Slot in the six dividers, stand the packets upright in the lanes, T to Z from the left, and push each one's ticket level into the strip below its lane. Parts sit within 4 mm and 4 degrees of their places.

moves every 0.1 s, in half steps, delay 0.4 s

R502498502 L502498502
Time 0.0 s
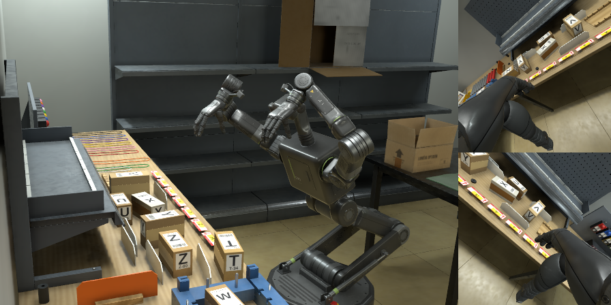C516 R487624779500600500414500449096t515488623i521606624m504606625r487607622l472604602e500613860 L551611715500600500586500551096t515512623i521394624m504394625r487393622l472396602e618608682

hold
R502500500 L502500500
R500500500e500496502 L500500500e504496498
Re502490506 Le508492496
R502498502e504486508 Le510486496
Re502486508 Le512486494
Re504484510 L500502500e514484494
R500502500e506478512 L500502500e516480496
Re508474512 Le518478497
Re508472512 Le520474497
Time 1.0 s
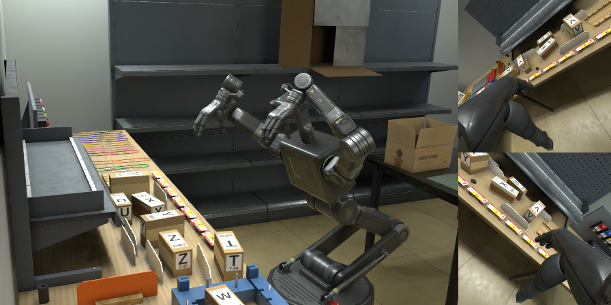C516 R487624779500600500414500449096t515488623i521606624m504606625r487607622l472604602e500611862 L551611715500600500586500551096t515512623i521394624m504394625r487393622l472396602e620606682

Re508470512 Le520470497
Re510468514 Le522470497
Re510466514 Le522468499
Re512464512 Le522466501
Re510466510 Le520466501
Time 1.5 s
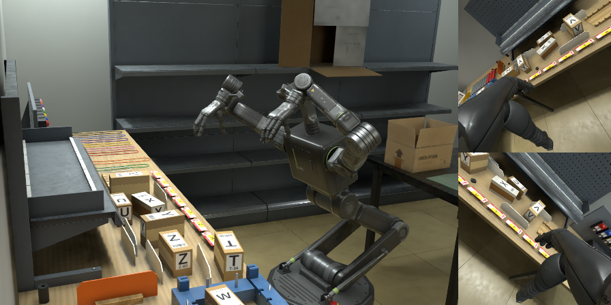C516 R487624779500600500414500449096t515488623i521606624m504606625r487607622l472604602e502606864 L551611715500600500586500551096t515512623i521394624m504394625r487393622l472396602e623601681

Re510466510 Le520466501
Re510466510 Le518466501
Re512462508 Le518464503
Re510464508 Le516466502
Re510466506 Le516466502
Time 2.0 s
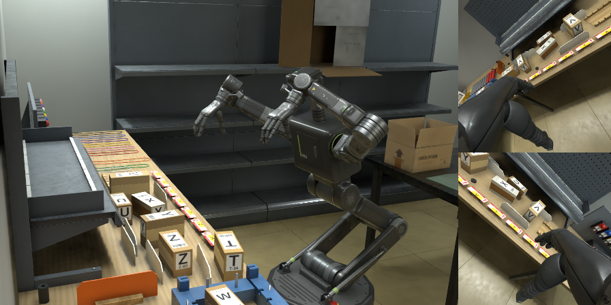C516 R487624779500600500414500449096t515488623i521606624m504606625r487607622l472604602e505596868 L551611715500600500586500551096t515512623i521394624m504394625r487393622l472396602e630591681

Re508468506 L502498502e514468502
Re508468504 Le512468502
R502496502e508468504 Le512466502
Re508466504 Le512464502
Re508464502 Le512462502
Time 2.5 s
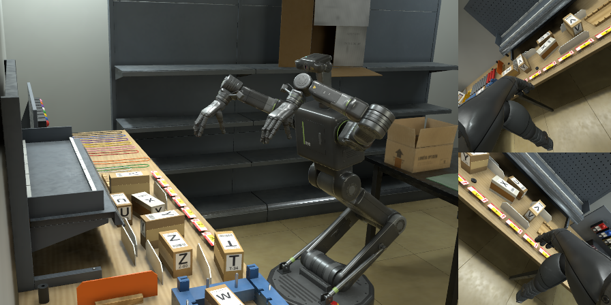C516 R487624779500600500414500449096t515488623i521606624m504606625r487607622l472604602e507587870 L551612715500600500586500551096t515512623i521394624m504394625r487393622l472396602e634583681

Re508464502 L502498502e510462502
Re508466500 Le510464502
Re506470500 Le508470502
Re504476500 L502496500e506476502
R502496502e504480500 Le504480502
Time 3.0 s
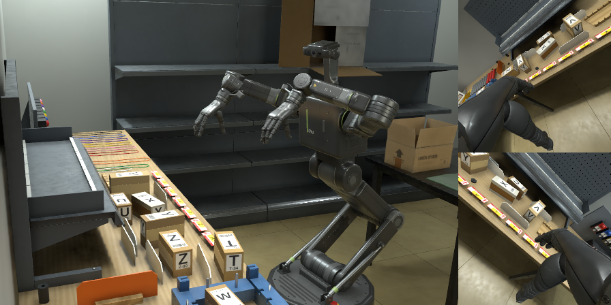C516 R487624779500600500414500449096t515488623i521606624m504606625r487607622l472604602e509579871 L551611715500600500586500551096t515512623i521394624m504394625r487393622l472396602e637575682

Re504482500 Le504480500
R502494502
Re502486500 Le502486500
hold
hold
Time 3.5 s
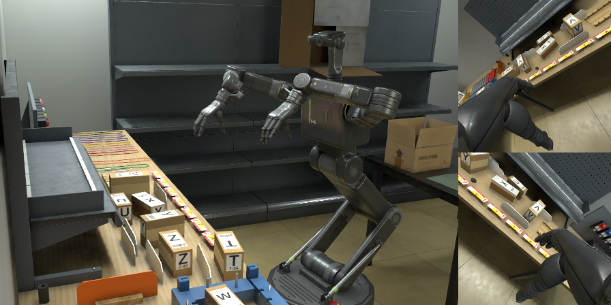C516 R487624779500600500414500449096t515488623i521606624m504606625r487607622l472604602e510574871 L551611715500600500586500551096t515512623i521394624m504394625r487393622l472396602e638569683

L502498502
hold
hold
hold
hold
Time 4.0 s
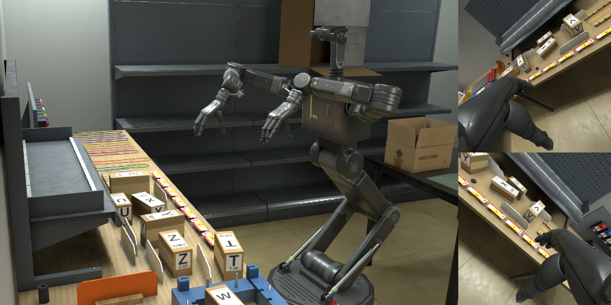C516 R487624779500600500414500449096t515488623i521606624m504606625r487607622l472604602e511572871 L551611715500600500586500551096t515512623i521394624m504394625r487393622l472396602e638567683

R502496500
R504496498496502496500
R510496494490504492500
R514496492486508486500e502498508
R520494489481512479500e502498508
R525488483475516473500e502502510
R531486479469518467500e502506512
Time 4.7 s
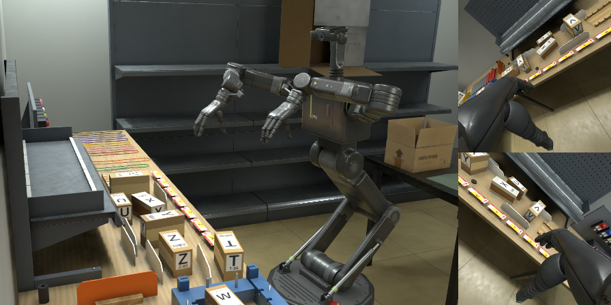C516 R488624778503600498413501450096t515488623i521606624m504606625r487607622l472604602e511572871 L551611715500600500586500551096t515512623i521394624m504394625r487393622l472396602e638567683

R533480475465522461500e502510516
R535470473461524455500e503506518
R537462469458530447500e503508520
R535450469454534441500e503514524
R533438467450538432500e501516526
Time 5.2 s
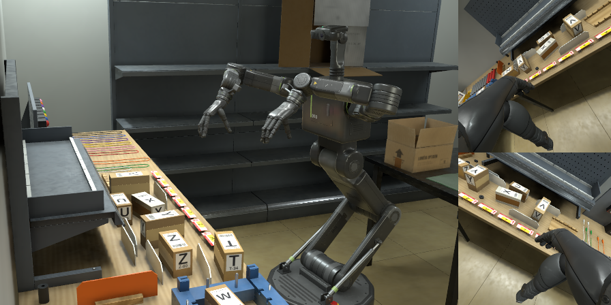C516 R495621773523594476409512460096t515488623i521606624m504606625r487607622l472604602e511573874 L551611715500600500586500551096t515512623i521394624m504394625r487393622l472396602e638566683

R527426471448540426500e503514528
R519410475444542418500e507512532
R509398480443544410500e507512530
R496384486441544402500e509516534
R486378490439542400500e507516526
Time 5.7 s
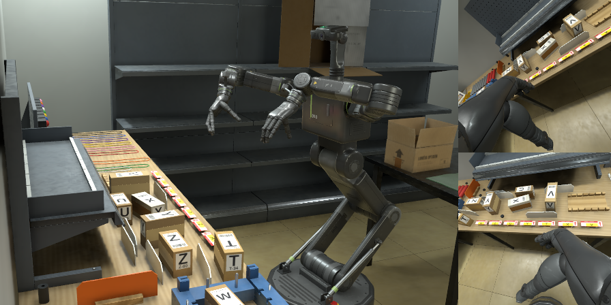C516 R503610764548563440413542474096t515488623i521606624m504606625r487607622l472604602e512575878 L551611715500600500586500551096t515512623i521394624m504394625r487393622l472396602e638566683

R480382493437536410500e507512524
R482402491440526436500e504508512
R490426486445518466500e500506502
R501448480450514491500e494508488
R511462476456514507500
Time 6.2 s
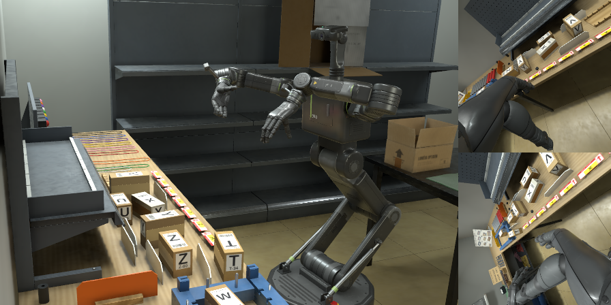C516 R502579759537481409458584465096t515488623i521606624m504606625r487607622l472604602e514578886 L551611715500600500586500551096t515512623i521394624m504394625r487393622l472396602e638566683

R517474480459518517500
R516476486461522521500e491502474
R514480496463524521500e493500478
R508486504465528517500e491506474
R500484514466532507500e493498476
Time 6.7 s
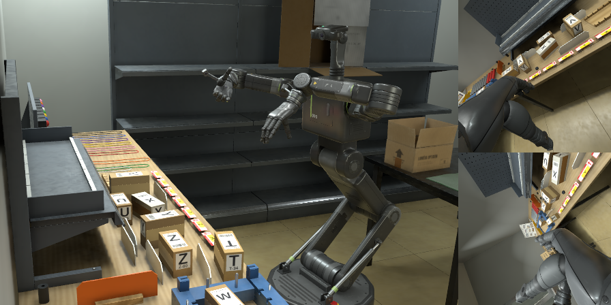C516 R501565754522442421461569439096t515488623i521606624m504606625r487607622l472604602e513579884 L551611715500600500586500551096t515512623i521394624m504394625r487393622l472396602e638566683

R475492525467536481500e493504476
R447484532466534449500
R425498534468522419500
R421506530469508405500
R427514528469500399500
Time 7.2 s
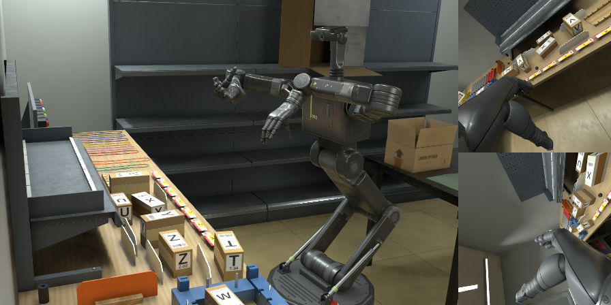C516 R501562755513426434442548434096t515488623i521606624m504606625r487607622l472604602e511580879 L551611715501600500586499551096t515512623i521394624m504394625r487393622l472396602e638567683

R439522526467498401500
R453526523467498403500
R467532519467498405500
R482534513467498407500
R492536512467498407500e500512502
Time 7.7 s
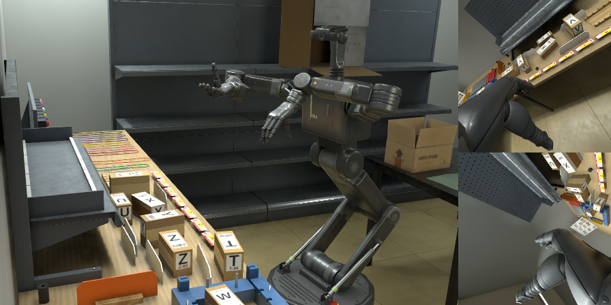C516 R480563764446428457477562425096t515488623i521606624m504606625r487607622l472604602e511581878 L551611715500600500586500551096t515512623i521394624m504394625r487393622l472396602e638566683

R504536510469498411500e500512502
R514534508471498413500
R522530507472500417500
R528526507474500419500
R528528511476502423500
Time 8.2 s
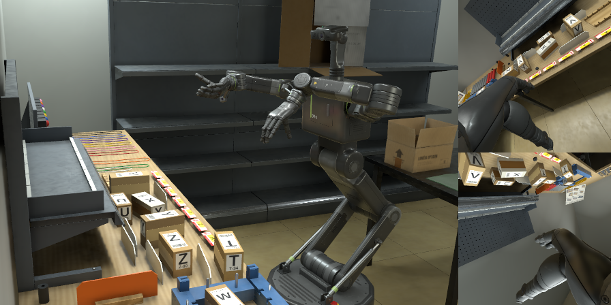C516 R474574767408477469520541411096t515488623i521606624m504606625r487607622l472604602e511582879 L551611715500600500586500551096t515512623i521394624m504394625r487393622l472396602e638567683

R526528515480506425500e502514510
R523532521484510429500
R521532525488512432500
R519534531492512436500e506512516
R517530533494512440500e506516516
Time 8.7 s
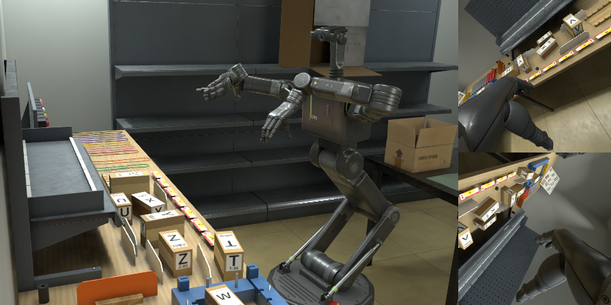C516 R479583769411533469534503406096t515488623i521606624m504606625r487607622l472604602e511583882 L551611715500600500586500551096t515512623i521394624m504394625r487393622l472396602e638567683

R517532533498512446500e506516514
R517530533499512452500e504518510
R517524529501510458500
R517520527501508462500
R515510522501506468500
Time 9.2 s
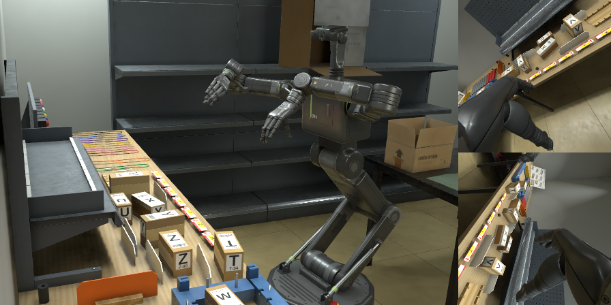C516 R484592775433569473522483404096t515488623i521606624m504606625r487607622l472604602e512586884 L551611715500600500586500551096t515512623i521394624m504394625r487393622l472396602e638566683

R513510518501506474500
R512506514501504480500e502510504
R510504510500504486500
R506502506500502492500
hold
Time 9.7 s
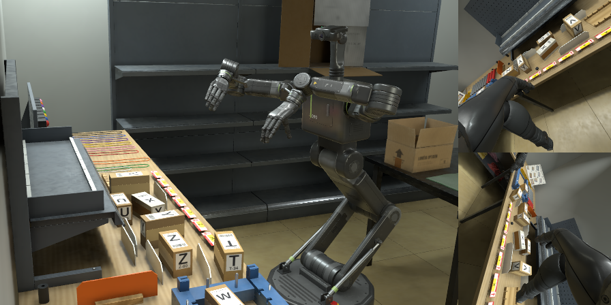C516 R489599782458588478508479403096t515488623i521606624m504606625r487607622l472604602e514589888 L551611715500600500586500551096t515512623i521394624m504394625r487393622l472396602e638567683

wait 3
R504496502
R504494502
hold
R504496500
hold
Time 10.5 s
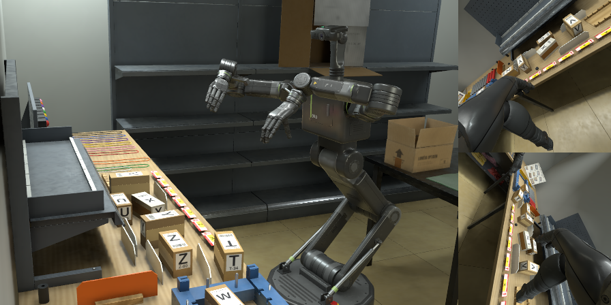C516 R490600783464591479505479402096t515488623i521606624m504606625r487607622l472604602e514590888 L551611715500600500586500551096t515512623i521394624m504394625r487393622l472396602e638566683

hold
hold
hold
Ri501500500r500489501l500498501
Ri502500500m501500500r500458494l502476507
Ri502500500m502500500r502436467l506446496
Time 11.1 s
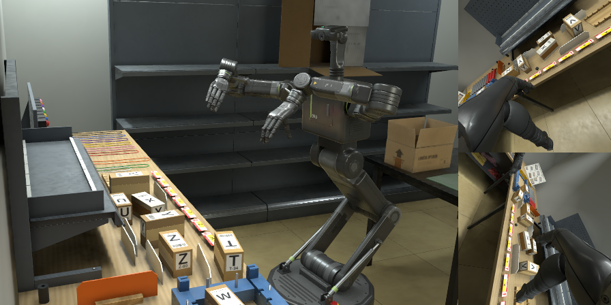C516 R490599783464591479505479402096t515488623i521606624m504606625r487607622l472604602e514590888 L551611715500600500586500551096t515512623i521394624m504394625r487393622l472396602e638566683

Rm502500500r503449447l507439468
Rr502476456l504462454
Rl502488463
Rl500500483
Ri501498501r500501495l501500494
R504510506500506496500t500506501i501491501m500494500
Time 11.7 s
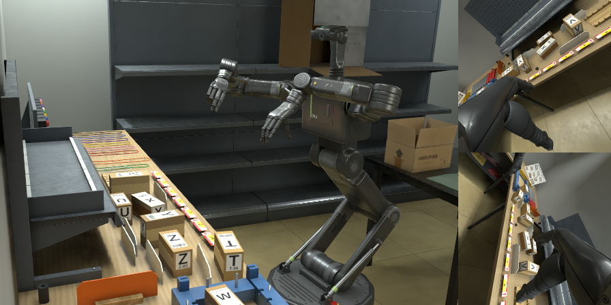C516 R490599783464591479505479402096t515488623i523606624m506606625r490540581l478542587e514590888 L551611715500600500586500551096t515512623i521394624m504394625r487393622l472396602e638566683

R506528516502516492500t500511501i500486501m500488500
R507550524504528484500t500511501i500488500m500488500
R507562532507540480500t500513500i500490500m500488500
R507570534511552476500t500513500i500489500m500488500
R507576534513560474500t500513500i500488500m500488500
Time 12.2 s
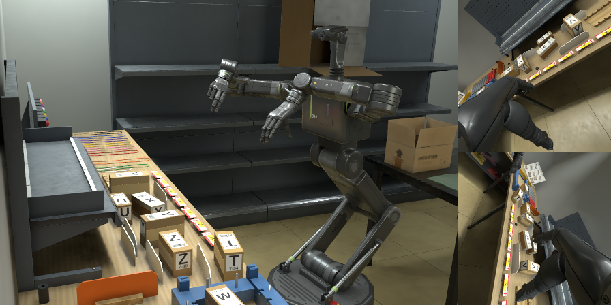C516 R491601784465592480501479402090t515493624i524596626m506601625r490540566l479539559e514591889 L551611715500600500586500551096t515512623i521394624m504394625r487393622l472396602e638566683

R507578534517566476500t500513500i500489500m500488500
R507578532519568479500t500511500i500488500m500488500
R509576532523568483500t500510500i500490500m500488500
R509576534524568487500t500509500i500494500m500495500
R509578534524564491500t500502500i500497500m500495500e485512456
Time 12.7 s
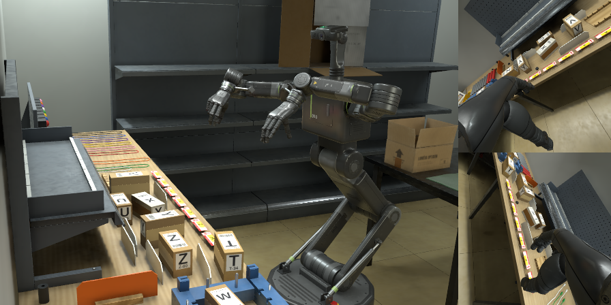C516 R492617792477597498463489408056t515511624i524580626m506583625r490540566l479539559e515593891 L551611715500600500586500551096t515512623i521394624m504394625r487393622l472396602e638566683

R509578534524560493500t500503500
R507570532522550497500i500497499m500497499
R507560528520538499500t501510498i499494499m500495499r500500498l500501498
R505540520514522498500t500502500i500499500m500499500r500500499l500501500
R504520512i500502500r500500501l500500501
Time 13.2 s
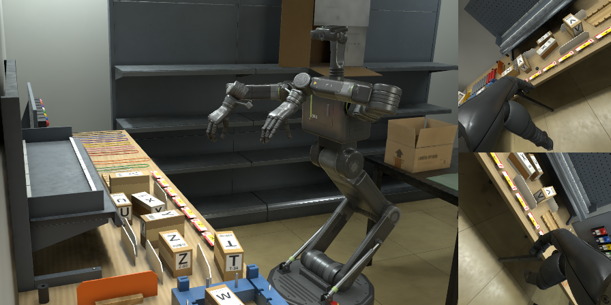C516 R494638802497597526417512445031t515523624i524569626m506570625r490540566l479539559e512597882 L551611715500600500586500551096t515512623i521394624m504394625r487393622l472396602e638567683

R502502504500502500500r500500501
R502498500i500502500
R502498500t500499500
hold
B501502500
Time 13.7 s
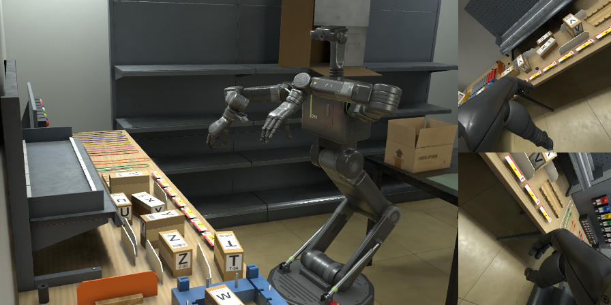C516 R495647806504594535409518462026t515526624i524568625m506568625r490540566l479539560e511601878 L551611715500600500586500551096t515512623i521394624m504394625r487393622l472396602e638567683

B503506499
B506512499
B508517499
B510520498
B512524498
B515529497
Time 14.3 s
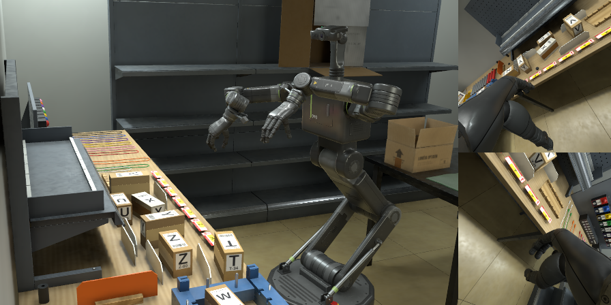C516 R495647805503594534409517462028t515525624i523568625m506568625r490540566l479539560e512601876 L551611714500600500586500551096t515512623i521394624m504394625r487393622l472396602e638567680

B517533497
B519537496
B520541497
B522544496
B524548496
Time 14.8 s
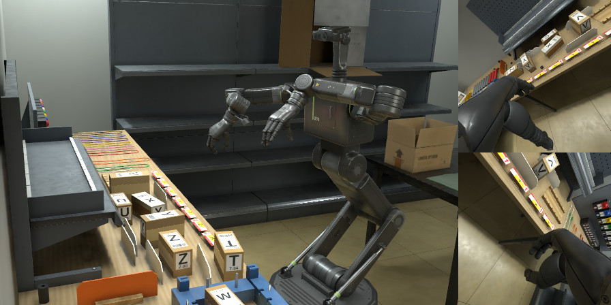C516 R496647792504594534409517463028t515525624i523568625m506568625r490540566l479539560e513601862 L551611701500600500587500550096t515512623i521394624m504394625r487393622l472396602e638567665

B526552495
B527555495
B528557495
B530560495
B531561494
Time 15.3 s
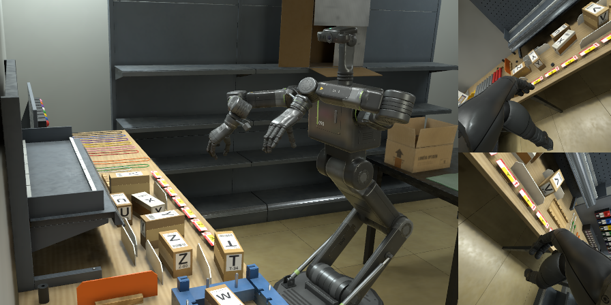C516 R498647772504594534408517464028t515525624i523568625m506568625r490540566l479539560e515601843 L551611679500600500587500549096t515512623i521394624m504394625r487393622l472396602e638567645

B533564494
B534566494
B534567494
B535570493
B534569494
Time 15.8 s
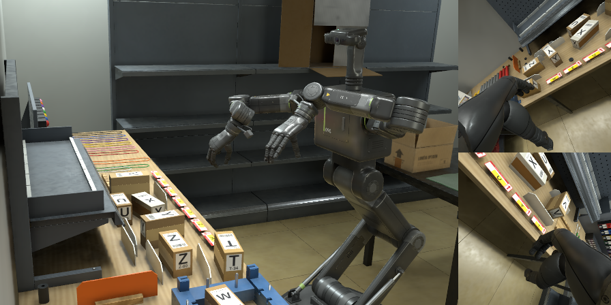C516 R499647737505594534408517466028t515525624i523568625m506568625r490540566l479539560e518601805 L551611644500600500588500547096t515512623i521394624m504394625r487393622l472396602e636567604

B535571494
B536571494
B536571493
B536570493
B535569493
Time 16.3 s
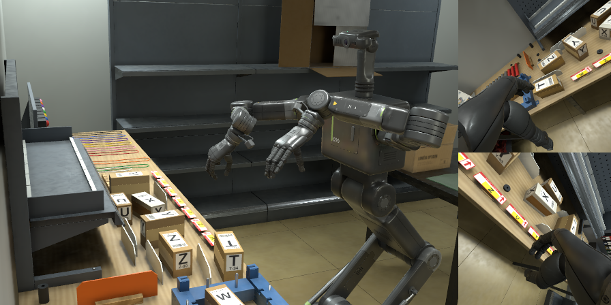C516 R500647701506594534407517468028t515525624i523568625m506568625r490540566l479539560e521601767 L549611606500600500589500545096t515512623i521394624m504394625r487393622l472396602e634567564

B534569494
B534569494
B534567494
B533565494
B532564494
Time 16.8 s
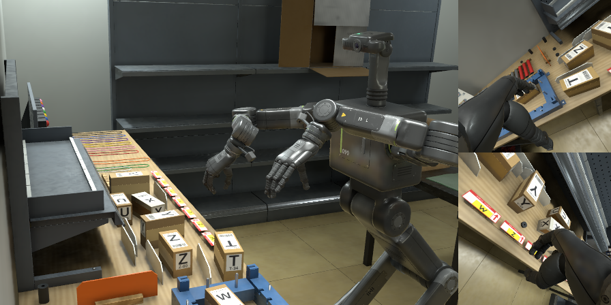C516 R500647663506594534406517470028t515525624i523568625m506568625r490540566l479539560e522601729 L547611567500600500590500543096t515512623i521394624m504394625r487393622l472396602e631567523

B530560495
B529558495
B528555495
B527553495
B525549496
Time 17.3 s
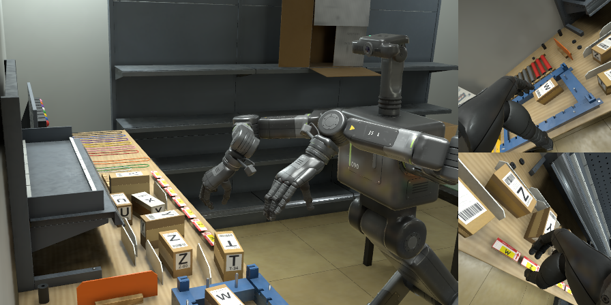C516 R499647631507594534406517472028t515525624i523568625m506568625r490540566l479539560e523601701 L544611534500600500591500541096t515512623i521394624m504394625r487393622l472396602e628567493

B523546496
B521543496
B519538496
B517535497
B515531497
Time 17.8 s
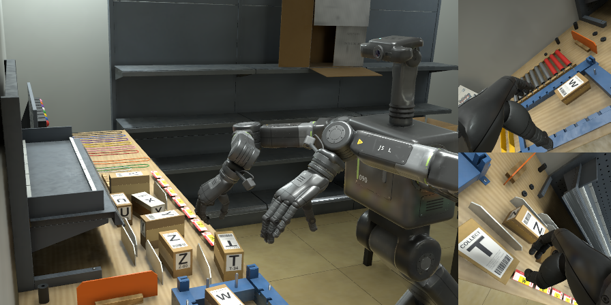C516 R498647599508594534405517474028t515525624i523568625m506568625r490540566l479539560e523601666 L541611501500600500592500540096t515512623i521394624m504394625r487393622l472396602e623567456

B513526497
B511521498
B509518499
B507513499
B504509499
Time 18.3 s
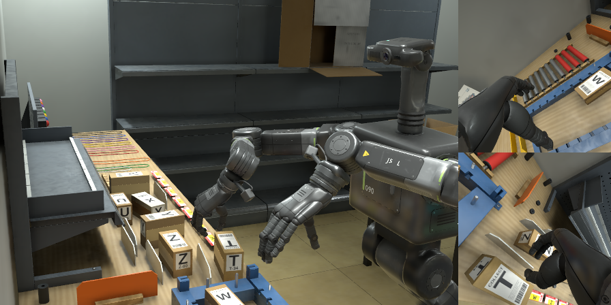C516 R497647580508594534405517475028t515525624i523568625m506568625r490540566l479539560e523601648 L539611481500600500592500538096t515512623i521394624m504394625r487393622l472396602e621567437

hold
hold
hold
hold
hold
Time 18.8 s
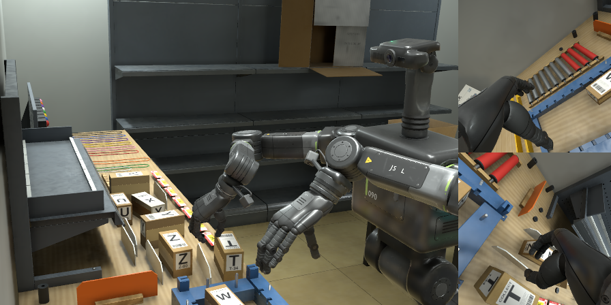C516 R496647572508594534405517475028t515525624i523568625m506568625r490540566l479539560e522601642 L538611474500600500592500538096t515512623i521394624m504394625r487393622l472396602e620567430

hold
hold
hold
hold
R500518502
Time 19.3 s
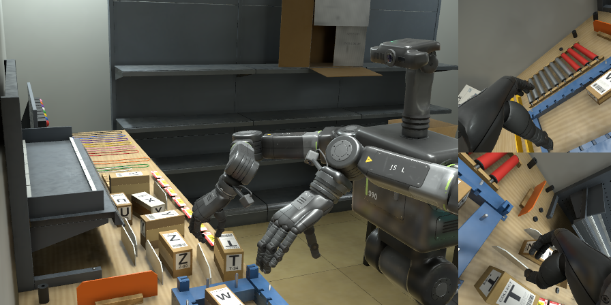C516 R496647573508594534405517475028t515525624i523568625m506568625r490540566l479539560e522601641 L538611474500600500592500538096t515512623i521394624m504394625r487393622l472396602e620567430

R498536504
R498552504
R498548504500498500500
R500532502
hold
hold
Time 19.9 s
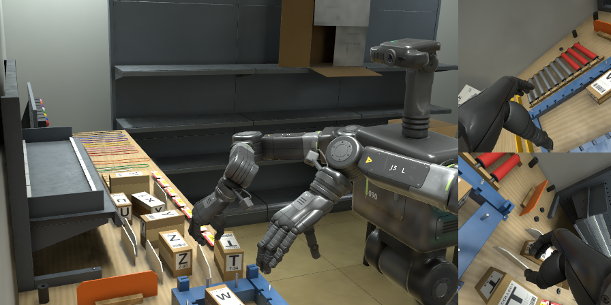C516 R496651573508594534405517475028t515525624i523568625m506568625r490540566l479539560e523603642 L538611474500600500592500538096t515512623i521394624m504394625r487393622l472396602e620567430

hold
R502516502t500503500i500498500m500498500
R500536504t500505500i500496500m500495500
R500554504t500505500i500496500
R500556502500500502500t500505500i500496500m500495500
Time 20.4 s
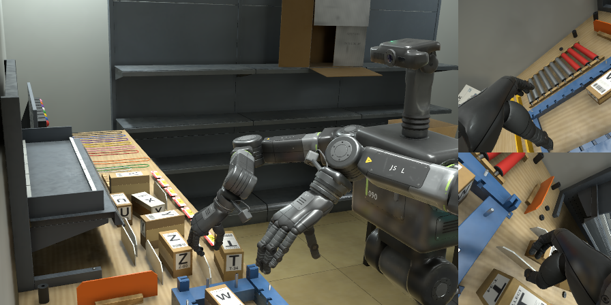C516 R495657573508594534405517474028t515525624i523568625m506568625r490540566l479539560e523605642 L538611474500600500592500538096t515512623i521394624m504394625r487393622l472396602e620567430

R502550502t500504500i500496500m500495500
R502540502t500504500i500496500m500495500
R502522500t500504500i500496500m500495500e500504498
R502508500t500504500i500496500m500495500
Rt500504500i500496500m500495500
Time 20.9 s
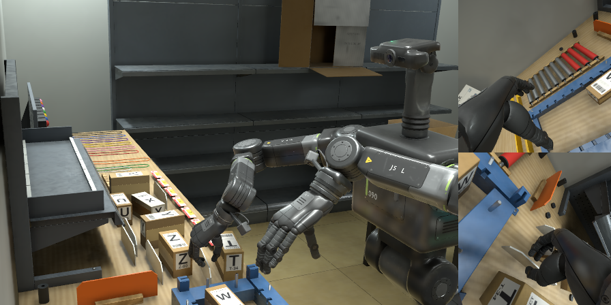C516 R495668573508594534405517475015t515532624i523563625m506561625r490540566l479539560e525610642 L538611474500600500592500538096t515512623i521394624m504394625r487393622l472396602e620567430

Rt500504500i500495500m500495500
Rt500504500i500495500m500495500
Rt499500500i500495500m500499500
Rt500502499i500497500m500499499
Rt500508497i499498499m500497498r500500499l500500499
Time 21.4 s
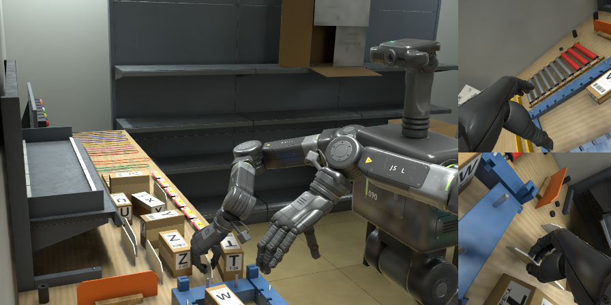C516 R495671573508594534405517475003t515537625i524557625m506554626r490540566l479539560e525611642 L538611474500600500592500538096t515512623i521394624m504394625r487393622l472396602e620567430

Rt501514495i499497498m500494497r500500497l501500497
Rt502516494i499496497m499492496
Rt501514495i499494497m499492496r500500497l501501497
R502488500r500500497l501500497
R502470500
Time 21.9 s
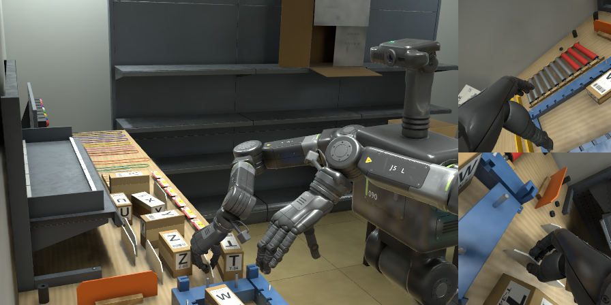C516 R495671573508594534405517475000t515539624i523554625m506553626r490540565l479539559e525611642 L538611474500600500592500538096t515512623i521394624m504394625r487393622l472396602e620567430

R502444500500498500500r500500497l500500498
R502420502498496500500
R496396502494484498500r500501497l500500498
R490376504488464496500
R484368504482444495500r500501498l500501498e520438557
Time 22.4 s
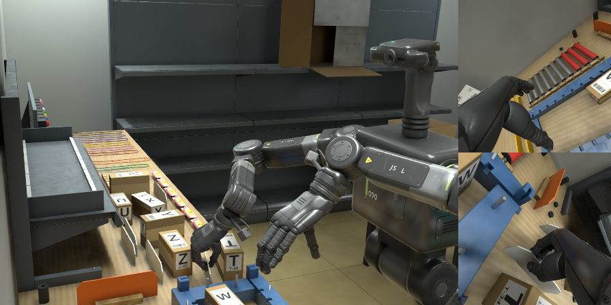C516 R495666573507594534405517474000t515540624i524554625m506553626r490540561l479539555e524609642 L538611474500600500592500538096t515512623i521394624m504394625r487393622l472396602e620567430

R482370505478434495500e530442567
R482376505478430497500t501512496r500501498
R480384507480428499500
R480388505484426504500m500492496l500501499
R482394505484426506500r499501499
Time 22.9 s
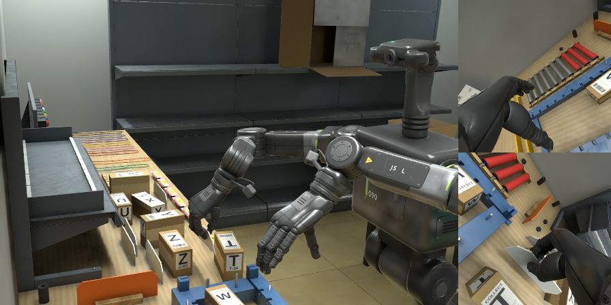C516 R492639574501597525418515444000t515540624i524554625m506553626r490541558l479540552e527597652 L538611474500600500592500538096t515512623i521394624m504394625r487393622l472396602e620567430

R484394504486426508500
R482392505488426510500
R482390505492426514500
R480386505494426516500e475468463
R478418503493428518500
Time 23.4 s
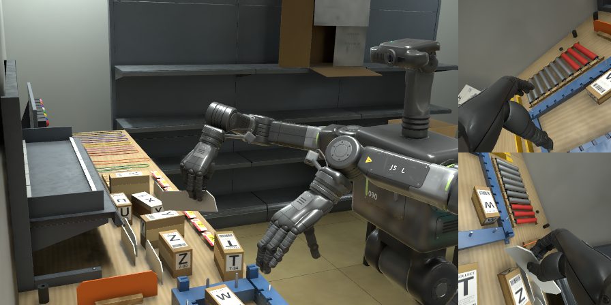C516 R487613574488599508464503407000t516540624i524554625m507553626r490542556l478541551e531591659 L538611474500600500592500538096t515512623i521394624m504394625r487393622l472396602e620567430

R478480503495434518500
R484538504498448516500
R492562504500462514500
R500548502500478510500
R504526502
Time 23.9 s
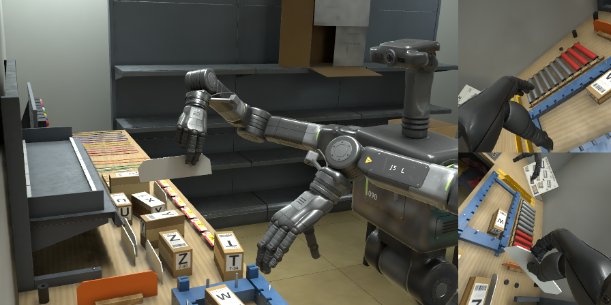C516 R481593574476597491522496402000t516540624i524554625m507553625r490542556l478542551e527586652 L538611474500600500592500538096t515512623i521394624m504394625r487393622l472396602e620567430

hold
R502498500500500500500
hold
hold
hold
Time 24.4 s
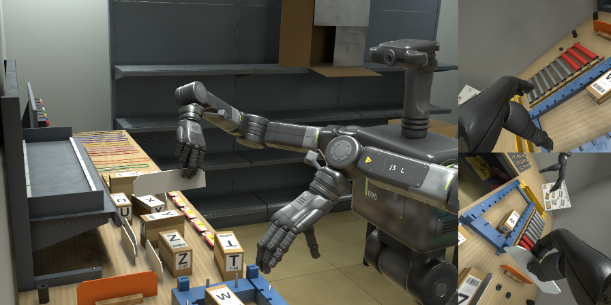C516 R480603575472595486539498408000t516540624i524554625m507553626r490542556l478542551e527591652 L538611474500600500592500538096t515512623i521394624m504394625r487393622l472396602e620567430

B500497500
B500493500
B500488500
B500483500
B500477500
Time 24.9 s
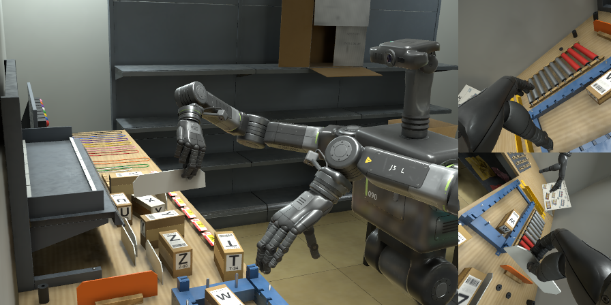C516 R480603575472595486539498408000t516540624i524554625m507553626r490542556l478542551e527591652 L538611474500600500592500538096t515512623i521394624m504394625r487393622l472396602e620567430

B500472500
Rt502512496m499491495r500501500 B501468500
B501463501
B500459501
B500456500
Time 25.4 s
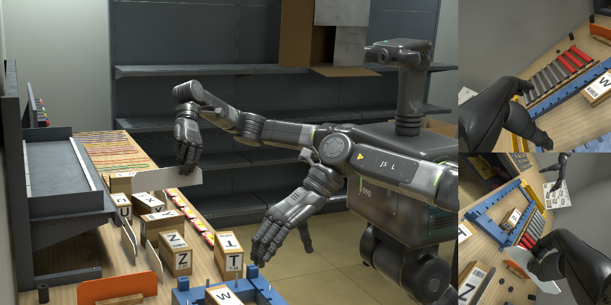C516 R476603583472595486539498408000t516540624i524554625m507553626r490542556l478542551e523591661 L534611483500600500592500538096t515512623i521394624m504394625r487393622l472396602e616567439

B500451500
B501448500
B501443501
B501440500
B500438500
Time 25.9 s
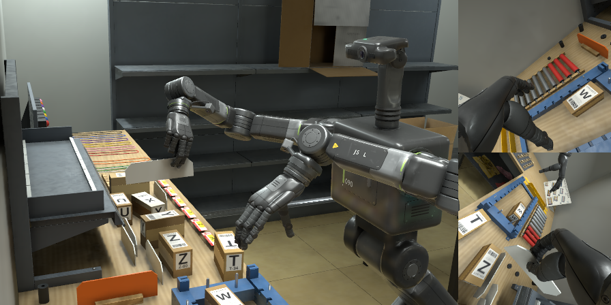C516 R468603603472595486539498408000t516540624i524554625m508552625r490543556l478542551e515591681 L526611503500600500592500538096t515512623i521394624m504394625r487393622l472396602e608567459

B500436500
B501433501
B501432501
B501430500
B500428500
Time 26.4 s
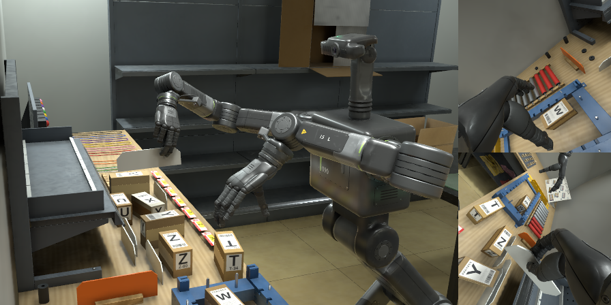C516 R455603632472595486539498408000t516540624i524554625m508552625r490543556l478542551e502591710 L514611531500600500592500538096t515512623i521394624m504394625r487393622l472396602e596567487

B501428500
B501427501
B501427501
B500429501
B500429500
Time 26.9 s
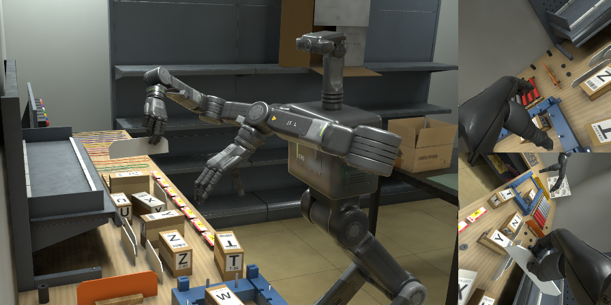C516 R441603665472595486539498408000t516540624i524554625m508552625r490543556l478542551e488591742 L500611565500600500592500538096t515512623i521394624m504394625r487393622l472396602e582567521

B501430500
B501431500
B501434501
B500436501
B500439501
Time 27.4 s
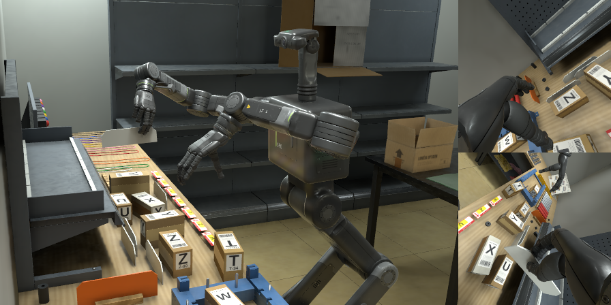C516 R428603695472595486540498408000t516540624i524554625m508552625r490543556l478542551e476591769 L487611595500600500592500539096t515512623i521394624m504394625r487393622l472396602e571567548

B500442500
B501444500
B501448500
B501452500
Ri499495499m498491495 B500456500
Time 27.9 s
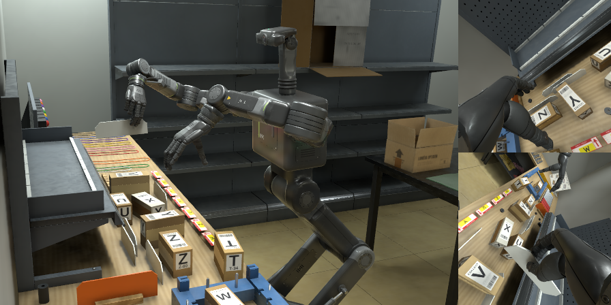C516 R414603728472595486540498408000t516540624i524554625m508552625r490543556l478542551e460591806 L473611628500600500592500539096t515512623i521394624m504394625r487393622l472396602e555567585

B500460500
B500465501
B501469501
B500474500
B500479500
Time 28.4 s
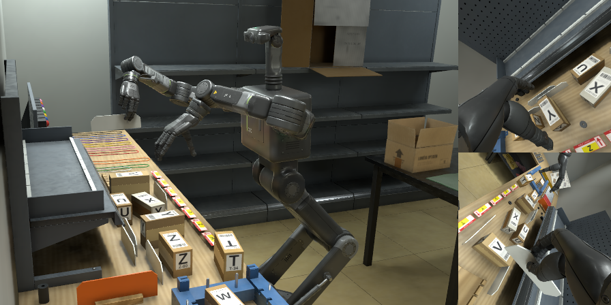C516 R404603749473595486540498408000t516540624i524554625m507552625r490543556l478542551e452591825 L464611649500600500592500539096t515512623i521394624m504394625r487393622l472396602e547567603

B500484500
B501489500
hold
B504499500
B514500500
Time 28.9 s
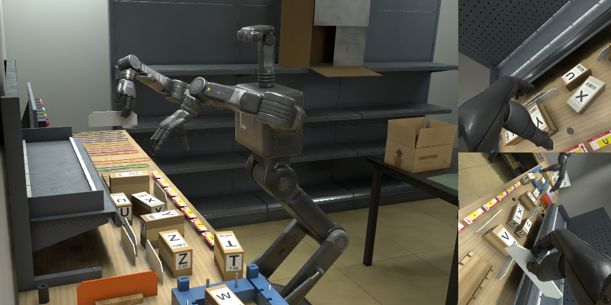C516 R399603762473595486540498408000t516540624i524554626m507552625r490543556l478542551e445591840 L458611662500600500592500539096t515512623i521394624m504394625r487393622l472396602e541567618

B528500500
B541500500
B550500500
Ri498494497m499492496 B554500500
B552500500
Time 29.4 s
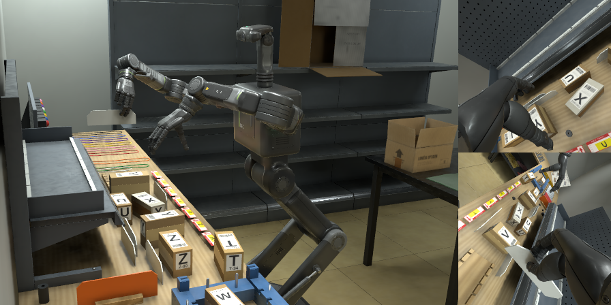C516 R397602762472595486540498408000t516540624i524554626m507552625r490543556l478542551e443591840 L456610662500600500592500539096t515512623i521394624m504394625r487393622l472396602e538567619

B545500501
B535500501
B520500500
hold
hold
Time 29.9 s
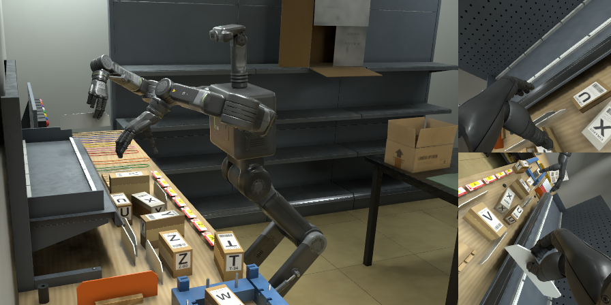C516 R369604750473595486540498408000t516540624i523554625m507552625r490543556l478542551e416591829 L428611651501600500592499539096t515512623i521394624m504394625r487393622l472396602e511567607

hold
hold
hold
hold
hold
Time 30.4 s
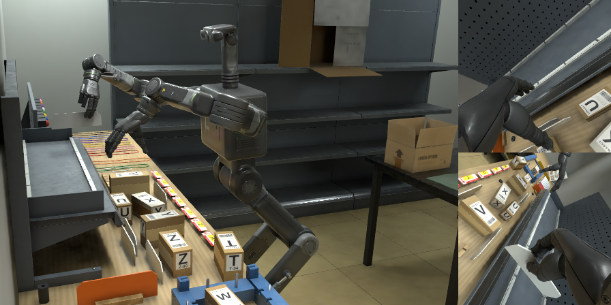C516 R366602750472595485540498408000t516540624i523554625m507552625r490543556l478542551e412591828 L426610650500600500592500539096t515512623i521394624m504394625r487393622l472396602e507567605

hold
hold
R484500492
R458504483
R431510470
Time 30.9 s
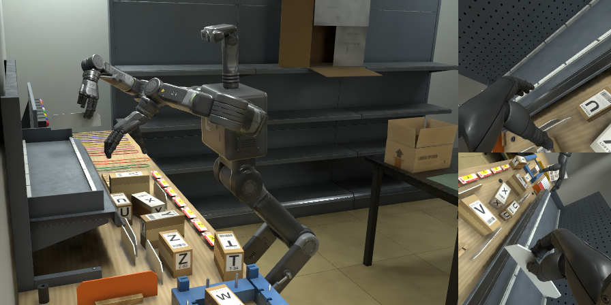C516 R365603749473595486540498408000t516540624i523554625m507552625r490543556l478542551e411591827 L424611649500600500592500539096t515512623i521394624m504394625r487393622l472396602e507567606

R417512466 L500500498
R417520466
R431528472
R458534483500498502500
R484534494
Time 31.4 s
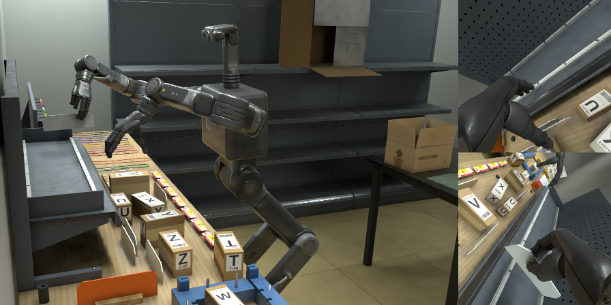C516 R354605744473595486540498408000t516540624i523554625m507552625r490543556l478542551e406591817 L424611649500600500592500539096t515512623i521394624m504394625r487393622l472396602e507567606

R500524500500500502500
hold
Rt500512496i499495498m498492495
hold
hold
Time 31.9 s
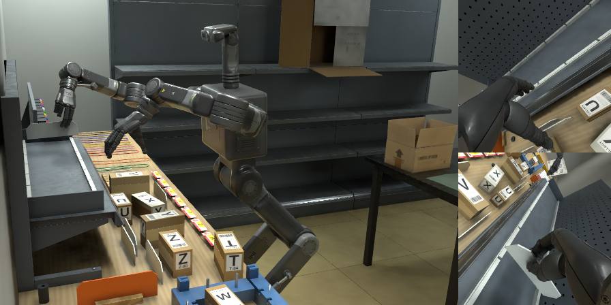C516 R344613740473595485541498409000t516540624i523554625m507552625r490543556l478542551e403593808 L424611649500600500592500539096t515512623i521394624m504394625r487393622l472396602e507567606

R494508498500492504500
R486518498500482508500i499494498m500493497
R482526495500478510500
R484524496498480510500
R492516496500488506500
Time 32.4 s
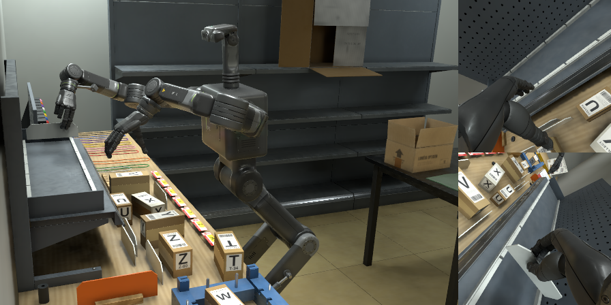C516 R344613740472595485541498409000t516540624i523554625m505551625r490543556l478542551e403593808 L424611649500600500592500539096t515512623i521394624m504394625r487393622l472396602e507567606

hold
R502498500
hold
hold
hold
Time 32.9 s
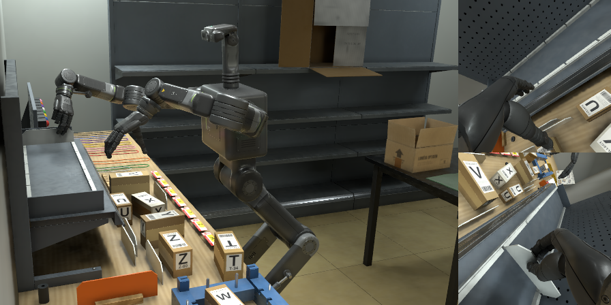C516 R340618739469593481553500415000t516540624i524554625m506552626r490543556l478542551e402594804 L424611649500600500592500539096t515512623i521394624m504394625r487393622l472396602e507567606

R502500500498502502500
hold
R504502502t500512496m499492495e502500508
R504502500e500496504
R502504500
R502506500
R502508500
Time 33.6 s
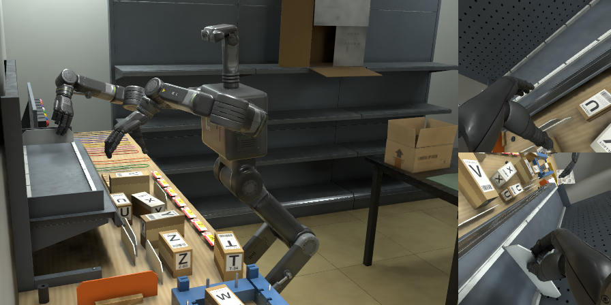C516 R340619739468593481552500415000t516540624i524554625m506552626r490543556l478542551e403595805 L424611649500600500592500539096t515512623i521394624m504394625r487393622l472396602e507567606

R502512500
R500512500
R500514500
R500512500
hold
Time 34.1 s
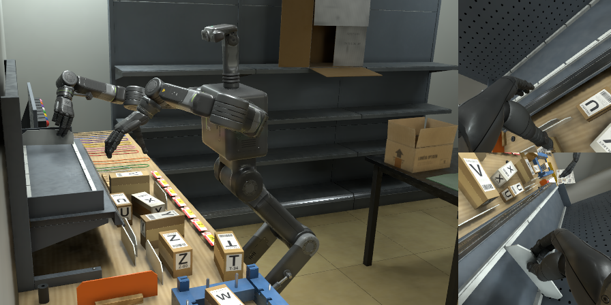C516 R340620739468593481552500415000t516540624i524554625m505552625r490543556l478542551e403595805 L424611649500600500592500539096t515512623i521394624m504394625r487393622l472396602e507567606

R500502500
hold
Rm500493497
hold
R500496500
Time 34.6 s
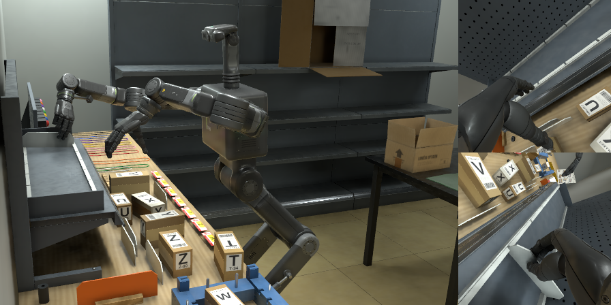C516 R341623739468593480552500415000t516540624i524554625m505552625r490543556l478542551e403596806 L425611649500600500592500539096t515512623i521394624m504394625r487393622l472396602e507567606

R502484500
R504474500
R506466500
R506470502
hold
hold
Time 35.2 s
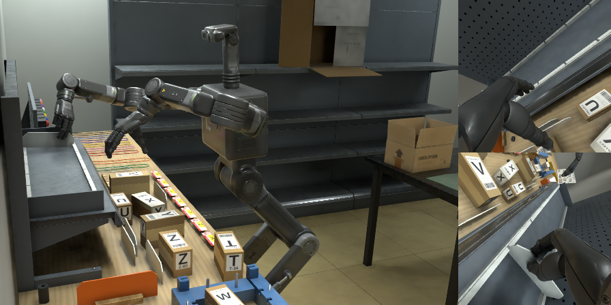C516 R340622739468593481552500415000t516540624i524554625m506552625r490543556l478542551e403596806 L424611649500600500592500539096t515512623i521394624m504394625r487393622l472396602e507567606

R502498500
hold
hold
hold
R500500500
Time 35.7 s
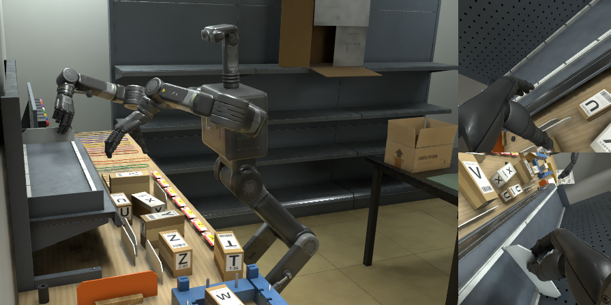C516 R341617739468593480552500415000t516540624i524554625m506552626r490543556l478542551e403594805 L424611649500600500592500539096t515512623i521394624m504394625r487393622l472396602e507567606

R498504500
R498506498
R500506500
R502504500
R502504500
R502506500
R502508500
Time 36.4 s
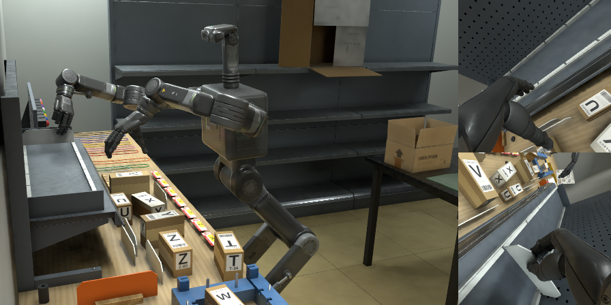C516 R340619739468593480552500415000t516540624i524554625m506552626r490543556l478542551e403594805 L424611649500600500592500539096t515512623i521394624m504394625r487393622l472396602e507567606

R502510500
R502510500
R502512502
R504512502
hold
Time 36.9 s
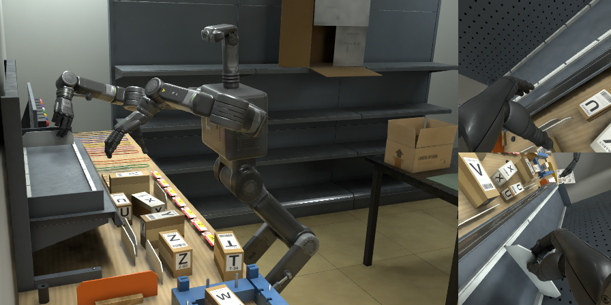C516 R340621739468593480552500415000t516540624i524554625m506552626r490543556l478542551e403595805 L424611649500600500592500539096t515512623i521394624m504394625r487393622l472396602e507567606

R502502500
hold
hold
hold
hold
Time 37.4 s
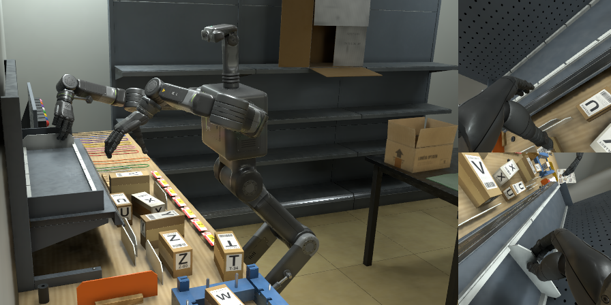C516 R340624739468593480552500415000t516540624i524554625m506552626r490543556l478542551e403597806 L424611649500600500592500539096t515512623i521394624m504394625r487393622l472396602e507567606

Li501500500r500508501l500501501
Rt499511496m499492495 Li502500500m501500500r500538496l502520507
Li502500500m502500500r502563471l505552498
Lr502554450l507563471
Lr502527451l505542452
Lr501505472
Ll500500482
hold
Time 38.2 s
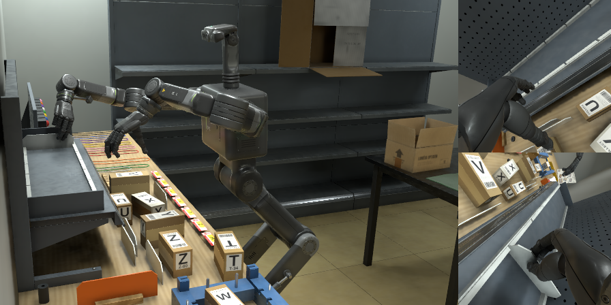C516 R340624739468593481552500415000t515540624i524554625m505552625r490543556l478542551e403597805 L424611649500600500592500539096t515512623i523395624m505394625r488447606l475434607e507567606

Rt500506498i499497499m500497498 L504504508502506500500t500495501i501509501m500506500r500500499l501499498
R502496500t500499500i500499500m500499500 L507512524502518502500t500489501i501514501m500511500
R502494500i500501500m500501500 L513524540504534502500t500489501i500514500m500512500
Rt500499500i500502500m500502500 L514530552508548506500t500487500i500511500m500512500
Rt500499500i500503500m500503500 L516536561510560506500t500488500i500512500m500512500
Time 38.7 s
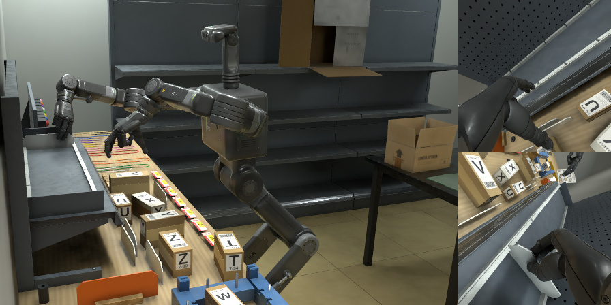C516 R340624739468593481552500415000t515539624i524554625m505552625r490543556l478542551e403597805 L424611649500600500592500539096t515512623i523395624m506394625r490460567l478462561e507567605

R502494500t500498500i500503500m500503500 L518536563510568508500t500487500i500513500m500512500
R502482500t500492500i500508500m500510500r500498503l500499503 L518538563510574510500t500487500i500512500m500512500e518536491
R502464500t500489500i500511500m500513500r500497504 L518536561510576512500t500489500i500512500m500512500e516530492
R504438500m501511500r500498507l501498506 L516536559510576514500t500490500i500505500m500512500
R504416500 L516532557510574516500t500491500i500505500m500505500
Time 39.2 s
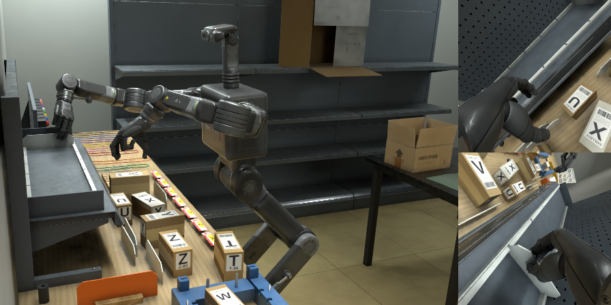C516 R340623739468593480552500415004t515537624i524557625m505555625r490543556l478542551e403597805 L427618660498600505600502505064t515494624i524417625m506413625r490460566l479461560e510574603

R520404503r500500504l500500503e500452500 L516532555508574516500t500498500i500503500m500505500
R554408508t500499500l500500502 L514532550507574518500t500497500
R590424515r500500502 L514532550505574520500
R614446517r500500502 L514532552505574520500t501488498i499505499m500505498r500499498l500500498
R622464518498500498500l501500501 L514530554503574522500t500499500i500501500m500501500r500500499l500501500
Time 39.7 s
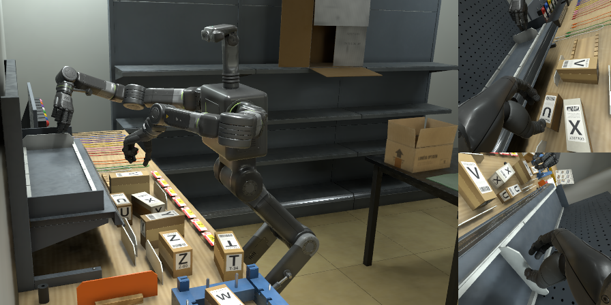C516 R340611739468593480552500415027t515526624i524568625m506568625r490540563l479539557e402589803 L430627675493599515584513447034t515478624i524430625m506428625r490460566l479461560e511581602

R616476515l501500501e534506575 L514530552503574524500t499500500i500499500
R600482513 L514532550503574526500t499504501r500500501l500500501
R580486510500500498500 L514532550503574526500e443546524
R554490506 L514532550503572528500e439540530
R528496503 L514532552501572530500
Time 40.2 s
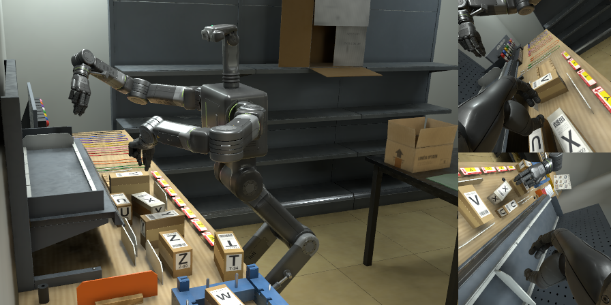C516 R360597742467592480552500415027t515526624i524568625m506568625r490540566l478539559e406589817 L433634686490597523542525413022t516471624i523434625m506433624r490460565l479461559e504590603

L516534555501572532500
L514534556499570532500
L516536559499568532500e435528548
L518538561499568534500e434520552
L520538563499566536500
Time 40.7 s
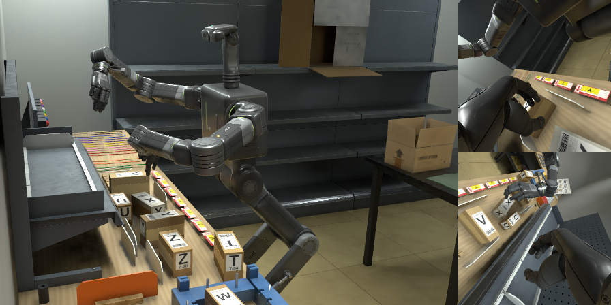C516 R376594744468593480552500415027t515526624i524568625m506568625r490540566l479539559e412589827 L436642700485593533473529408028t515475625i524432625m506432625r490460566l479461560e487603611

L518538563497560534500
L516536559497552530500
L515530548497540524500
L513520534500528516500
L508508516
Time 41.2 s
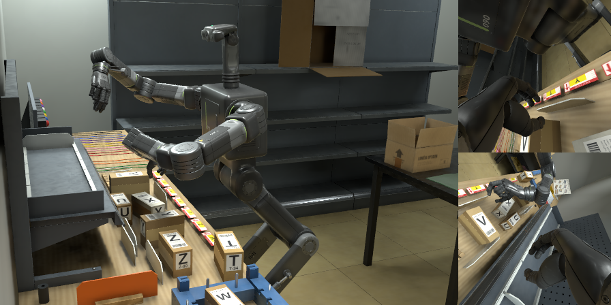C516 R376595744469593480552499415027t515526624i524568625m506568625r490540566l479539559e412589827 L439651715481589542423513438028t515475625i524432625m506432625r490460566l479461560e472609623

hold
hold
hold
hold
hold
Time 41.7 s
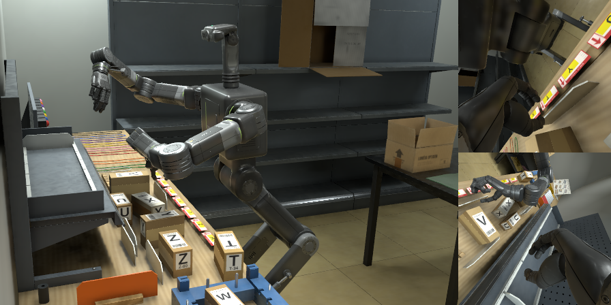C516 R376595745469593480552499415027t515526624i524568625m506568625r490540566l479539559e412589827 L441657724480587546409500460028t515475625i524432625m506432625r490460566l479461560e467612630

hold
L504498498
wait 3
L500514502t500496500i500502500m500503500
L498534502500502500500t500494500i500504500m500505500e496512508
L498552502t500494500i500504500
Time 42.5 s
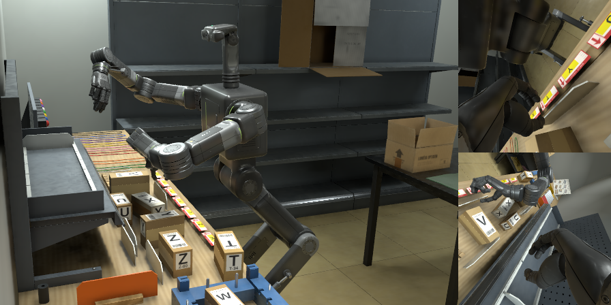C516 R376595744469593480552499415027t515526624i524568625m506568625r490540566l479539559e412589827 L441657724480587546409500459028t515475625i524432625m506432625r490460566l479461560e467612630

L500554500t500495500i500505500m501505500
L502550500t500495500i500505500m501505500
L502540498t500495500i500505500m500505500
L502522498t500495500i500505500m500505500
Lt500495500i500505500m500505500
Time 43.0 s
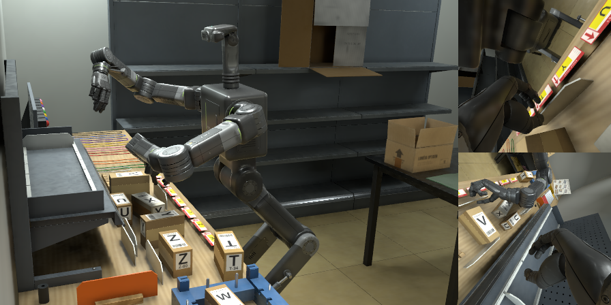C516 R376595745469593480552499415027t515526624i524568625m506568625r490540566l479539559e411589827 L440664724480587546408500460018t515469625i524435625m506437625r490460566l479461560e466614631

Lt500495500i500505500m500505500
L502498500t500495500i500505500m500506500
Lt500498500i500505500m500501500
Lt500495498i500501499m500502498
Lt501489496i499503498m499504497r500500498l500500498
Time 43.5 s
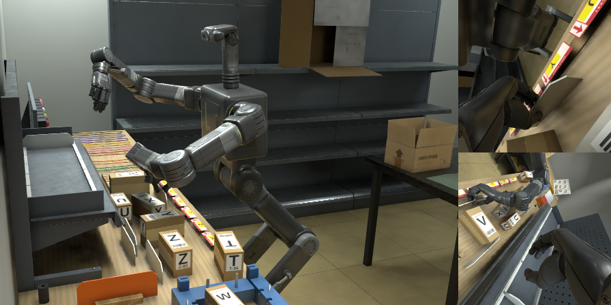C516 R376594744469593480552499415027t515526624i524568625m506568625r490540566l479539559e411589827 L440671724480587546408500460002t515462625i524444625m507445626r490460566l479461560e468618632

Lt502484494i498505497m499507496r500500497l501500497
Li498506497
Lr500500497l501499497
Li499507498r500500497
L502488498t501486495l500500498
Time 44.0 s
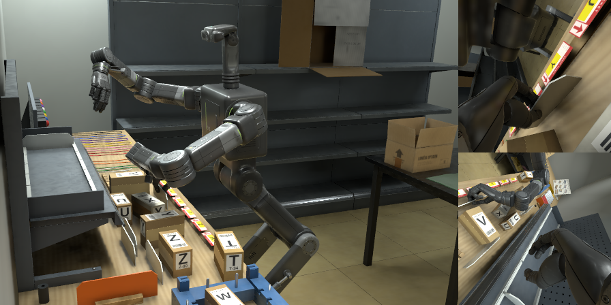C516 R376595744469593480552499415027t515526624i524568625m506568625r490540566l479539559e411589827 L440671724480587546408500460000t515459624i524445625m506446625r490460564l478461558e467618632

L502470498r500500497l500500498
L502444498e492468494
L502418500r500499497l500499498e488454492
L504394500498494498500e488442490
L504376500496486496500r500499498l500499498e488434488
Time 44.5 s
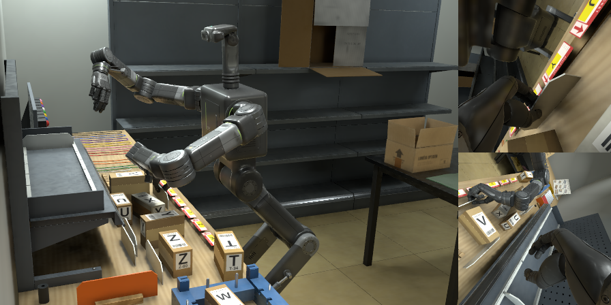C516 R376595744469593480552499415027t515526624i524568625m506568625r490540566l479539559e411589827 L440669724480587546408500460000t515459624i524446625m506446625r490460560l479460555e467618632

L504360500496478496500e490424488
L504356500496474494500e492418488
L504352502496472494500r500499499l500499499e496414490
L504354500494470494500e498410494
L500354494494468494500e506406492
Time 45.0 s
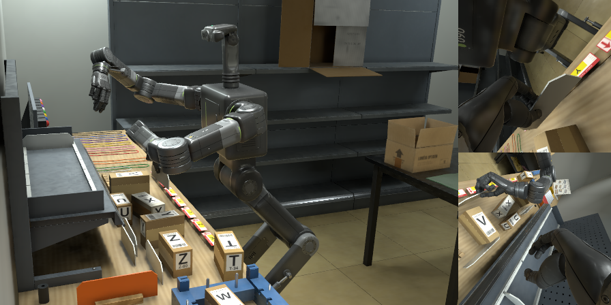C516 R376595744469593480552499415027t515526624i524568625m506568625r490540566l479539559e412589827 L440647724479588543411501455000t515459624i524446625m506446625r490459557l478459552e465607630

L495360482496464494500i498507497r499499499e516410488
L483376457496464494500e531424477
L470400425496462496500e547448461
L457434395496460496500e559468452
L452468376496460498500
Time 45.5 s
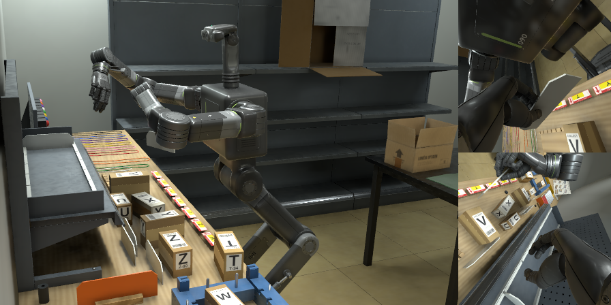C516 R376595745469593480552499415027t515526624i524568625m506568625r490540566l479539559e412589827 L440610723473591532427503432000t515459624i524446625m506446625r490458556l478458551e466582626

L450496370496460498500
L448508370496458500500
L448512372498458502500e561512460
L446512372498458502500e557508466
L446512368498458504500e553506472
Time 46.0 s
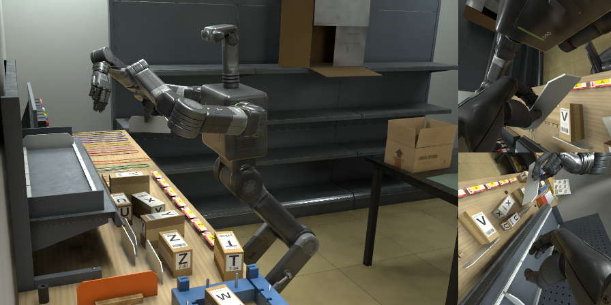C516 R376594744469593480552499415027t515526624i524568625m506568625r490540566l479539559e411589827 L430596699468592520452502412000t515459624i523446625m506446625r490457556l478458551e479575616

L448510372498460504500
L448510372498460506500
L448512372498462506500
L446512370500462508500
L448510372500464508500e518504493
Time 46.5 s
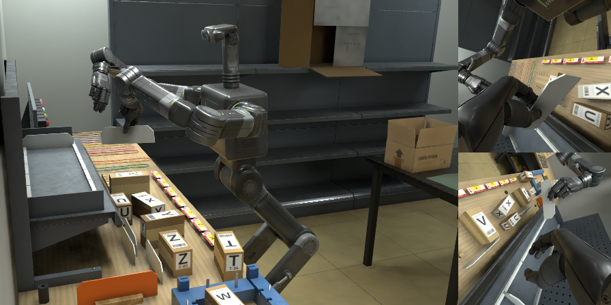C516 R376594744469593480552499415027t515526624i524568625m506568625r490540566l479539559e412588827 L417599668462592507484501401000t515459624i523446625m506446625r490457556l478458551e493578608

L448510372500466510500
L448510370500466510500
L448510372500470510500
L446512372502472508500
L451516384500476508500
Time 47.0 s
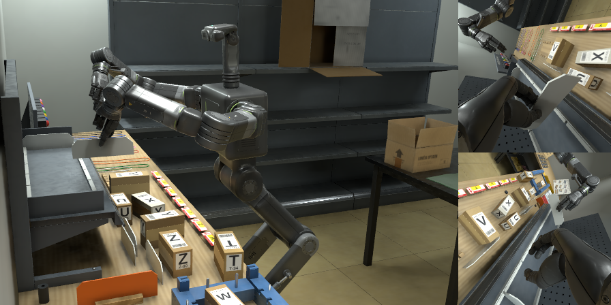C516 R376595744469593480552499415027t515526624i524568625m506568625r490540566l479539559e412589827 L404602636457590494515501401000t515459624i523446625m506446625r490457556l478458551e497581606

L457520403500480508500
L470528433500488506500e474506511
L485536466500494504500
L496532492
L502518502
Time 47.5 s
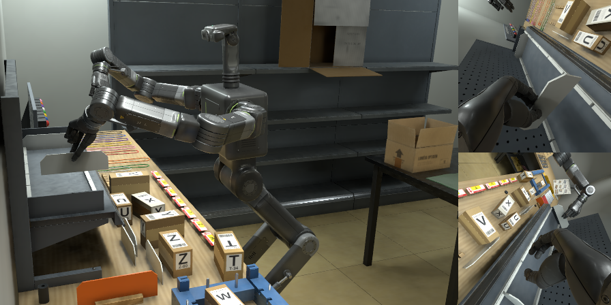C516 R376595744469593480552499415027t515526624i524568625m506568625r490540566l479539559e412589827 L392606607453587485536504407000t515459624i523446625m506446625r490457556l478458551e492583608

hold
hold
hold
hold
hold
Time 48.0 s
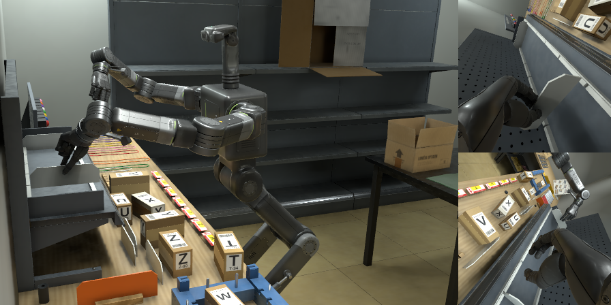C516 R376594744468593480552499415027t515526624i524568625m506568625r490540566l479539559e411589827 L390612602452586484538504408000t515459624i523446625m506446625r490457556l478458551e491585608

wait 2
L502496504
hold
L502498502
hold
L502500500
L496508496
L490520494500502500500
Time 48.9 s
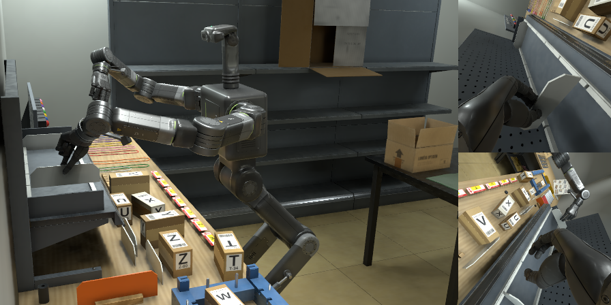C516 R376594744469593480552499415027t515526624i524568625m506568625r490540566l479539559e411589827 L390612603452586484538504408000t515459624i523446625m506446625r490457556l478458551e491585608

L486526494500504498500
L486526494
L492516496
L498510498
L502504500
L502506500
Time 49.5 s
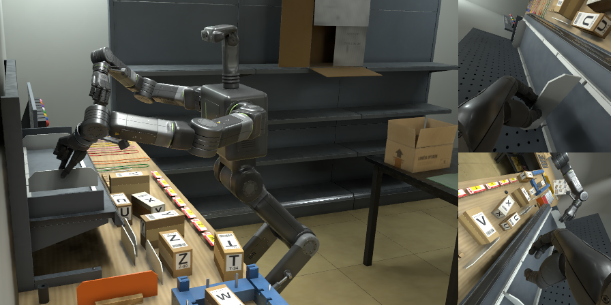C516 R376594744469593480552499415027t515526624i524568625m506568625r490540566l479539559e411589827 L388616601453587485537504407000t515459624i523446625m506446625r490457556l478458551e487587610

L502506500
L502508500
L502508502
L502512502
L502512502
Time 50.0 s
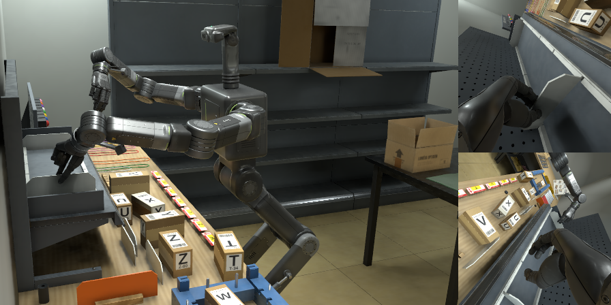C516 R376594744468593480552499415027t515526624i524568625m506568625r490540566l479539559e411589827 L387619601453587485536504407000t515459624i523446625m506446625r490457556l478458551e486588610

L502512500
L502506500
hold
hold
hold
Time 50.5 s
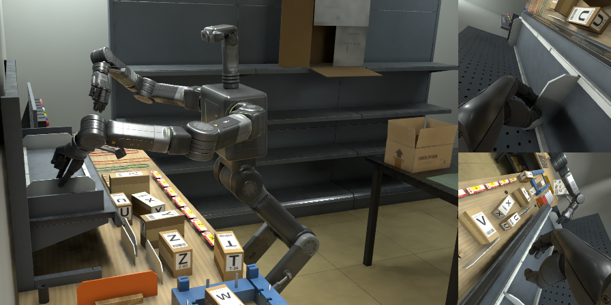C516 R376594744469593480552499415027t515526624i524568625m506568625r490540566l479539559e411589827 L386623601453587485536504407000t515459624i523446625m506446625r490457556l478458551e486590610

Lt500493498i499503499m500503499
Lt501500500i500500501m500501500
L502496500t500501500i500499500m500499500
L502496500t500501500i500498500m500498500
L502494500t500502499i500498499m500497499
L502488502t500502500i500497500m500497500
L504468502t500507500i500494500m500495500r500500503l501502502
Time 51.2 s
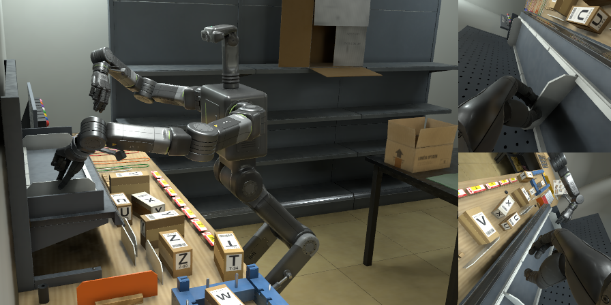C516 R376594744469593480552499415027t515526624i524568625m506568625r490540566l479539559e411589827 L386623601453587485537504407001t515461625i523445626m506445626r490457556l478458551e486590610

L504444502t500506500i500495500r500501504l500501503
L506410502500498500500m500497500r500502507l501502506e494452506
L516396502500494496500r500501504l500501503
L552424504504482490500r500500504
L592470505508470484500r500500502l500500502
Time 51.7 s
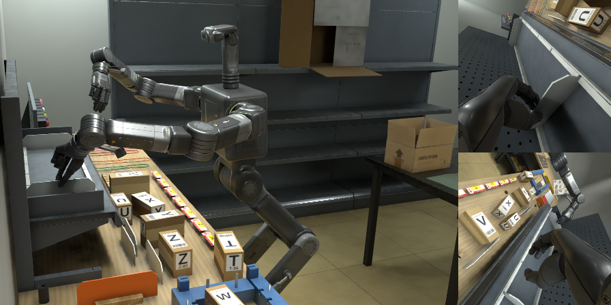C516 R376594744469593480552499415027t515526624i524568625m506568625r490540566l479539559e411589827 L387618601453587485537504407012t515467624i523439625m506440625r490458558l478459553e486588610

L624508504513456480500r500500502
L638526506513446476500r500500502e645504456
L640538508509438472500l501500502
L638542512507432470500r500501501
L634548510501428470500r500501501
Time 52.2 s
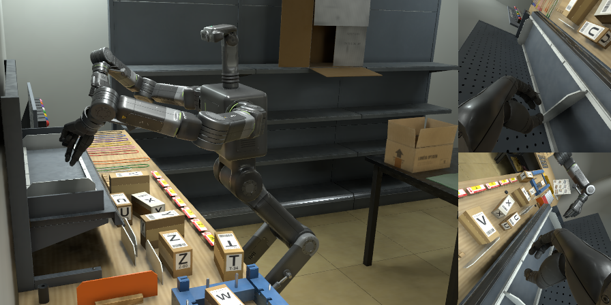C516 R376595744469593480552499415027t515526624i524568625m506568625r490540566l479539559e412589827 L401605602463591481553504415015t515468624i523438625m506439625r490459564l478460557e501582604

L630554504497424470500l500501501
L618566492491424472500
L607582477487426474500
L585602459481428475500
L558616444477432477500
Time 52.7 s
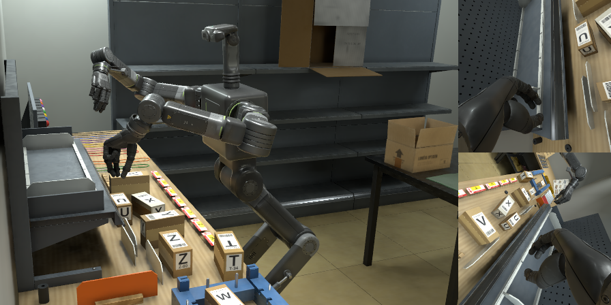C516 R376594744469593480552499415027t515526624i524568625m506568625r490540566l479539559e412589827 L435617603498596473589490456015t515468624i523438625m506439625r490460566l479461559e531583601

L536620435473440479500
L520614435474450483500e460512495
L512598440478462487500e462508495
L507576452482474491500
R502498502 L505548470488484494500
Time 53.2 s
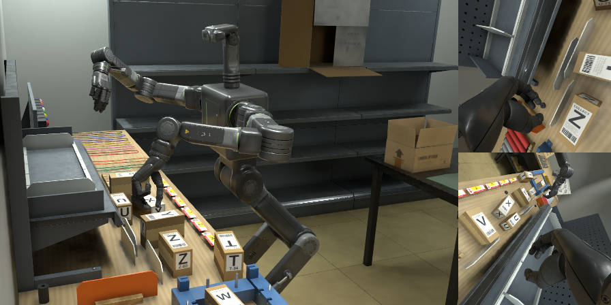C516 R377594744468593480552499415027t515526624i524568625m506568625r490540566l479539559e411589827 L454638594531590468595471509015t515468624i523438625m506439625r490460566l478461560e540587601

L502520486
L502504498
hold
hold
hold
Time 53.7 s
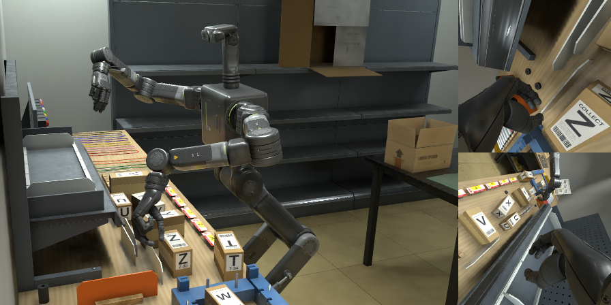C516 R376594744468593480552499415027t515526624i524568625m506568625r490540566l479539559e411589827 L457657582547581466586465537015t515468624i523438625m506439625r490460566l478461560e532590600

L500514500
L498532500500502502500
L500550500
L500554500
L500550500
L500538502
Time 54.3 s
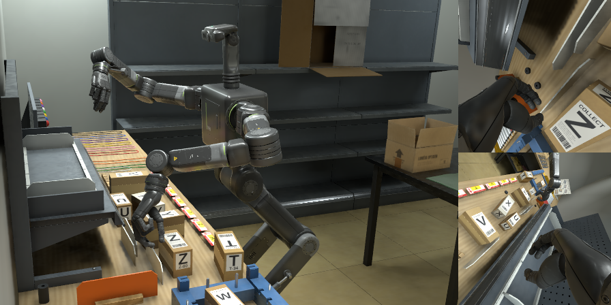C516 R376594744468593480552499415027t515526624i524568625m506568625r490540566l479539559e411589827 L457659582547581466586466537015t515468624i523438625m506439625r490460566l478461560e531591600

L502522502
hold
hold
hold
Lt500498500i500502500m500503500
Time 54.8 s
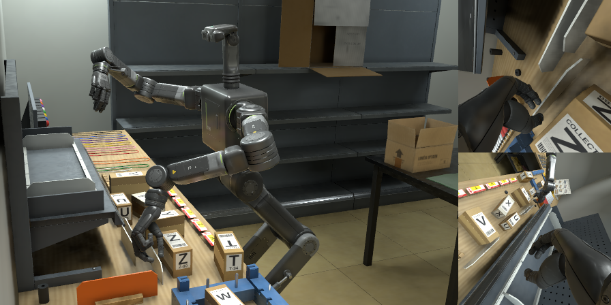C516 R376594744469593480552499415027t515526624i524568625m506568625r490540566l479539559e411589827 L457669582546582465587466536015t515468624i523438625m506439625r490460566l478461560e529593600

Lt500496500i500504500m500505500
Lt500496500i500505500m500505500
Lt500496500i500505500m500505500
Lt500496500i500505500m500505500
Lt500496500i500505500m500505500
Lt500499500i500501500m500502500
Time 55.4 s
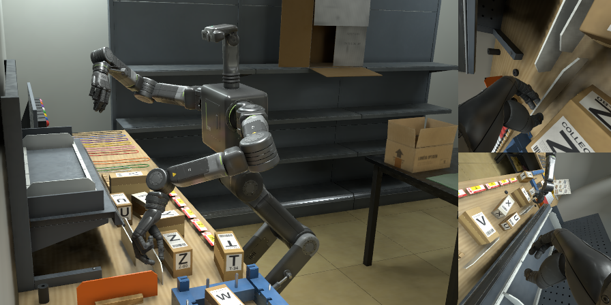C516 R376594744469593480552499415027t515526624i524568625m506568625r490540566l479539559e411589827 L457671582546582465587466536009t515466624i523441625m506442625r490460566l478461560e529593600

Lt501495498i499502498m500502498r500500499l501500499
Lt501489496i499504498m499504497r500500497l501500497
Lt502486495i499506498m499506497
Lt501488496m499506497r500500497l501499497
Li499506498m500507497r500500497l501499497
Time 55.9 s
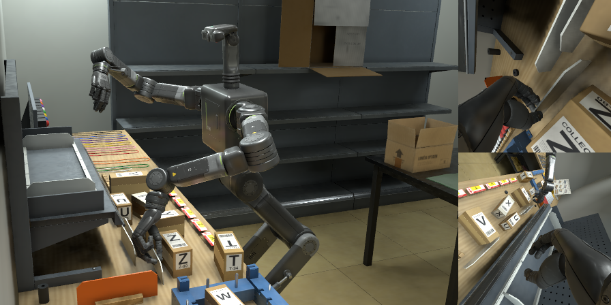C516 R376594744469593480552499415027t515526624i524568625m506568625r490540566l479539559e411589827 L457671582546582465587466536002t515463625i524445626m507447626r490460566l478461560e529593600

hold
Lr500500497l500500498
Lt501488496r500499497l500500498
hold
L500486502r500499498l500499498
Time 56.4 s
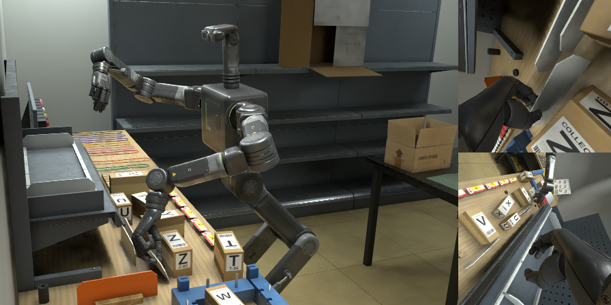C516 R376594744469593480552499415027t515526624i524568625m506568625r490540566l479539559e411589827 L457671582546582465587466536000t515460624i524446625m506447625r490460562l479460555e529593600

L500468502
L500442502
L502416502502502500500r500499498l500499499
L502392502504508502500
L502372504510516504500
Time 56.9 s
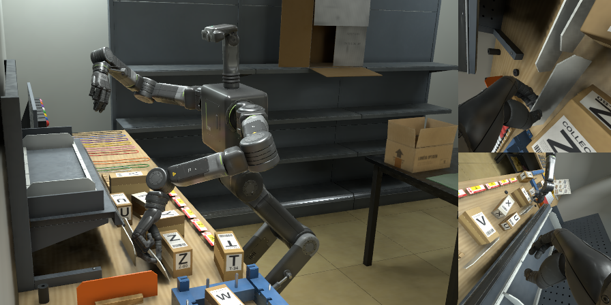C516 R376594744469593480552499415027t515526624i524568625m506568625r490540566l479539559e411589827 L457669582546582465587466536000t515460624i524446625m507448625r490459558l478460552e529593600

L500360514514524508500r499498499
L495356528518528509500
L489360548518532511500e516474502
Re502496504 L482372563518536511500e502472502
L474382579518540513500
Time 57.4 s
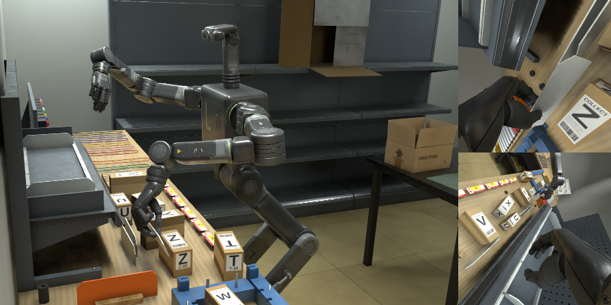C516 R376594744469593480552499415027t515526624i524568625m506568625r490540566l479539559e411589827 L457644583541585466591467527000t515460624i524446625m507448625r490458556l478459551e537588601

L469394593518542513500
L459398599516544514500
L447406596514546514500
L427416586512546514500
L408426573512548516500
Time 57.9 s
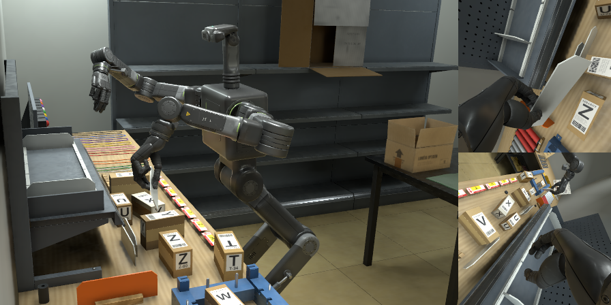C516 R376594744469593480552499415027t515526624i524568625m506568625r490540566l479539559e412588827 L451614598522592469597475494000t515460624i524446625m507448625r489457556l478459551e538583601

L390438557509548518500
L379450542505548518500e406474511
Re498506498 L371460530503548518500e395476517
L367466522499548520500e389480527
L365468520497546520500
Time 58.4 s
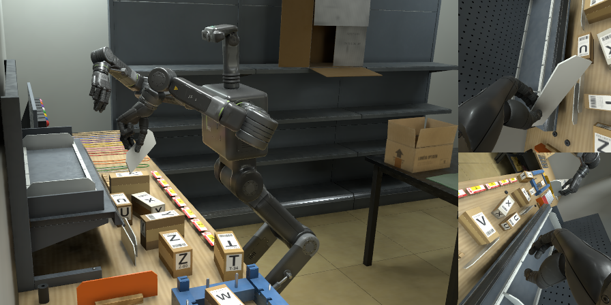C516 R376594744468593480552499415027t515526624i524568625m506568625r490540566l479539559e412588827 L432595617498596474589489455000t515460624i524446625m507448625r489457556l478459551e522576601

L365468520495544520500
L367476520495542520500
L369494520493540520500
L383530517491536520500
L406574513489534518500e422534550
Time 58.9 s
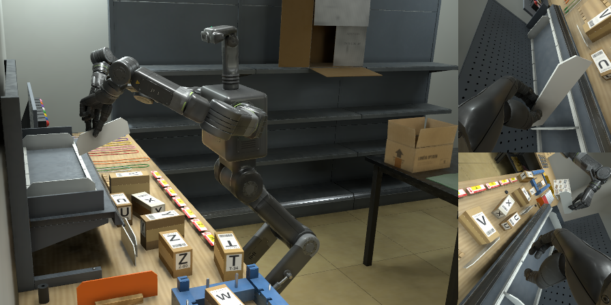C516 R376594744468593480552499415027t515526624i524568625m506568625r490540566l479539559e411590827 L399587623475595479566501425000t515460624i524446625m507448625r489457556l478459551e495572608

L442604504490528516500e463552519
L474608499492522512500e490558500
L496596496496514508500e506558488
L504568498498506506500e508540486
L504544500
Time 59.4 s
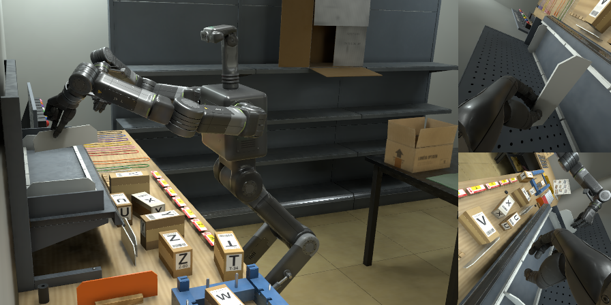C516 R376594745469593480552499415027t515526624i524568625m506568625r490540566l479539559e411589827 L374594627458589483543503410000t515460624i524446625m507448625r489457556l478459551e474574620

hold
L502502500
hold
hold
hold
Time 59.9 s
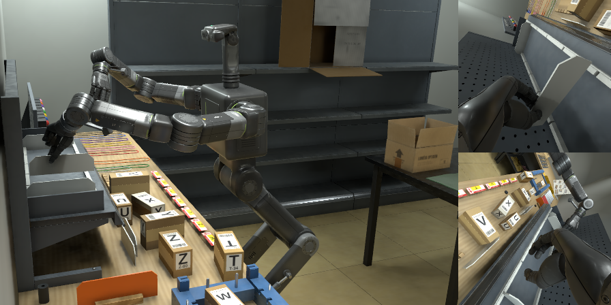C516 R376594744469593480552499415027t515526624i524568625m506568625r490540566l479539559e412589827 L371613627452586484535502406000t515460624i524446625m507448625r489457556l478459551e475586618

hold
hold
L504496500
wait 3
L496510496500504498500
L488520494500506498500
L482528491500506498500
L484526494500506498500
L492518496
L498510498
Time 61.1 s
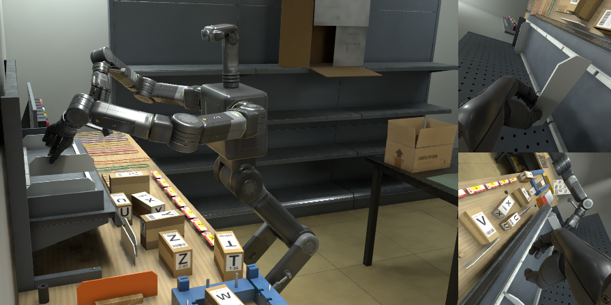C516 R376594744469593480552499415027t515526624i524568625m506568625r490540566l479539559e412589827 L371613626452586484534502406000t515460624i524446625m507448625r489457556l478459551e474586618

L502504500
L504504500
L504506500
L502508500
L502512500
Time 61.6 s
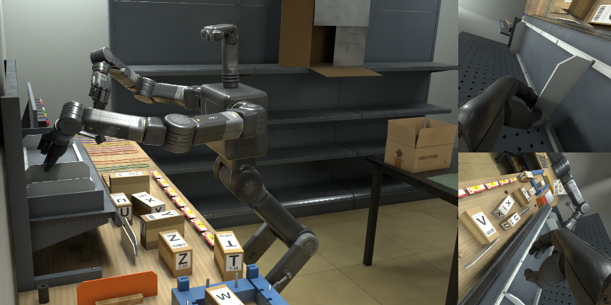C516 R376594744469593480552499415027t515526624i524568625m506568625r490540566l479539559e412589827 L368619625453587487531502405000t515460624i524446625m507448625r489457556l478459551e469587623

L502512500
L504512500
L504510500
L504506500
hold
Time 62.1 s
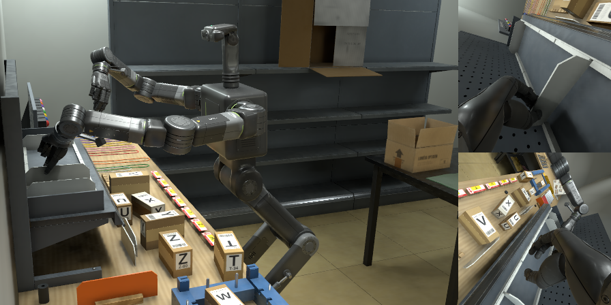C516 R376594744469593480552499415027t515526624i524568625m506568625r490540566l479539559e412589827 L368621625453587487531502405000t515460624i524446625m507448625r489457556l478459551e469589623

hold
R520512507502492502500t500505500i500495500m500495500 Lt501494498i499503499m499504498
R540526513504482504500 L502498500t501500500i500501500m500501500
R563546522508468506500t500505500i500495500m500495500 Lt500501500i500499500m500499500
R579558526510456508500t500503499i500498499m500498499 Lt500501500i500498500m500498500
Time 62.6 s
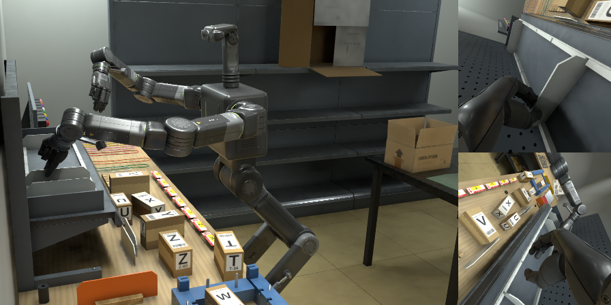C516 R376594744469593480552499415027t515526624i524568625m506568625r490540566l479539559e412589827 L368623625453587486531502405000t515460624i524446625m507448625r489457556l478459551e469590622

R587574529512442512500t500508498i499496499m500496498r500500498l500500499 L502496500t500502500i500497500m500497500
R585586527514434514500t500501500i500499500m500499500r500499500l500500501 L502490500t500502500i500497500m500497500
R565600518516428514500t500504499i500497500m500497500r500500499l500500499 L502470500t500509500i500492500m500490500r500502504l500501502
R538608507516428516500t501508498i500496499m500496499r500500497l500500497e496528492 L502446500t500511500i500489500m500487500r500501503l501502505
R500608492516428516500t500497501i500501501m500501501r500500501l500500501 L504418500r500502507l500501504
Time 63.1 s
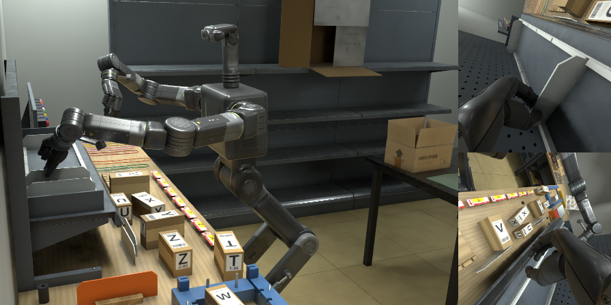C516 R390606749469592477573508432014t515533624i524562625m506562625r490540566l479539559e416593834 L368623625453587486531502405003t515463624i524444625m507445625r489457556l478459551e469590623

R473604481515430518500i500502501m500503501l500500502 L510402500i500494500r500500504e498444508
R451598473513432518500t499493502r500500502l500500502 L540404503r500500504l500500502
R443590470511438520500m500501500 L576426508r500500502
R441584468511442520500 L612452511r500500502l501500502
R439584466511446520500 L632464516r500500502l501500502
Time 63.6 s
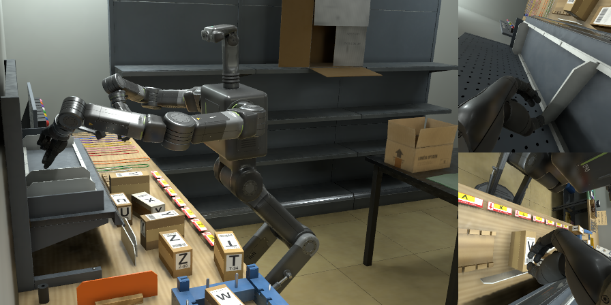C516 R396631750471591470596525485011t516534624i523561626m506561625r490540566l478539559e415601831 L368610625453587487531502405027t515474624i524433625m507432625r490459562l478460556e468583624

R443574470510456516500 L644476518502500500500e626510430
R451562479506468512500 L645482520r500501501e628504442
R468538487504480508500 L639484520l500501501
R486520496 L627488520r500501501
L608486517
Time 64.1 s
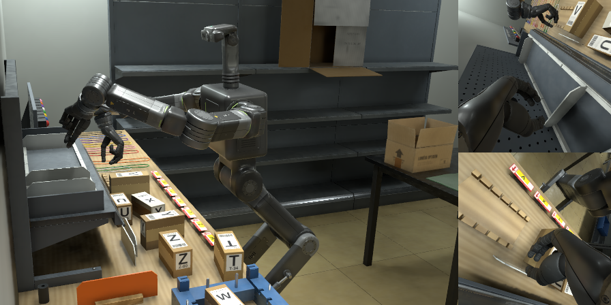C516 R382652742474590465587538532015t515532625i523561626m506562625r490540566l478539559e408608815 L392598628453587486531502405028t515475624i524432625m507432625r490459565l478460558e491582608

L588490515
L558494510l501500500
hold
hold
L500498502
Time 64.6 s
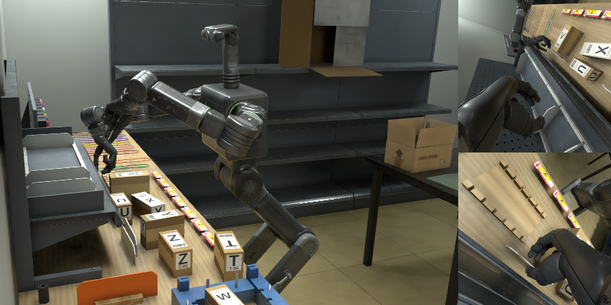C516 R378657740474590465582540540015t515532625i523561626m506562625r490540566l478539559e407609811 L420595633452587486531502405028t515475624i524432625m507432625r490460566l478461559e516583601

hold
hold
hold
L502496504
hold
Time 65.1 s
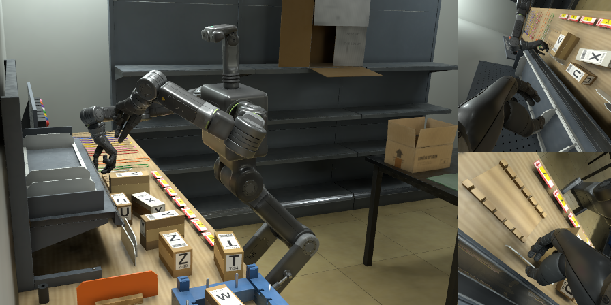C516 R378657740474590465583540540015t515532625i523561626m506562625r490540566l478539559e407609811 L423595633453587487531502405028t515475624i524432625m507432625r490460566l479461559e518583601

hold
hold
hold
R502498500504504504500
R500498498510510506500
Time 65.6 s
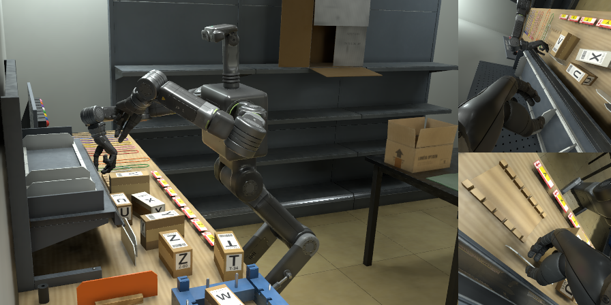C516 R378657740473590465583540540015t515532625i523561626m506562625r490540566l478539559e407609811 L423594633453587487531502405028t515475624i524432625m507432625r490460566l479461559e518583601

R500496496516514506500
R500496496516514506500
hold
R502498502
hold
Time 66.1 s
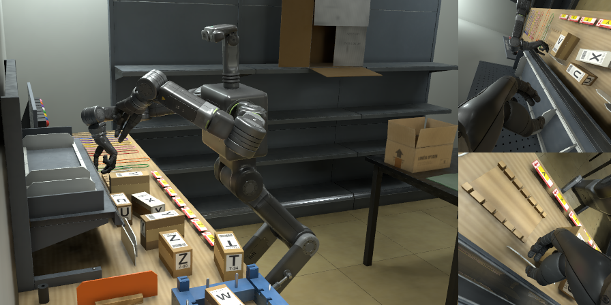C516 R378657740469591471583540538015t515532625i523561626m506562625r490540566l478539559e406609809 L423594633453587487531502405028t515475624i524432625m507432625r490460566l479461559e518583601

hold
hold
hold
hold
hold
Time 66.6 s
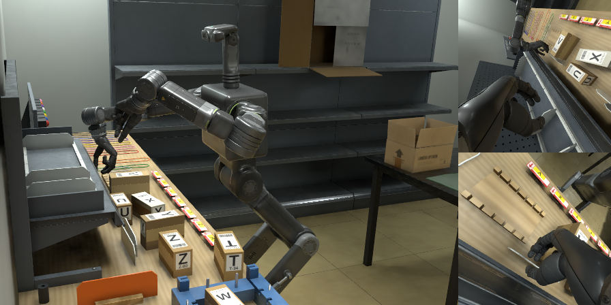C516 R378657740466591476584541536015t515532625i523561626m506562625r490540566l478539559e406609808 L423594633453587487531502405028t515475624i524432625m507432625r490460566l479461559e518583601

R500500502
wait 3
R502516502t500498500i500502500m500502500
R502534504500502500500
R504548504
R502548504
R502548502e504512500
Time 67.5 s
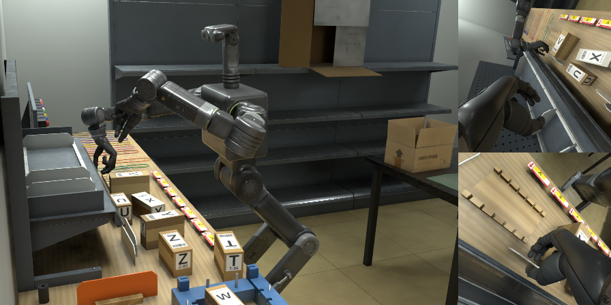C516 R377658740466591476584541536015t515531625i523562626m506562625r490540566l478539559e406609808 L423594633453587487531502405028t515475624i524432625m507432625r490460566l479461559e518583601

R500542502
R500526502
R502510502
hold
hold
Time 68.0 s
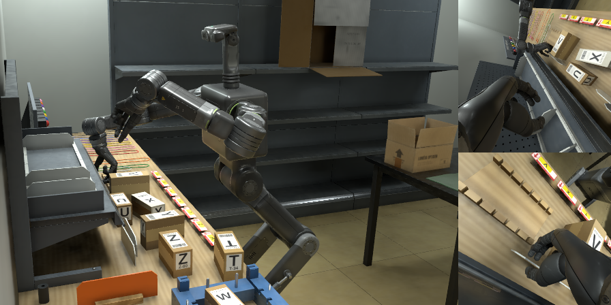C516 R378669741466591476584540536019t515530625i524563626m506564625r490540566l478539559e407613808 L423594633453587487531502405028t515475624i524432625m507432625r490460566l479461559e518583601

hold
Rt500504500i500496500m500497500
Rt500506500i500494500m500495500
Rt500506500i500494500m500495500
Rt500505500i500494500m500495500
Rt500505500i500494500m500495500
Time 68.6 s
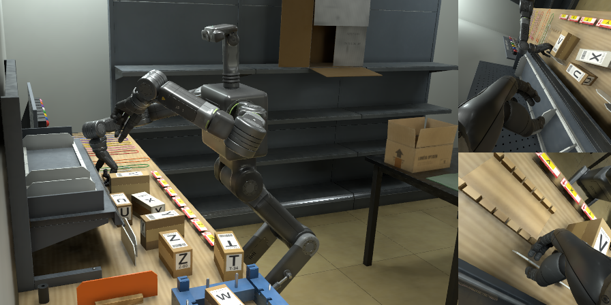C516 R378671741466591476584540536017t515530625i524563626m506563625r490540566l478539559e407614808 L423594633453587487531502405028t515475624i524432625m507432625r490460566l479461559e518583601

Rt500505500i500494500m500495500
Rt500501500i500498499m500495500
Rt500503499i500497499m500498499
Rt501509497i499495498m500497498r500500499l501500499
Rt501515495i498493498m499495497r500500497l501500497
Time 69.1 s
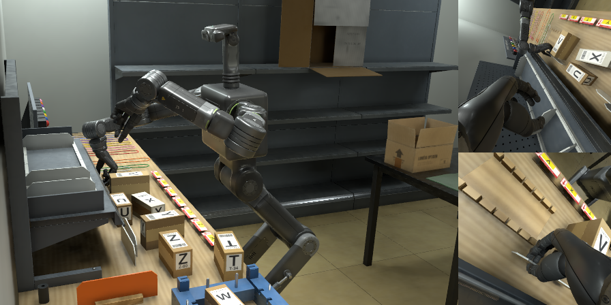C516 R378671741466591476584540536001t515538625i524554626m506556626r490540566l478539559e407614808 L423594633453587487531502405028t515475624i524432625m507432625r490460566l479461559e518583601

Rt502516494i498493497m499494496
Ri498492497m499493496r500500497l501500497
Rr500500497l501501498
Rl501501498
Rr500500497l500500498
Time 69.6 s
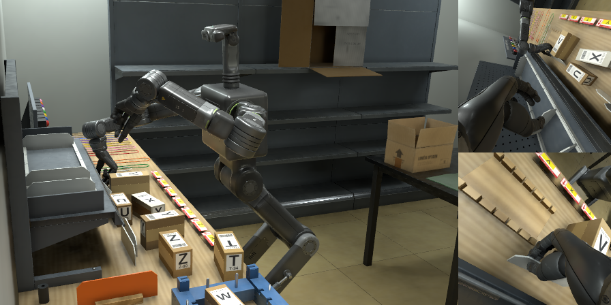C516 R378671741466591476584540536000t515540624i524552626m506554625r490540563l479539557e407614808 L423594633453587487531502405028t515475624i524432625m507432625r490460566l479461559e518583601

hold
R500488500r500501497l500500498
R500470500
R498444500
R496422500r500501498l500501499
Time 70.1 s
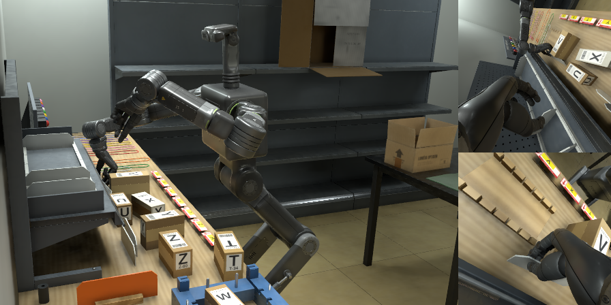C516 R378671741466591476584540536000t515540624i524552626m506554625r490540560l479540554e407614808 L423594633453587487531502405028t515475624i524432625m507432625r490460566l479461559e518583601

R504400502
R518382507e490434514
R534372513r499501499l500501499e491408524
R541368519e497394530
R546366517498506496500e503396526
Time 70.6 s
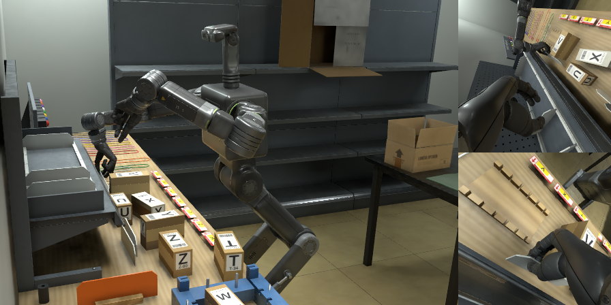C516 R377657740466591476584540536000t515540624i524552626m506554625r490541557l478541552e406608808 L423594633453587487531502405028t515475624i524432625m507432625r490460566l479461559e518583601

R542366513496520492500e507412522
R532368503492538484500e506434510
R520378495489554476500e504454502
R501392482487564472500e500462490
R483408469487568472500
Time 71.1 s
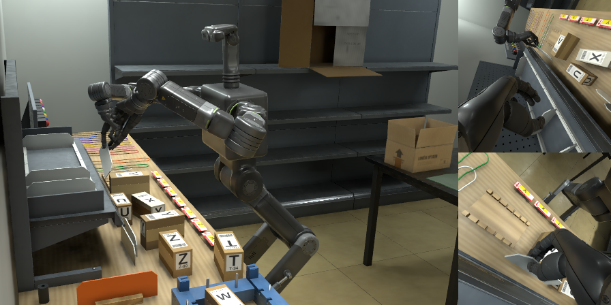C516 R386627744466591477586540531000t515540624i524552626m506554625r490542556l478542551e405586814 L423594633453587487531502405028t515475624i524432625m507432625r490460566l479461559e518583601

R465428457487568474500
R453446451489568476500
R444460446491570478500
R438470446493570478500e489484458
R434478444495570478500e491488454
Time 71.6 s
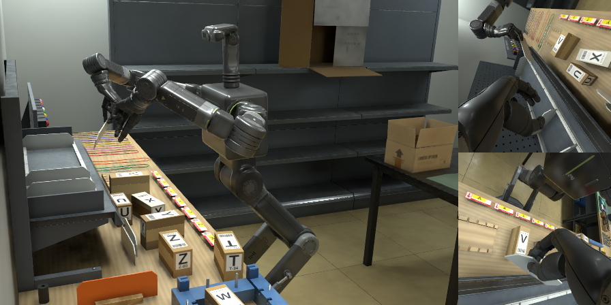C516 R385603739476596483596521482000t515540624i524552626m506554625r490542556l478542551e405577811 L423594633453587487531502405028t515475624i524432625m507432625r490460566l479461559e518583601

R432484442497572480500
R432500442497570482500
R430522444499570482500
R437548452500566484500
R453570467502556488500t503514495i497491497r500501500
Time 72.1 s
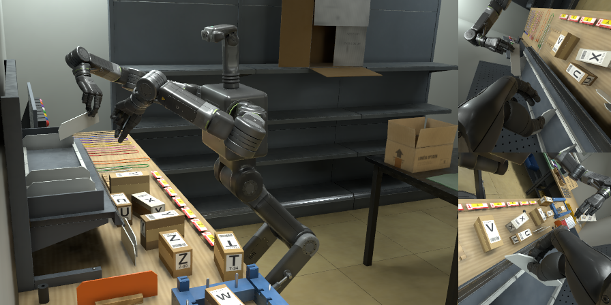C516 R371596725487599489572501431000t515540624i524552626m506554625r490542556l478542551e403574799 L423594633453587487531502405028t515475624i524432625m507432625r490460566l479461559e518583601

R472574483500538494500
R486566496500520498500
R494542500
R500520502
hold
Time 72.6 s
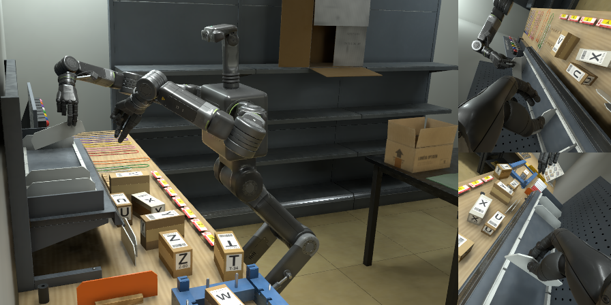C516 R358607714496600493531495405000t515540624i523552626m506554625r490543556l478542551e401579794 L423594633453587487531502405028t515475624i524432625m507432625r490460566l479461559e518583601

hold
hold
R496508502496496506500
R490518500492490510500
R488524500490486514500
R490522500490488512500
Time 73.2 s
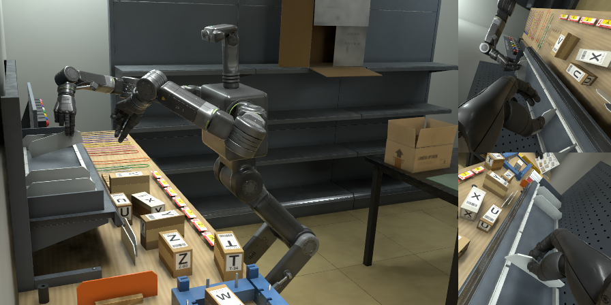C516 R357613714495600493528495404000t515540624i523552626m506554625r490543556l478542551e401582795 L423594633453587487531502405028t515475624i524432625m507432625r490460566l479461559e518583601

R494514502494492508500e502508506
hold
hold
hold
R496504502496500504500
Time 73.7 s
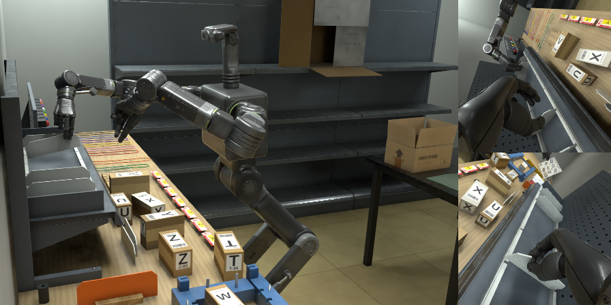C516 R356617714489598487536491407000t516540624i523552626m506554625r490543556l478542551e401586796 L423594633453587487531502405028t515475624i524432625m507432625r490460566l479461559e518583601

R496506504492498506500t499514495i498490496m500494498
R496508504492498506500
R494506502
R494508500
R494510500
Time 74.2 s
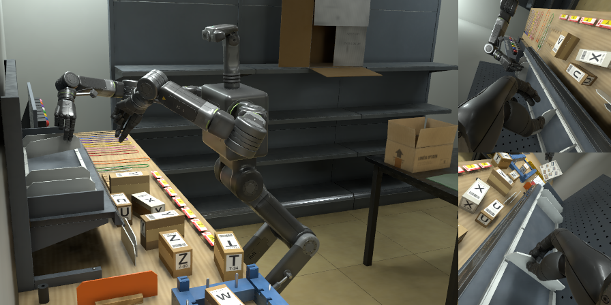C516 R356617714487598485538491408000t517540624i523552626m506554625r490543556l478542551e401587798 L423594633453587487531502405028t515475624i524432625m507432625r490460566l479461559e518583601

R494512500
R492514500
R492516500t497514495
R492518500
R492518500
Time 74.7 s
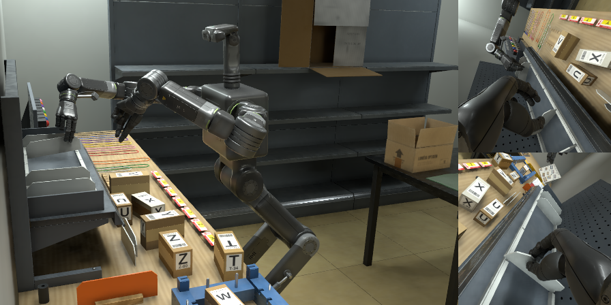C516 R356619714486597482539489409000t517540624i524553626m506554625r490543556l478542551e401588799 L424594633453587487531502405028t515475624i524432625m507432625r490460566l479461559e518583601

R492522500
hold
hold
hold
R496504502
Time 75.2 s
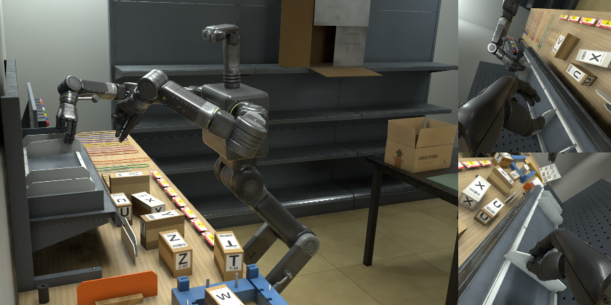C516 R356621714485597481539488409000t517540624i524552626m506554625r490543556l478542551e401589799 L424594633453587487531502405028t515475624i524432625m507432625r490460566l479461559e518583601

R498494502
R498486502500500500500
R500476502
R504470502
R506470502
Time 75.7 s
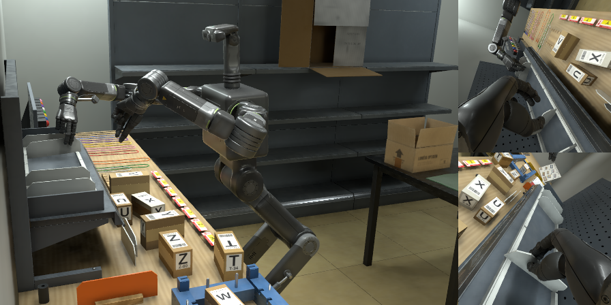C516 R355621714485597482539489408000t515540624i524552626m506554625r490543556l478542551e401589799 L423594633453587487531502405028t515475624i524432625m507432625r490460566l479461559e518583601

R506478500
hold
hold
hold
R504502504498506506500
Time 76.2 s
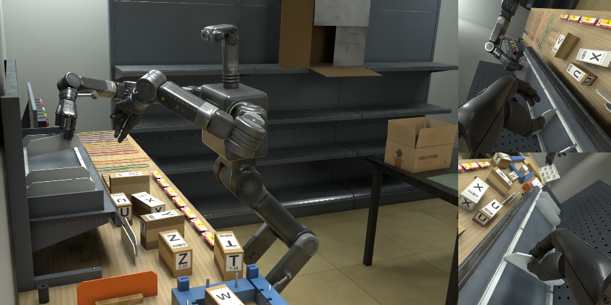C516 R356616714485597481539488408000t514540624i524551626m506554626r490543556l478542551e401587799 L423594633453587487531502405028t515475624i524432625m507432625r490460566l479461559e518583601

R508504504494512512500e509500540
R512506506492516516500
R510504506492516516500
R500504502
R488504496
R482504491
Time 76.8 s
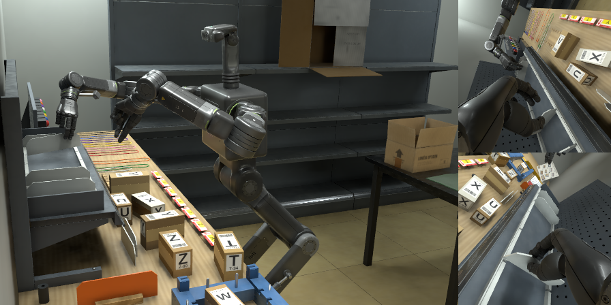C516 R356617714480596480535488407000t514540624i524551626m506554626r490543556l478542551e402587805 L423594633453587487531502405028t515475624i524432625m507432625r490460566l479461559e518583601

R484502492
R490500498
hold
R500496504500502502500
R500496502
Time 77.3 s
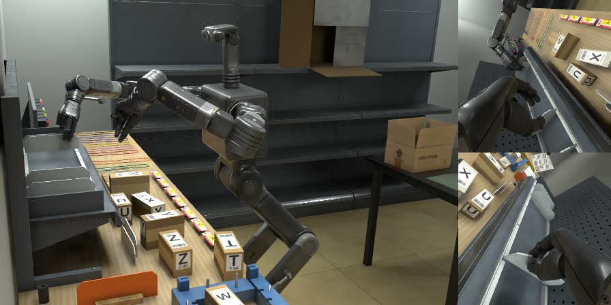C516 R354618714474594479530487405000t514540624i524551626m506554626r490543556l478542551e403588806 L423594633453587487531502405028t515475624i524432625m507432625r490460566l479461559e518583601

hold
Rt501515495i498492497m499493496
R502500500
R502500502498502502500
R502502502
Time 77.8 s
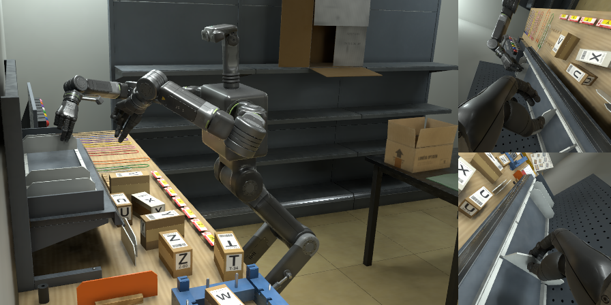C516 R353618713473594479529487405000t514540624i524551626m506554626r490543556l478542551e402588805 L423594633453587487531502405028t515475624i524432625m507432625r490460566l479461559e518583601

hold
R502502500500500502500
R502504500
R502508502
R500508502
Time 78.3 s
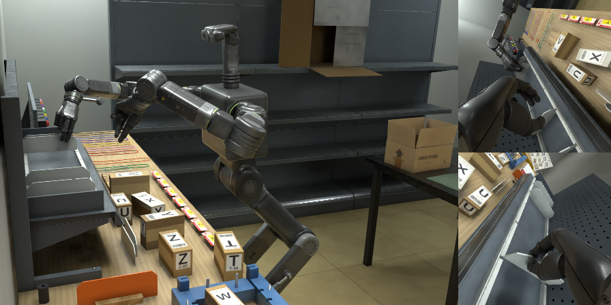C516 R353618713472594479529487405000t515540625i524551626m506554625r490543556l478542551e403588806 L423594633453587487531502405028t515475624i524432625m507432625r490460566l479461559e518583601

R500510502
R500512500
R498516502
R498516502
R496512502
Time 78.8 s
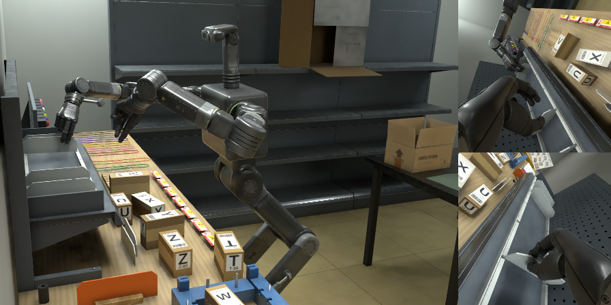C516 R353620713472593479529487405000t515540625i524551626m506554625r490543556l478542551e403589806 L423594633453587487531502405028t515475624i524432625m507432625r490460566l479461559e518583601

R496506500
hold
hold
R496496502
R498488502
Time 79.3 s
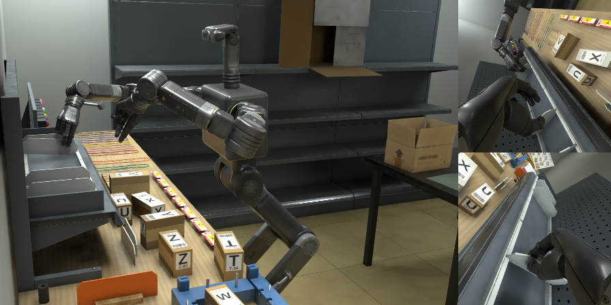C516 R354623713471593479529487405000t515540625i524551626m506554625r490543556l478542551e403591807 L423594633453587487531502405028t515475624i524432625m507432625r490460566l479461559e518583601

R500480502
R502476502
R504476502
R504478502
R504484502
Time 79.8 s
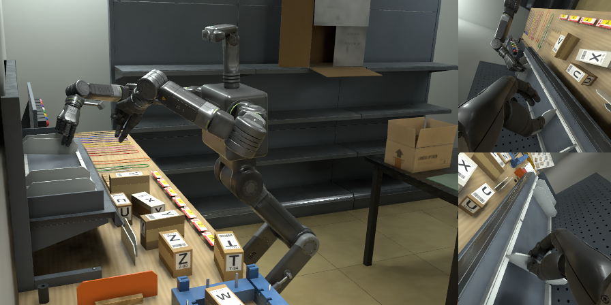C516 R354621713471593479529487405000t515540625i524551626m506554625r490543556l478542551e403590807 L423594633453587487531502405028t515475624i524432625m507432625r490460566l479461559e518583601

hold
R502496502
hold
hold
R500500500502500498500
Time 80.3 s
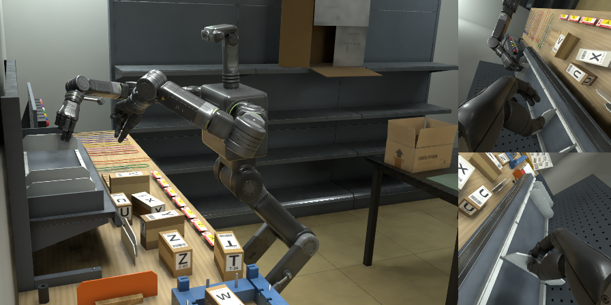C516 R354617713471593479529487405000t515540625i524551626m506554625r490543556l478542551e403588807 L423594633453587487531502405028t515475624i524432625m507432625r490460566l479461559e518583601

R498504500506498496500
R496506498
R498506500
R500506502
R502506504e500496502
R502508502
R500508502t502515494i497491496
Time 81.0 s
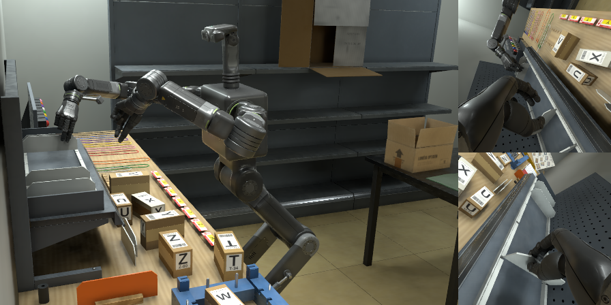C516 R353618713473595481529489405000t515540625i524551626m506554625r490543556l478542551e402588804 L423594633453587487531502405028t515475624i524432625m507432625r490460566l479461559e518583601

R502510500
R502512502
R502512502
R502512502
hold
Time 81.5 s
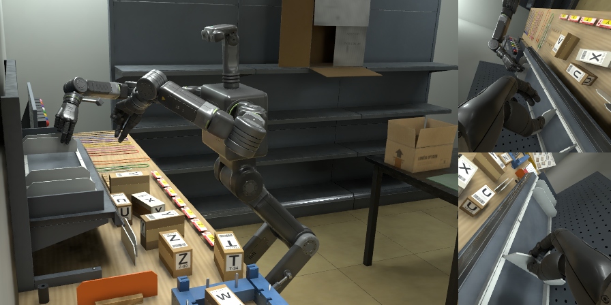C516 R353621713473595481529489405000t515540624i524551626m506554625r490543556l478542551e402588805 L423594633453587487531502405028t515475624i524432625m507432625r490460566l479461559e518583601

R502502502
hold
hold
Rt501507497i499496498m500496498 L504516510504490500500t500496500i500505500m500505500
Rt500499500i500499500m500499500 L503536520508476498500i500502499m499502499r500500499
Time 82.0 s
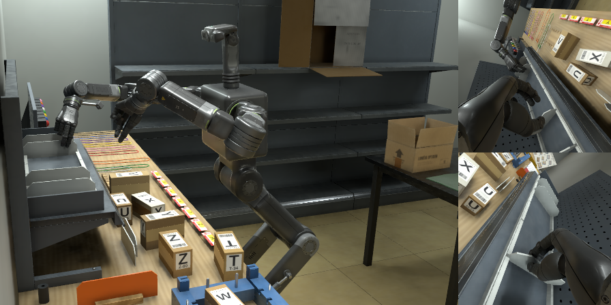C516 R353623713473595481529489405000t515540624i524551626m506554625r490543556l478542551e402590805 L423594633453587487531502405028t515475624i524432625m507432625r490460566l479461559e518583601

R502496502i500501500m500501500 L503558526510462494500t500499500i500501500m500502500r501500500
Rt500499500i500502500m500502500 L503566528514452494500t500499500i500501500m500501500r501500500
R500494502t500499500i500503500m500503500 L503574528516442494500t500495499i499503500m500504499r500500499l500500499e528506499
R500490502t500498500i500503500m500503500 L503576528516432496500t500498500i500502500m500502500r499500500l500500501
R502472500t500492500i500511500m500508500r500500503l501498502 L503574526514430496500t500496499m500502499r499500499l500499500
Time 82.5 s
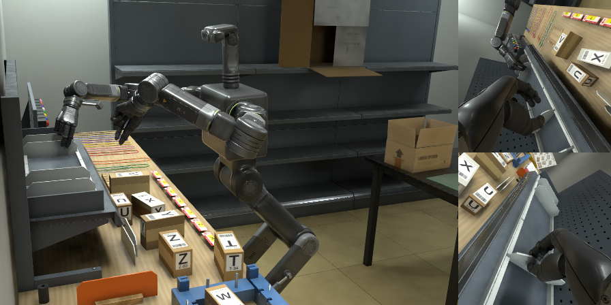C516 R353623713473595481529489405000t515538624i524552626m506554625r490543556l478542551e402590805 L423599635455588485540505408022t515471624i524435625m506434625r490460566l479461559e521585600

R502450502t500488500i500512500m500512500r500499504l501498503 L501574522514428498500t500501501m500499501r500500501l500500501
R502422502t500491500i500512500m500509500r500497505l501498506 L499574518512426500500t500497500i500501500m500501500r500500499l500500499
R506404506i500506500r500498505 L500574514510426502500t500493498i499504499m500504499r500500497l500500497
R525404531r500500504l500499503e511456526 L500572510506426502500t500502500i500500501m500499500r500500501l501500500
R548416563r500501503l500500502 L498574506504426504500i500499501r500500501
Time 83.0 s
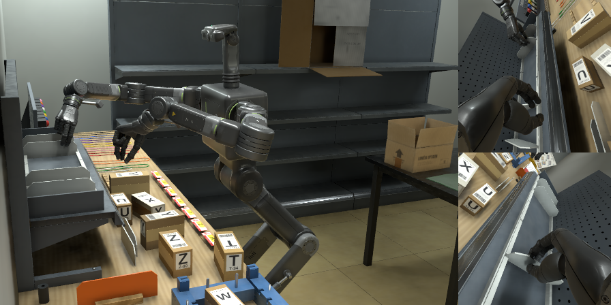C516 R353620713473594481529489405012t515533625i524560626m506561625r490543558l478541552e402588804 L424617641469592477579512440017t515468624i524436625m506437625r490460566l479461559e525587600

R569438594r500500502l500500502 L496576506500424506500m500497501r500500502l500500502
R577458604r500500502 L498576506498426508500e405548525
R577474602500500498500 L498580504496430508500e405552533
R569480592r500499501 L498578502494438508500
R558484574 L498572500494450506500
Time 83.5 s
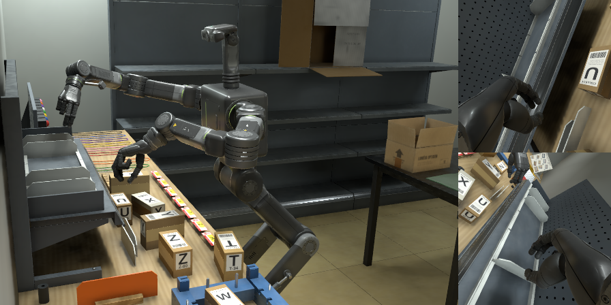C516 R358601720473594481529490405027t515526625i524568626m506568625r490541564l478539558e406580814 L424635643484594469599515496018t515469624i523436626m506436625r490460566l479461559e511595602

R544488555 L500560500496462504500
R527492531 L502536500498478504500
hold
L502500498
hold
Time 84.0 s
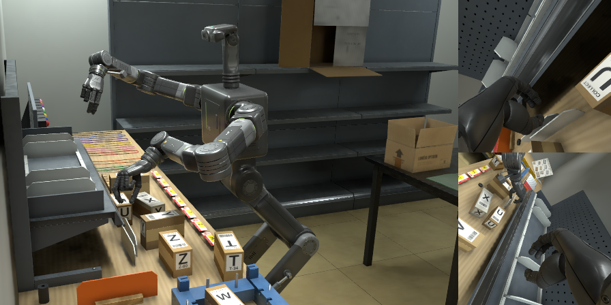C516 R374595742473594481529489405027t515526625i524568626m506568625r490540566l478539559e416581833 L424654643497592461588521543019t515470624i523436626m506436625r490460566l478461560e493608609

hold
hold
hold
R504496498 L502500496
hold
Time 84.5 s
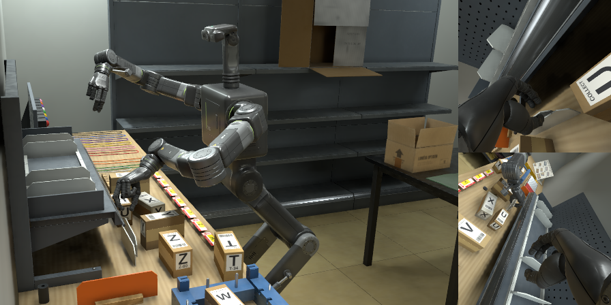C516 R376595745474595481529489405027t515526625i524568626m506568625r490540566l478539559e417581835 L424657643498592460584523548019t515470624i523436626m506436625r490460566l478461560e492609610

hold
hold
L502498500
hold
L502508502
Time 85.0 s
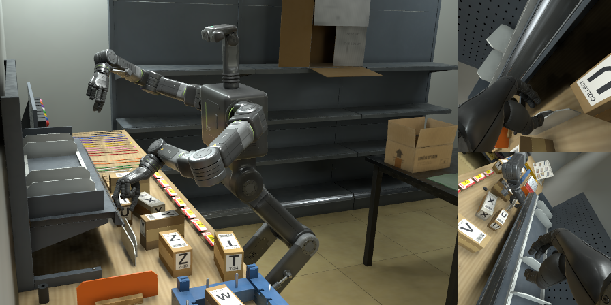C516 R376594744474595481529489405027t515526625i524568626m506568625r490540566l478539559e417581834 L424657643498592460585523548019t515470624i523436626m506436625r490460566l478461560e492609610

L500524502500500498500
L500542504
L500548502e496518508
L502550502e496518508
Re502494502 L502546500
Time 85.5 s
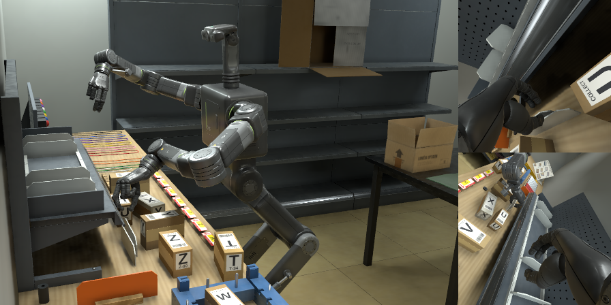C516 R376594744474595481529489405027t515526625i524568626m506568625r490540566l478539559e417581834 L424657643498592460585523548019t515470624i523436626m506436625r490460566l478461560e492610610

L502534498
L502516498
hold
L502498500
hold
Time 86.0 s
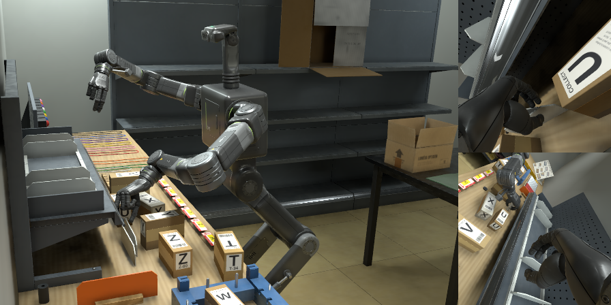C516 R376595744474595481529489405027t515526625i524568626m506568625r490540566l478539559e417581834 L424668644499592460585522548019t515470624i523436626m506436625r490460566l478461560e491614612

hold
Lt500497500i500505499m500503500
Lt500495500i500507499m500505500
Li500506500m500505500
Lt500496500i500504500m500505500
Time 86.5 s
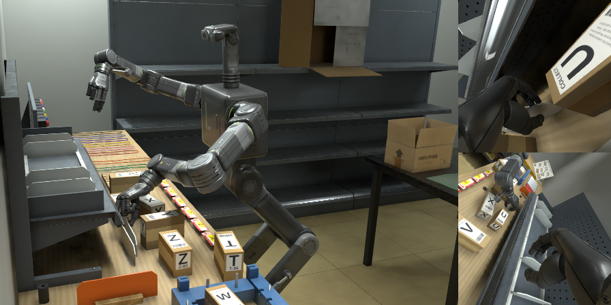C516 R376594744474595481529489405027t515526625i524568626m506568625r490540566l478539559e417580835 L424671644499592460585522548019t515470624i523436626m506436625r490460566l478461560e491615612

Lt500497500i500505500m500505500
Lt500497500i500505500m500505500
Lt500496500i500505500m500505500
Lt500496500m500505500
Lt500498499m500502499
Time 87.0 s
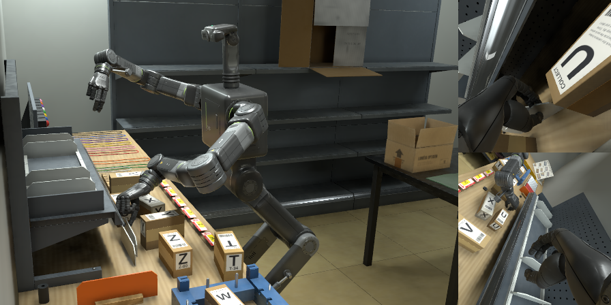C516 R376594744474595481529489405027t515526625i524568626m506568625r490540566l478539559e417580835 L424671644499592460585522548006t515465624i524444625m506443625r490460566l478461560e491615612

Lt501493497i499503498m499503497r500500498l501500498
Lt501487495i498505497m499505496r500500497
Lt501486495i498506497m499506497l501500497
Lr500500497
Lt501488496r500500497l501500497
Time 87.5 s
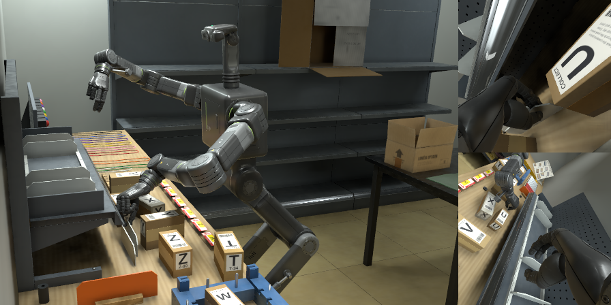C516 R376594744474595481529489405027t515526625i524568626m506568625r490540566l478539559e417580835 L424671644499592460585522548000t515463624i524449625m506447625r490460566l478461559e491615612

Lr500500497
Lr500500497l500499498
Lr500499497l500500498
hold
L502486500r500499498l500499498
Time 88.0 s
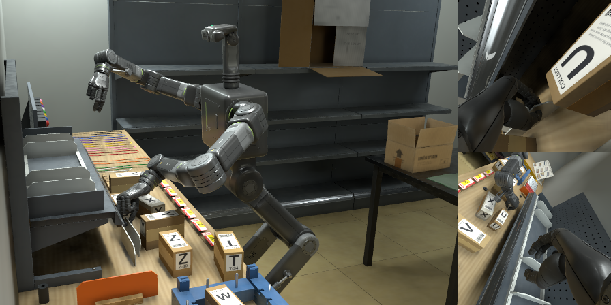C516 R376594744474595481529489405027t515526625i524568626m506568625r490540566l478539559e417580835 L424671643499592460585522548000t515461624i523448625m506447625r490460561l479461555e491615612

L504468502
L506438502
L510414502498498500500r500499499l500499499
L514390500500502500500e502450484
L520372497500508498500e513434476
L528358497502522496500r499499499e533422469
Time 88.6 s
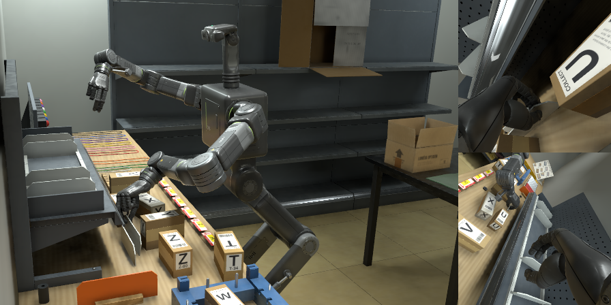C516 R376594744474595481529489405027t515526625i524568626m506568625r490540566l478539559e417580835 L424667644499592460585522548000t515461624i523448625m506447625r490459558l479459552e491614612

L532356503504536494500e553422466
L536356513504550494500e569422468
L535356519504558492500
L529358527502566492500
L513362530502570492500
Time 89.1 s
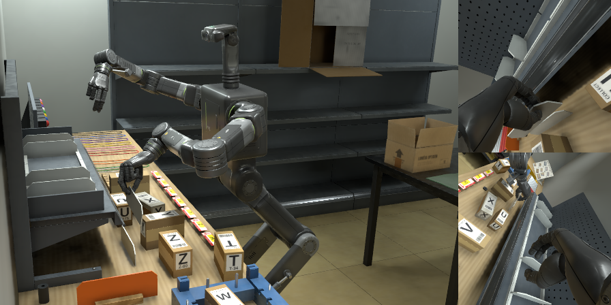C516 R376595744474595481529489405027t515526625i524568626m506568625r490540566l478539559e417581835 L428636644496592461590520538000t515461624i523448625m506447625r490458556l478458551e497598606

L477376535500572494500
L433396538498574496500
L395426539494576498500
L373450536492576500500e417490526
L365468534490574500500
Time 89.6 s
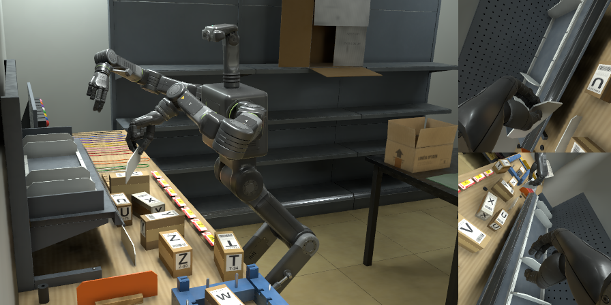C516 R376594744474595481529489405027t515526625i524568626m506568625r490540566l478539559e417580835 L432604650483593468598514487000t515461624i523448625m506447625r490458556l478458551e510583602

L363476534488570502500
L367500530486566504500
L377536524486560506500
L408572513488550506500
L442592504490538504500
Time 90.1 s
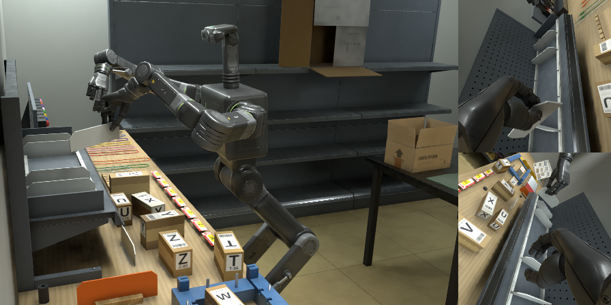C516 R376595744474595481529489405027t515526625i524568626m506568625r490540566l478539559e417580835 L403591659468592478573509432000t515461624i523448625m506447625r490458556l478458551e490580609

L472588497492524504500
L488570494496512502500
L496542496e500518500
hold
L502504498
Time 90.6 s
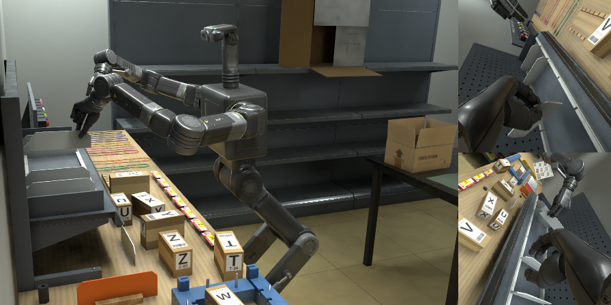C516 R376595744474595481529489405027t515526625i524568626m506568625r490540566l478539559e417580835 L382606663458589484543503410000t515461624i523448625m506447625r490458556l478458551e476589617

L504498498500500502500
hold
hold
L502498500
L502498500
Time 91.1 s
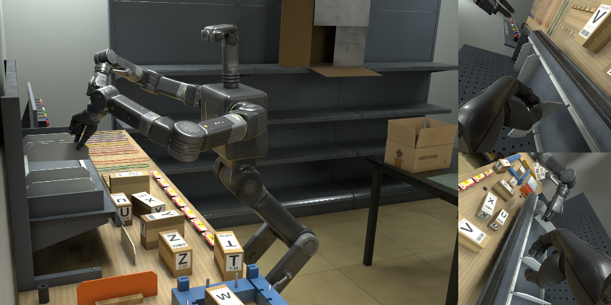C516 R376594745474595481529489405027t515526625i524568626m506568625r490540566l478539559e417580835 L381611662457589484541503409000t515461624i523448625m506447625r490458556l478458551e476592617

L498506498502500498500
L490518494506500498500
L484528492510500498500
L482530491512500498500t500488496r500499499
L488522494508500498500
hold
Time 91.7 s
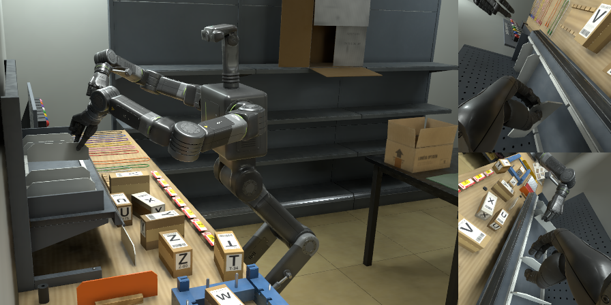C516 R376594744474595481529489405027t515526625i524568626m506568625r490540566l478539559e417580835 L381612662458589485541504409000t515461624i523448625m506447625r490458556l478458551e476593617

hold
L502498498
hold
hold
L502500498
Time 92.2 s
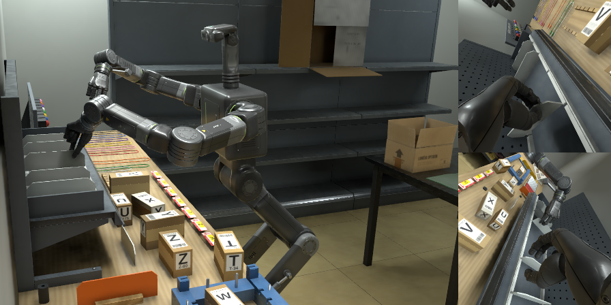C516 R376594744474595481529489405027t515526625i524568626m506568625r490540566l478539559e417580835 L378618661459591490541509409000t515461624i523448625m506447625r490457556l478458551e475596618

L502502498
L500504498
L500504498500498500500
L500506498
L500508498
L500510498
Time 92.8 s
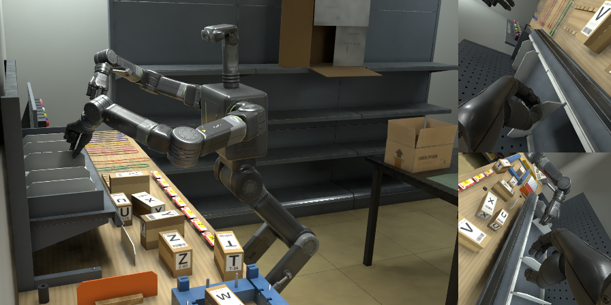C516 R376594745474595481529489405027t515526625i524568626m506568625r490540566l478539559e417580835 L378618661459591490541509409000t515461624i523448625m506447625r490457556l478458551e475597618

L500510498500500500500
L500514496
L500516496
L498516496
L498512496
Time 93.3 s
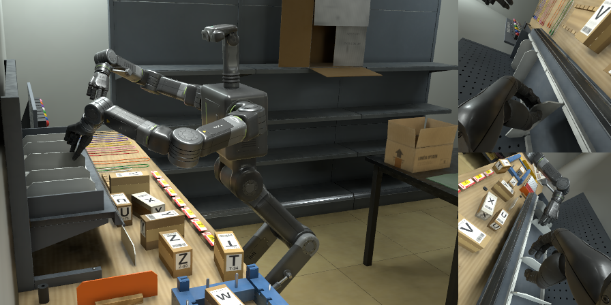C516 R376594745474595481529489405027t515526625i524568626m506568625r490540566l478539559e417580835 L378620661459591490542509409000t515461624i523448625m506447625r490457556l478458551e475598618

L496508496
hold
hold
L498494496
L500482498t498488496i499506498m500505498
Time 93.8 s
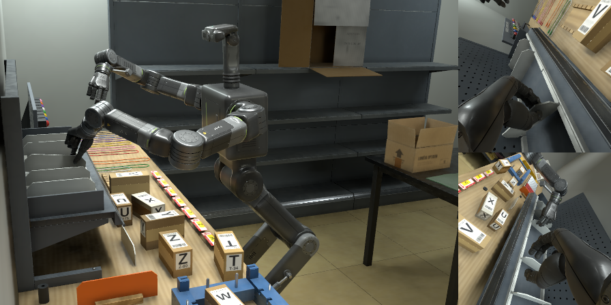C516 R376594745474595481529489405027t515526625i524568626m506568625r490540566l478539559e417580835 L378623662459591490541509409000t515461624i523448625m506447625r490457556l478458551e475599618

L502470500
L504468502
L506476502
hold
hold
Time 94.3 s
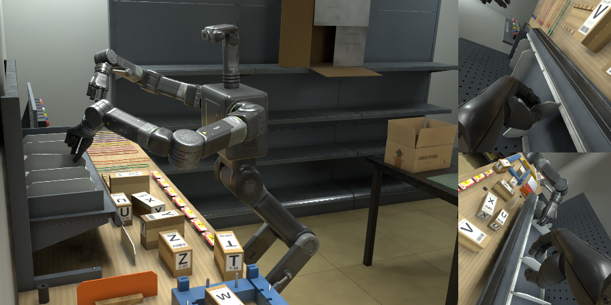C516 R376595744474595481529489405027t515526625i524568626m506568625r490540566l478539559e417580835 L378620661460591490542509410000t515461624i524448625m506447625r490457556l478458551e475598618

hold
hold
L502490498504496500500
L502484496506492502500
L500490496506492502500e504494496
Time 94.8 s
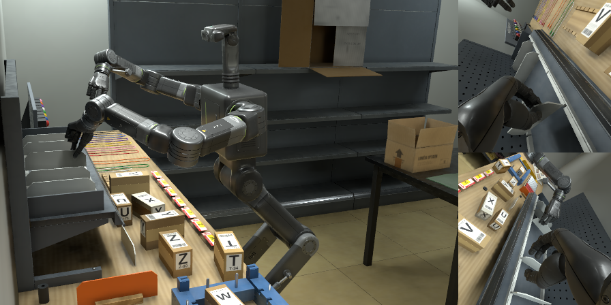C516 R376594744474595481529489405027t515526625i524568626m506568625r490540566l478539559e417580835 L379618662459591490542509410000t514461624i524449625m506447625r490457556l478458551e475597618

L498506496t500488496
L496510498
hold
hold
hold
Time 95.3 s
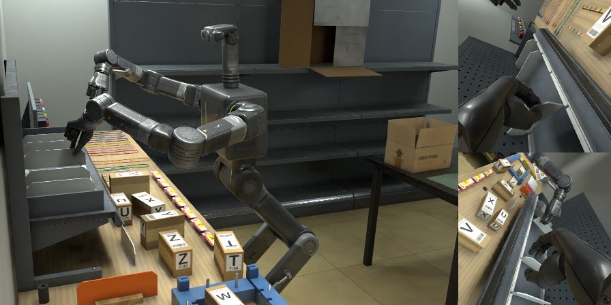C516 R376594744474595481529489405027t515526625i524568626m506568625r490540566l478539559e417580835 L378617661459591491545512412000t514461624i524449625m506447625r490457556l478458551e476596617

L504504498
L504508498498500502500
L502510498
L502508500
L502508500
L502510500
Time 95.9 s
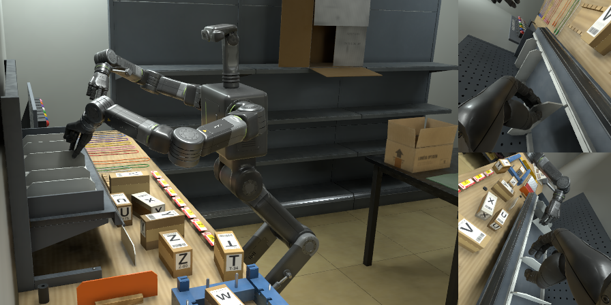C516 R376594744474595481529489405027t515526625i524568626m506568625r490540566l478539559e417580835 L378618661459591491545512412000t515461624i524449625m506447625r490457556l478458551e476597618

L500510498
L500512498t501488495m499507496
L500514496
L500514496
L500510496
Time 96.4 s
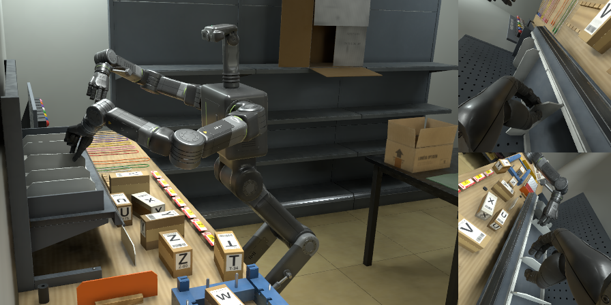C516 R376594745474595481529489405027t515526625i524568626m506568625r490540566l478539559e417580835 L378621661459591490545511411000t515461624i524449625m506447625r490457556l478458551e476598617

hold
hold
L500492498
L502480498
L502470500
L504468502
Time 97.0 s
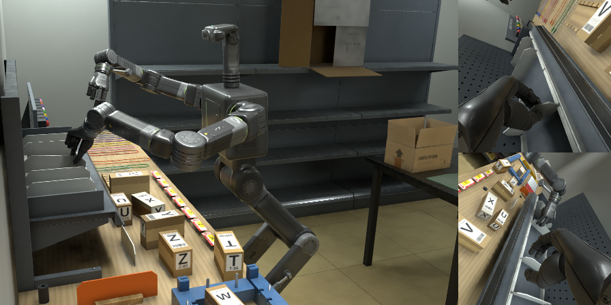C516 R376594745474595481529489405027t515526625i524568626m506568625r490540566l478539559e417580835 L378623661458590491545511411000t515461623i524449625m506447625r490457556l478458551e477600617

L506476502
hold
hold
hold
hold
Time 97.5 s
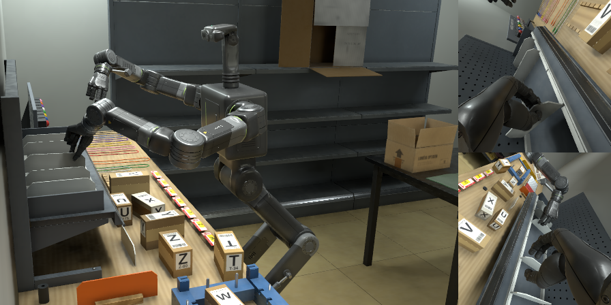C516 R376595744474595481529489405027t515526625i524568626m506568625r490540566l478539559e417580835 L378619661459591490545511412000t515461623i524449625m506447625r490457556l478458551e476597617

L500490498502504496500
L500482496506508494500
L498490496t500488496m500505497
L500506498502504498500
L502512498
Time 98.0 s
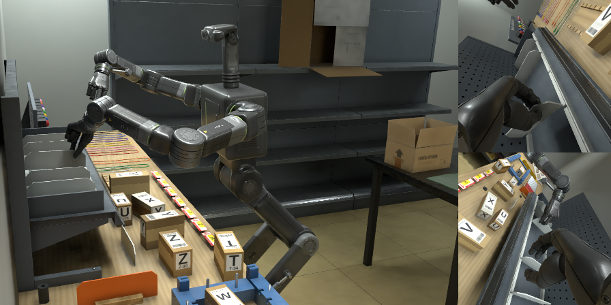C516 R376594744474595481529489405027t515526625i524568626m506568625r490540566l478539559e417580835 L378618662459591491545511411000t515461623i524449625m506447625r490457556l478458551e476597617

hold
hold
hold
L502500500502496502500
L502502500502494502500
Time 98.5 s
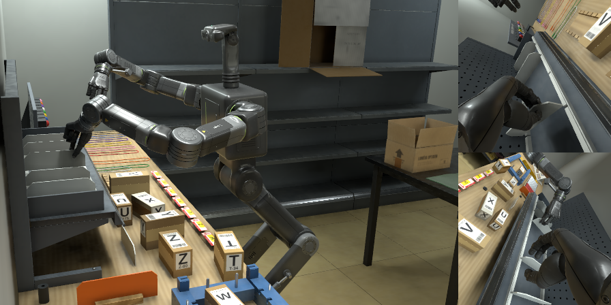C516 R376594744474595481529489405027t515526625i524568626m506568625r490540566l478539559e417580835 L378618661461592494542512410000t515461624i524449625m506447625r490457556l478458551e474597619

L502502500
hold
hold
L502500498
L502502498
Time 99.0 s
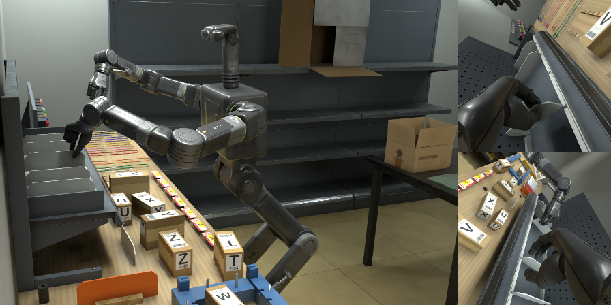C516 R376594744474595481529489405027t515526625i524568626m506568625r490540566l478539559e417580835 L378618661461592494544513411000t515461624i524449625m506447625r490457556l478458551e475598618

L502506498
L502506498
L502508500
L504508500
L504512500
L502512498e502500498
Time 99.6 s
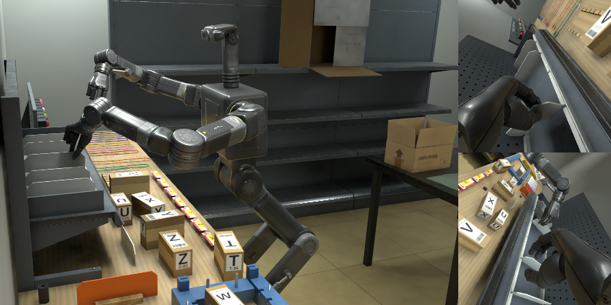C516 R376594744474595481529489405027t515526625i524568626m506568625r490540566l478539559e417580835 L378619661461592494544513411000t515461624i524449625m506447625r490457556l478458551e475599618

L502514500
L502510500
hold
hold
hold
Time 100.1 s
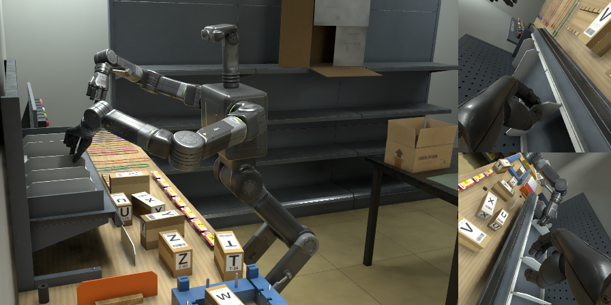C516 R376595744474595481529489405027t515526625i524568626m506568625r490540566l478539559e417580835 L378622661461592494544513411000t515461624i524449625m506447625r490457556l478458551e476599618

Lt501494498i499503499m500503499
L502498498t500501500i500501500m500501500
Li500499500m500499500
L502496498t500501500i500498500m500498500
Lt500502500i500497500m500497500
L502490500t500503500i500497500m500497500
L504470500t500508500i500489500m500491500r500501504l500501502
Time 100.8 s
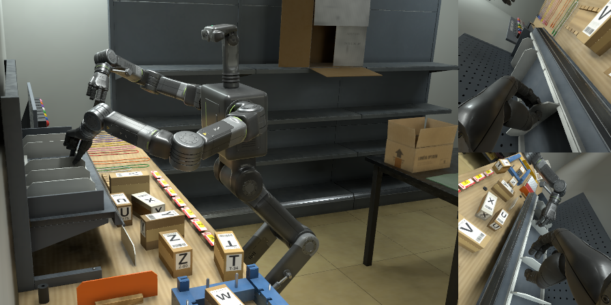C516 R376594744474595481529489405027t515526625i524568626m506568625r490540566l478539559e417580835 L378624661461592494544513411000t515462624i524448625m506446625r490457556l478458551e476600618

L504446500t500506500l501502505
L504416500502496500500r500502507l500501504
L508402498506490500500
L534420489518472503500i500499500r500500503l500500502
L563456478530452505500t500501501r500500502e580496444
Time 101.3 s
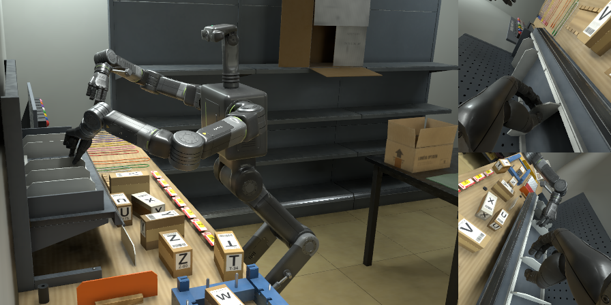C516 R376595744474595481529489405027t515526625i524568626m506568625r490540566l478539559e417580835 L378620661461592494544513411013t515468624i524441625m506439625r490458558l478459552e475598618

L581492472540438505500r500500502
L581508474542436505500l500500502
L575518478544436503500r500500502
L567518482544436501500
L563520484544436499500r500501501l501500501
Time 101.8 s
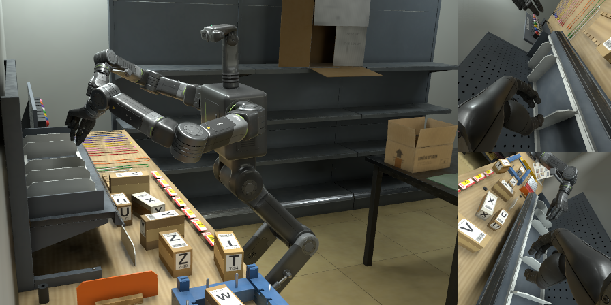C516 R376595745474595481529489405027t515526625i524568626m506568625r490540566l478539559e417580835 L385605659460592497562525426021t515471624i524436625m506435625r490459564l478460557e487593610

L561518484544438497500
L561518482546436495500
L559516482546436495500l500501501
L557518484546436493500
L555518484544438493500
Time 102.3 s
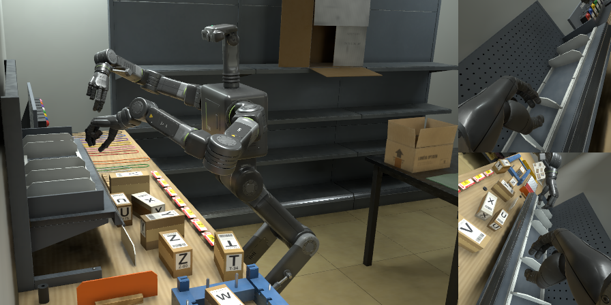C516 R376594744474595481529489405027t515526625i524568626m506568625r490540566l478539559e417580835 L400608655457590506586543472021t514471625i524436625m506435625r490459566l478460559e504598604

L553518484544438491500e516506498
L553518482546438489500
L551518480546440487500
L549520477546440485500
L547524475547440483500
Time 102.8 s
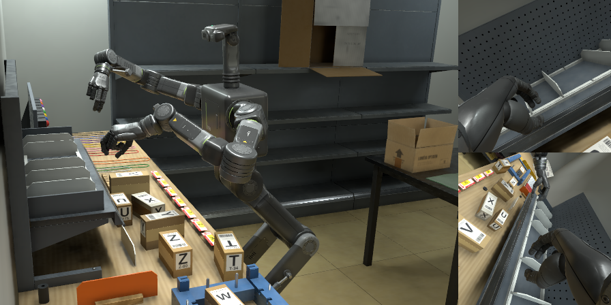C516 R376594744474595481529489405027t515526625i524568626m506568625r490540566l478539559e417580835 L415613651454587517584537540021t514471625i524436625m506435625r490460566l478461560e516603602

L543526475549440483500
L539528473549442481500
L537530469549442479500
L533530465547444479500e512498498
L529532463547444479500e514496498
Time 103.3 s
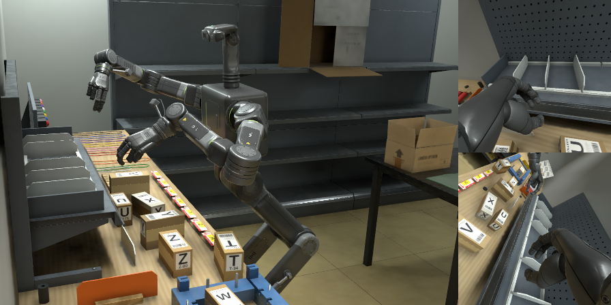C516 R376594744474595481529489405027t515526625i524568626m506568625r490540566l478539559e417580835 L426618646451583526554506584021t514471625i524436625m506435625r490460566l478461560e517605602

L525532461549444477500
L521534461549444475500
L515536456549446475500
L511538456549446475500
L507538454549448473500
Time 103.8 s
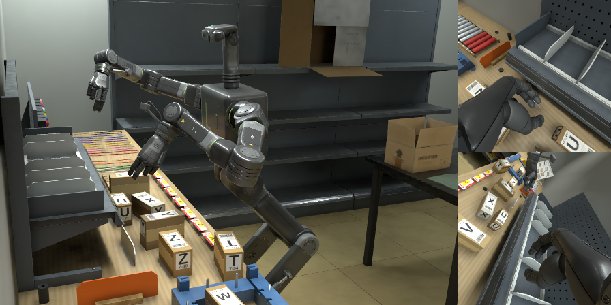C516 R376594744474595481529489405027t515526625i524568626m506568625r490540566l478539559e417580835 L434626639449579535509464593021t514471625i524436625m506435625r490460566l478461560e520605602

L505538454549450471500
L501538452551450470500
L501540452551450470500
L499542450549450469500
L500544448549452469500
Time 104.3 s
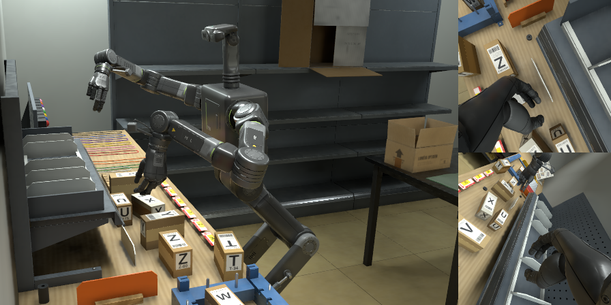C516 R376594744474595481529489405027t515526625i524568626m506568625r490540566l478539559e417580835 L437634629447573543462434565021t515471625i524436625m506435625r490460566l478461560e522607602

L500546446551454468500e474514505
L502548444549456465500e470502503
L502548442547458465500e464492503
L500546444541462469500e458490505
L499538452535468475500e456494507
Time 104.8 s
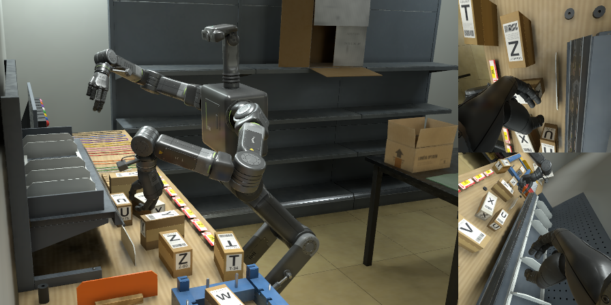C516 R376594744474595481529489405027t515526625i524568626m506568625r490540566l478539559e417580835 L437645617446567551428432512021t515471625i524436625m506435625r490460566l478461560e519611603

L499530462525478481500e458500509
L503516476514488488500
L502506490
L502498500500498500500
Lt501500500
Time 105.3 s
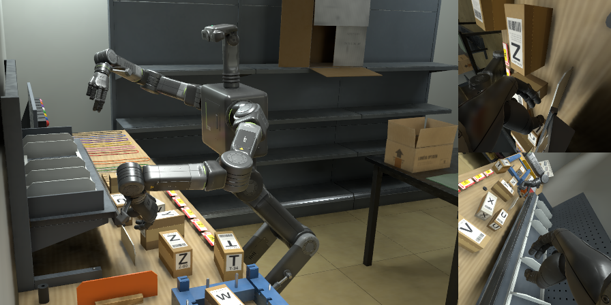C516 R376594744474595481529489405027t515526625i524568626m506568625r490540566l478539559e417580835 L436655605445561557417455467021t515471625i524436625m506435625r490460566l478461560e509610605

hold
L502508500
L502526502
L502544502498500502500
L502552502
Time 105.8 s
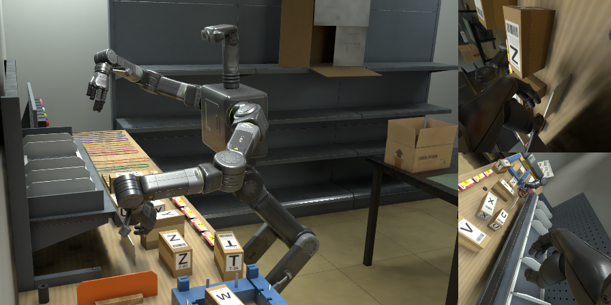C516 R376594744474595481529489405027t515526625i524568626m506568625r490540566l478539559e417581835 L436657603445560558417460462021t515471625i524436625m506435625r490460566l478461560e507610605

L502550500
L502546502
L502534502
hold
L502504500
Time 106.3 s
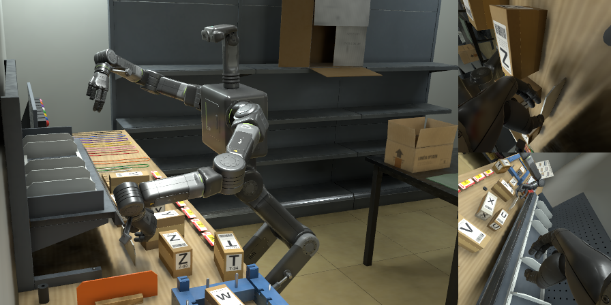C516 R376594744474595481529489405027t515526625i524568626m506568625r490540566l478539559e417581835 L436665603444560557417459463020t515471625i524436625m506435625r490460566l478461560e507614606

hold
hold
hold
hold
L500496502
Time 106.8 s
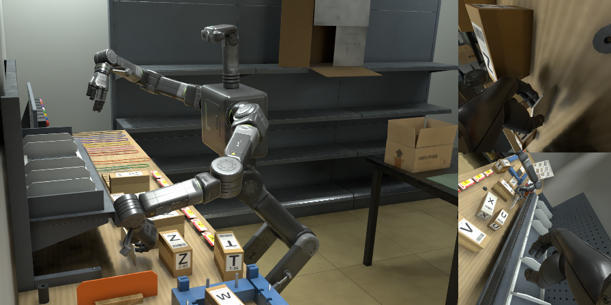C516 R376594744474595481529489405027t515526625i524568626m506568625r490540566l478539559e417581835 L437671603444560557417459463020t515471625i524436625m506435625r490460566l478461560e506616607

hold
hold
L502498502
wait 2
Lt500496500i500503500m500503500
Lt500494500i500505500m500505500
Lt500494500i500505500m500505500
Lt500494500i500505500m500505500
Lt500495500i500505500m500505500
Lt500495500i500505500m500505500
Lt500494500i500506500m500505500
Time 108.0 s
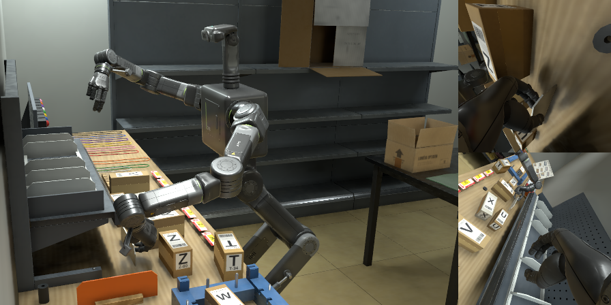C516 R376594744474595481529489405027t515526625i524568626m506568625r490540566l478539559e417581835 L436671603444560557417459463013t515467625i524439625m506439625r490460566l478461560e506616607

Li500506500m500505500
Lt500495498i499502499m500502499l501500499
Lt501489496i498503498m500504497r500499498l501499498
Lt502483493i498505497m499506496r500500497l501500497
Lr500500497l501500497
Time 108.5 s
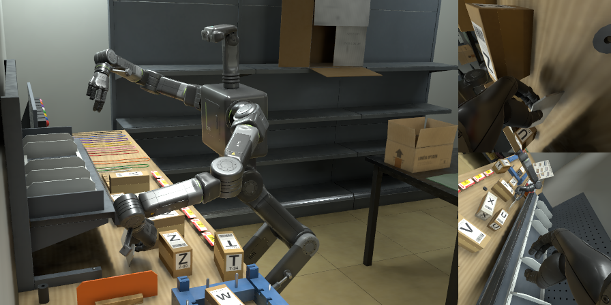C516 R376594744474595481529489405027t515526625i524568626m506568625r490540566l478539559e417581835 L436671603444560557417459463001t515461625i524445626m506445626r490460566l478461560e506616607

Li499508497m499508496r500500497l501500497
Lt501486495r500500497
Lr500500497l500500498
Lr500500497l500500498
hold
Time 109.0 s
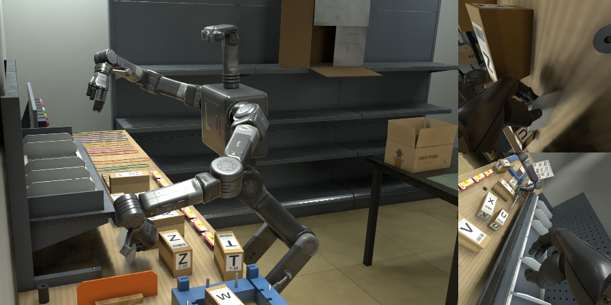C516 R376594744474595481529489405027t515526625i524568626m506568625r490540566l478539559e417581835 L436671603444560557417459463000t515459624i524445626m506445625r490460563l479461557e506616607

Lr500499497l500499498
L504486500
L506468498
L512440496498500500500r500499499l500499499
L518414497492504502500
L522388493478512505500
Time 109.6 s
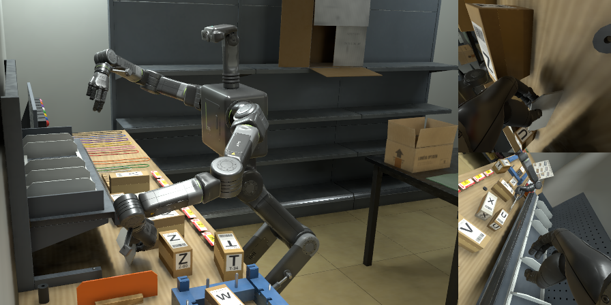C516 R376594744474595481529489405027t515526625i524568626m506568625r490540566l478539559e417581835 L436671603444560557417459463000t515459624i524446625m506446625r490460558l479460553e506615607

L524368493458524511500r499499499l500499499e551426476
L524360493444536514500e547414477
L524362497438542514500e539414483
L524370497438548510500e524424491
L522376497440550508500e518426495
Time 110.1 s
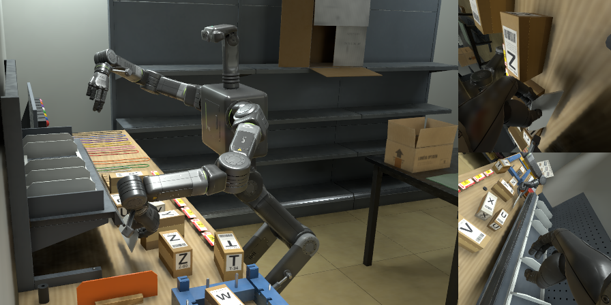C516 R376594744474595481529489405027t515526625i524568626m506568625r490540566l478539559e417580835 L440654601446564554416454471000t515459624i524446625m506446625r490459557l478459552e515606603

L518382497444554506500e514428498
Re498506500 L516384500446558504500e512426502
L508384508448560502500e510420508
L497388518452562503500e506420510
L483396532454566501500e496422514
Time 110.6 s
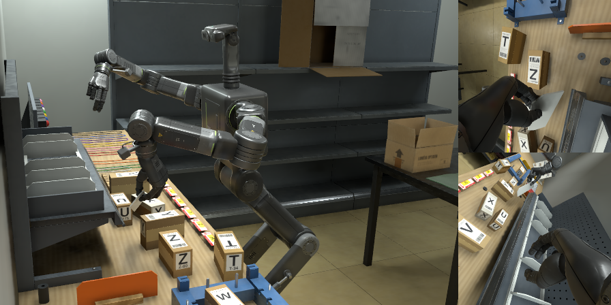C516 R376594744474595481529489405027t515526625i524568626m506568625r490540566l478539559e417581834 L446623599455582535421445528000t515459624i524446625m506446625r490458556l478458551e521587600

L469406545458566499500e483420520
L454418557460570499500e483418524
L446432564466570499500e479422527
L440442568468572499500e475438525
L438452572470574499500e469454523
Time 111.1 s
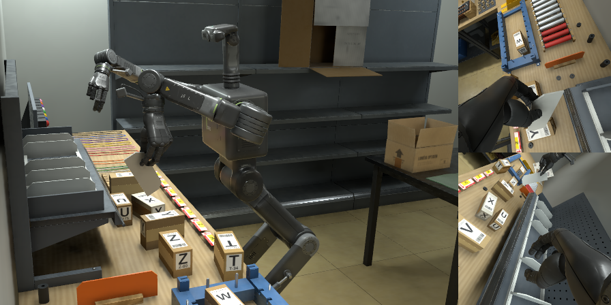C516 R376594744474595481529489405027t515526625i524568626m506568625r490540566l478539559e417581834 L446601601466592520446464576000t515459624i524446625m506446625r490458556l478458551e522572602

L436456572472574501500e469470517
L436458572476574503500e474478515
Re502494502 L436458570478576505500e476484513
L438462572478576505500e474494509
L436464574478578507500
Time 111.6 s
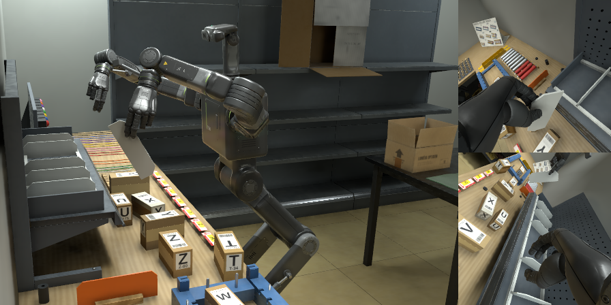C516 R376594744474595481529489405027t515526625i524568626m506568625r490540566l478539559e417581834 L432584617477597508506494600000t515459624i524446625m506446625r490458556l478458551e514554609

L436470574478576509500
L436476574476576511500
L436482574476574513500
L434488576474574515500
L434496576472572515500e464510507
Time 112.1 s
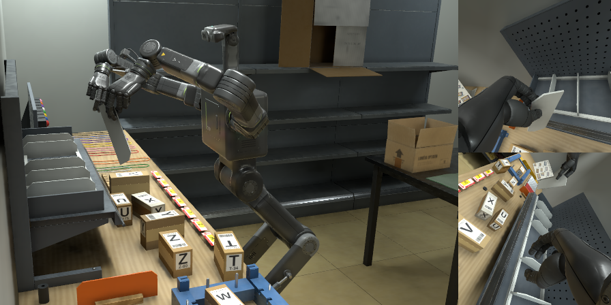C516 R376594744474595481529489405027t515526625i524568626m506568625r490540566l478539559e417580835 L416576634477597503563512577000t515459624i524446625m506446625r490458556l478458551e508552611

L434502576467570517500e458510511
L434508578465568519500e456514511
L434514578463566519500e450516514
L434516578459564519500e447514518
L434520580455562519500e439510528
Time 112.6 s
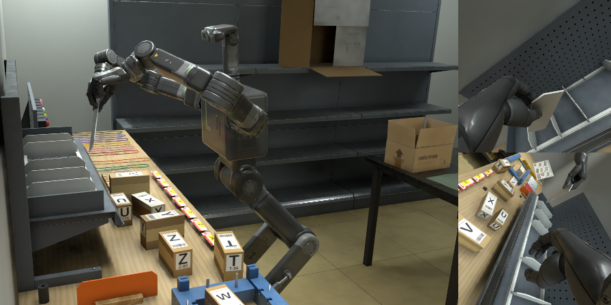C516 R376594744474595481529489405027t515526625i524568626m506568625r490540566l478539559e417580835 L399573652468595497592532523000t515459624i524446625m506446625r490458556l478458551e499554613

L432524582451560521500e433510536
L434536580449556518500e433510540
L436552576445552518500
L444576566441550516500
L458600553437546516500
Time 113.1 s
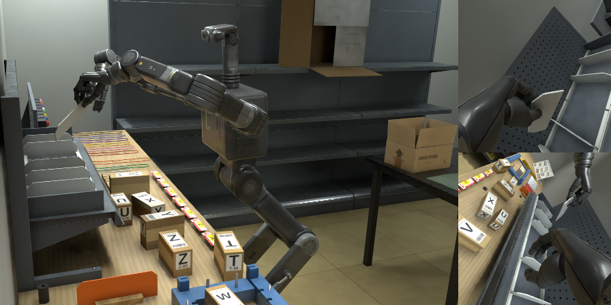C516 R376594744474595481529489405027t515526625i524568626m506568625r490540566l478539559e417580835 L382576670451586488582541461000t515459624i524446625m506446625r490458556l478458551e485557619

L475612533440540514500e457528527
L489614520446534512500e469528517
L500596506462522509500
L504576502480512503500
L504544498
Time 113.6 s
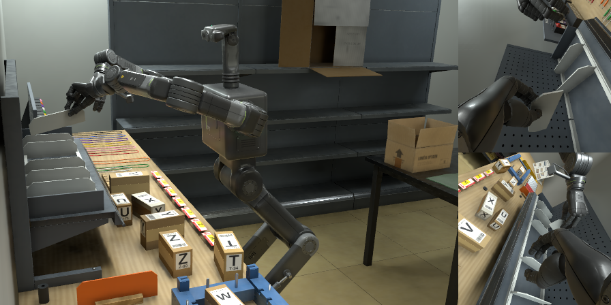C516 R376595745474595481529489405027t515526625i524568626m506568625r490540566l478539559e417580835 L367593686433570474552520417000t515459624i524446625m506446625r490458556l478458551e471562628

L504520498498500500500
hold
Lt502486495i498508497r500499499
hold
hold
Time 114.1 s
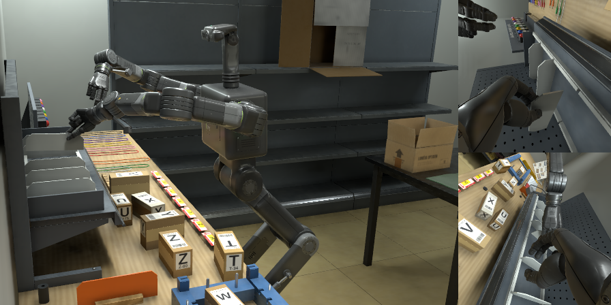C516 R376594744474595481529489405027t515526625i524568626m506568625r490540566l478539559e417580835 L366611687426560469540501408000t515459624i524446625m506446625r490458556l478458551e468567628

hold
hold
hold
L504496496
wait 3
L496510496504502498500
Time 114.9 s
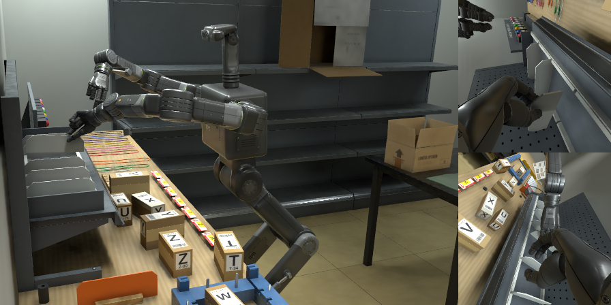C516 R376594745474595481529489405027t515526625i524568626m506568625r490540566l478539559e417580835 L366612687426560468540501408000t515459624i524446625m506446625r490457556l478458551e467568628

L490522494506504494500
L486530492508504492500
L488524494506504492500
L494516496
hold
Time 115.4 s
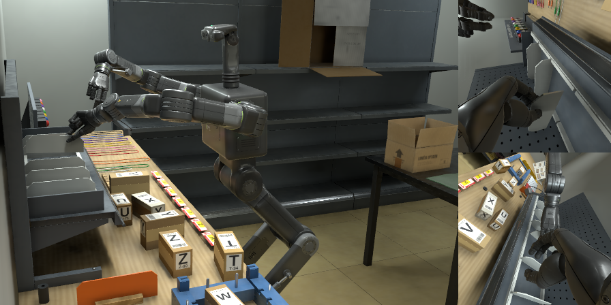C516 R376594745474595481529489405027t515526625i524568626m506568625r490540566l478539559e417580835 L366613687427561470539502408000t515459624i524446625m506446625r490457556l478458551e468568628

hold
hold
hold
L502502498
L502506498
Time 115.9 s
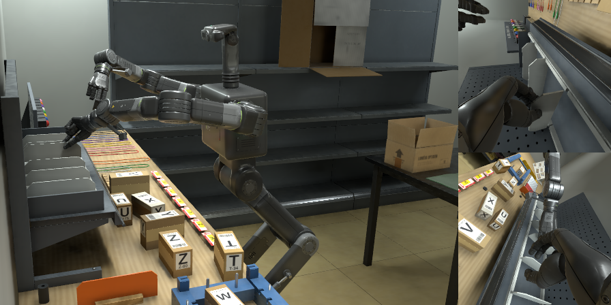C516 R376594744474595481529489405027t515526625i524568626m506568625r490540566l478539559e417580835 L364618686429565474537503407000t515459624i524446625m506446625r490457556l478458551e466569629

L502508500
L504506500
L504506500
L504508498
L502510498
L502512498
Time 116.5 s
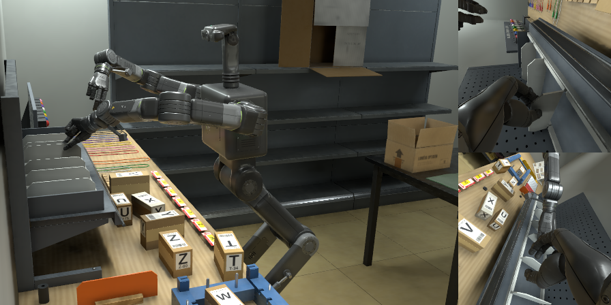C516 R376594744474595481529489405027t515526625i524568626m506568625r490540566l478539559e417580835 L363619686429565474538503407000t515459624i524446625m506446625r490457556l478458551e466571629

L502512500
L504512500
hold
hold
hold
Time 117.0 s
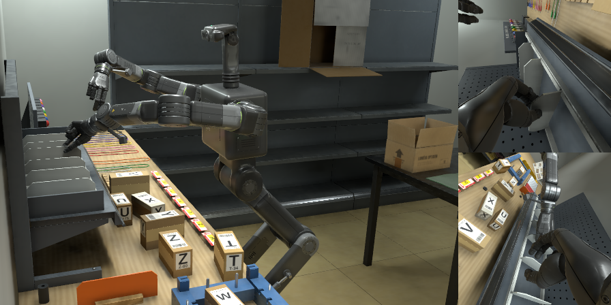C516 R376594744474595481529489405027t515526625i524568626m506568625r490540566l478539559e417580835 L363622686429565473538503407000t515459624i524446625m506446625r490457556l478458551e465573629

R522508491500506500500t500495500i500505500m501505500 Lt501493498i499504498m500504498
R543520479500514498500t500489500i500510500m501511500 L502496498t501500500i500501500m500501500
R569536468500526496500t501485500i500515500m500515500 Lt500501500i500499500m500499500
R583544458500534496500t501483500i500517500m500517500 Lt500501500i500498500m500498500
R598554451500544494500t500482500i500518500m500517500 L502494500t500501500i500498500m500497500
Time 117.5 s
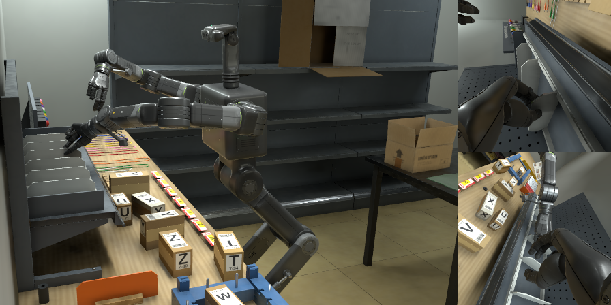C516 R376594744474595481529489405027t515526625i524568626m506568625r490540566l478539559e418580835 L364623686429565474537503407000t515459624i524446625m506446625r490457556l478458551e465574629

R604560445500552494500m500513500 L502492500t500502500i500497500m500497500
R598568435500558494500 L502476500t500509500i500492500m500492500r500501504l500501503
R584574426500560496500 L502458498t500513500i500488500m500488500e504462508
R555582414500564498500t500499500 L502428498m500491500r500502507l501502506e512444508
R525586405498568502500 L504408496r500501504l500501503
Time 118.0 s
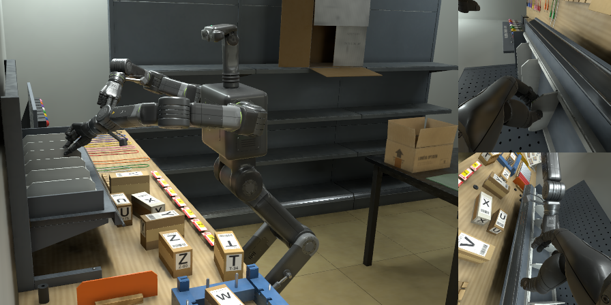C516 R393605736473596489503489401074t515503625i524592626m507591626r490540566l478539559e420581838 L364623686429565474538503407003t515462625i524444626m506443626r490457556l478458551e465573629

R495590394498570504500 L524394485r500500502l501502504
R473586391498570506500 L553394468r500500502l501501503
R459586393498568508500 L584404448e582452448
R453584397500564510500 L600420437r500500502e596466439
R451582402500556510500 L608430433r500500502l500500501e606478435
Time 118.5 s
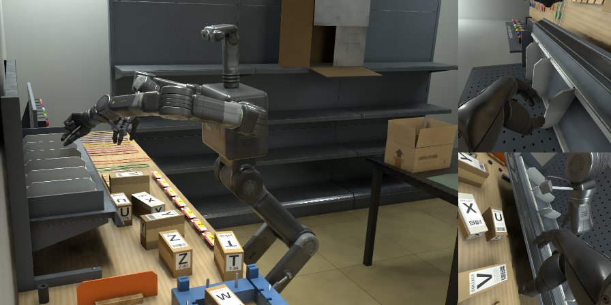C516 R407624718473596503455490411083t515498625i524595626m506596626r490540566l478539559e404581809 L364609686429565474537503407028t515474625i524432626m506432626r490459562l478460556e468562630

R453574411500548510500 L610438433e608492439
R452568429500538508500i501505499 L608440433
R446572440502528500500i503517499m502520501 L598448429
R486508496502498496500t500508500i506517499m503520502 L454522505500500498500e474498513 B500500500
Ri509523499m504526502 Le435490532 B501500500
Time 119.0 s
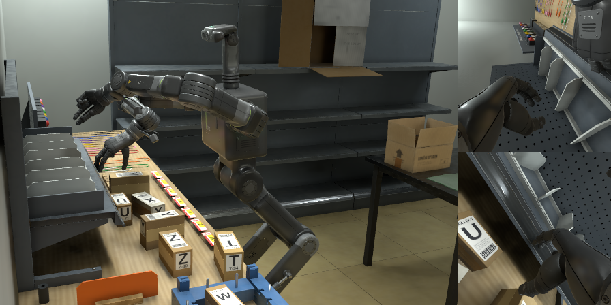C516 R399643694471594516419484444071t515498625i522585627m505583625r490540566l478539559e402592770 L384589673428565474537504407028t515475625i524431626m506432626r490459565l479461559e491554616

R486504506504486488500i510524498m505527501 B501501500
Ri511530499m506534502 B501500501
R490504510509482482500i510534498m506538501 B500500499
R500498492500500500500i510537498m507542501 L502500492502500500500 B500500500
R492500490i508535497m508540498
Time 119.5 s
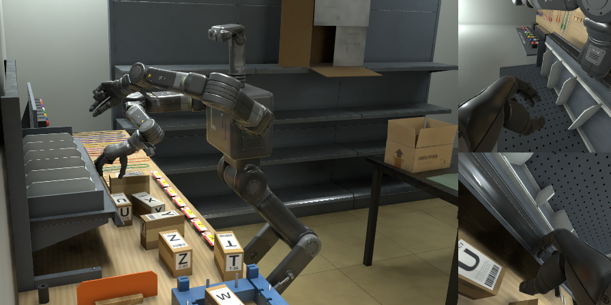C516 R398644689463592516413472459050t515505625i519570624m503569622r490540566l478539559e404595761 L389586672428564473537503407028t515475625i524431626m506432626r490459566l479461560e492555615

Ri505527497m508534496
R476504495i505526496
R476502497i504527496m507529495 L494500500
R476502497m505527495
R478502497i503526495
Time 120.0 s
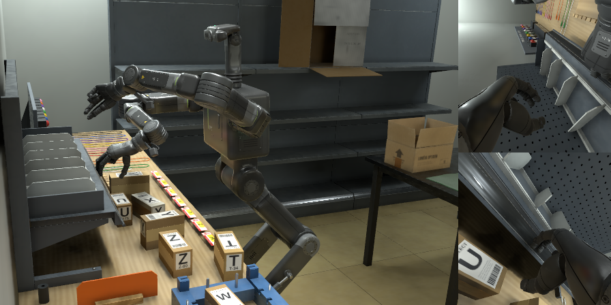C516 R401643688460591515414469459064t515506625i526584625m506586626r490540566l478539559e404595760 L390586670428564473538504407028t515475625i524431626m506432626r490459566l479461560e493555615

Ri502525495m504523497
R478504499i501525495m503521498
R478504499i500524495m503519499
R480502501i499524495m502518499
R480502501i499523495m501516499
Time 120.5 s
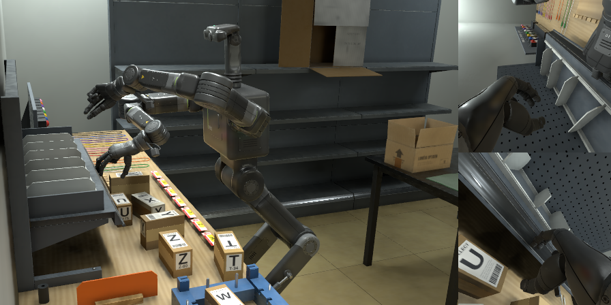C516 R402643689461591515414470459070t514506625i527588625m510593624r490540566l478539559e404595760 L389586671428564474537504407028t515475625i524431626m506432626r490459566l479461560e493555615

R480502501i498521495m500514499
Ri498520495m500512499
Rm499510500
Ri499518496m499508500
Ri499517496m498507500
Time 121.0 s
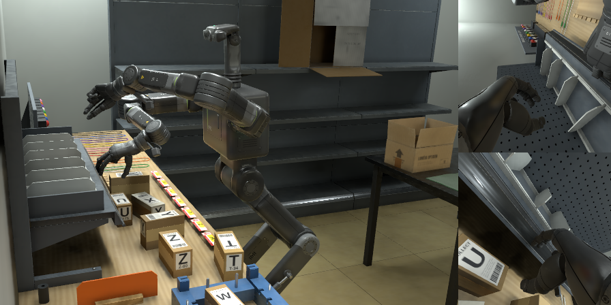C516 R403643689461591515414470459073t514506625i525591625m509596625r490540566l478539559e404595760 L389586670428565474537504407028t515475625i524431626m506432626r490459566l479461560e493555615

Ri500516497m498505501
Ri500515497m498504501
Rm498502501
Ri501514498m498502500
Rm499501500
Ri502514498m499500500
Ri501514498m500499500
Ri501514498m500498500
Ri501513498m500497499
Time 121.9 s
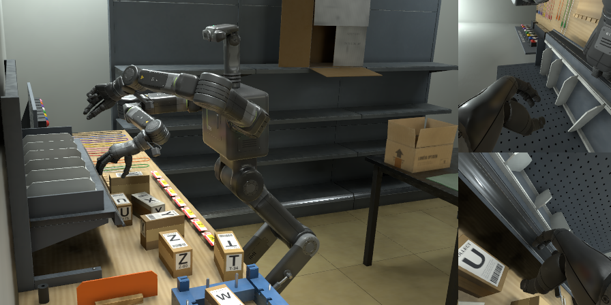C516 R402643689461591514414470458070t514506625i523589625m505593626r490540566l478539559e404595761 L389586670428565474537504407028t515475625i524431626m506432626r490459566l479461560e493555615

Rt501496500i501518497m501500499
R488502508t501492500i501523496m501505500 L508494492
R498498512i501524495m501505500 L527484481
R504484514i501525495 L549470465
R508468514502502498500i500523494 L567462456
R506448510504490496500e493464518 L578456448
R502436508506472492500i500510495e489450540 L584452448
R498428506506458492500i500491503e484444564 L575456454
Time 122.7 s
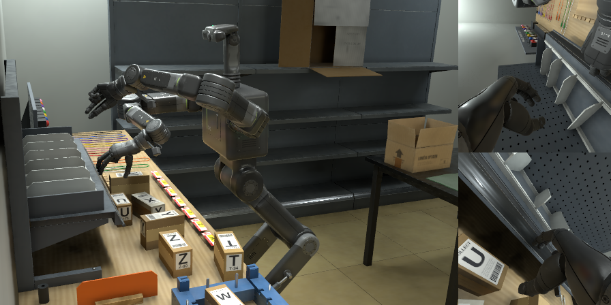C516 R404642690462591515414470459084t515498625i524598625m507595626r490540566l478539559e404595761 L394583667428564474537504407028t515475625i524431626m506432626r490459566l479461560e499555612

R496432506506452492500i500485505 L563464466
R494440504504454494500i500488503 L539478481
R492448502504462494500i500496500 L516490492
R494464500502478496500i500501499 L502498500
R496480500500490498500i500503498
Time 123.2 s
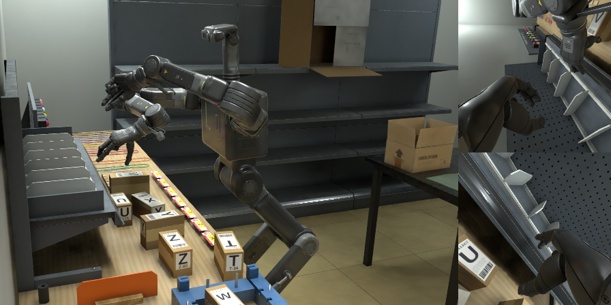C516 R404628690462592510425476439086t515498625i524603625m507596625r490540566l478539559e401585770 L411574655428564474537504407028t515475625i524431626m506432626r490459566l479461560e517560606

Ri500503498
Ri500504498
Ri501504498
Ri501504498
Ri501504498
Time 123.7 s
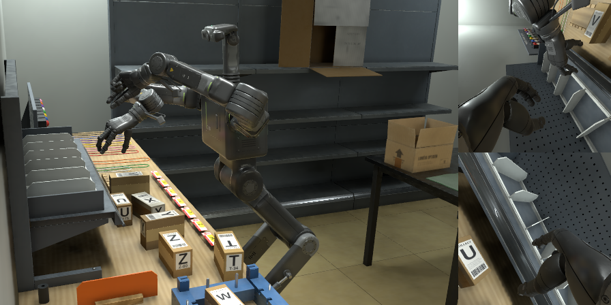C516 R403621690464593505436479426082t516498625i523594628m507596625r490540566l478539559e401581777 L413573654428565474537504407028t515475625i524431626m506432626r490459566l479461560e519560606

R500500506i500504498 L502498506
R500500508i500504498 L502498508
Ri500504498
Ri500504498
Ri501505498
Ri501505498
Ri501505498 L500498504
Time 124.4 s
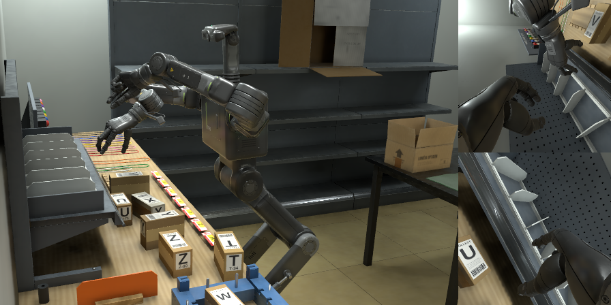C516 R403621690464593505436479426082t516498625i523594628m507596625r490540566l478539559e401581778 L413573655428565474537504407028t515475625i524431626m506432626r490459566l479461560e519560606

Ri500504498 B499502500
Ri500504498 B497508500
Ri500504498 B494516500
Ri500504498 B492525500
Ri500504498 B490532500
Ri501504498 B488539500
Ri501504498 L504498496 B486544501
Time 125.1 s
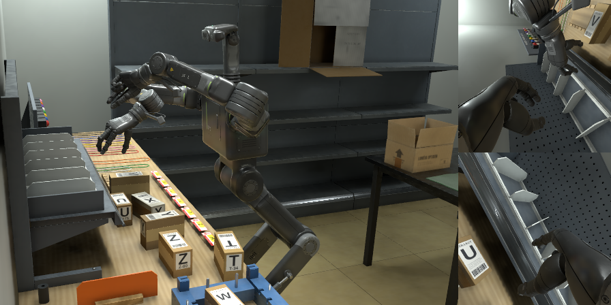C516 R404622689464593504436479426082t516498625i523594628m507596625r490540566l478539559e403581776 L414573654429565474537503407028t515475625i524431626m506432626r490459566l479461560e521560603

Ri501504498 B484550501
Ri500505498 B482555500
Ri500505498 B481559500
Ri500505498 B480562500
Ri500504498 B479565501
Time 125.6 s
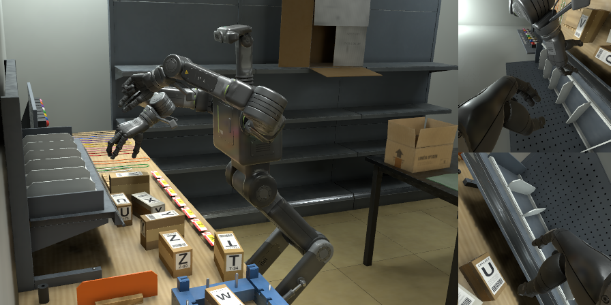C516 R419621672464593504436479426082t516498625i524594628m507596625r490540566l478539559e417581759 L429573636429565473538504407028t515475625i524431626m506432626r490459566l479461560e535560587

Ri500504498 B479565500
Ri501504498 B479565501
Ri501504498 B478566500
Ri501504498 B479563501
R502498504i500504498 B480561500
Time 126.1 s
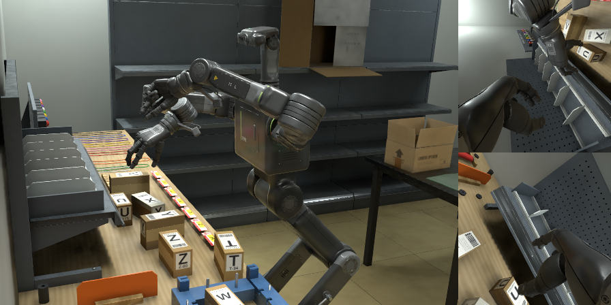C516 R442621646463593505436479426082t516498625i523594628m507596625r490540566l478539559e439581734 L452573610428565474538504407028t515475625i524431626m506432626r490459566l479461560e557560562

Ri500504498 B481558501
Ri500504498 B483553500
R498500506500500500500i500505498 L498498506 B484549500
Ri500505498 B486543500
Ri501505498 B488536500
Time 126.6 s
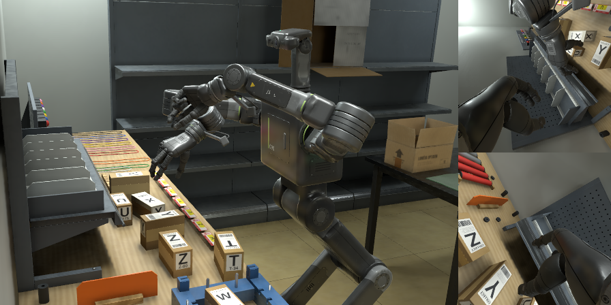C516 R464621620463593505437479426082t516498625i523594628m507596625r490540566l478539559e461581708 L475573584428565474538504407028t515475625i524431626m506432626r490459566l479461560e579560536

Ri501504498 B491529500
Ri501504498 B493521500
R498498504i500504498 B496514501
Ri500504498
Ri500504498
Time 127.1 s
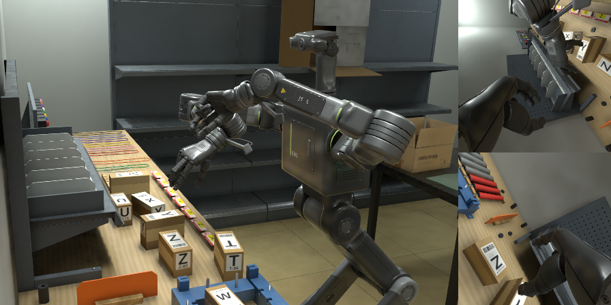C516 R479621603463593505437479426082t516498625i524594628m507596625r490540566l478539559e476582692 L490573568428565474538504407028t515475625i524431626m506432626r490459566l479461560e594560520

Ri500504498
Ri500504498
Ri501504498
Ri501505498
Ri501505498
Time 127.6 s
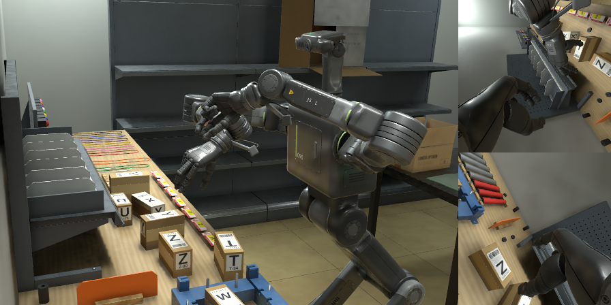C516 R481622601464593505437479426082t516498625i523594628m507596625r490540566l478539559e478581689 L491573565429565473538504408028t515475625i524431626m506432626r490459566l479461560e597560517

Ri500505498
Ri500504498
Ri500504498
Ri500504498
Ri501504498
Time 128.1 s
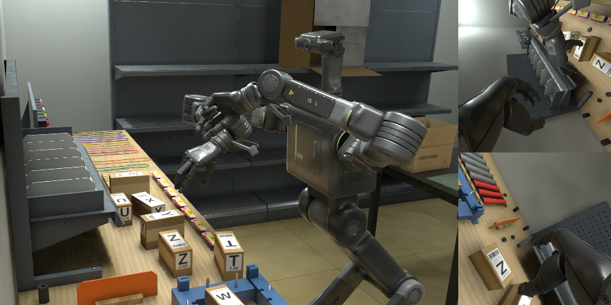C516 R481621600463593505437479425082t516498625i524594628m507596625r490540566l478539559e478581688 L492573565429565473538504408028t515475625i524431626m506432626r490459566l479461560e597560517

R498508500500502500500i501504498
R490528498500510498500i501504498
R480556491500520498500i500504498
R470582485500532496500i500504498
R465598481502542496500i500504498e510554438
R463604479502546496500i500505498e514556432
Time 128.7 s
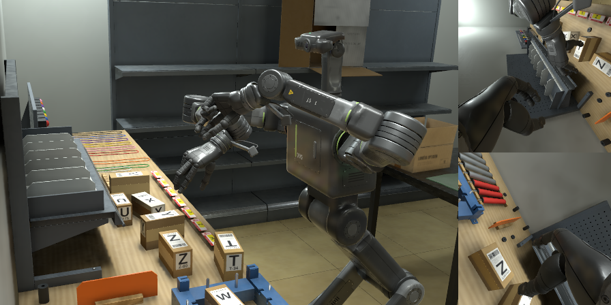C516 R480623600464593506435479427082t516498625i524594628m507596625r490540566l478539559e478583687 L491573565429565473538504408028t515475625i524431626m506432626r490459566l479461560e597560517

R467596481502542500500i500505498e518554437
R472582485502532500500i500505498e517550451
R482554491502520502500i501504498
R490526498i501504498
Ri501504498
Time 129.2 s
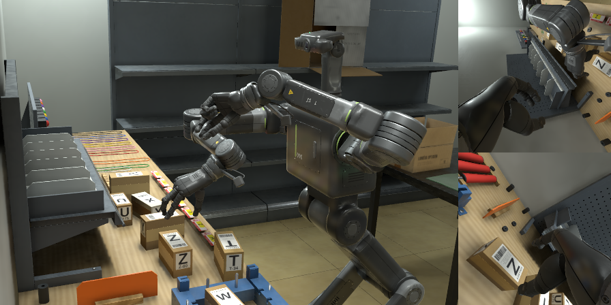C516 R472646596471594518415483450082t516498625i523594628m507596625r490540566l478539559e480595674 L491573565429565473538504408028t515475625i524431626m506432626r490459566l479461560e597560517

Ri500504498
Ri500504498
Ri500504498
Ri500504498
Ri501504498
R500496500i501505498
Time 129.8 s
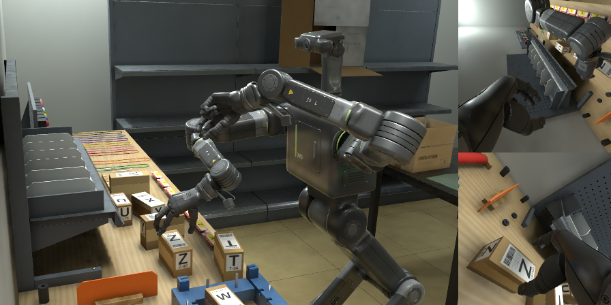C516 R470653594471593521411482458082t516498625i523594628m507596625r490540566l478539559e482600670 L491573565429565473538504408028t515475625i524431626m506432626r490459566l479461560e597560517

Ri501505498
Ri500505498
Ri500504498
Ri500504498
Rt499501500i500508498m500498500
R504512504498500498500t499504500i500505498m500495500
R504532506
R504550506t500504500m500495500
R502556504t500503500i500497500m500495500
R502550502t500503500i500496500m500495500e506524494
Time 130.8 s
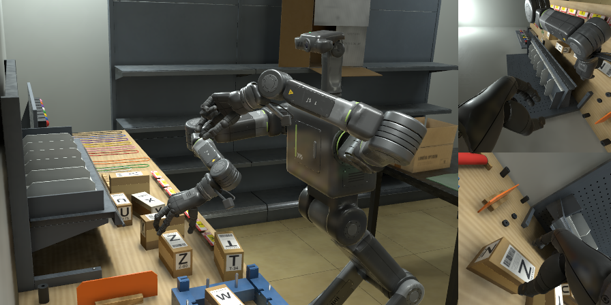C516 R470653594471593521411482458083t515498625i523598627m507595625r490540566l478539559e482600670 L491573565429565473538504408028t515475625i524431626m506432626r490459566l479461560e597560517

R502542502t500503500m500495500
R502522500t500503500i500497500m500495500
R502510502t500503500i500497500m500495500
Rt500503500i500497500m500499500
Rt500503500i500497500
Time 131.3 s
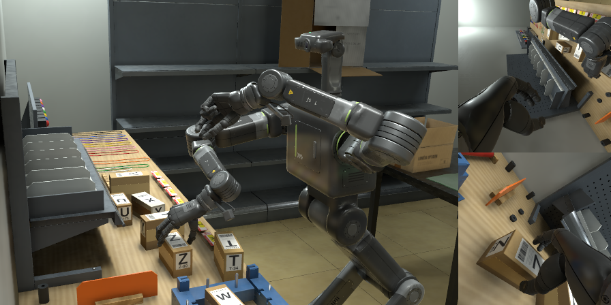C516 R470665595472594521411483458072t515504625i523595626m507586625r490540566l478539559e483606670 L491573565429565473538504408028t515475625i524431626m506432626r490459566l479461560e597560517

Rt500503500i500497500
Rt500503500i500497500
Rt500503500i500497500
Rt500504500i500497500
Ri500497500
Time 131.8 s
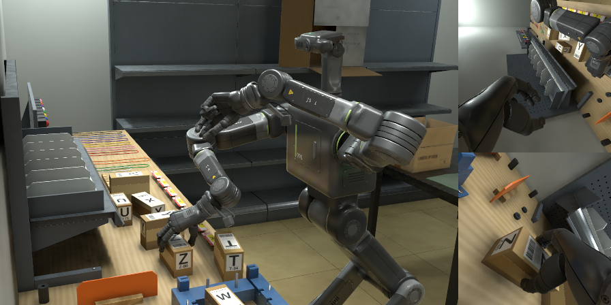C516 R470667594472594520411483458062t515509625i523590626m507583626r490540566l478539559e484607670 L491573565429565473538504408028t515475625i524431626m506432626r490459566l479461560e597560517

Rt500498500i500497500
Ri500497500
Ri500497500
Ri500497500
Ri500496500
Ri500496500
Ri501500500
Rt500506499i500499499m500497499
Rt501514499i500495499m500493499r500500498l501500498
Rt501523497i499490499m500489498r500500497
Ri499490499l501501497
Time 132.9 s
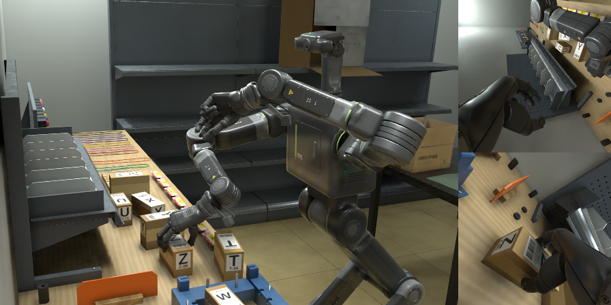C516 R470667594472594520411483458059t515509625i523581626m507584626r490540566l478539559e484607670 L491573565429565473538504408028t515475625i524431626m506432626r490459566l479461560e597560517

Rt501522497i499487499m499487498r500500497
Rr500500497l501500498
Rr500500497l500500498
Rr500500497l500500498
R500494502
R500476502r500501497l500501498
R500452502
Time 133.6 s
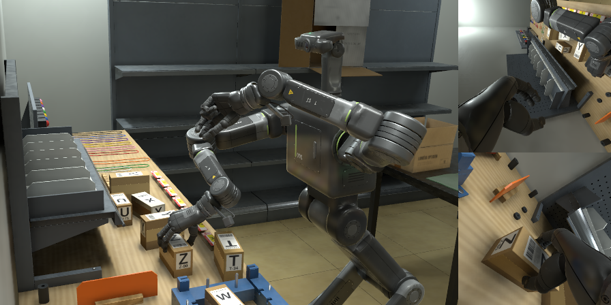C516 R470667594472594520411483458052t515512624i523579625m506580625r490540561l479540555e484607670 L491573565429565473538504408028t515475625i524431626m506432626r490459566l479461560e597560517

R500420504498496500500
R498394506498488498500t501523496r500501499l500501498e483440524
R488372516498472496500e474422557
R477362529496454494500e473416593
R461360547494438494500r499501499e478424631
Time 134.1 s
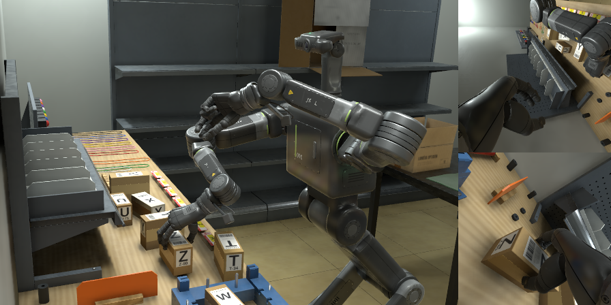C516 R470662594472594520411483458052t515512625i523579625m506580625r490540558l478541552e483604671 L491573565429565473538504408028t515475625i524431626m506432626r490459566l479461560e597560517

R448368558494430496500e489438656
R434376570494424498500e505448664
R430386574494422502500
R430392572494426504500
R434402568494432508500e525476593
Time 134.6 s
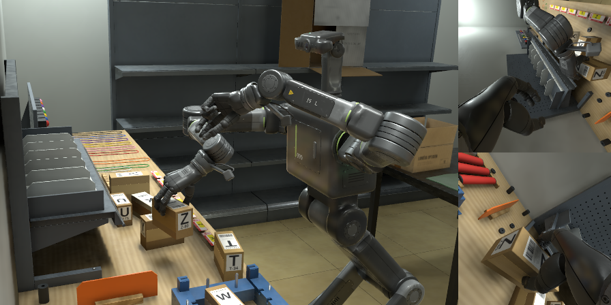C516 R465633600471595509428485432052t515512624i523579626m506580625r490542556l478542551e477586694 L491573565429565473538504408028t515475625i524431626m506432626r490459566l479461560e597560517

R436404564494440510500
R438406562496446510500
R446418554496456510500
R457432547498466508500
R475460529500480506500
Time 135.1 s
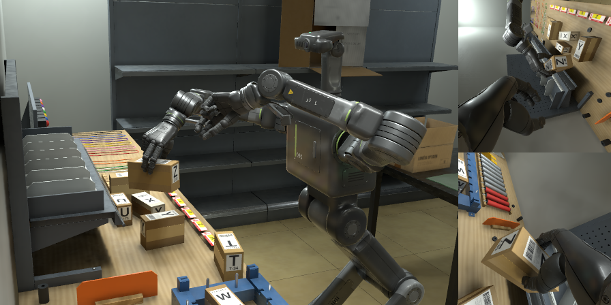C516 R450610613470595489474481405052t515512624i523579626m506580625r490542556l478542551e481580718 L491573565429565473538504408028t515475625i524431626m506432626r490459566l479461560e597560517

hold
hold
hold
hold
hold
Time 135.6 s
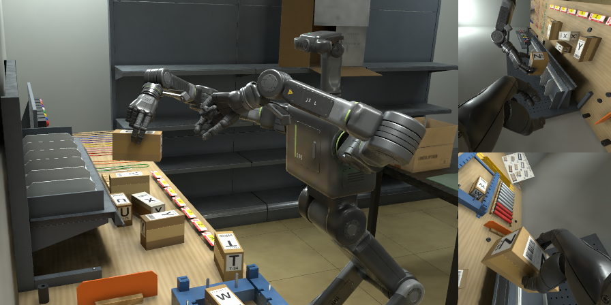C516 R438592625469592476508478403052t515512624i523579626m506580625r490542556l478542551e483579723 L491573565429565473538504408028t515475625i524431626m506432626r490459566l479461560e597560517

hold
R504498500
hold
hold
hold
hold
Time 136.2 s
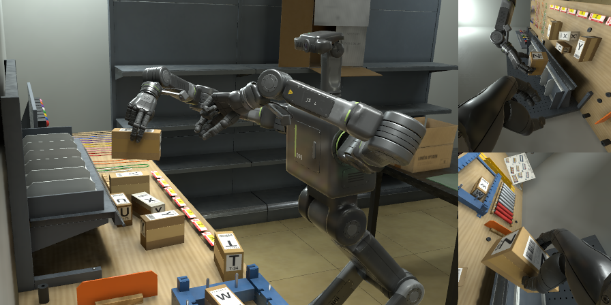C516 R438592625469592477508478403052t515512624i523579626m506580625r490542556l478542551e483579723 L491573565429565473538504408028t515475625i524431626m506432626r490459566l479461560e597560517

B501496500
B502490500
Rt500523496r500501500 B504482500
B506476500
B508469500
B509464500
B510458500
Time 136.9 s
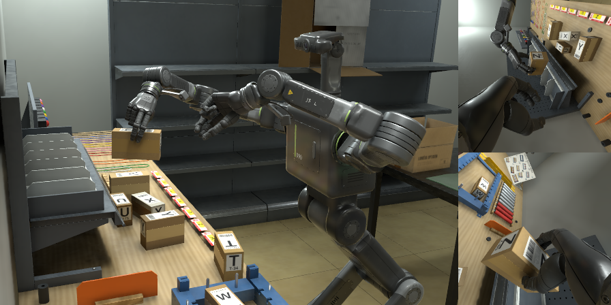C516 R437592626469592477508478403052t515512624i523579626m506580625r490542556l478542551e481579726 L490573566428565473538504408028t515475625i524431626m506432626r490459566l479461560e595560519

B511454500
B512448500
B513444499
B514440499
B515437500
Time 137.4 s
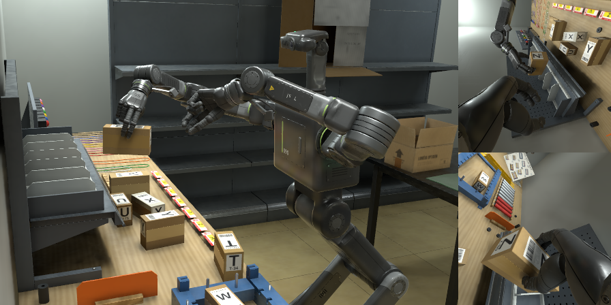C516 R427592639469592477508478403052t514512624i523579626m506580625r490543556l478542551e472579738 L480573580429565473538504408028t515475625i524431626m506432626r490459566l479461560e586560531

B516434500
B517430500
B517429499
B517428500
B517429500
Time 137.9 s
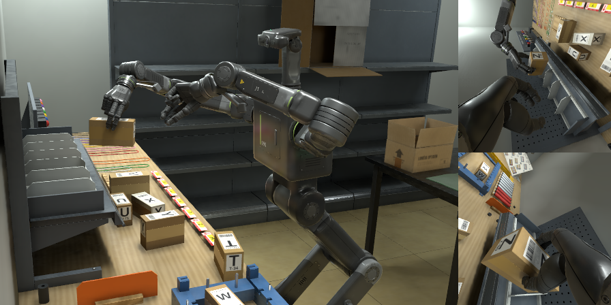C516 R409592664469592477508478403052t514512624i523579626m506580625r490543556l478542551e454579762 L462573604429565473538504407028t515475625i524431626m506432626r490459566l479461560e568560555

B517428500
B517429500
B517430500
B517433500
B516434499
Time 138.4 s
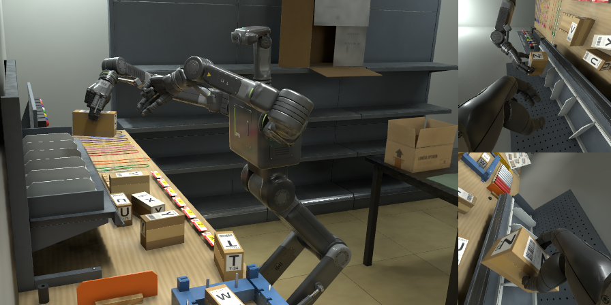C516 R384592697469592477508478403052t514512624i523579626m506580625r490543556l478542551e427579798 L437573638429565473538504407028t515475625i524431626m506432626r490459566l479461560e541560592

B515439499
B514441500
B513447500
B511452500
B510457500
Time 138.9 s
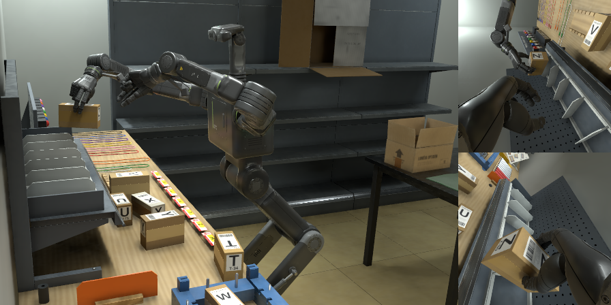C516 R364592724469592477508478403052t514512624i523579626m506580625r490543556l478542551e410579822 L417573664429565473538503407028t515475625i524431626m506432626r490459566l479461560e523560615

R506496496500500500500 B509461500
B508468500
B506473499
B505480500
B503487500
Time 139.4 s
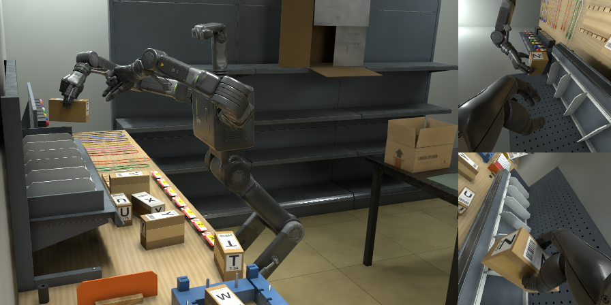C516 R347592748469592477508478403052t514512624i523579626m506580625r490543556l478542551e391579847 L400573688429565473538504407028t515475625i524431626m506432626r490459566l479461560e505560640

R504494496 B502494500
hold
hold
hold
hold
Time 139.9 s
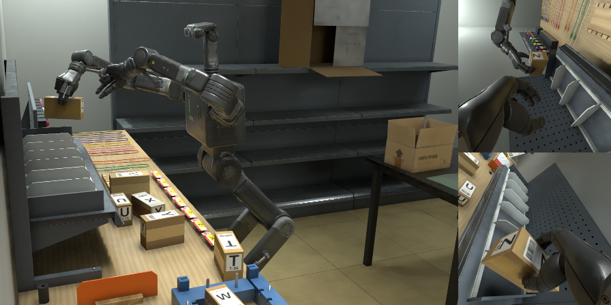C516 R340593757469592476507477403052t514512624i523579626m506580625r490543556l478542551e385579855 L393573698429565473538503407028t515475625i524431626m506432626r490459566l479461560e499560648

hold
R488510496502492500500
R472524485504482500500
R455544475506468498500
R445554472506460498500
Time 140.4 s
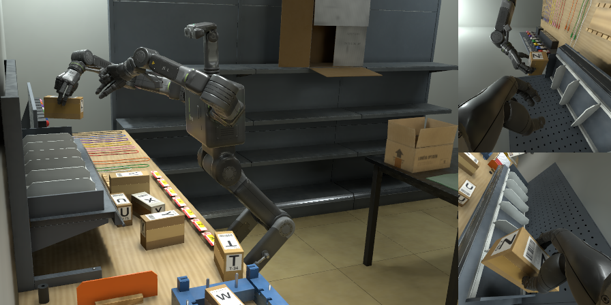C516 R340592757469592477507478403052t514512624i523579626m506580625r490543556l478542551e385579855 L393573697428565474538504407028t515475625i524431626m506432626r490459566l479461560e498560648

R449562474506460500500
R459560479504468500500
R476552487502480502500
R492542496
R502522502
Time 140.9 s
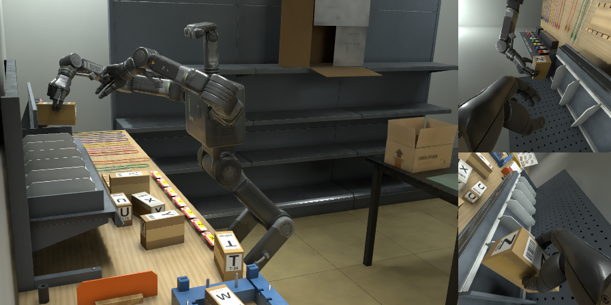C516 R331601752476594474527481406052t514512624i523579626m506580625r490543556l478542551e381584840 L393573697429565474538504407028t515475625i524431626m506432626r490459566l479461560e498560648

R502506504
hold
hold
hold
R498512496504500502500
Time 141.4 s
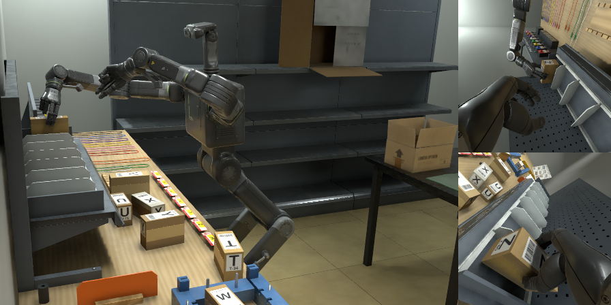C516 R327612750478594473539483409052t514512624i524579626m506580625r490543556l478542551e380588834 L393573697428565474537504407028t515475625i524431626m506432626r490459566l479461560e499560648

R494524492508500502500
R494534492508500502500e499500482
R496532496506500502500t502522496m500489497
R498520500
hold
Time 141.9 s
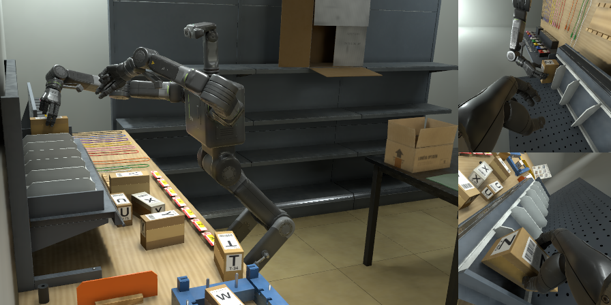C516 R326613749477594474539484409052t514512624i524579626m506580625r490543556l478542551e380589832 L393573697428565474538504407028t515475625i524431626m506432626r490459566l479461560e498560648

hold
hold
hold
Rt501511499i499495499m500495499 L508518496506494498500t500504500i499496500m500496500
R502496500t500500501i500499500m500499500 L514540490512486496500t500510500i499490500m500490500
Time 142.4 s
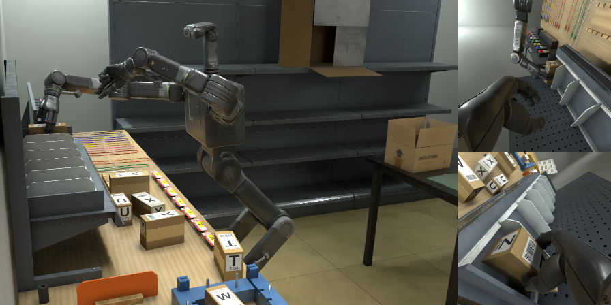C516 R325619748476594477539488409052t514512624i524579626m506580625r490543556l478542551e380589831 L393573697428565474537504407028t515475625i524431626m506432626r490459566l479461560e498560648

Rt500499500i500501500m500501500 L522568485520474493500t500515500i500486500m500485500
R502494500t500499500i500502500m500502500 L527584479526464491500t500515500i500485500m500485500
R502494502t500499500i500502500m500502500 L529598477532454489500
R502488502t500498500i500503500m500503500 L531602475534446487500t500505499e528532491
R502470502t500493500i500508500m500508500r500499502l500499503 L531604477534440487500e518528493
R502446502t501489500i500513500m500513500r500498506 L529598479530436489500
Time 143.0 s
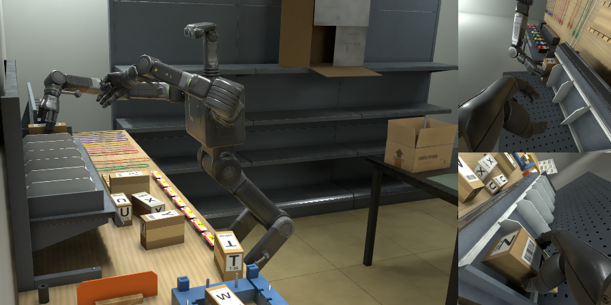C516 R325619748476595477539488409056t514509624i524581626m506581625r490543556l478542551e380589831 L397584694435571471551512415056t515488625i524417626m506417626r490459566l479461560e503565646

R504414502i500512500r500500505l501498506 L527598479528434489500
R512396506r500499503l501499503 L525594477524432491500
R543406521r500500502l500500502 L525592479520434491500
R581436536r500500502l500500502e509484584 L525586481514436492500
R612462553r500500502e516496621 L525590481510434492500e436510500
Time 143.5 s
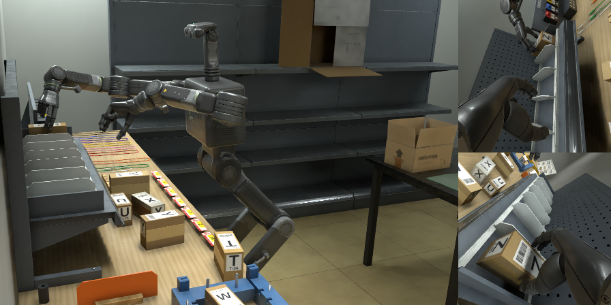C516 R325610748476594477539488409079t515499625i524594626m507594625r490541561l478540554e380585829 L404609688458584466585524453066t515493624i524412626m506413626r490459566l479461560e507573644

R628476560r500500502e526502625 L527598479508430492500e422520506
R630490558r500500502l500500502e531506613 L527602477504434494500e422524510
R624494554r500500502e535506599 L527602475502440496500
R605496543r500499501l501500501 L525588477498454496500
R583496534r500499501 L521570483498466496500
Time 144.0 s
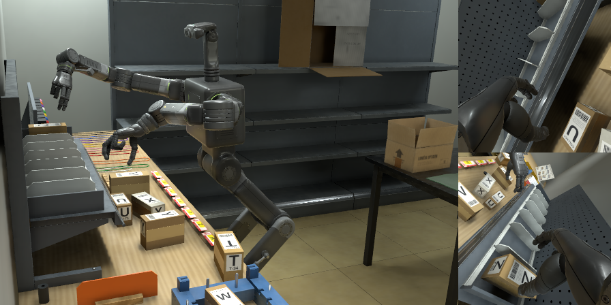C516 R340595755476594477539488409083t515497625i524596626m507595625r490541564l478540558e381580842 L410630683481591462598521502066t515493624i524412626m506413626r490459566l479461560e498577644

R553498522 L514544490498480498500
L508520496
hold
R502500500
hold
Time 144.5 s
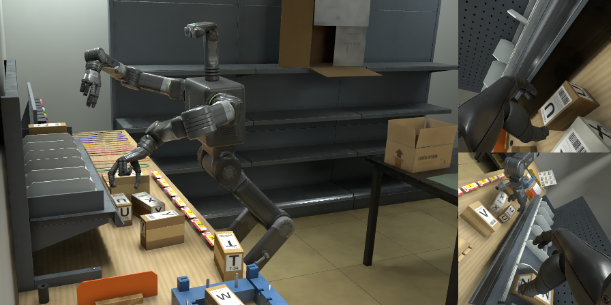C516 R365594766476594477539488409083t515497625i524596626m507595625r490540566l479540559e388581863 L417651677501591459590517540066t515493624i524412626m506413626r490459566l479461560e483584646

hold
hold
L502498498
L502498496
hold
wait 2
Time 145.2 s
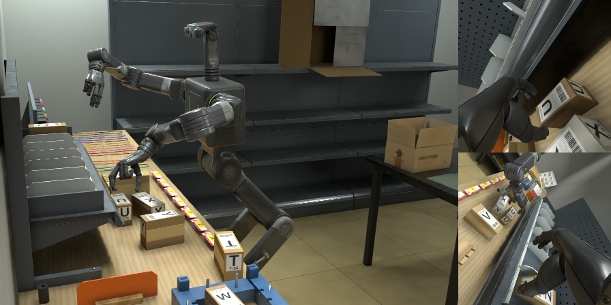C516 R366595767476594477539488409083t515497625i524596626m507595625r490540566l479540559e389581865 L417652677502591459589518542066t515493624i524412626m506413626r490459566l479461560e481585646

L494508500
L486516498502500500500
L482524495
L482524493
L486524496
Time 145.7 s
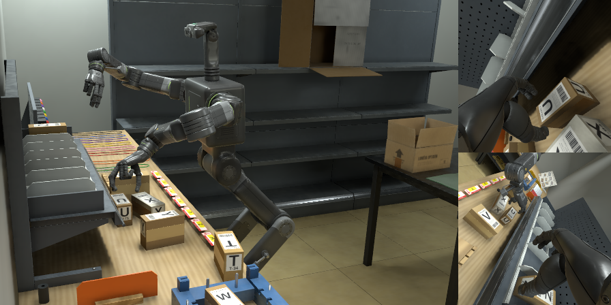C516 R366595767476594477539488409083t515497625i524596626m507595625r490540566l479540559e389581865 L417653676501591459589518542066t515493624i524412626m506413626r490459566l479461560e482586646

L492520496
L496518498
L498524498
L496526498m501498499
L500526500
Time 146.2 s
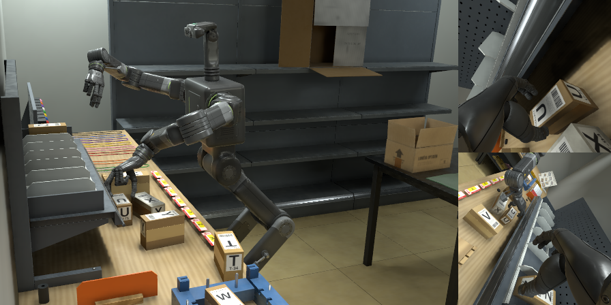C516 R366594767476594477539488409083t515497625i524596626m507595625r490540566l479540559e389581865 L413658675501591459589517542065t515493624i524412626m505414626r490459566l479461560e480588647

L502526500e490508504
L504520502
L502514502
L502508500
hold
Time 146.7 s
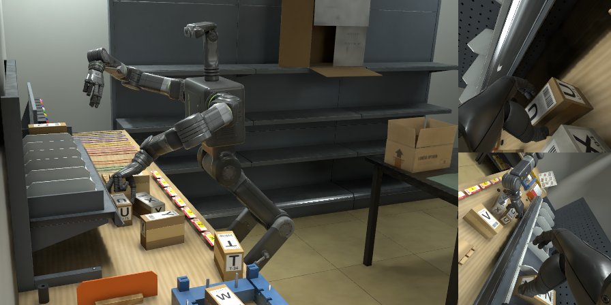C516 R366595766476595477539488409083t515497625i524596626m507595625r490540566l479540559e389581865 L412664675502591460589517542066t515493624i524412626m507412625r490459566l479461560e478591647

hold
hold
Lt500496501i500501500m500503501
Lt500494501i500504500m500505501
Lt500494500m500505500
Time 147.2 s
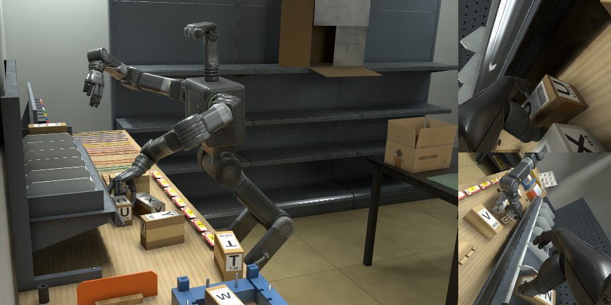C516 R366595766476594477539488409083t515497625i524596626m507595625r490540566l479540559e389581865 L412667675502592460589517542066t515493624i524412626m507412625r490459566l479461560e477592648

Li500504500m500505500
Lt500497500i500504500m500505500
Lt500502500i500504500m500505500
Li500504500m500501500
Li500505500
Li500505500m500499500
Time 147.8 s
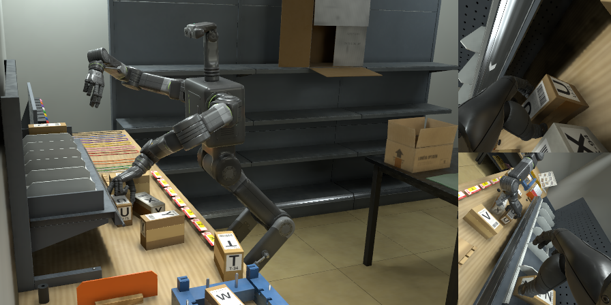C516 R366595766476594477539488409083t515497625i524596626m507595625r490540566l479540559e389581865 L413667675502592460589517542055t515488624i524417626m507419626r490459566l479461560e477592648

Li500502500
Lt500491499i500503499m500505499l500500499
Lt501482498i499507499m500509498r500500497l501500497
Lt501476496i499510498m499511497
Lt502479497i499511498r500500497
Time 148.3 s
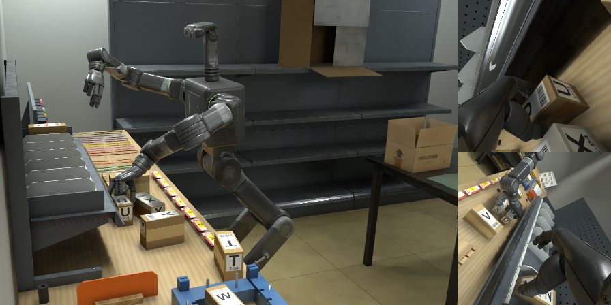C516 R366595766476594477539488409083t515497625i524596626m507595625r490540566l479540559e389581865 L412667675502592460589517542054t515490624i524423626m507419626r490459566l479461560e477592648

Lt502478497i499513498m499512498r500500497l501499497
hold
Lm500511498r500500497
Lt501477496r500499497l500500498
L504488502
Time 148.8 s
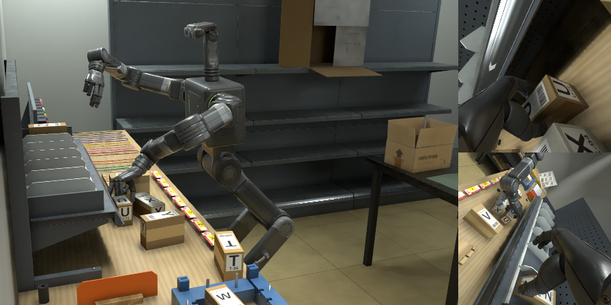C516 R366595766476594477539488409083t515497625i524596626m507595625r490540566l479540559e389581865 L412667675502592460589517542049t515487624i523424625m506422625r490459562l479461556e477592648

L506468502r500499497l500500498
L510440504500502500500
L512414506504504500500e532454489
L510386506510512496500r499499499l500499499
L504366506520526493500
L490354508528540491500
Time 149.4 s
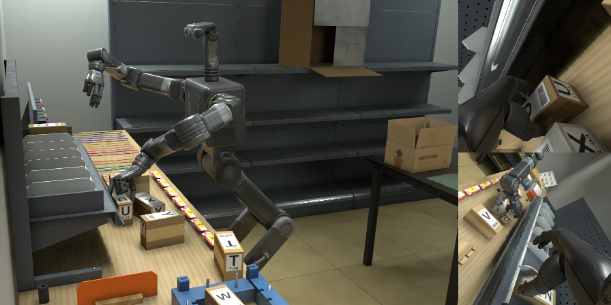C516 R366595766476595477539488409083t515497625i524596626m507595625r490540566l479540559e389581865 L413664675502592460589517542048t515487624i523424625m506423625r490459558l479460552e479590647

L476354509532550491500e588450493
L460354513532556491500e552454502
L448360514528560491500e516456506
L437362518522564493500
L433362518516568494500
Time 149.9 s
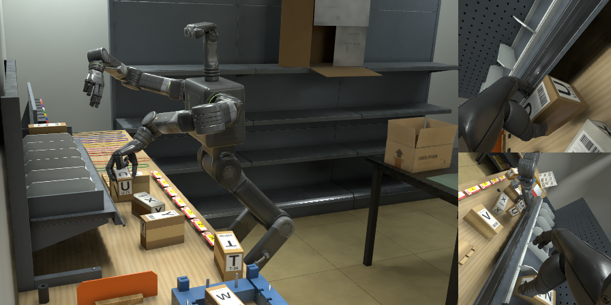C516 R366594767476594477539488409083t515497625i524596626m507595625r490540566l479540559e389581865 L413636677500596473596508526048t515487624i523424625m506423625r490458556l478459551e497577644

L431366522510570496500
L427370524506570498500
L419378528502568502500
L409386529498568506500e382460557
L401408531498564510500e376464570
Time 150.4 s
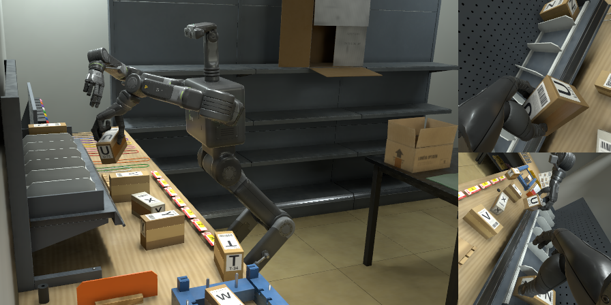C516 R366595766476594477539488409083t515497625i524596626m507595625r490540566l479540559e389581865 L399603681498600492597500477048t515487624i523424625m506423625r490458556l478459551e492567647

L393434533498558512500
L401480529498552514500
L427538522498546514500
L460580511500538514500
L486586500502528512500
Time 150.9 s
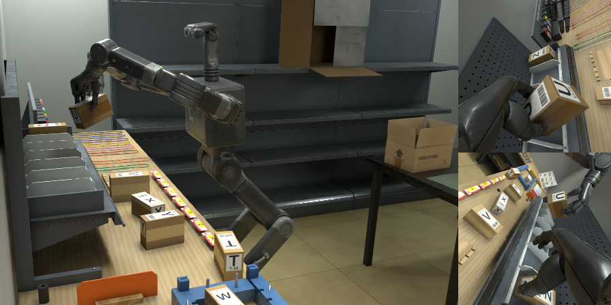C516 R366595766476594477539488409083t515497625i524596626m507595625r490540566l479540559e389581865 L378578688491600496571503429048t515487624i523424625m506423625r490458556l478459551e464559660

L500564496502518510500
L504532496
Le500504498
L502496502500500500500
hold
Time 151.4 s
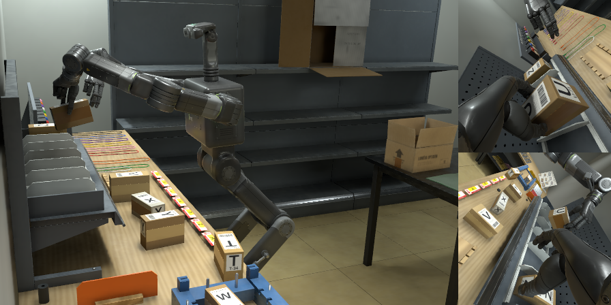C516 R366595767476594477539488409083t515497625i524596626m507595625r490540566l479540559e389581865 L364589692481598500543508410048t515487624i523424625m506423625r490458556l478459551e454570664

hold
B500504500
B500511500
B500521500
B500530500
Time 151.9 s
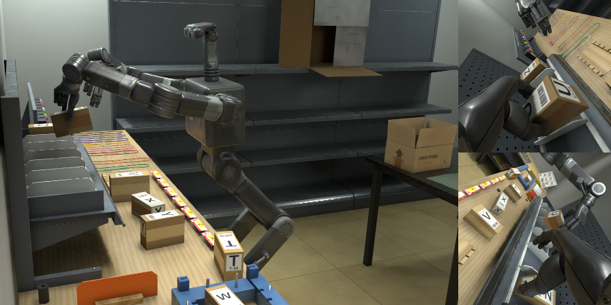C516 R366594767476594477539488409083t515497625i524596626m507595625r490540566l479540559e389581865 L364592692479598500541509409048t515487624i523424625m506423625r490458556l478459551e454570663

B499539501
B499546501
B499554500
B500559500
B499563500
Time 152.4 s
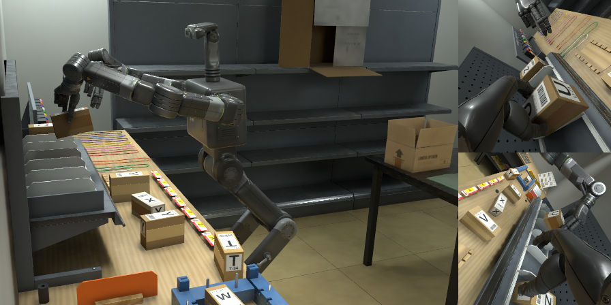C516 R370595758477594477539487409083t515497625i524596626m507595625r490540566l479540559e394581854 L367592683479598500541509409048t515487624i523424625m506423625r490458556l478459551e459570653

B499567501
B499569500
B499569501
B499569501
B499566501
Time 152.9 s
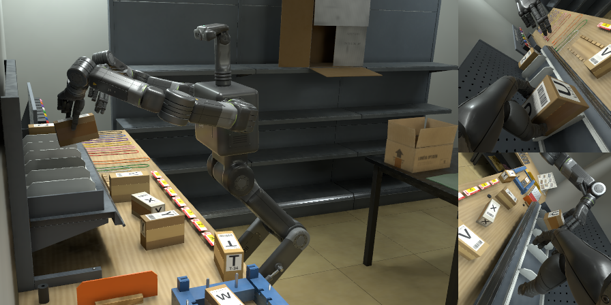C516 R380595734476594477539488409083t515497625i524596626m507595625r490540566l479540559e403581833 L378592659479598500542509410048t515487624i523424625m506423625r490458556l478459551e468570631

B500562500
B500557500
B499551500
B499545500
B500535500
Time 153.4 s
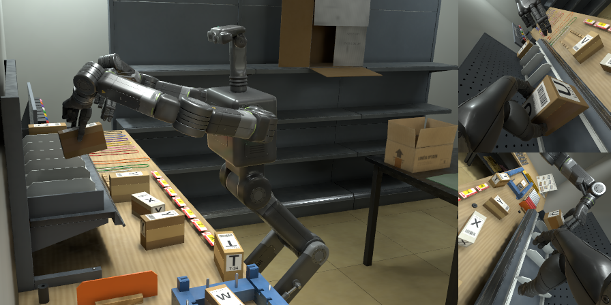C516 R396594698476594477539488409083t515497625i524596626m507595625r490540566l479540559e420581794 L394592623479598500542509410048t515487624i523424625m506423625r490458556l478459551e485570593

B500527501
B500518500
B500508500
Lt500477496i499511498r500499499l500499500
hold
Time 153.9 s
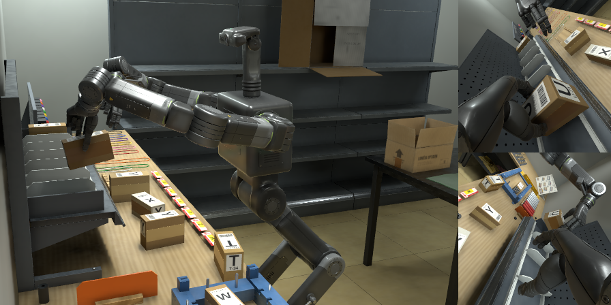C516 R406594676476594477539488409083t515497625i524596626m507595625r490540566l479540559e429581775 L404592601479598501542510410048t515487624i523424625m506423625r490458556l478459551e494570573

hold
hold
hold
L488500510500500504500
L467502525500500506500
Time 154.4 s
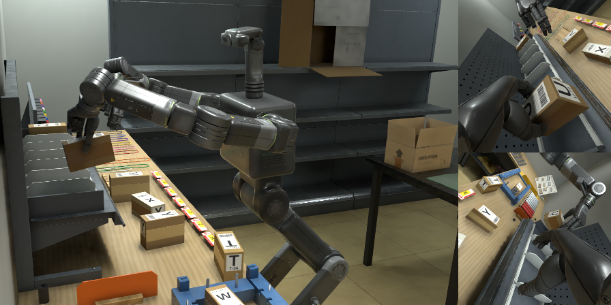C516 R407595674477594477539488409083t515497625i524596626m507595625r490540566l479540559e429581773 L405592599479598500542509410048t514487624i523424625m506423625r490457556l478458551e495570571

L443506544500500512500
L428514554500500516500
L420532562499502522500
L422550558499502524500e459532539
L445568542501500520500e477542517
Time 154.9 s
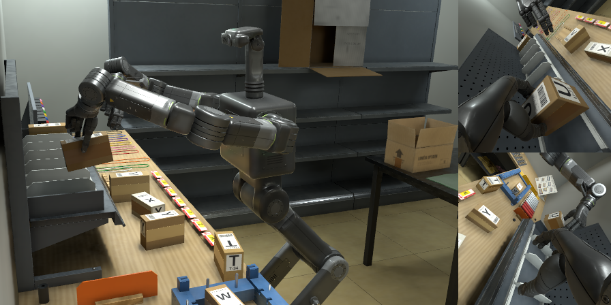C516 R407594674476594477539488409083t515497625i524596626m507595625r490540566l479540559e429581773 L401592602477597500542510410048t514487624i523424625m506423625r490457556l478458551e491571575

L469574525502500516500e490544500
L490566508
L500548500
L504524498
hold
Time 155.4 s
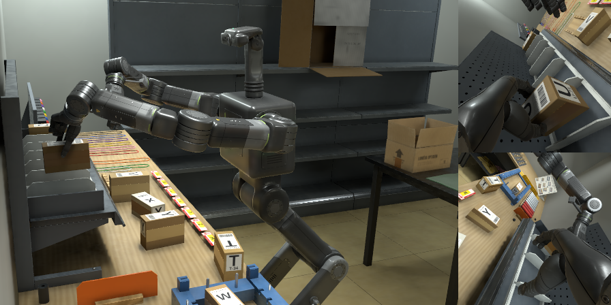C516 R407595674477594477539488409083t515497625i524596626m507595625r490540566l479540559e430581773 L383603614462593500539516409048t514487624i523424625m506423625r490457556l478458551e483579581

L504498500
Lt502477496
hold
L498506500
L490520500500498500500
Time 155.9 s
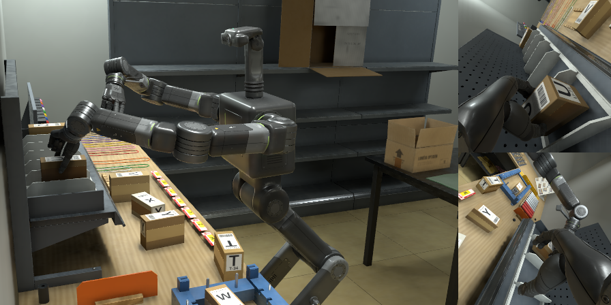C516 R407595674477594477539488409083t515497625i524596626m507595625r490540566l479540559e429581773 L382612614460592501538518409048t514487624i523424625m506423625r490457556l478458551e484583580

L486532502
L488534502498498500500
L496526500
L502512498
L504502498500500500500
hold
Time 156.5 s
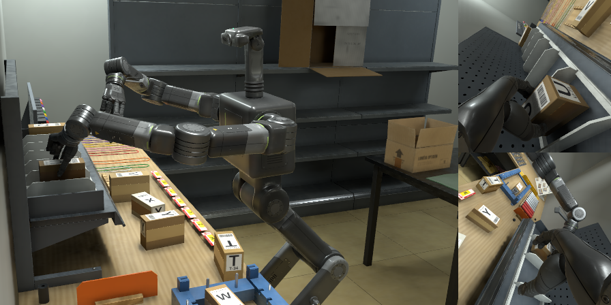C516 R407595674477594477539488409083t515497625i524596626m507595625r490540566l479540559e429581773 L380616615460592500539518410048t515487624i523424625m506423625r490457556l478458551e482585581

hold
R514512488502500498500t500502500i500498500m500498500 Lt501483498i499508499m500508498
R529528475504498494500t500503500i500499500 L502496500t500494500i500503500m500503500
R545548457508496490500t500511501i500496501m500495500r500500498l500500499 Lt500501500i500499500m500499500
R556560446512496486500t500501500i500499500m500499500r501500500l500499500 L504494498t500501500i500499500m500499500
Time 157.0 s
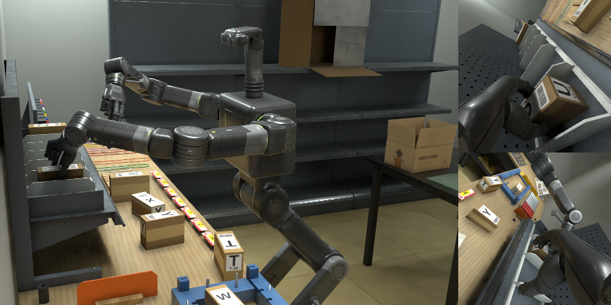C516 R407595674477594477539488409083t515497625i524596626m507595625r490540566l479540559e429581773 L379619614460592500539517410048t515487624i523424625m506423625r490457556l478458551e481586582

R566572436517494480500m500501500r500500501 L504494498t500501500i500498500m500498500
R574580428519494477500r500500501e472514431 L504488498t500501500i500498500m500498500
R576584426521492473500e472516421 L504472500t500504500i500493500m500494500r500501501l500501501
R576586426521492473500 L504452500t500508500i500489500m500490500r500501502l500500503
R576588426523492471500t500499500 L504424500t500506500i500491500r500502506l501502505
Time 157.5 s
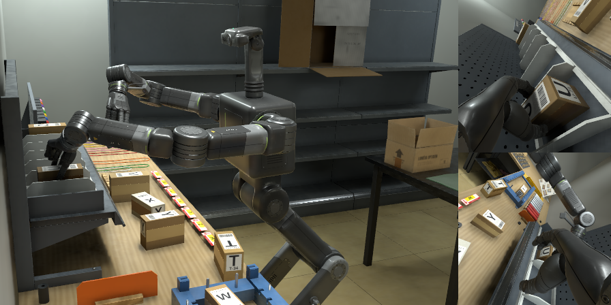C516 R416604666484597483540490409074t515503625i524593626m506592625r490540565l479539559e426584765 L379619615460592500539517410053t515490624i523422626m506421626r490457556l478458551e481586582

R578588424521492471500 L508408500r500501504l501501503e494448514
R576586426521492471500 L532398495t501500500r500501507l501502505e518444489
R576586428519494473500 L562400490e545450459
R572580432515494476500 L595412481e568460432
R566572438513496480500 L613426479l500500501e586466425
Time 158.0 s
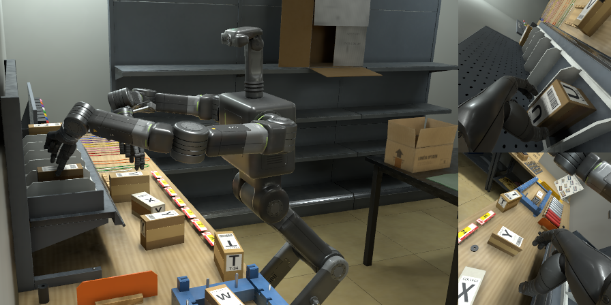C516 R434626650507600501545497411079t515500625i524594626m506594625r490540566l479539559e420590744 L379609614460592500539517410070t514496625i524411626m506411626r490459560l478460555e481580584

R551556452508496486500 L621440478
R539544465506498490500 L625444482
R523526483 L625446482
R508508494 L621446482
R502498502 L613450483e581490462
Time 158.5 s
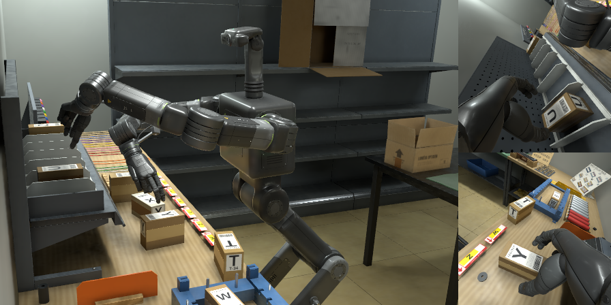C516 R451645634527595515549500413079t515500625i524594626m507594625r490540566l479539559e422600722 L397589611460591499539517410070t515496625i524411626m506410626r490459565l478461559e497570569

L600456485e575492470
L582466488e559492480
L560472492e546496485
L534482497
L514492502
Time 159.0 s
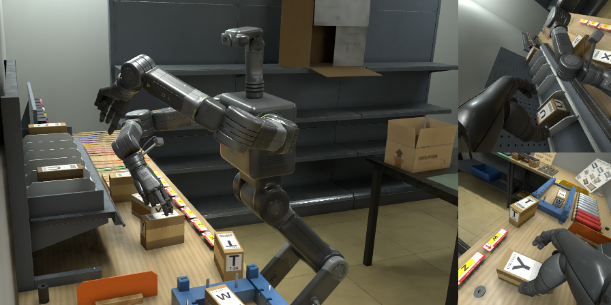C516 R456649630530594518550501413079t515500625i524594626m507594625r490540566l479539559e423603719 L423577607459591499539517410070t515496625i524411626m506410626r490459565l478461559e515568560

hold
hold
hold
hold
hold
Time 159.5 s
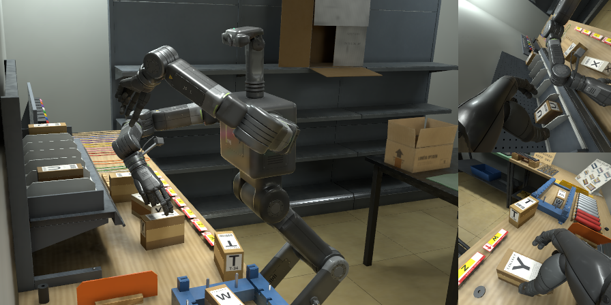C516 R456649630529594517550500413079t515500625i524594626m507594625r490540566l479539559e423603719 L436572605460592500539517410070t515496625i524411626m506410626r490459565l478461559e525567557

R500496504 L502496504
hold
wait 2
R500516504t500502500i500498500m500497500 L502498504
R500534506t500504500i500496500m500495500
R500552508m500495500
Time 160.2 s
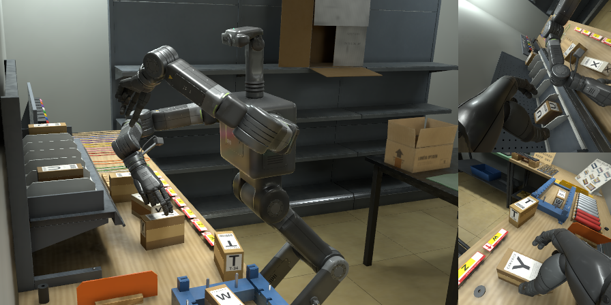C516 R455649631529594517550500413079t515500625i524594626m507594625r490540566l479539559e423603719 L436572605460592500539517410070t515496625i524411626m506410626r490459565l478461559e524567557

R500554506498500500500t500504500i500496500m500495500e504524502 L500498504
R500552504t500504500i500496500m500495500
R502540502t500504500i500496500m500495500
R502524502t500504500i500496500m500495500
Rt500504500i500496500m500495500
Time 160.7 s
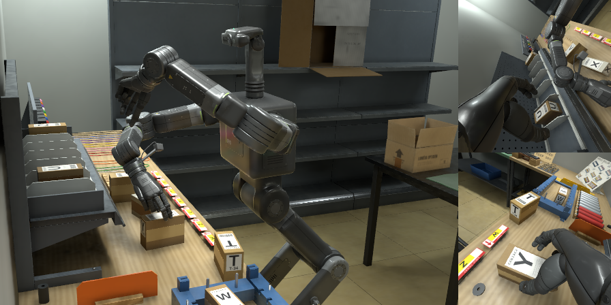C516 R455656631530594517550500413071t515503625i524590626m506589625r490540566l479539559e423606720 L436572605460592500539517410070t515496625i524411626m506410626r490459565l478461559e525567557

Rt500504500i500496500m500495500
Rt500504500i500496500m500495500
Rt500504500i500495500m500495500
Rt500504500i500495500m500500499
Rt500504500i500495500m500501500
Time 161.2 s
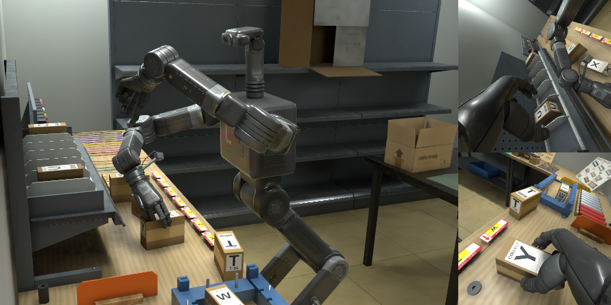C516 R455662631529594515550499413057t515509625i524583626m506581625r490540566l479539559e424609720 L436572605460592500539517410070t515496625i524411626m506410626r490459565l478461559e524567557

Rt500503500i500498500m500497500
Rt500511499i500494499m500493499r500501498l500501499
Rt501519497i499490499m500489498r500500497l501500497
Rt501522496i499489498m499489497r500500497l501501497
Rt501523496i499488498m499488497r500500497
Rl501500498
R500498508r500500497l500500498
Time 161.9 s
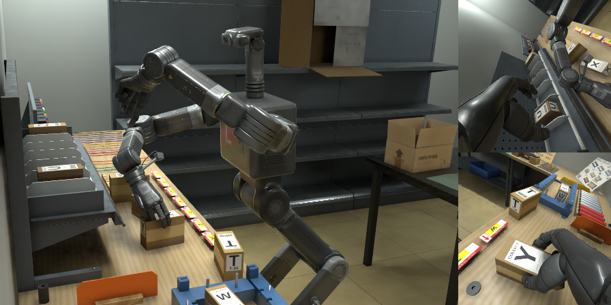C516 R455662631529595515550498413049t515514625i524578626m507578625r490540564l479539558e424610720 L436572605460592500539517410070t515496625i524411626m506410626r490459565l478461559e524567557

R500482508l500500498
R500452506504502498500
R502418502502504498500r500501497l500501498
R502390502504514504500e486428508
R498370506506528510500e486406516
R488360516510542514500r500501498l500501498e487384534
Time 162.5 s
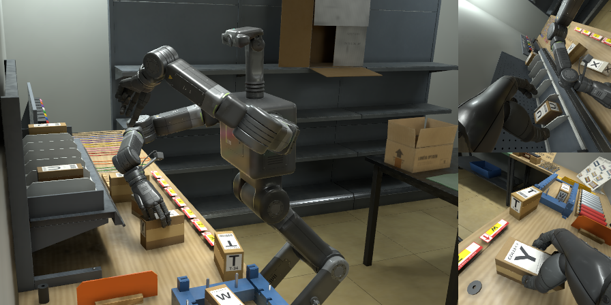C516 R455660631529594516550500413048t515514625i524577625m506577625r490540561l479540554e423608720 L435572605460592500539517410070t515496625i524411626m506410626r490459565l478461559e524567557

R471362529510550516500e493384550
R449378546509556518500e500388566
R428396564509560520500r500501498e508402582
R412416575509566520500e515416590
R403438583507570520500e519436593
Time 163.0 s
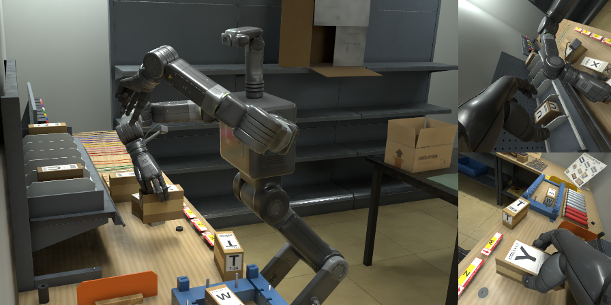C516 R453633633526595515532506405048t515514625i524577625m506577625r490542558l478541552e420586726 L436572605460592500539517410070t515496625i524411626m506410626r490459565l478461559e524567557

R401450585505570520500e525444589
R399454587505572520500
R401458585505572520500
R401456583503574520500
R406458579499574520500
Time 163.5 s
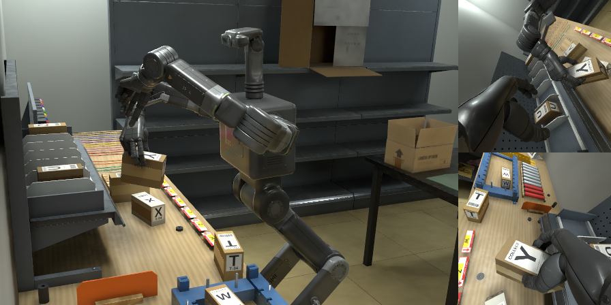C516 R434613648517598510478513403048t515514625i524577625m506577625r490543556l478541551e424567747 L436572605460592500539517410070t515496625i524411626m506410626r490459565l478461559e524567557

R406458579497574518500
R408460579497574518500e521478533
R408460579496574516500e519478525
R408460579494574516500
R408460579494574516500
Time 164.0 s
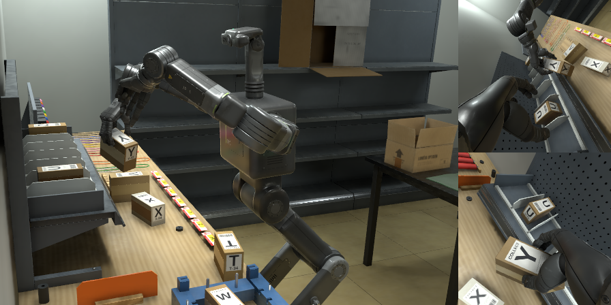C516 R410603667505600504426507433048t515514625i524577625m506577625r490543556l478541551e430561761 L436572605460592500539517410070t515496625i524411626m506410626r490459565l478461559e524567557

R406460581492574516500
R406458579490574514500e504488498
R404458579488572512500e500488490
R399456583486574512500e498488484
R399458585484572512500e495492478
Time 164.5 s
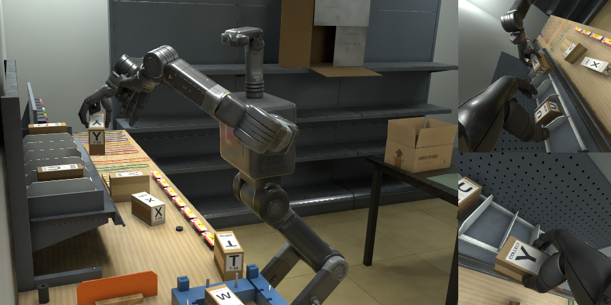C516 R389595683495600499402495482048t515514625i524577625m506577625r490543556l478541551e433558766 L436572605460592500539517410070t515496625i524411626m506410626r490459565l478461559e524567557

R397458587482572511500e491494470
R397466585482568509500e485498460
R397482587482564507500e481504453
R408518577482560507500
R426564562482554507500
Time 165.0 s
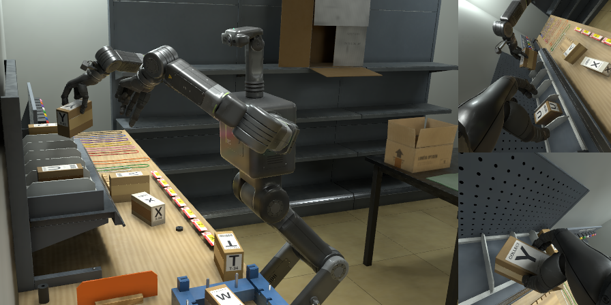C516 R362585705483598494413488547048t515514625i524577625m506577625r490543556l478541551e432555762 L435572605460592500539517410070t515496625i524411626m506410626r490459565l478461559e524567557

R453600539484546506500
R477606519486536504500
R496590506492524504500
R504568500496514502500t503523495m500489497e492526500
R506542498
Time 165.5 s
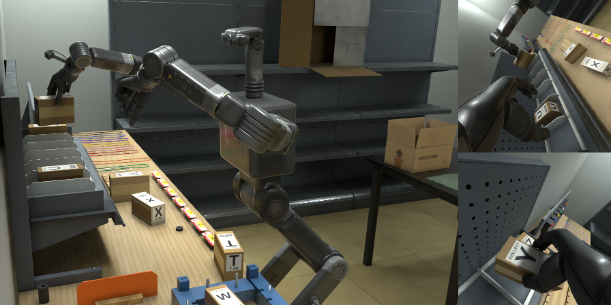C516 R340589722473596490447494585048t515514625i524577625m506577625r490543556l478541551e427561754 L435572605460592500539517410070t515496625i524411626m506410626r490459565l478461559e524567557

R504518498
hold
hold
hold
hold
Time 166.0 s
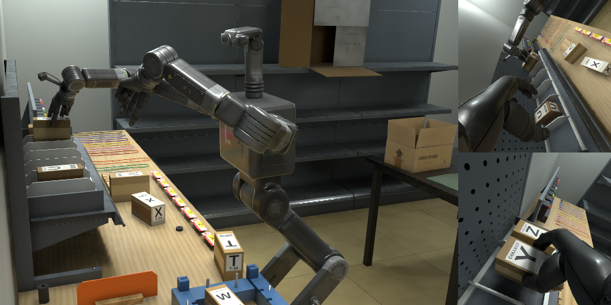C516 R338607724470595489461498592047t516514624i524577625m506577625r490543556l478541551e425567755 L435572606460592500539517410070t515496625i524411626m506410626r490459565l478461559e524567557

hold
R504494498t501523496
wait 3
R494510496502498498500
R488522492504498496500
R488530490504498494500
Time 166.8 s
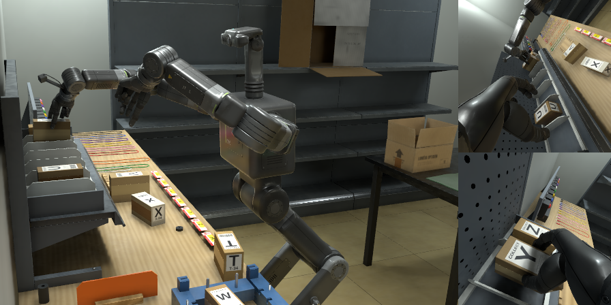C516 R338607723470595489461498592047t515514624i524577625m506577625r490543556l478541551e425567754 L435572605460592500539517410070t515496625i524411626m506410626r490459565l478461559e524567557

R494526494
R500516498
hold
hold
hold
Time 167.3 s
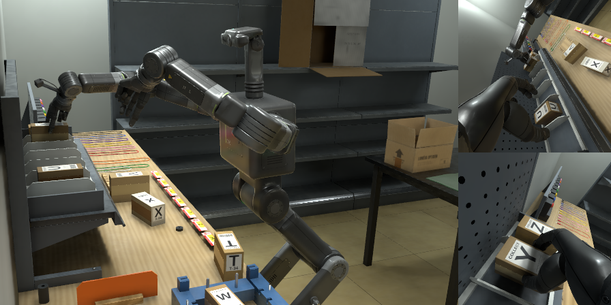C516 R336612722473596491460498591047t515514624i524577625m506577625r490543556l478541551e424570750 L435572605460592500539517410070t515496625i524411626m506410626r490459565l478461559e524567557

hold
Rt500512499i499494500m500494499 Lt500498500m500501500
Rt499500500i500499500m500499500 Lt500491500i500504500m500504499r500500499l501500499
R502496500t500499500i500501500m500501500 Lt500497500i500501500m500502500r500500501l501500500
R502494500t501499500i500502500m500502500 Lt500491500i500505500m500505499r500500499l501500499
R502492500t501499500i500503500m500502500 Lt500504500i500499500m500499500r500500501l500500501
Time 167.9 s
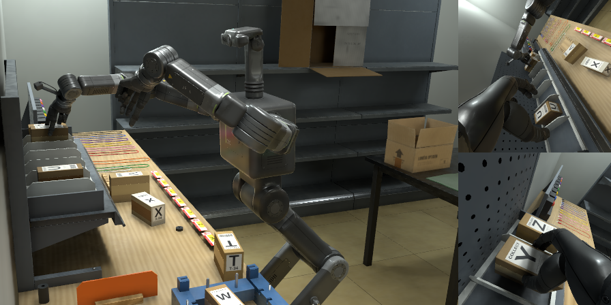C516 R336613722473596491460498591047t515514624i524577625m506577625r490543556l478541551e424570750 L436572605460592500539517410070t515496625i524411626m506410626r490459565l478461559e524567557

R504488500t501498500i500503500m500503500
R504472500t500493500i500508500m500508500r500500503l500500502
R502448500500498500500t500489500i500512500m500513500r500499503l500499503
R504416500i500512500m500512500r500498507l501498506
R510400496502494500500r500499504e512454486
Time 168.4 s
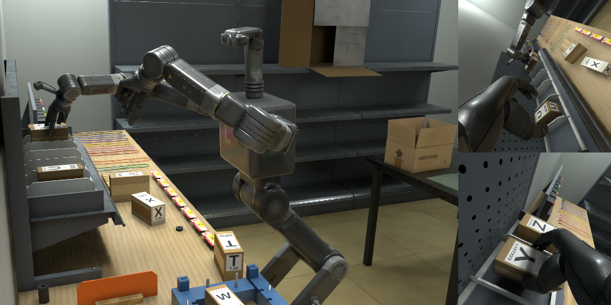C516 R336613722473596491460498591054t515511624i524580626m506579626r490543556l478541551e424570750 L436572605460592500539517410062t515490625i524414626m506414625r490459565l479461559e524567557

R535412477506476504500r500499503l500500503
R563440458512456508500r500500502l500500502
R586470447516440510500l500500502
R592486443518432513500r500500502
R590496441520428513500r500500502e530500575
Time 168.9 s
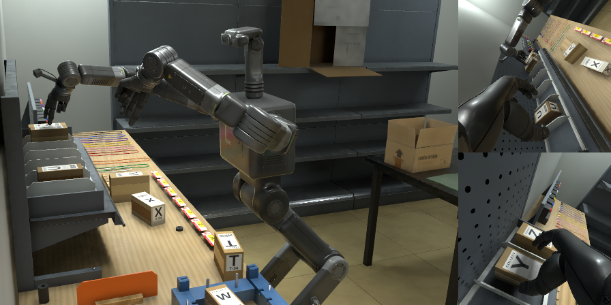C516 R336599721473596490458498591078t515500625i524593626m506593626r490541562l479539556e425565749 L435572605460592500539517410067t515494625i524412626m506412625r490459566l478461560e524567557

R588502441520426513500l500500501e528502565
R584504442520428513500e528504559
R580506446522428513500r500500501e524512553
R578504448522428513500e523514547
R578502448522428513500e521516543
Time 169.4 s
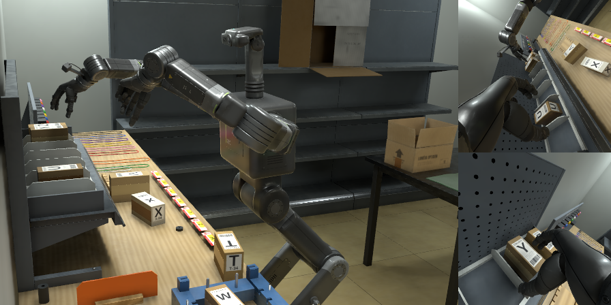C516 R356591708469594489420480556079t515499624i524594626m506594626r490541565l478539559e433560768 L436572606460592500539517410067t515494625i524412626m506412625r490459566l478461560e524567557

R580502448522428515500e521512537
R582504446524428515500e517510529
R584504444524428515500e515506522
R586504443524430515500
R588504441524434515500
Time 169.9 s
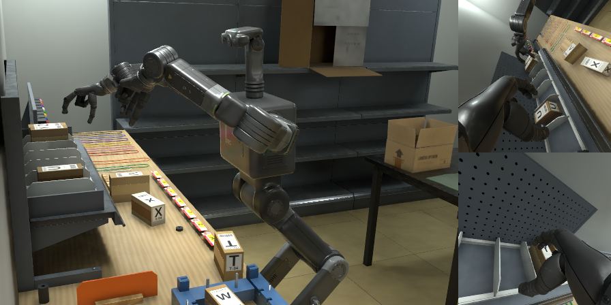C516 R375593695466593487406465498079t515499624i524594626m506594626r490541566l478539559e438563779 L435572605460592500539517410067t515494625i524412626m506412625r490459566l478461560e524567557

R588502441522438515500
R582502444520448513500
R567502456514460508500e496486486
R545502469508474504500e498484488
R522500487e502490498
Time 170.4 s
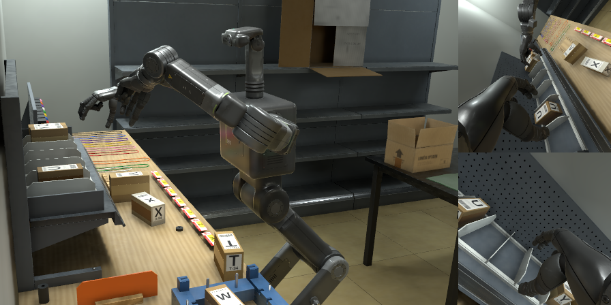C516 R394594682462591485429461442079t515499624i524594626m506594626r490541566l478539560e440563782 L435572606460592500539517410067t515494625i524412626m506412625r490459566l478461560e524567557

Re500498498
R502498502500500500500
hold
hold
hold
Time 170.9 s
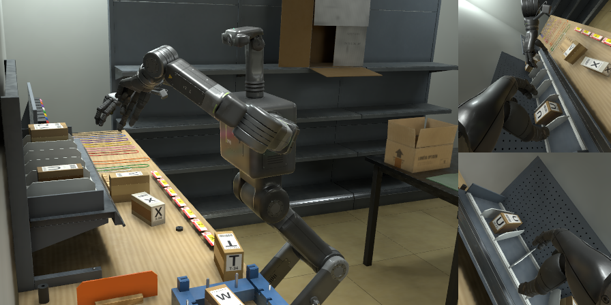C516 R406595674461590483448463423079t515499624i524594626m506594626r490541566l478539560e440561780 L436572605460592500539517410067t515494625i524412626m506412625r490459566l478461560e524567557

R500498502 L502498498
hold
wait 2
B499501500
B495506500
L504498500 B486516500
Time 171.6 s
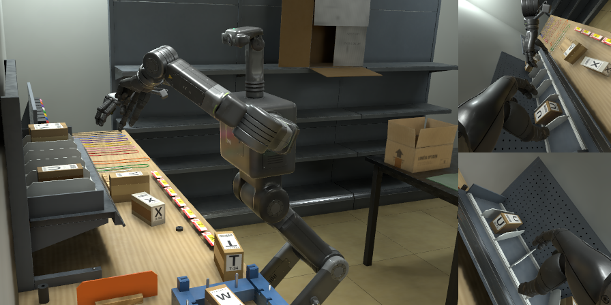C516 R406595674461590483448463423079t515499624i524594626m506594626r490541566l478539560e440561781 L436572605460592500539517410067t515494625i524412626m506412625r490459566l478461560e524567557

B476527499
L516496492 B468536499
B462543499
B458548499
B458549499
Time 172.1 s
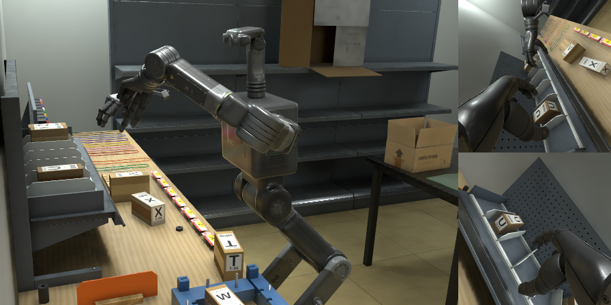C516 R411595672462591483448463423079t515499624i524594626m506594626r490541566l478539560e447561777 L441573603461592499539516409067t515494625i524412626m506412625r490459566l478461560e532567553

B460547499
B464541499
B470534499
B478525500
B487515500
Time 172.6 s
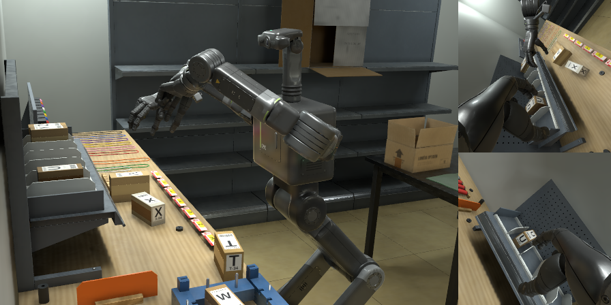C516 R442594657461590483448463423079t515499624i524594626m506594626r490541566l478539560e475561764 L471572588460592500539517409067t515494625i524412626m506412625r490459566l478461560e559567540

B496506500
B500507500
B501514500
B500525500
B500535500
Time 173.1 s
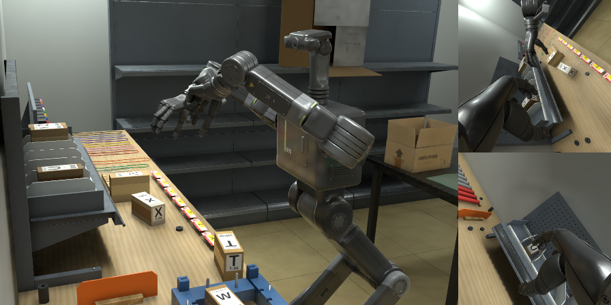C516 R456594651460590483448463423079t515499624i524594626m506594626r490541566l478539560e490561758 L485572582460592500539517409067t515494625i524412626m506412625r490459566l478461560e572567533

B499543500
B500549500
B500555500
B500560499
B500563499
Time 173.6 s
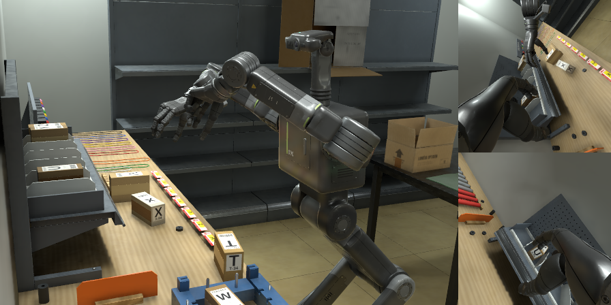C516 R460595638461590483448463423079t515499624i524594626m506594626r490541566l478539560e494561744 L489572569460592500539517409067t515494625i524412626m506412625r490459566l478461560e579567520

B500566500
B500568500
B500566500
B500566500
B500563500
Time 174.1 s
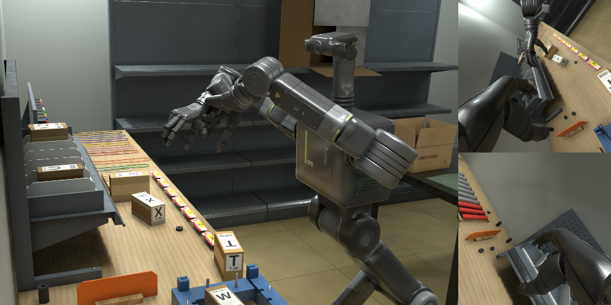C516 R472595611461590483447463424079t515499624i524594626m506594626r490541566l478539560e507561716 L501572542460592500539516409067t515494625i524412626m506412625r490459566l478461560e590567492

B500559500
B500553500
B500547500
B500540500
B500532500
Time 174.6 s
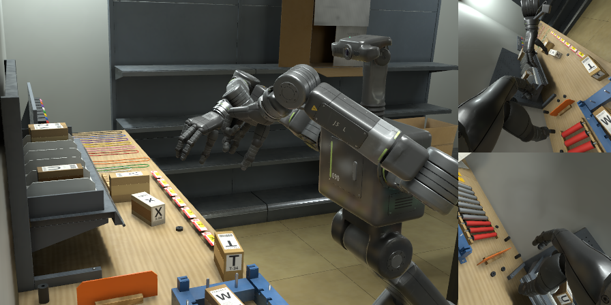C516 R485595579461590483448463423079t515499624i524594626m506594626r490541566l478539560e520561686 L514572510460592500539517409067t515494625i524412626m506412625r490459566l478461560e603567461

B500524500
B500514500
B500507500
hold
hold
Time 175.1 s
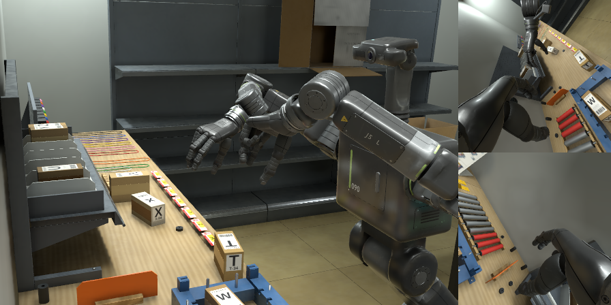C516 R493595561461590483448463423079t515499624i524594626m506594626r490541566l478539560e527561668 L522572492460592500539517409067t515494625i524412626m506412625r490459566l478461560e610567443

hold
hold
L502502498500502500500
L500520506500508500500
L496544516498518498500
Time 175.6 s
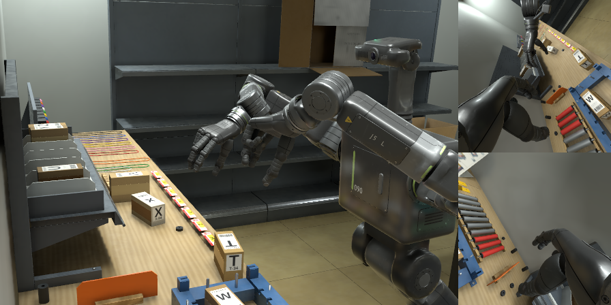C516 R493595561461590483447463423079t515499624i524594626m506594626r490541566l478539560e528561667 L522572491460592500539517409067t515494625i524412626m506412625r490459566l478461560e611567442

L489574524496532498500
L485596530496546498500
L481616533496558498500e446550510
L481622535496568500500
L481624535496574502500
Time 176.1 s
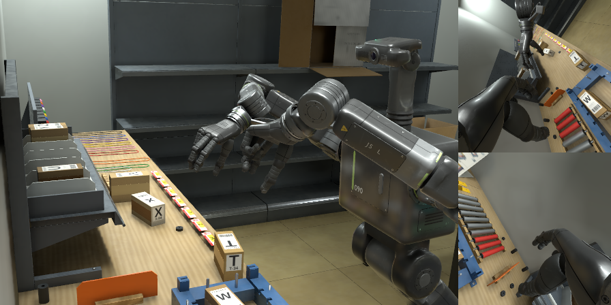C516 R493595560461590483448463423079t515499624i524594626m506594626r490541566l478539560e528561666 L521580493461592503529515406067t515494625i524412626m506412625r490459566l478461560e608571442

L481620533496576506500
L481618533498576510500e423556542
L483616534498576512500e427552548
L483622536500576514500e428554556
L481624535499574518500e430558562
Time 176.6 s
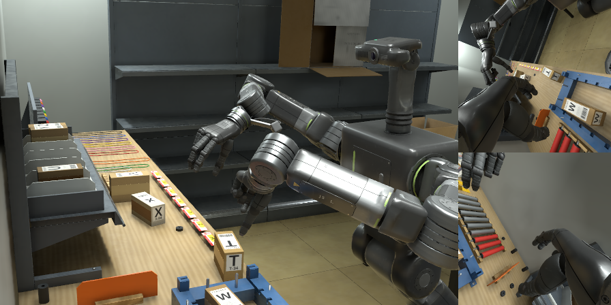C516 R493595560461590483448463423079t515499624i524594626m506594626r490541566l478539560e528561666 L517609502467592520475512404067t515494625i524412626m506412625r490459566l478461560e593585446

L481620533501564518500e438554562
L483614532501556518500e448550558
L487592526502540514500e463538549
L491570520502528510500
L498538512500514506500
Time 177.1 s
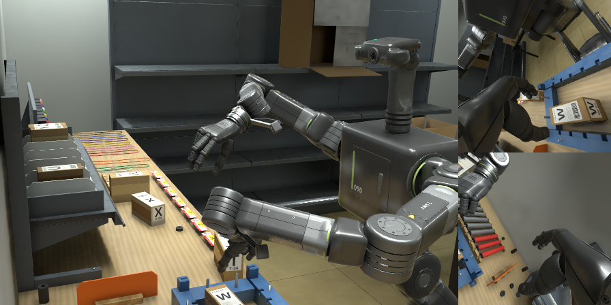C516 R493595560461590483448463423079t515499624i524594626m506594626r490541566l478539560e528561667 L512638510474589538424506435067t515494625i524412626m506412625r490459566l478461560e576598459

hold
hold
L502496498500500500500
hold
hold
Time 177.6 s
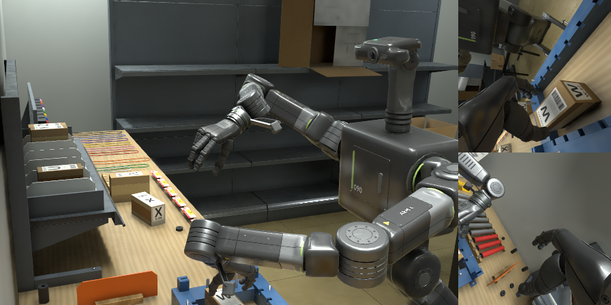C516 R493595560461590483448463423079t515499624i524594626m506594626r490541566l478539560e528561667 L510653515477587544412500453067t515494625i524412626m506412625r490459566l478461560e571604467

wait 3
L502498498
hold
hold
L500514500
L500532500
L500550500
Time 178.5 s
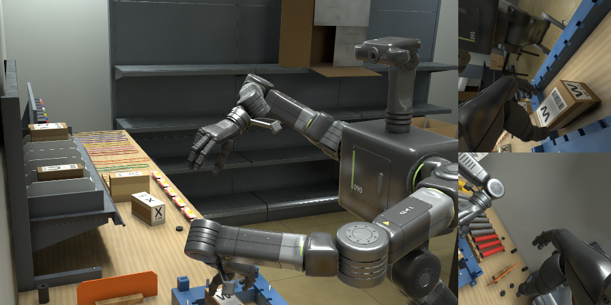C516 R493595560461590483448463423079t515499624i524594626m506594626r490541566l478539560e528561667 L510652515477587544412500453067t515494625i524412626m506412625r490459566l478461560e571604467

L502554500500500502500
L502550500
L502540500
L502522500
hold
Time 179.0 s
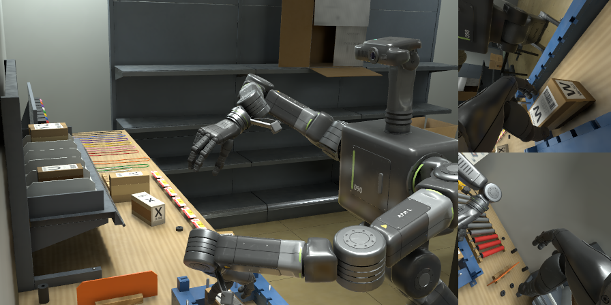C516 R493595560461590483448463423079t515499624i524594626m506594626r490541566l478539560e528561667 L509660515477587544412500453067t515494625i524412626m506412625r490459566l478461560e570608469

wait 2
Lt500496500i500504500m500505500
hold
Lt500496500i500504500m500505500
Lt500496500i500504500m500505500
Lt500496500i500504500m500505500
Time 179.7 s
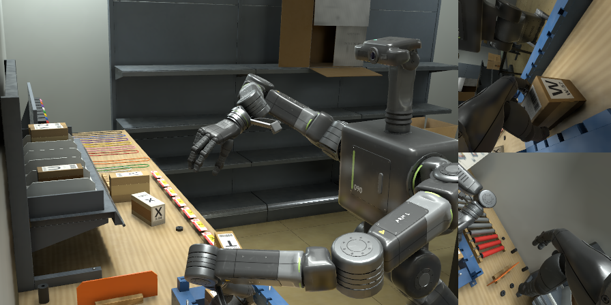C516 R493595560461590483448463423079t515499624i524594626m506594626r490541566l478539560e528561667 L509666515476586544412500453067t515494625i524412626m506412625r490459566l478461560e570611470

Li500505500m500500501
Lt499496500i500505500m500499500
Lt499501500i500501500
Lt500493499i500503499m500505499r500500499l500500499
Lt501484498i499507499m500509498r500500497l501500497
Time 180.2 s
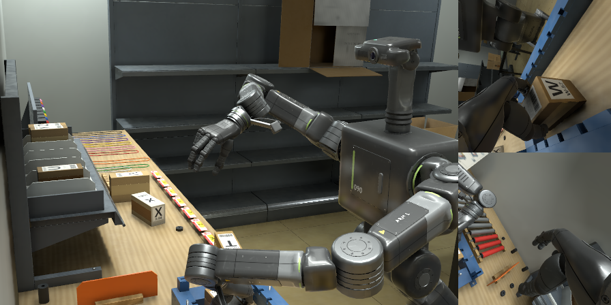C516 R493595560461590483448463423079t515499624i524594626m506594626r490541566l478539560e528561667 L509666515476587544412500453054t516488625i524419626m506420625r490459566l478461560e571611470

Lt502477496i499510498m500512497
Li499510499m500510498r500500497l501499497
Lt502478496i499512498m499512497r500500497l501499497
Lm499512498
Lr500500497l500500498
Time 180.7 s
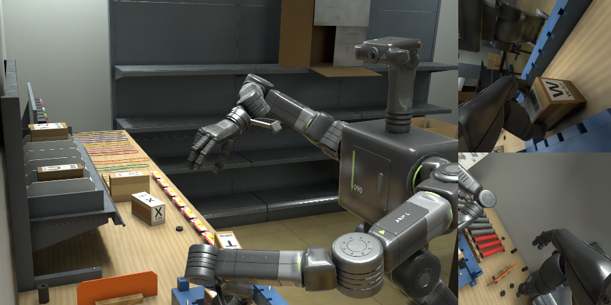C516 R493595560461590483448463423079t515499624i524594626m506594626r490541566l478539560e528561667 L509666515476587544412500453050t515486624i523421625m506421625r490459564l479461558e571611470

Ll500500498
Lt501478496r500499497l500500498
L502494498
L502480498r500499498l500499498e498486494
L502458498e498476490
L502428498500498500500e500464484
L504404492498492498500t500478496r500499499l500499499e507456476
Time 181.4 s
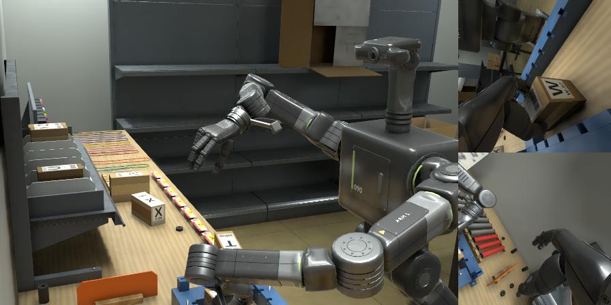C516 R493595560461590483448463423079t515499624i524594626m506594626r490541566l478539560e528561667 L509666515476586544412500453049t516485624i523422625m506422625r490459558l479460553e571611470

L509388470494472492500e523448459
L512382446492452488500e542444441
L514384430490436488500e558442432
L516390426490428490500e568444430
L516400428492426492500e574448436
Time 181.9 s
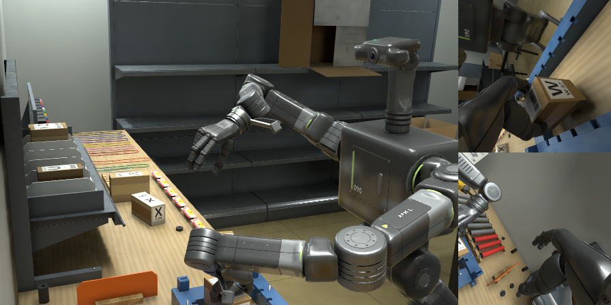C516 R493595560461590483448463423079t515499624i524594626m506594626r490541566l478539560e528561667 L509655515476587543413500451049t516485624i523422625m506422625r490458557l478459551e571605467

L514404432494426496500e578452442
L512408432494424500500e582454448
L512408432496424504500e579456456
L514404430498424508500e585458461
L514404428500428512500e581458468
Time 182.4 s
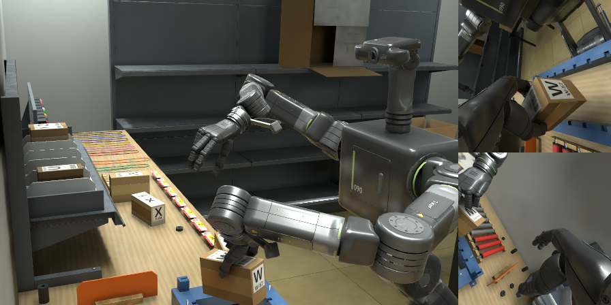C516 R493595560461590483448463423079t515499624i524594626m506594626r490541566l478539560e528561667 L512627497466592519452501412049t515485624i523422625m506422625r490458556l478458551e589589449

L514406428500434514500
L512408432500442516500
L512422444500454514500
L509440458500468510500
L507466476
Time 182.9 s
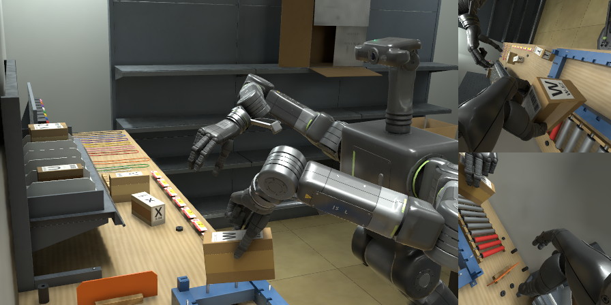C516 R493595560461590483448463423079t515499624i524594626m506594626r490541566l478539560e528561667 L515605479457590493511498401049t515485624i523422625m506422625r490458556l478458551e608579440

L502484490500494502500
hold
hold
hold
hold
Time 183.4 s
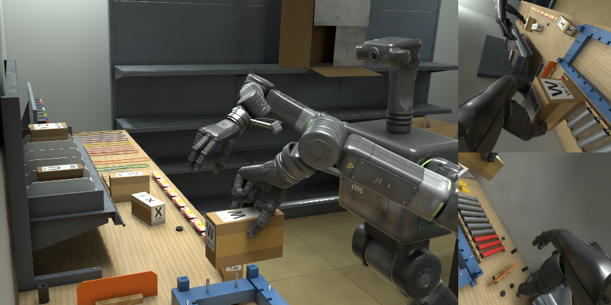C516 R493595560461590483448463423079t515499624i524594626m506594626r490541566l478539560e528561666 L516591468454586480539500408049t515485624i523422625m506422625r490458556l478458551e615576439

hold
L504498504
hold
hold
L502496502
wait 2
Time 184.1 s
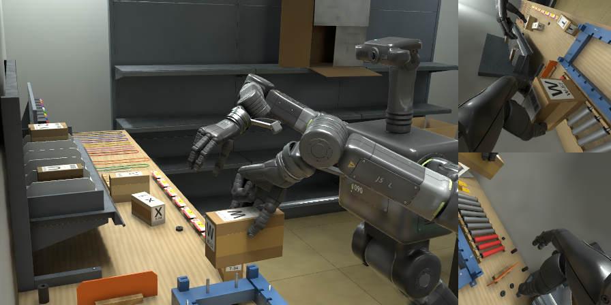C516 R493595560461590483448463423079t515499624i524594626m506594626r490541566l478539560e528561666 L516591468454586480539500408049t515485624i523422625m506422625r490458556l478458551e615576439

B500497500
B500490500
B500478500
B500467500
B500456499
B500447499
B500441500
B500438500
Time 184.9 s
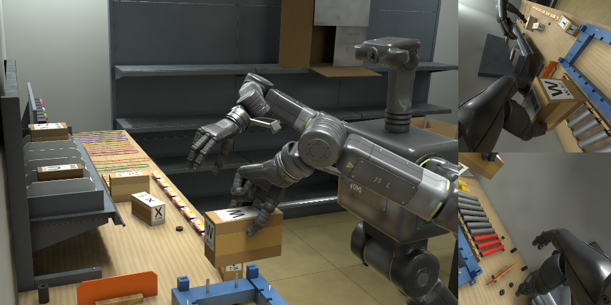C516 R491594564461590484448463423079t515499624i524594626m506594626r490541566l478539560e525561674 L515591472454586481540501408049t515485624i523422625m506422625r490458556l478458551e612576446

B499435500
B499436499
B500439499
B500442499
B500450500
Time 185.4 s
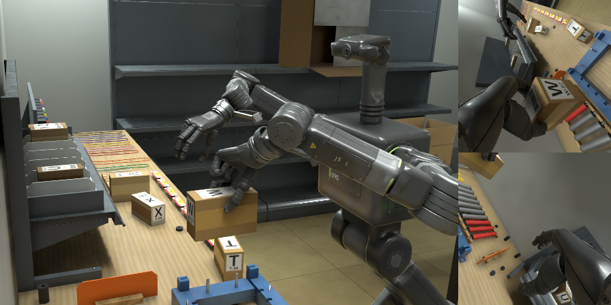C516 R481595589461590483447463423079t515499624i524594626m506594626r490541566l478539560e516561695 L504591497454586480539500408049t515485624i523422625m506422625r490458556l478458551e602576467

B500457500
B500468500
B500479500
B500490500
B500495500
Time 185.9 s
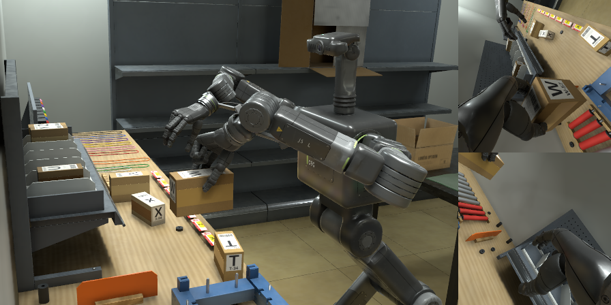C516 R468595621461590483447463424079t515499624i524594626m506594626r490541566l478539560e503561728 L491591529454586480539500408049t515485624i523422625m506422625r490458556l478458551e589576500

B501494500
B503487500
B504480500
B505473500
B506467500
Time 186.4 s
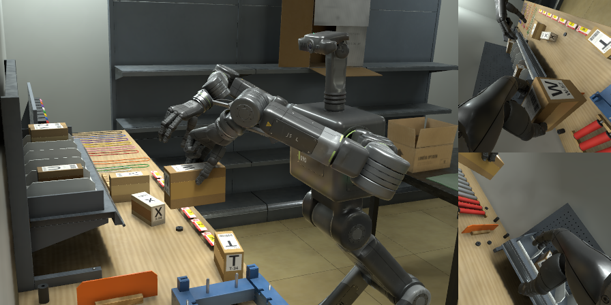C516 R465595627461590483447463423079t515499624i524594626m506594626r490541566l478539560e500561734 L488591535454586480539500408049t515485624i523422625m506422625r490458556l478458551e586576506

B508462500
B508457500
B509454500
B510449500
Lt499478496i499511499m500512496r499499499 B511444500
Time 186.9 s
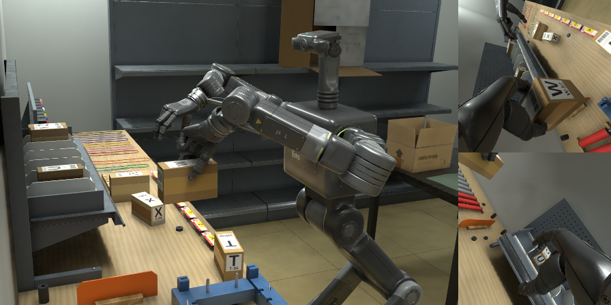C516 R458595638461590483447463424079t515499624i524594626m506594626r490541566l478539560e492561746 L481591546454586480539500408049t515485624i523422625m506422625r490458556l478458551e578576518

B511440500
B512436500
B513434500
B514432500
B514429500
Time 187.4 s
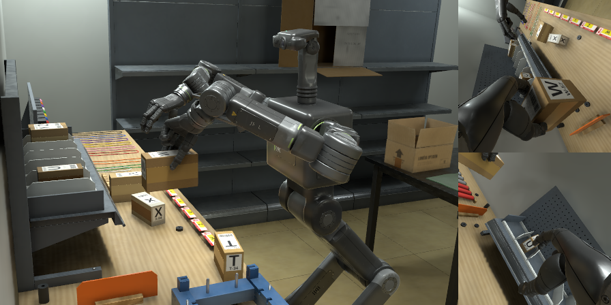C516 R444595659461590483447463423079t515499624i524594626m506594626r490541566l478539560e477561769 L466591567454586481539500408049t515486624i523422625m506422625r490457556l478458551e563576541

B514429500
Lt502478496m500512497 B514428500
B514428500
B514427500
B513430500
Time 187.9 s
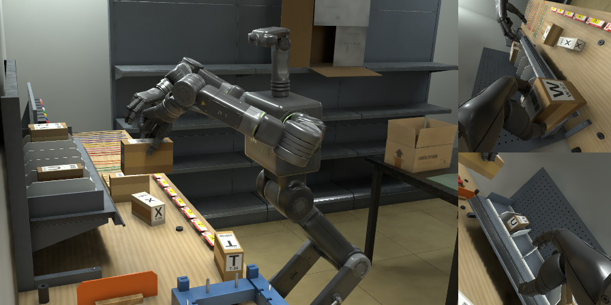C516 R426595686461590483447463424079t515499624i524594626m506594626r490541566l478539560e461561792 L449591594454586480539500408048t514486624i523422625m506422625r490457556l478458550e547576564

B514429500
B513432500
B513434500
B512439500
B512440500
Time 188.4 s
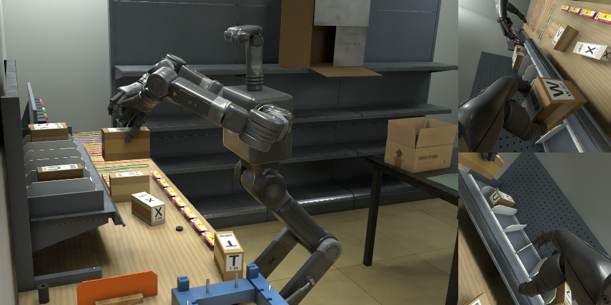C516 R403595721461590483447463424079t515499624i524594626m506594626r490541566l478539560e436561830 L426591629454586480539500408049t515486624i523422625m507422625r490457556l478458550e522576602

B511445500
B510448500
B509454500
B508457500
B507463500
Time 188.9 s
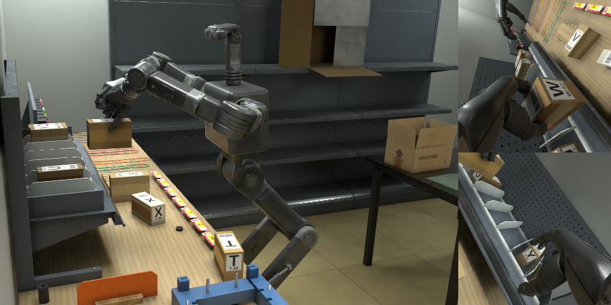C516 R384595749461590483447463424079t515499624i524594626m506594626r490541566l478539560e418561857 L407591657454586480539500408049t515486624i523422625m507422625r490457556l478458550e504576629

B506469500
B505475500
B504481500
B502487500
B501493500
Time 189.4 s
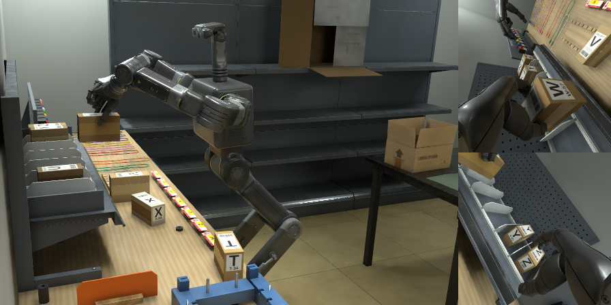C516 R372595766461590483447463424079t515499624i524594626m506594626r490541566l478539560e408561872 L395591675454586480539500408049t515486624i523422625m507422625r490457556l478458550e494576644

hold
hold
hold
hold
hold
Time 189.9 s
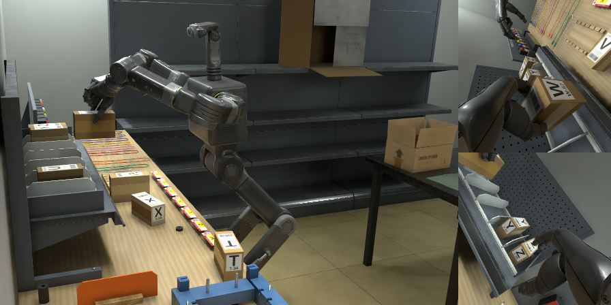C516 R367595774461590483447463424079t515499624i524594626m506594626r490541566l478539560e403561880 L390591682454586480539500408049t515486624i523422625m507422625r490457556l478458550e489576652

hold
L484504496
L464514485
L439526474
L421532468
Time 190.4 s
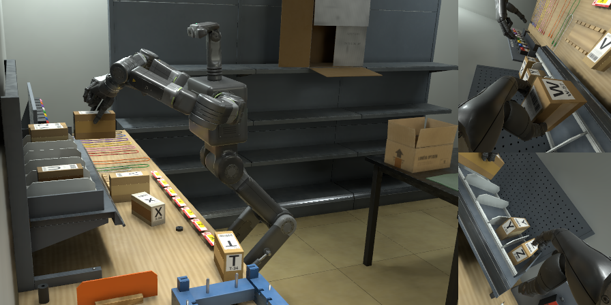C516 R367595774461590483447463424079t515499624i524594626m506594626r490541566l478539560e403561880 L390591682454586480539500408049t515486624i523422625m507422625r490457556l478458550e489576652

L403540463
L399544461e415510535
L411548465e421512538
L433546472e437516532
L462542485498500502500e463518519
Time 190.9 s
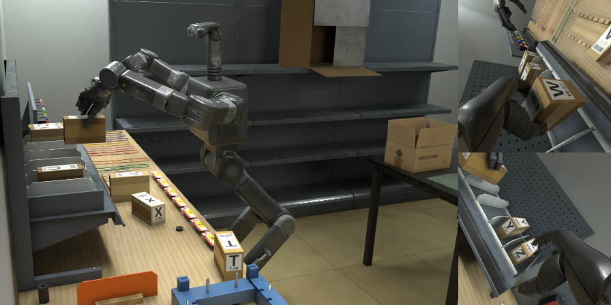C516 R368595774461590483447463424079t515499624i524594626m506594626r490541566l478539560e403561880 L378597676454587481539500408049t515486624i523422625m507422625r490457556l478458550e477579655

L486542494e486520506
L500522500t502478496e500512498
Le502504498
hold
hold
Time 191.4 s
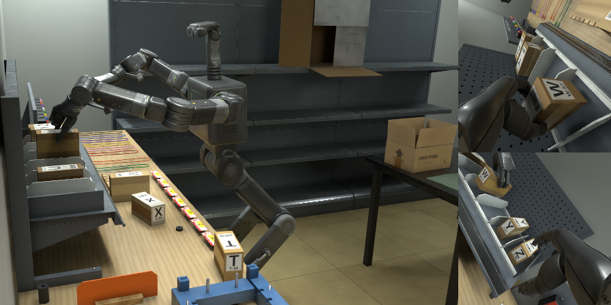C516 R367595774461590483447463424079t515499624i524594626m506594626r490541566l478539560e403561880 L361608670454587481539500408049t515486624i523422625m507422625r490457556l478458550e464582661

hold
hold
L502496500
L502496498
hold
hold
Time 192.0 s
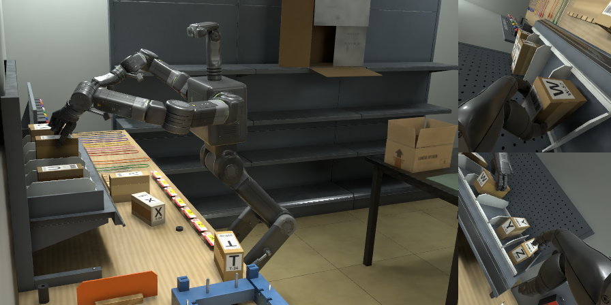C516 R367595774461590483447463424079t515499624i524594626m506594626r490541566l478539560e403561880 L361611669454586480539500408049t516486624i523422625m507422625r490457556l478458550e465583661

L504496502
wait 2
L496510500500500498500
L490526498500502498500
L488538500
L492534500
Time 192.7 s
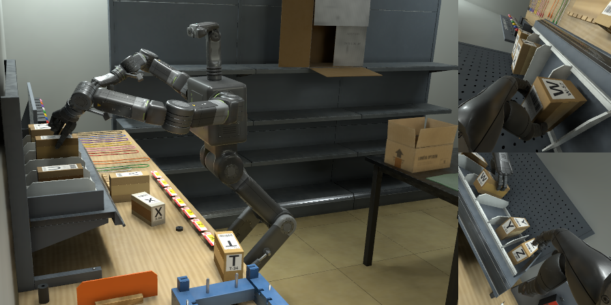C516 R367595774461590483447463424079t515499624i524594626m506594626r490541566l478539560e403561880 L361611669454586480539500408049t516486624i523422625m507422625r490457556l478458550e465583661

L498520502
L502506500500500500500
hold
hold
hold
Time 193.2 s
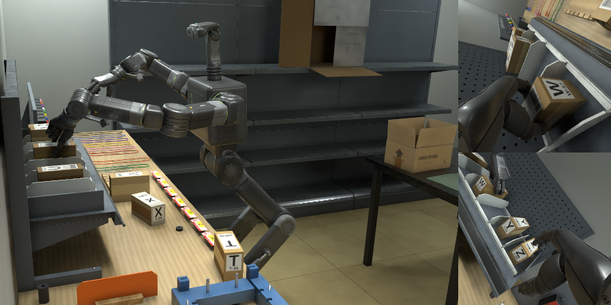C516 R367595774461590483447463424079t515499624i524594626m506594626r490541566l478539560e403561880 L359618669454587481538499408049t516486624i523422625m507422625r490457556l478458550e462586662

L502496500t500489499i500505500m500506499
L502494500t501500500i500501500m500501500
Lt500501500i500499500m500499500
Lt500501500i500498500m500498500
L504494502t499501500i500498500m500498500
L504488502t499502500i500497500m500497500
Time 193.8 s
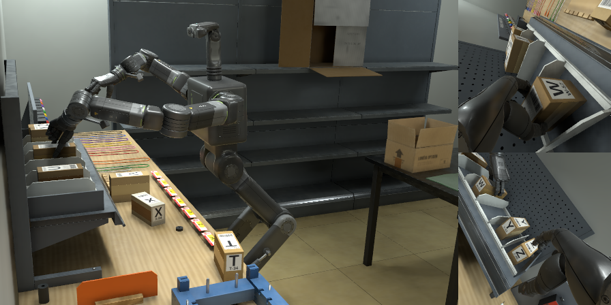C516 R367595774461590483447463424079t515499624i524594626m506594626r490541566l478539560e403561880 L359618669455587481538499408050t516487624i524421626m507422625r490457556l478458550e462586662

L502468502t499507500i500492500m500492500r500502504l500501503
L502444500t499512500i500487500m500487500r500501504
L504412504500500498500t499512500i500488500m500487500r500502507l501502506e486452514
L512402514502500496500l501501503e488446514
L537442545504500486500t500503500r500500504e510462498
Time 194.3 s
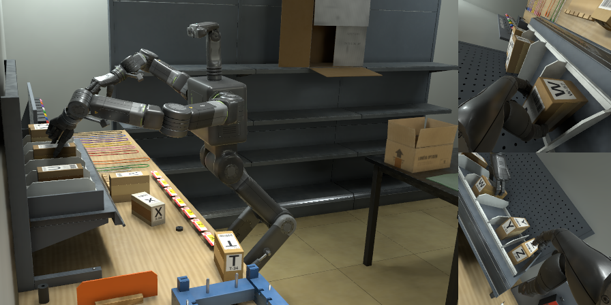C516 R367595774461590483447463424079t515499624i524594626m506594626r490541566l478539560e403561880 L359616669455587481538499408059t516491625i524417626m507417625r490457556l478458551e462586662

L566506576509500476500r500500502l500500502e533494479
L581560592511502466500r500500502e533518475
L579572592515502462500r500500502e523522483
L577582592517502458500r500500502l500500502e508528490
L575584592517502456500e504528494
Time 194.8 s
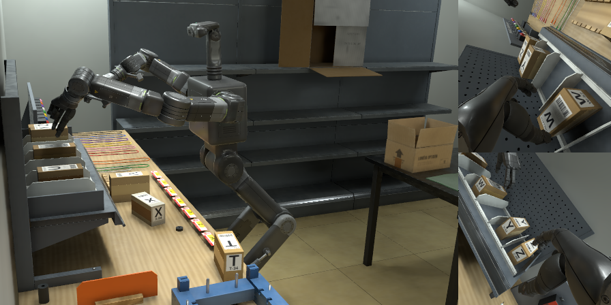C516 R367595774461591483447463424079t515499624i524594626m506594626r490541566l478539560e403561880 L365603676462591483538499407083t515503625i524405626m507404625r490459564l478460556e463578662

L577584594517502454500r500501501l501500501e498530498
L577582592517502454500e494532502
L577584592519502457500e490538504
L575582590517502458500
L573580586515502462500
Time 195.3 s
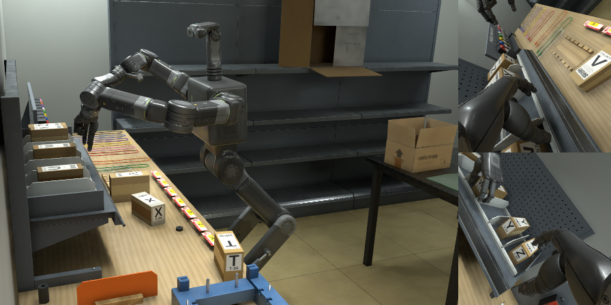C516 R367595774461590483447463424079t515499624i524594626m506594626r490541566l478539560e403561880 L384622699494600496536498407083t515503625i524405626m507404625r490459566l478460559e467583660

L566570580513500468500
L554558566511500478500
L542546551506500486500
L525524527504500492500
L512508510
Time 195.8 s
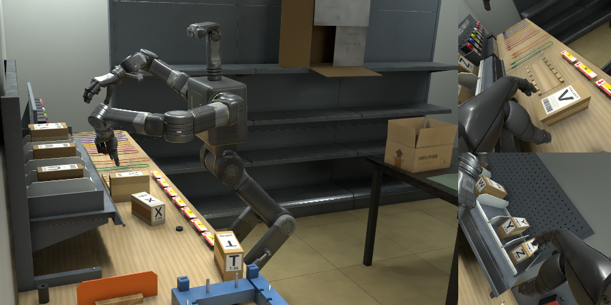C516 R367595774461590483447463424079t515499624i524594626m506594626r490541566l478539560e403561880 L400640718523597508534499406083t515503625i524405626m507404625r490460566l479460559e465591660

hold
hold
L502498500
hold
L502508500t500496500i500504500m500505500e496496502
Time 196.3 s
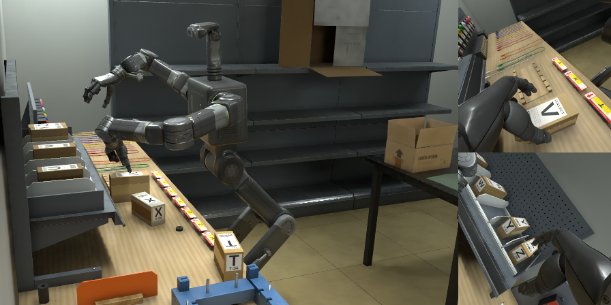C516 R367595774461590483447463424079t515499624i524594626m506594626r490541566l478539560e403561880 L408648727533594512535500406083t515503625i524405626m507404625r490460566l479460559e465597661

L498526498500502502500
L498542498m500505500
L500554500t500497500i500504500m500505500
L502554500t500497500m500505500
L502548500t500497500i500504500m500505500
L502532500t500497500i500503500m500505500
Lt500497500i500504500m500505500
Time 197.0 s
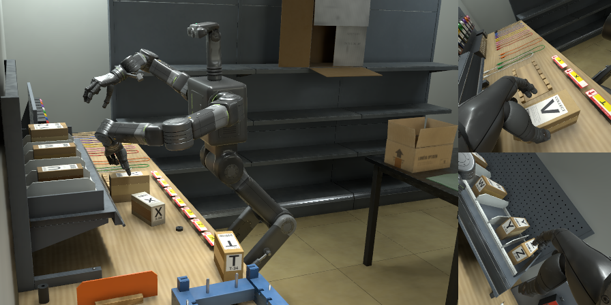C516 R367595774461590483447463424079t515499624i524594626m506594626r490541566l478539560e403561880 L407652727532594512534500406075t515499625i524409626m507409625r490460566l479460559e465598661

Lt500497500i500504500m500505500l500501501
L504508498498500498500t500497500i500504500m500505500
Lt500497500i500504500m500505500
L504508498t500496500i500504500m499500500
Li500504500
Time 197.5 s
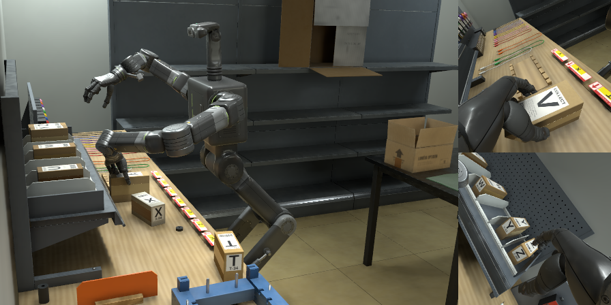C516 R368595774461590483447463424079t515499624i524594626m506594626r490541566l478539560e403561880 L407660727531594512534501406065t515495625i524414626m507417625r490460566l479460559e465603662

Lt500496500i500500499m500499500
Lt500496500
Li500502500m500503500r500499500l500500499
Lt500489499i500508500m500507499r500499498l501499498
Lt501481497i499512499m500511497r501500497l501500497
Lt501479497i499512499l501499497
L504506498t501477496i499513498m500512497r500500497
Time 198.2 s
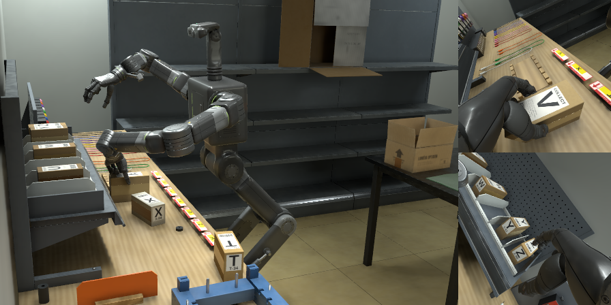C516 R368595774461590483447463424079t515499624i524594626m506594626r490541566l478539560e403561880 L407661727530595512534501406055t515489625i524419625m506419626r490460566l478461559e465603662

L504490496m499511498r500500497l501500497
L504466496498498496500l500500498e498476496
L504430498498494496500r500500497l500500498e502458492
L504398500496488498500m500510498r500500497l500500498e510442486
L502370498488470502500e523424481
L502358494480450503500r500499497l500499498e539406475
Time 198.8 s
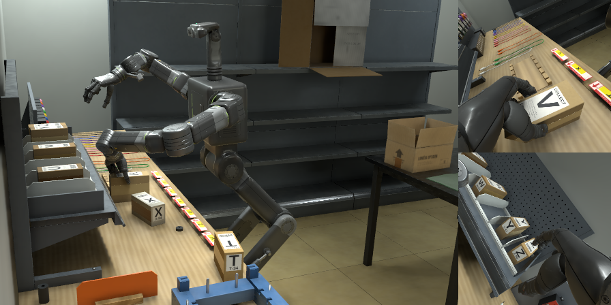C516 R367595774461590483447463424079t515499624i524594626m506594626r490541566l478539560e403561880 L407659727531594511534500406052t515488624i524422625m506421625r490460562l479460555e465602662

L497356482476434507500e545398479
L493364470476428507500e549400483
L485376456478426509500r500499498l500499499e546414491
L480386445480424509500e540420499
L478402437482424509500e538428503
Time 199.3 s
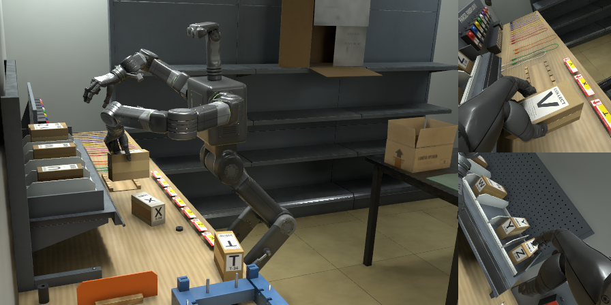C516 R367595774461590483447463424079t515499624i524594626m506594626r490541566l478539560e403561880 L407631725526596509559491420052t515488624i524421625m506421625r490459558l478459552e471583657

L476412431482424509500r500498499
L476420429484424512500
L474424429486424514500
L474426429488424514500
L474428427488422514500
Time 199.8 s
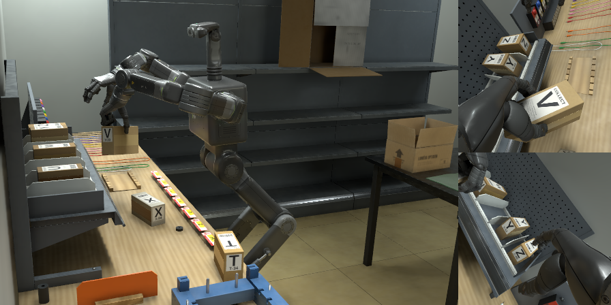C516 R367595774461590483447463424079t515499624i524594626m506594626r490541566l478539560e403561880 L402607714515599505593488465052t515488624i524421625m506421625r490458556l478458551e479568657

L472434427490422514500e495454522
L470440423492424516500e491458524
L470446419496424516500e485464526
L469452415495424518500e479472525
L467458411497424518500e471478525
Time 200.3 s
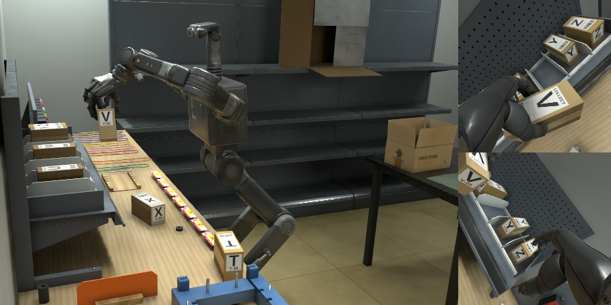C516 R367595774461590483447463424079t515499624i524594626m506594626r490541566l478539560e403561880 L395589694502600500594499534052t515488624i524421625m506421625r490457556l478458551e483554660

L465464407499422518500e465482527
L463472401503422520500e457490527
L461482399503424520500e451496529
L461500395505426520500e445508526
L461524397507426520500t503477496e439522526
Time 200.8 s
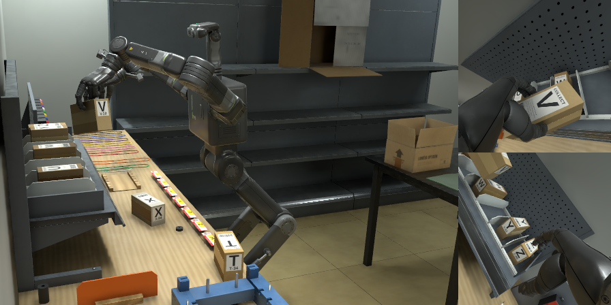C516 R367595774461590483447463424079t515499624i524594626m506594626r490541566l478539560e403561880 L386578673489599495556511582052t515488624i524422625m506421625r490457556l478458551e478548666

L467562407509426522500e437540518
L474594429509430522500e442550512
L485612458509440520500e456554503
L495604482508454516500e472550497
L502584498506472510500e484538494
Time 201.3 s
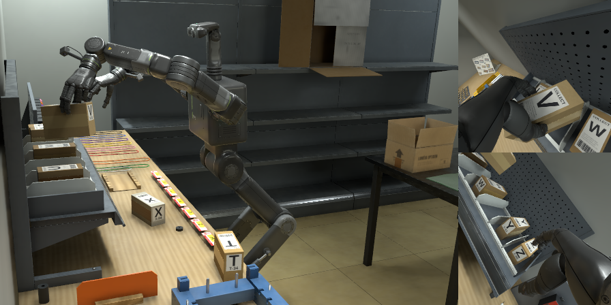C516 R367595774461590483447463424079t515499624i524594626m506594626r490541566l478539560e403561880 L378579651479597490501510599051t515488624i524421625m506421625r490457556l478458551e468549671

L504558502
L504530502
hold
hold
hold
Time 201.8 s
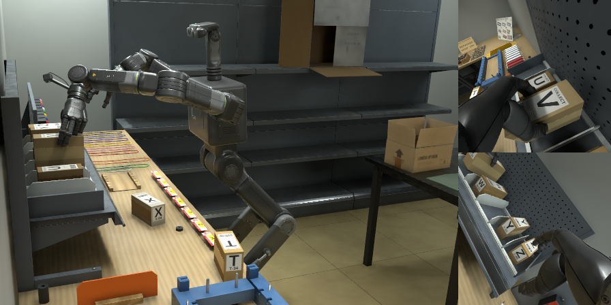C516 R367595774461590483447463424079t515499624i524594626m506594626r490541566l478539560e403561880 L374604643471595487462501592051t516488624i524421625m506421625r490457556l478458551e458561671

L494510498
L490524496498500500500
L488536496
L494532498
L498520500500498500500
hold
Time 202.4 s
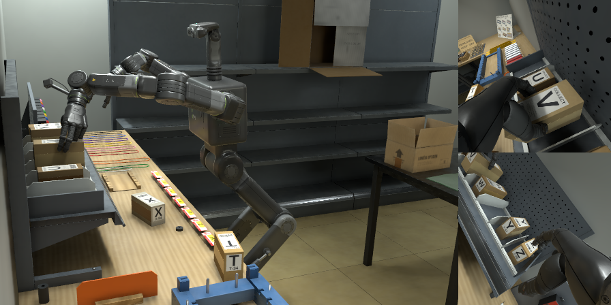C516 R368595774461590483447463424079t515499624i524594626m506594626r490541566l478539560e403561880 L373608643471595487462502593051t516488624i524421625m506421625r490457556l478458551e457563671

hold
hold
L504496500
Lt500489499i499506500m500505499
Lt499500500i500501500m500501500
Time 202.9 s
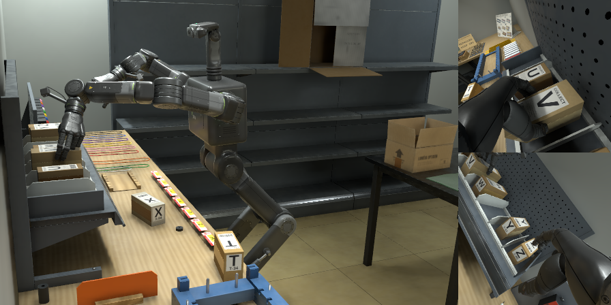C516 R367595774461590483447463424079t515499624i524594626m506594626r490541566l478539560e403561880 L372613642471595486461502592051t516488624i524421625m506421625r490457556l478458551e455566672

L502494500t500501500i500499500m500499500
Lt501501500i500498500m500498500
L502492502t501501500i500498500m500498500
Lt501502500i500497500m500497500
L502482500t500507500i500492500m500492500r500502504l500501501
L502460500t500511500i500487500m500487500r500501503l501502505
L502428500t499509500i500489500m500489500r500502507l500501504
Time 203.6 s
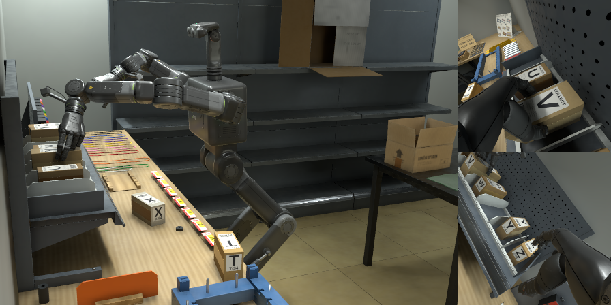C516 R367595774461590483447463424079t515499624i524594626m506594626r490541566l478539560e403561880 L372612642471595486461502592057t515491624i524419625m506419626r490457556l478458551e455566672

L504400502500502498500l500501503e497456524
L504378502500508492500r500500504l500500502e491448536
L502362502499518482500r500500502e482448551
L512382514499526476500r500500502l501500502e489454542
L527428531499534472500e514462512
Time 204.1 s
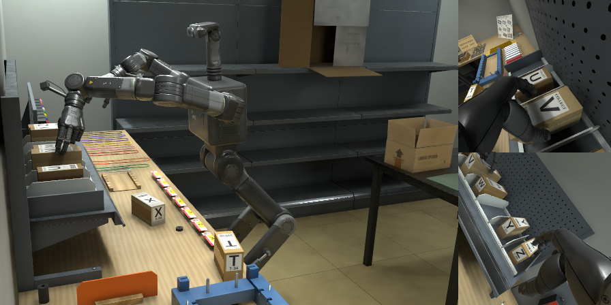C516 R367595774461590483447463424079t515499624i524594626m506594626r490541566l478539560e403561880 L372603642471595486461502592080t515501624i524406626m506406626r490459561l478460555e455561674

L545500543499538472500r500500502l500500502e547482467
L557566546501542474500r500501501e566502438
L565604546503542480500
L573616548505544482500
L582610552502548486500l501501501
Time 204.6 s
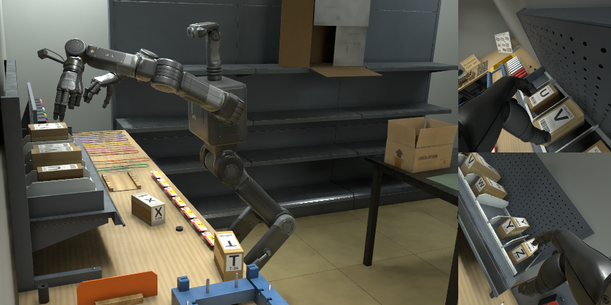C516 R367595774461590483447463424079t515499624i524594626m506594626r490541566l478539560e403561880 L374580645483598489477507597082t515502624i524405626m506405626r490459565l479460558e454552680

L592600555500550488500e588536437
L600596559498550490500e592532445
L602592559496548490500e583532456
L602592559494548486500
L602592559490546484500
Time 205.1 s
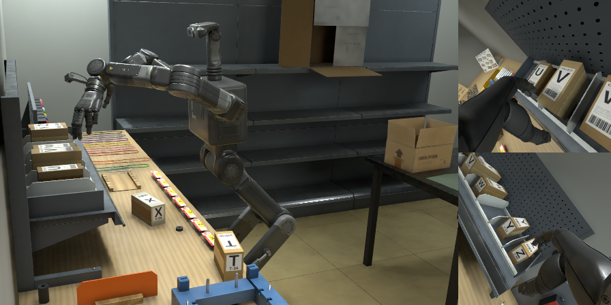C516 R367595774461590483447463424079t515499624i524594626m506594626r490541566l478539560e403561880 L392603658497600493518507598082t515502624i524405626m506405626r490460566l479461559e476558662

L600590559489544480500
L598596559489540478500e526532485
L586596553489536476500e504526492
L573600544491530476500e488536494
L551592532493524478500e476550495
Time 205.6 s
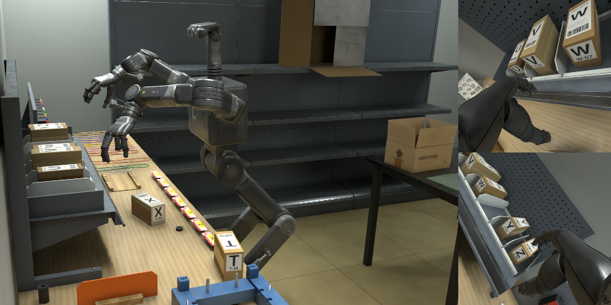C516 R368595774461590483447463424079t515499624i524594626m506594626r490541566l478539560e403561880 L416625671504599487555509583082t515502624i524405626m506405626r490460566l479461560e493566653

L531580519495518482500
L514554508496512488500
L506530504
hold
hold
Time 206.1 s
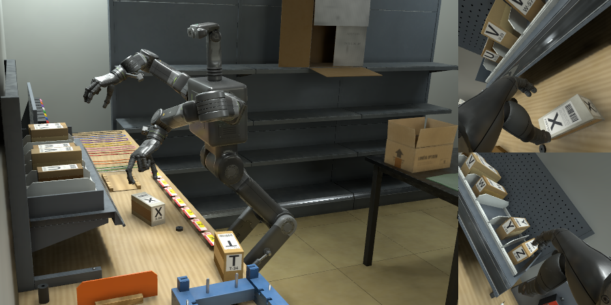C516 R368595774461590483447463424079t515499624i524594626m506594626r490541566l478539560e403561880 L434648682517596476575502566082t515502624i524405626m506405626r490460566l479461560e491575652

hold
hold
hold
L498498500
hold
hold
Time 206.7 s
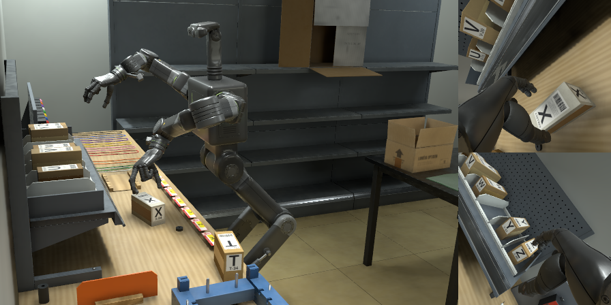C516 R368595774461590483447463424079t515499624i524594626m506594626r490541566l478539560e403561880 L435654682520595475578500563082t515502624i524405626m506405626r490460566l479461560e489577652

hold
L502516500t500497500i500502500m500502500e500520498
L504534500t500495500i500504500m500504500e496534498
L504550500i500504500m500504500e492542498
L502552500t500495500i500504500m500505500e484534504
L500548500t500496500i500504500m500505500e486526502
L500538500t500495500i500504500m500505500e492528502
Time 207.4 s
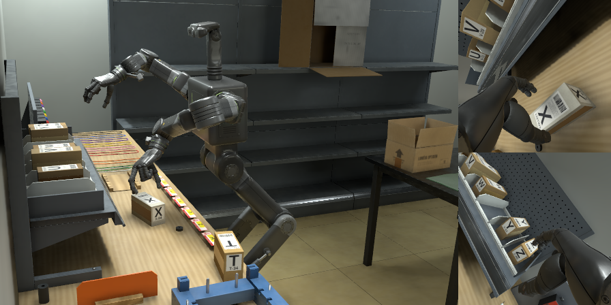C516 R368595774461590483447463424079t515499624i524594626m506594626r490541566l478539560e403561880 L435655682520595475578500563079t515500624i524406626m506406626r490460566l479461560e488580651

L502524500t500496500i500504500m500505500e498520500
L502508500t500496500i500504500m500505500e502514500
Lt500496500i500504500m500505500
Lt500496500i500505500m500505500
Lt500496500i500505500m500506500
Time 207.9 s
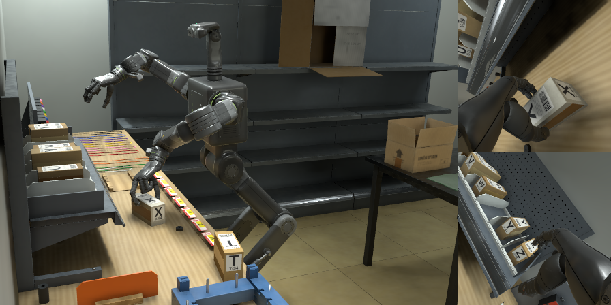C516 R367595774461590483447463424079t515499624i524594626m506594626r490541566l478539560e403561880 L435666682520595475578500563065t515493624i524413626m506414626r490460566l479461560e486587652

Lt500496500i500505500m500501500
Lt500501500i500505500
Lt500496500i500501500m500503499
Lt501487499i499505499m500508498r500499498l500499498
Lt501478497i499508499m500511497r500500497l500500497
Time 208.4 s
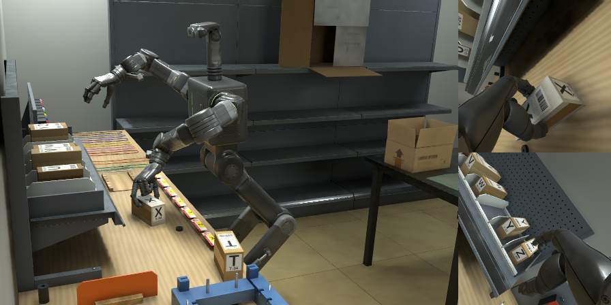C516 R368595774461590483447463424079t515499624i524594626m506594626r490541566l478539560e403561880 L435667682520595475578500563055t515489624i524419626m506420626r490460566l479461560e486588651

Lt501477497i499510499m500511498l501500497
Lt501477496i499511498m499512497r500500497l501500497
Li499512498m499513497r500500497
L500488500l500500498
L500470500r500500497l500500498
L500444502
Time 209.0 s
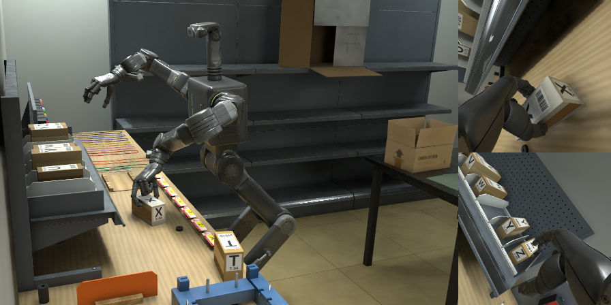C516 R368595774461590483447463424079t515499624i524594626m506594626r490541566l478539560e403561880 L435667682520595475578500563051t515487624i523421625m506421625r491460563l479461556e486588651

L502420502500502500500r499500497l500499498
L500394502502510500500e540448495
L498374500506522500500
L490362504508534500500r500499499l500499499
L480362505510542500500
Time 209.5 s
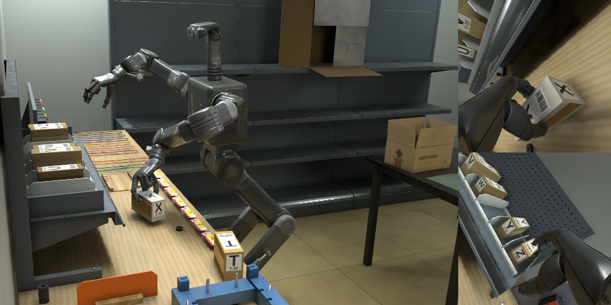C516 R367595774461590483447463424079t515499624i524594626m506594626r490541566l478539560e403561880 L435659682520595475578500563051t515487624i523421625m506422625r491460559l479460553e489584651

L462364507510546500500
L446370510510550502500r500499499l500499499e528464507
L428378514508554502500e502460508
L415388515508558504500
L405398517506560504500r500498499
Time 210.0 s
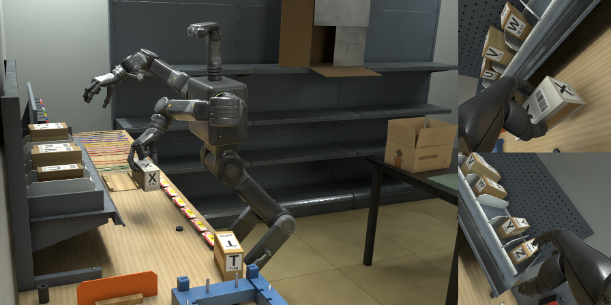C516 R368595774461590483447463424079t515499624i524594626m506594626r490541566l478539560e403561880 L431628683513596477592497540051t515487624i523421625m506422625r490459557l478459552e505574650

L401400517506562504500
L397406519504562504500
L393414519502562506500
L385426521500562506500e409476529
L377436520498564508500e397478539
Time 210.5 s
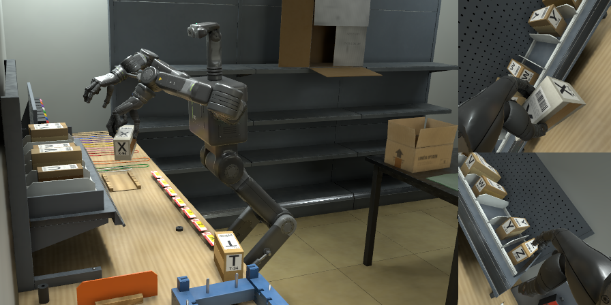C516 R368595774461590483447463424079t515499624i524594626m506594626r490541566l478539560e403561880 L410602686500598480600498494051t515487624i523421625m506422625r490457556l478458551e500565652

L373450522496562508500
L369464522494560508500
L371484522494556508500
L375510520494550508500
L391544517492548508500
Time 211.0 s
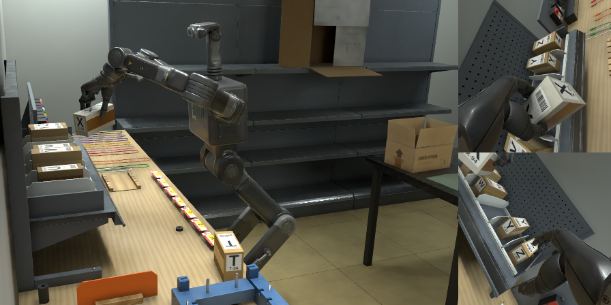C516 R367595774461590483447463424079t515499624i524594626m506594626r490541566l478539560e403561880 L382585691487598483584502445051t515487624i523421625m506422625r490457556l478458551e477560660

L418582512492544508500
L450604505492538508500e451556533
L478606499494530508500e478556505
L496590496494522506500t500477496i500511499e492546494
L504568496e502538488
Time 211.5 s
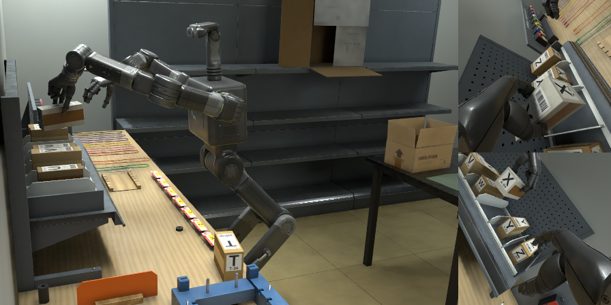C516 R367595774461590483447463424079t515499624i524594626m506594626r490541566l478539560e403561880 L353591696476596486553502415051t515487624i523421625m506422625r490457556l478458551e449567678

L504542498
L502520500
hold
hold
hold
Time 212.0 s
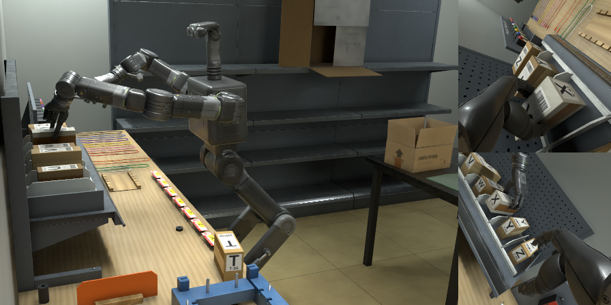C516 R368595774461590483447463424079t515499624i524594626m506594626r490541566l478539560e403561880 L350611696470595487540500408050t515487624i524422625m506422625r490457556l478458551e446577677

hold
hold
L504496500
L506496500
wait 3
L496510498
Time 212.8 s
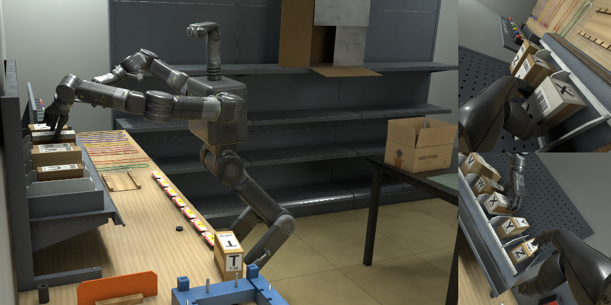C516 R367595774461590483447463424079t515499624i524594626m506594626r490541566l478539560e403561880 L350612696471595487540500408050t515487624i524422625m506422625r490457556l478458551e447578677

L490526496502500500500
L488536498
L492534498
L498520500
L504506500500500502500
hold
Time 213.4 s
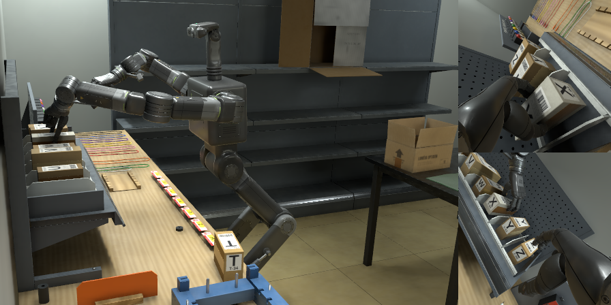C516 R367595774461590483447463424079t515499624i524594626m506594626r490541566l478539560e403561880 L349614696471595487540500408050t515487624i524422625m506422625r490457556l478458551e446579677

hold
hold
Lt501488499i499505499m500506499
L502496500t501500500i500501500m500501500
Lt500501500i500499500m500499500
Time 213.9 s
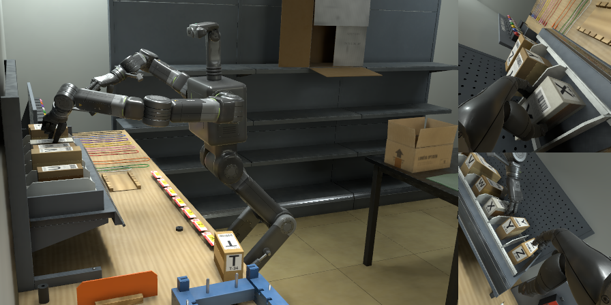C516 R367595774461590483447463424079t515499624i524594626m506594626r490541566l478539560e403561880 L348619696470595488540501408050t515487624i524422625m506422625r490457556l478458551e445582678

Lt499501500i500498500m500498500
L502494500t499501500i500498500m500498500
L502488498t499502500i500497500m500497500
L502468500t500507500i500492500m500492500r500501504l501502502
L504444500t500512500i500487500m500487500l501502503
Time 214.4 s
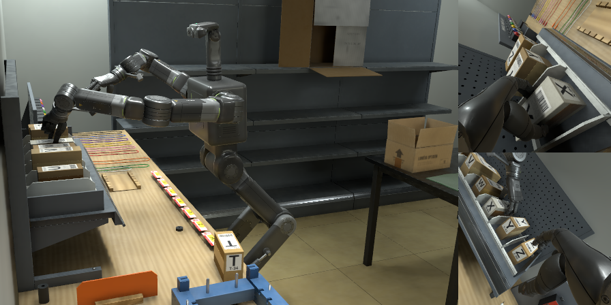C516 R367595774461590483447463424079t515499624i524594626m506594626r490541566l478539560e403561880 L348619696470595488540501408055t515490625i524420625m506420626r490457556l478458551e445582678

L506412500t500509500i500489500r500502507l501502506
L514394492500494498500e502440514
L543408477498482496500r499500503
L577438456496470494500m500499500r500500502l500500502
L606470439494460494500t501500500r500500502l500500502
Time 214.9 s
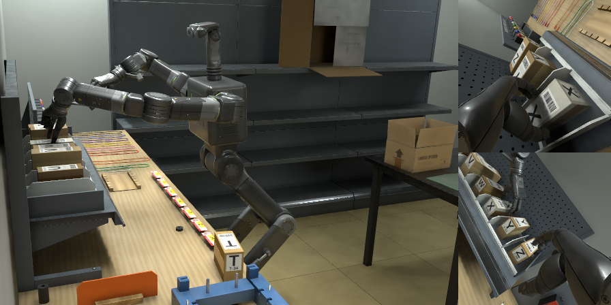C516 R367595774461590483447463424079t515499624i524594626m506594626r490541566l478539560e403561880 L348612695470595488540501408075t515499625i524409626m506409626r490458559l479460553e445580679

L620484430492450496500e627474408
L628498428490440496500r500500502
L630512430488436498500r500501501l500500501
L626526434484434500500
L622542436482432501500
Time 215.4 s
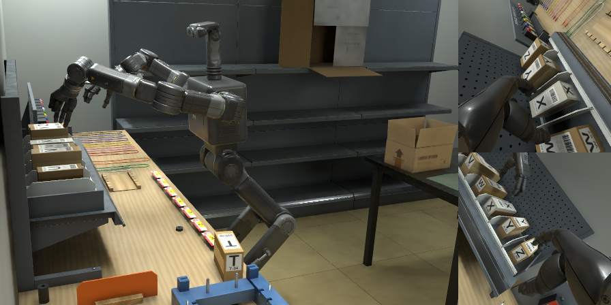C516 R367595774461590483447463424079t515499624i524594626m506594626r490541566l478539560e403561880 L365596685478595478561496421081t515501625i524405626m506405626r490459565l479461559e462568665

L614556439480434503500
L610570439478434505500e591520477
L606580443476438509500
L604586443474440511500
L600586447474448511500
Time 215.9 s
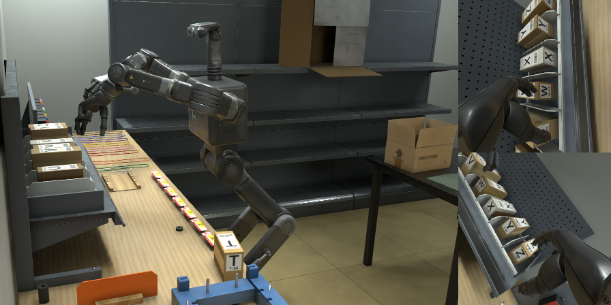C516 R368595774461590483447463424079t515499624i524594626m506594626r490541566l478539560e403561880 L396604668495590458593489465081t515501625i524405626m506405626r490460566l478461560e492568653

L592580449476456511500
L575566458482468509500
L561554466486476508500
L541534479490486504500
hold
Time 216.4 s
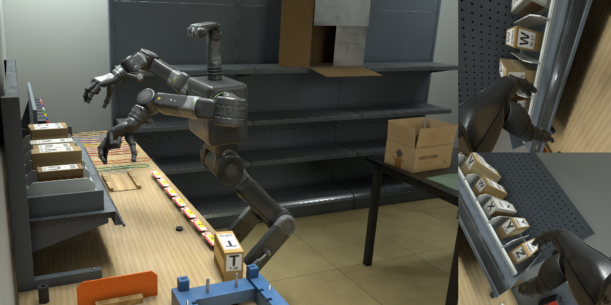C516 R368595774461590483447463424079t515499624i524594626m506594626r490541566l478539560e403561880 L420623654510581442599495511081t515501625i524405626m506405626r490460566l478461560e510577650

L504502498
L498498500500500500500
hold
B500501500
B498506500
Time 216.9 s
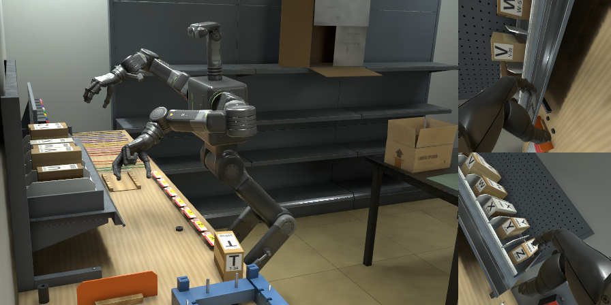C516 R368595774461590483447463424079t515499624i524594626m506594626r490541566l478539560e403561880 L429631649514577437597500523081t515501625i524405626m506405626r490460566l478461560e516582649

B494514500
B489524500
B486534501
B483543501
B479550501
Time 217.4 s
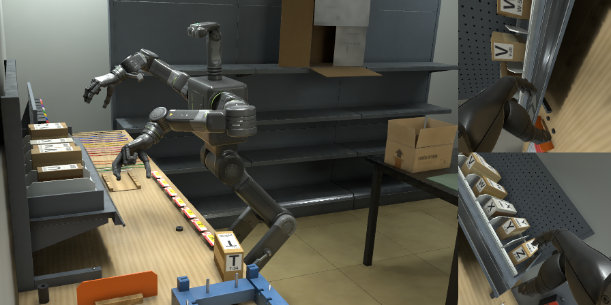C516 R368595773461591483447463424079t515499624i524594626m506594626r490541566l478539560e404561878 L430631648515576437597500523081t515501625i524405626m506405626r490460566l478461560e518582648

B477556500
L502498502 B475560500
B474564500
B473565501
B473565501
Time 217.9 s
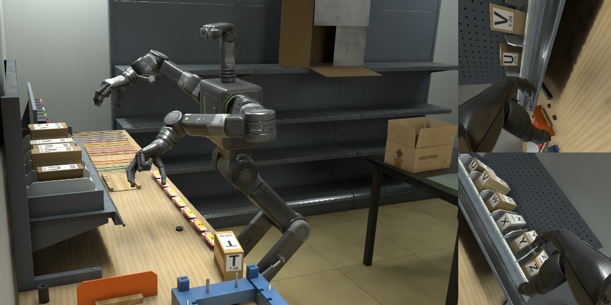C516 R387595754461590483448463423079t515499624i524594626m506594626r490541566l478539560e421561861 L448631630515577438597500523081t515501625i524405626m506405626r490460566l478461560e535582631

B474563501
B475560501
B477556501
B479549501
B483541500
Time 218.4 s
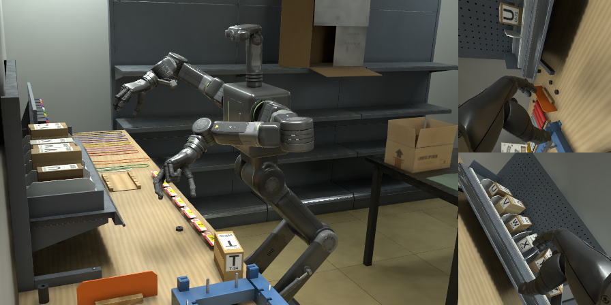C516 R412594729461590483448463423079t515499624i524594626m506594626r490541566l478539560e446561836 L474631604515577438597500523081t515501625i524405626m506405626r490460566l478461560e561582606

B487532500
B490524500
B494514500
hold
hold
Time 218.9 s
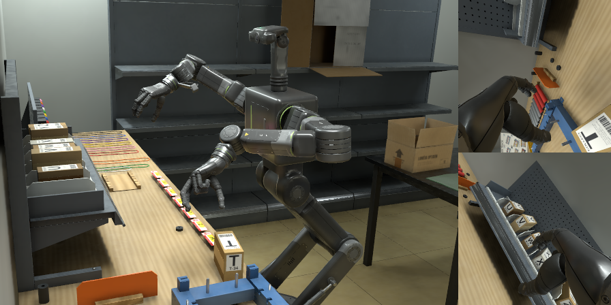C516 R430594711461590483448463423079t515499624i524594626m506594626r490541566l478539560e463561820 L493631587515577438597501523081t515501625i524405626m506405626r490460566l478461560e577582590

hold
hold
hold
hold
hold
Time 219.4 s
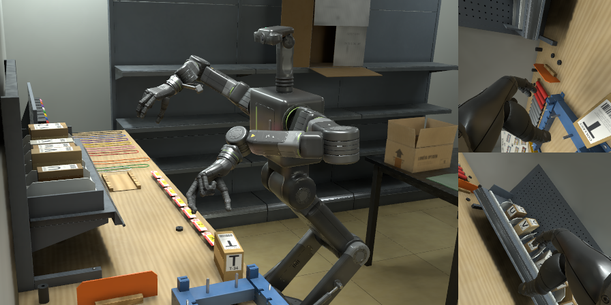C516 R433595709461590483448463423079t515499624i524594626m506594626r490541566l478539560e468561815 L495631584515577437597500523081t515501625i524405626m506405626r490460566l478461560e582582585

hold
hold
L514518508
L530542517
L549570525
L557580530
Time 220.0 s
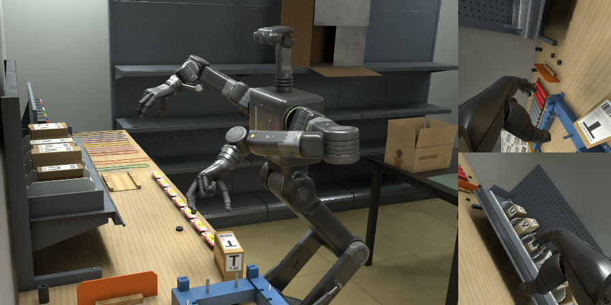C516 R434595708461590483448463423079t515499624i524594626m506594626r490541566l478539560e468561814 L496631583515577438597500523081t515501625i524405626m506405626r490460566l478461560e582582585

L555578528
L543560523
L524536515
hold
hold
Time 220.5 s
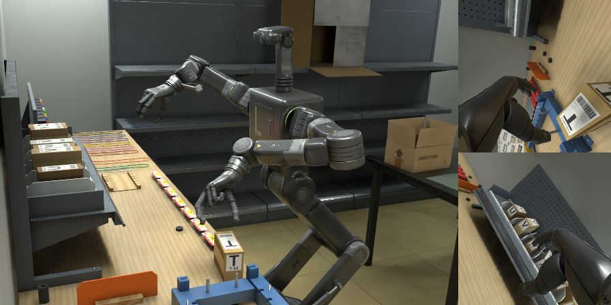C516 R434595708461590483448463423079t515499624i524594626m506594626r490541566l478539560e468561815 L505644588515577438597500523081t515501625i524405626m506405626r490460566l478461560e588587585

L500498500
hold
L500506500t500496500i500504500m500505500
L500524500500498498500
L500542500t500496500i500504500m500505500
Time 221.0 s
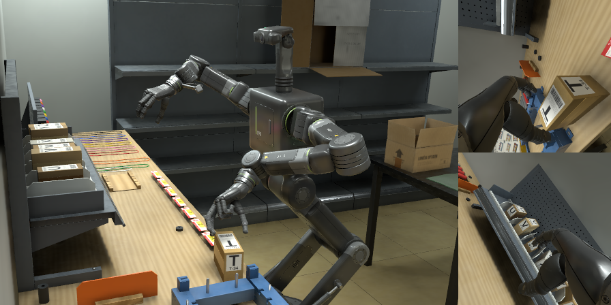C516 R433595708461590483448463423079t515499624i524594626m506594626r490541566l478539560e468561815 L509651591515577438597500523081t515501625i524405626m506405626r490460566l478461560e589589585

L500554500t500496500i500505500m500505500
L500552502t500496500m500505500
L500546502t500496500i500505500m500505500
L500532502t500496500i500505500m500505500
Lt500496500i500505500m500505500
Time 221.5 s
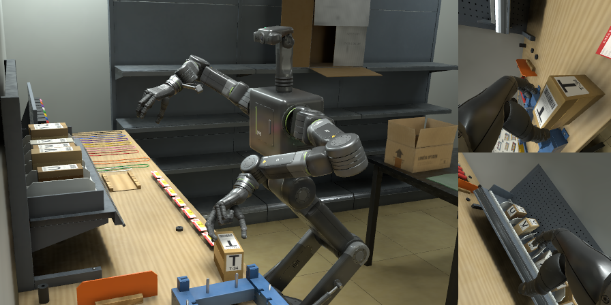C516 R434595708461590483448463423079t515499624i524594626m506594626r490541566l478539560e468561815 L509658591516577438597499524071t515497625i524411626m506411626r490460566l478461560e586590585

Lt500496500i500505500m500505500
Lt500496500i500505500m500505500
Lt500496500i500505500m500501500
Lt500501500i500505500
Lt500496500i500502500m500503499
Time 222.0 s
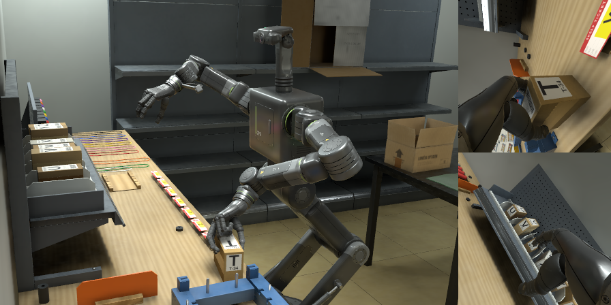C516 R433595708461590483448463423079t515499624i524594626m506594626r490541566l478539560e468561815 L509664591516577438597499524058t515491625i524418625m506418626r490460566l478461560e583592585

Lt500487499i499505499m500507498r500499498l500500498
Lt501478497i499509499m500511498r500500497l501500497
Lt501477497i499510499m500510498r500500497
Lt501477496i499512498m500512497r500500497l501499497
Lr500500497
Lm499512497r500500497l500500498
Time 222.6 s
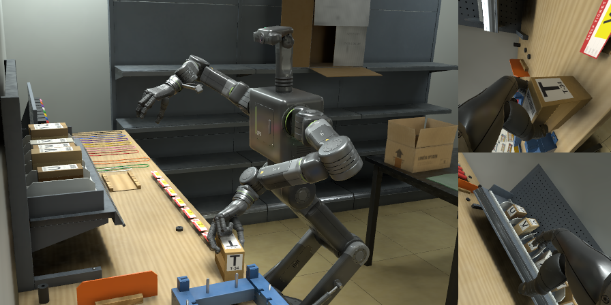C516 R434595708461590483448463423079t515499624i524594626m506594626r490541566l478539560e468561815 L509664591516577438597499524052t515488625i524422625m506422625r490460565l478461559e583592585

Lr500500497l500500498
hold
L498498502r500499497l500499498
hold
L498498502
Lr499499499l500499498
hold
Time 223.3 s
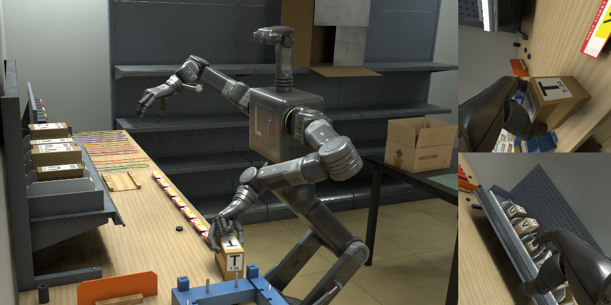C516 R433595708461590483448463423079t515499624i524594626m506594626r490541566l478539560e468561815 L509664591516577438597499524050t515487624i524423625m506423625r491460559l479460553e583592585

L500498502
L500496502r500499499
L500480502
L500460502
L498432502500502500500
L494412506502506498500
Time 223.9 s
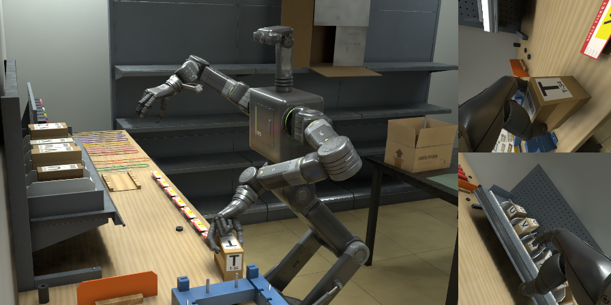C516 R433595708461590483448463423079t515499624i524594626m506594626r490541566l478539560e468561815 L509664591516577438597499524050t515487624i524423625m506423625r490458556l478458551e582592584

L469400521512522492500
L445400536522540487500
L427410548530556485500
L424422550530564485500
L424430550528568487500
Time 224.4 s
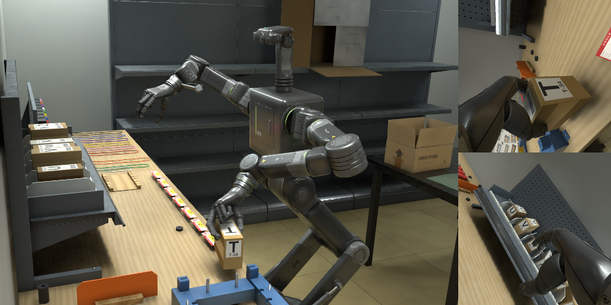C516 R434595708461590483448463423079t515499624i524594626m506594626r490541566l478539560e468561815 L507650592514578439598497519050t515487624i524423625m506423625r490458556l478458551e588589585

L427434548526570491500e464470499
L429438548524570495500e456468499
L429438546522570497500
L429438548518572501500
L427436548516570502500
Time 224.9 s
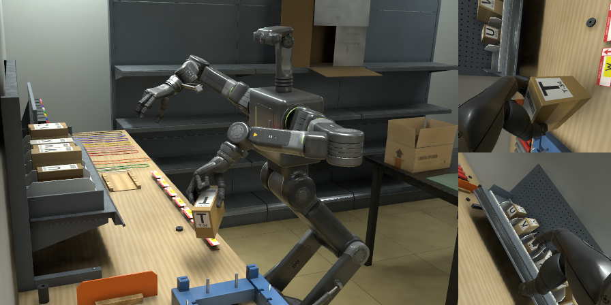C516 R433595708461590483448463423079t515499624i524594626m506594626r490541566l478539560e468561815 L491633602499589454595487473050t515487624i524423625m506423625r490458556l478458551e585584585

L426438550512566504500
L429440548510560506500
L441448542506546508500e426484514
L455460533504532506500e446486512
L477476519500518504500e468488509
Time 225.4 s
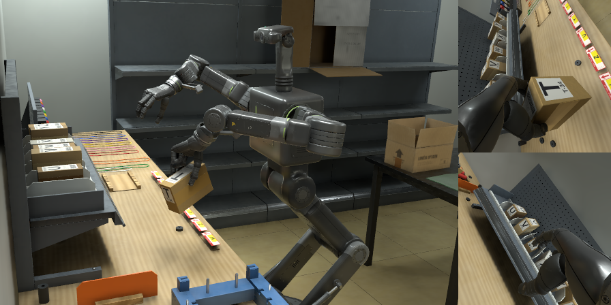C516 R433595708461590483448463423079t515499624i524594626m506594626r490541566l478539560e468560815 L471617615478595477561495421050t515487624i524423625m506423625r490458556l478458551e568577585

L492486510
L502496502500500500500
hold
hold
B504501500
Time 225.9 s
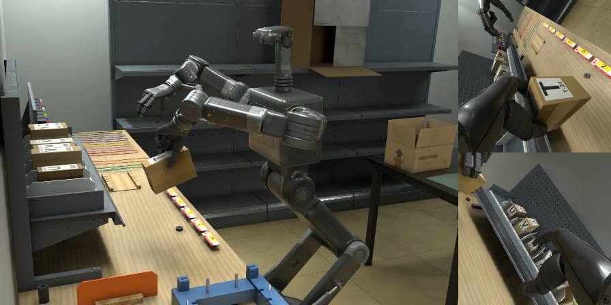C516 R433595708461590483448463423079t515499624i524594626m506594626r490541566l478539560e468561815 L460610622469594486539499408050t515487624i524423625m506423625r490458556l478458551e556574587

B515502500
B530505500
B542507500
B547508500
L494504494 B543507501
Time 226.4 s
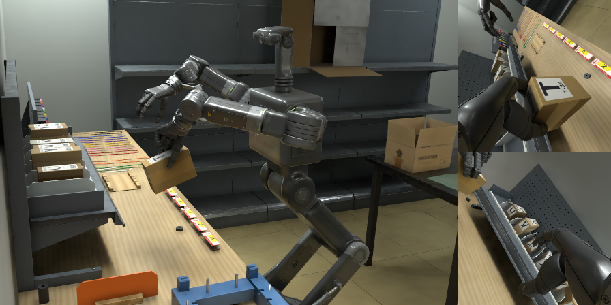C516 R433594708460590483448462423079t515499624i524594626m506594626r490541566l478539560e466561813 L460609621469594486540499408050t515487624i524423625m506423625r490458556l478458551e554574586

B532505501
B515503500
hold
hold
hold
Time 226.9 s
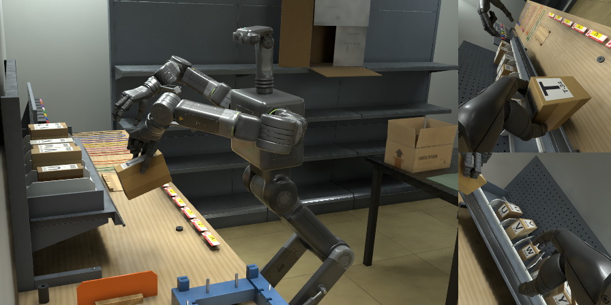C516 R412596694462591483448464423079t515499624i524594626m506594626r490541566l478539560e448561802 L439611608470595487540500408050t515487624i524423625m506423625r490458556l478458551e537574575

hold
hold
hold
hold
hold
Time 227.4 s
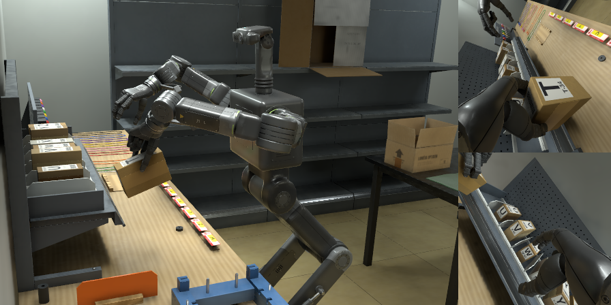C516 R414594696461590483448463423079t515499624i524594626m506594626r490541566l478539560e448561802 L441609609469594486540500408050t515487624i524423625m506423625r490458556l478458551e536574574

hold
hold
hold
L494474498498500502500
L484452494498500506500
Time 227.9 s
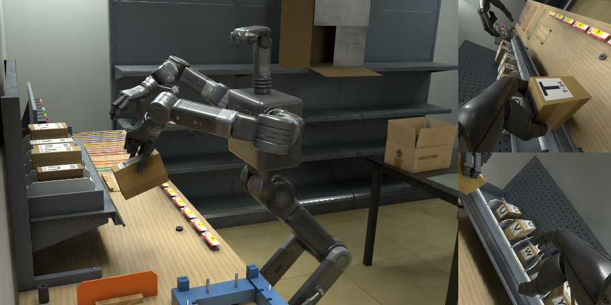C516 R413595695461590483448463423079t515499624i524594626m506594626r490541566l478539560e448561802 L441610609469594486540500408050t515487624i524423625m506423625r490458556l478458551e536574574

L456440483496500514500
L425450472493500518500
L395470457489500524500e431490524
L377492450487500528500e423500528
L370508446487500530500e419512532
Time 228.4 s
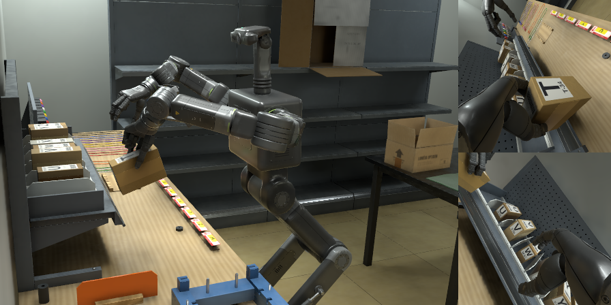C516 R413595695461590483448463423079t515499624i524594626m506594626r490541566l478539560e448561802 L437603607466593485540500408050t515487624i524423625m506423625r490458556l478458551e534572575

L372516446487500528500
L389522453489500524500
L409528461491500518500
L445534478496500512500
L476538491
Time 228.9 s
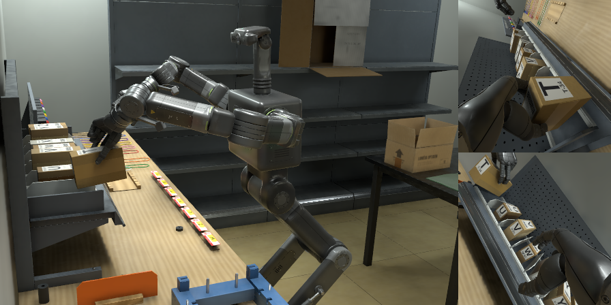C516 R413595695461590483448463423079t515499624i524594626m506594626r490541566l478539560e448561802 L408601595448582477540500408050t515487624i524423625m506423625r490458556l478458551e515573582

L498528498
Lt500477496m500511498r500499500
hold
hold
hold
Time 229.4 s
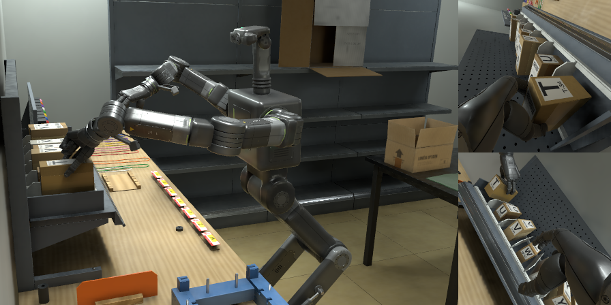C516 R413595695461590483448463423079t515499624i524594626m506594626r490541566l478539560e448561802 L395609589442577475540500408050t515487624i524423625m506423625r490458556l478458551e506580587

hold
hold
L506496502
hold
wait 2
L496512498498500502500
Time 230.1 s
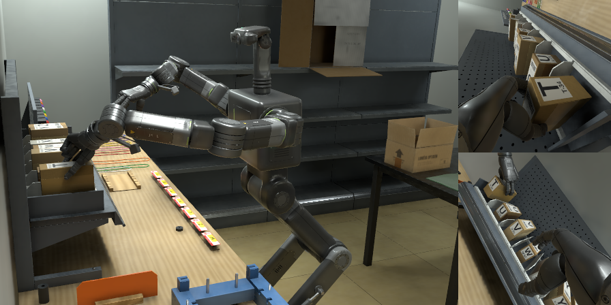C516 R413595695461590483448463423079t515499624i524594626m506594626r490541566l478539560e448561802 L395610589441577474540500408050t515487624i524423625m506422625r490457556l478458551e506580587

L488526496498502504500e494512506
L488538498
L492532498500500504500
L498518500
L502506500
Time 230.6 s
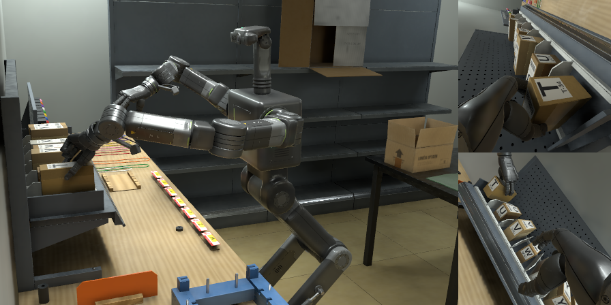C516 R413595695461590483448463423079t515499624i524594626m506594626r490541566l478539560e448561802 L394612589441576474540500408050t515487624i524423625m506422625r490457556l478458551e506582587

hold
hold
hold
Rm500499500
Rt500497500i498504500m499487497
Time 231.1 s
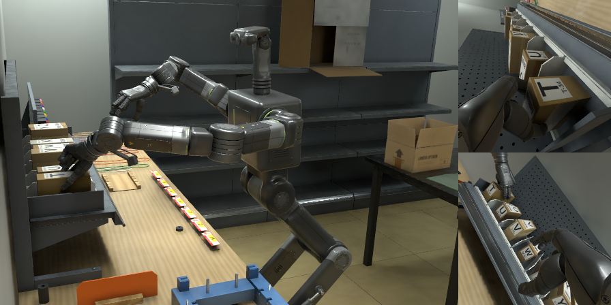C516 R413595695461590483448463423079t515499624i524594626m506594626r490541566l478539560e448561802 L393617589439575474540500408050t515487624i524423625m506422625r490457556l478458551e505584587

Rt500493500i495508500m499464483
Rt500490499i494510498m499456463
Rt500492498i494507498m501465458
Rm501485470
Rm501496488
Ri499500500m500499494
Rm500500495
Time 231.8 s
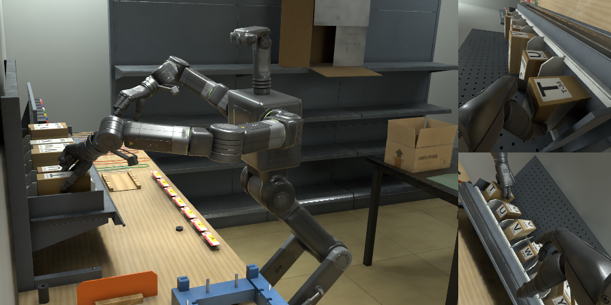C516 R413595695461590483448463423071t515490624i518604624m505548591r490541566l478539560e448561802 L393617589439575474540500408050t515487624i524423625m506422625r490457556l478458551e505584587

hold
hold
hold
hold
hold
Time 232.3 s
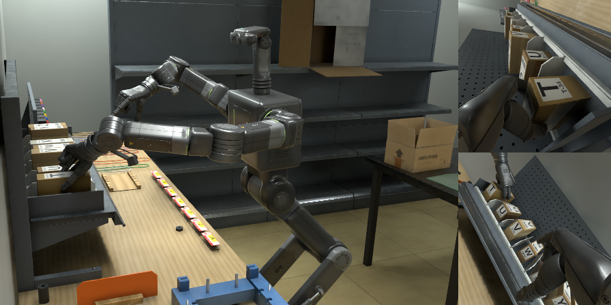C516 R413595695461590483448463423072t515488623i515606624m506544574r490541566l478539560e448561802 L393617589439575474540500408050t515487624i524423625m506422625r490457556l478458551e505584587

hold
Lt502477496
hold
R504500500t500508502i500498501 Lt501482498i499509499m500509498
R508514494500502498500t500515502i500493502 Lt500493500i500503500m500504500
R514534484500504496500t500516499i500488502 Lt500501500i500499500m500499500
R521560473500510490500t500513493i500488500 L502494500t500501500i500499500m500499500
R525580463498514486500t500511487e462506447 Lt500501500i500498500m500498500
R531598455499518482500t501510485e454508427 L502494500t500501500i500498500m500498500
R533608451501522480500t501510488i500495490 L502492500t499504500i500494500m500494500r500500501l500500501
R538618449503526476500t500506494i500489483 L504474502t500509500i500489500m500489500r500503503l500501504
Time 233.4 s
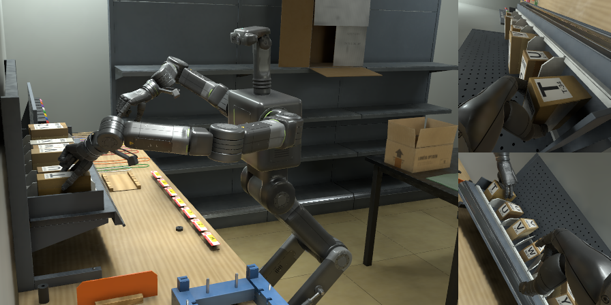C516 R415601693463592484445464425047t515506622i515592627m506544574r490541566l478539560e445562798 L393617589439575474540500408054t515490625i524421626m506421626r490457556l478458551e505584587

R536616447503528476500i501489484 L502446502t500512500i500487500m500487500r500503504l501503504
R536614447503528476500t500503500i501491491e457546387 L504414502t500508500r500500505l500501504
R536614449503528476500t501505499i500500503e467550387 L512396504m500495499r500500504
R535614451505528478500t500501500i500499500e475558387 L550404511l500500502
R535608453505526480500t500501499i501496497e483566401 L591436521r500500502
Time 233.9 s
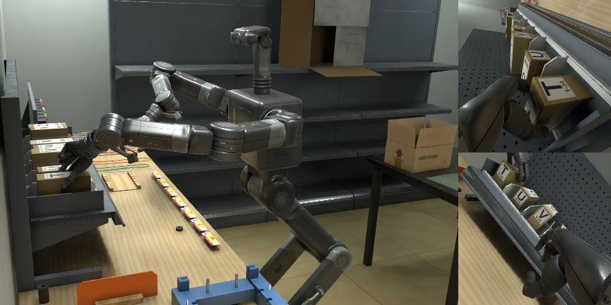C516 R423627681477597491426477436028t516518607i516578610m506544574r490541566l478539560e433567777 L393612588439575474540500408073t515498625i524410626m506410626r490459559l478460554e505582587

R533602455505522482500t500504499i502490494m500500497r500500497l501500498e493568406 L627468526r500500502l500500502
R531596457504520484500t500498500i500499499m500500499r499500500l501500500e498564418 L643484532r500500502l500500502
R525580465504514488500t500498501m500500501r500500501 L641498532r500500502
R519562473502510492500 L629502532l501500501e617506465
R512540484500506496500 L607502529r500501501l501500501e599508477
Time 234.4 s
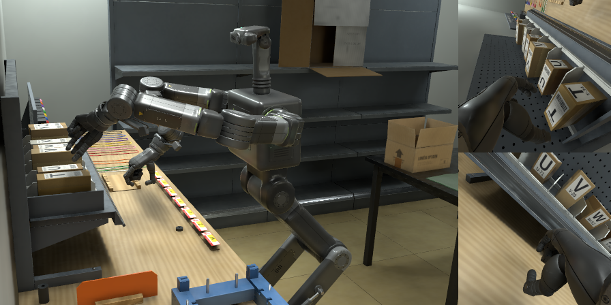C516 R432654669494600497412493454021t516522606i517571607m506544574r490541565l478539559e428581752 L406594592439575474540500408082t515502625i524406626m506405625r490459563l478460557e518573581

L585502525e576506486
L556502516l500501501
L526500509
hold
hold
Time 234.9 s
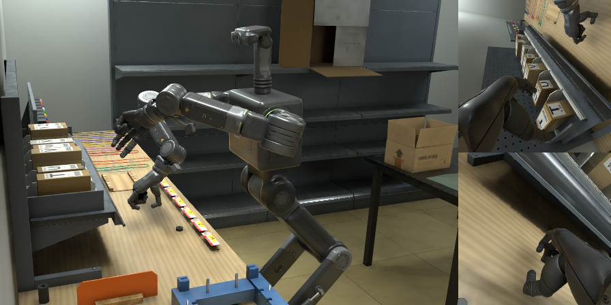C516 R436668663500600500408500461024t516520607i516573608m506544574r490541566l479539559e429590742 L433594598439574474540500408082t515502625i524406626m506405625r490460566l479460559e541574573

hold
hold
hold
L504496504
L502496504
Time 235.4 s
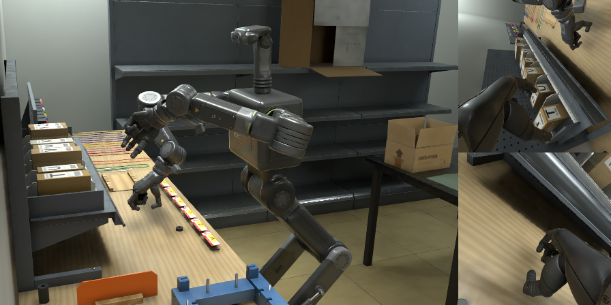C516 R436668663500600500408500461024t516520607i516574608m506544574r490541566l479539559e429591741 L438595599439575474540500408082t515502625i524406626m506405625r490460566l478461560e547575572

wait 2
B499501500
B494507500
B486516500
B476526500
B467535500
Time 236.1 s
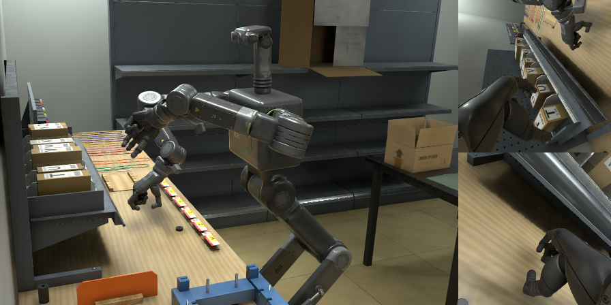C516 R436668663500600500408500461024t516520607i516574608m506544574r490541566l479539559e429591741 L438595599439575474540500408082t515502625i524406626m506405625r490460566l478461560e547575572

B461542501
B457547501
B456548501
B456548500
B458546500
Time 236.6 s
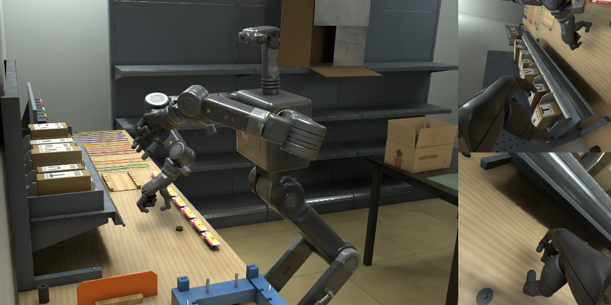C516 R451668657500600499408500461024t516520607i516574608m506544574r490541566l479539559e446591733 L452595593439575474540500408082t515502625i524406626m506405625r490460566l478461560e565575565

B463541500
B469533501
B477525501
B486515500
hold
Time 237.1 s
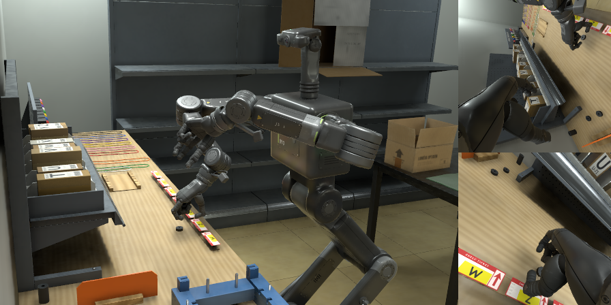C516 R481668643500600500408500461024t516520607i516574608m506544574r490541566l479539559e476591720 L483595579439575474540500408082t515502625i524406626m506405625r490460566l478461560e594575551

hold
hold
hold
hold
hold
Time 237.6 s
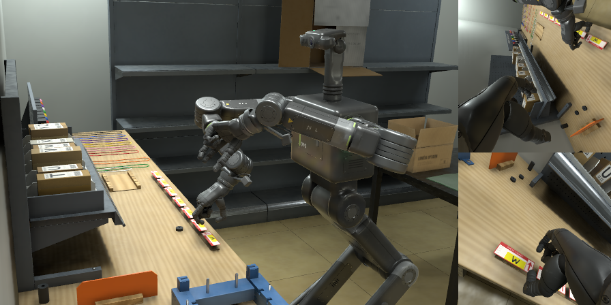C516 R493667638500600500408500461024t516520607i516574608m506544574r490541566l479539559e485591716 L495594574439575474540500408082t515502625i524406626m506405625r490460566l478461560e603574547

hold
hold
hold
hold
hold
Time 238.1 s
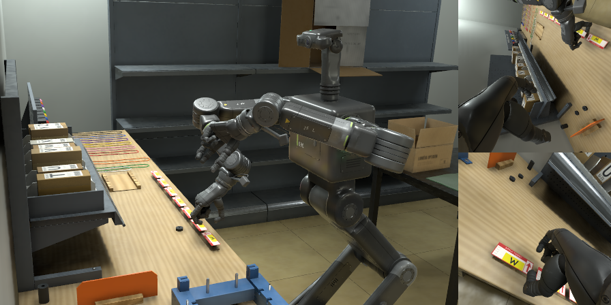C516 R492668638500600500408500461024t516520607i516574608m506544574r490541566l479539559e485591716 L494595573439575474540500408082t515502625i524406626m506405625r490460566l478461560e603575547

R502512502
R502528500
R500542502
R500544500
R500540502
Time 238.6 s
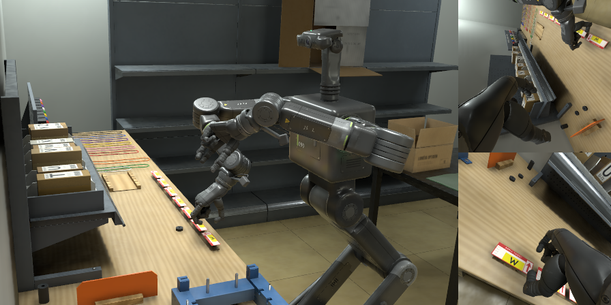C516 R492668638500600500408500461024t516520607i516574608m506544574r490541566l479539559e485591716 L494595574439575474540500408082t515502625i524406626m506405625r490460566l478461560e603575547

R502530502
R502516502e502506492
hold
hold
hold
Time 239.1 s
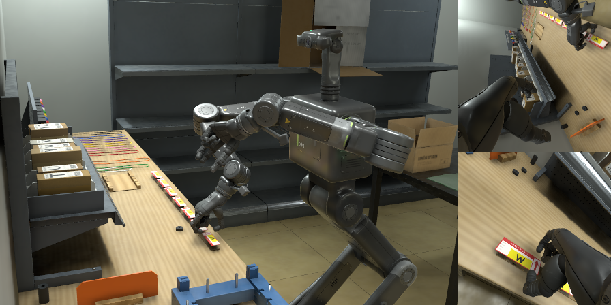C516 R492677638500600500408500461024t516520607i516574608m506544574r490541566l479539559e485598715 L494595574439575474540500408082t515502625i524406626m506405625r490460566l478461560e603575547

Rt500503499i500497500
Rt501505499i501495500
Rt501505500
Ri501495500
Rt500502500i500495500
Ri500495500
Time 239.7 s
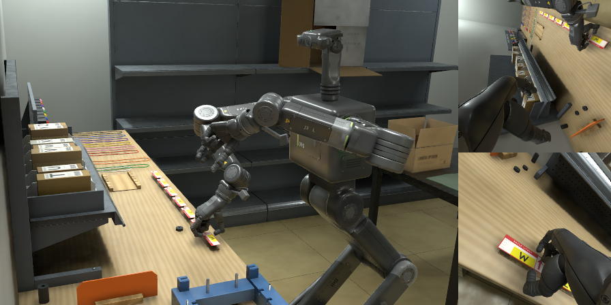C516 R492679638500600500408500461022t516521606i517572608m506544574r490541566l479539559e485598714 L494595574439575474540500408082t515502625i524406626m506405625r490460566l478461560e603575547

Rt500499500i499500500
Rt500500499i500498499m500500499r500500499
Rt500502499i501497498m500500497r500500497l500500498
Rt500504499i501495498
Rm500500497r500500497l500500497
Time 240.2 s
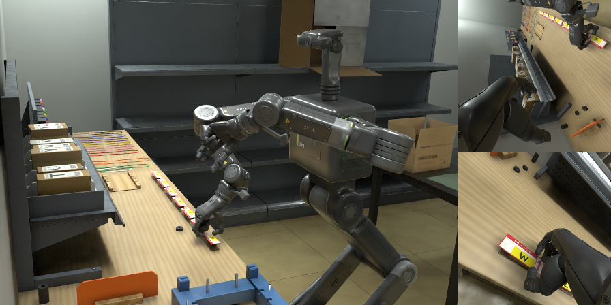C516 R492679638500600500408500461015t517525606i517566608m506544574r490541566l479539559e485598714 L494595574439575474540500408082t515502625i524406626m506405625r490460566l478461560e603575547

Rm500500497r500500497
Rm500500497l500500498
Rm500500497r499501498l500501498
R500490502
R500470502
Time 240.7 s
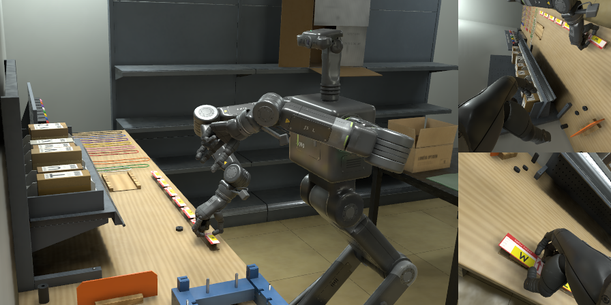C516 R492679638500600500408500461014t517526607i518566608m506544571r491540563l479540557e485598714 L494595574439575474540500408082t515502625i524406626m506405625r490460566l478461560e603575547

R498444504500500502500
R496418506
R473408517498500510500e493438530
R437412536495498520500e492438556
R402428555493496530500e494448580
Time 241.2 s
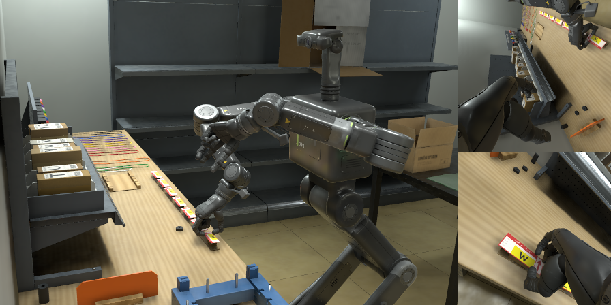C516 R492677638500600500408500461014t518526607i518566608m506544568r490541561l478541555e485596714 L494595574439575474540500408082t515502625i524406626m506405625r490460566l478461560e603575547

R388442563493496534500e497466588
R384448567493496540500e501476590
R384452567491494544500e507484584
R386454567491494546500
R384454567491494548500
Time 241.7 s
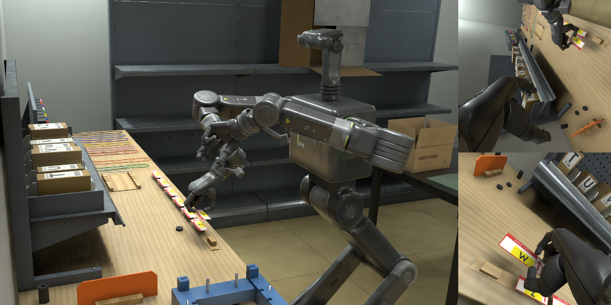C516 R481658643489599497409489460014t518526607i518566608m506544567r490541561l478541555e484584724 L494595574439575474540500408082t515502625i524406626m506405625r490460566l478461560e603575547

R384456567493496548500e514512576
R382458566493496550500e514514564
R382454564492494552500e514516556
R384454565493494550500e515522548
R382454566493496550500e513526540
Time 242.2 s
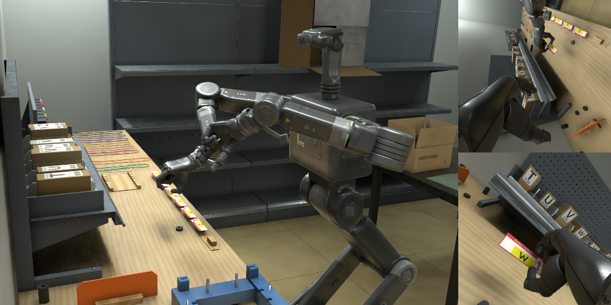C516 R449646659453587488423453458014t518526607i518566608m506544567r490541560l478541555e486582749 L494595574439575474540500408082t515502625i524406626m506405625r490460566l478461560e603574547

R382456566493496546500e509524526
R382460564493496544500e504528512
R384456561495496542500e498528498
R388460557495498536500e494526486
R401464547497498530500
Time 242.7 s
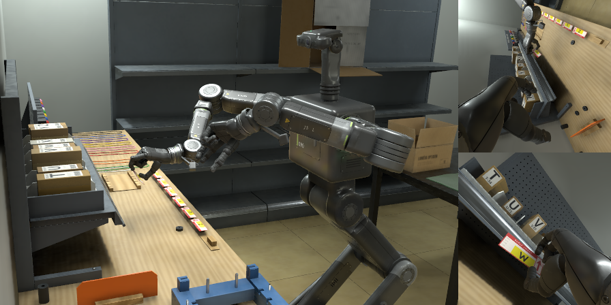C516 R419634673423561481449424459014t518526607i518566608m506544567r490541560l478541555e489586760 L494594574439575474540500408082t515502625i524406626m506405625r490460566l478461560e603575547

R419478530497500520500
R442496510498500512500
R462504497
R484504496
hold
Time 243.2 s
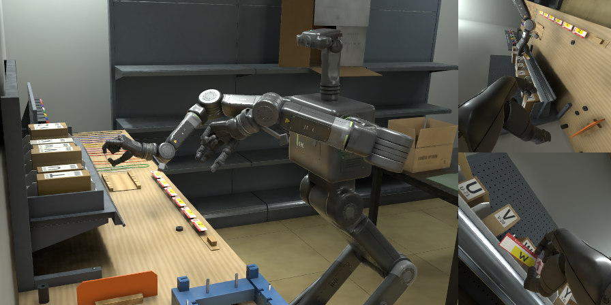C516 R392625686410536478474411461014t518526607i518566608m506544567r490541560l478541555e488592757 L494594574439575474540500408082t515502625i524406626m506405625r490460566l478461560e603575547

hold
hold
hold
R498504498506498502500
R494510494512496504500
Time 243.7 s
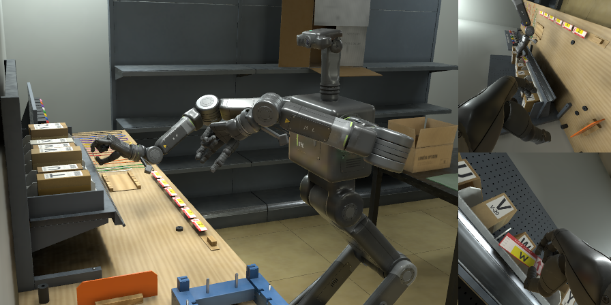C516 R385626686408533477477410462014t518526607i518566608m506544567r490541560l478541555e486594752 L494595574439575474540500408082t515502625i524406626m506405625r490460566l478461560e603575547

R492512494
R492510496506498502500e498520490
R492506498
R494506500
R498502498
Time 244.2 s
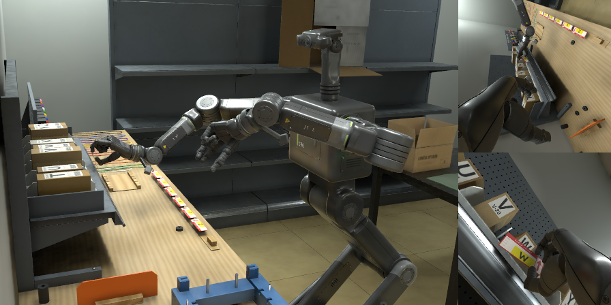C516 R385627685408532477479412458014t518526607i518566608m506544567r490541560l478541555e486595750 L494595574439575474540500408082t515502625i524406626m506405625r490460566l478461560e603575547

R502502500
R504504500
R504504502
R504506502
R504506502
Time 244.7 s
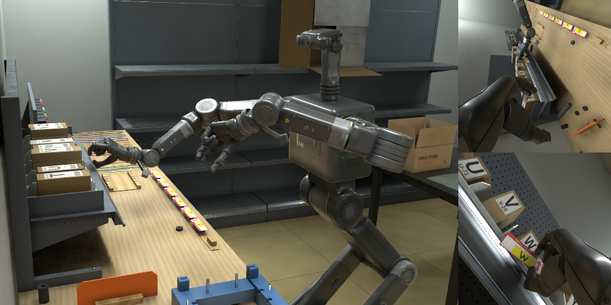C516 R383629685408532477480412457014t518526607i518566608m506544567r490541560l478541555e486598749 L494595574439575474540500408082t515502625i524406626m506405625r490460566l478461560e603575547

R504504502
R504500502
hold
R502498502
hold
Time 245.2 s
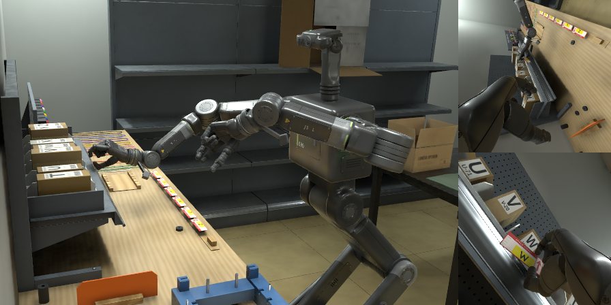C516 R383630685408532477480412457014t518526607i518566608m506544567r490541560l478541555e486599749 L494595574439575474540500408082t515502625i524406626m506405625r490460566l478461560e603575547

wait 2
Rt499502499i500498500
Rt500500501i500499500
Rt500499500i500501500
Rt500498500i500502499
Rt500497500i500503499
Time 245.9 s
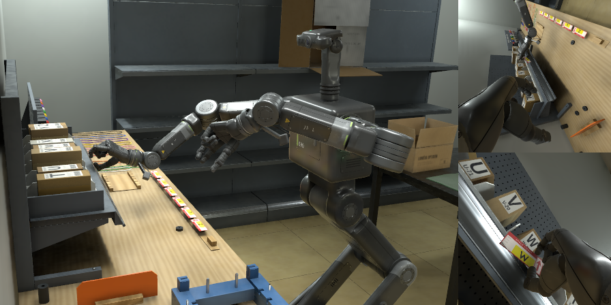C516 R384631685408532477480412457014t518526607i518566608m506544567r490541560l478541555e486599749 L494595574439575474540500408082t515502625i524406626m506405625r490460566l478461560e603575547

Rt500497500i500503500
hold
hold
R500496500502500492500
R496496500509500478500
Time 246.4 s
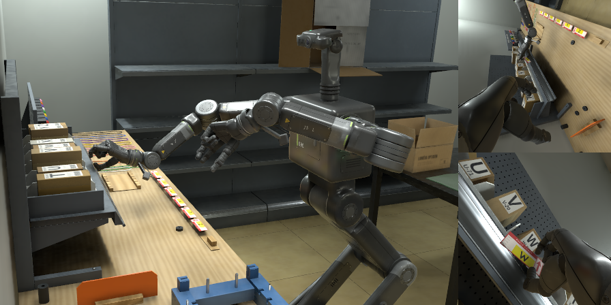C516 R384631685408532477480412457016t518524607i517568607m506544567r490541560l478541555e486599749 L494595574439575474540500408082t515502625i524406626m506405625r490460566l478461560e603575547

R494496500515500462500t500499500
R494500498519500455500e498446508
R496500498519500455500t499500500
R496500496515500460500t500501500
R500498498511500472500
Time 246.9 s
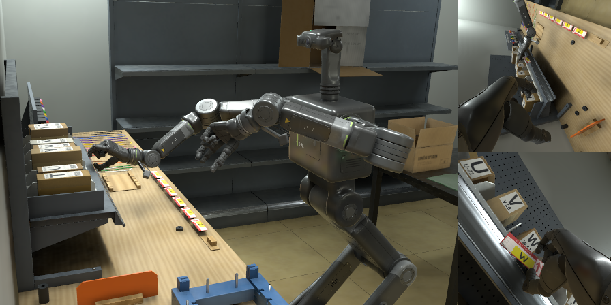C516 R383631685411541479472416454019t518522607i517570608m506544567r490541560l478541555e486595751 L494595574439575474540500408082t515502625i524406626m506405625r490460566l478461560e603575547

R504494502506500486500e500480498
R508492504
R510490506
R514496502488502502500t500501500m500500502r500500502l500500501
R522504495466506505500m500500504l500500502
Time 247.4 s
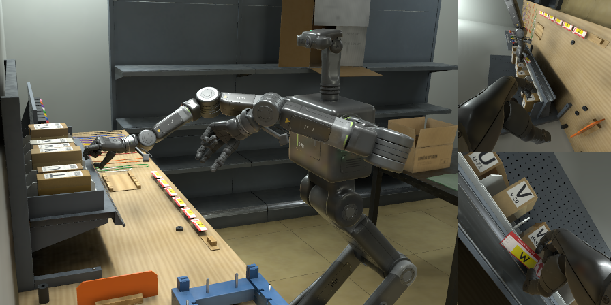C516 R382633684428568486449434444019t518522607i517570608m506544567r490541560l478541555e486585750 L494595574439575474540500408082t515502625i524406626m506405625r490460566l478461560e603575547

R526514487446510510500t499501500m500500505
R525518483438512512500m500500504r500500502l500500502e506580506
R518516485450510510500m500500503r500500502
R510508490470506507500r500500502
Rr500500502l501500501
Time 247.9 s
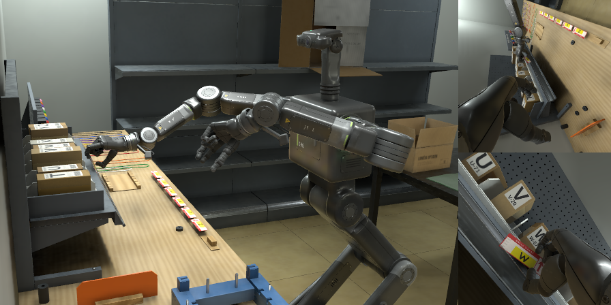C516 R386632684427565479449428454018t518523607i517570608m506544570r490541562l478541556e487591755 L494595574439575474540500408082t515502625i524406626m506405625r490460566l478461560e603575547

hold
Rr500499501
Rt500498500i499503500r500499501l500499501
R500502498t499495500i499505500
R500506496
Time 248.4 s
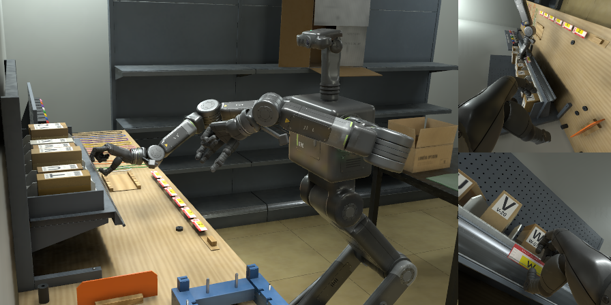C516 R388635681422553467451415480018t517524607i517570608m506544574r490541565l478540558e487599754 L494595574439575474540500408082t515502625i524406626m506405625r490460566l478461560e603575547

R502508496
R504508500
R506508502
R508510504
R510512504
R510514504
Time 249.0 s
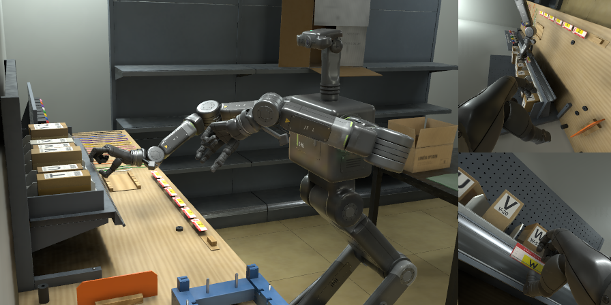C516 R388636680422553467451415479025t516519607i516574608m506544574r490540566l478539559e487600753 L494595574439575474540500408082t515502625i524406626m506405625r490460566l478461560e603575547

R510518504
R508514504
R508514504
R508514504i500499499
R510516504
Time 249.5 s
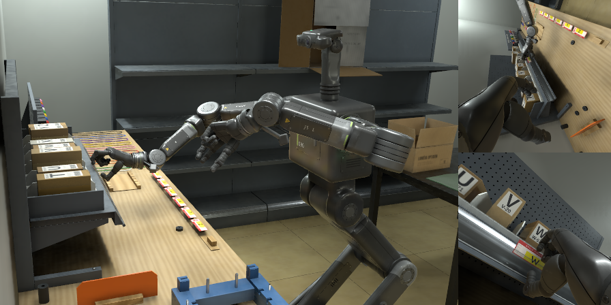C516 R390640681422553467451415479025t516519607i516575608m506544574r490540566l478539559e488602754 L494595574439575474540500408082t515502625i524406626m506405625r490460566l478461560e603575547

R510518504
R508520504i500494499
R506514504
Ri500497500
R504506504
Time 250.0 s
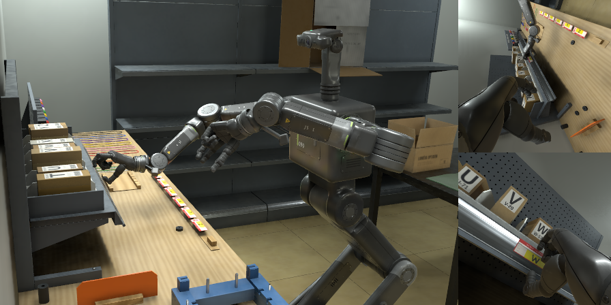C516 R391643681422553467452415480027t516519607i516577608m506544574r490540566l478539559e488604754 L494595574439575474540500408082t515502625i524406626m506405625r490460566l478461560e603575547

R500488502i500494499e498486502
R500474502i501494499e498478506
R500472502i501494499
R502480502500500500500i500498500
Ri499502501
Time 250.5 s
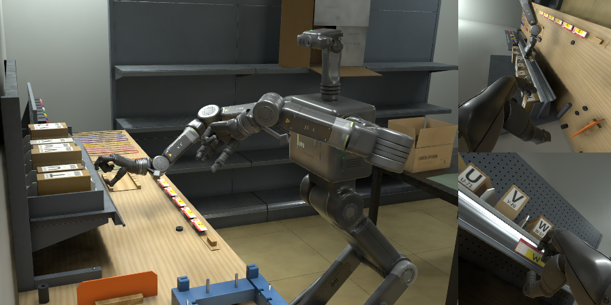C516 R392644682422552467452415479027t516519607i516578608m506544574r490540566l478539559e488604754 L494595574439575474540500408082t515502625i524406626m506405625r490460566l478461560e603575547

hold
Ri500503500
hold
R500498504
R494498514
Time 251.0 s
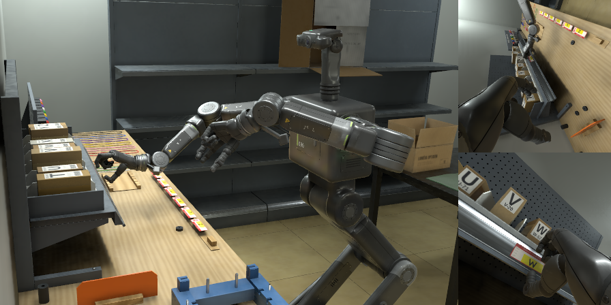C516 R392641682422553467451415479024t516519607i517572607m506544574r490540566l478539559e488602755 L494595574439575474540500408082t515502625i524406626m506405625r490460566l478461560e603575547

R485502526
R483502522
R490504512
hold
hold
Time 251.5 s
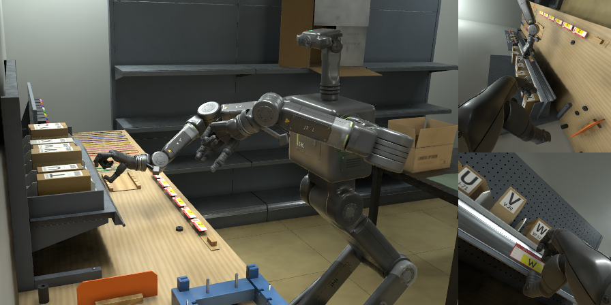C516 R391641683422553467451415479025t516519607i517575607m506544574r490540566l478539559e488602756 L494595574439575474540500408082t515502625i524406626m506405625r490460566l478461560e603575547

R502502500
R504504500
R506510502
R508512504i499500501
R508512504
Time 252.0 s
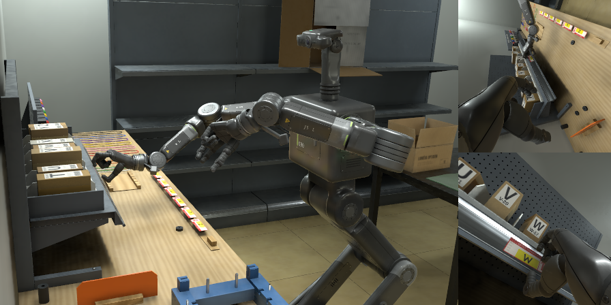C516 R389642685422553467451415479025t516519607i517575607m506544574r490540566l478539559e488603755 L494595574439575474540500408082t515502625i524406626m506405625r490460566l478461560e603575547

R508514504
R504510502i500498500
R502506502
R500488502i500495500
R500474502i500495499
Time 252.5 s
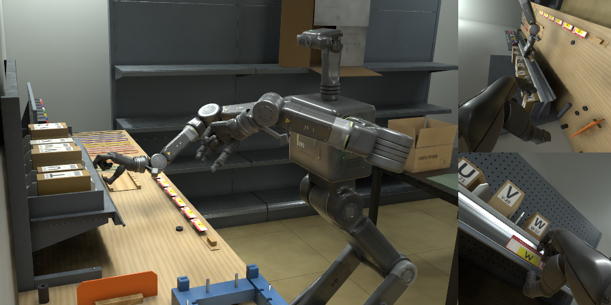C516 R390644686422553467452415479026t516519607i516577608m506544574r490540566l478539559e489604756 L494595574439575474540500408082t515502625i524406626m506405625r490460566l478461560e603575547

R500472502i500495499
Ri500499499
Ri500501500
hold
hold
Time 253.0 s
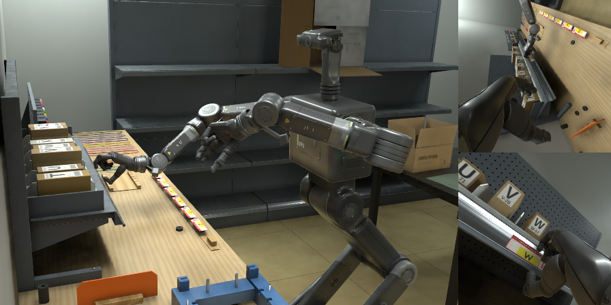C516 R390642686422553467451415479025t516519607i516574608m506544574r490540566l478539559e489603757 L493595574439575474540500408082t515502625i524406626m506405625r490460566l478461560e603575547

R518484507i500501500e504482516
R538476511502500496500
R570484514504500488500
R594508511509500478500
R612530507513500466500e524462557
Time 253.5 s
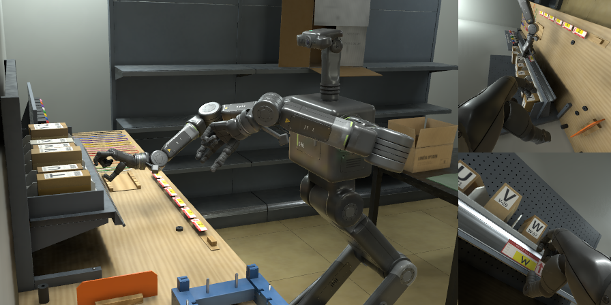C516 R390641686422553467451415479025t516519607i516574607m506544574r490540566l478539559e489602757 L494595574439575474540500408082t515502625i524406626m506405625r490460566l478461560e603575547

R620540504517500458500e521454545
R626546502521500451500e517450535
R626548502524500447500e513450524
R624550504524500445500e510458516
R624550502524500445500e506472508
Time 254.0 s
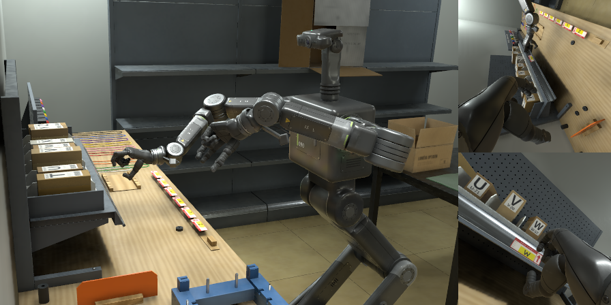C516 R413644689434570472436428473025t516519607i516575607m506544574r490540566l478539559e494593771 L494595574439575474540500408082t515502625i524406626m506405625r490460566l478461560e603575547

R626550502524500445500
R624550502522500447500e500494500
R616548501519500455500
R606546503515500460500
R584534503511500472500
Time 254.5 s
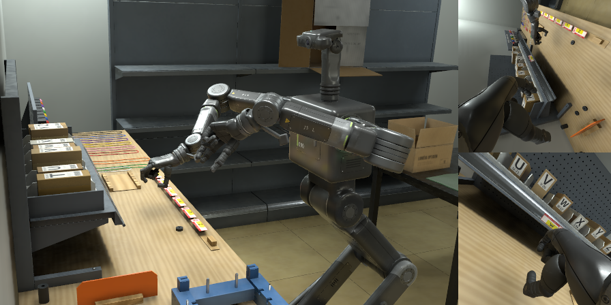C516 R441656690466593486414463464025t516519607i516575607m506544574r490540566l478539559e496586775 L494594574439575474540500408082t515502625i524406626m506405625r490460566l478461560e603575547

R564526504509500480500
R536514501
R516506500
hold
hold
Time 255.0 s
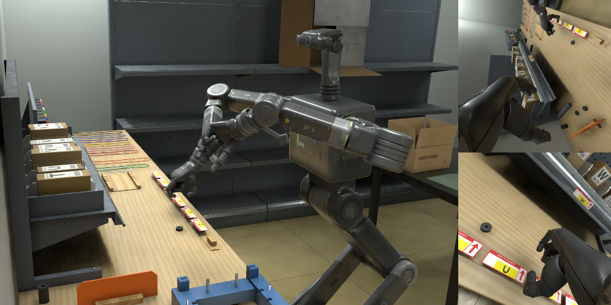C516 R467667691498600499408498461025t516519607i516575607m506544574r490540566l478539559e495586774 L494595574439575474540500408082t515502625i524406626m506405625r490460566l478461560e603575547

R500512500
R500528500
R500542500
R500544500498498498500e492516486
R500538500e494514490
R502528502
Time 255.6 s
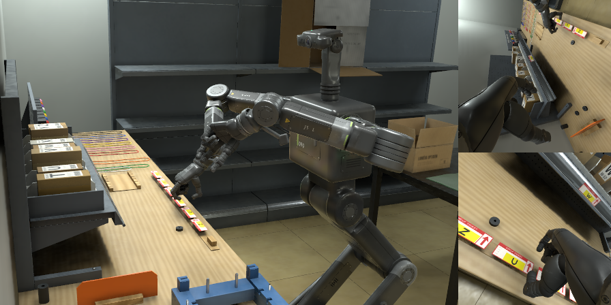C516 R469669691500600500408500461025t516519607i516575607m506544574r490540566l478539559e495588772 L494595574439575474540500408082t515502625i524406626m506405625r490460566l478461560e603575547

R502516502
hold
hold
R502498500
hold
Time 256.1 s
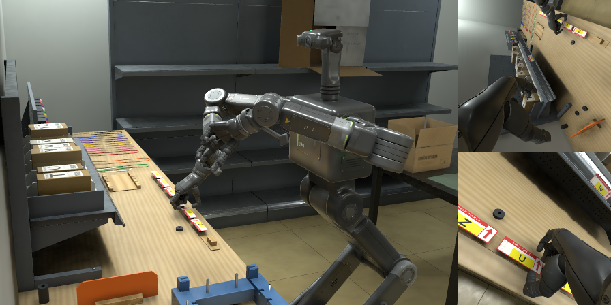C516 R469678691501600500408501460025t516519607i516575607m506544574r490540566l478539559e494591770 L494595574439575474540500408082t515502625i524406626m506405625r490460566l478461560e603575547

Rt501505499i500495500
hold
Rt501504500i501495500
Ri500495500
Ri500495500
Rt500502500i500495500
Rt500503500i500495500
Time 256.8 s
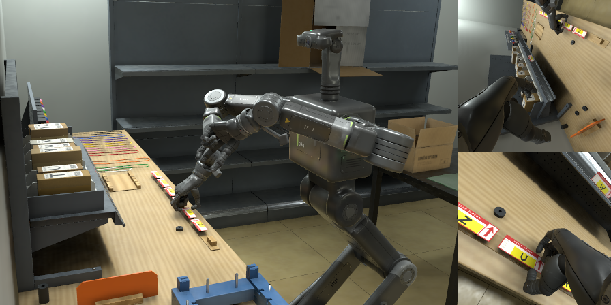C516 R469679691501600500408500460019t517523606i517570607m506544574r490540566l478539559e494592770 L494595574439575474540500408082t515502625i524406626m506405625r490460566l478461560e603575547

Ri500499500
Rt500501499i500498499
Rt501503499i501496498m500500498r500500497l501500498
Rm500500497
Rt501504499i501495498m500500497r500500497l501500497
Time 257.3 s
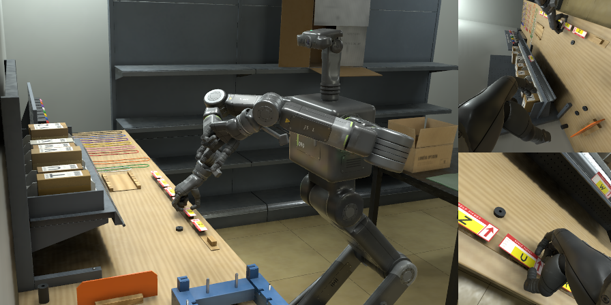C516 R469679691501600500408500460014t517525607i517565608m506544574r490540566l478539559e494591770 L494595574439575474540500408082t515502625i524406626m506405625r490460566l478461560e603575547

Rt500503499m500500497r500500497
hold
Rm500500497r500501498l500501498
R500496500
R500480500
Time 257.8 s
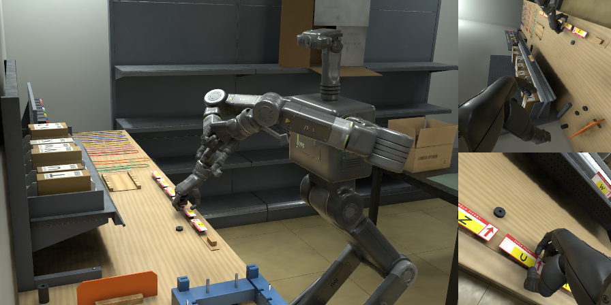C516 R469679691501600500408500460014t517526607i518566608m506544571r490540563l479540556e494591770 L494595574439575474540500408082t515502625i524406626m506405625r490460566l478461560e603575547

R500460500
R498432498500500502500
R494412494500500506500e508456512
R471406471495498520500
R448412444493496532500
R426422422491494546500
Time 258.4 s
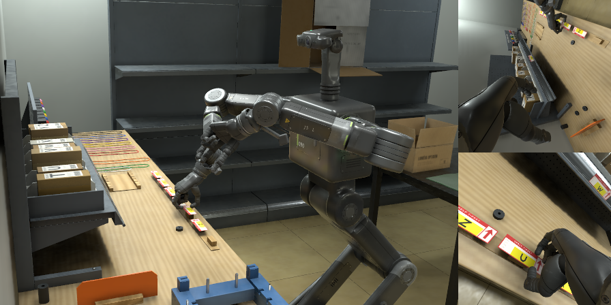C516 R469674691501600500408500460014t517526607i518565608m506544568r490541561l479541554e495589772 L494595574439575474540500408082t515502625i524406626m506405625r490460566l478461560e603575547

R418430416490494552500e468496435
R417438413488494558500
R417440411488492562500
R419442414488492564500e472526425
R417442413488494566500e474528419
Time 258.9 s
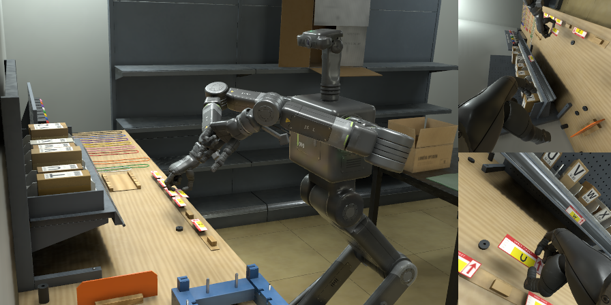C516 R458654680478597495412478458014t517526607i518565608m506544568r490541561l479541554e491583765 L494594574439575474540500408082t515502625i524406626m506405625r490460566l478461560e603575547

R417442413488494566500e479530415
R415444413490494564500e483534409
R415444413492494560500e489532410
R414448417492496554500e493532402
R422454426493498544500e499528408
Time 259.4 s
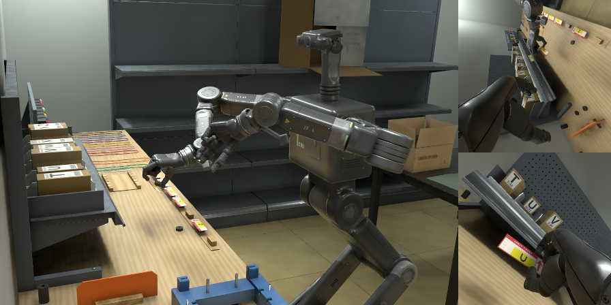C516 R436640658435575484436436458014t517526607i518565608m506544568r490541561l479541554e485588747 L494595574439575474540500408082t515502625i524406626m506405625r490460566l478461560e603575547

R432466438495498534500e503526414
R443484458497500520500
R455500475500500510500
R474506491
R490504500
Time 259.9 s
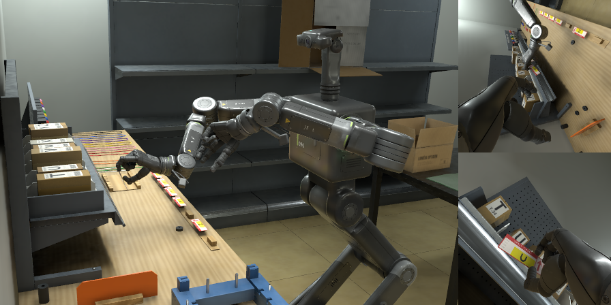C516 R416626638411540478471413462014t517526607i518565608m506544568r490541561l479541554e484595726 L494595574439575474540500408082t515502625i524406626m506405625r490460566l478461560e603575547

hold
hold
hold
hold
R500498504
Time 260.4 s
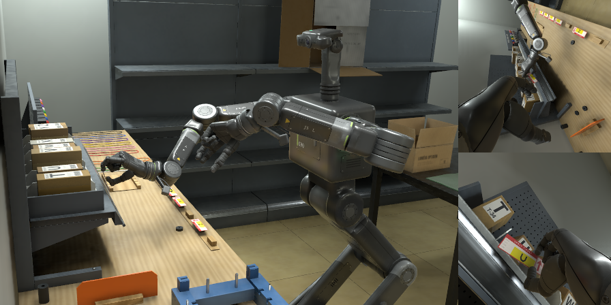C516 R408626632409534477477411462014t517526607i518565608m506544568r490541561l479541554e485598719 L494595574439575474540500408082t515502625i524406626m506405625r490460566l478461560e603575547

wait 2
R498504502500498502500
R494508500502496502500
R492512498
R492508498
R494508498
R496504500
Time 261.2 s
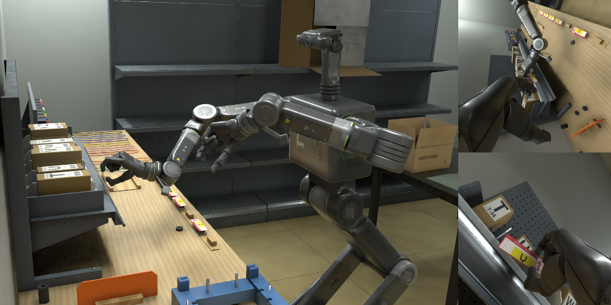C516 R407627632409533477478411461014t517526607i518565608m506544568r490541561l479541554e485598719 L494595574439575474540500408082t515502625i524406626m506405625r490460566l478461560e603575547

R498502502
R500502502
R502504502
R502506504
R504506504
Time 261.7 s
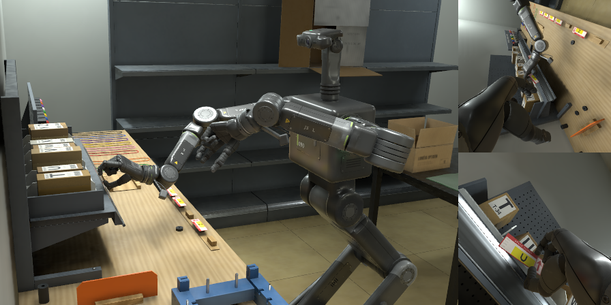C516 R406629631409533476478411461014t518526607i518565608m506544568r490541561l479541554e485600717 L494595574439575474540500408082t515502625i524406626m506405625r490460566l478461560e603575547

R504506504
R504504504
hold
hold
hold
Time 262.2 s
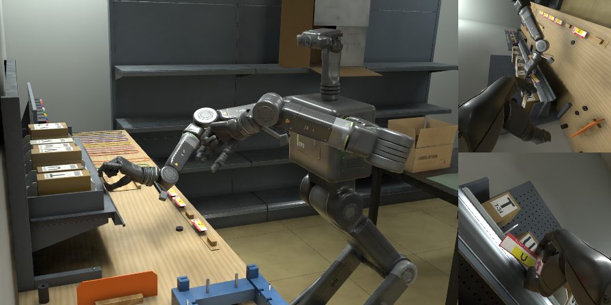C516 R406630632409533476478411461014t518526607i518566608m506544568r490541561l479541554e485601717 L494595574439575474540500408082t515502625i524406626m506405625r490460566l478461560e603575547

Rt499501499i500497499
Rt500500501i500499500
Rt500499500i500501500
Rt500498500i500502500
Rt500497500i500503500
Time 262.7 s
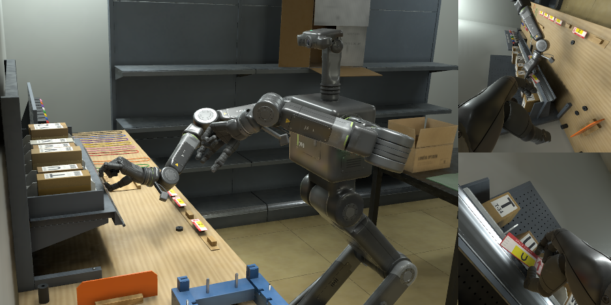C516 R406631632409533476478411461014t518526607i517566608m506544568r490541561l479541554e485601717 L494595574439575474540500408082t515502625i524406626m506405625r490460566l478461560e603575547

hold
Rt500498500
hold
R498498502504500492500
R496498500511500476500t499499500e494468508
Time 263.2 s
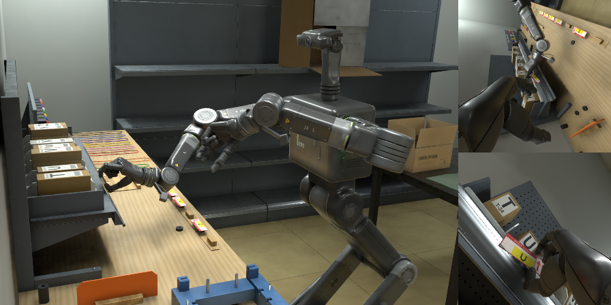C516 R406631632409533476478411461017t518524607i517569608m506544568r490541561l479541554e485601717 L494595574439575474540500408082t515502625i524406626m506405625r490460566l478461560e603575547

R492498500515500462500
R492498500517500454500
R494500500517500456500
R498498500515500460500e500448496
R500498502511500472500
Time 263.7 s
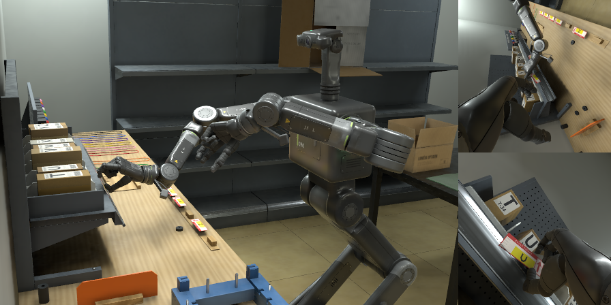C516 R405632631414546479467417456019t517522607i517569608m506544568r490541561l479541554e484597719 L494595574439575474540500408082t515502625i524406626m506405625r490460566l478461560e603575547

R504494502506500486500
R506494504
R510492506t501501500i500501500m500500503r500500502l500500502
R514496504488502502500t500502500m500500504l500498503
R522504497468506507500m500500505r500500503
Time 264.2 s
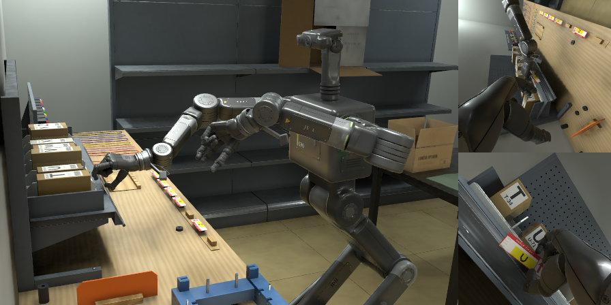C516 R405633631429569485447434447019t517522607i517569608m506544568r490541561l479541554e484587719 L494595574439575474540500408082t515502625i524406626m506405625r490460566l478461560e603575547

R526514489450508512500l501499503
R524518485443510516500m500500502r500500502e506582486
R516516486452508515500r500500502e511564480
R510508490472504509500m500500501l500500501
hold
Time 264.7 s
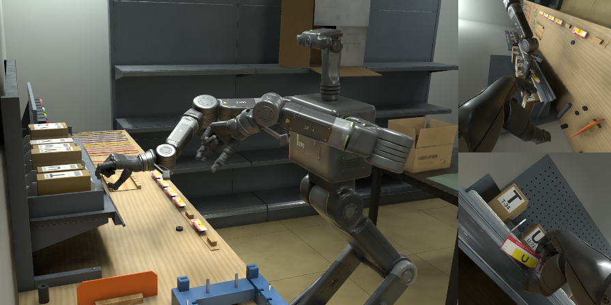C516 R409633630427564476448425460018t517524607i517570608m506544573r490541564l478539558e484593721 L494595574439575474540500408082t515502625i524406626m506405625r490460566l478461560e603575547

hold
hold
R500502504t499497500i499502500
R498506504t499495500i499505500
R500508504
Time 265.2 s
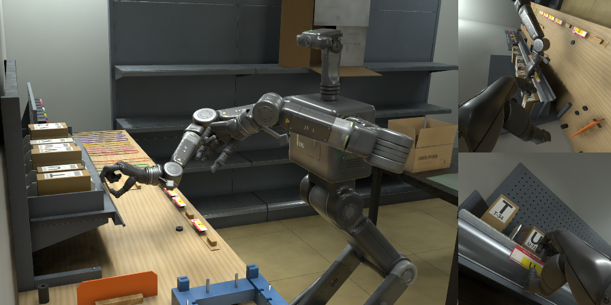C516 R411635628422553466452415480018t517524607i517570608m506544574r490541565l479539559e485601718 L494595574439575474540500408082t515502625i524406626m506405625r490460566l478461560e603575547

R502508504i500503499
R506508506
R508510506
R508512506
R508514504
R508518504
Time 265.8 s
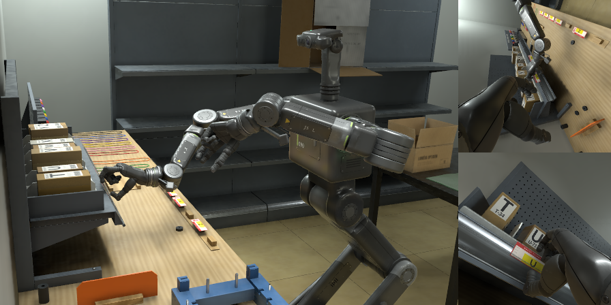C516 R411637628422553466452415479025t516519607i516575608m506544574r490541565l479539559e485603718 L494595574439575474540500408082t515502625i524406626m506405625r490460566l478461560e603575547

R508518506i500498500
R508516506
R508514506
R508514504
R508514504i500498501
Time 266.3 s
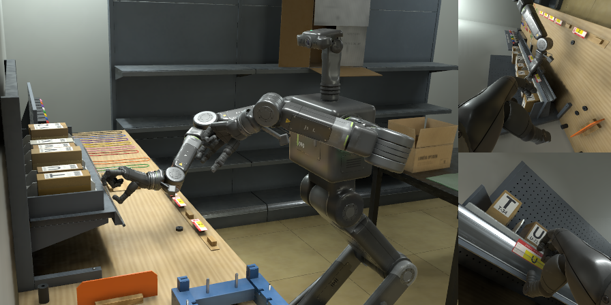C516 R412640629422553466452415479025t516519607i516576607m506544574r490541565l479539559e486605719 L494595574439575474540500408082t515502625i524406626m506405625r490460566l478461560e603575547

R508512504
R506512504
R504510504
R502506504i500496499
R500490502e496486500
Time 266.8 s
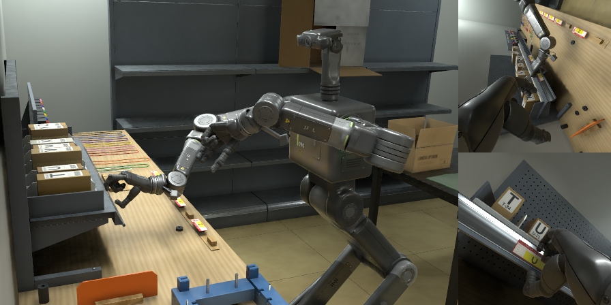C516 R414644629422552466452415479025t516519607i516576608m506544574r490541565l479539559e486607719 L494595574439575474540500408082t515502625i524406626m506405625r490460566l478461560e603575547

R498474502i501494498
R498472502
Ri500498499
Ri500502501
hold
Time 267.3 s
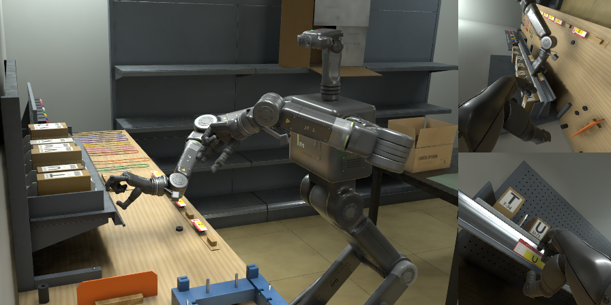C516 R414644630422553466452415479026t516519607i516576609m506544574r490541565l479539559e486606719 L494595574439575474540500408082t515502625i524406626m506405625r490460566l478461560e603575547

hold
R516484512
R531472529500500498500
R532476565502500494500
R521496597504500490500e497472598
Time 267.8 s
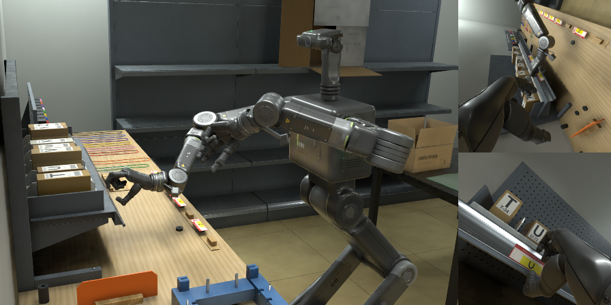C516 R414641630422553466452415479025t516519607i517574608m506544574r490541565l479539559e485605720 L494595574439575474540500408082t515502625i524406626m506405625r490460566l478461560e603575547

R508512626506500486500e503472614
R506520638507500482500e512470622
R504524646509500478500e522472629
R504524648509500476500e532472625
R504524646509500476500e540474619
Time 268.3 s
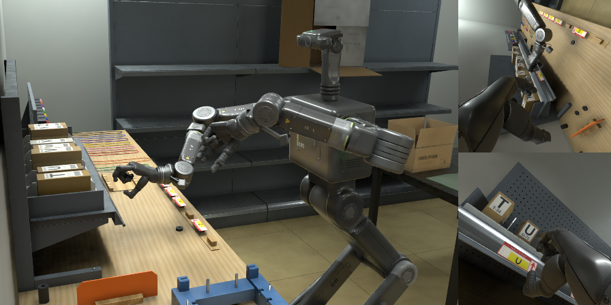C516 R419639643424557468448418478025t516519607i517574608m506544574r490541565l479539559e484599738 L494594574439575474540500408082t515502625i524406626m506405625r490460566l478461560e603575547

R504524644511500476500e547472609
R504522644511500474500e555474606
R504522646511500472500e561472600
R504522644511500472500e563474590
R504524644513500472500
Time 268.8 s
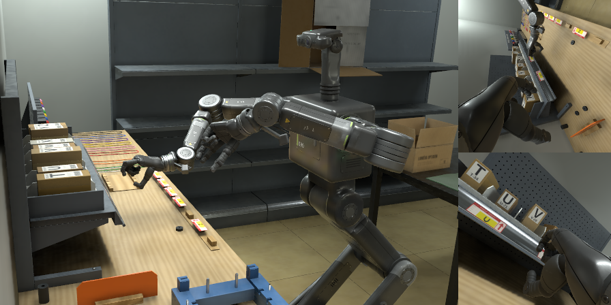C516 R420644673434570471436428473025t516519607i517574608m506544574r490541565l479539559e490594762 L494595574439575474540500408082t515502625i524406626m506405625r490460566l478461560e603575547

R502526644513500470500
R502522642511500472500e560490560
R502520632511500474500e555492550
R504520620509500476500
R503516600509500480500
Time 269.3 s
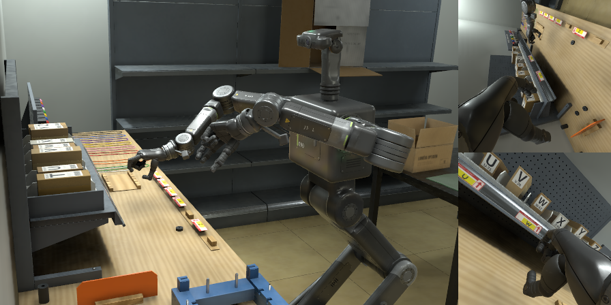C516 R421652711453586480421449466025t516519607i517574608m506544574r490541565l479539559e506588787 L494595574439575474540500408082t515502625i524406626m506405625r490460566l478461560e603575547

R502514580506500484500e512476510
R500510562506500488500e508482504 Le502496502
R502508556506500490500
R502508554506500490500
R502508560504500488500
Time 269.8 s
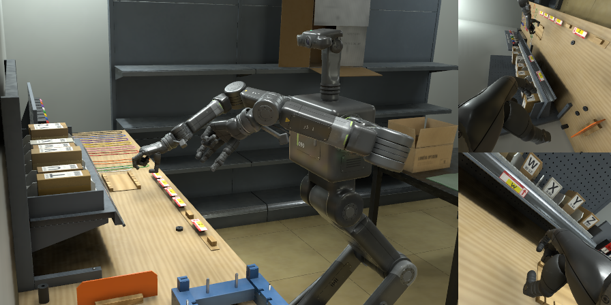C516 R422657738469594486413466463025t516519607i517574608m506544574r490541565l479539559e514585795 L494594574439575474540500408082t515502625i524406626m506405625r490460566l478461560e603575547

R502512572506500486500
R504514582506500486500
R503516590506498486500e516530512 Le500500498
R505520608506498484500e512532508 Le500500498
R504522626509498480500e500526498
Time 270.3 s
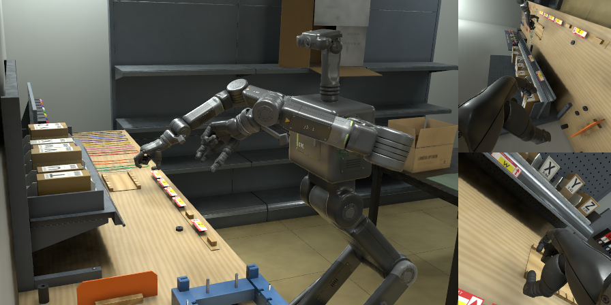C516 R422660753478597490411476462025t516519607i517574608m506544574r490541565l479539559e517583797 L494594574439575474540500408082t515502625i524406626m506405625r490460566l478461560e603574547

R504522630509500482500
R502520618506500484500
R501516596506500490500
R502510568504500492500
R503504538
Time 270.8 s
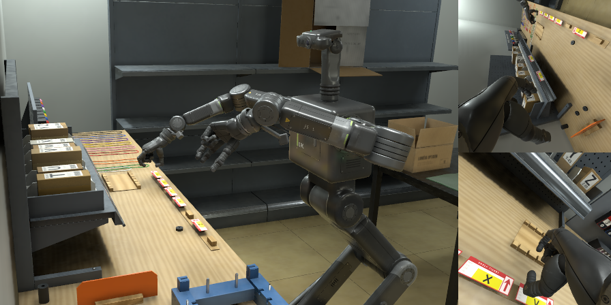C516 R423665780493600496408492461025t516519607i517574608m506544574r490541565l479539559e519590798 L494594574439575474540500408082t515502625i524406626m506405625r490460566l478461560e603574547

hold
hold
hold
hold
hold
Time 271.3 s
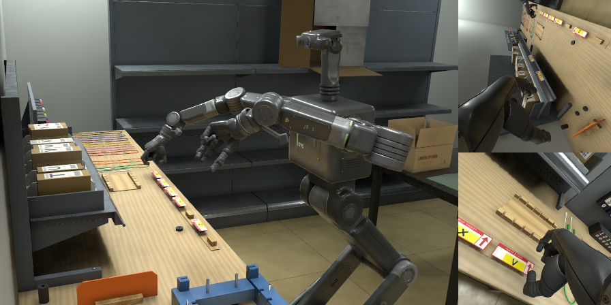C516 R423669798500600499408500461025t516519607i517574608m506544574r490541565l479539559e515592795 L494594574439575474540500408082t515502625i524406626m506405625r490460566l478461560e603574547

R502498496
hold
R502496496
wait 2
R502500498
R502520498
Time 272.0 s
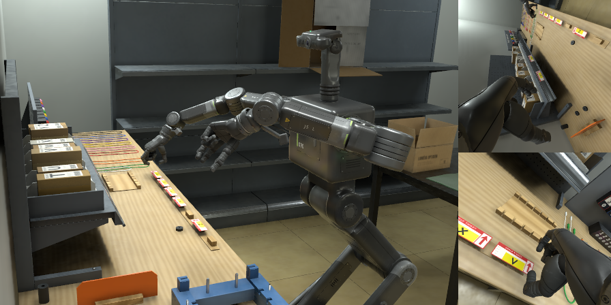C516 R423669798500600499408500461025t516519607i517574608m506544574r490541565l479539559e515592795 L494594574439575474540500408082t515502625i524406626m506405625r490460566l478461560e603574547

R502540498502498500500
R502552498
R502546498e490530488
R502528498e498526494
Re502514498
hold
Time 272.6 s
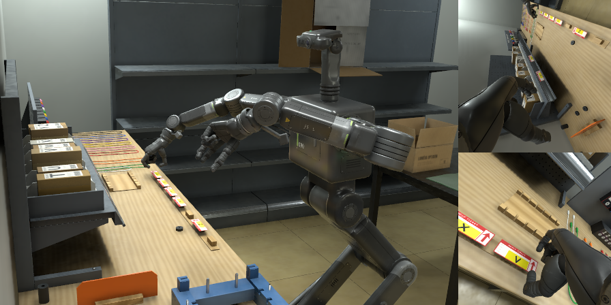C516 R423675798500600500408500460025t516519607i517574608m506544574r490541565l479539559e513595793 L494594574439575474540500408082t515502625i524406626m506405625r490460566l478461560e603574547

hold
hold
Rt501505500i500495500
hold
Rt501504500i501495500
Ri501495500
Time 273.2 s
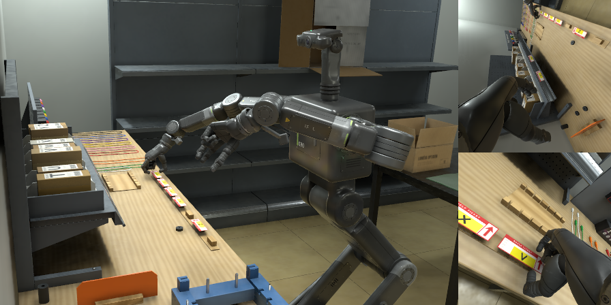C516 R424679798500600500408500460025t516519607i517574608m506544574r490541565l479539559e512598793 L494595574439575474540500408082t515502625i524406626m506405625r490460566l478461560e603574547

Rt500502500i501495500
Rt500502500i500495500
Rt500500499i500499500
Rt500501499i500498499
Rt500502499i500497498m500500497r500500498l500501498
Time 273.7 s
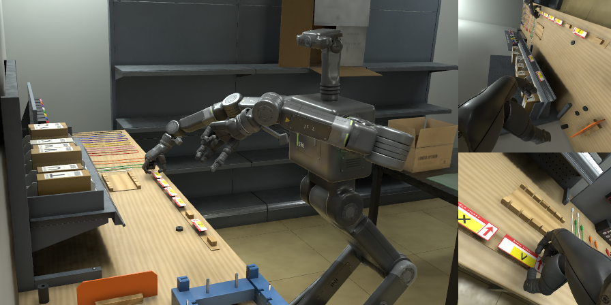C516 R424679798500600500408500460016t517524607i518567608m506544574r490541565l479539559e512598793 L494594574439575474540500408082t515502625i524406626m506405625r490460566l478461560e603574547

Rr500500497l501500497
R502498498t500504499i501495498m500500497l501500497
Rt500503499m500500497r500500497l501500498
Rm500500497l500501498
Rm500500497r500501498
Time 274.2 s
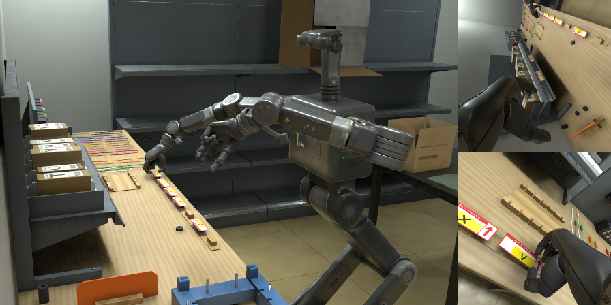C516 R424679798500600500408500460014t517525606i517566608m506544572r490541564l479539558e512598793 L494594574439575474540500408082t515502625i524406626m506405625r490460566l478461560e603574547

hold
R502496498
R502480498
R500458498
R500430496500500502500
R500412484498500504500
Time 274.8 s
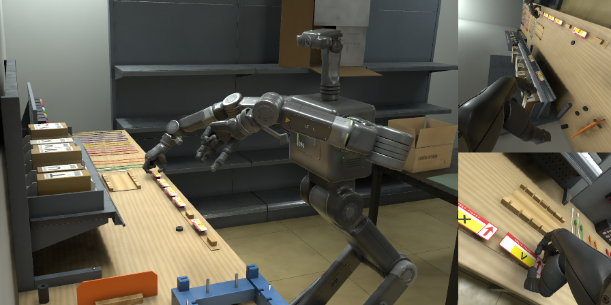C516 R424679798500600500408500460014t517526607i517566608m506544567r490541561l479540555e513598793 L494594574439575474540500408082t515502625i524406626m506405625r490460566l478461560e603574548

R496410446498500512500
R489422406495498520500
R484440375495496526500
R484452365493496528500
R484460363493496532500
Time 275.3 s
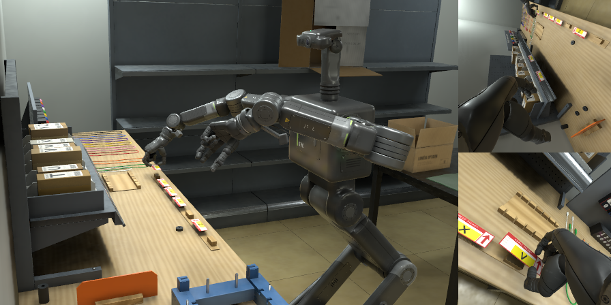C516 R423666796498600500408498460014t517526607i518566608m506544567r490541561l479540555e518592798 L494594574439575474540500408082t515502625i524406626m506405625r490460566l478461560e603574547

R484462365493496534500
R487466386493496530500
R491472406493496524500
R492478422493498522500
R492480422495498522500
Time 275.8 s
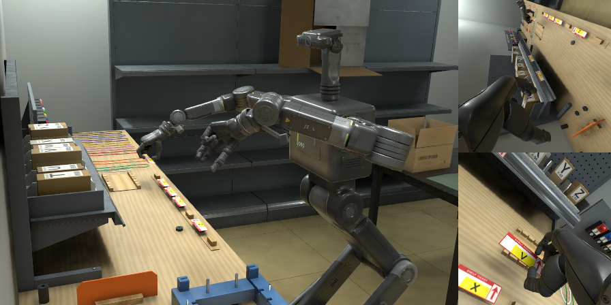C516 R419653767476597495412476458014t517526607i518566608m506544567r490541561l479540555e522590800 L494595574439575474540500408082t515502625i524406626m506405625r490460566l478461560e603574547

R490478422495498524500
R490476422495496524500
R490476420495496524500
R489472404495498530500
R486468382495498536500e463560463
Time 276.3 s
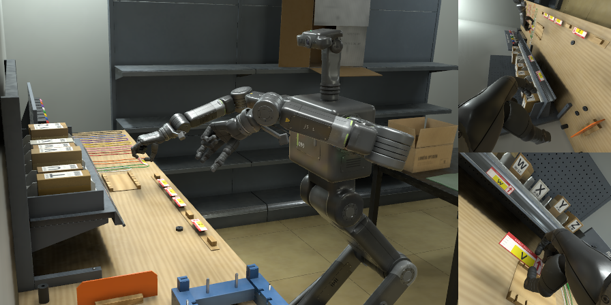C516 R416647745458590490420458458014t517526607i518566608m506544567r490541561l479540555e519592798 L494594574439575474540500408082t515502625i524406626m506405625r490460566l478461560e603574548

R484464369493496540500e457574451
R482462365493496542500e454580439
R482462363495496542500e452578427
R482464363495498540500e453576415
R482464363495498538500e453572403
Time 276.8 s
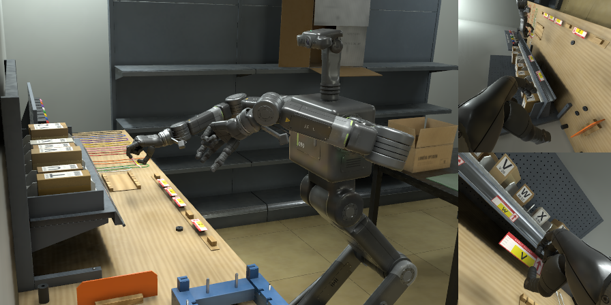C516 R412641722438577485433439458014t517526607i518566608m506544567r490541561l479540555e512603791 L494594574439575474540500408082t515502625i524406626m506405625r490460566l478461560e603574547

R482464363495498536500e457566395
R482464365497498534500e459556387
R480464365497498532500e464546381
R482470381497498526500
R481476399497498520500
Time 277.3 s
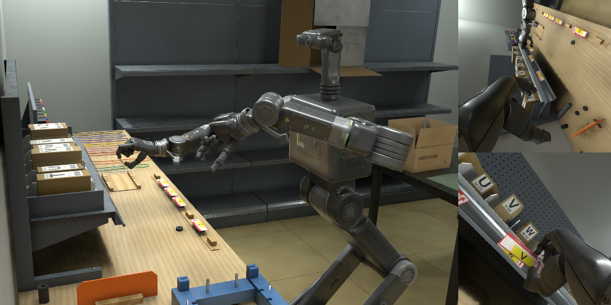C516 R407632689418554480457419460014t517526607i518566608m506544567r490541561l479540555e501620771 L494595574439575474540500408082t515502625i524406626m506405625r490460566l478461560e603574548

R476490429
R471502459500500506500
R478506485
hold
hold
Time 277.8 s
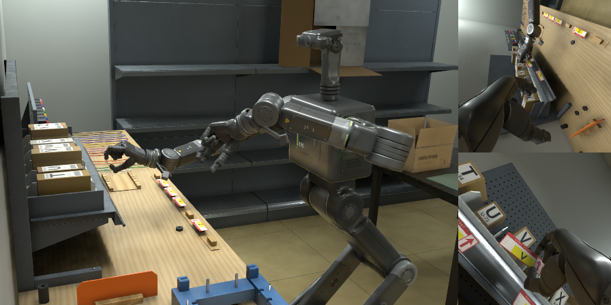C516 R402625660409535477476411462014t517526607i518566608m506544567r490541561l479540555e495628745 L494595574439575474540500408082t515502625i524406626m506405625r490460566l478461560e603574547

hold
hold
R500498502
hold
hold
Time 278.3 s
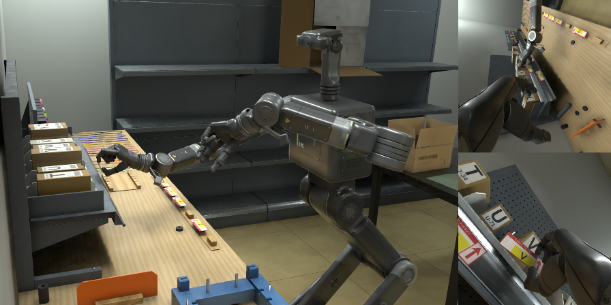C516 R398626656408533477477411462014t517526607i518566608m506544567r490541561l479540555e494628741 L494595574439575474540500408082t515502625i524406626m506405625r490460566l478461560e603574547

R496500502506498506500
R490506502512496510500
R486510500512496508500
R488508498506498504500
R492506498
R496504500
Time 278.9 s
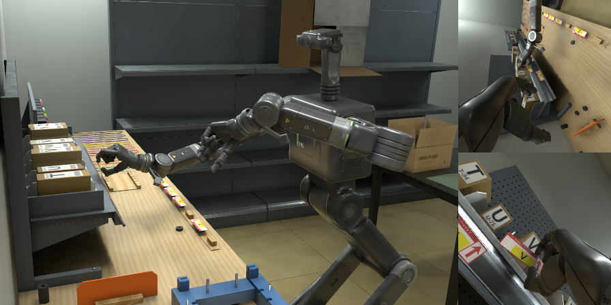C516 R397627656408531477480411458014t517526607i518566608m506544567r490541561l479540555e494628741 L494595574439575474540500408082t515502625i524406626m506405625r490460566l478461560e603574547

R498502502
R500502502
R502504502
R504506502
R504508504
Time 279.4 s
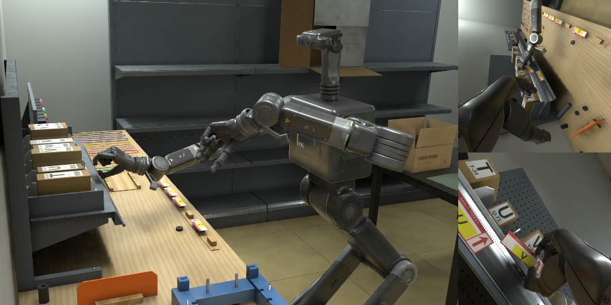C516 R395628656407530477482412456014t518526607i517566608m506544567r490541561l479540555e493627739 L494595574439575474540500408082t515502625i524406626m506405625r490460566l478461560e603574547

R504506504
R504504504
Rt498502498r500500499l500500499
R502502502
hold
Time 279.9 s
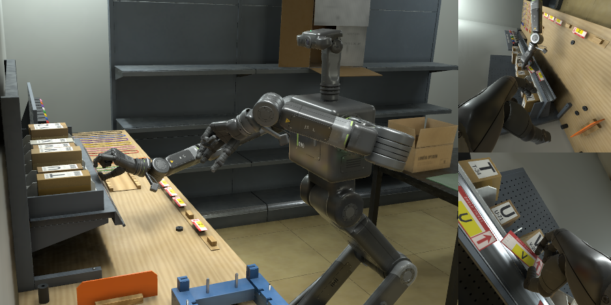C516 R395630656407530477482412456014t518526607i517566608m506544567r490541561l479540555e494628739 L494595574439575474540500408082t515502625i524406626m506405625r490460566l478461560e603574547

hold
hold
hold
hold
hold
R500496504
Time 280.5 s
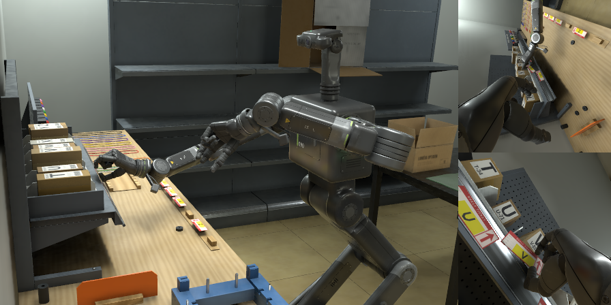C516 R396631656407530477482412456014t518526606i517566608m506544567r490541560l479540554e494628739 L494595574439575474540500408082t515502625i524406626m506405625r490460566l478461560e603574547

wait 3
R502498502
R502498500
R504500498
hold
R504500496
hold
R504498496
hold
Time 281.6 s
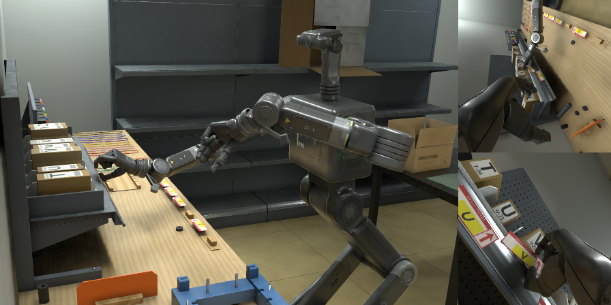C516 R396631656407530477482412456014t518526606i517566608m506544567r490541560l479540554e494628739 L494595574439575474540500408082t515502625i524406626m506405625r490460566l478461560e603574547

R504498498
R504498496
hold
hold
hold
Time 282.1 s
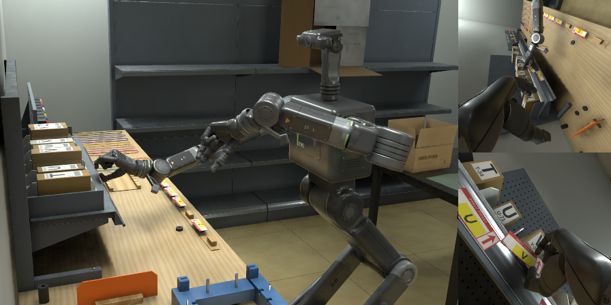C516 R396631655407530477482412456014t517526606i517566608m506544567r490541560l479540554e494629738 L494595574439575474540500408082t515502625i524406626m506405625r490460566l478461560e603574547

R502498498
hold
hold
R504498498
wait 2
R500498502
R498498506
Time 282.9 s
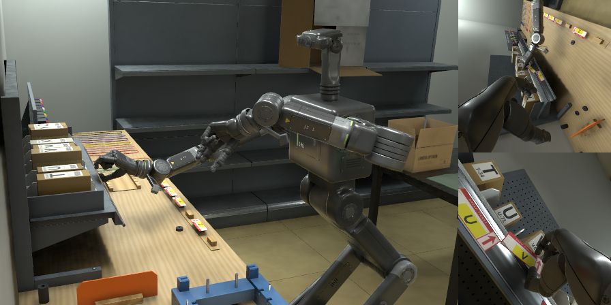C516 R396631655407530477482412456014t517526606i517566608m506544567r490541560l479540554e494629738 L494595574439575474540500408082t515502625i524406626m506405625r490460566l478461560e603574548

R496496512
R495496518
R493496522e496490512
R493498522
R494496516
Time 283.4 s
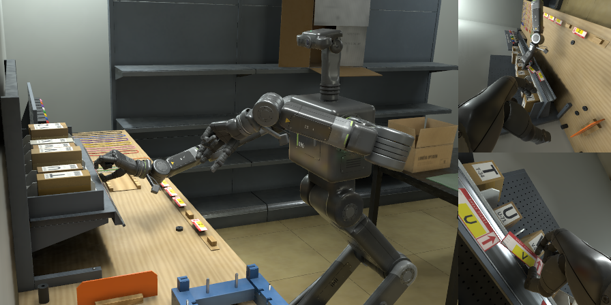C516 R396631655408530477482412456014t517526606i518566608m506544567r490541560l479540554e494628738 L494595574439575474540500408082t515502625i524406626m506405625r490460566l478461560e603574547

R496498512
hold
hold
R502498502
hold
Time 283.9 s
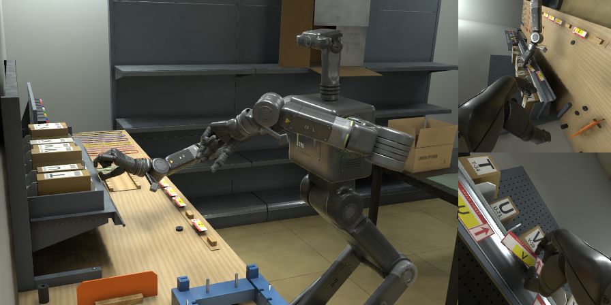C516 R395631659407530477482412456014t517526606i517566608m506544567r490541560l479540554e493627741 L494595574439575474540500408082t515502625i524406626m506405625r490460566l478461560e603574547

hold
R502498500t499501500i501497499
R502498500500500498500t501500500i500499500
R498498498506502484500t500499500i500501500
R494498498513500470500t500498500i500502500
R494496498517500460500t499497501i499503500
R496496498517498458500t499497500e468420513
R496498498515500460500
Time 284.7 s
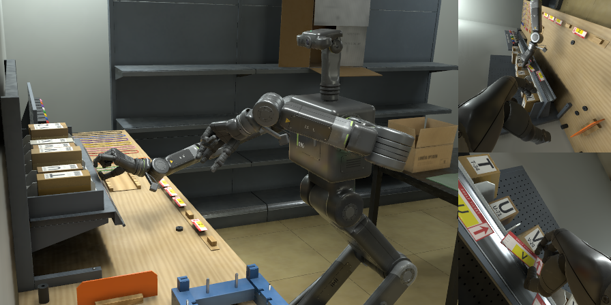C516 R395631659408531477481412456014t518526607i518566608m506544567r490541560l479540554e493627741 L494595574439575474540500408082t515502625i524406626m506405625r490460566l478461560e603574547

R496500500515500464500i500501500
R500502502511500474500
R504496504
R508494506
R510492506
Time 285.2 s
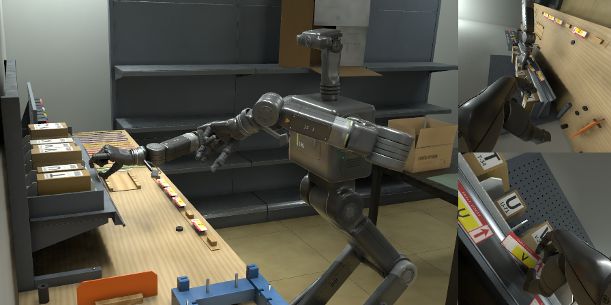C516 R394632658420557483459427446019t517522607i517569608m506544567r490541560l479540554e489615743 L494594574439575474540500408082t515502625i524406626m506405625r490460566l478461560e603574548

R516496500482504501500t500501500i500501500m500500501r500500501l500500501
R524504493460508505500m500500504r500500502l500500502e520568503
R526516487442512506500m500500505r500500503e532602491
R522518485436512508500t500501500i500500499m500500505r499500503l500500502e539608473
R516516488450510507500e535584471
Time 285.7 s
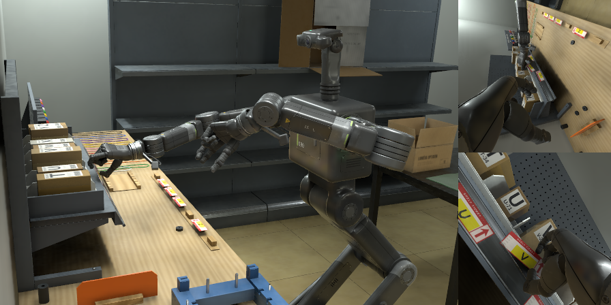C516 R395632658427567486451434443019t517522606i517570608m506544567r490541560l479540554e487608744 L494595574439575474540500408082t515502625i524406626m506405625r490460566l478461560e604574547

R510508494472506505500m500500502r500500502l500500502
Rr500500502
hold
R500500502l501500501
Rr500499501
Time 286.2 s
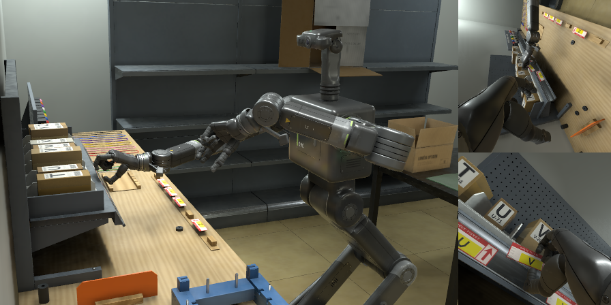C516 R399635655423555468451416476018t517523606i517570608m506543573r490541563l478540557e493626742 L494594574439575474540500408082t515502625i524406626m506405625r490460566l478461560e603574547

hold
Rl500499501
Rt500498500i500501500
R497500522t499495500i499505500
R493504550
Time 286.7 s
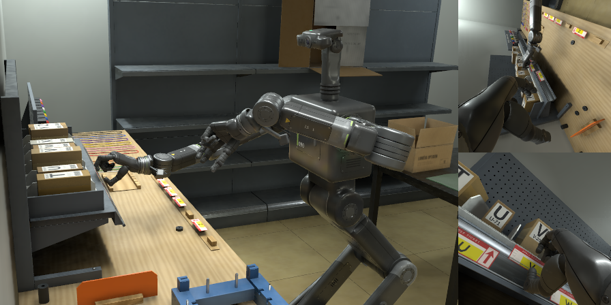C516 R399635655422553466452415480018t517524606i517570607m506543574r490540566l479540559e494628740 L494595574439575474540500408082t515502625i524406626m506405625r490460566l478461560e603574547

R488506574
R486506580i500501500
R486508564e507496538
R485512540
R486512516
R484514502
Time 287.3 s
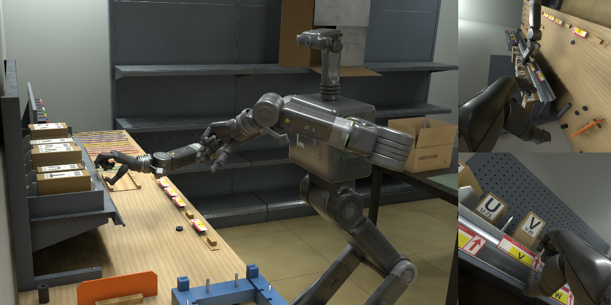C516 R397636665422552467452415480025t516519606i516575607m506543574r490540566l478539559e496629748 L494595574439575474540500408082t515502625i524406626m506405625r490460566l478461560e603574547

R490512496
R498506492
R504500494
R504498492
R504498492t501499500
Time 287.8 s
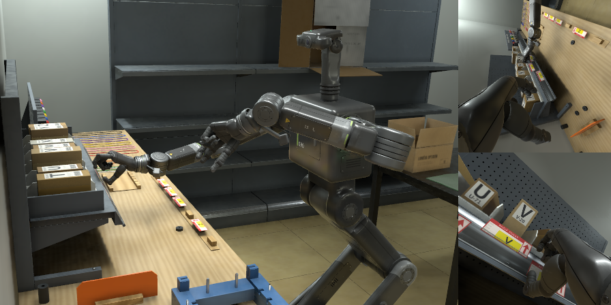C516 R393640670422553466452415480025t516519606i516575607m506543574r490540566l478539559e496629748 L494595574439575474540500408082t515502625i524406626m506405625r490460566l478461560e603574547

R504498492t501499501
R502498494
R502498496t502499501
R506494502
R512490508
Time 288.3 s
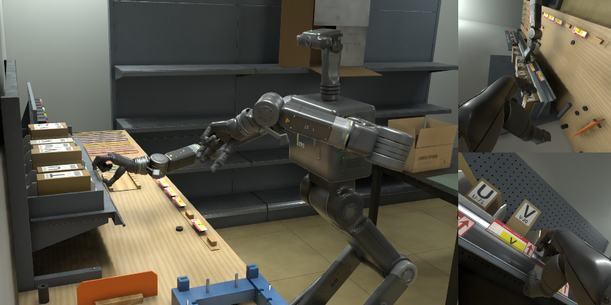C516 R394640668422553467452415480025t516519606i516575607m506543574r490540566l478539559e496629747 L494595574439575474540500408082t515502625i524406626m506405625r490460566l478461560e603574547

R516484504
R518480493t499501500
R517478470
R515478452
R514482440
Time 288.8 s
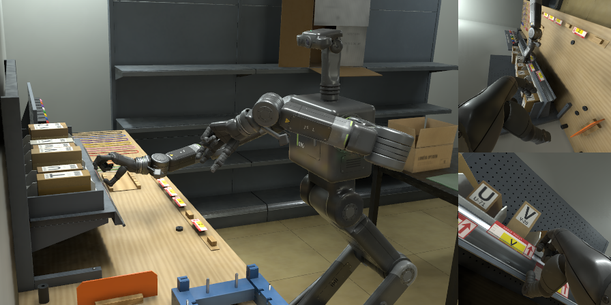C516 R395639668422553466452415480026t517518607i516575607m506543574r490540566l478539559e496629748 L494595574439575474540500408082t515502625i524406626m506405625r490460566l478461560e603574547

R512488438e487494456
R507496454
R505496476
hold
hold
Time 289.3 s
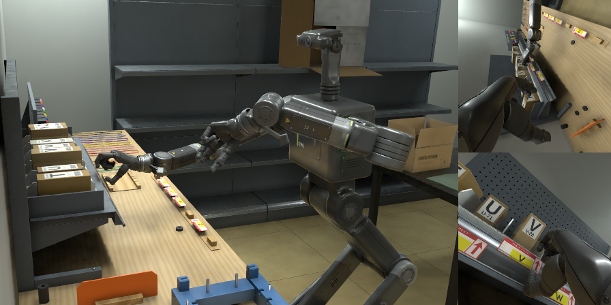C516 R399635658422553467452415480025t516519607i516575607m506543574r490540566l478539559e495629743 L494595574439575474540500408082t515502625i524406626m506405625r490460566l478461560e603574547

hold
hold
R495502530
R490504558
R486508580
R486506578
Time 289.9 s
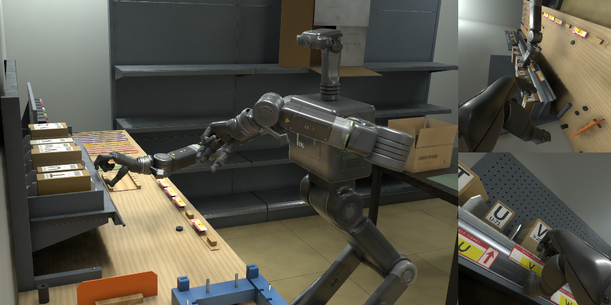C516 R399635655422552466452415480025t516519607i516575607m506543574r490540566l478539559e494628741 L494595574439575474540500408082t515502625i524406626m506405625r490460566l478461560e603574547

R486510558
R485512534
R486514510
R486514500e496500484
R494508494e496498486
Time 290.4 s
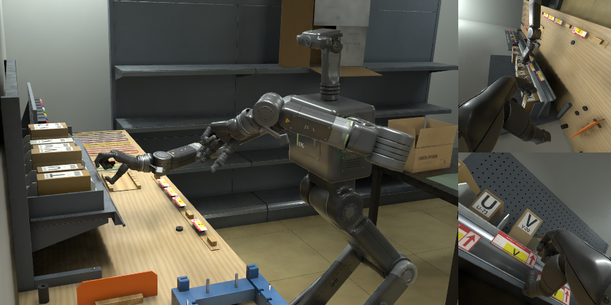C516 R396636668422553466452415480025t516519607i516575607m506543574r490540566l478539559e497629750 L494595574439575474540500408082t515502625i524406626m506405625r490460566l478461560e603574547

R500502492500500500500e496498492 Le496506500
R504500492
R504500490
R504498490
R504496490t501499500
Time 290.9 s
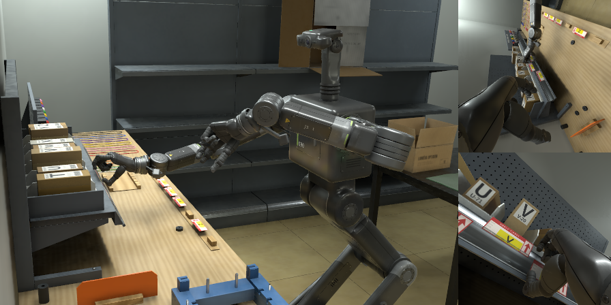C516 R393640670422553466452415480025t516519606i516575607m506543574r490540566l478539559e496629748 L494595574439575474540500408082t515502625i524406626m506405625r490460566l478461560e603574547

hold
hold
R508492506
R512488510
R516482504
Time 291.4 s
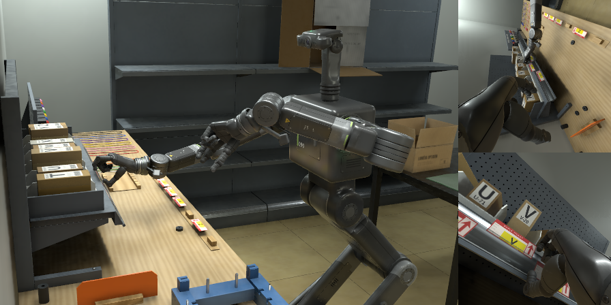C516 R394640668422553466451415479025t516519606i516575607m506543574r490540566l478539559e496629747 L494595574439575474540500408082t515502625i524406626m506405625r490460566l478461560e603575547

R516480490
R517478466
R516480448
R512484438
R510492440
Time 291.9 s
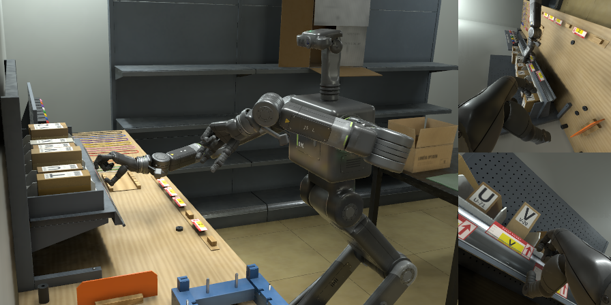C516 R396638668422553466451415480026t517518606i516575607m506543574r490540566l478539559e496629750 L494595574439575474540500408082t515502625i524406626m506405625r490460566l478461560e603575547

R507496460
hold
hold
hold
hold
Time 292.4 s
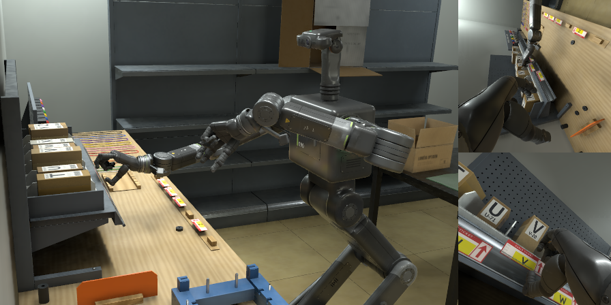C516 R399635655422553466451415479026t517518606i516575607m506543574r490540566l478539559e495629741 L494595574439575474540500408082t515502625i524406626m506405625r490460566l478461560e603575547

R500502502
R498504500e498496496
R500508500
R504506502
R508510504
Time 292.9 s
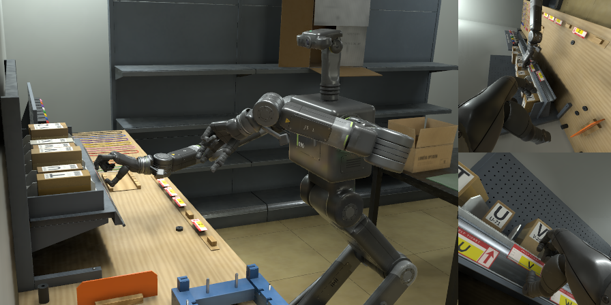C516 R399635655422553466451415480026t517518606i516575607m506543574r490540566l478539559e495629740 L494595574439575474540500408082t515502625i524406626m506405625r490460566l478461560e603575547

R508510504
R506512506
R508514504
R508516504
R508518504
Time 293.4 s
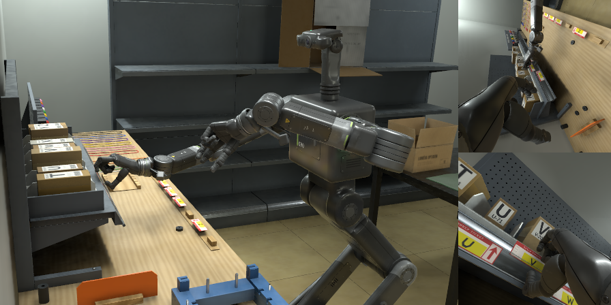C516 R400637655422553466451415479026t517518606i516575607m506543574r490540566l478539559e495630740 L494595574439575474540500408082t515502625i524406626m506405625r490460566l478461560e603575547

R508514506i500498500
R508514506
R508514506
R508518504
R508518504i500496499
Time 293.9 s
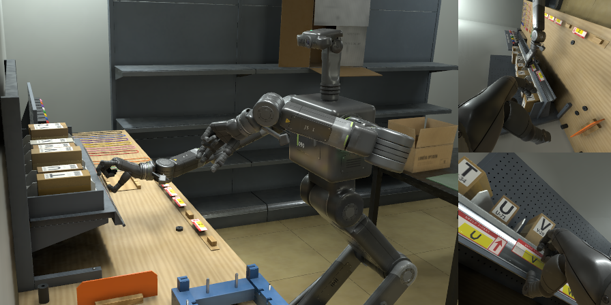C516 R401641655422553466452415479026t517518606i516576608m506543574r490540566l478539559e497632741 L494595574439575474540500408082t515502625i524406626m506405625r490460566l478461560e603575547

R506514504
hold
R504504504i501496499
R502488504i501494499
R500474504
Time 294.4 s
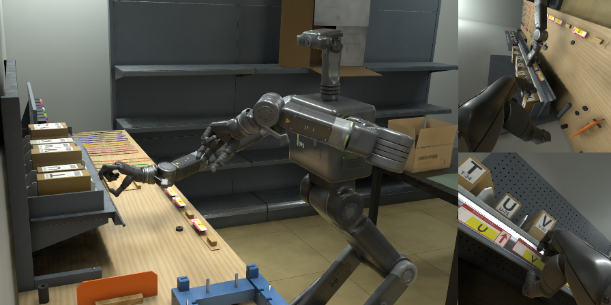C516 R403644656422552466452415480027t517518606i516576608m506543574r490540566l478539559e498634741 L494595574439575474540500408082t515502625i524406626m506405625r490460566l478461560e603575547

R500472502
R502480502i500499500
Ri499502500
hold
Ri500502500
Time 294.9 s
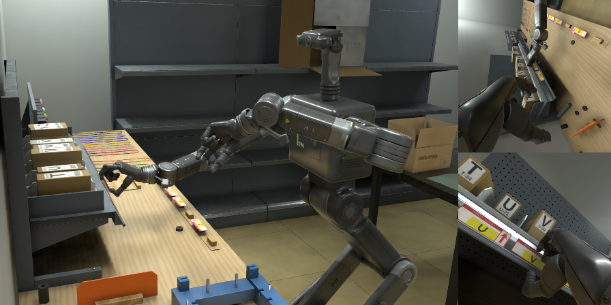C516 R403642656422553466451415479025t517518606i517573607m506543574r490540566l478539559e497633742 L494595574439575474540500408082t515502625i524406626m506405625r490460566l478461560e603575547

R510490504e496492510
R526476511
R552478516502500494500
R578498516506500484500
R600522513513500470500e506484554
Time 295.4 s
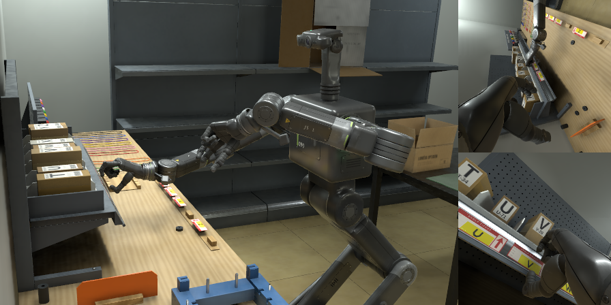C516 R403641656422553466451415480025t517518606i516574607m506543574r490540566l478539559e497632743 L494595574439575474540500408082t515502625i524406626m506405625r490460566l478461560e603575547

R616538511517500460500e505478550
R622544510519500453500e501474540
R624550510522500449500e497478526
R622548510522500447500e494482512
R622552508524500445500e494488502
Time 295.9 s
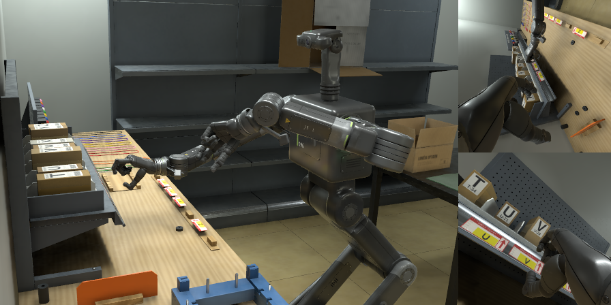C516 R416640659427561468444420477026t517518606i517574607m506543574r490540566l478539559e498630752 L494595574439575474540500408082t515502625i524406626m506405625r490460566l478461560e603575547

R622550508524500443500e494494492
R624550508524500445500e494500484
R618548508521500451500e497508482
R608546507517500458500e499514482
R594540507513500466500e502516484
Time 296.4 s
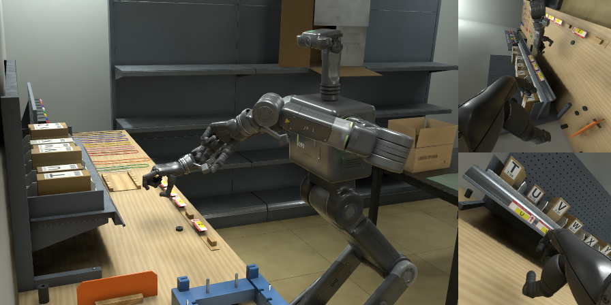C516 R446653662457589481418454466026t517518606i517575607m506543574r490540566l478539559e498626758 L494595574439575474540500408082t515502625i524406626m506405625r490460566l478461560e603575547

R576532506511500476500
R550520505506500486500
R524510503502500492500
hold
hold
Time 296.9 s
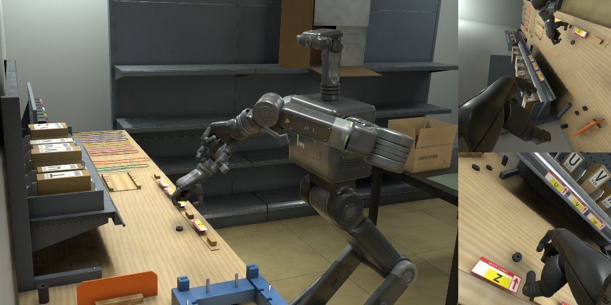C516 R476666664495600497408494461026t517518606i517575607m506543574r490540566l478539559e498628754 L494595574439575474540500408082t515502625i524406626m506405625r490460566l478461560e603575547

hold
hold
hold
R502514500
R502530500
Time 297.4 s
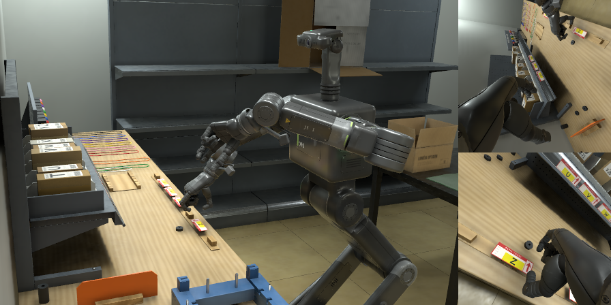C516 R480668665500600499408500461026t517518606i517575607m506543574r490540566l478539559e498629754 L494595574439575474540500408082t515502625i524406626m506405625r490460566l478461560e603575547

R504544500
R502542500
R502538500
R502530502
R500518502
hold
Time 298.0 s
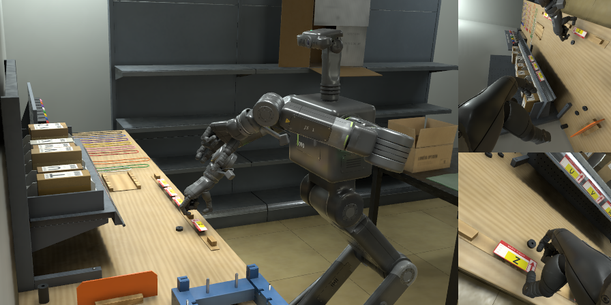C516 R481674664500600499408500461026t517518606i517575607m506543574r490540566l478539559e500632754 L494595574439575474540500408082t515502625i524406626m506405625r490460566l478461560e603575547

hold
R502498502
hold
Rt500505500i500495500
hold
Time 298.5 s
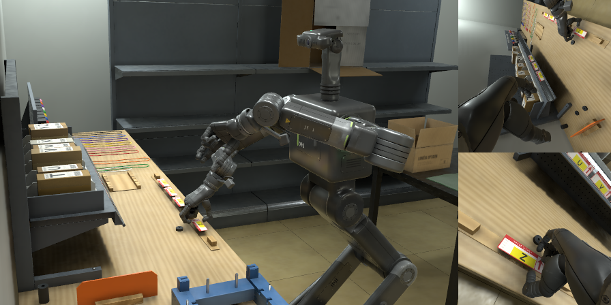C516 R481679664500600499408500461026t517518606i517575607m506543574r490540566l478539559e501634754 L494595574439575474540500408082t515502625i524406626m506405625r490460566l478461560e603575547

hold
Ri500496501
Ri500496501
Rt500502500i500495500
Rt501503500i501495500
Ri500499500
Rt500501499i500498499
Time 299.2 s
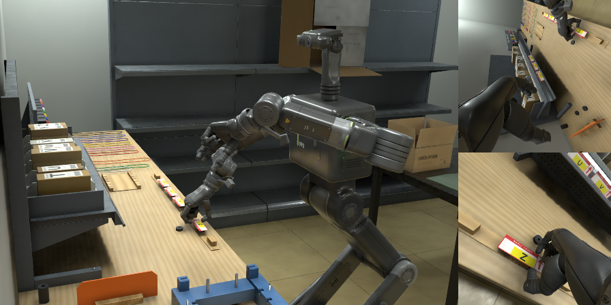C516 R481679664500600499408500461017t517523606i517568608m506543574r490540566l478539559e501634754 L494595574439575474540500408082t515502625i524406626m506405625r490460566l478461560e603575547

Rt500503499i501496498m500500497r500500498l501500498
Rr500500497
Rt500503499i501495498m500500497l501500497
R502500502502500500500t500503499m500500497r500500497
Rm500500497l500501498
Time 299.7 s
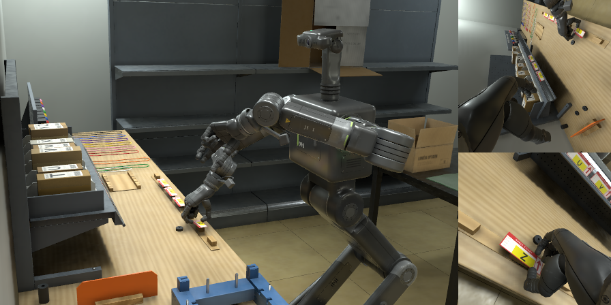C516 R481679664500600499408500461014t517525606i517565608m506543573r490540565l479539559e501634754 L494595574439575474540500408082t515502625i524406626m506405625r490460566l478461560e603575547

Rm500500497r500501498l500501498
R500498502
R500482502
R500458502r500501499e486482500
R496426504498500504500e480470499
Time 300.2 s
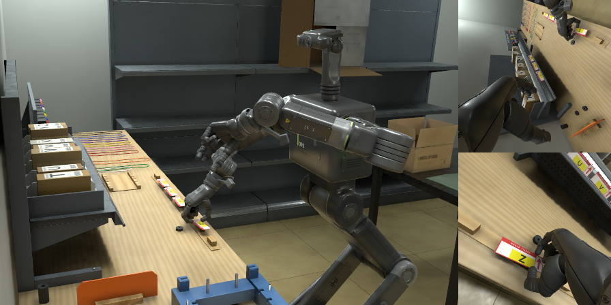C516 R481679664500600500408500461014t517526607i518566608m506544568r490540561l479540555e501634754 L494595574439575474540500408082t515502625i524406626m506405625r490460566l478461560e603575547

R488408510498498508500e478462507
R459404529495496522500e487456534
R426412550491496536500e500452564
R404424565489494550500e517454589
R396432571488492556500e531458595
R394438575488492564500e541464595
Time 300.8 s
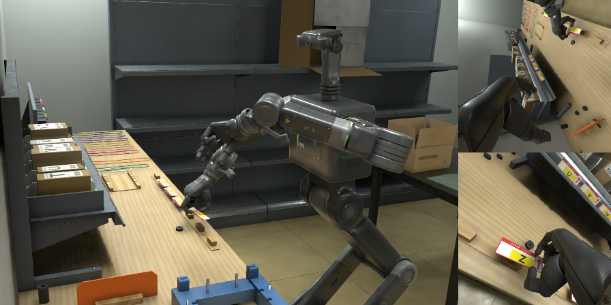C516 R479665665496600499408496460014t517526607i518566608m506544567r490541560l479540555e497627756 L494595574439575474540500408082t515502625i524406626m506405625r490460566l478461560e603575547

R396442573488492566500
R394444573488494568500
R390442573488494568500
R390444573490494568500
R392446569492494564500e525502525
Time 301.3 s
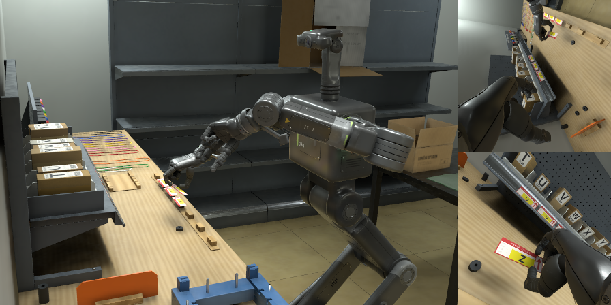C516 R457649678461591490418460458014t517526607i518566608m506544567r490541560l479540555e502619773 L494594574439575474540500408082t515502625i524406626m506405625r490460566l478461560e603575547

R398450565492496556500
R404452559495496548500
R425462548497498534500
R443470536497498524500
R467480521498500514500
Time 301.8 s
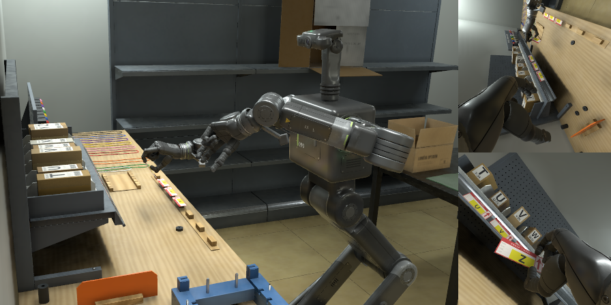C516 R429635694420557480454421460014t517526607i518566608m506544567r490541560l479540555e511616786 L494594574439575474540500408082t515502625i524406626m506405625r490460566l478461560e603575547

hold
hold
hold
hold
hold
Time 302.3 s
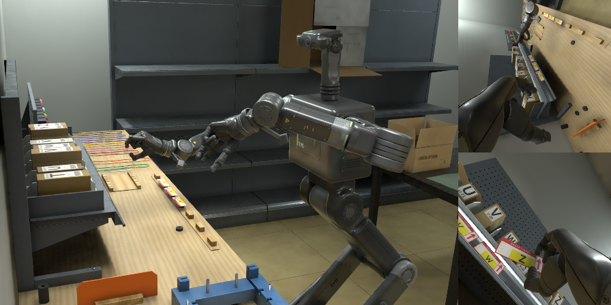C516 R411626705409534477477411462014t517526607i518566608m506544567r490541560l479540555e511619784 L494595574439575474540500408082t515502625i524406626m506405625r490460566l478461560e603575547

hold
R502498498
hold
hold
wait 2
B501495500
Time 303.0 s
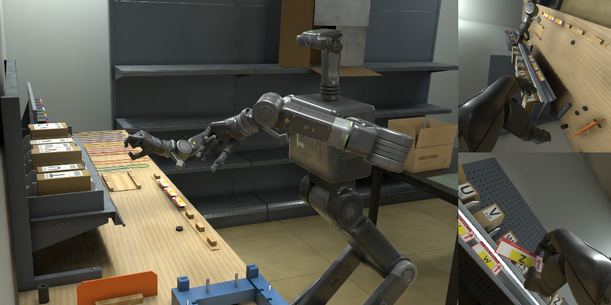C516 R411626704408533477477410462014t517526607i518566608m506544567r490541560l479540555e511619784 L494595574439575474540500408082t515502625i524406626m506405625r490460566l478461560e603575547

B503486500
B505474500
B507464500
B509454500
B511446500
R500500502 B512441500
B513438500
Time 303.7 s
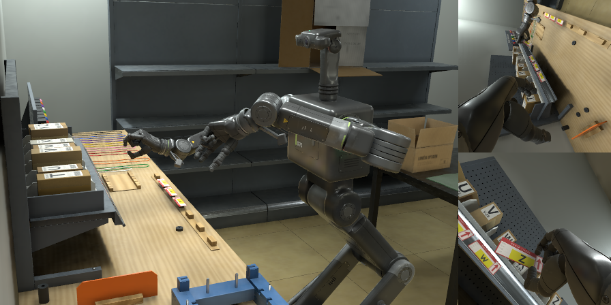C516 R409625707408533477477411462014t517526607i518566608m506544567r490541560l479540555e508619788 L492595577439575474540501408082t515502625i524406626m506405625r490460566l478461560e600575552

B513435500
B513434499
B513436499
B512440500
B511445500
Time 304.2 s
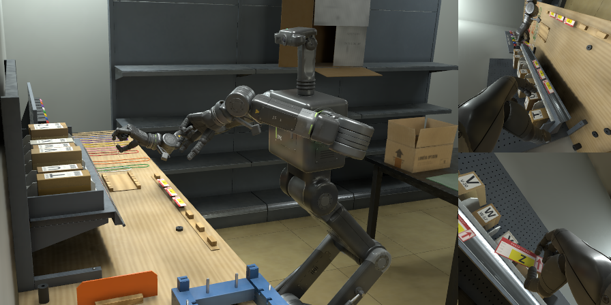C516 R390626734408533477477410462014t517526607i518566608m506544567r490541560l479540555e488619817 L473595604439575474540500408082t515502625i524406626m506405625r490460566l478461560e580575580

Ri501495499 B510452500
B509460500
B506469500
B504480500
B502490500
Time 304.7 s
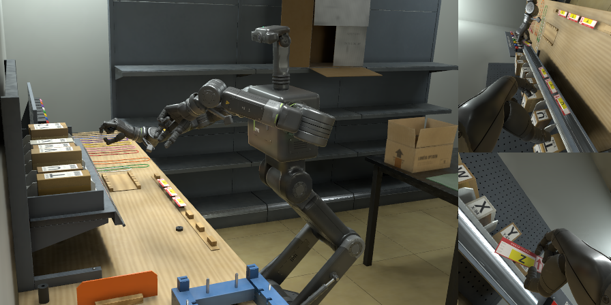C516 R372626762408533477477410462014t517526607i518566608m506544567r490541560l479540555e471619843 L454594631439575474540500408082t515502625i524406626m506405625r490460566l478461560e563575606

hold
hold
hold
hold
hold
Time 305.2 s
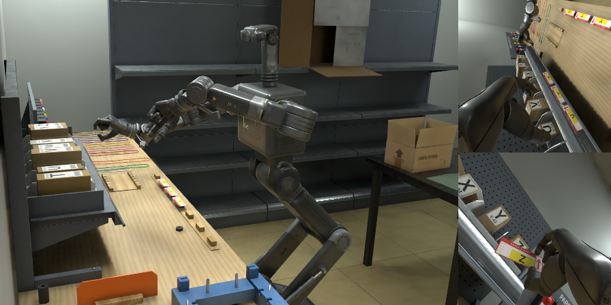C516 R365626771408533477477410462013t517526607i518566609m506544567r490541560l479540555e465619851 L447594641439575474540500408082t515502625i524406626m506405625r490460566l478461560e557575614

hold
hold
hold
R484494494
R464490487
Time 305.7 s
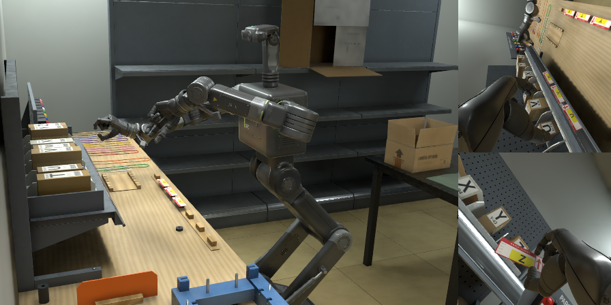C516 R365626771408533477477410462013t517526607i518566609m506544567r490541560l479540555e465619850 L448595641439575474540500408082t515502625i524406626m506405625r490460566l478461560e557575614

R447488480
R441492476
R449500478
R462506483
R482506491
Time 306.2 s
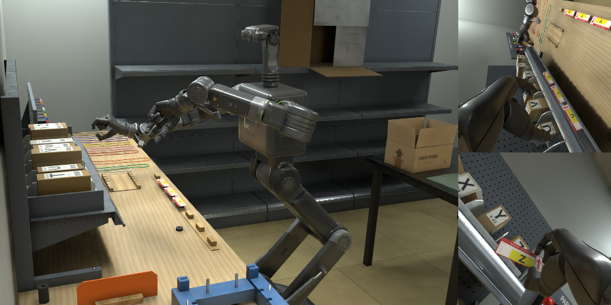C516 R362625770408533477477410462013t517526607i518566609m506544567r490541560l479540555e464620848 L448594641439575474540500408082t515502625i524406626m506405625r490460566l478461560e557575614

hold
hold
hold
hold
R496504502486498496500
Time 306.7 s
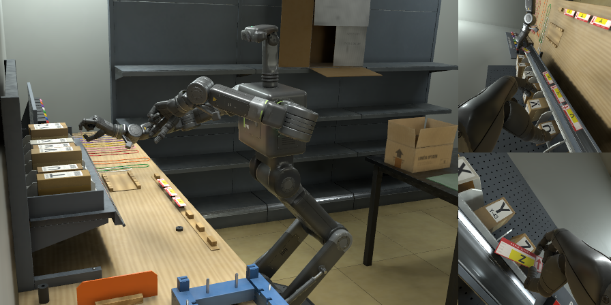C516 R351626765408533477477410462013t517526607i518566609m506544567r490541560l479540555e458624839 L448595640439575474540500408082t515502625i524406626m506405625r490460566l478461560e557575614

R492510502476498491500
R490512500478498491500
R492508498
R494506498
R496506498
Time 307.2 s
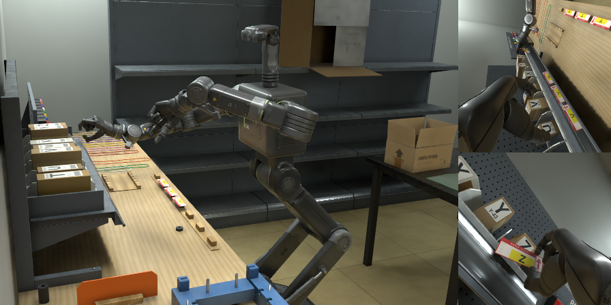C516 R351627765409534474475409468013t517526607i518566609m506544567r490541560l479540555e458625838 L448595640439575474540500408082t515502625i524406626m506405625r490460566l478461560e557575614

R498504498
R500502500
R502502502
R504506502
R506508502
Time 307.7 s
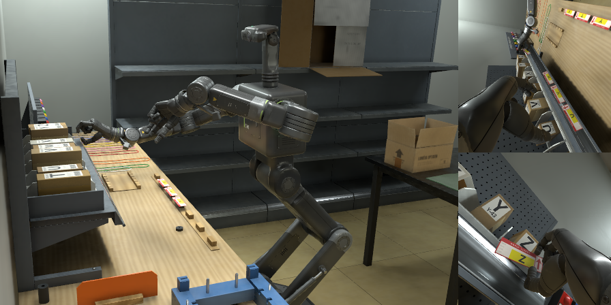C516 R349629765410534472473408472013t517526607i518566609m506544567r490541560l479540555e458626835 L448595640439575474540500408082t515502625i524406626m506405625r490460566l478461560e557575614

R506506502
R504506502
hold
hold
hold
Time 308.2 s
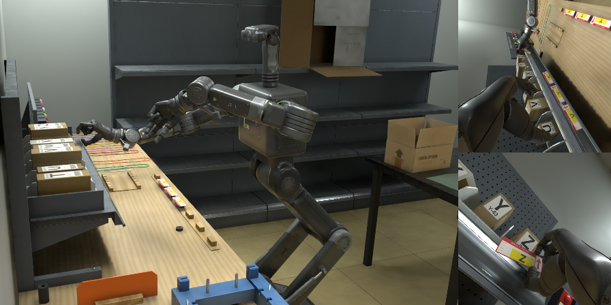C516 R349630765410534472473408472013t518527606i518566609m506544567r490541560l479540555e458627835 L448595640439575474540500408082t515502625i524406626m506405625r490460566l478461560e557575614

R502498500t500501499i500497499
Rt499500500i500499500
Rt500499500i500501500
Rt500498500i500502500
Rt500497501i500503500
Rt500496501i500503500
Rt500496500
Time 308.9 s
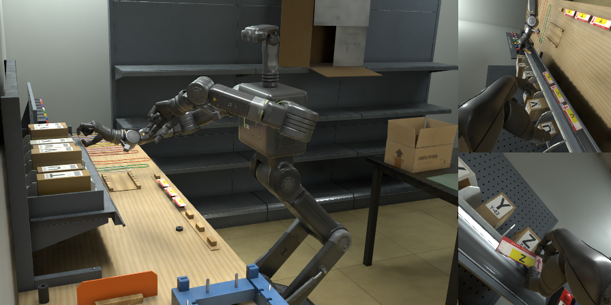C516 R350631765410534472473408472013t517527606i518566609m506544567r490541560l479540555e458627836 L448595640439575474540500408082t515502625i524406626m506405625r490460566l478461560e557575614

hold
R498498502502502492500t500497500e496488506
R496498500509502478500
R494496498513500466500e483448518
R494498494515498460500
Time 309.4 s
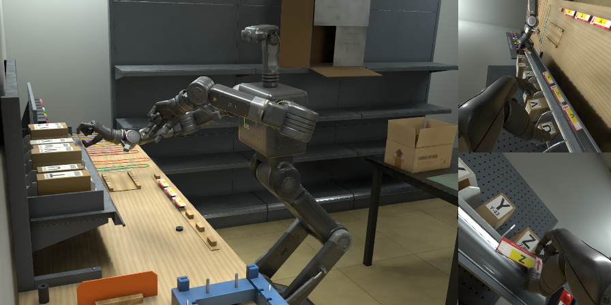C516 R350631765410534472473408472019t517523606i518570609m506544567r490541560l479540555e458627836 L448595640439575474540500408082t515502625i524406626m506405625r490460566l478461560e557575614

R494498496517498458500
R496502498515500460500t500502500i499501499m500500503r500500502l500500502
R498500500513500466500t500503500m500500504
R502498502509500478500i500500499m500500504l500499502
R506494504t500502500r500500502l500500502
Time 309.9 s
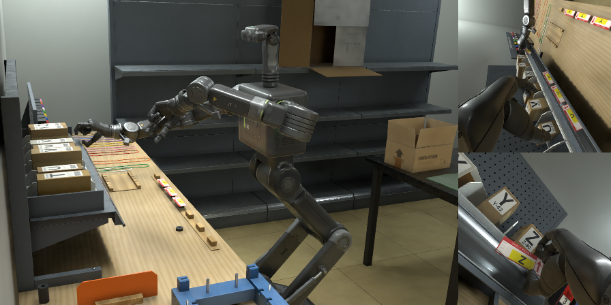C516 R348632764420555477455418465021t517521606i518570609m506544567r490541560l479540555e454615839 L448594640439575474540500408082t515502625i524406626m506405625r490460566l478461560e557575614

R510492506m500500502
R512492504496500502500m500500502r500500502l500500502
R520498495486502510500
R526510487471502517500m500500501r500499502e522570505
R527516483463502521500e528594495
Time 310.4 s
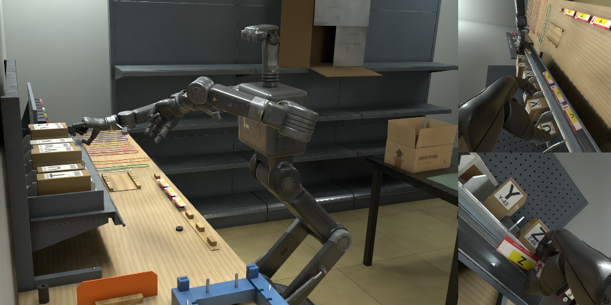C516 R349633765432571482440432458018t517523606i517571608m506543572r490541563l478540557e451603840 L448595640439575474540500408082t515502625i524406626m506405625r490460566l478461560e557575614

R521518483461502523500l501500501e530598485
R512512488474502515500e523570483
hold
hold
hold
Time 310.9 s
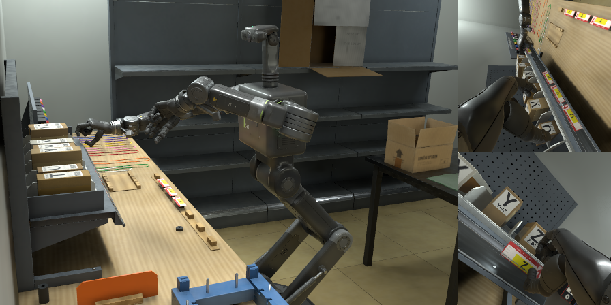C516 R353634762425559471447420472018t517524606i517571608m506543574r490540566l478539559e456618840 L448595640439575474540500408082t515502625i524406626m506405625r490460566l478461560e557575614

R502502498t500497500i499502500
R502504498t499495500i499504499
R502508498
R504506500
R506508502i500501500
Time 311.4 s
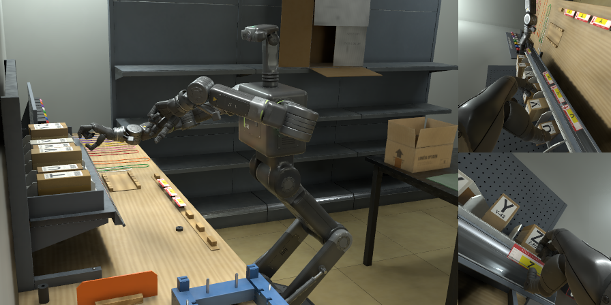C516 R354635761422553467451415479018t517524606i517571608m506543574r490540566l479539560e457622838 L448595640439575474540500408082t515502625i524406626m506405625r490460566l478461560e557575614

R508510504
R510514504
R510514502
R510514502i500499500
R508514502
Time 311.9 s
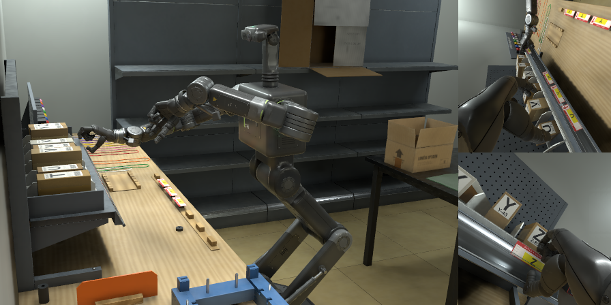C516 R354638761422553467451415479025t516519606i516575607m506543574r490540566l479539560e458624838 L448595640439575474540500408082t515502625i524406626m506405625r490460566l478461560e557575614

R508516504
R508516504
R510516504
R510518504i500496500
R508520504
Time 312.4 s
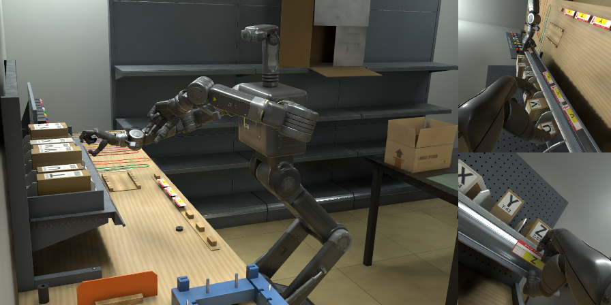C516 R356641761422553467451415479025t516519606i516576608m506543574r490540566l479539560e460626838 L448595640439575474540500408082t515502625i524406626m506405625r490460566l478461560e557575614

R506520504i500493499
R504510502i500495499
R502506502
R500490502i501493499
R500474502
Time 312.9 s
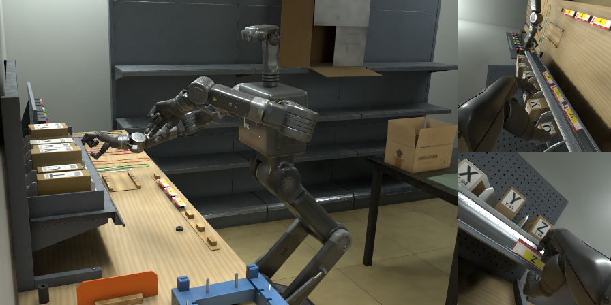C516 R358644762422553467452415480026t516519606i516577608m506543574r490540566l479539560e461628839 L448595640439575474540500408082t515502625i524406626m506405625r490460566l478461560e557575614

R500474502i501494498
Ri500498499
Ri499503500
R502494500
Ri499503501
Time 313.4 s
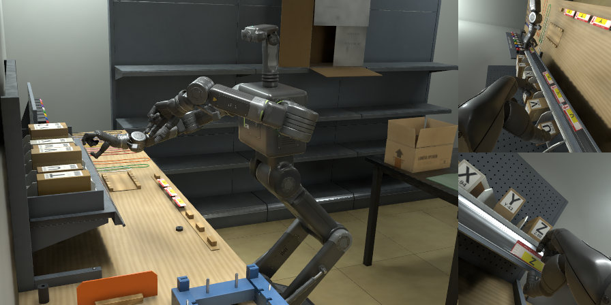C516 R357642762422553467451415479023t516519606i517571607m506543574r490540566l479539560e461626840 L447595640439575474540500408082t515502625i524406626m506405625r490460566l478461560e557575614

hold
R512490502i500501500
R528476507e505476526
R554476502502500496500
R579490482504500488500
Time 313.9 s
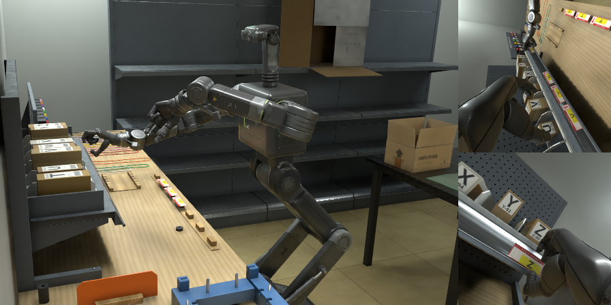C516 R358641762422553467451415479025t516519606i516574608m506543574r490540566l479539560e461626840 L448595640439575474540500408082t515502625i524406626m506405625r490460566l478461560e557575614

R603514461509500478500
R614528445511500472500
R622534440513500468500e494486502
R622536436515498464500
R620534438517498462500
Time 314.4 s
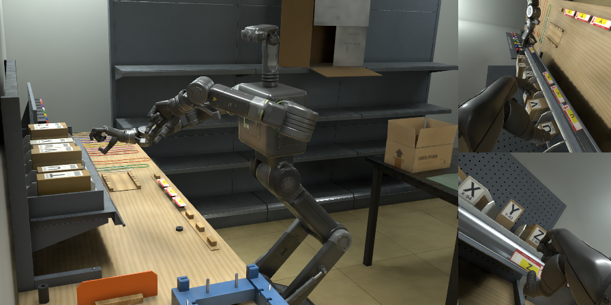C516 R371639760426559468446419477025t516519606i516575607m506543574r490540566l479539560e462620847 L448594641439575474540500408082t515502625i524406626m506405625r490460566l478461560e557575614

R620536436517500458500
R620536436517500458500
R620536436517500456500e466524433
R620536438517500458500e466526423
R620536438517500458500e469532411
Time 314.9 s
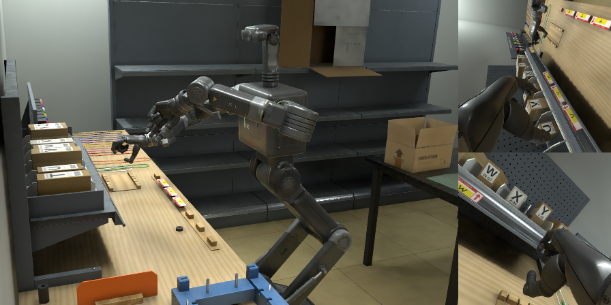C516 R401649746446581477426441469025t516519606i516575607m506543574r490540566l479539560e459620843 L448595640439575474540500408082t515502625i524406626m506405625r490460566l478461560e557575614

R618538437517500460500e477540401
R618538437515500462500e483544395
R614536439513500466500e493544396
R608534445513500472500e503542402
R593528453511500478500e509536414
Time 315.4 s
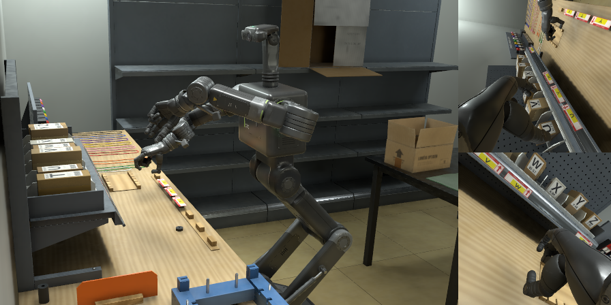C516 R430659731476597490411474462025t516519606i516575607m506543574r490540566l479539560e453628824 L448595640439575474540500408082t515502625i524406626m506405625r490460566l478461560e557575614

R573522464506500484500
R549514477504500488500
R524506491
R506502500500500498500
R500500502
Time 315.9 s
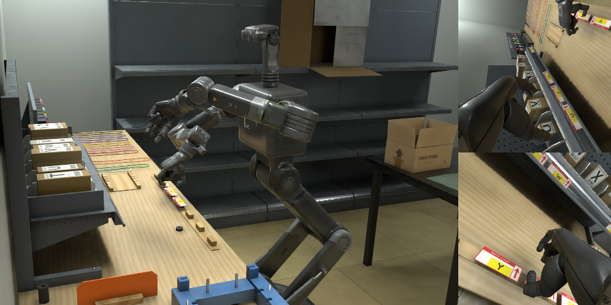C516 R455667719497600499408497461025t516519606i516575607m506543574r490540566l479539560e453637802 L448595640439575474540500408082t515502625i524406626m506405625r490460566l478461560e557575614

R500498502
hold
hold
R500498502
R498498504
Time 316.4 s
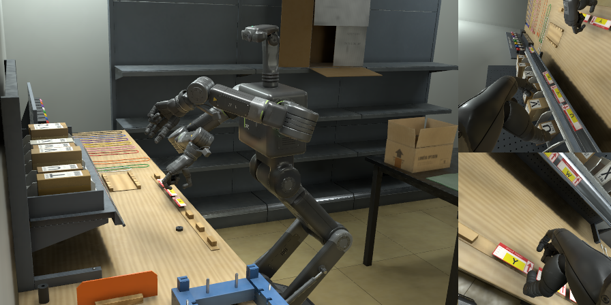C516 R458668718500600500408500461025t516519606i516575607m506543574r490540566l479539560e454638800 L448595640439575474540500408082t515502625i524406626m506405625r490460566l478461560e557575614

hold
hold
hold
R500514502
R500530502
R502544504
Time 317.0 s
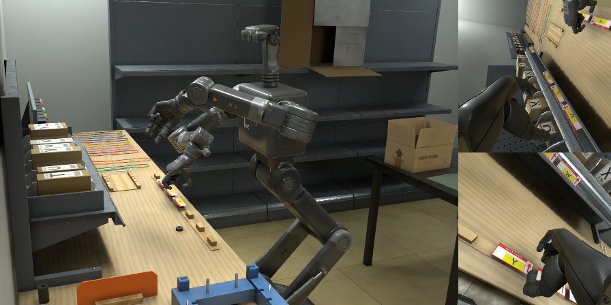C516 R458668718500600500408500461025t516519606i516575607m506543574r490540566l479539560e454638800 L448595640439575474540500408082t515502625i524406626m506405625r490460566l478461560e557575614

R502544502
R502540502
R500530502
R502518502
R500506502
hold
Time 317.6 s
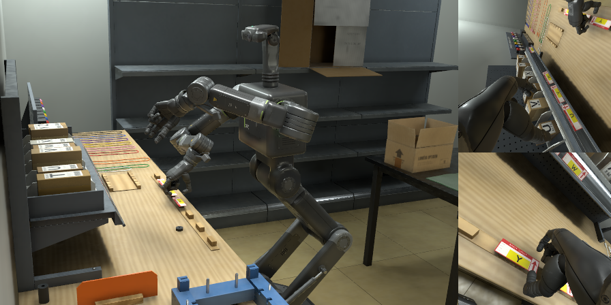C516 R458676718500600500408500461025t516519606i516575607m506543574r490540566l479539560e457641802 L448595640439575474540500408082t515502625i524406626m506405625r490460566l478461560e557575614

hold
Rt500502500i500497500
Rt501504500i501495500
Rt501504500
Ri501495500
Ri500495500
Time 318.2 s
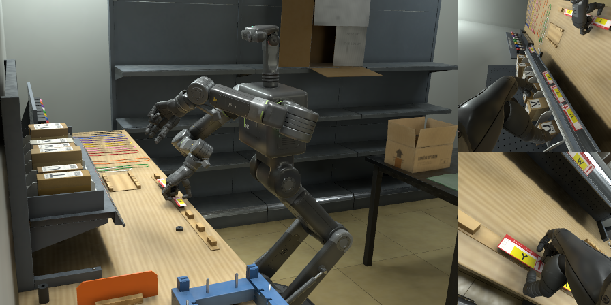C516 R458679718500600500408500461024t516519606i516574607m506543574r490540566l479539560e458642803 L448595640439575474540500408082t515502625i524406626m506405625r490460566l478461560e557575614

Rt500502500
Rt500503500i500495500
Rt500504500i500495500
Rt500501499i500499499
Rt501503498i501497498m500500498r500500498l500500498
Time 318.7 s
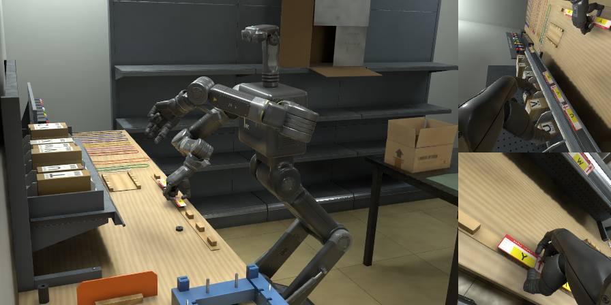C516 R458679718500600500408500461016t517524606i517567607m506543574r490540566l479539560e458642803 L448595640439575474540500408082t515502625i524406626m506405625r490460566l478461560e557575614

Rm500500497r500500497
Rt501503500i501495499m500500497l500500497
Rt500503500m500500497r500500497
Rm500500497l500500498
Rr500501498l500501498
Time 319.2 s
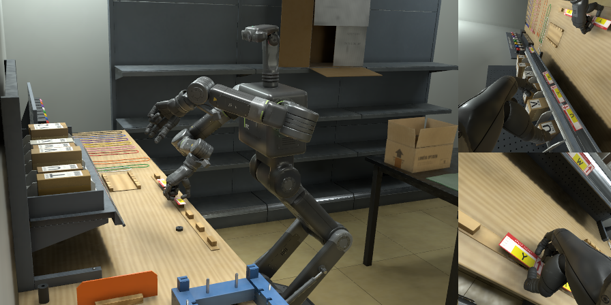C516 R458679718500600500408500461014t517526606i518566607m506543572r490540564l479539558e458642803 L448595640439575474540500408082t515502625i524406626m506405625r490460566l478461560e557575614

hold
R500492502
R500474502e488488494
R500446502500500502500m500501499r499501499l500500499
R496422504t499502498m500501498r499501498
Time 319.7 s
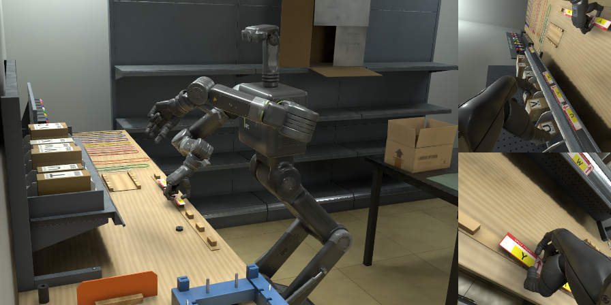C516 R458679718500600500408500461014t518526607i518566608m506543568r490541561l479540555e457642803 L448595640439575474540500408082t515502625i524406626m506405625r490460566l478461560e557575614

R476410509498498510500i500496498
R439412520495498522500
R407422531493496534500t499501499e468444551
R389432537491496540500e474442569
R383440539491494546500e486448580
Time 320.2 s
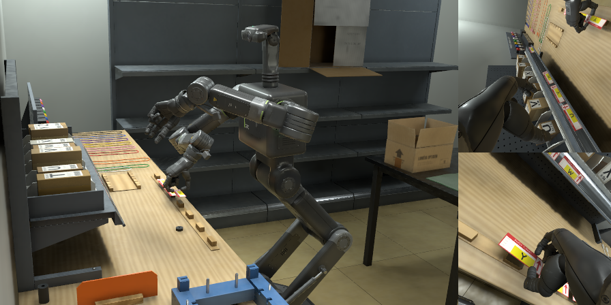C516 R457666718498600499408498460014t518526607i518566608m506544567r490542559l478541554e454638801 L448595640439575474540500408082t515502625i524406626m506405625r490460566l478461560e557575614

R383446537491494550500t500502499i501495498e496458580
R383448537490494554500t500503499m500500499r500500499l501500499e504464580
R383448537488494556500e510470576
R381448538490494558500t499503498e516474571
R381450536490494558500m500500501e516480561
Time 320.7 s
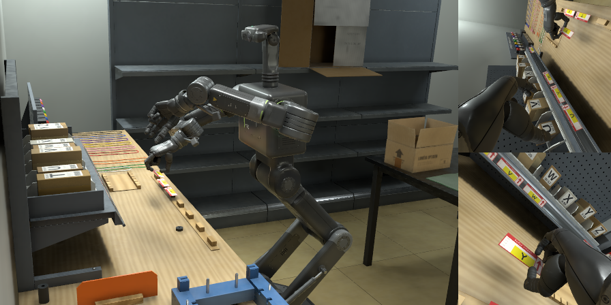C516 R430650725466594492416466458014t517526607i517566608m506544566r490542559l478541554e449626816 L448595640439575474540500408082t515502625i524406626m506405625r490460566l478461560e557575614

R381452538492494556500r500500501l500500501e517484549
R381454536492494554500e513490536
R379452536492496552500e509494522
R379452534493496548500e504498508
R387456531495498542500e498502494
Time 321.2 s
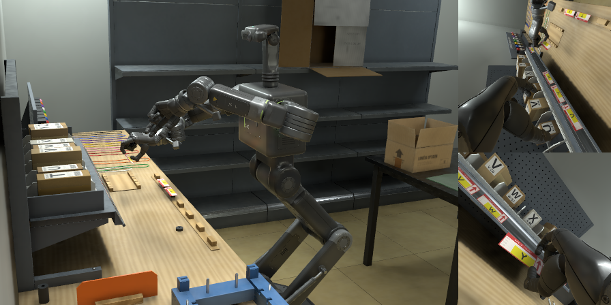C516 R400637732429568483442430459014t518526607i517566608m506544566r490542559l479541553e451619831 L448595640439575474540500408082t515502625i524406626m506405625r490460566l478461560e557575614

R399462525495498532500e494504486
R422478514495498522500e491506476
R440494502498500512500
R466504495
R484504496500500502500
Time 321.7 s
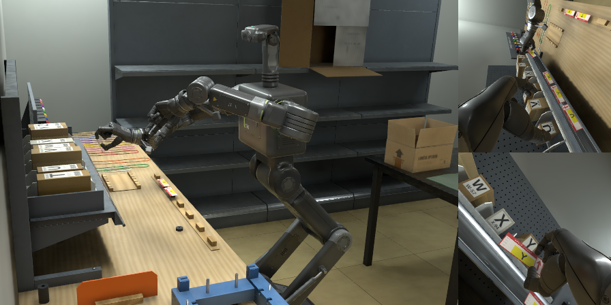C516 R371626739410538478472412461014t518526607i517566608m506544567r490542559l478541554e452619832 L448595640439575474540500408082t515502625i524406626m506405625r490460566l478461560e557575614

Rt499501499i501496498
R502498500
hold
hold
hold
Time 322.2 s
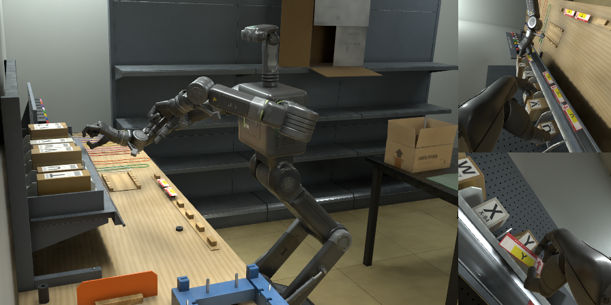C516 R362626739408533477477410462014t518526607i518566608m506544567r490542559l478541554e450620828 L448595640439575474540500408082t515502625i524406626m506405625r490460566l478461560e557575614

R498502498504498502500
R494506496508496506500
R492510496
R492508496504498502500
R494506498
R496504498
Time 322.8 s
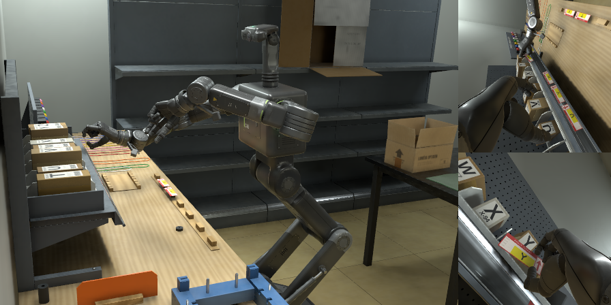C516 R362626739408533477478411461014t517526607i518566608m506544567r490542559l478541554e450620827 L448595640439575474540500408082t515502625i524406626m506405625r490460566l478461560e557575614

R498504500
R500504500
R502504502
R504506502
R506506504
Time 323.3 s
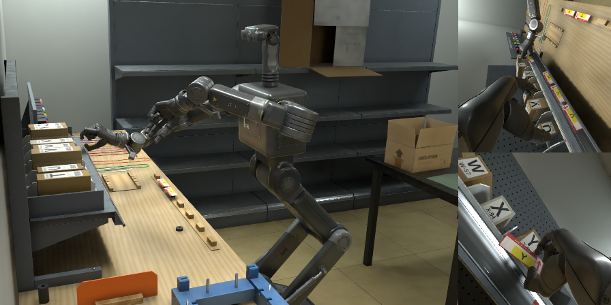C516 R360628738408532477480411458014t517526607i518566608m506544567r490542559l478541554e450621826 L448595640439575474540500408082t515502625i524406626m506405625r490460566l478461560e557575614

R506506504
hold
hold
hold
Ri500497498
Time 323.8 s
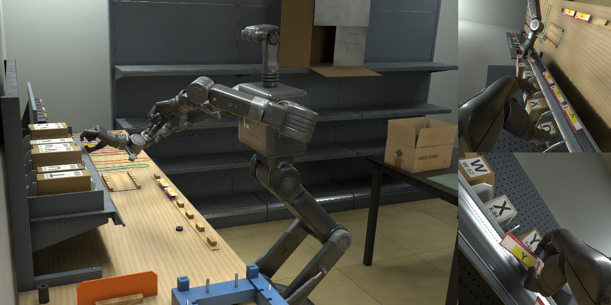C516 R361630738408532477480412458014t518526607i518566608m506544567r490542559l478541554e450622826 L448595640439575474540500408082t515502625i524406626m506405625r490460566l478461560e557575614

Rt500501500i500499500
Rt500499500i500501500
Rt500498500
Rt500497500i500502500
Rt500497500i500503500
hold
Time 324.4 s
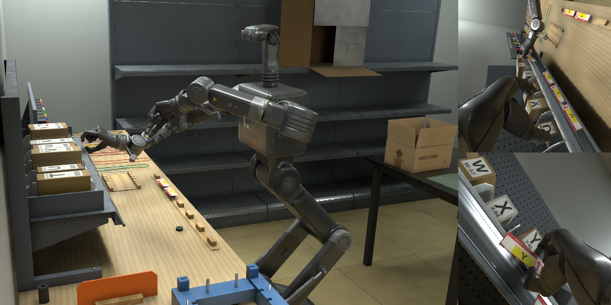C516 R361631738408532477480412458014t518526607i518566608m506544567r490542559l478541554e450622826 L448595640439575474540500408082t515502625i524406626m506405625r490460566l478461560e557575614

hold
R502498500502500498500
R498498500506500486500
R494498500513500470500e486462510
R492498500517500458500
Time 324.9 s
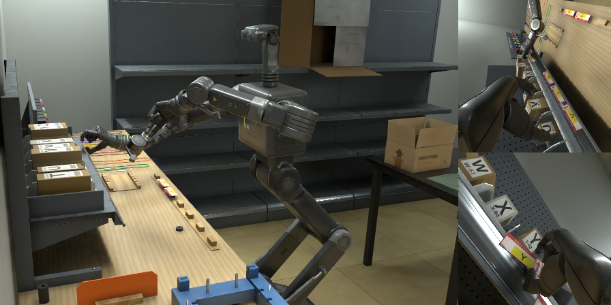C516 R361631738408532477480412458019t518522607i518569608m506544567r490542559l478541554e450622826 L448595640439575474540500408082t515502625i524406626m506405625r490460566l478461560e557575614

R494500498519500453500
R496500498517500456500
R500498498513500464500
R502498500509500478500
R506494504
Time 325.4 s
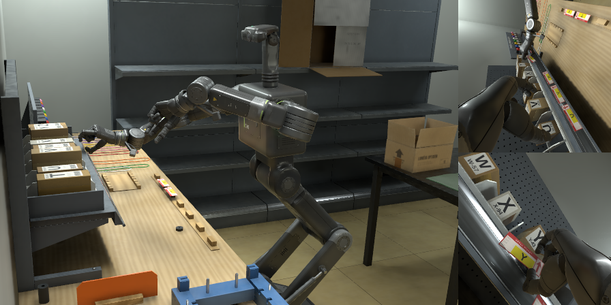C516 R360631738414547480467419452020t518522607i518569608m506544567r490542559l478541554e448616827 L448595640439575474540500408082t515502625i524406626m506405625r490460566l478461560e557575614

R508494506
R512492504496502500500t499501500i499501500m500499503r500500502l500500502
R518500497478504503500m500499505
R524510491456508509500m500500505l500500503e518564501
R524520487442512510500t500501500m500500504r500500502
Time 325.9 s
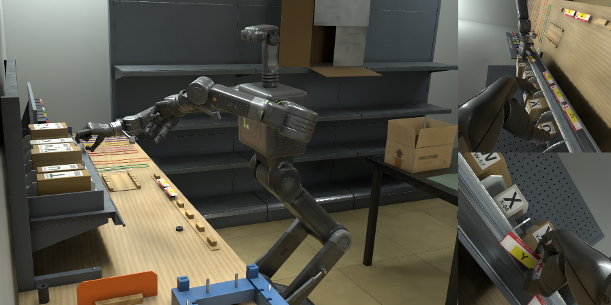C516 R360632738428568486449434444020t518522607i518569608m506544567r490542559l478541554e445605828 L448595640439575474540500408082t515502625i524406626m506405625r490460566l478461560e557575614

R520518485442512512500m500500503
R512512488460508509500r500500502l500500501
R506506496r500500502
R502498500l501500501
R502498502r500500502
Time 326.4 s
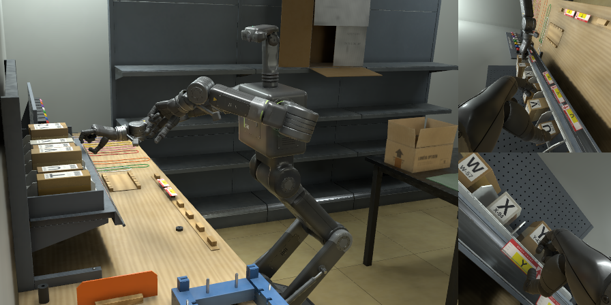C516 R364634735424559472449420468019t517523607i517570608m506544573r490542562l478540557e449618827 L448595640439575474540500408082t515502625i524406626m506405625r490460566l478461560e557575614

Rr500499501l501499501
R510500488t499495500i499505500r500499501
R525504467r500499501
R540506445l500499501
R546506437e493518460
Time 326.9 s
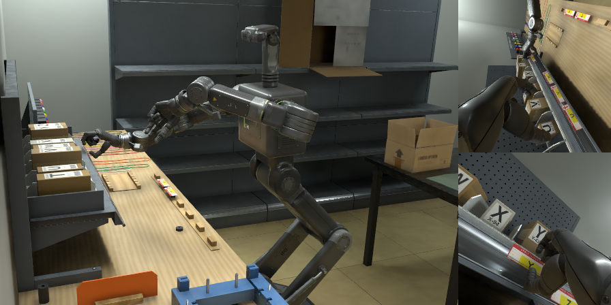C516 R365635734422553467451415480018t517524607i517570608m506543574r490541565l479540559e450622826 L448595640439575474540500408082t515502625i524406626m506405625r490460566l478461560e557575614

R538508445e495514462
R519512463
R503514476
R492516490
R490512496
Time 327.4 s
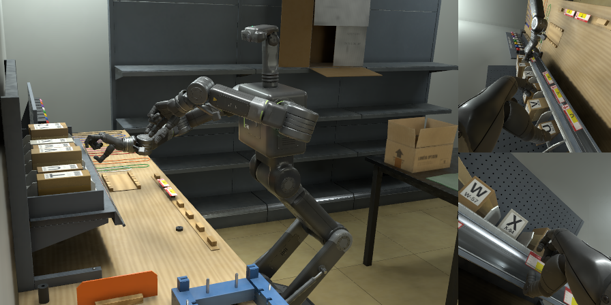C516 R373636723422553467451415480025t516519607i516575608m506543574r490540566l478539560e449626819 L448595640439575474540500408082t515502625i524406626m506405625r490460566l478461560e557575614

R492506504
R496500508
R496498512
R496498512
R496498512
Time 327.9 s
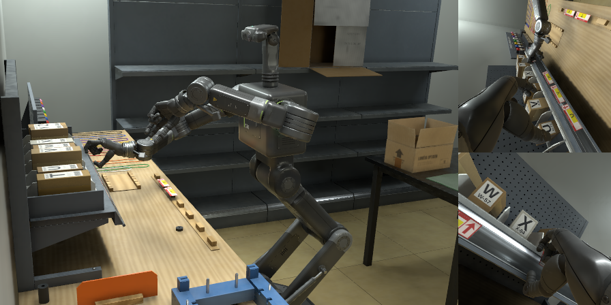C516 R372640719422553467451415479025t516519606i516575608m506543574r490540566l478539560e450628815 L448595640439575474540500408082t515502625i524406626m506405625r490460566l478461560e557575614

R496498510
hold
R504496504
R512492502
R516486506
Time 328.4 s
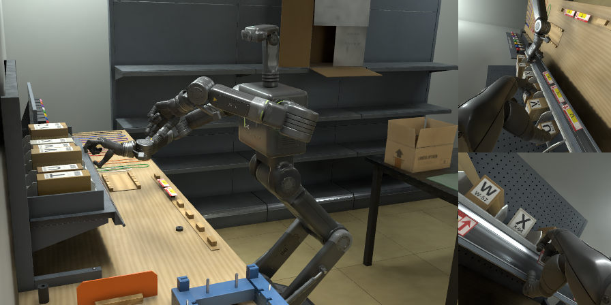C516 R371640722422553467451415480025t516519606i516575608m506543574r490540566l478539560e450627816 L448595640439575474540500408082t515502625i524406626m506405625r490460566l478461560e557575614

R510480514
R495478530
R481478541e499478532
R468482553e499476534
R462488555e501480532
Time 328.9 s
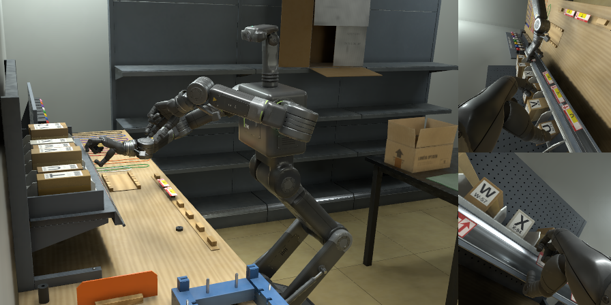C516 R373638723422553467451415479025t516519607i516575608m506543574r490540566l478539560e450627818 L448595640439575474540500408082t515502625i524406626m506405625r490460566l478461560e557575614

R469494543e503488522
R483496526
hold
hold
hold
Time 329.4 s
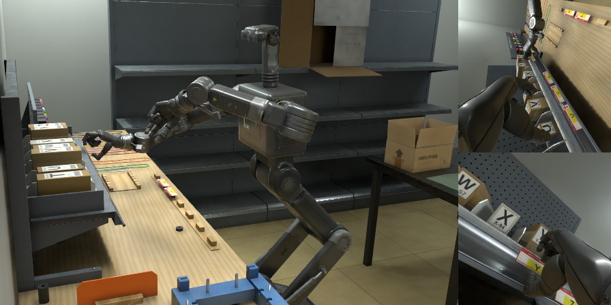C516 R366635733422553467451415479025t516519607i516575608m506543574r490540566l478539560e450622825 L448595640439575474540500408082t515502625i524406626m506405625r490460566l478461560e557575614

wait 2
R500502502
R498504502
R500508502
R504508502
R506510502
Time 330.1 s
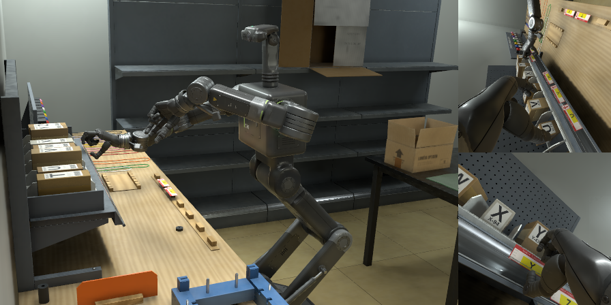C516 R365635734422553467451415480025t516519607i516575608m506543574r490540566l478539560e450622826 L448595640439575474540500408082t515502625i524406626m506405625r490460566l478461560e557575614

R508510504
R508512504
R508514504
R508516504
R508516504i500498499
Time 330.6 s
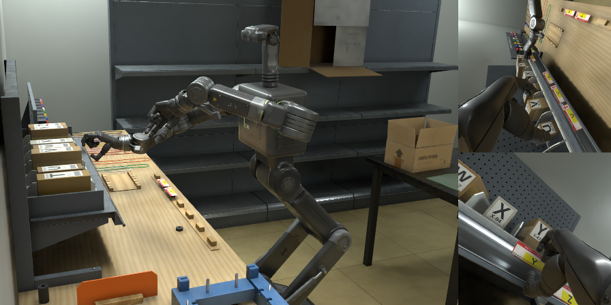C516 R366638735422553467451415480025t516519607i516575608m506543574r490540566l478539560e451624826 L448595640439575474540500408082t515502625i524406626m506405625r490460566l478461560e557575614

R510514504
R510514504
R510516504
R508518504
R506514504i500498499
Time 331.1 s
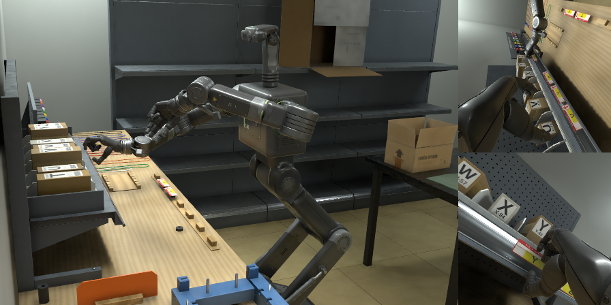C516 R367641735422553467451415480026t516519607i516576608m506543574r490540566l478539560e452626826 L448595640439575474540500408082t515502625i524406626m506405625r490460566l478461560e557575614

R506510504
R506510504
R504504504i500495500
R502488504i501494500
R500472502i501493499e492482506
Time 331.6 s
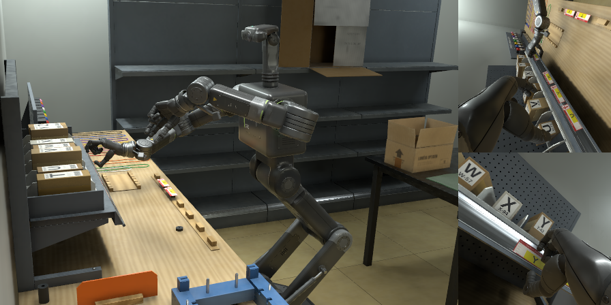C516 R369644736422553467451415480026t516519607i516577607m506543574r490540566l478539560e453627827 L448595640439575474540500408082t515502625i524406626m506405625r490460566l478461560e557575614

R500472502
Ri500498499
Ri499502501
hold
Ri499503501
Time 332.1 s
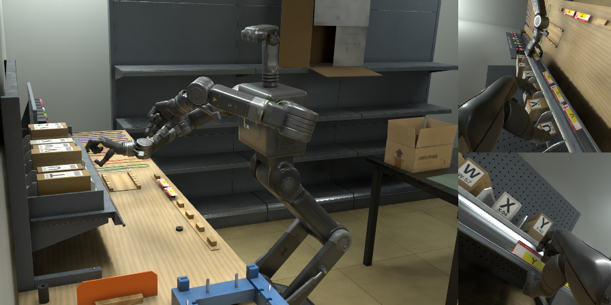C516 R369641736422553467451415480024t516519607i517572607m506543574r490540566l478539560e453625828 L447595640439575474540500408082t515502625i524406626m506405625r490460566l478461560e557575614

R508490504i500501500
R524478511
R547478521502500494500
R569496534506500484500
R587520545511500472500e520464565
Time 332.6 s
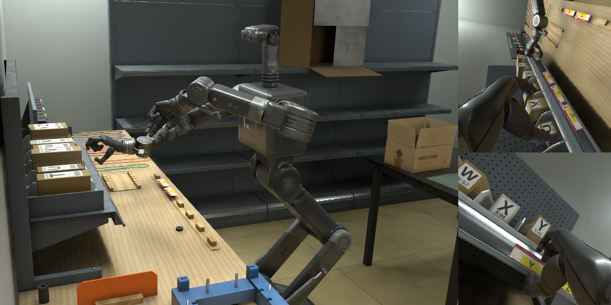C516 R369641736422553467451415479025t516519607i516575608m506543574r490540566l478539560e453625828 L448595640439575474540500408082t515502625i524406626m506405625r490460566l478461560e557575614

R598536553515500462500
R604544555519500453500
R604548555522500449500
R604550555524500445500
R604550555524498445500e519450541
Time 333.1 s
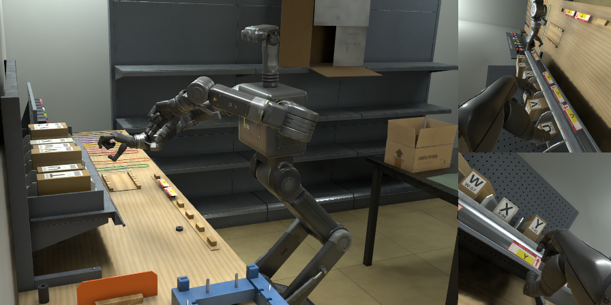C516 R386642744431566471439425475025t516519607i516575608m506543574r490540566l478539560e457619840 L448595640439575474540500408082t515502625i524406626m506405625r490460566l478461560e557575614

R604550555524498443500e519456537
R602552555522500445500e519464533
R599550551519500451500
R591546549517500458500
R577540540515500468500
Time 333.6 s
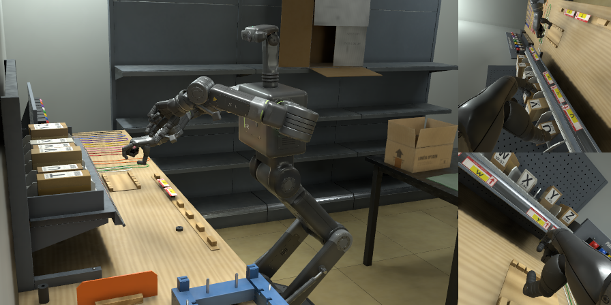C516 R412655758466593485414463464025t516519607i516575608m506543574r490540566l478539560e462608852 L448594640439575474540500408082t515502625i524406626m506405625r490460566l478461560e557575614

R563532534511500476500
R541520521506500484500
R520510513
hold
hold
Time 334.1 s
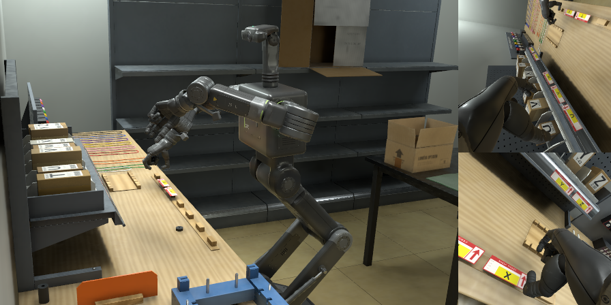C516 R433666769496600499408496461025t516519607i516575608m506543574r490540566l478539560e467605858 L448594641439575474540500408082t515502625i524406626m506405625r490460566l478461560e557575614

R500498498
R500500498
R500514498
R498530500
R498542500
R498544500
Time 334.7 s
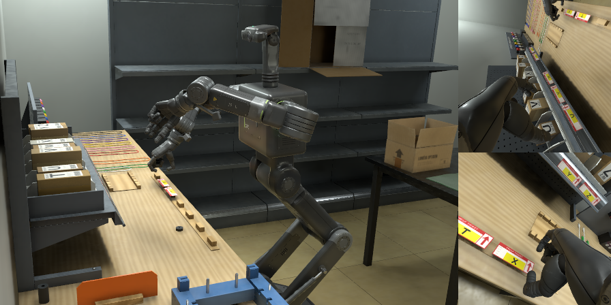C516 R436668771500600500408500461025t516519607i516575608m506543574r490540566l478539560e467604858 L448594640439575474540500408082t515502625i524406626m506405625r490460566l478461560e557575614

R500538500
R500530500
R500516500
R502508500
hold
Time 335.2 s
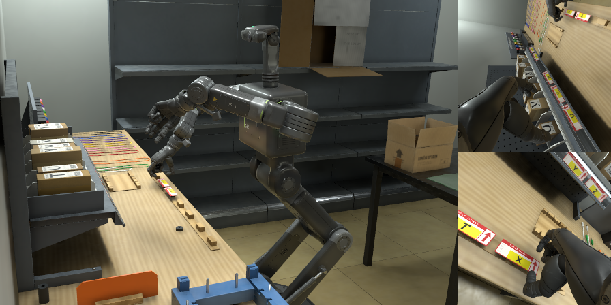C516 R435676771500600500408500461025t516519607i516575608m506543574r490540566l478539560e467608857 L448594640439575474540500408082t515502625i524406626m506405625r490460566l478461560e557575614

hold
hold
Rt501505500i501495500
hold
Ri501495500
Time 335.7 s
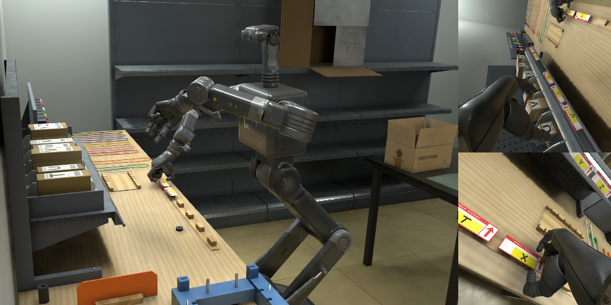C516 R435679771500600500408500461025t516519607i516575608m506543574r490540566l478539560e467609857 L448594640439575474540500408082t515502625i524406626m506405625r490460566l478461560e557575614

Ri500495500
Ri500495500
Rt500502500i500495500
Rt500501500i500499500
Rt500502499i500498499r500500499l500500499
Rt500503498i500497498m500500497r500500497l501501498
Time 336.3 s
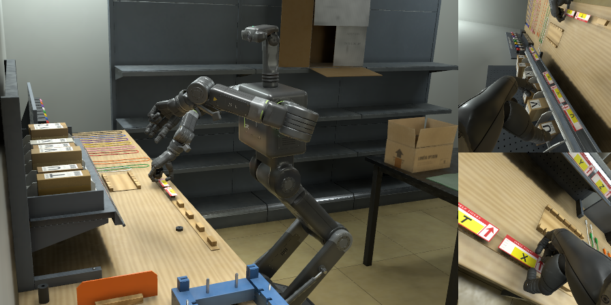C516 R435679771500600500408500461016t517524607i517567608m506543574r490540566l478539560e467609857 L448595640439575474540500408082t515502625i524406626m506405625r490460566l478461560e557575614

Rl501500497
Rt500503499i501495499m500500497r500500497l501500497
Rm500500497r500500497l500500498
Rm500500497l500501498
Rr500501498
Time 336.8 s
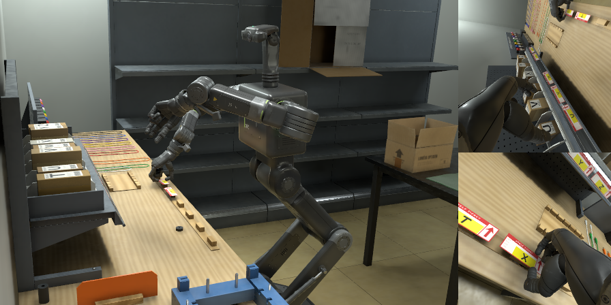C516 R435679771500600500408500461014t517526606i517565607m506544572r490540564l479539558e467609857 L448594640439575474540500408082t515502625i524406626m506405625r490460566l478461560e557575614

hold
R500498500
R500482500
R500460500
R498432498500500502500
R492412492498498506500
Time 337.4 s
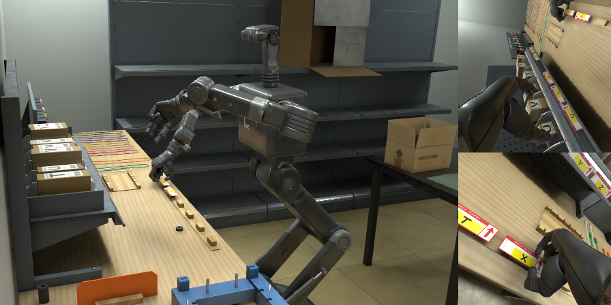C516 R435679771500600500408500461013t517526606i518566608m506544568r490541561l479540555e467609857 L448594640439575474540500408082t515502625i524406626m506405625r490460566l478461560e557575614

R471406469495496520500e482480489
R446410444493496534500
R426422424491494544500
R419432414488494552500
R417438411488492558500
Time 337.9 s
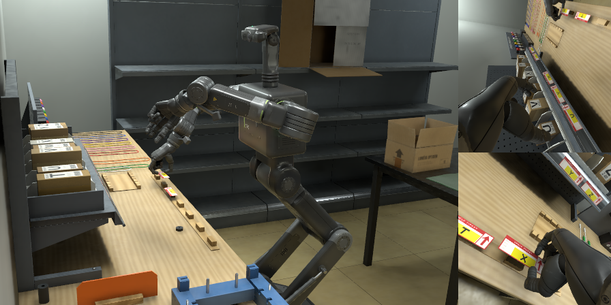C516 R434666770497600499408497461013t517526607i518565608m506544568r490541560l479540555e467604858 L448594640439575474540500408082t515502625i524406626m506405625r490460566l478461560e557575614

R417440411488494562500e460538433
R417440413488494564500e464536431
R419442414490494566500e468538429
R417444411490492566500e470540425
R415444411490494564500e472536421
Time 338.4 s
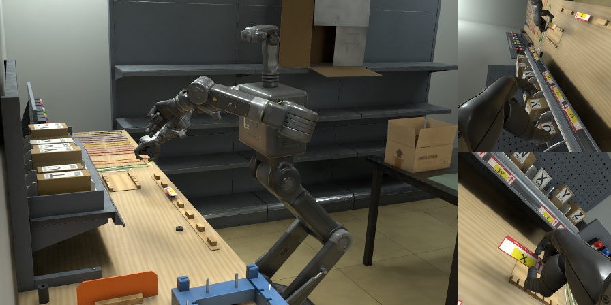C516 R415648751460591490419460458013t517526607i518565608m506544568r490541560l479540555e456611844 L448595640439575474540500408082t515502625i524406626m506405625r490460566l478461560e557575614

R415446411492494560500e473530415
R414446415492496554500e475524411
R420454424495496544500e479516415
R432466438495498534500e482510423
R445484456497498522500
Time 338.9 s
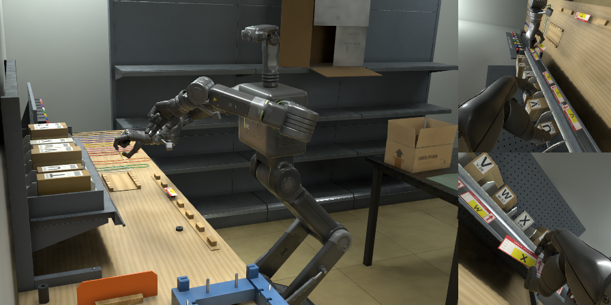C516 R393633729422559481451422460013t517526607i518565608m506544568r490541560l479540555e449619826 L448595640439575474540500408082t515502625i524406626m506405625r490460566l478461560e557575614

R459502475
R474506489
hold
hold
hold
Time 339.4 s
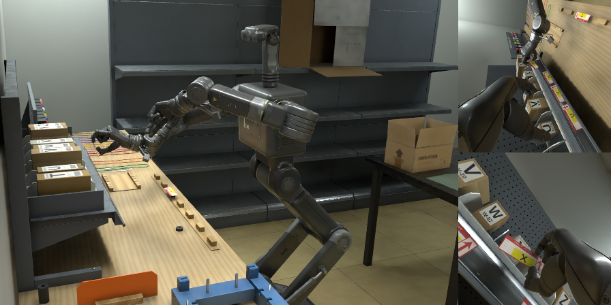C516 R376625713409533477477411462013t517526607i518565608m506544568r490541560l479540555e445621810 L448595640439575474540500408082t515502625i524406626m506405625r490460566l478461560e557575614

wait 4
R502498504
hold
hold
R500498502
R500500502t501502499i500495497m500500499r500501499l500500499
R498504500498498500500
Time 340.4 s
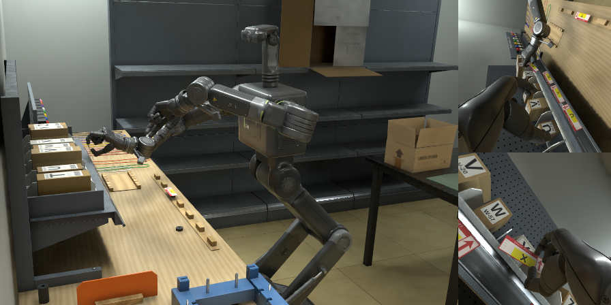C516 R374626712409533477477410462013t517526607i518565608m506544568r490541560l479540555e445622809 L448595640439575474540500408082t515502625i524406626m506405625r490460566l478461560e557575614

R494510498498496500500
R492512496498496500500
R492510496
R494506498
R494504500
R498504502
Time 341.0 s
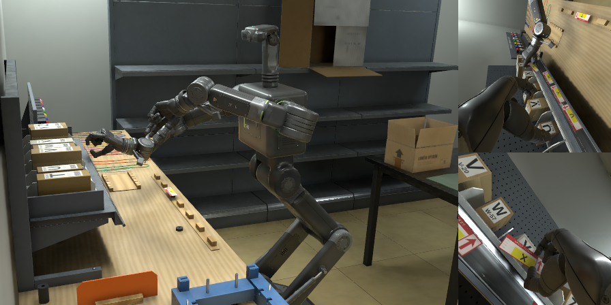C516 R373628712409533475478410462013t518526607i517565607m506543567r490542560l478540554e446623808 L448595640439575474540500408082t515502625i524406626m506405625r490460566l478461560e557575614

R500504502
R502504502
R502506502
R504506504
R504508504
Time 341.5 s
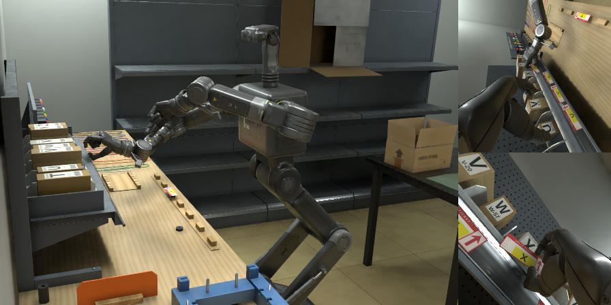C516 R372629711409533475478410463013t518526607i517565607m506543567r490542560l478540554e446623807 L448595640439575474540500408082t515502625i524406626m506405625r490460566l478461560e557575614

hold
R502502502
R500502502
hold
hold
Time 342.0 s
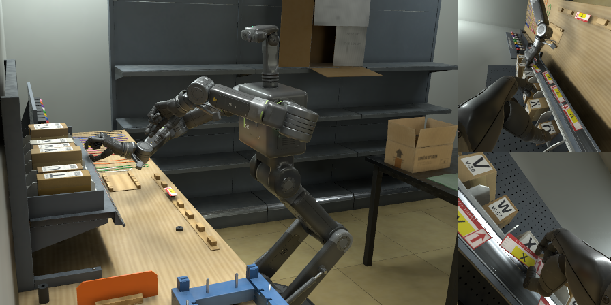C516 R372631711409533474478410463013t519526607i517566607m506543567r490542560l478540554e446624807 L448595640439575474540500408082t515502625i524406626m506405625r490460566l478461560e557575614

Rt499501499i500497499
Rt500499500i500499500
Ri500501500
Rt500498500i500502500
Rt500497501i500503500
hold
Rt500496501
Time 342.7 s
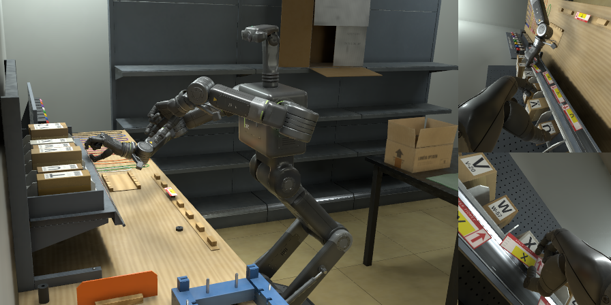C516 R373631711409533474478410463013t518526606i517566607m506543567r490542560l478540554e446624807 L448595640439575474540500408082t515502625i524406626m506405625r490460566l478461560e557575614

hold
R498498502502500492500
R494498500509500478500t500497501e490474506
R492498500515500464500
R490500500519500457500
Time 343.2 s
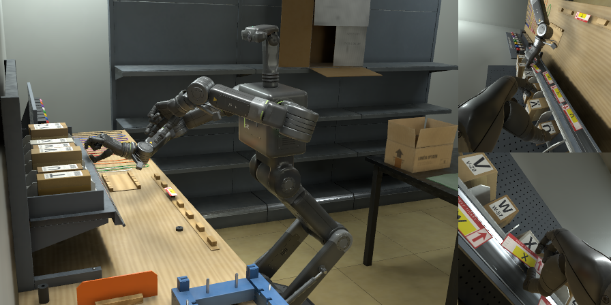C516 R373631711409533475478410462018t518524606i517569607m506543567r490542560l478540554e446624807 L448595640439575474540500408082t515502625i524406626m506405625r490460566l478461560e557575614

R494500500517500454500
R496500500515500460500
R500498500511498472500t501500500
R504496502506498484500t500502500m500500503r500500502l500500502
R508492504502500494500t499502499m500500505r500500503
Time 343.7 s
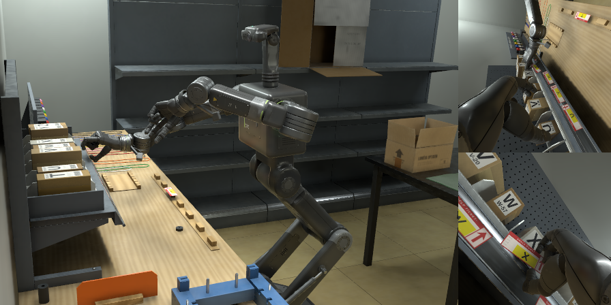C516 R371632711421559480455424453020t518522607i517569607m506543567r490542560l478540554e443616808 L448595640439575474540500408082t515502625i524406626m506405625r490460566l478461560e557575614

R510490506t499502499m500500505e498490504
R514494502488502504500m500500504r500500502l500500502e504510506
R520504497470506509500r500500502e514540502
R526516489456508515500l500500502
R522518485447510516500r500500502
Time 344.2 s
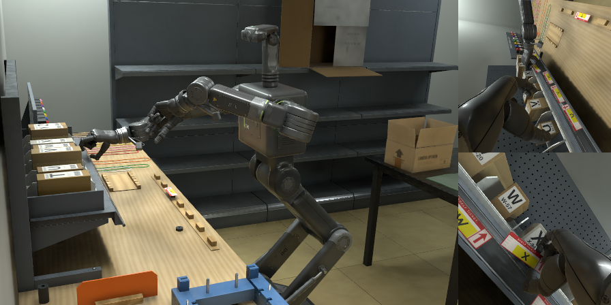C516 R372632711430569484446433449018t517523607i517569607m506543572r490542562l478540556e441611808 L448595640439575474540500408082t515502625i524406626m506405625r490460566l478461560e557575614

R516516486456508515500r500499501
Rl501500501
R506502498i500499499r500499501
R504498502498500500500i500498499
R504498502l500499501
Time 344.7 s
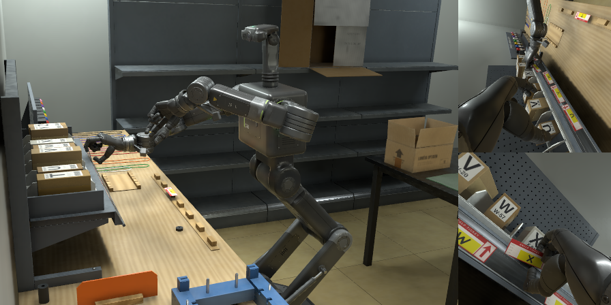C516 R376635708423555468451416476018t517524606i517571608m506543574r490541565l478540558e446624806 L448595640439575474540500408082t515502625i524406626m506405625r490460566l478461560e557575614

hold
Ri500498499
Ri500497499
hold
hold
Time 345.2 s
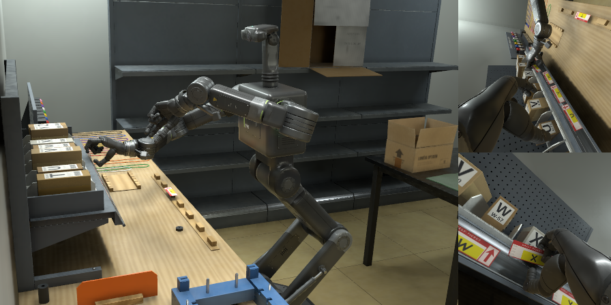C516 R376635707422553467451415479019t517524606i517571608m506543574r490540566l479539560e447626806 L448595640439575474540500408082t515502625i524406626m506405625r490460566l478461560e557575614

hold
hold
R500498502504504498500
R500498500508510492500
R500498500510514488500i500498498
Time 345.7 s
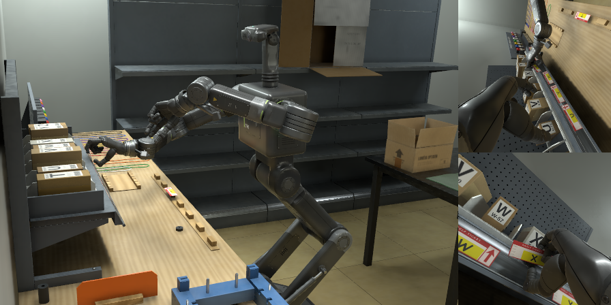C516 R376635708422553467451415479018t517524606i517570608m506543574r490540566l479539560e447626806 L448595640439575474540500408082t515502625i524406626m506405625r490460566l478461560e557575614

R498500498512516486500
R496500498512516484500
R494502496513518482500i500499499m500501501
R494500496513518482500e489482460
R496496496513520482500i500501501
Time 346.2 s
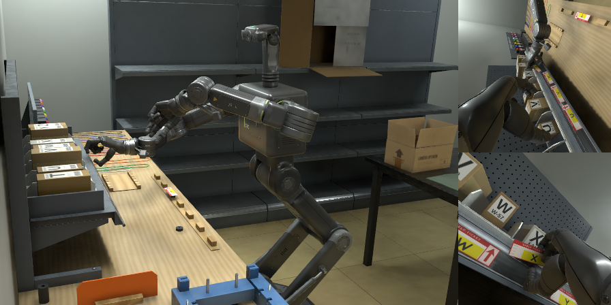C516 R376635708423558474446419479018t517524606i517569607m507543573r490540566l479539560e446625803 L448595640439575474540500408082t515502625i524406626m506405625r490460566l478461560e557575614

R498496498512518484500
R500498498510516486500i500501501
R498498500508514488500
R498498498504512488500
R498496500502508492500
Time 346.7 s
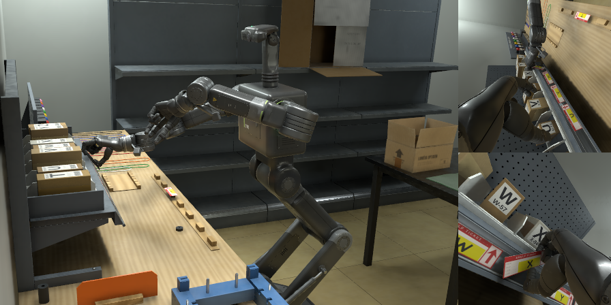C516 R375636707430571494431430480018t517524606i517569607m507544574r490540566l479539560e444621793 L448595640439575474540500408082t515502625i524406626m506405625r490460566l478461560e557575614

hold
hold
hold
L496516492488498502500
L493538480474496505500
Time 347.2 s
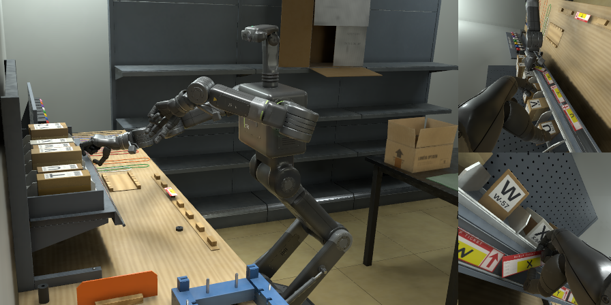C516 R375636707436576502424437483018t517524606i517569607m507544574r490540566l479539560e444620788 L448595640439575474540500408082t515502625i524406626m506405625r490460566l478461560e557575614

L489564468454494509500
L485578464442496512500
Rt500501501 L481588467429500516500
L479592479425506520500
L476584499425512524500
L471580519427518526500
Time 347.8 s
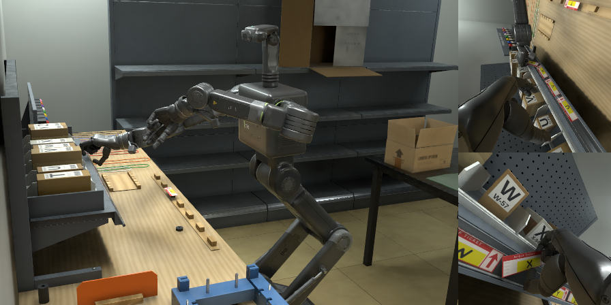C516 R375636707435576502424437483018t517524606i517569607m507544574r490540566l479539560e444620788 L446603635438566458543483411082t515502625i524406626m506405625r490460566l478461560e557576613

L467576541429524528500e458566503
L462574559433528528500
L460572575437530528500
L457568587441532528500
L455562595447532526500
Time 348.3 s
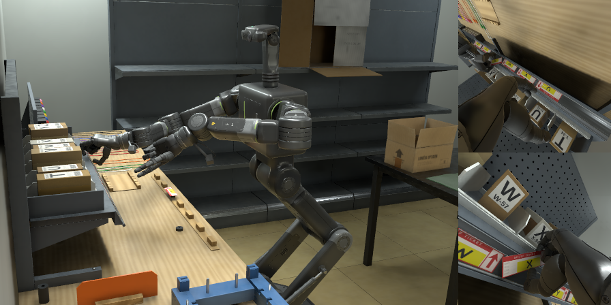C516 R375636707436576502424437483018t517524607i517569607m507544574r490540566l479539560e444620788 L440622632426522436543443430082t515502625i524406626m506405625r490460566l478461560e551586613

L449552599453532527500
L441542598461528525500
L437540598465526521500e424558550
Rt500500499 L437538598467526519500e426550554
L441542600467526517500e430546558
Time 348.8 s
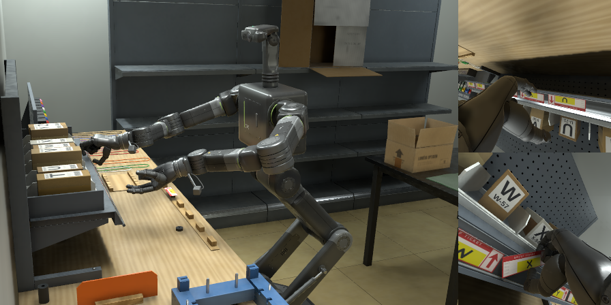C516 R375636707436576502424437483018t517524607i517569607m507544574r490540566l479539560e444620788 L429637651413478457543423452082t515502625i524406626m506405625r490460566l478461560e537605618

L449546601470524515500e436550562
L453546603470524513500e440546566
Rt500500501 L451544597472522511500e442540570
L445540588476520509500e444532572
L434522566484512506500e444520570
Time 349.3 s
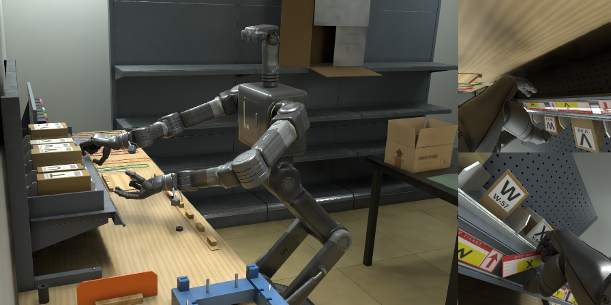C516 R375636707436576502424437483018t517524606i517569607m507544574r490540566l479539560e444620788 L414647675412455486547419465082t515502625i524406626m506405625r490460566l478461560e520618631

L421500542492506502500e444504564
L425484524498502500500e452494553
L443480518e463490541
L470486513
hold
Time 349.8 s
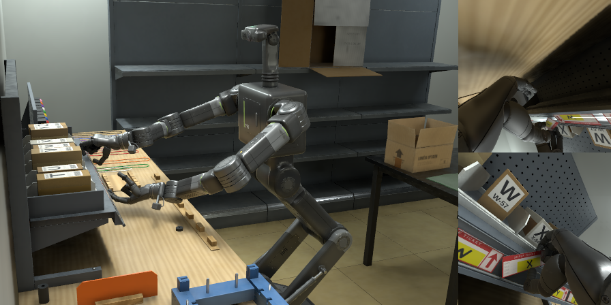C516 R375636707436576502424437483018t517524606i517569607m507544574r490540566l479539560e444619788 L400656696416447508549417473082t515502625i524406626m506405625r490460566l478461560e507625648

L498496500
hold
hold
hold
hold
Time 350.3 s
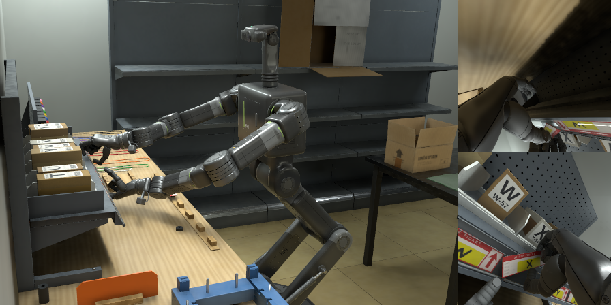C516 R375636707436576502424437483018t517524606i517569607m507544574r490540566l479539560e444619788 L390653699415447508549417473082t515502625i524406626m506405625r490460566l478461560e502624653

hold
L502498498
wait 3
L490494506
L476490509
L470486513
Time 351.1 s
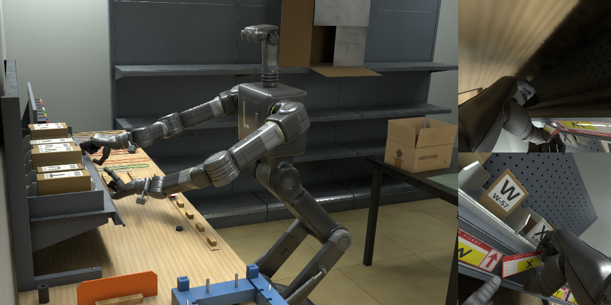C516 R375636707436576502424437483018t517524606i517569607m507544574r490540566l479539560e444620788 L390653699415447508549417473082t515502625i524406626m506405625r490460566l478461560e502624653

L472488511
L478490509
L482492505
L488496504
L492498502
L496500500
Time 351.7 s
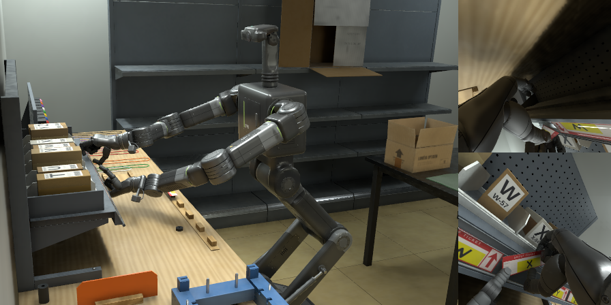C516 R375636707436576502424437483018t517524606i517569607m507544574r490540566l479539560e444620788 L384651701415447508549417473082t515502625i524406626m506405625r490460566l478461560e498623658

Rt500501500 L496500498t500499500
hold
Rm500499500 L498500498t501497500
Lt502496500
hold
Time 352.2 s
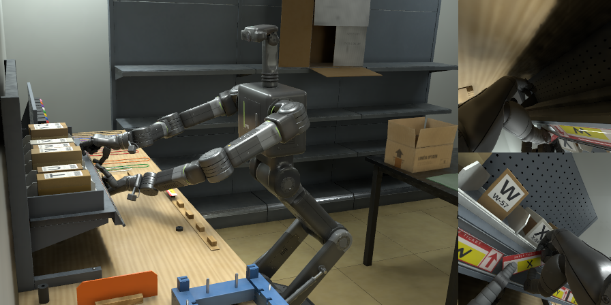C516 R375636707436576502424437483018t517524606i517569607m507544574r490540566l479539560e444620788 L381651701415447508549417473083t514503625i524406626m506405625r490460566l478461560e497623661

Rm499500500 L500498500t503495500
hold
Lt503494501
Lt504495501
Rm500500499 Lt504494501
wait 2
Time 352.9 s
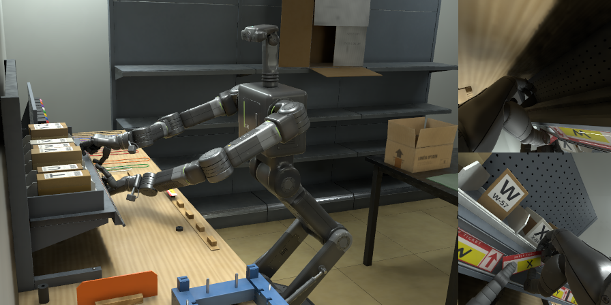C516 R375636707435576502425437483018t517524607i517569607m506543574r490540566l479539560e444620788 L381651701416447508549417473083t514503624i524406626m506405625r490460566l478461560e497623661

Rm501500500 Lt504493502
hold
Lt505492502
Lt505491501
R500500500t500494501i499505500
Rt500493501m500500501 L498500498t505491501
R502500502 Lt505491501
Rt500498499i500502500 L496500498
Rt500501499 Lt505490501
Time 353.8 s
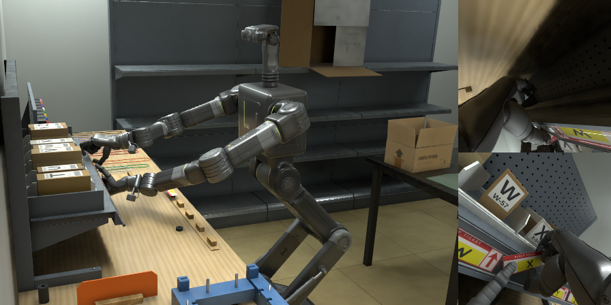C516 R375636707435576502425437483018t517524607i517570607m507543574r490540566l479539560e444620788 L381651701416447508549417474083t514503624i524406626m506405625r490460566l478461560e497623661

R504496500m499500500 L496500498
R504492498 Lt505489501
R504490494
R502488494
R504486492 Lt506488502
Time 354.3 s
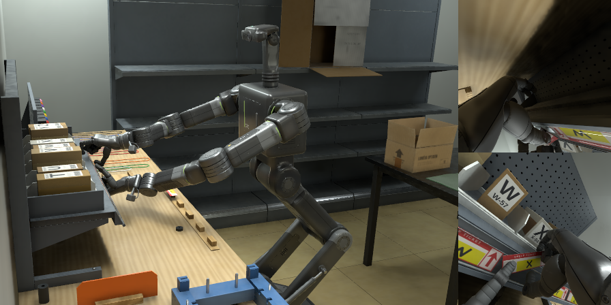C516 R375636707435576502425436483026t517518607i516575608m507543574r490540566l479539560e444620788 L381651701416447509550417474083t514503624i524406626m506405625r490460566l478461560e497624662

R508484496
R514484500 Lt506487502
R518488507502494504500 L498500496
R516490510506484512500
R512492512511472520500e494496558 Lt506487501
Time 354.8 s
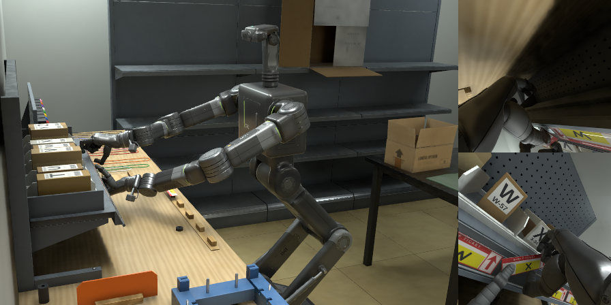C516 R376634706435576502424437483025t517519607i516575608m506543574r490540566l479539560e444619787 L380651701416447508550417474083t514503624i524406626m506405625r490460566l478461560e497624662

R510492514513464526500e496492572 Lt507486501
R508494514513462528500e498492574
R506498512513460528500e502494572
R500500510515460528500e504494566 Lt507486502
R496500508515458528500e506492562
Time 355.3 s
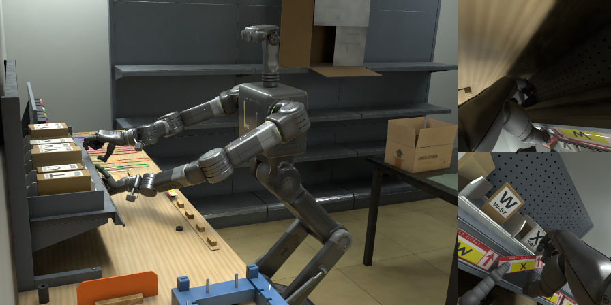C516 R379632708429570497433431472025t517519607i516575608m506543574r490540566l479539560e443618796 L380651701416447509550417474083t514503624i524406626m506405625r490460566l478461560e497624662

R494500508513460528500e506494554 Lt507485502
R492502508511464526500e507496544
R492502506509470522500
R492502502510474516500 Lt507484501
R494502502508482512500
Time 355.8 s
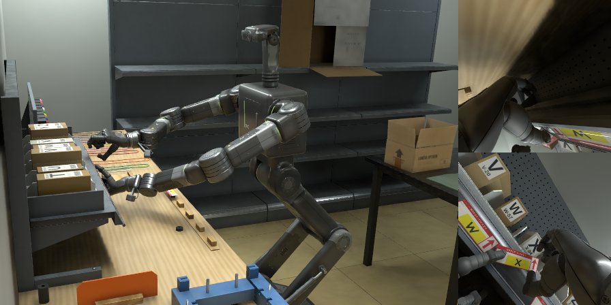C516 R379630709418553479464424446025t517519607i517575608m506543574r490540566l479539560e444617812 L381651701416447509550417474082t514502624i524406626m506405625r490460566l478461560e497624662

hold
Lt508484501
R500498498
hold
hold
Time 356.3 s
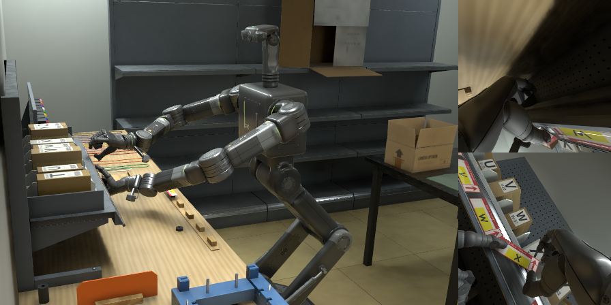C516 R377631710416543466488425435025t517519607i517575608m506543574r490540566l479539560e445617817 L381651701416446509550417474082t515502624i524406626m506405625r490460566l478461560e497624662

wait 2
R500498496
R500500494
hold
Lt508484501
R500498500
hold
R498500498500500498500t500501500i500499500 Lt508483501
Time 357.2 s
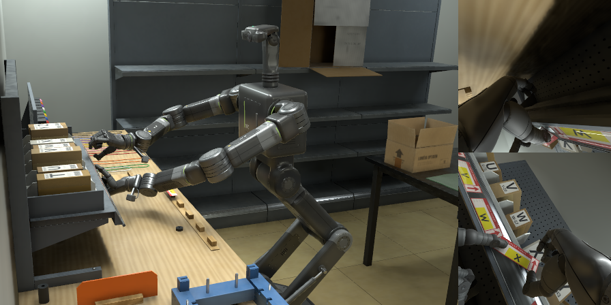C516 R377631710416542465489425435025t517519607i517575608m506543574r490540566l479539560e445617816 L381651701416446509550417474082t515502624i524406626m506405625r490460566l478461560e497624662

R492502498498502496500t500503499i500497499m501500499r500500499l500500499
R488506496498502494500t500501500i500499500m501500500r499500500l501500500
R488506496498502496500t500502499i500497499m500500499l500500499
R490506494t500500501i500500501m500500501r500500501l500500501
R492504494
R494504496t500499500
R494502498i500501500
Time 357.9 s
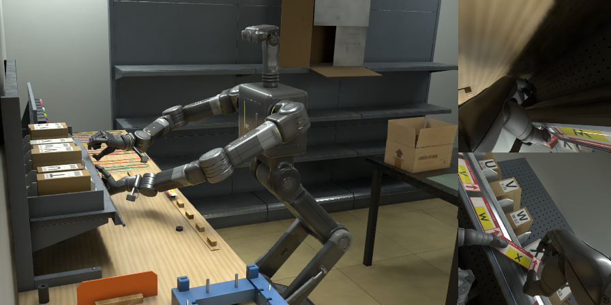C516 R376632709417544465487424436023t517520606i517573607m506543574r490540565l479539559e445617815 L381651701416446509550417474081t515502624i524406626m506405625r490460566l478461560e497624662

Lt508483500
R498500498
hold
hold
Rt500500501
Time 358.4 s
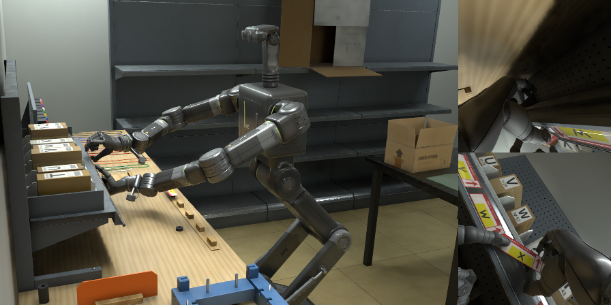C516 R374633709417544465486424436023t516520606i517573608m506543575r490540566l478539560e445618814 L381651701416446509550417474081t515501624i524406626m506405625r490460566l478461560e497624662

Lt507484501
hold
Rt501505500i501495500
Lt507484502
Ri501495500
Ri500495500
Rt500501500i500495500
Rt500502500i499500500 Lt507483501
Rt500499500i500499499m500500499l501500499
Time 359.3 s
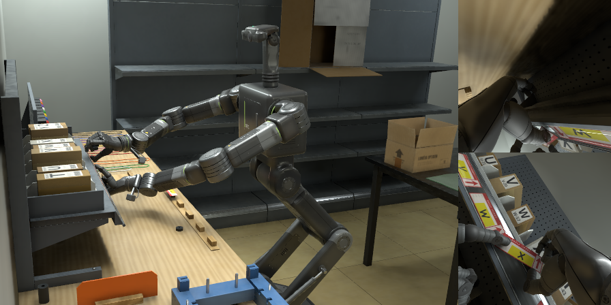C516 R374633709417544465486424436018t517524606i517570608m506543575r490540566l478539560e445618814 L381651701416446509550417474081t515501624i524406626m506405625r490460566l478461560e497624662

Rt500502499i501496498m500500497r500500498l501500498
Rt500501499r500500497l501500497
Rt500503499i501495499m500500497
Rm500500497r500500497l500500497
Rt500504499m500500497r500500497
Rm500500497l500501498
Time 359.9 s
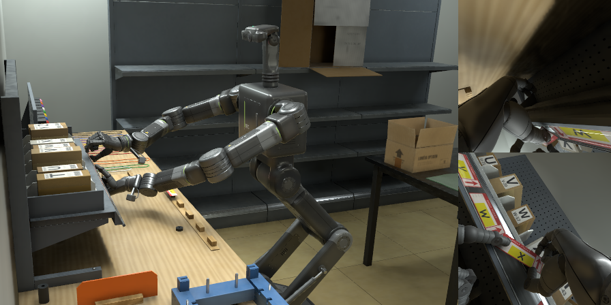C516 R374633709417544465486424436014t517525606i518566607m506543572r490540565l479539558e445618814 L381651701416446509550417474081t515501625i524406626m506405625r490460566l478461560e497624662

Rm500500497r500501498l500501498
hold
hold
R496502498 Lt507484501
hold
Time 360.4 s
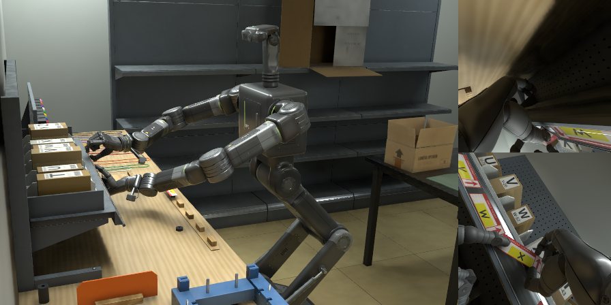C516 R374633709417544465486424436013t517526607i518566607m506544568r490540561l479540555e445618814 L381651701416446509550417474081t515501625i524406626m506405625r490460566l478461560e497624662

Lt507485501
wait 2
L498500498
R498500498 L502500498
L504498500
R500498498 L508498500t506486501
L514498498t506488501
L524500495
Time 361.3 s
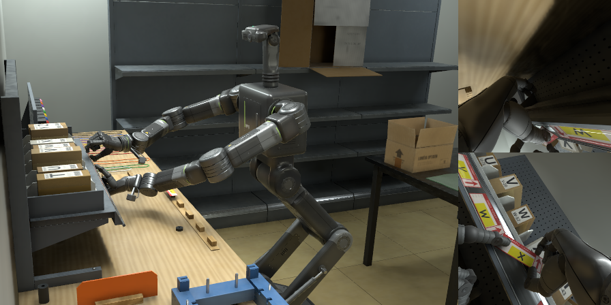C516 R374633709417544465486424436013t517526607i518566607m506543567r490541560l479540554e445618814 L381651701416447508550417474080t516500625i524406626m506405625r490460566l478461560e497624661

L540508487t504493500
L557512480t503496500
R502496500 L575512474t500501500
R504496500 L587506473502500500500t496509499e548498433
R508494502 L599502463508498500500t495511499e558496428
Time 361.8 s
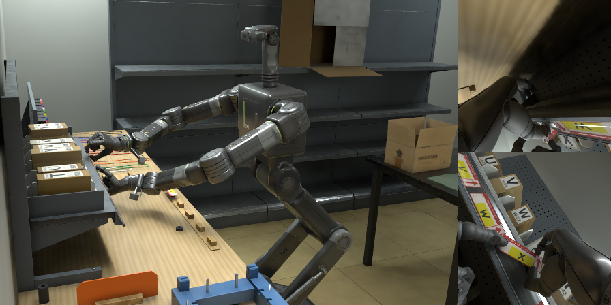C516 R374633709417544465486424436013t517527606i518566608m506543567r490541560l479540554e445618814 L385651701415447508549417474071t520491626i524406626m506405625r490460566l478461560e499623657

R512492502 L599496453518494499500t495509499
R518488507496504500500 L582482432542482495500
R522484509492510502500 L563470416566472492500
R514482510484516502500 L549462405584466491500
R504480510480520503500t501502499 L549468403588464491500e563504458
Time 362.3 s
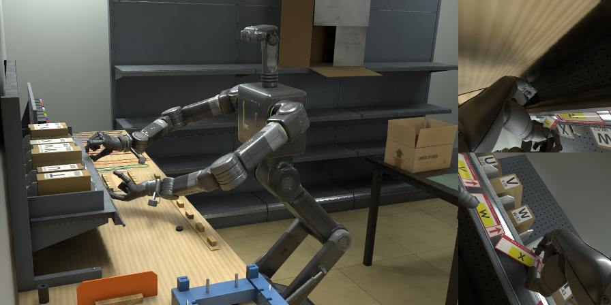C516 R374632709417544466486424436013t517527606i518566608m506543567r490541560l479540554e445618815 L405653693415448505548418470079t516499625i524406626m506405625r490460566l478461560e511623641

R494480508476522503500 L551474407588462491500e561500462
R490482508476524505500 L553480414586462491500e559498468
R488482508478522505500 L556486422586462493500e559502472
R490486508482516505500 L560490430586462495500e557500474
R494490506488510504500 L562496442586460495500
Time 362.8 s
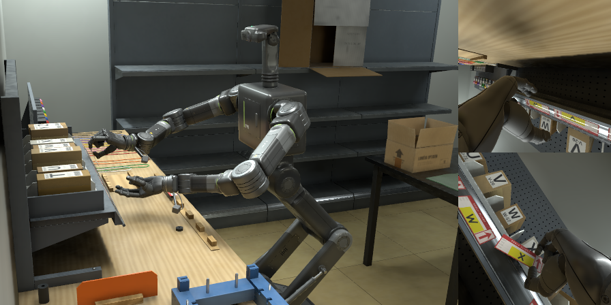C516 R376628711413539471480417448013t517527607i518566608m506543567r490541560l479540554e446622814 L418647670417469454555444439081t515501625i524406626m506405625r490460566l478461560e527624630

L562496450586460493500
L563500464584458493500
L565502474584456493500
L564504488584456493500e532500493
L564504498582454492500e526498495
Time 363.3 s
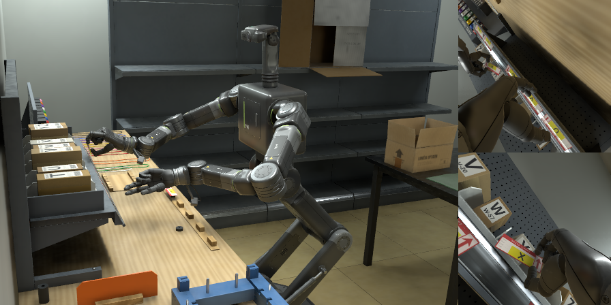C516 R373626713409533477477410462013t517527607i518566608m506543567r490541560l479540554e447626809 L433648653437519425574488434081t515501625i524406626m506405625r490460566l478461560e541624624

L562504514580452490500e516504498
L561506528578450490500e510512504
L561504542578448488500
L562502552576446486500
L564498562571446484500
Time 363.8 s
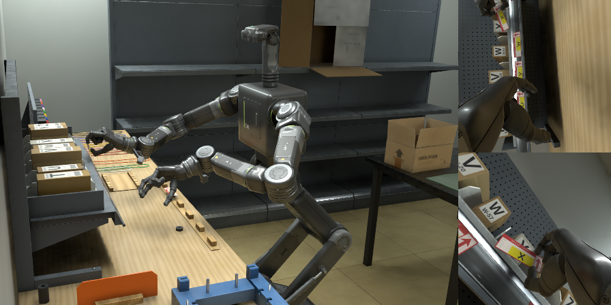C516 R373626713409533477477410462013t517527607i518566608m506543567r490541560l479540554e447626809 L449651651466572439593518469081t515501625i524406626m506405625r490460566l478461560e549625622

L562498564563448484500
L552496560550454486500
L541496547538464487500
L525496529520478491500
L512498512
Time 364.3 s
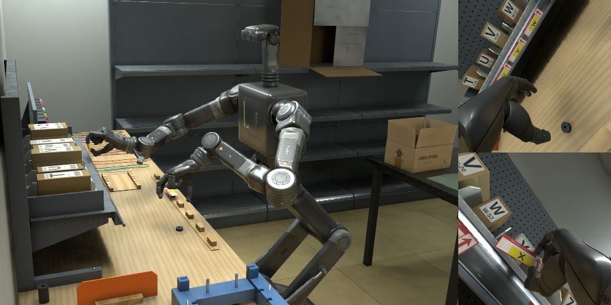C516 R373626713409533477477410462013t517527607i518566608m506543567r490541560l479540554e447625809 L464653663490597479598513517081t515501625i524406626m506405625r490460566l478461560e549629624

hold
hold
hold
hold
R502496502
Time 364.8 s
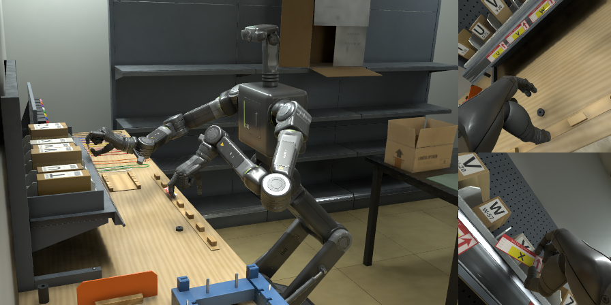C516 R373626713409533477477410462013t517527607i518566608m506543567r490541560l479540554e447625809 L471653671500600500592500539081t515501625i524406626m506405625r490460566l478461560e545634629

R502496504
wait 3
R500504500498496500500
R496510498496492500500
R494514498496492500500
R492510498
R494508498
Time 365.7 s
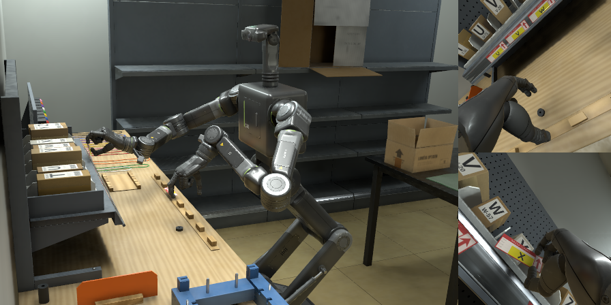C516 R373626713409533476477410463013t517527607i518566608m506543567r490541560l479540554e447625810 L471653671500600500592500539081t515501625i524406626m506405625r490460566l478461560e545634629

R496504496
R498504498
R500502500e496496498
R502504502
R504504504
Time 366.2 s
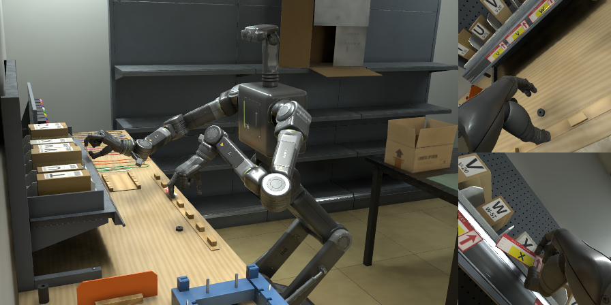C516 R372629712410533472478409463013t517527607i518566608m506543567r490541560l479540554e448626809 L471653671500600500592500539081t515501625i524406626m506405625r490460566l478461560e545634629

R504506504
R506506504
R504506502
hold
R502500500
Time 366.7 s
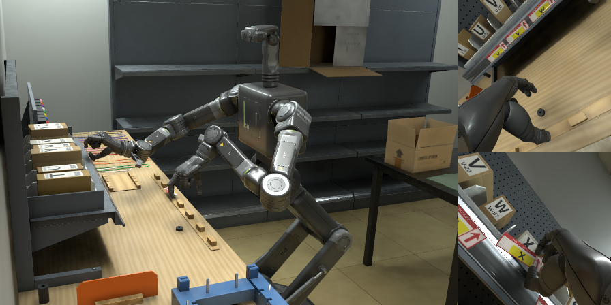C516 R372630712410533472478410463013t518527607i518566608m506543567r490541560l479540554e448626809 L471653671500600500592500539081t515501625i524406626m506405625r490460566l478461560e545634629

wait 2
Rt500501499i500498499
Rt500499500i500499500
Ri500501500
Rt500498500i500502500
Rt500497500i500503500
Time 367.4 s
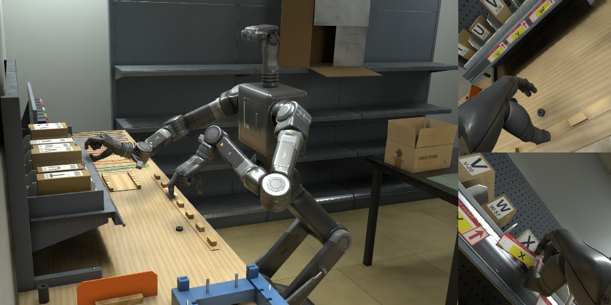C516 R372631712410533472478410463013t518527607i518566608m506543567r490541560l479540554e448627809 L471653671500600500592500539081t515501625i524406626m506405625r490460566l478461560e545634629

R502498502i500503500
hold
hold
R500498500502500492500
R496496500509500476500
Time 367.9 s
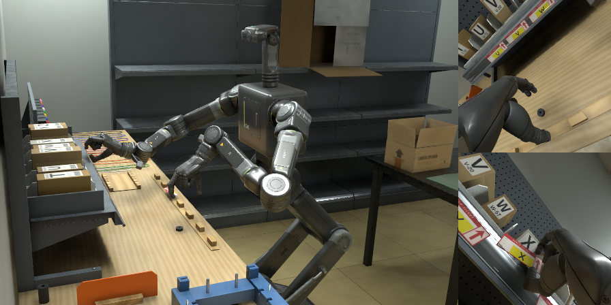C516 R372631712410533472478410463017t518524606i518569608m506543567r490541560l479540554e448627809 L471653671500600500592500539081t515501625i524406626m506405625r490460566l478461560e545634629

R492496498515500462500
R492496498519500455500e474442505
R494500498519500457500
R498500498517500460500
R500500500511500470500
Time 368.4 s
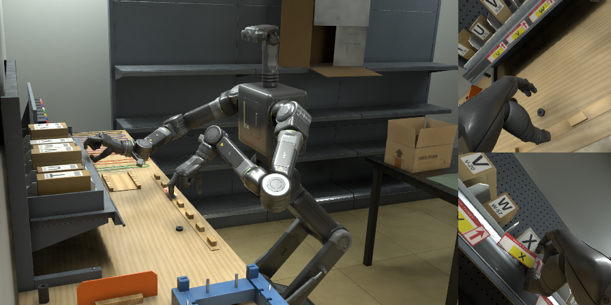C516 R371632712415545474467415459018t518524606i518570608m506543567r490541560l479540554e446624810 L471653671500600500592500539081t515501625i524406626m506405625r490460566l478461560e545634629

R504494502m500500501r500500501l500500501
R508494504502500496500m500500503r500500502l500500502
R510490504t499500500m500500505l500499504
R512490500490502504500i499500500m500500505r500500502
R516488494472506507500m500500504r500500502
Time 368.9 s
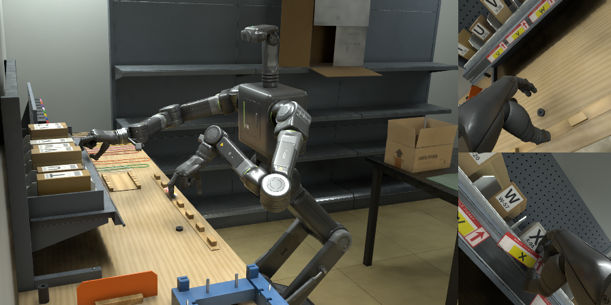C516 R371633712430569481446432450018t518523606i518570608m506543567r490541560l479540554e442613809 L471653671500600500592500539081t515501625i524406626m506405625r490460566l478461560e545634629

R518494489458510513500l500500502
R516498486451512517500r500500502e525568481
R514502486460510515500m500500501
Rr500500502
R502498498492502504500
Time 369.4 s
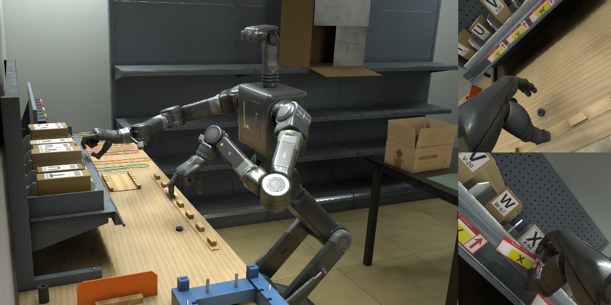C516 R374631711427563474448424462018t517524606i517570608m506543573r490541563l478539558e444619810 L471653671500600500592500539081t515501625i524406626m506405625r490460566l478461560e545634629

Rr500499501
hold
R502496502t500498500i500503500
R496498510t499495500i499505499
R489498520
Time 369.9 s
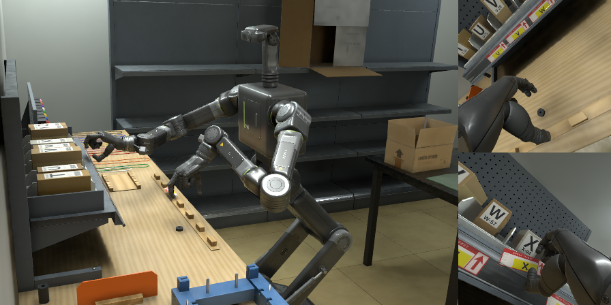C516 R375631709422553467451415479018t517524606i517570608m506543574r490541566l478539559e447626807 L471653671500600500592500539081t515501625i524406626m506405625r490460566l478461560e545635629

R485500526i500503500
R487500526t500499500
R489502518
R496504508
R502508502
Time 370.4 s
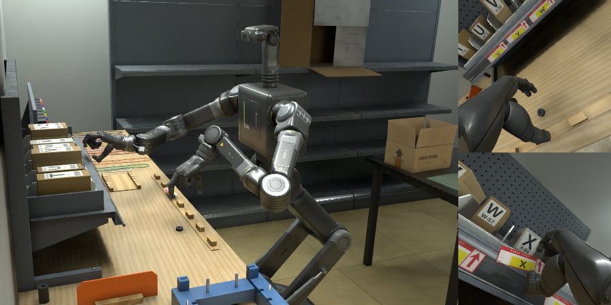C516 R374631711422553467452415479025t516519606i516574607m506543574r490540566l478539559e447626808 L471653671500600500592500539081t515501625i524406626m506405625r490460566l478461560e545635629

R506510502
R506512502
R508512504
R508514504
R508512504
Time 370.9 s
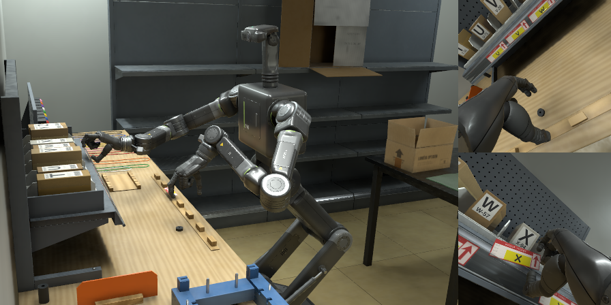C516 R372633714422553467452415479025t516519606i517575608m506543574r490540566l478539559e448627810 L471653671500600500592500539081t515501625i524406626m506405625r490460566l478461560e545635629

R508512502
R508510502
R510498496
R510484488e494490492
R515480470
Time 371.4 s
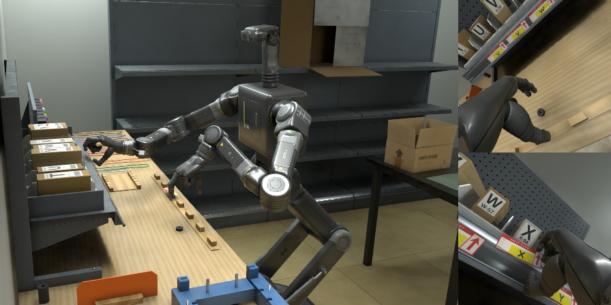C516 R373636714422553467452415479025t516519606i517575608m506543574r490540566l478539559e449629811 L471653671500600500592500539081t515501625i524406626m506405625r490460566l478461560e545635629

R517488458
R515496464
hold
hold
hold
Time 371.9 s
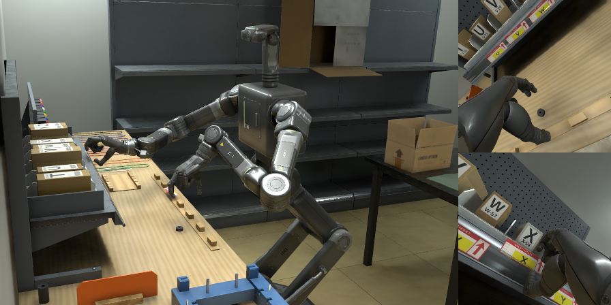C516 R376635710422553467452415479025t516519606i517575608m506543574r490540566l478539559e448628807 L471653671500600500592500539081t515501625i524406626m506405625r490460566l478461560e545634629

hold
R500502502
R498504504
R500508504
R502508504
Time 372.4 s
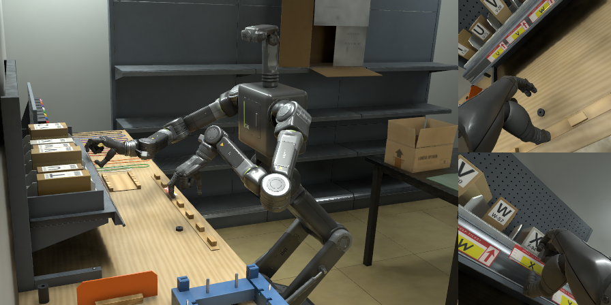C516 R377635708422553467452415479025t516519606i517575608m506543574r490540566l478539559e448629805 L471653671500600500592500539081t515501625i524406626m506405625r490460566l478461560e545634629

R506510504
R508510504
R510512504
R508514504
R508514504
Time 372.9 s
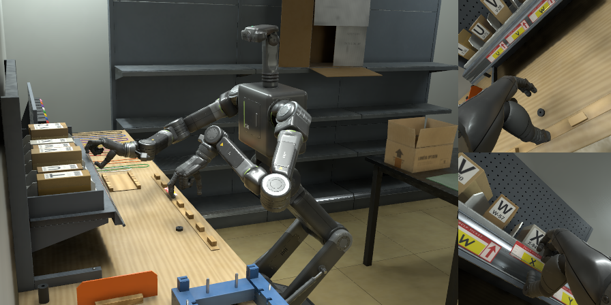C516 R377637708422553467452415479025t516519606i517575608m506543574r490540566l478539559e449630806 L471653671500600500592500539081t515501625i524406626m506405625r490460566l478461560e545634629

R508514504
R510514504
R510516504i499499499
R508516504e502502504
R508514504i500498499
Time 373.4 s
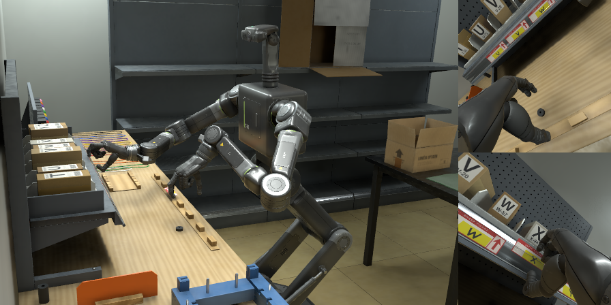C516 R378640709422553467452415479026t516519606i517576608m506543574r490540566l478539559e450632806 L471653671500600500592500539081t515501625i524406626m506405625r490460566l478461560e545634629

R506512504i500498500
R508510504i500498500
hold
R504504502i500495499
R500488502
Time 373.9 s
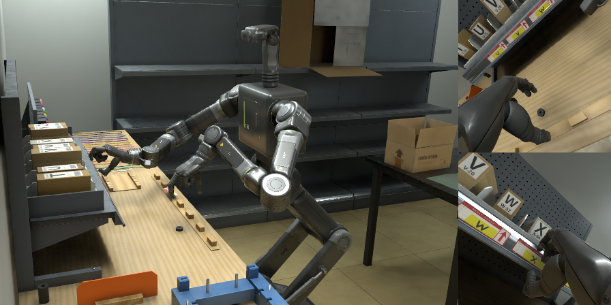C516 R380644709422553467452415479026t516519606i516577608m506543574r490540566l478539559e451633807 L471653671500600500592500539081t515501625i524406626m506405625r490460566l478461560e545634629

R500472502i501493499
R500472502
Ri500498499
Ri500502500
R502496500
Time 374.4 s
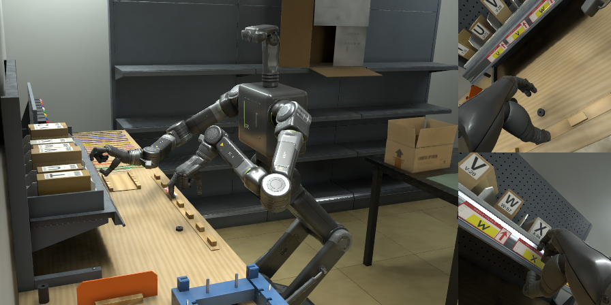C516 R380644710422553467451415479026t516519606i516576608m506543574r490540566l478539559e451633807 L471653671500600500592500539081t515501625i524406626m506405625r490460566l478461560e545634629

hold
Lt500501500i499499500m500501500
Ri500501500 Lt500503500i497496500m499512499
Lt500507499i494492499m498539482
Lt500509499i493491499m499545463
Lt500508498i494493498m501536457
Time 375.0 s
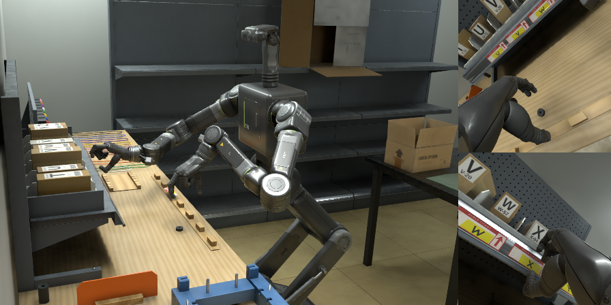C516 R380641710422553467451415479025t516519606i517574607m506543574r490540566l478539559e450632808 L471653671500600500592500539081t515501625i524406626m506405625r490460566l478461560e545634629

Lm501515471
hold
Lt500501500m500501494
Lm501500495
hold
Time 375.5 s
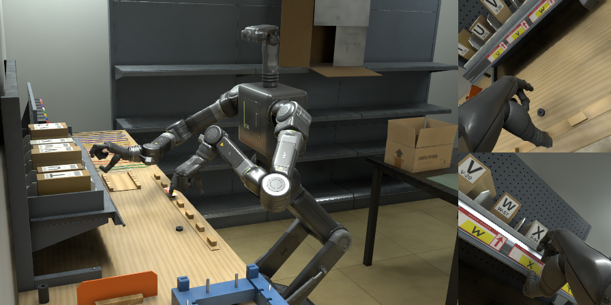C516 R380641710422553467452415479025t516519606i517575607m506543574r491540566l478539559e450632808 L471653671500600500592500539071t515510623i517395624m505452591r490460566l478461560e545634629

hold
hold
hold
hold
R516484506 L495504526t500492502i500510502
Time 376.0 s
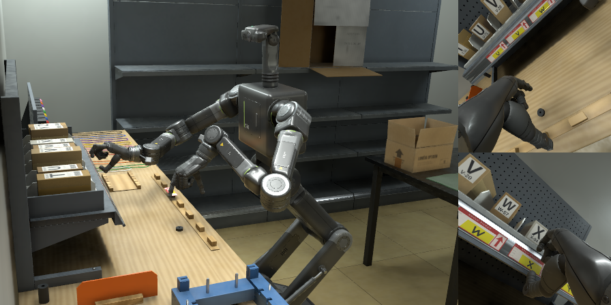C516 R380641710422553467452415479025t516519606i517575607m506543574r490540566l478539559e450632808 L471653671500600500592500539072t515512623i515394623m507457574r490460566l478461560e545634629

R528470517502500498500 L486510552t500486502i500515502e459518527
R535452539508496492500 L475518585t500485500i500517497e432530550
R532444561516492484500 L471522603500500500500t500488496i500513491e420534566
R532434583527488475500e485410600 L464528625t500491491i500511484
R533430595535482467500 L460530635t501489483i501510486
R533426599539478463500 L460530637t501491486i501509491
R533430597537476461500 L462532635t501490490i501503497
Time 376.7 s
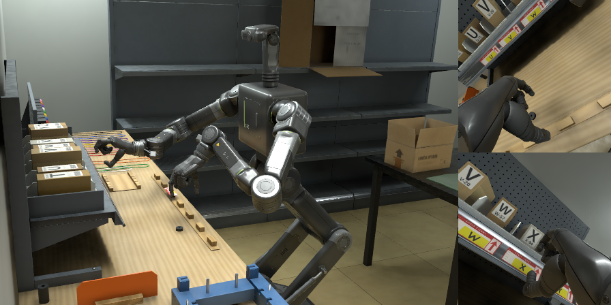C516 R386634716425558468448418474025t516519606i517575607m506543574r491540566l478539559e450627816 L467656684500600500592500539045t515496624i515414621m507457574r490460566l478461560e534639637

R531434591533478465500 L464530629t500496497i500503500e437516604
R528442581525482469500 L466528617t500496499i500501500e447508596
R524450565519484477500 L473522597t500499500i501503500e460504581
R521460549513488482500 L480516573i500501500e472502563
R515476526 L489508542t500499500i500502500
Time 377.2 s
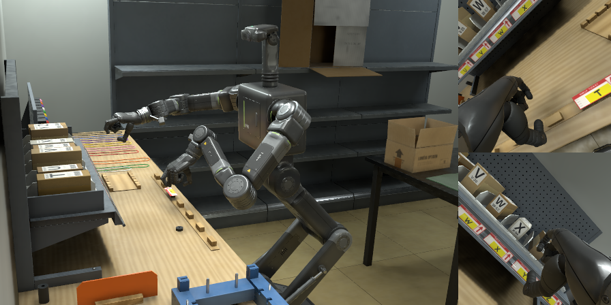C516 R392621737446581477437443447025t516519606i517575607m506543574r491540566l478539559e449605836 L458663713500600500592500539026t516482607i516425607m507457574r490460566l478461560e518646657

R508488510502498494500 Li500499500
R504498498 Li500499500
hold
hold
hold
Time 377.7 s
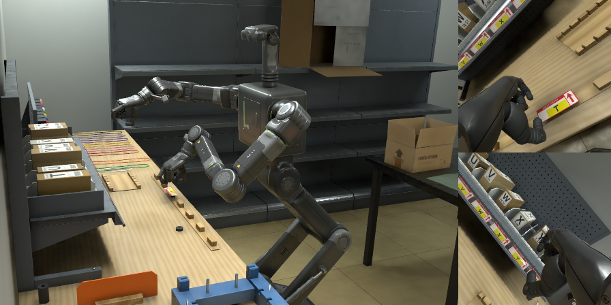C516 R397612750461590483436460435025t516519606i517575607m506543574r491540566l478539559e455592848 L452668732500600500592500539022t516480606i517428608m507457574r490460566l478461560e508646675

hold
R502498498
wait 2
R502498498 L502514500
L502530502
L504542502
L502542500
L502538500
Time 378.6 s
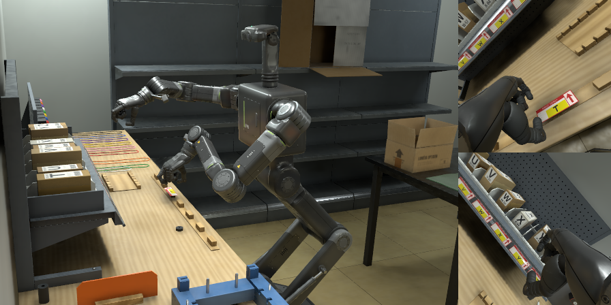C516 R397612750462591483435460435025t516519606i517575607m506543574r491540566l478539559e455592848 L452668732500600500592500539023t516479606i517427608m507457574r490460566l478461560e509647675

L502530498
L502516500
hold
hold
hold
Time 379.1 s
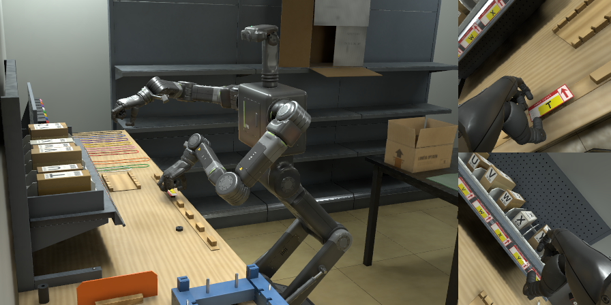C516 R397612749462591483435460435025t516519606i517575607m506543574r491540566l478539559e455592848 L452677732500600500592500539023t516479606i517427608m507457574r490460566l478461560e512650675

Lt501497500i500503500
Lt501495500i501505500
hold
Li500505500
Lt500498500i500505500
Li500505500
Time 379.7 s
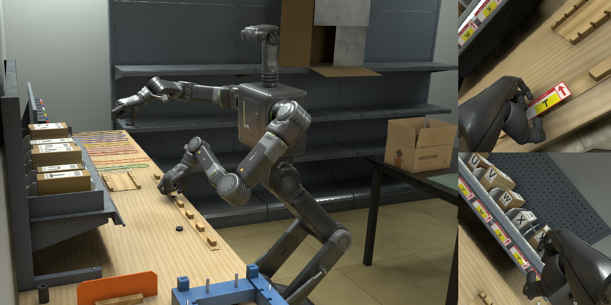C516 R397612749462591483435460435025t516519606i517575607m506543574r491540566l478539559e455592848 L452679732500600500592500539021t517478606i517428608m507457574r490460566l478461560e513650675

L502498498t500501499i500501499
Lt500498498i501503498m500500498r500499498l501499498
Lt500498499m500500497r500500497
Lt500496499i500504499m500500497l501500497
Li500504499m500500497r500500497l500500498
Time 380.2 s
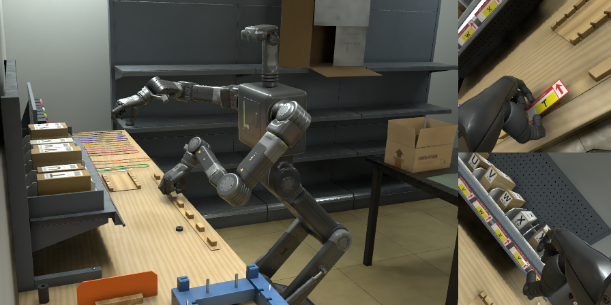C516 R397612749462591483435460435025t516519606i517575607m506543574r491540566l478539559e455592848 L452679732500600500592500539015t517475607i517434608m507457574r490460566l478461560e513650675

Lm500500497l500500498
Lm500500497r500499498l500499498
hold
L502490498
L502472498m500499499r499499499l500500499
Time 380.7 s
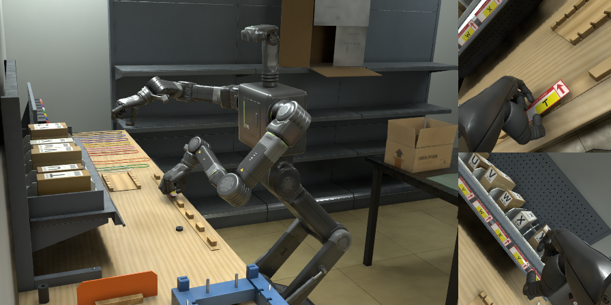C516 R397612750462591483435460435025t516519606i517575607m506543574r491540566l478539559e455592848 L452679732500600500592500539014t517474606i517434608m507457570r490460562l479461556e513650674

L500444498
L500420496500500502500e470474503
L497412472496500506500e471468481
L492420432492502514500e486466448
L485434392487502520500e507468414
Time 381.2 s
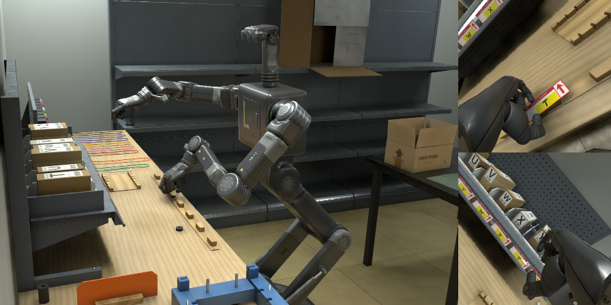C516 R397612749462591483435460435025t516519606i517575607m506543574r491540566l478539559e455592848 L452676732500600500592500539014t517474606i517433608m507456568r490459560l479460555e512649675

L482446373485504524500e525468397
L482454367483504526500e539468391
L482460367481504527500e551468393
L482460367479504531500e561466396
L482462367479504531500e571464400
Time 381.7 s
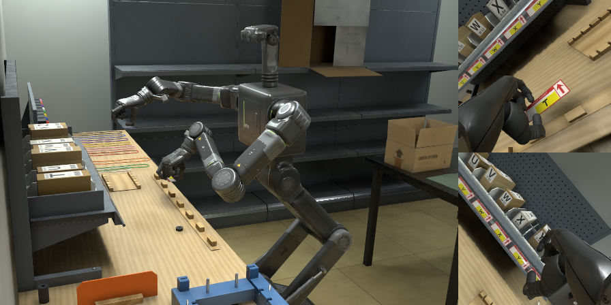C516 R397612750462591483435460435025t516519606i517575607m506543574r491540566l478539559e455592847 L449658718491599494592511538014t517473606i517433608m507456567r490459560l478460554e510642661

L484462369479504533500e581462408
L482462367477504533500e587462417
L482464369477504533500e588462427
L482466367475504533500e590462435
L482464367475504535500e588462445
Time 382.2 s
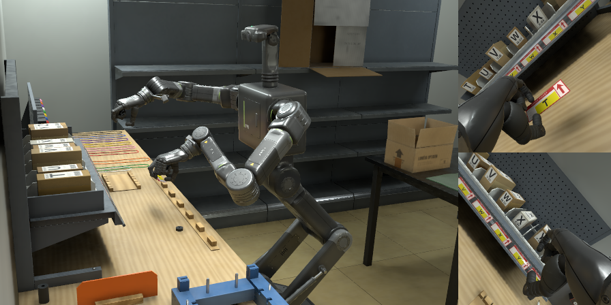C516 R397612749462591483435460435025t516519606i517575607m506543574r491540566l478539559e455592848 L444649686468592479588538530014t517473606i517433608m507456567r490459560l478460554e525633637

L482464367475504535500e583464456
L482466369477504533500
L482466367477504531500
L482466369477504529500
L480464367477502529500e536488489
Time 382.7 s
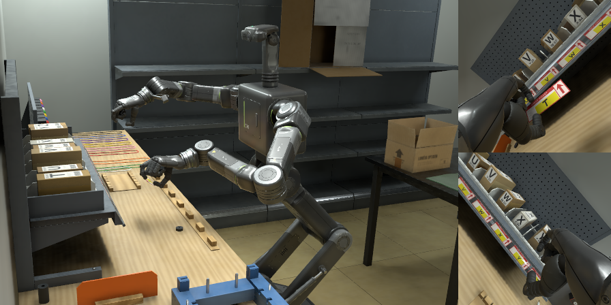C516 R397612749462591483435460435025t516519606i517575607m506543574r491540566l478539559e455592848 L438640654443574464574565517014t517473606i517433608m507456567r490459560l478460554e546624622

L478464367479502527500e522494495
L478466371481502525500e508500498
L478468381483502522500e496508504
L477474395485500518500e484512508
L474484421492500514500e474514509
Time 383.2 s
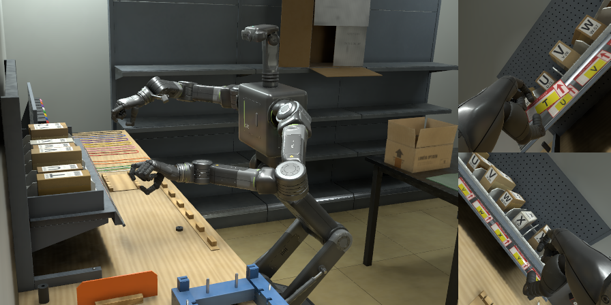C516 R397612749462591483435460435025t516519606i517575607m506543574r491540566l478539559e455592848 L433631622427550454556583501014t517473606i517433608m507456567r490459560l478460554e557620619

L471500451496500508500
L475506479
L486502494
hold
L502496502
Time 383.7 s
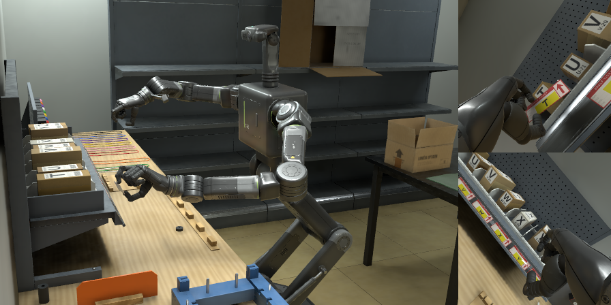C516 R397612749461591483435460435025t516519606i517575607m506543574r491540566l478539559e455592848 L428625598421535450544589491014t517473606i517433608m507456567r490459560l478460554e555622620

hold
hold
hold
L496502502490502500500t499498499i501505497
L492506502482506499500
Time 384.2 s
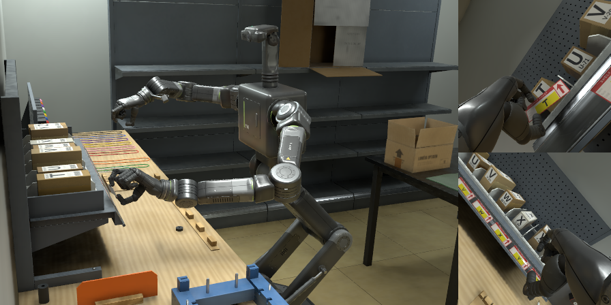C516 R397612749461591483435460435025t516519606i517575607m506543574r491540566l478539559e455592848 L424626595420533450543590491014t517473606i517433608m507456567r490459560l478460554e551623621

L490510500484504500500
L492508498
L494504498
L496502498
L498502500
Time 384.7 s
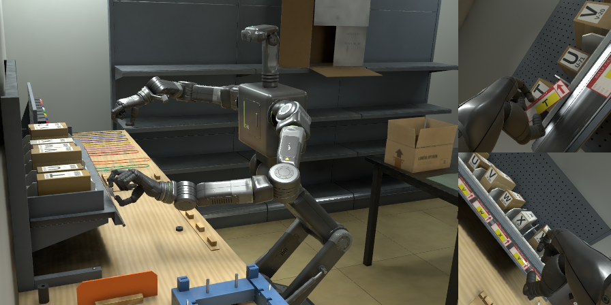C516 R397612749462591483435460435025t516519606i517575607m506543574r491540566l478539559e455592848 L423627595419530449543589484014t517474607i517434607m507456567r490459560l478460554e550624621

L500504500
L502506502
L504506502
L506506502
L506504502
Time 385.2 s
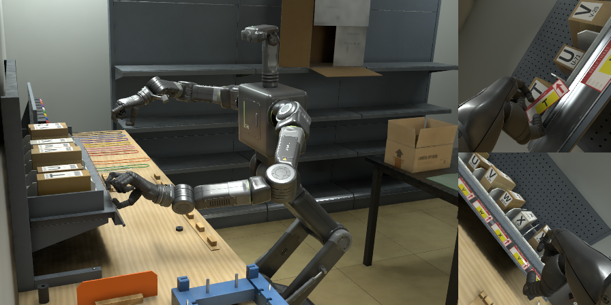C516 R397612749462591483435460435025t516519606i517575607m506543574r491540566l478539559e455592848 L421629594419529449543588482014t517474607i517433607m507456567r490459560l478460554e548624622

L506504502
hold
L502504500
hold
hold
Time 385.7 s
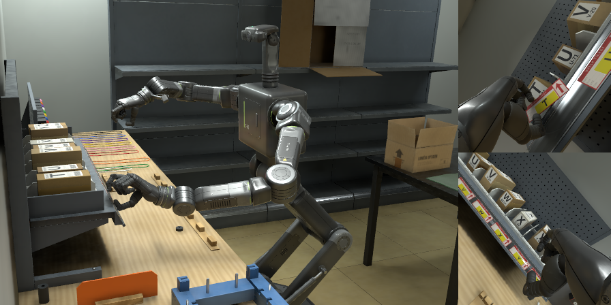C516 R397612749462591483435460435025t516519606i517575607m506543574r491540566l478539559e455592848 L422630595419529449543589482014t517473606i517433607m507456567r490459560l478460554e548625622

hold
Lt499499499i500503499
Lt501500500i500501500
Lt500501500i500499500
Lt500502500i500498500
Lt499502500
hold
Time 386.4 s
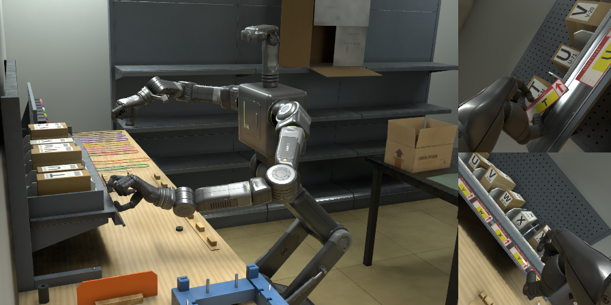C516 R397612749462591483435460435025t516519606i517575607m506543574r491540566l478539559e455592848 L422631595419529449543588482014t517473606i517433607m507456567r490459560l478460554e548625622

L500498500502500492500t500501500i500499500
L498498498509500478500
L494496498515500466500e504464484
L494496500517502462500
L494496500515502462500
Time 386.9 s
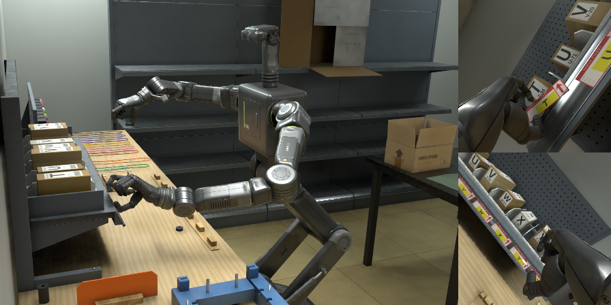C516 R397612749462591483435460435025t516519606i517575607m506543574r491540566l478539559e455592848 L422631595419529449543588482017t517476606i517431607m507456567r490459560l478460554e548625622

L496500500515500464500
L498500500513500466500
L504498500511500476500
L508496500
L510494502
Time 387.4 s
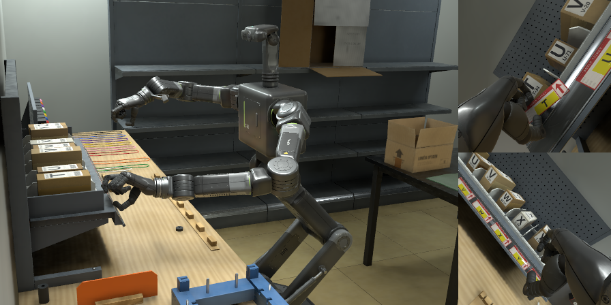C516 R397612749462591483435460435025t516519606i517575607m506543574r491540566l478539559e455592848 L421632594430555454565575491018t517476606i517431607m507456567r490459560l478460554e547611617

L510492504m500500502r500500502l500500502
L508490510512496514500m500501504l501501502
L506490516525490533500m500501505l501501504e516560510
L505496518537488545500m500500504r500500502
L504500516539488547500m500500503r500500502l500500502
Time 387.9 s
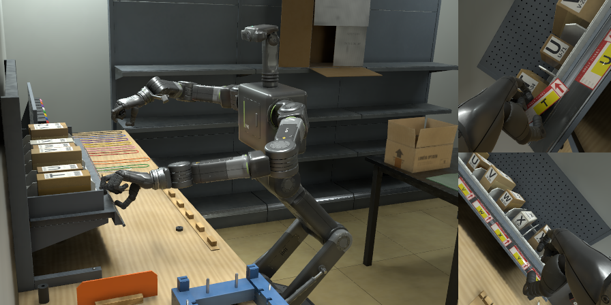C516 R397612749462591483435460435025t516519606i517575607m506543574r491540566l478539559e455592848 L422632594438566457574567495018t517476606i517431607m507456567r490459560l478460554e547602615

L504504510529490535500r500500502l500500502
Lr500500502
L502496502502498506500
L502496502500500502500r500501501
Lr500501501
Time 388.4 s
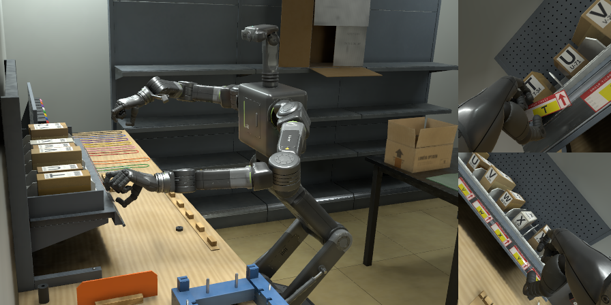C516 R397612749462591483435460435025t516519606i517575607m506543574r491540566l478539559e455592848 L422631598424556466553583517018t517476606i517431607m507457573r490459564l479461558e550619619

hold
L500502502t499505500i499495500
L500512510
L500520516
L502522516i500498500
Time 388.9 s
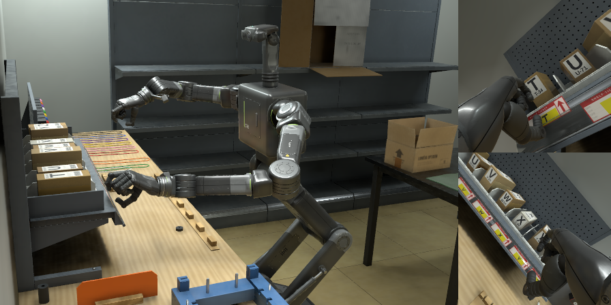C516 R397612749462591483435460435025t516519606i517575607m506543574r491540566l478539559e455592848 L422631598422553467549585521017t517476606i517431607m507457574r490460566l479461560e550620620

L502518510
L504514506
L506510502
L508508502
L508512504
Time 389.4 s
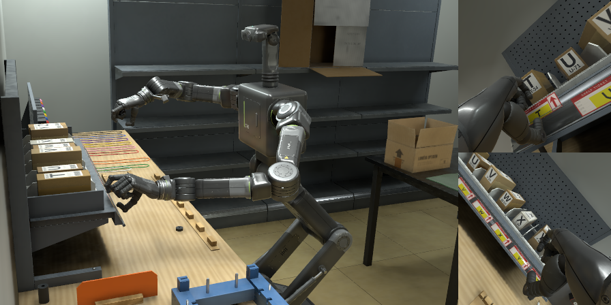C516 R397612749462591483435460435025t516519606i517575607m506543574r491540566l478539559e455592848 L422635601422553467549585521025t516481606i516425607m507457574r490460566l479461560e550623621

L508514504
L508514504e504504500
L508518504i500502500e506504500
L508516502e506504500
L510516502
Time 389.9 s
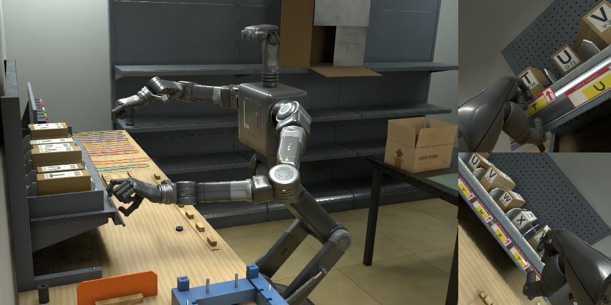C516 R397612749462591483435460435025t516519606i517575607m506543574r491540566l478539559e455592848 L423638601422553467549585521026t516481606i516423608m507457574r490460566l479461560e551625622

L510514502
L510516502i500503500
L508518502i500505499
L506514502
L506512502
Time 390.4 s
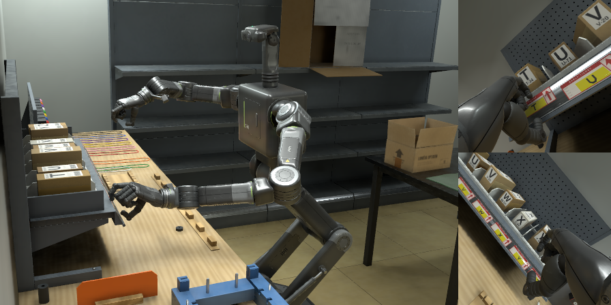C516 R397612749462591483435460435025t516519606i517575607m506543574r491540566l478539559e455592848 L425642602422553467549585521027t516481606i516422608m507457574r490460566l479461560e552626622

hold
L502500502i501505499
L500484500i501506499
L500472500i501507499
hold
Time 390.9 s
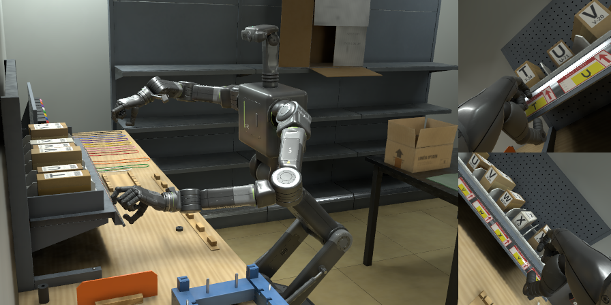C516 R397612749461591483435460435025t516519606i517575607m506543574r491540566l478539559e455592848 L426645603422553467548585521027t516481606i516422608m507457574r490460566l479461560e553628623

L504484502i500501500
Li500497500
hold
L502496500
L514482508
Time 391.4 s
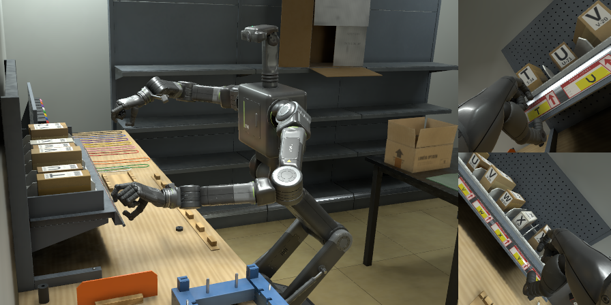C516 R397612749462591483435460435025t516519606i517575607m506543574r491540566l478539559e455592848 L426641603422553467549585521023t516481606i517429607m507457574r490460566l479461560e553626622

L529466519
L543446543
L548436571e539458479
L549426598e531458481
L549422610e522464485
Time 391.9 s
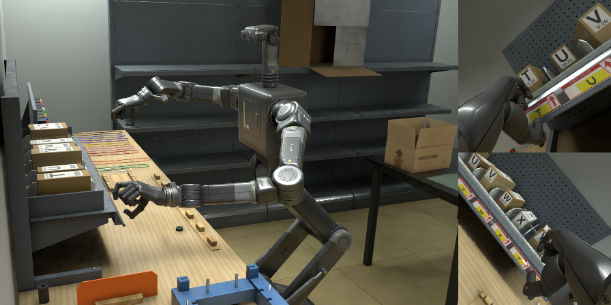C516 R397612749462591483435460435025t516519606i517575607m506543574r491540566l478539559e455592848 L427640603422553467549585521025t516481606i517425607m507457574r490460566l479461560e554625621

L549422612e512474490
L545426605e500482494
L537440587e494488496
L528454567
L517470541
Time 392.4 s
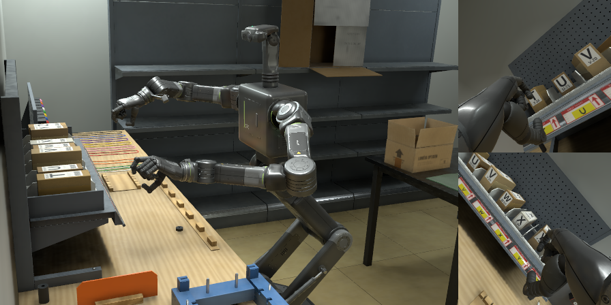C516 R397612749462591483435460435025t516519606i517575607m506543574r491540566l478539559e455592848 L439622625422553467549585521025t516481606i517425607m507457574r490460566l479461560e562615617

hold
hold
hold
hold
hold
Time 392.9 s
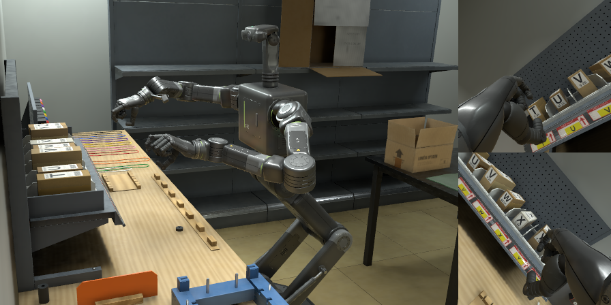C516 R397612749462591483435460435025t516519606i517575607m506543574r491540566l478539559e455592848 L445613639422553467549585521025t516481606i517425607m507457574r490460566l479461560e560614616

hold
hold
hold
hold
hold
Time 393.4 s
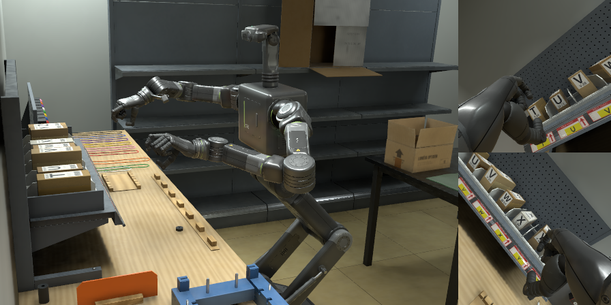C516 R397612749462591483435460435025t516519606i517575607m506543574r491540566l478539559e455592848 L445613639422553467549585521025t516481606i517425607m507457574r490460566l479461560e561614616

hold
hold
hold
hold
hold
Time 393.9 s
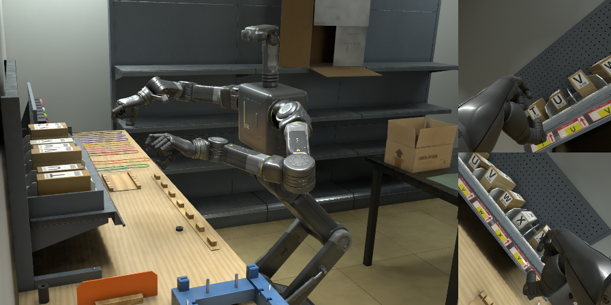C516 R397612749462591483435460435025t516519606i517575607m506543574r491540566l478539559e455592848 L445613639422553467549585521025t516481606i517425607m507457574r490460566l479461560e561614616

done
